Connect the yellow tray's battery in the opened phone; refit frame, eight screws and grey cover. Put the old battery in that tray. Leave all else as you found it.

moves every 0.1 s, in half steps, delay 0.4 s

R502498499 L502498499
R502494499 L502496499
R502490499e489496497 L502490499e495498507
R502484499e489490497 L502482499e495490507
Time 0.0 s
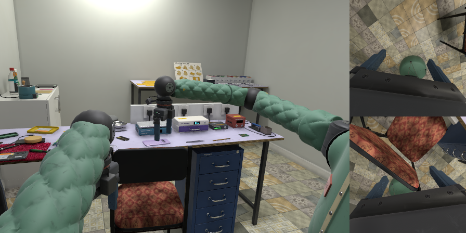C515 R494593506500600500538500593110e607555560 L462598370500600500538500593110e482560246

R502478499e489484497 L503478501e495482507
R502472499e489478497 L503472501e495478507
R502464499e489470497 L502464499e495472507
R502460499e489466497 L502460499e495466507
R502454499e489464497 L502454499e495462507
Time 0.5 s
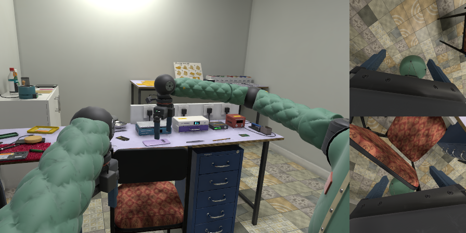C515 R494590506500600500538500593110e607553560 L462596370500600500538500593110e482558246

R502448499e489462497 L502450499e495462507
R502446499e489460497 L502448499e495460507
R502452499e489462497 L502452499e495462507
R502458499e489466497 L502458499e495466507
R502462499e489468497 L502462499e495470507
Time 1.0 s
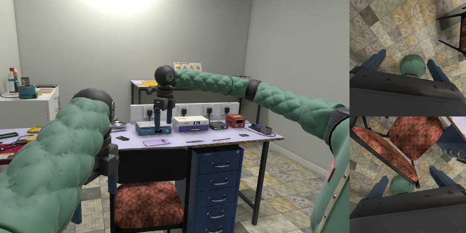C515 R494580506500600500538500593110e607544560 L462586370500600500538500593110e482549246

R502466499e489472497 L502466499e495472507
R502468499e489474497 L502468499e495474507
R503468498e489474497 L502468499e495474507
R503468498e489476497 L502470499e493474508
R502462499e489468497 L502462499e493468508
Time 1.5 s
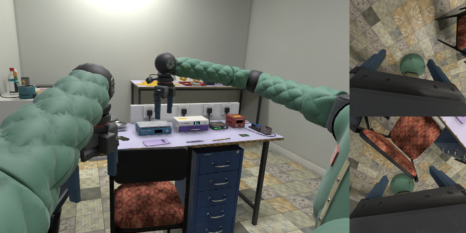C515 R493568506500600500538500593110e606531560 L462574370500600500538500593110e482536247

R502456499e489462497 L502456499e495464507
R502460499e489466497 L503460498e495468507
R502462499e489470497 L503462498e493470508
R502456499e489464497 L503456501e493462508
R502456499e489462497 L503456501e494462510
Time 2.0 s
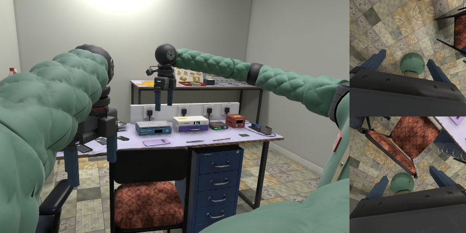C515 R493559506500600500538500593110e606524560 L462565370500600500538500593110e482529246

R503462498e489468497 L502462499e493468508
R502458499e489466497 L502458499e493466508
R502456499e489462497 L502456499e493462508
R502454499e489460497 L502454499e493460508
R503452498e489460497 L502452499e493460508
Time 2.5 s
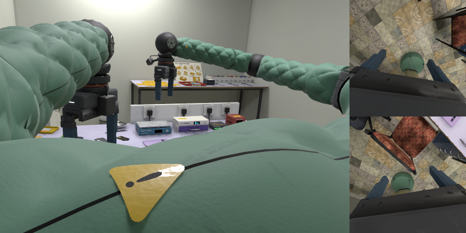C515 R494548506500600500538500593110e607511560 L462554370500600500538500593110e482516246

R502454499e489460497 L502454499e493460508
R502454499e486460496 L502454499e493460508
R502452499e486460496 L502452499e493460508
R502452499e489458497 L502452499e493458508
R503454498e489460497 L503454498e493460508
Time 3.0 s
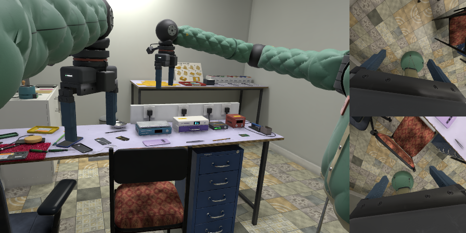C515 R493537506500600500538500593110e607502560 L462543370500600500538500593110e482507246

R503454498e488460495 L503454498e493460508
R502460499e486466496 L503460501e494466510
R502462499e486470496 L502462499e494470510
R502466499e486474496 L502468499e493474508
R502462499e486470496 L502464499e493470511
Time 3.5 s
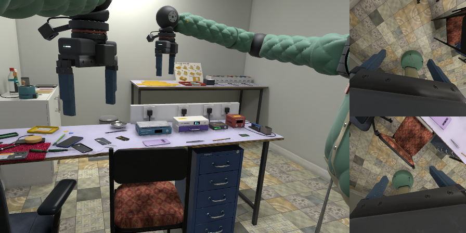C515 R494525506500600500538500593110e607489560 L462531370500600500538500593110e482494246

R503460498e486466496 L503460498e494466510
R503458498e486466496 L503458498e494466510
R503460498e486468496 L503460498e494468510
R502464499e486470496 L503464501e493470511
R502464499e486472496 L503464501e493472511
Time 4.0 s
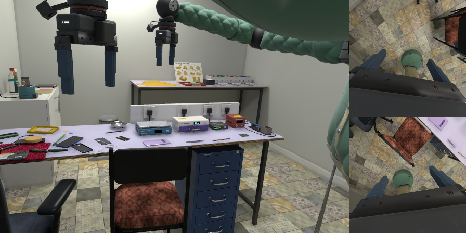C515 R493515506500600500538500593110e607480560 L462521370500600500538500593110e482485246

R502466499e486472496 L502466499e493472508
R502462499e486468496 L502462499e493468508
R503458498e486464496 L502458499e493466508
R503456498e486462496 L503456498e494464510
R504462500e486468496 L503462498e494468510
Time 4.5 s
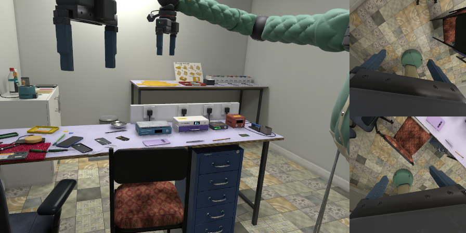C515 R493505506500600500538500593110e607468560 L462511370500600500538500593110e482473246

R502468499e486472496 L502468499e493470511
R502474499e486472496 L502474499e493472511
R502480499e486480496 L502480499e493480508
R502488499 L502488499
R502492499
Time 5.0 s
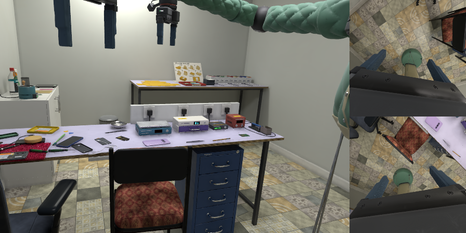C515 R494495506500600500538500593110e607458560 L462501370500600500538500593110e482463246

hold
hold
hold
R503494498 L504494500
R503484498e486490496 L504484500e493490511
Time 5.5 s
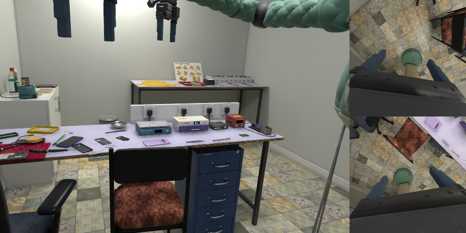C515 R493493506500600500538500593110e607455560 L462499370500600500538500593110e482460246

R503468498e486472496 L503468498e494474510
R502452499e484464495 L503452498e494466510
R503452498e484468495 L503454498e493468511
R503454498e484468495 L502456499e493466511
R502462499e484468495 L502460499e493468511
R502462499e484466495 L502460499e493468511
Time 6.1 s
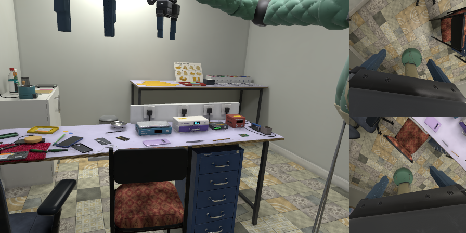C515 R493489506500600500538500593110e607452560 L462495370500600500538500593110e482456246

R502464499e486464496 L502464499e493466511
R503474498e486470496 L503474498e494472510
R503488498 L503488498
hold
hold
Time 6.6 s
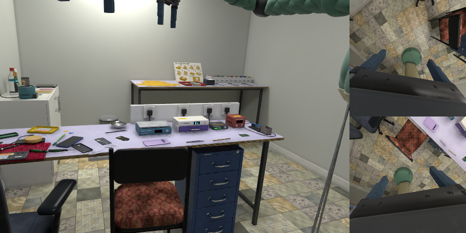C515 R493478506500600500538500593110e607441560 L462484370500600500538500593110e482446246

hold
hold
R531522494500514500460 L526532506498500497460
R559550487500530500460 L548568512497500490460
R571560487500534500460 L556578517496500489460
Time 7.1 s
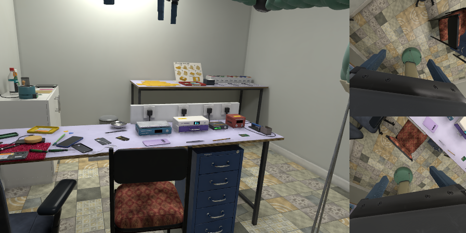C515 R493475506500600500538500593110e607437560 L462481370500600500538500593110e483442246

R571562487500534500460 L557580516496500489460
R568562487500534500469 L555580515497500490460e486534524
R568562487500534500500 L555582515496500489500e484534532
R566560486500534500500 L552578514496500489500e484536532
R567562485500534500500 L554582513496500489500
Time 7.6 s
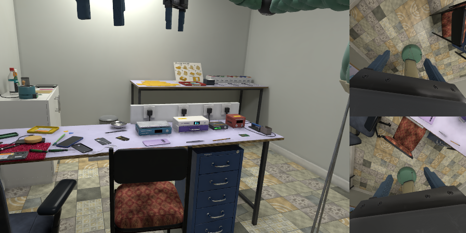C515 R503484503500600500554500584071e615441562 L469493372506600498538500593080e481447248

R566558483500534500500 L551580513497500490500
R567560485498534501500 L554580513497500490500
R567560485500534500500 L554580513496500489500
R569560484500534500500 L555580515496500489500
R567560485500534500500e537514500 L552578514497500490500e490544535
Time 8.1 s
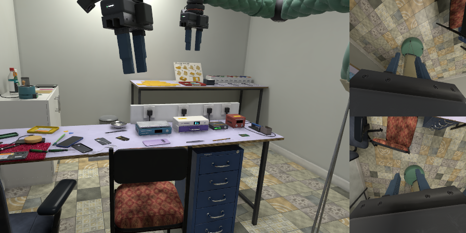C515 R523504500500600500580500560040e633449565 L485518377517598493538500592040e478459255

R565560484500534500500 L548574512497500490500
R565560484500532500500 L531544506
R567560485500534500500
R568560482500534500500
R566558483500534500500
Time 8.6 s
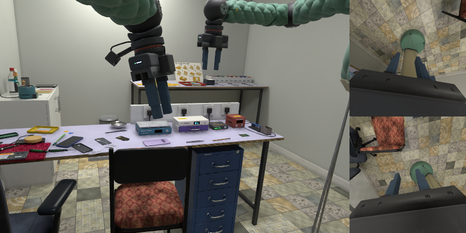C515 R541521496500600500595500531040e648453565 L500541382527596489538500592040e476472263

R567560485500534500500 L501498497
R563558485499532498500
R538534490500518500500
R513508495500506500500
hold
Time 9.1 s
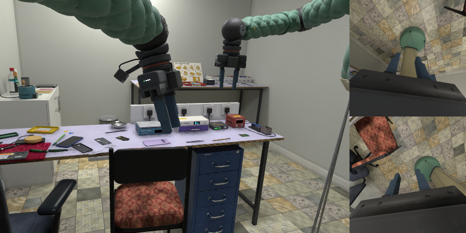C515 R557537493499600501600501502040e658457564 L502545382528595488538500592040e476473264

hold
hold
hold
R504496495 L502496496
R503494494 L504494495
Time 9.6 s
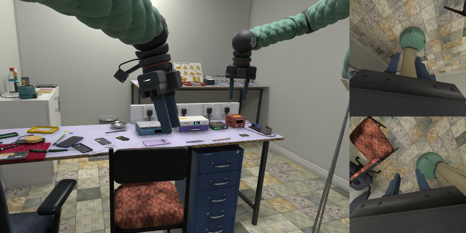C515 R566545491500600500599500487040e664458563 L502545382528595488538500592040e476473264

hold
hold
hold
hold
B500497500
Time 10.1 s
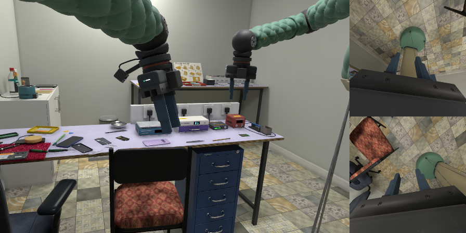C515 R566545490500600500599500487040e664458563 L502545382528595488538500592040e476473264

B499494499
R504498500 B499491499
B499488499
B498485498
B498483498
B498480498
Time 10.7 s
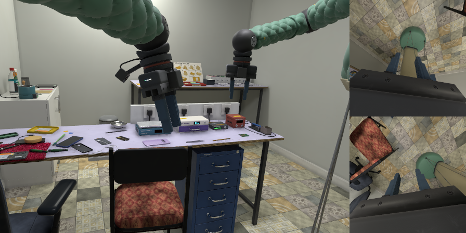C515 R567545492500600500599500487040e665458564 L503545383528595489538500592040e476473265

B498477497
B497474496
B497473497
B496470497
B496467496
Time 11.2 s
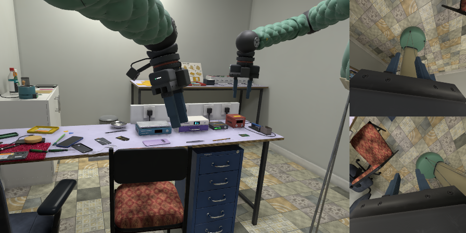C515 R573545501500600500599500486040e670458572 L508545393528595488539500592040e480473274

B496464495
B496463495
B496461495
B495459495
B495456495
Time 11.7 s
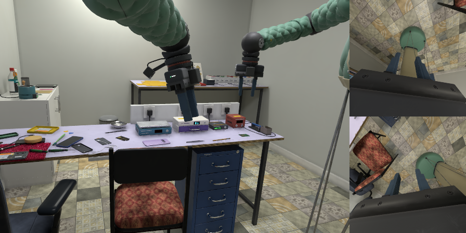C515 R582545516500600500599500485040e681458585 L516545409528595488540500592040e486473290

B495454495
B495453494
B494451494
B494450494
B494449494
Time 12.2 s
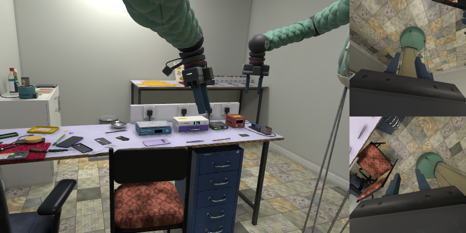C515 R596545537500600500599500483040e696458604 L528545431528595487542500591040e496473312

B494447494
B494445493
B494445493
B494445493
B493442493
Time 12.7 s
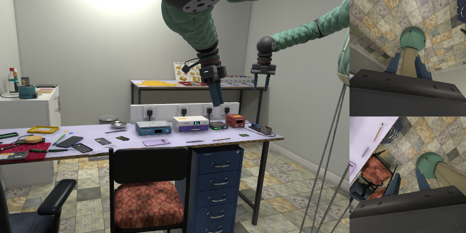C515 R614545562500600500598500481040e714458626 L543545458527595487544500590040e508473339

B493443493
B493443493
B493441493
B493441493
B494441493
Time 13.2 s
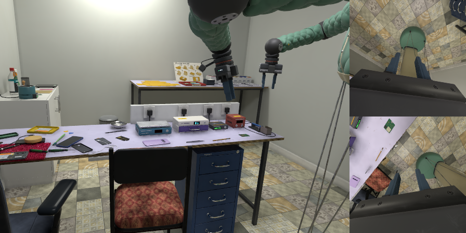C515 R634545590500600500598500478040e736458651 L560545487527595486546500589040e522473369

B494441493
B493442493
B493444493
B493442493
B494443493
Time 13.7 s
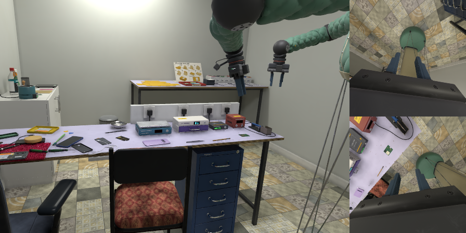C515 R658545621500600500597500475040e764458681 L582545521527595485549500587040e541473407

B494444493
B493445493
B494447494
B494448494
B494449494
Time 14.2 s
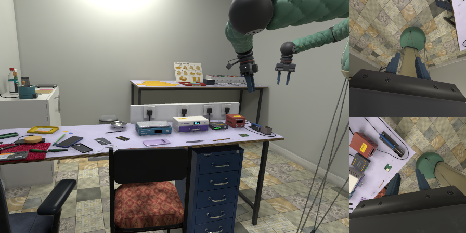C515 R678545645500600500596500473040e783458701 L599544547526595485551500586040e554473430

B494451494
B495452494
B495452494
B495456495
B495457495
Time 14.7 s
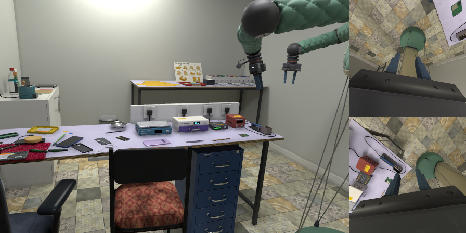C515 R701545672500600500595500470040e810458727 L620545576526595484553500585040e573473463

B495459495
B496461495
B496463496
B496466496
B496467496
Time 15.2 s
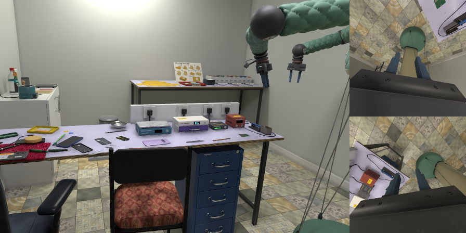C515 R719545692500600500595500468040e829458745 L636545598525595483555500584040e587473486

B497470496
B497473497
B497476497
B497478497
B498480498
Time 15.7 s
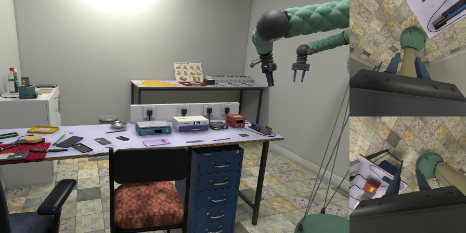C515 R733545707500600500594500467040e844458758 L648545614525595483556500583040e598473503

B499483499
B499486498
B498489498
B499492499
B499495500
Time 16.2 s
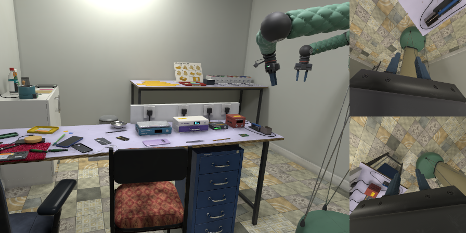C515 R742545716500600500594500466040e852458765 L656544623525595483557500582040e604473512

B500498500
B500498501
B500496503
B500494505
B500491508
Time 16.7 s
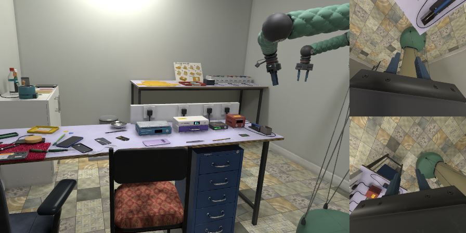C515 R745545720500600500594500466040e856458769 L659545627525595483557500582040e608473517

B500487511
B500483514
B500481516
B501478518
B501475521
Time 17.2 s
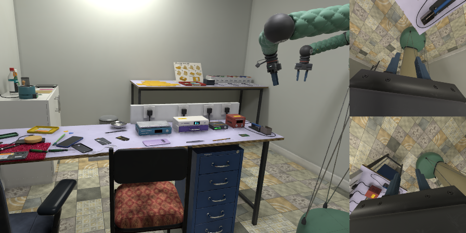C515 R744545722500600500595500468040e855458774 L660545628525595483555500583040e612473517

B500472523
B500469525
B501465528
B501464530
B501462532
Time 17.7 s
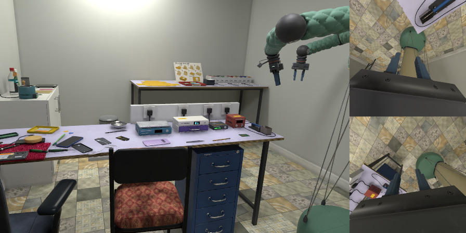C515 R741545728500600500597500474040e849458786 L664545629526595485550500587040e621473516

B501459534
B502456536
B502454538
B502453539
B502451540
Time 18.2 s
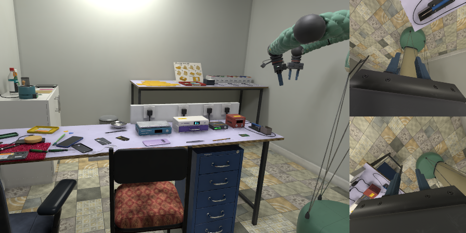C515 R736545739500600500599500485040e837458808 L670545631528595488540500592040e640473514

B502450541
B502448543
B502447544
B502446545
B502444547
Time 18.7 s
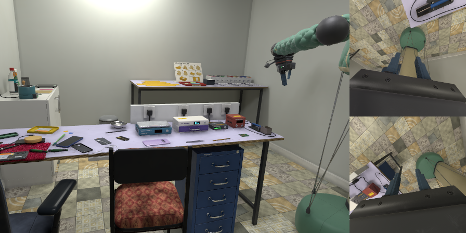C515 R726545752500600500600500500040e816458834 L677545636529595492525500597040e664473515

B502443547
B502444546
B503444547
B503443547
B502442548
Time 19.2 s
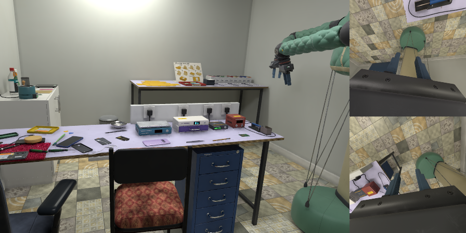C515 R713545765500600500598500518040e788458861 L685545642530595498508500600040e693473521

B502441548
B503442548
B503443548
B502444546
B502445545
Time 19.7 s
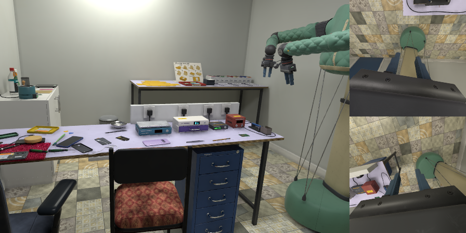C515 R697545776500600500594500535040e753458884 L692545650530595503490500600040e721473532

B502447544
L504498495 B502446544
B502449542
B502450542
B502451541
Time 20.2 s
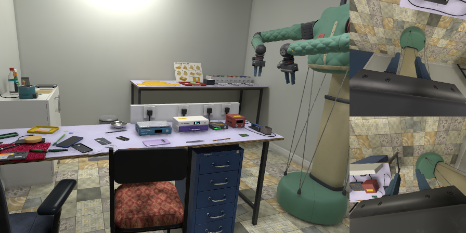C515 R680545784500600500586500551040e715458900 L697544659529595508473500596040e747473548

B502454537
B501455537
B501458535
B501460533
B501462531
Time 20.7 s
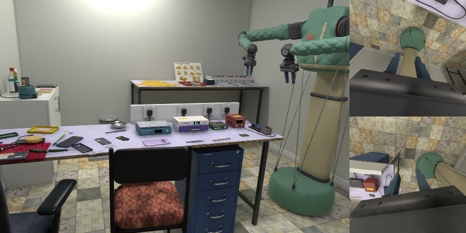C515 R663545788500600500577500564040e679458909 L700544668528595513458500591040e767473566

B501466529
B501467528
B501470525
B501473522
B501476519
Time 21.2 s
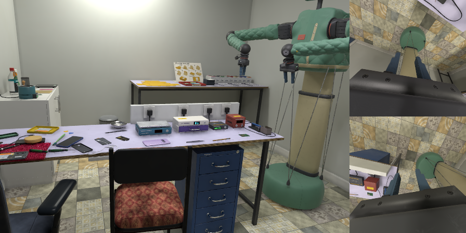C515 R650545790500600500568500573040e649458911 L701544675526595516447500585040e782473583

B500479517
B500482515
B500485512
B500489510
B500492507
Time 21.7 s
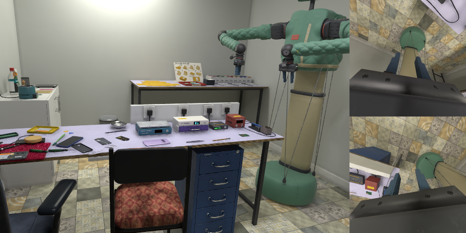C515 R640545790500600500561500579040e628458911 L702545680524595518439500580040e790473596

B500495504
hold
B500498502
B500495504
B500492507
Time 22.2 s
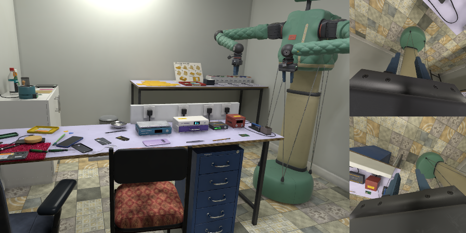C515 R636545789500600500558500581040e618458910 L702545682523595519436500577040e794473603

B500489509
B500486511
B501483514
B501479517
B500476520
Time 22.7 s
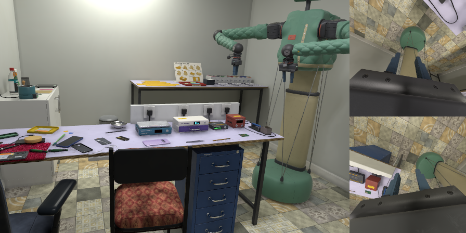C515 R635545789500600500557500582040e615458910 L702545682523595520435500576040e795473605

B500473522
B501471524
B501468527
B501464530
B501462531
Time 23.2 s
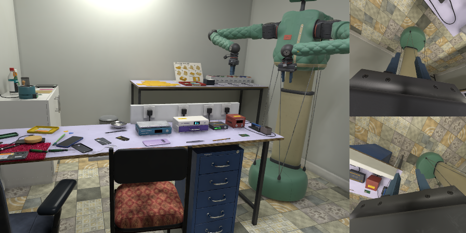C515 R628545788500600500551500586040e602458908 L702545686522595521430500572040e799473614

B501461532
B501457536
B501456537
B502453539
B502451540
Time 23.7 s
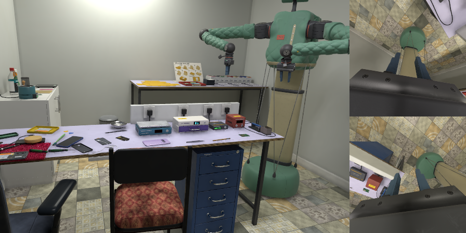C515 R616545786500600500542500591040e579458902 L701545693519595524423500564040e805473630

B502450541
B502448543
B502446545
B502445545
B502444546
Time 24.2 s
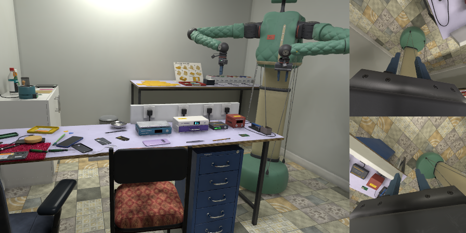C515 R602545780500600500528500596040e548458890 L699545701516595526414500552040e811473654

B502444546
B503444546
B503442548
B502442548
B502442548
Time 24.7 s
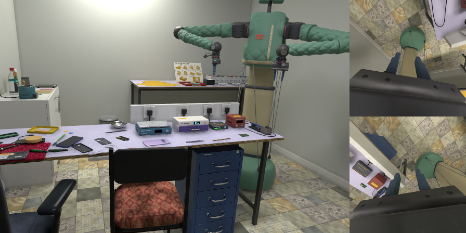C515 R584545771500600500509500600040e508458866 L695544711511595528406500535040e814473688

B503443547
B503442548
B502444547
B502445546
B503445545
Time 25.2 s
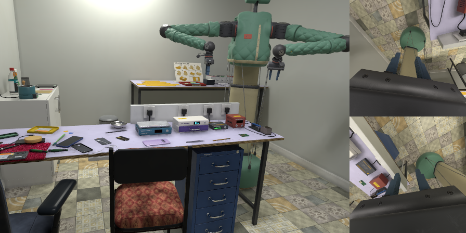C515 R570545759500600500493500600040e482458844 L689544718506595530402500519040e811473713

B503445546
B502447544
B501449542
B502449542
B502452540
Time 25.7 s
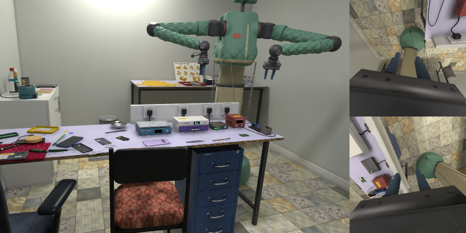C515 R557545743500600500473500596040e452458805 L682545726500595530400500499040e801473748

B502453539
B501457536
B501458535
B501460533
B501462531
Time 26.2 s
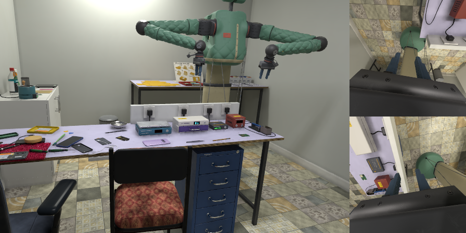C515 R549545730500600500460500592040e438458779 L675544731495595530401500485040e791473768

B501465529
B501468527
B501471524
B501473522
B500476519
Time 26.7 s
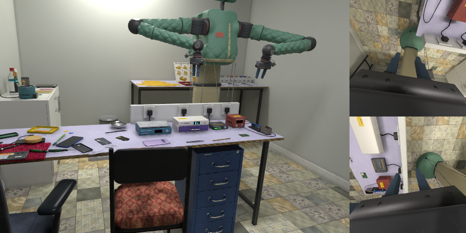C515 R544545717500600500449500586040e427458751 L669545735492595529404500472040e779473786

B500479517
B501482515
B500486512
B500489509
B500492507
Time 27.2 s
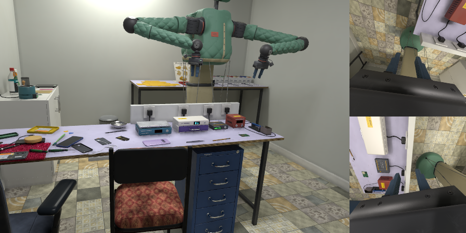C515 R541545708500600500441500581040e422458731 L664545736489595528407500464040e769473798

B500496504
hold
hold
hold
hold
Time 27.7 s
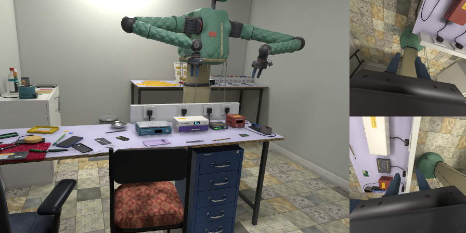C515 R540545704500600500438500579040e420458721 L662545737488595528408500461040e764473803

hold
L486498464495502498500
L473498428488502495500
L467498413487502494500
L469500417488502495500
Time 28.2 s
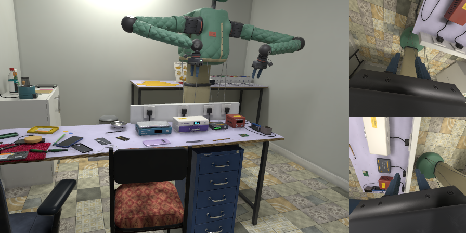C515 R540545704500600500438500579040e419458721 L662545737488595528408500461040e764473803

L469500417486504496500e460500426
L470498418485504495500
L469496417485502495500
L469498417486502496500
L470498416486502496500
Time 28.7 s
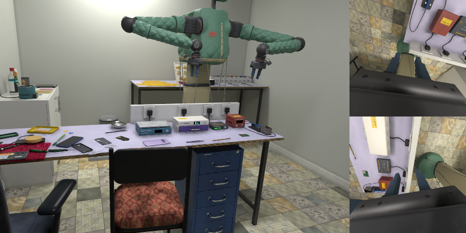C515 R540545704500600500438500579040e420458721 L654545715493598518407500463040e755474784

L470498416487504494500
L468496415487504494500e448496433
L470496423486502496500e453494442
L482496453e468500463
hold
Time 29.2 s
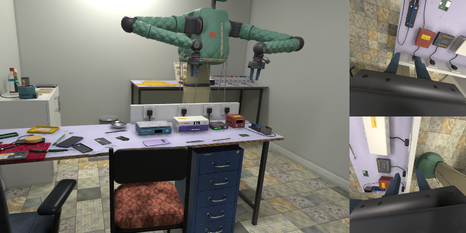C515 R540545704500600500438500579040e420458721 L645545693497600507406500465040e746475771

L503496505497500499500
hold
L502498503
hold
hold
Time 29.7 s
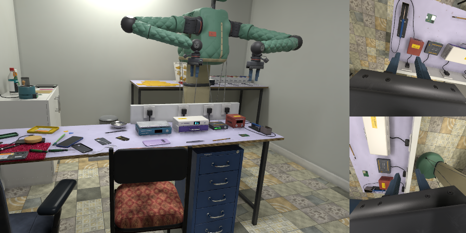C515 R540545704500600500438500579040e420458721 L640545679500600501406500467040e737474760

hold
hold
L502498503
hold
hold
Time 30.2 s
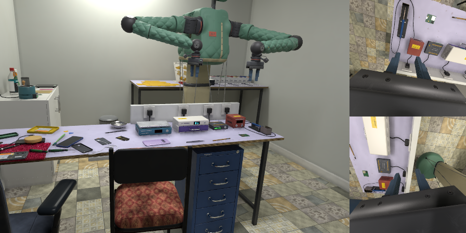C515 R540545704500600500438500579040e420458721 L640545679500600500406500467040e737474760

hold
hold
B500499500
B501497499
B502494499
B503491498
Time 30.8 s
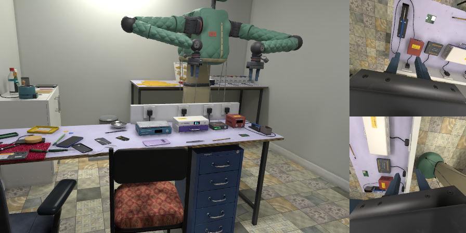C515 R540545704500600500438500579040e420458721 L640545679500600500406500467040e737474760

B503487497
B504483496
B505480496
B506478495
B507475495
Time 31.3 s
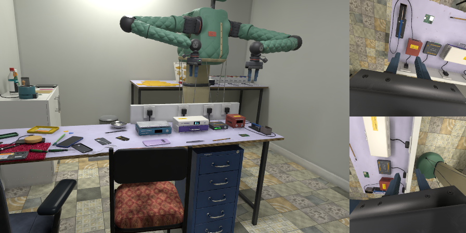C515 R536545702500600500439500579040e415458720 L636545676500600500406500467040e733474756

B508472494
B508468493
B509466493
B510464492
B510462491
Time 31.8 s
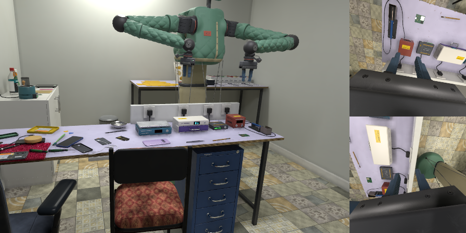C515 R525545696500600500440500580040e406458716 L624545668500600500405500469040e724474748

B511459491
L502496503 B512456491
B511456490
B512454490
B513452489
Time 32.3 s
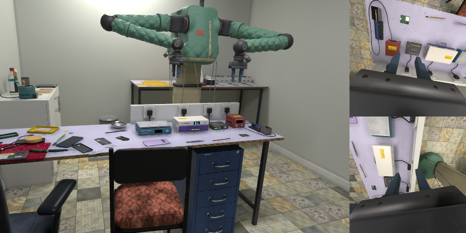C515 R504545685500600500443500582040e387458709 L603545654500600500404500472040e706474731

B513450489
B513449489
B514449489
B514448488
B514446488
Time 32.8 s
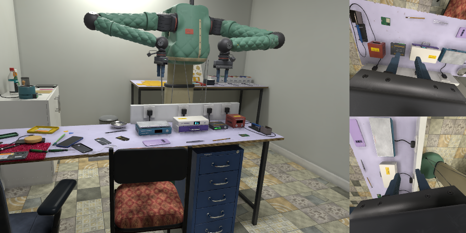C515 R478545672500600500446500584040e362458700 L575545638500600500403500475040e681474711

B514448489
B514448489
B514446488
B513447488
B513448489
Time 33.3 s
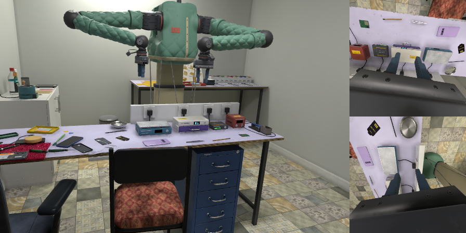C515 R447545658500600500449500586040e332458692 L542545620500600500402500480040e652474688

B514449489
B514449489
B513451489
B512453490
B512453490
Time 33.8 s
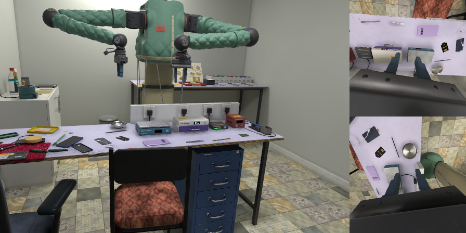C515 R415545646500600500453500588040e302458685 L509545603500600500401500484040e621474667

B512454490
B511457490
B511459491
B511461492
B510464492
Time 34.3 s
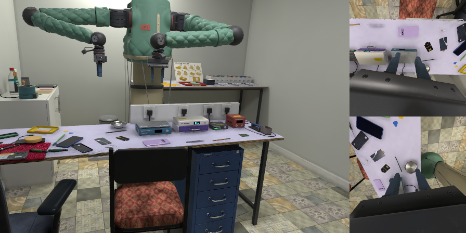C515 R382545635500600500457500590040e268458678 L474545588500600500401500488040e587474646

B508467492
B508469493
B508471494
B507474495
B506477495
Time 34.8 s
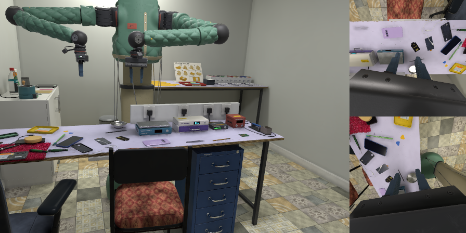C515 R361545628500600500460500592040e250458675 L451545579500600500400500491040e567474634

B505480496
B504484496
B504487497
B503491498
B502494499
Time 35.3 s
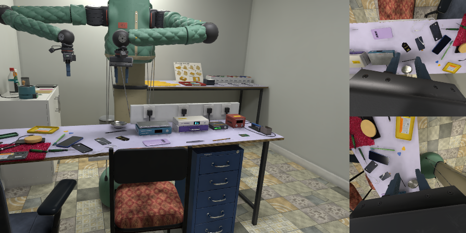C515 R344545624500600500462500592040e234458673 L434545573500600500400500493040e550474625

B501497499
hold
hold
R500496500500502500500 L502498508
R497488483500514500500 L507500528500504500500
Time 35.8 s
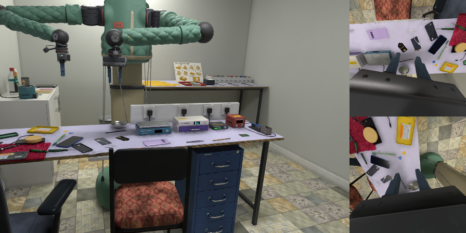C515 R338545622500600500463500593040e227458672 L427545570500600500400500494040e543474621

R493482463500532500500 L512504553500508500500
R489494440500556500500 L520514580500510500500
R484510419500576500500 L527524600500514500540e537516529
R484520410500584500500 L531532611500518500540e539516533
R481524405498586501540 L530538617500518500540e539522536
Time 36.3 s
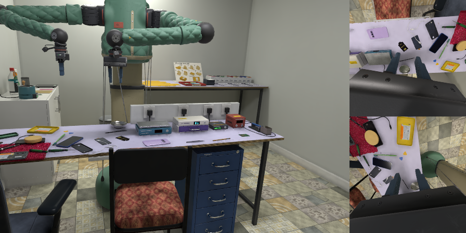C515 R337544620500600500470500595040e227458672 L428545574500600500400500496040e543474622

R482528407498584501540 L529544615501518502531e532530537
R480530403498586501540 L528548618503518501500e535530538
R480530403498586501539 L528552613502516499500e530532536
R480532401498588501500 L528560610500516500500e523536537
R480534401498586501500 L525572596500514500500e521542537
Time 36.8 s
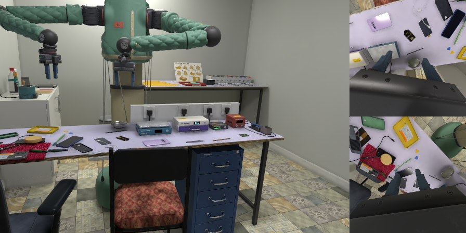C515 R332549594500600500549500587051e231461663 L436556605500600499401500513090e557479633

R480534401498584501500 L521580582500510500500e511546531
R480536401498584501500 L516580557500506500500e502544524
R479540399498586501500 L509578536e496542518
R478544397498586501500 L504566519
R479546399498584501500e556534436 L502552508
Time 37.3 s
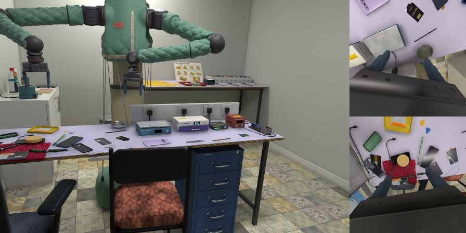C515 R326558569500600500595500531090e237465653 L442572630500600500403500525090e564487642

R479552399498586501500 L502528503
R481560398498586501500
R481574402498582501500 L502498503
R481590405498580501500
R485602426498560501500
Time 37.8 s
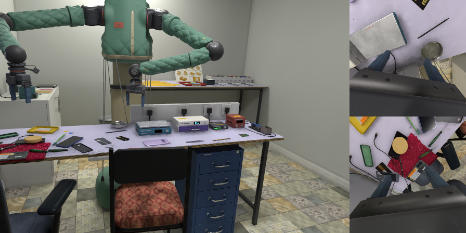C515 R319572537500600501583500445090e251475636 L444590637500600500404500527090e564499647

R490608446498540501500
R494604469497520502500
R498590488e572556468
R501570497e561544474
R501552502
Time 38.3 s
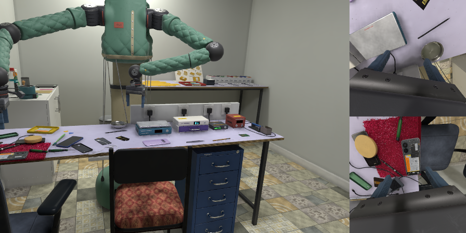C515 R314595515501600501537501407090e266488624 L444590637500600500404500527090e564499647

R501528502
hold
R502496503500500500500
R502496503
hold
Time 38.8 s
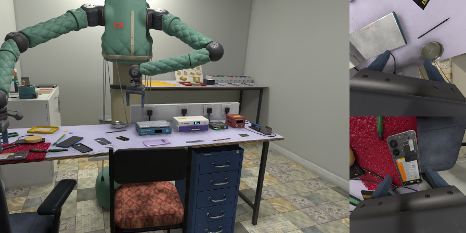C515 R313617512500600500532500405090e279500619 L444590637500600500404500527090e564499647

hold
R505520502
R508542502
R507540505
R504522502
R501514502
R499512503
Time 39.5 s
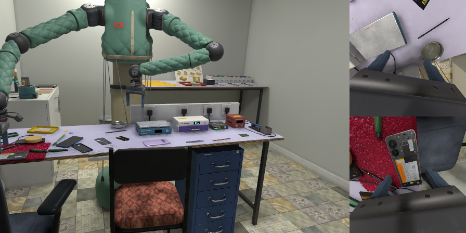C515 R314619511500600500532500405090e281501618 L444590637500600500404500527090e564499647

R502506503
hold
hold
R501494502498500501494
hold
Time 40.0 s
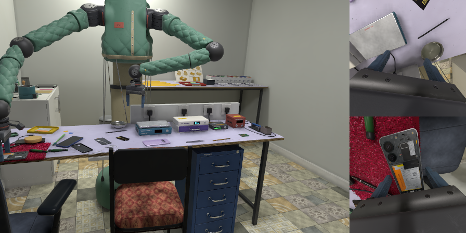C515 R314628511500600500532500405090e286506618 L444590637500600500404500527090e564499647

hold
R502494503500500500494
hold
R501496502500500500494
hold
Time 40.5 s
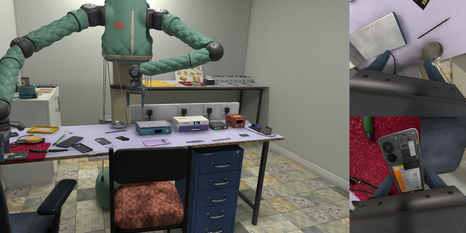C515 R314628511500600499532499405084e286506618 L444590637500600500404500527090e564499647

R502496503501500502494
hold
R501496502500500500494
hold
hold
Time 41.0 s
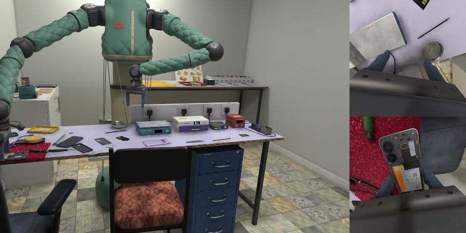C515 R314628511500600500532500405075e287507618 L444590637500600500404500527090e564499647

R503466505
R506438510
R521430537500496500500
R541440569500492500500
R553454589500490500500
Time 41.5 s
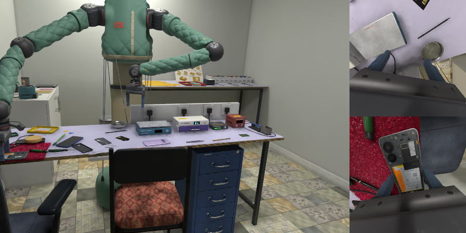C515 R315628512500600500532500405075e287507618 L444590637500600500404500527090e564499647

R558472594502490499500
R563486598502490499500
R562490596500490500500
R561492599500490500500e485498513
R562494601502490499500e490500510
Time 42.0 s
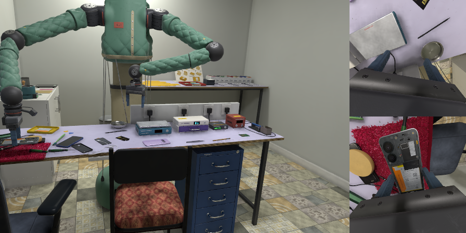C515 R325613529500600500539500408075e269496626 L444590637500600500404500527090e564499647

R561494599502490499500e493506511
R562496601500490500500e498510508
R561496599500490500500e501514506
R560498597502490499500e505516504
R560500597502492499500e509518500
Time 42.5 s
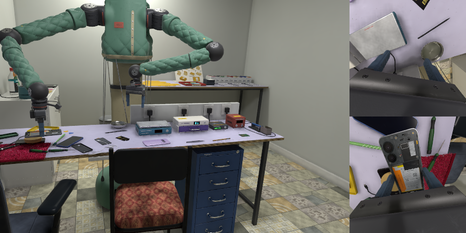C515 R340612553500600500546500411075e262495631 L444590637500600500404500527090e564499647

R562500596500492500500e512520498
R561502599500490500500e515524498
R562504601500490500500e520528498
R561506599500490500500e523532496
R559512595500490500500e528534493
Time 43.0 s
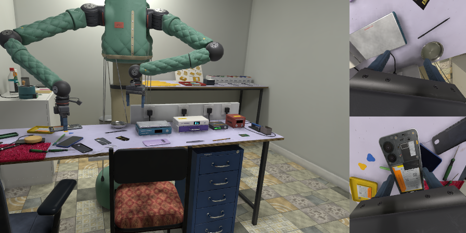C515 R358612581500600499554500416075e260498635 L444590637500600500404500527090e564499647

R553522585500492500500
R544528569502494499500
R530538549
R514538524
R507526512
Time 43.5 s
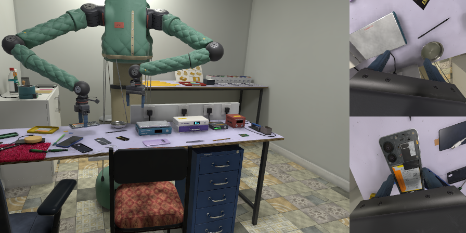C515 R373615605500600499561500421075e264504635 L444590637500600500404500527090e563499647

hold
R499496503
hold
hold
hold
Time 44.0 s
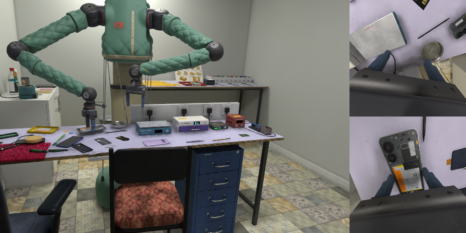C515 R379625614500600500563500422075e269512636 L444590637500600500404500527090e563499647

hold
hold
R500496500
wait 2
R501498502
hold
R501496502
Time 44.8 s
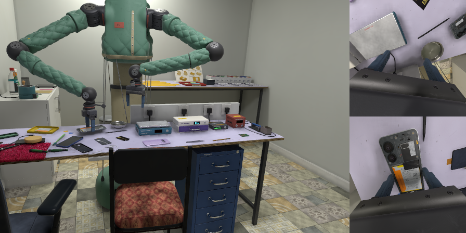C515 R379624614500600500563500422075e268512636 L444590637500600500404500527090e563499647

R501498502
R501512502e513504490
R501528502
R501524502
R501514502
R501504502498500501500
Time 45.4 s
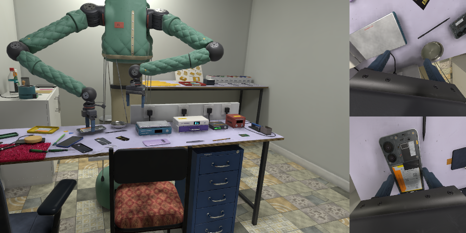C515 R379625614500600500563500422075e269513636 L444590637500600500404500527090e563499647

R501504502501500502513
hold
hold
hold
R501500502
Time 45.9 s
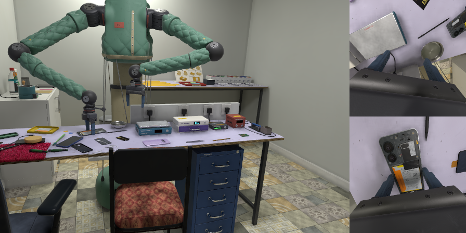C515 R379630614500600500563500422075e270514636 L444590637500600500404500527090e563499647

R501488502
R501472502
R501462502
R501464502
R499478503
hold
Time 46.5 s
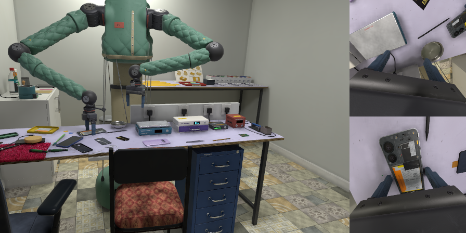C515 R379629614500600500563500422088e270514636 L444591637500600500404500527090e563499647

hold
hold
R496472498507500489494e486476496 L474492492498508501500
R492450493517500477500e464462509 L447488480494514501500
R485458490530500464500e450484542 L424496472489520504500
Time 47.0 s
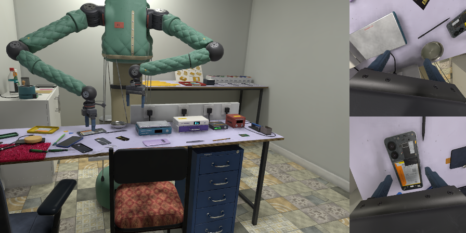C515 R378623614500600500563500422088e268512636 L444590637500600500404500527090e563499647

R482474489541500451494e453518571 L408506467485526506500
R480490486540500449500e467536572 L393514462483530507500
R480506486534502458494e489536545 L384518458483534510500
R489510488523502471500 L379524454482536513500e404520449
R499502494509500488494 L379528454482536513500e404520456
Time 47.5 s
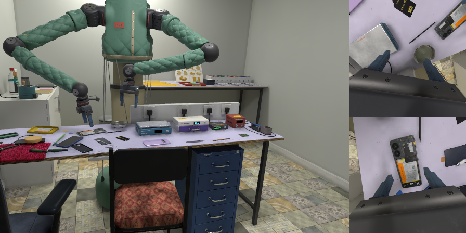C515 R376616612520597517563501423076e261507641 L431590632497600494408500539090e555500640

L381536457485534513500e403524463
R502496503498500501494 L389544462486530512500e411528473
L403554468488524511500e418532482
R499496503500500500494 L430564478493516508500e434536496
L461566488496508505500e455536505
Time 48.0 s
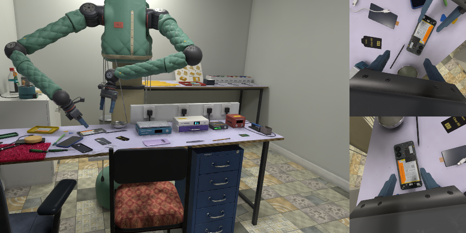C515 R373617609545582537563500422064e256513652 L398597620484597482425500566090e530506626

R504498502500500500494 L482560496
R504498502 L497538499
R501496502498500501494
R501496502 L504500502
R501498502500500500494 L502498503
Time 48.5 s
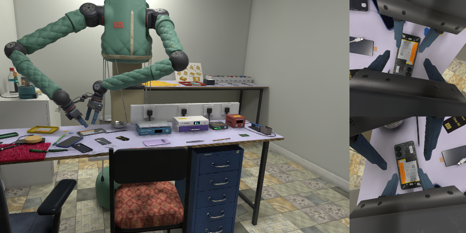C515 R373617609545582536563500422046e256513652 L378614613474594478437500578090e510515623

R501498502
R501496502500500500494
hold
R501498502500500500494
hold
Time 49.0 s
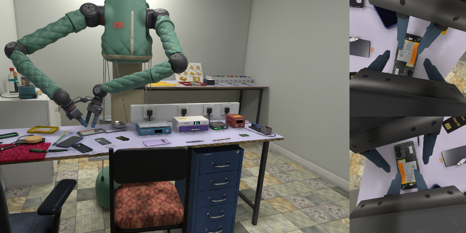C515 R373617609545582536563500422034e256513652 L377617613474594478437500578090e509518624

R502496503500500500494
hold
R501498502498500501494
hold
R501496502500500500497
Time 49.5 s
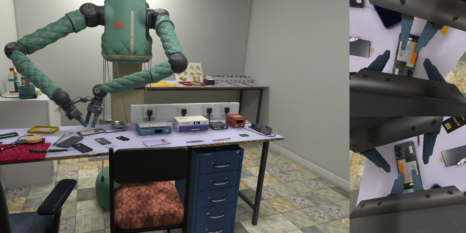C515 R373617609545582536563500422016e256513652 L377617613474594478437500577090e509518624

hold
R502502503501500502497 L501502502
R511522512 L502522503501502502500
R518538520 L500542504
R517538518 L502540503e482518505
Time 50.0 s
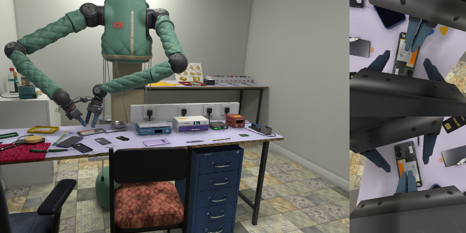C515 R373617609545582536563500422004e256513652 L377617613474594478437500577090e509518624

R509528511 L502528503
R503520505 L501520502
R502516503 L501516502
R504516502
R502520503
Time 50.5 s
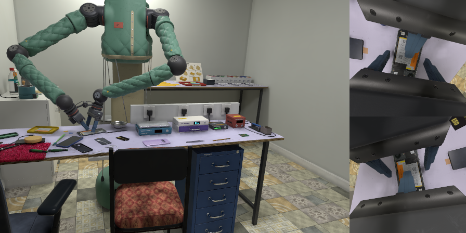C515 R376624612544582537563501422000e259517652 L377625613473594479438499578090e507522626

hold
R502520503 L502500499500500500493
hold
hold
L501496502500500500493
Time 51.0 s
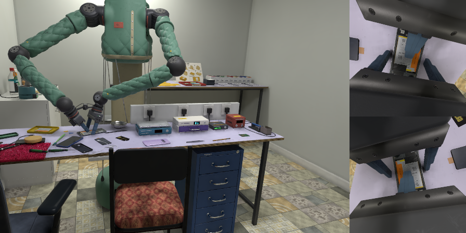C515 R376627612545582537563500422000e260519652 L377628613473594479438500578090e506523627

hold
L501496502500500500493
hold
hold
hold
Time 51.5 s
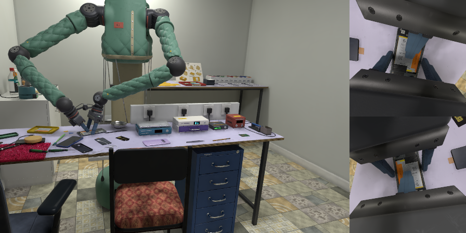C515 R376627612545581537563501422000e260519652 L377629613473594479438500578078e506523627

L501496502500500500493
L501496502500500500504
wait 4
L501492502
L501486502
L501482502
L501476502
L501472502
L503480505
hold
hold
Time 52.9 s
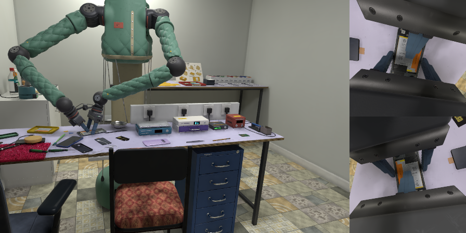C515 R376627612545581538563501422000e260519652 L377629613473594479438500578075e506524627

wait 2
R487492494
R470462480
R464434470 L501496502
R464424472 L501492506
R465426474 L498480524500506500500e495488491
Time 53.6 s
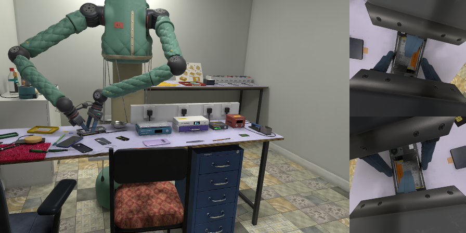C515 R376627611545581537563500422000e260519652 L377625613473594479437500578075e507522626

R468434477 L493470548500514500500e496482489
R482460485 L487476579500526500500e489486488
R494484494 L480488603500538500500e482492489
L481504605500538500500e474500492
L485516591501532502500e472504495
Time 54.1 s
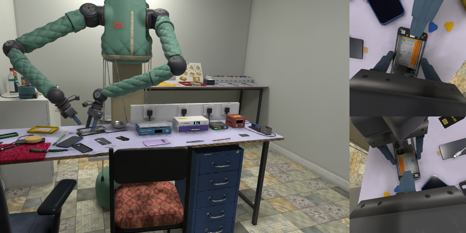C515 R366612604544582536563500422000e253509653 L377623615473594480439500579075e508521626

L488530564501520502500
L495538535500508500500
L502532515
L501518506500500500515
L501506502
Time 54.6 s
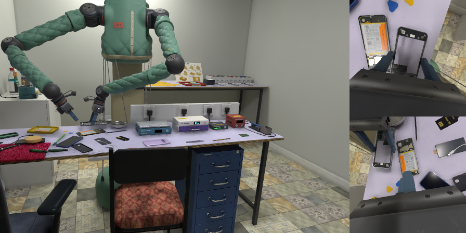C515 R363607602544582536563500422000e251506653 L372623641467594489467499594075e503521625

hold
hold
hold
hold
R523506519 L502476499
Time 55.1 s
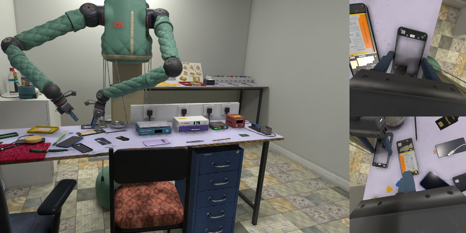C515 R364607602544582536563500422000e251506653 L372629643467594489468500595079e502525627

R544518537 L505452493e508470482
R553534546 L519446469498490505500e533470488
R549548541 L535452444497478511493e558480504
R537554532 L546464423494470513500e571494520
R518546515 L548480415492466514500e568506530
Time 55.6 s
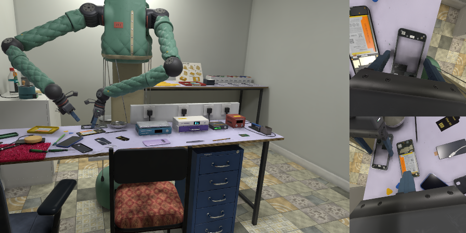C515 R367609604544582536563500422000e251507653 L372626643467594489468500595090e502524627

R507528508 L543494422492468514493e556514535
L537500435493476511500e540514530
L530508448492484507493e525510520
L521514468495490503500
L509510483498496501493
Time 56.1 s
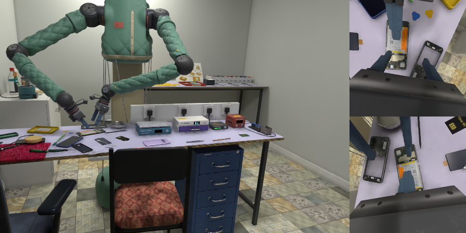C515 R376621612544582537563501422000e258516652 L383617623462589475444499583076e521521631

hold
L501498502498500501493
hold
L502498503500500500493
hold
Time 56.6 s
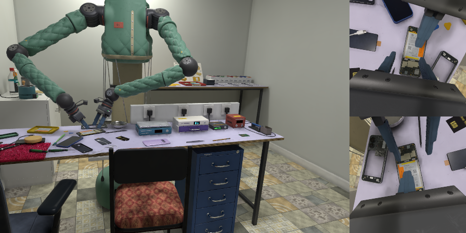C515 R376622612544582536563500422000e258516653 L387619614461587469438500578062e525523635

L501498502500500500493
hold
L501496502500500500493
hold
L502498503500500500493
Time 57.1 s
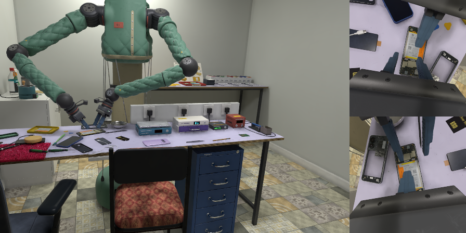C515 R376622612544582536563500422000e258516652 L387619614461587469437500578042e525523635

hold
L501498502500500500493
hold
L501496502498500501495
R498504501 L501506502
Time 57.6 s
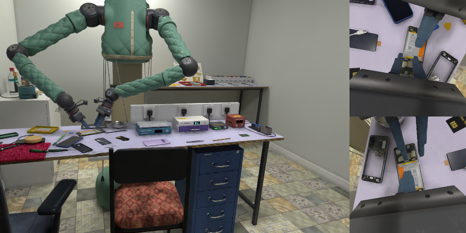C515 R376622612544582536563500422000e258516652 L387619614461587469437500578027e525523635

R497520499 L498528501
R497528499 L497536499
R498524501 L498528501
R501516502 L501516502e488502495
R501516502 L501512502
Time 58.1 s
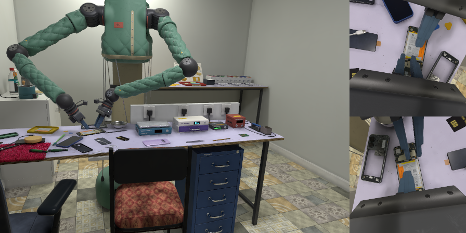C515 R375623612544582536563500422000e258517653 L387621614461586469437500578015e525524636

R501520502 L503508501
hold
hold
hold
L503500501502500499496
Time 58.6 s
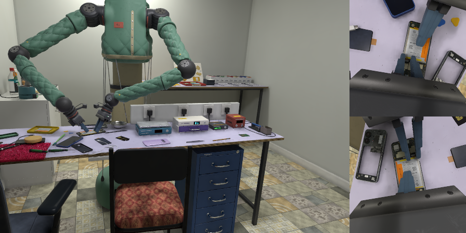C515 R375627611545582537563500422000e260519653 L386627614461586468437500578015e522527637

hold
L502502499499500498496
hold
L501502502500500500497
hold
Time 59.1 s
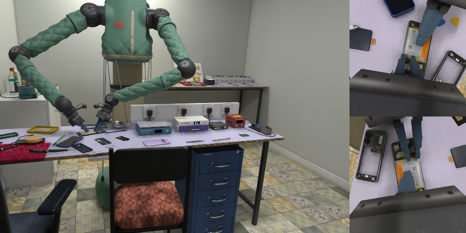C515 R375627611545581537563501423000e260519653 L386627614461587469437499578013e522527637

L501502502500500500497
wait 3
L501498502
L499496503
L498492501
L498490501
L498488501
R502520503
hold
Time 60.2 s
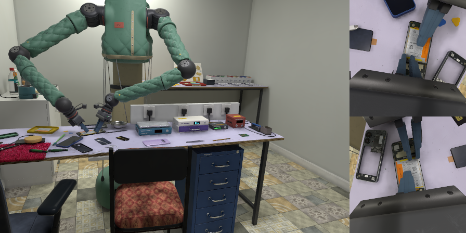C515 R375627611545581538563501423000e260519652 L387627613461587469437500578010e522527637

hold
L498484501
L498482501
L499482503
L502490503500500500505
hold
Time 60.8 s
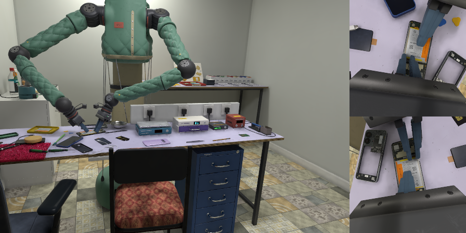C515 R375627611545581538563501423000e260519653 L387627613462587469437500578010e522527636

hold
hold
hold
L502486503
L502484503
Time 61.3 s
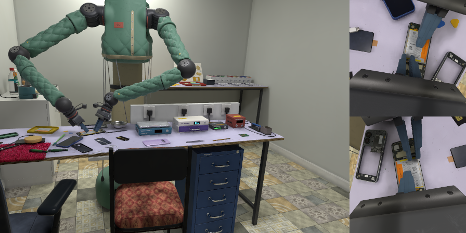C515 R375627611545581537563501423000e260519653 L386626613462587469437500578010e522527636

L503484505
L505488504500500500505
hold
L501500502
hold
R501498502500500500500 L501498502500500500497
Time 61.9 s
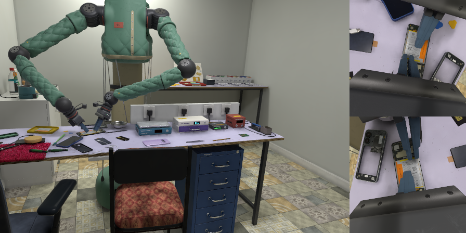C515 R375627611545581537563501423000e260519652 L386624613461587469437500578006e523526636

hold
L501496502
hold
hold
L502498503500500500515
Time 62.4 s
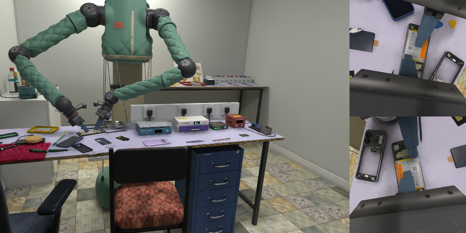C515 R375627611545581538563501423000e260519653 L386624613461587469437500578000e523526636

hold
hold
hold
L501498502500500500496
L504488507
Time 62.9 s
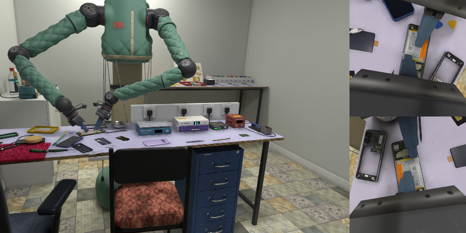C515 R375627611545581537563501423000e260519653 L386624613461587469437500578000e523526636

R501498502498500501540 L506476515
R505488504496500505540 L502478529498500501497
R508476507490502510540 L495492540
R513476511486502515540 L494504533498500501497
R512488514483500519540 L499512514e491506500
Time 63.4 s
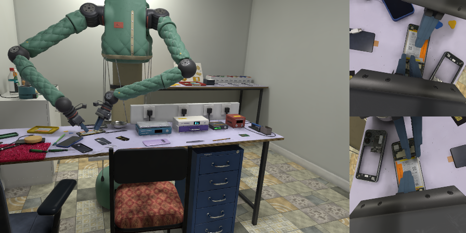C515 R375627611545581537563501423000e260519653 L386623613461587469437500578011e523526636

R514496513482500522500 L501510506
R513498511484500521500
R511496507489500513500
hold
L501498502
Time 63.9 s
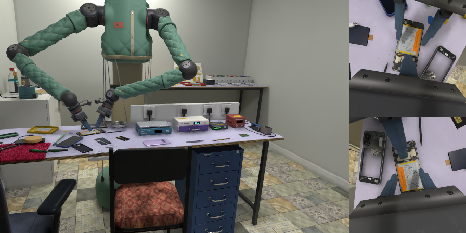C515 R377623613536589528563500422067e259516651 L386622620461586468437500578000e524528639

hold
hold
hold
hold
R504498502
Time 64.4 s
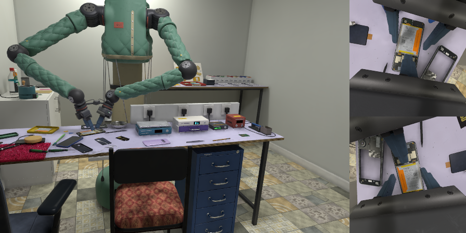C515 R379623614527594521563500422068e260517650 L386623620461586468437500578000e524528639

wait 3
R501512502 L501512502
R501524502499498503500 L503526501
R501522502 L503526501
R501512502500500500500 L501516502
L501518502
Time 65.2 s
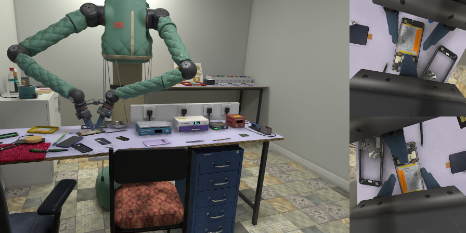C515 R379623614527594521563500422068e261517650 L386623620461586468437500578000e524528639

R501500502 L501524502
L501526502502498499500
hold
hold
R500498500500500500494
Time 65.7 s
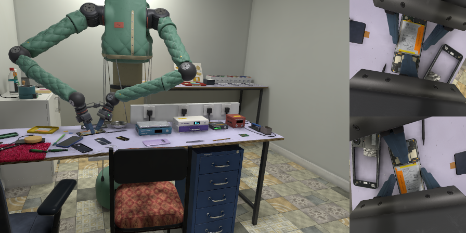C515 R379628614526594521563500422068e262519650 L386627620460586468437500578000e523531640

hold
R501500502498500501494
hold
R501498502500500500494
hold
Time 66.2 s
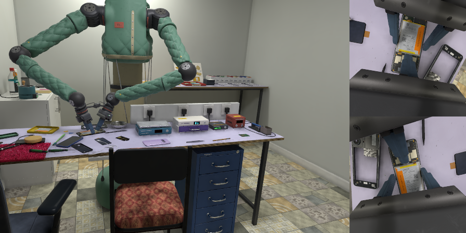C515 R379628614527594521563500422062e263519650 L386627620460586468437500578000e523531641

hold
R501494502
R501490502
R501486502
R501482502
R501486502
R501488502
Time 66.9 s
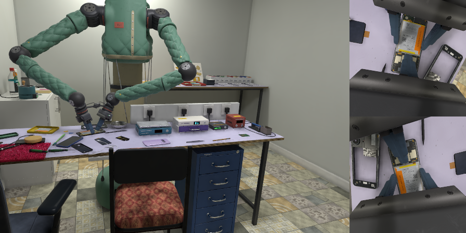C515 R379628614526594521563500422061e262519650 L386627620460586468437500578000e523531641

R501492502
hold
hold
R485482511500504500500 L504498502e493490488
R466468522500508500500 L505468504
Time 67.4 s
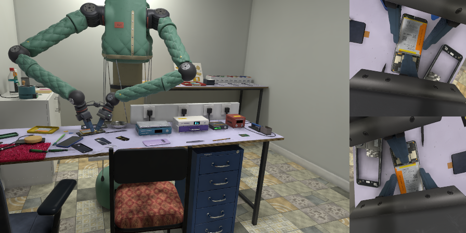C515 R379625614526594521563500422061e262518650 L386627620460586468437500578000e523531641

R438472537500518500500e444458539 L509436508
R420484553500526500500e435452555 L517422518
R407492560500530500500e431450569 L522418522
R407500560500530500500e437450568 L521420520
R414510551500526500500e449456556 L522422518
R430518540500518500500 L520430514
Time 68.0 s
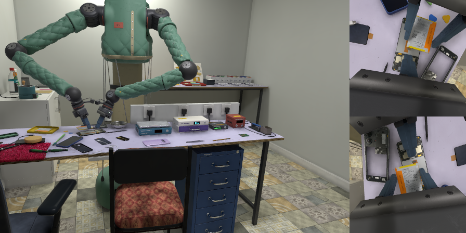C515 R371621618528594519557500418061e253513655 L387621620461586468437500577000e526528639

R456528527500510500500 L514458508
R477534516500504500500 L505486502
R490530506
R498518504500500500511
R502508503
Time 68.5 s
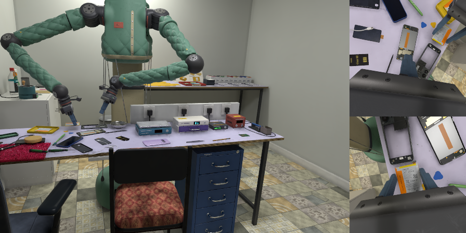C515 R347622633532594512535500406061e237499673 L392599626461586468437500577000e535518637

hold
hold
hold
hold
R497470499500498500500
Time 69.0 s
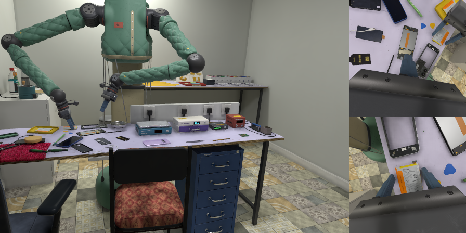C515 R344629634533594512533500406072e237501675 L393598625461587468437500577000e535517636

R492446498500490500500
R479450496498466501500
R471468493500442500500
R469478490500432500500e507486468
R468486488501430502500e512494465
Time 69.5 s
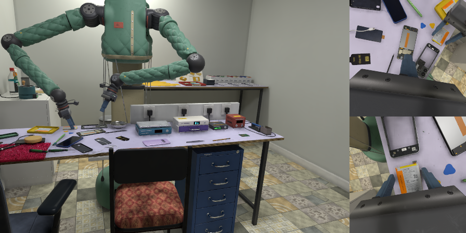C515 R344627634533594512534500406072e237500675 L393598625461587468437500577000e535517636

R469492490501432502500e514500469
R468492493500432500500
R469492490500430500500
R469492490501430502500
R468494488499432503500
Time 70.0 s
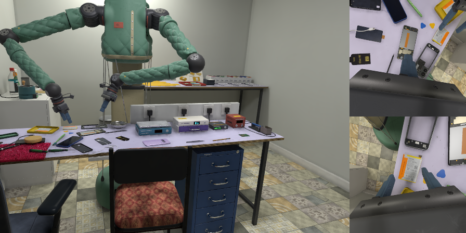C515 R336619632523594526576500434072e236493670 L393598625461587468437500577000e535517637

R467494487498430501500
R469494486500430500500
R470496487500432500500e511498475
R469496486500430500500e511496475
R468496484501432502500e509496479
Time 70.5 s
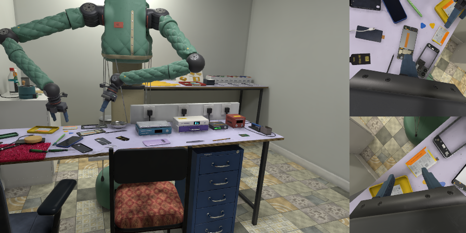C515 R327617628502594534600500494072e238493665 L393598626461587468437500577000e535517637

R468496484499432503500e507496484
R470496483498430501500e503494489
R468498484500430500500e499490494
R469498481500432500500e501490493
R468498479500430500500
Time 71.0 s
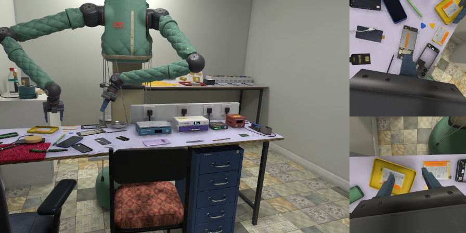C515 R318617624481594529583500556072e240491660 L393598625461586468437500577000e535517637

R468502479500432500500
R468508479498446501500
R469512481498460501500
R481508490500478500500
hold
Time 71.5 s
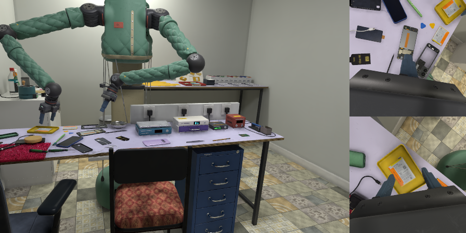C515 R309617618467594510530500595072e239488660 L393598625461586468437500577000e535517637

hold
hold
hold
R503516501
R503534498
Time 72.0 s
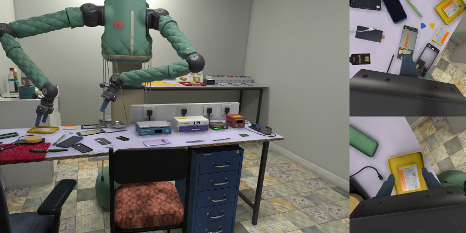C515 R302619614466594499499500600072e237486661 L393598625461587468437500577000e535517637

R503530498
R502518499
R503514501
R501510502
R501504502
R502500503
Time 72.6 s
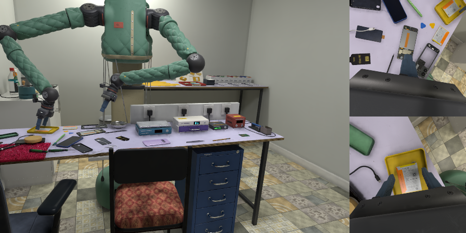C515 R303626614466594499499500600072e240490659 L393598625461587468437500577000e535517637

hold
R501496502500500500497
hold
hold
R501498502500500500497
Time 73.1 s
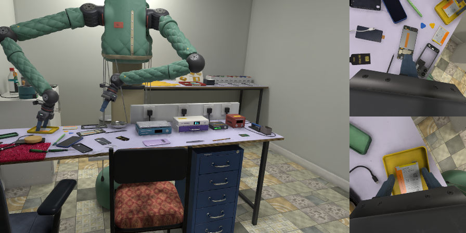C515 R303628614466594499499500600072e240491659 L393598626461586468437500577000e535517637

hold
R502496503500500500497
hold
R501496502500500500497
hold
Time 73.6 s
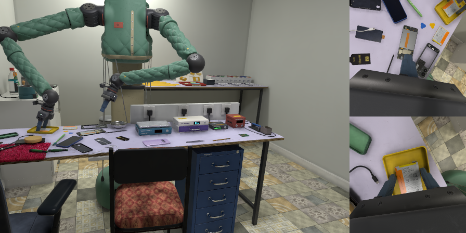C515 R303628613466594500499500600066e240491659 L393598625461587468437500577000e535517637

R501498502498500501497
hold
hold
hold
hold
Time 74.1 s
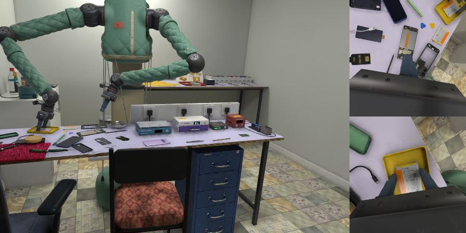C515 R303628614466594500499500600061e240491659 L393598625461586468437500577000e535517637

R504470502500500500500
R508444502500504500500e492476498
R528438505500524500500
R552444507500546500500
R563460506500560500500
R566474504500566500500
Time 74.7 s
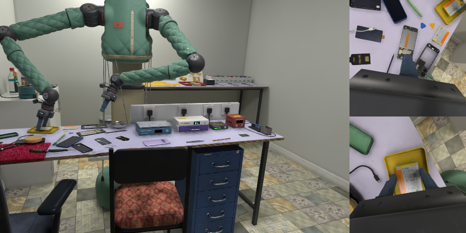C515 R303624613466594499500500600061e240490659 L393598625461587468437500577000e535517637

R566486506500566500500
R567490508500568500500
R567492508500568500500e529528474
R566492506500566500500
R567492505500566500500
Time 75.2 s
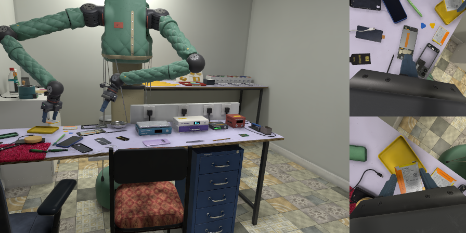C515 R317613614470594515547500588061e241490656 L393598625461586468437500577000e535518637

R570496506500568500500
R570496502500568500500
R570498502500568500500
R570498502498566501500e518526492
R571500503498566501500e519526494
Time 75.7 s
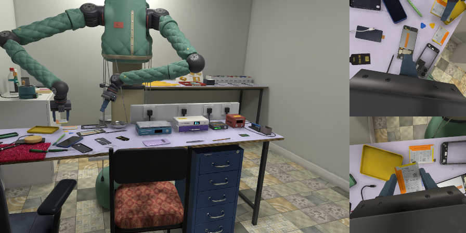C515 R336612616485594531590500543061e247497652 L393598626461587468437500577000e535518637

R572502501500568500500e518530499
R572504501500568500500e519534501
R573508500500568500500e520536503 L502498503
R572510498499566498500
R573522500499560498500
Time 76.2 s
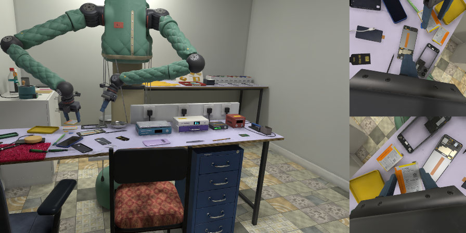C515 R357613615508594533596501473061e252506651 L393598625461586468437500577000e535517637

R566536499498548501500
R544544500498528501500
R521542500500510500500
R507524501
hold
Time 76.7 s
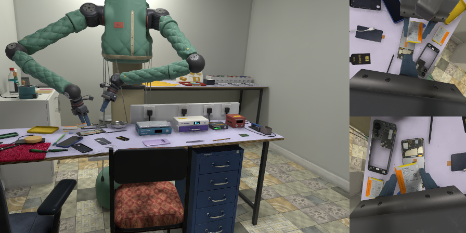C515 R374618614524594524569500428061e256514653 L393598626461586468437500577000e535517637

hold
hold
hold
hold
R503504501
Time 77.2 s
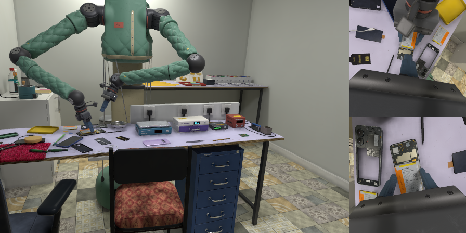C515 R378625614526594522563501422061e261521653 L393598626461587468437500577000e535517636

R504512500497502499500
R504512502
R503508501
R501508502
R501508502
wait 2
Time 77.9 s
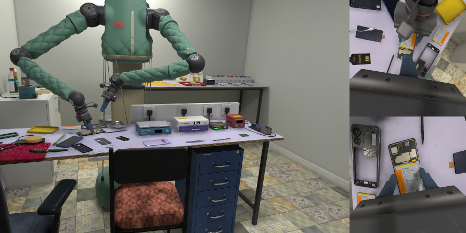C515 R379627614527594521563500422061e262522653 L393598626461587468437500577000e535518637

hold
R501506502
R501502502500500500508
hold
hold
hold
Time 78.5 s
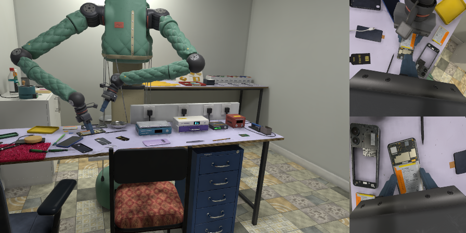C515 R379628614527594521563500422061e262522653 L393598626461586468437500577000e535517636

hold
R502494503
R502486503500500500497
R500484500505500493500
R497488499511500487497e497492495
R497492499513500483500
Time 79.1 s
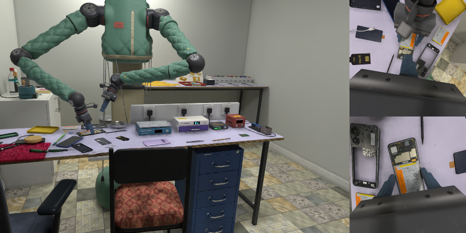C515 R379628614527594521563500422069e262522653 L393598626461586468437500577000e535518636

R497492499513500483497
R498494501509500488500
R501496502502500496497
hold
R504496502500500500497
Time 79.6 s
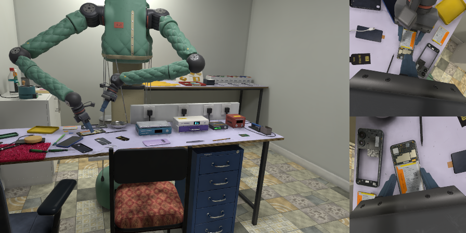C515 R379625613534590527563500422063e260521654 L393598626461587468437500577000e535518636

hold
R501498502500500500497
hold
R501498502500500500497
hold
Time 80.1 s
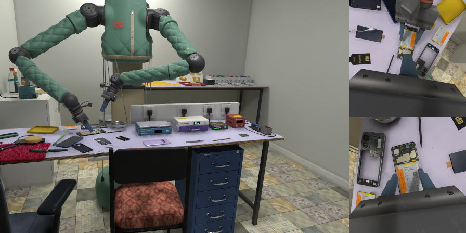C515 R378625613539587531562500422054e260521654 L393598626461586468437500577000e535518637

R501498502498500501497
hold
R502496503500500500497
hold
R501498502500500500497
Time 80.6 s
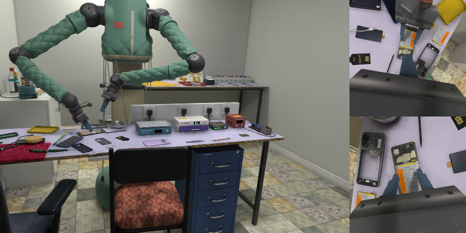C515 R378625613539587531563500422048e260521654 L393598626461587468437500577000e535518636

hold
R501496502500500500497
hold
R501498502500500500497
hold
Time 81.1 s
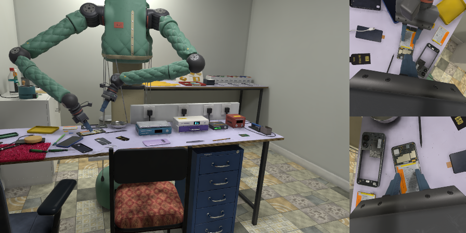C515 R378625613539587531562500422039e260521654 L393598626461586468437500577000e535518637

R502498503498500501497
hold
R501496502500500500497
hold
R501498502500500500497
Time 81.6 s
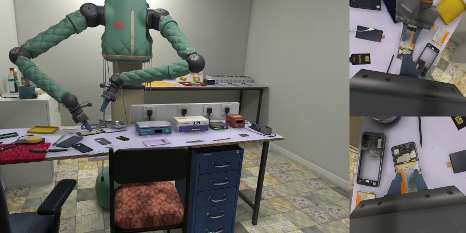C515 R378625613539587531562500422030e260521655 L393598626461586468437500577000e535518637

hold
R501496502500500500497
hold
R501498502500500500497
hold
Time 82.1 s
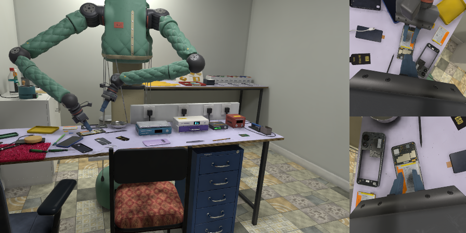C515 R378625613539587531562499422024e260521655 L393598626461586468437500577000e535518637

R504498502498500501497
hold
R501496502500500500497
hold
R501496502500500500497
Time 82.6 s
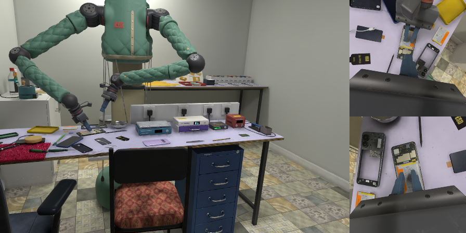C515 R378625613539587531563499422018e260521655 L393598626461586468437500577000e535518637

hold
R501498502500500500497
hold
R502500503501500502497
R502508503
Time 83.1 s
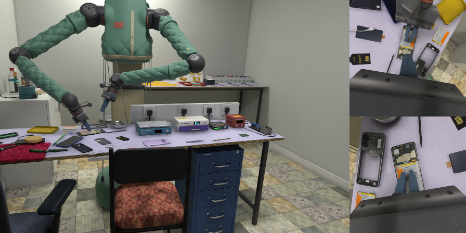C515 R378625613539587531562499422009e260521655 L393598626461587468437500577000e535518637

R501516502
R501516502
R501516502
R501522502
R499528503498500501500
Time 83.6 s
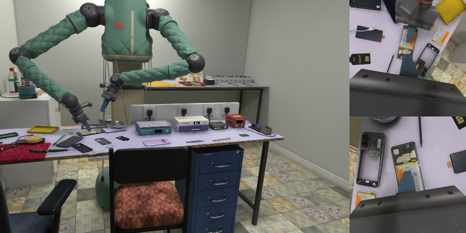C515 R378626613539587531562500422000e260521654 L393598626461586468437500577000e535518637

R499530503
R499526503
R501506502
R504488502
R514478501
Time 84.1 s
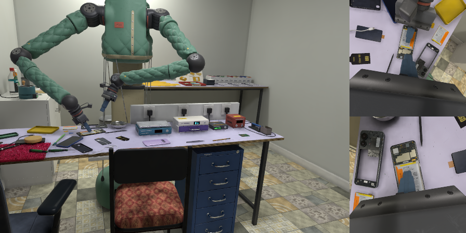C515 R378627613539586531563500422000e261522654 L393598626461586468437500577000e535517636

R525476500
R532484500
R532488500
R523492501
hold
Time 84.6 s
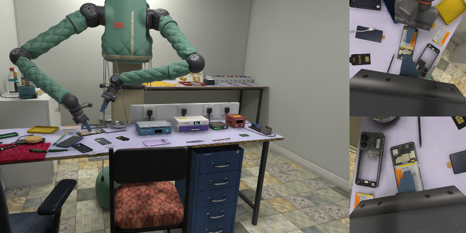C515 R380625613539587531563500422000e261522654 L393598625461587468437500577000e535518636

hold
hold
hold
hold
R509508508
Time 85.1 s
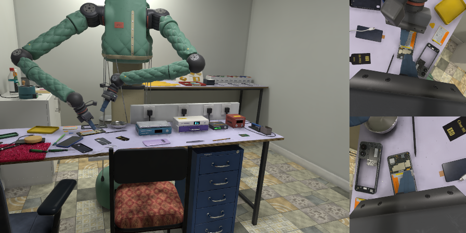C515 R386623612539587531563500422000e264523652 L393598626461586468437500577000e535518636

R517518513
R520516514
R516506512
R512502509
R509500508
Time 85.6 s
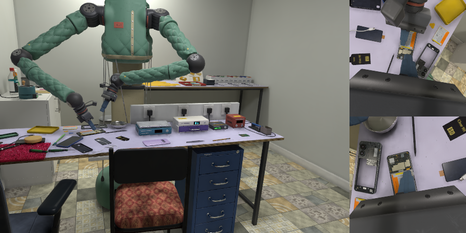C515 R386624613539587531563500422000e264524652 L393598626461586468437500577000e535518637

R507500508
R504500507
R503502505
R502504503
R502508503
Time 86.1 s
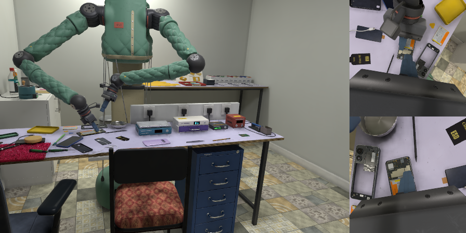C515 R390627615539587531563500422000e267526652 L393598626461586468437500577000e535518636

R502516503
R502522503e514508492
R502528503
R502530503
hold
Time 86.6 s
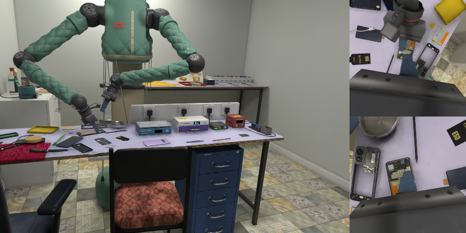C515 R390627616539587531563500422000e267527652 L393598626461586468437500577000e535518636

hold
hold
hold
hold
R502518503
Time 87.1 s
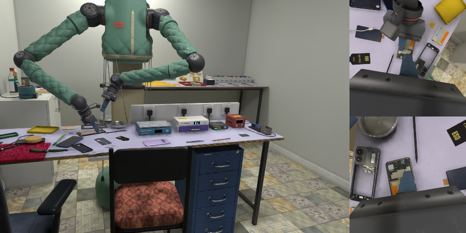C515 R390627616539586531563500422000e268526651 L393598626461586468437500577000e535517636

R502506503 L499496503500502500540
R502494503 L486492515501508497540
R501478502 L468488529503514494540e462482466
R498452497 L451500547507524489540e436480451
R491430489498504501500 L437518559508532486540e414482445
R474420466496514505500 L435536560508534486533
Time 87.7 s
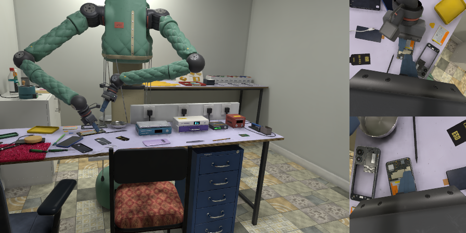C515 R390627616539586532563500422000e267527651 L392598626461587469438500578007e535517636

R454418443493524508500 L443548553508530486500
R432424426494538513500 L458556540506522490500
R412436419492550518500 L474558526502512495500e450522496
R399448424491558521500 L490552515e471522505
R391456433493562525500 L498540508
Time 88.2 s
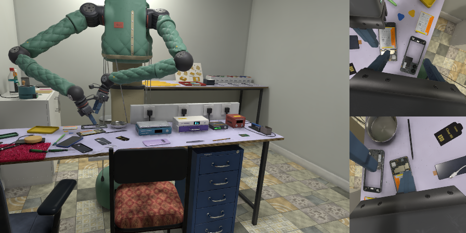C515 R386612610539588526557500418000e262520651 L377603639465592484460501592090e516515625

R379460445497566527500 L500524504
R379464461499566526500e461450524
R373468478501566527500
R380472492505562525500
R419482503505544518500
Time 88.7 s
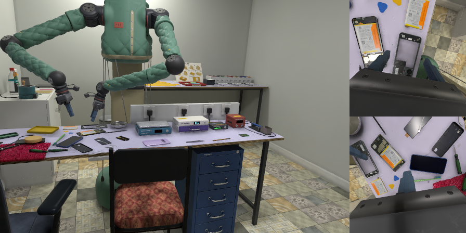C515 R358597589528596503508500400000e247504657 L372617644468594488467501594090e504521625

R463490507503522510500
R482494508503510505500
R484496509502508503500
R483496510502510503500
R481494511502510503500
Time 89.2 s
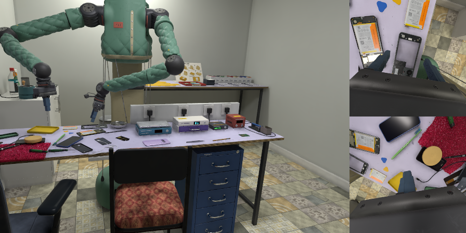C515 R329590586507600496457500410000e237491666 L372618643468594488467501594090e504521625

R480494509502510503500e499510510
R483494507500508504500e503534521
R484496509500508504500e507552533
R476500518502510503500e504552544
R466504529502512503500e499544551
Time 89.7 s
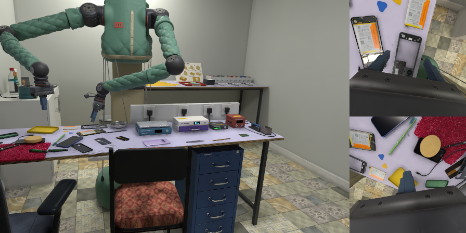C515 R323589588503600498449500414000e235489669 L372618643468594488467501594090e504521625

R471504526502508503500e499532539
hold
R499498503
hold
hold
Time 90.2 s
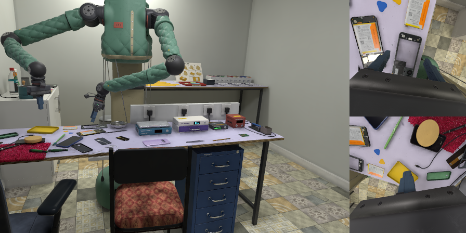C515 R317590592501600499442500419000e234498679 L372618643468594488467501594090e504521625

L501514502
L502538503502502499500
L502544503
L503532501
L503522501e490508503
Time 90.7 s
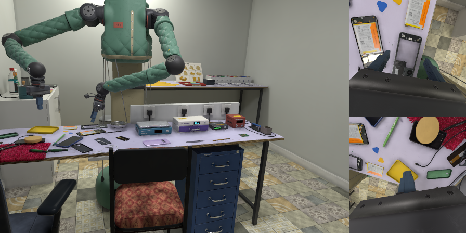C515 R316590592500600500441500419000e234499682 L372618643468594488467501594090e505521625

L501518502e491504500
L501512502e491504500
Le495500498
hold
L502498503500500500495
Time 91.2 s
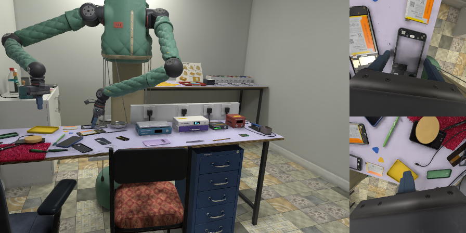C515 R316590592500600500441500419000e234499682 L372628643468594489468500595090e503525628

L502498503
hold
L501498502498500501495
hold
L501498502500500500495
hold
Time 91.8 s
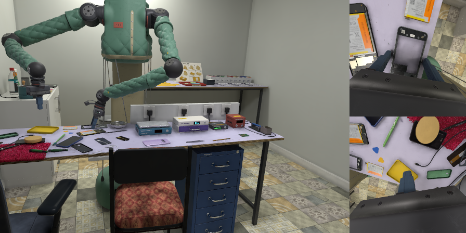C515 R316590592500600500442500419000e234499682 L372629643468594489468500595085e503526628

L501498502500500500495
hold
L501498502500500500495
hold
hold
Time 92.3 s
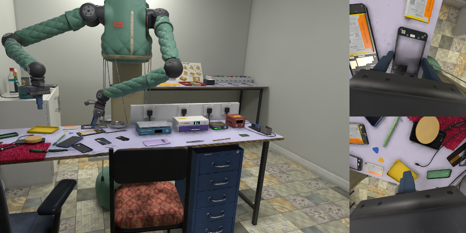C515 R316590592500600500442500419000e234499682 L372629643468594489468500595075e503526628

L505470493500498500500
L507448475500492500500e509470479
L513454438500478500500e513472483
L519472404500466500500e517482493
L520488397500464500500e512492500
L517500405500468500500e504500502
L515512429498478501500e497506502
L511518450498486501500e494506501
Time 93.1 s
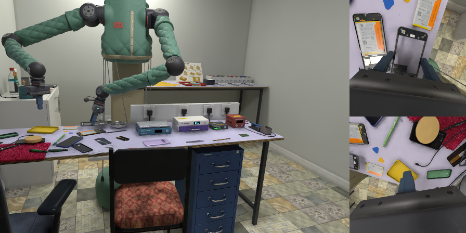C515 R316590592500600500442500419000e234499682 L373622636469594486460500592075e505522626

L505512476
hold
hold
hold
hold
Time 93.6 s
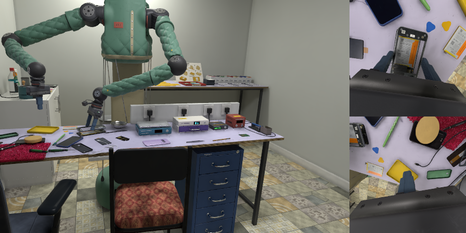C515 R316590592500600500442500419000e234499682 L377623613473594480438500579075e508522627

L504504502
L502512503
L502514503
L501512502497498499500
hold
L500500504500500500500
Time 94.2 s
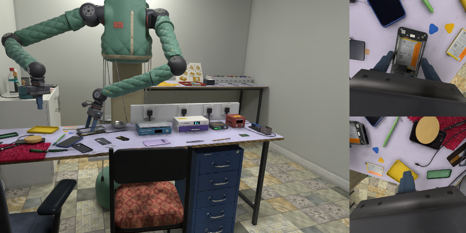C515 R316590592500600500442500419000e234499682 L377624612473594479438500579075e508522627

L502502503
L502506503
L501506502
L501504502
L503504501
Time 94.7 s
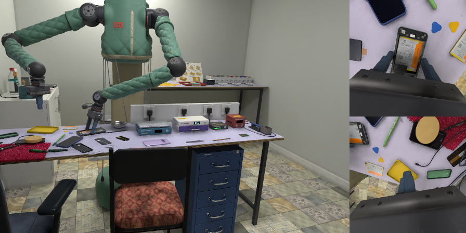C515 R316590592500600500442500419000e234499682 L377627612474594478438501578075e507524628

hold
hold
L503500501
L501498502500500500511
hold
hold
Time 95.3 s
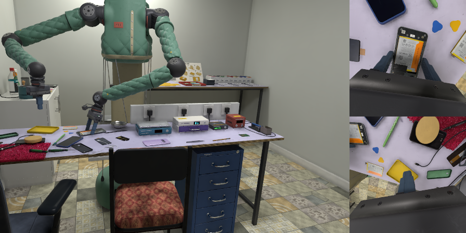C515 R316590592500600500441500419000e234499682 L377629612473594479438500578075e507525629

hold
L502496503
L504484502
L505474504502500499495
L516480512508500491500e488476479
L528492521514500480500e480470472
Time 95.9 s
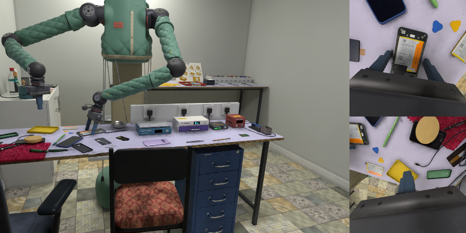C515 R316590592500600500442500419000e234499682 L377629612474594479438500578086e507525629

R501498502 L533496522517500477500
L534498524519500477495
L535494521521500476500
L533494522519500477495
L521496516510500485500
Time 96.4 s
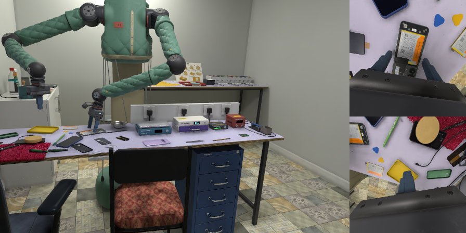C515 R316590592500600500441500419000e234499682 L381625615483597486438500578081e506520625

L508498507503500494495
hold
L501498502500500500495
hold
L501496502500500500495
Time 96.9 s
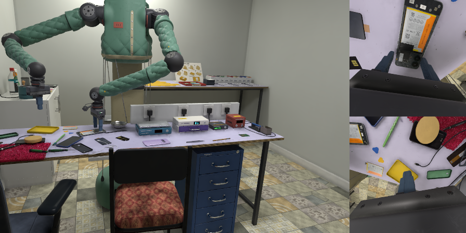C515 R316590592500600500442500419000e234499682 L388625620500600500438500578066e503516622

hold
L501498502498500501495
hold
L503498501500500500495
hold
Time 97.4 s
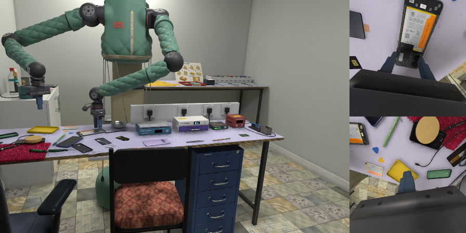C515 R316590592500600500442500419000e234499682 L388625620501600500438500578056e503516622

L501496502500500500495
hold
L502498503500500500495
hold
L501498502500500500495
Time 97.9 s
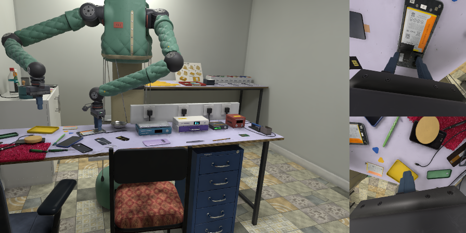C515 R316590592500600500442500419000e234499682 L388625619500600500438500578041e503516622

hold
L501496502500500500495
hold
L501498502498500501495
hold
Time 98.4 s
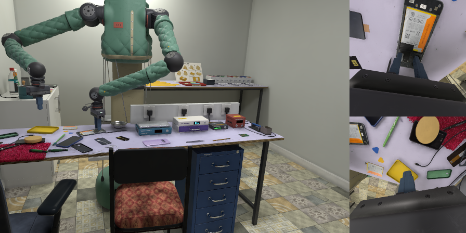C515 R316590592500600500442500419000e234499682 L388625620500600500438500578031e503516622

L504498502500500500495
hold
L501496502500500500495
hold
L501498502500500500497
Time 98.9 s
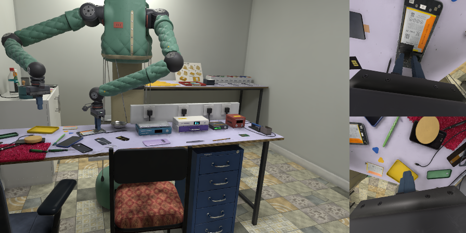C515 R316590592500600500442500419000e234499682 L388625620500600500438500578016e503517622

hold
L502498503500500500497
hold
L501498502
L501508502
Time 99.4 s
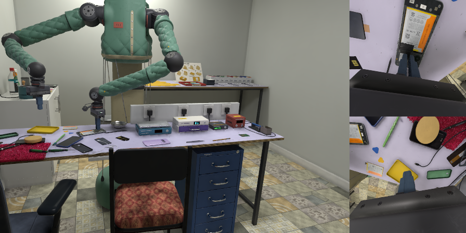C515 R316590592500600500442500419000e234499682 L388625620500600500438500578006e503516622

L501518502e487508501
L501518502e487508501
L501512502e490508503
L501514502e489510504
L502520503e489512504
L502526503
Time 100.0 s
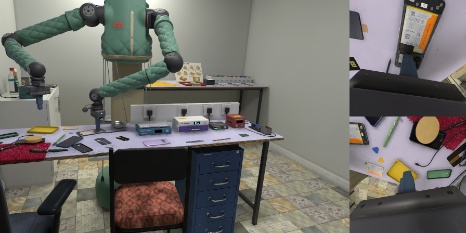C515 R316590592500600500442500419000e234499682 L388628619501600500438500578000e502518622

L502530503
L502532503
hold
hold
R503482489500480500500 L502518503
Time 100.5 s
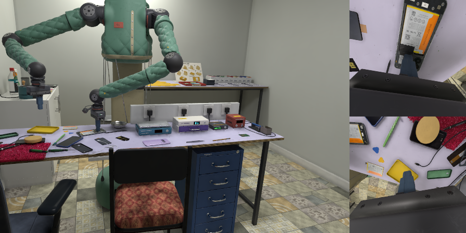C515 R316590593500600500442500419000e234499682 L388628619500600500438500578000e502518622

R504470479500456500500 L502504503
R508476473500438500500 L502490503
R509488472500424500500 L505476502499500503500
R510496473498420501500 L526468501493500508500e537480500
R508498473498418501500 L552470498486500515540e573478511
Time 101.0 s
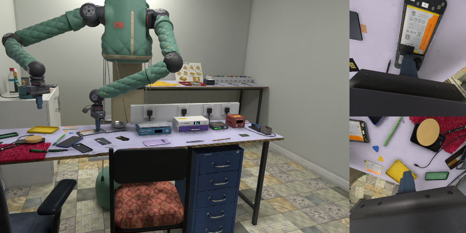C515 R316589590500600500450500413000e234499681 L388628619500600500438500578000e502518622

R509500472499418503500 L577480493478502526540e615486536
R511500471499418503500 L594490491472504536540e643496561
R508502470500418500500 L595496490471504537540e643502577
R506504467500418500500 L588498489475502533540e624506581
R504506466500418500500 L569504493482502524524e589504567
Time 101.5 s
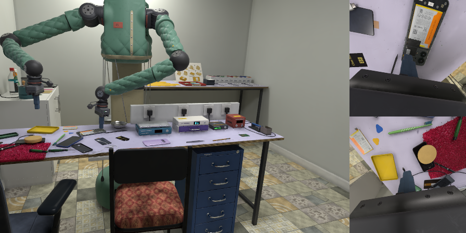C515 R318588581500600500528500404000e237500673 L398622618489599491438500578007e519514626

R505508468500418500500 L551510496487502514500
R505508465500418500500 L527508499495500507500
R507508464498418501500 L509502500
R510508460498418501500
R511510459500418500500
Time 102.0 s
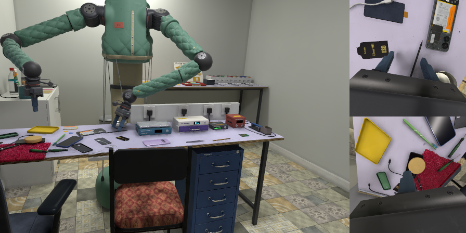C515 R319589573500600500583500445000e240501667 L418623615464589473440500580071e547514642

R512510456500416500500
R511514459497416499500
R510518457497418499500
R509526456500420500513
R509540456500430500500
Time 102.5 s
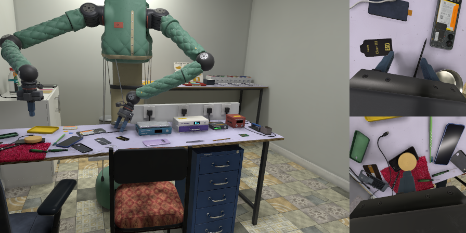C515 R321593561500600500598500520000e246502659 L420623615463588472440500580071e551515646

R510554457498444501500
R508554473498468501500
R504548486
R501524497
R502506503
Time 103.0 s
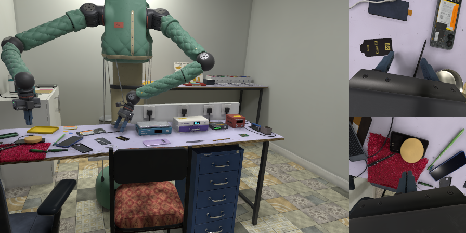C515 R324602548501600500561500579012e254506649 L420623615463588472440500580071e551515646

hold
hold
hold
R517514490
R530530480
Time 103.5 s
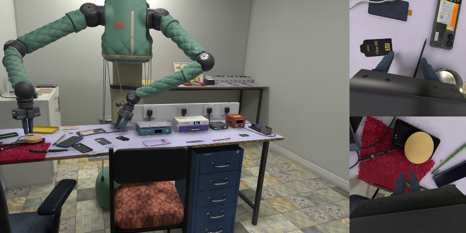C515 R324611545501600499553500585013e259510646 L420623615463588472440500580071e551515646

R527542487
R510546497
R501550502500500500500
R499548503
R502532503
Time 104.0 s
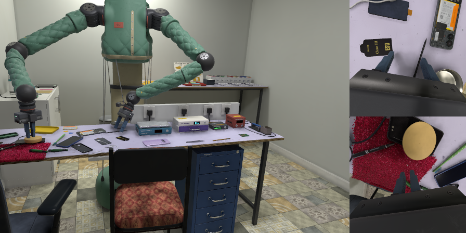C515 R329617542501600499553500585013e265515643 L421624615463588472440500580071e551515646

R501516502
R500504500
R501502502
hold
R502500503
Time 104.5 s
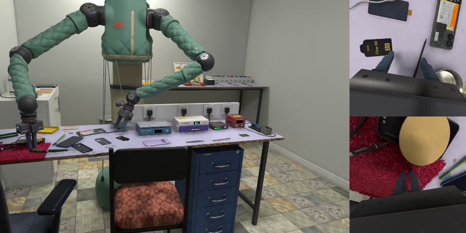C515 R328628542501600500553500585013e269519642 L420623615463588472440500580071e551515646

hold
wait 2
R502500503500500500494
hold
hold
R504500502500500500497
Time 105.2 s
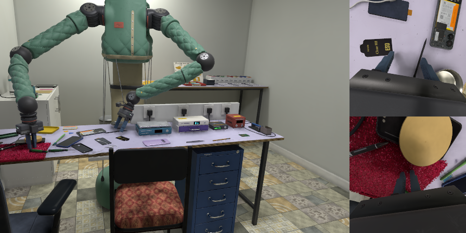C515 R328628542501600499553500585013e269520642 L420623615463588472440500580071e551515646

hold
R502500503500500500505
hold
hold
R501496502
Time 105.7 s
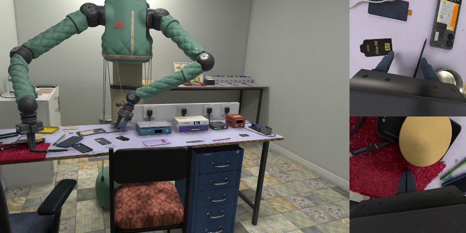C515 R328628542501600499553500585001e269520642 L420623615463588472440500580071e551515646

hold
hold
hold
hold
R502484503
R503472505
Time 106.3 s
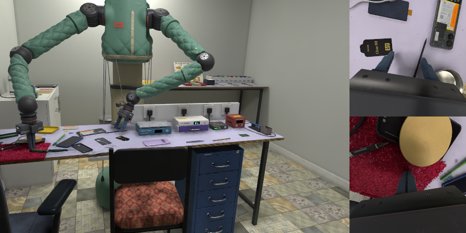C515 R328628542501600499553500585002e269519642 L420624615463588472440500580071e551515646

R509456511499498498500
R518444524496494493500
R539448552490486483500
R563462582483478470500
R583474609482472460500
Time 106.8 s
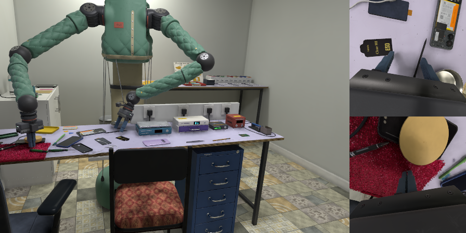C515 R329626543501600499553500585002e268518642 L420623615463588472440500580071e551515646

R593480624483468454500
R599486634486464451500
R601488633487466450500
R602492635489468449500
R600494639494466448500
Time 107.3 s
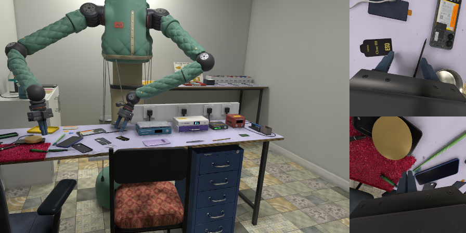C515 R341615559522597490540500592002e254513655 L420623615463588472440500580071e551515646

R596496636497466451500
R595498639500468452500
R587504628504472454500
R576510613504474459500
R564522597505478468500
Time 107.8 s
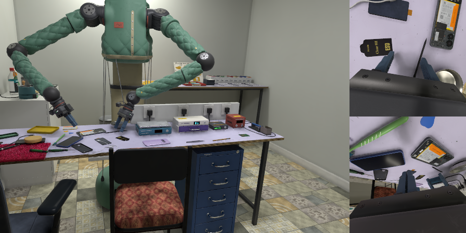C515 R371612599569573496505500600002e246518675 L421623615463588472440500580071e551515646

R550534575503484477500
R530544545
R512544521501498497500
R504526507
hold
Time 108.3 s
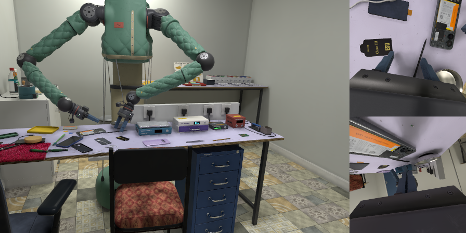C515 R390615627588545515483500599002e253532687 L420623615463588472440500580071e551515646

hold
hold
hold
hold
hold
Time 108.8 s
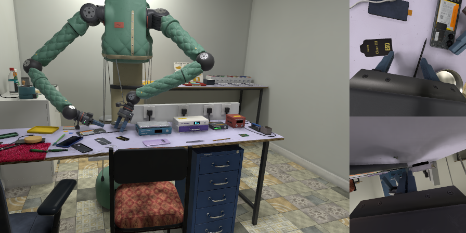C515 R394623633589541519479500598002e258539690 L420624615463588472440500580071e551515646

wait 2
R504498486
R505498472
R505498472
R506498478
R504500491
R502502499
R501502502
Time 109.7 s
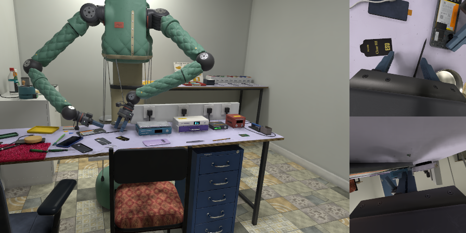C515 R394624629589541519479500598002e259540689 L420623615463588472440500580071e551515646

R502502503
hold
hold
hold
R501488502
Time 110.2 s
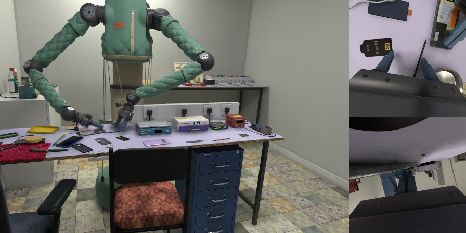C515 R395624627589541519479500598002e261541687 L420623615463588472440500580071e551515646

R500476500500500500495
R498458497
R491446489498502504500
R468446460495510516500
R447456431496520530500
R426472406497526539500
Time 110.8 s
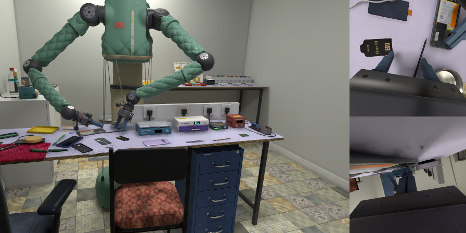C515 R395622626589541519479500598002e260540687 L420623615463588472440500580071e551515646

R413482391496530546500
R404486380498532549500
R403488382503532549500
R400490380505534550500
R402492388507532549500
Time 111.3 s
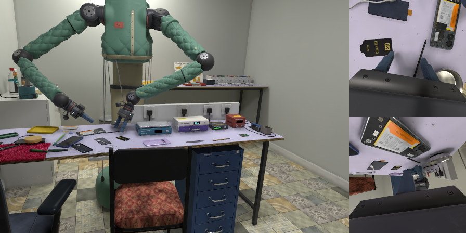C515 R378611606575566501498500600000e247519675 L420624615463588472440500580071e551515646

R399494387512532549500
R404494391514530545500
R410494399515528542500
R417496411515526538513
R432498428513522532500
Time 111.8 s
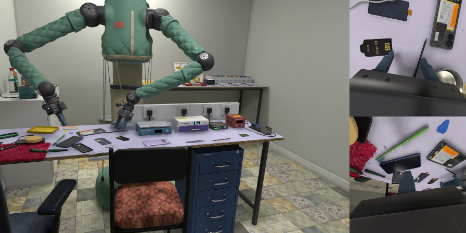C515 R353609576542590489525500597000e246510665 L420623615463588472440500580071e551515646

R443500440512518525500
R460506454509512516500
R471510468505506509500
R486508487
hold
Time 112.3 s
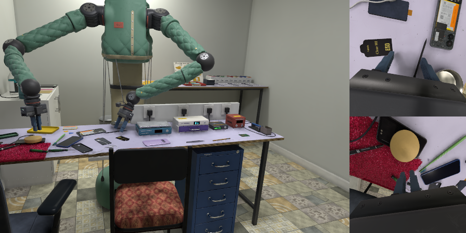C515 R330608551507600496548500588013e254509651 L420624615463588472440500580071e551515646

hold
R504496502501500502500
hold
hold
R517514490498502501500
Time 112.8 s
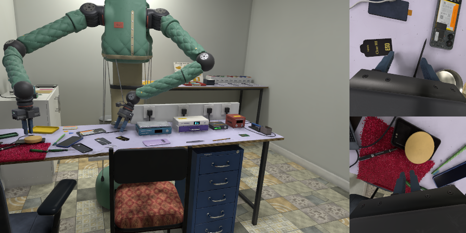C515 R324611545501600499552500586013e259510646 L420623615463588472440500580071e551515646

R530530483498504501500
R526542490
R510548497500502500500
R501550502
R499548503
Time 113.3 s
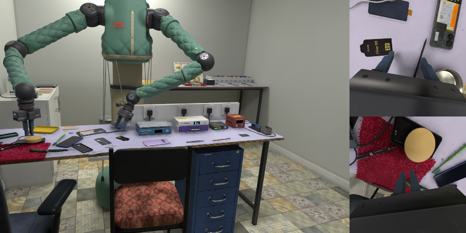C515 R327613543501600499552500585013e261511644 L420623615463588472440500580071e551515646

R502532503
R501512502
R501504502
R503502501
R504500502
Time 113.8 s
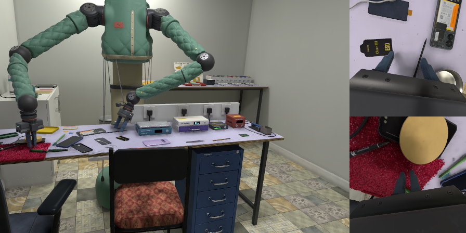C515 R329627542501600500554500584013e268518642 L420623615463588472440500580071e551515646

hold
hold
hold
R502500503500500500493
hold
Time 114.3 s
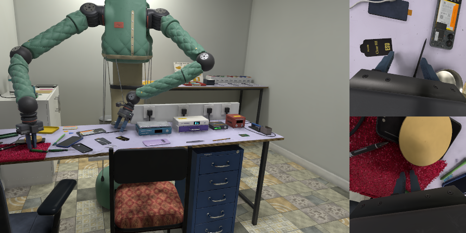C515 R328628542500600499554500584013e269519642 L420623615463588472440500580071e551515646

hold
hold
hold
hold
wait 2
R502500503500500500511
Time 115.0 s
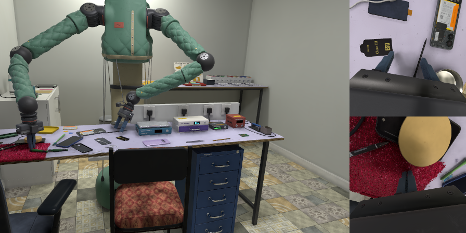C515 R329628542500600499554500584003e269519642 L420623615463588472440500580071e551515646

hold
hold
hold
hold
hold
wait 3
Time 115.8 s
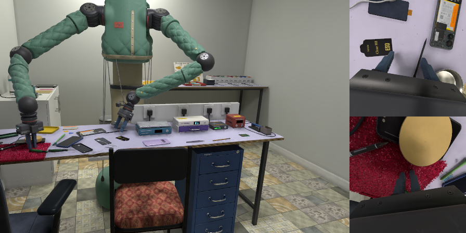C515 R328628542500600499554500584013e269519642 L420623615463588472440500580071e551515646

hold
hold
R502500503500500500493
hold
hold
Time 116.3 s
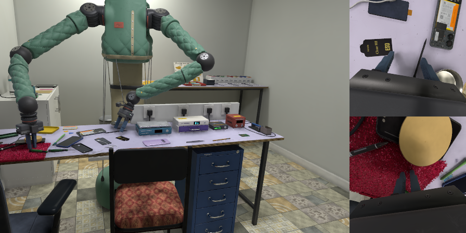C515 R329628542500600499554500584013e269519642 L420623615463588472440500580071e551515646

hold
hold
hold
hold
hold
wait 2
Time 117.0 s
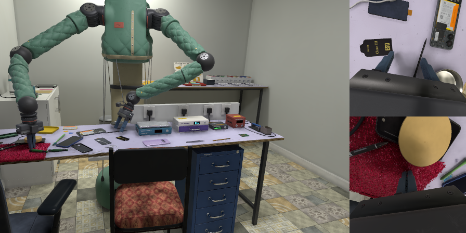C515 R329628542501600499554500584003e269519642 L420623615463588472440500580071e551515646

R501500502500500500511
hold
hold
hold
hold
hold
R502500503500500500493
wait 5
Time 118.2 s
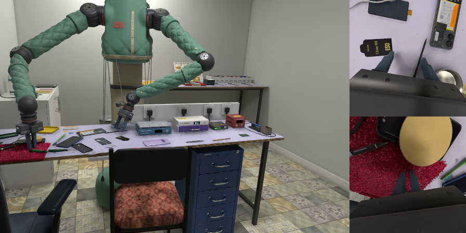C515 R328628542501600499554500584013e269519642 L420623615463588472440500580071e551515646

hold
hold
R502500503500500500511
hold
hold
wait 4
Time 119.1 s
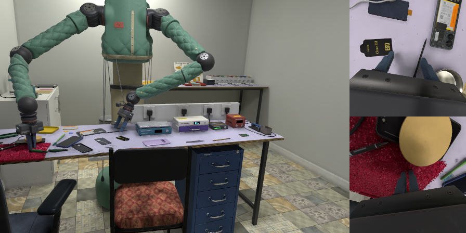C515 R328628542501600499554500584013e269519642 L420623615463588472440500580071e551515646

R504500502500500500493
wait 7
R502500503500500500511
hold
hold
hold
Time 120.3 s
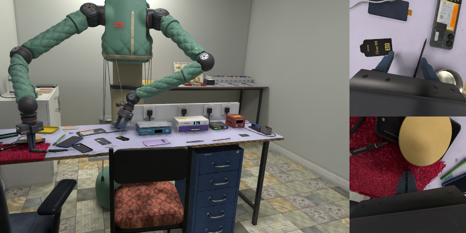C515 R329628542501600499554500584003e269520642 L420623615463588472440500580071e551515646

hold
hold
hold
R501500502500500500493
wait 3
R504500502500500500497
hold
R502500503500500500505
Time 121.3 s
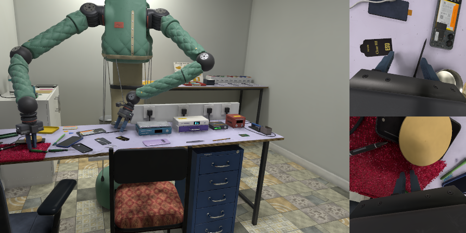C515 R329628542501600499554500584012e269520642 L420623615463588472440500580071e551515646

hold
hold
R501496502
hold
hold
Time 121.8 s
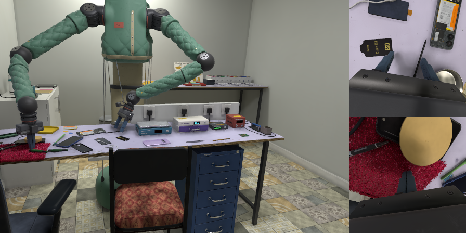C515 R329628542501600499554500584001e269520642 L420623615463588472440500580071e551515646

hold
hold
R502496503500500500511
hold
hold
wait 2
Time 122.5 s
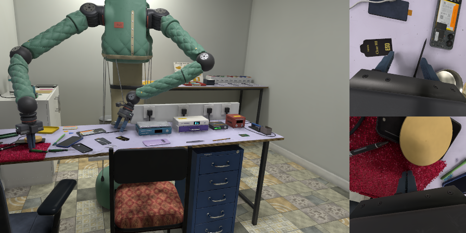C515 R328628542501600500554500584002e269519642 L420623615463588472440500580071e551515646

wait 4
R501496502
hold
hold
R501492502
R501488502
R500490500498500501500
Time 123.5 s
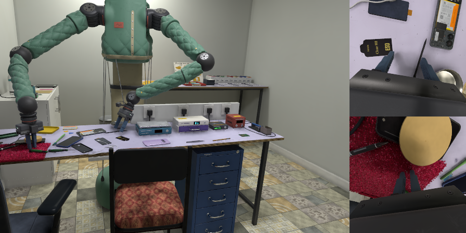C515 R329628542501600500554500584013e269519642 L420623615463588472440500580071e551515646

hold
hold
R501496502500500500486
hold
hold
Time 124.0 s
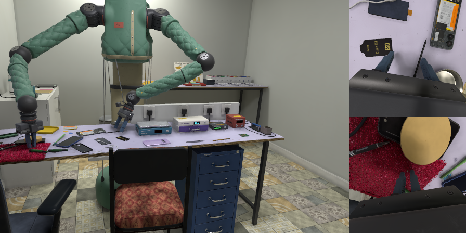C515 R328627542501600499554500584013e269519642 L420623615463588472440500580071e551515646

hold
R502496503500500500513
hold
hold
hold
hold
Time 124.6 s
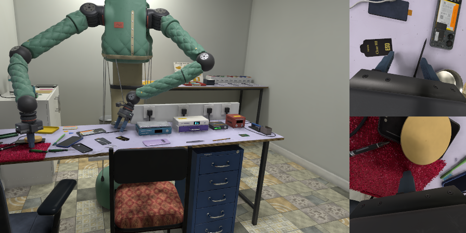C515 R328627542501600499554500584000e269519642 L420623615463588472440500580071e551515646

R501500502
R501502502
R501504502
R503502501
R504500502
hold
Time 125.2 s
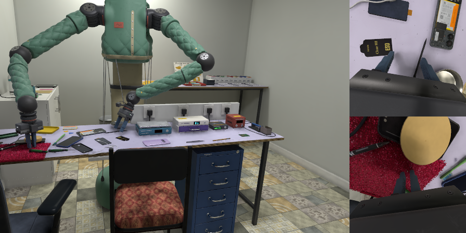C515 R328627542501600499554500584013e269519642 L420623615463588472440500580071e551515646

hold
hold
R504498502500500500493
hold
hold
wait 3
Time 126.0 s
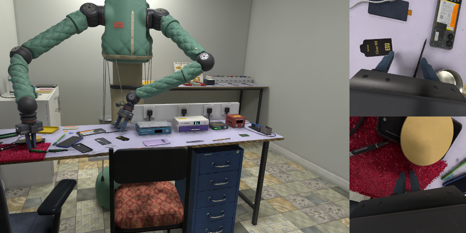C515 R328628542501600499554500584013e269519642 L420623615463588472440500580071e551515646

hold
hold
R502498503500500500511
hold
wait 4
R501498502500500500493
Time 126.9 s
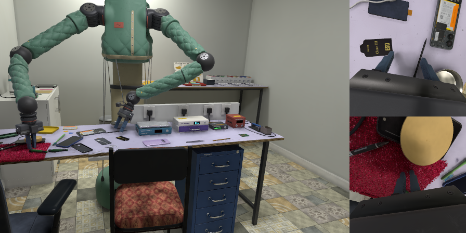C515 R328628542501600499554500584013e269519642 L420623615463588472440500580071e551515646

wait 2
R501498502500500500497
hold
R502498503498500501504
hold
R502498503500500500500
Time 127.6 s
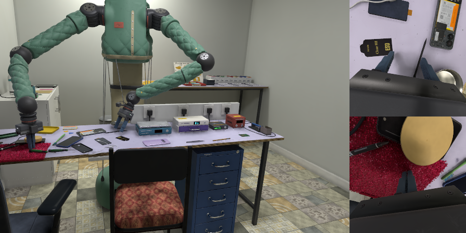C515 R328628542501600500554500584002e269519642 L420623615463588472440500580071e551515646

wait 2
R502486503
R502472503
R503450501
R506436506499498498500
R525438536494492490500
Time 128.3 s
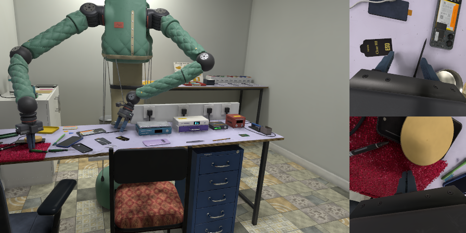C515 R328628542501600499554500584002e269519642 L420623615463588472440500580071e551515646

R551452570487482477500
R574474603482472464500
R593488624481466454500
R603498637483464450500
R603500637485466449500
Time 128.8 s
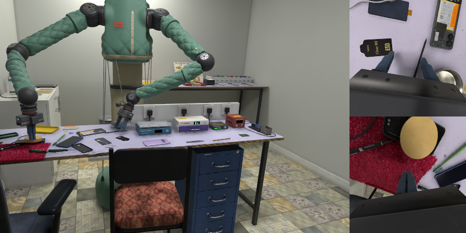C515 R331616544504600497551500586002e263514645 L420624615462588472440500580071e551515646

R601500638489466449500
R602500640494464448500
R602502642495464447500
R596504641498468448500
R591506637502470451500
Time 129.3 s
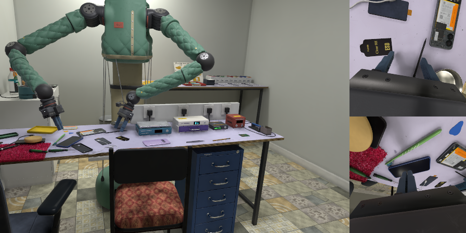C515 R355613577545589488524501597002e248513665 L420623615463588472440500580071e551515646

R581508622503472457500
R569518606505476465500
R553526580504482475500
R534536552502490487500
R518540527
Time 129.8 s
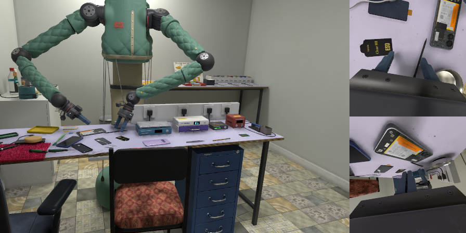C515 R384614617583555508490500599002e251528683 L420623615463588472440500580071e551515646

R506526510
R502508503500500500500
hold
hold
R501498502500500500500
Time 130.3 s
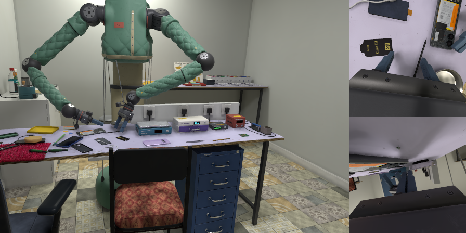C515 R394623632589541519479500598002e258539690 L420624615463588472440500580071e551515646

hold
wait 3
R504496486
R508496473
R508498474
R507498484
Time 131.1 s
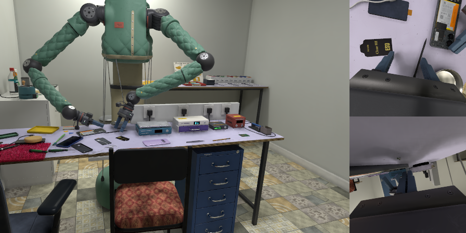C515 R394624632589541519479500598002e258539690 L420623615463588472440500580071e551515646

R503500494
R502502499
hold
R501500502
R501500502
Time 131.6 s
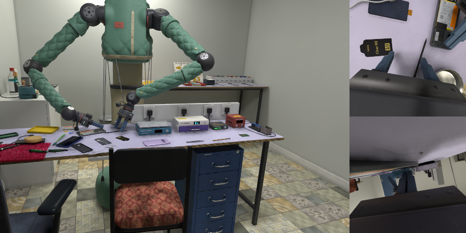C515 R395624627589541519479500598002e261540687 L420624615463588472440500580071e551515646

hold
hold
R502500503
R502502503
hold
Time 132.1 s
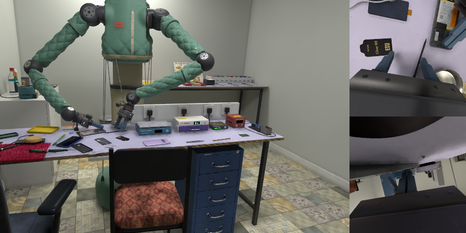C515 R395625627589541519479500598002e261541687 L420623615463588472440500580071e551515646

hold
hold
R501498502500500500511
hold
hold
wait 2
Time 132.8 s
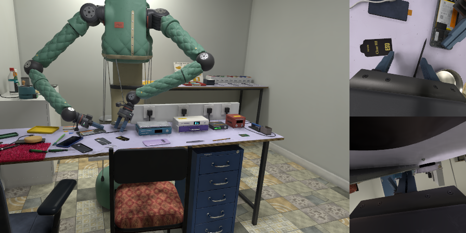C515 R395625627589541519479500598002e261541687 L420623615463588472440500580071e551515646

hold
R501488502
R501476502499500503487
R502466499496504514500
R502462499494510526500
R500474500495512535500
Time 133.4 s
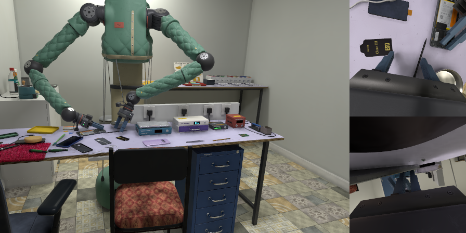C515 R395625627589541519479500598013e261541687 L420623615463588472440500580071e551515646

R498488501496512537500
R497498499496514537500
R497498499495514540500
R497498502497516543500
R494500501500520548500
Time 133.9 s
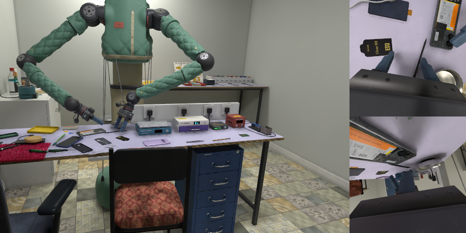C515 R395618626578562511487500599000e254529677 L420624615463588472440500580071e551515646

R494500497500522553500
R492500498502528561500
R488500500506536568500
R491496500511548563500
R498492504511562544500
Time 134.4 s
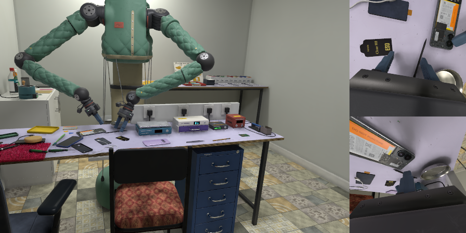C515 R393619626551586500502499600000e255529674 L420623615463588472440500580071e551515646

R502490508510576526500
R507492508506584510500
R511494507502586503500
R511494507500588500500
R510496506500588500500
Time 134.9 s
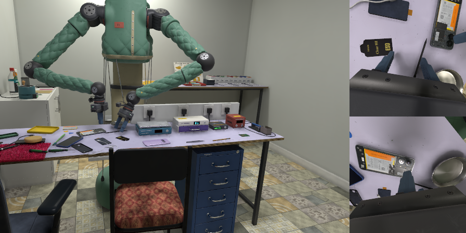C515 R391618626503600498547500588000e271542669 L421624615462588472440500580071e551515646

R511496503500588500500
R511496503500588500500
R512496505498588501500e535534538
R512498505498588501500e530522520
R509498504500588500500e518510499
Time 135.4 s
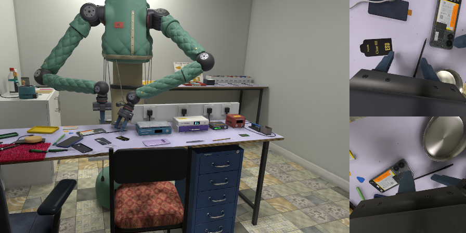C515 R394617627500600500599500517000e282557684 L421623615463588472440500580071e551515646

R510500506500588500515e512504489
R511500503500588500500e511502487
R512504505500582500500e511502487
R513512506500572500500e522512506
R510514506500554500500e527520519
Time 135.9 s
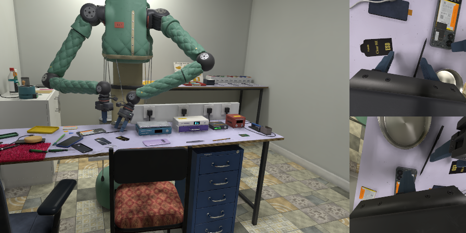C515 R397617628500600500583500444000e287562691 L421624615462588472440500580071e551515646

R505506504500526500500
hold
hold
hold
hold
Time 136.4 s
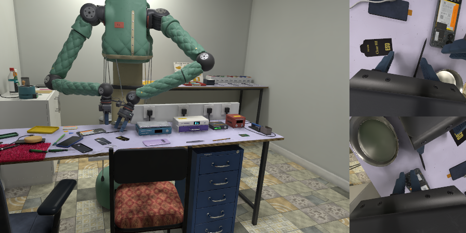C515 R400619629500600500534500406015e291564692 L421624615462588472440500580071e551515646

hold
R492506498498516501500
R482514496498530501500
R482520496500530500500
R485522497500524500500
R493524499500514500500
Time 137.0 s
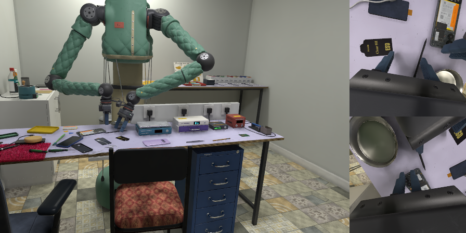C515 R399620628500600500528500404015e292565694 L421623615462588472440500580071e551515646

R498526501
R500518500
R500510500
R499504503
R499502503
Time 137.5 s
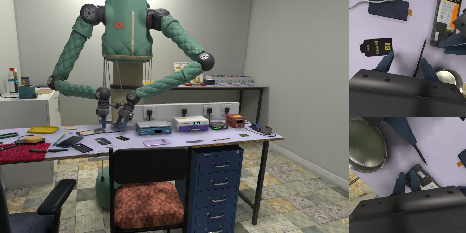C515 R396626627500600500511500401015e293567699 L421623615462588472440500580071e551515646

hold
hold
R501500502
R501498502500500500491
hold
hold
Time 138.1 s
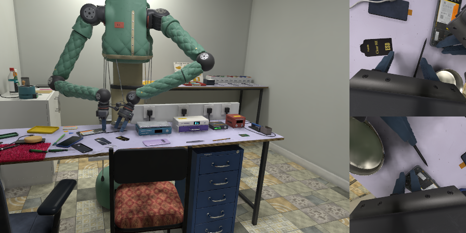C515 R396628627500600500511500401015e293567700 L421624615462588472440500580071e551515646

hold
hold
hold
hold
hold
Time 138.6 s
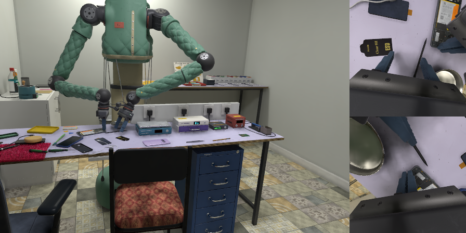C515 R396628627500600500511500401003e293567700 L421623615462588472440500580071e551515646

R499498503500500500513
hold
hold
hold
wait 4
R500500500
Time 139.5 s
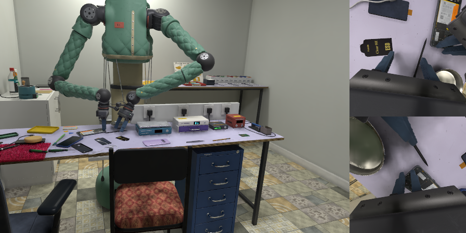C515 R396628627500600500511500401016e293567700 L421623615462588472440500580071e551515646

hold
R498500501
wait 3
R498492501
R498484501499498498500
R501486502505492488500
R504492502510484478500
R504496502510480473500
R501498502512480472500
R501498502512480472500
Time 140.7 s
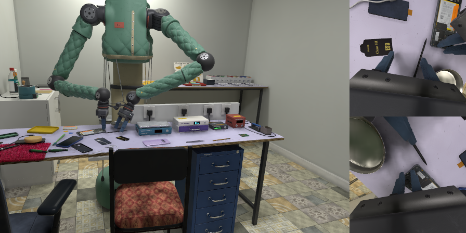C515 R396626627502600500512500401016e292566700 L421624615462588472440500580071e551515646

R502496503512480472500
R502494503511480471500
R502494503511480471500
R502496503512480472500
R501494502512480472500
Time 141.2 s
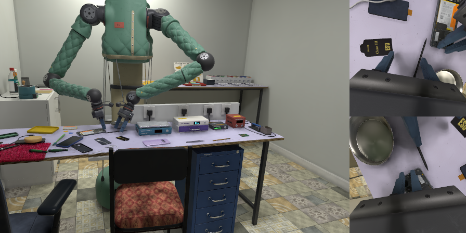C515 R396626627525596514531505405016e286563699 L421623615462588472440500580071e551515646

R501494502510480473500
R500494504510480473500
R500492504512480472500
R500492504510482473500
R501494502507488484500
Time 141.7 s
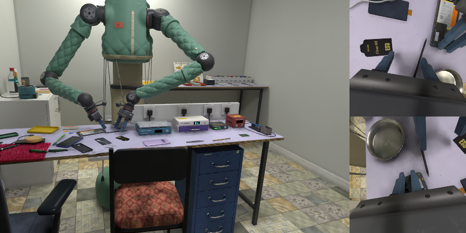C515 R397625627545584530550504414016e282560697 L421623615463588472440500580071e551515646

hold
R501498502500500500500
hold
hold
hold
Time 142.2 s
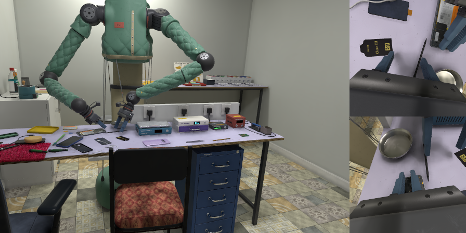C515 R397624628555571544563500422016e282560694 L420623615463588472440500580071e551515646

R501498502500500500504
hold
hold
hold
hold
hold
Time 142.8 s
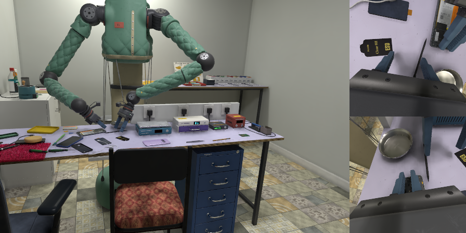C515 R397624628555571544563500422020e282560694 L421623615463588472440500580071e551515646

hold
R501498502500500500486
hold
hold
hold
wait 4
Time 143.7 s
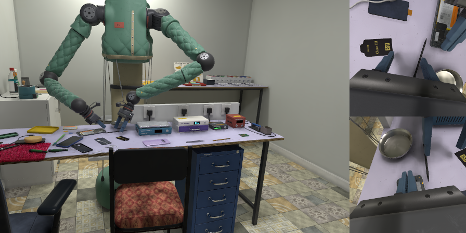C515 R397624628555571544563500422003e282560694 L421623615463588472440500580071e551515646

hold
R502498503
hold
hold
hold
R501498502500500500527
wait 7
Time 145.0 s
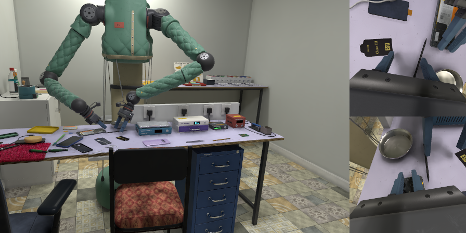C515 R397624628555571544563500422030e282560695 L421623615463588472440500580071e551515646

R499496503498500501476
hold
R501498502
hold
hold
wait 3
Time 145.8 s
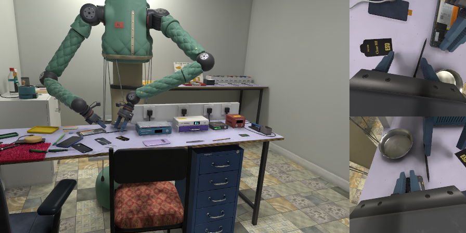C515 R397624628555571544563499422002e282560695 L420623615463588472440500580071e551515646

R501498502500500500507
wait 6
R501496502500500500503
R501496502500500500503
R501498502500500500503
hold
R501498502500500500497
hold
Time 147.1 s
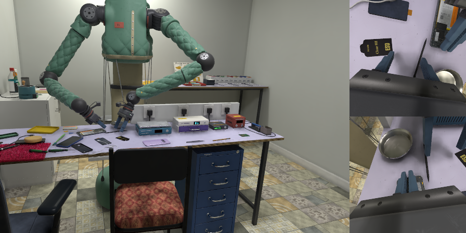C515 R397624628555571544563499422008e282560695 L421623615463588472440500580071e551515646

hold
hold
hold
hold
hold
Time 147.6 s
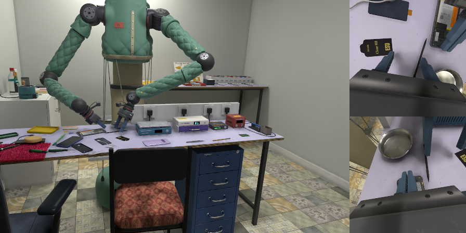C515 R397624628555571544563500422003e282560695 L421623615463588472440500580071e551515646

R501496502500500500510
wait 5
R501498502500500500497
hold
hold
R499498503498500501497
hold
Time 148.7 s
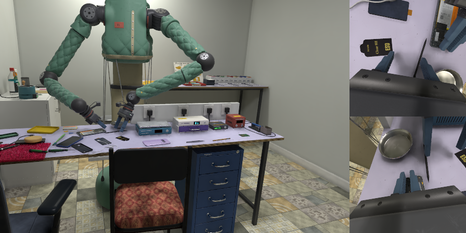C515 R397624628555571544563500422013e282560694 L421623615463588472440500580071e551515646

R501498502500500500500
hold
hold
hold
R501496502500500500511
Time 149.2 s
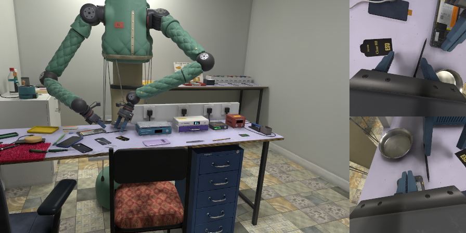C515 R397624628555571544563500422002e282560695 L420623615463588472440500580071e551515646

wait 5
R501498502500500500496
hold
hold
R501498502500500500497
hold
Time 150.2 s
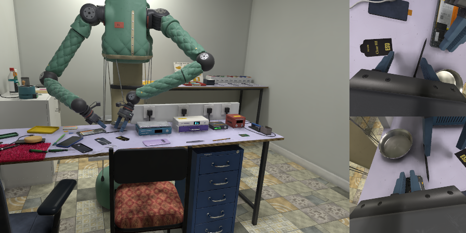C515 R397624628555571544563500422013e282560694 L421623615463588472440500580071e551515646

hold
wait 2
R501496502498500501495
hold
R499498503500500500515
hold
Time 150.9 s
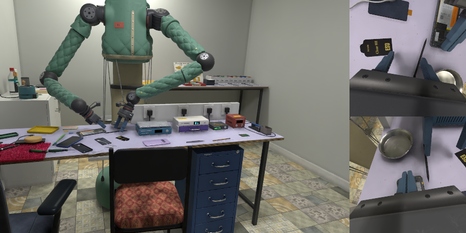C515 R397624628555571544563500422002e282560694 L421623615463588472440500580071e551515646

R501498502
hold
hold
hold
R501498502500500500491
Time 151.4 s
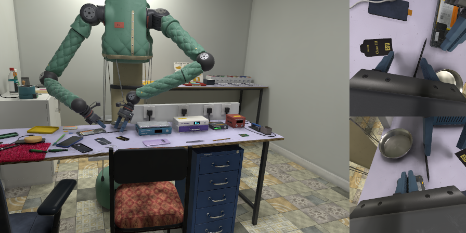C515 R397624628555571544563500422015e282560695 L421623615463588472440500580071e551515646

hold
hold
hold
hold
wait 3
R501496502500500500495
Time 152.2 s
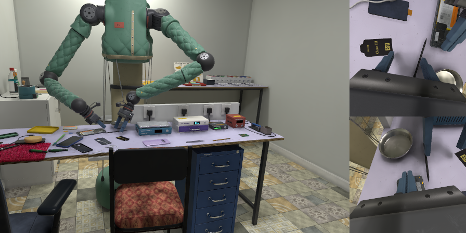C515 R397624628555571544563500422002e282560694 L421623615463588472440500580071e551515646

hold
R501498502500500500513
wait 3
R501500502
R501504502
R501504502
hold
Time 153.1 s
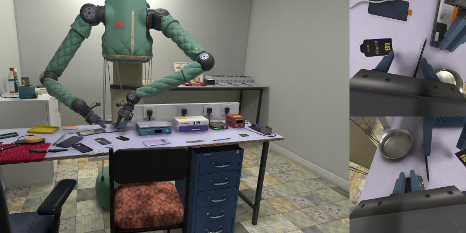C515 R397624628555571545563500422015e282560694 L421623615463588472440500580071e551515646

hold
R501498502
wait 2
R501500502
R501502502
R501502502
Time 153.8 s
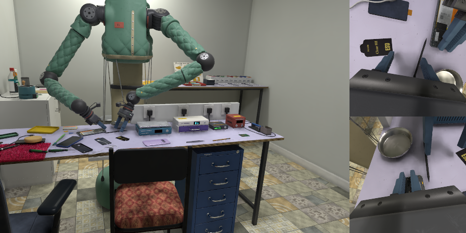C515 R397625628555571544563500422015e283560694 L421623615463588472440500580071e551515646

R501502502
R501502502
R501502502
hold
hold
hold
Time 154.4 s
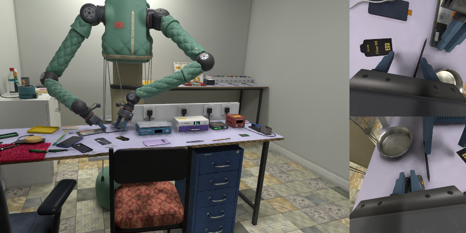C515 R397626628555571545563500422015e283560694 L421623615463588472440500580071e551515646

hold
R502500503498500501491
hold
hold
hold
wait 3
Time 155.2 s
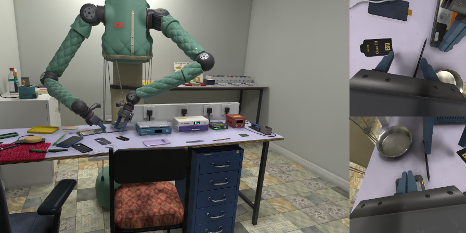C515 R397626628555571544563499422002e283560694 L420624615463588472440500580071e551515646

hold
R499498503
R499496503
R501492502
R501492502
R501492502
R501492502
hold
R501496502
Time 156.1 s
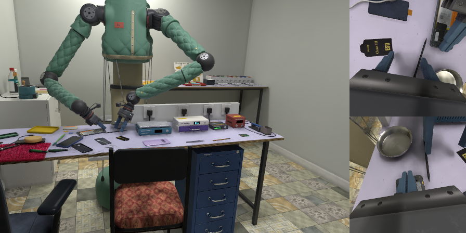C515 R397626628555571544563499422002e283560694 L421623615463588472440500580071e551515646

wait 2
R499498503
R497498502
R497496502
R497496502
R497498502
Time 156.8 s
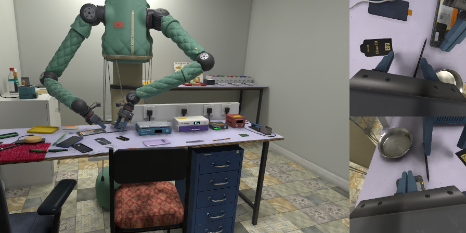C515 R397625628555571544563499422002e282560694 L421623615463588472440500580071e551515646

R497498502
hold
hold
hold
hold
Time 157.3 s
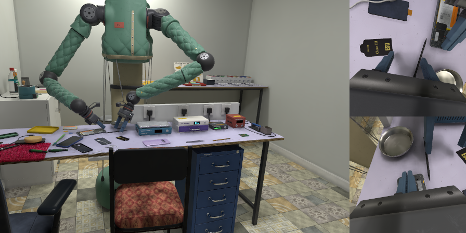C515 R396625628555571544563499422002e282559695 L420623615463588472440500580071e551515646

hold
R501500502
hold
hold
R500498500
hold
R501498502
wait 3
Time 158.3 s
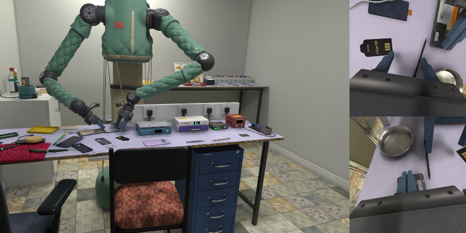C515 R395625628555571544563499422002e281559695 L420623615463588472440500580071e551515646

R501496502500500500513
hold
R501498502
hold
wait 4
R501486502
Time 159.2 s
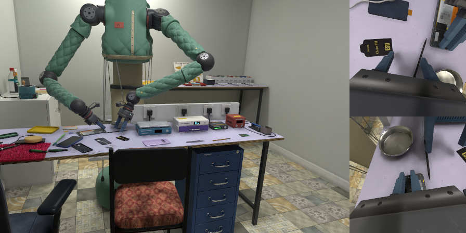C515 R395625628555571544563499422015e281559695 L421623615463588472440500580071e551515646

R499472503500498500485
R492462502498486504500
R483460503494468506500
R475470505491444508500
R470484503487426510500
R469492502484418509500
R469494499483416507500
R469496499481416504500
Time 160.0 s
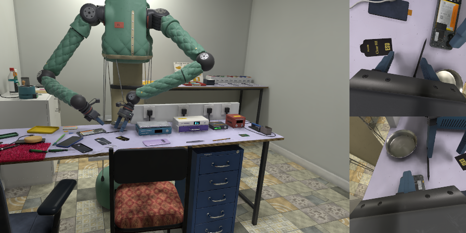C515 R394618628548573549572499430000e279556690 L421623615463588472440500580071e551515646

R470496496479416500500e513476438
R472496495480418497500e507476448
R475498493483418494500
R476498491483416491500
R478498490485418490500
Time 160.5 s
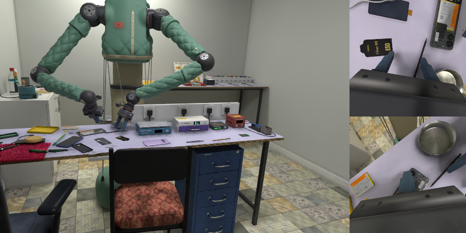C515 R385617628502583555600499498000e281549668 L421624615463588472440500580071e551515646

R481498490486416487500
R482500492488418484500
R484500493492418482500
R484500493495418482500
R486498492498418480500
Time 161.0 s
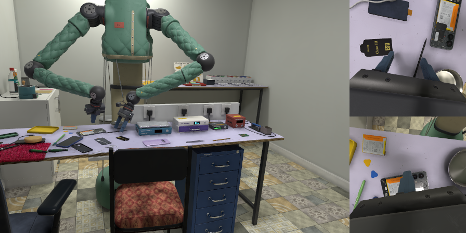C515 R378617626472592528571500570000e278540656 L421623615462588472440500580071e551515646

R488500495501418481500
R487500498504418482500
R487500498506418483515
R486502499511418482500
R485504502512422484500
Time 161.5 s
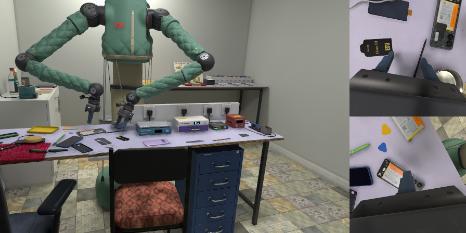C515 R373617623478597500500500600000e268528652 L420623615463588472440500580071e551515646

R482512501510432490500
R482518501509448492500
R489510501507472496500
R498502504502492499500
hold
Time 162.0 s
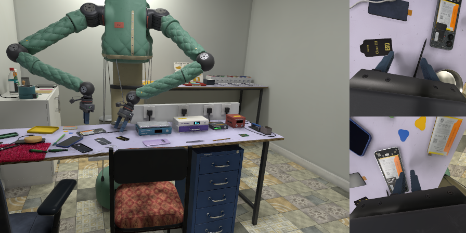C515 R369618622497600497429500571015e258514651 L420623615463588472440500580071e551515646

hold
hold
R518506527
R532518548500502500500
R528526546
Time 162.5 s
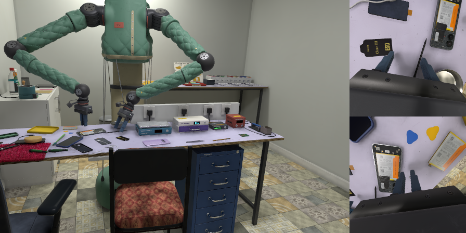C515 R366621622501600501414500551015e256511650 L420623615463588472440500580071e551515646

R516526528
R507524512
R503520505
R501514502
R503506501
hold
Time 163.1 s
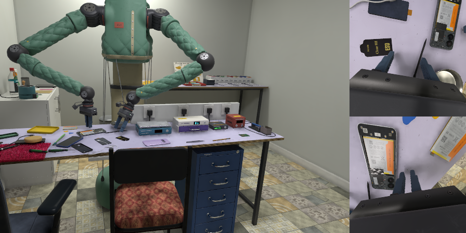C515 R371627630501600501415500552015e260517651 L421623615463588472440500580071e551515646

R503502501
hold
hold
hold
R501500502500502500491
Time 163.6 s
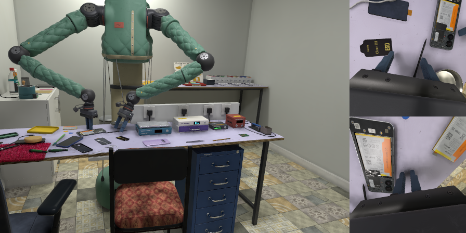C515 R372630631501600501415500552015e261519651 L420623615463588472440500580071e551515646

hold
R500500500500500500500
hold
R501500502
hold
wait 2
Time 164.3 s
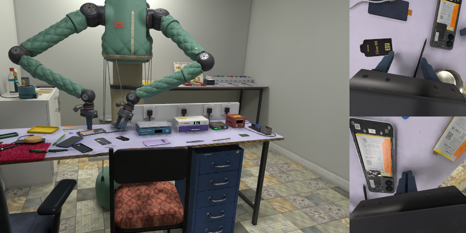C515 R372630630501600501415500553002e261519651 L420624615463588472440500580071e551515646

R501488502 L485474506501510497500
R501476502502502499500 L466454510504522495500
R505464504513512490500 L442460515506544490500
R510462510526526481500 L428484523505560485500e390412376
R514470513538540469500 L421498522505566484500
R517480513545548458500 L426510519504562482500e360438403
R520484511545552449500 L445524517502542487500e403492454
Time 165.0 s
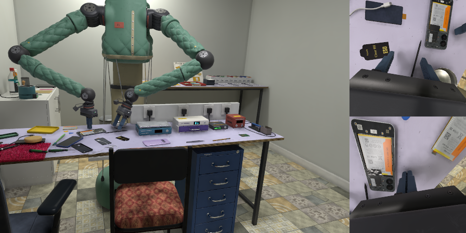C515 R372628630501600501415500553002e260518651 L417619616462589476446500584071e548510640

R524484509540554445500 L468534513502520495500e444520486
R526486506529548446500 L492522509e472516495
R523488501523546448500 L500506504500502500500e484504495
R517490497518542451500 L503498501e491498496
R512494498513538454500e494536566
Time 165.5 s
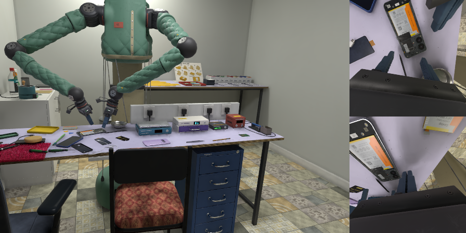C515 R376621633538588528441500581002e252513658 L398620620468595498496501600071e519496617

R510496497509536456500e499540563
R510504497505532460500e511550563
R511520499503528469500e523566572
R508524498502518478500e527562563
R504514502501508490500e520538535
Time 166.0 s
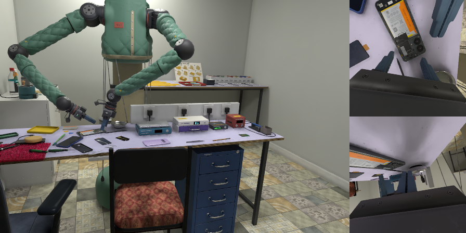C515 R381619633583553518478500598002e246517676 L396623621469595499499500600071e516498616

Re507512508
hold
hold
hold
hold
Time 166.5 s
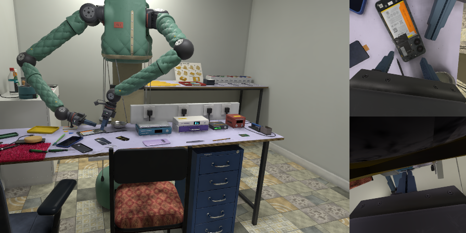C515 R382622631595531502498500600002e249529691 L396623621469595499499500600071e516498616

hold
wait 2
R504498486
R505500472
R505500472
R504500482
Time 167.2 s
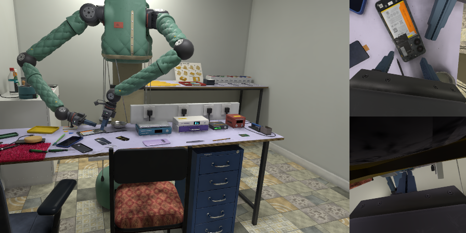C515 R382623631595531501499500600002e249529691 L396623621469595500499500600071e516498616

R502502495
R502502499
R501502502
hold
R502500503
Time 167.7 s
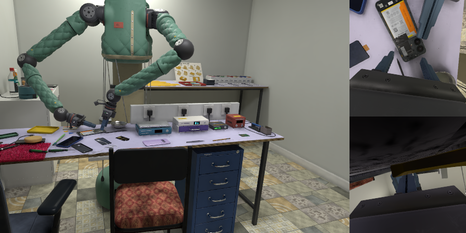C515 R383623626595531502498500600002e251531688 L396624621469595500499500600071e516498616

hold
hold
hold
hold
R501500502
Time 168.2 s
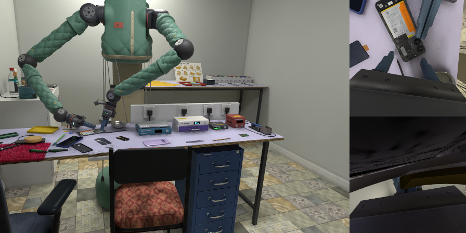C515 R382624626595531502498500600002e252531689 L396623621469595500499500600071e516498616

hold
R503500501
hold
hold
hold
hold
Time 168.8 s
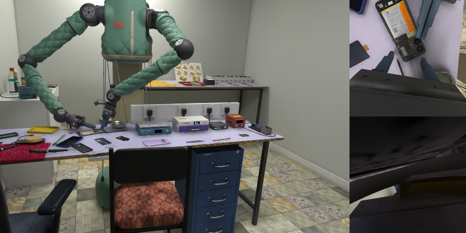C515 R382625626595531502498500600002e252532689 L396623621469595500499500600071e516498616

hold
hold
hold
hold
R502498503
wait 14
R499496503
hold
R501498502
hold
hold
hold
hold
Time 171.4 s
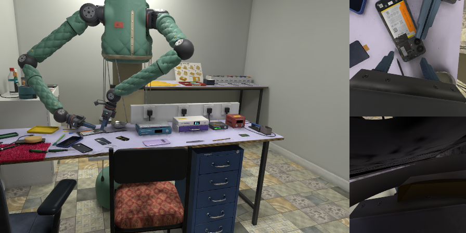C515 R382625626595531502498500600002e252532689 L396623621469595500499500600071e516498616

hold
hold
hold
hold
R501498502500500500513
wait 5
R501488502
R501474502500500500485
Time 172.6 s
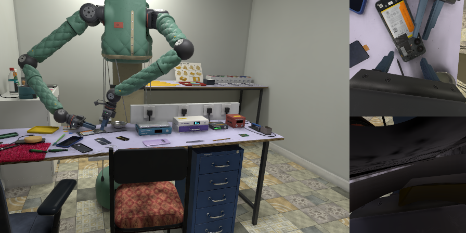C515 R382625626595531502498500600015e252532689 L396623621469595500499500600071e516498616

R501456497498500501500
R495440487498498505500
R480440456499494519500e477450456
R466450425497486536500e485452442
R456472406496482546500e502468439
R448486392493482552500e517488442
R444496385490482556500e534518451
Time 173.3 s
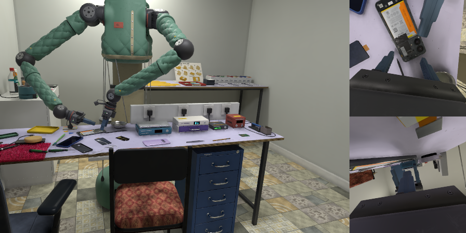C515 R382617624595533502498500600000e248526687 L396623621469595500499500600071e516498616

R440498373488480560500e553542451
R432502364485478563500e563536429
R431506362483478563500e563510404
R431508358481478559500
R435510369481480555500
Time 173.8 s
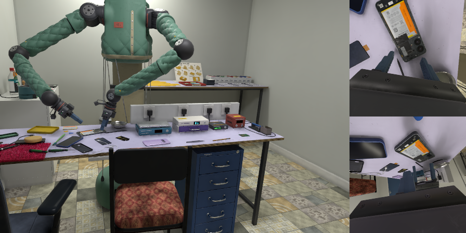C515 R369610598572568512483501598000e249519673 L396624621469595500499500600071e516498616

R444512385481482548515
R454518402483486539500
R467526429488490528500
R482536460492494514500
R492534482497496506500
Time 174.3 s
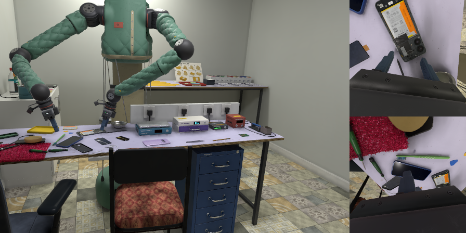C515 R350613560523597508463500593000e263521651 L396624621469595500499500600071e516498616

R496518498
hold
hold
hold
hold
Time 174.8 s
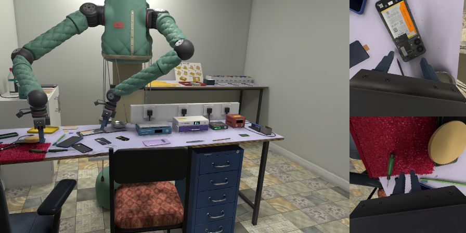C515 R341620542501600500456500590015e272522641 L396623621469595499499500600071e516498616

R529506515
R554516527500498500500
R554522527
R535522517500498500500
R519522510
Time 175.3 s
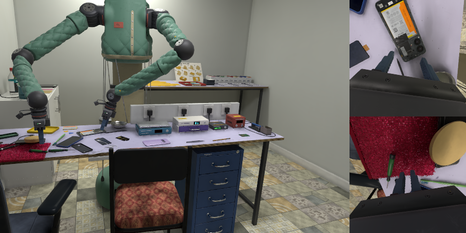C515 R341621542501600500456500590015e273522641 L396623621469595499499500600071e516498616

R507520505
R499512503
R500502500
R497498499
R495496498
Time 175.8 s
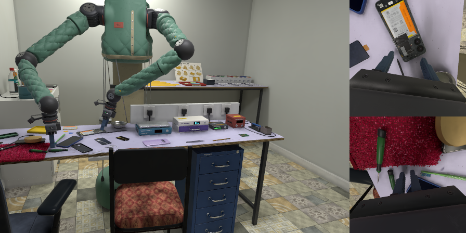C515 R352629547501600501454500589015e278527640 L396623621469595500499500600071e516498616

hold
hold
R501500502
R501502502
hold
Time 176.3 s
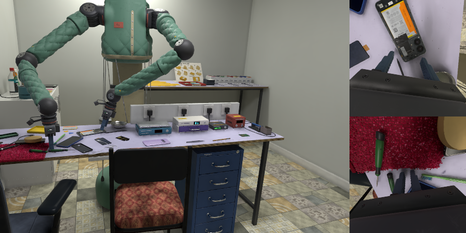C515 R351630546501600501454500589015e278527640 L396623621469595499499500600071e516498616

hold
hold
hold
R501500502500500500491
hold
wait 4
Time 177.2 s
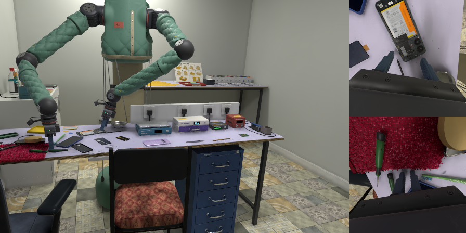C515 R351630546501600500454500589005e279527640 L396623621469595500499500600071e516498616

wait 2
R502488503 L519488494498494505500
R502474503 L536482482498486513500
R505456509499500498500 L551486476499480519500
R512446521502502495500 L554496474498476522500
R527446551510506481500 L547508478498480517500
R545452583518508467500e470508540 L535514485497488511500
R558468610522510453500 L515510494
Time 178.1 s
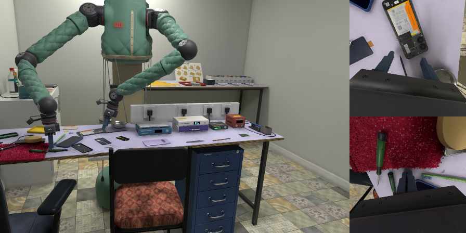C515 R351628546501600500454500589002e278526640 L400622619465594497493501600071e523498619

R568478627526512444500
R573484633525514440500 L500498500
R577486640523516436500 L503498501
R577488636522514437500
R572492631521514440500
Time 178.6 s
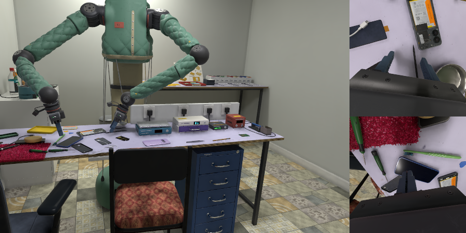C515 R360616563524596510460501592002e267525650 L410623613454588490480500598071e539504630

R566500621517512444500
R558508605514512451500
R547522586511510462500
R535534565506506474500
R521540541
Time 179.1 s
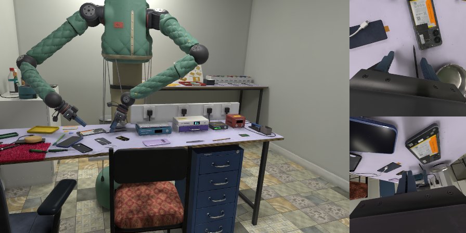C515 R380612599573565521472500596002e259534675 L410623613454588490480500598071e539504631

R511540519
R504524507500500500500
R502508503
hold
R501496502500500500500
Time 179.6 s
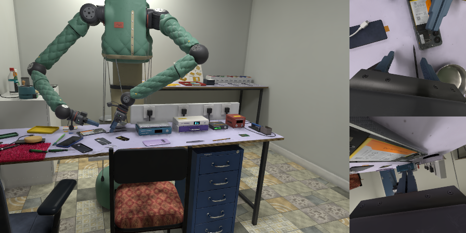C515 R391619619590538519479501598002e264546694 L410624613454588490480500598071e539504630

hold
hold
hold
R501498502
hold
hold
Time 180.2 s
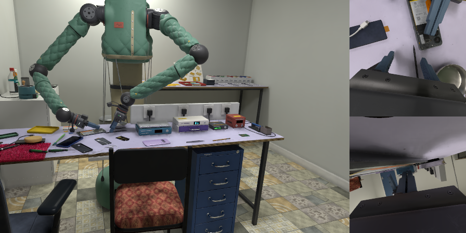C515 R391623619590538519479500598002e266547695 L410624613454588490480500598071e539504630

R505498488
R508500473
R508500473
R505502484
R503502494
R503500501
R502500503
R501502502
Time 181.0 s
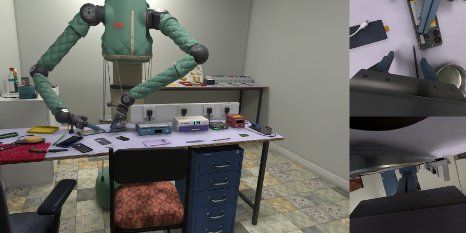C515 R392623614591538519479500598002e268548692 L410624613454588490480500598071e539504630

R501500502
hold
hold
hold
R501500502
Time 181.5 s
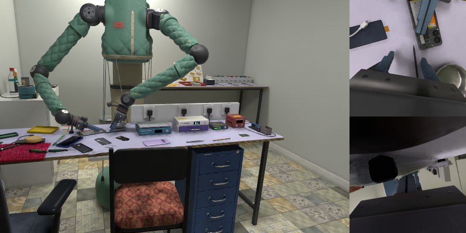C515 R392625614591538519479500598002e269549691 L410624613454588490480500598071e539504630

R501502502
hold
hold
hold
R501498502500500500513
hold
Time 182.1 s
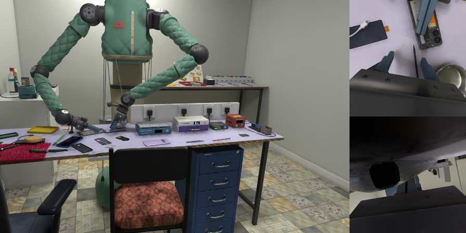C515 R392625614591538519479500598002e269549691 L410624613454588490480500598071e539504630

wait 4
R501486502
R501474502500500500485
R499454498
R497440486500506504500
R484440452497528520500
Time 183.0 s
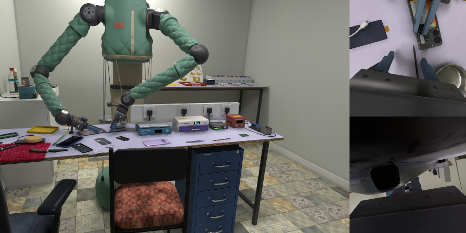C515 R392625614591538519479500598015e269550691 L410624613454588490480500598071e539504630

R472452422497550531500
R470468418500554532500
R473482428501548527500e478464466
R475490436503542526500e496490481
R474492439505542525500e510508490
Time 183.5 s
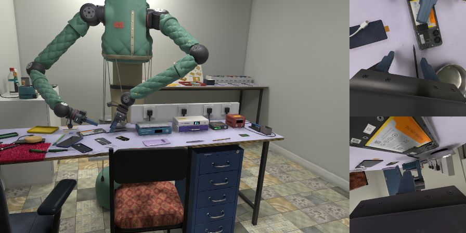C515 R390614609589544511488500599000e262543689 L410624613454588490480500598071e539504630

R473496437509544525500e522522494
R469498433512548525500
R465500430516550528500
R458500414522562531500
R450502400529572534500
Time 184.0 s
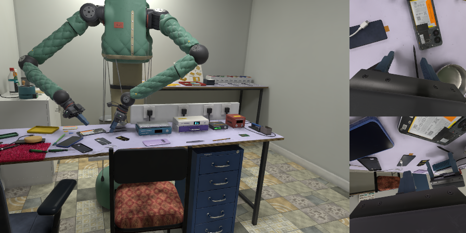C515 R382609589571566476532500595000e255534684 L410624613454588490480500598071e539504630

R447504394537576532500
R448504396541578527500
R450506400543578519500
R454510407543574515515
R459514415542566509500
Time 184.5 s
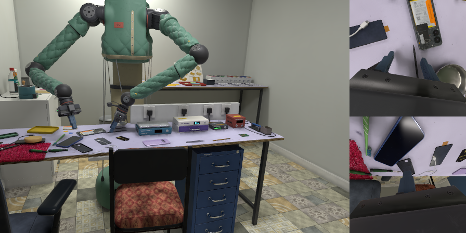C515 R371610566534586462576499565000e269546680 L410624613454588490480500598071e539504630

R469518430533552502500
R480528452519532501500
R490532474507512501500
R495520491503504501500
hold
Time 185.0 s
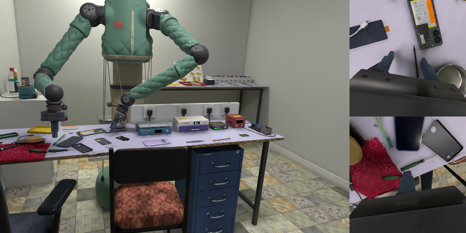C515 R357613539501599490600499501000e294551656 L410624613454588490480500598071e539504630

hold
hold
R502500496
R499508470500496500500
R496516449500492500500
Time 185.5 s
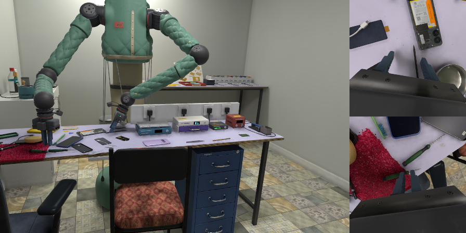C515 R354619531500600499599500486015e303550648 L410623613454588490480500598071e539504631

R497520454500492500500e552484450
R498524469500494500500
R499522487
R502518499
R502512503
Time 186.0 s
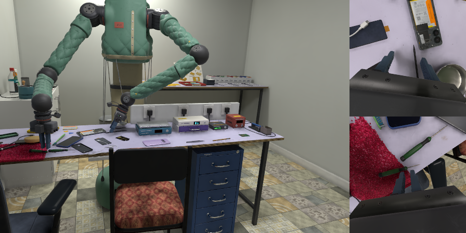C515 R353622525500600499599500489015e306548642 L410624613454588490480500598071e539504630

R499506503
R501502502
hold
hold
hold
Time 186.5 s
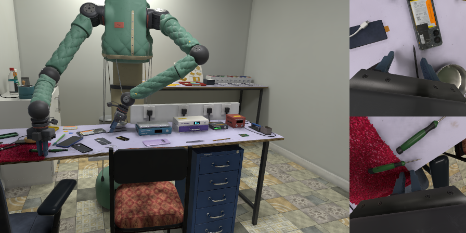C515 R353628521500600500600500492015e311547639 L410624613454588490480500598071e539504631

R501500502500500500492
hold
hold
R502500503499500498497
hold
R502500503500500500505
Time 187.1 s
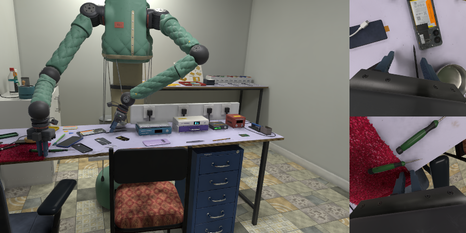C515 R353628521500600500600500491014e312547639 L410624613454588490480500598071e539504630

hold
hold
hold
hold
hold
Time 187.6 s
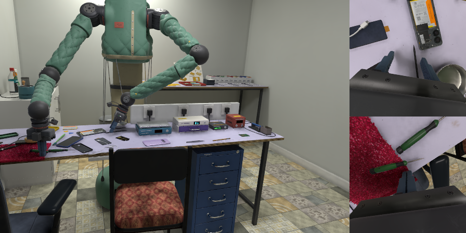C515 R353628521500600500600500491001e311547639 L410624613454588490480500598071e539504630

hold
R502500503500500500515
hold
hold
hold
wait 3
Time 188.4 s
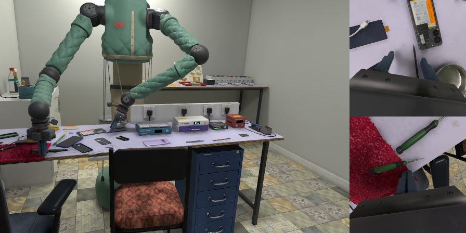C515 R353628521500600499600500492013e311547639 L410624613454588490480500598071e539504630

hold
R498494504
R498490504
R495492503
R493494504
R493498504
R499500503
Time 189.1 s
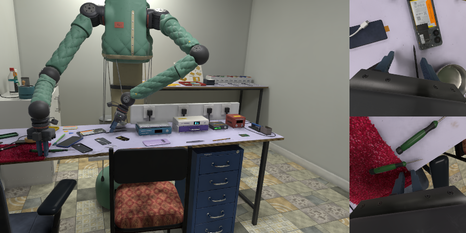C515 R353628521500600500600500492018e311547639 L410624613454588490480500598071e539504630

R502502503
R502504503
hold
hold
hold
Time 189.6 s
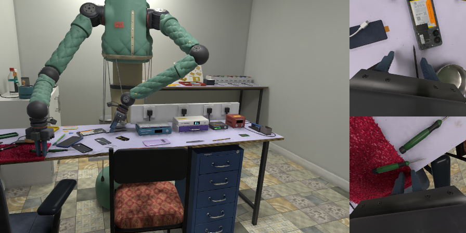C515 R352628521500600500600500491018e310547639 L410623613454588490480500598071e539504631

R502496503
R502490503
R505490502
R507494501
R505498502
R504500502
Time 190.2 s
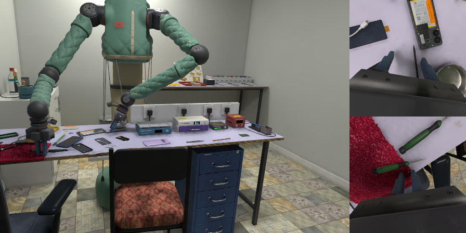C515 R352628521500600500600500492018e310547639 L410624613454588490480500598071e539504630

R501502502
R501502502
R501502502
hold
hold
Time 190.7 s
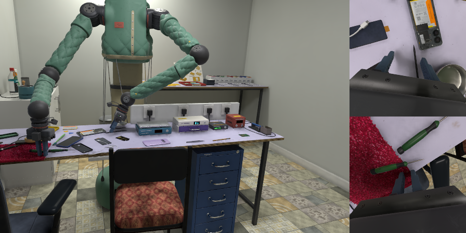C515 R353628521500600500600500492018e311547639 L410624613454588490480500598071e539504631

R501500502
R500500500498500501491
R500500500498500501491
R501500502499500498494
hold
hold
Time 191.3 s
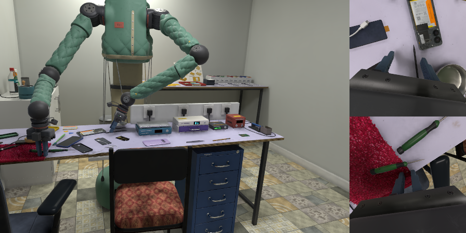C515 R353628521500600500600500491018e311547639 L410624613454588490480500598071e539504630

hold
hold
hold
hold
hold
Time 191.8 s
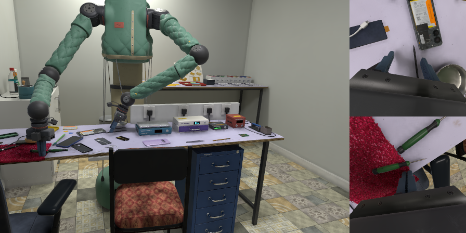C515 R352628521500600499600500491002e311547639 L410624613454588490480500598071e539504630

R502488503
R501478506
R496474514
R492476523
R488480528e494506510
R488482528
R495488516
R499494507
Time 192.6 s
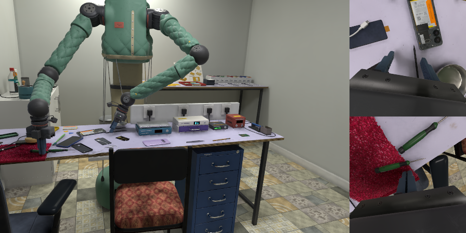C515 R352625522500600499600500492002e308547640 L410624613454588490480500598071e539504631

hold
hold
hold
hold
R499494503
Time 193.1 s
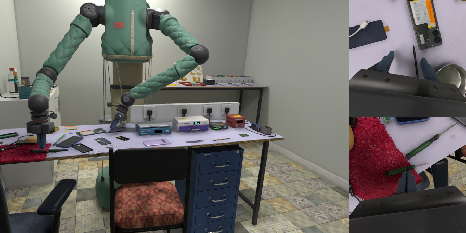C515 R350622526500600499600500491002e304548645 L410623613454588490480500598071e539504631

hold
R501494502
hold
hold
hold
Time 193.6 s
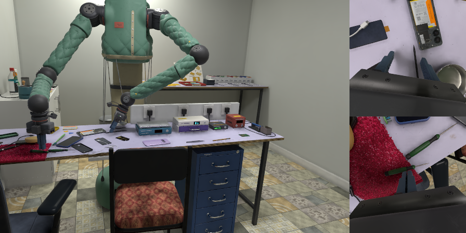C515 R350622526500600499600500491002e304548645 L410624613454588490480500598071e539504630

R507472517496494500500 L520488519
R515452535489482501500 L535482533
R527452563475462500500 L540494537
R542466594463440496500 L533510534
R549480610458430487500e411506603 L518510520e504498502
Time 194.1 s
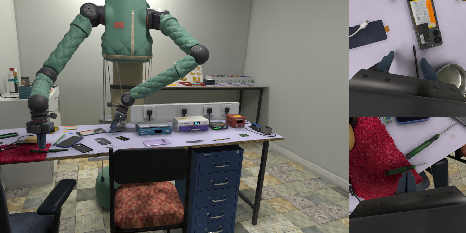C515 R350621527500600499600500492002e304548644 L410623613454588490480500598071e539504631

R556486618457426481500 Le495492491
R561490624458426475500
R565492631463424471500
R565492631467426466500
R563494627473430465500
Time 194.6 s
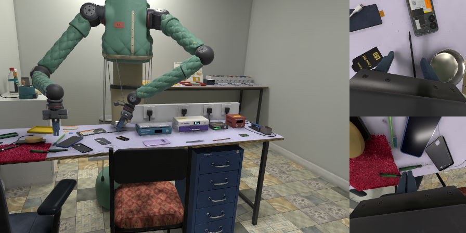C515 R360612549512595472592500539002e283549665 L418623620454588490480500598071e547505636

R555496616480438465500
R545496599488448467500
R539498593492452470500
R538502591493454472500e502506512
R539506597497452470500e529546543
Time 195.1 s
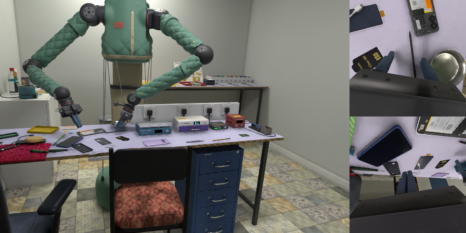C515 R377610583559574469546500589002e260540687 L418624620454588490480500598071e547504636

R539506597498452469500e545564550
R537516597499456470500e547560538
R534530589502462476500
R525544564502474483500 L501498502
R512550533
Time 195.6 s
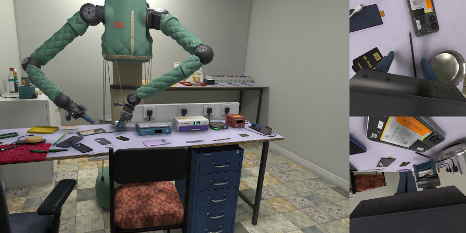C515 R389611612587550502498500600002e258540695 L418624620454588490480500598071e547504636

R505540513
R502516503
hold
hold
hold
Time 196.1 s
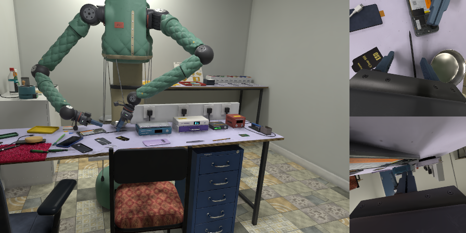C515 R394622625591538519479500598002e266549700 L418624620454588490480500598071e547504636

R501498502
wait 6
R503498501
hold
hold
R503498501
R512498493
R525498483
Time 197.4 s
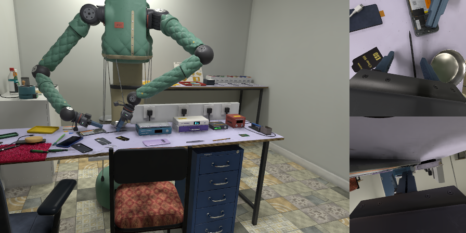C515 R394623625590538519480500598002e267550700 L418624620454588490480500598071e547504636

R529500481
R524502486
R514502492
R506500499
R502502503
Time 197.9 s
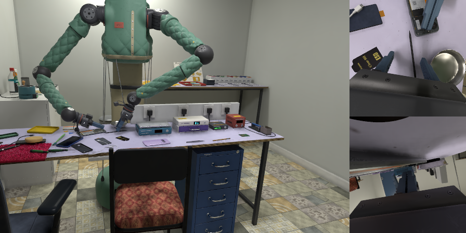C515 R398623622590538519479500598002e270552697 L418624620454588490480500598071e547504636

R501502502
R501500502
hold
hold
R501500502
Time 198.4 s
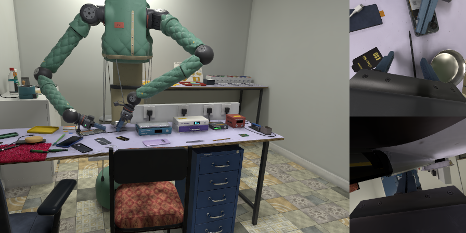C515 R400624621590538519479500598002e272553696 L418624620454588490480500598071e547504636

hold
R501500502
R501500502
hold
hold
hold
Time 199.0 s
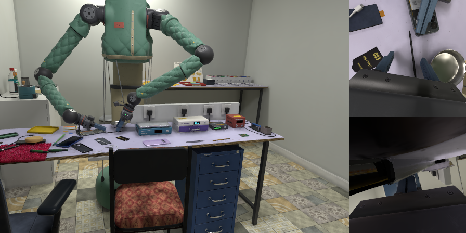C515 R400625621590538519479500598002e272553696 L418624620454588490480500598071e547504636

hold
R502500503
hold
R501498502
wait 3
R501496502500500500513
hold
hold
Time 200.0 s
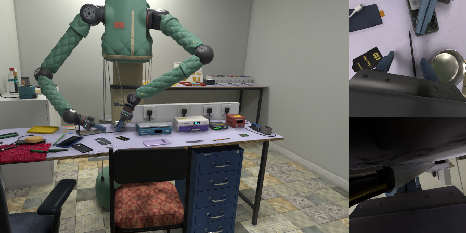C515 R400625621590538519480500598002e273553696 L418624620454588490480500598071e547504636

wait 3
R502488503 L512478493501494497460
R498480505501498502500 L529460481502486495460
R484476521498486508500 L553462460505466485460e528476509
R466480538494472517500 L578480447510444478460e524488514
R453488543490458527500 L592490436515430473470e518492511
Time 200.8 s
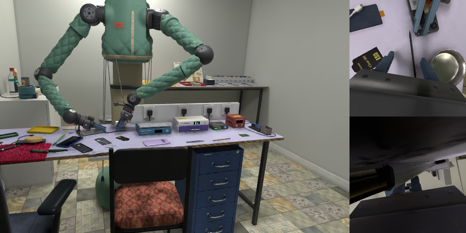C515 R400625621590538519480500598015e272553696 L418623620455589490479500598071e547504636

R449496540486448531500 L592496436519428473500e508494502
R445498533481442531500 L592500436523428475500e502492496
R446500526478442531500 L590502440525432479515e499492494
R446500522475440528500 L584502445525438483500e497494495
R448500518473442525540 L572506457521450488500e495498496
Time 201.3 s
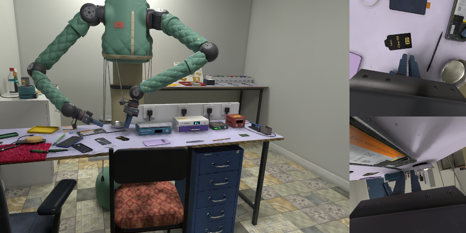C515 R392621628577553537456501590015e265545689 L437617606478596483437499578000e554500640

R450500513469442522540 L555512467512466493500e494504497
R451500507467442519540 L537516477505484497500
R450500501465442515536 L519510489502494499500
R452500497463442512500 L505502497
R455500493463442507500 L501498502500500500500
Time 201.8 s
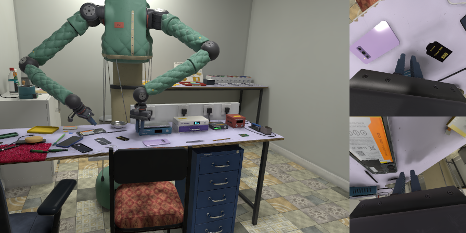C515 R377622634534579552416501554024e261536675 L459619590500600499405500532015e556498640

R459498489464442502500 L501498502
R462498485465444499500
R462498482463444496500
R463498480465444490500
R467498478464444486500
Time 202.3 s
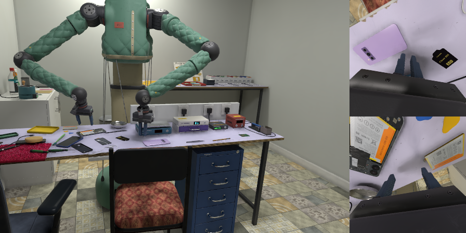C515 R364623633501595530400501502070e257528668 L462621588500600501404500528015e556499640

R470496476467444482500
R469496474469442478500
R471496468472442475500
R473496469475446475500
R482496476483464482500
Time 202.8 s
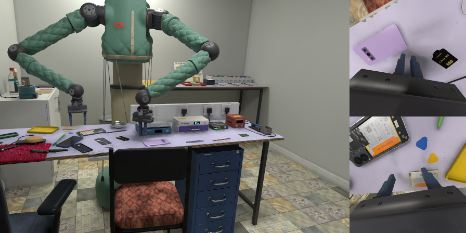C515 R354623627502600496414500450070e247517671 L462621588500600501404500528015e556499640

R489496485491480489500
R496496493497488490500
R496498493498490492500
R495498491497490495500
R498498492497490495500e503482473
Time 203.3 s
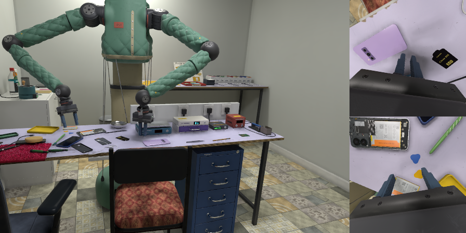C515 R347622619528594481445500416070e237501676 L462621588500600501404500528015e556499640

R497496495496490493500e505468456
R495496491496490493500e506460446
R496498493497488495500e512462440
R495496491497488495500e513460442
R493498488497490495500e517462440
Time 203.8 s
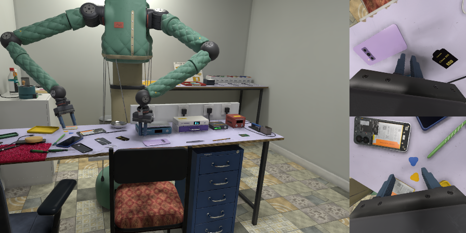C515 R345622617536592482454500411070e236496672 L462621588500600501404500528015e556499640

R490502483497492495500e521462435
R488504479498492497500e526464432
R488502484499494498500e523470443
R494500494e515486466
hold
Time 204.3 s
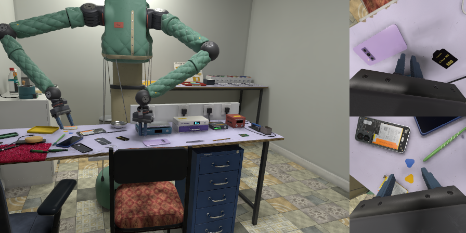C515 R344623614542589483462500407070e237487661 L462621588500600501404500528015e556499640

R503496505
hold
hold
hold
R504498502
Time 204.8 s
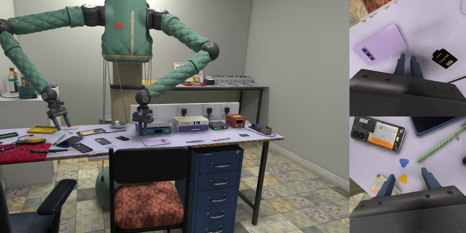C515 R341624610544588484465500406070e240481653 L462621588500600501404500528015e556499640

hold
hold
R503498505
hold
L502498508
L510508529500502500500
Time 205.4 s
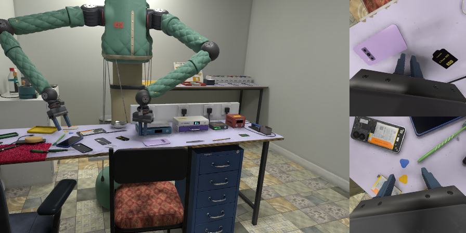C515 R341624610544588484465500406070e240481653 L462621588500600501404500528015e556499640

L514520549500504500500
L513528543
L507528524e488516500
L502524512
L500518504
L501512502
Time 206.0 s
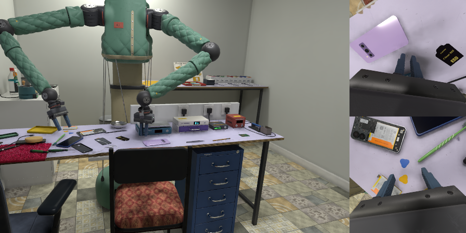C515 R342624611544588484465500406070e240481653 L464624593500600501404500529015e558500643

L503506501
hold
hold
hold
hold
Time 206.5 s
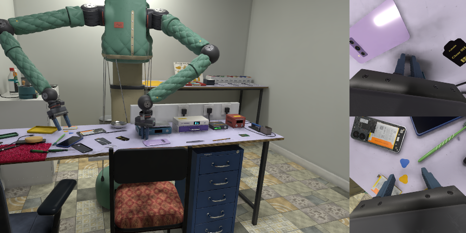C515 R342624611544588484465500406070e240481653 L464630596500600501404500529015e557503644

L503500501500500500491
hold
hold
hold
hold
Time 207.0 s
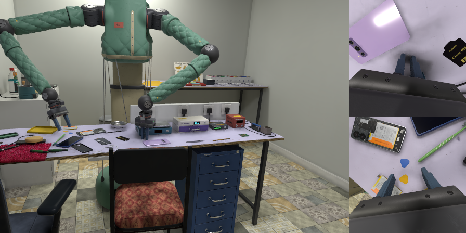C515 R342624611544588484465500406070e240481653 L464630596500600501404500529015e557503644

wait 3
L501488502
L499474503
L493458504502498499500
L477446508508492498500
L444448516523474496500e460496463
L412458523536454495500e430516450
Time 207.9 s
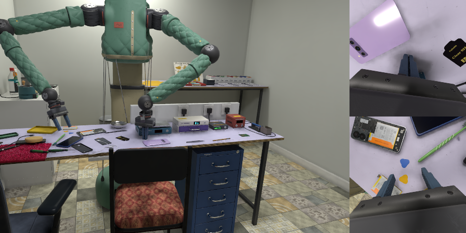C515 R342624611544589484465500406070e240481653 L464629596500600501404500529002e557503644

L389470527546442497500e416538453
L379478530552440503500e416556470
L366482532553438509500e418568485
L365486530550438515500e427574500
L361488531549436521500e435582516
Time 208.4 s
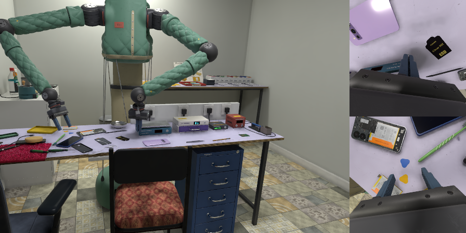C515 R342624611544589484465500406070e240481653 L452617599501599517401499510002e551501638

L363490525545438527500e444588532
L356492522542436534500e447598549
L356496518537434537500e449606564
L363502514530438541500e447606576
L375508511523444540500
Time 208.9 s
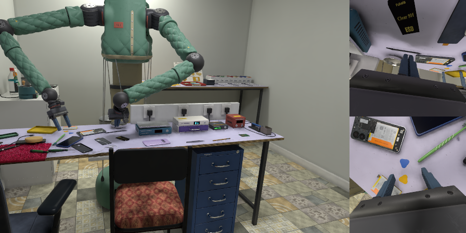C515 R342624611544588484465500406070e240481653 L416613607471579554412500453002e533518636

L395522509516454532500
L422532508508468523500
L453542506503482514500
L481544504
L497530502
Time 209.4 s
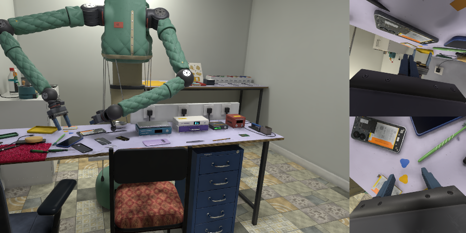C515 R341624611544588484465500406070e240481653 L378613611421542545451500413002e520545653

hold
hold
hold
hold
hold
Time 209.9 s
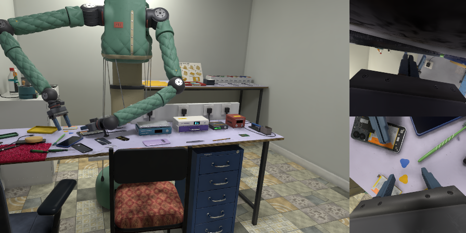C515 R342624611544588484465500406070e240481653 L366623612411530534465500406002e509557664

hold
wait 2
L488498495e477498483
L474498487
L469498486
L474500487
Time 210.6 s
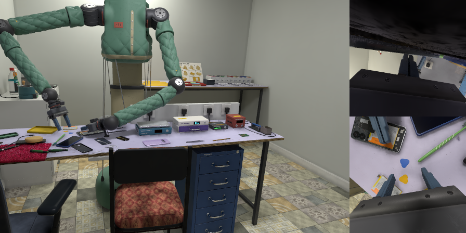C515 R342624611544588484465500406070e240481653 L366623612411531534465500406002e509557664

L484500493
L495500498
L501502502
L504502502
hold
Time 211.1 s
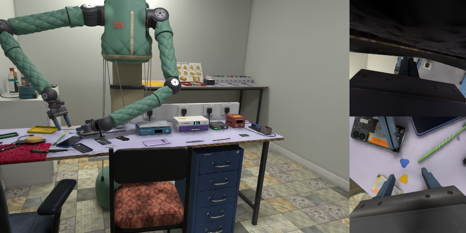C515 R341624611544588484465500406070e240481653 L360623609411530534465500406002e503557661

hold
hold
L501498502
L501500502
hold
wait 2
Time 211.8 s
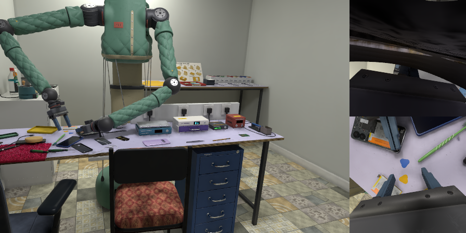C515 R342624611544588484465500406070e240481653 L359624608411531534465500406002e501557661

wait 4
L504496502
hold
hold
hold
L499498503
hold
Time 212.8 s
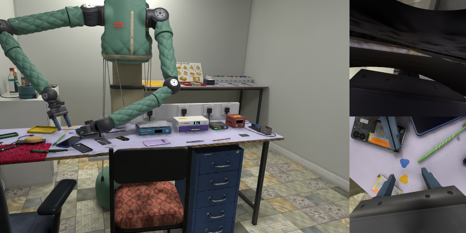C515 R342624611544588484465500406070e240481653 L360625608411531534465500406002e501557661

hold
hold
hold
L503496501
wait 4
L502496503
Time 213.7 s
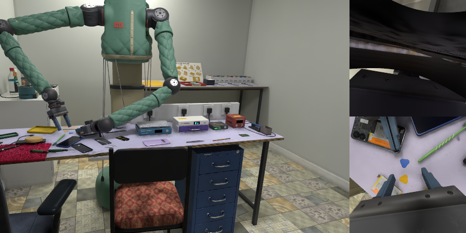C515 R342624611544588484465500406070e240481653 L360625608411531534465500406002e501558661

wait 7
L501498502
hold
hold
hold
L501496502500500500513
hold
hold
hold
hold
hold
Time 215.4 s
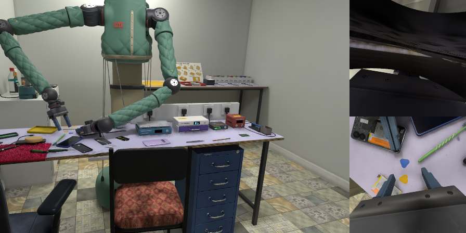C515 R342624611544588484465500406070e240481653 L360625609411531534465500406002e501558661

L501488502
L504474502500500500485
L508456502
L517444502498502497500e527474475
L548444503495512487500e550450455
L589454502490522478500e568430441
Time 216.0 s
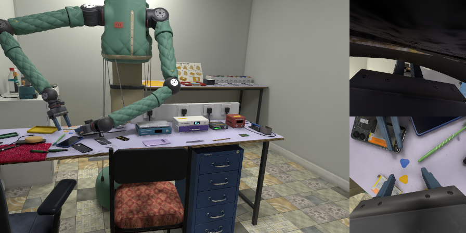C515 R342624611544588484465500406070e240481653 L359623609411531534465500406015e501557661

L627468504485532469500e579414437
L648480506480538465500e578406439
L656490503478540464500e573408450
L662496502474540466500e570410460
L664498501472540467500e568416473
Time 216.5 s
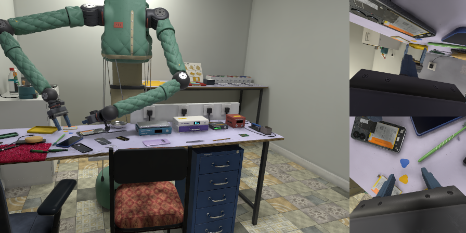C515 R342624611544588484465500406070e240481653 L374611609420543541454500411000e516547653

L663500499472540470500e565424484
L666502497470540471500e568426494
L665504496467538475500e566430504
L664504494467538478500e568434514
L665504491465538479500e569438525
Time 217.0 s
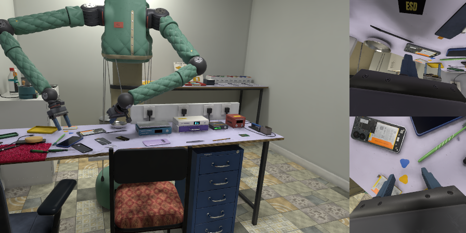C515 R342624611544589484465500406070e240481653 L416610608455575549426499433000e539522642

L661506491464538481500e571444536
L652508492464536486500e567454545
L641510493466534489500e564460551
L630512493467530491515e558466554
L604516494474524494500e542480545
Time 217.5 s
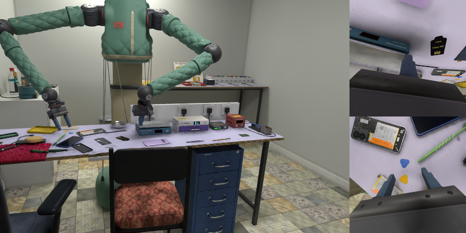C515 R342624611544589484465500406070e240481653 L460611606487594531407500463000e561502647

L585522495480518497500e530490536
L555528496487510498500
L534534499495504498500
L514522501
hold
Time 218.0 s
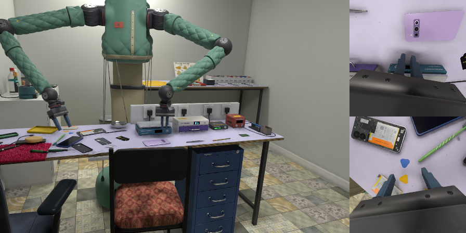C515 R342624611544589484465500406070e240481653 L494615603499600505401500490015e579491662

hold
hold
hold
L499510531500498500500
L496522558500494500500
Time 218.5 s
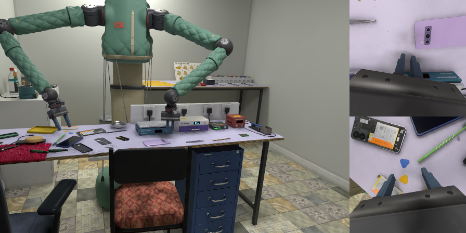C515 R342624611544589484465500406070e240481653 L500621603500600501400500493015e581492666

L497528552500494500500
L500528528500496500500
L501526513
L500520504
L499512503e489506488
L499508503e491504489
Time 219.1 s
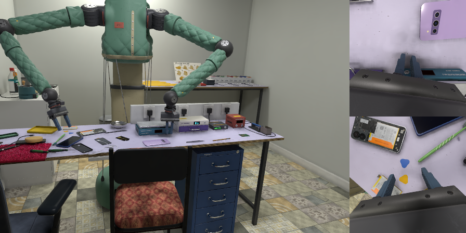C515 R342624611544588484465500406070e240481653 L500625611500600501401500490015e583494669

Le493504492
hold
hold
hold
L501502502
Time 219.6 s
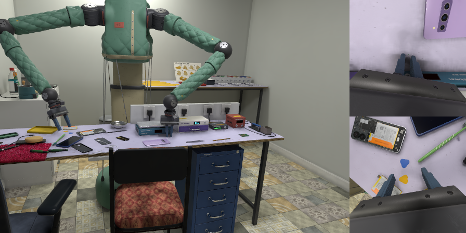C515 R342624611544588484465500406070e240481653 L500630613500600501401500489015e581497669

L501502502500500500491
hold
hold
hold
hold
hold
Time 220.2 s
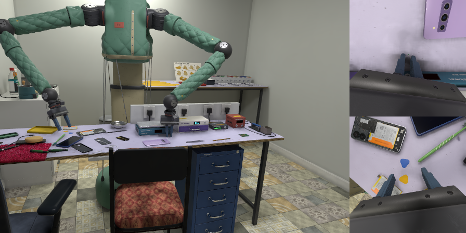C515 R342624611544588484465500406070e240481653 L499630612500600501401500489009e581497669

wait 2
L499486498
L492472491
L478464478
L471466473
L479478480
L494490494
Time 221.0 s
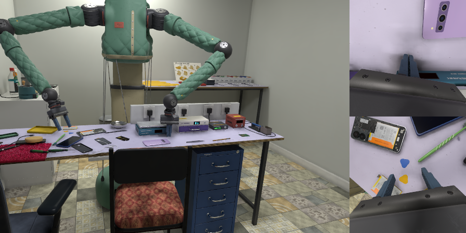C515 R342624611544589484465500406070e240481653 L499628612500600501401500489002e581497669

hold
hold
hold
hold
L501470502e503484494
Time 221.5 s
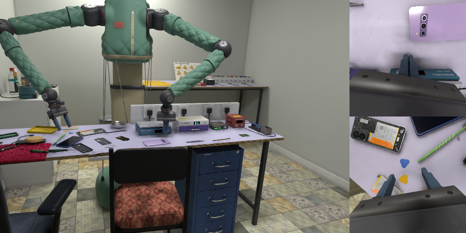C515 R342624611544588484465500406070e240481653 L494623607500600501401500489002e580495666

L494442501501498502500e508472493
L461438504511488503500e491484475
L419454511525476504500e462510450
R501498502 L373474515538462511500e434536429
L348492515546454515500e417556427
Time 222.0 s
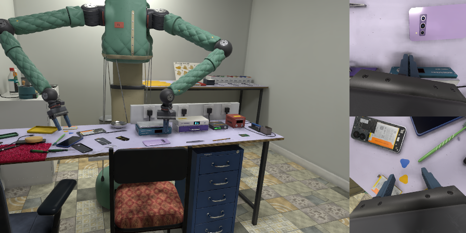C515 R342624611544589484465500406070e240481653 L494618607500600501401500489002e580494666

L336498515546452520500e413568439
L332498515543452524500e414576457
L332498515541454527500e416584474
L331498514536454530500e419590486
L328500508533452534500e419596500
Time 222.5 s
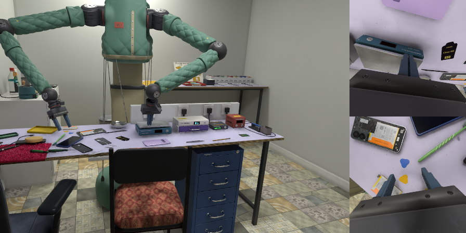C515 R342624611544589484465500406070e240481653 L464611610486595529409500458002e570498654

L330502505530452536500e418600514
L332504504524454539500e416604530
L335506502521454541500e414608542
L350508500518456540500e412606552
L360512501515460538500
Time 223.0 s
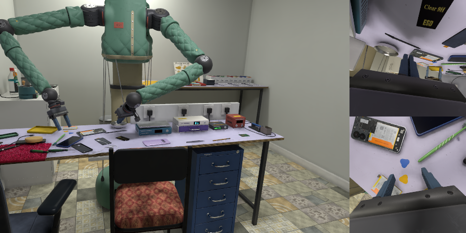C515 R342624611544588484465500406070e240481653 L412611613442568545439501421002e544525649

L387522500508468530500
L410532500504474523500
L447542500
L476546502499494503500
L496528500498498501500
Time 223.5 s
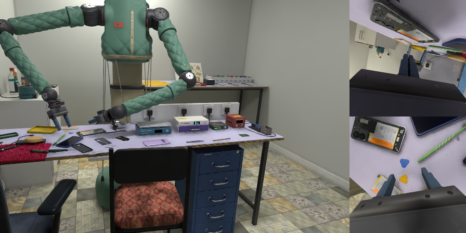C515 R341624611544588484465500406070e240481653 L372614613411536527471501404002e522551663

hold
L504500502
hold
hold
hold
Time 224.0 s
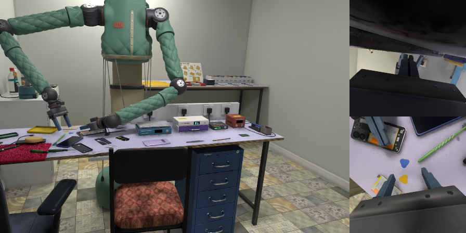C515 R342624610544588484465500406070e240481653 L364622613407530522477500403002e512559669

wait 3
L498498488e483496482
L494500473
L494500473
L496502481
L501502493
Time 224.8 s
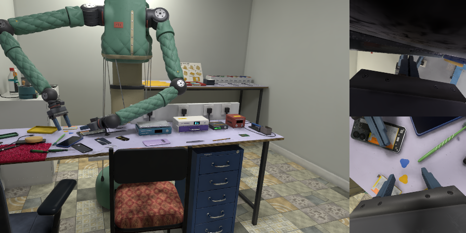C515 R342624611544588484465500406070e240481653 L365623612407531522477500403002e511559668

L502500499
L503500501
L501500502
hold
hold
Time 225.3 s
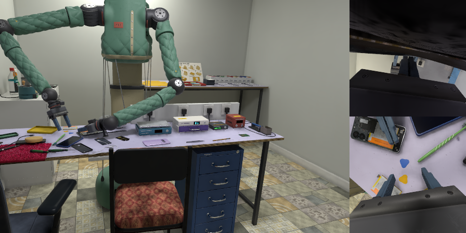C515 R341624610544588484465500406070e240481653 L363624607407531522477500403002e508559666

hold
L504498502
L504500502
hold
L501498502
hold
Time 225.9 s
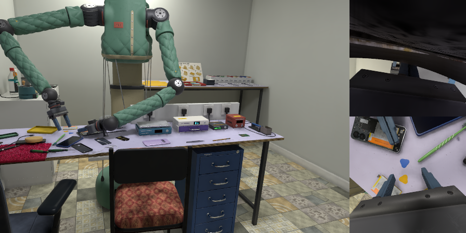C515 R342624611544588484465500406070e240481653 L363624607407531522477500403002e508559666

hold
L501496502500500500513
hold
hold
hold
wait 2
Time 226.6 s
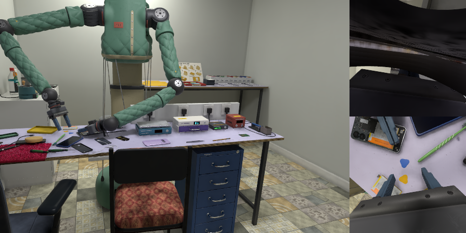C515 R342624611544588484465500406070e240481653 L363625607407531522477500403002e508559666

hold
hold
hold
hold
hold
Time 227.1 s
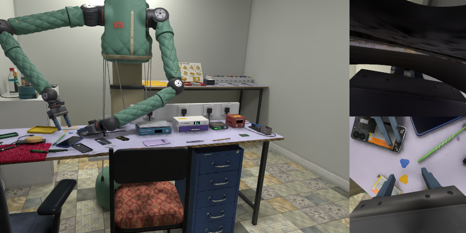C515 R342624611544588484465500406070e240481653 L363625607407531522477500403015e508559666

hold
hold
hold
L501488502
L501476502500502500485
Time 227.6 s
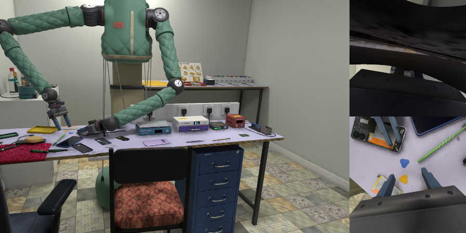C515 R342624611544588484465500406070e240481653 L363625607407531522477500403015e508559666

L500460504497510495500
L498450505496522489500
L496460509492546477500e472430394
L497480511484568468500e435412369
L499488507478578464500e407408369
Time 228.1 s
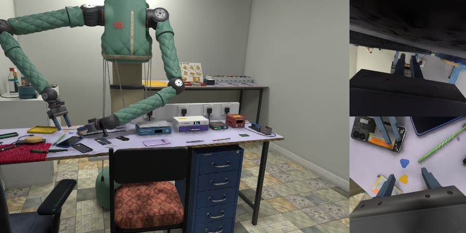C515 R342624611544588484465500406070e240481653 L363621607408531523476500403015e509558665

L502496508472578467500e397416391
L505498504468578472500e393420409
L505496502464580477500
L506498499462578482500
L502498496461576488500e403436451
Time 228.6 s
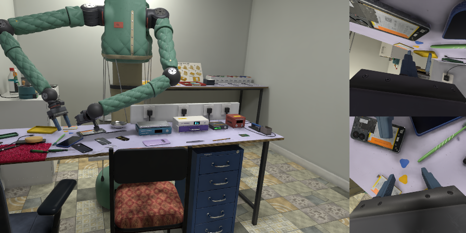C515 R341624610544589484465500406070e240481653 L362615609441557557430499428000e500540639

L500498491458578494500
L498500488457578501500
L493500488458578508500e444452474
L490500487460576511515e457452476
L489500488462576517500e473460481
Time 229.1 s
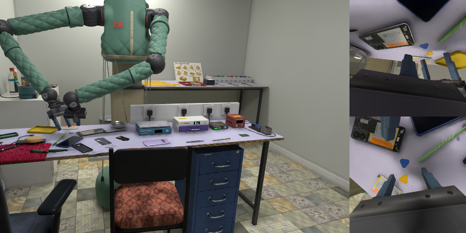C515 R342624611544588484465500406070e240481653 L363616608500586551400499502000e473517618

L484502488467576523500e486472487
L481508490474566524500e494486494
L483514494480552521500e496500500
L490510499489530513500e495506503
L496502500
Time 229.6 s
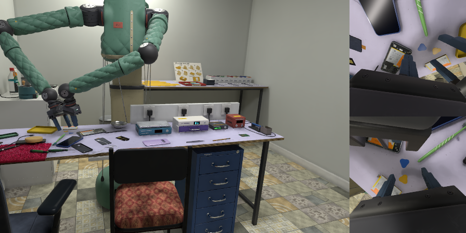C515 R341624610544588484465500406070e240481653 L360617604511598514422500563011e466506613

hold
hold
hold
hold
hold
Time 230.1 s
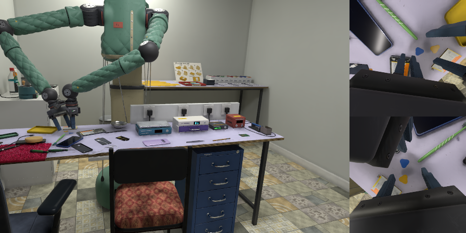C515 R342624610544589484465500406070e240481653 L356619602501600501446500584015e467503611

L504496502
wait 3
L525506520
L548514535
L545522530498502501500
L530526520
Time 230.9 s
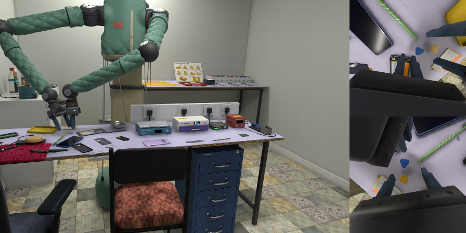C515 R342624610544588484465500406070e240481653 L357619603501600501446500584015e467503611

L513524511e492516507
L505520504e485512506
L501514502
L501508502
hold
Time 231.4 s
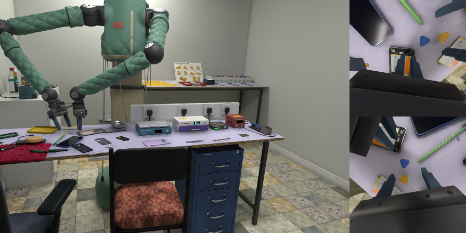C515 R342624611544589484465500406070e240481653 L365624608501600500447500585015e474506613

L504500502
hold
hold
L502498503
L502496503
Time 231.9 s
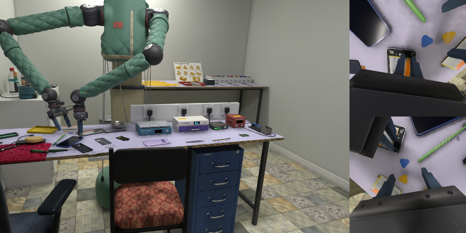C515 R341624611544588484465500406070e240481653 L365628608501600500447500585015e473507613

hold
L503496501
L503496501500500500491
L501496502
hold
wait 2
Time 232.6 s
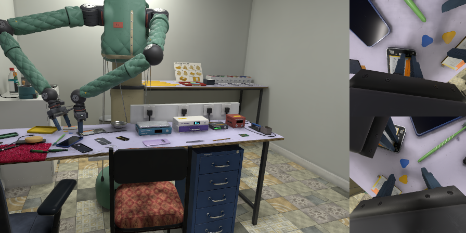C515 R342624610544588484465500406070e240481653 L365628608501600500447500585015e474507613

hold
hold
hold
L502486503
L502474503502496499500
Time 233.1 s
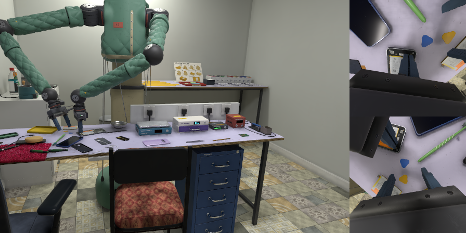C515 R341624611544588484465500406070e240481653 L365628608501600500447500584002e474507613

L506468503507478492500
L511468507515456482500e482502501
L511476512524438477500e477516508
L511486515530428476500e479534516
L510490517537424479500e490546522
L507492517538426485500e504550528
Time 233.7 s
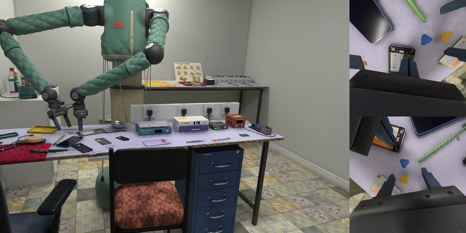C515 R342624611544588484465500406070e240481653 L366624609503600503441500580002e474506613

L504492516541424491500e519556533
L502492515541422495500e530560536
L496492514540424502500e543562543
L495492512540422510500e556566551
L493494508538422515500e565570562
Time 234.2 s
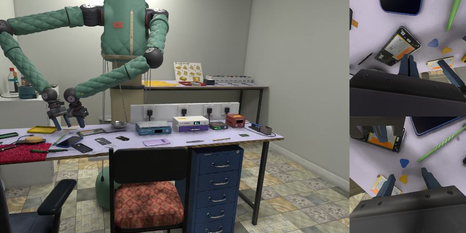C515 R341624610544588484465500406070e240481653 L368620612510592537404499527002e474514616

L491492505535424521500e570574571
L492494502534424527500e574580586
L492494498528424530500e572584602
L493496495522424534500
L494502494518426536500e551588630
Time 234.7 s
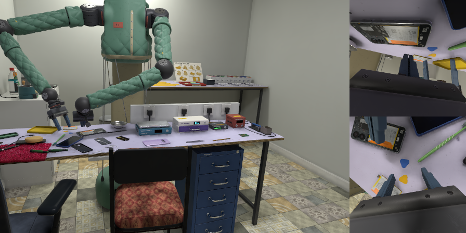C515 R342624611544589484465500406070e240481653 L366618615462568563414500448002e496534633

L500520496511444528500e520574608
L502532496503466517500e491552574
L500524500500484509500e483530539
hold
hold
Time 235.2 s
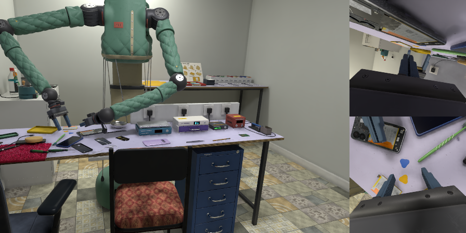C515 R342624611544589484465500406070e240481653 L365618613415539535462501407002e512552658

hold
hold
hold
hold
hold
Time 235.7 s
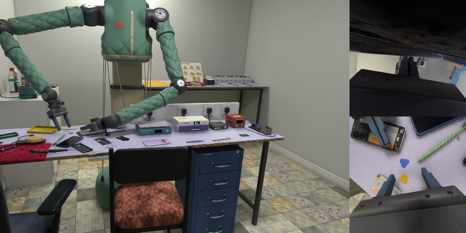C515 R341624610544588484465500406070e240481653 L365623612407531522477500403002e512559668

hold
hold
hold
L498498488
L494498473
L494498473
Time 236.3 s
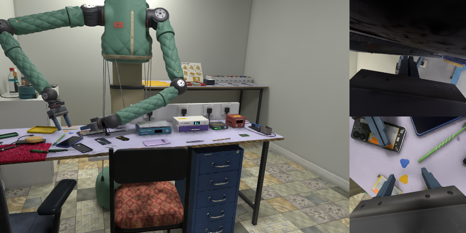C515 R342624611544588484465500406070e240481653 L365623613407531522477500403002e512559668

L496502481
L500502491
L502500499
L502500503
L502500503
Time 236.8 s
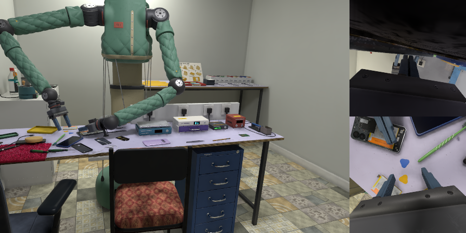C515 R341624611544588484465500406070e240481653 L364623608407531522477500403002e509558666

L501500502
hold
hold
hold
hold
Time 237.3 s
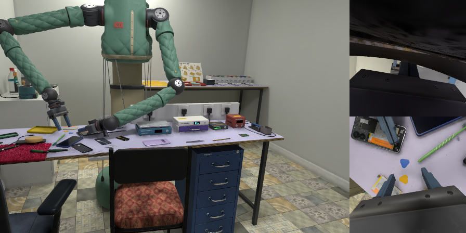C515 R342624611544588484465500406070e240481653 L364624607407531522477500403002e508559666

L504498502
hold
hold
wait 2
L501498502
hold
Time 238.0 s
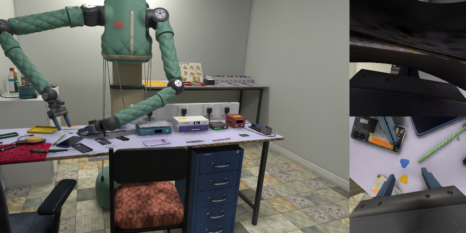C515 R342624611544588484465500406070e240481653 L364625607407531522477500403002e508559666

hold
hold
hold
L504498502
hold
hold
L501496502
hold
hold
hold
hold
L501496502
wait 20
L500498504
hold
L501496502
hold
hold
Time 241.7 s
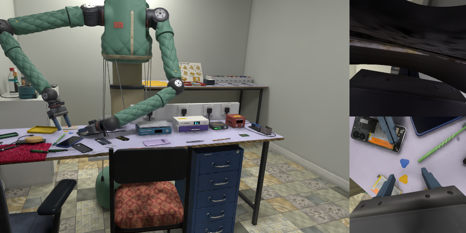C515 R342624611544588484465500406070e240481653 L364625607407531522477500403002e508559666

hold
L501496502500500500513
hold
hold
hold
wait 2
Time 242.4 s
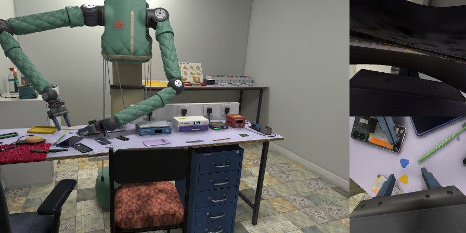C515 R342624611544588484465500406070e240481653 L364625607407531522477500403002e508559666

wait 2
L502488503
L502474503498500501485
L504454502
L513436502499502498500e530472472
L543422510498520492500e550446446
L580422519497540486500e559424430
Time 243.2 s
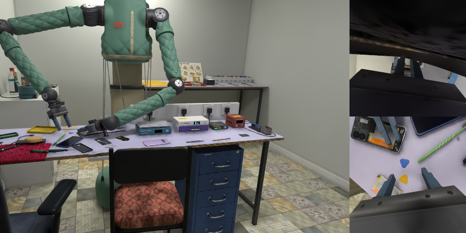C515 R342624611544588484465500406070e240481653 L364623607407531522477500403015e508559666

L623438527490560478500e560406420
L654460532485576474500e554398421
L675474532481582474500e549400428
L683482530477584476500e545406442
L681488526474582483500e544414456
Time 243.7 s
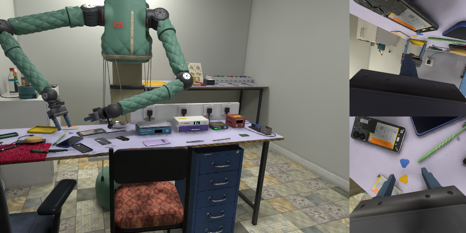C515 R342624611544589484465500406070e240481653 L376606610416539538458499409000e521547656

L686492523473580485500e549418470
L682496521472576488500e554426485
L685498517470578492500e561426498
L682500516469578499500e569430512
L681500515471576502500e577432525
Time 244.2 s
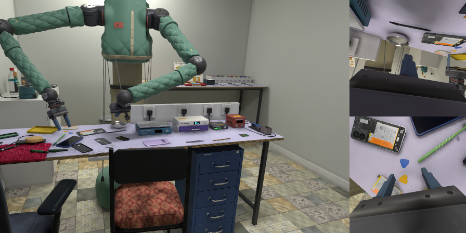C515 R342624610544588484465500406070e240481653 L423601617469565570408498461000e539521641

L675502513472574504500e584434542
L676502510473576509500e592434560
L667504511476574514500e594436576
L672506511476574518500e598432596
L664506510480572521500
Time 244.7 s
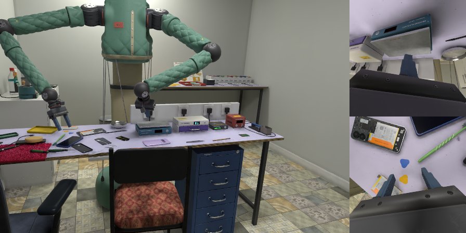C515 R342624611544589484465500406070e240481653 L471601620516584553405499530000e559500644

L661508512482572522500
L655512513486572524500e574446626
L649514514490570527500e560446618
L634518513493564525500e541460596
L624524515495560524515e528470578
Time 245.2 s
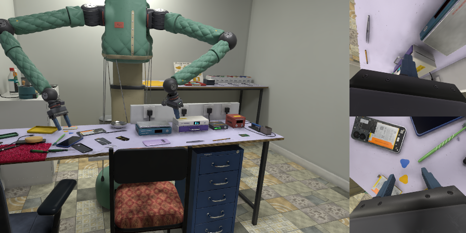C515 R342624611544589484465500406070e240481653 L516603622525595517446499584000e587482669

L602534513499548519500
L584546510501534513500
L552552507499518507500
L526552506
L505534502500502500500
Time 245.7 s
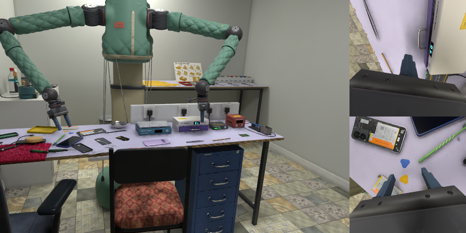C515 R342623611543589484465500406070e240481653 L554609626506600500504500600000e603468701

hold
hold
hold
L499496503
hold
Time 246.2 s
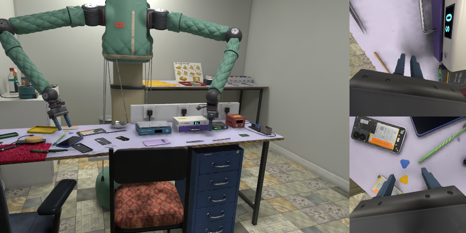C515 R342624610543589484465500406070e241481652 L564621626500600500516500599015e603472702

hold
hold
L498498501
L496498500
hold
L497496502
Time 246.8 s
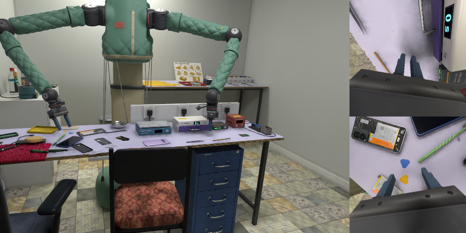C515 R342624611543589484465500406070e240481653 L564621627501600500516500599015e603472702

hold
hold
L517514497500510500500
L533530493500518500500
L528534496500514500500e488514467
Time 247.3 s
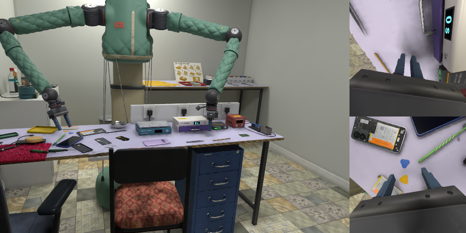C515 R342624611543589484465500406070e240481653 L564621626501600500516500599015e603472701

L511530499
L500520500
L498510504
L498504504
hold
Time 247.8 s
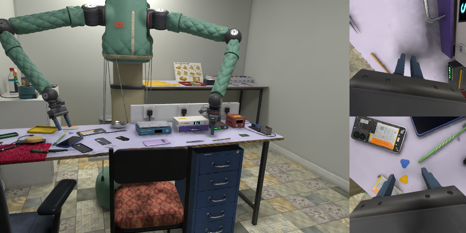C515 R342624611543589484465500406070e240481653 L569628625500600500525500597015e601474698

hold
hold
L499500503
L499500503500500500491
hold
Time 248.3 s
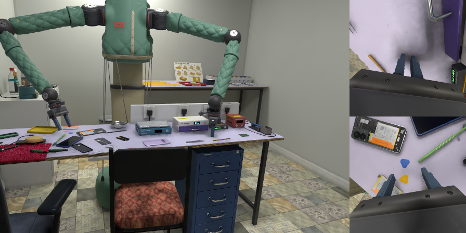C515 R342624611544589484465500406070e240481653 L569630625501600500525500597015e600475696

hold
hold
hold
hold
hold
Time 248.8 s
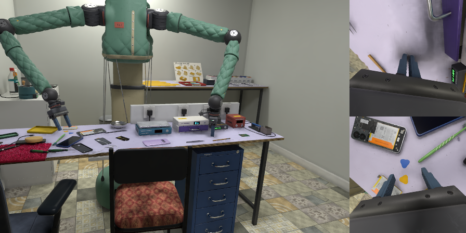C515 R342624611544589484465500406070e240481653 L569630625500600500525500597003e601475697

hold
L498488501
L498474501
L499452503
L492432502499502498500
L464428497498518492500
L429436492494540485500
L390458484490560478500e488502454
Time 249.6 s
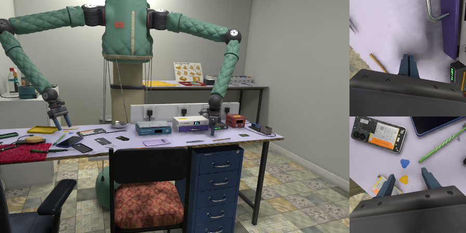C515 R342624611543589484465500406070e240481653 L569628625501600500525500597002e601474698

L361476478485574474500e476518426
L349486473479580475500e469530417
L340490474474582478500e462538413
L334490475472580484500e455546413
L332490476472578486500e452548415
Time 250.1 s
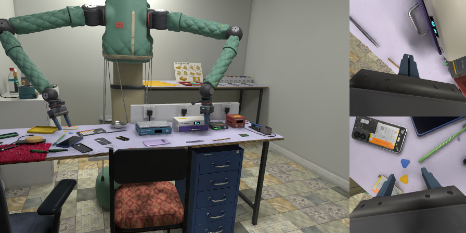C515 R342623611543589484465500406070e240481653 L554612623510599493551501586003e602469699

L336494478470576492500e449546419
L330494477469576497500e445544419
L330494477470572503500
L326496477471574505500
L327496479471574510500
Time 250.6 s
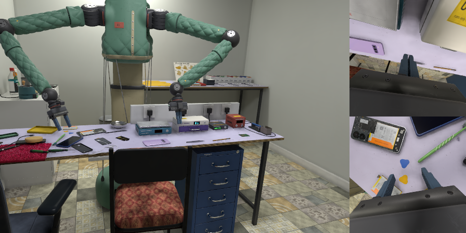C515 R342624610544589484465500406070e240481653 L511609616512591461596500528003e593479678

L330496484473572513500e435538434
L327498488475574517500e430538434
L326496489478574522500e427542440
L329498491482574524500e429554455
L338500493484572525500e430576478
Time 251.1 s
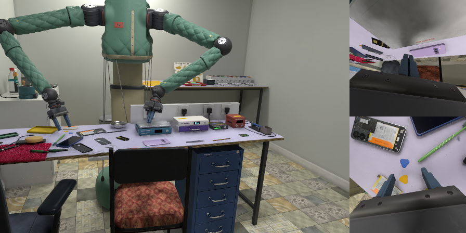C515 R342624611544589484465500406070e240481653 L463608610474576441591500459003e577491659

L355502495489566525500
L374504498494558522500
L384506499496556521500e426624535
L382510498498558524500e397624526
L382518498500554525500
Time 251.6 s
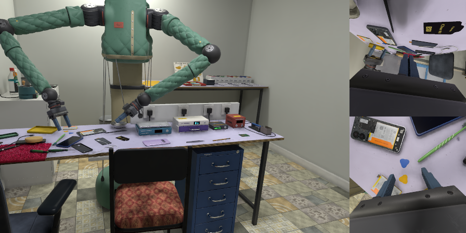C515 R342624610544588484465500406070e240481653 L415608607425555463544500410003e557505645

L398532498502542520500
L424544500501528511500
L461550499500512504500
L489542501
L502524503500500500500
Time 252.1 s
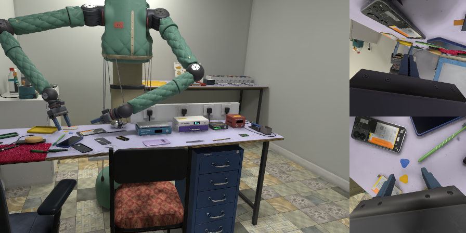C515 R342624611544589484465500406070e240481653 L380611607407536509490500400003e533535650

hold
hold
hold
hold
hold
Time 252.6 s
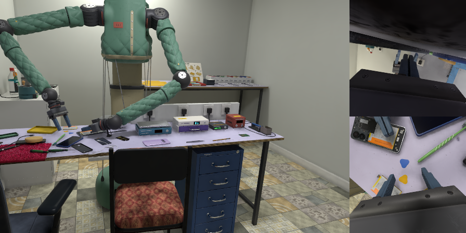C515 R342624611544588484465500406070e240481653 L369623607407531522477500403003e516545651

hold
hold
hold
hold
hold
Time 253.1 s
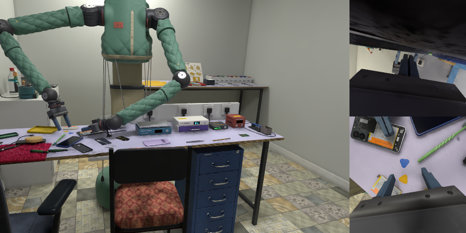C515 R341624611544588484465500406070e240481653 L369623607407531522477500403003e516545651

hold
L504496502
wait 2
L501498502
hold
L501498497
L497498483
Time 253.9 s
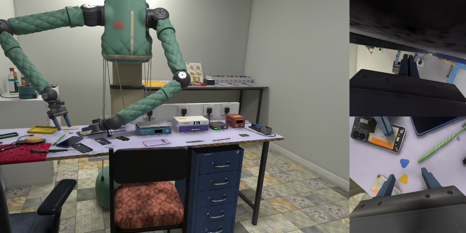C515 R342624611544588484465500406070e240481653 L369623607407531521477500403003e517545651

L495498475
L495500480
L498502488
L500502496
L502502499
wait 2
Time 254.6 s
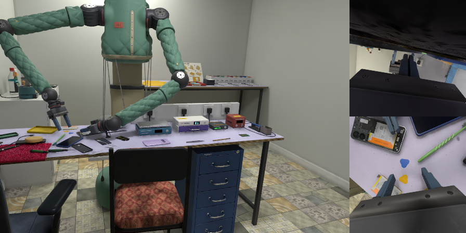C515 R341624611544588484465500406070e240481653 L368623603407531522477500403003e513545650

hold
L502498503
L502500503
hold
L501500502
hold
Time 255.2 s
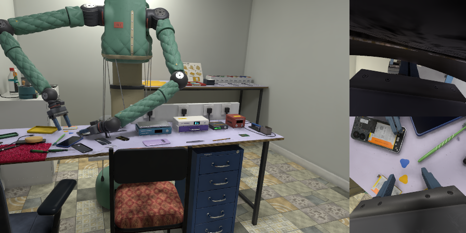C515 R342624611544588484465500406070e240481653 L368624602407531522477500403003e512546650

hold
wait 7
L504494502
hold
L501496502
hold
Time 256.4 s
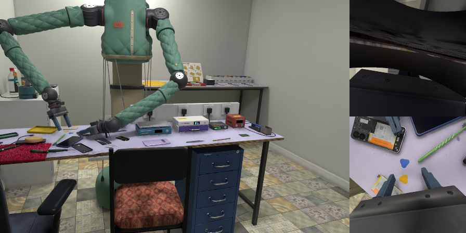C515 R342624611544588484465500406070e240481653 L368625602407531522477500403003e512546650

hold
hold
hold
L501498502
hold
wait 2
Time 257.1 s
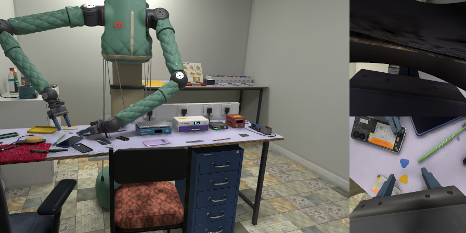C515 R342624611544588484465500406070e240481653 L368625602407531522477500403003e512546650

hold
L502498503
hold
hold
hold
L501496502
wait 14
L501496502500500500513
hold
hold
hold
hold
hold
hold
hold
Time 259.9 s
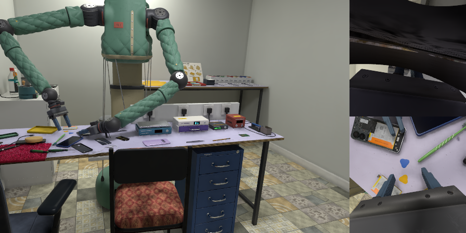C515 R342624611544588484465500406070e240481653 L368625602407531522477500403016e512546650

L503488501
L503474501498500501485
L510456497498498501500e517476481
L525442491499492498500e539464480
L564446482499472489500
L602460477499452482500
L626472479502442478500
L627482485503440480500
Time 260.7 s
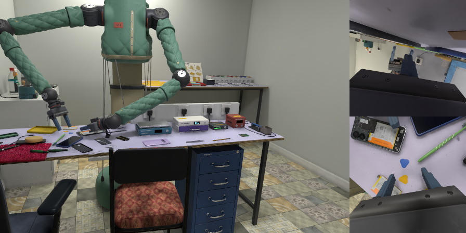C515 R342624611544588484465500406070e240481653 L369618601407531520479499402000e515543649

L634488488505436481500e583392476
L652492492509432479500e573392479
L669496498512428477500e572406498
L679498507515426478500e571428520
L675498513517430481500
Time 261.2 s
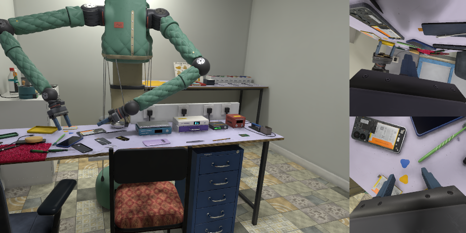C515 R342624611543589484465500406070e240481653 L399610595415547477527500404000e545523647

L678500518521430484500
L678502521522430485500
L675502525522430490500
L674502530524432493500e552470560
L674504535525432495500e551464558
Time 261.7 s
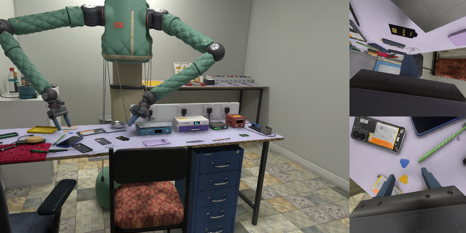C515 R342624611544588484465500406070e240481653 L445609596456566440581501442000e567500651

L673504537524432498500e549464562
L670502539524432502500e547464567
L671502541524432505500e546460568
L666504546521432509500e541460569
L663504548520432511500
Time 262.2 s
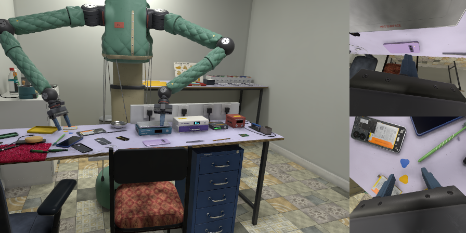C515 R342624611544589484465500406070e240481653 L493610604501582443600500503000e584490669

L662502550520434514500
L655502554518434515500
L651502555514434517500e525464564
L655504559514432520500
L652506561510432522500
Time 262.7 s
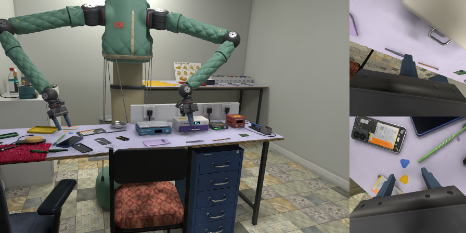C515 R342624611544589484465500406070e240481653 L539611615523593470578501562000e598478691

L640506561506434522500
L631508561503438521500
L611510557502446520515
L594512552502456515500e503492521
L568520547499470510500e500498509
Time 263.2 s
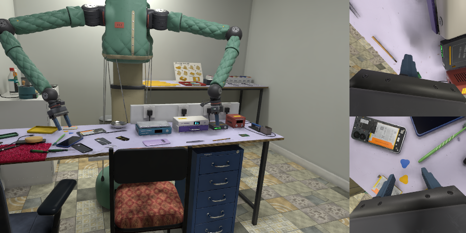C515 R342624611543589484465500406070e240481653 L581613631515599496525501597000e606468713

L542528534498486505500
L521526525
L507512512
hold
hold
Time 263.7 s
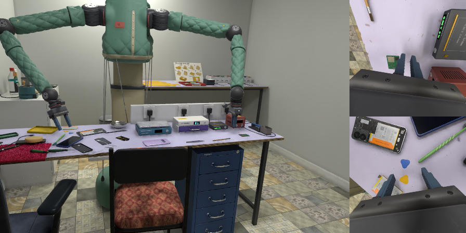C515 R342623611543589484465500406070e241481652 L607618645501600500485500599015e607465724

hold
L498496501
L497496499
L496496500
hold
L497496502
hold
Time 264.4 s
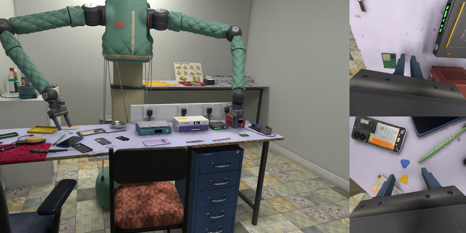C515 R342624611543589484465500406070e241481652 L609621647500600500485500599015e607466724

hold
L528504505500506500500
L553514509500512500500
L551522508502510499500
L531524506501506497500
L513522502499504498500
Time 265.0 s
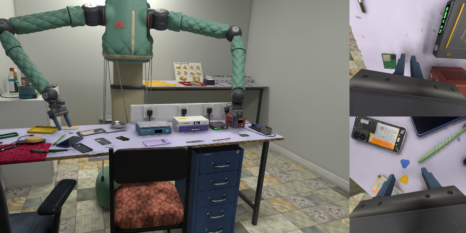C515 R342624611543589484465500406070e241481652 L609622646500600500485500599015e607466724

L504518502
L498512504
L498506501
hold
hold
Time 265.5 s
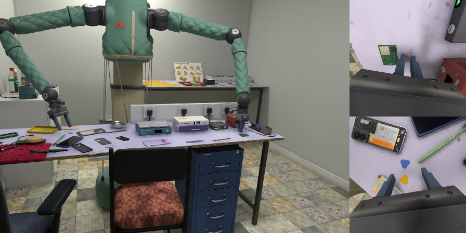C515 R342624611543589484465500406070e241481652 L619628647501600500492500600015e606470721

hold
hold
L498498501500500500491
hold
hold
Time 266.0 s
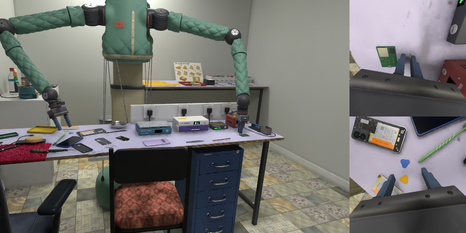C515 R342624611543589484465500406070e241481652 L619630648501600500492500600015e606471719

hold
hold
hold
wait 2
R499490482499514498500 L499486503
R501482461499528498500 L498472501
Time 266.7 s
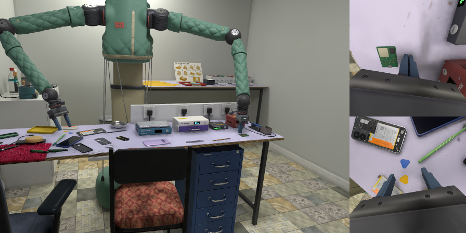C515 R342624611543589484465500406070e241481652 L619630647501600500492500600002e606471719

R501484442500536500500 L493450499499498498500
R502492427500536500500 L481434499499496498500
R502498427500526500500 L455432493501482493500
R503500436500514500500 L423438486504468486500e504478502
R502506451 L402450482506460483500
R500510468 L391464479507456480500
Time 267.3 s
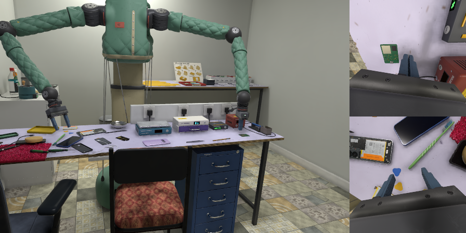C515 R343621600539588475446500416070e240484656 L618623647501600500491500600002e607468723

R500508479 L379474481510450481500
R500504491 L362478480511446480500
L350482479514444480500e480540396
L339484476517442481500e471546376
L342486477518442483500e463550374
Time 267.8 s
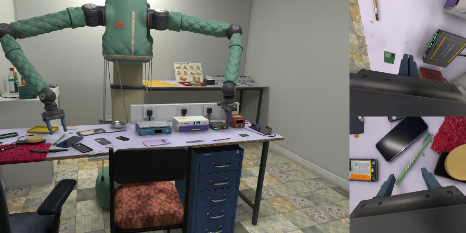C515 R343623586537589472439500421070e244488651 L594610643515599507459500591002e608463725

L338488477519444485500e453558373
L338490477521446488500e446560377
L333490478522446490500e438560379
L336492478521448493500e432560389
R501496502 L338494477523448496500e429560400
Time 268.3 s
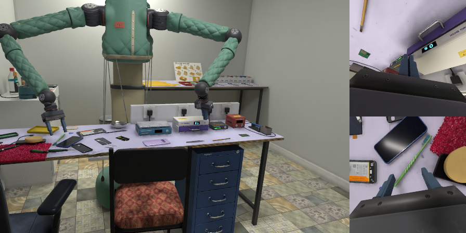C515 R343623585537589472439500421070e245488650 L554606637522592531419500558002e602473700

L335494477522446499500e425562409
L339494476521448500500e426562422
L337496476522450502500e424564431
L330496472522448506500e421566439
L331496470521446509500e424566451
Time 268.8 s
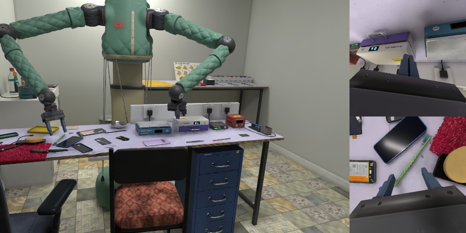C515 R343623585537589472439500421070e244488650 L508604630507581558401500511002e586488671

L338498470521448509500e426566464
L335500469519448510500e426570471
L330502468519446512500e424572479
L332504467516446516500e425574490
L334504463514446517500e425576497
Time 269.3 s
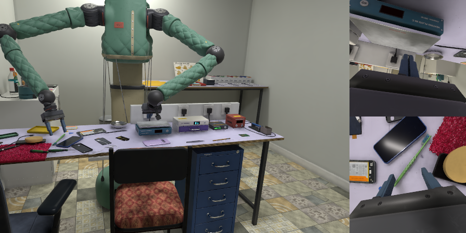C515 R343623585537588472439500421070e244488650 L457603622470566569408501460002e563508653

L335508460513444518500e422580505
L339510460511444519500e420582513
L343516463509446520500e413586522
L355524463506448519500e410586528
L377534466504456519500e409580531
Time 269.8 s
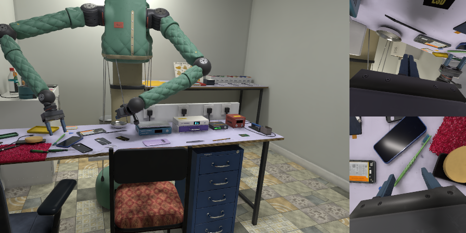C515 R343623585537588472439500421070e244488650 L415604614435550557434501425002e547523650

L407552474502468512500
L442562483498482505500
L473562492
L495552498
L503526501
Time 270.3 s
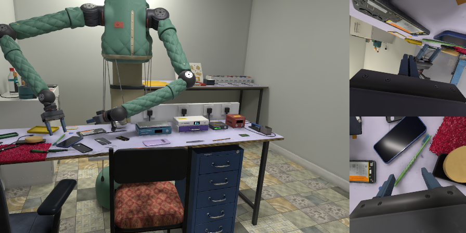C515 R343623585537588472439500421070e244488650 L375611604409532527472501404002e525545656

L504506502
hold
hold
hold
hold
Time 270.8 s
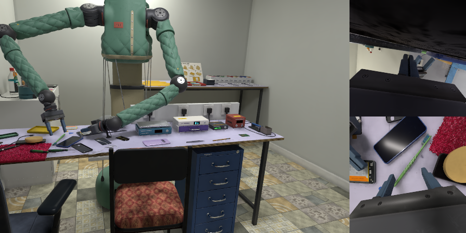C515 R343623585537588472439500421070e245488650 L369623603407531522477500403002e512554661

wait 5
L504498502
hold
L504498502
hold
hold
L502496499
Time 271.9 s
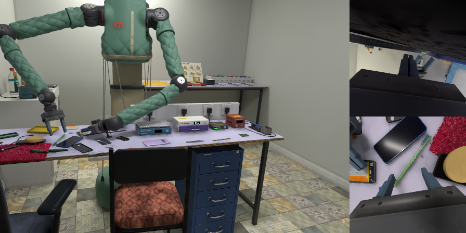C515 R343623585537588472439500421070e244488650 L369623603407531522477500403002e513554661

L499496487
L495496475
L495498475
L498500485
L501502493
L502502499
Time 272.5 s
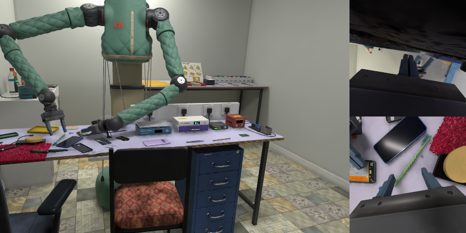C515 R343623585537588472439500421070e244488650 L370623601407531522477500403002e512554660

L502502503
hold
hold
L501498502
hold
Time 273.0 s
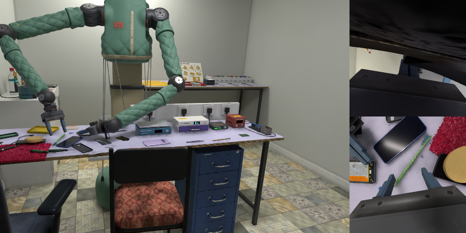C515 R343623585537588472439500421070e244488650 L369624597407531522477500403002e509554658

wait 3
L501498502
L501500502
hold
hold
L501498502
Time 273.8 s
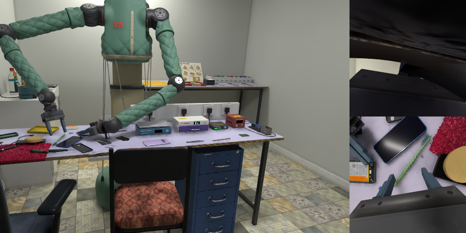C515 R343623585537588472439500421070e244488650 L369624597407531522477500403002e509554659

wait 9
L502496503
hold
hold
hold
hold
hold
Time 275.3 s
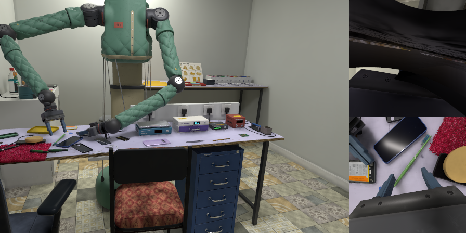C515 R343623585537588472439500421070e244488650 L369625597407531522477500403002e508554659

hold
hold
hold
L503498501
hold
hold
hold
hold
hold
L499496503
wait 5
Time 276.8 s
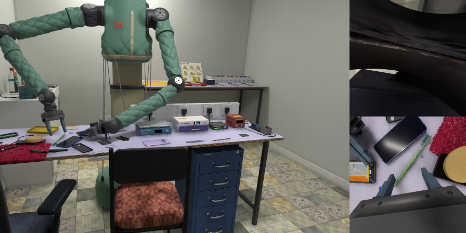C515 R343623585537588472439500421070e244488650 L369625597407531522477500403002e508554659

L503496501
hold
hold
hold
hold
L502498503
hold
hold
L501496502
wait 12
L501498502500500500513
hold
L501496502
Le490496490
hold
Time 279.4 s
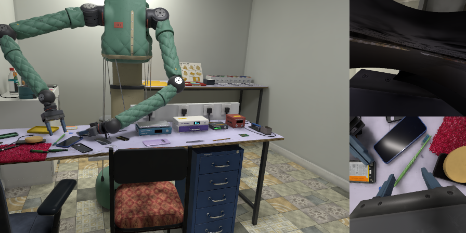C515 R343623585537588472439500421070e244488650 L369625597407531522477500403002e508554659

hold
hold
hold
R504474491500514500462 L501488502
R507452475502532503500 L501478502
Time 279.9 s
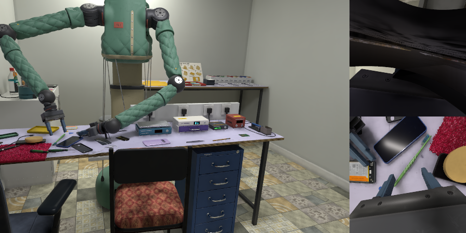C515 R343623585537588472439500421070e244488650 L369625597407531522477500403015e508553658

R510458460506556506500e511522496 L501468502
R510476448509576508500e531540478 L502464503
R511486443514586508500e545548465 L503464501
R511490443515586505500e551548460 L502466499
R513492442515588503500e558546453 L500476500
R514492444514588501500e564544447
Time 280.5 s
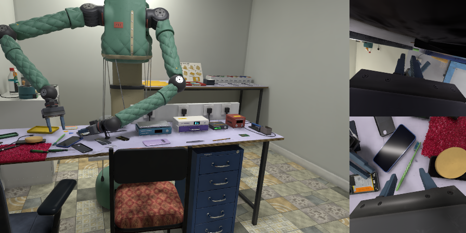C515 R344617580527590466422500438049e244490651 L369621597408531522477500403015e510552657

R517492444515586498500
R520494442516584496500
R522494442516586491500
R524496441515586489500
R524496438511586487500
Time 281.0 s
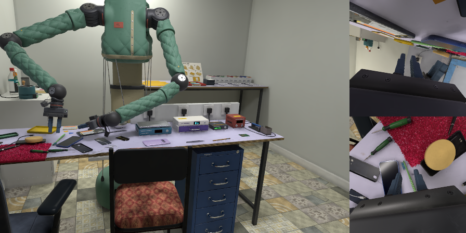C515 R347615563496595471401501516032e257501641 L369615597408531522477500403015e513550656

R526496437508586486500
R527498434505586485500
R529502430503582485500
R523508443500558488500
R518512455501536493500
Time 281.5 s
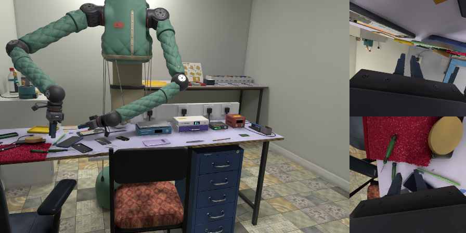C515 R353614545490599494451500587032e276512630 L369615597408531522477500403015e514550656

R509508476498516497500
hold
hold
hold
hold
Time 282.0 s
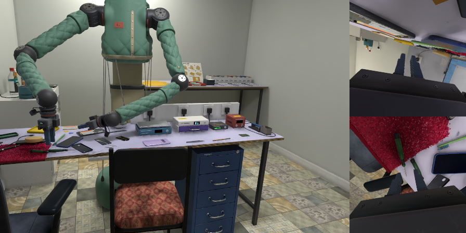C515 R358617529500600501504499600032e287518625 L369615597408531522477500403015e514550656

hold
hold
hold
R501496502
R500494500
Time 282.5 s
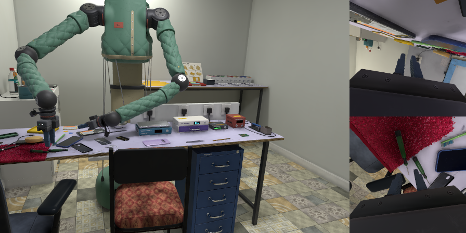C515 R359617528500600500506500600032e287518625 L369615597408531522477500403015e514550656

hold
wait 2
R504520502500500500483
R505542502
R506540503
R505522502
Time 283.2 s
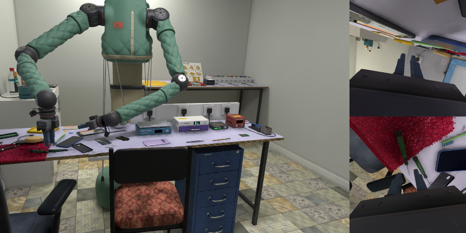C515 R358617528500600500506500600032e288518625 L369615597408531522477500403015e514550656

R501512502
R501508502
R501508502
R504506502
R501502502
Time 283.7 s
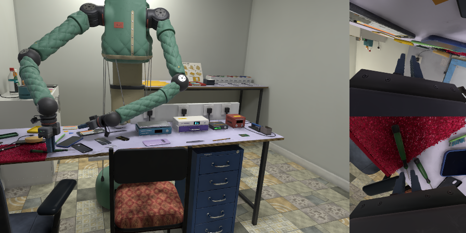C515 R359626528500600500506500600015e292522625 L369615597408531522477500403015e514550656

R501498502
hold
R501496502500500500485
R501496502
hold
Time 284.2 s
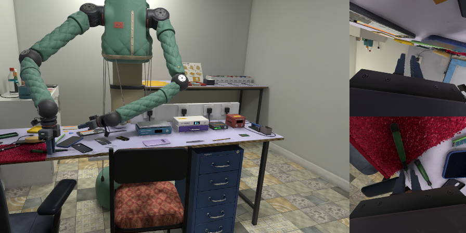C515 R359628528500600500506500600015e293523625 L369615597408531522477500403015e514550656

hold
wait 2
R502466503 L504470502500500500515
R504432507501502502500 L509442504
R516414523501520506500 L524422509498496497500e548460480
R528416546501540511500 L541412516499494494500e571444476
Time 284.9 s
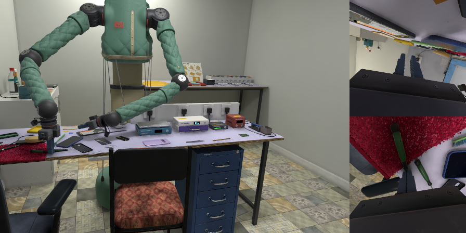C515 R359628528500600500506500600001e293523625 L369615597408531522477500403015e514550656

R539434561503556514500 L568414519499492489500
R543454568507566517500 L587426524497490483500
R545468571510568517500 L598438527496488481500
R547472575512572516500 L608446528498486480500
R547476575513572515500 L610456532498486480500e597392497
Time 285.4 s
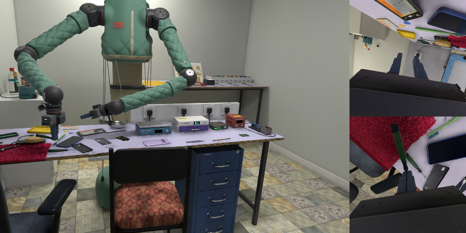C515 R363611534495600501527500596001e287518625 L375598599408535518481500402030e526541652

R551478577517572513500 L611460533499486478500
R552480579518572511500 L614462534499486478500
R553480578517570509500 L614466534500486479500
R554482580519570505500 L609472534502486478500
R557482580520572503500e522552536 L608472533502488478500e565428546
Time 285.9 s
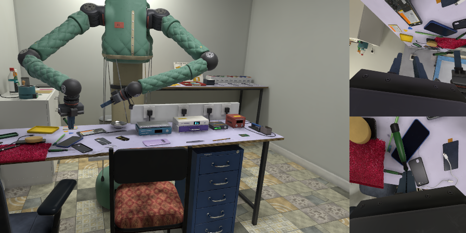C515 R376603554487597519581500559001e290522626 L403583606414551505494500400030e556513650

R559484579519572501500 L595476529501490481500e554448550
R560484577520570498500 L579484526503490485500e544464549
R559484575519572494500 L563490522503492489500e532474540
R558486573517570493500 L543494515501496493500
R559488572517572490500 L521496509
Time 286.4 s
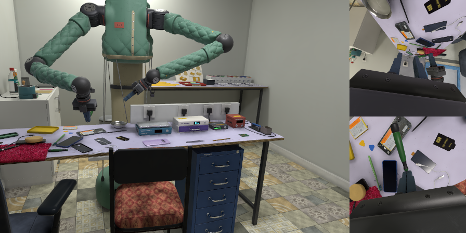C515 R392598575502592540600500495001e294534634 L434574614426567494507500400030e579485658

R561486571515572487500
R558488570513570486500 L497500502
R558488566512570484500
R558490566509570483500e501556612
R557492564506566483500
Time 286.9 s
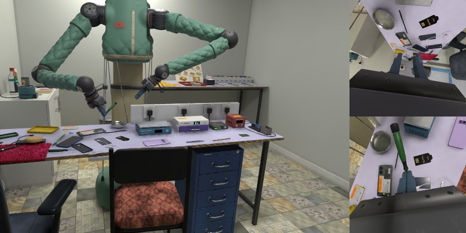C515 R409595595537583542575500433001e292547652 L447573618431572491512500401030e588478670

R547498554504548486500
R533504541502528492500
R517506522
R504502507499504498500
hold
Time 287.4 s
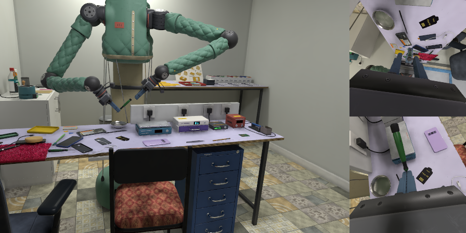C515 R425593612567573514520500402001e290561682 L447573618431572491512500401030e588479670

hold
hold
hold
hold
hold
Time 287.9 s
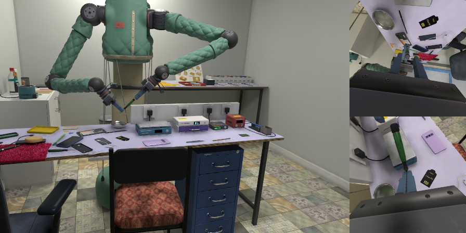C515 R428594616570571508511500401001e292564691 L447573618431572492512500401030e588479669

R497500502 L495498503
hold
R497500502
R497498502
hold
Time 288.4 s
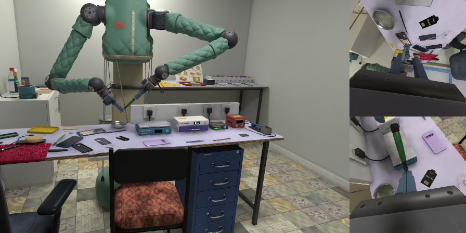C515 R429593616570571508512500401001e292564691 L447573618431572491512500401030e588479670

L492500502
L475518500
L457538497
L444550495e452544449
L444552495
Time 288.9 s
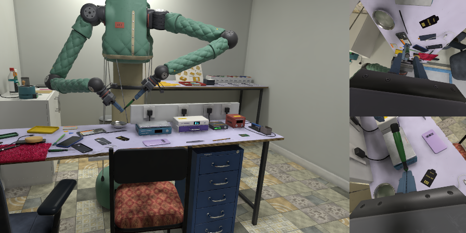C515 R428594616570571508512500401001e292564691 L446573618431572492512500401030e588479669

L451546498
L463534500500500500500
R499496503 L478518501
L487510501e487524498
L490506503e491526505
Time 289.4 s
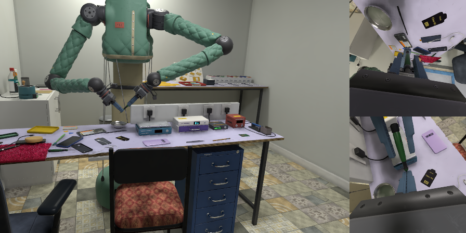C515 R428594616570571508512500401001e292564691 L433586617431572492512500401030e578491660

L492504502e493522504
L494502501
hold
hold
L497500502500500500470
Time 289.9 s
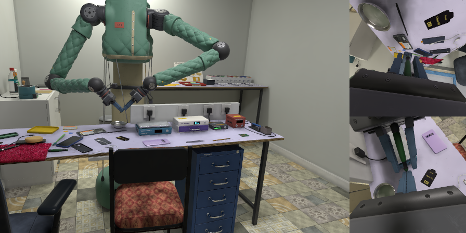C515 R428594616570571508512500401001e292564691 L430590617431572492512500401030e575497660

hold
hold
hold
hold
hold
hold
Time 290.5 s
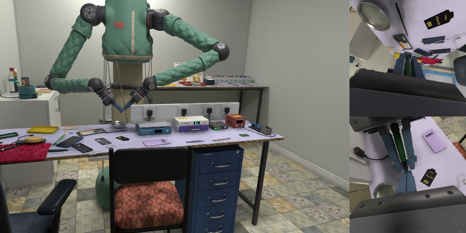C515 R428594616570571508512500401001e291564691 L430590616431572492512500401013e575499661

hold
R501496502502500499519
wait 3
R499496503
hold
R489488501
R474472499
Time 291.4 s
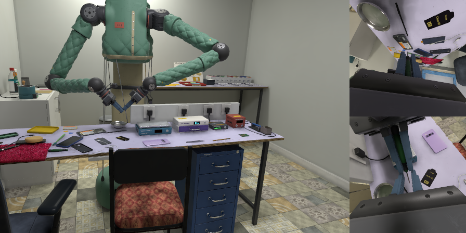C515 R428594616570571509512501401020e292564691 L429590616431572492512500401012e575499661

R461462497
R457458497
R453464494498502501500
R444478490498506505500
R429490485499512514500 L483496507499508494500
R405498478498520522500 L460496514500524484500
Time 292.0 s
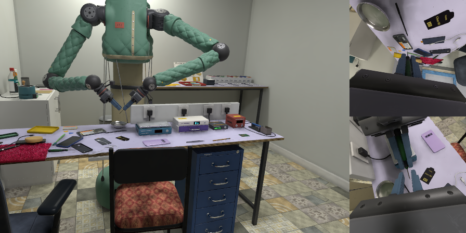C515 R423589615570571509512501401020e287562691 L430590616431572492512500401012e575499661

R386502473499526526500 L433502520499540470500e423502408
R376504472502526529500 L413514522497554458500e390540408
R373502471503526530500 L401520524493558451500e364574419
R379502474502526529500 L398524523486554451500e349590432
R383502477504526528500 L399528521480546449500e337602452
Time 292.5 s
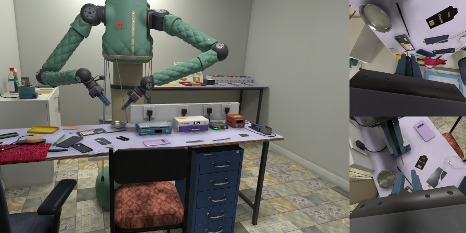C515 R405584612563578501502500400020e275554693 L425590618434575497504500400012e571498655

R378500475507528528500 L396534520475542452500e325614475
R373500475507528528500 L401540517475534459500e335614502
R374502477510528529500 L422550512481522471500e367582509
R379502477511526528500 L448554509488512484500
R383502477512526525500 L475556505492506493500
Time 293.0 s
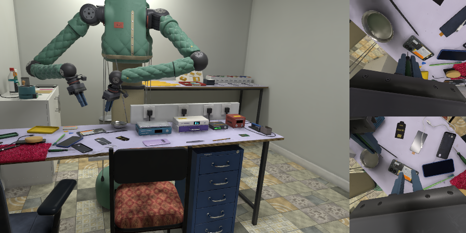C515 R372586604539592491477500403020e259541696 L400597623476596512456500410012e535517636

R390504477511524524500e473464485 L495546503
R404504481510520522500 L502520503
R419506486509516516500 L502504503
R439512493506510510500
R460514498503506505500
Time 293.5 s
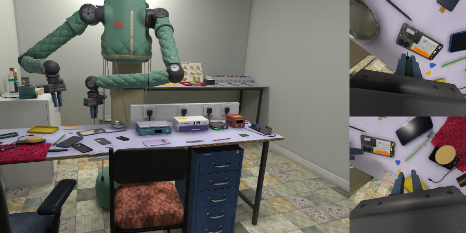C515 R336587597513599494452501412020e248528696 L381611626501600500439501421012e505536637

R483508498 L501496502
hold
hold
R504496502
R502496503
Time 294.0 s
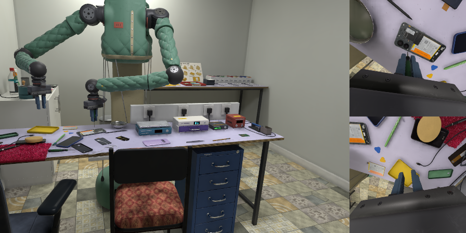C515 R316590594500600500441500419020e243522695 L381614626500600500439500421012e504537638

hold
R502496503 L503496501
R505494504
L504498502
hold
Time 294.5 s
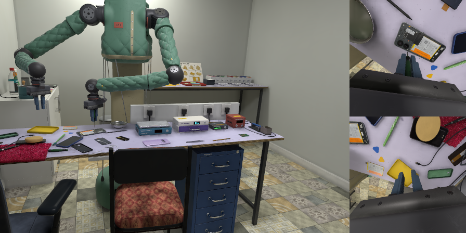C515 R316591593500600500441500419020e243522695 L381614626500600500439500421012e505537638

hold
L501504502
L501512502
L502518503
L501518502500508500500
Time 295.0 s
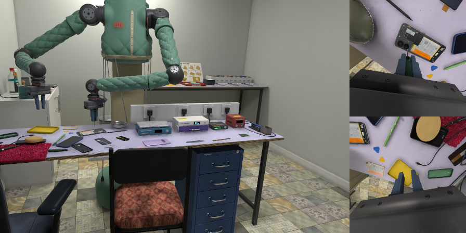C515 R316590593500600500441500419020e243522695 L381614626500600500439500421012e505537638

L501510502500546500500e486472471
L503510501501586502500e485448449
L503510501501604502500e482440444
R500498500 L501510502500610500500e476440445
L500510500500610500500e471440450
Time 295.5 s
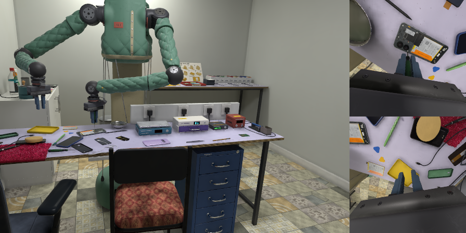C515 R316590594500600500441500419020e243522695 L381617626501600500434500425012e504538639

L501510502500608500500e471440452
L501510502498610501500e468440456
L503510501499610503500e466442460
L503510501501608502500e465444462
L501510502498610501500e459444464
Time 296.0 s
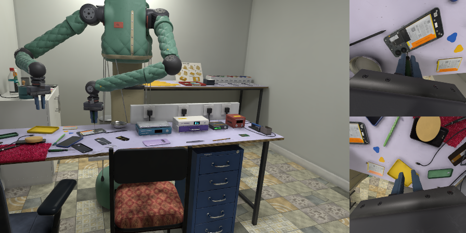C515 R316590593500600500441500419020e243522695 L381617626501600501401501513012e500521624

L501510502498608501500e456446467
L501510502500608500500e454446471
L501510502500610500500e450446473
L501510502498608501500e449448476
L503508501499610503500e449448479
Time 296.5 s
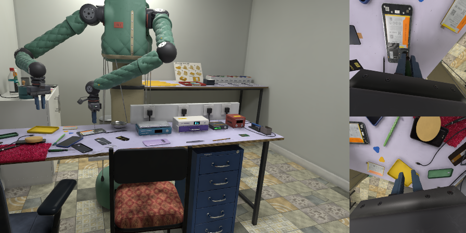C515 R316590593500600500441500419020e243522695 L381617626500600500469500595012e490500611

L503508501499610503500e446450482
L503508501498608501500e444454486
L503508501498608501500e440456488
L503508501498608501500e439456491
L501508502498608501500e437460494
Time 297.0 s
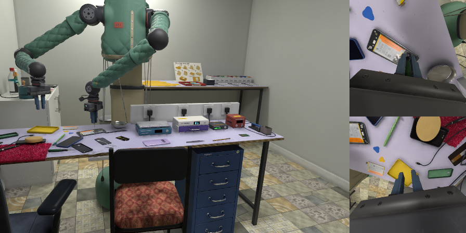C515 R316590593500600500441500419020e243522695 L381617626500600501558499582012e480486605

L501508502498610501500e434460496
L501508502498608501500e437464499
L501508502498602501500
L500508500500600500500e474500503
L502508499501596502500
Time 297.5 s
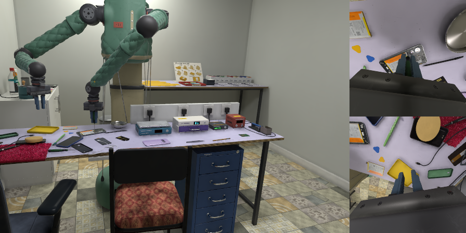C515 R316590593500600500441500419020e243522695 L381617626501600501600499493012e465471601

L504508502499594503500e492508502
L502502503498576501500e510518501
L501486502500540500500e530522499
L501478502500492500500e547526498
L504484502500440500500e554540502
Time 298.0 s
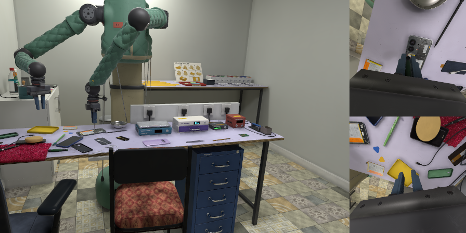C515 R316590593500600500441500419020e243522695 L381617626500600501553500415012e455463601

L503494505500408500500e551550505
L502496503498398501500
L500498504498394501500
L501498502500394500500e545558514
L501498502500396500500
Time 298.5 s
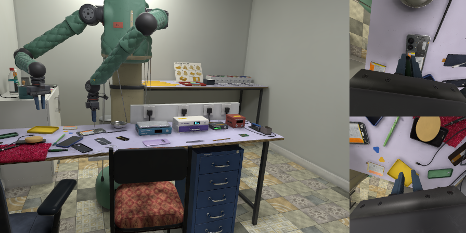C515 R316590593500600500441500419020e243522695 L381614625501600501557500418012e465468601

L501498502498396501500
L502500503498394501500e540560521
L504500502500394500500
L502498503500396500500
L501498502500398500500e529560527
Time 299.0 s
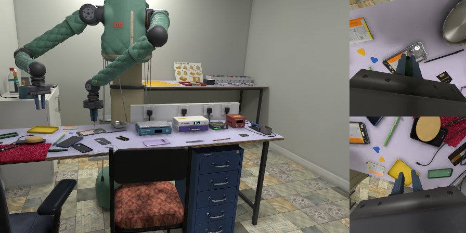C515 R316590593500600500441500419020e243522695 L381614626500600500599500513012e482486605

L501498502500396500500
L501498502500394500500
L501500502499396498500e524564535
L500498504497396499500
L502498503498396501500e520562539
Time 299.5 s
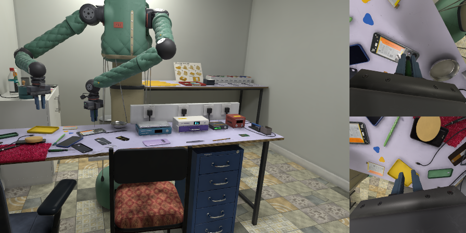C515 R316590593500600500441500419020e243522696 L381614626500600501551500586012e491499610

L501498502500396500500
L501498502500396500500
L502498503498394501500e512564549
L504498502498396501500
L501498502500396500500e504560551
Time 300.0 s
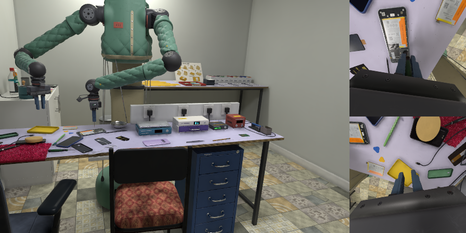C515 R316590593500600500441500419020e243522695 L381614625500600500456500590012e500516621

L501500502500394500500
L501498502497394499500e497560555
L500500504497396499500
L501498502500396500500e491558561
L501498502500396500500
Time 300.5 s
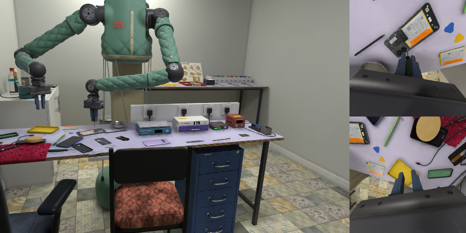C515 R316590593500600500441500419020e243522695 L381614625500600501401500511012e504533635

L502498503497396499500e483556563
L500498504497414499500
L501496502498460501500
L501498502500490500500
hold
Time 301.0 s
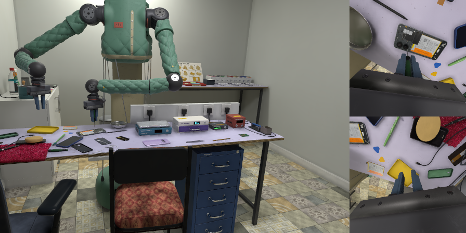C515 R316590593500600500441500419020e243522695 L381614626500600501437501422012e504550652

hold
hold
hold
L501502502
L499510503
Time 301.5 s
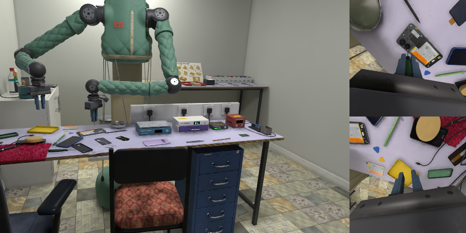C515 R316590593500600500441500419020e243522695 L381614626500600500462500408012e503556660

L499516503
L501518502498508501500
L501512502498546501500e501474465
L501510502500588500500e506450434
L504510500501606502500e505442428
L504510500501610502500e503440429
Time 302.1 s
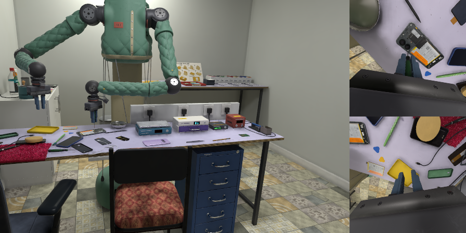C515 R316590593500600500441500419020e243522695 L381617626500600500462501408012e502557660

L503510501500612500500e497438430
L503510501500612500500e490438434
L503510501498612501500e488438438
L503510501499612503500e484438440
L501510502498610501500e480438445
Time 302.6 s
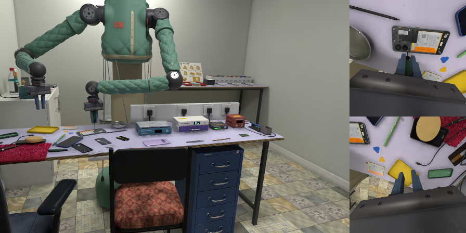C515 R316590593500600500441500419020e243522695 L381617626500600500409500458012e504544645

L501510502498612501500e475438448
L503510501501612502500e472440451
L503508501501612502500e470440455
L501508502498608501500e465442458
L501510502498612501500e460440458
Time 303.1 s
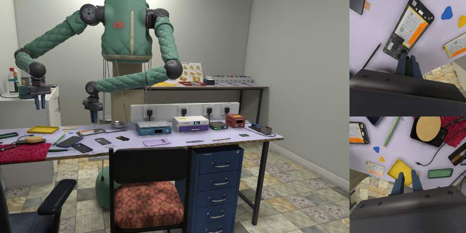C515 R316590593500600500441500419020e243522695 L381617626501600500418500557012e502526628

L504508502498612501500e458440462
L503508501498612501500e458442466
L503508501498612501500e453446469
L503508501500612500500e451444470
L503508501498612501500e446444473
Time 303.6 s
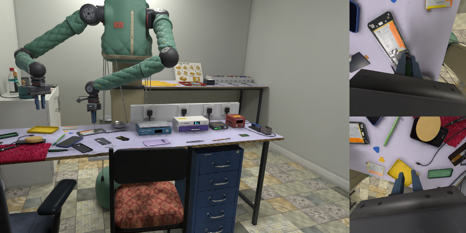C515 R316590593500600500441500419020e243522695 L381617626500600501508499600012e494509615

L503508501498610501500e446446478
L503508501498612501500e445448481
L501508502498612501500e443452484
L503508501499612503500e442454487
L500508500501610502500
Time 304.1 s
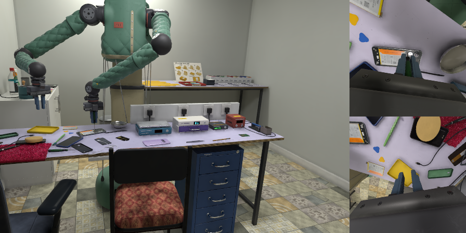C515 R316590593500600500441500419020e243522695 L381617626501600501590499544012e483491607

L500508500500610500500
L501506502498604501500
L502492503499564503500e487486498
L503480501501516502500e528512500
L504480502500460500500e544534505
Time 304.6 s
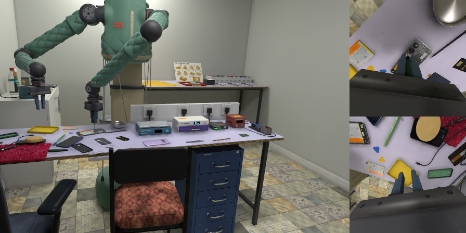C515 R316590593500600500441500419020e243522695 L381617626500600501583500445012e469475602

L505488502500418500500e549548509
L503496505498400501500e544556512
L501498506498394501500
L499498503500396500500
L503498501500394500500
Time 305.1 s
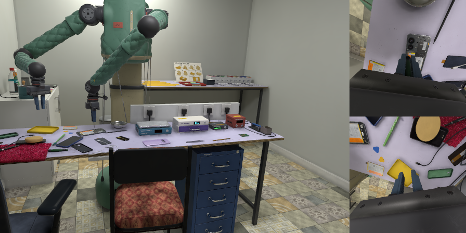C515 R316590593500600500441500419020e243522695 L381614625500600501559500419012e469472601

L501500502499394498500e535558521
L501498502500396500500
L501498502500396500500
L502500503500394500500e531564531
L502498503498396501500
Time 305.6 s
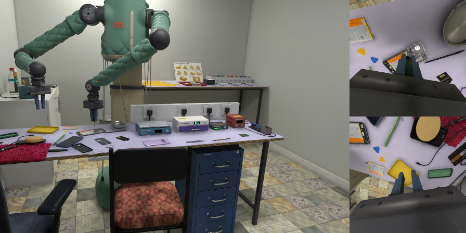C515 R316590593500600500441500419020e243522696 L381614626500600500600500505012e484488606

L501498502497396499500
L501498502500396500500e521562537
L501498502500396500500
L501498502500394500500
L504500502498396501500e515562542
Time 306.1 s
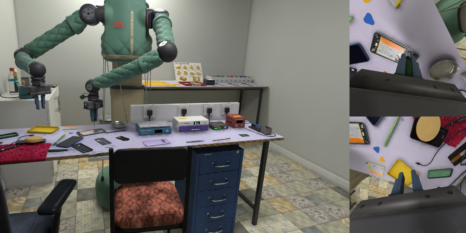C515 R316590593500600500441500419020e243522695 L381614626500600500550500586012e494504613

L502498503498398501500
L501498502500396500500
L501498502499396498500e505562550
L499498503499394498500
L502498503498394501500e499562556
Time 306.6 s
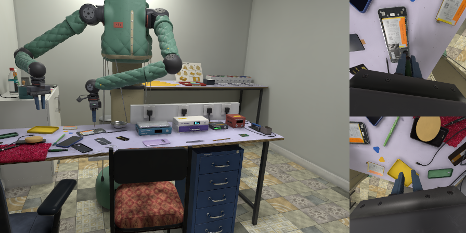C515 R316590593500600500441500419020e243522695 L381614626500600500455500589012e502521625

L504498502498394501500
L503498501500396500500e491558558
L501498502500394500500
L499498503497396499500e483556563
L500498504497396499500
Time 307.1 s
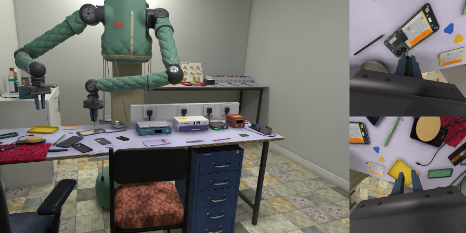C515 R316590593500600500441500419020e243522695 L381614626500600500400500510012e505539640

L499498503497396499500e474556568
L501498502500404500500
L501498502500440500500
hold
hold
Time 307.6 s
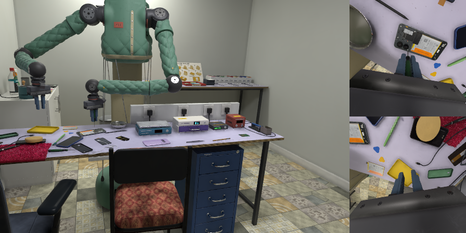C515 R316590593500600500441500419020e243522695 L381614626500600500438500422012e503555658

hold
L502504499500500500500
L502510499
L501516502e493498495
L502518503498508501500e497494490
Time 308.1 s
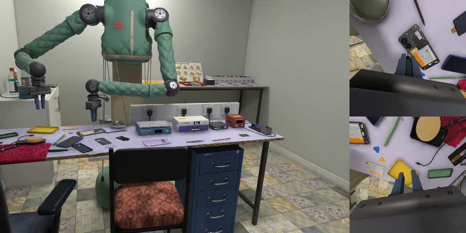C515 R316590593500600500441500419020e243522695 L381614626500600500479500402012e500562668

L502510503498546501500e504476463
L502510503500588500500e511456434
L503510501502606499500e511446422
L503510501500610500500e509442423
L503510501500612500500e506440425
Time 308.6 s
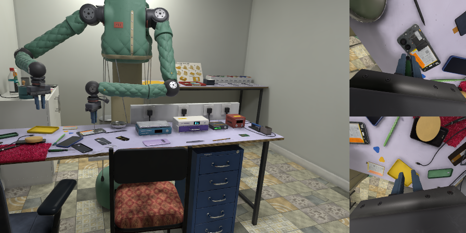C515 R316590593500600500441500419020e243522695 L381617625500600500477500403012e500562667

L504510502500612500500e502438430
L504510502500610500500e496438433
L504510502500610500500e492438438
L505510502500614500500e488438438
L504510500500614500500e484436440
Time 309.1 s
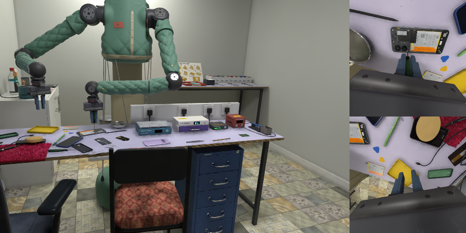C515 R316590593500600500441500419020e243522695 L381617625500600500408500462012e504547648

L504510500500612500500e479436443
L504510500498612501500e474436446
L503510501497614499500e469436449
L504510500497612499500e464438454
L503510501497614499500e464438456
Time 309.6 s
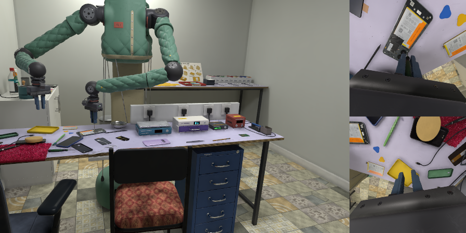C515 R316590593500600500441500419020e243522695 L381617625500600501427499568012e502526628

L504510500498612501500e461440460
L504510500498610501500e459444464
L503510498498610501500e455444466
L503510501497612499500e450444469
L504510500497612502500e449442471
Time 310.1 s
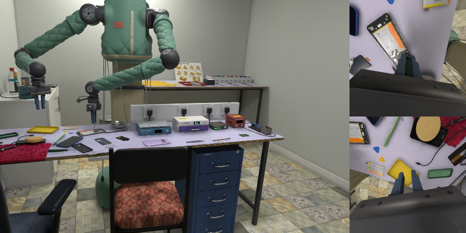C515 R316590593500600500441500419020e243522695 L381617626500600501513499599012e496511617

L503510501498614501500
L503510501498610501500
L504510502498610501500
L504508502498614501500
L503508501500612500500e438452487
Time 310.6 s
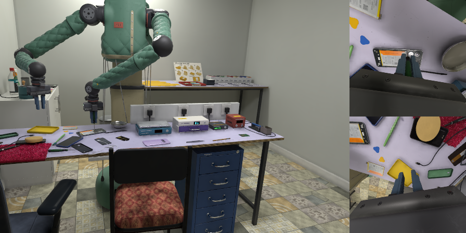C515 R316590593500600500441500419020e243522695 L381617625500600501592500538012e485493608

L503506501500604500500e439456491
L504494502498564501500e482484496
L504480502498516501500e524514502
L504480502500458500500e542538509
L504488502500412500500
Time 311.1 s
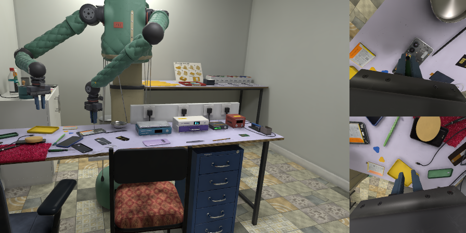C515 R316590593500600500441500419020e243522695 L381617625500600501580500440012e472478602

L503496505498396501500
L500498504497392499500
L499498503499388498500
L501498502500390500500e535562526
L503500501500392500500
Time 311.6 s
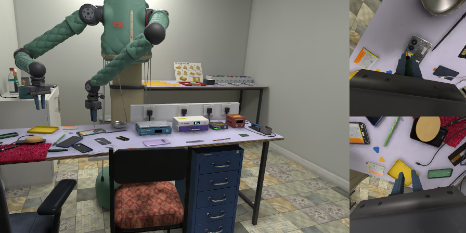C515 R316590593500600500441500419020e243522695 L381614625500600501583500445012e478481603

L501500502500392500500
L502498503498392501500e530564533
L504498502498392501500
L501498502500390500500
L501498502500390500500e518566540
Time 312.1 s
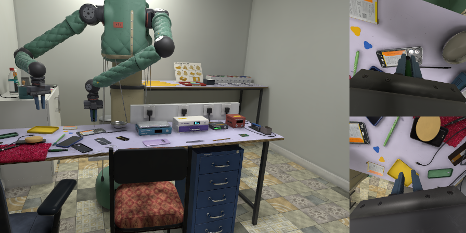C515 R316590593500600500441500419020e243522696 L381614625500600500590499544012e490498610

L499498503499390498500
L502500503497392499500
L502498503498392501500e514564549
L502498503498390501500
L501498502500388500500e506566554
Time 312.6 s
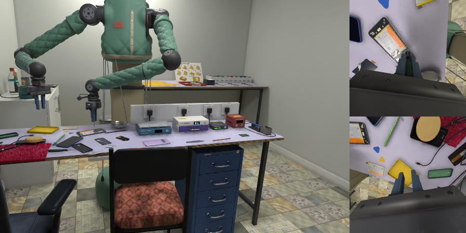C515 R316590593500600500441500419020e243522696 L381614625500600501507499600012e499515620

L501500502500392500500
L502498503498388501500e498564561
L500498504497390499500
L499498503499390498500e488562564
L501498502500390500500
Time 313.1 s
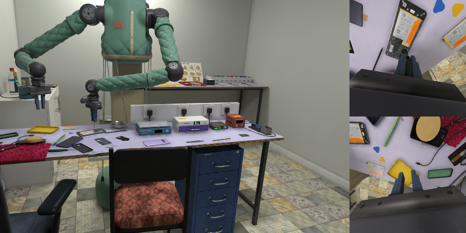C515 R316590593500600500441500419020e243522695 L381614625500600501412500547012e505537638

L501498502498392501500e481558568
L500500504497390499500
L499498503497392499500e470556572
L501498502497398499500
L503498501500438500500
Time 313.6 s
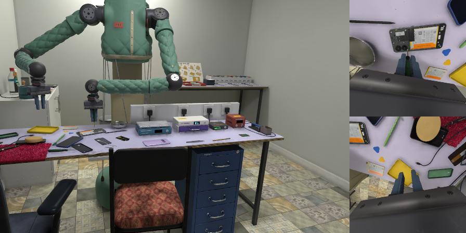C515 R316590593500600500441500419020e243522695 L381614625500600501415501447012e503554657

L501498502500476500500
hold
hold
hold
hold
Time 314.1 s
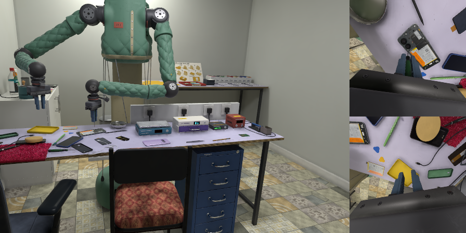C515 R316590593500600500441500419020e243522695 L381614626500600501478501402012e498565673

hold
hold
L499504503e495496491
L499510503
L501516502
L501518502500508500500
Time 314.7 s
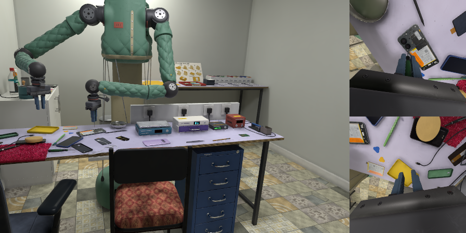C515 R316590593500600500441500419020e243522695 L381614625500600500480500402012e498565673

L502510503498546501500
L502510503498588501500e520456431
L504510502501608502500e521444415
L504510500503610501500e515442420
L503510501500610500500e509442423
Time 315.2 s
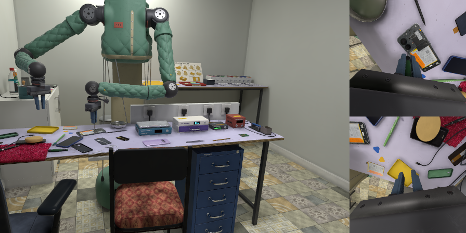C515 R316590593500600500441500419020e243522695 L381617625501600500477501403012e498565672

L503510501498612501500e505438424
L503510501500612500500e502438430
L503510501500612500500e496440436
L503510501499614503500e493438435
L503510501499614503500e489436437
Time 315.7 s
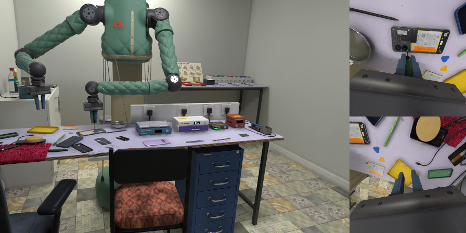C515 R316590593500600500441500419020e243522695 L381617626501600500404501471012e504547648

L503510501501612502500e483436441
L503510501500610500500e478438446
L504510502498614501500e475438448
L504510502498610501500e472440451
L503510501500612500500e467438454
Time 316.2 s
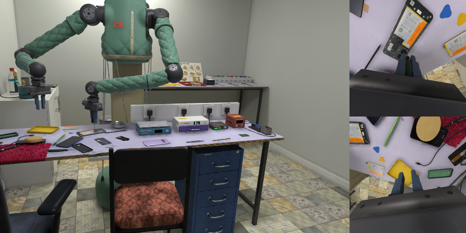C515 R316590593500600500441500419020e243522695 L381617626500600500420500561012e503533634

L503510501500614500500e462438457
L503510501498614501500e461440460
L503510501498612501500e459442464
L503510501498610501500e456444467
L502510499498610501500e455446470
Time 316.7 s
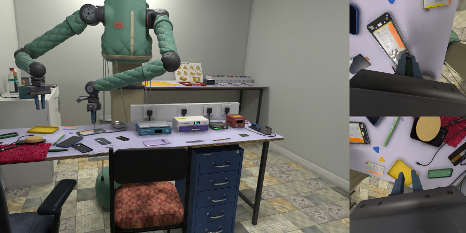C515 R316590593500600500441500419020e243522695 L381617626500600501511499599012e497515619

L502510499498614501500e452446472
L502510499499612503500e449446476
L502510499499610503500e447448480
L500510500498612501500e443448482
L501510502498610501500e444456486
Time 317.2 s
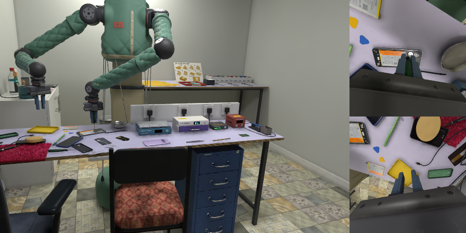C515 R316590593500600500441500419020e243522695 L381617626501600501592499539012e487497609

L501506502499604503500
L502494503499566503500e486486496
L504480502499518503500e525516504
L504480502500460500500e543538510
L503488501500418500500
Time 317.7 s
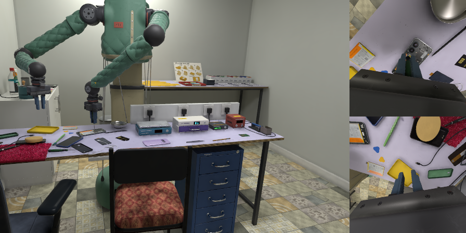C515 R316590593500600500441500419020e243522695 L381617625501600500574499433012e471478603

L503496505498400501500
L503496505498396501500
L501498502500396500500e534560524
L501500502500394500500
L499500503499396498500
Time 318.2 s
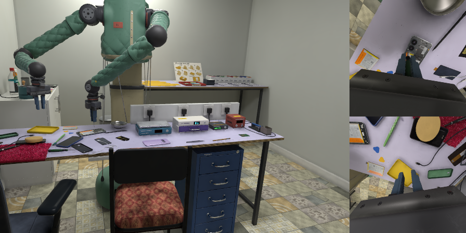C515 R316590593500600500441500419020e243522695 L381614625500600501582500442012e480484604

L501498502499394498500
L503496501500396500500e527558531
L504498502498398501500
L502498503498396501500
L501500502500396500500e519562542
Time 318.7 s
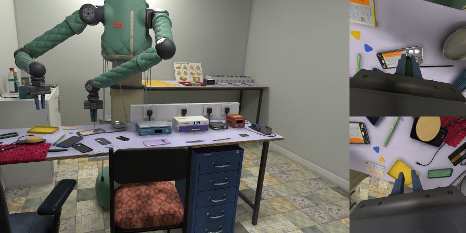C515 R316590593500600500441500419020e243522696 L381614625500600500593500538012e491500611

L501500502500396500500
L501498502499394498500
L502498503497396499500e511562547
L504498502498396501500
L501498502500398500500
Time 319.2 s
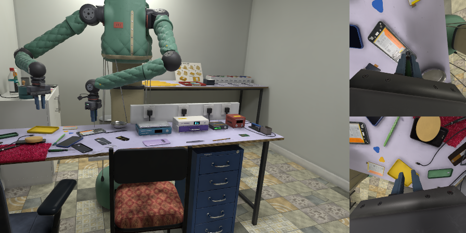C515 R316590593500600500441500419020e243522695 L381614625500600501520500598012e500517621

L499498503500396500500e498562554
L500498504497394499500
L502500503497396499500e494558559
L502500503498396501500
L501498502498398501500e486556561
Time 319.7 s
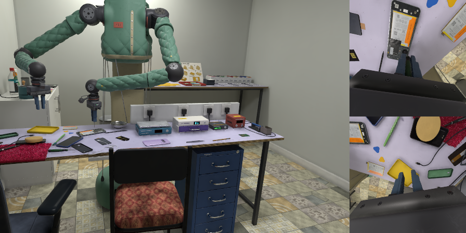C515 R316590593500600500441500419020e243522695 L381614625500600501429500570012e504534636

L501498502500396500500
L500496500500398500500e475554565
L499498503500394500500
L499498503497396499500e466550570
L502500503497396499500
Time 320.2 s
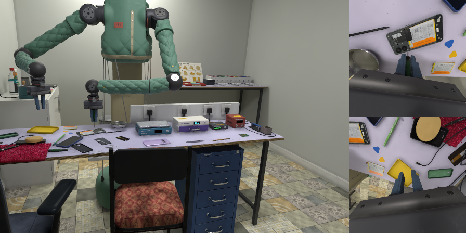C515 R316590593500600500441500419020e243522695 L381615626500600500403500478012e504551653

L501498502499402498500e461544568
L499498503499440498500
hold
L503498501498498501500
hold
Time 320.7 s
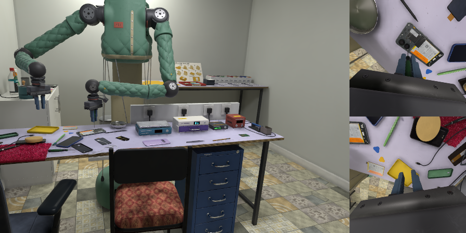C515 R316590593500600500441500419020e243522695 L381614625500600500465500406012e498566674

hold
hold
L500502504
L499510503
L501516502
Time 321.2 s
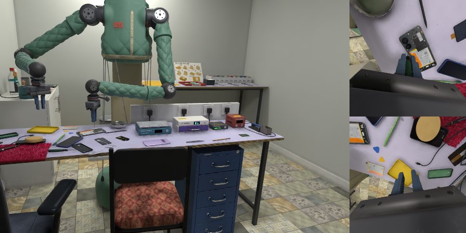C515 R316590593500600500441500419020e243522695 L381614625500600500491500400012e495569680

L501518502500508500500
L501510502500546500500e511478459
L501510502500588500500e525458426
L504510500501606502500e528450415
L504510500501610502500e524446417
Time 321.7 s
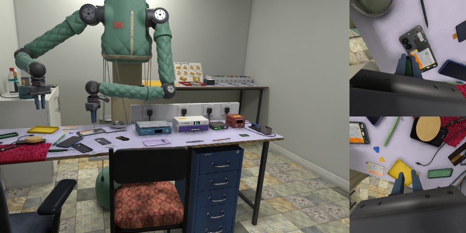C515 R316590593500600500441500419020e243522695 L381617626500600500490500400012e495569680

L503510501500612500500e518444418
L503510501500610500500e513442421
L504510502498612501500e509440423
L503510501498610501500e505440428
L503510501500610500500e498438432
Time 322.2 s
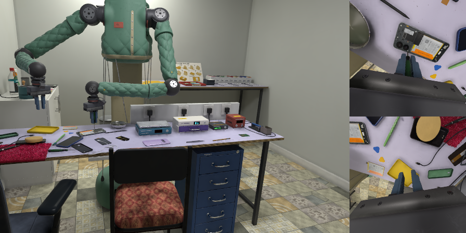C515 R316590593500600500441500419020e243522695 L381617626500600500425500434012e501559663

L503510501501612502500e494436432
L503510501499612503500e491436436
L503510501498614501500e484438440
L503510501500612500500e479438443
L503510501500610500500e477438447
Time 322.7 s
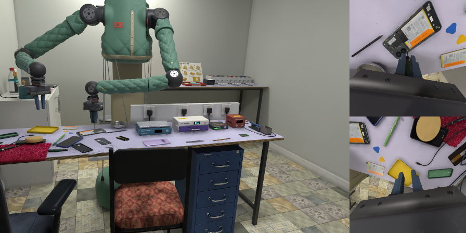C515 R316590593500600500441500419020e243522695 L381617626501600500405501531012e504542643

L503510501498610501500e472440451
L503510501498612501500e468438452
L503510501498610501500e465440455
L503510501498612501500e463440459
L503510501498610501500e460442463
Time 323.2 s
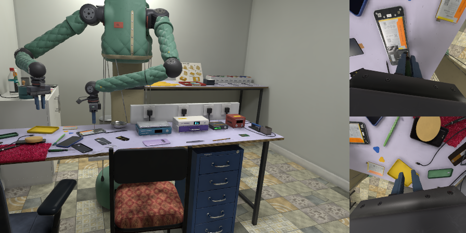C515 R316590593500600500441500419020e243522695 L381617625500600501490499600012e500520623

L503510501498610501500e457444465
L503510501498612501500e453444467
L503506501500606500500
L503492501500566500500
L504478502500516500500
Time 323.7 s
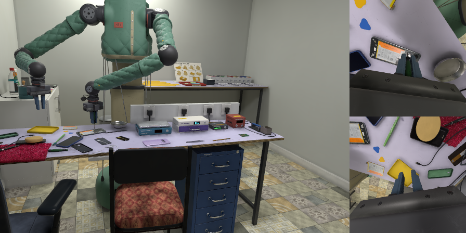C515 R316590593500600500441500419020e243522695 L381617625500600501574500567012e493506614

L503478505498458501500
L503488505498412501500
L502498503500396500500e528560530
L501498502500390500500
L501498502499392498500
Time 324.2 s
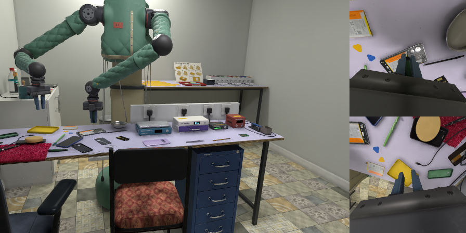C515 R316591593500600500441500419020e243522695 L381616625500600501600500505012e486493608

L501500502499390498500e523566540
L501498502500390500500
L502498503498390501500
L504500502498390501500e517566546
L502498503498390501500
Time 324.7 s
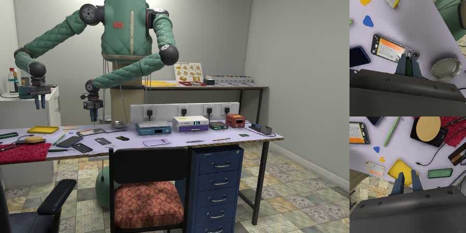C515 R316590594500600500441500419020e243522696 L381614625500600500554500584012e496509616

L501498502500392500500
L502498503500392500500e503562554
L499498503499390498500
L499498503497392499500
L502500503498390501500e493564561
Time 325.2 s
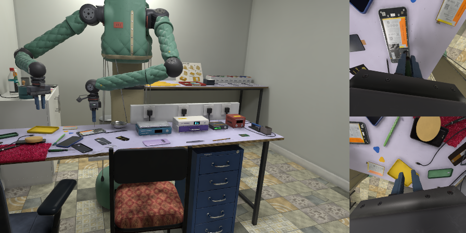C515 R316590593500600500441500419020e243522695 L381614625500600500454500589012e503527629

L502500503498388501500
L501498502500390500500e483560567
L501498502500390500500
L499498503497390499500e473556570
L500500504497388499500
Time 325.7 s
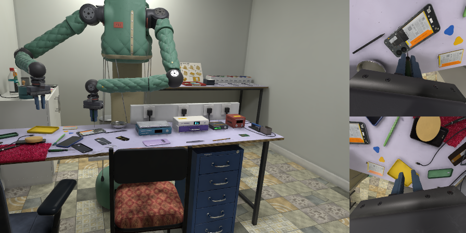C515 R316590593500600500441500419020e243522695 L381614626500600500400500506012e505544646

L499498503497392499500e464554574
L501498502500398500500
L501496502500438500500
L501498502499478498500
hold
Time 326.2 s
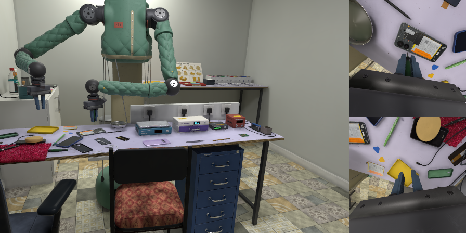C515 R316590593500600500441500419020e243522695 L381614625500600500445500417012e500561666

hold
hold
hold
L471492477e465490471
L443490452e434486452
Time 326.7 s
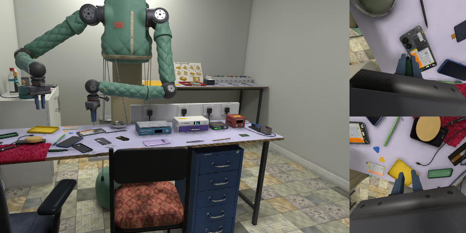C515 R316590593500600500441500419020e243522695 L381614625501600500492500400012e495568678

L431490443e421484450
L435496447e425484457
L440498451e430482462
L450500457
L472498475
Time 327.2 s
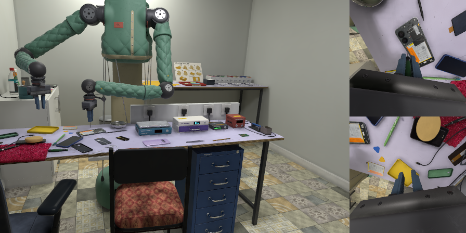C515 R316590594500600500441500419020e243522695 L375614620501600500491501400012e489567673

L493498495
hold
hold
hold
hold
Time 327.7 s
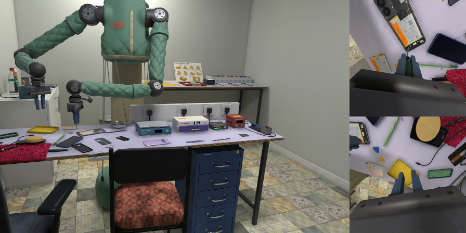C515 R316590593500600500441500419020e243522695 L360614608501600501492501400012e473563665

R501498502 L501504502
L503510501
L504516502
L504518502498508501500
L502512503498546501500e508478466
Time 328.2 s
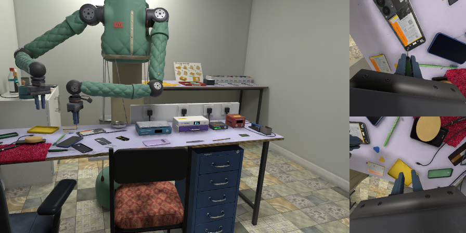C515 R316590593500600500441500419020e243522695 L360614608501600500491500400012e473563665

L502508503500588500500e520460438
L504508500503606501500e518452430
L504508500502614499500e517448428
L504508500500610500500e511448434
L505508502500612500500e508448438
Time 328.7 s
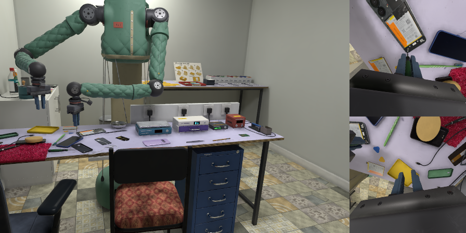C515 R316590594500600500441500419020e243522695 L360617608500600499477499403012e474562662

L505508502500612500500e503446441
L504508502499612498500e497446442
L504508502499610498500e493446447
L505508502502612499500e489446449
L505508502502612499500e487446452
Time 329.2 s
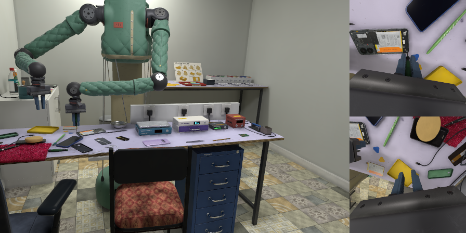C515 R316591593500600500441500419020e243522695 L360617608500600500405499470012e480548644

L504508502499612498500e484448456
L504508502499610498500e482450460
L505508502500612500500e481450462
L505508502500614500500e480450465
L505508502500610500500e475454468
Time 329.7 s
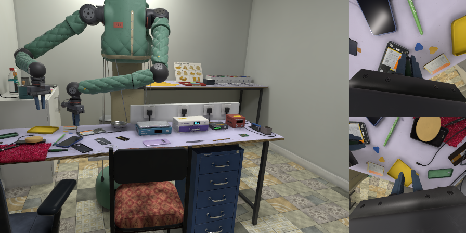C515 R316590593500600500441500419020e243522695 L360617608500600500426499568012e481533630

L504508502499612498500e472454470
L504508502499610498500e471454473
L504508502500610500500
L504508502500610500500
L504508502500610500500
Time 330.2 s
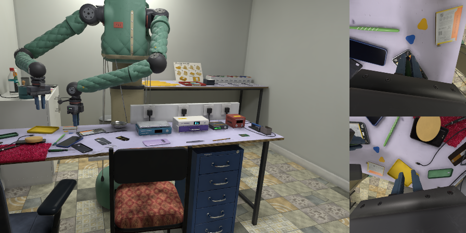C515 R316590593500600500441500419020e243522695 L360617608499600500521500598012e478518619

L505508502500610500500e467462482
L505508502500614500500e465460483
L504508502500612500500e467466487
L505508504498614501500e468470488
L505504504498604501500
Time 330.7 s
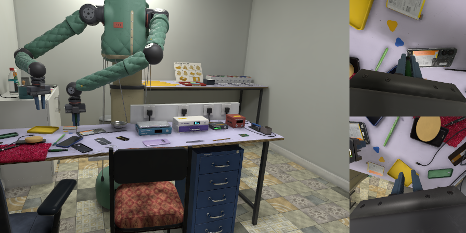C515 R316590593500600500441500419020e243522695 L360617608500600500595500532012e473506612

L504492502500564500500
L504478502500516500500
L502476503500460500500
L502488503500412500500e508528509
L502496503500392500500
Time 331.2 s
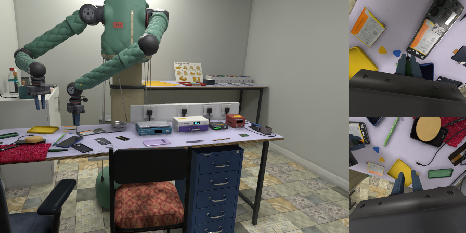C515 R316590593500600500441500419020e243522695 L360617608500600500576500435012e466494607

L501496502499390498500
L501498502500392500500e511546519
L501498502500392500500
L501498502500388500500
L501498502499390498500e509550525
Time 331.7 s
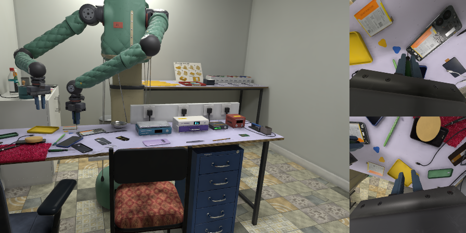C515 R316590593500600500441500419020e243522695 L360614608500600500597500474012e470496608

L501498502499388498500
L502498503498392501500
L502498503498390501500e508550530
L503498501500390500500
L501498502500390500500
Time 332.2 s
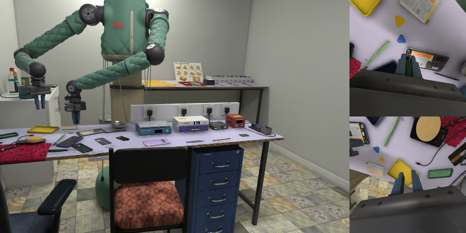C515 R316590593500600500441500419020e243522695 L360614608500600501570499571012e476508614

L501500502500390500500e502554536
L502498503497388499500
L503498501499388498500
L501498502500392500500e494552542
L502498503498392501500
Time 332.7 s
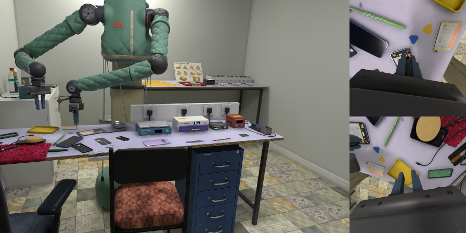C515 R316590593500600500441500419020e243522695 L360614608500600501475499597012e480523622

L503498505498390501500
L502498503500392500500e486552547
L501496502499392498500
L501498502499392498500
L500498504497392499500e475550558
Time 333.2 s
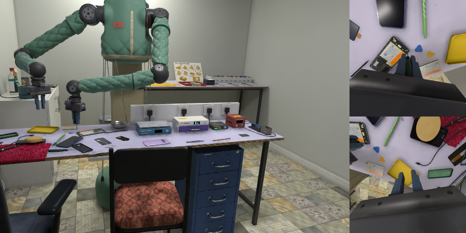C515 R316590593500600500441500419020e243522695 L360614608500600500403500526012e482537634

L500498504497390499500
L501496502498392501500e467546560
L501498502500398500500
L501498502499438498500
hold
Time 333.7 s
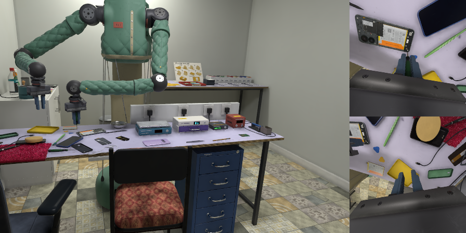C515 R316590593500600500441500419020e243522695 L360614608500600500430501429012e479553650

hold
hold
L501502502
L501508502
L502514503e493498495
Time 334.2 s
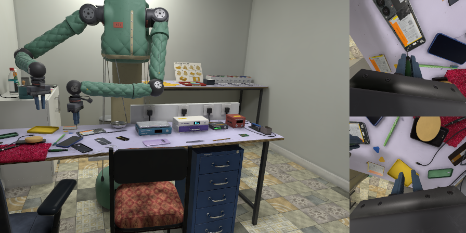C515 R316590593500600500441500419020e243522695 L360614608501600500491500400012e474562662

L502518503498506501500e497494490
L501512502500546500500e505478468
L503512501501588502500e514462444
L504512500501606502500e518454435
L504510500500610500500e514450435
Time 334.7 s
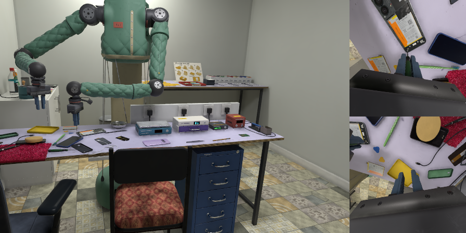C515 R316590593500600500441500419020e243522695 L360617608501600500490500400012e475561662

L504510500500610500500e508448438
L503512501500612500500e505448440
L504510500498614501500e501446442
L503510501498612501500e497448446
L503510501498612501500e494446448
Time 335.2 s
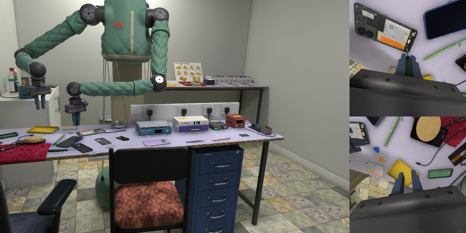C515 R316591593500600500441500419020e243522695 L360617608500600500419500441012e480549646

L502510499500612500500e488446451
L502510499500610500500e485450458
L503510501498610501500e486450460
L504510500499612503500e485450462
L504510502498614501500e480452465
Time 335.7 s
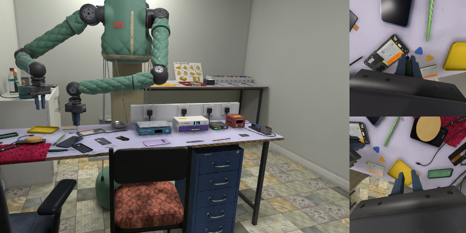C515 R316590593500600500441500419020e243522695 L360617608500600500405500532012e481537633

L503510501498610501500e478454469
L503510501498610501500e476454470
L503510501500612500500e474456474
L504510500498612501500e473460476
L503510501498610501500e472462479
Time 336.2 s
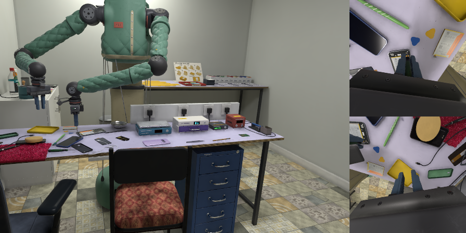C515 R316590593500600500441500419020e243522695 L360617608500600501480500598012e479522622

L503510501498614501500e470462480
L503510501498612501500e470464483
L504510500499610503500e471466485
L503510501499612503500e470468487
L503510501498612501500e469472490
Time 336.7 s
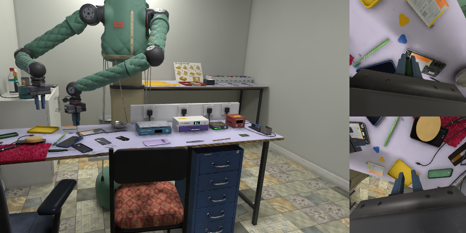C515 R316590593500600500441500419020e243522695 L360617608501600501574499567012e474508613

L501510502498612501500e467474491
L501508502498606501500e470476492
L503494501499564503500e487480494
L503480501501516502500
L501480502500458500500
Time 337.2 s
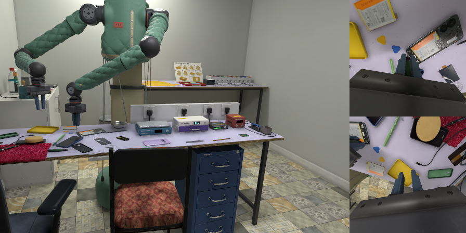C515 R316590593500600500441500419020e243522695 L360617608501600500595500470012e468496608

L502486503500412500500
L503496505500394500500e515542514
L504498502500392500500
L499498503499388498500
L501498502499390498500e509546520
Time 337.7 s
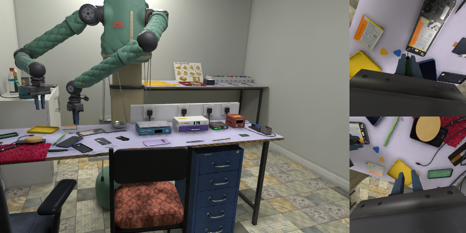C515 R316591593500600500441500419020e243522695 L360615608500600500579500438012e466491606

L501498502498392501500
L501498502498390501500e513546523
L504498502500390500500
L503498501500392500500
L501500502500390500500e504550528
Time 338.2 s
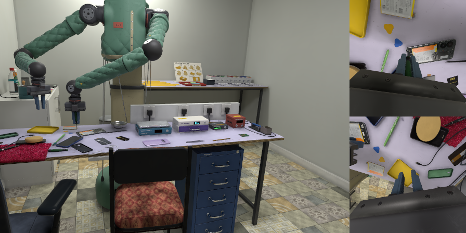C515 R316590593500600500441500419020e243522695 L360614608501600500593499535012e473502610

L501498502499390498500
L501498502499388498500
L502498503498388501500e505556536
L502498503498392501500
L503498501500392500500
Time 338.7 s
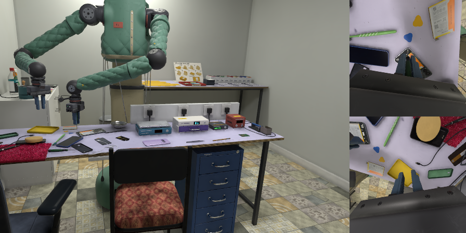C515 R316590593500600500441500419020e243522695 L360614608500600500516500599012e478514617

L504498502500390500500e496556541
L500496504497392499500
L500498504497388499500e491554544
L501498502500390500500
L502498499500392500500e485552550
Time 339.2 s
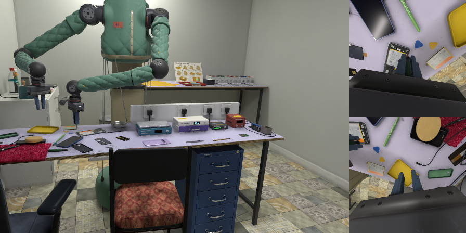C515 R316590593500600500441500419020e243522695 L360614607500600501416500555012e482532630

L502498503498390501500
L500498504497392499500e479550556
L502498503499390498500
L501496502499390498500e469548559
L500498504497398499500
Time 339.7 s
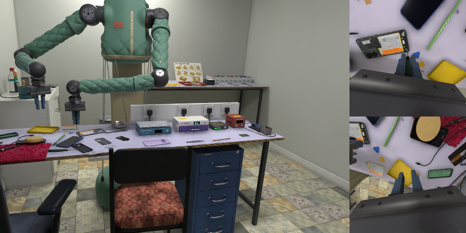C515 R316590593500600500441500419020e243522695 L360614607500600501411500455012e481548644

L499498503497438499500
hold
hold
hold
L504504502
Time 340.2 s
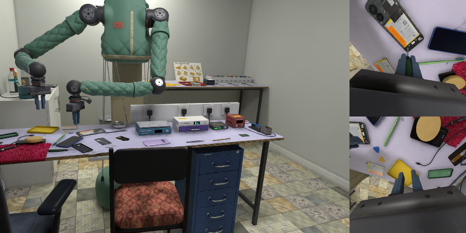C515 R316590593500600500441500419020e243522695 L360614608500600500488500401012e476560660

L502510503
L501516502e491496496
L501516502501508502500e492492491
L503512501501546502500e503478469
L503512501500588500500e512462445
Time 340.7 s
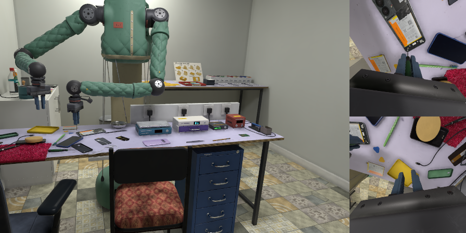C515 R316590593500600500441500419020e243522695 L360615608501600500491500400012e476560660

L503512501500606500500e514452435
L503512501500610500500e510448437
L503512501500612500500e508448440
L503512501500610500500e502448443
L503510501500612500500e501446444
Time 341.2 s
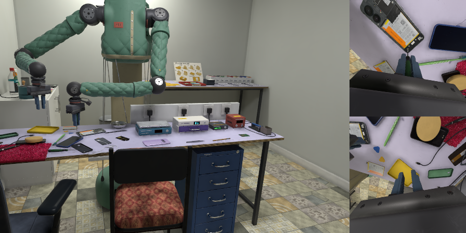C515 R316590594500600500441500419020e243522695 L360617608500600500458500409012e478555653

L503512501498614501500e496446449
L504512500499610503500e492448454
L504510500501612502500e489448456
L503510501500612500500e482450457
L501510502497612499500e480452461
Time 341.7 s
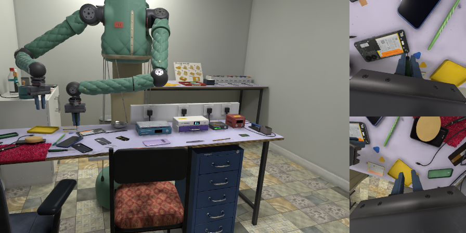C515 R316590593500600500441500419020e243522695 L360617608501600500400501490012e481541637

L503510501498610501500e479452463
L503510501500610500500e478454469
L504510502498610501500e474456471
L504510502498612501500e473456472
L504510502498610501500e472458475
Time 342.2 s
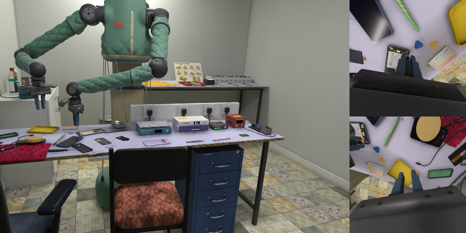C515 R316591593500600500441500419020e243522695 L360617608500600500442500582012e480526624

L503510501498614501500e471458477
L503510501498612501500e470462480
L503510501498610501500e470466483
L503510501498610501500e468468484
L503510501498610501500e467468487
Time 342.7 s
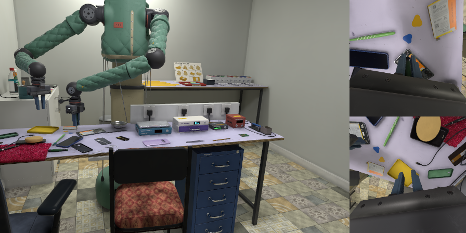C515 R316590593500600500441500419020e243522695 L360617608500600501541499591012e476511615

L503510501498612501500e468470488
L503510501498612501500e467474491
L503510501498612501500e467474491
L504508502498604501500e474480494
L503494501500564500500e494502501
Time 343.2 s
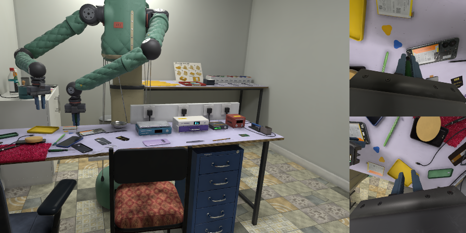C515 R316590593500600500441500419020e243522695 L360617608500600501599500511012e469499609

L503482501500516500500e514524508
L502480503500458500500e523536512
L503488505498414501500e518542515
L503494505498394501500e514544517
L502498503500392500500
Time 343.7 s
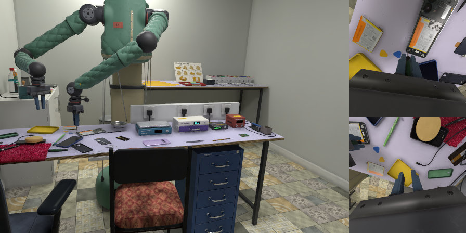C515 R316591593500600500441500419020e243522695 L360616608500600500570500428012e467493607

L500498500500388500500
L498498501500392500500
L501498502499390498500e507546524
L501498502499392498500
L502498503498392501500
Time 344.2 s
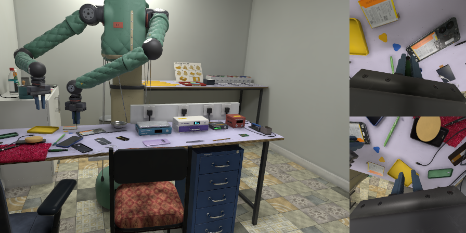C515 R316590594500600500441500419020e243522695 L360614608500600500600500495012e473501610

L502500503498392501500e508552530
L503498501500390500500
L501496502500388500500
L501498502500390500500e502554536
L503498501500390500500
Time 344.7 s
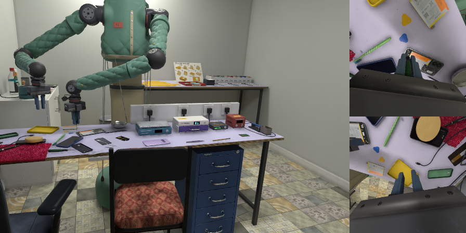C515 R316590593500600500441500419020e243522695 L360614608500600500555500584012e478515617

L504498502497392499500
L503498505497392499500e492552543
L501498502500392500500
L501498502500388500500e486554549
L502500503500390500500
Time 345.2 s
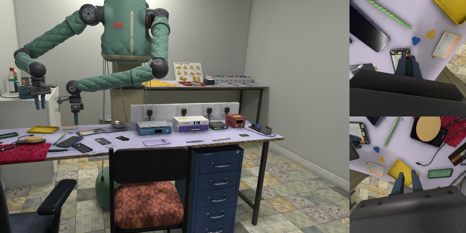C515 R316590593500600500441500419020e243522695 L360614607500600501455499589012e482529627

L500498504497390499500e481552552
L502498503497390499500
L501496502498392501500
L501498502500390500500e469548559
L499498503499390498500
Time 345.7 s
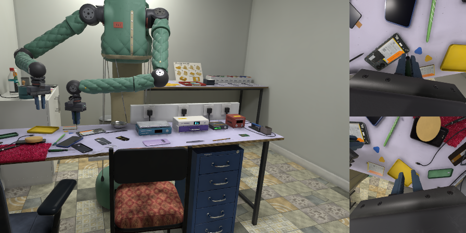C515 R316590593500600500441500419020e243522695 L360614608500600501400500495012e481547644

L500498504497390499500e459544562
L502498503497398499500
L503496501500436500500
L501498502500478500500
hold
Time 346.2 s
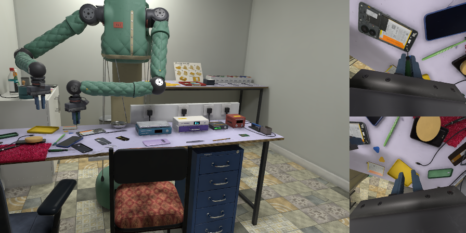C515 R316590593500600500441500419020e243522695 L360614608500600501445501416012e476559658

hold
L501496502
hold
hold
hold
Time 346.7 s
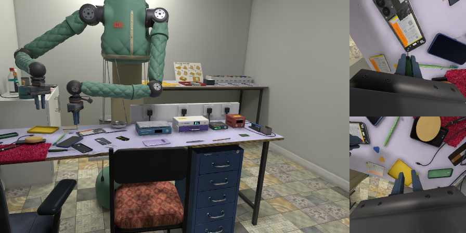C515 R316590593500600500441500419020e243522695 L360615608500600501492501400012e472565668

L501502502
L500510500
L501516502
L501518502500508500500e496494489
L502510503498546501500e511478462
L502512503498588501500e521462440
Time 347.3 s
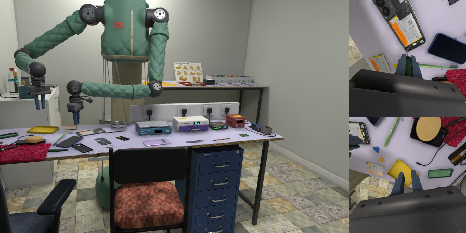C515 R316590593500600500441500419020e243522695 L360615608500600500491500400012e472565668

L504512502500608500500e522454430
L503510501502610499500e516452431
L504510500503614501500e514450432
L503510501500612500500e512448436
L504510502498610501500e508448440
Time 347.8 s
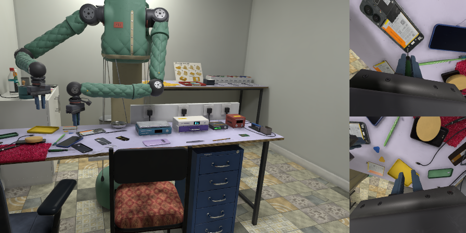C515 R316590594500600500441500419020e243522695 L360617608500600499458499409012e475560661

L503510501500610500500e501448444
L503510501500612500500e497446446
L503510501500610500500e494446448
L503510501500610500500e491448452
L503510501500612500500e487450457
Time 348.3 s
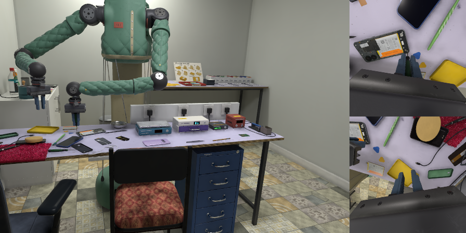C515 R316591593500600500441500419020e243522695 L360617608500600500401500490012e480547643

L503510501500612500500e485448458
L504510502498612501500e483450462
L504510502498612501500e480452465
L505510502498612501500e477452467
L504510500498610501500e473454469
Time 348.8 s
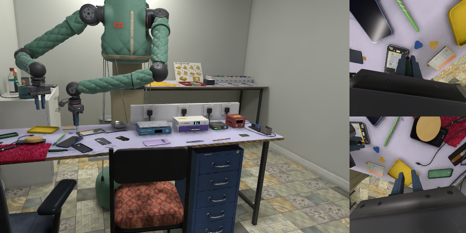C515 R316590593500600500441500419020e243522695 L360617608500600501442500581012e480532629

L504510500498610501500e473456472
L503510501497612499500
L503510501497612499500
L503510501498610501500
L503510501498610501500e471462482
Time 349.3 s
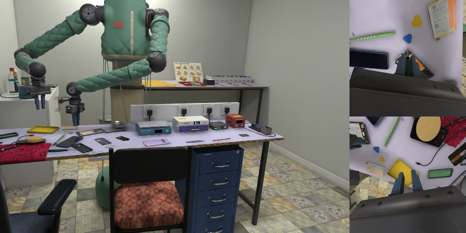C515 R316590593500600500441500419020e243522695 L360617608500600501541499591012e477517618

L503510501498610501500e467462482
L503510501498612501500e469466486
L503510501499612503500e471470489
L503508501501604502500e472474491
L501494502500568500500
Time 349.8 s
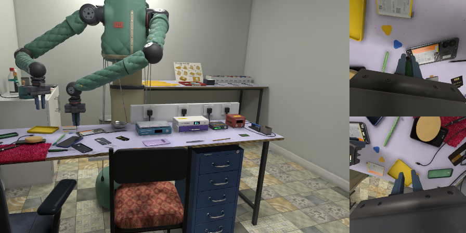C515 R316590593500600500441500419020e243522695 L360617608501600500600499500012e470501610

L502480503498518501500
L501480502498460501500
L503488501500418500500
L503496505500402500500e509540516
L502496503498396501500
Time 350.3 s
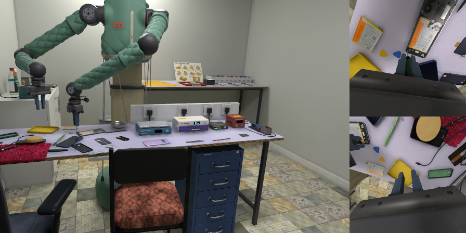C515 R316591593500600500441500419020e243522695 L360617608501600501570500428012e466494607

L502498503500394500500
L501498502500396500500e509546520
L499498503499396498500
L501498502499396498500
L503498501500396500500e509546525
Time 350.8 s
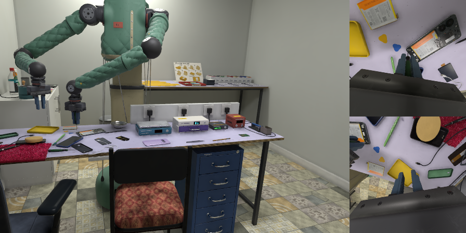C515 R316590593500600500441500419020e243522695 L360614608500600500600500490012e472499610

L502498503498396501500
L502498503498396501500
L504498502500394500500e503550530
L503498501500394500500
L501498502500396500500
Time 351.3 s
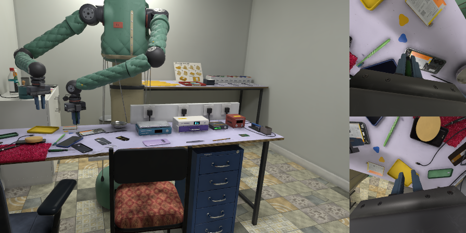C515 R316590593500600500441500419020e243522695 L360614607500600501562499578012e477511615

L502498503500396500500e497552536
L501498502499396498500
L500498504497396499500
L502498503498398501500e493552541
L501498502500398500500
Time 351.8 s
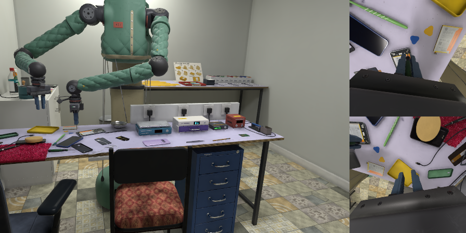C515 R316590593500600500441500419020e243522695 L360614608500600501468499595012e481525624

L501498502500396500500
L502498503497394499500e484550548
L502498503497394499500
L501496502500396500500
L501498502500398500500e475546553
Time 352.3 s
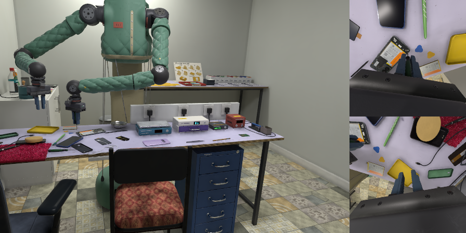C515 R316590593500600500441500419020e243522695 L360614608500600501403500526012e482539636

L500498504497396499500
L500498504497396499500e466544558
L501498502500396500500
L503498501500402500500e461536557
L502498503499438498500
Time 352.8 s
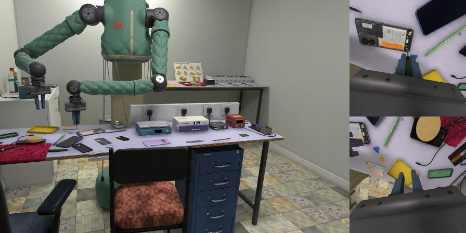C515 R316590593500600500441500419020e243522695 L360614608500600501426501433012e479554651

L499496503497480499500
hold
hold
hold
hold
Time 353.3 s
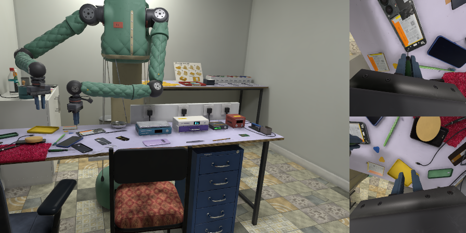C515 R316590594500600500441500419020e243522695 L360615608500600501502501400012e472564666

L501502502
L501510502
L501516502
L501518502500508500500
L501510502500546500500e505480465
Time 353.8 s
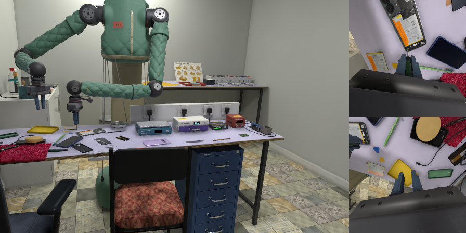C515 R316590593500600500441500419020e243522695 L360615608500600500503500400012e472564667

L501512502500588500500e520462438
L503512501501608502500e524454429
L504512500501610502500e520452434
L504510500501612502500e516450436
L504510502498612501500e512448436
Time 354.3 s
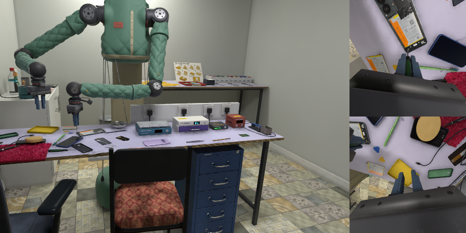C515 R316590594500600500441500419020e243522695 L360617608501600500488500401012e473563664

L504512502498612501500e507448439
L503510501498610501500e501448444
L503510501500610500500e497446446
L503510501500612500500e494446448
L503510501500612500500e490450455
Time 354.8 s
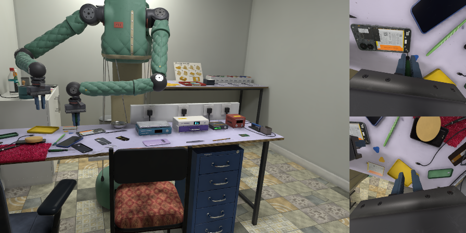C515 R316591593500600500441500419020e243522695 L360617608500600500409500460012e480549646

L504510502498612501500e487450457
L504510502498612501500e485448458
L504510502500610500500e481450462
L503510501500612500500e478452464
L503510501500612500500e477454467
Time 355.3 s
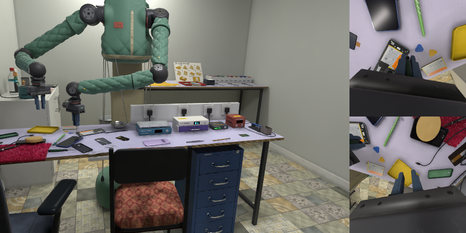C515 R316590593500600500441500419020e243522695 L360617608500600500419500558012e481534631

L504510502498614501500e476454470
L504510502498612501500e474456474
L505510502498612501500e472458475
L504510500498614501500e471460477
L503510501498610501500e469464481
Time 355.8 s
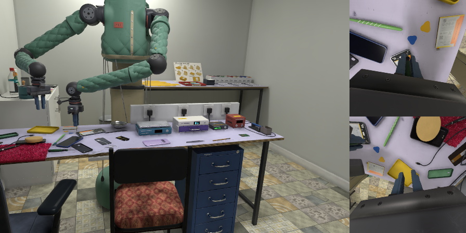C515 R316590594500600500441500419020e243522695 L359617608500600501509499600012e478519620

L503510501498610501500e467464482
L503510501498614501500
L503510501498612501500
L503510501498610501500e468470488
L504508502498602501500e469472490
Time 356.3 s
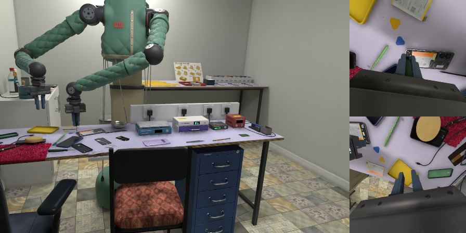C515 R316590593500600500441500419020e243522695 L360617608500600501591500542012e473506613

L504494502498566501500
L504480502498516501500
L501480502500460500500
L502488503500414500500e509530511
L503496505500392500500e512542516
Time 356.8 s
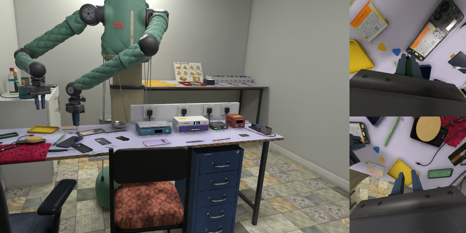C515 R316590593500600500441500419020e243522695 L360617608501600501583500444012e466495608

L502496503498392501500
L504500502500390500500
L501498502500390500500e509546520
L498498501499390498500
L501498502499392498500
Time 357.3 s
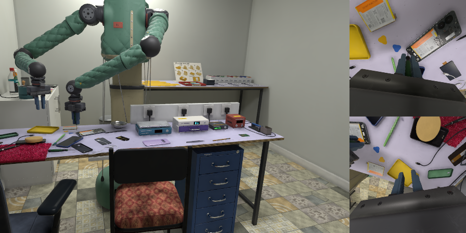C515 R316590593500600500441500419020e243522695 L360614607500600500599500485012e470497609

L504498502500388500500
L504498502498388501500e510550529
L504498502498390501500
L501498502500392500500
L502498503500392500500e498552533
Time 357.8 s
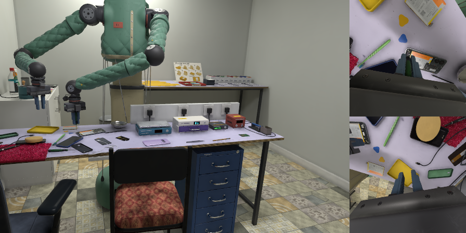C515 R316590593500600500441500419020e243522695 L360615607501600500563499578012e476510614

L499498503499390498500
L501498502499390498500
L502500503498388501500e499556542
L504498502498392501500
L501496502500390500500
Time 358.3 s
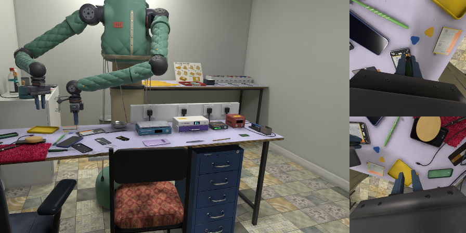C515 R316590593500600500441500419020e243522695 L360614608500600501464500593012e480524623

L499498503499392498500e486552547
L502498503497390499500
L501496502497392499500e482552554
L502498503498390501500
L501498502498390501500e473550557
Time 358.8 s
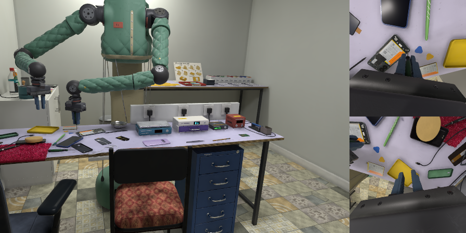C515 R316590593500600500441500419020e243522695 L360614607500600501401500516012e482539635

L501498502500390500500
L499496503499390498500e461544561
L500500504499396498500
L501498502497436499500
hold
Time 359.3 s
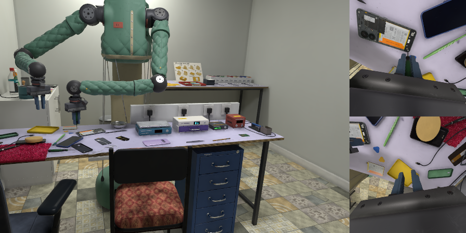C515 R316590593500600500441500419020e243522695 L360615608500600500437500422012e479554651

L500496500500498500500
hold
hold
hold
hold
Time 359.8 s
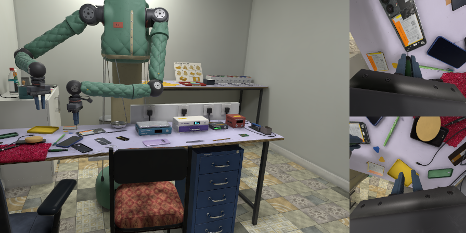C515 R316590594500600500441500419020e243522695 L360614608500600500502500400012e473563664

hold
L501502502
L501510502
L501516502e493498495
L502518503498508501500e496494489
L504512502498546501500e506478467
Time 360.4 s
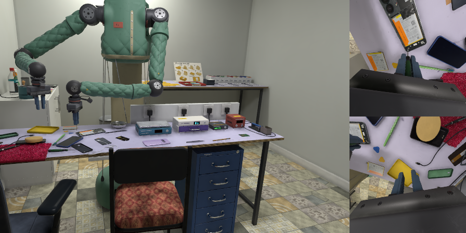C515 R316590593500600500441500419020e243522695 L360615608500600501501501400012e473563664

L503512501500588500500e516462443
L503512501500606500500e517454433
L503512501500608500500e516452436
L503512501500612500500e513450438
L504512500500612500500e509450439
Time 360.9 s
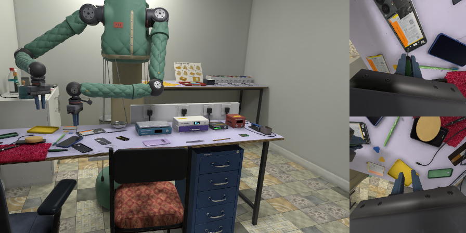C515 R316590594500600500441500419020e243522695 L360617608500600500477500403012e476558657

L505512502499612503500e506448441
L505512502499612503500e502446446
L504512500498610501500e495448450
L503512501498614501500e490448450
L503510501500614500500e488448454
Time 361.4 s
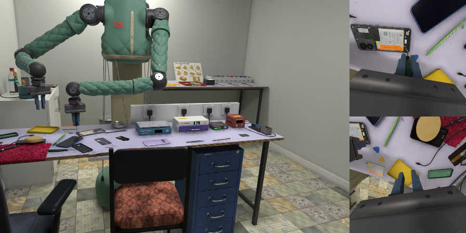C515 R316591593500600500441500419020e243522695 L359617608501600501409501460012e479547643

L503510501500614500500e483450459
L504512502498612501500e483450462
L504510502498614501500e481450462
L504510502498612501500e477454467
L503510501500612500500e474456471
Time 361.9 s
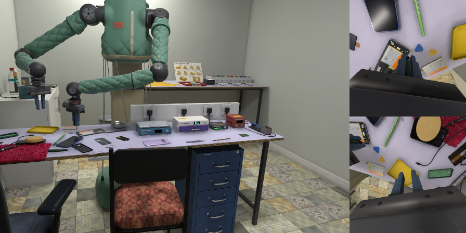C515 R316590593500600500441500419020e243522695 L360617608500600501419500559012e480532629

L503510501500612500500e473456472
L503510501498610501500e472458475
L504510502497612502500e473460476
L504510502498612501500e470462480
L504510502500612500500e470464483
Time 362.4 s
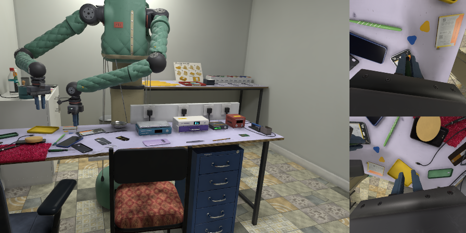C515 R316590593500600500441500419020e243522695 L359617608500600501511499599012e477517619

L504508502500604500500e472470486
L505492504498564501500e482476489
L505476504498516501500
L503476501500458500500
L502486503500412500500
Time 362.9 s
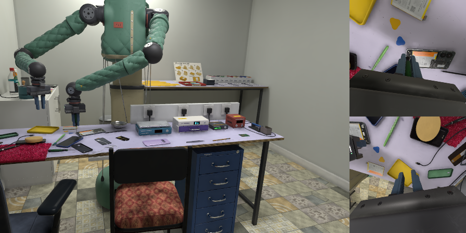C515 R316590593500600500441500419020e243522695 L359617607500600501592500540012e472504612

L501496506500392500500e509546520
L502496503500392500500
L503498501500392500500
L501498502500392500500e507550528
L501498502499388498500
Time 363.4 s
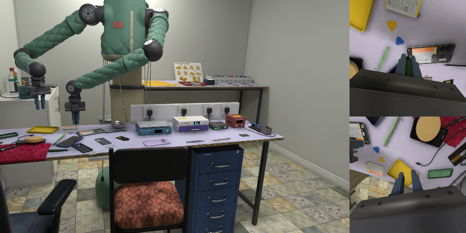C515 R316590593500600500441500419020e243522695 L360614607500600500589500545012e474503611

L501498502499392498500
L502500503500392500500e505554534
L502498503498390501500
L502498503498390501500e500552537
L502498503500388500500
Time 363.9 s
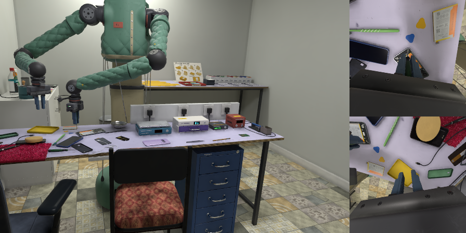C515 R316590593500600500441500419020e243522695 L360614607500600500496500600012e479519620

L501496502500390500500
L499498503499390498500e491554544
L500498504497394499500
L502498503498390501500e486554549
L501498502500390500500
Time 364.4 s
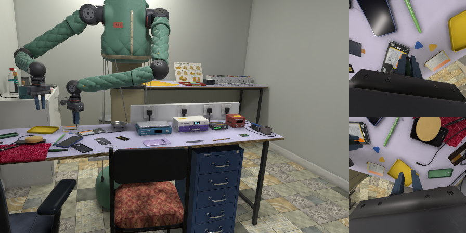C515 R316590593500600500441500419020e243522695 L360614608500600501417500556012e482531628

L501498502500392500500
L500498504497392499500e474550556
L502498503497392499500
L500496500499392498500e466544558
L504500502500398500500
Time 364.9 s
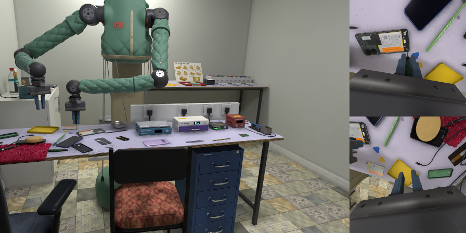C515 R316590593500600500441500419020e243522695 L360614607500600501410500456012e481546642

L515498498497438499500
L529500495497478499500e508504507
L524498493
hold
hold
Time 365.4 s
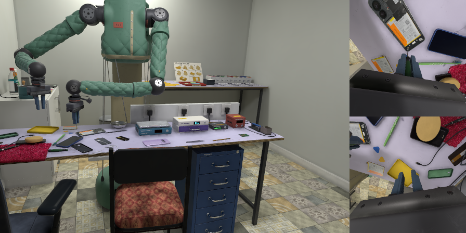C515 R316590593500600500441500419020e243522695 L360614608500600501490501400012e475560660

hold
hold
hold
L501502502
L503508501
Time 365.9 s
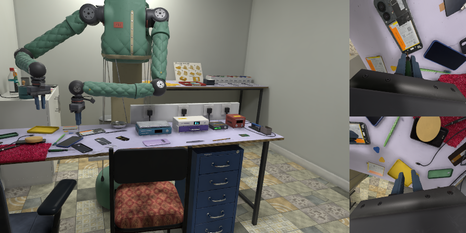C515 R316590593500600500441500419020e243522695 L364614606500600500500500400012e478561661

L504514502
L501518502500508500500
L499512503500546500500e502480467
L501510502501588502500e516460443
L503510501503608501500e518452435
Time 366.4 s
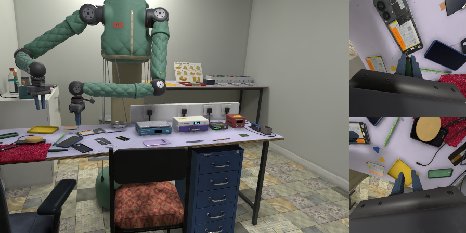C515 R316590593500600500441500419020e243522695 L364616606500600500500500400012e478561661

L503510501500612500500e514448435
L503510501500612500500e510446437
L504510500501612502500e508446440
L504510500499612503500e503448445
L503510501498612501500e498448448
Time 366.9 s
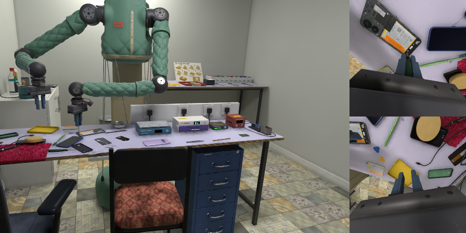C515 R316590593500600500441500419020e243522695 L363617606500600500448500414012e481554652

L503510501498610501500e492448449
L503510501498610501500e489448453
L503510501498610501500e487450457
L501510502500610500500e483452462
L503510501501612502500e481450462
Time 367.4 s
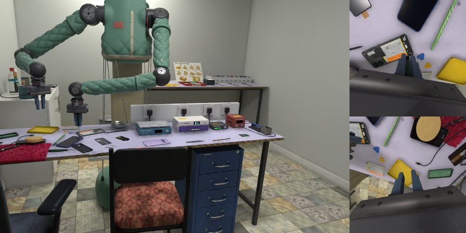C515 R316590593500600500441500419020e243522695 L363617606500600501400500503012e484539635

L503510501501612502500e480450465
L501510502498610501500e478456469
L501510502498614501500e476456470
L504510502499612503500e475458473
L504510502499612503500e475458475
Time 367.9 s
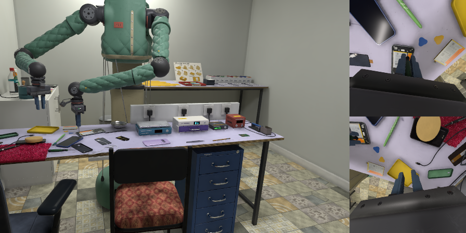C515 R316590593500600500441500419020e243522695 L363617606500600501461499592012e482521621

L503510501498610501500e470462480
L503510501498610501500e469464481
L503510501498612501500e470464483
L503510501498610501500e469470486
L503510501498612501500e467470487
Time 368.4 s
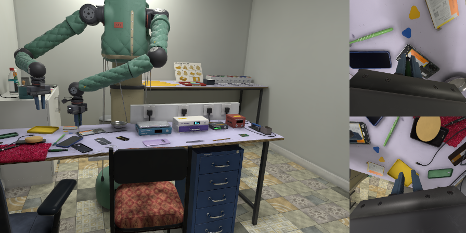C515 R316590593500600500441500419020e243522695 L363617606500600501560499580012e477507613

L503510501498610501500e470470487
L504510502499610503500e469472490
L503508501501604502500
L501494502500566500500
L502480503498516501500
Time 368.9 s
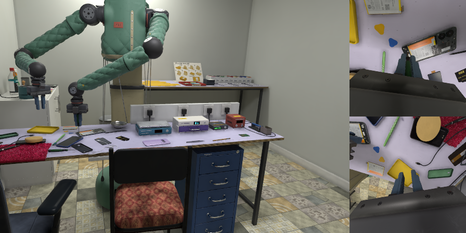C515 R316590593500600500441500419020e243522695 L363617606501600501600499498012e472497609

L502480503498460501500
L504488502500414500500e512528509
L502496503500394500500e512540514
L501496502500392500500
L502498503500392500500
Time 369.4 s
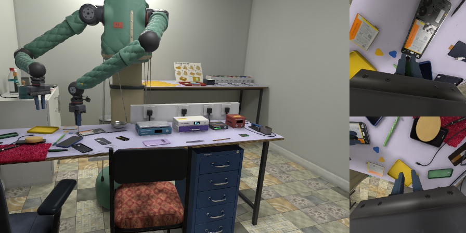C515 R316591593500600500441500419020e243522695 L363615606500600500576500435012e468489606

L501498502499388498500e511546519
L501500502499390498500
L501498502498392501500
L501498502498392501500e511548524
L503498501500390500500
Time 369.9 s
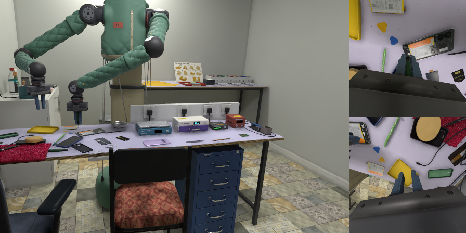C515 R316590593500600500441500419020e243522695 L363614606500600501597500523012e475499609

L502498503500392500500
L504498502500390500500e505550529
L501498502499392498500
L500498500499392498500
L502498503498392501500e502554536
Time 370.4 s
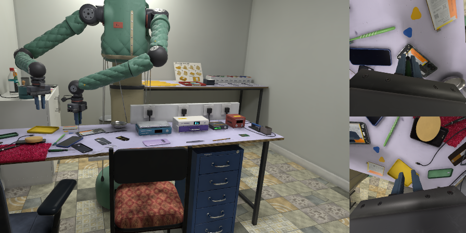C515 R316590593500600500441500419020e243522695 L363614606500600500529500596012e480511615

L502498503498390501500
L504498502500390500500
L504498502500394500500e494554542
L502498503497392499500
L499498503497392499500e486552545
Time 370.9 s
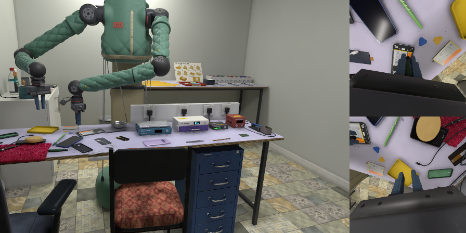C515 R316590593500600500441500419020e243522695 L364614606500600500424500565012e485528627

L501498502500392500500
L501498502500390500500e483552551
L503498505498390501500
L500496504497390499500e474550556
L499498503499390498500
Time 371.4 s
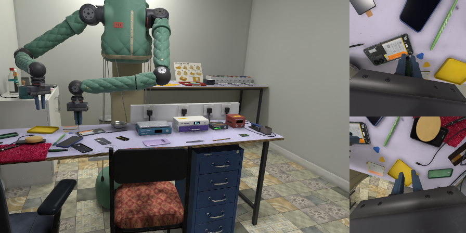C515 R316590593500600500441500419020e243522695 L364614606500600500402500478012e485540637

L498498501499400498500e467544555
L502500503497440499500
L504498502498478501500
hold
hold
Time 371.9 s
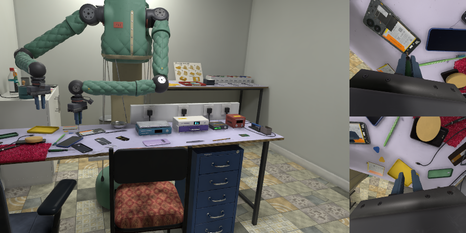C515 R316590593500600500441500419020e243522695 L364614606500600501471501404012e481555653

hold
hold
L501502502
L501510502
L501516502
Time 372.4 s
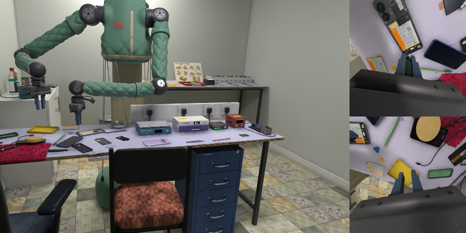C515 R316590593500600500441500419020e243522695 L364614606500600500498500400012e480559658

L501516502500508500500
L501510502500546500500e499476466
L501512502500588500500e511458443
L501512502500608500500e512450436
L503510501500610500500e511448439
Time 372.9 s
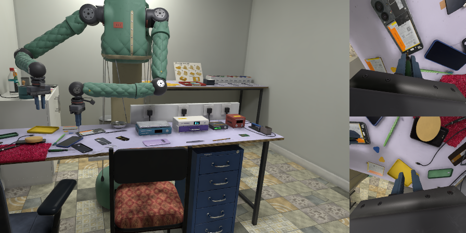C515 R316590593500600500441500419020e243522695 L364617606500600500497500400012e479559659

L504510500501610502500e508448440
L504510500501612502500e502448443
L504510502498610501500e498448448
L504510502498612501500e494446448
L503510501500612500500e489446453
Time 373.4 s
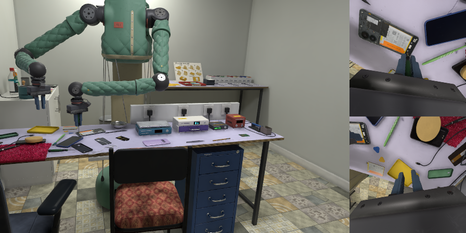C515 R316590593500600500441500419020e243522695 L363617606501600500430500429012e483549645

L503510501500614500500e486448455
L503510501500612500500e483450459
L503510501500612500500e481452462
L504510502498610501500e480452465
L504510502498612501500e478452466
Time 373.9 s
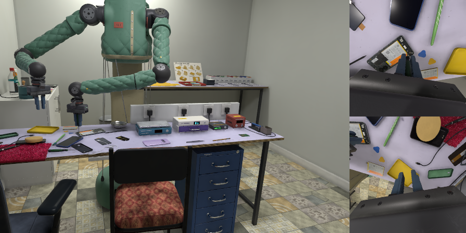C515 R316590593500600500441500419020e243522695 L363617606500600500403500525012e484533631

L504510502498614501500e475454468
L503510501500610500500e474456474
L503510501500610500500e471460477
L503510501498612501500e471460477
L503510501498612501500e472462479
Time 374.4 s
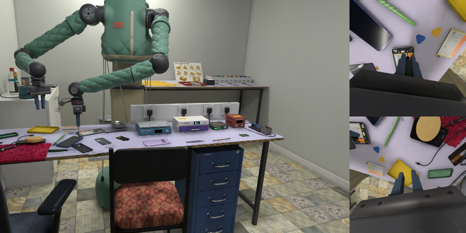C515 R316590593500600500441500419020e243522695 L363617606500600500474500597012e481519620

L503510501498610501500e471464482
L503510501498612501500e471464485
L503510501498612501500e470468487
L503510501498610501500e471470489
L503510501499614503500e468470488
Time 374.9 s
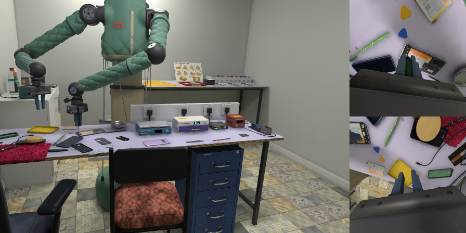C515 R316590593500600500441500419020e243522695 L363617606501600501577499564012e475503611

L503510501499614503500e472474491
L503506501499604503500e473478492
L501494502498564501500
L501480502498514501500
L502480503500458500500
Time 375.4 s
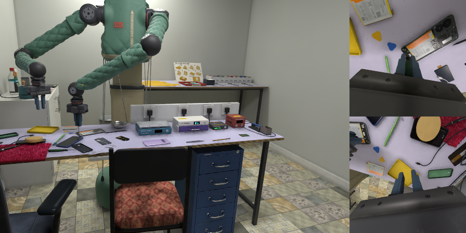C515 R316590593500600500441500419020e243522695 L363617606501600501597499475012e469493607

L504488502500414500500
L504496502500396500500e512540514
L502496503498390501500
L502498503498392501500
L501500502500390500500e513546518
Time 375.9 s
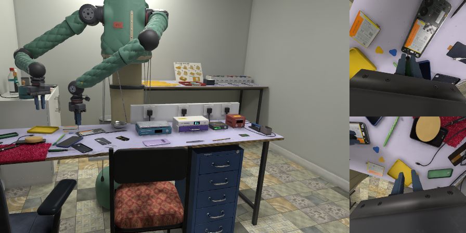C515 R316591593500600500441500419020e243522695 L363615606500600500587500451012e470490606

L501498502500388500500
L501496502499392498500
L502498503500390500500e508548523
L501498502500392500500
L503498501500392500500
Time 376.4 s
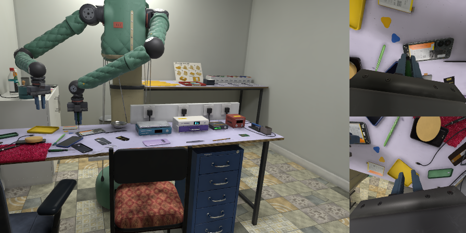C515 R316590593500600500441500419020e243522696 L364614606500600500591500541012e475499609

L502500503500390500500e507552528
L501498502498392501500
L501498502499390498500
L504498502500390500500e503552533
L502498503498390501500
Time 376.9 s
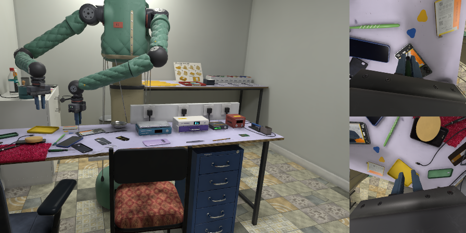C515 R316590593500600500441500419020e243522695 L364614606500600501511499599012e481512616

L501496502498390501500
L502498503500388500500e494556542
L502498503499390498500
L501498502499392498500e488554544
L501498502500392500500
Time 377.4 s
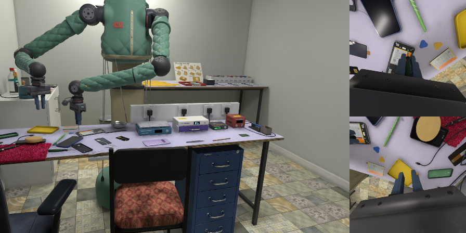C515 R316590593500600500441500419020e243522695 L364614606500600500420500560012e484525624

L502498503498390501500e487554551
L500498504497390499500
L500498504497388499500e476552555
L502498503498392501500
L503498501500398500500e472546553
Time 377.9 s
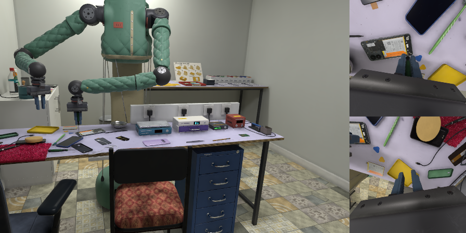C515 R316590593500600500441500419020e243522695 L364614606500600501408501461012e485541637

L501498502500438500500
hold
hold
L503498501500500500500
hold
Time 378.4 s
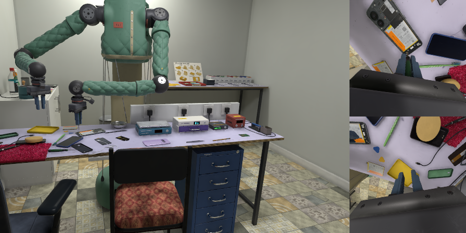C515 R316590593500600500441500419020e243522695 L364614606500600501485501401012e481555653

hold
L501502502
L501508502
L501514502
L501516502498508501500
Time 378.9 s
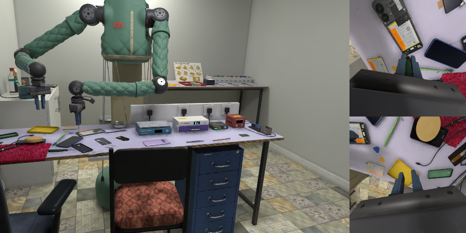C515 R316590593500600500441500419020e243522695 L364615606500600501495501400012e481556655

L501512502498546501500e498478471
L501510502500588500500e506458446
L501510502500606500500e507450439
L501510502500610500500e505448440
L504510502500614500500e503446441
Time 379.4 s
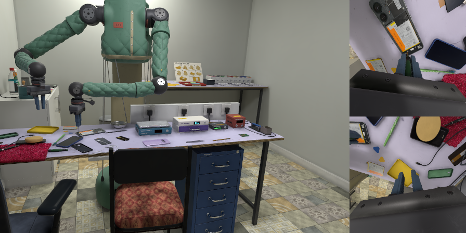C515 R316590594500600500441500419020e243522695 L364617606500600500488500401012e481555653

L503510501501612502500e500448447
L503510501501612502500e496446449
L504510502500610500500e491446452
L504510502498612501500e489448456
L504510502498610501500e486450460
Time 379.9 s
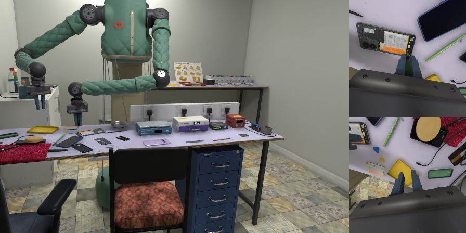C515 R316591593500600500441500419020e243522695 L363617606501600500415501447012e484543639

L503510501500612500500e483450462
L504510502500610500500e478454464
L504510502500612500500e477454467
L503510501500612500500e476454470
L503510501500612500500e473456472
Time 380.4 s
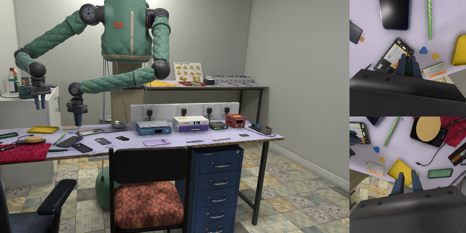C515 R316590593500600500441500419020e243522695 L363617606500600500412500548012e483528626

L504510502498612501500e472458475
L504510502498612501500e471458477
L504510500498612501500e469460478
L504510500498612501500e469464481
L503510501498610501500e468466484
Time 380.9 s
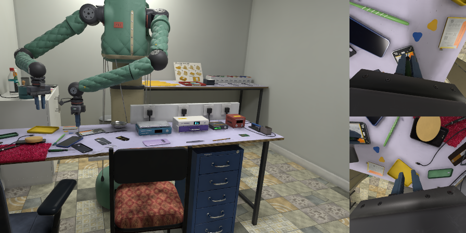C515 R316590593500600500441500419020e243522695 L363617606500600501507499600012e479511615

L503510501498612501500e466466485
L503510501498614501500e468470488
L503510501497614502500e469472490
L503510501497612502500e467474491
L503510501498612501500e468476493
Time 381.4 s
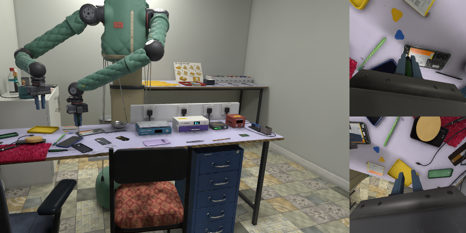C515 R316590593500600500441500419020e243522695 L363617606500600501585499553012e474501610

L501508502498606501500
L503494501499566503500e496502500
L504480502499514503500e522522506
L502480503500458500500e525534511
L502488503500414500500e515540514
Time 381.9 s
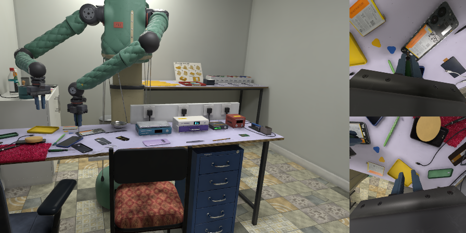C515 R316590593500600500441500419020e243522695 L363617606501600501588500453012e467490606

L502496503499394498500e514546517
L502498503499392498500
L501498502500388500500e514548520
L501498502498390501500
L502498503498392501500
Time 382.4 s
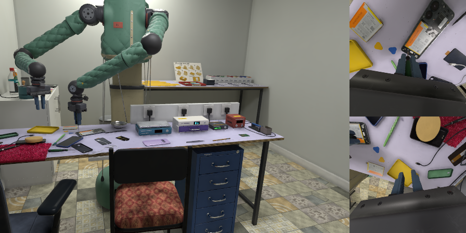C515 R316590593500600500441500419020e243522695 L363614606500600500591500458012e472494607

L501498502500390500500e509550525
L503498501500390500500
L502498503499390498500
L502498503499390498500e505552529
L503498501500392500500
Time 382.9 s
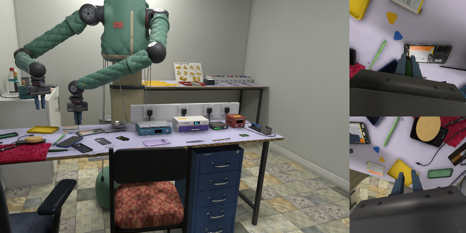C515 R316590593500600500441500419020e243522695 L363614606500600500582500557012e478506612

L502498503498390501500
L502498503498390501500e500552537
L501498502500390500500
L503498501500390500500
L502500503499392498500e493554541
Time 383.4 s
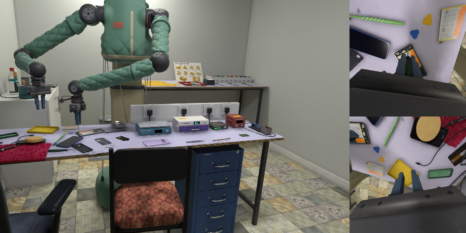C515 R316590593500600500441500419020e243522695 L364614606500600501493499600012e483519620

L499498503499392498500
L499498503498390501500
L502498503498390501500e489554550
L503498505498392501500
L499498503499392498500e477550552
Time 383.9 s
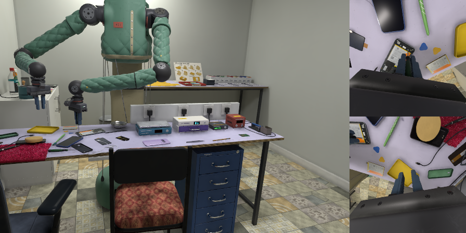C515 R316590593500600500441500419020e243522695 L364614606500600501410500544012e485534631

L499498503499392498500
L501496502498392501500e471548558
L504498502498394501500
L501498502499400498500e464540555
L500500504499434498500
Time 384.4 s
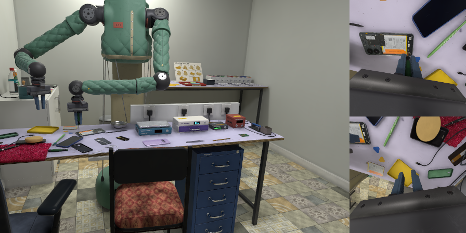C515 R316590593500600500441500419020e243522695 L363614606500600500423501436012e482552650

hold
hold
hold
L501502502
L501508502
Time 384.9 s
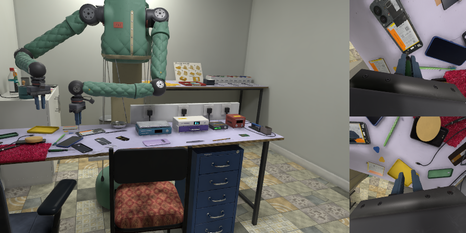C515 R316590594500600500441500419020e243522695 L363615606500600500491500400012e478561661

L501516502
L501518502500508500500
L501510502500546500500
L501512502501586502500e516460443
L503512501501606502500e520450431
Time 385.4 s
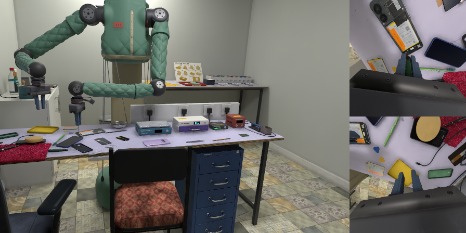C515 R316590593500600500441500419020e243522695 L363616606500600500492500400012e477561662

L503510501501612502500e515448434
L503510501500612500500e511448439
L503510501500610500500e506448441
L505510502499612503500e505448444
L505510502499610503500e503448448
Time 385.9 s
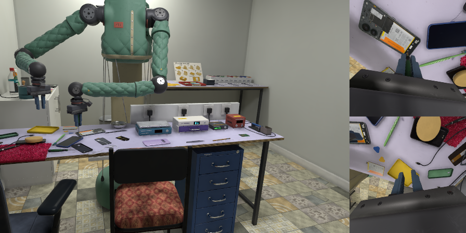C515 R316590594500600500441500419020e243522695 L363617606500600500442500419012e481554652

L504510500498612501500e495446450
L504510500500612500500e489448453
L503510501500614500500e486448455
L503510501500610500500e483450459
L504510500500612500500e483450462
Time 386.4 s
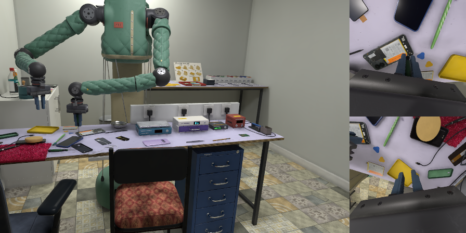C515 R316590593500600500441500419020e243522695 L363617606500600500401500510012e484539636

L504510500500610500500e480452465
L505510502498610501500e477454467
L504510500498612501500e476454470
L504510500498610501500e473456472
L503510501497612499500
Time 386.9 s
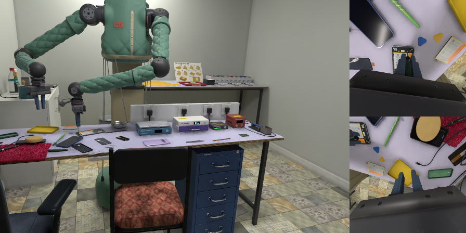C515 R316590593500600500441500419020e243522695 L363617606500600501460499591012e483524624

L503510501497612499500
L503510498498614501500
L503510498499610503500e473462481
L503510501498612501500e467460482
L502510499498612501500e466466485
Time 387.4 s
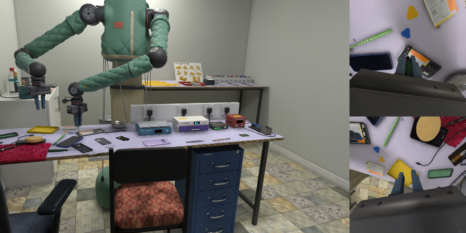C515 R316590593500600500441500419020e243522695 L363617606500600501558499582012e478510615

L502510499498614501500e468470488
L503510501498612501500e469472490
L503508501499604503500e474474492
L503494501499568503500
L503480501498518501500
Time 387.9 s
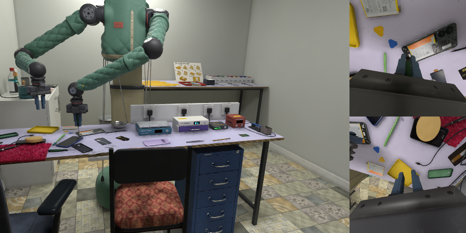C515 R316590593500600500441500419020e243522695 L363617606501600501598499480012e470496608

L503480501498458501500
L502488503500412500500
L503496505500392500500e513540515
L504496502500392500500
L501498502500392500500
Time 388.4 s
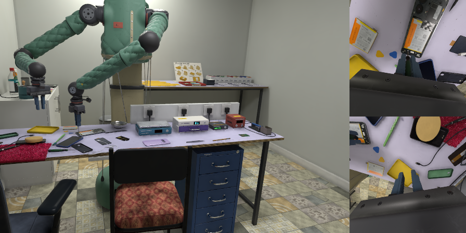C515 R316591593500600500441500419020e243522695 L363616606500600500571500429012e468490606

L499500503499390498500e509548520
L501498502499390498500
L504498502498390501500e512546521
L504498502498390501500
L503496501500388500500
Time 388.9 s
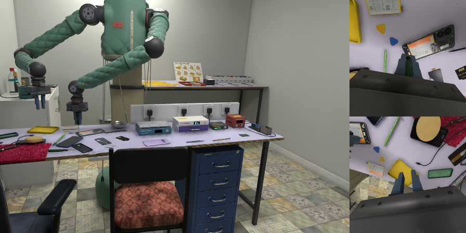C515 R316590594500600500441500419020e243522696 L363614606500600501599500516012e475499610

L502498503500388500500e505552529
L499498503499392498500
L501498502500392500500
L504500502500390500500e504556535
L505498504498392501500
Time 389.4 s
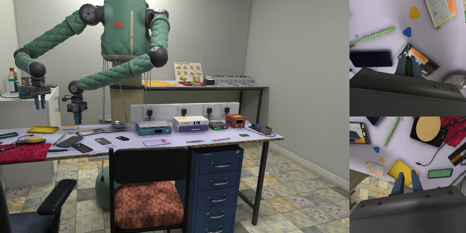C515 R316590593500600500441500419020e243522695 L364614606500600500535500594012e481512616

L500498504497390499500e497554539
L499498503499390498500
L501498502500390500500e492554543
L504498502498392501500
L502498503498390501500e488554548
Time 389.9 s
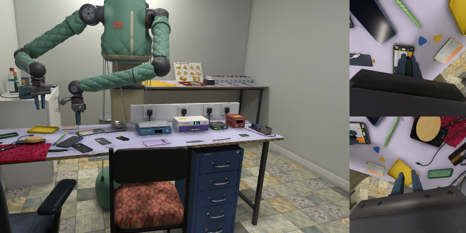C515 R316590593500600500441500419020e243522695 L364614606500600500437500577012e485526625

L499498503500390500500
L501498502500390500500e479552551
L499498503499388498500
L499498503497390499500e471552558
L500498504497390499500
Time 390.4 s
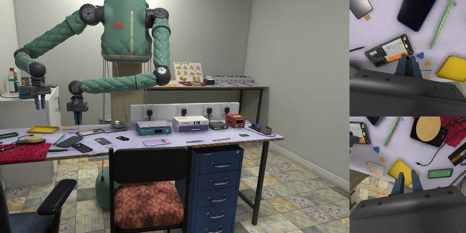C515 R316590593500600500441500419020e243522695 L364614606500600500401500484012e485541638

L502498503497396499500e467544555
L501498502500436500500
L502496499500480500500
hold
hold
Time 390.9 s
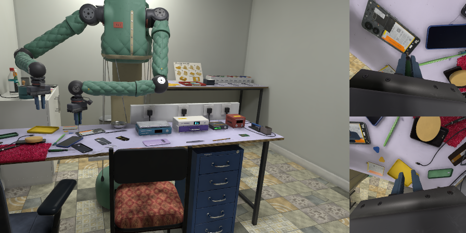C515 R316590593500600500441500419020e243522695 L363615606500600500474500404012e479558657

hold
hold
hold
hold
L499504503
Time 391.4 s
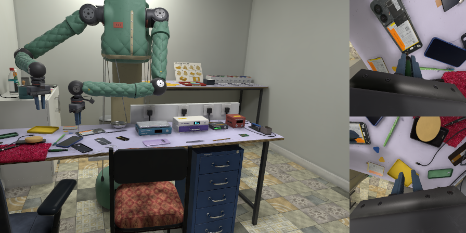C515 R316590593500600500441500419020e243522695 L364615606500600500492500400012e479559659

L499510503
L502516503
L502518503498506501500
L501512502500546500500
L502512503500588500500e511460443
L504512502501606502500e517450433
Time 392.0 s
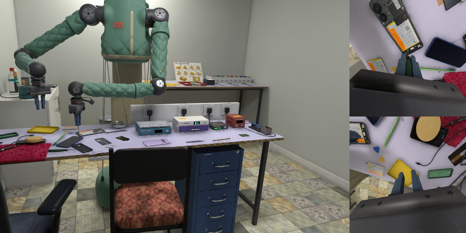C515 R316590593500600500441500419020e243522695 L363616606500600500491500400012e478559659

L504512500501610502500e515448437
L504512500500612500500e508446440
L504512500500614500500e504446442
L505512502498614501500e502448446
L504512500498612501500e499448450
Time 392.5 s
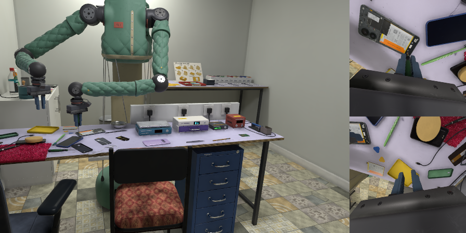C515 R316590593500600500441500419020e243522695 L363617606500600500433500425012e481552650

L504512500498610501500e494448453
L503512498500612500500e490448455
L504510500501610502500e488450459
L504510500501614502500e484450461
L505510502498612501500e482452464
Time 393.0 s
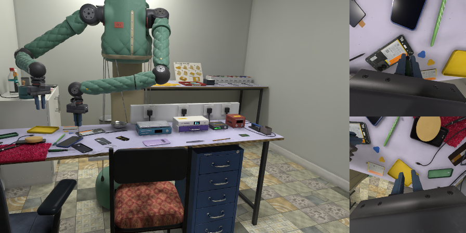C515 R316590594500600500441500419020e243522695 L363617606501600500402501521012e484537634

L504510500498612501500e476452465
L504510500498610501500e473454469
L504510500498614501500e473456472
L503510501497612499500e472460475
L503510501497610499500e468460477
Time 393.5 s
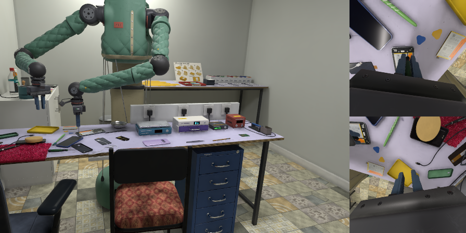C515 R316590593500600500441500419020e243522695 L363617606500600500468499595012e482522622

L503510501498612501500e469460478
L504510500498614501500e471464482
L503510501500612500500e469468486
L503508501500604500500e470470487
L503494501500566500500e481476490
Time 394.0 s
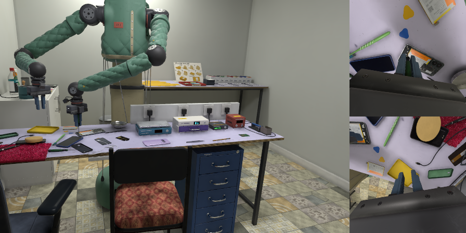C515 R316590593500600500441500419020e243522695 L363617606500600500567499575012e477509614

L505480502500516500500
L504478502498458501500
L504488502498412501500e512530514
L502496503500394500500e511542519
L504496502500390500500
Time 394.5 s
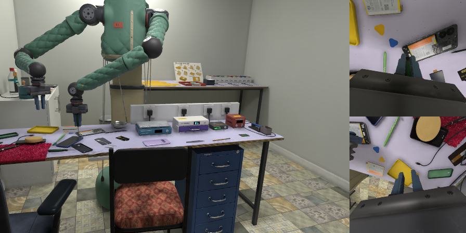C515 R316591593500600500441500419020e243522695 L363617606500600500600500504012e472498609

L504498502500392500500
L501498502500390500500e508550526
L501500502499388498500
L499498503499390498500
L502498503498390501500e506552531
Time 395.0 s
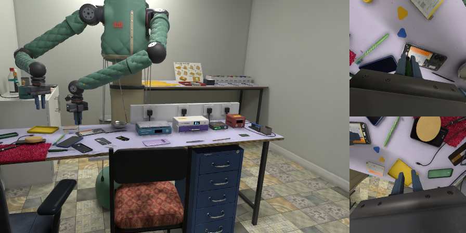C515 R316590594500600500441500419020e243522695 L363614606500600500563500578012e478505612

L504498502498390501500
L502498503500390500500
L502498503500390500500e498554538
L502498503498390501500
L501498502498390501500e495554540
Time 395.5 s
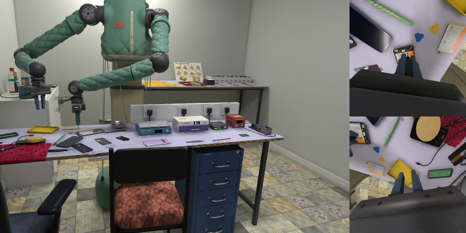C515 R316590593500600500441500419020e243522695 L363614606500600500464500593012e482518620

L501498502500390500500
L499496503499392498500
L500498504499388498500e485554550
L502498503498390501500
L501498502498390501500e480550553
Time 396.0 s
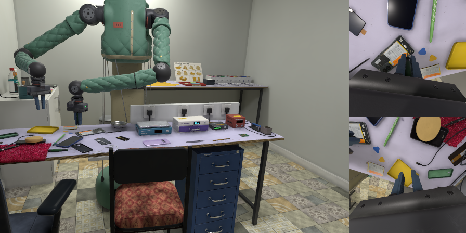C515 R316590593500600500441500419020e243522695 L364615606500600500401500516012e485533631

L499498503499390498500
L498496501499392498500e468548557
L502500503498398501500
L502498503497436499500
L501498502
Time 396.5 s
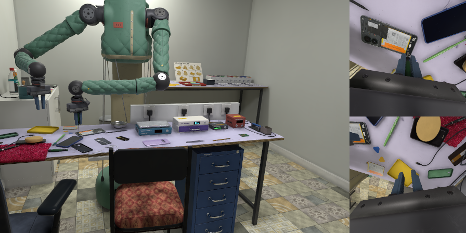C515 R316590593500600500441500419020e243522695 L363614606500600501446501416012e482551648

L502496499500498500500
hold
hold
hold
L520496482e506488483
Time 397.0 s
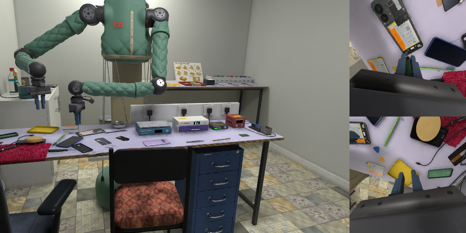C515 R316590593500600500441500419020e243522695 L363615606501600500492500400012e479558657

L537494463
L529496470
L511498491
hold
hold
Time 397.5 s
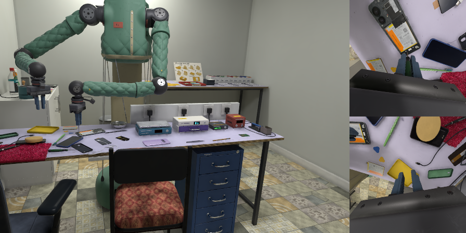C515 R316590594500600500441500419020e243522695 L366614603500600500492500400012e480557656

hold
hold
L502502503
L501510502
L501516502
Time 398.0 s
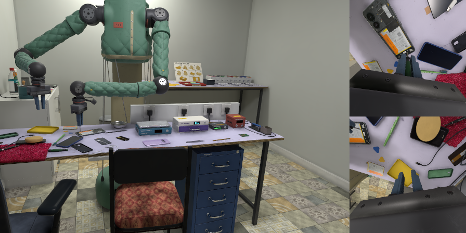C515 R316590593500600500441500419020e243522695 L368614600500600500492500400012e482556655

L501516502500508500500
L502510503498546501500e501478469
L502510503498588501500e512460447
L503510501502606499500e510452441
L503510501502610499500e506448441
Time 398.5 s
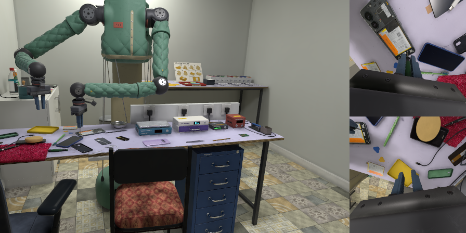C515 R316590593500600500441500419020e243522695 L368617600500600500491500400012e482557656

L503510501500612500500e504448442
L503510501500612500500e502448446
L504510500500612500500e497448451
L503510501500608500500e495450455
L503510501498610501500e491450457
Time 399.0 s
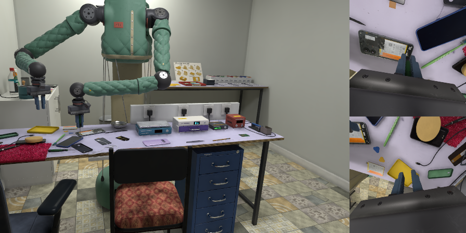C515 R316590593500600500441500419020e243522695 L368617601500600500419500441012e486546643

L503510501498614501500e488450459
L503510501498612501500e485452462
L503510501500610500500e482454464
L503510501500612500500e480454465
L503510501498612501500e478456469
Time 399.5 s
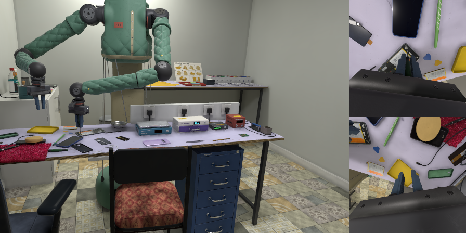C515 R316590593500600500441500419020e243522695 L367617601500600500409500541012e487532629

L503510501498610501500e478458473
L503510501498612501500e477460476
L503510501498612501500e475460475
L503510501498612501500e474462478
L503510501498612501500e476464482
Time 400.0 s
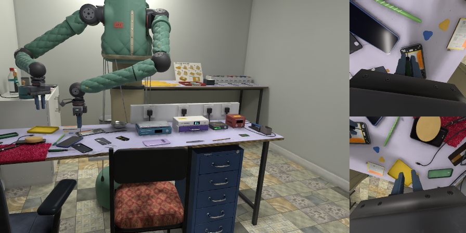C515 R316590593500600500441500419020e243522695 L367617601500600501489499599012e484517619

L503510501498612501500e472466484
L504510502497610502500e473468485
L505510502498612504500e473468485
L503510501499612503500
L502510499500612500500
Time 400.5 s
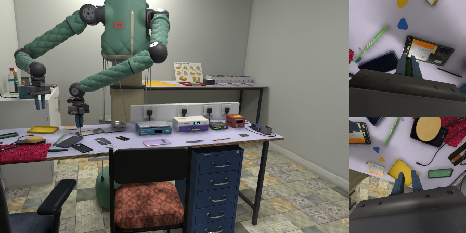C515 R316590593500600500441500419020e243522695 L367617601501600501581499559012e479505612

L503510501498612501500e469476490
L503506501499606503500e474476492
L502494503500566500500
L502480503500516500500
L502478503498458501500
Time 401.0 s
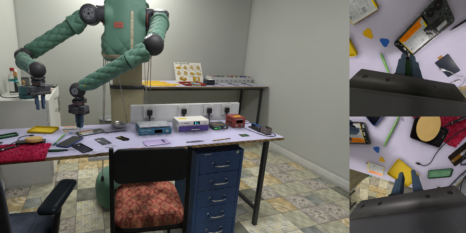C515 R316590593500600500441500419020e243522695 L368617600501600500587500451012e473492607

L504488502498412501500e512526509
L503496505500396500500e510538513
L500496504500390500500
L501498502500392500500e509542516
L501498502500390500500
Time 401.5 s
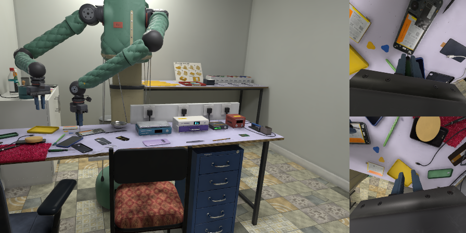C515 R316591593500600500441500419020e243522695 L368614600500600500584500446012e473489606

L500498500500388500500
L501500502499390498500e510548522
L501498502499390498500
L502496503498390501500e506546522
L504498502498390501500
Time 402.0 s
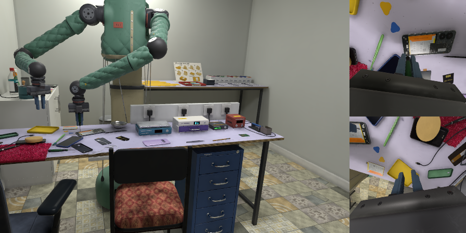C515 R316590593500600500441500419020e243522696 L368614601500600501589500546012e479498609

L503498501500392500500
L501498502500390500500e502550529
L501498502500392500500
L501498502500390500500
L501498502499390498500e498550533
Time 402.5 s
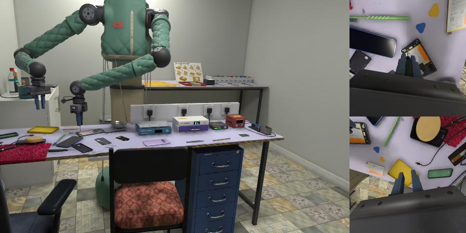C515 R316590593500600500441500419020e243522695 L368614600500600500504500600012e484510615

L502498503497388499500
L502498503498390501500e496552537
L502498503500390500500
L503496501500390500500
L502498503497392499500e488550544
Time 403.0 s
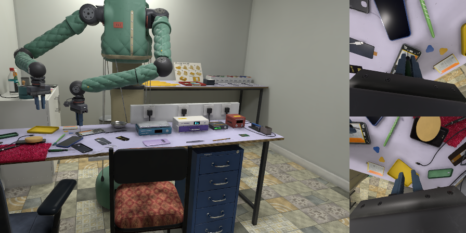C515 R316590593500600500441500419020e243522695 L368614600500600500416500555012e487524624

L502498503497390499500
L503498501500390500500e481550548
L503500501500390500500
L499498503497392499500
L500498504497398499500e471546551
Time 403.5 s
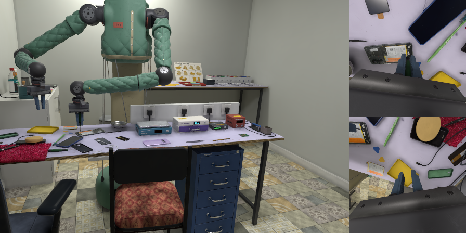C515 R316590593500600500441500419020e243522695 L368614600500600500411500454012e488539636

L502496503500436500500
L501496502500478500500
hold
hold
hold
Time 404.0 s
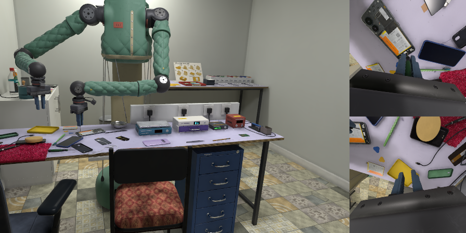C515 R316590593500600500441500419020e243522695 L368614601500600500488500401012e484553651

hold
hold
L501502502
L499510503
L499516503
L501518502500508500500
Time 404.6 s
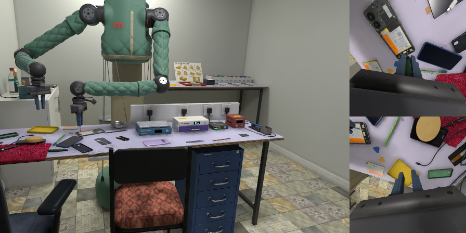C515 R316590593500600500441500419020e243522695 L368614601500600500492500400012e483554653

L503510501500548500500e499478470
L504510502498588501500e510458448
L504510502500606500500e510450441
L503510501500610500500e505450444
L504510500500612500500e502448446
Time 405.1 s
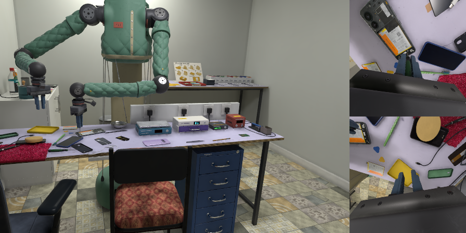C515 R316590594500600500441500419020e243522695 L367617601500600501485501401012e483555653

L504510500500612500500e499446450
L503510501500614500500e496448452
L503510501500614500500e492450454
L504510500499612503500e490452458
L504510500499610503500e488452463
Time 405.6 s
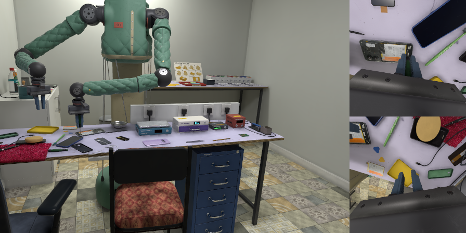C515 R316590593500600500441500419020e243522695 L367617601500600500409500459012e486542638

L503510501498610501500e484452463
L503510501498612501500e480454465
L503510501500610500500e478458469
L503510501498610501500e477458472
L503510501498610501500e476460474
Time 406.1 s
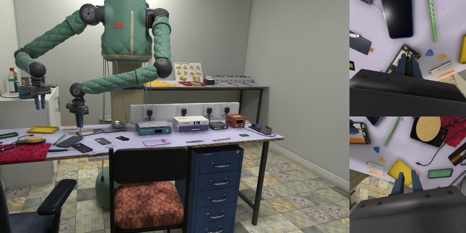C515 R316590593500600500441500419020e243522695 L368617601500600501419500559012e487527626

L503510501498612501500e473460476
L503510501498612501500e471462477
L503510501498612501500e472464479
L503510501498612501500e471466482
L503510501498612501500e471468485
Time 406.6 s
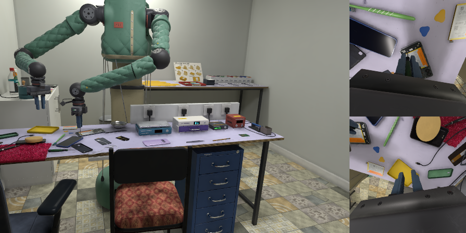C515 R316590593500600500441500419020e243522695 L367617601500600501520499598012e482510615

L503510501498612501500e472470486
L503510501498612501500e472472488
L501510502498612501500e471474489
L503510501499612503500e472476491
L503510501499612503500e473478492
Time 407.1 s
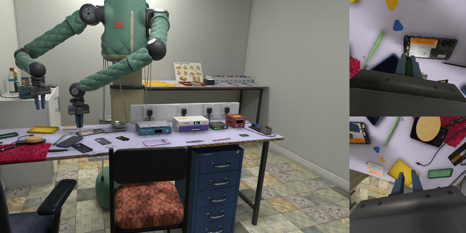C515 R316590593500600500441500419020e243522695 L367617601501600501591499541012e477501610

L502506503498602501500e474482494
L502494503498568501500
L502480503500516500500
L504478502500458500500
L503486501500412500500e509526508
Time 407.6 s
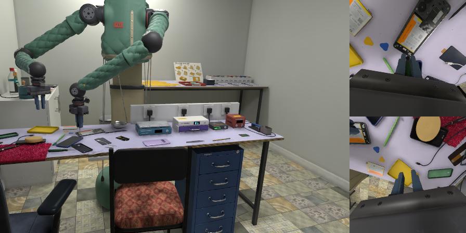C515 R316590593500600500441500419020e243522695 L367617601500600500582500442012e472490606

L504496502500394500500e511536512
L502498503498392501500
L502498503498388501500e512542516
L501498502500390500500
L501498502500390500500
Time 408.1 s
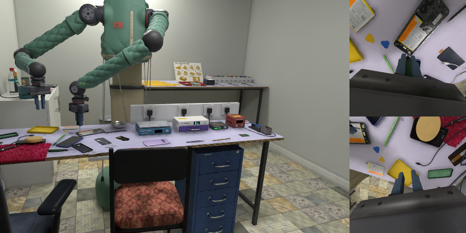C515 R316590593500600500441500419020e243522695 L368614600500600500593500464012e473489606

L501500502500390500500e508546518
L502498499500388500500
L501496502500390500500
L502498503499390498500e507546524
L502498503499390498500
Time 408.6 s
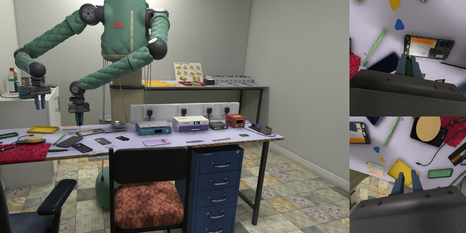C515 R316590593500600500441500419020e243522696 L367614601500600500578500563012e479499610

L502498503498392501500
L502498503498392501500e505550529
L503498501500390500500
L503498501500390500500e500550532
L502498503498392501500
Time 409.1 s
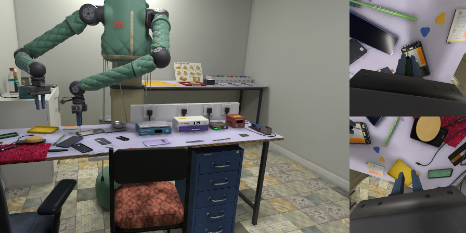C515 R316590593500600500441500419020e243522696 L368614600501600500484500599012e484511616

L500496504497392499500e495552535
L502498503500392500500
L501498502500388500500e491552542
L504498502500390500500
L501498502500390500500e486552545
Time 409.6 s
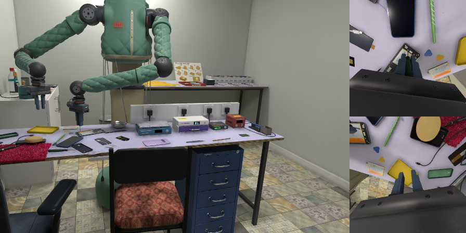C515 R316590593500600500441500419020e243522695 L368614601500600500407500536012e488525625

L500500504497388499500
L500498504497388499500e478552550
L500498504499390498500
L501496502500398500500e472546548
L502498503498438501500
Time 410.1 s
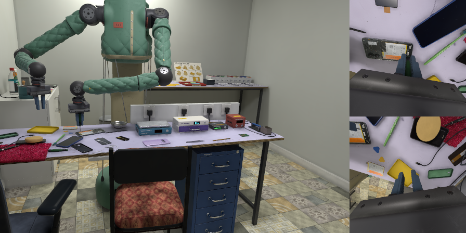C515 R316590593500600500441500419020e243522695 L368614600500600501422500437012e488540637

L503498501498480501500
hold
L501498502500500500500
hold
hold
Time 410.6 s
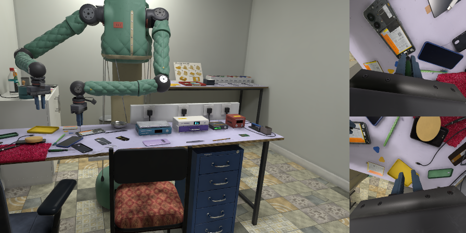C515 R316590593500600500441500419020e243522695 L368614601500600500492500400012e485552650

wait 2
L499502503
L499510503
L501516502
L503516501500508500500
L501510502500546500500e496478472
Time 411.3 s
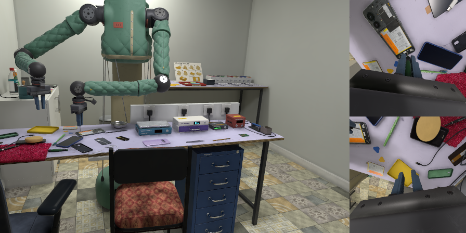C515 R316590593500600500441500419020e243522695 L368614601500600500492500400012e485552650

L501510502500588500500e504458450
L503510501500608500500e505450444
L503510501500610500500e504448447
L503510501500610500500e501448449
L503510501500612500500e497448451
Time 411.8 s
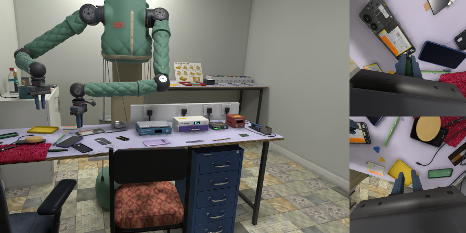C515 R316590594500600500441500419020e243522695 L367617601500600500478500403012e484551648

L504510500499612503500e495450455
L504510500499614503500e492450458
L503510501498612501500e486452460
L503510501498612501500e483452462
L501510502500614500500e480454465
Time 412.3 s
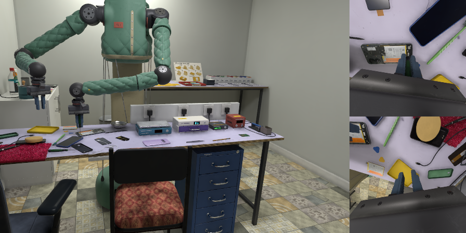C515 R316591593500600500441500419020e243522695 L367617601501600500405501468012e486536633

L501510502500610500500e479456468
L504510502498612501500e478456469
L504510502499612503500e478458473
L503510501500610500500e475462477
L503510501500610500500e471464477
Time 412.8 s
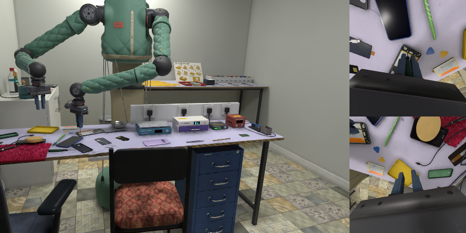C515 R316590593500600500441500419020e243522695 L367617600501600500433500574012e484519620

L503510501498612501500e472464479
L501510502498614501500e471464482
L501510502498612501500e471468485
L502510503498612501500e472470486
L503510501499610503500e472472488
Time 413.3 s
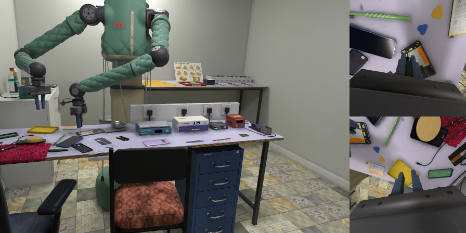C515 R316590594500600500441500419020e243522695 L367617601500600501520499598012e481509614

L501510502500610500500e472476491
L503510501498614501500e469476490
L504510502499610503500e472476491
L504510502499612503500e473480492
L502506503498606501500e472486495
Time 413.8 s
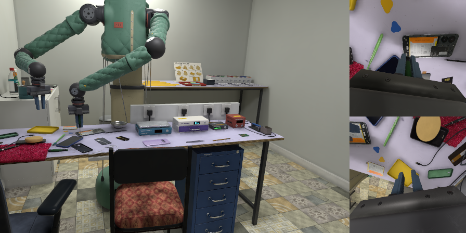C515 R316590593500600500441500419020e243522695 L367617601501600501598499521012e474495608

L501494502500564500500
L501480502500516500500
L503478501500458500500e505502502
L504488502500414500500e511522507
L503496505498394501500e513536511
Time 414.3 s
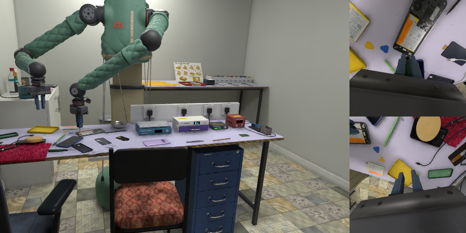C515 R316590593500600500441500419020e243522695 L367617601500600500576500435012e470488605

L504496502498392501500
L501498502500390500500e511540515
L501498502500392500500
L501498502500392500500
L504498502500390500500e511546519
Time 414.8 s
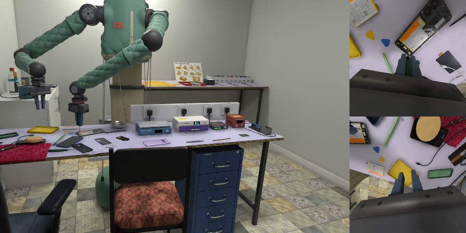C515 R316590593500600500441500419020e243522695 L367614600500600500597500474012e473489606

L502498503499390498500
L501498502499388498500
L502498503498390501500e508548523
L501498502498392501500
L503498501500390500500e508548526
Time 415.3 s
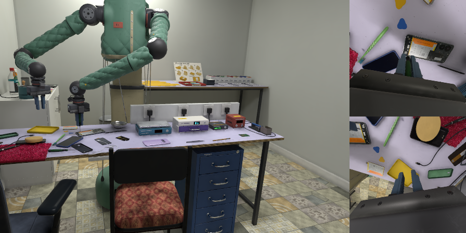C515 R316590593500600500441500419020e243522696 L368614600500600500571500570012e479499610

L504498502500390500500
L501498502500392500500e502550529
L501498502500390500500
L502498503498390501500e501552534
L503498505497388499500
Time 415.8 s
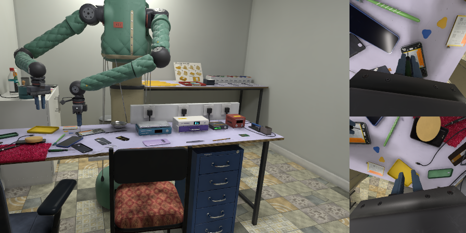C515 R316590593500600500441500419020e243522696 L368614600500600500474500596012e484512616

L501498502499390498500e496552537
L501498502500392500500
L502498503498392501500e493552541
L503498505498390501500
L501498502500390500500e485552546
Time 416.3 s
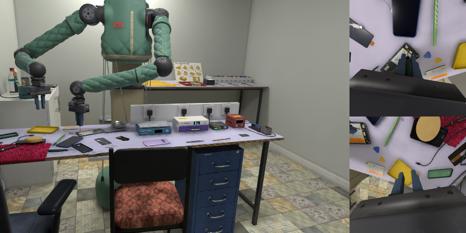C515 R316590593500600500441500419020e243522695 L368614600500600500403500525012e487526625

L499498503499392498500
L499498503499392498500e477550548
L502498503498398501500
L504498502498438501500
L502498503499478498500
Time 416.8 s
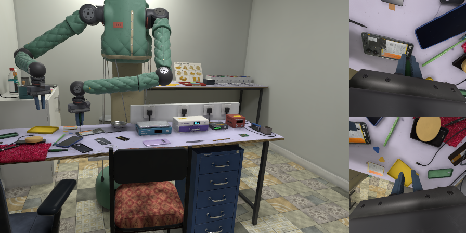C515 R316590593500600500441500419020e243522695 L368614601500600501430500429012e488541637

hold
hold
hold
hold
L499502503
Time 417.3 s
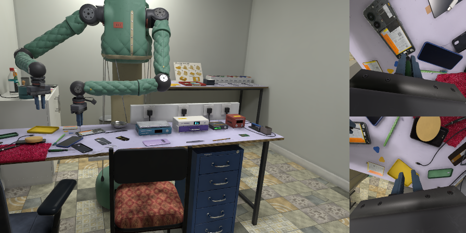C515 R316590593500600500441500419020e243522695 L368614601500600500492500400012e485551648

L498510501
L500516500e489496497
L503516501500508500500
L503510501500546500500
L504510502498588501500e504460454
L503510501501608502500e505450444
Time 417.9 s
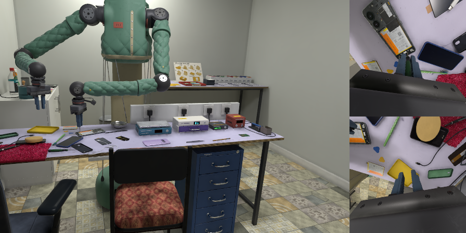C515 R316590593500600500441500419020e243522695 L367616601501600500492500400012e484551648

L504510500501612502500e500448447
L503510501500610500500e496450452
L503510501498612501500e494448453
L503510501498612501500e491450457
L503510501498610501500e489452460
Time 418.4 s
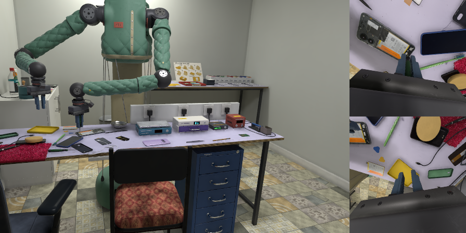C515 R316590594500600500441500419020e243522695 L367617601500600500441500420012e486543639

L503510501498610501500e485454462
L503510501498612501500e483454466
L503510501498614501500e481454467
L503510501498614501500e478456469
L501510502500610500500e478460473
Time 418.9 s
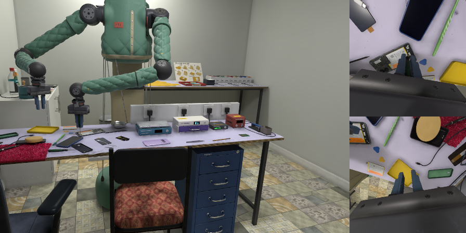C515 R316590594500600500441500419020e243522695 L367617601501600501402500520012e486525625

L501510502500610500500e475460475
L503510501498612501500e473460476
L503510501499612503500e475464480
L504510502499614503500e474468483
L504510502498612501500e470468483
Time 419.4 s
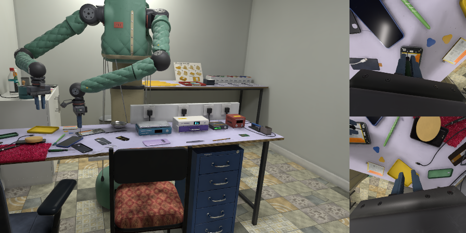C515 R316590593500600500441500419020e243522695 L367617600501600501459500591012e483514617

L503510501498612501500e471468485
L503510501498614501500e469470486
L503510501498614501500e468474488
L501510502498610501500e470476492
L501510502498614501500e471480493
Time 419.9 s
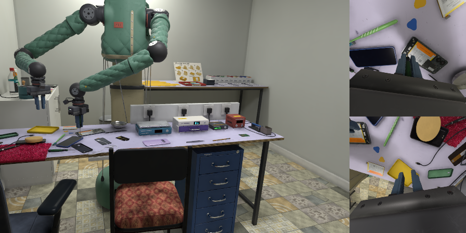C515 R316590593500600500441500419020e243522695 L367617600500600501566499575012e477500610

L501510502498612501500e471480493
L503510501499612503500e471480493
L504508502499606503500
L503494505498566501500e498504501
L502480503500518500500e516526507
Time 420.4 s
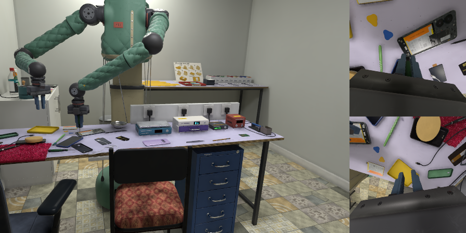C515 R316590593500600500441500419020e243522695 L367617600501600501600499490012e472492607

L502480503500458500500
L504488502500412500500
L502496503500394500500
L502496503498392501500e511540515
L502498503498392501500
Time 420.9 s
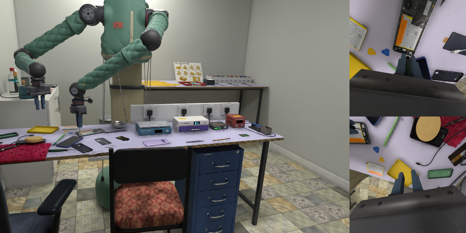C515 R316591593500600500441500419020e243522695 L367616600500600500571500429012e471488605

L500498500500390500500
L501500502500390500500e506546519
L503498501500388500500
L501496502500390500500
L502498503500390500500e505548525
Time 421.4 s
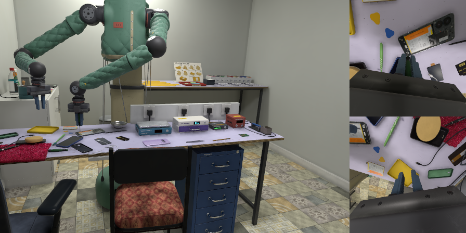C515 R316590594500600500441500419020e243522696 L367614600500600500599500516012e478498609

L502498503499392498500
L501498502499390498500
L501498502500392500500e503550530
L502498503498392501500
L504498502498392501500
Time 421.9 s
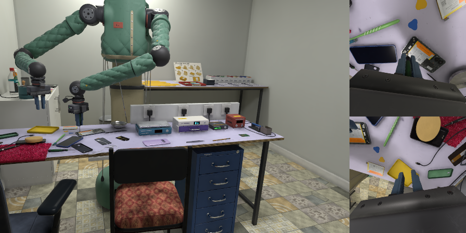C515 R316590593500600500441500419020e243522695 L367614600500600500537500593012e483510615

L504498502500390500500e499552535
L501498502500392500500
L499498503499392498500e491550537
L500498504499392498500
L502498503498390501500e488552544
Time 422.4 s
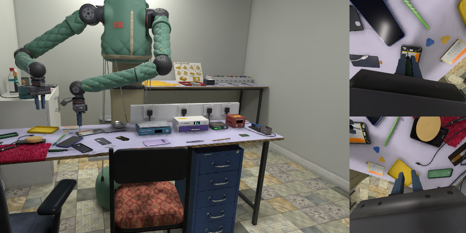C515 R316590593500600500441500419020e243522696 L368614600500600500437500578012e487524624

L504498502498390501500
L503498501500392500500
L500498504499390498500e478552550
L500498504497390499500
L499498503497390499500e471548554
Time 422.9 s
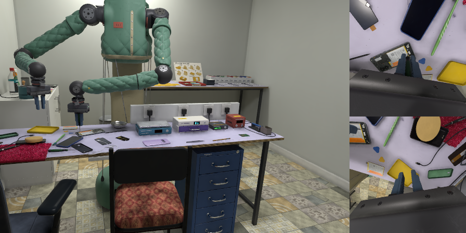C515 R316590593500600500441500419020e243522695 L367614600500600501401500485012e488538635

L501498502500398500500
L500496500500438500500
hold
L501496502497496499500
L504498502
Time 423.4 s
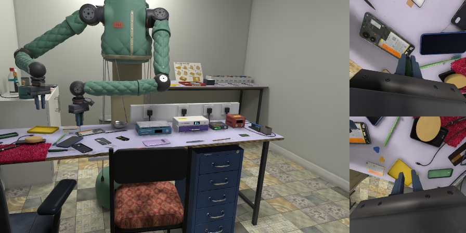C515 R316590593500600500441500419020e243522695 L368615601500600500463500407012e484553650

hold
hold
L499502503
L499510503
L501516502e490498494
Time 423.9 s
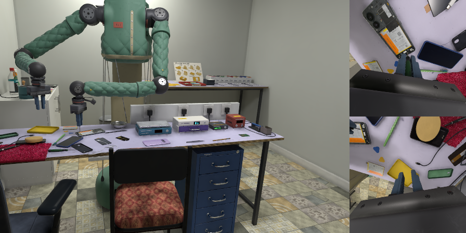C515 R316590593500600500441500419020e243522695 L368615600500600500490500400012e482556655

L501518502500508500500e491494489
L503510501500546500500e501478469
L503510501501588502500e509460451
L504510500501608502500e511452443
L503510501500610500500e509450442
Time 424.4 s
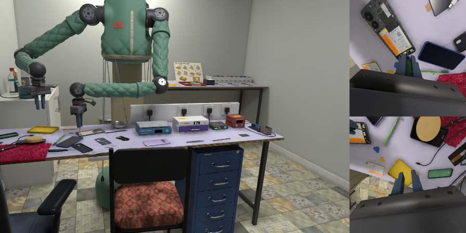C515 R316590593500600500441500419020e243522695 L367617601500600500490500401012e482557655

L503510501500612500500e504448442
L503510501498610501500e501450449
L503510501498612501500e498448453
L503510501498612501500e493450456
L503510501498614501500e491450457
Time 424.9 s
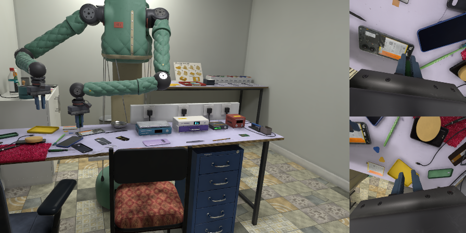C515 R316590593500600500441500419020e243522695 L367617601500600501424501435012e485546643

L504510502498610501500e488452459
L503510501500612500500e484452461
L503510501500612500500e480454465
L501510502500612500500e479456468
L504510502498614501500e478456469
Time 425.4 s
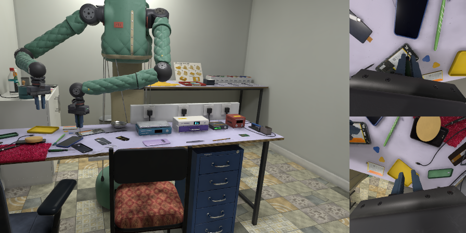C515 R316590593500600500441500419020e243522695 L367617600500600500406500533012e486531629

L504510502498610501500e477458472
L504510502498612501500e475460475
L503510501498612501500e471462477
L503510501498610501500e472464479
L504510502498612501500e470466480
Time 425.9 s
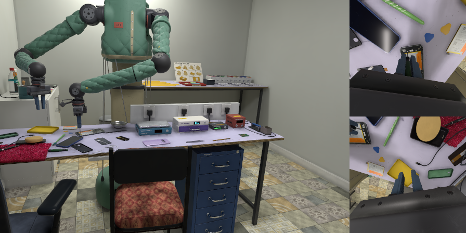C515 R316591593500600500441500419020e243522695 L367617600500600501481499598012e484517619

L504510502498612501500e470468483
L503510501500614500500e468468484
L502506503500604500500e470472487
L503490505498564501500
L502476503500514500500
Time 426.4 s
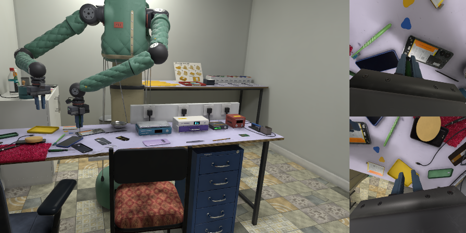C515 R316590593500600500441500419020e243522695 L367617600500600500575500566012e479505612

L504476502500458500500
L502486503500414500500
L502496503500394500500e508542518
L501498502499390498500
L501498502499390498500
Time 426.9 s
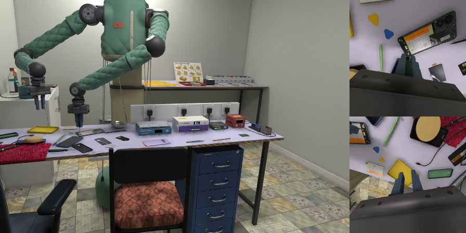C515 R316591593500600500441500419020e243522695 L367615600500600500600500503012e476496608

L502498503498388501500e508548523
L501498502498388501500
L503498501500390500500
L504498502500392500500e504548528
L502498503500390500500
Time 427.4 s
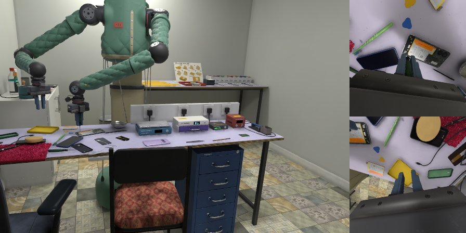C515 R316590593500600500441500419020e243522696 L367614600501600501557499582012e481506613

L501496502500392500500
L501498502499390498500e498552533
L500498504497390499500
L502498503498390501500e494552538
L501498502500392500500
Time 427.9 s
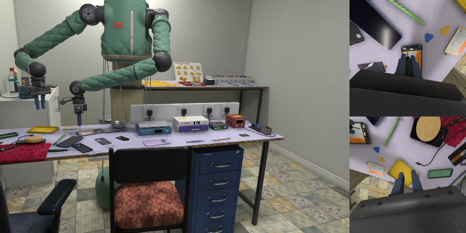C515 R316590593500600500441500419020e243522695 L367614600500600501456500590012e486518620

L501498502500390500500e490552543
L502500503497390499500
L502498503497390499500e485552546
L501498502500392500500
L501496502500390500500e476550551
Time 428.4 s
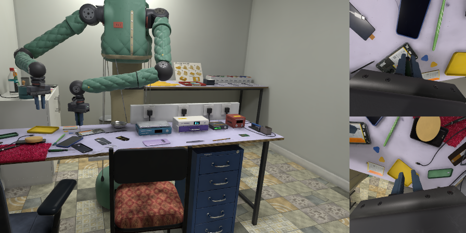C515 R316590593500600500441500419020e243522695 L367614600500600501400500507012e488533631

L502498503497390499500
L502498499497396499500e471546551
L505498484500438500500
L507498471500478500500
L505498476
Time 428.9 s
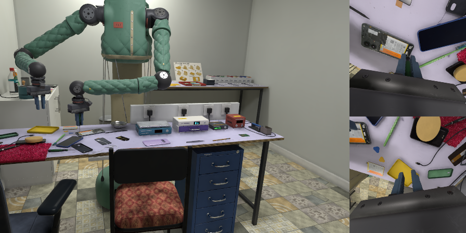C515 R316590593500600500441500419020e243522695 L367614600500600501443501418012e486548644

hold
hold
hold
hold
hold
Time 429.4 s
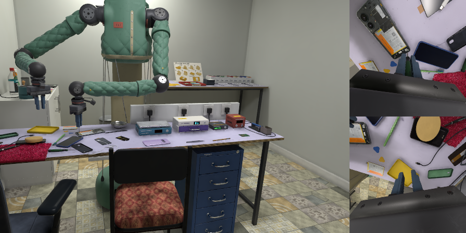C515 R316590593500600500441500419020e243522695 L368614596500600501490501401012e482553651

L504504502
L504510502
L504516502
L503516501500508500500
L501510502500546500500e499476470
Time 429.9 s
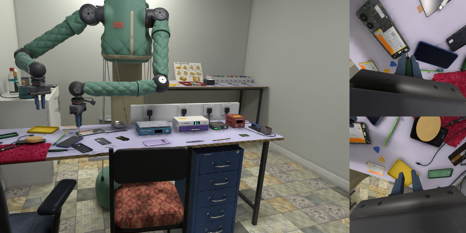C515 R316590594500600500441500419020e243522695 L368614596500600500490500401012e482553651

L501510502498588501500e508458449
L503510501500608500500e508450445
L503510501500610500500e503450448
L503510501500610500500e499452450
L503510501500612500500e497450451
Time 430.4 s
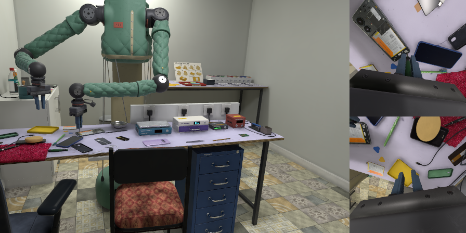C515 R316590594500600500441500419020e243522695 L368617596500600500475500403012e483552649

L501510502500610500500e493452456
L501510502498612501500e490452458
L501510502498614501500e489452460
L501510502500610500500e486456464
L501510502500610500500e483456466
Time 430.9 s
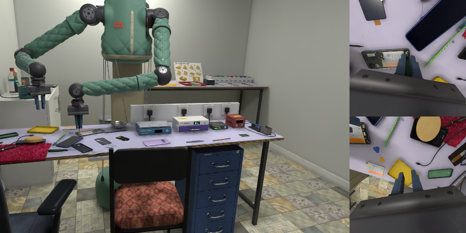C515 R316591593500600500441500419020e243522695 L368617596500600501404500471012e486537634

L502510503498610501500e482458469
L502510503498612501500e481458471
L502510503500612500500e478460473
L502510503500612500500e475462475
L502510503498612501500e475464477
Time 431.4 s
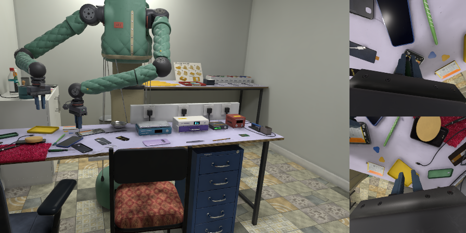C515 R316591593500600500441500419020e243522695 L368617595501600501427500568012e485524623

L504510502498612501500e475464480
L504510502500612500500e474468483
L504510502500610500500e475470484
L505510504498610501500e475470484
L504510502498614501500e474472487
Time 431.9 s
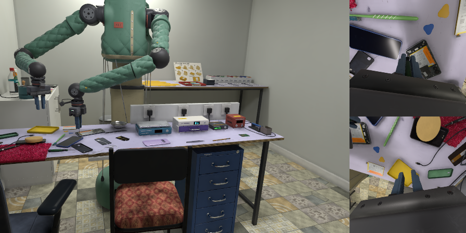C515 R316590593500600500441500419020e243522695 L368617596500600500533500594012e481508614

L505510504498612501500e472474488
L504510502500610500500e469478490
L504510502500612500500e472478491
L504510502500612500500e473480492
L505506504498604501500e475482493
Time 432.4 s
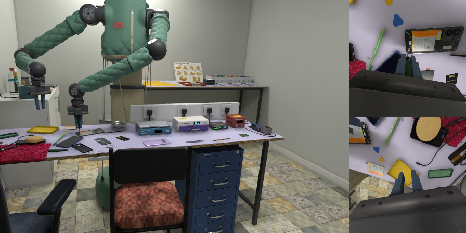C515 R316590593500600500441500419020e243522695 L368617596500600500596500529012e477500610

L505494504498564501500
L504480502500516500500
L502480503500458500500
L500488504500414500500e505524509
L500496504500394500500e502536512
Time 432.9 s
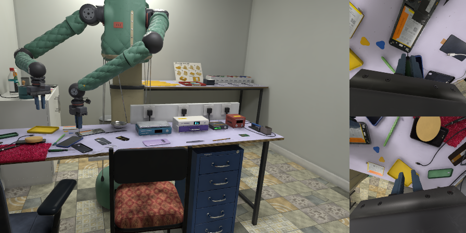C515 R316590593500600500441500419020e243522695 L368617596500600500575500433012e472491606

L501496502500390500500
L499498503500390500500e510544517
L501498502500388500500e507542517
L501498502500388500500
L501498502497388499500e505540518
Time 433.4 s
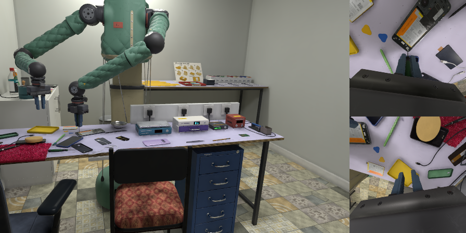C515 R316590593500600500441500419020e243522696 L368614596500600500598500482012e477494608

L501498502499390498500
L500498500500390500500
L501498502500388500500e507546524
L504498502498390501500
L503498501498390501500e503546526
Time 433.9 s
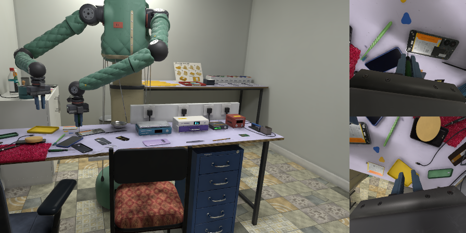C515 R316590593500600500441500419020e243522696 L368614596500600500572500569012e480502611

L503498501500390500500
L503496501500390500500
L504498502500390500500e499548531
L501498502499392498500
L501498502499390498500
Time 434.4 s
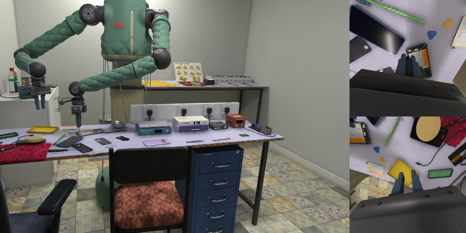C515 R316590593500600500441500419020e243522696 L368614596500600500476500597012e485514617

L502498503498390501500e495552535
L504498502498390501500
L504498502500390500500e489550541
L502498503499392498500
L502496503497392499500e481548543
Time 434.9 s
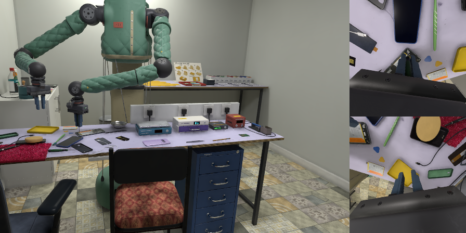C515 R316590593500600500441500419020e243522696 L368614595501600501404500528012e487528627

L500498504497390499500
L502498503498390501500e477550548
L502498503500398500500
L501498502500438500500
L501498502
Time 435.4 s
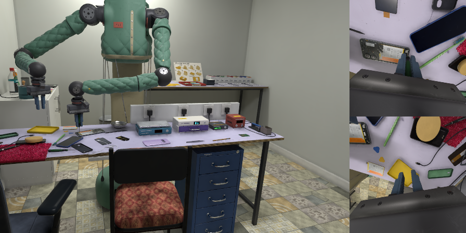C515 R316590593500600500441500419020e243522695 L369614596500600500428501431012e487541638

L501496502497498499500
hold
hold
hold
L498502501
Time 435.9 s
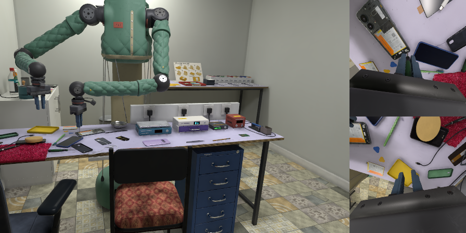C515 R316590593500600500441500419020e243522695 L369614596500600501489501401012e484551649

L498510501
L499516503
L501516502500508500500e489494493
L503510501500546500500e498476471
L503510501501588502500e506460453
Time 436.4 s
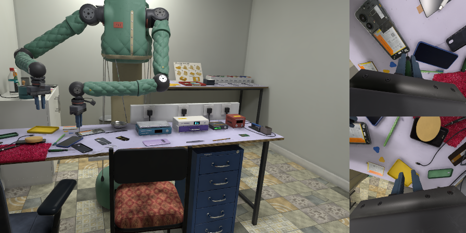C515 R316590593500600500441500419020e243522695 L368615596500600500489500401012e483551649

L504510500501608502500e506452446
L503510501500610500500e502452451
L503510501500612500500e497450451
L503510501498610501500e495452455
L503510501498610501500e494452457
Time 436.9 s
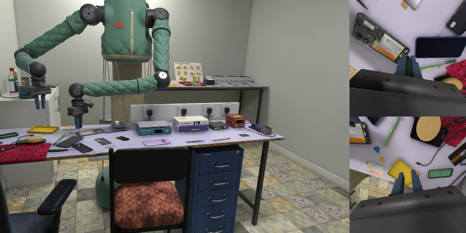C515 R316590594500600500441500419020e243522695 L368617596500600500448500414012e484547643

L503510501498614501500e491452459
L503510501498612501500e486454464
L503510501498610501500e486456467
L503510501500614500500e481456467
L503510501500612500500e480458470
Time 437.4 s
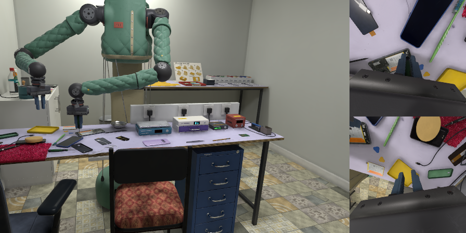C515 R316590593500600500441500419020e243522695 L368617596500600500400500502012e486533630

L504510502498610501500e480460472
L504510502498612501500e479462475
L504510502498612501500e475464477
L503510501500610500500e475466480
L503510501500614500500e473466481
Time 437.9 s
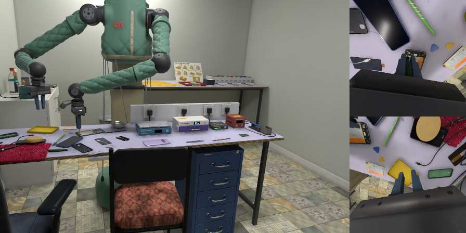C515 R316590593500600500441500419020e243522695 L368617596500600501452500588012e484519620

L503510501498614501500e474468483
L503510501498612501500e473468485
L503510501498610501500e474472487
L503510501498612501500e472474488
L503510501499610503500e475476489
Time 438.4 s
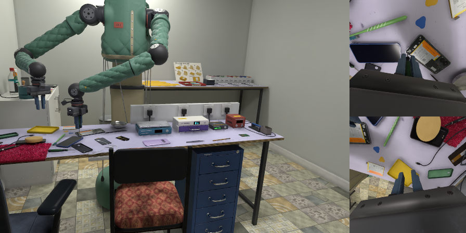C515 R316590593500600500441500419020e243522695 L368617596501600501561499579012e479505612

L503510501499612503500e474478492
L503510501499612503500e473480492
L504510502497612502500e475480493
L502506503498604501500e476484495
L502494503500566500500
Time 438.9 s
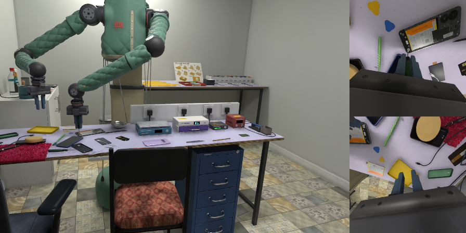C515 R316590593500600500441500419020e243522695 L368617596501600501599499488012e474495608

L502480503500516500500
L502478503498458501500
L504488502498412501500e511520507
L505496504500396500500e509532511
L501496502500390500500
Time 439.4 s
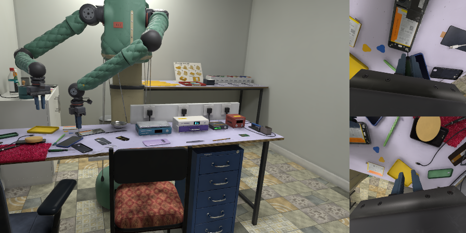C515 R316591593500600500441500419020e243522695 L368616596501600500568500427012e471489606

L501498502500390500500e509540516
L501500502500390500500
L501498502498390501500
L502498503500392500500e507540517
L503498501500390500500
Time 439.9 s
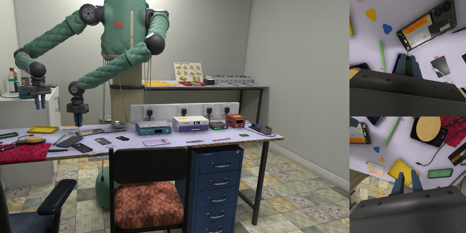C515 R316590593500600500441500419020e243522696 L368614596500600500600500503012e476493607

L501498502499390498500
L501498502499388498500e506544522
L501498502498388501500
L504498502498390501500e505546525
L504498502500392500500
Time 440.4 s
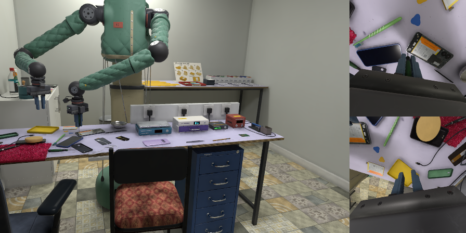C515 R316590593500600500441500419020e243522696 L368614595500600500548500588012e481503611

L501496502500390500500e499546526
L502498503500390500500
L503498501500390500500
L504498502498392501500e495548532
L500498504497392499500
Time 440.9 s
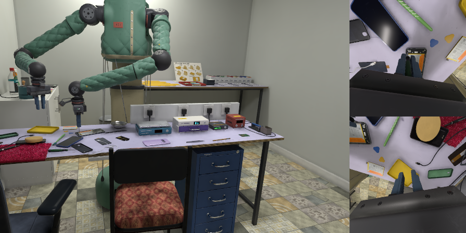C515 R316590593500600500441500419020e243522696 L368614596500600501447500585012e485515618

L499498503499390498500e489550536
L502498503500390500500
L502496503498392501500e490550540
L502498503498388501500
L501498502500388500500e479550544
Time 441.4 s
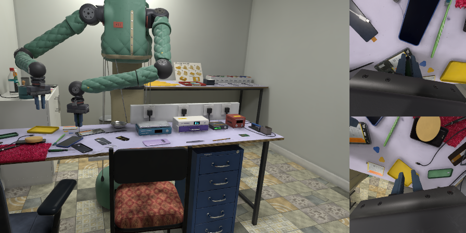C515 R316590593500600500441500419020e243522696 L368614596500600500401501486012e487531629

L501498502499390498500
L501498502499400498500e474544543
L502498503498436501500
L501498502498478501500
hold
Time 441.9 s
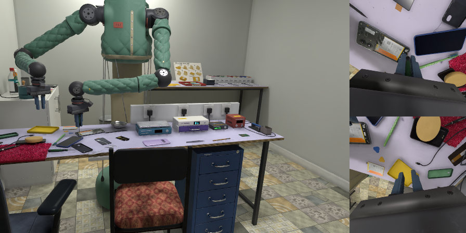C515 R316590593500600500441500419020e243522695 L368614596500600501453501412012e486542639

hold
hold
L501502502
L499508503
L500514504
L501518502500508500500
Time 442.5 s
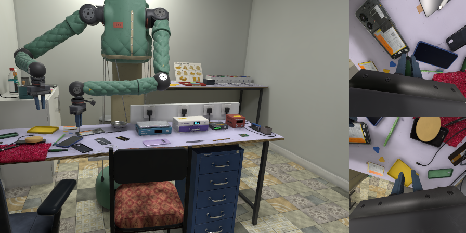C515 R316590593500600500441500419020e243522695 L368615596500600500489500401012e484549646

L501510502500546500500e492478474
L501510502500588500500e502458455
L503510501500608500500e504450450
L503510501500610500500e500450452
L504510500501610502500e498452455
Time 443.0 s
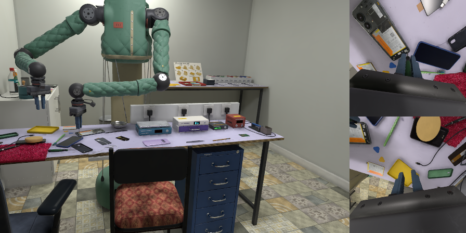C515 R316590594500600500441500419020e243522695 L368617596500600500487500401012e484549646

L503510501501612502500e494452457
L504510502498610501500e491454459
L504510502498612501500e487454461
L503510501500614500500e485454465
L503510501500612500500e481456467
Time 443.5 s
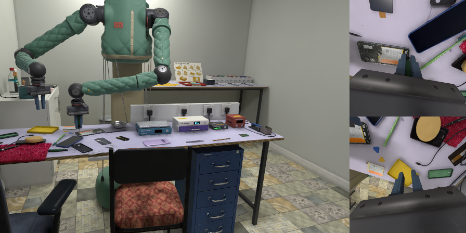C515 R316591593500600500441500419020e243522695 L368617596500600501412501452012e486536633

L504510502498612501500e482458469
L504510502498612501500e481460471
L503510501500614500500e478460473
L503510501500610500500e475464477
L504510502498610501500e474464478
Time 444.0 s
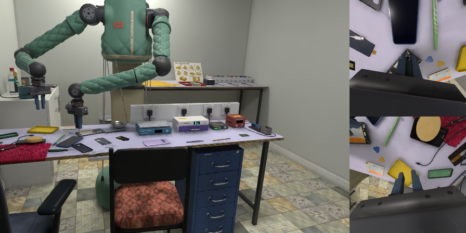C515 R316590593500600500441500419020e243522695 L368617596501600501415500552012e485522622

L504510502498610501500e475466480
L504510502498612501500e474468483
L503510501498612501500e471470485
L503510501498612501500e472472486
L503510501498612501500e472476488
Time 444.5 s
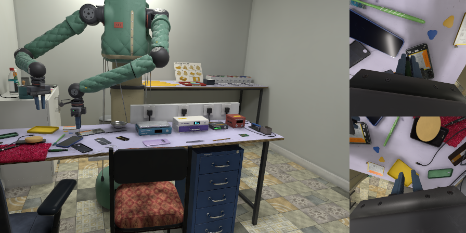C515 R316590593500600500441500419020e243522695 L368617596500600501502499600012e481510615

L503510501498610501500e473478490
L503510501498610501500e472478491
L503510501498612501500e470480492
L501510502498610501500e474482494
L503510501499612503500e474484494
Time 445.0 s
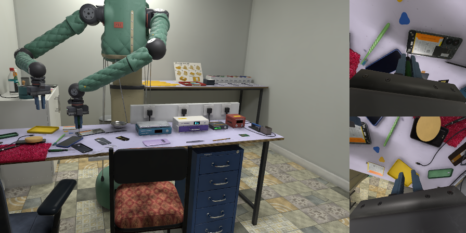C515 R316590593500600500441500419020e243522695 L368617596500600501588499547012e476499609

L504506502499602503500e476486495
L502494503498566501500
L502480503498516501500
L502478503500458500500
L503486501500412500500e507526508
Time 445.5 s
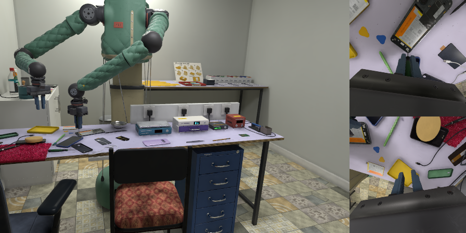C515 R316590593500600500441500419020e243522695 L368617596501600501586500448012e471490606

L502496503500392500500e509534511
L502498503500390500500
L501498502500390500500e508538514
L502498499500392500500
L503498501500390500500
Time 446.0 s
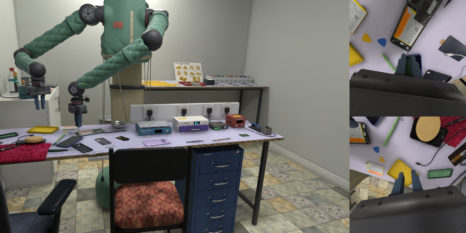C515 R316590593500600500441500419020e243522695 L368614595500600500588500453012e473488605

L502498503497390499500e507540517
L500498504499392498500
L501498502500392500500e505540518
L503498501500388500500
L501496502500388500500
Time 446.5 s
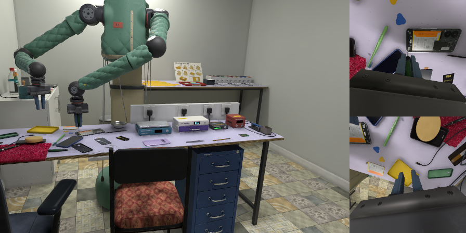C515 R316590593500600500441500419020e243522696 L368614595500600501585500553012e478498609

L502498503498392501500e504544523
L504498502498392501500
L504498502500390500500e501546527
L502498503500390500500
L499498503499390498500
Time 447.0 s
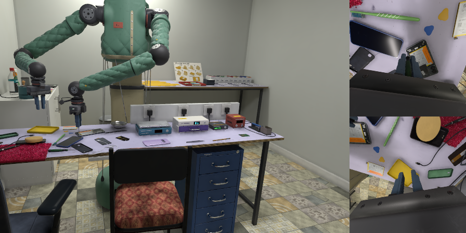C515 R316590593500600500441500419020e243522695 L368614595500600501496499600012e482508614

L501498502499390498500e494550531
L504498502498388501500
L504498502498390501500e496548534
L502498503500390500500
L501496502500390500500e487550537
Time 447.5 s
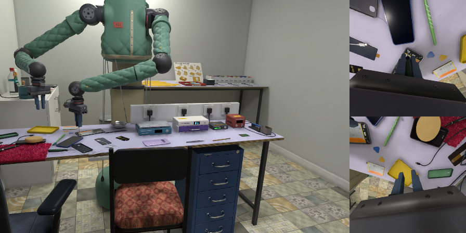C515 R316590593500600500441500419020e243522696 L368614596500600500412500548012e486521622

L502500503500390500500
L500498504497388499500e482550545
L500498504497390499500
L501496502500400500500e478544542
L502498503500436500500
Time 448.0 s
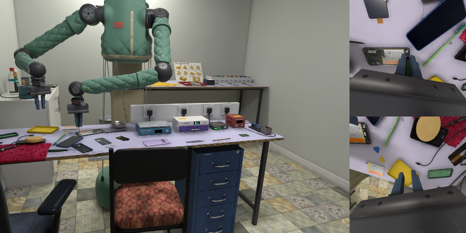C515 R316590593500600500441500419020e243522695 L368614596500600501415500448012e487534632

L499498503497478499500
hold
L501498502
hold
hold
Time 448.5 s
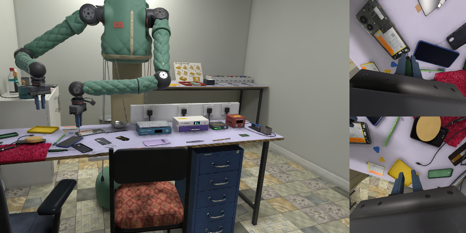C515 R316590594500600500441500419020e243522695 L368614596500600501488501401012e485546643

L502502503
L501508502
L501514502
L501518502500508500500
L499512503500546500500e492478474
L501510502501588502500e499460457
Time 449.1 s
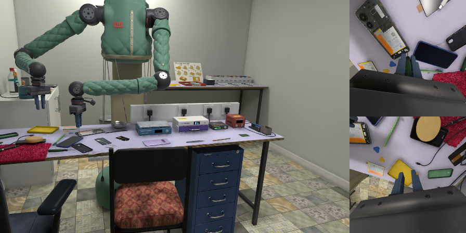C515 R316590593500600500441500419020e243522695 L368615596500600500490500401012e485547644

L503510501503608501500e500454452
L503510501501610502500e497452454
L503510501500610500500e494452457
L504510502498612501500e491452459
L504510502498612501500e489454460
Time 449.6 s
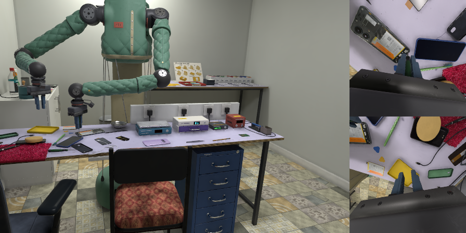C515 R316590594500600500441500419020e243522695 L368617596500600500457500410012e485542639

L503510501500612500500e486454464
L503510501500612500500e483456466
L503510501500612500500e483458470
L503510501500610500500e480460472
L503510501500610500500e478460473
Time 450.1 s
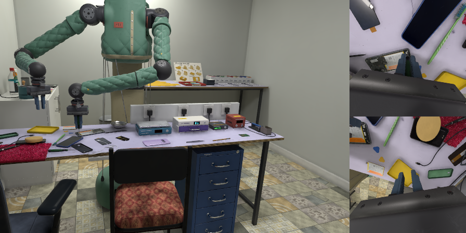C515 R316590593500600500441500419020e243522695 L368617596500600500400500491012e486528627

L503510501500612500500e477460476
L504510502498612501500e476464479
L504510502498612501500e475466480
L504510502498612501500e473468481
L503510501500612500500e472470484
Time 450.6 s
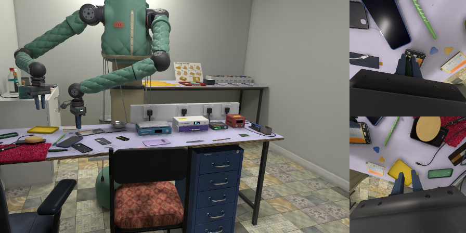C515 R316590593500600500441500419020e243522695 L368617595500600501443500582012e483515618

L503510501498614501500e473470485
L503510501498610501500e472472488
L503510501498610501500e471474489
L503510501498614501500e472478491
L503510501498612501500e474480492
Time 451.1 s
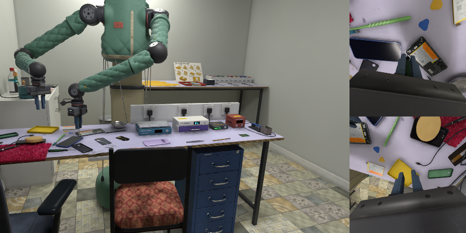C515 R316590593500600500441500419020e243522695 L368617596500600501543499590012e478504611

L502510499499612503500e473482492
L502510499499610503500e474484494
L501510502498612501500e475484496
L502506503497604502500e477486497
L501494502499566503500
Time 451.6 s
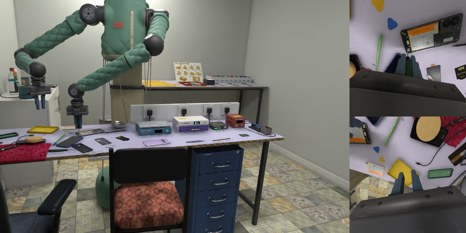C515 R316590593500600500441500419020e243522695 L368617596501600501600499508012e473494607

L503480501501518502500
L501478502500458500500
L502486503498412501500e506520506
L503496505498396501500e508530509
L504496502500392500500
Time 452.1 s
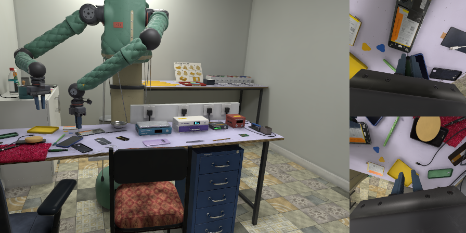C515 R316591593500600500441500419020e243522695 L368616595500600500568500427012e470486605

L502498503500390500500e505542513
L500498500499390498500
L500498500500388500500e506538515
L503498501500390500500
L503498501500390500500e507540517
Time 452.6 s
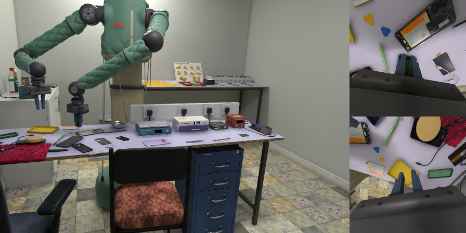C515 R316590594500600500441500419020e243522696 L368614596500600500600500493012e474491606

L502498503500390500500
L504498502498392501500
L502498503499390498500e505544520
L502498503500390500500
L501496502500390500500e504544523
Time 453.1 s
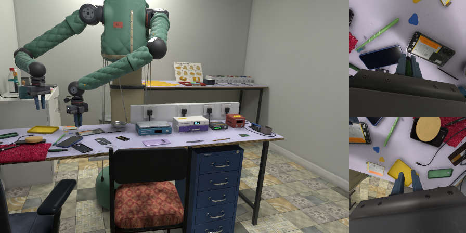C515 R316590593500600500441500419020e243522696 L368614595500600501555499583012e479499610

L504498502500392500500
L501498502499390498500e499546526
L500500504497392499500
L502498503498390501500e499548531
L502498503500388500500
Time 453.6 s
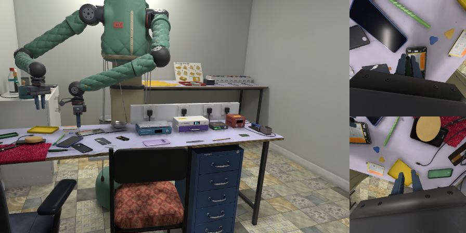C515 R316590593500600500441500419020e243522696 L368614595500600500457500590012e484511615

L503496501500390500500e496550534
L502498503498392501500
L501498502498390501500e491550537
L499498503499390498500
L501496502499392498500e483548539
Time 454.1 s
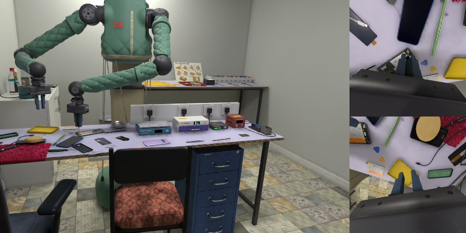C515 R316590593500600500441500419020e243522695 L368614595500600501400500507012e486524624

L502498503498392501500
L502498503498398501500e483546542
L502498503500438500500
hold
hold
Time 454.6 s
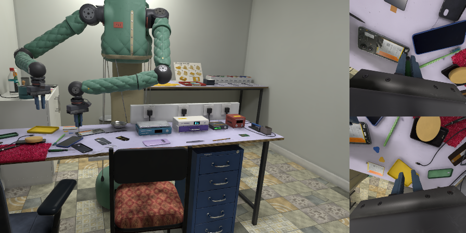C515 R316590593500600500441500419020e243522695 L368614596500600501444501417012e486538635

hold
L501498502
hold
hold
L501502502
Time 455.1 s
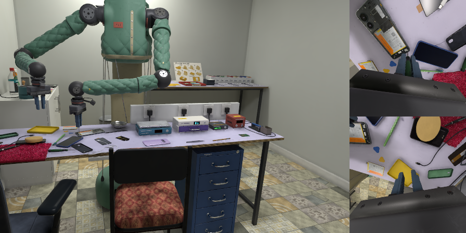C515 R316590593500600500441500419020e243522695 L368614595500600500489500401012e486544641

L501510502
L499516503
L499518503500506500500
L501510502500546500500e492480477
L502510503498588501500e498460460
L502510503500606500500e498454455
L504510502500612500500e493452456
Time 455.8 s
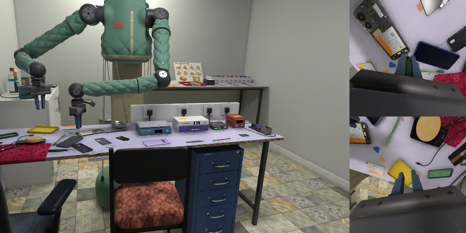C515 R316590593500600500441500419020e243522695 L368617595500600501489500401012e485545642

L503510501500610500500e492454458
L503510501500610500500e489454460
L503510501500610500500e486454464
L503510501500610500500e484456468
L503510501500612500500e483458470
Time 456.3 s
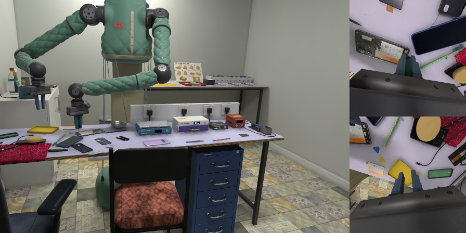C515 R316591593500600500441500419020e243522695 L368617596500600500424500435012e486535632

L504510500501614502500e481458471
L505510502499612503500e482460473
L504510502498610501500e477462476
L504510502497612499500e473464476
L503510501500612500500e472466479
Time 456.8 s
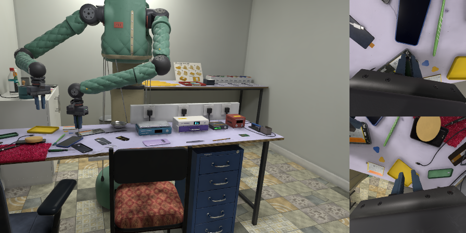C515 R316590593500600500441500419020e243522695 L367617595501600501410500543012e484518620

L503510501500612500500e473466481
L503510501498612501500e472468484
L503510501498612501500e473470485
L503510501498612501500e472474488
L503510501498612501500e471476489
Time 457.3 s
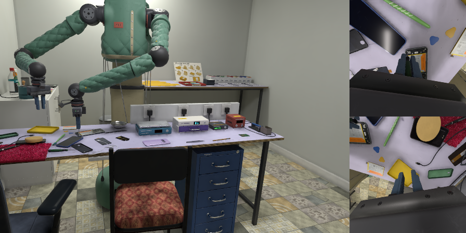C515 R316590594500600500441500419020e243522695 L367617596500600501481499598012e481509614

L503510501498612501500e473476490
L504510502498614501500e474480492
L504508502498606501500e475480493
L504492502500566500500
L504480502500516500500
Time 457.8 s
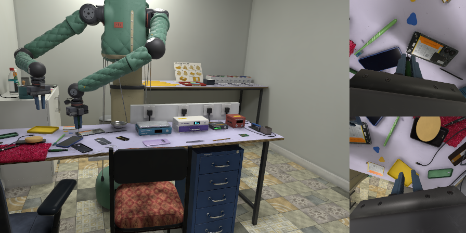C515 R316590593500600500441500419020e243522695 L367617595501600501575499566012e475498609

L502478503500458500500
L502486503500414500500e509522508
L504494502500396500500e507534512
L503496501500390500500
L503498501500388500500e507542517
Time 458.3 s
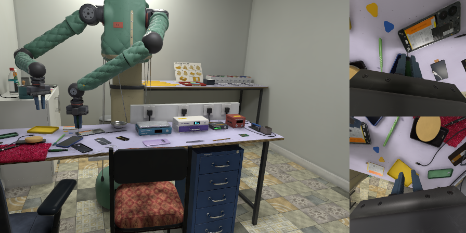C515 R316591593500600500441500419020e243522695 L367615595500600500600500508012e474492607

L502500503498388501500
L501498502497390499500
L502498503500388500500e505544520
L501496502500392500500
L501498502500392500500
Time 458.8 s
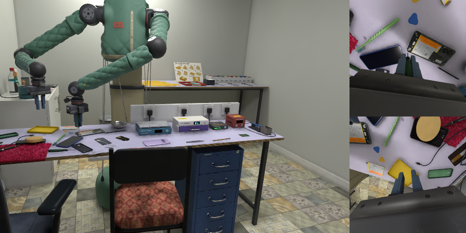C515 R316590593500600500441500419020e243522696 L368614595500600501556499583012e478498609

L504500502500390500500e504546523
L504498502498392501500
L502496503498392501500
L502498503500390500500e498548529
L501498502500388500500
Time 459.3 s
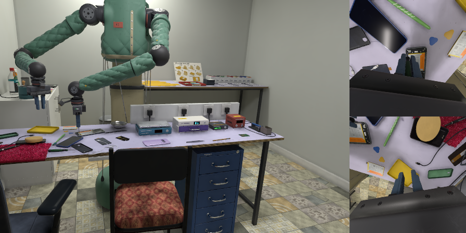C515 R316590593500600500441500419020e243522696 L368614595500600501456500590012e483510615

L500498500500390500500e493548532
L502498503500388500500
L499496503499390498500e491550537
L500498504499392498500
L499498503497392499500e488550539
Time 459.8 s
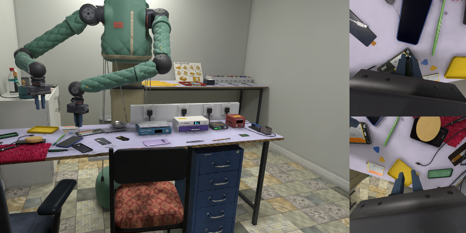C515 R316590593500600500441500419020e243522696 L368614595500600500400500509012e486522622

L501498502497392499500
L504498502498398501500e484546541
L502498503498438501500
L501498502500476500500
L501498502
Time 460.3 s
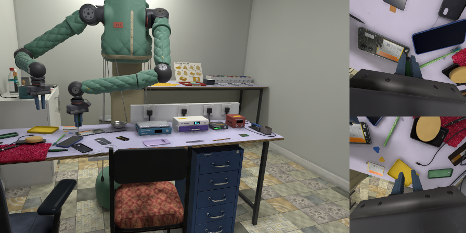C515 R316590593500600500441500419020e243522695 L368615596500600501443501418012e486536633

hold
hold
hold
L533492525
L563490550e562506516
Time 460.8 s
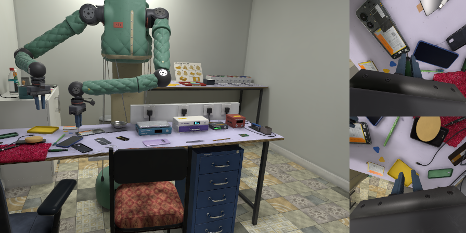C515 R316590593500600500441500419020e243522695 L368615596500600501489501401012e486542639

L574492557e574506520
L569496553e566504522
L565502550500500500500e559504524
L556504546
L535502529
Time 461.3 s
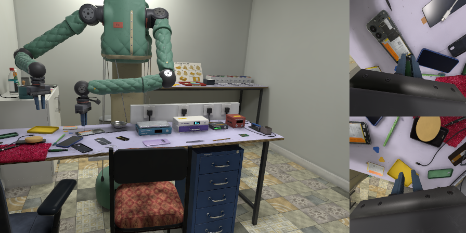C515 R316591593500600500441500419020e243522695 L376614602500600500489500401012e493543641

L513498511
hold
hold
hold
hold
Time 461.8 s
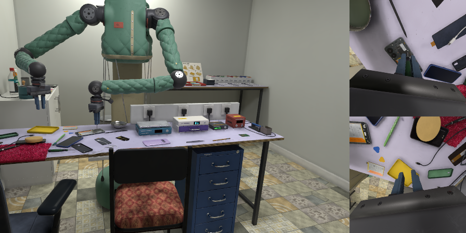C515 R316590594500600500441500419020e243522696 L390614612500600500489500401012e510545648

L503502501
L501508502
L501516502
L500518500500508500500
L500510500500546500500e492476470
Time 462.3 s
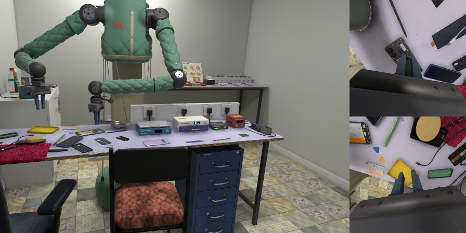C515 R316590593500600500441500419020e243522695 L390614612500600500489500401012e510545648

L501510502498588501500e496454449
L501510502500608500500e497444442
L503510501500610500500e492444445
L503510501500610500500e490444446
L503510501500610500500e486444448
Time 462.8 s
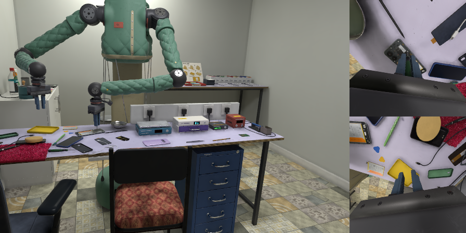C515 R316590594500600500441500419020e243522695 L389617612500600500465500406012e510543646

L503510501500610500500e481444451
L503510501498610501500e479444455
L503510501498610501500e478446457
L503510501500614500500e474446458
L503510501500612500500e471448461
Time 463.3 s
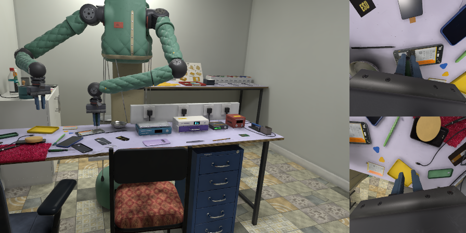C515 R316590593500600500441500419020e243522695 L389617612500600501400500493012e508523628

L504510502498612501500e468448463
L504510502498612501500e464448465
L504510502497612499500e461450467
L504510502497610499500e460452470
L504508500498612501500e459454473
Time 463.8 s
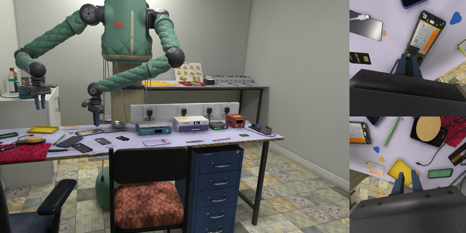C515 R316590593500600500441500419020e243522695 L389617612500600501435499576012e504510619

L504508500498610501500e458456475
L504510500498610501500e455456477
L504510502497612499500e451458479
L504508502497610499500e451460482
L503508501498612501500e452460484
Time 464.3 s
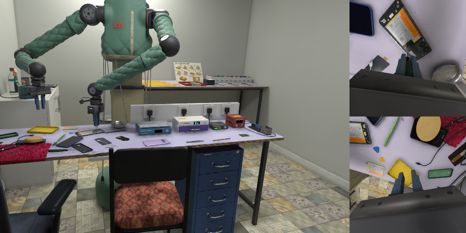C515 R316590593500600500441500419020e243522695 L389617612500600501534499594012e496495610

L503508501498612501500e451464486
L503508501498612501500e449464487
L503508501498610501500e448466490
L503508501498612501500e449468492
L504506502498604501500
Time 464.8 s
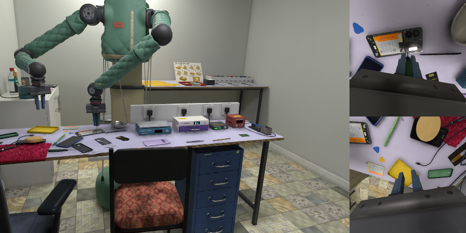C515 R316590593500600500441500419020e243522695 L389617612500600501598499518012e485480604

L504492500501566502500e495492498
L504480502500516500500e530516504
L502480503500460500500e568560514
L501488506498418501500e572580521
L505498504498398501500e554574522
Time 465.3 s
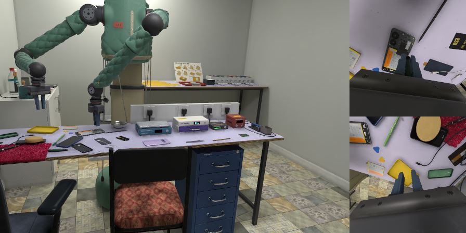C515 R316591593500600500441500419020e243522695 L389617612500600500570500428012e473468601

L501498502498392501500
L498498501500392500500e530556520
L498498501500392500500
L500498500500394500500e525554523
L503500501500392500500
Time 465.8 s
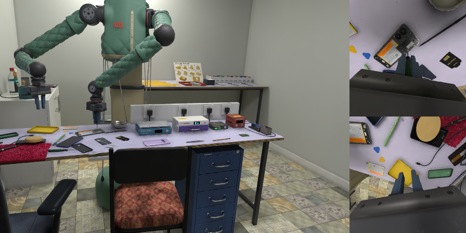C515 R316590593500600500441500419020e243522696 L389614612500600500598500478012e488481604

L503498501500392500500
L502498503500392500500e520556528
L499498503497392499500
L498498501499392498500
L501498502500392500500e517558534
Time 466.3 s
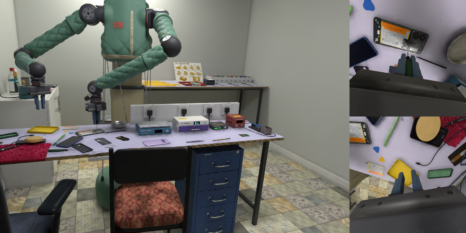C515 R316590593500600500441500419020e243522696 L389614612500600501569500573012e498495610

L504498502498390501500
L503498501498392501500
L503498501500394500500e508558539
L504498502500392500500
L501498502499392498500e501558543
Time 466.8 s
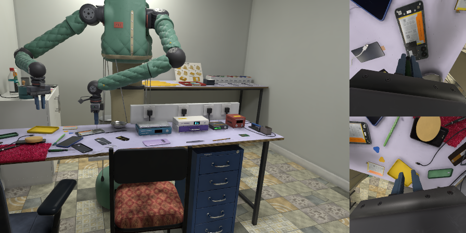C515 R316590593500600500441500419020e243522696 L389614612500600500472500596012e505510619

L502500503497392499500
L504498502498392501500e499556547
L502498503498392501500
L501498502500390500500e490558552
L502498503500394500500
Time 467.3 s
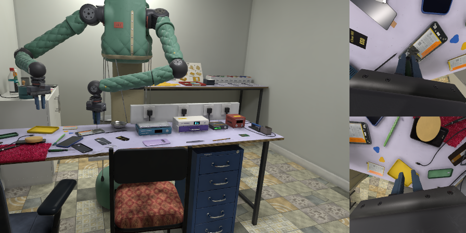C515 R316590593500600500441500419020e243522695 L389614611500600501403500526012e510527631

L501498502499392498500e483558556
L500498504497392499500
L500498504497398499500e479552556
L502498503500434500500
L503498501500476500500
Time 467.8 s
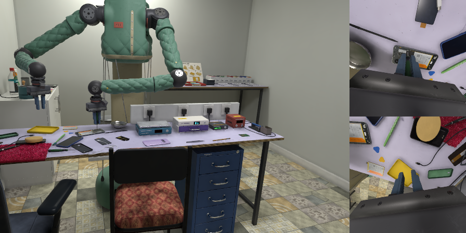C515 R316590593500600500441500419020e243522695 L390614612500600501428501431012e510543646

L503498501
L501498502
hold
hold
hold
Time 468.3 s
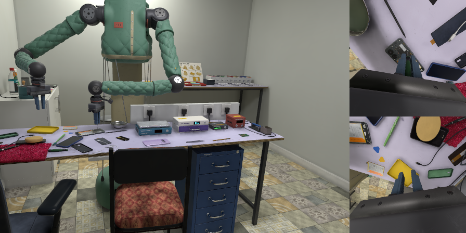C515 R316590593500600500441500419020e243522695 L390614612500600500481501402012e507553658

hold
L499502503
L497510502
L499516503
L502516503498508501500
L501510502498546501500e503476469
L501510502500588500500e506454441
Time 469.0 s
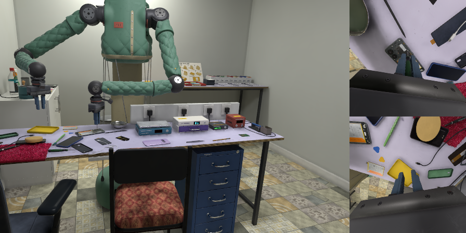C515 R316590593500600500441500419020e243522695 L389615612500600500480501402012e507554658

L503510501500606500500e506446434
L503510501501612502500e505442435
L503508501500612500500e502442439
L503508501500612500500e497442442
L503508501500612500500e493442444
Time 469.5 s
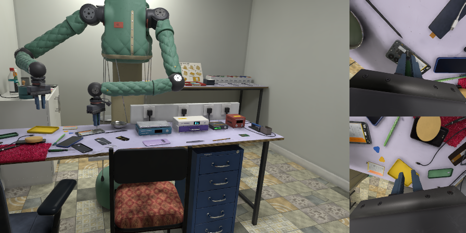C515 R316590594500600500441500419020e243522695 L389617612500600500449500414012e508549652

L503508501499614503500e490442446
L503508501499612503500e487442450
L503508501498610501500e482444453
L503508501498612501500e478444453
L503508501500612500500e475446457
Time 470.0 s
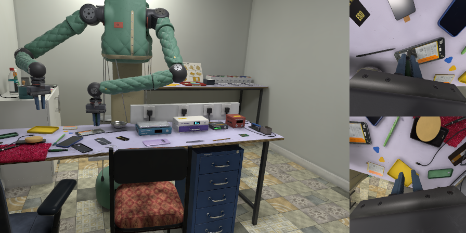C515 R316590593500600500441500419020e243522695 L389617612501600501401501512012e509529633

L503508501500612500500e472446459
L503508501500612500500e468446460
L503508501498614501500e465446462
L503508501498610501500e464448465
L503508501498612501500e463450468
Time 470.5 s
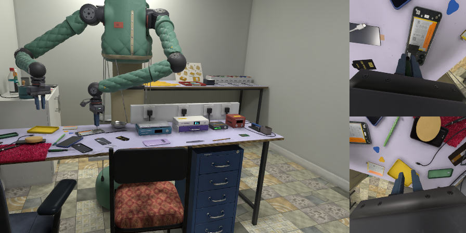C515 R316590593500600500441500419020e243522695 L389617612500600500451500587012e506516622

L503508501498612501500e458454471
L503508501498612501500e457454474
L500508500498610501500e454456476
L500508500498612501500e455456477
L501508502498614501500e454458480
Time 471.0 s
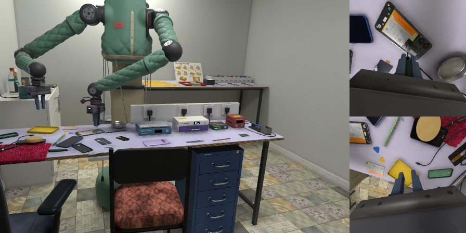C515 R316590593500600500441500419020e243522695 L389617612500600501560499580012e497497611

L503508501499610503500e453460483
L503508501499610503500
L501508502498610501500
L502506503498604501500
L501492502500566500500e486490496
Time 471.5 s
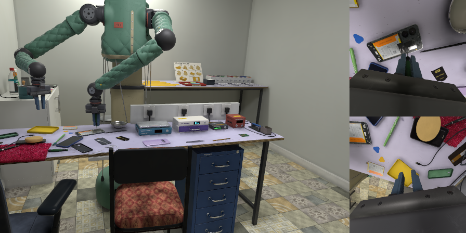C515 R316590593500600500441500419020e243522695 L389617612501600500600499499012e489485605

L503478501500516500500e524516505
L504480502500458500500
L504488502498412501500
L503496505498394501500
L501498502500392500500
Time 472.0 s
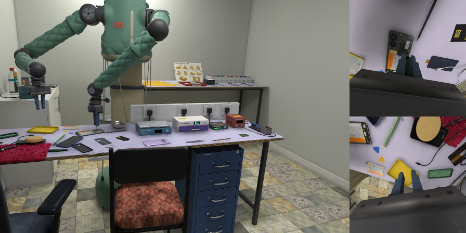C515 R316591593500600500441500419020e243522695 L389616612500600500561500421012e480475602

L501500502500388500500e528554521
L501498502499392498500
L501498502500392500500
L501498502498390501500
L504498502498390501500e523556528
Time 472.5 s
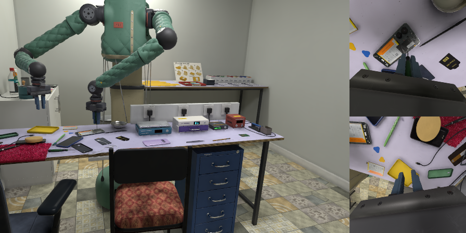C515 R316590594500600500441500419020e243522696 L389614612500600501600500494012e494489607

L504498502500388500500
L501498502500388500500
L499498503499390498500e514560536
L501498502499390498500
L501498502500390500500e513560539
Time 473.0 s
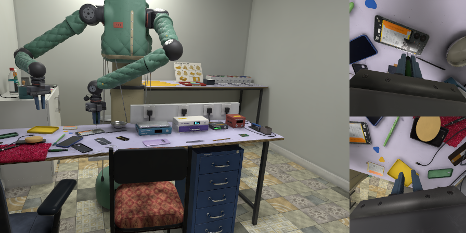C515 R316590593500600500441500419020e243522696 L389614612500600500564500577012e501501613

L502500503498390501500
L502498503498390501500e508558542
L502498503500390500500
L503498501500390500500
L501500502499388498500e496562550
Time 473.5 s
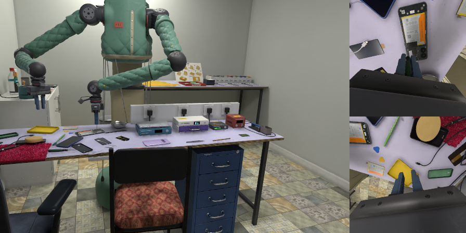C515 R316590593500600500441500419020e243522696 L389614612500600501465500594012e508517624

L500498504497390499500
L498498505497390499500e490558552
L502498503498392501500
L501496502498392501500e482558557
L501498502500390500500
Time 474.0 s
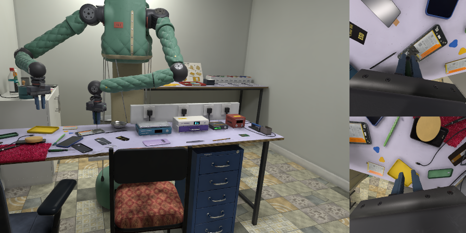C515 R316590593500600500441500419020e243522696 L389614612500600501401500516012e510534637

L501498502500390500500e472556560
L501500502499396498500
L501498502497438499500
L499498503497478499500
hold
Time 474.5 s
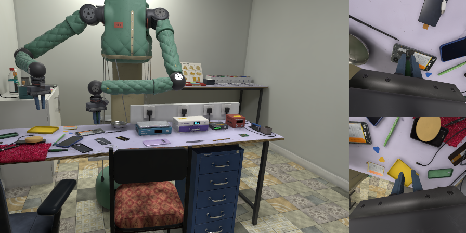C515 R316590593500600500441500419020e243522695 L389614612500600501445501417012e507553657

L503498501
hold
hold
L499502503
L499510503
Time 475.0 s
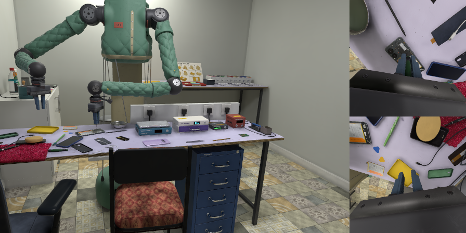C515 R316590593500600500441500419020e243522695 L389614612500600500481500402012e505558663

L501516502e493498495
L501518502500508500500
L503510501501546502500
L503510501501588502500e514458444
L504510502500608500500e515444429
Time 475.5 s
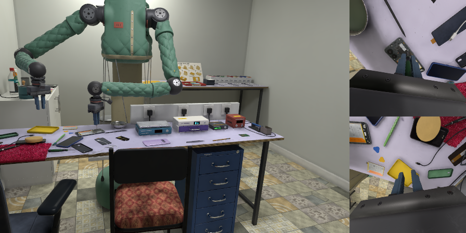C515 R316590593500600500441500419020e243522695 L389616612500600500480500402012e505558663

L503510501500608500500e510444432
L503510501500610500500e506444437
L503510501500614500500e502442439
L504510502498610501500e498442444
L504510502499610503500e495442443
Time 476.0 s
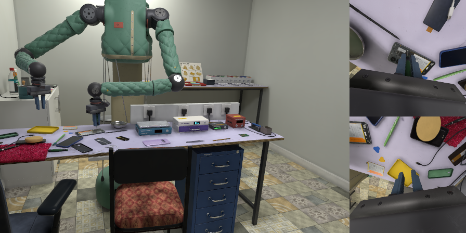C515 R316590594500600500441500419020e243522695 L389617612500600500432500427012e508549652

L503508501501610502500e490444446
L503508501500614500500e485444449
L503508501498614501500e481444451
L503508501498614501500e478444453
L502508499500610500500e475446457
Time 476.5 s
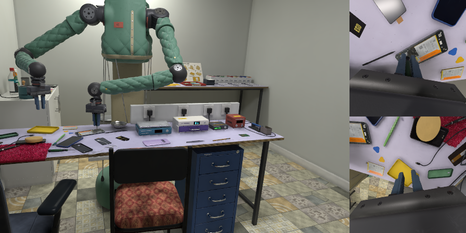C515 R316590593500600500441500419020e243522695 L389617612500600500402500521012e509533636

L502508499500612500500e471444457
L503508501498610501500e471448461
L503508501497612502500e468446463
L503508501498612501500e464448465
L503508501498612501500e463450468
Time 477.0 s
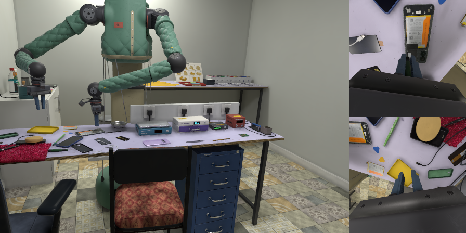C515 R316590593500600500441500419020e243522695 L389617612500600501471499596012e506516623

L501508502498612501500e460452470
L501508502498612501500e459452473
L501508502498610501500e457456476
L500508500498612501500e458456478
L501508502498612501500e454458480
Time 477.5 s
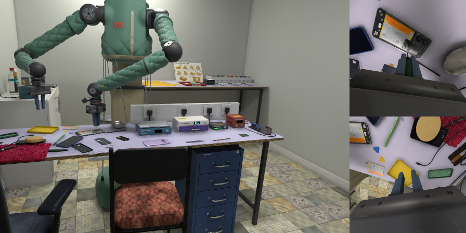C515 R316590593500600500441500419020e243522695 L389617612500600501567499574012e499501613

L503508501499612503500e455460482
L501508502501612502500e452460484
L501506502500602500500e456468488
L502492503498566501500e489492497
L504480502499518503500e526516506
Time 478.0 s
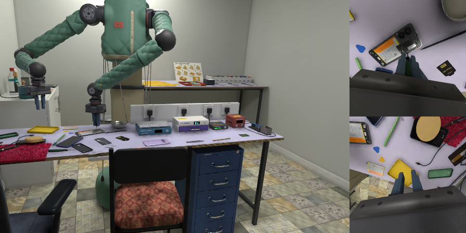C515 R316590593500600500441500419020e243522695 L389617612501600500598499479012e489486606

L502480503500462500500e535536512
L504488502500418500500e532546516
L501496502500398500500e530552520
L501498502500394500500
L499498503500394500500
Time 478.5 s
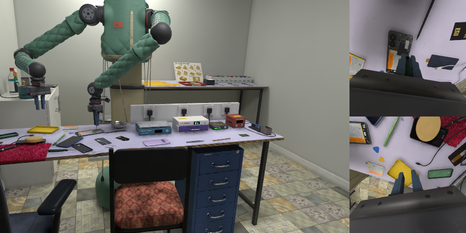C515 R316591593500600500441500419020e243522695 L389615612500600500565500424012e488481604

L501498502497396499500
L501498502497396499500e521554525
L503498501500394500500
L502498503500394500500e520554528
L504498502500396500500
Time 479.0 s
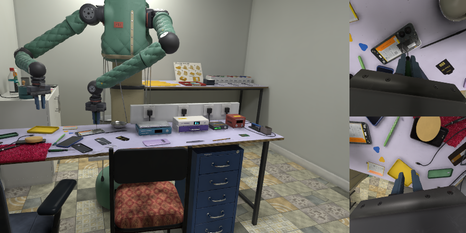C515 R316590594500600500441500419020e243522696 L389614612500600501600500499012e496492609

L502498503498398501500
L504500502498396501500e513556534
L499498503499394498500
L501498502500394500500
L502500503500396500500
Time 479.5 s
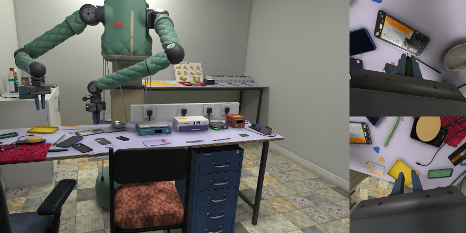C515 R316590593500600500441500419020e243522696 L389614612500600501554499584012e504506616

L502498503498394501500e503556542
L499498503497396499500
L503498501500394500500
L502498503500394500500e497558548
L502498503498396501500
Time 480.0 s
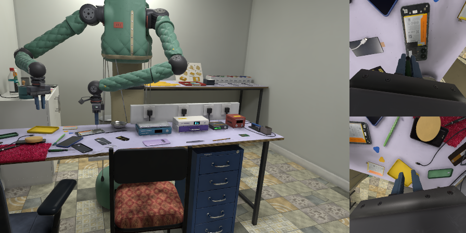C515 R316590593500600500441500419020e243522696 L389614612500600501460499591012e509522628

L499498503497398499500
L501498502500396500500e485556550
L501498502500398500500
L501498502500396500500e478552554
L500498504497396499500
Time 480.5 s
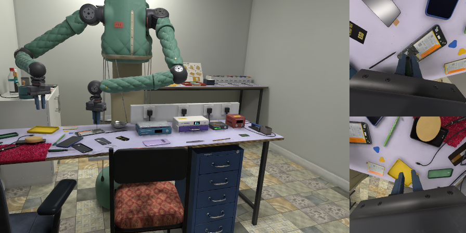C515 R316590593500600500441500419020e243522696 L389614612500600500401500516012e510538641

L500498504497394499500e468552562
L499498503499394498500
L502498499500402500500e463546556
L502500503498440501500
L502498503497478499500
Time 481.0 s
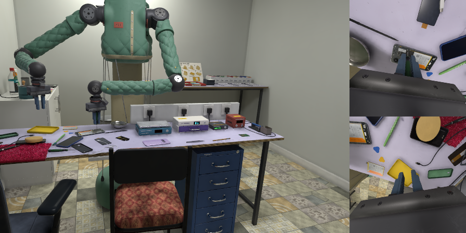C515 R316590593500600500441500419020e243522695 L389614612500600501433500426012e507553657

hold
hold
L501504502
L501510502
L499516503
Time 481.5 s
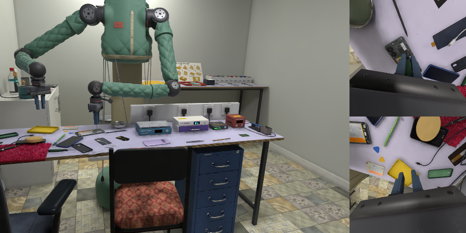C515 R316590593500600500441500419020e243522695 L389614612500600500494500400012e502563670

L501516502500508500500
L501510502500548500500e509476463
L503510501501588502500e522456437
L504510500501606502500e522448430
L504510500500612500500e519444427
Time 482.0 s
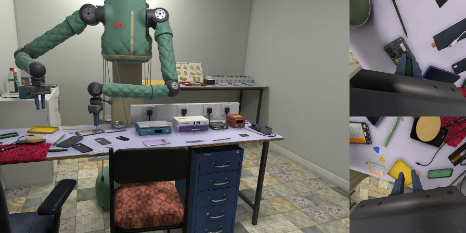C515 R316590593500600500441500419020e243522695 L389617612500600500494500400012e501563670

L504510500500610500500e513446430
L503510501500610500500e511444434
L503510501498610501500e506444437
L503510501498612501500e502442439
L503510501498612501500e497442442
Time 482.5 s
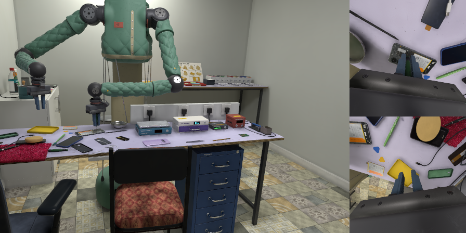C515 R316590593500600500441500419020e243522695 L389617612500600500427500432012e507552656

L502510499500612500500e492442445
L503510498501612502500e488442447
L504510500499614503500e487444450
L503510501498612501500e485446453
L503510501498610501500e477446456
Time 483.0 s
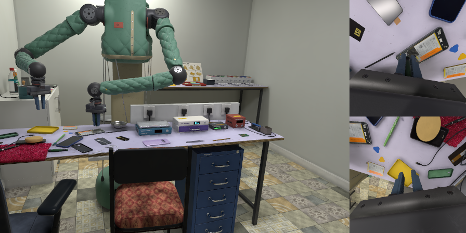C515 R316590593500600500441500419020e243522695 L389617612501600500404500529012e509536638

L503510501498612501500e473444456
L503510501498612501500
L504510500498610501500
L503510501498612501500
L502510499498614501500e463446463
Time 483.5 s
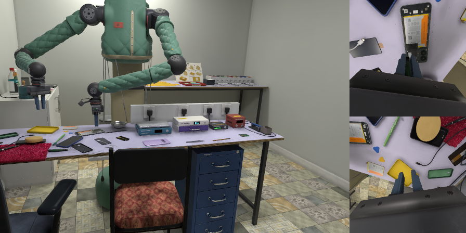C515 R316590593500600500441500419020e243522695 L389617612500600501477499597012e507519625

L502510499498610501500e460446465
L502510499498612501500e457450469
L502510499498610501500e457454474
L503510501497612502500e458454475
L504508502498610501500
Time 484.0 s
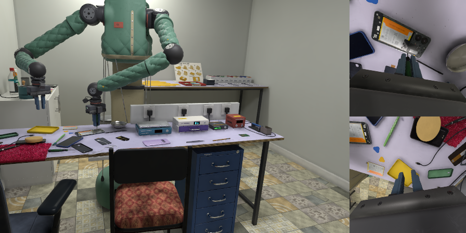C515 R316590593500600500441500419020e243522695 L389617612500600501573499569012e500503614

L504508502500610500500
L504504502500604500500
L504492502500568500500e488488495
L504478502500516500500e517514506
L502478503500458500500e531534514
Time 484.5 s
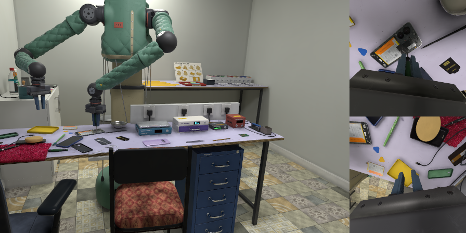C515 R316591593500600500441500419020e243522695 L389617612500600500596500471012e491488606

L502488503500412500500e532550521
L502496503500394500500e528560525
L503498501498390501500
L501498502498392501500
L501500502500390500500e520556528
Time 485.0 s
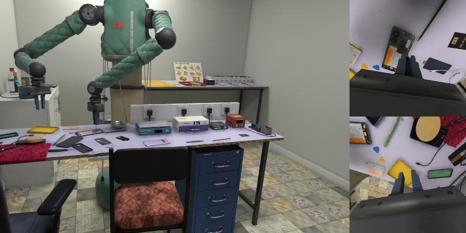C515 R316590593500600500441500419020e243522695 L389614611500600500580500440012e492486606

L501498502499390498500
L501498502499390498500
L501498502500392500500
L502498503498390501500e515558538
L502498503498392501500
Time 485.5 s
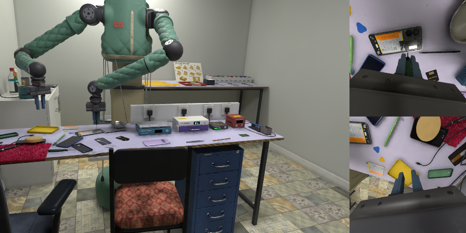C515 R316590594500600500441500419020e243522696 L389614612500600500593500538012e501501613

L503498501500390500500
L503500501500390500500e505560541
L499498503499390498500
L499498503499392498500
L502498503498390501500e499560551
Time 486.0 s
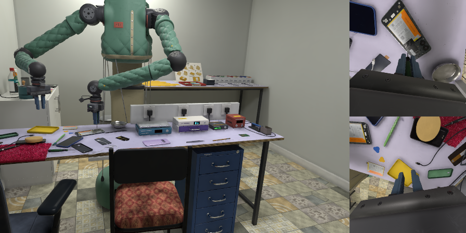C515 R316590593500600500441500419020e243522696 L389614612500600500514500599012e508517624

L505498504498390501500
L502498503500390500500e491560553
L499500503499392498500
L499498503497390499500e481558555
L499498503497388499500
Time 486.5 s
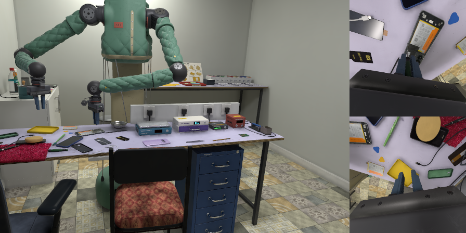C515 R316590593500600500441500419020e243522696 L389614611500600500421500562012e510534637

L502498503498390501500e476556562
L502498503500390500500
L501498502499390498500e463552565
L501498502499392498500
L499498503497398499500e457546561
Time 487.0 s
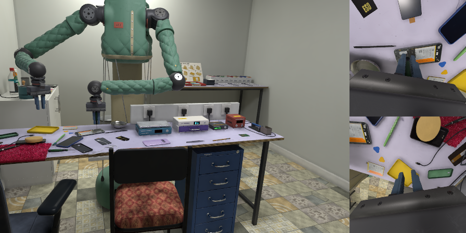C515 R316590593500600500441500419020e243522695 L389614612500600500407500463012e508550653

L499498503497436499500
L501498502
hold
hold
L503504501
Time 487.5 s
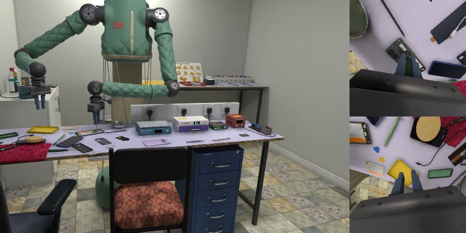C515 R316590593500600500441500419020e243522695 L389614612500600501484501401012e500565673

L504510502
L504514502
L501516502500508500500
L501512502500546500500
L503510501501588502500e528458436
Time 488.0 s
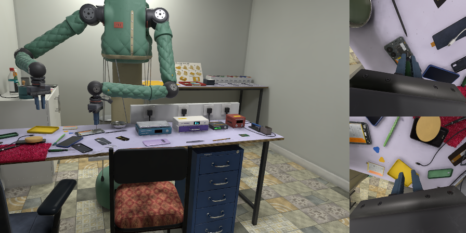C515 R316590593500600500441500419020e243522695 L389615612500600500493500400012e499566674

L504510500501606502500e532446422
L504510500500610500500e525446423
L504510500500612500500e519446427
L504510500500612500500e515444429
L504510500500610500500e508442433
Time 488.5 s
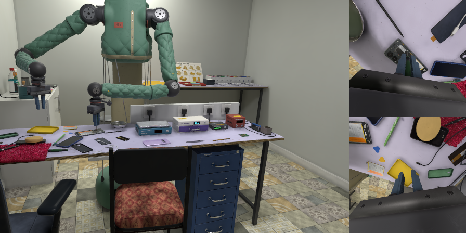C515 R316590594500600500441500419020e243522695 L389617612500600500460500408012e502562668

L503510501497612499500e505442435
L503510501498612501500e499442438
L503510501500614500500e496442440
L502510499500612500500e491444443
L503510501498610501500e488444447
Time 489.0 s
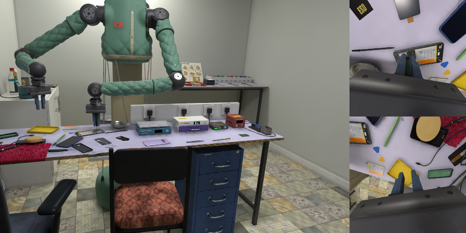C515 R316590593500600500441500419020e243522695 L389617611500600501401500488012e508546649

L503510501498612501500e486442448
L504510502498614501500e481444451
L504510502498612501500e479446455
L504510502498610501500e475446457
L503510501498614501500e472446459
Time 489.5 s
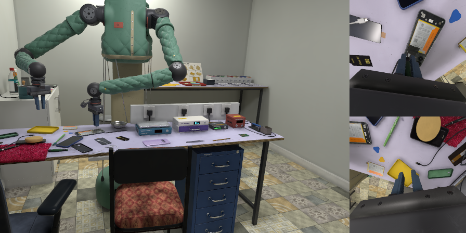C515 R316590593500600500441500419020e243522695 L388617611500600501439499579012e508530633

L503510501498614501500e471448461
L504510502498610501500e469450465
L505510502498614501500e467448466
L505510502498612501500e463450468
L505510502498610501500e463452471
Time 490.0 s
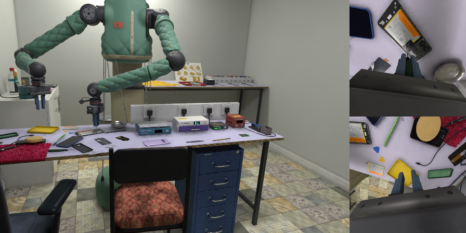C515 R316590593500600500441500419020e243522695 L388617612500600501539499592012e504513620

L505508504498612501500e459452473
L504508502500610500500
L506508503500612500500
L506506503500604500500
L506490503500568500500e487486494
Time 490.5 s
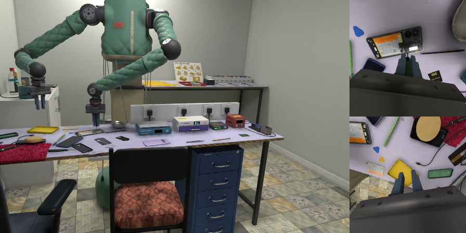C515 R316591593500600500441500419020e243522695 L388617612500600500599500512012e497498611

L504476502500514500500e517514506
L502476503500460500500e529534515
L502486503500418500500e526548522
L499496503500400500500e523554524
L499498503498396501500
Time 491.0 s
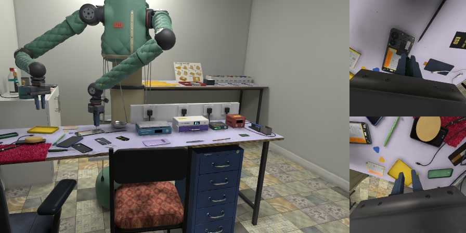C515 R316591593500600500441500419020e243522695 L389617612500600500571500430012e490486606

L498500501499394498500
L500500500500396500500
L500498500500398500500e515554531
L501498502498398501500
L501498502497396499500
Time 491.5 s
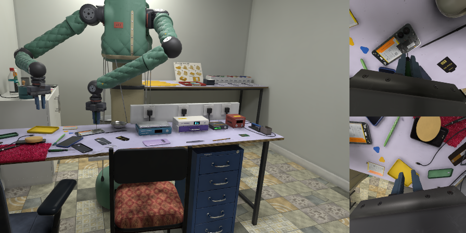C515 R316590594500600500441500419020e243522696 L389614612500600500600500503012e501501613

L501498502499396498500e508556534
L501498502500396500500
L503498501500396500500
L503498501498398501500e504554539
L501498502498398501500
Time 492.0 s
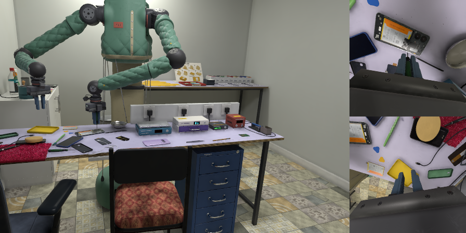C515 R316590593500600500441500419020e243522696 L389614612500600500561500579012e506513621

L503498501500394500500
L503500501499396498500e494556547
L501498502499398498500
L502498503498398501500
L504498502498394501500e488556553
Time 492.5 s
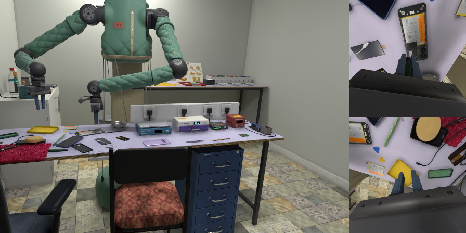C515 R316590593500600500441500419020e243522695 L389614611500600500467500594012e510528632

L504498502500398500500
L502498503500394500500
L502498503499396498500e474552556
L501498502499398498500
L502498503497396499500e467550560
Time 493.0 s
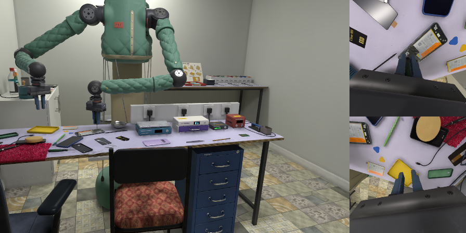C515 R316590593500600500441500419020e243522695 L389614611500600500403500524012e510544647

L503498505497398499500
L500498504497396499500e456548564
L499498503500398500500
L505498504500402500500e451540564
L516498516499440498500
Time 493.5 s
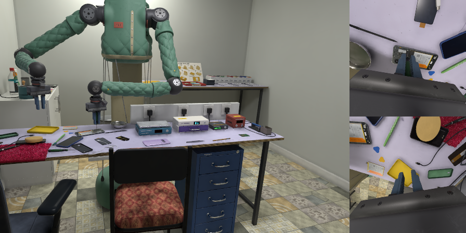C515 R316590593500600500441500419020e243522695 L389614611500600501427500431012e504559664

L530498529497478499500
L538500531
L538500531
L523498519
L507498508
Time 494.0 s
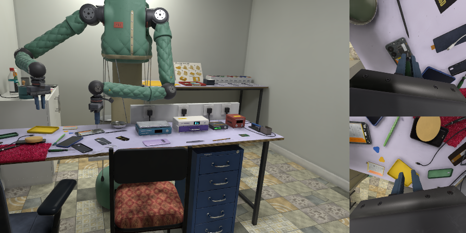C515 R316590593500600500441500419020e243522695 L391614613500600501504501400012e496570683

hold
hold
hold
hold
L482494485e474496471
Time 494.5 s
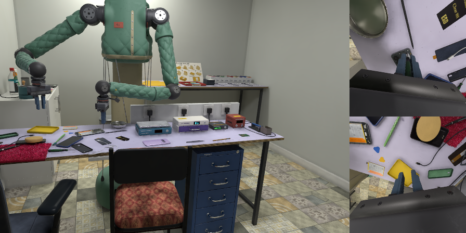C515 R316590593500600500441500419020e243522695 L398614618500600500505500400012e503571688

L462492469e455494457
L462496469e453494462
L474502478
L487502489
hold
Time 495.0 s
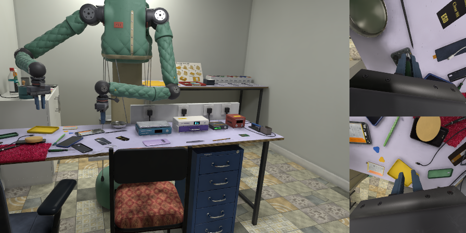C515 R316590594500600500441500419020e243522695 L396614617500600500505500400012e501571686

hold
hold
hold
hold
L501504502
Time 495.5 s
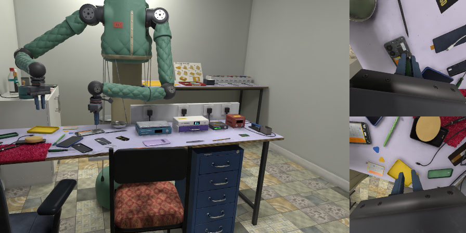C515 R316591593500600500441500419020e243522695 L389615611500600500505500400012e495570682

L502510503
L502516503
L504516502500508500500
L503510501500546500500e514480460
L502512499500588500500e534460430
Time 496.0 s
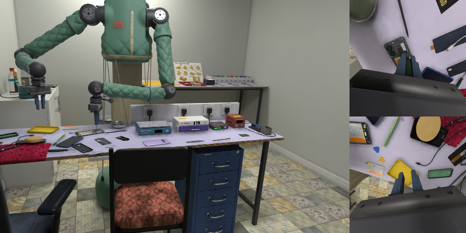C515 R316590593500600500441500419020e243522695 L390615612500600500505500400012e495570682

L502512499502606499500e537452419
L503512498500612500500e532448419
L503512498500612500500e528448424
L503512498500614500500e522444425
L503510501500610500500e515446429
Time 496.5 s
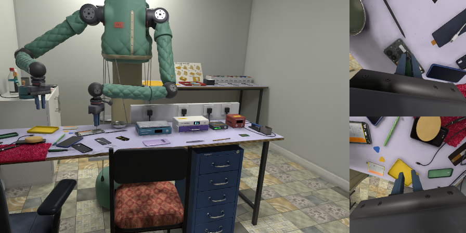C515 R316590594500600500441500419020e243522695 L389617612500600500472500404012e499566675

L504510502500610500500e512444431
L502510503499610498500e505444433
L502510503499612498500e500442436
L502510503500614500500e498442439
L503510505500614500500e494442441
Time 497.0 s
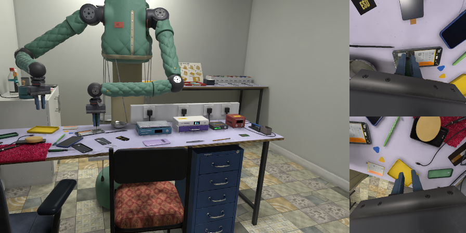C515 R316591593500600500441500419020e243522695 L389617611500600500403500477012e507551655

L503510505500610500500e490444446
L503506505500602500500e487448452
L503492505499564498500
L505476504499516498500
L503474501500458500500
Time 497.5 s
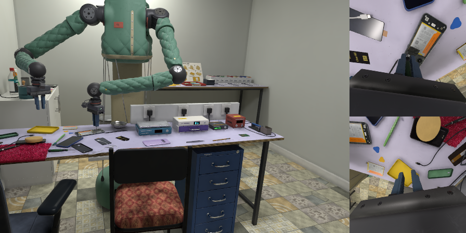C515 R316590593500600500441500419020e243522695 L388617611500600500432500573012e509535638

L503486501500412500500
L504496502500396500500e496556546
L505498502498392501500
L504498500500390500500e490558552
L503498501500390500500
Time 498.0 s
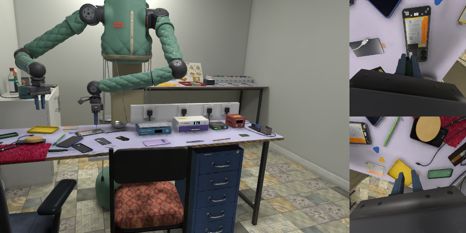C515 R316591593500600500441500419020e243522695 L388614611500600500459500591012e509529633

L501498502499390498500
L503500505497390499500e477556561
L503498505497390499500
L505498504498392501500e470552561
L503500505500390500500
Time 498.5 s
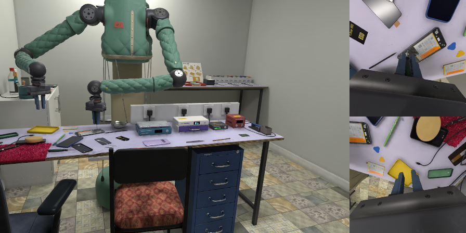C515 R316590593500600500441500419020e243522695 L389614611500600501401500513012e509545647

L502498503499390498500e458552568
L500498504499390498500
L504498507497398499500e453544568
L517500518497436499500e484526548
L529498527
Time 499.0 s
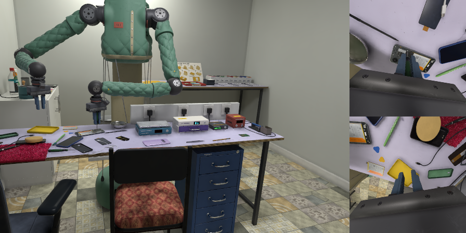C515 R316590594500600500441500419020e243522695 L390614611500600501439500421012e504560666

L538498531500498500500
L537498529
L523498519
hold
hold
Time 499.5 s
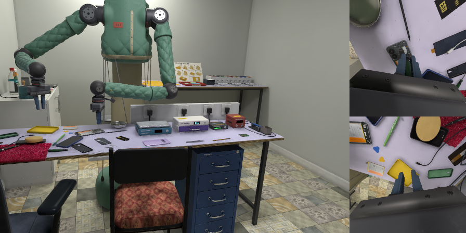C515 R316590593500600500441500419020e243522695 L394614615500600500505500400012e501570684

hold
hold
hold
hold
hold
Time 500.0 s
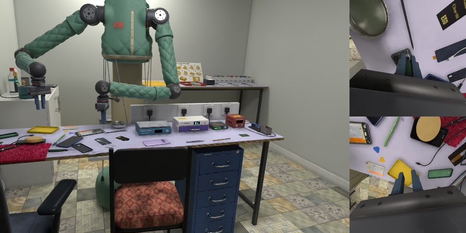C515 R316590593500600500441500419020e243522695 L398614618500600500505500400012e504570686

L501504502
L499510503
L499516503
L501518502500508500500
L503512501500546500500e520478459
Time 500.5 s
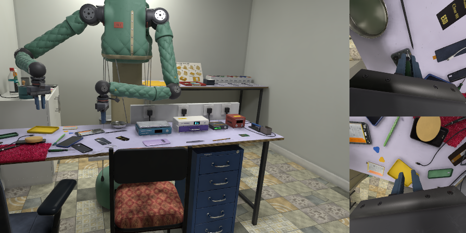C515 R316590593500600500441500419020e243522695 L398614618500600500505500400012e504570687

L503510501500588500500e537458428
L504510500501606502500e540450420
L503510501500608500500e533448421
L503510501500612500500e528446420
L503510501500614500500e522444421
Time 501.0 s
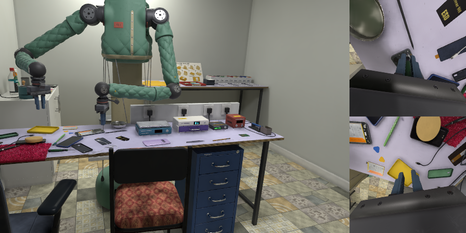C515 R316590594500600500441500419020e243522695 L397617618501600500490500401012e505568683

L503510501498612501500e518444426
L503510501498610501500e512444431
L503510501498610501500e507442432
L503510501498610501500e501442433
L502510503497612499500e497442435
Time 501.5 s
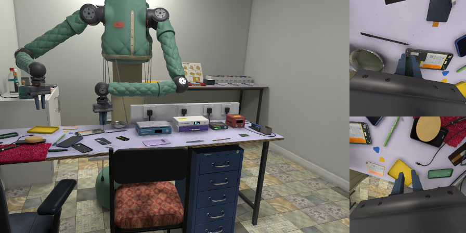C515 R316591593500600500441500419020e243522695 L397617618500600501409500458012e515554662

L502510503497610499500e490442439
L502510503500612500500e489442440
L504510502500612500500e485442442
L504510502498610501500e481442446
L504510502498610501500e479442450
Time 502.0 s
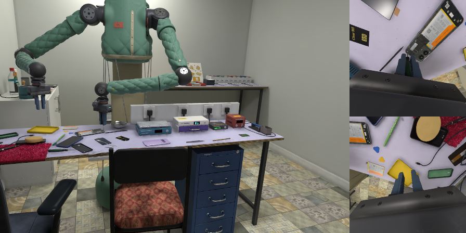C515 R316590593500600500441500419020e243522695 L397617618500600500424500565012e518534641

L504510502497612499500e474442450
L504510502497612499500e470442451
L504510502500610500500e470444455
L504510502500610500500e466444457
L504510502498610501500e463444459
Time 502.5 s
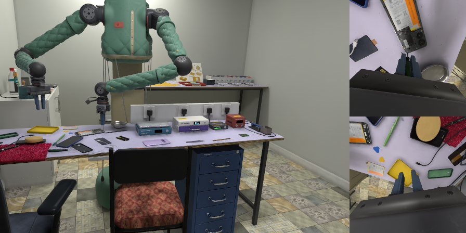C515 R316590593500600500441500419020e243522695 L397617618500600501507499600012e516520629

L504510502498614501500e459442461
L503510501500612500500e457444465
L503510501500610500500e454448468
L505510502499610503500e453446469
L505508502499604503500e455450473
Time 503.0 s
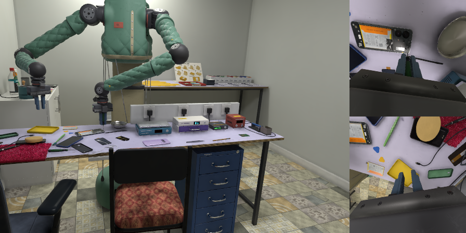C515 R316590593500600500441500419020e243522695 L397617619500600500590500544012e508503616

L504494502500566500500e485482490
L504480502499516498500e517518509
L505480504500458500500e535540521
L503488505498414501500e535556529
L501498506500394500500e530566533
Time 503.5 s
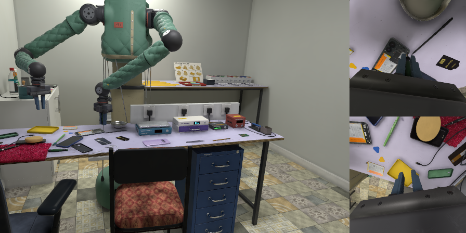C515 R316591593500600500441500419020e243522695 L397617619499600500584501446012e498486607

L499498503500392500500
L498498501499388498500
L498500501499390498500
L499498503498390501500
L503498501498390501500e519562542
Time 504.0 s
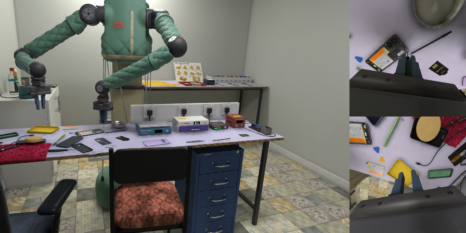C515 R316590594500600500441500419020e243522696 L398614619500600501600500497012e509500615

L503498501500392500500
L501498502500392500500
L499500503497390499500
L499500503499388498500e503562549
L503498501500392500500
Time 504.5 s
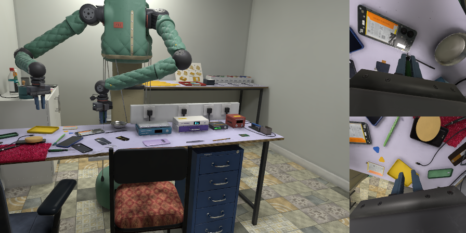C515 R316590593500600500441500419020e243522696 L397614619500600500560500580012e515514624

L503498501498390501500
L501500502497392499500e494558554
L503498501500392500500
L503498501500392500500
L501500502499390498500e483560560
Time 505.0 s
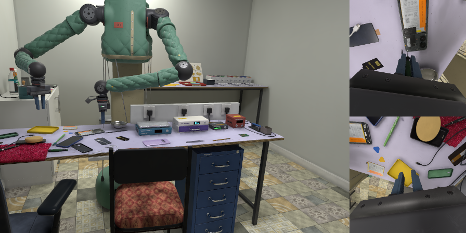C515 R316590593500600500441500419020e243522696 L397614618500600501461499592012e519532639

L501498502497392499500
L503498501498392501500e476556562
L502498503498392501500
L502498503499390498500e462554567
L502498503499390498500
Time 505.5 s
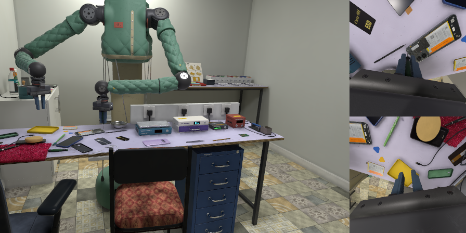C515 R316590593500600500441500419020e243522696 L397614618500600501401500512012e517548656

L502498503497392499500e453550571
L500498504497390499500
L501498502499400498500e444540567
L501498502500436500500
hold
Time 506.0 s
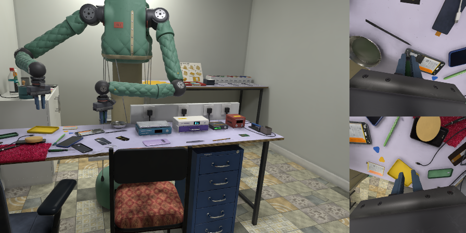C515 R316590593500600500441500419020e243522695 L398614618500600501439501421012e510564676

hold
hold
hold
hold
L500496504
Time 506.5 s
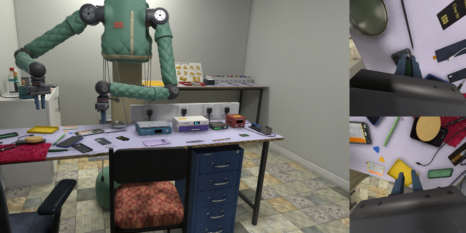C515 R316590594500600500441500419020e243522695 L398614618500600500505500400012e501572691

hold
hold
L500498504
hold
hold
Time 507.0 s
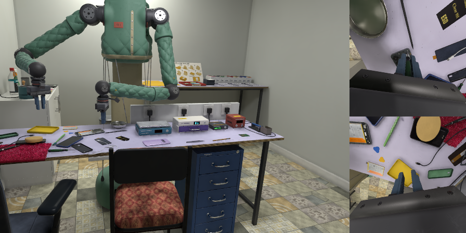C515 R316590593500600500441500419020e243522695 L398614618500600500505500400012e501572691

L501496502
hold
L501500502
L500506500
L500512500
L501518502
L501516502500524500500
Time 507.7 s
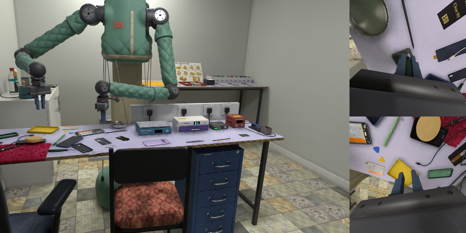C515 R316590593500600500441500419020e243522695 L397614619500600500505500400012e501572691

L501510502500568500500e532472443
L501510502500598500500e546456419
L503510501501610502500e547450416
L504510500501612502500e539450418
L503510501500610500500e532448422
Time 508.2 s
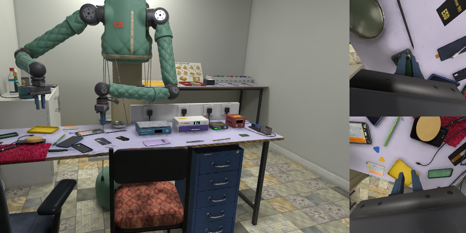C515 R316590594500600500441500419020e243522695 L397617618501600500490500400012e501572690

L503510501498610501500e525446423
L504510502498610501500e520444426
L503510501501610502500e515444429
L503510501500612500500e509442431
L501510502498612501500e505440433
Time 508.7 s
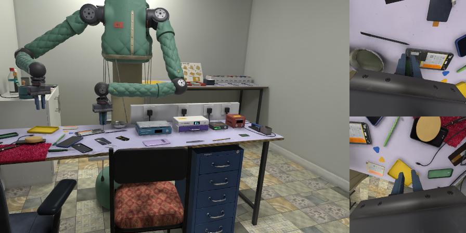C515 R316590593500600500441500419020e243522695 L397617618501600500409501458012e513558668

L503510501499610503500e500440436
L503510501501610502500e495442438
L501510502500612500500e490442439
L502508503498612501500e485442442
L502508503498612501500e484442444
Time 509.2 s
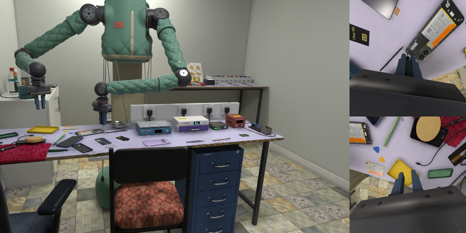C515 R316590593500600500441500419020e243522695 L397617618500600500417500556012e518542649

L501510502500610500500e480444449
L501508502500610500500e476442449
L504508502499610503500e475442452
L504508502499612503500e474442455
L503508501498612501500e468442456
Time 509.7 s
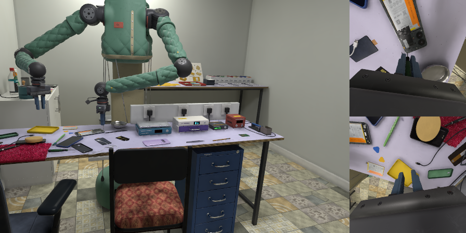C515 R316591593500600500441500419020e243522695 L397617619500600500508500600012e517525632

L503508501498610501500e462442457
L503508501498610501500
L501508502498614501500
L501508502500612500500
L503508501501610502500
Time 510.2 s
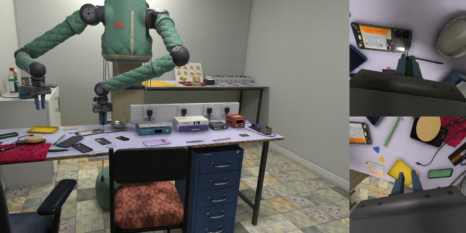C515 R316590593500600500441500419020e243522695 L397617619500600500590499544012e511508619

L503500501499588503500
L502484503498544501500
L501478502500488500500e501492497
L501484502500436500500e519524512
L502494503500406500500e531552526
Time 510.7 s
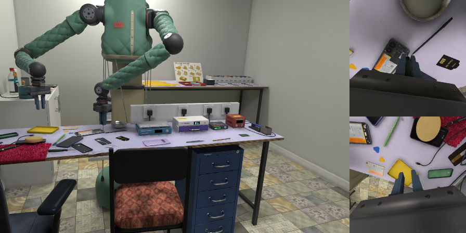C515 R316590593500600500441500419020e243522695 L397617619501600501584500446012e501491609

L504496502500396500500
L502498503498396501500
L502500503497396499500
L499500503499396498500e519558533
L500498500500396500500
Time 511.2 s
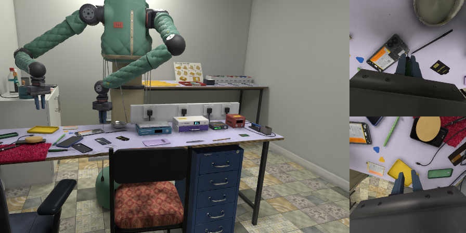C515 R316590593500600500441500419020e243522696 L397614618500600501599500485012e504493611

L500498500498396501500
L504498502498396501500
L503498501500396500500e511556540
L503498501500398500500
L501498502500396500500
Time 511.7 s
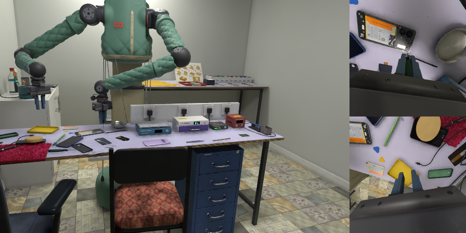C515 R316590593500600500441500419020e243522696 L397614618500600500559500580012e514513623

L499500503499396498500
L501498502499396498500e499556547
L504498502498396501500
L504498502498396501500
L501498502500396500500e488558553
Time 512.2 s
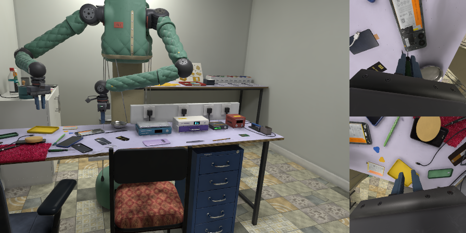C515 R316590593500600500441500419020e243522696 L397614618500600501475499597012e518525633

L501498502499398498500
L502498503497396499500
L500498504497398499500e480554558
L501498502500398500500
L501498502500396500500e471552562
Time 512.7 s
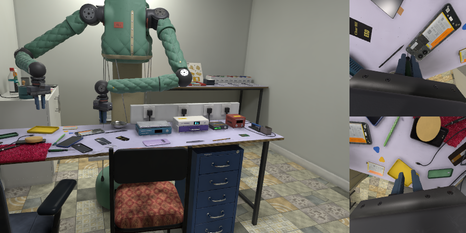C515 R316590593500600500441500419020e243522695 L397614618500600501402500522012e518545652

L502500503497398499500
L502498503497394499500e461550566
L499498503499396498500
L501498502500398500500
L502498503497398499500e447544569
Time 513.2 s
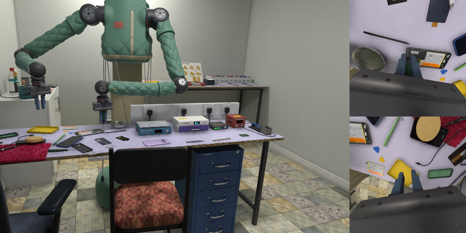C515 R316590593500600500441500419020e243522695 L397614618500600501421500438012e514557666

L502498503497418499500
L498498501499464498500
L501498502500492500500
hold
hold
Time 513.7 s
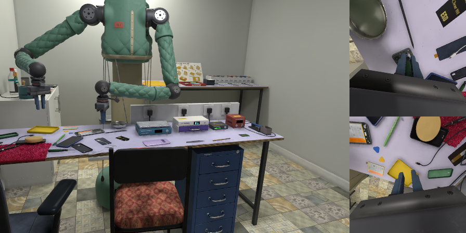C515 R316590593500600500441500419020e243522695 L397614619500600500507500400012e503570687

hold
hold
L499504503
L500510500
L501516502
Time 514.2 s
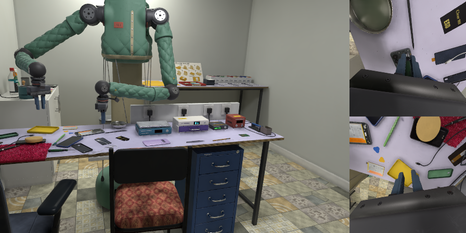C515 R316590593500600500441500419020e243522695 L397614619500600500516500401012e501572691

L501518502500508500500
L501510502500546500500e522478458
L501510502500588500500e544460427
L504510500501606502500e545454417
L504510500501610502500e541450419
L503510501500610500500e532448419
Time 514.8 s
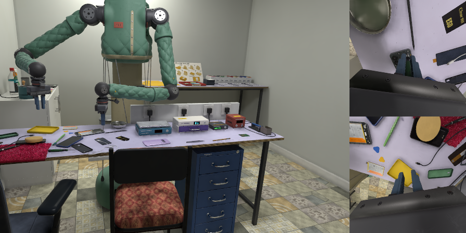C515 R316590593500600500441500419020e243522695 L397617618500600500513500401012e500572691

L503510501498612501500e528444420
L503510501498614501500e523444423
L503510501498614501500e518442426
L503510501498612501500e511442430
L502510499501610502500e505442433
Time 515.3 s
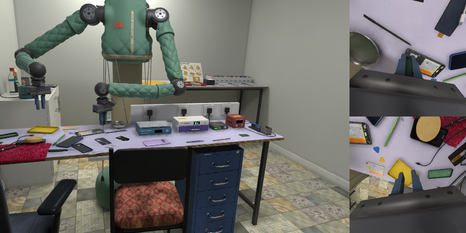C515 R316591593500600500441500419020e243522695 L397617618501600500421501438012e514557666

L502510499501610502500e502442435
L501508502498612501500e497442435
L499508503498610501500e493444439
L499508503500612500500e488442442
L501508502501612502500e487440445
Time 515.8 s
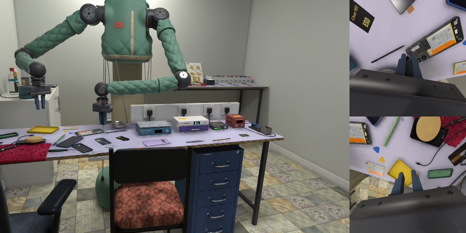C515 R316590593500600500441500419020e243522695 L397617618500600501404500528012e517544650

L502508503499612503500e485440446
L504508502499612503500e480442449
L502508503498610501500e475442452
L501508502500612500500e471442452
L501508502500610500500e468444456
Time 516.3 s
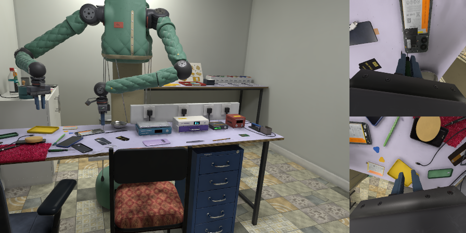C515 R316590593500600500441500419020e243522695 L397617618501600501476499597012e516527634

L502508503498612501500e466442457
L504508502499614503500e463442459
L503508501501610502500e460446463
L503508501501612502500e457444465
L502508503498612501500e453444467
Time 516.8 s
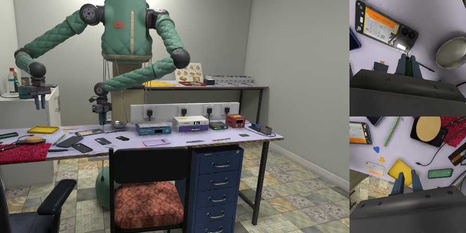C515 R316590593500600500441500419020e243522695 L397617618501600501572499570012e511510620

L501506502498602501500e454450471
L502492503498568501500
L503480501501516502500
L504478500501458502500
L503488501500412500500
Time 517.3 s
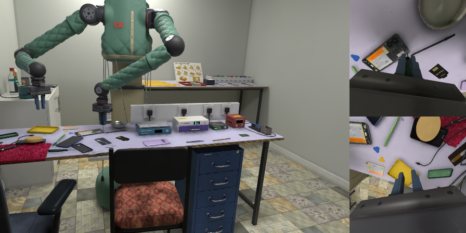C515 R316590593500600500441500419020e243522695 L397617619501600500596500473012e501492610

L501496506498396501500
L500498504498394501500e527560531
L499500503499388498500
L500498500500390500500
L500498500500392500500
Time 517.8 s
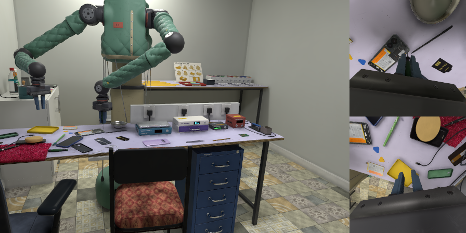C515 R316590593500600500441500419020e243522695 L397614618500600501598500478012e503491610

L501498502500390500500e518562540
L501500502499390498500
L501498502497392499500
L504498502498390501500e513564548
L504498502498392501500
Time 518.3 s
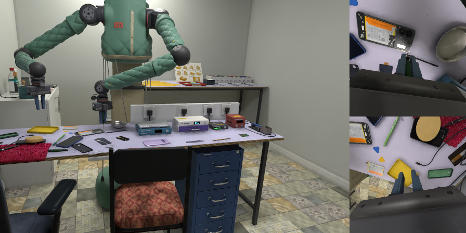C515 R316590593500600500441500419020e243522696 L397614618500600501568500573012e512509620

L501498502500392500500
L501500502500390500500e499560551
L502500503498388501500
L501498502497392499500
L501498502499390498500e488560555
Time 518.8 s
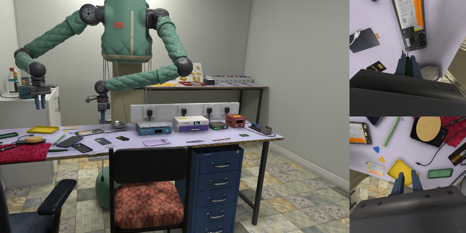C515 R316590593500600500441500419020e243522696 L397614618500600500471500596012e518526633

L501498502500390500500
L502498503498390501500
L502498503497392499500e478556563
L501498502499392498500
L501498502500390500500e466554565
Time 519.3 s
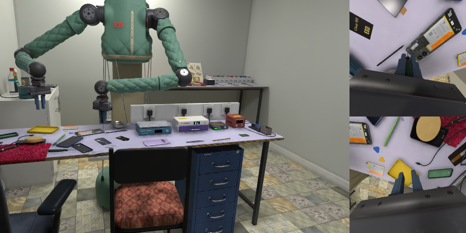C515 R316590593500600500441500419020e243522695 L397614618500600500401500513012e518546653

L502498503498392501500
L502498503497390499500e457552570
L500498504499390498500
L499498503499398498500e446544567
L501500502499436498500
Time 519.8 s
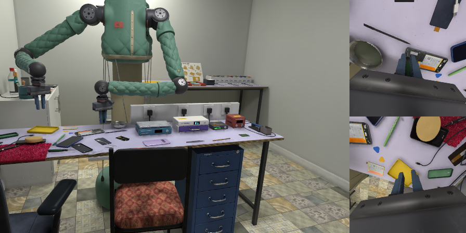C515 R316590593500600500441500419020e243522695 L397614618500600501431501427012e513559668

L501498502497478499500
hold
hold
L501498502501500502500
hold
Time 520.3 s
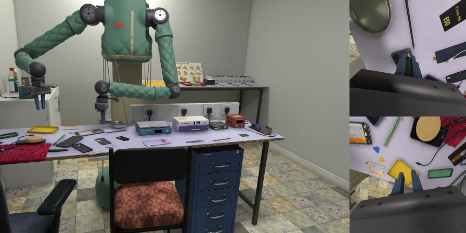C515 R316590594500600500441500419020e243522695 L397614619500600501514501401012e503571687

L501502502
L501510502
L501516502
L501518502500508500500
L501512502500546500500e517480458
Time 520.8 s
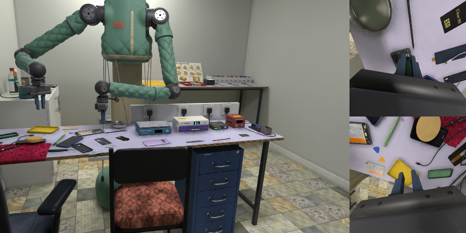C515 R316590593500600500441500419020e243522695 L397614618500600500515500401012e503571687

L501510502500588500500e537460428
L503510501500606500500e540452420
L503510501500612500500e537448419
L503510501500610500500e531446420
L503510501500612500500e525444423
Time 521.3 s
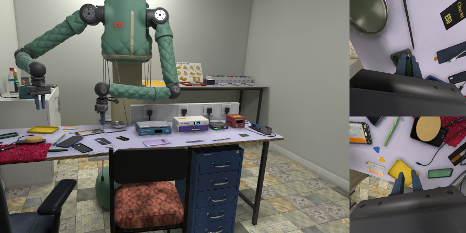C515 R316590594500600500441500419020e243522695 L397617618500600500500500400012e504569684

L503510501500614500500e520444426
L504510500499612503500e515442429
L504510500499612503500e511442430
L503510501498612501500e503440432
L500510500500612500500e496442436
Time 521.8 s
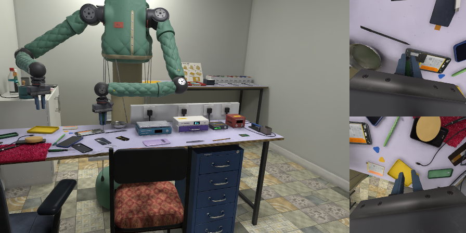C515 R316591593500600500441500419020e243522695 L397617618501600500415501448012e514555663

L500510500500612500500e492442438
L501510502498610501500e491442440
L502510503498612501500e488440442
L502510503498612501500e484444447
L502510503500610500500e480444449
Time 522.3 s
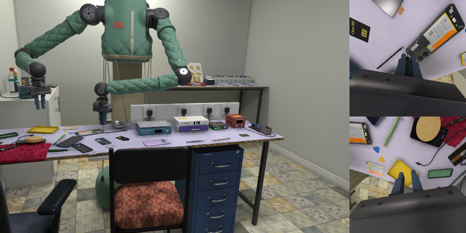C515 R316590593500600500441500419020e243522695 L397617618500600501418500557012e517535641

L504510502500610500500e476442449
L504510502498610501500e473442453
L504510502498612501500e472442454
L503510501500612500500e465442455
L503510501500612500500e463444459
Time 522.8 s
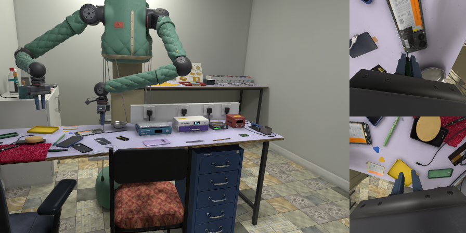C515 R316590593500600500441500419020e243522695 L396617618500600500498500600012e515521629

L503510501498612501500e462444462
L504510502498610501500e459446464
L503510501499610503500e456448467
L504510502499614503500e453446469
L504506502498606501500e456454475
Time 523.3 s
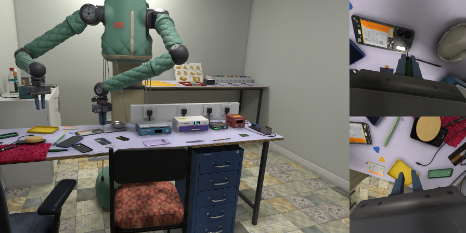C515 R316590593500600500441500419020e243522695 L396617618501600501585499552012e508504616

L502494503498564501500e483484491
L501480502500516500500e518514508
L503480501500458500500e535540521
L504488502500414500500e535556529
L503496505498394501500e533564534
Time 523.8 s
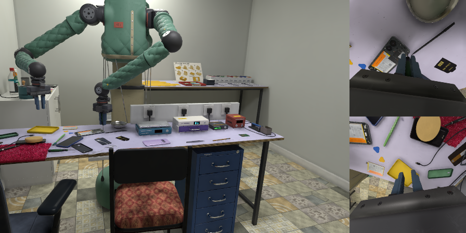C515 R316590593500600500441500419020e243522695 L397617618500600500589500454012e498488608

L500498504498390501500
L499500503500390500500
L500500500500392500500
L500498500500390500500e517560538
L501498502499392498500
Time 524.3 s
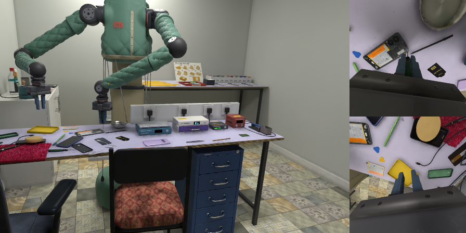C515 R316590593500600500441500419020e243522696 L397614618500600500600500497012e507498613

L501498502499390498500
L502500503498390501500
L503498501498392501500e509560548
L501498502500390500500
L503498501500392500500
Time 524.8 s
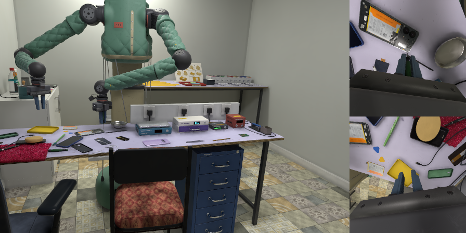C515 R316590593500600500441500419020e243522696 L396614618500600501553499585012e514515624

L502500503497392499500e496560550
L501498502497392499500
L501498502500390500500
L504498502500392500500e487556558
L501498502499392498500
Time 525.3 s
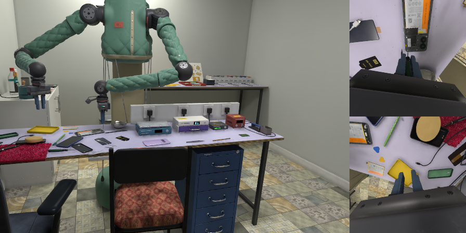C515 R316590593500600500441500419020e243522696 L397614618500600501453499588012e518532639

L501498502497392499500
L500500504497392499500e475558565
L502498503498390501500
L502498503498388501500e463554569
L502500503499392498500
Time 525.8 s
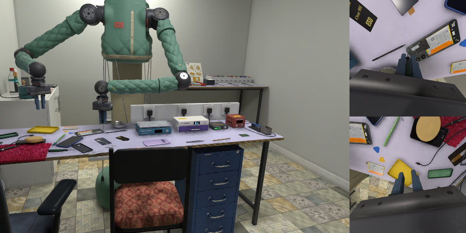C515 R316590593500600500441500419020e243522695 L397614618500600501400500505012e517548656

L501498502499392498500e450550570
L499498503497392499500
L500498504497398499500e443542569
L501498502500438500500
L501498502500478500500
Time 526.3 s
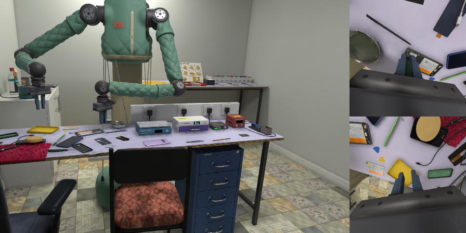C515 R316590593500600500441500419020e243522695 L397614618500600501446501416012e509564676

hold
L501498502
hold
hold
L501502502
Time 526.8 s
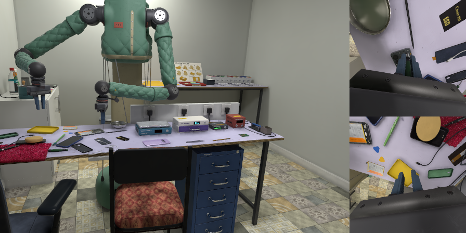C515 R316590594500600500441500419020e243522695 L397614618500600500512500401012e500573691

L501508502
L501516502
L501518502500508500500
L502510503498546501500e521480460
L502510503498588501500e543462430
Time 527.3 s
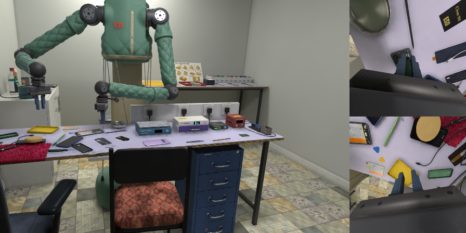C515 R316590593500600500441500419020e243522695 L397615618500600500512500401012e500573691

L503510501503608501500e546454414
L504510500503610501500e539450415
L503510501500612500500e534448418
L503510501500610500500e527446422
L503510501500612500500e523444423
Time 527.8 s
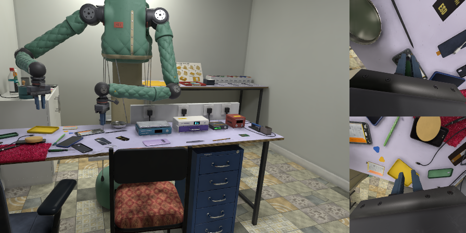C515 R316590594500600500441500419020e243522695 L397617618500600499477499403012e505568684

L503510501498612501500e518442426
L503510501498610501500e513444430
L502510499500610500500e507444432
L500510500500612500500e502442435
L501510502498614501500e498440436
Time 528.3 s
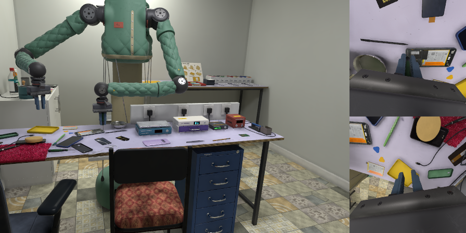C515 R316590593500600500441500419020e243522695 L397617618500600501405501470012e514554662

L503510501499612503500e496442440
L503510501501612502500e491442440
L504510502498610501500e485442442
L504510502498610501500e483442445
L504510502498612501500e478440448
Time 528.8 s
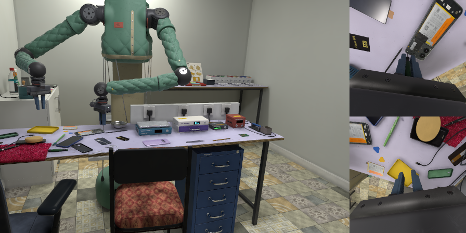C515 R316590593500600500441500419020e243522695 L396617618501600500426500568012e517538644

L503510501498610501500e472442451
L503510501498614501500e470442451
L503510501498612501500e467444454
L502510503498610501500e465444458
L502506503500604500500
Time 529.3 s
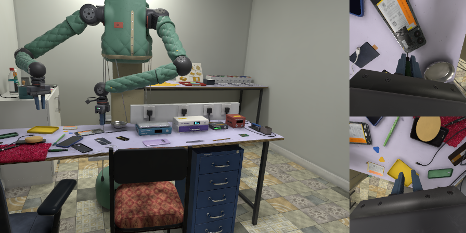C515 R316590593500600500441500419020e243522695 L396617618500600501521499598012e515521629

L504492502500568500500
L504478502500516500500
L502478503498458501500
L502488503498412501500
L503496505500392500500e520562539
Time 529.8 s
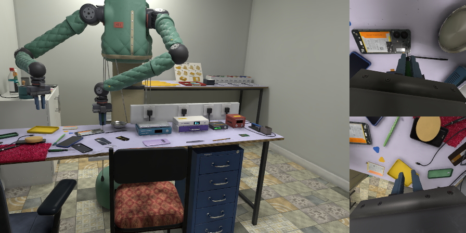C515 R316590593500600500441500419020e243522695 L396617618500600500595500532012e508503616

L501496502500392500500
L500498500500390500500
L500500500499390498500e511564544
L502500499499390498500
L503498501498390501500
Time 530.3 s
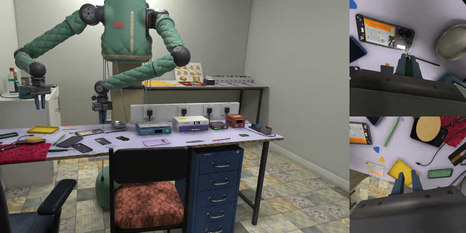C515 R316590594500600500441500419020e243522696 L397614618500600500571500570012e513509621

L504498502498390501500e504560551
L504500502500390500500
L501498502500392500500
L499498503499390498500e490560556
L501498502497392499500
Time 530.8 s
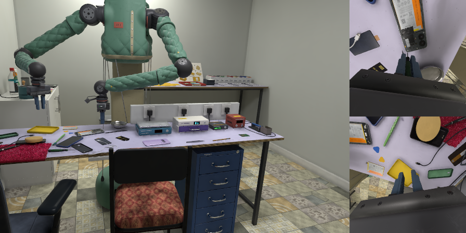C515 R316590593500600500441500419020e243522695 L396614618500600500475500597012e518527634

L502500503497390499500e485558559
L502500503500392500500
L501496502500392500500
L502498503499390498500e470556565
L502498503497390499500
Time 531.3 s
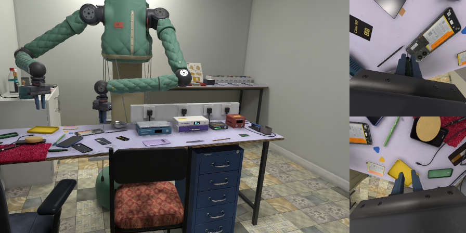C515 R316590593500600500441500419020e243522696 L397614618500600500403500526012e518544651

L502498503497388499500e462554570
L500500504497392499500
L499498503497392499500e447548572
L502498503500398500500
L501498502500436500500
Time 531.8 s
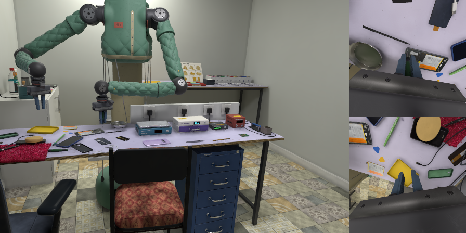C515 R316590593500600500441500419020e243522695 L397614618500600501429500429012e512560670

hold
hold
L501496502500500500500
L501496502
hold
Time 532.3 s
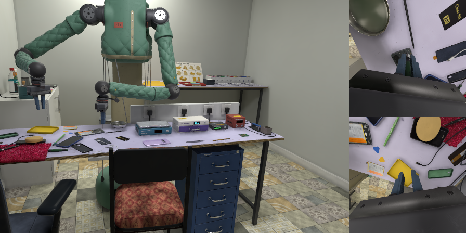C515 R316590594500600500441500419020e243522695 L397615618500600501511501401012e501572689

hold
hold
L501498502
hold
hold
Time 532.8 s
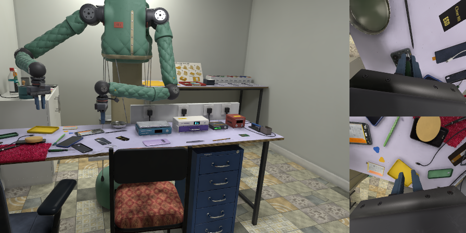C515 R316590593500600500441500419020e243522695 L397614618500600500512500401012e501572689

Le501496486
Le515484466
Le528472447
L502498499e531466441
Le528466440
L501496502e525462440
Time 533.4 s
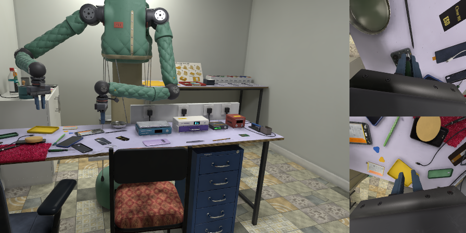C515 R316590593500600500441500419020e243522695 L397615618500600500512500401012e501571688

Le524460441
Le521460440
Le518458439
Le517456440
Le513454442
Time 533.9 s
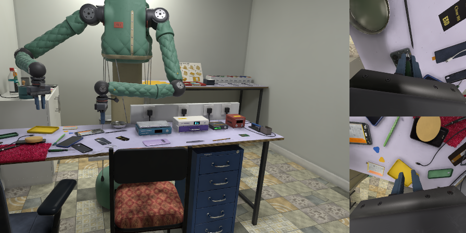C515 R316590593500600500441500419020e243522695 L397615618501600500511500401012e510563674

Le509460451
hold
hold
hold
L483496526e479522516
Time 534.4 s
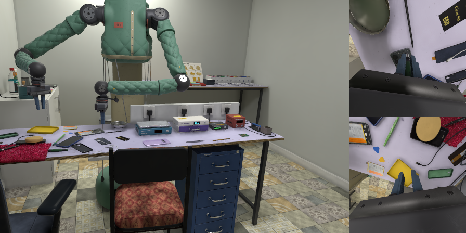C515 R316590593500600500441500419020e243522695 L397615618500600500511500401012e516551659

L469496547e465540536
L476496539e471532530
L494496513e486510508
hold
hold
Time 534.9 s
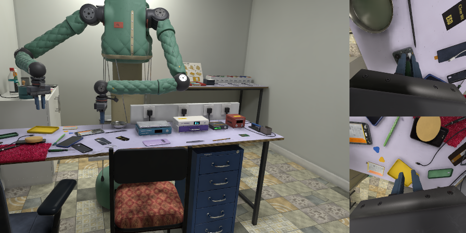C515 R316590593500600500441500419020e243522695 L394614621500600501511501401012e516550657

hold
hold
L501502502e492508507
L502510503e488516519
L500516504e486520524
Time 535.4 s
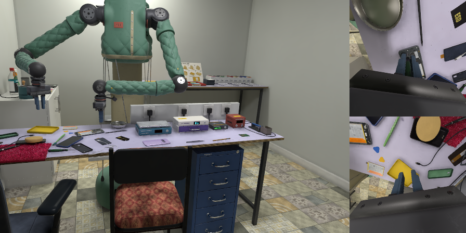C515 R316590593500600500441500419020e243522695 L393614624500600501511500401012e513554661

L502516503498508501500e487514514
L501510502498546501500e499486478
L502510499500588500500e508458440
L502510499500606500500e509444426
L502510499500610500500e506442425
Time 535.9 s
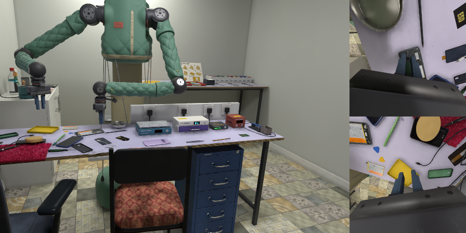C515 R316590594500600500441500419020e243522695 L392617625500600501511501401012e512557665

L502510499500610500500e501440428
L502510499500612500500e497438430
L503510501498610501500e493440435
L503510501498612501500e488438435
L503510501498614501500e483438438
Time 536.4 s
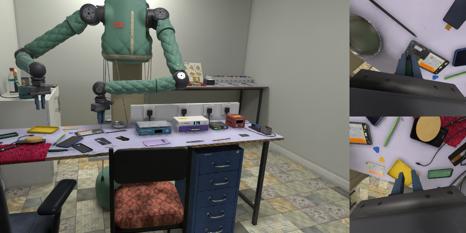C515 R316591593500600500441500419020e243522695 L392617624500600500432500426012e514546652

L503510501498612501500e478438441
L501510502498612501500e476438445
L500510500500612500500e469438446
L501510502500610500500e467440450
L502510503498612501500e466440453
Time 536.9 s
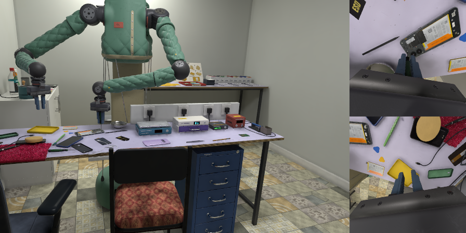C515 R316590593500600500441500419020e243522695 L392617624500600500402500521012e513529634

L502510503498612501500e463438455
L504510502498614501500e460440458
L504510502500610500500e458442462
L504510502500612500500e452442465
L504510502498614501500e449442467
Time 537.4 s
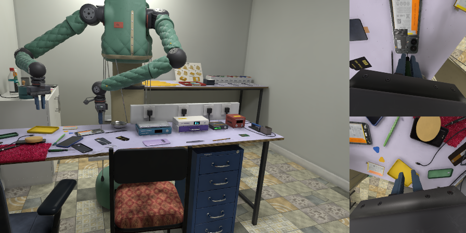C515 R316590593500600500441500419020e243522695 L391617624500600500470500595012e506511620

L504510502498614501500e445442469
L504510502498612501500e445442472
L504510500501612502500e440442475
L504510500501612502500e440446479
L505508502498612501500e437448483
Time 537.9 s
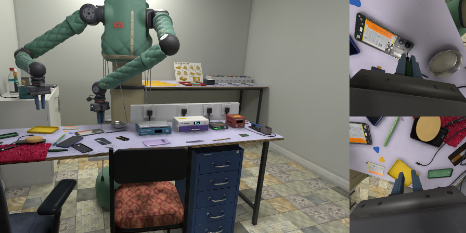C515 R316590593500600500441500419020e243522695 L391617625500600500567499574012e495493609

L505508502497612502500e432450486
L505506502498604501500e434454489
L503494501500562500500e477484497
L503480501500514500500e527512503
L505480502500460500500e551534508
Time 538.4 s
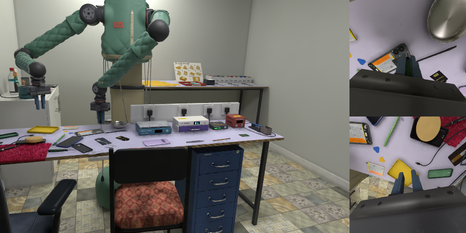C515 R316590593500600500441500419020e243522695 L392617625500600500595500467012e477472601

L505488504498418501500e554552513
L503496505498400501500e551560517
L499498503500398500500
L497498502500398500500
L498500501500396500500
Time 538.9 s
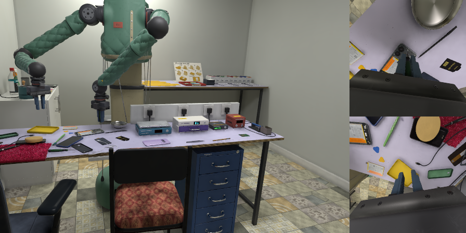C515 R316590593500600500441500419020e243522695 L392614625500600500596500472012e483475602

L500498500498396501500e538560527
L503498501498394501500
L502498499500398500500
L501500502500398500500e528562533
L500498500499398498500
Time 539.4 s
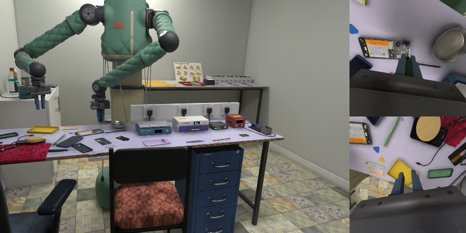C515 R316590593500600500441500419020e243522696 L392614625500600500576500565012e497492609

L501498502500396500500
L503500501498396501500e525562541
L503500501498398501500
L503498501500396500500
L503498501500398500500e512560546
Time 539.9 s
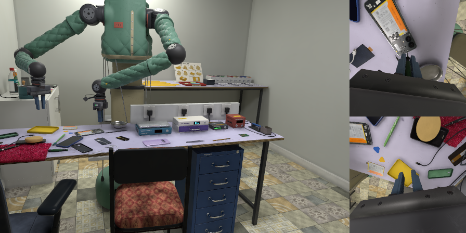C515 R316590593500600500441500419020e243522696 L391614624501600501497499600012e505505616

L501498502497398499500
L499498503497398499500e506560547
L504500502500396500500
L504498502500396500500e503558554
L504498502498398501500
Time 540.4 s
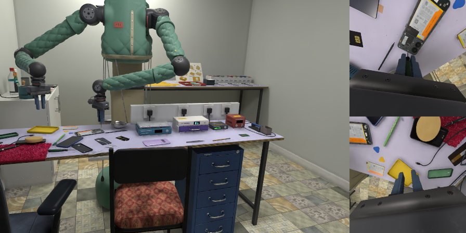C515 R316590593500600500441500419020e243522696 L392614624500600500415500553012e513522629

L502498503497398499500e495558556
L503498505499394498500
L502498503500396500500e486558561
L502498503498398501500
L502498503497404499500e480550562
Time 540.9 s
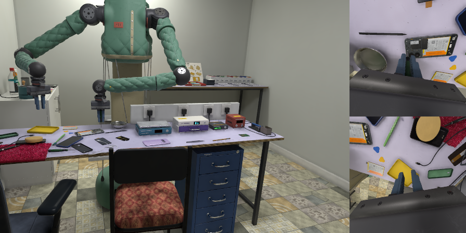C515 R316590593500600500441500419020e243522695 L392614624500600500414500449012e515542647

L502498503499438498500
hold
hold
hold
L501498502
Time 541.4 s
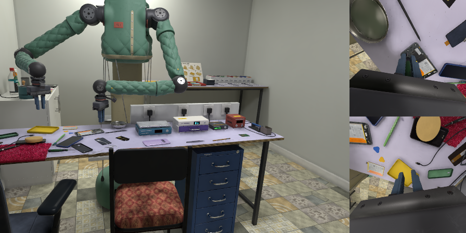C515 R316590593500600500441500419020e243522695 L393614624500600500479500402012e513555662

L502498503498500501500
hold
hold
L499504503
L498510501
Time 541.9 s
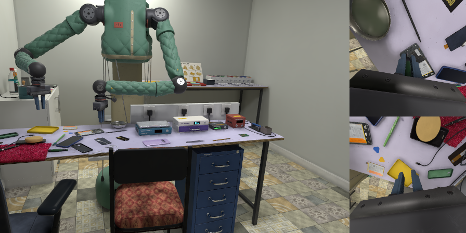C515 R316590593500600500441500419020e243522695 L393614624500600500482500402012e512556664

L498516501
L499518503500508500500
L501510502500546500500e502476462
L504510502501588502500e511452434
L503512501503608501500e510442425
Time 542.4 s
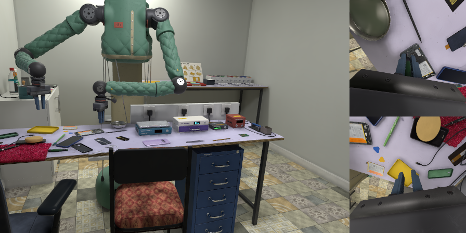C515 R316590593500600500441500419020e243522695 L392616624500600500482500402012e512556665

L503510501500612500500e502440427
L503510501500612500500e497440430
L503510501500612500500e494440432
L503510501500612500500e490438434
L504510502498610501500e486438439
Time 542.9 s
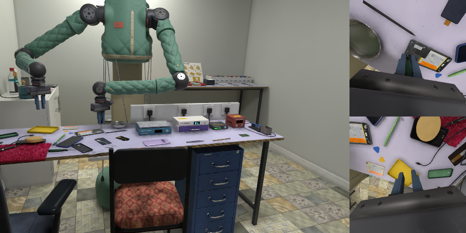C515 R316590593500600500441500419020e243522695 L392617624500600500427500432012e514548653

L504510502498612501500e483438441
L503510501500612500500e476438442
L503510501500614500500e471438445
L504510502498614501500e468438447
L504510502498612501500e465440451
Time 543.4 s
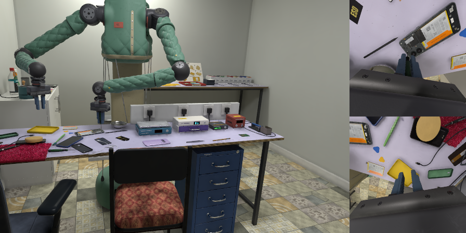C515 R316590593500600500441500419020e243522695 L392617624500600500404500529012e513530635

L502510503497610499500e461442456
L502510503497612499500e457440457
L503510501500612500500e457440460
L503510501500612500500e453442462
L504510502498612501500e450440464
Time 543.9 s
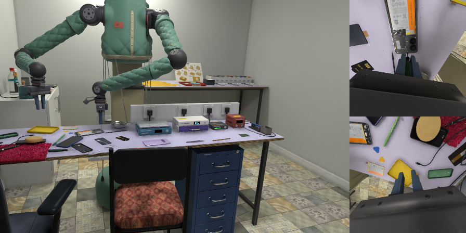C515 R316590593500600500441500419020e243522695 L391617624500600501488499599012e505509618

L504510502498612501500e447442468
L504510502498614501500e445444472
L503510501498614501500e441442474
L504510500499610503500e440448479
L504510500499612503500e436446481
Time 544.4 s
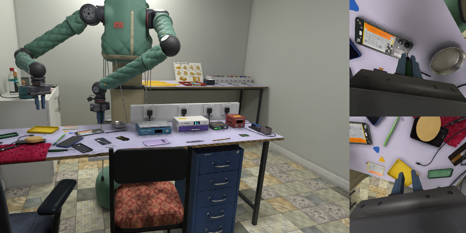C515 R316590593500600500441500419020e243522695 L391617625500600501573499569012e496494610

L503510501498610501500
L501510502498614501500
L502508503498606501500
L504494502499566503500e477480497
L504480502501518502500e529512502
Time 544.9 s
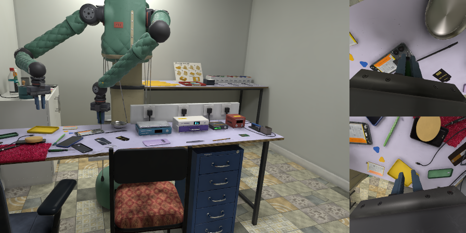C515 R316590593500600500441500419020e243522695 L392617625501600500592500461012e478473602

L503480505500458500500e552538507
L504488502500412500500e555554512
L502498503500394500500
L501498502500390500500
L499498503497390499500
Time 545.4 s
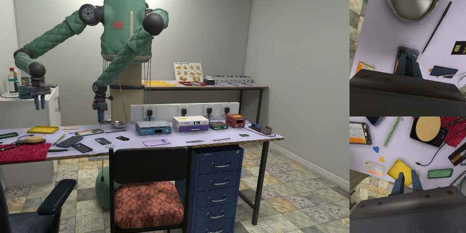C515 R316591593500600500441500419020e243522695 L392615625500600500567500426012e475468601

L499500503497390499500e542564525
L501500502500390500500
L501498502500388500500
L501498502500392500500e538566534
L501498502498392501500
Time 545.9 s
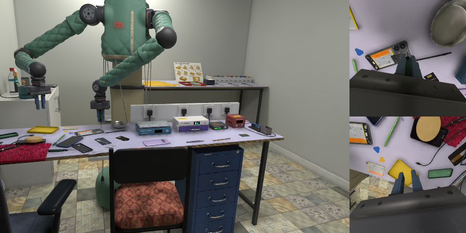C515 R316590593500600500441500419020e243522696 L392614625500600500599500517012e491484605

L503500501498388501500e531566538
L501500502500390500500
L501498502500392500500
L501498502500390500500e521568545
L501498502497392499500
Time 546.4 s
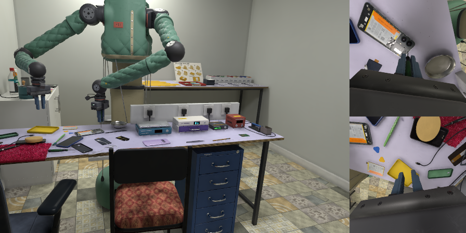C515 R316590593500600500441500419020e243522696 L392614624500600500524500597012e505505616

L502498503497390499500e514564549
L504500502500390500500
L503498501500390500500e508564555
L504498502498390501500
L502498503498392501500e502562556
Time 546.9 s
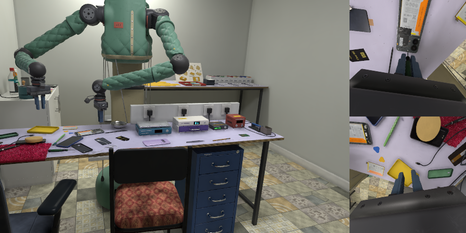C515 R316590593500600500441500419020e243522696 L392614624501600500436500577012e511520626

L502500503500390500500
L501498502499390498500e491560561
L502498503497388499500
L500498504497392499500e482558565
L502500503500390500500
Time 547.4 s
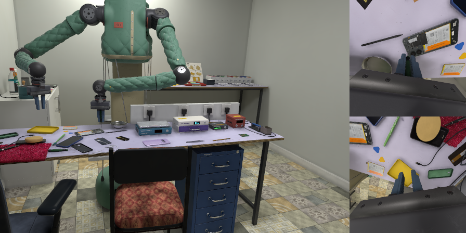C515 R316590593500600500441500419020e243522695 L392614624500600501401500484012e515537643

L503498501498398501500e474554563
L502498503497436499500
hold
hold
hold
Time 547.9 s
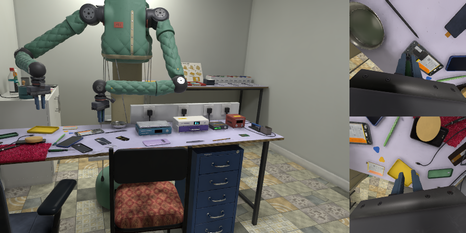C515 R316590593500600500441500419020e243522695 L392614624500600501464501407012e513554662

hold
L501498502500500500500
hold
L499504503
L498510501
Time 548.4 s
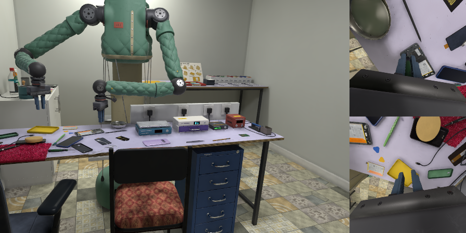C515 R316590593500600500441500419020e243522695 L392614625500600500482500402012e511559667

L498516501
L501516502500508500500
L502510503500546500500e505476465
L504512502501588502500e514452435
L503512501501606502500e513444426
L503510501500608500500e507442427
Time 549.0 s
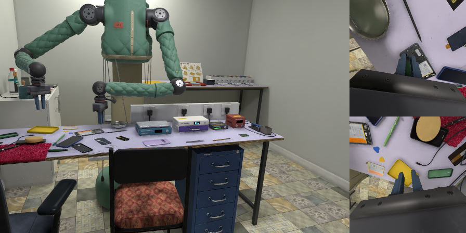C515 R316590593500600500441500419020e243522695 L392617624500600500482500402012e510559668

L503510501500612500500e503440429
L503510501500610500500e498440432
L503510501500612500500e495440434
L503510501500612500500e491438436
L503510501500610500500e486438439
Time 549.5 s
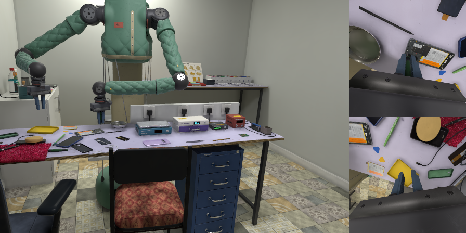C515 R316590593500600500441500419020e243522695 L392617624500600500420500441012e514547652

L504510502498612501500e484438443
L504510500499612503500e480438445
L503510501500610500500e475440448
L503510501500612500500e467440450
L503510501498610501500e466440453
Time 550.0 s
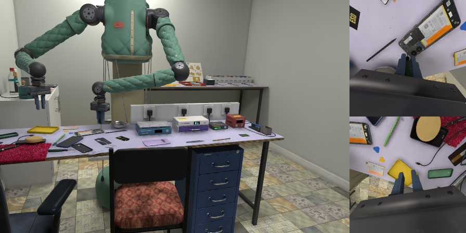C515 R316590593500600500441500419020e243522695 L391617624501600501408500539012e513530634

L503510501498610501500e463440455
L503510501498610501500e460440458
L503510501498612501500e455440461
L503510501498612501500e452444465
L503510501498612501500e451442466
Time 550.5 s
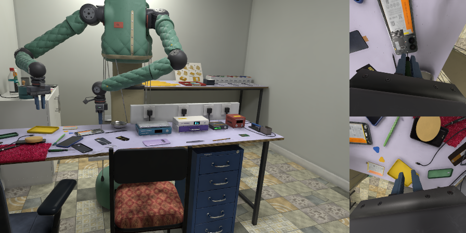C515 R316590593500600500441500419020e243522695 L391617624500600501489499599012e507511620

L502510499498612501500e445442469
L503510501497610502500e446446473
L503510501498614504500e440444475
L504510500499614503500
L503510501498610501500
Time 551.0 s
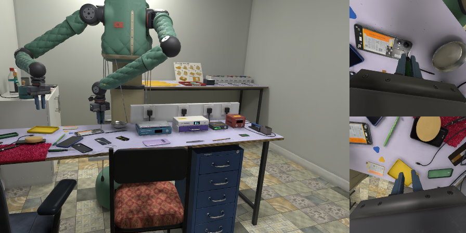C515 R316590593500600500441500419020e243522695 L391617625501600501580499559012e496493609

L503510501498610501500
L502508503500606500500
L502494503500566500500e475480496
L503480501500514500500e524510502
L504480502500458500500e551534508
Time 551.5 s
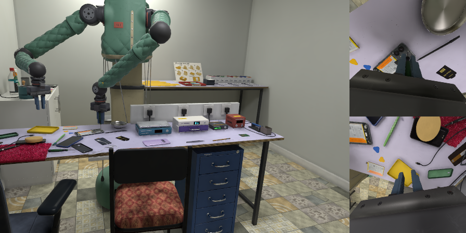C515 R316590593500600500441500419020e243522695 L392617624500600500592500461012e481476602

L505490504498414501500
L502496503498396501500
L502498503500390500500
L501498502500390500500
L501500502500390500500e541564527
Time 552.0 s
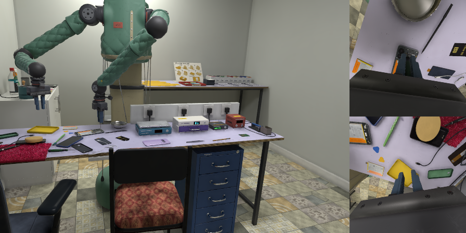C515 R316591593500600500441500419020e243522695 L391615624501600501573500432012e480473602

L501500502500392500500
L501498502499388498500
L502498503497388499500
L502498503498388501500e531568538
L501500502498388501500
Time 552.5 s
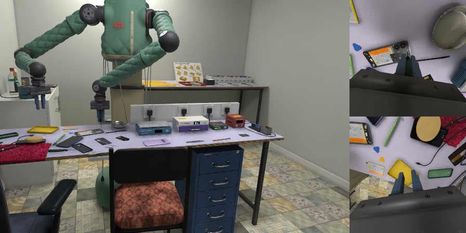C515 R316590594500600500441500419020e243522696 L392614624500600501596500526012e496490608

L502498499500392500500
L501498502500392500500e520564544
L502500503500390500500
L502498503498392501500e513564548
L502498503497390499500
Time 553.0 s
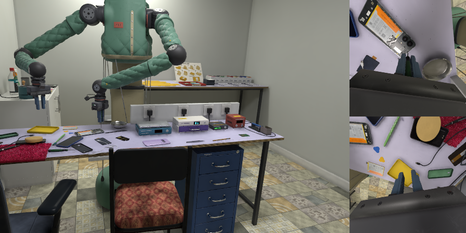C515 R316590593500600500441500419020e243522696 L392614624500600500524500597012e507508618

L501498502500390500500e506564552
L501500502500390500500
L504498502498392501500e500562557
L500498504497392499500
L499498503497390499500e491562561
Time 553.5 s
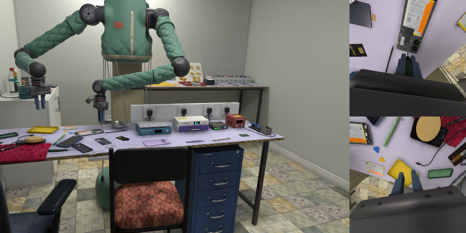C515 R316590593500600500441500419020e243522696 L392614624500600500429500570012e513526632

L502500503498392501500
L501498502500392500500e485560566
L501498502500390500500
L501498502497388499500e472558569
L500500504497396499500
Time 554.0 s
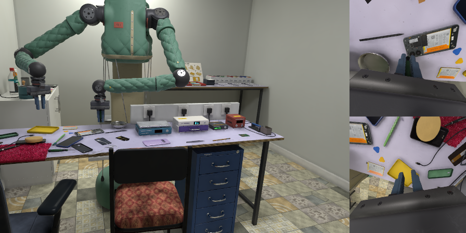C515 R316590593500600500441500419020e243522695 L392614624500600500404500472012e514544649

L499498503499436498500
hold
L503496501498498501500
hold
hold
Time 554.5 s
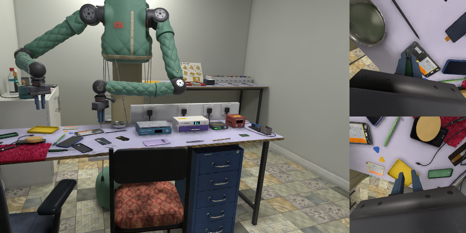C515 R316590593500600500441500419020e243522695 L392615625500600500479500402012e509561671

hold
L499504503
L499510503
L501516502
L501518502500508500500e496494489
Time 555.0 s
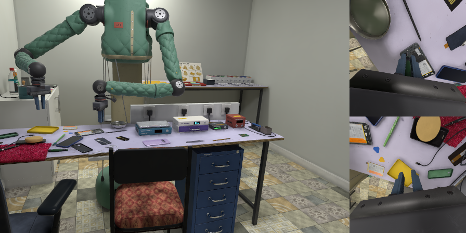C515 R316590593500600500441500419020e243522695 L392614624500600500483500402012e510561671

L501510502500546500500e506474458
L501510502500588500500e515454434
L503512501501608502500e517444424
L504510500501612502500e512442424
L503510501500610500500e507442427
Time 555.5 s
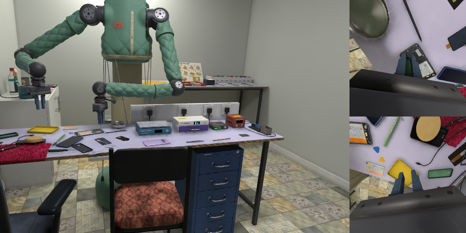C515 R316590594500600500441500419020e243522695 L392617624500600500480500402012e509561671

L503510501500612500500e501440428
L503510501500610500500e495440431
L503510501498612501500e492438433
L501510502498612501500e488438435
L501510502500614500500e483438438
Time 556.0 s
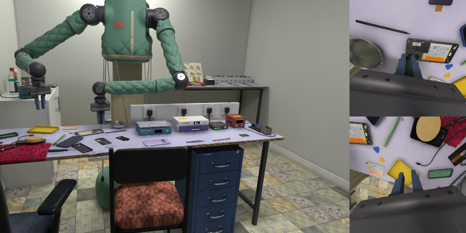C515 R316591593500600500441500419020e243522695 L392617624500600500409500459012e514546652

L503510501500612500500e479440443
L501510502500610500500e477440447
L501510502500612500500e472438447
L503510501500612500500e469438449
L505510502499610503500e467440454
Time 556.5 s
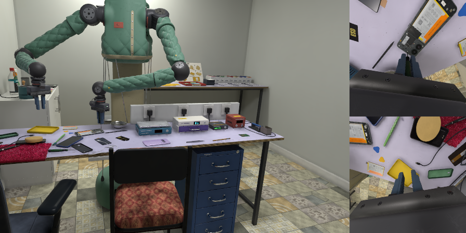C515 R316590593500600500441500419020e243522695 L392617624500600500419500558012e512529634

L503510501498612501500e464440456
L503510501498612501500e456442458
L503510501498610501500e453442462
L503510501498612501500e452442465
L503510501498612501500e446442466
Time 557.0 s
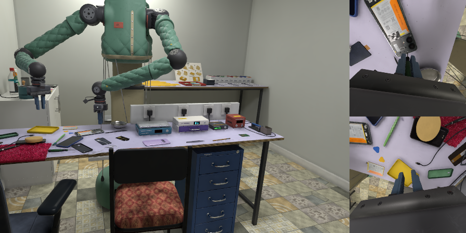C515 R316590593500600500441500419020e243522695 L391617624500600501509499600012e506511619

L503510501498612501500e444444470
L503510501498612501500e444448474
L503510501498612501500e438446476
L501510502498610501500e435448479
L503510501499610503500e433450483
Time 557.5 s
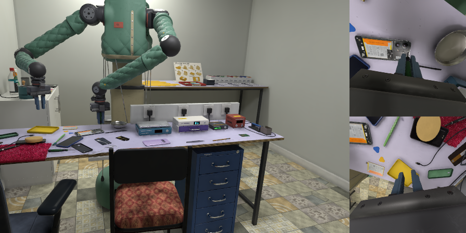C515 R316590593500600500441500419020e243522695 L391617625500600501591499542012e495493609

L500508500501604502500e442456487
L501494502500568500500e479484496
L501480502498518501500e525514504
L504480502499458503500
L504490502500412500500
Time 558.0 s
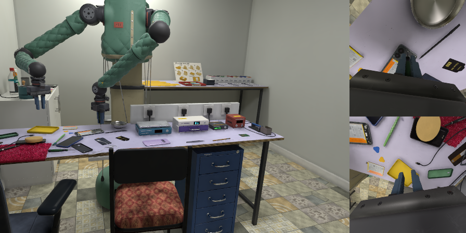C515 R316590593500600500441500419020e243522695 L392617624500600501576500435012e477473601

L504496502500392500500
L502498503498392501500
L500498504497390499500
L499500503499390498500e536564528
L500500500500390500500
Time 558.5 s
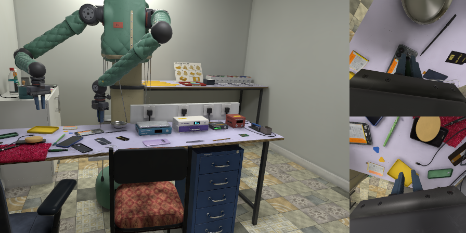C515 R316590593500600500441500419020e243522696 L392614624500600501590500456012e490482605

L502498499500390500500
L501498502500392500500e532564537
L502498503498392501500
L502498503497390499500
L501498502500392500500e520564544
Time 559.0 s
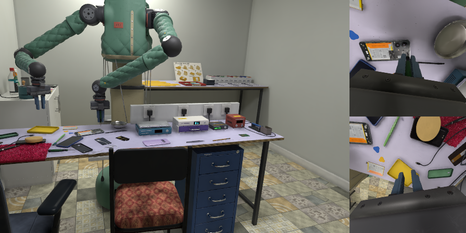C515 R316590593500600500441500419020e243522696 L391614624500600500588500547012e500497611

L503500501500390500500
L502500503498390501500
L502500503497388499500e513566550
L501498502500390500500
L501498502500390500500
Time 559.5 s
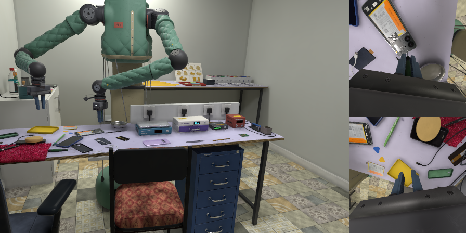C515 R316590593500600500441500419020e243522696 L392614624500600501504499600012e509515623

L502498503499390498500e502562556
L502498503497392499500
L501498502498390501500e493562561
L502498503498390501500
L501498502499390498500e484560564
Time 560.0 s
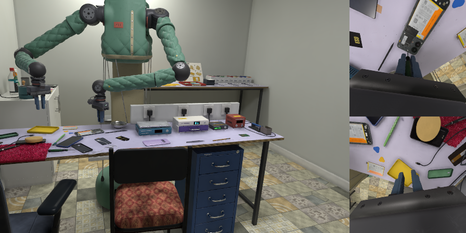C515 R316590593500600500441500419020e243522695 L392615624500600501415500553012e514533638

L499500503499390498500
L501498502498392501500e474558568
L502498503498392501500
L499498503499398498500e467550567
L500498504499438498500
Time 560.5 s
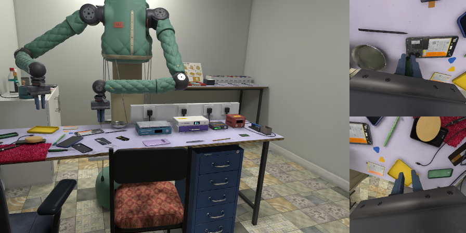C515 R316590593500600500441500419020e243522695 L392614624500600501417501444012e512553660

L502498503497478499500
L503498501498496501500
hold
hold
L501496502500502500500
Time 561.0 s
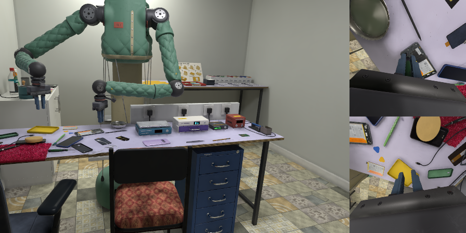C515 R316590594500600500441500419020e243522695 L392615625500600501481501402012e508563674

hold
L499498503
L499504503
L501510502
L501516502
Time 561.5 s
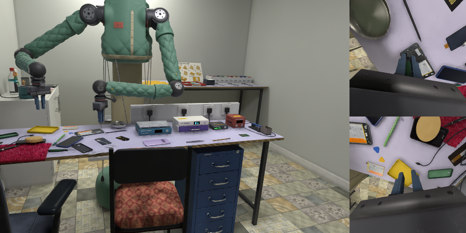C515 R316590593500600500441500419020e243522695 L392615624500600500483500402012e508564674

L501518502500508500500
L501510502500546500500e508476461
L501510502500588500500e520456431
L504512500501608502500e522446421
L504510500501610502500e518444423
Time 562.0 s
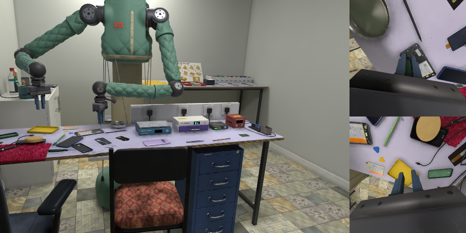C515 R316590593500600500441500419020e243522695 L392617624500600500482500402012e507564675

L503510501500612500500e512440424
L503510501498612501500e506440425
L503510501498610501500e502440430
L503510501498612501500e496440433
L503510501500610500500e491440436
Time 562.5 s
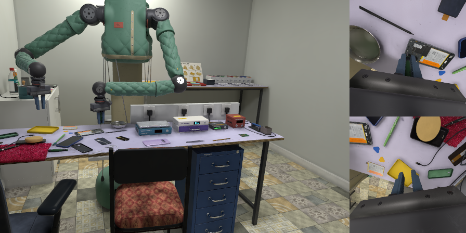C515 R316591593500600500441500419020e243522695 L392617624500600501414500449012e513549655

L503510501500612500500e487438436
L503510501498614501500e483436438
L503510501498612501500e481438442
L503510501500612500500e476438445
L503510501500614500500e470438448
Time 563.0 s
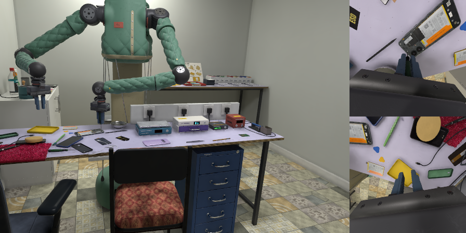C515 R316590593500600500441500419020e243522695 L391617624500600501408500539012e514536640

L503510501498612501500e468438452
L503510501498610501500e464440454
L503510501498612501500e461440456
L503510501498614501500e457440457
L503510501498612501500e455440461
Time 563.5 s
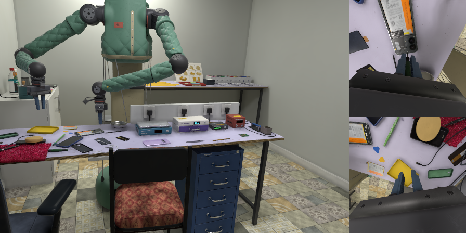C515 R316590593500600500441500419020e243522695 L391617624500600501489499599012e509517624

L503510501498612501500e452442465
L504510502498614501500e447444468
L504506502500604500500
L505494502500566500500e482478489
L505480502500518500500e518514508
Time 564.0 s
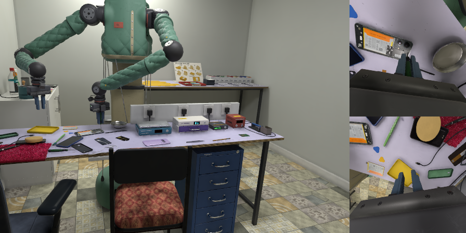C515 R316590593500600500441500419020e243522695 L391617624500600501579499561012e500499612

L504478502500460500500e535540521
L502488503498418501500e535556529
L502496503498400501500e532564532
L501498502500396500500
L500498500500398500500
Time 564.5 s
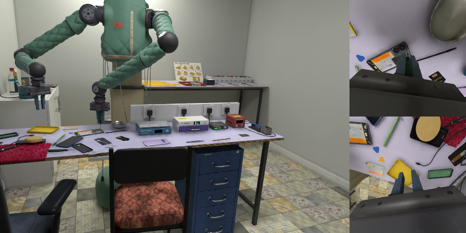C515 R316591593500600500441500419020e243522695 L391616624500600500600500496012e495490608

L501500502499396498500
L501500502499398498500e520560539
L504498502498398501500
L504498502498396501500
L503498501500398500500e511558544
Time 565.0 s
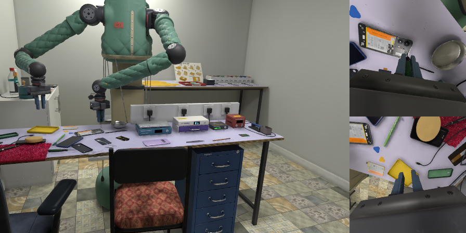C515 R316590593500600500441500419020e243522696 L391614624500600501566500575012e506507617

L501500502500398500500
L499498503497398499500
L500498504497396499500e502560552
L501498502500398500500
L501498502500398500500
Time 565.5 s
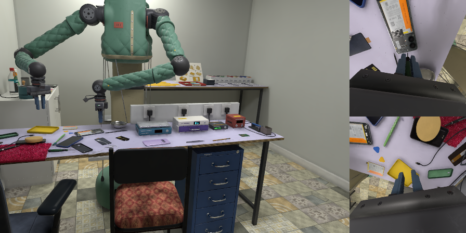C515 R316590593500600500441500419020e243522696 L392614624500600501474499597012e513523629

L502500503498398501500e493558557
L502498503498396501500
L503498501500396500500
L502498503499396498500e480556562
L500498504497398499500
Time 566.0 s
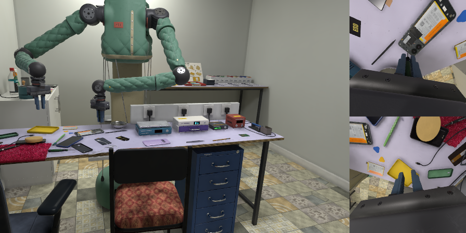C515 R316590593500600500441500419020e243522696 L392614624500600501406500533012e514540645

L499498503497398499500e472552564
L501500502500398500500
L501498502500396500500e462550570
L502498503497406499500
L502498503497442499500
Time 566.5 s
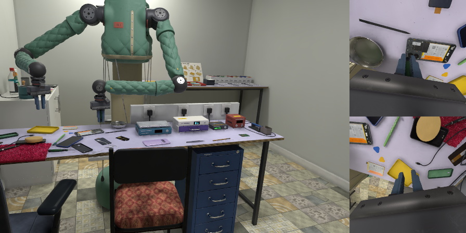C515 R316590593500600500441500419020e243522695 L392614624500600500426500432012e511559667

hold
L500498500500498500500
hold
hold
hold
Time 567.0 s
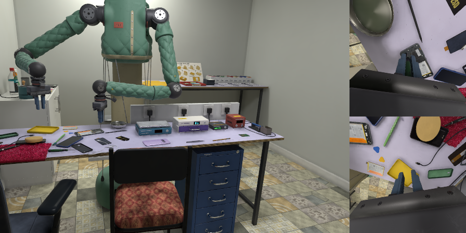C515 R316590594500600500441500419020e243522695 L392615625500600500492500400012e504568682

L502492503
L502488503
L501490502
hold
hold
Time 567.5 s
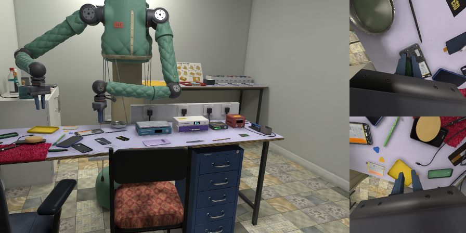C515 R316590593500600500441500419020e243522695 L392615624500600500493500400012e504568682

hold
L495496471e483490470
L490498441e472486454
L488502438e466488457
L489506453e472492470
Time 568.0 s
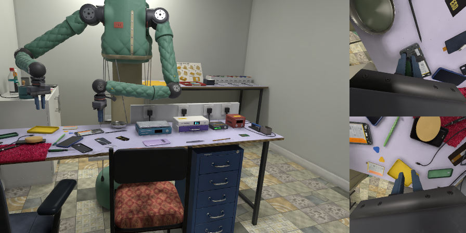C515 R316590593500600500441500419020e243522695 L392613624500600500493500400012e504568681

L495502475e482494480
hold
hold
hold
hold
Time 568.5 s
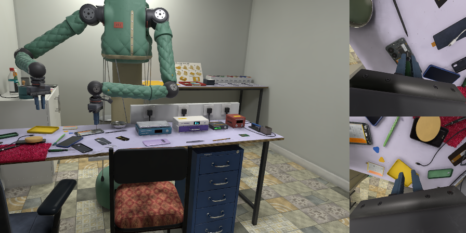C515 R316591593500600500441500419020e243522695 L389615611500600501493501400012e499565673

L500498500
hold
hold
L502502503
L502508503
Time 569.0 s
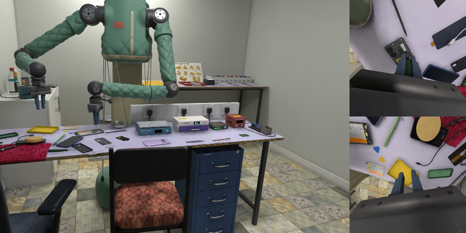C515 R316590593500600500441500419020e243522695 L389615611500600500493500400012e499565673

L502516503
L503518501500508500500
L502510499500546500500
L502510499500588500500e525458435
L502512499500608500500e529446421
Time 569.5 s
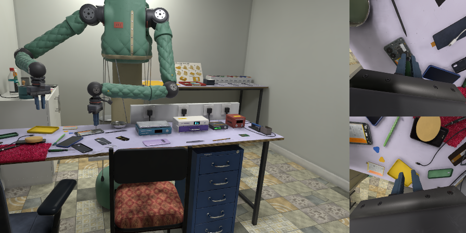C515 R316590593500600500441500419020e243522695 L389617611500600500493500400012e498566674

L503506498500604500500e524448429
L505492502500564500500
L505476504
L502474503
hold
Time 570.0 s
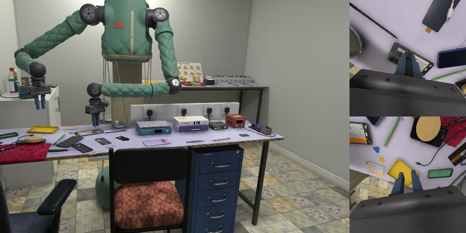C515 R316590593500600500441500419020e243522695 L388617611500600500434500425012e503558663

hold
hold
hold
hold
hold
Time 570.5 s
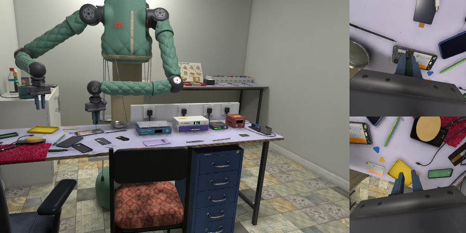C515 R316590594500600500441500419020e243522695 L388614611500600500422500438012e506554657

R527488508497486495504 L504468502
R556480514494470490500 L512438505502496503500e513486486
R583482520491458484500 L538428511511478512500
R605488523490450478500 L567430517523458524500
R623492527490452474500 L580444519529442534500
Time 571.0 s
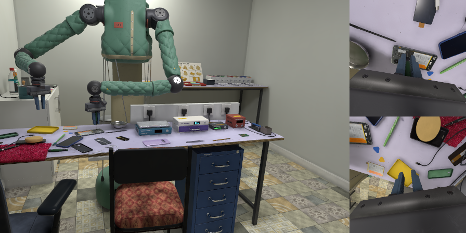C515 R318590594502600500445501417020e243522695 L389612611500600500422500438012e506553657

R627492529493460472500 L582460518528434541500e585526608
R627494529495472471500 L582468518522432547500
R627494529497482470500 L581472514517432550500
R631494532497486470500 L582476511510434550500
R627494529498486471500e558558492 L577478507504442544500
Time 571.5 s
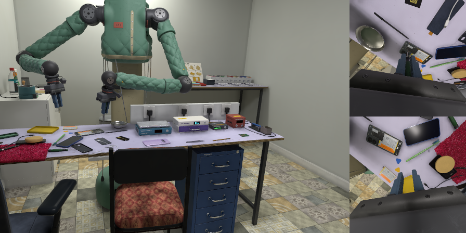C515 R344587599521598496480500402024e246526694 L403596614477597513448499415012e521555668

R625496530499486470500e563558489 L566488504502458531500
R624496528499486470500e567560492 L552500503499474519500
R624496528500486472500 L531504503499486510500
R620494529501488474500
R605496528502490476500
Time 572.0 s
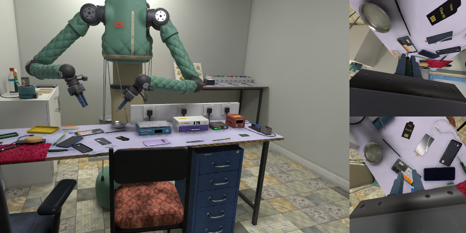C515 R382586607550587499498500400024e263545693 L426589616434575496506500400012e546559712

R589498523501490481500
R568500519500494488500
R550502515501498493500
R528502509
hold
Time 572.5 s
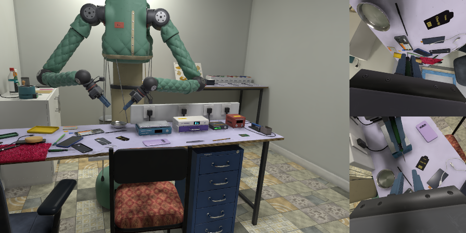C515 R411586613567574506509500400024e278557693 L430590616431572492512500401012e549559717

hold
hold
hold
hold
R498500501 L498498501
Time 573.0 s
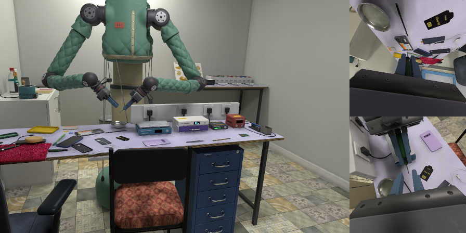C515 R420586615570571508511500401024e286562692 L430590616431572492512500401012e549559718

hold
R498498501
hold
hold
R519516505500498500500
R534532508
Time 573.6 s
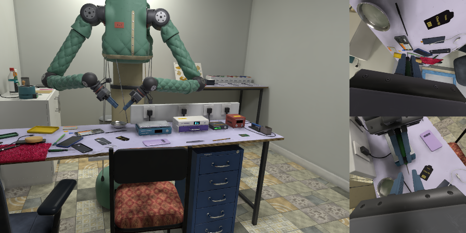C515 R420587615570571508511500401024e286562692 L430590616431572492512500401012e549559717

R532528507
R521514504
R514510504
R509508504
hold
R501498502
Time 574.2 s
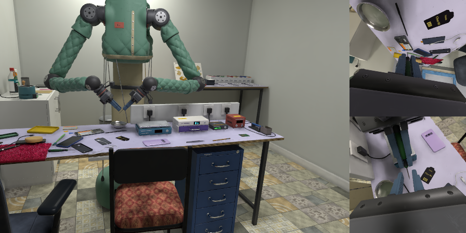C515 R425592616570571508512500401024e291565692 L430590616431572492512500401012e549559717

R501498502498500501476
hold
hold
hold
hold
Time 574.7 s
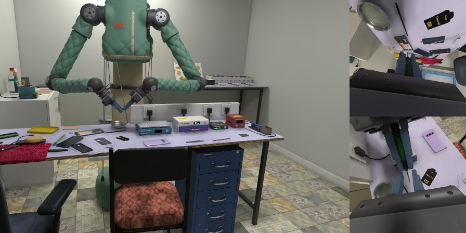C515 R427594616570571508512500401024e292565692 L430590616431572492512500401012e549559717

hold
L500498500500500500518
hold
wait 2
R498496501
hold
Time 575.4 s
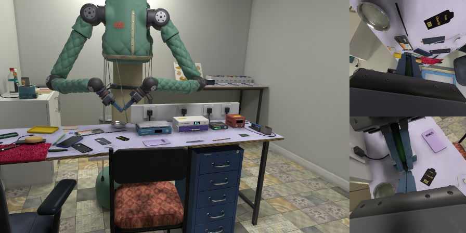C515 R427594616569572508512499401001e293565692 L430590616431572492512500401013e549559717

L512484505
L533462506
L551444508
L553440509
L556440510
L553442509
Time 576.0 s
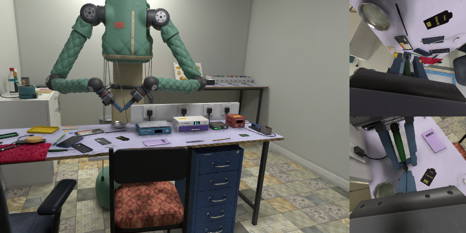C515 R427594616569571508512499401001e293565692 L432588616431572492512500401030e549558718

L538454515500514496500
L518478527501538486500
L503496530499554478500
L495506528498562476500
R489496493501490502500 L495508528495566475500
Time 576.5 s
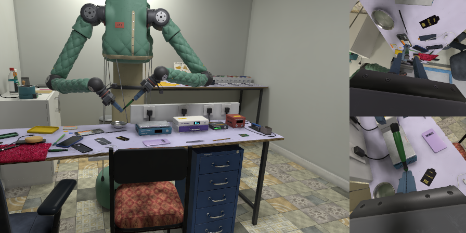C515 R427594616569572508512499401001e293565692 L447573618431572492511500401030e562549720

R473490476498470505500 L497508527491566475500
R458490459495452512500 L498508524487566477500
R449498451493438516500 L497508523485566478500
R445502444491430517500 L496508521484566479500
R442504443491430517500 L497508520481564483500
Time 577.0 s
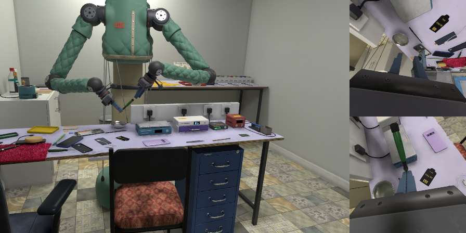C515 R426594615568572512518500402001e292565690 L448573626452585522459500409030e565542703

R441506441487430514500 L497510520479564487500
R443506440486430512500 L496510518478564490500
R440506435484430512500 L494512517474566492500e496478461
R442508434482432508500 L493514516474564494500e501478469
R443510431482430505500 L490520515476562498500e504484479
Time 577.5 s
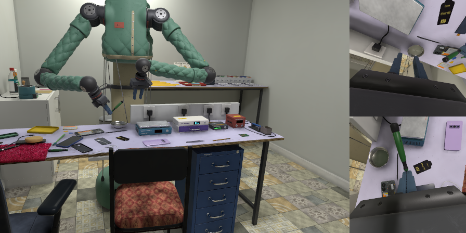C515 R412595600541582540571499429001e291552661 L447576631484595527413500450030e561538686

R442510430481430504500 L487530517476562502500e506488490
R443510429480432502500 L488540516481548504500e507494501
R444510426480432497500 L492546514489524501500e499504507
R445512423481430495500 L496538509496508500500
R447512422483430494500 L498516505
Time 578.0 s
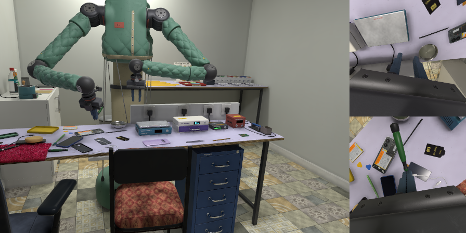C515 R396598581505591541599499490001e294539639 L445582635501600507401500510030e561534678

R448514424483430491500
R448514424484430488500
R451516426486430487500 L499498503
R453518425487430485500
R454524427490430483500
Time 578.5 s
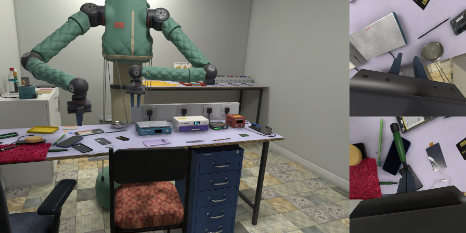C515 R380602560487597522585499553001e292527629 L444591637500600499404500528030e562534680

R453530425492430482500
R455542433494440485500
R463560447496456489500
R478564464498474492500
R491558484
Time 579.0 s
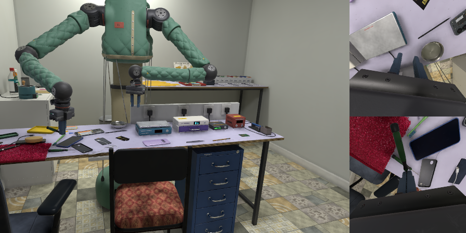C515 R367609539493600503534499594001e287518626 L444591637500600500404500527030e562534680

R499544498
R499524503
R502510503
R502506503
R501504502
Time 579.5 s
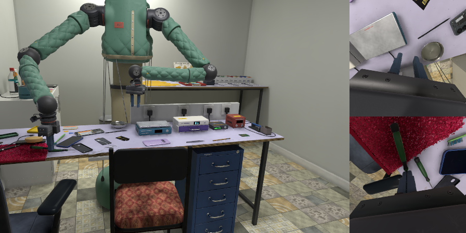C515 R359625528501600500506500600001e291520624 L444591637500600500404500527030e562534680

hold
R501498502500500500514
hold
R502496503
hold
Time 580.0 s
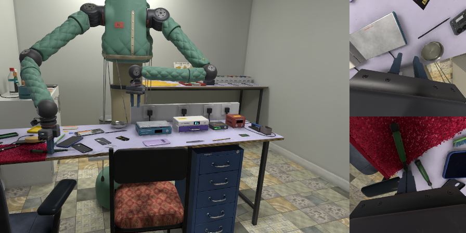C515 R359628528501600500506500600001e293522624 L444591637500600500404500527030e562534680

hold
hold
hold
hold
R503494501 L503498501
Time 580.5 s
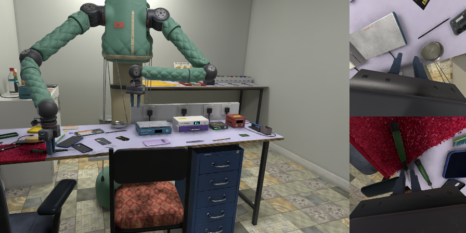C515 R359628528501600500506500600014e293522624 L444591637500600500404500527030e562534680

hold
hold
hold
R500482504
R499466503
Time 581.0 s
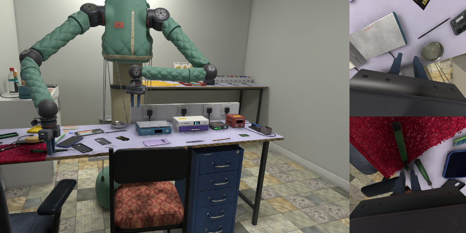C515 R360628528501600500506500600014e293522624 L444591637500600500404500527030e562534680

R489454501
R476450502500504500500
R442458503500514500500
R412470504500524500540
R382482507500530500540
R365486505500534500540
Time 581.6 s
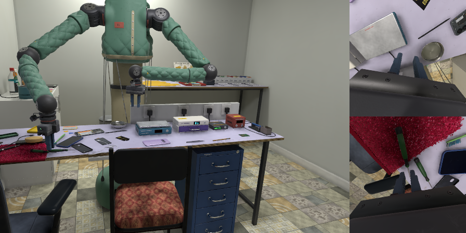C515 R358621528501600500506500600014e290520624 L444591637500600500404500527030e562534680

R355488504500538500540
R355490504500538500540
R358494505501536502530
R362494505501534502500
R373496503500532500500
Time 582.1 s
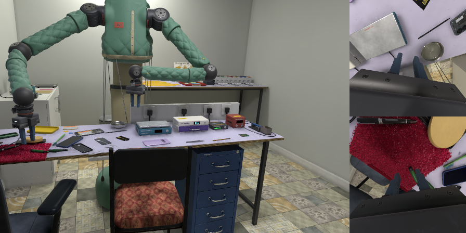C515 R329615529500600500532500595051e274514632 L444591637500600500404500527030e562534680

R386498505500528500500
R402500505498524501500
R420500504498520501500
R437506503499512503500
R455510502501506502500
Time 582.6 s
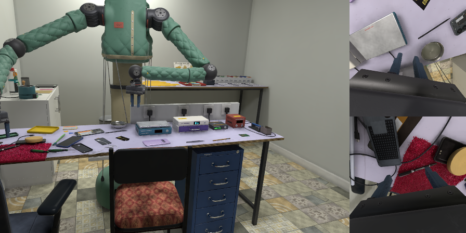C515 R291615530501600500561499579088e261508641 L444591637500600500404500527030e562534680

R479508503500502500500
hold
hold
hold
hold
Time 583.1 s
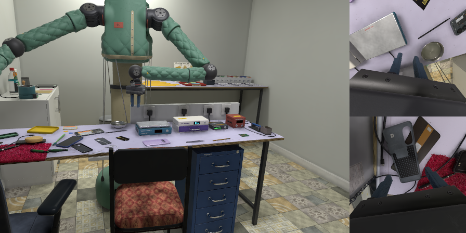C515 R273617530500600500571500571088e258507645 L444591637500600500404500527030e563534680

hold
R503496501
hold
R504494502
R502494503
hold
R501500502
R504518502496498498500
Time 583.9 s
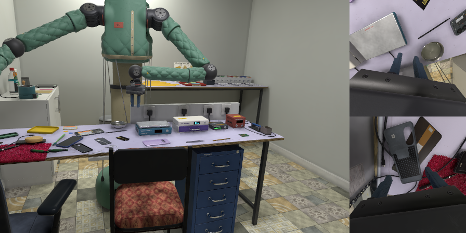C515 R273618530500600500571500571088e258508644 L444591637500600500404500527030e562534680

R505538502493498495500
R504538502495498496500
R503522501
R504516502
R504512502
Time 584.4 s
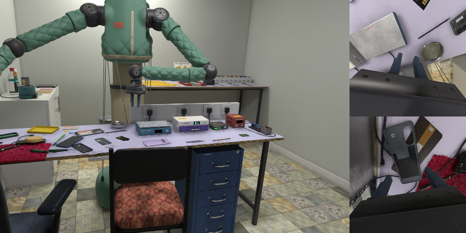C515 R273619530501600499570500571088e258508645 L444591637500600500404500527030e562534680

hold
R499498503
R499496503498500501497
R502496503
hold
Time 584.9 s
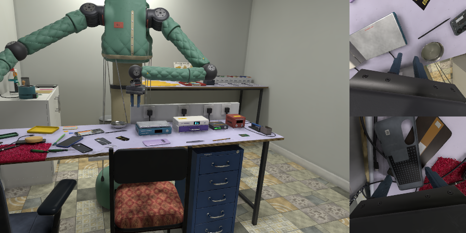C515 R274627530503600497570500572088e262513644 L444591637500600500404500527030e562534680

R501496502500500500497
hold
R501494502500500500497
R502494503
R502494503500500500497
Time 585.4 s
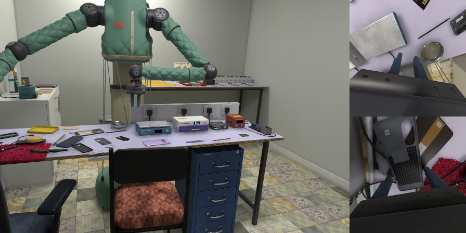C515 R273628530503600496570501572085e262513644 L444591637500600500404500527030e562534680

hold
R501496502500500500497
hold
R501496502500500500497
hold
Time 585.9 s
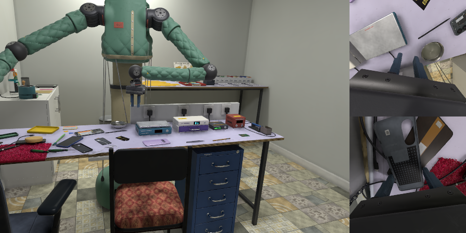C515 R273628530503600497569500572076e262513644 L444591637500600500404500527030e562534680

hold
R502464503 L492488486481516506540
R505430504 L483478470461532516540
R518402511495498496500 L478478464449542524540
R539392524491494492500 L473486465445546529534
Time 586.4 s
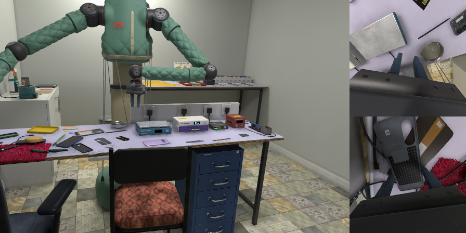C515 R273628530503600497570500572075e262513644 L444591637500600500404500527030e562534680

R567398540485486481500 L471488466443548537500
R595420554480480472500 L471488468448548541500
R608442561478478469500 L471488473454546545500
R611454561477476467500 L472488475458546547500
R608464561479478468500 L473488476463544549500
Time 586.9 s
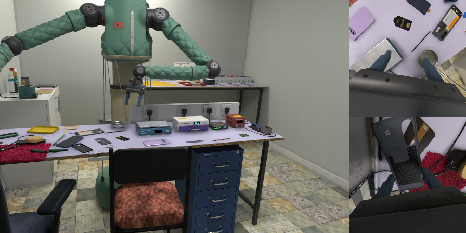C515 R279607533508599492567501574075e247501654 L438587628475590465418500558090e573528689

R605466560482480469500 L473488481469542550500
R604470561484480468500 L476486482474540552500
R597472558487480468500 L479484484480538550500
R593474558488482470500 L479484484484538548500e475464399
R601472564487482468500 L477486483486534545500e460488410
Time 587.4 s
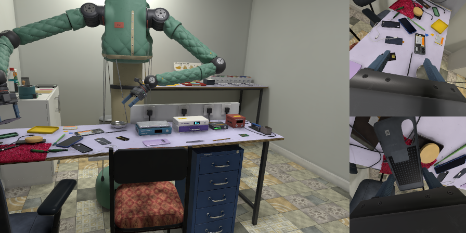C515 R305594547534591478552501585075e238496667 L430584622431557456447500585090e580522696

R616470574487478466500 L471490485490530540500e449506419
R624468581488476463500 L478492490494520526500e458510443
R622468580490478462500 L492494498e481506474
R619468580492478461500 Le492502491
R622470580493476460500
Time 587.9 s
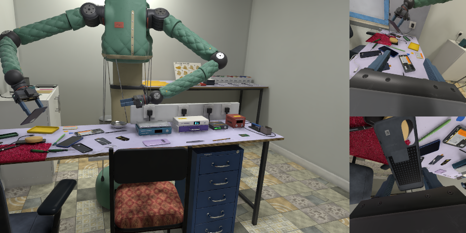C515 R331587563562575475537500593075e235497676 L423581617403512479479500598090e576513676

R619472580493478460500
R620474581495478459500
R616472579499478462500
R614472580499476462500
R602476573501480465500
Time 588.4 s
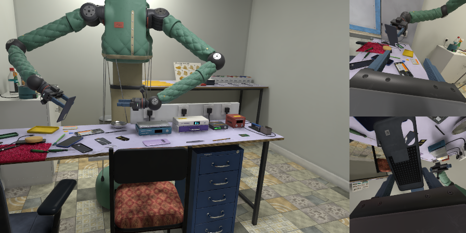C515 R364579584588546486516500599075e239511683 L421580615401500488488500599090e572514670

R590482566503482469500
R571492552502486478500
R552502539500492488500 L501498502
R533504525501496493500
hold
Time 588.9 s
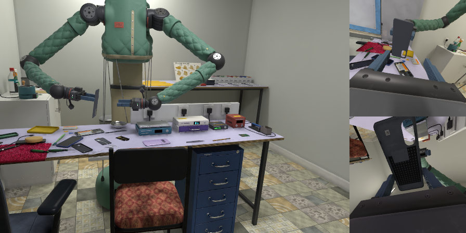C515 R395573605599512505495500600075e255536691 L420581615401501488488500599090e571514670

hold
hold
hold
hold
hold
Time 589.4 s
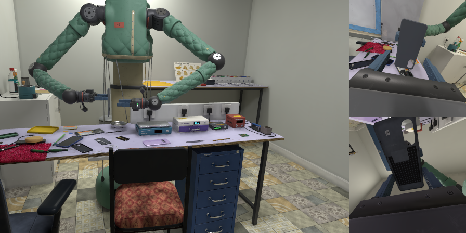C515 R408573614599499512488500599075e265546693 L421581615401500488488500599090e571514670

hold
R499498503
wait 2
L469496499
R501498502 L441496497
L441496497
L457496497
L471496498
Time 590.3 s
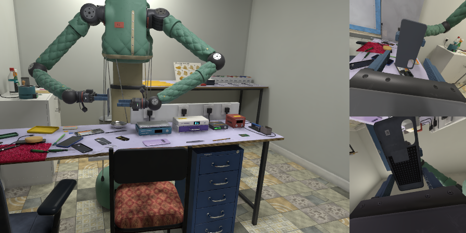C515 R407573614599500512488500599075e265546693 L420581615401501488488500599090e571514670

L484496500
L494498501
L499498503
R501498502
L501496502500500500497
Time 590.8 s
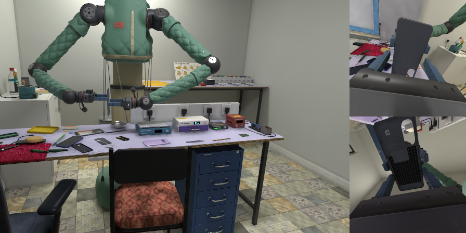C515 R407573613599499512488500599075e265546693 L407580613401500488488500599090e564520665

hold
hold
L502498503500500500497
hold
L501498502500500500497
hold
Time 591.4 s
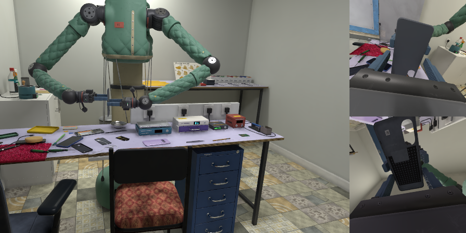C515 R407573613599500512488500599075e265546693 L406580613401501488488500599087e563521665

L501498502500500500497
hold
L502496503498500501497
hold
L501498502500500500497
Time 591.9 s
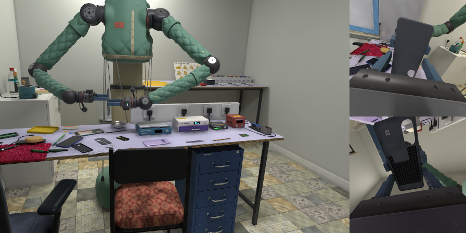C515 R407573613599500512488500599075e265546693 L406580613401501488488500599081e563521665

hold
hold
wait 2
R501498502498500501513
hold
hold
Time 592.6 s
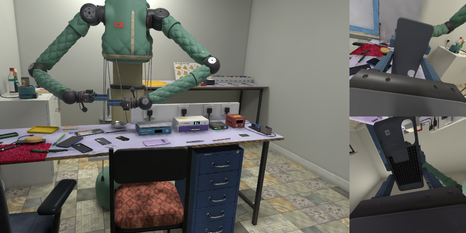C515 R407573613599499512488500599075e265546693 L406580613401501488488500599075e563521665

hold
R488496502
R465496499
R450498496 L500496504
R444498495
R441500497501500506500 L487502505501498490500
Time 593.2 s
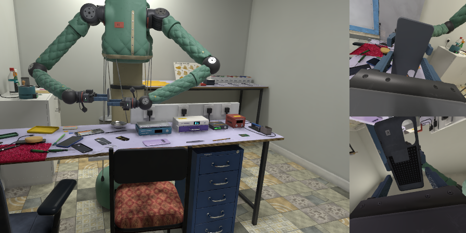C515 R407573613599500512488500599088e265546693 L406580613401501488488500599075e563521665

R439504498498498517500 L465512511505492472500
R428510499494496531500 L447520516509484458500
R413514501493494545500 L444526518512480447500
R402516501491492553500 L446530519513480442500
R394518500490492559500 L448530518517480440500e438506436
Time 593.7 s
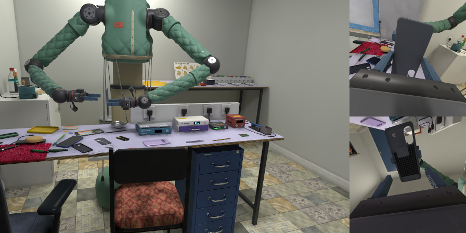C515 R392573612599504512488500599088e257540696 L404581614401507486486500599075e563521664

R390520501489492561500 L451532519519480441500e419502417
R380520499486490565500 L450534521522478437500e393502405
R373520499485490566497 L449536524526476437500e368502402
R370518498483490567500 L447536528529476438500e349500404
R367518497482490570500 L446538531532478438500
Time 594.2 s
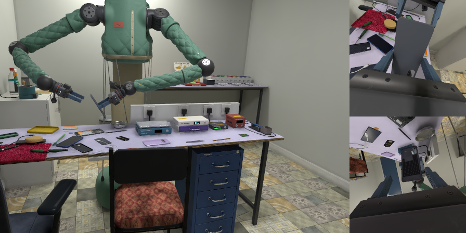C515 R366578612586549516482500598088e238512689 L389589619421556474468499595075e553524657

R367520497481490568497 L445546533536478438500
R372522497481492564500 L445550533535478444500
R388524497483492556497 L451558530527484459500
R407528498486494545500 L460564523519490473500e394528500
R438534501491496528497 L479560512509494488500e435522507
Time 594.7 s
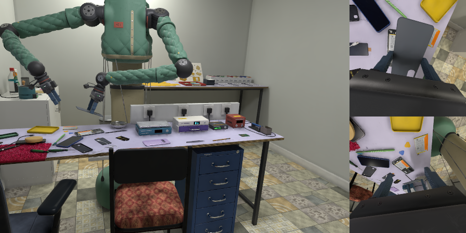C515 R330585611539592511473500596082e227484686 L374601625471594483448500586075e518526634

R470538503 L492546507502498496500
R490524503499498503497 L500528504
R499506503
hold
R501498502
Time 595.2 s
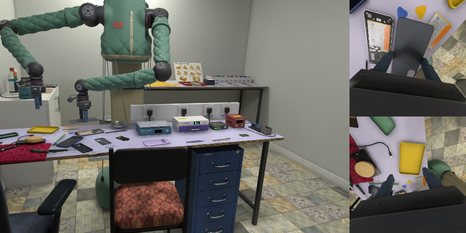C515 R304593610501600500468500595076e225478688 L363617631500600500439500579075e487532630

hold
hold
hold
hold
R504496502
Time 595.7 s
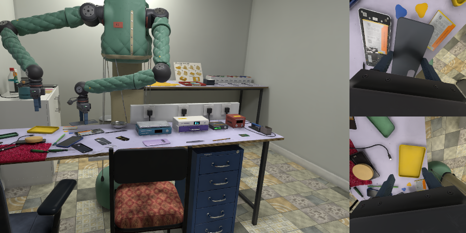C515 R303596610500600500467500594073e225480689 L363619631501600500439500579075e485534631

R505496502 L503496501
hold
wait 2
L523502475
L545508449
L555508439
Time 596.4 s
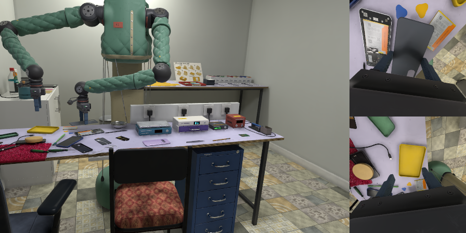C515 R304596610500600500467500594073e226480688 L363619631500600500439500579075e485534631

L553508440e531482489
L544512448e523486492
L535516460e512494498
L520518479e501500502
L508518493498500501500e493506504
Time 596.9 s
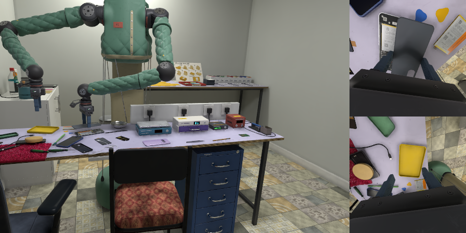C515 R304596610500600500467500594073e226480688 L372621620500600500439500579075e492532631

L501514502e489508504
L502510503
L502506503
L501506502
hold
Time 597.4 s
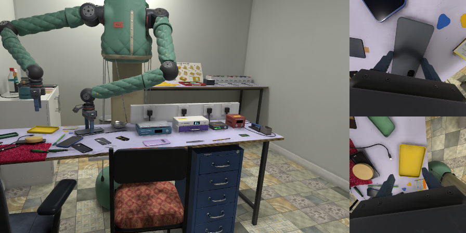C515 R304596610500600500467500594073e225480688 L378626612500600500439500579075e496530630

hold
hold
L502502503500500500490
L502498503500500500511
hold
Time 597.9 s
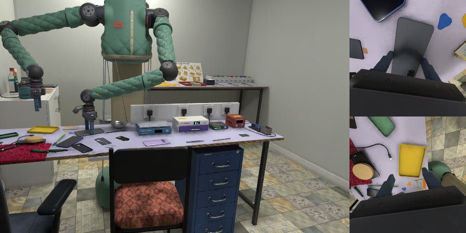C515 R304596610500600500467500594073e226480688 L377628612500600500439500579075e496531631

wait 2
L501494502
L501482502
L501472502500500500460
L501478502500500500460
L504492502500500500460
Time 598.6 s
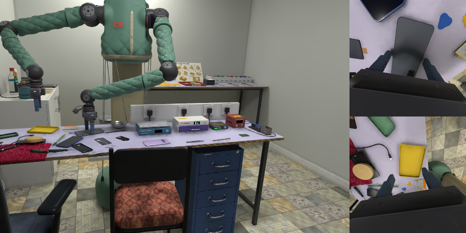C515 R304596610500600500467500594073e226480688 L378628612500600500439500579086e496531631

L503498501500500500460
L501498502500500500469
hold
L501498502500500500485
hold
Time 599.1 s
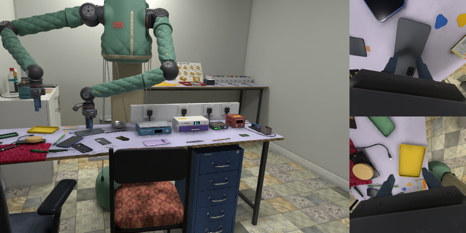C515 R304596610500600500467500594073e226480688 L378624612500600500439500579042e497530630

hold
L504508502
L504518502
L501518502
L499512503
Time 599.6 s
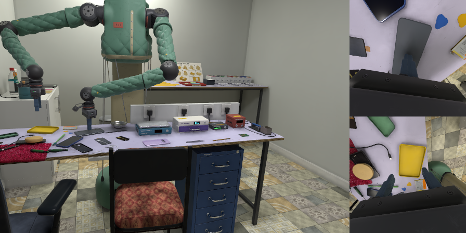C515 R304596610500600500467500594073e226480688 L377624612500600500439500579000e497530630

L499514503
L501520502
L501526502e485508502
L501532502
hold
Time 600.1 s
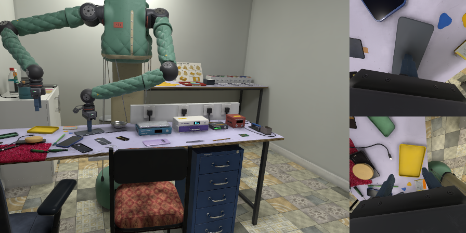C515 R304595610500600500467500594073e226480688 L378627612500600500439500579000e496531631

hold
hold
hold
R520490514 L501512502
R542488529 L501490502
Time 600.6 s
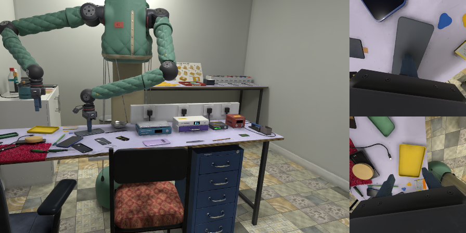C515 R304595610500600500467500594073e226480688 L378627612500600500439500579000e495531630

R563498542 L499470503
R580512556 L500450504
R592524565 L507438508e510474485
R592534565 L514434508498498501500e516470484
R583546556 L530428513500492500500e534474490
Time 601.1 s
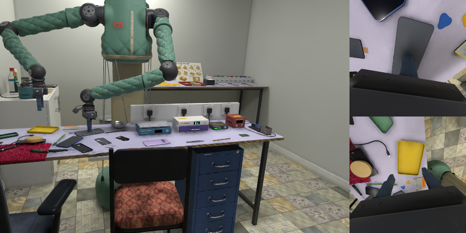C515 R308595612500600500467500594073e226482688 L378627612501600500439500579000e496531630

R575558552 L551424521500486500540e554476497
R555562536 L576432528500478500540e578480511
R537566525 L594440536500472500540e594484525
R520558514 L605454544502470499540e601488537
R508546507 L609462546502468499540e604490545
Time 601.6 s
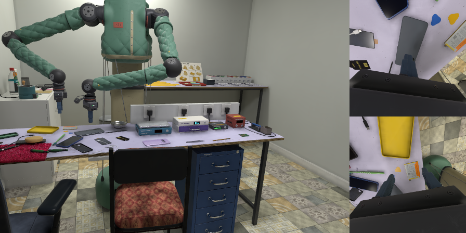C515 R331603627500600500467500594073e232498687 L381610614500600500437500578000e503525627

R502524503 L608470544500468500527e603490552
L612474542500466500500e604488558
L607476543502468499500e597484562
L602480541502472499500e591482563
L592484537500474500500e580480560
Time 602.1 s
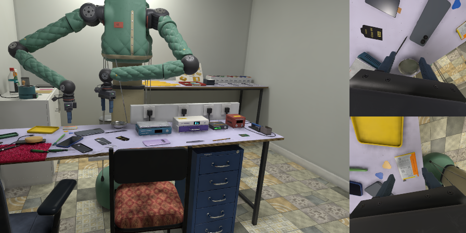C515 R340620633500600500467500594073e239513688 L406596623500600500420500560074e530520635

L577492530500480500500
L561500523502486499500
L542506517
L522504510500498500500
hold
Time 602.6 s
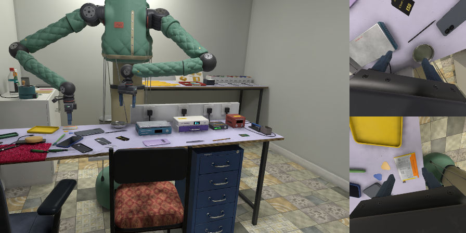C515 R340621633500600500467500594073e239513688 L434590634499600499406500534080e557515653

L502500503
hold
hold
hold
hold
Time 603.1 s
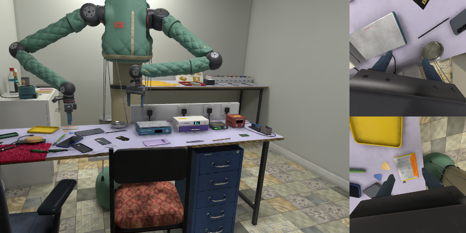C515 R340621633500600500467500594073e239513688 L444591637500600500404500528080e566513660

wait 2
R500518500
R500536500
R501532502
R500520500
R501514502
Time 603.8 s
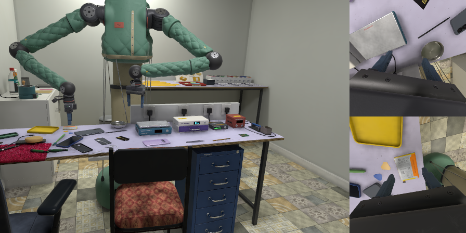C515 R340621633500600500467500594073e239513688 L444591637500600500404500528080e566513661

R501512502
R501506502
hold
hold
R501496502498500501497
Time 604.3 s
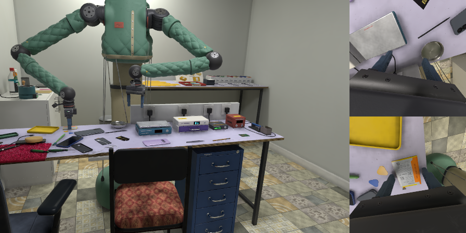C515 R340629633500600500467500594073e242517688 L444591637500600500404500528080e566513661

hold
R501498502
R501498502500500500497
R501498502500500500497
R501496502500500500497
R503496501500500500497
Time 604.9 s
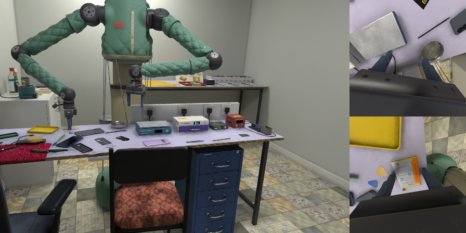C515 R340630633500600499467500594071e242518688 L444591637500600500404500528080e566514661

R503498501500500500497
R501498502500500500497
R501496502500500500497
hold
R501498502500500500497
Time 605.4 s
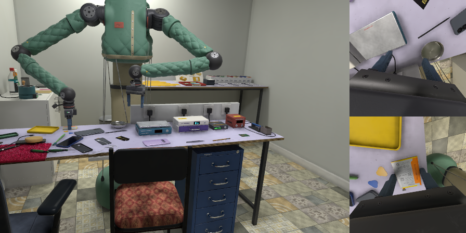C515 R340630633500600500467500594064e242518688 L444591637500600500404500528080e566514661

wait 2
R502496503
hold
R500482500
R497458499
R477444488500506500500 L501498502
R444446470500516500500
R417460455500524500500
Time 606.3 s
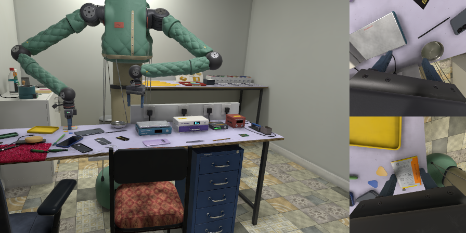C515 R340629632500600500467500594061e241517688 L444591637500600500404500528080e566514661

R404476449500530500500
R406488448500530500500
R416496453500526500500
R434504464498520501500
R454512476498512501500
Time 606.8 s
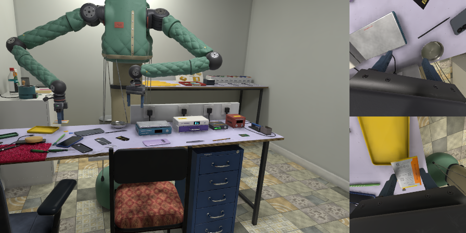C515 R326618625500600500480500598061e235506689 L444591637500600500404500528080e566514660

R473510485
R487504494
hold
hold
hold
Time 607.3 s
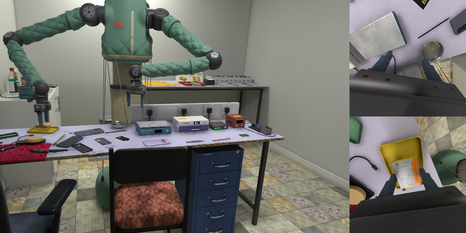C515 R307620614501600500499500600061e231497690 L444591637500600500404500528080e566513661

R505520502500502500500
R509542500
R507540501
R503524501
R504510502
R501500502500500500509
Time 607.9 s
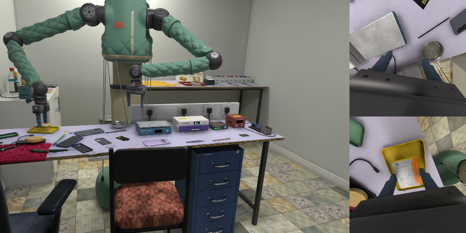C515 R307624614501600500500500600061e233501689 L444591637500600500404500528080e566514661

hold
R501498502
hold
hold
hold
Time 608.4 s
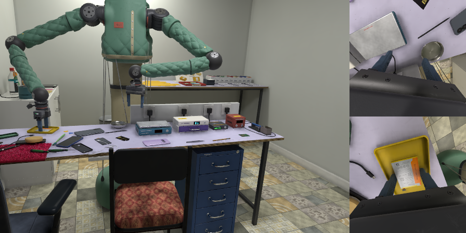C515 R307629614501600500500500600065e234503689 L444591637500600500404500528080e566513661

hold
R501476502
R505454502
R522448502500496500500
R547452501500488500500
R582462499500476500500
R616472498500466500520
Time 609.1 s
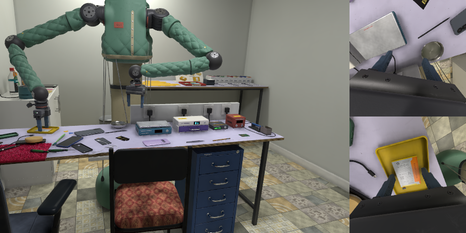C515 R307626613501600500500500600070e233502689 L444591637500600500404500528080e566514661

R641482498500460500500
R658488498498456501500e573588438
R655492497498456501500e582586433
R646494498500458500500
R623498502501466502500
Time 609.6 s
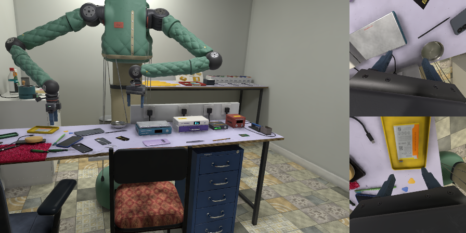C515 R332616613501600500475500597074e239511682 L444591637500600500404500528080e566513661

R604502501500472500500
R578508499500482500500
R556514501500490500500
R529510502
hold
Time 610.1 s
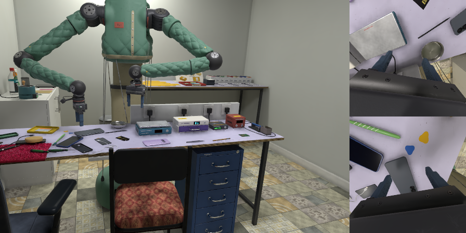C515 R369616611500600500443500582090e260530667 L444591637500600500404500528080e565514660

hold
hold
hold
hold
R498498501
hold
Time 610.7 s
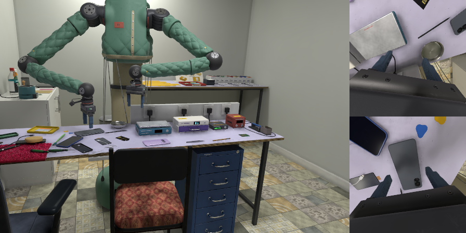C515 R376618611500600500439500579090e265534664 L444591637500600500404500528080e565514660

hold
hold
R501524502
R503546501
R503544501
R501530502
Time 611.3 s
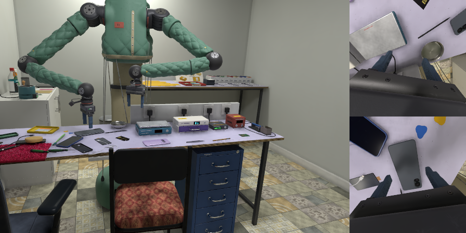C515 R376618611500600500439500579090e265534665 L444591637500600500404500528080e565514660

R501522502
R501516502
hold
R499500503
R501498502498500501494
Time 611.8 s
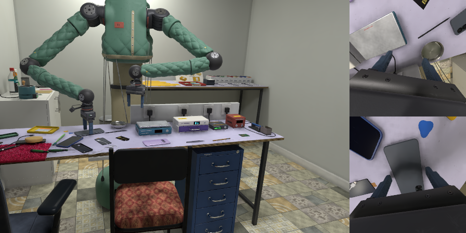C515 R376628611500600500439500579090e268537665 L444591637500600500404500528080e565514660

hold
R501496502
R499496503500500500494
hold
R501498502500500500494
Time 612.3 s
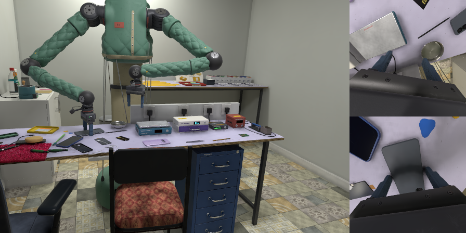C515 R376630611500600500439500579087e268538666 L444591637500600500404500528080e565514660

hold
R500498500499500498494
hold
R501498502500500500494
hold
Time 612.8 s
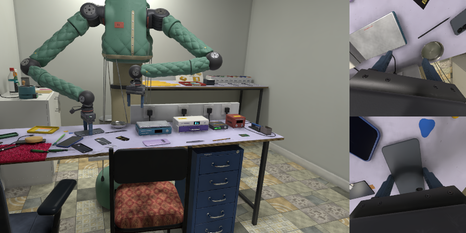C515 R376630611500600500439500579075e268538666 L444591637500600500404500528080e565514660

hold
hold
R501470502
R497442495
R481430471500502500500
R465434446500506500500
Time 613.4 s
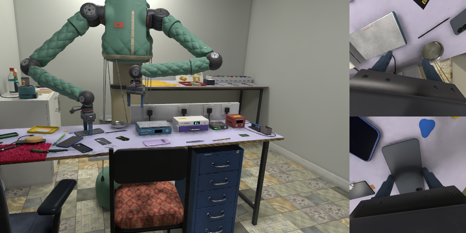C515 R376630611500600500439500579075e268538666 L444591637500600500404500528080e565514660

R451452426500508500500
R446470413500510500500
R443482408500510500500e500484479
R440484407500510500500
R442488411498510501500
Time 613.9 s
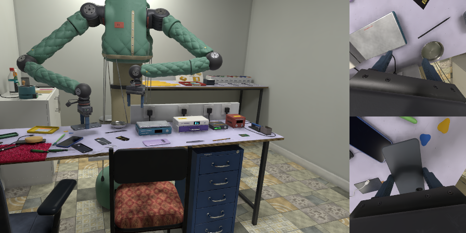C515 R372617605500600500441500581075e264531663 L444591637500600500404500528080e565514660

R440490407498510501500
R445492412500508500500
R444492410498508501500
R441494409498508501500
R440494407498510501500
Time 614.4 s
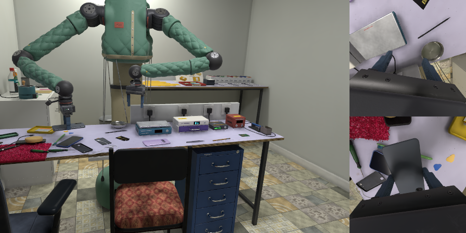C515 R354612577500600500449500586075e261524657 L444591637500600500404500528080e565514661

R441496409498510501500
R442498411500508500500
R444498410500508500500
R442500411498510501500
R441502409498510501500
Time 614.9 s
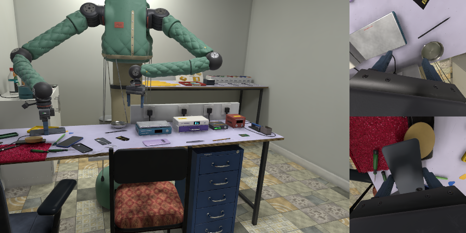C515 R339612554500600500456500590075e264522650 L444591637500600500404500528080e566514661

R446506413498508501500
R450512420498506501500e570510444
R457520432498506501500
R474530458
R484532477
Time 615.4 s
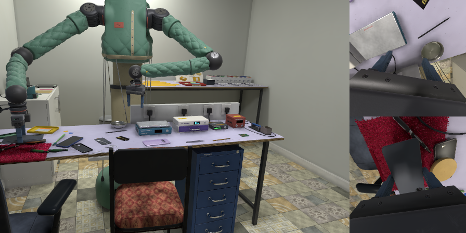C515 R322614528501600501464500593075e272521640 L444591637500600500404500528080e566514661

R494520494
hold
hold
hold
hold
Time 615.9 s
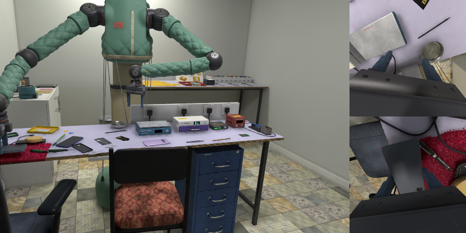C515 R312621513501600500468500595075e285522630 L444591637500600500404500528080e566514661

hold
hold
hold
R504492502
hold
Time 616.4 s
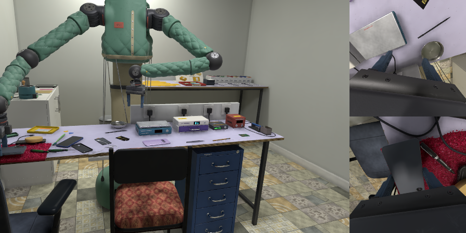C515 R312622512500600500468500595075e286523630 L444591637500600500404500528080e566514661

hold
hold
R501512502
R501526502
R504524502
R504512502
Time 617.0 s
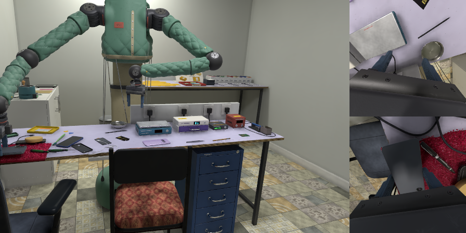C515 R312622512500600500468500595075e286523630 L444591637500600500404500528080e566514661

hold
R500498504500500500513
R499498503
hold
hold
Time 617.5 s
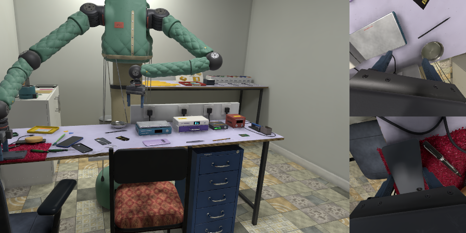C515 R312628512500600500468500595075e289524628 L444591637500600500404500528080e566514661

hold
hold
R502468503
R500440504
R499430510
R499434523
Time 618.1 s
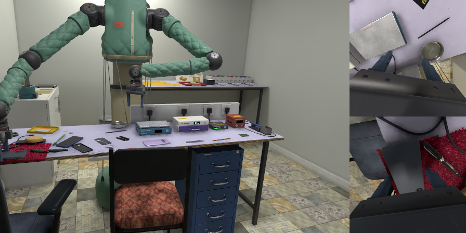C515 R312628512500600500468500595088e290524628 L444591637500600500404500528080e566514661

R497438543
R494438559
R493438568e445486541
R493440573e449488543
R493440573
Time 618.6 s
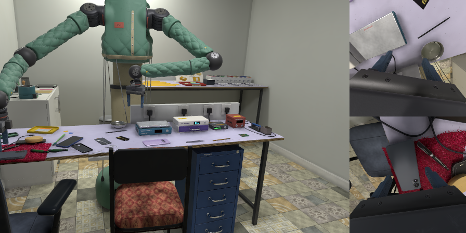C515 R312615515500600500468500595088e280520632 L444591637500600500404500528080e566514661

R494442570
R493440573
R493438573
R493440573
R493444568
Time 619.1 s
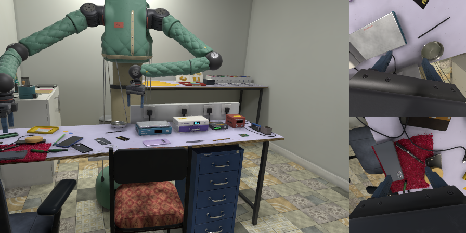C515 R310599532500600499468500595088e261514646 L444591637500600500404500528080e566514661

R495466544
R500486516
hold
hold
hold
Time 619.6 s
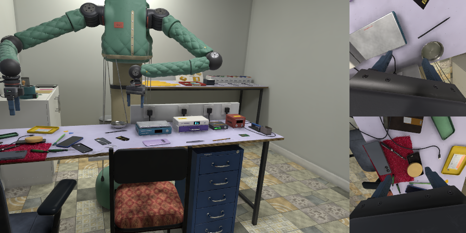C515 R308584551500600499468501595088e245503659 L444591637500600500404500528080e566514661

hold
hold
hold
hold
hold
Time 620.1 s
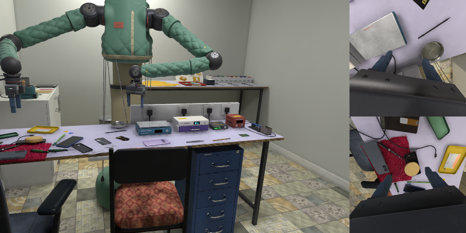C515 R308583553500600500468500595088e244502660 L444591637500600500404500528080e566514661

hold
hold
hold
hold
hold
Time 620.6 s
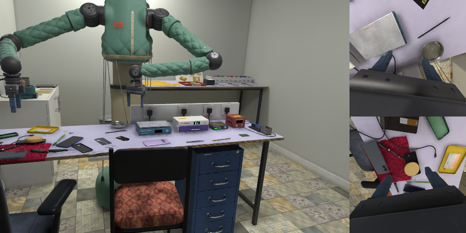C515 R307583553500600500468500595088e244502660 L444591637500600500404500528080e566514661

hold
hold
hold
hold
hold
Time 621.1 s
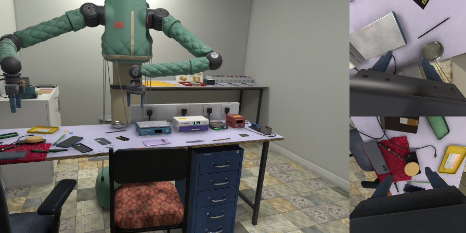C515 R308583553500600500468500595088e244502660 L444591637500600500404500528080e566514661

done
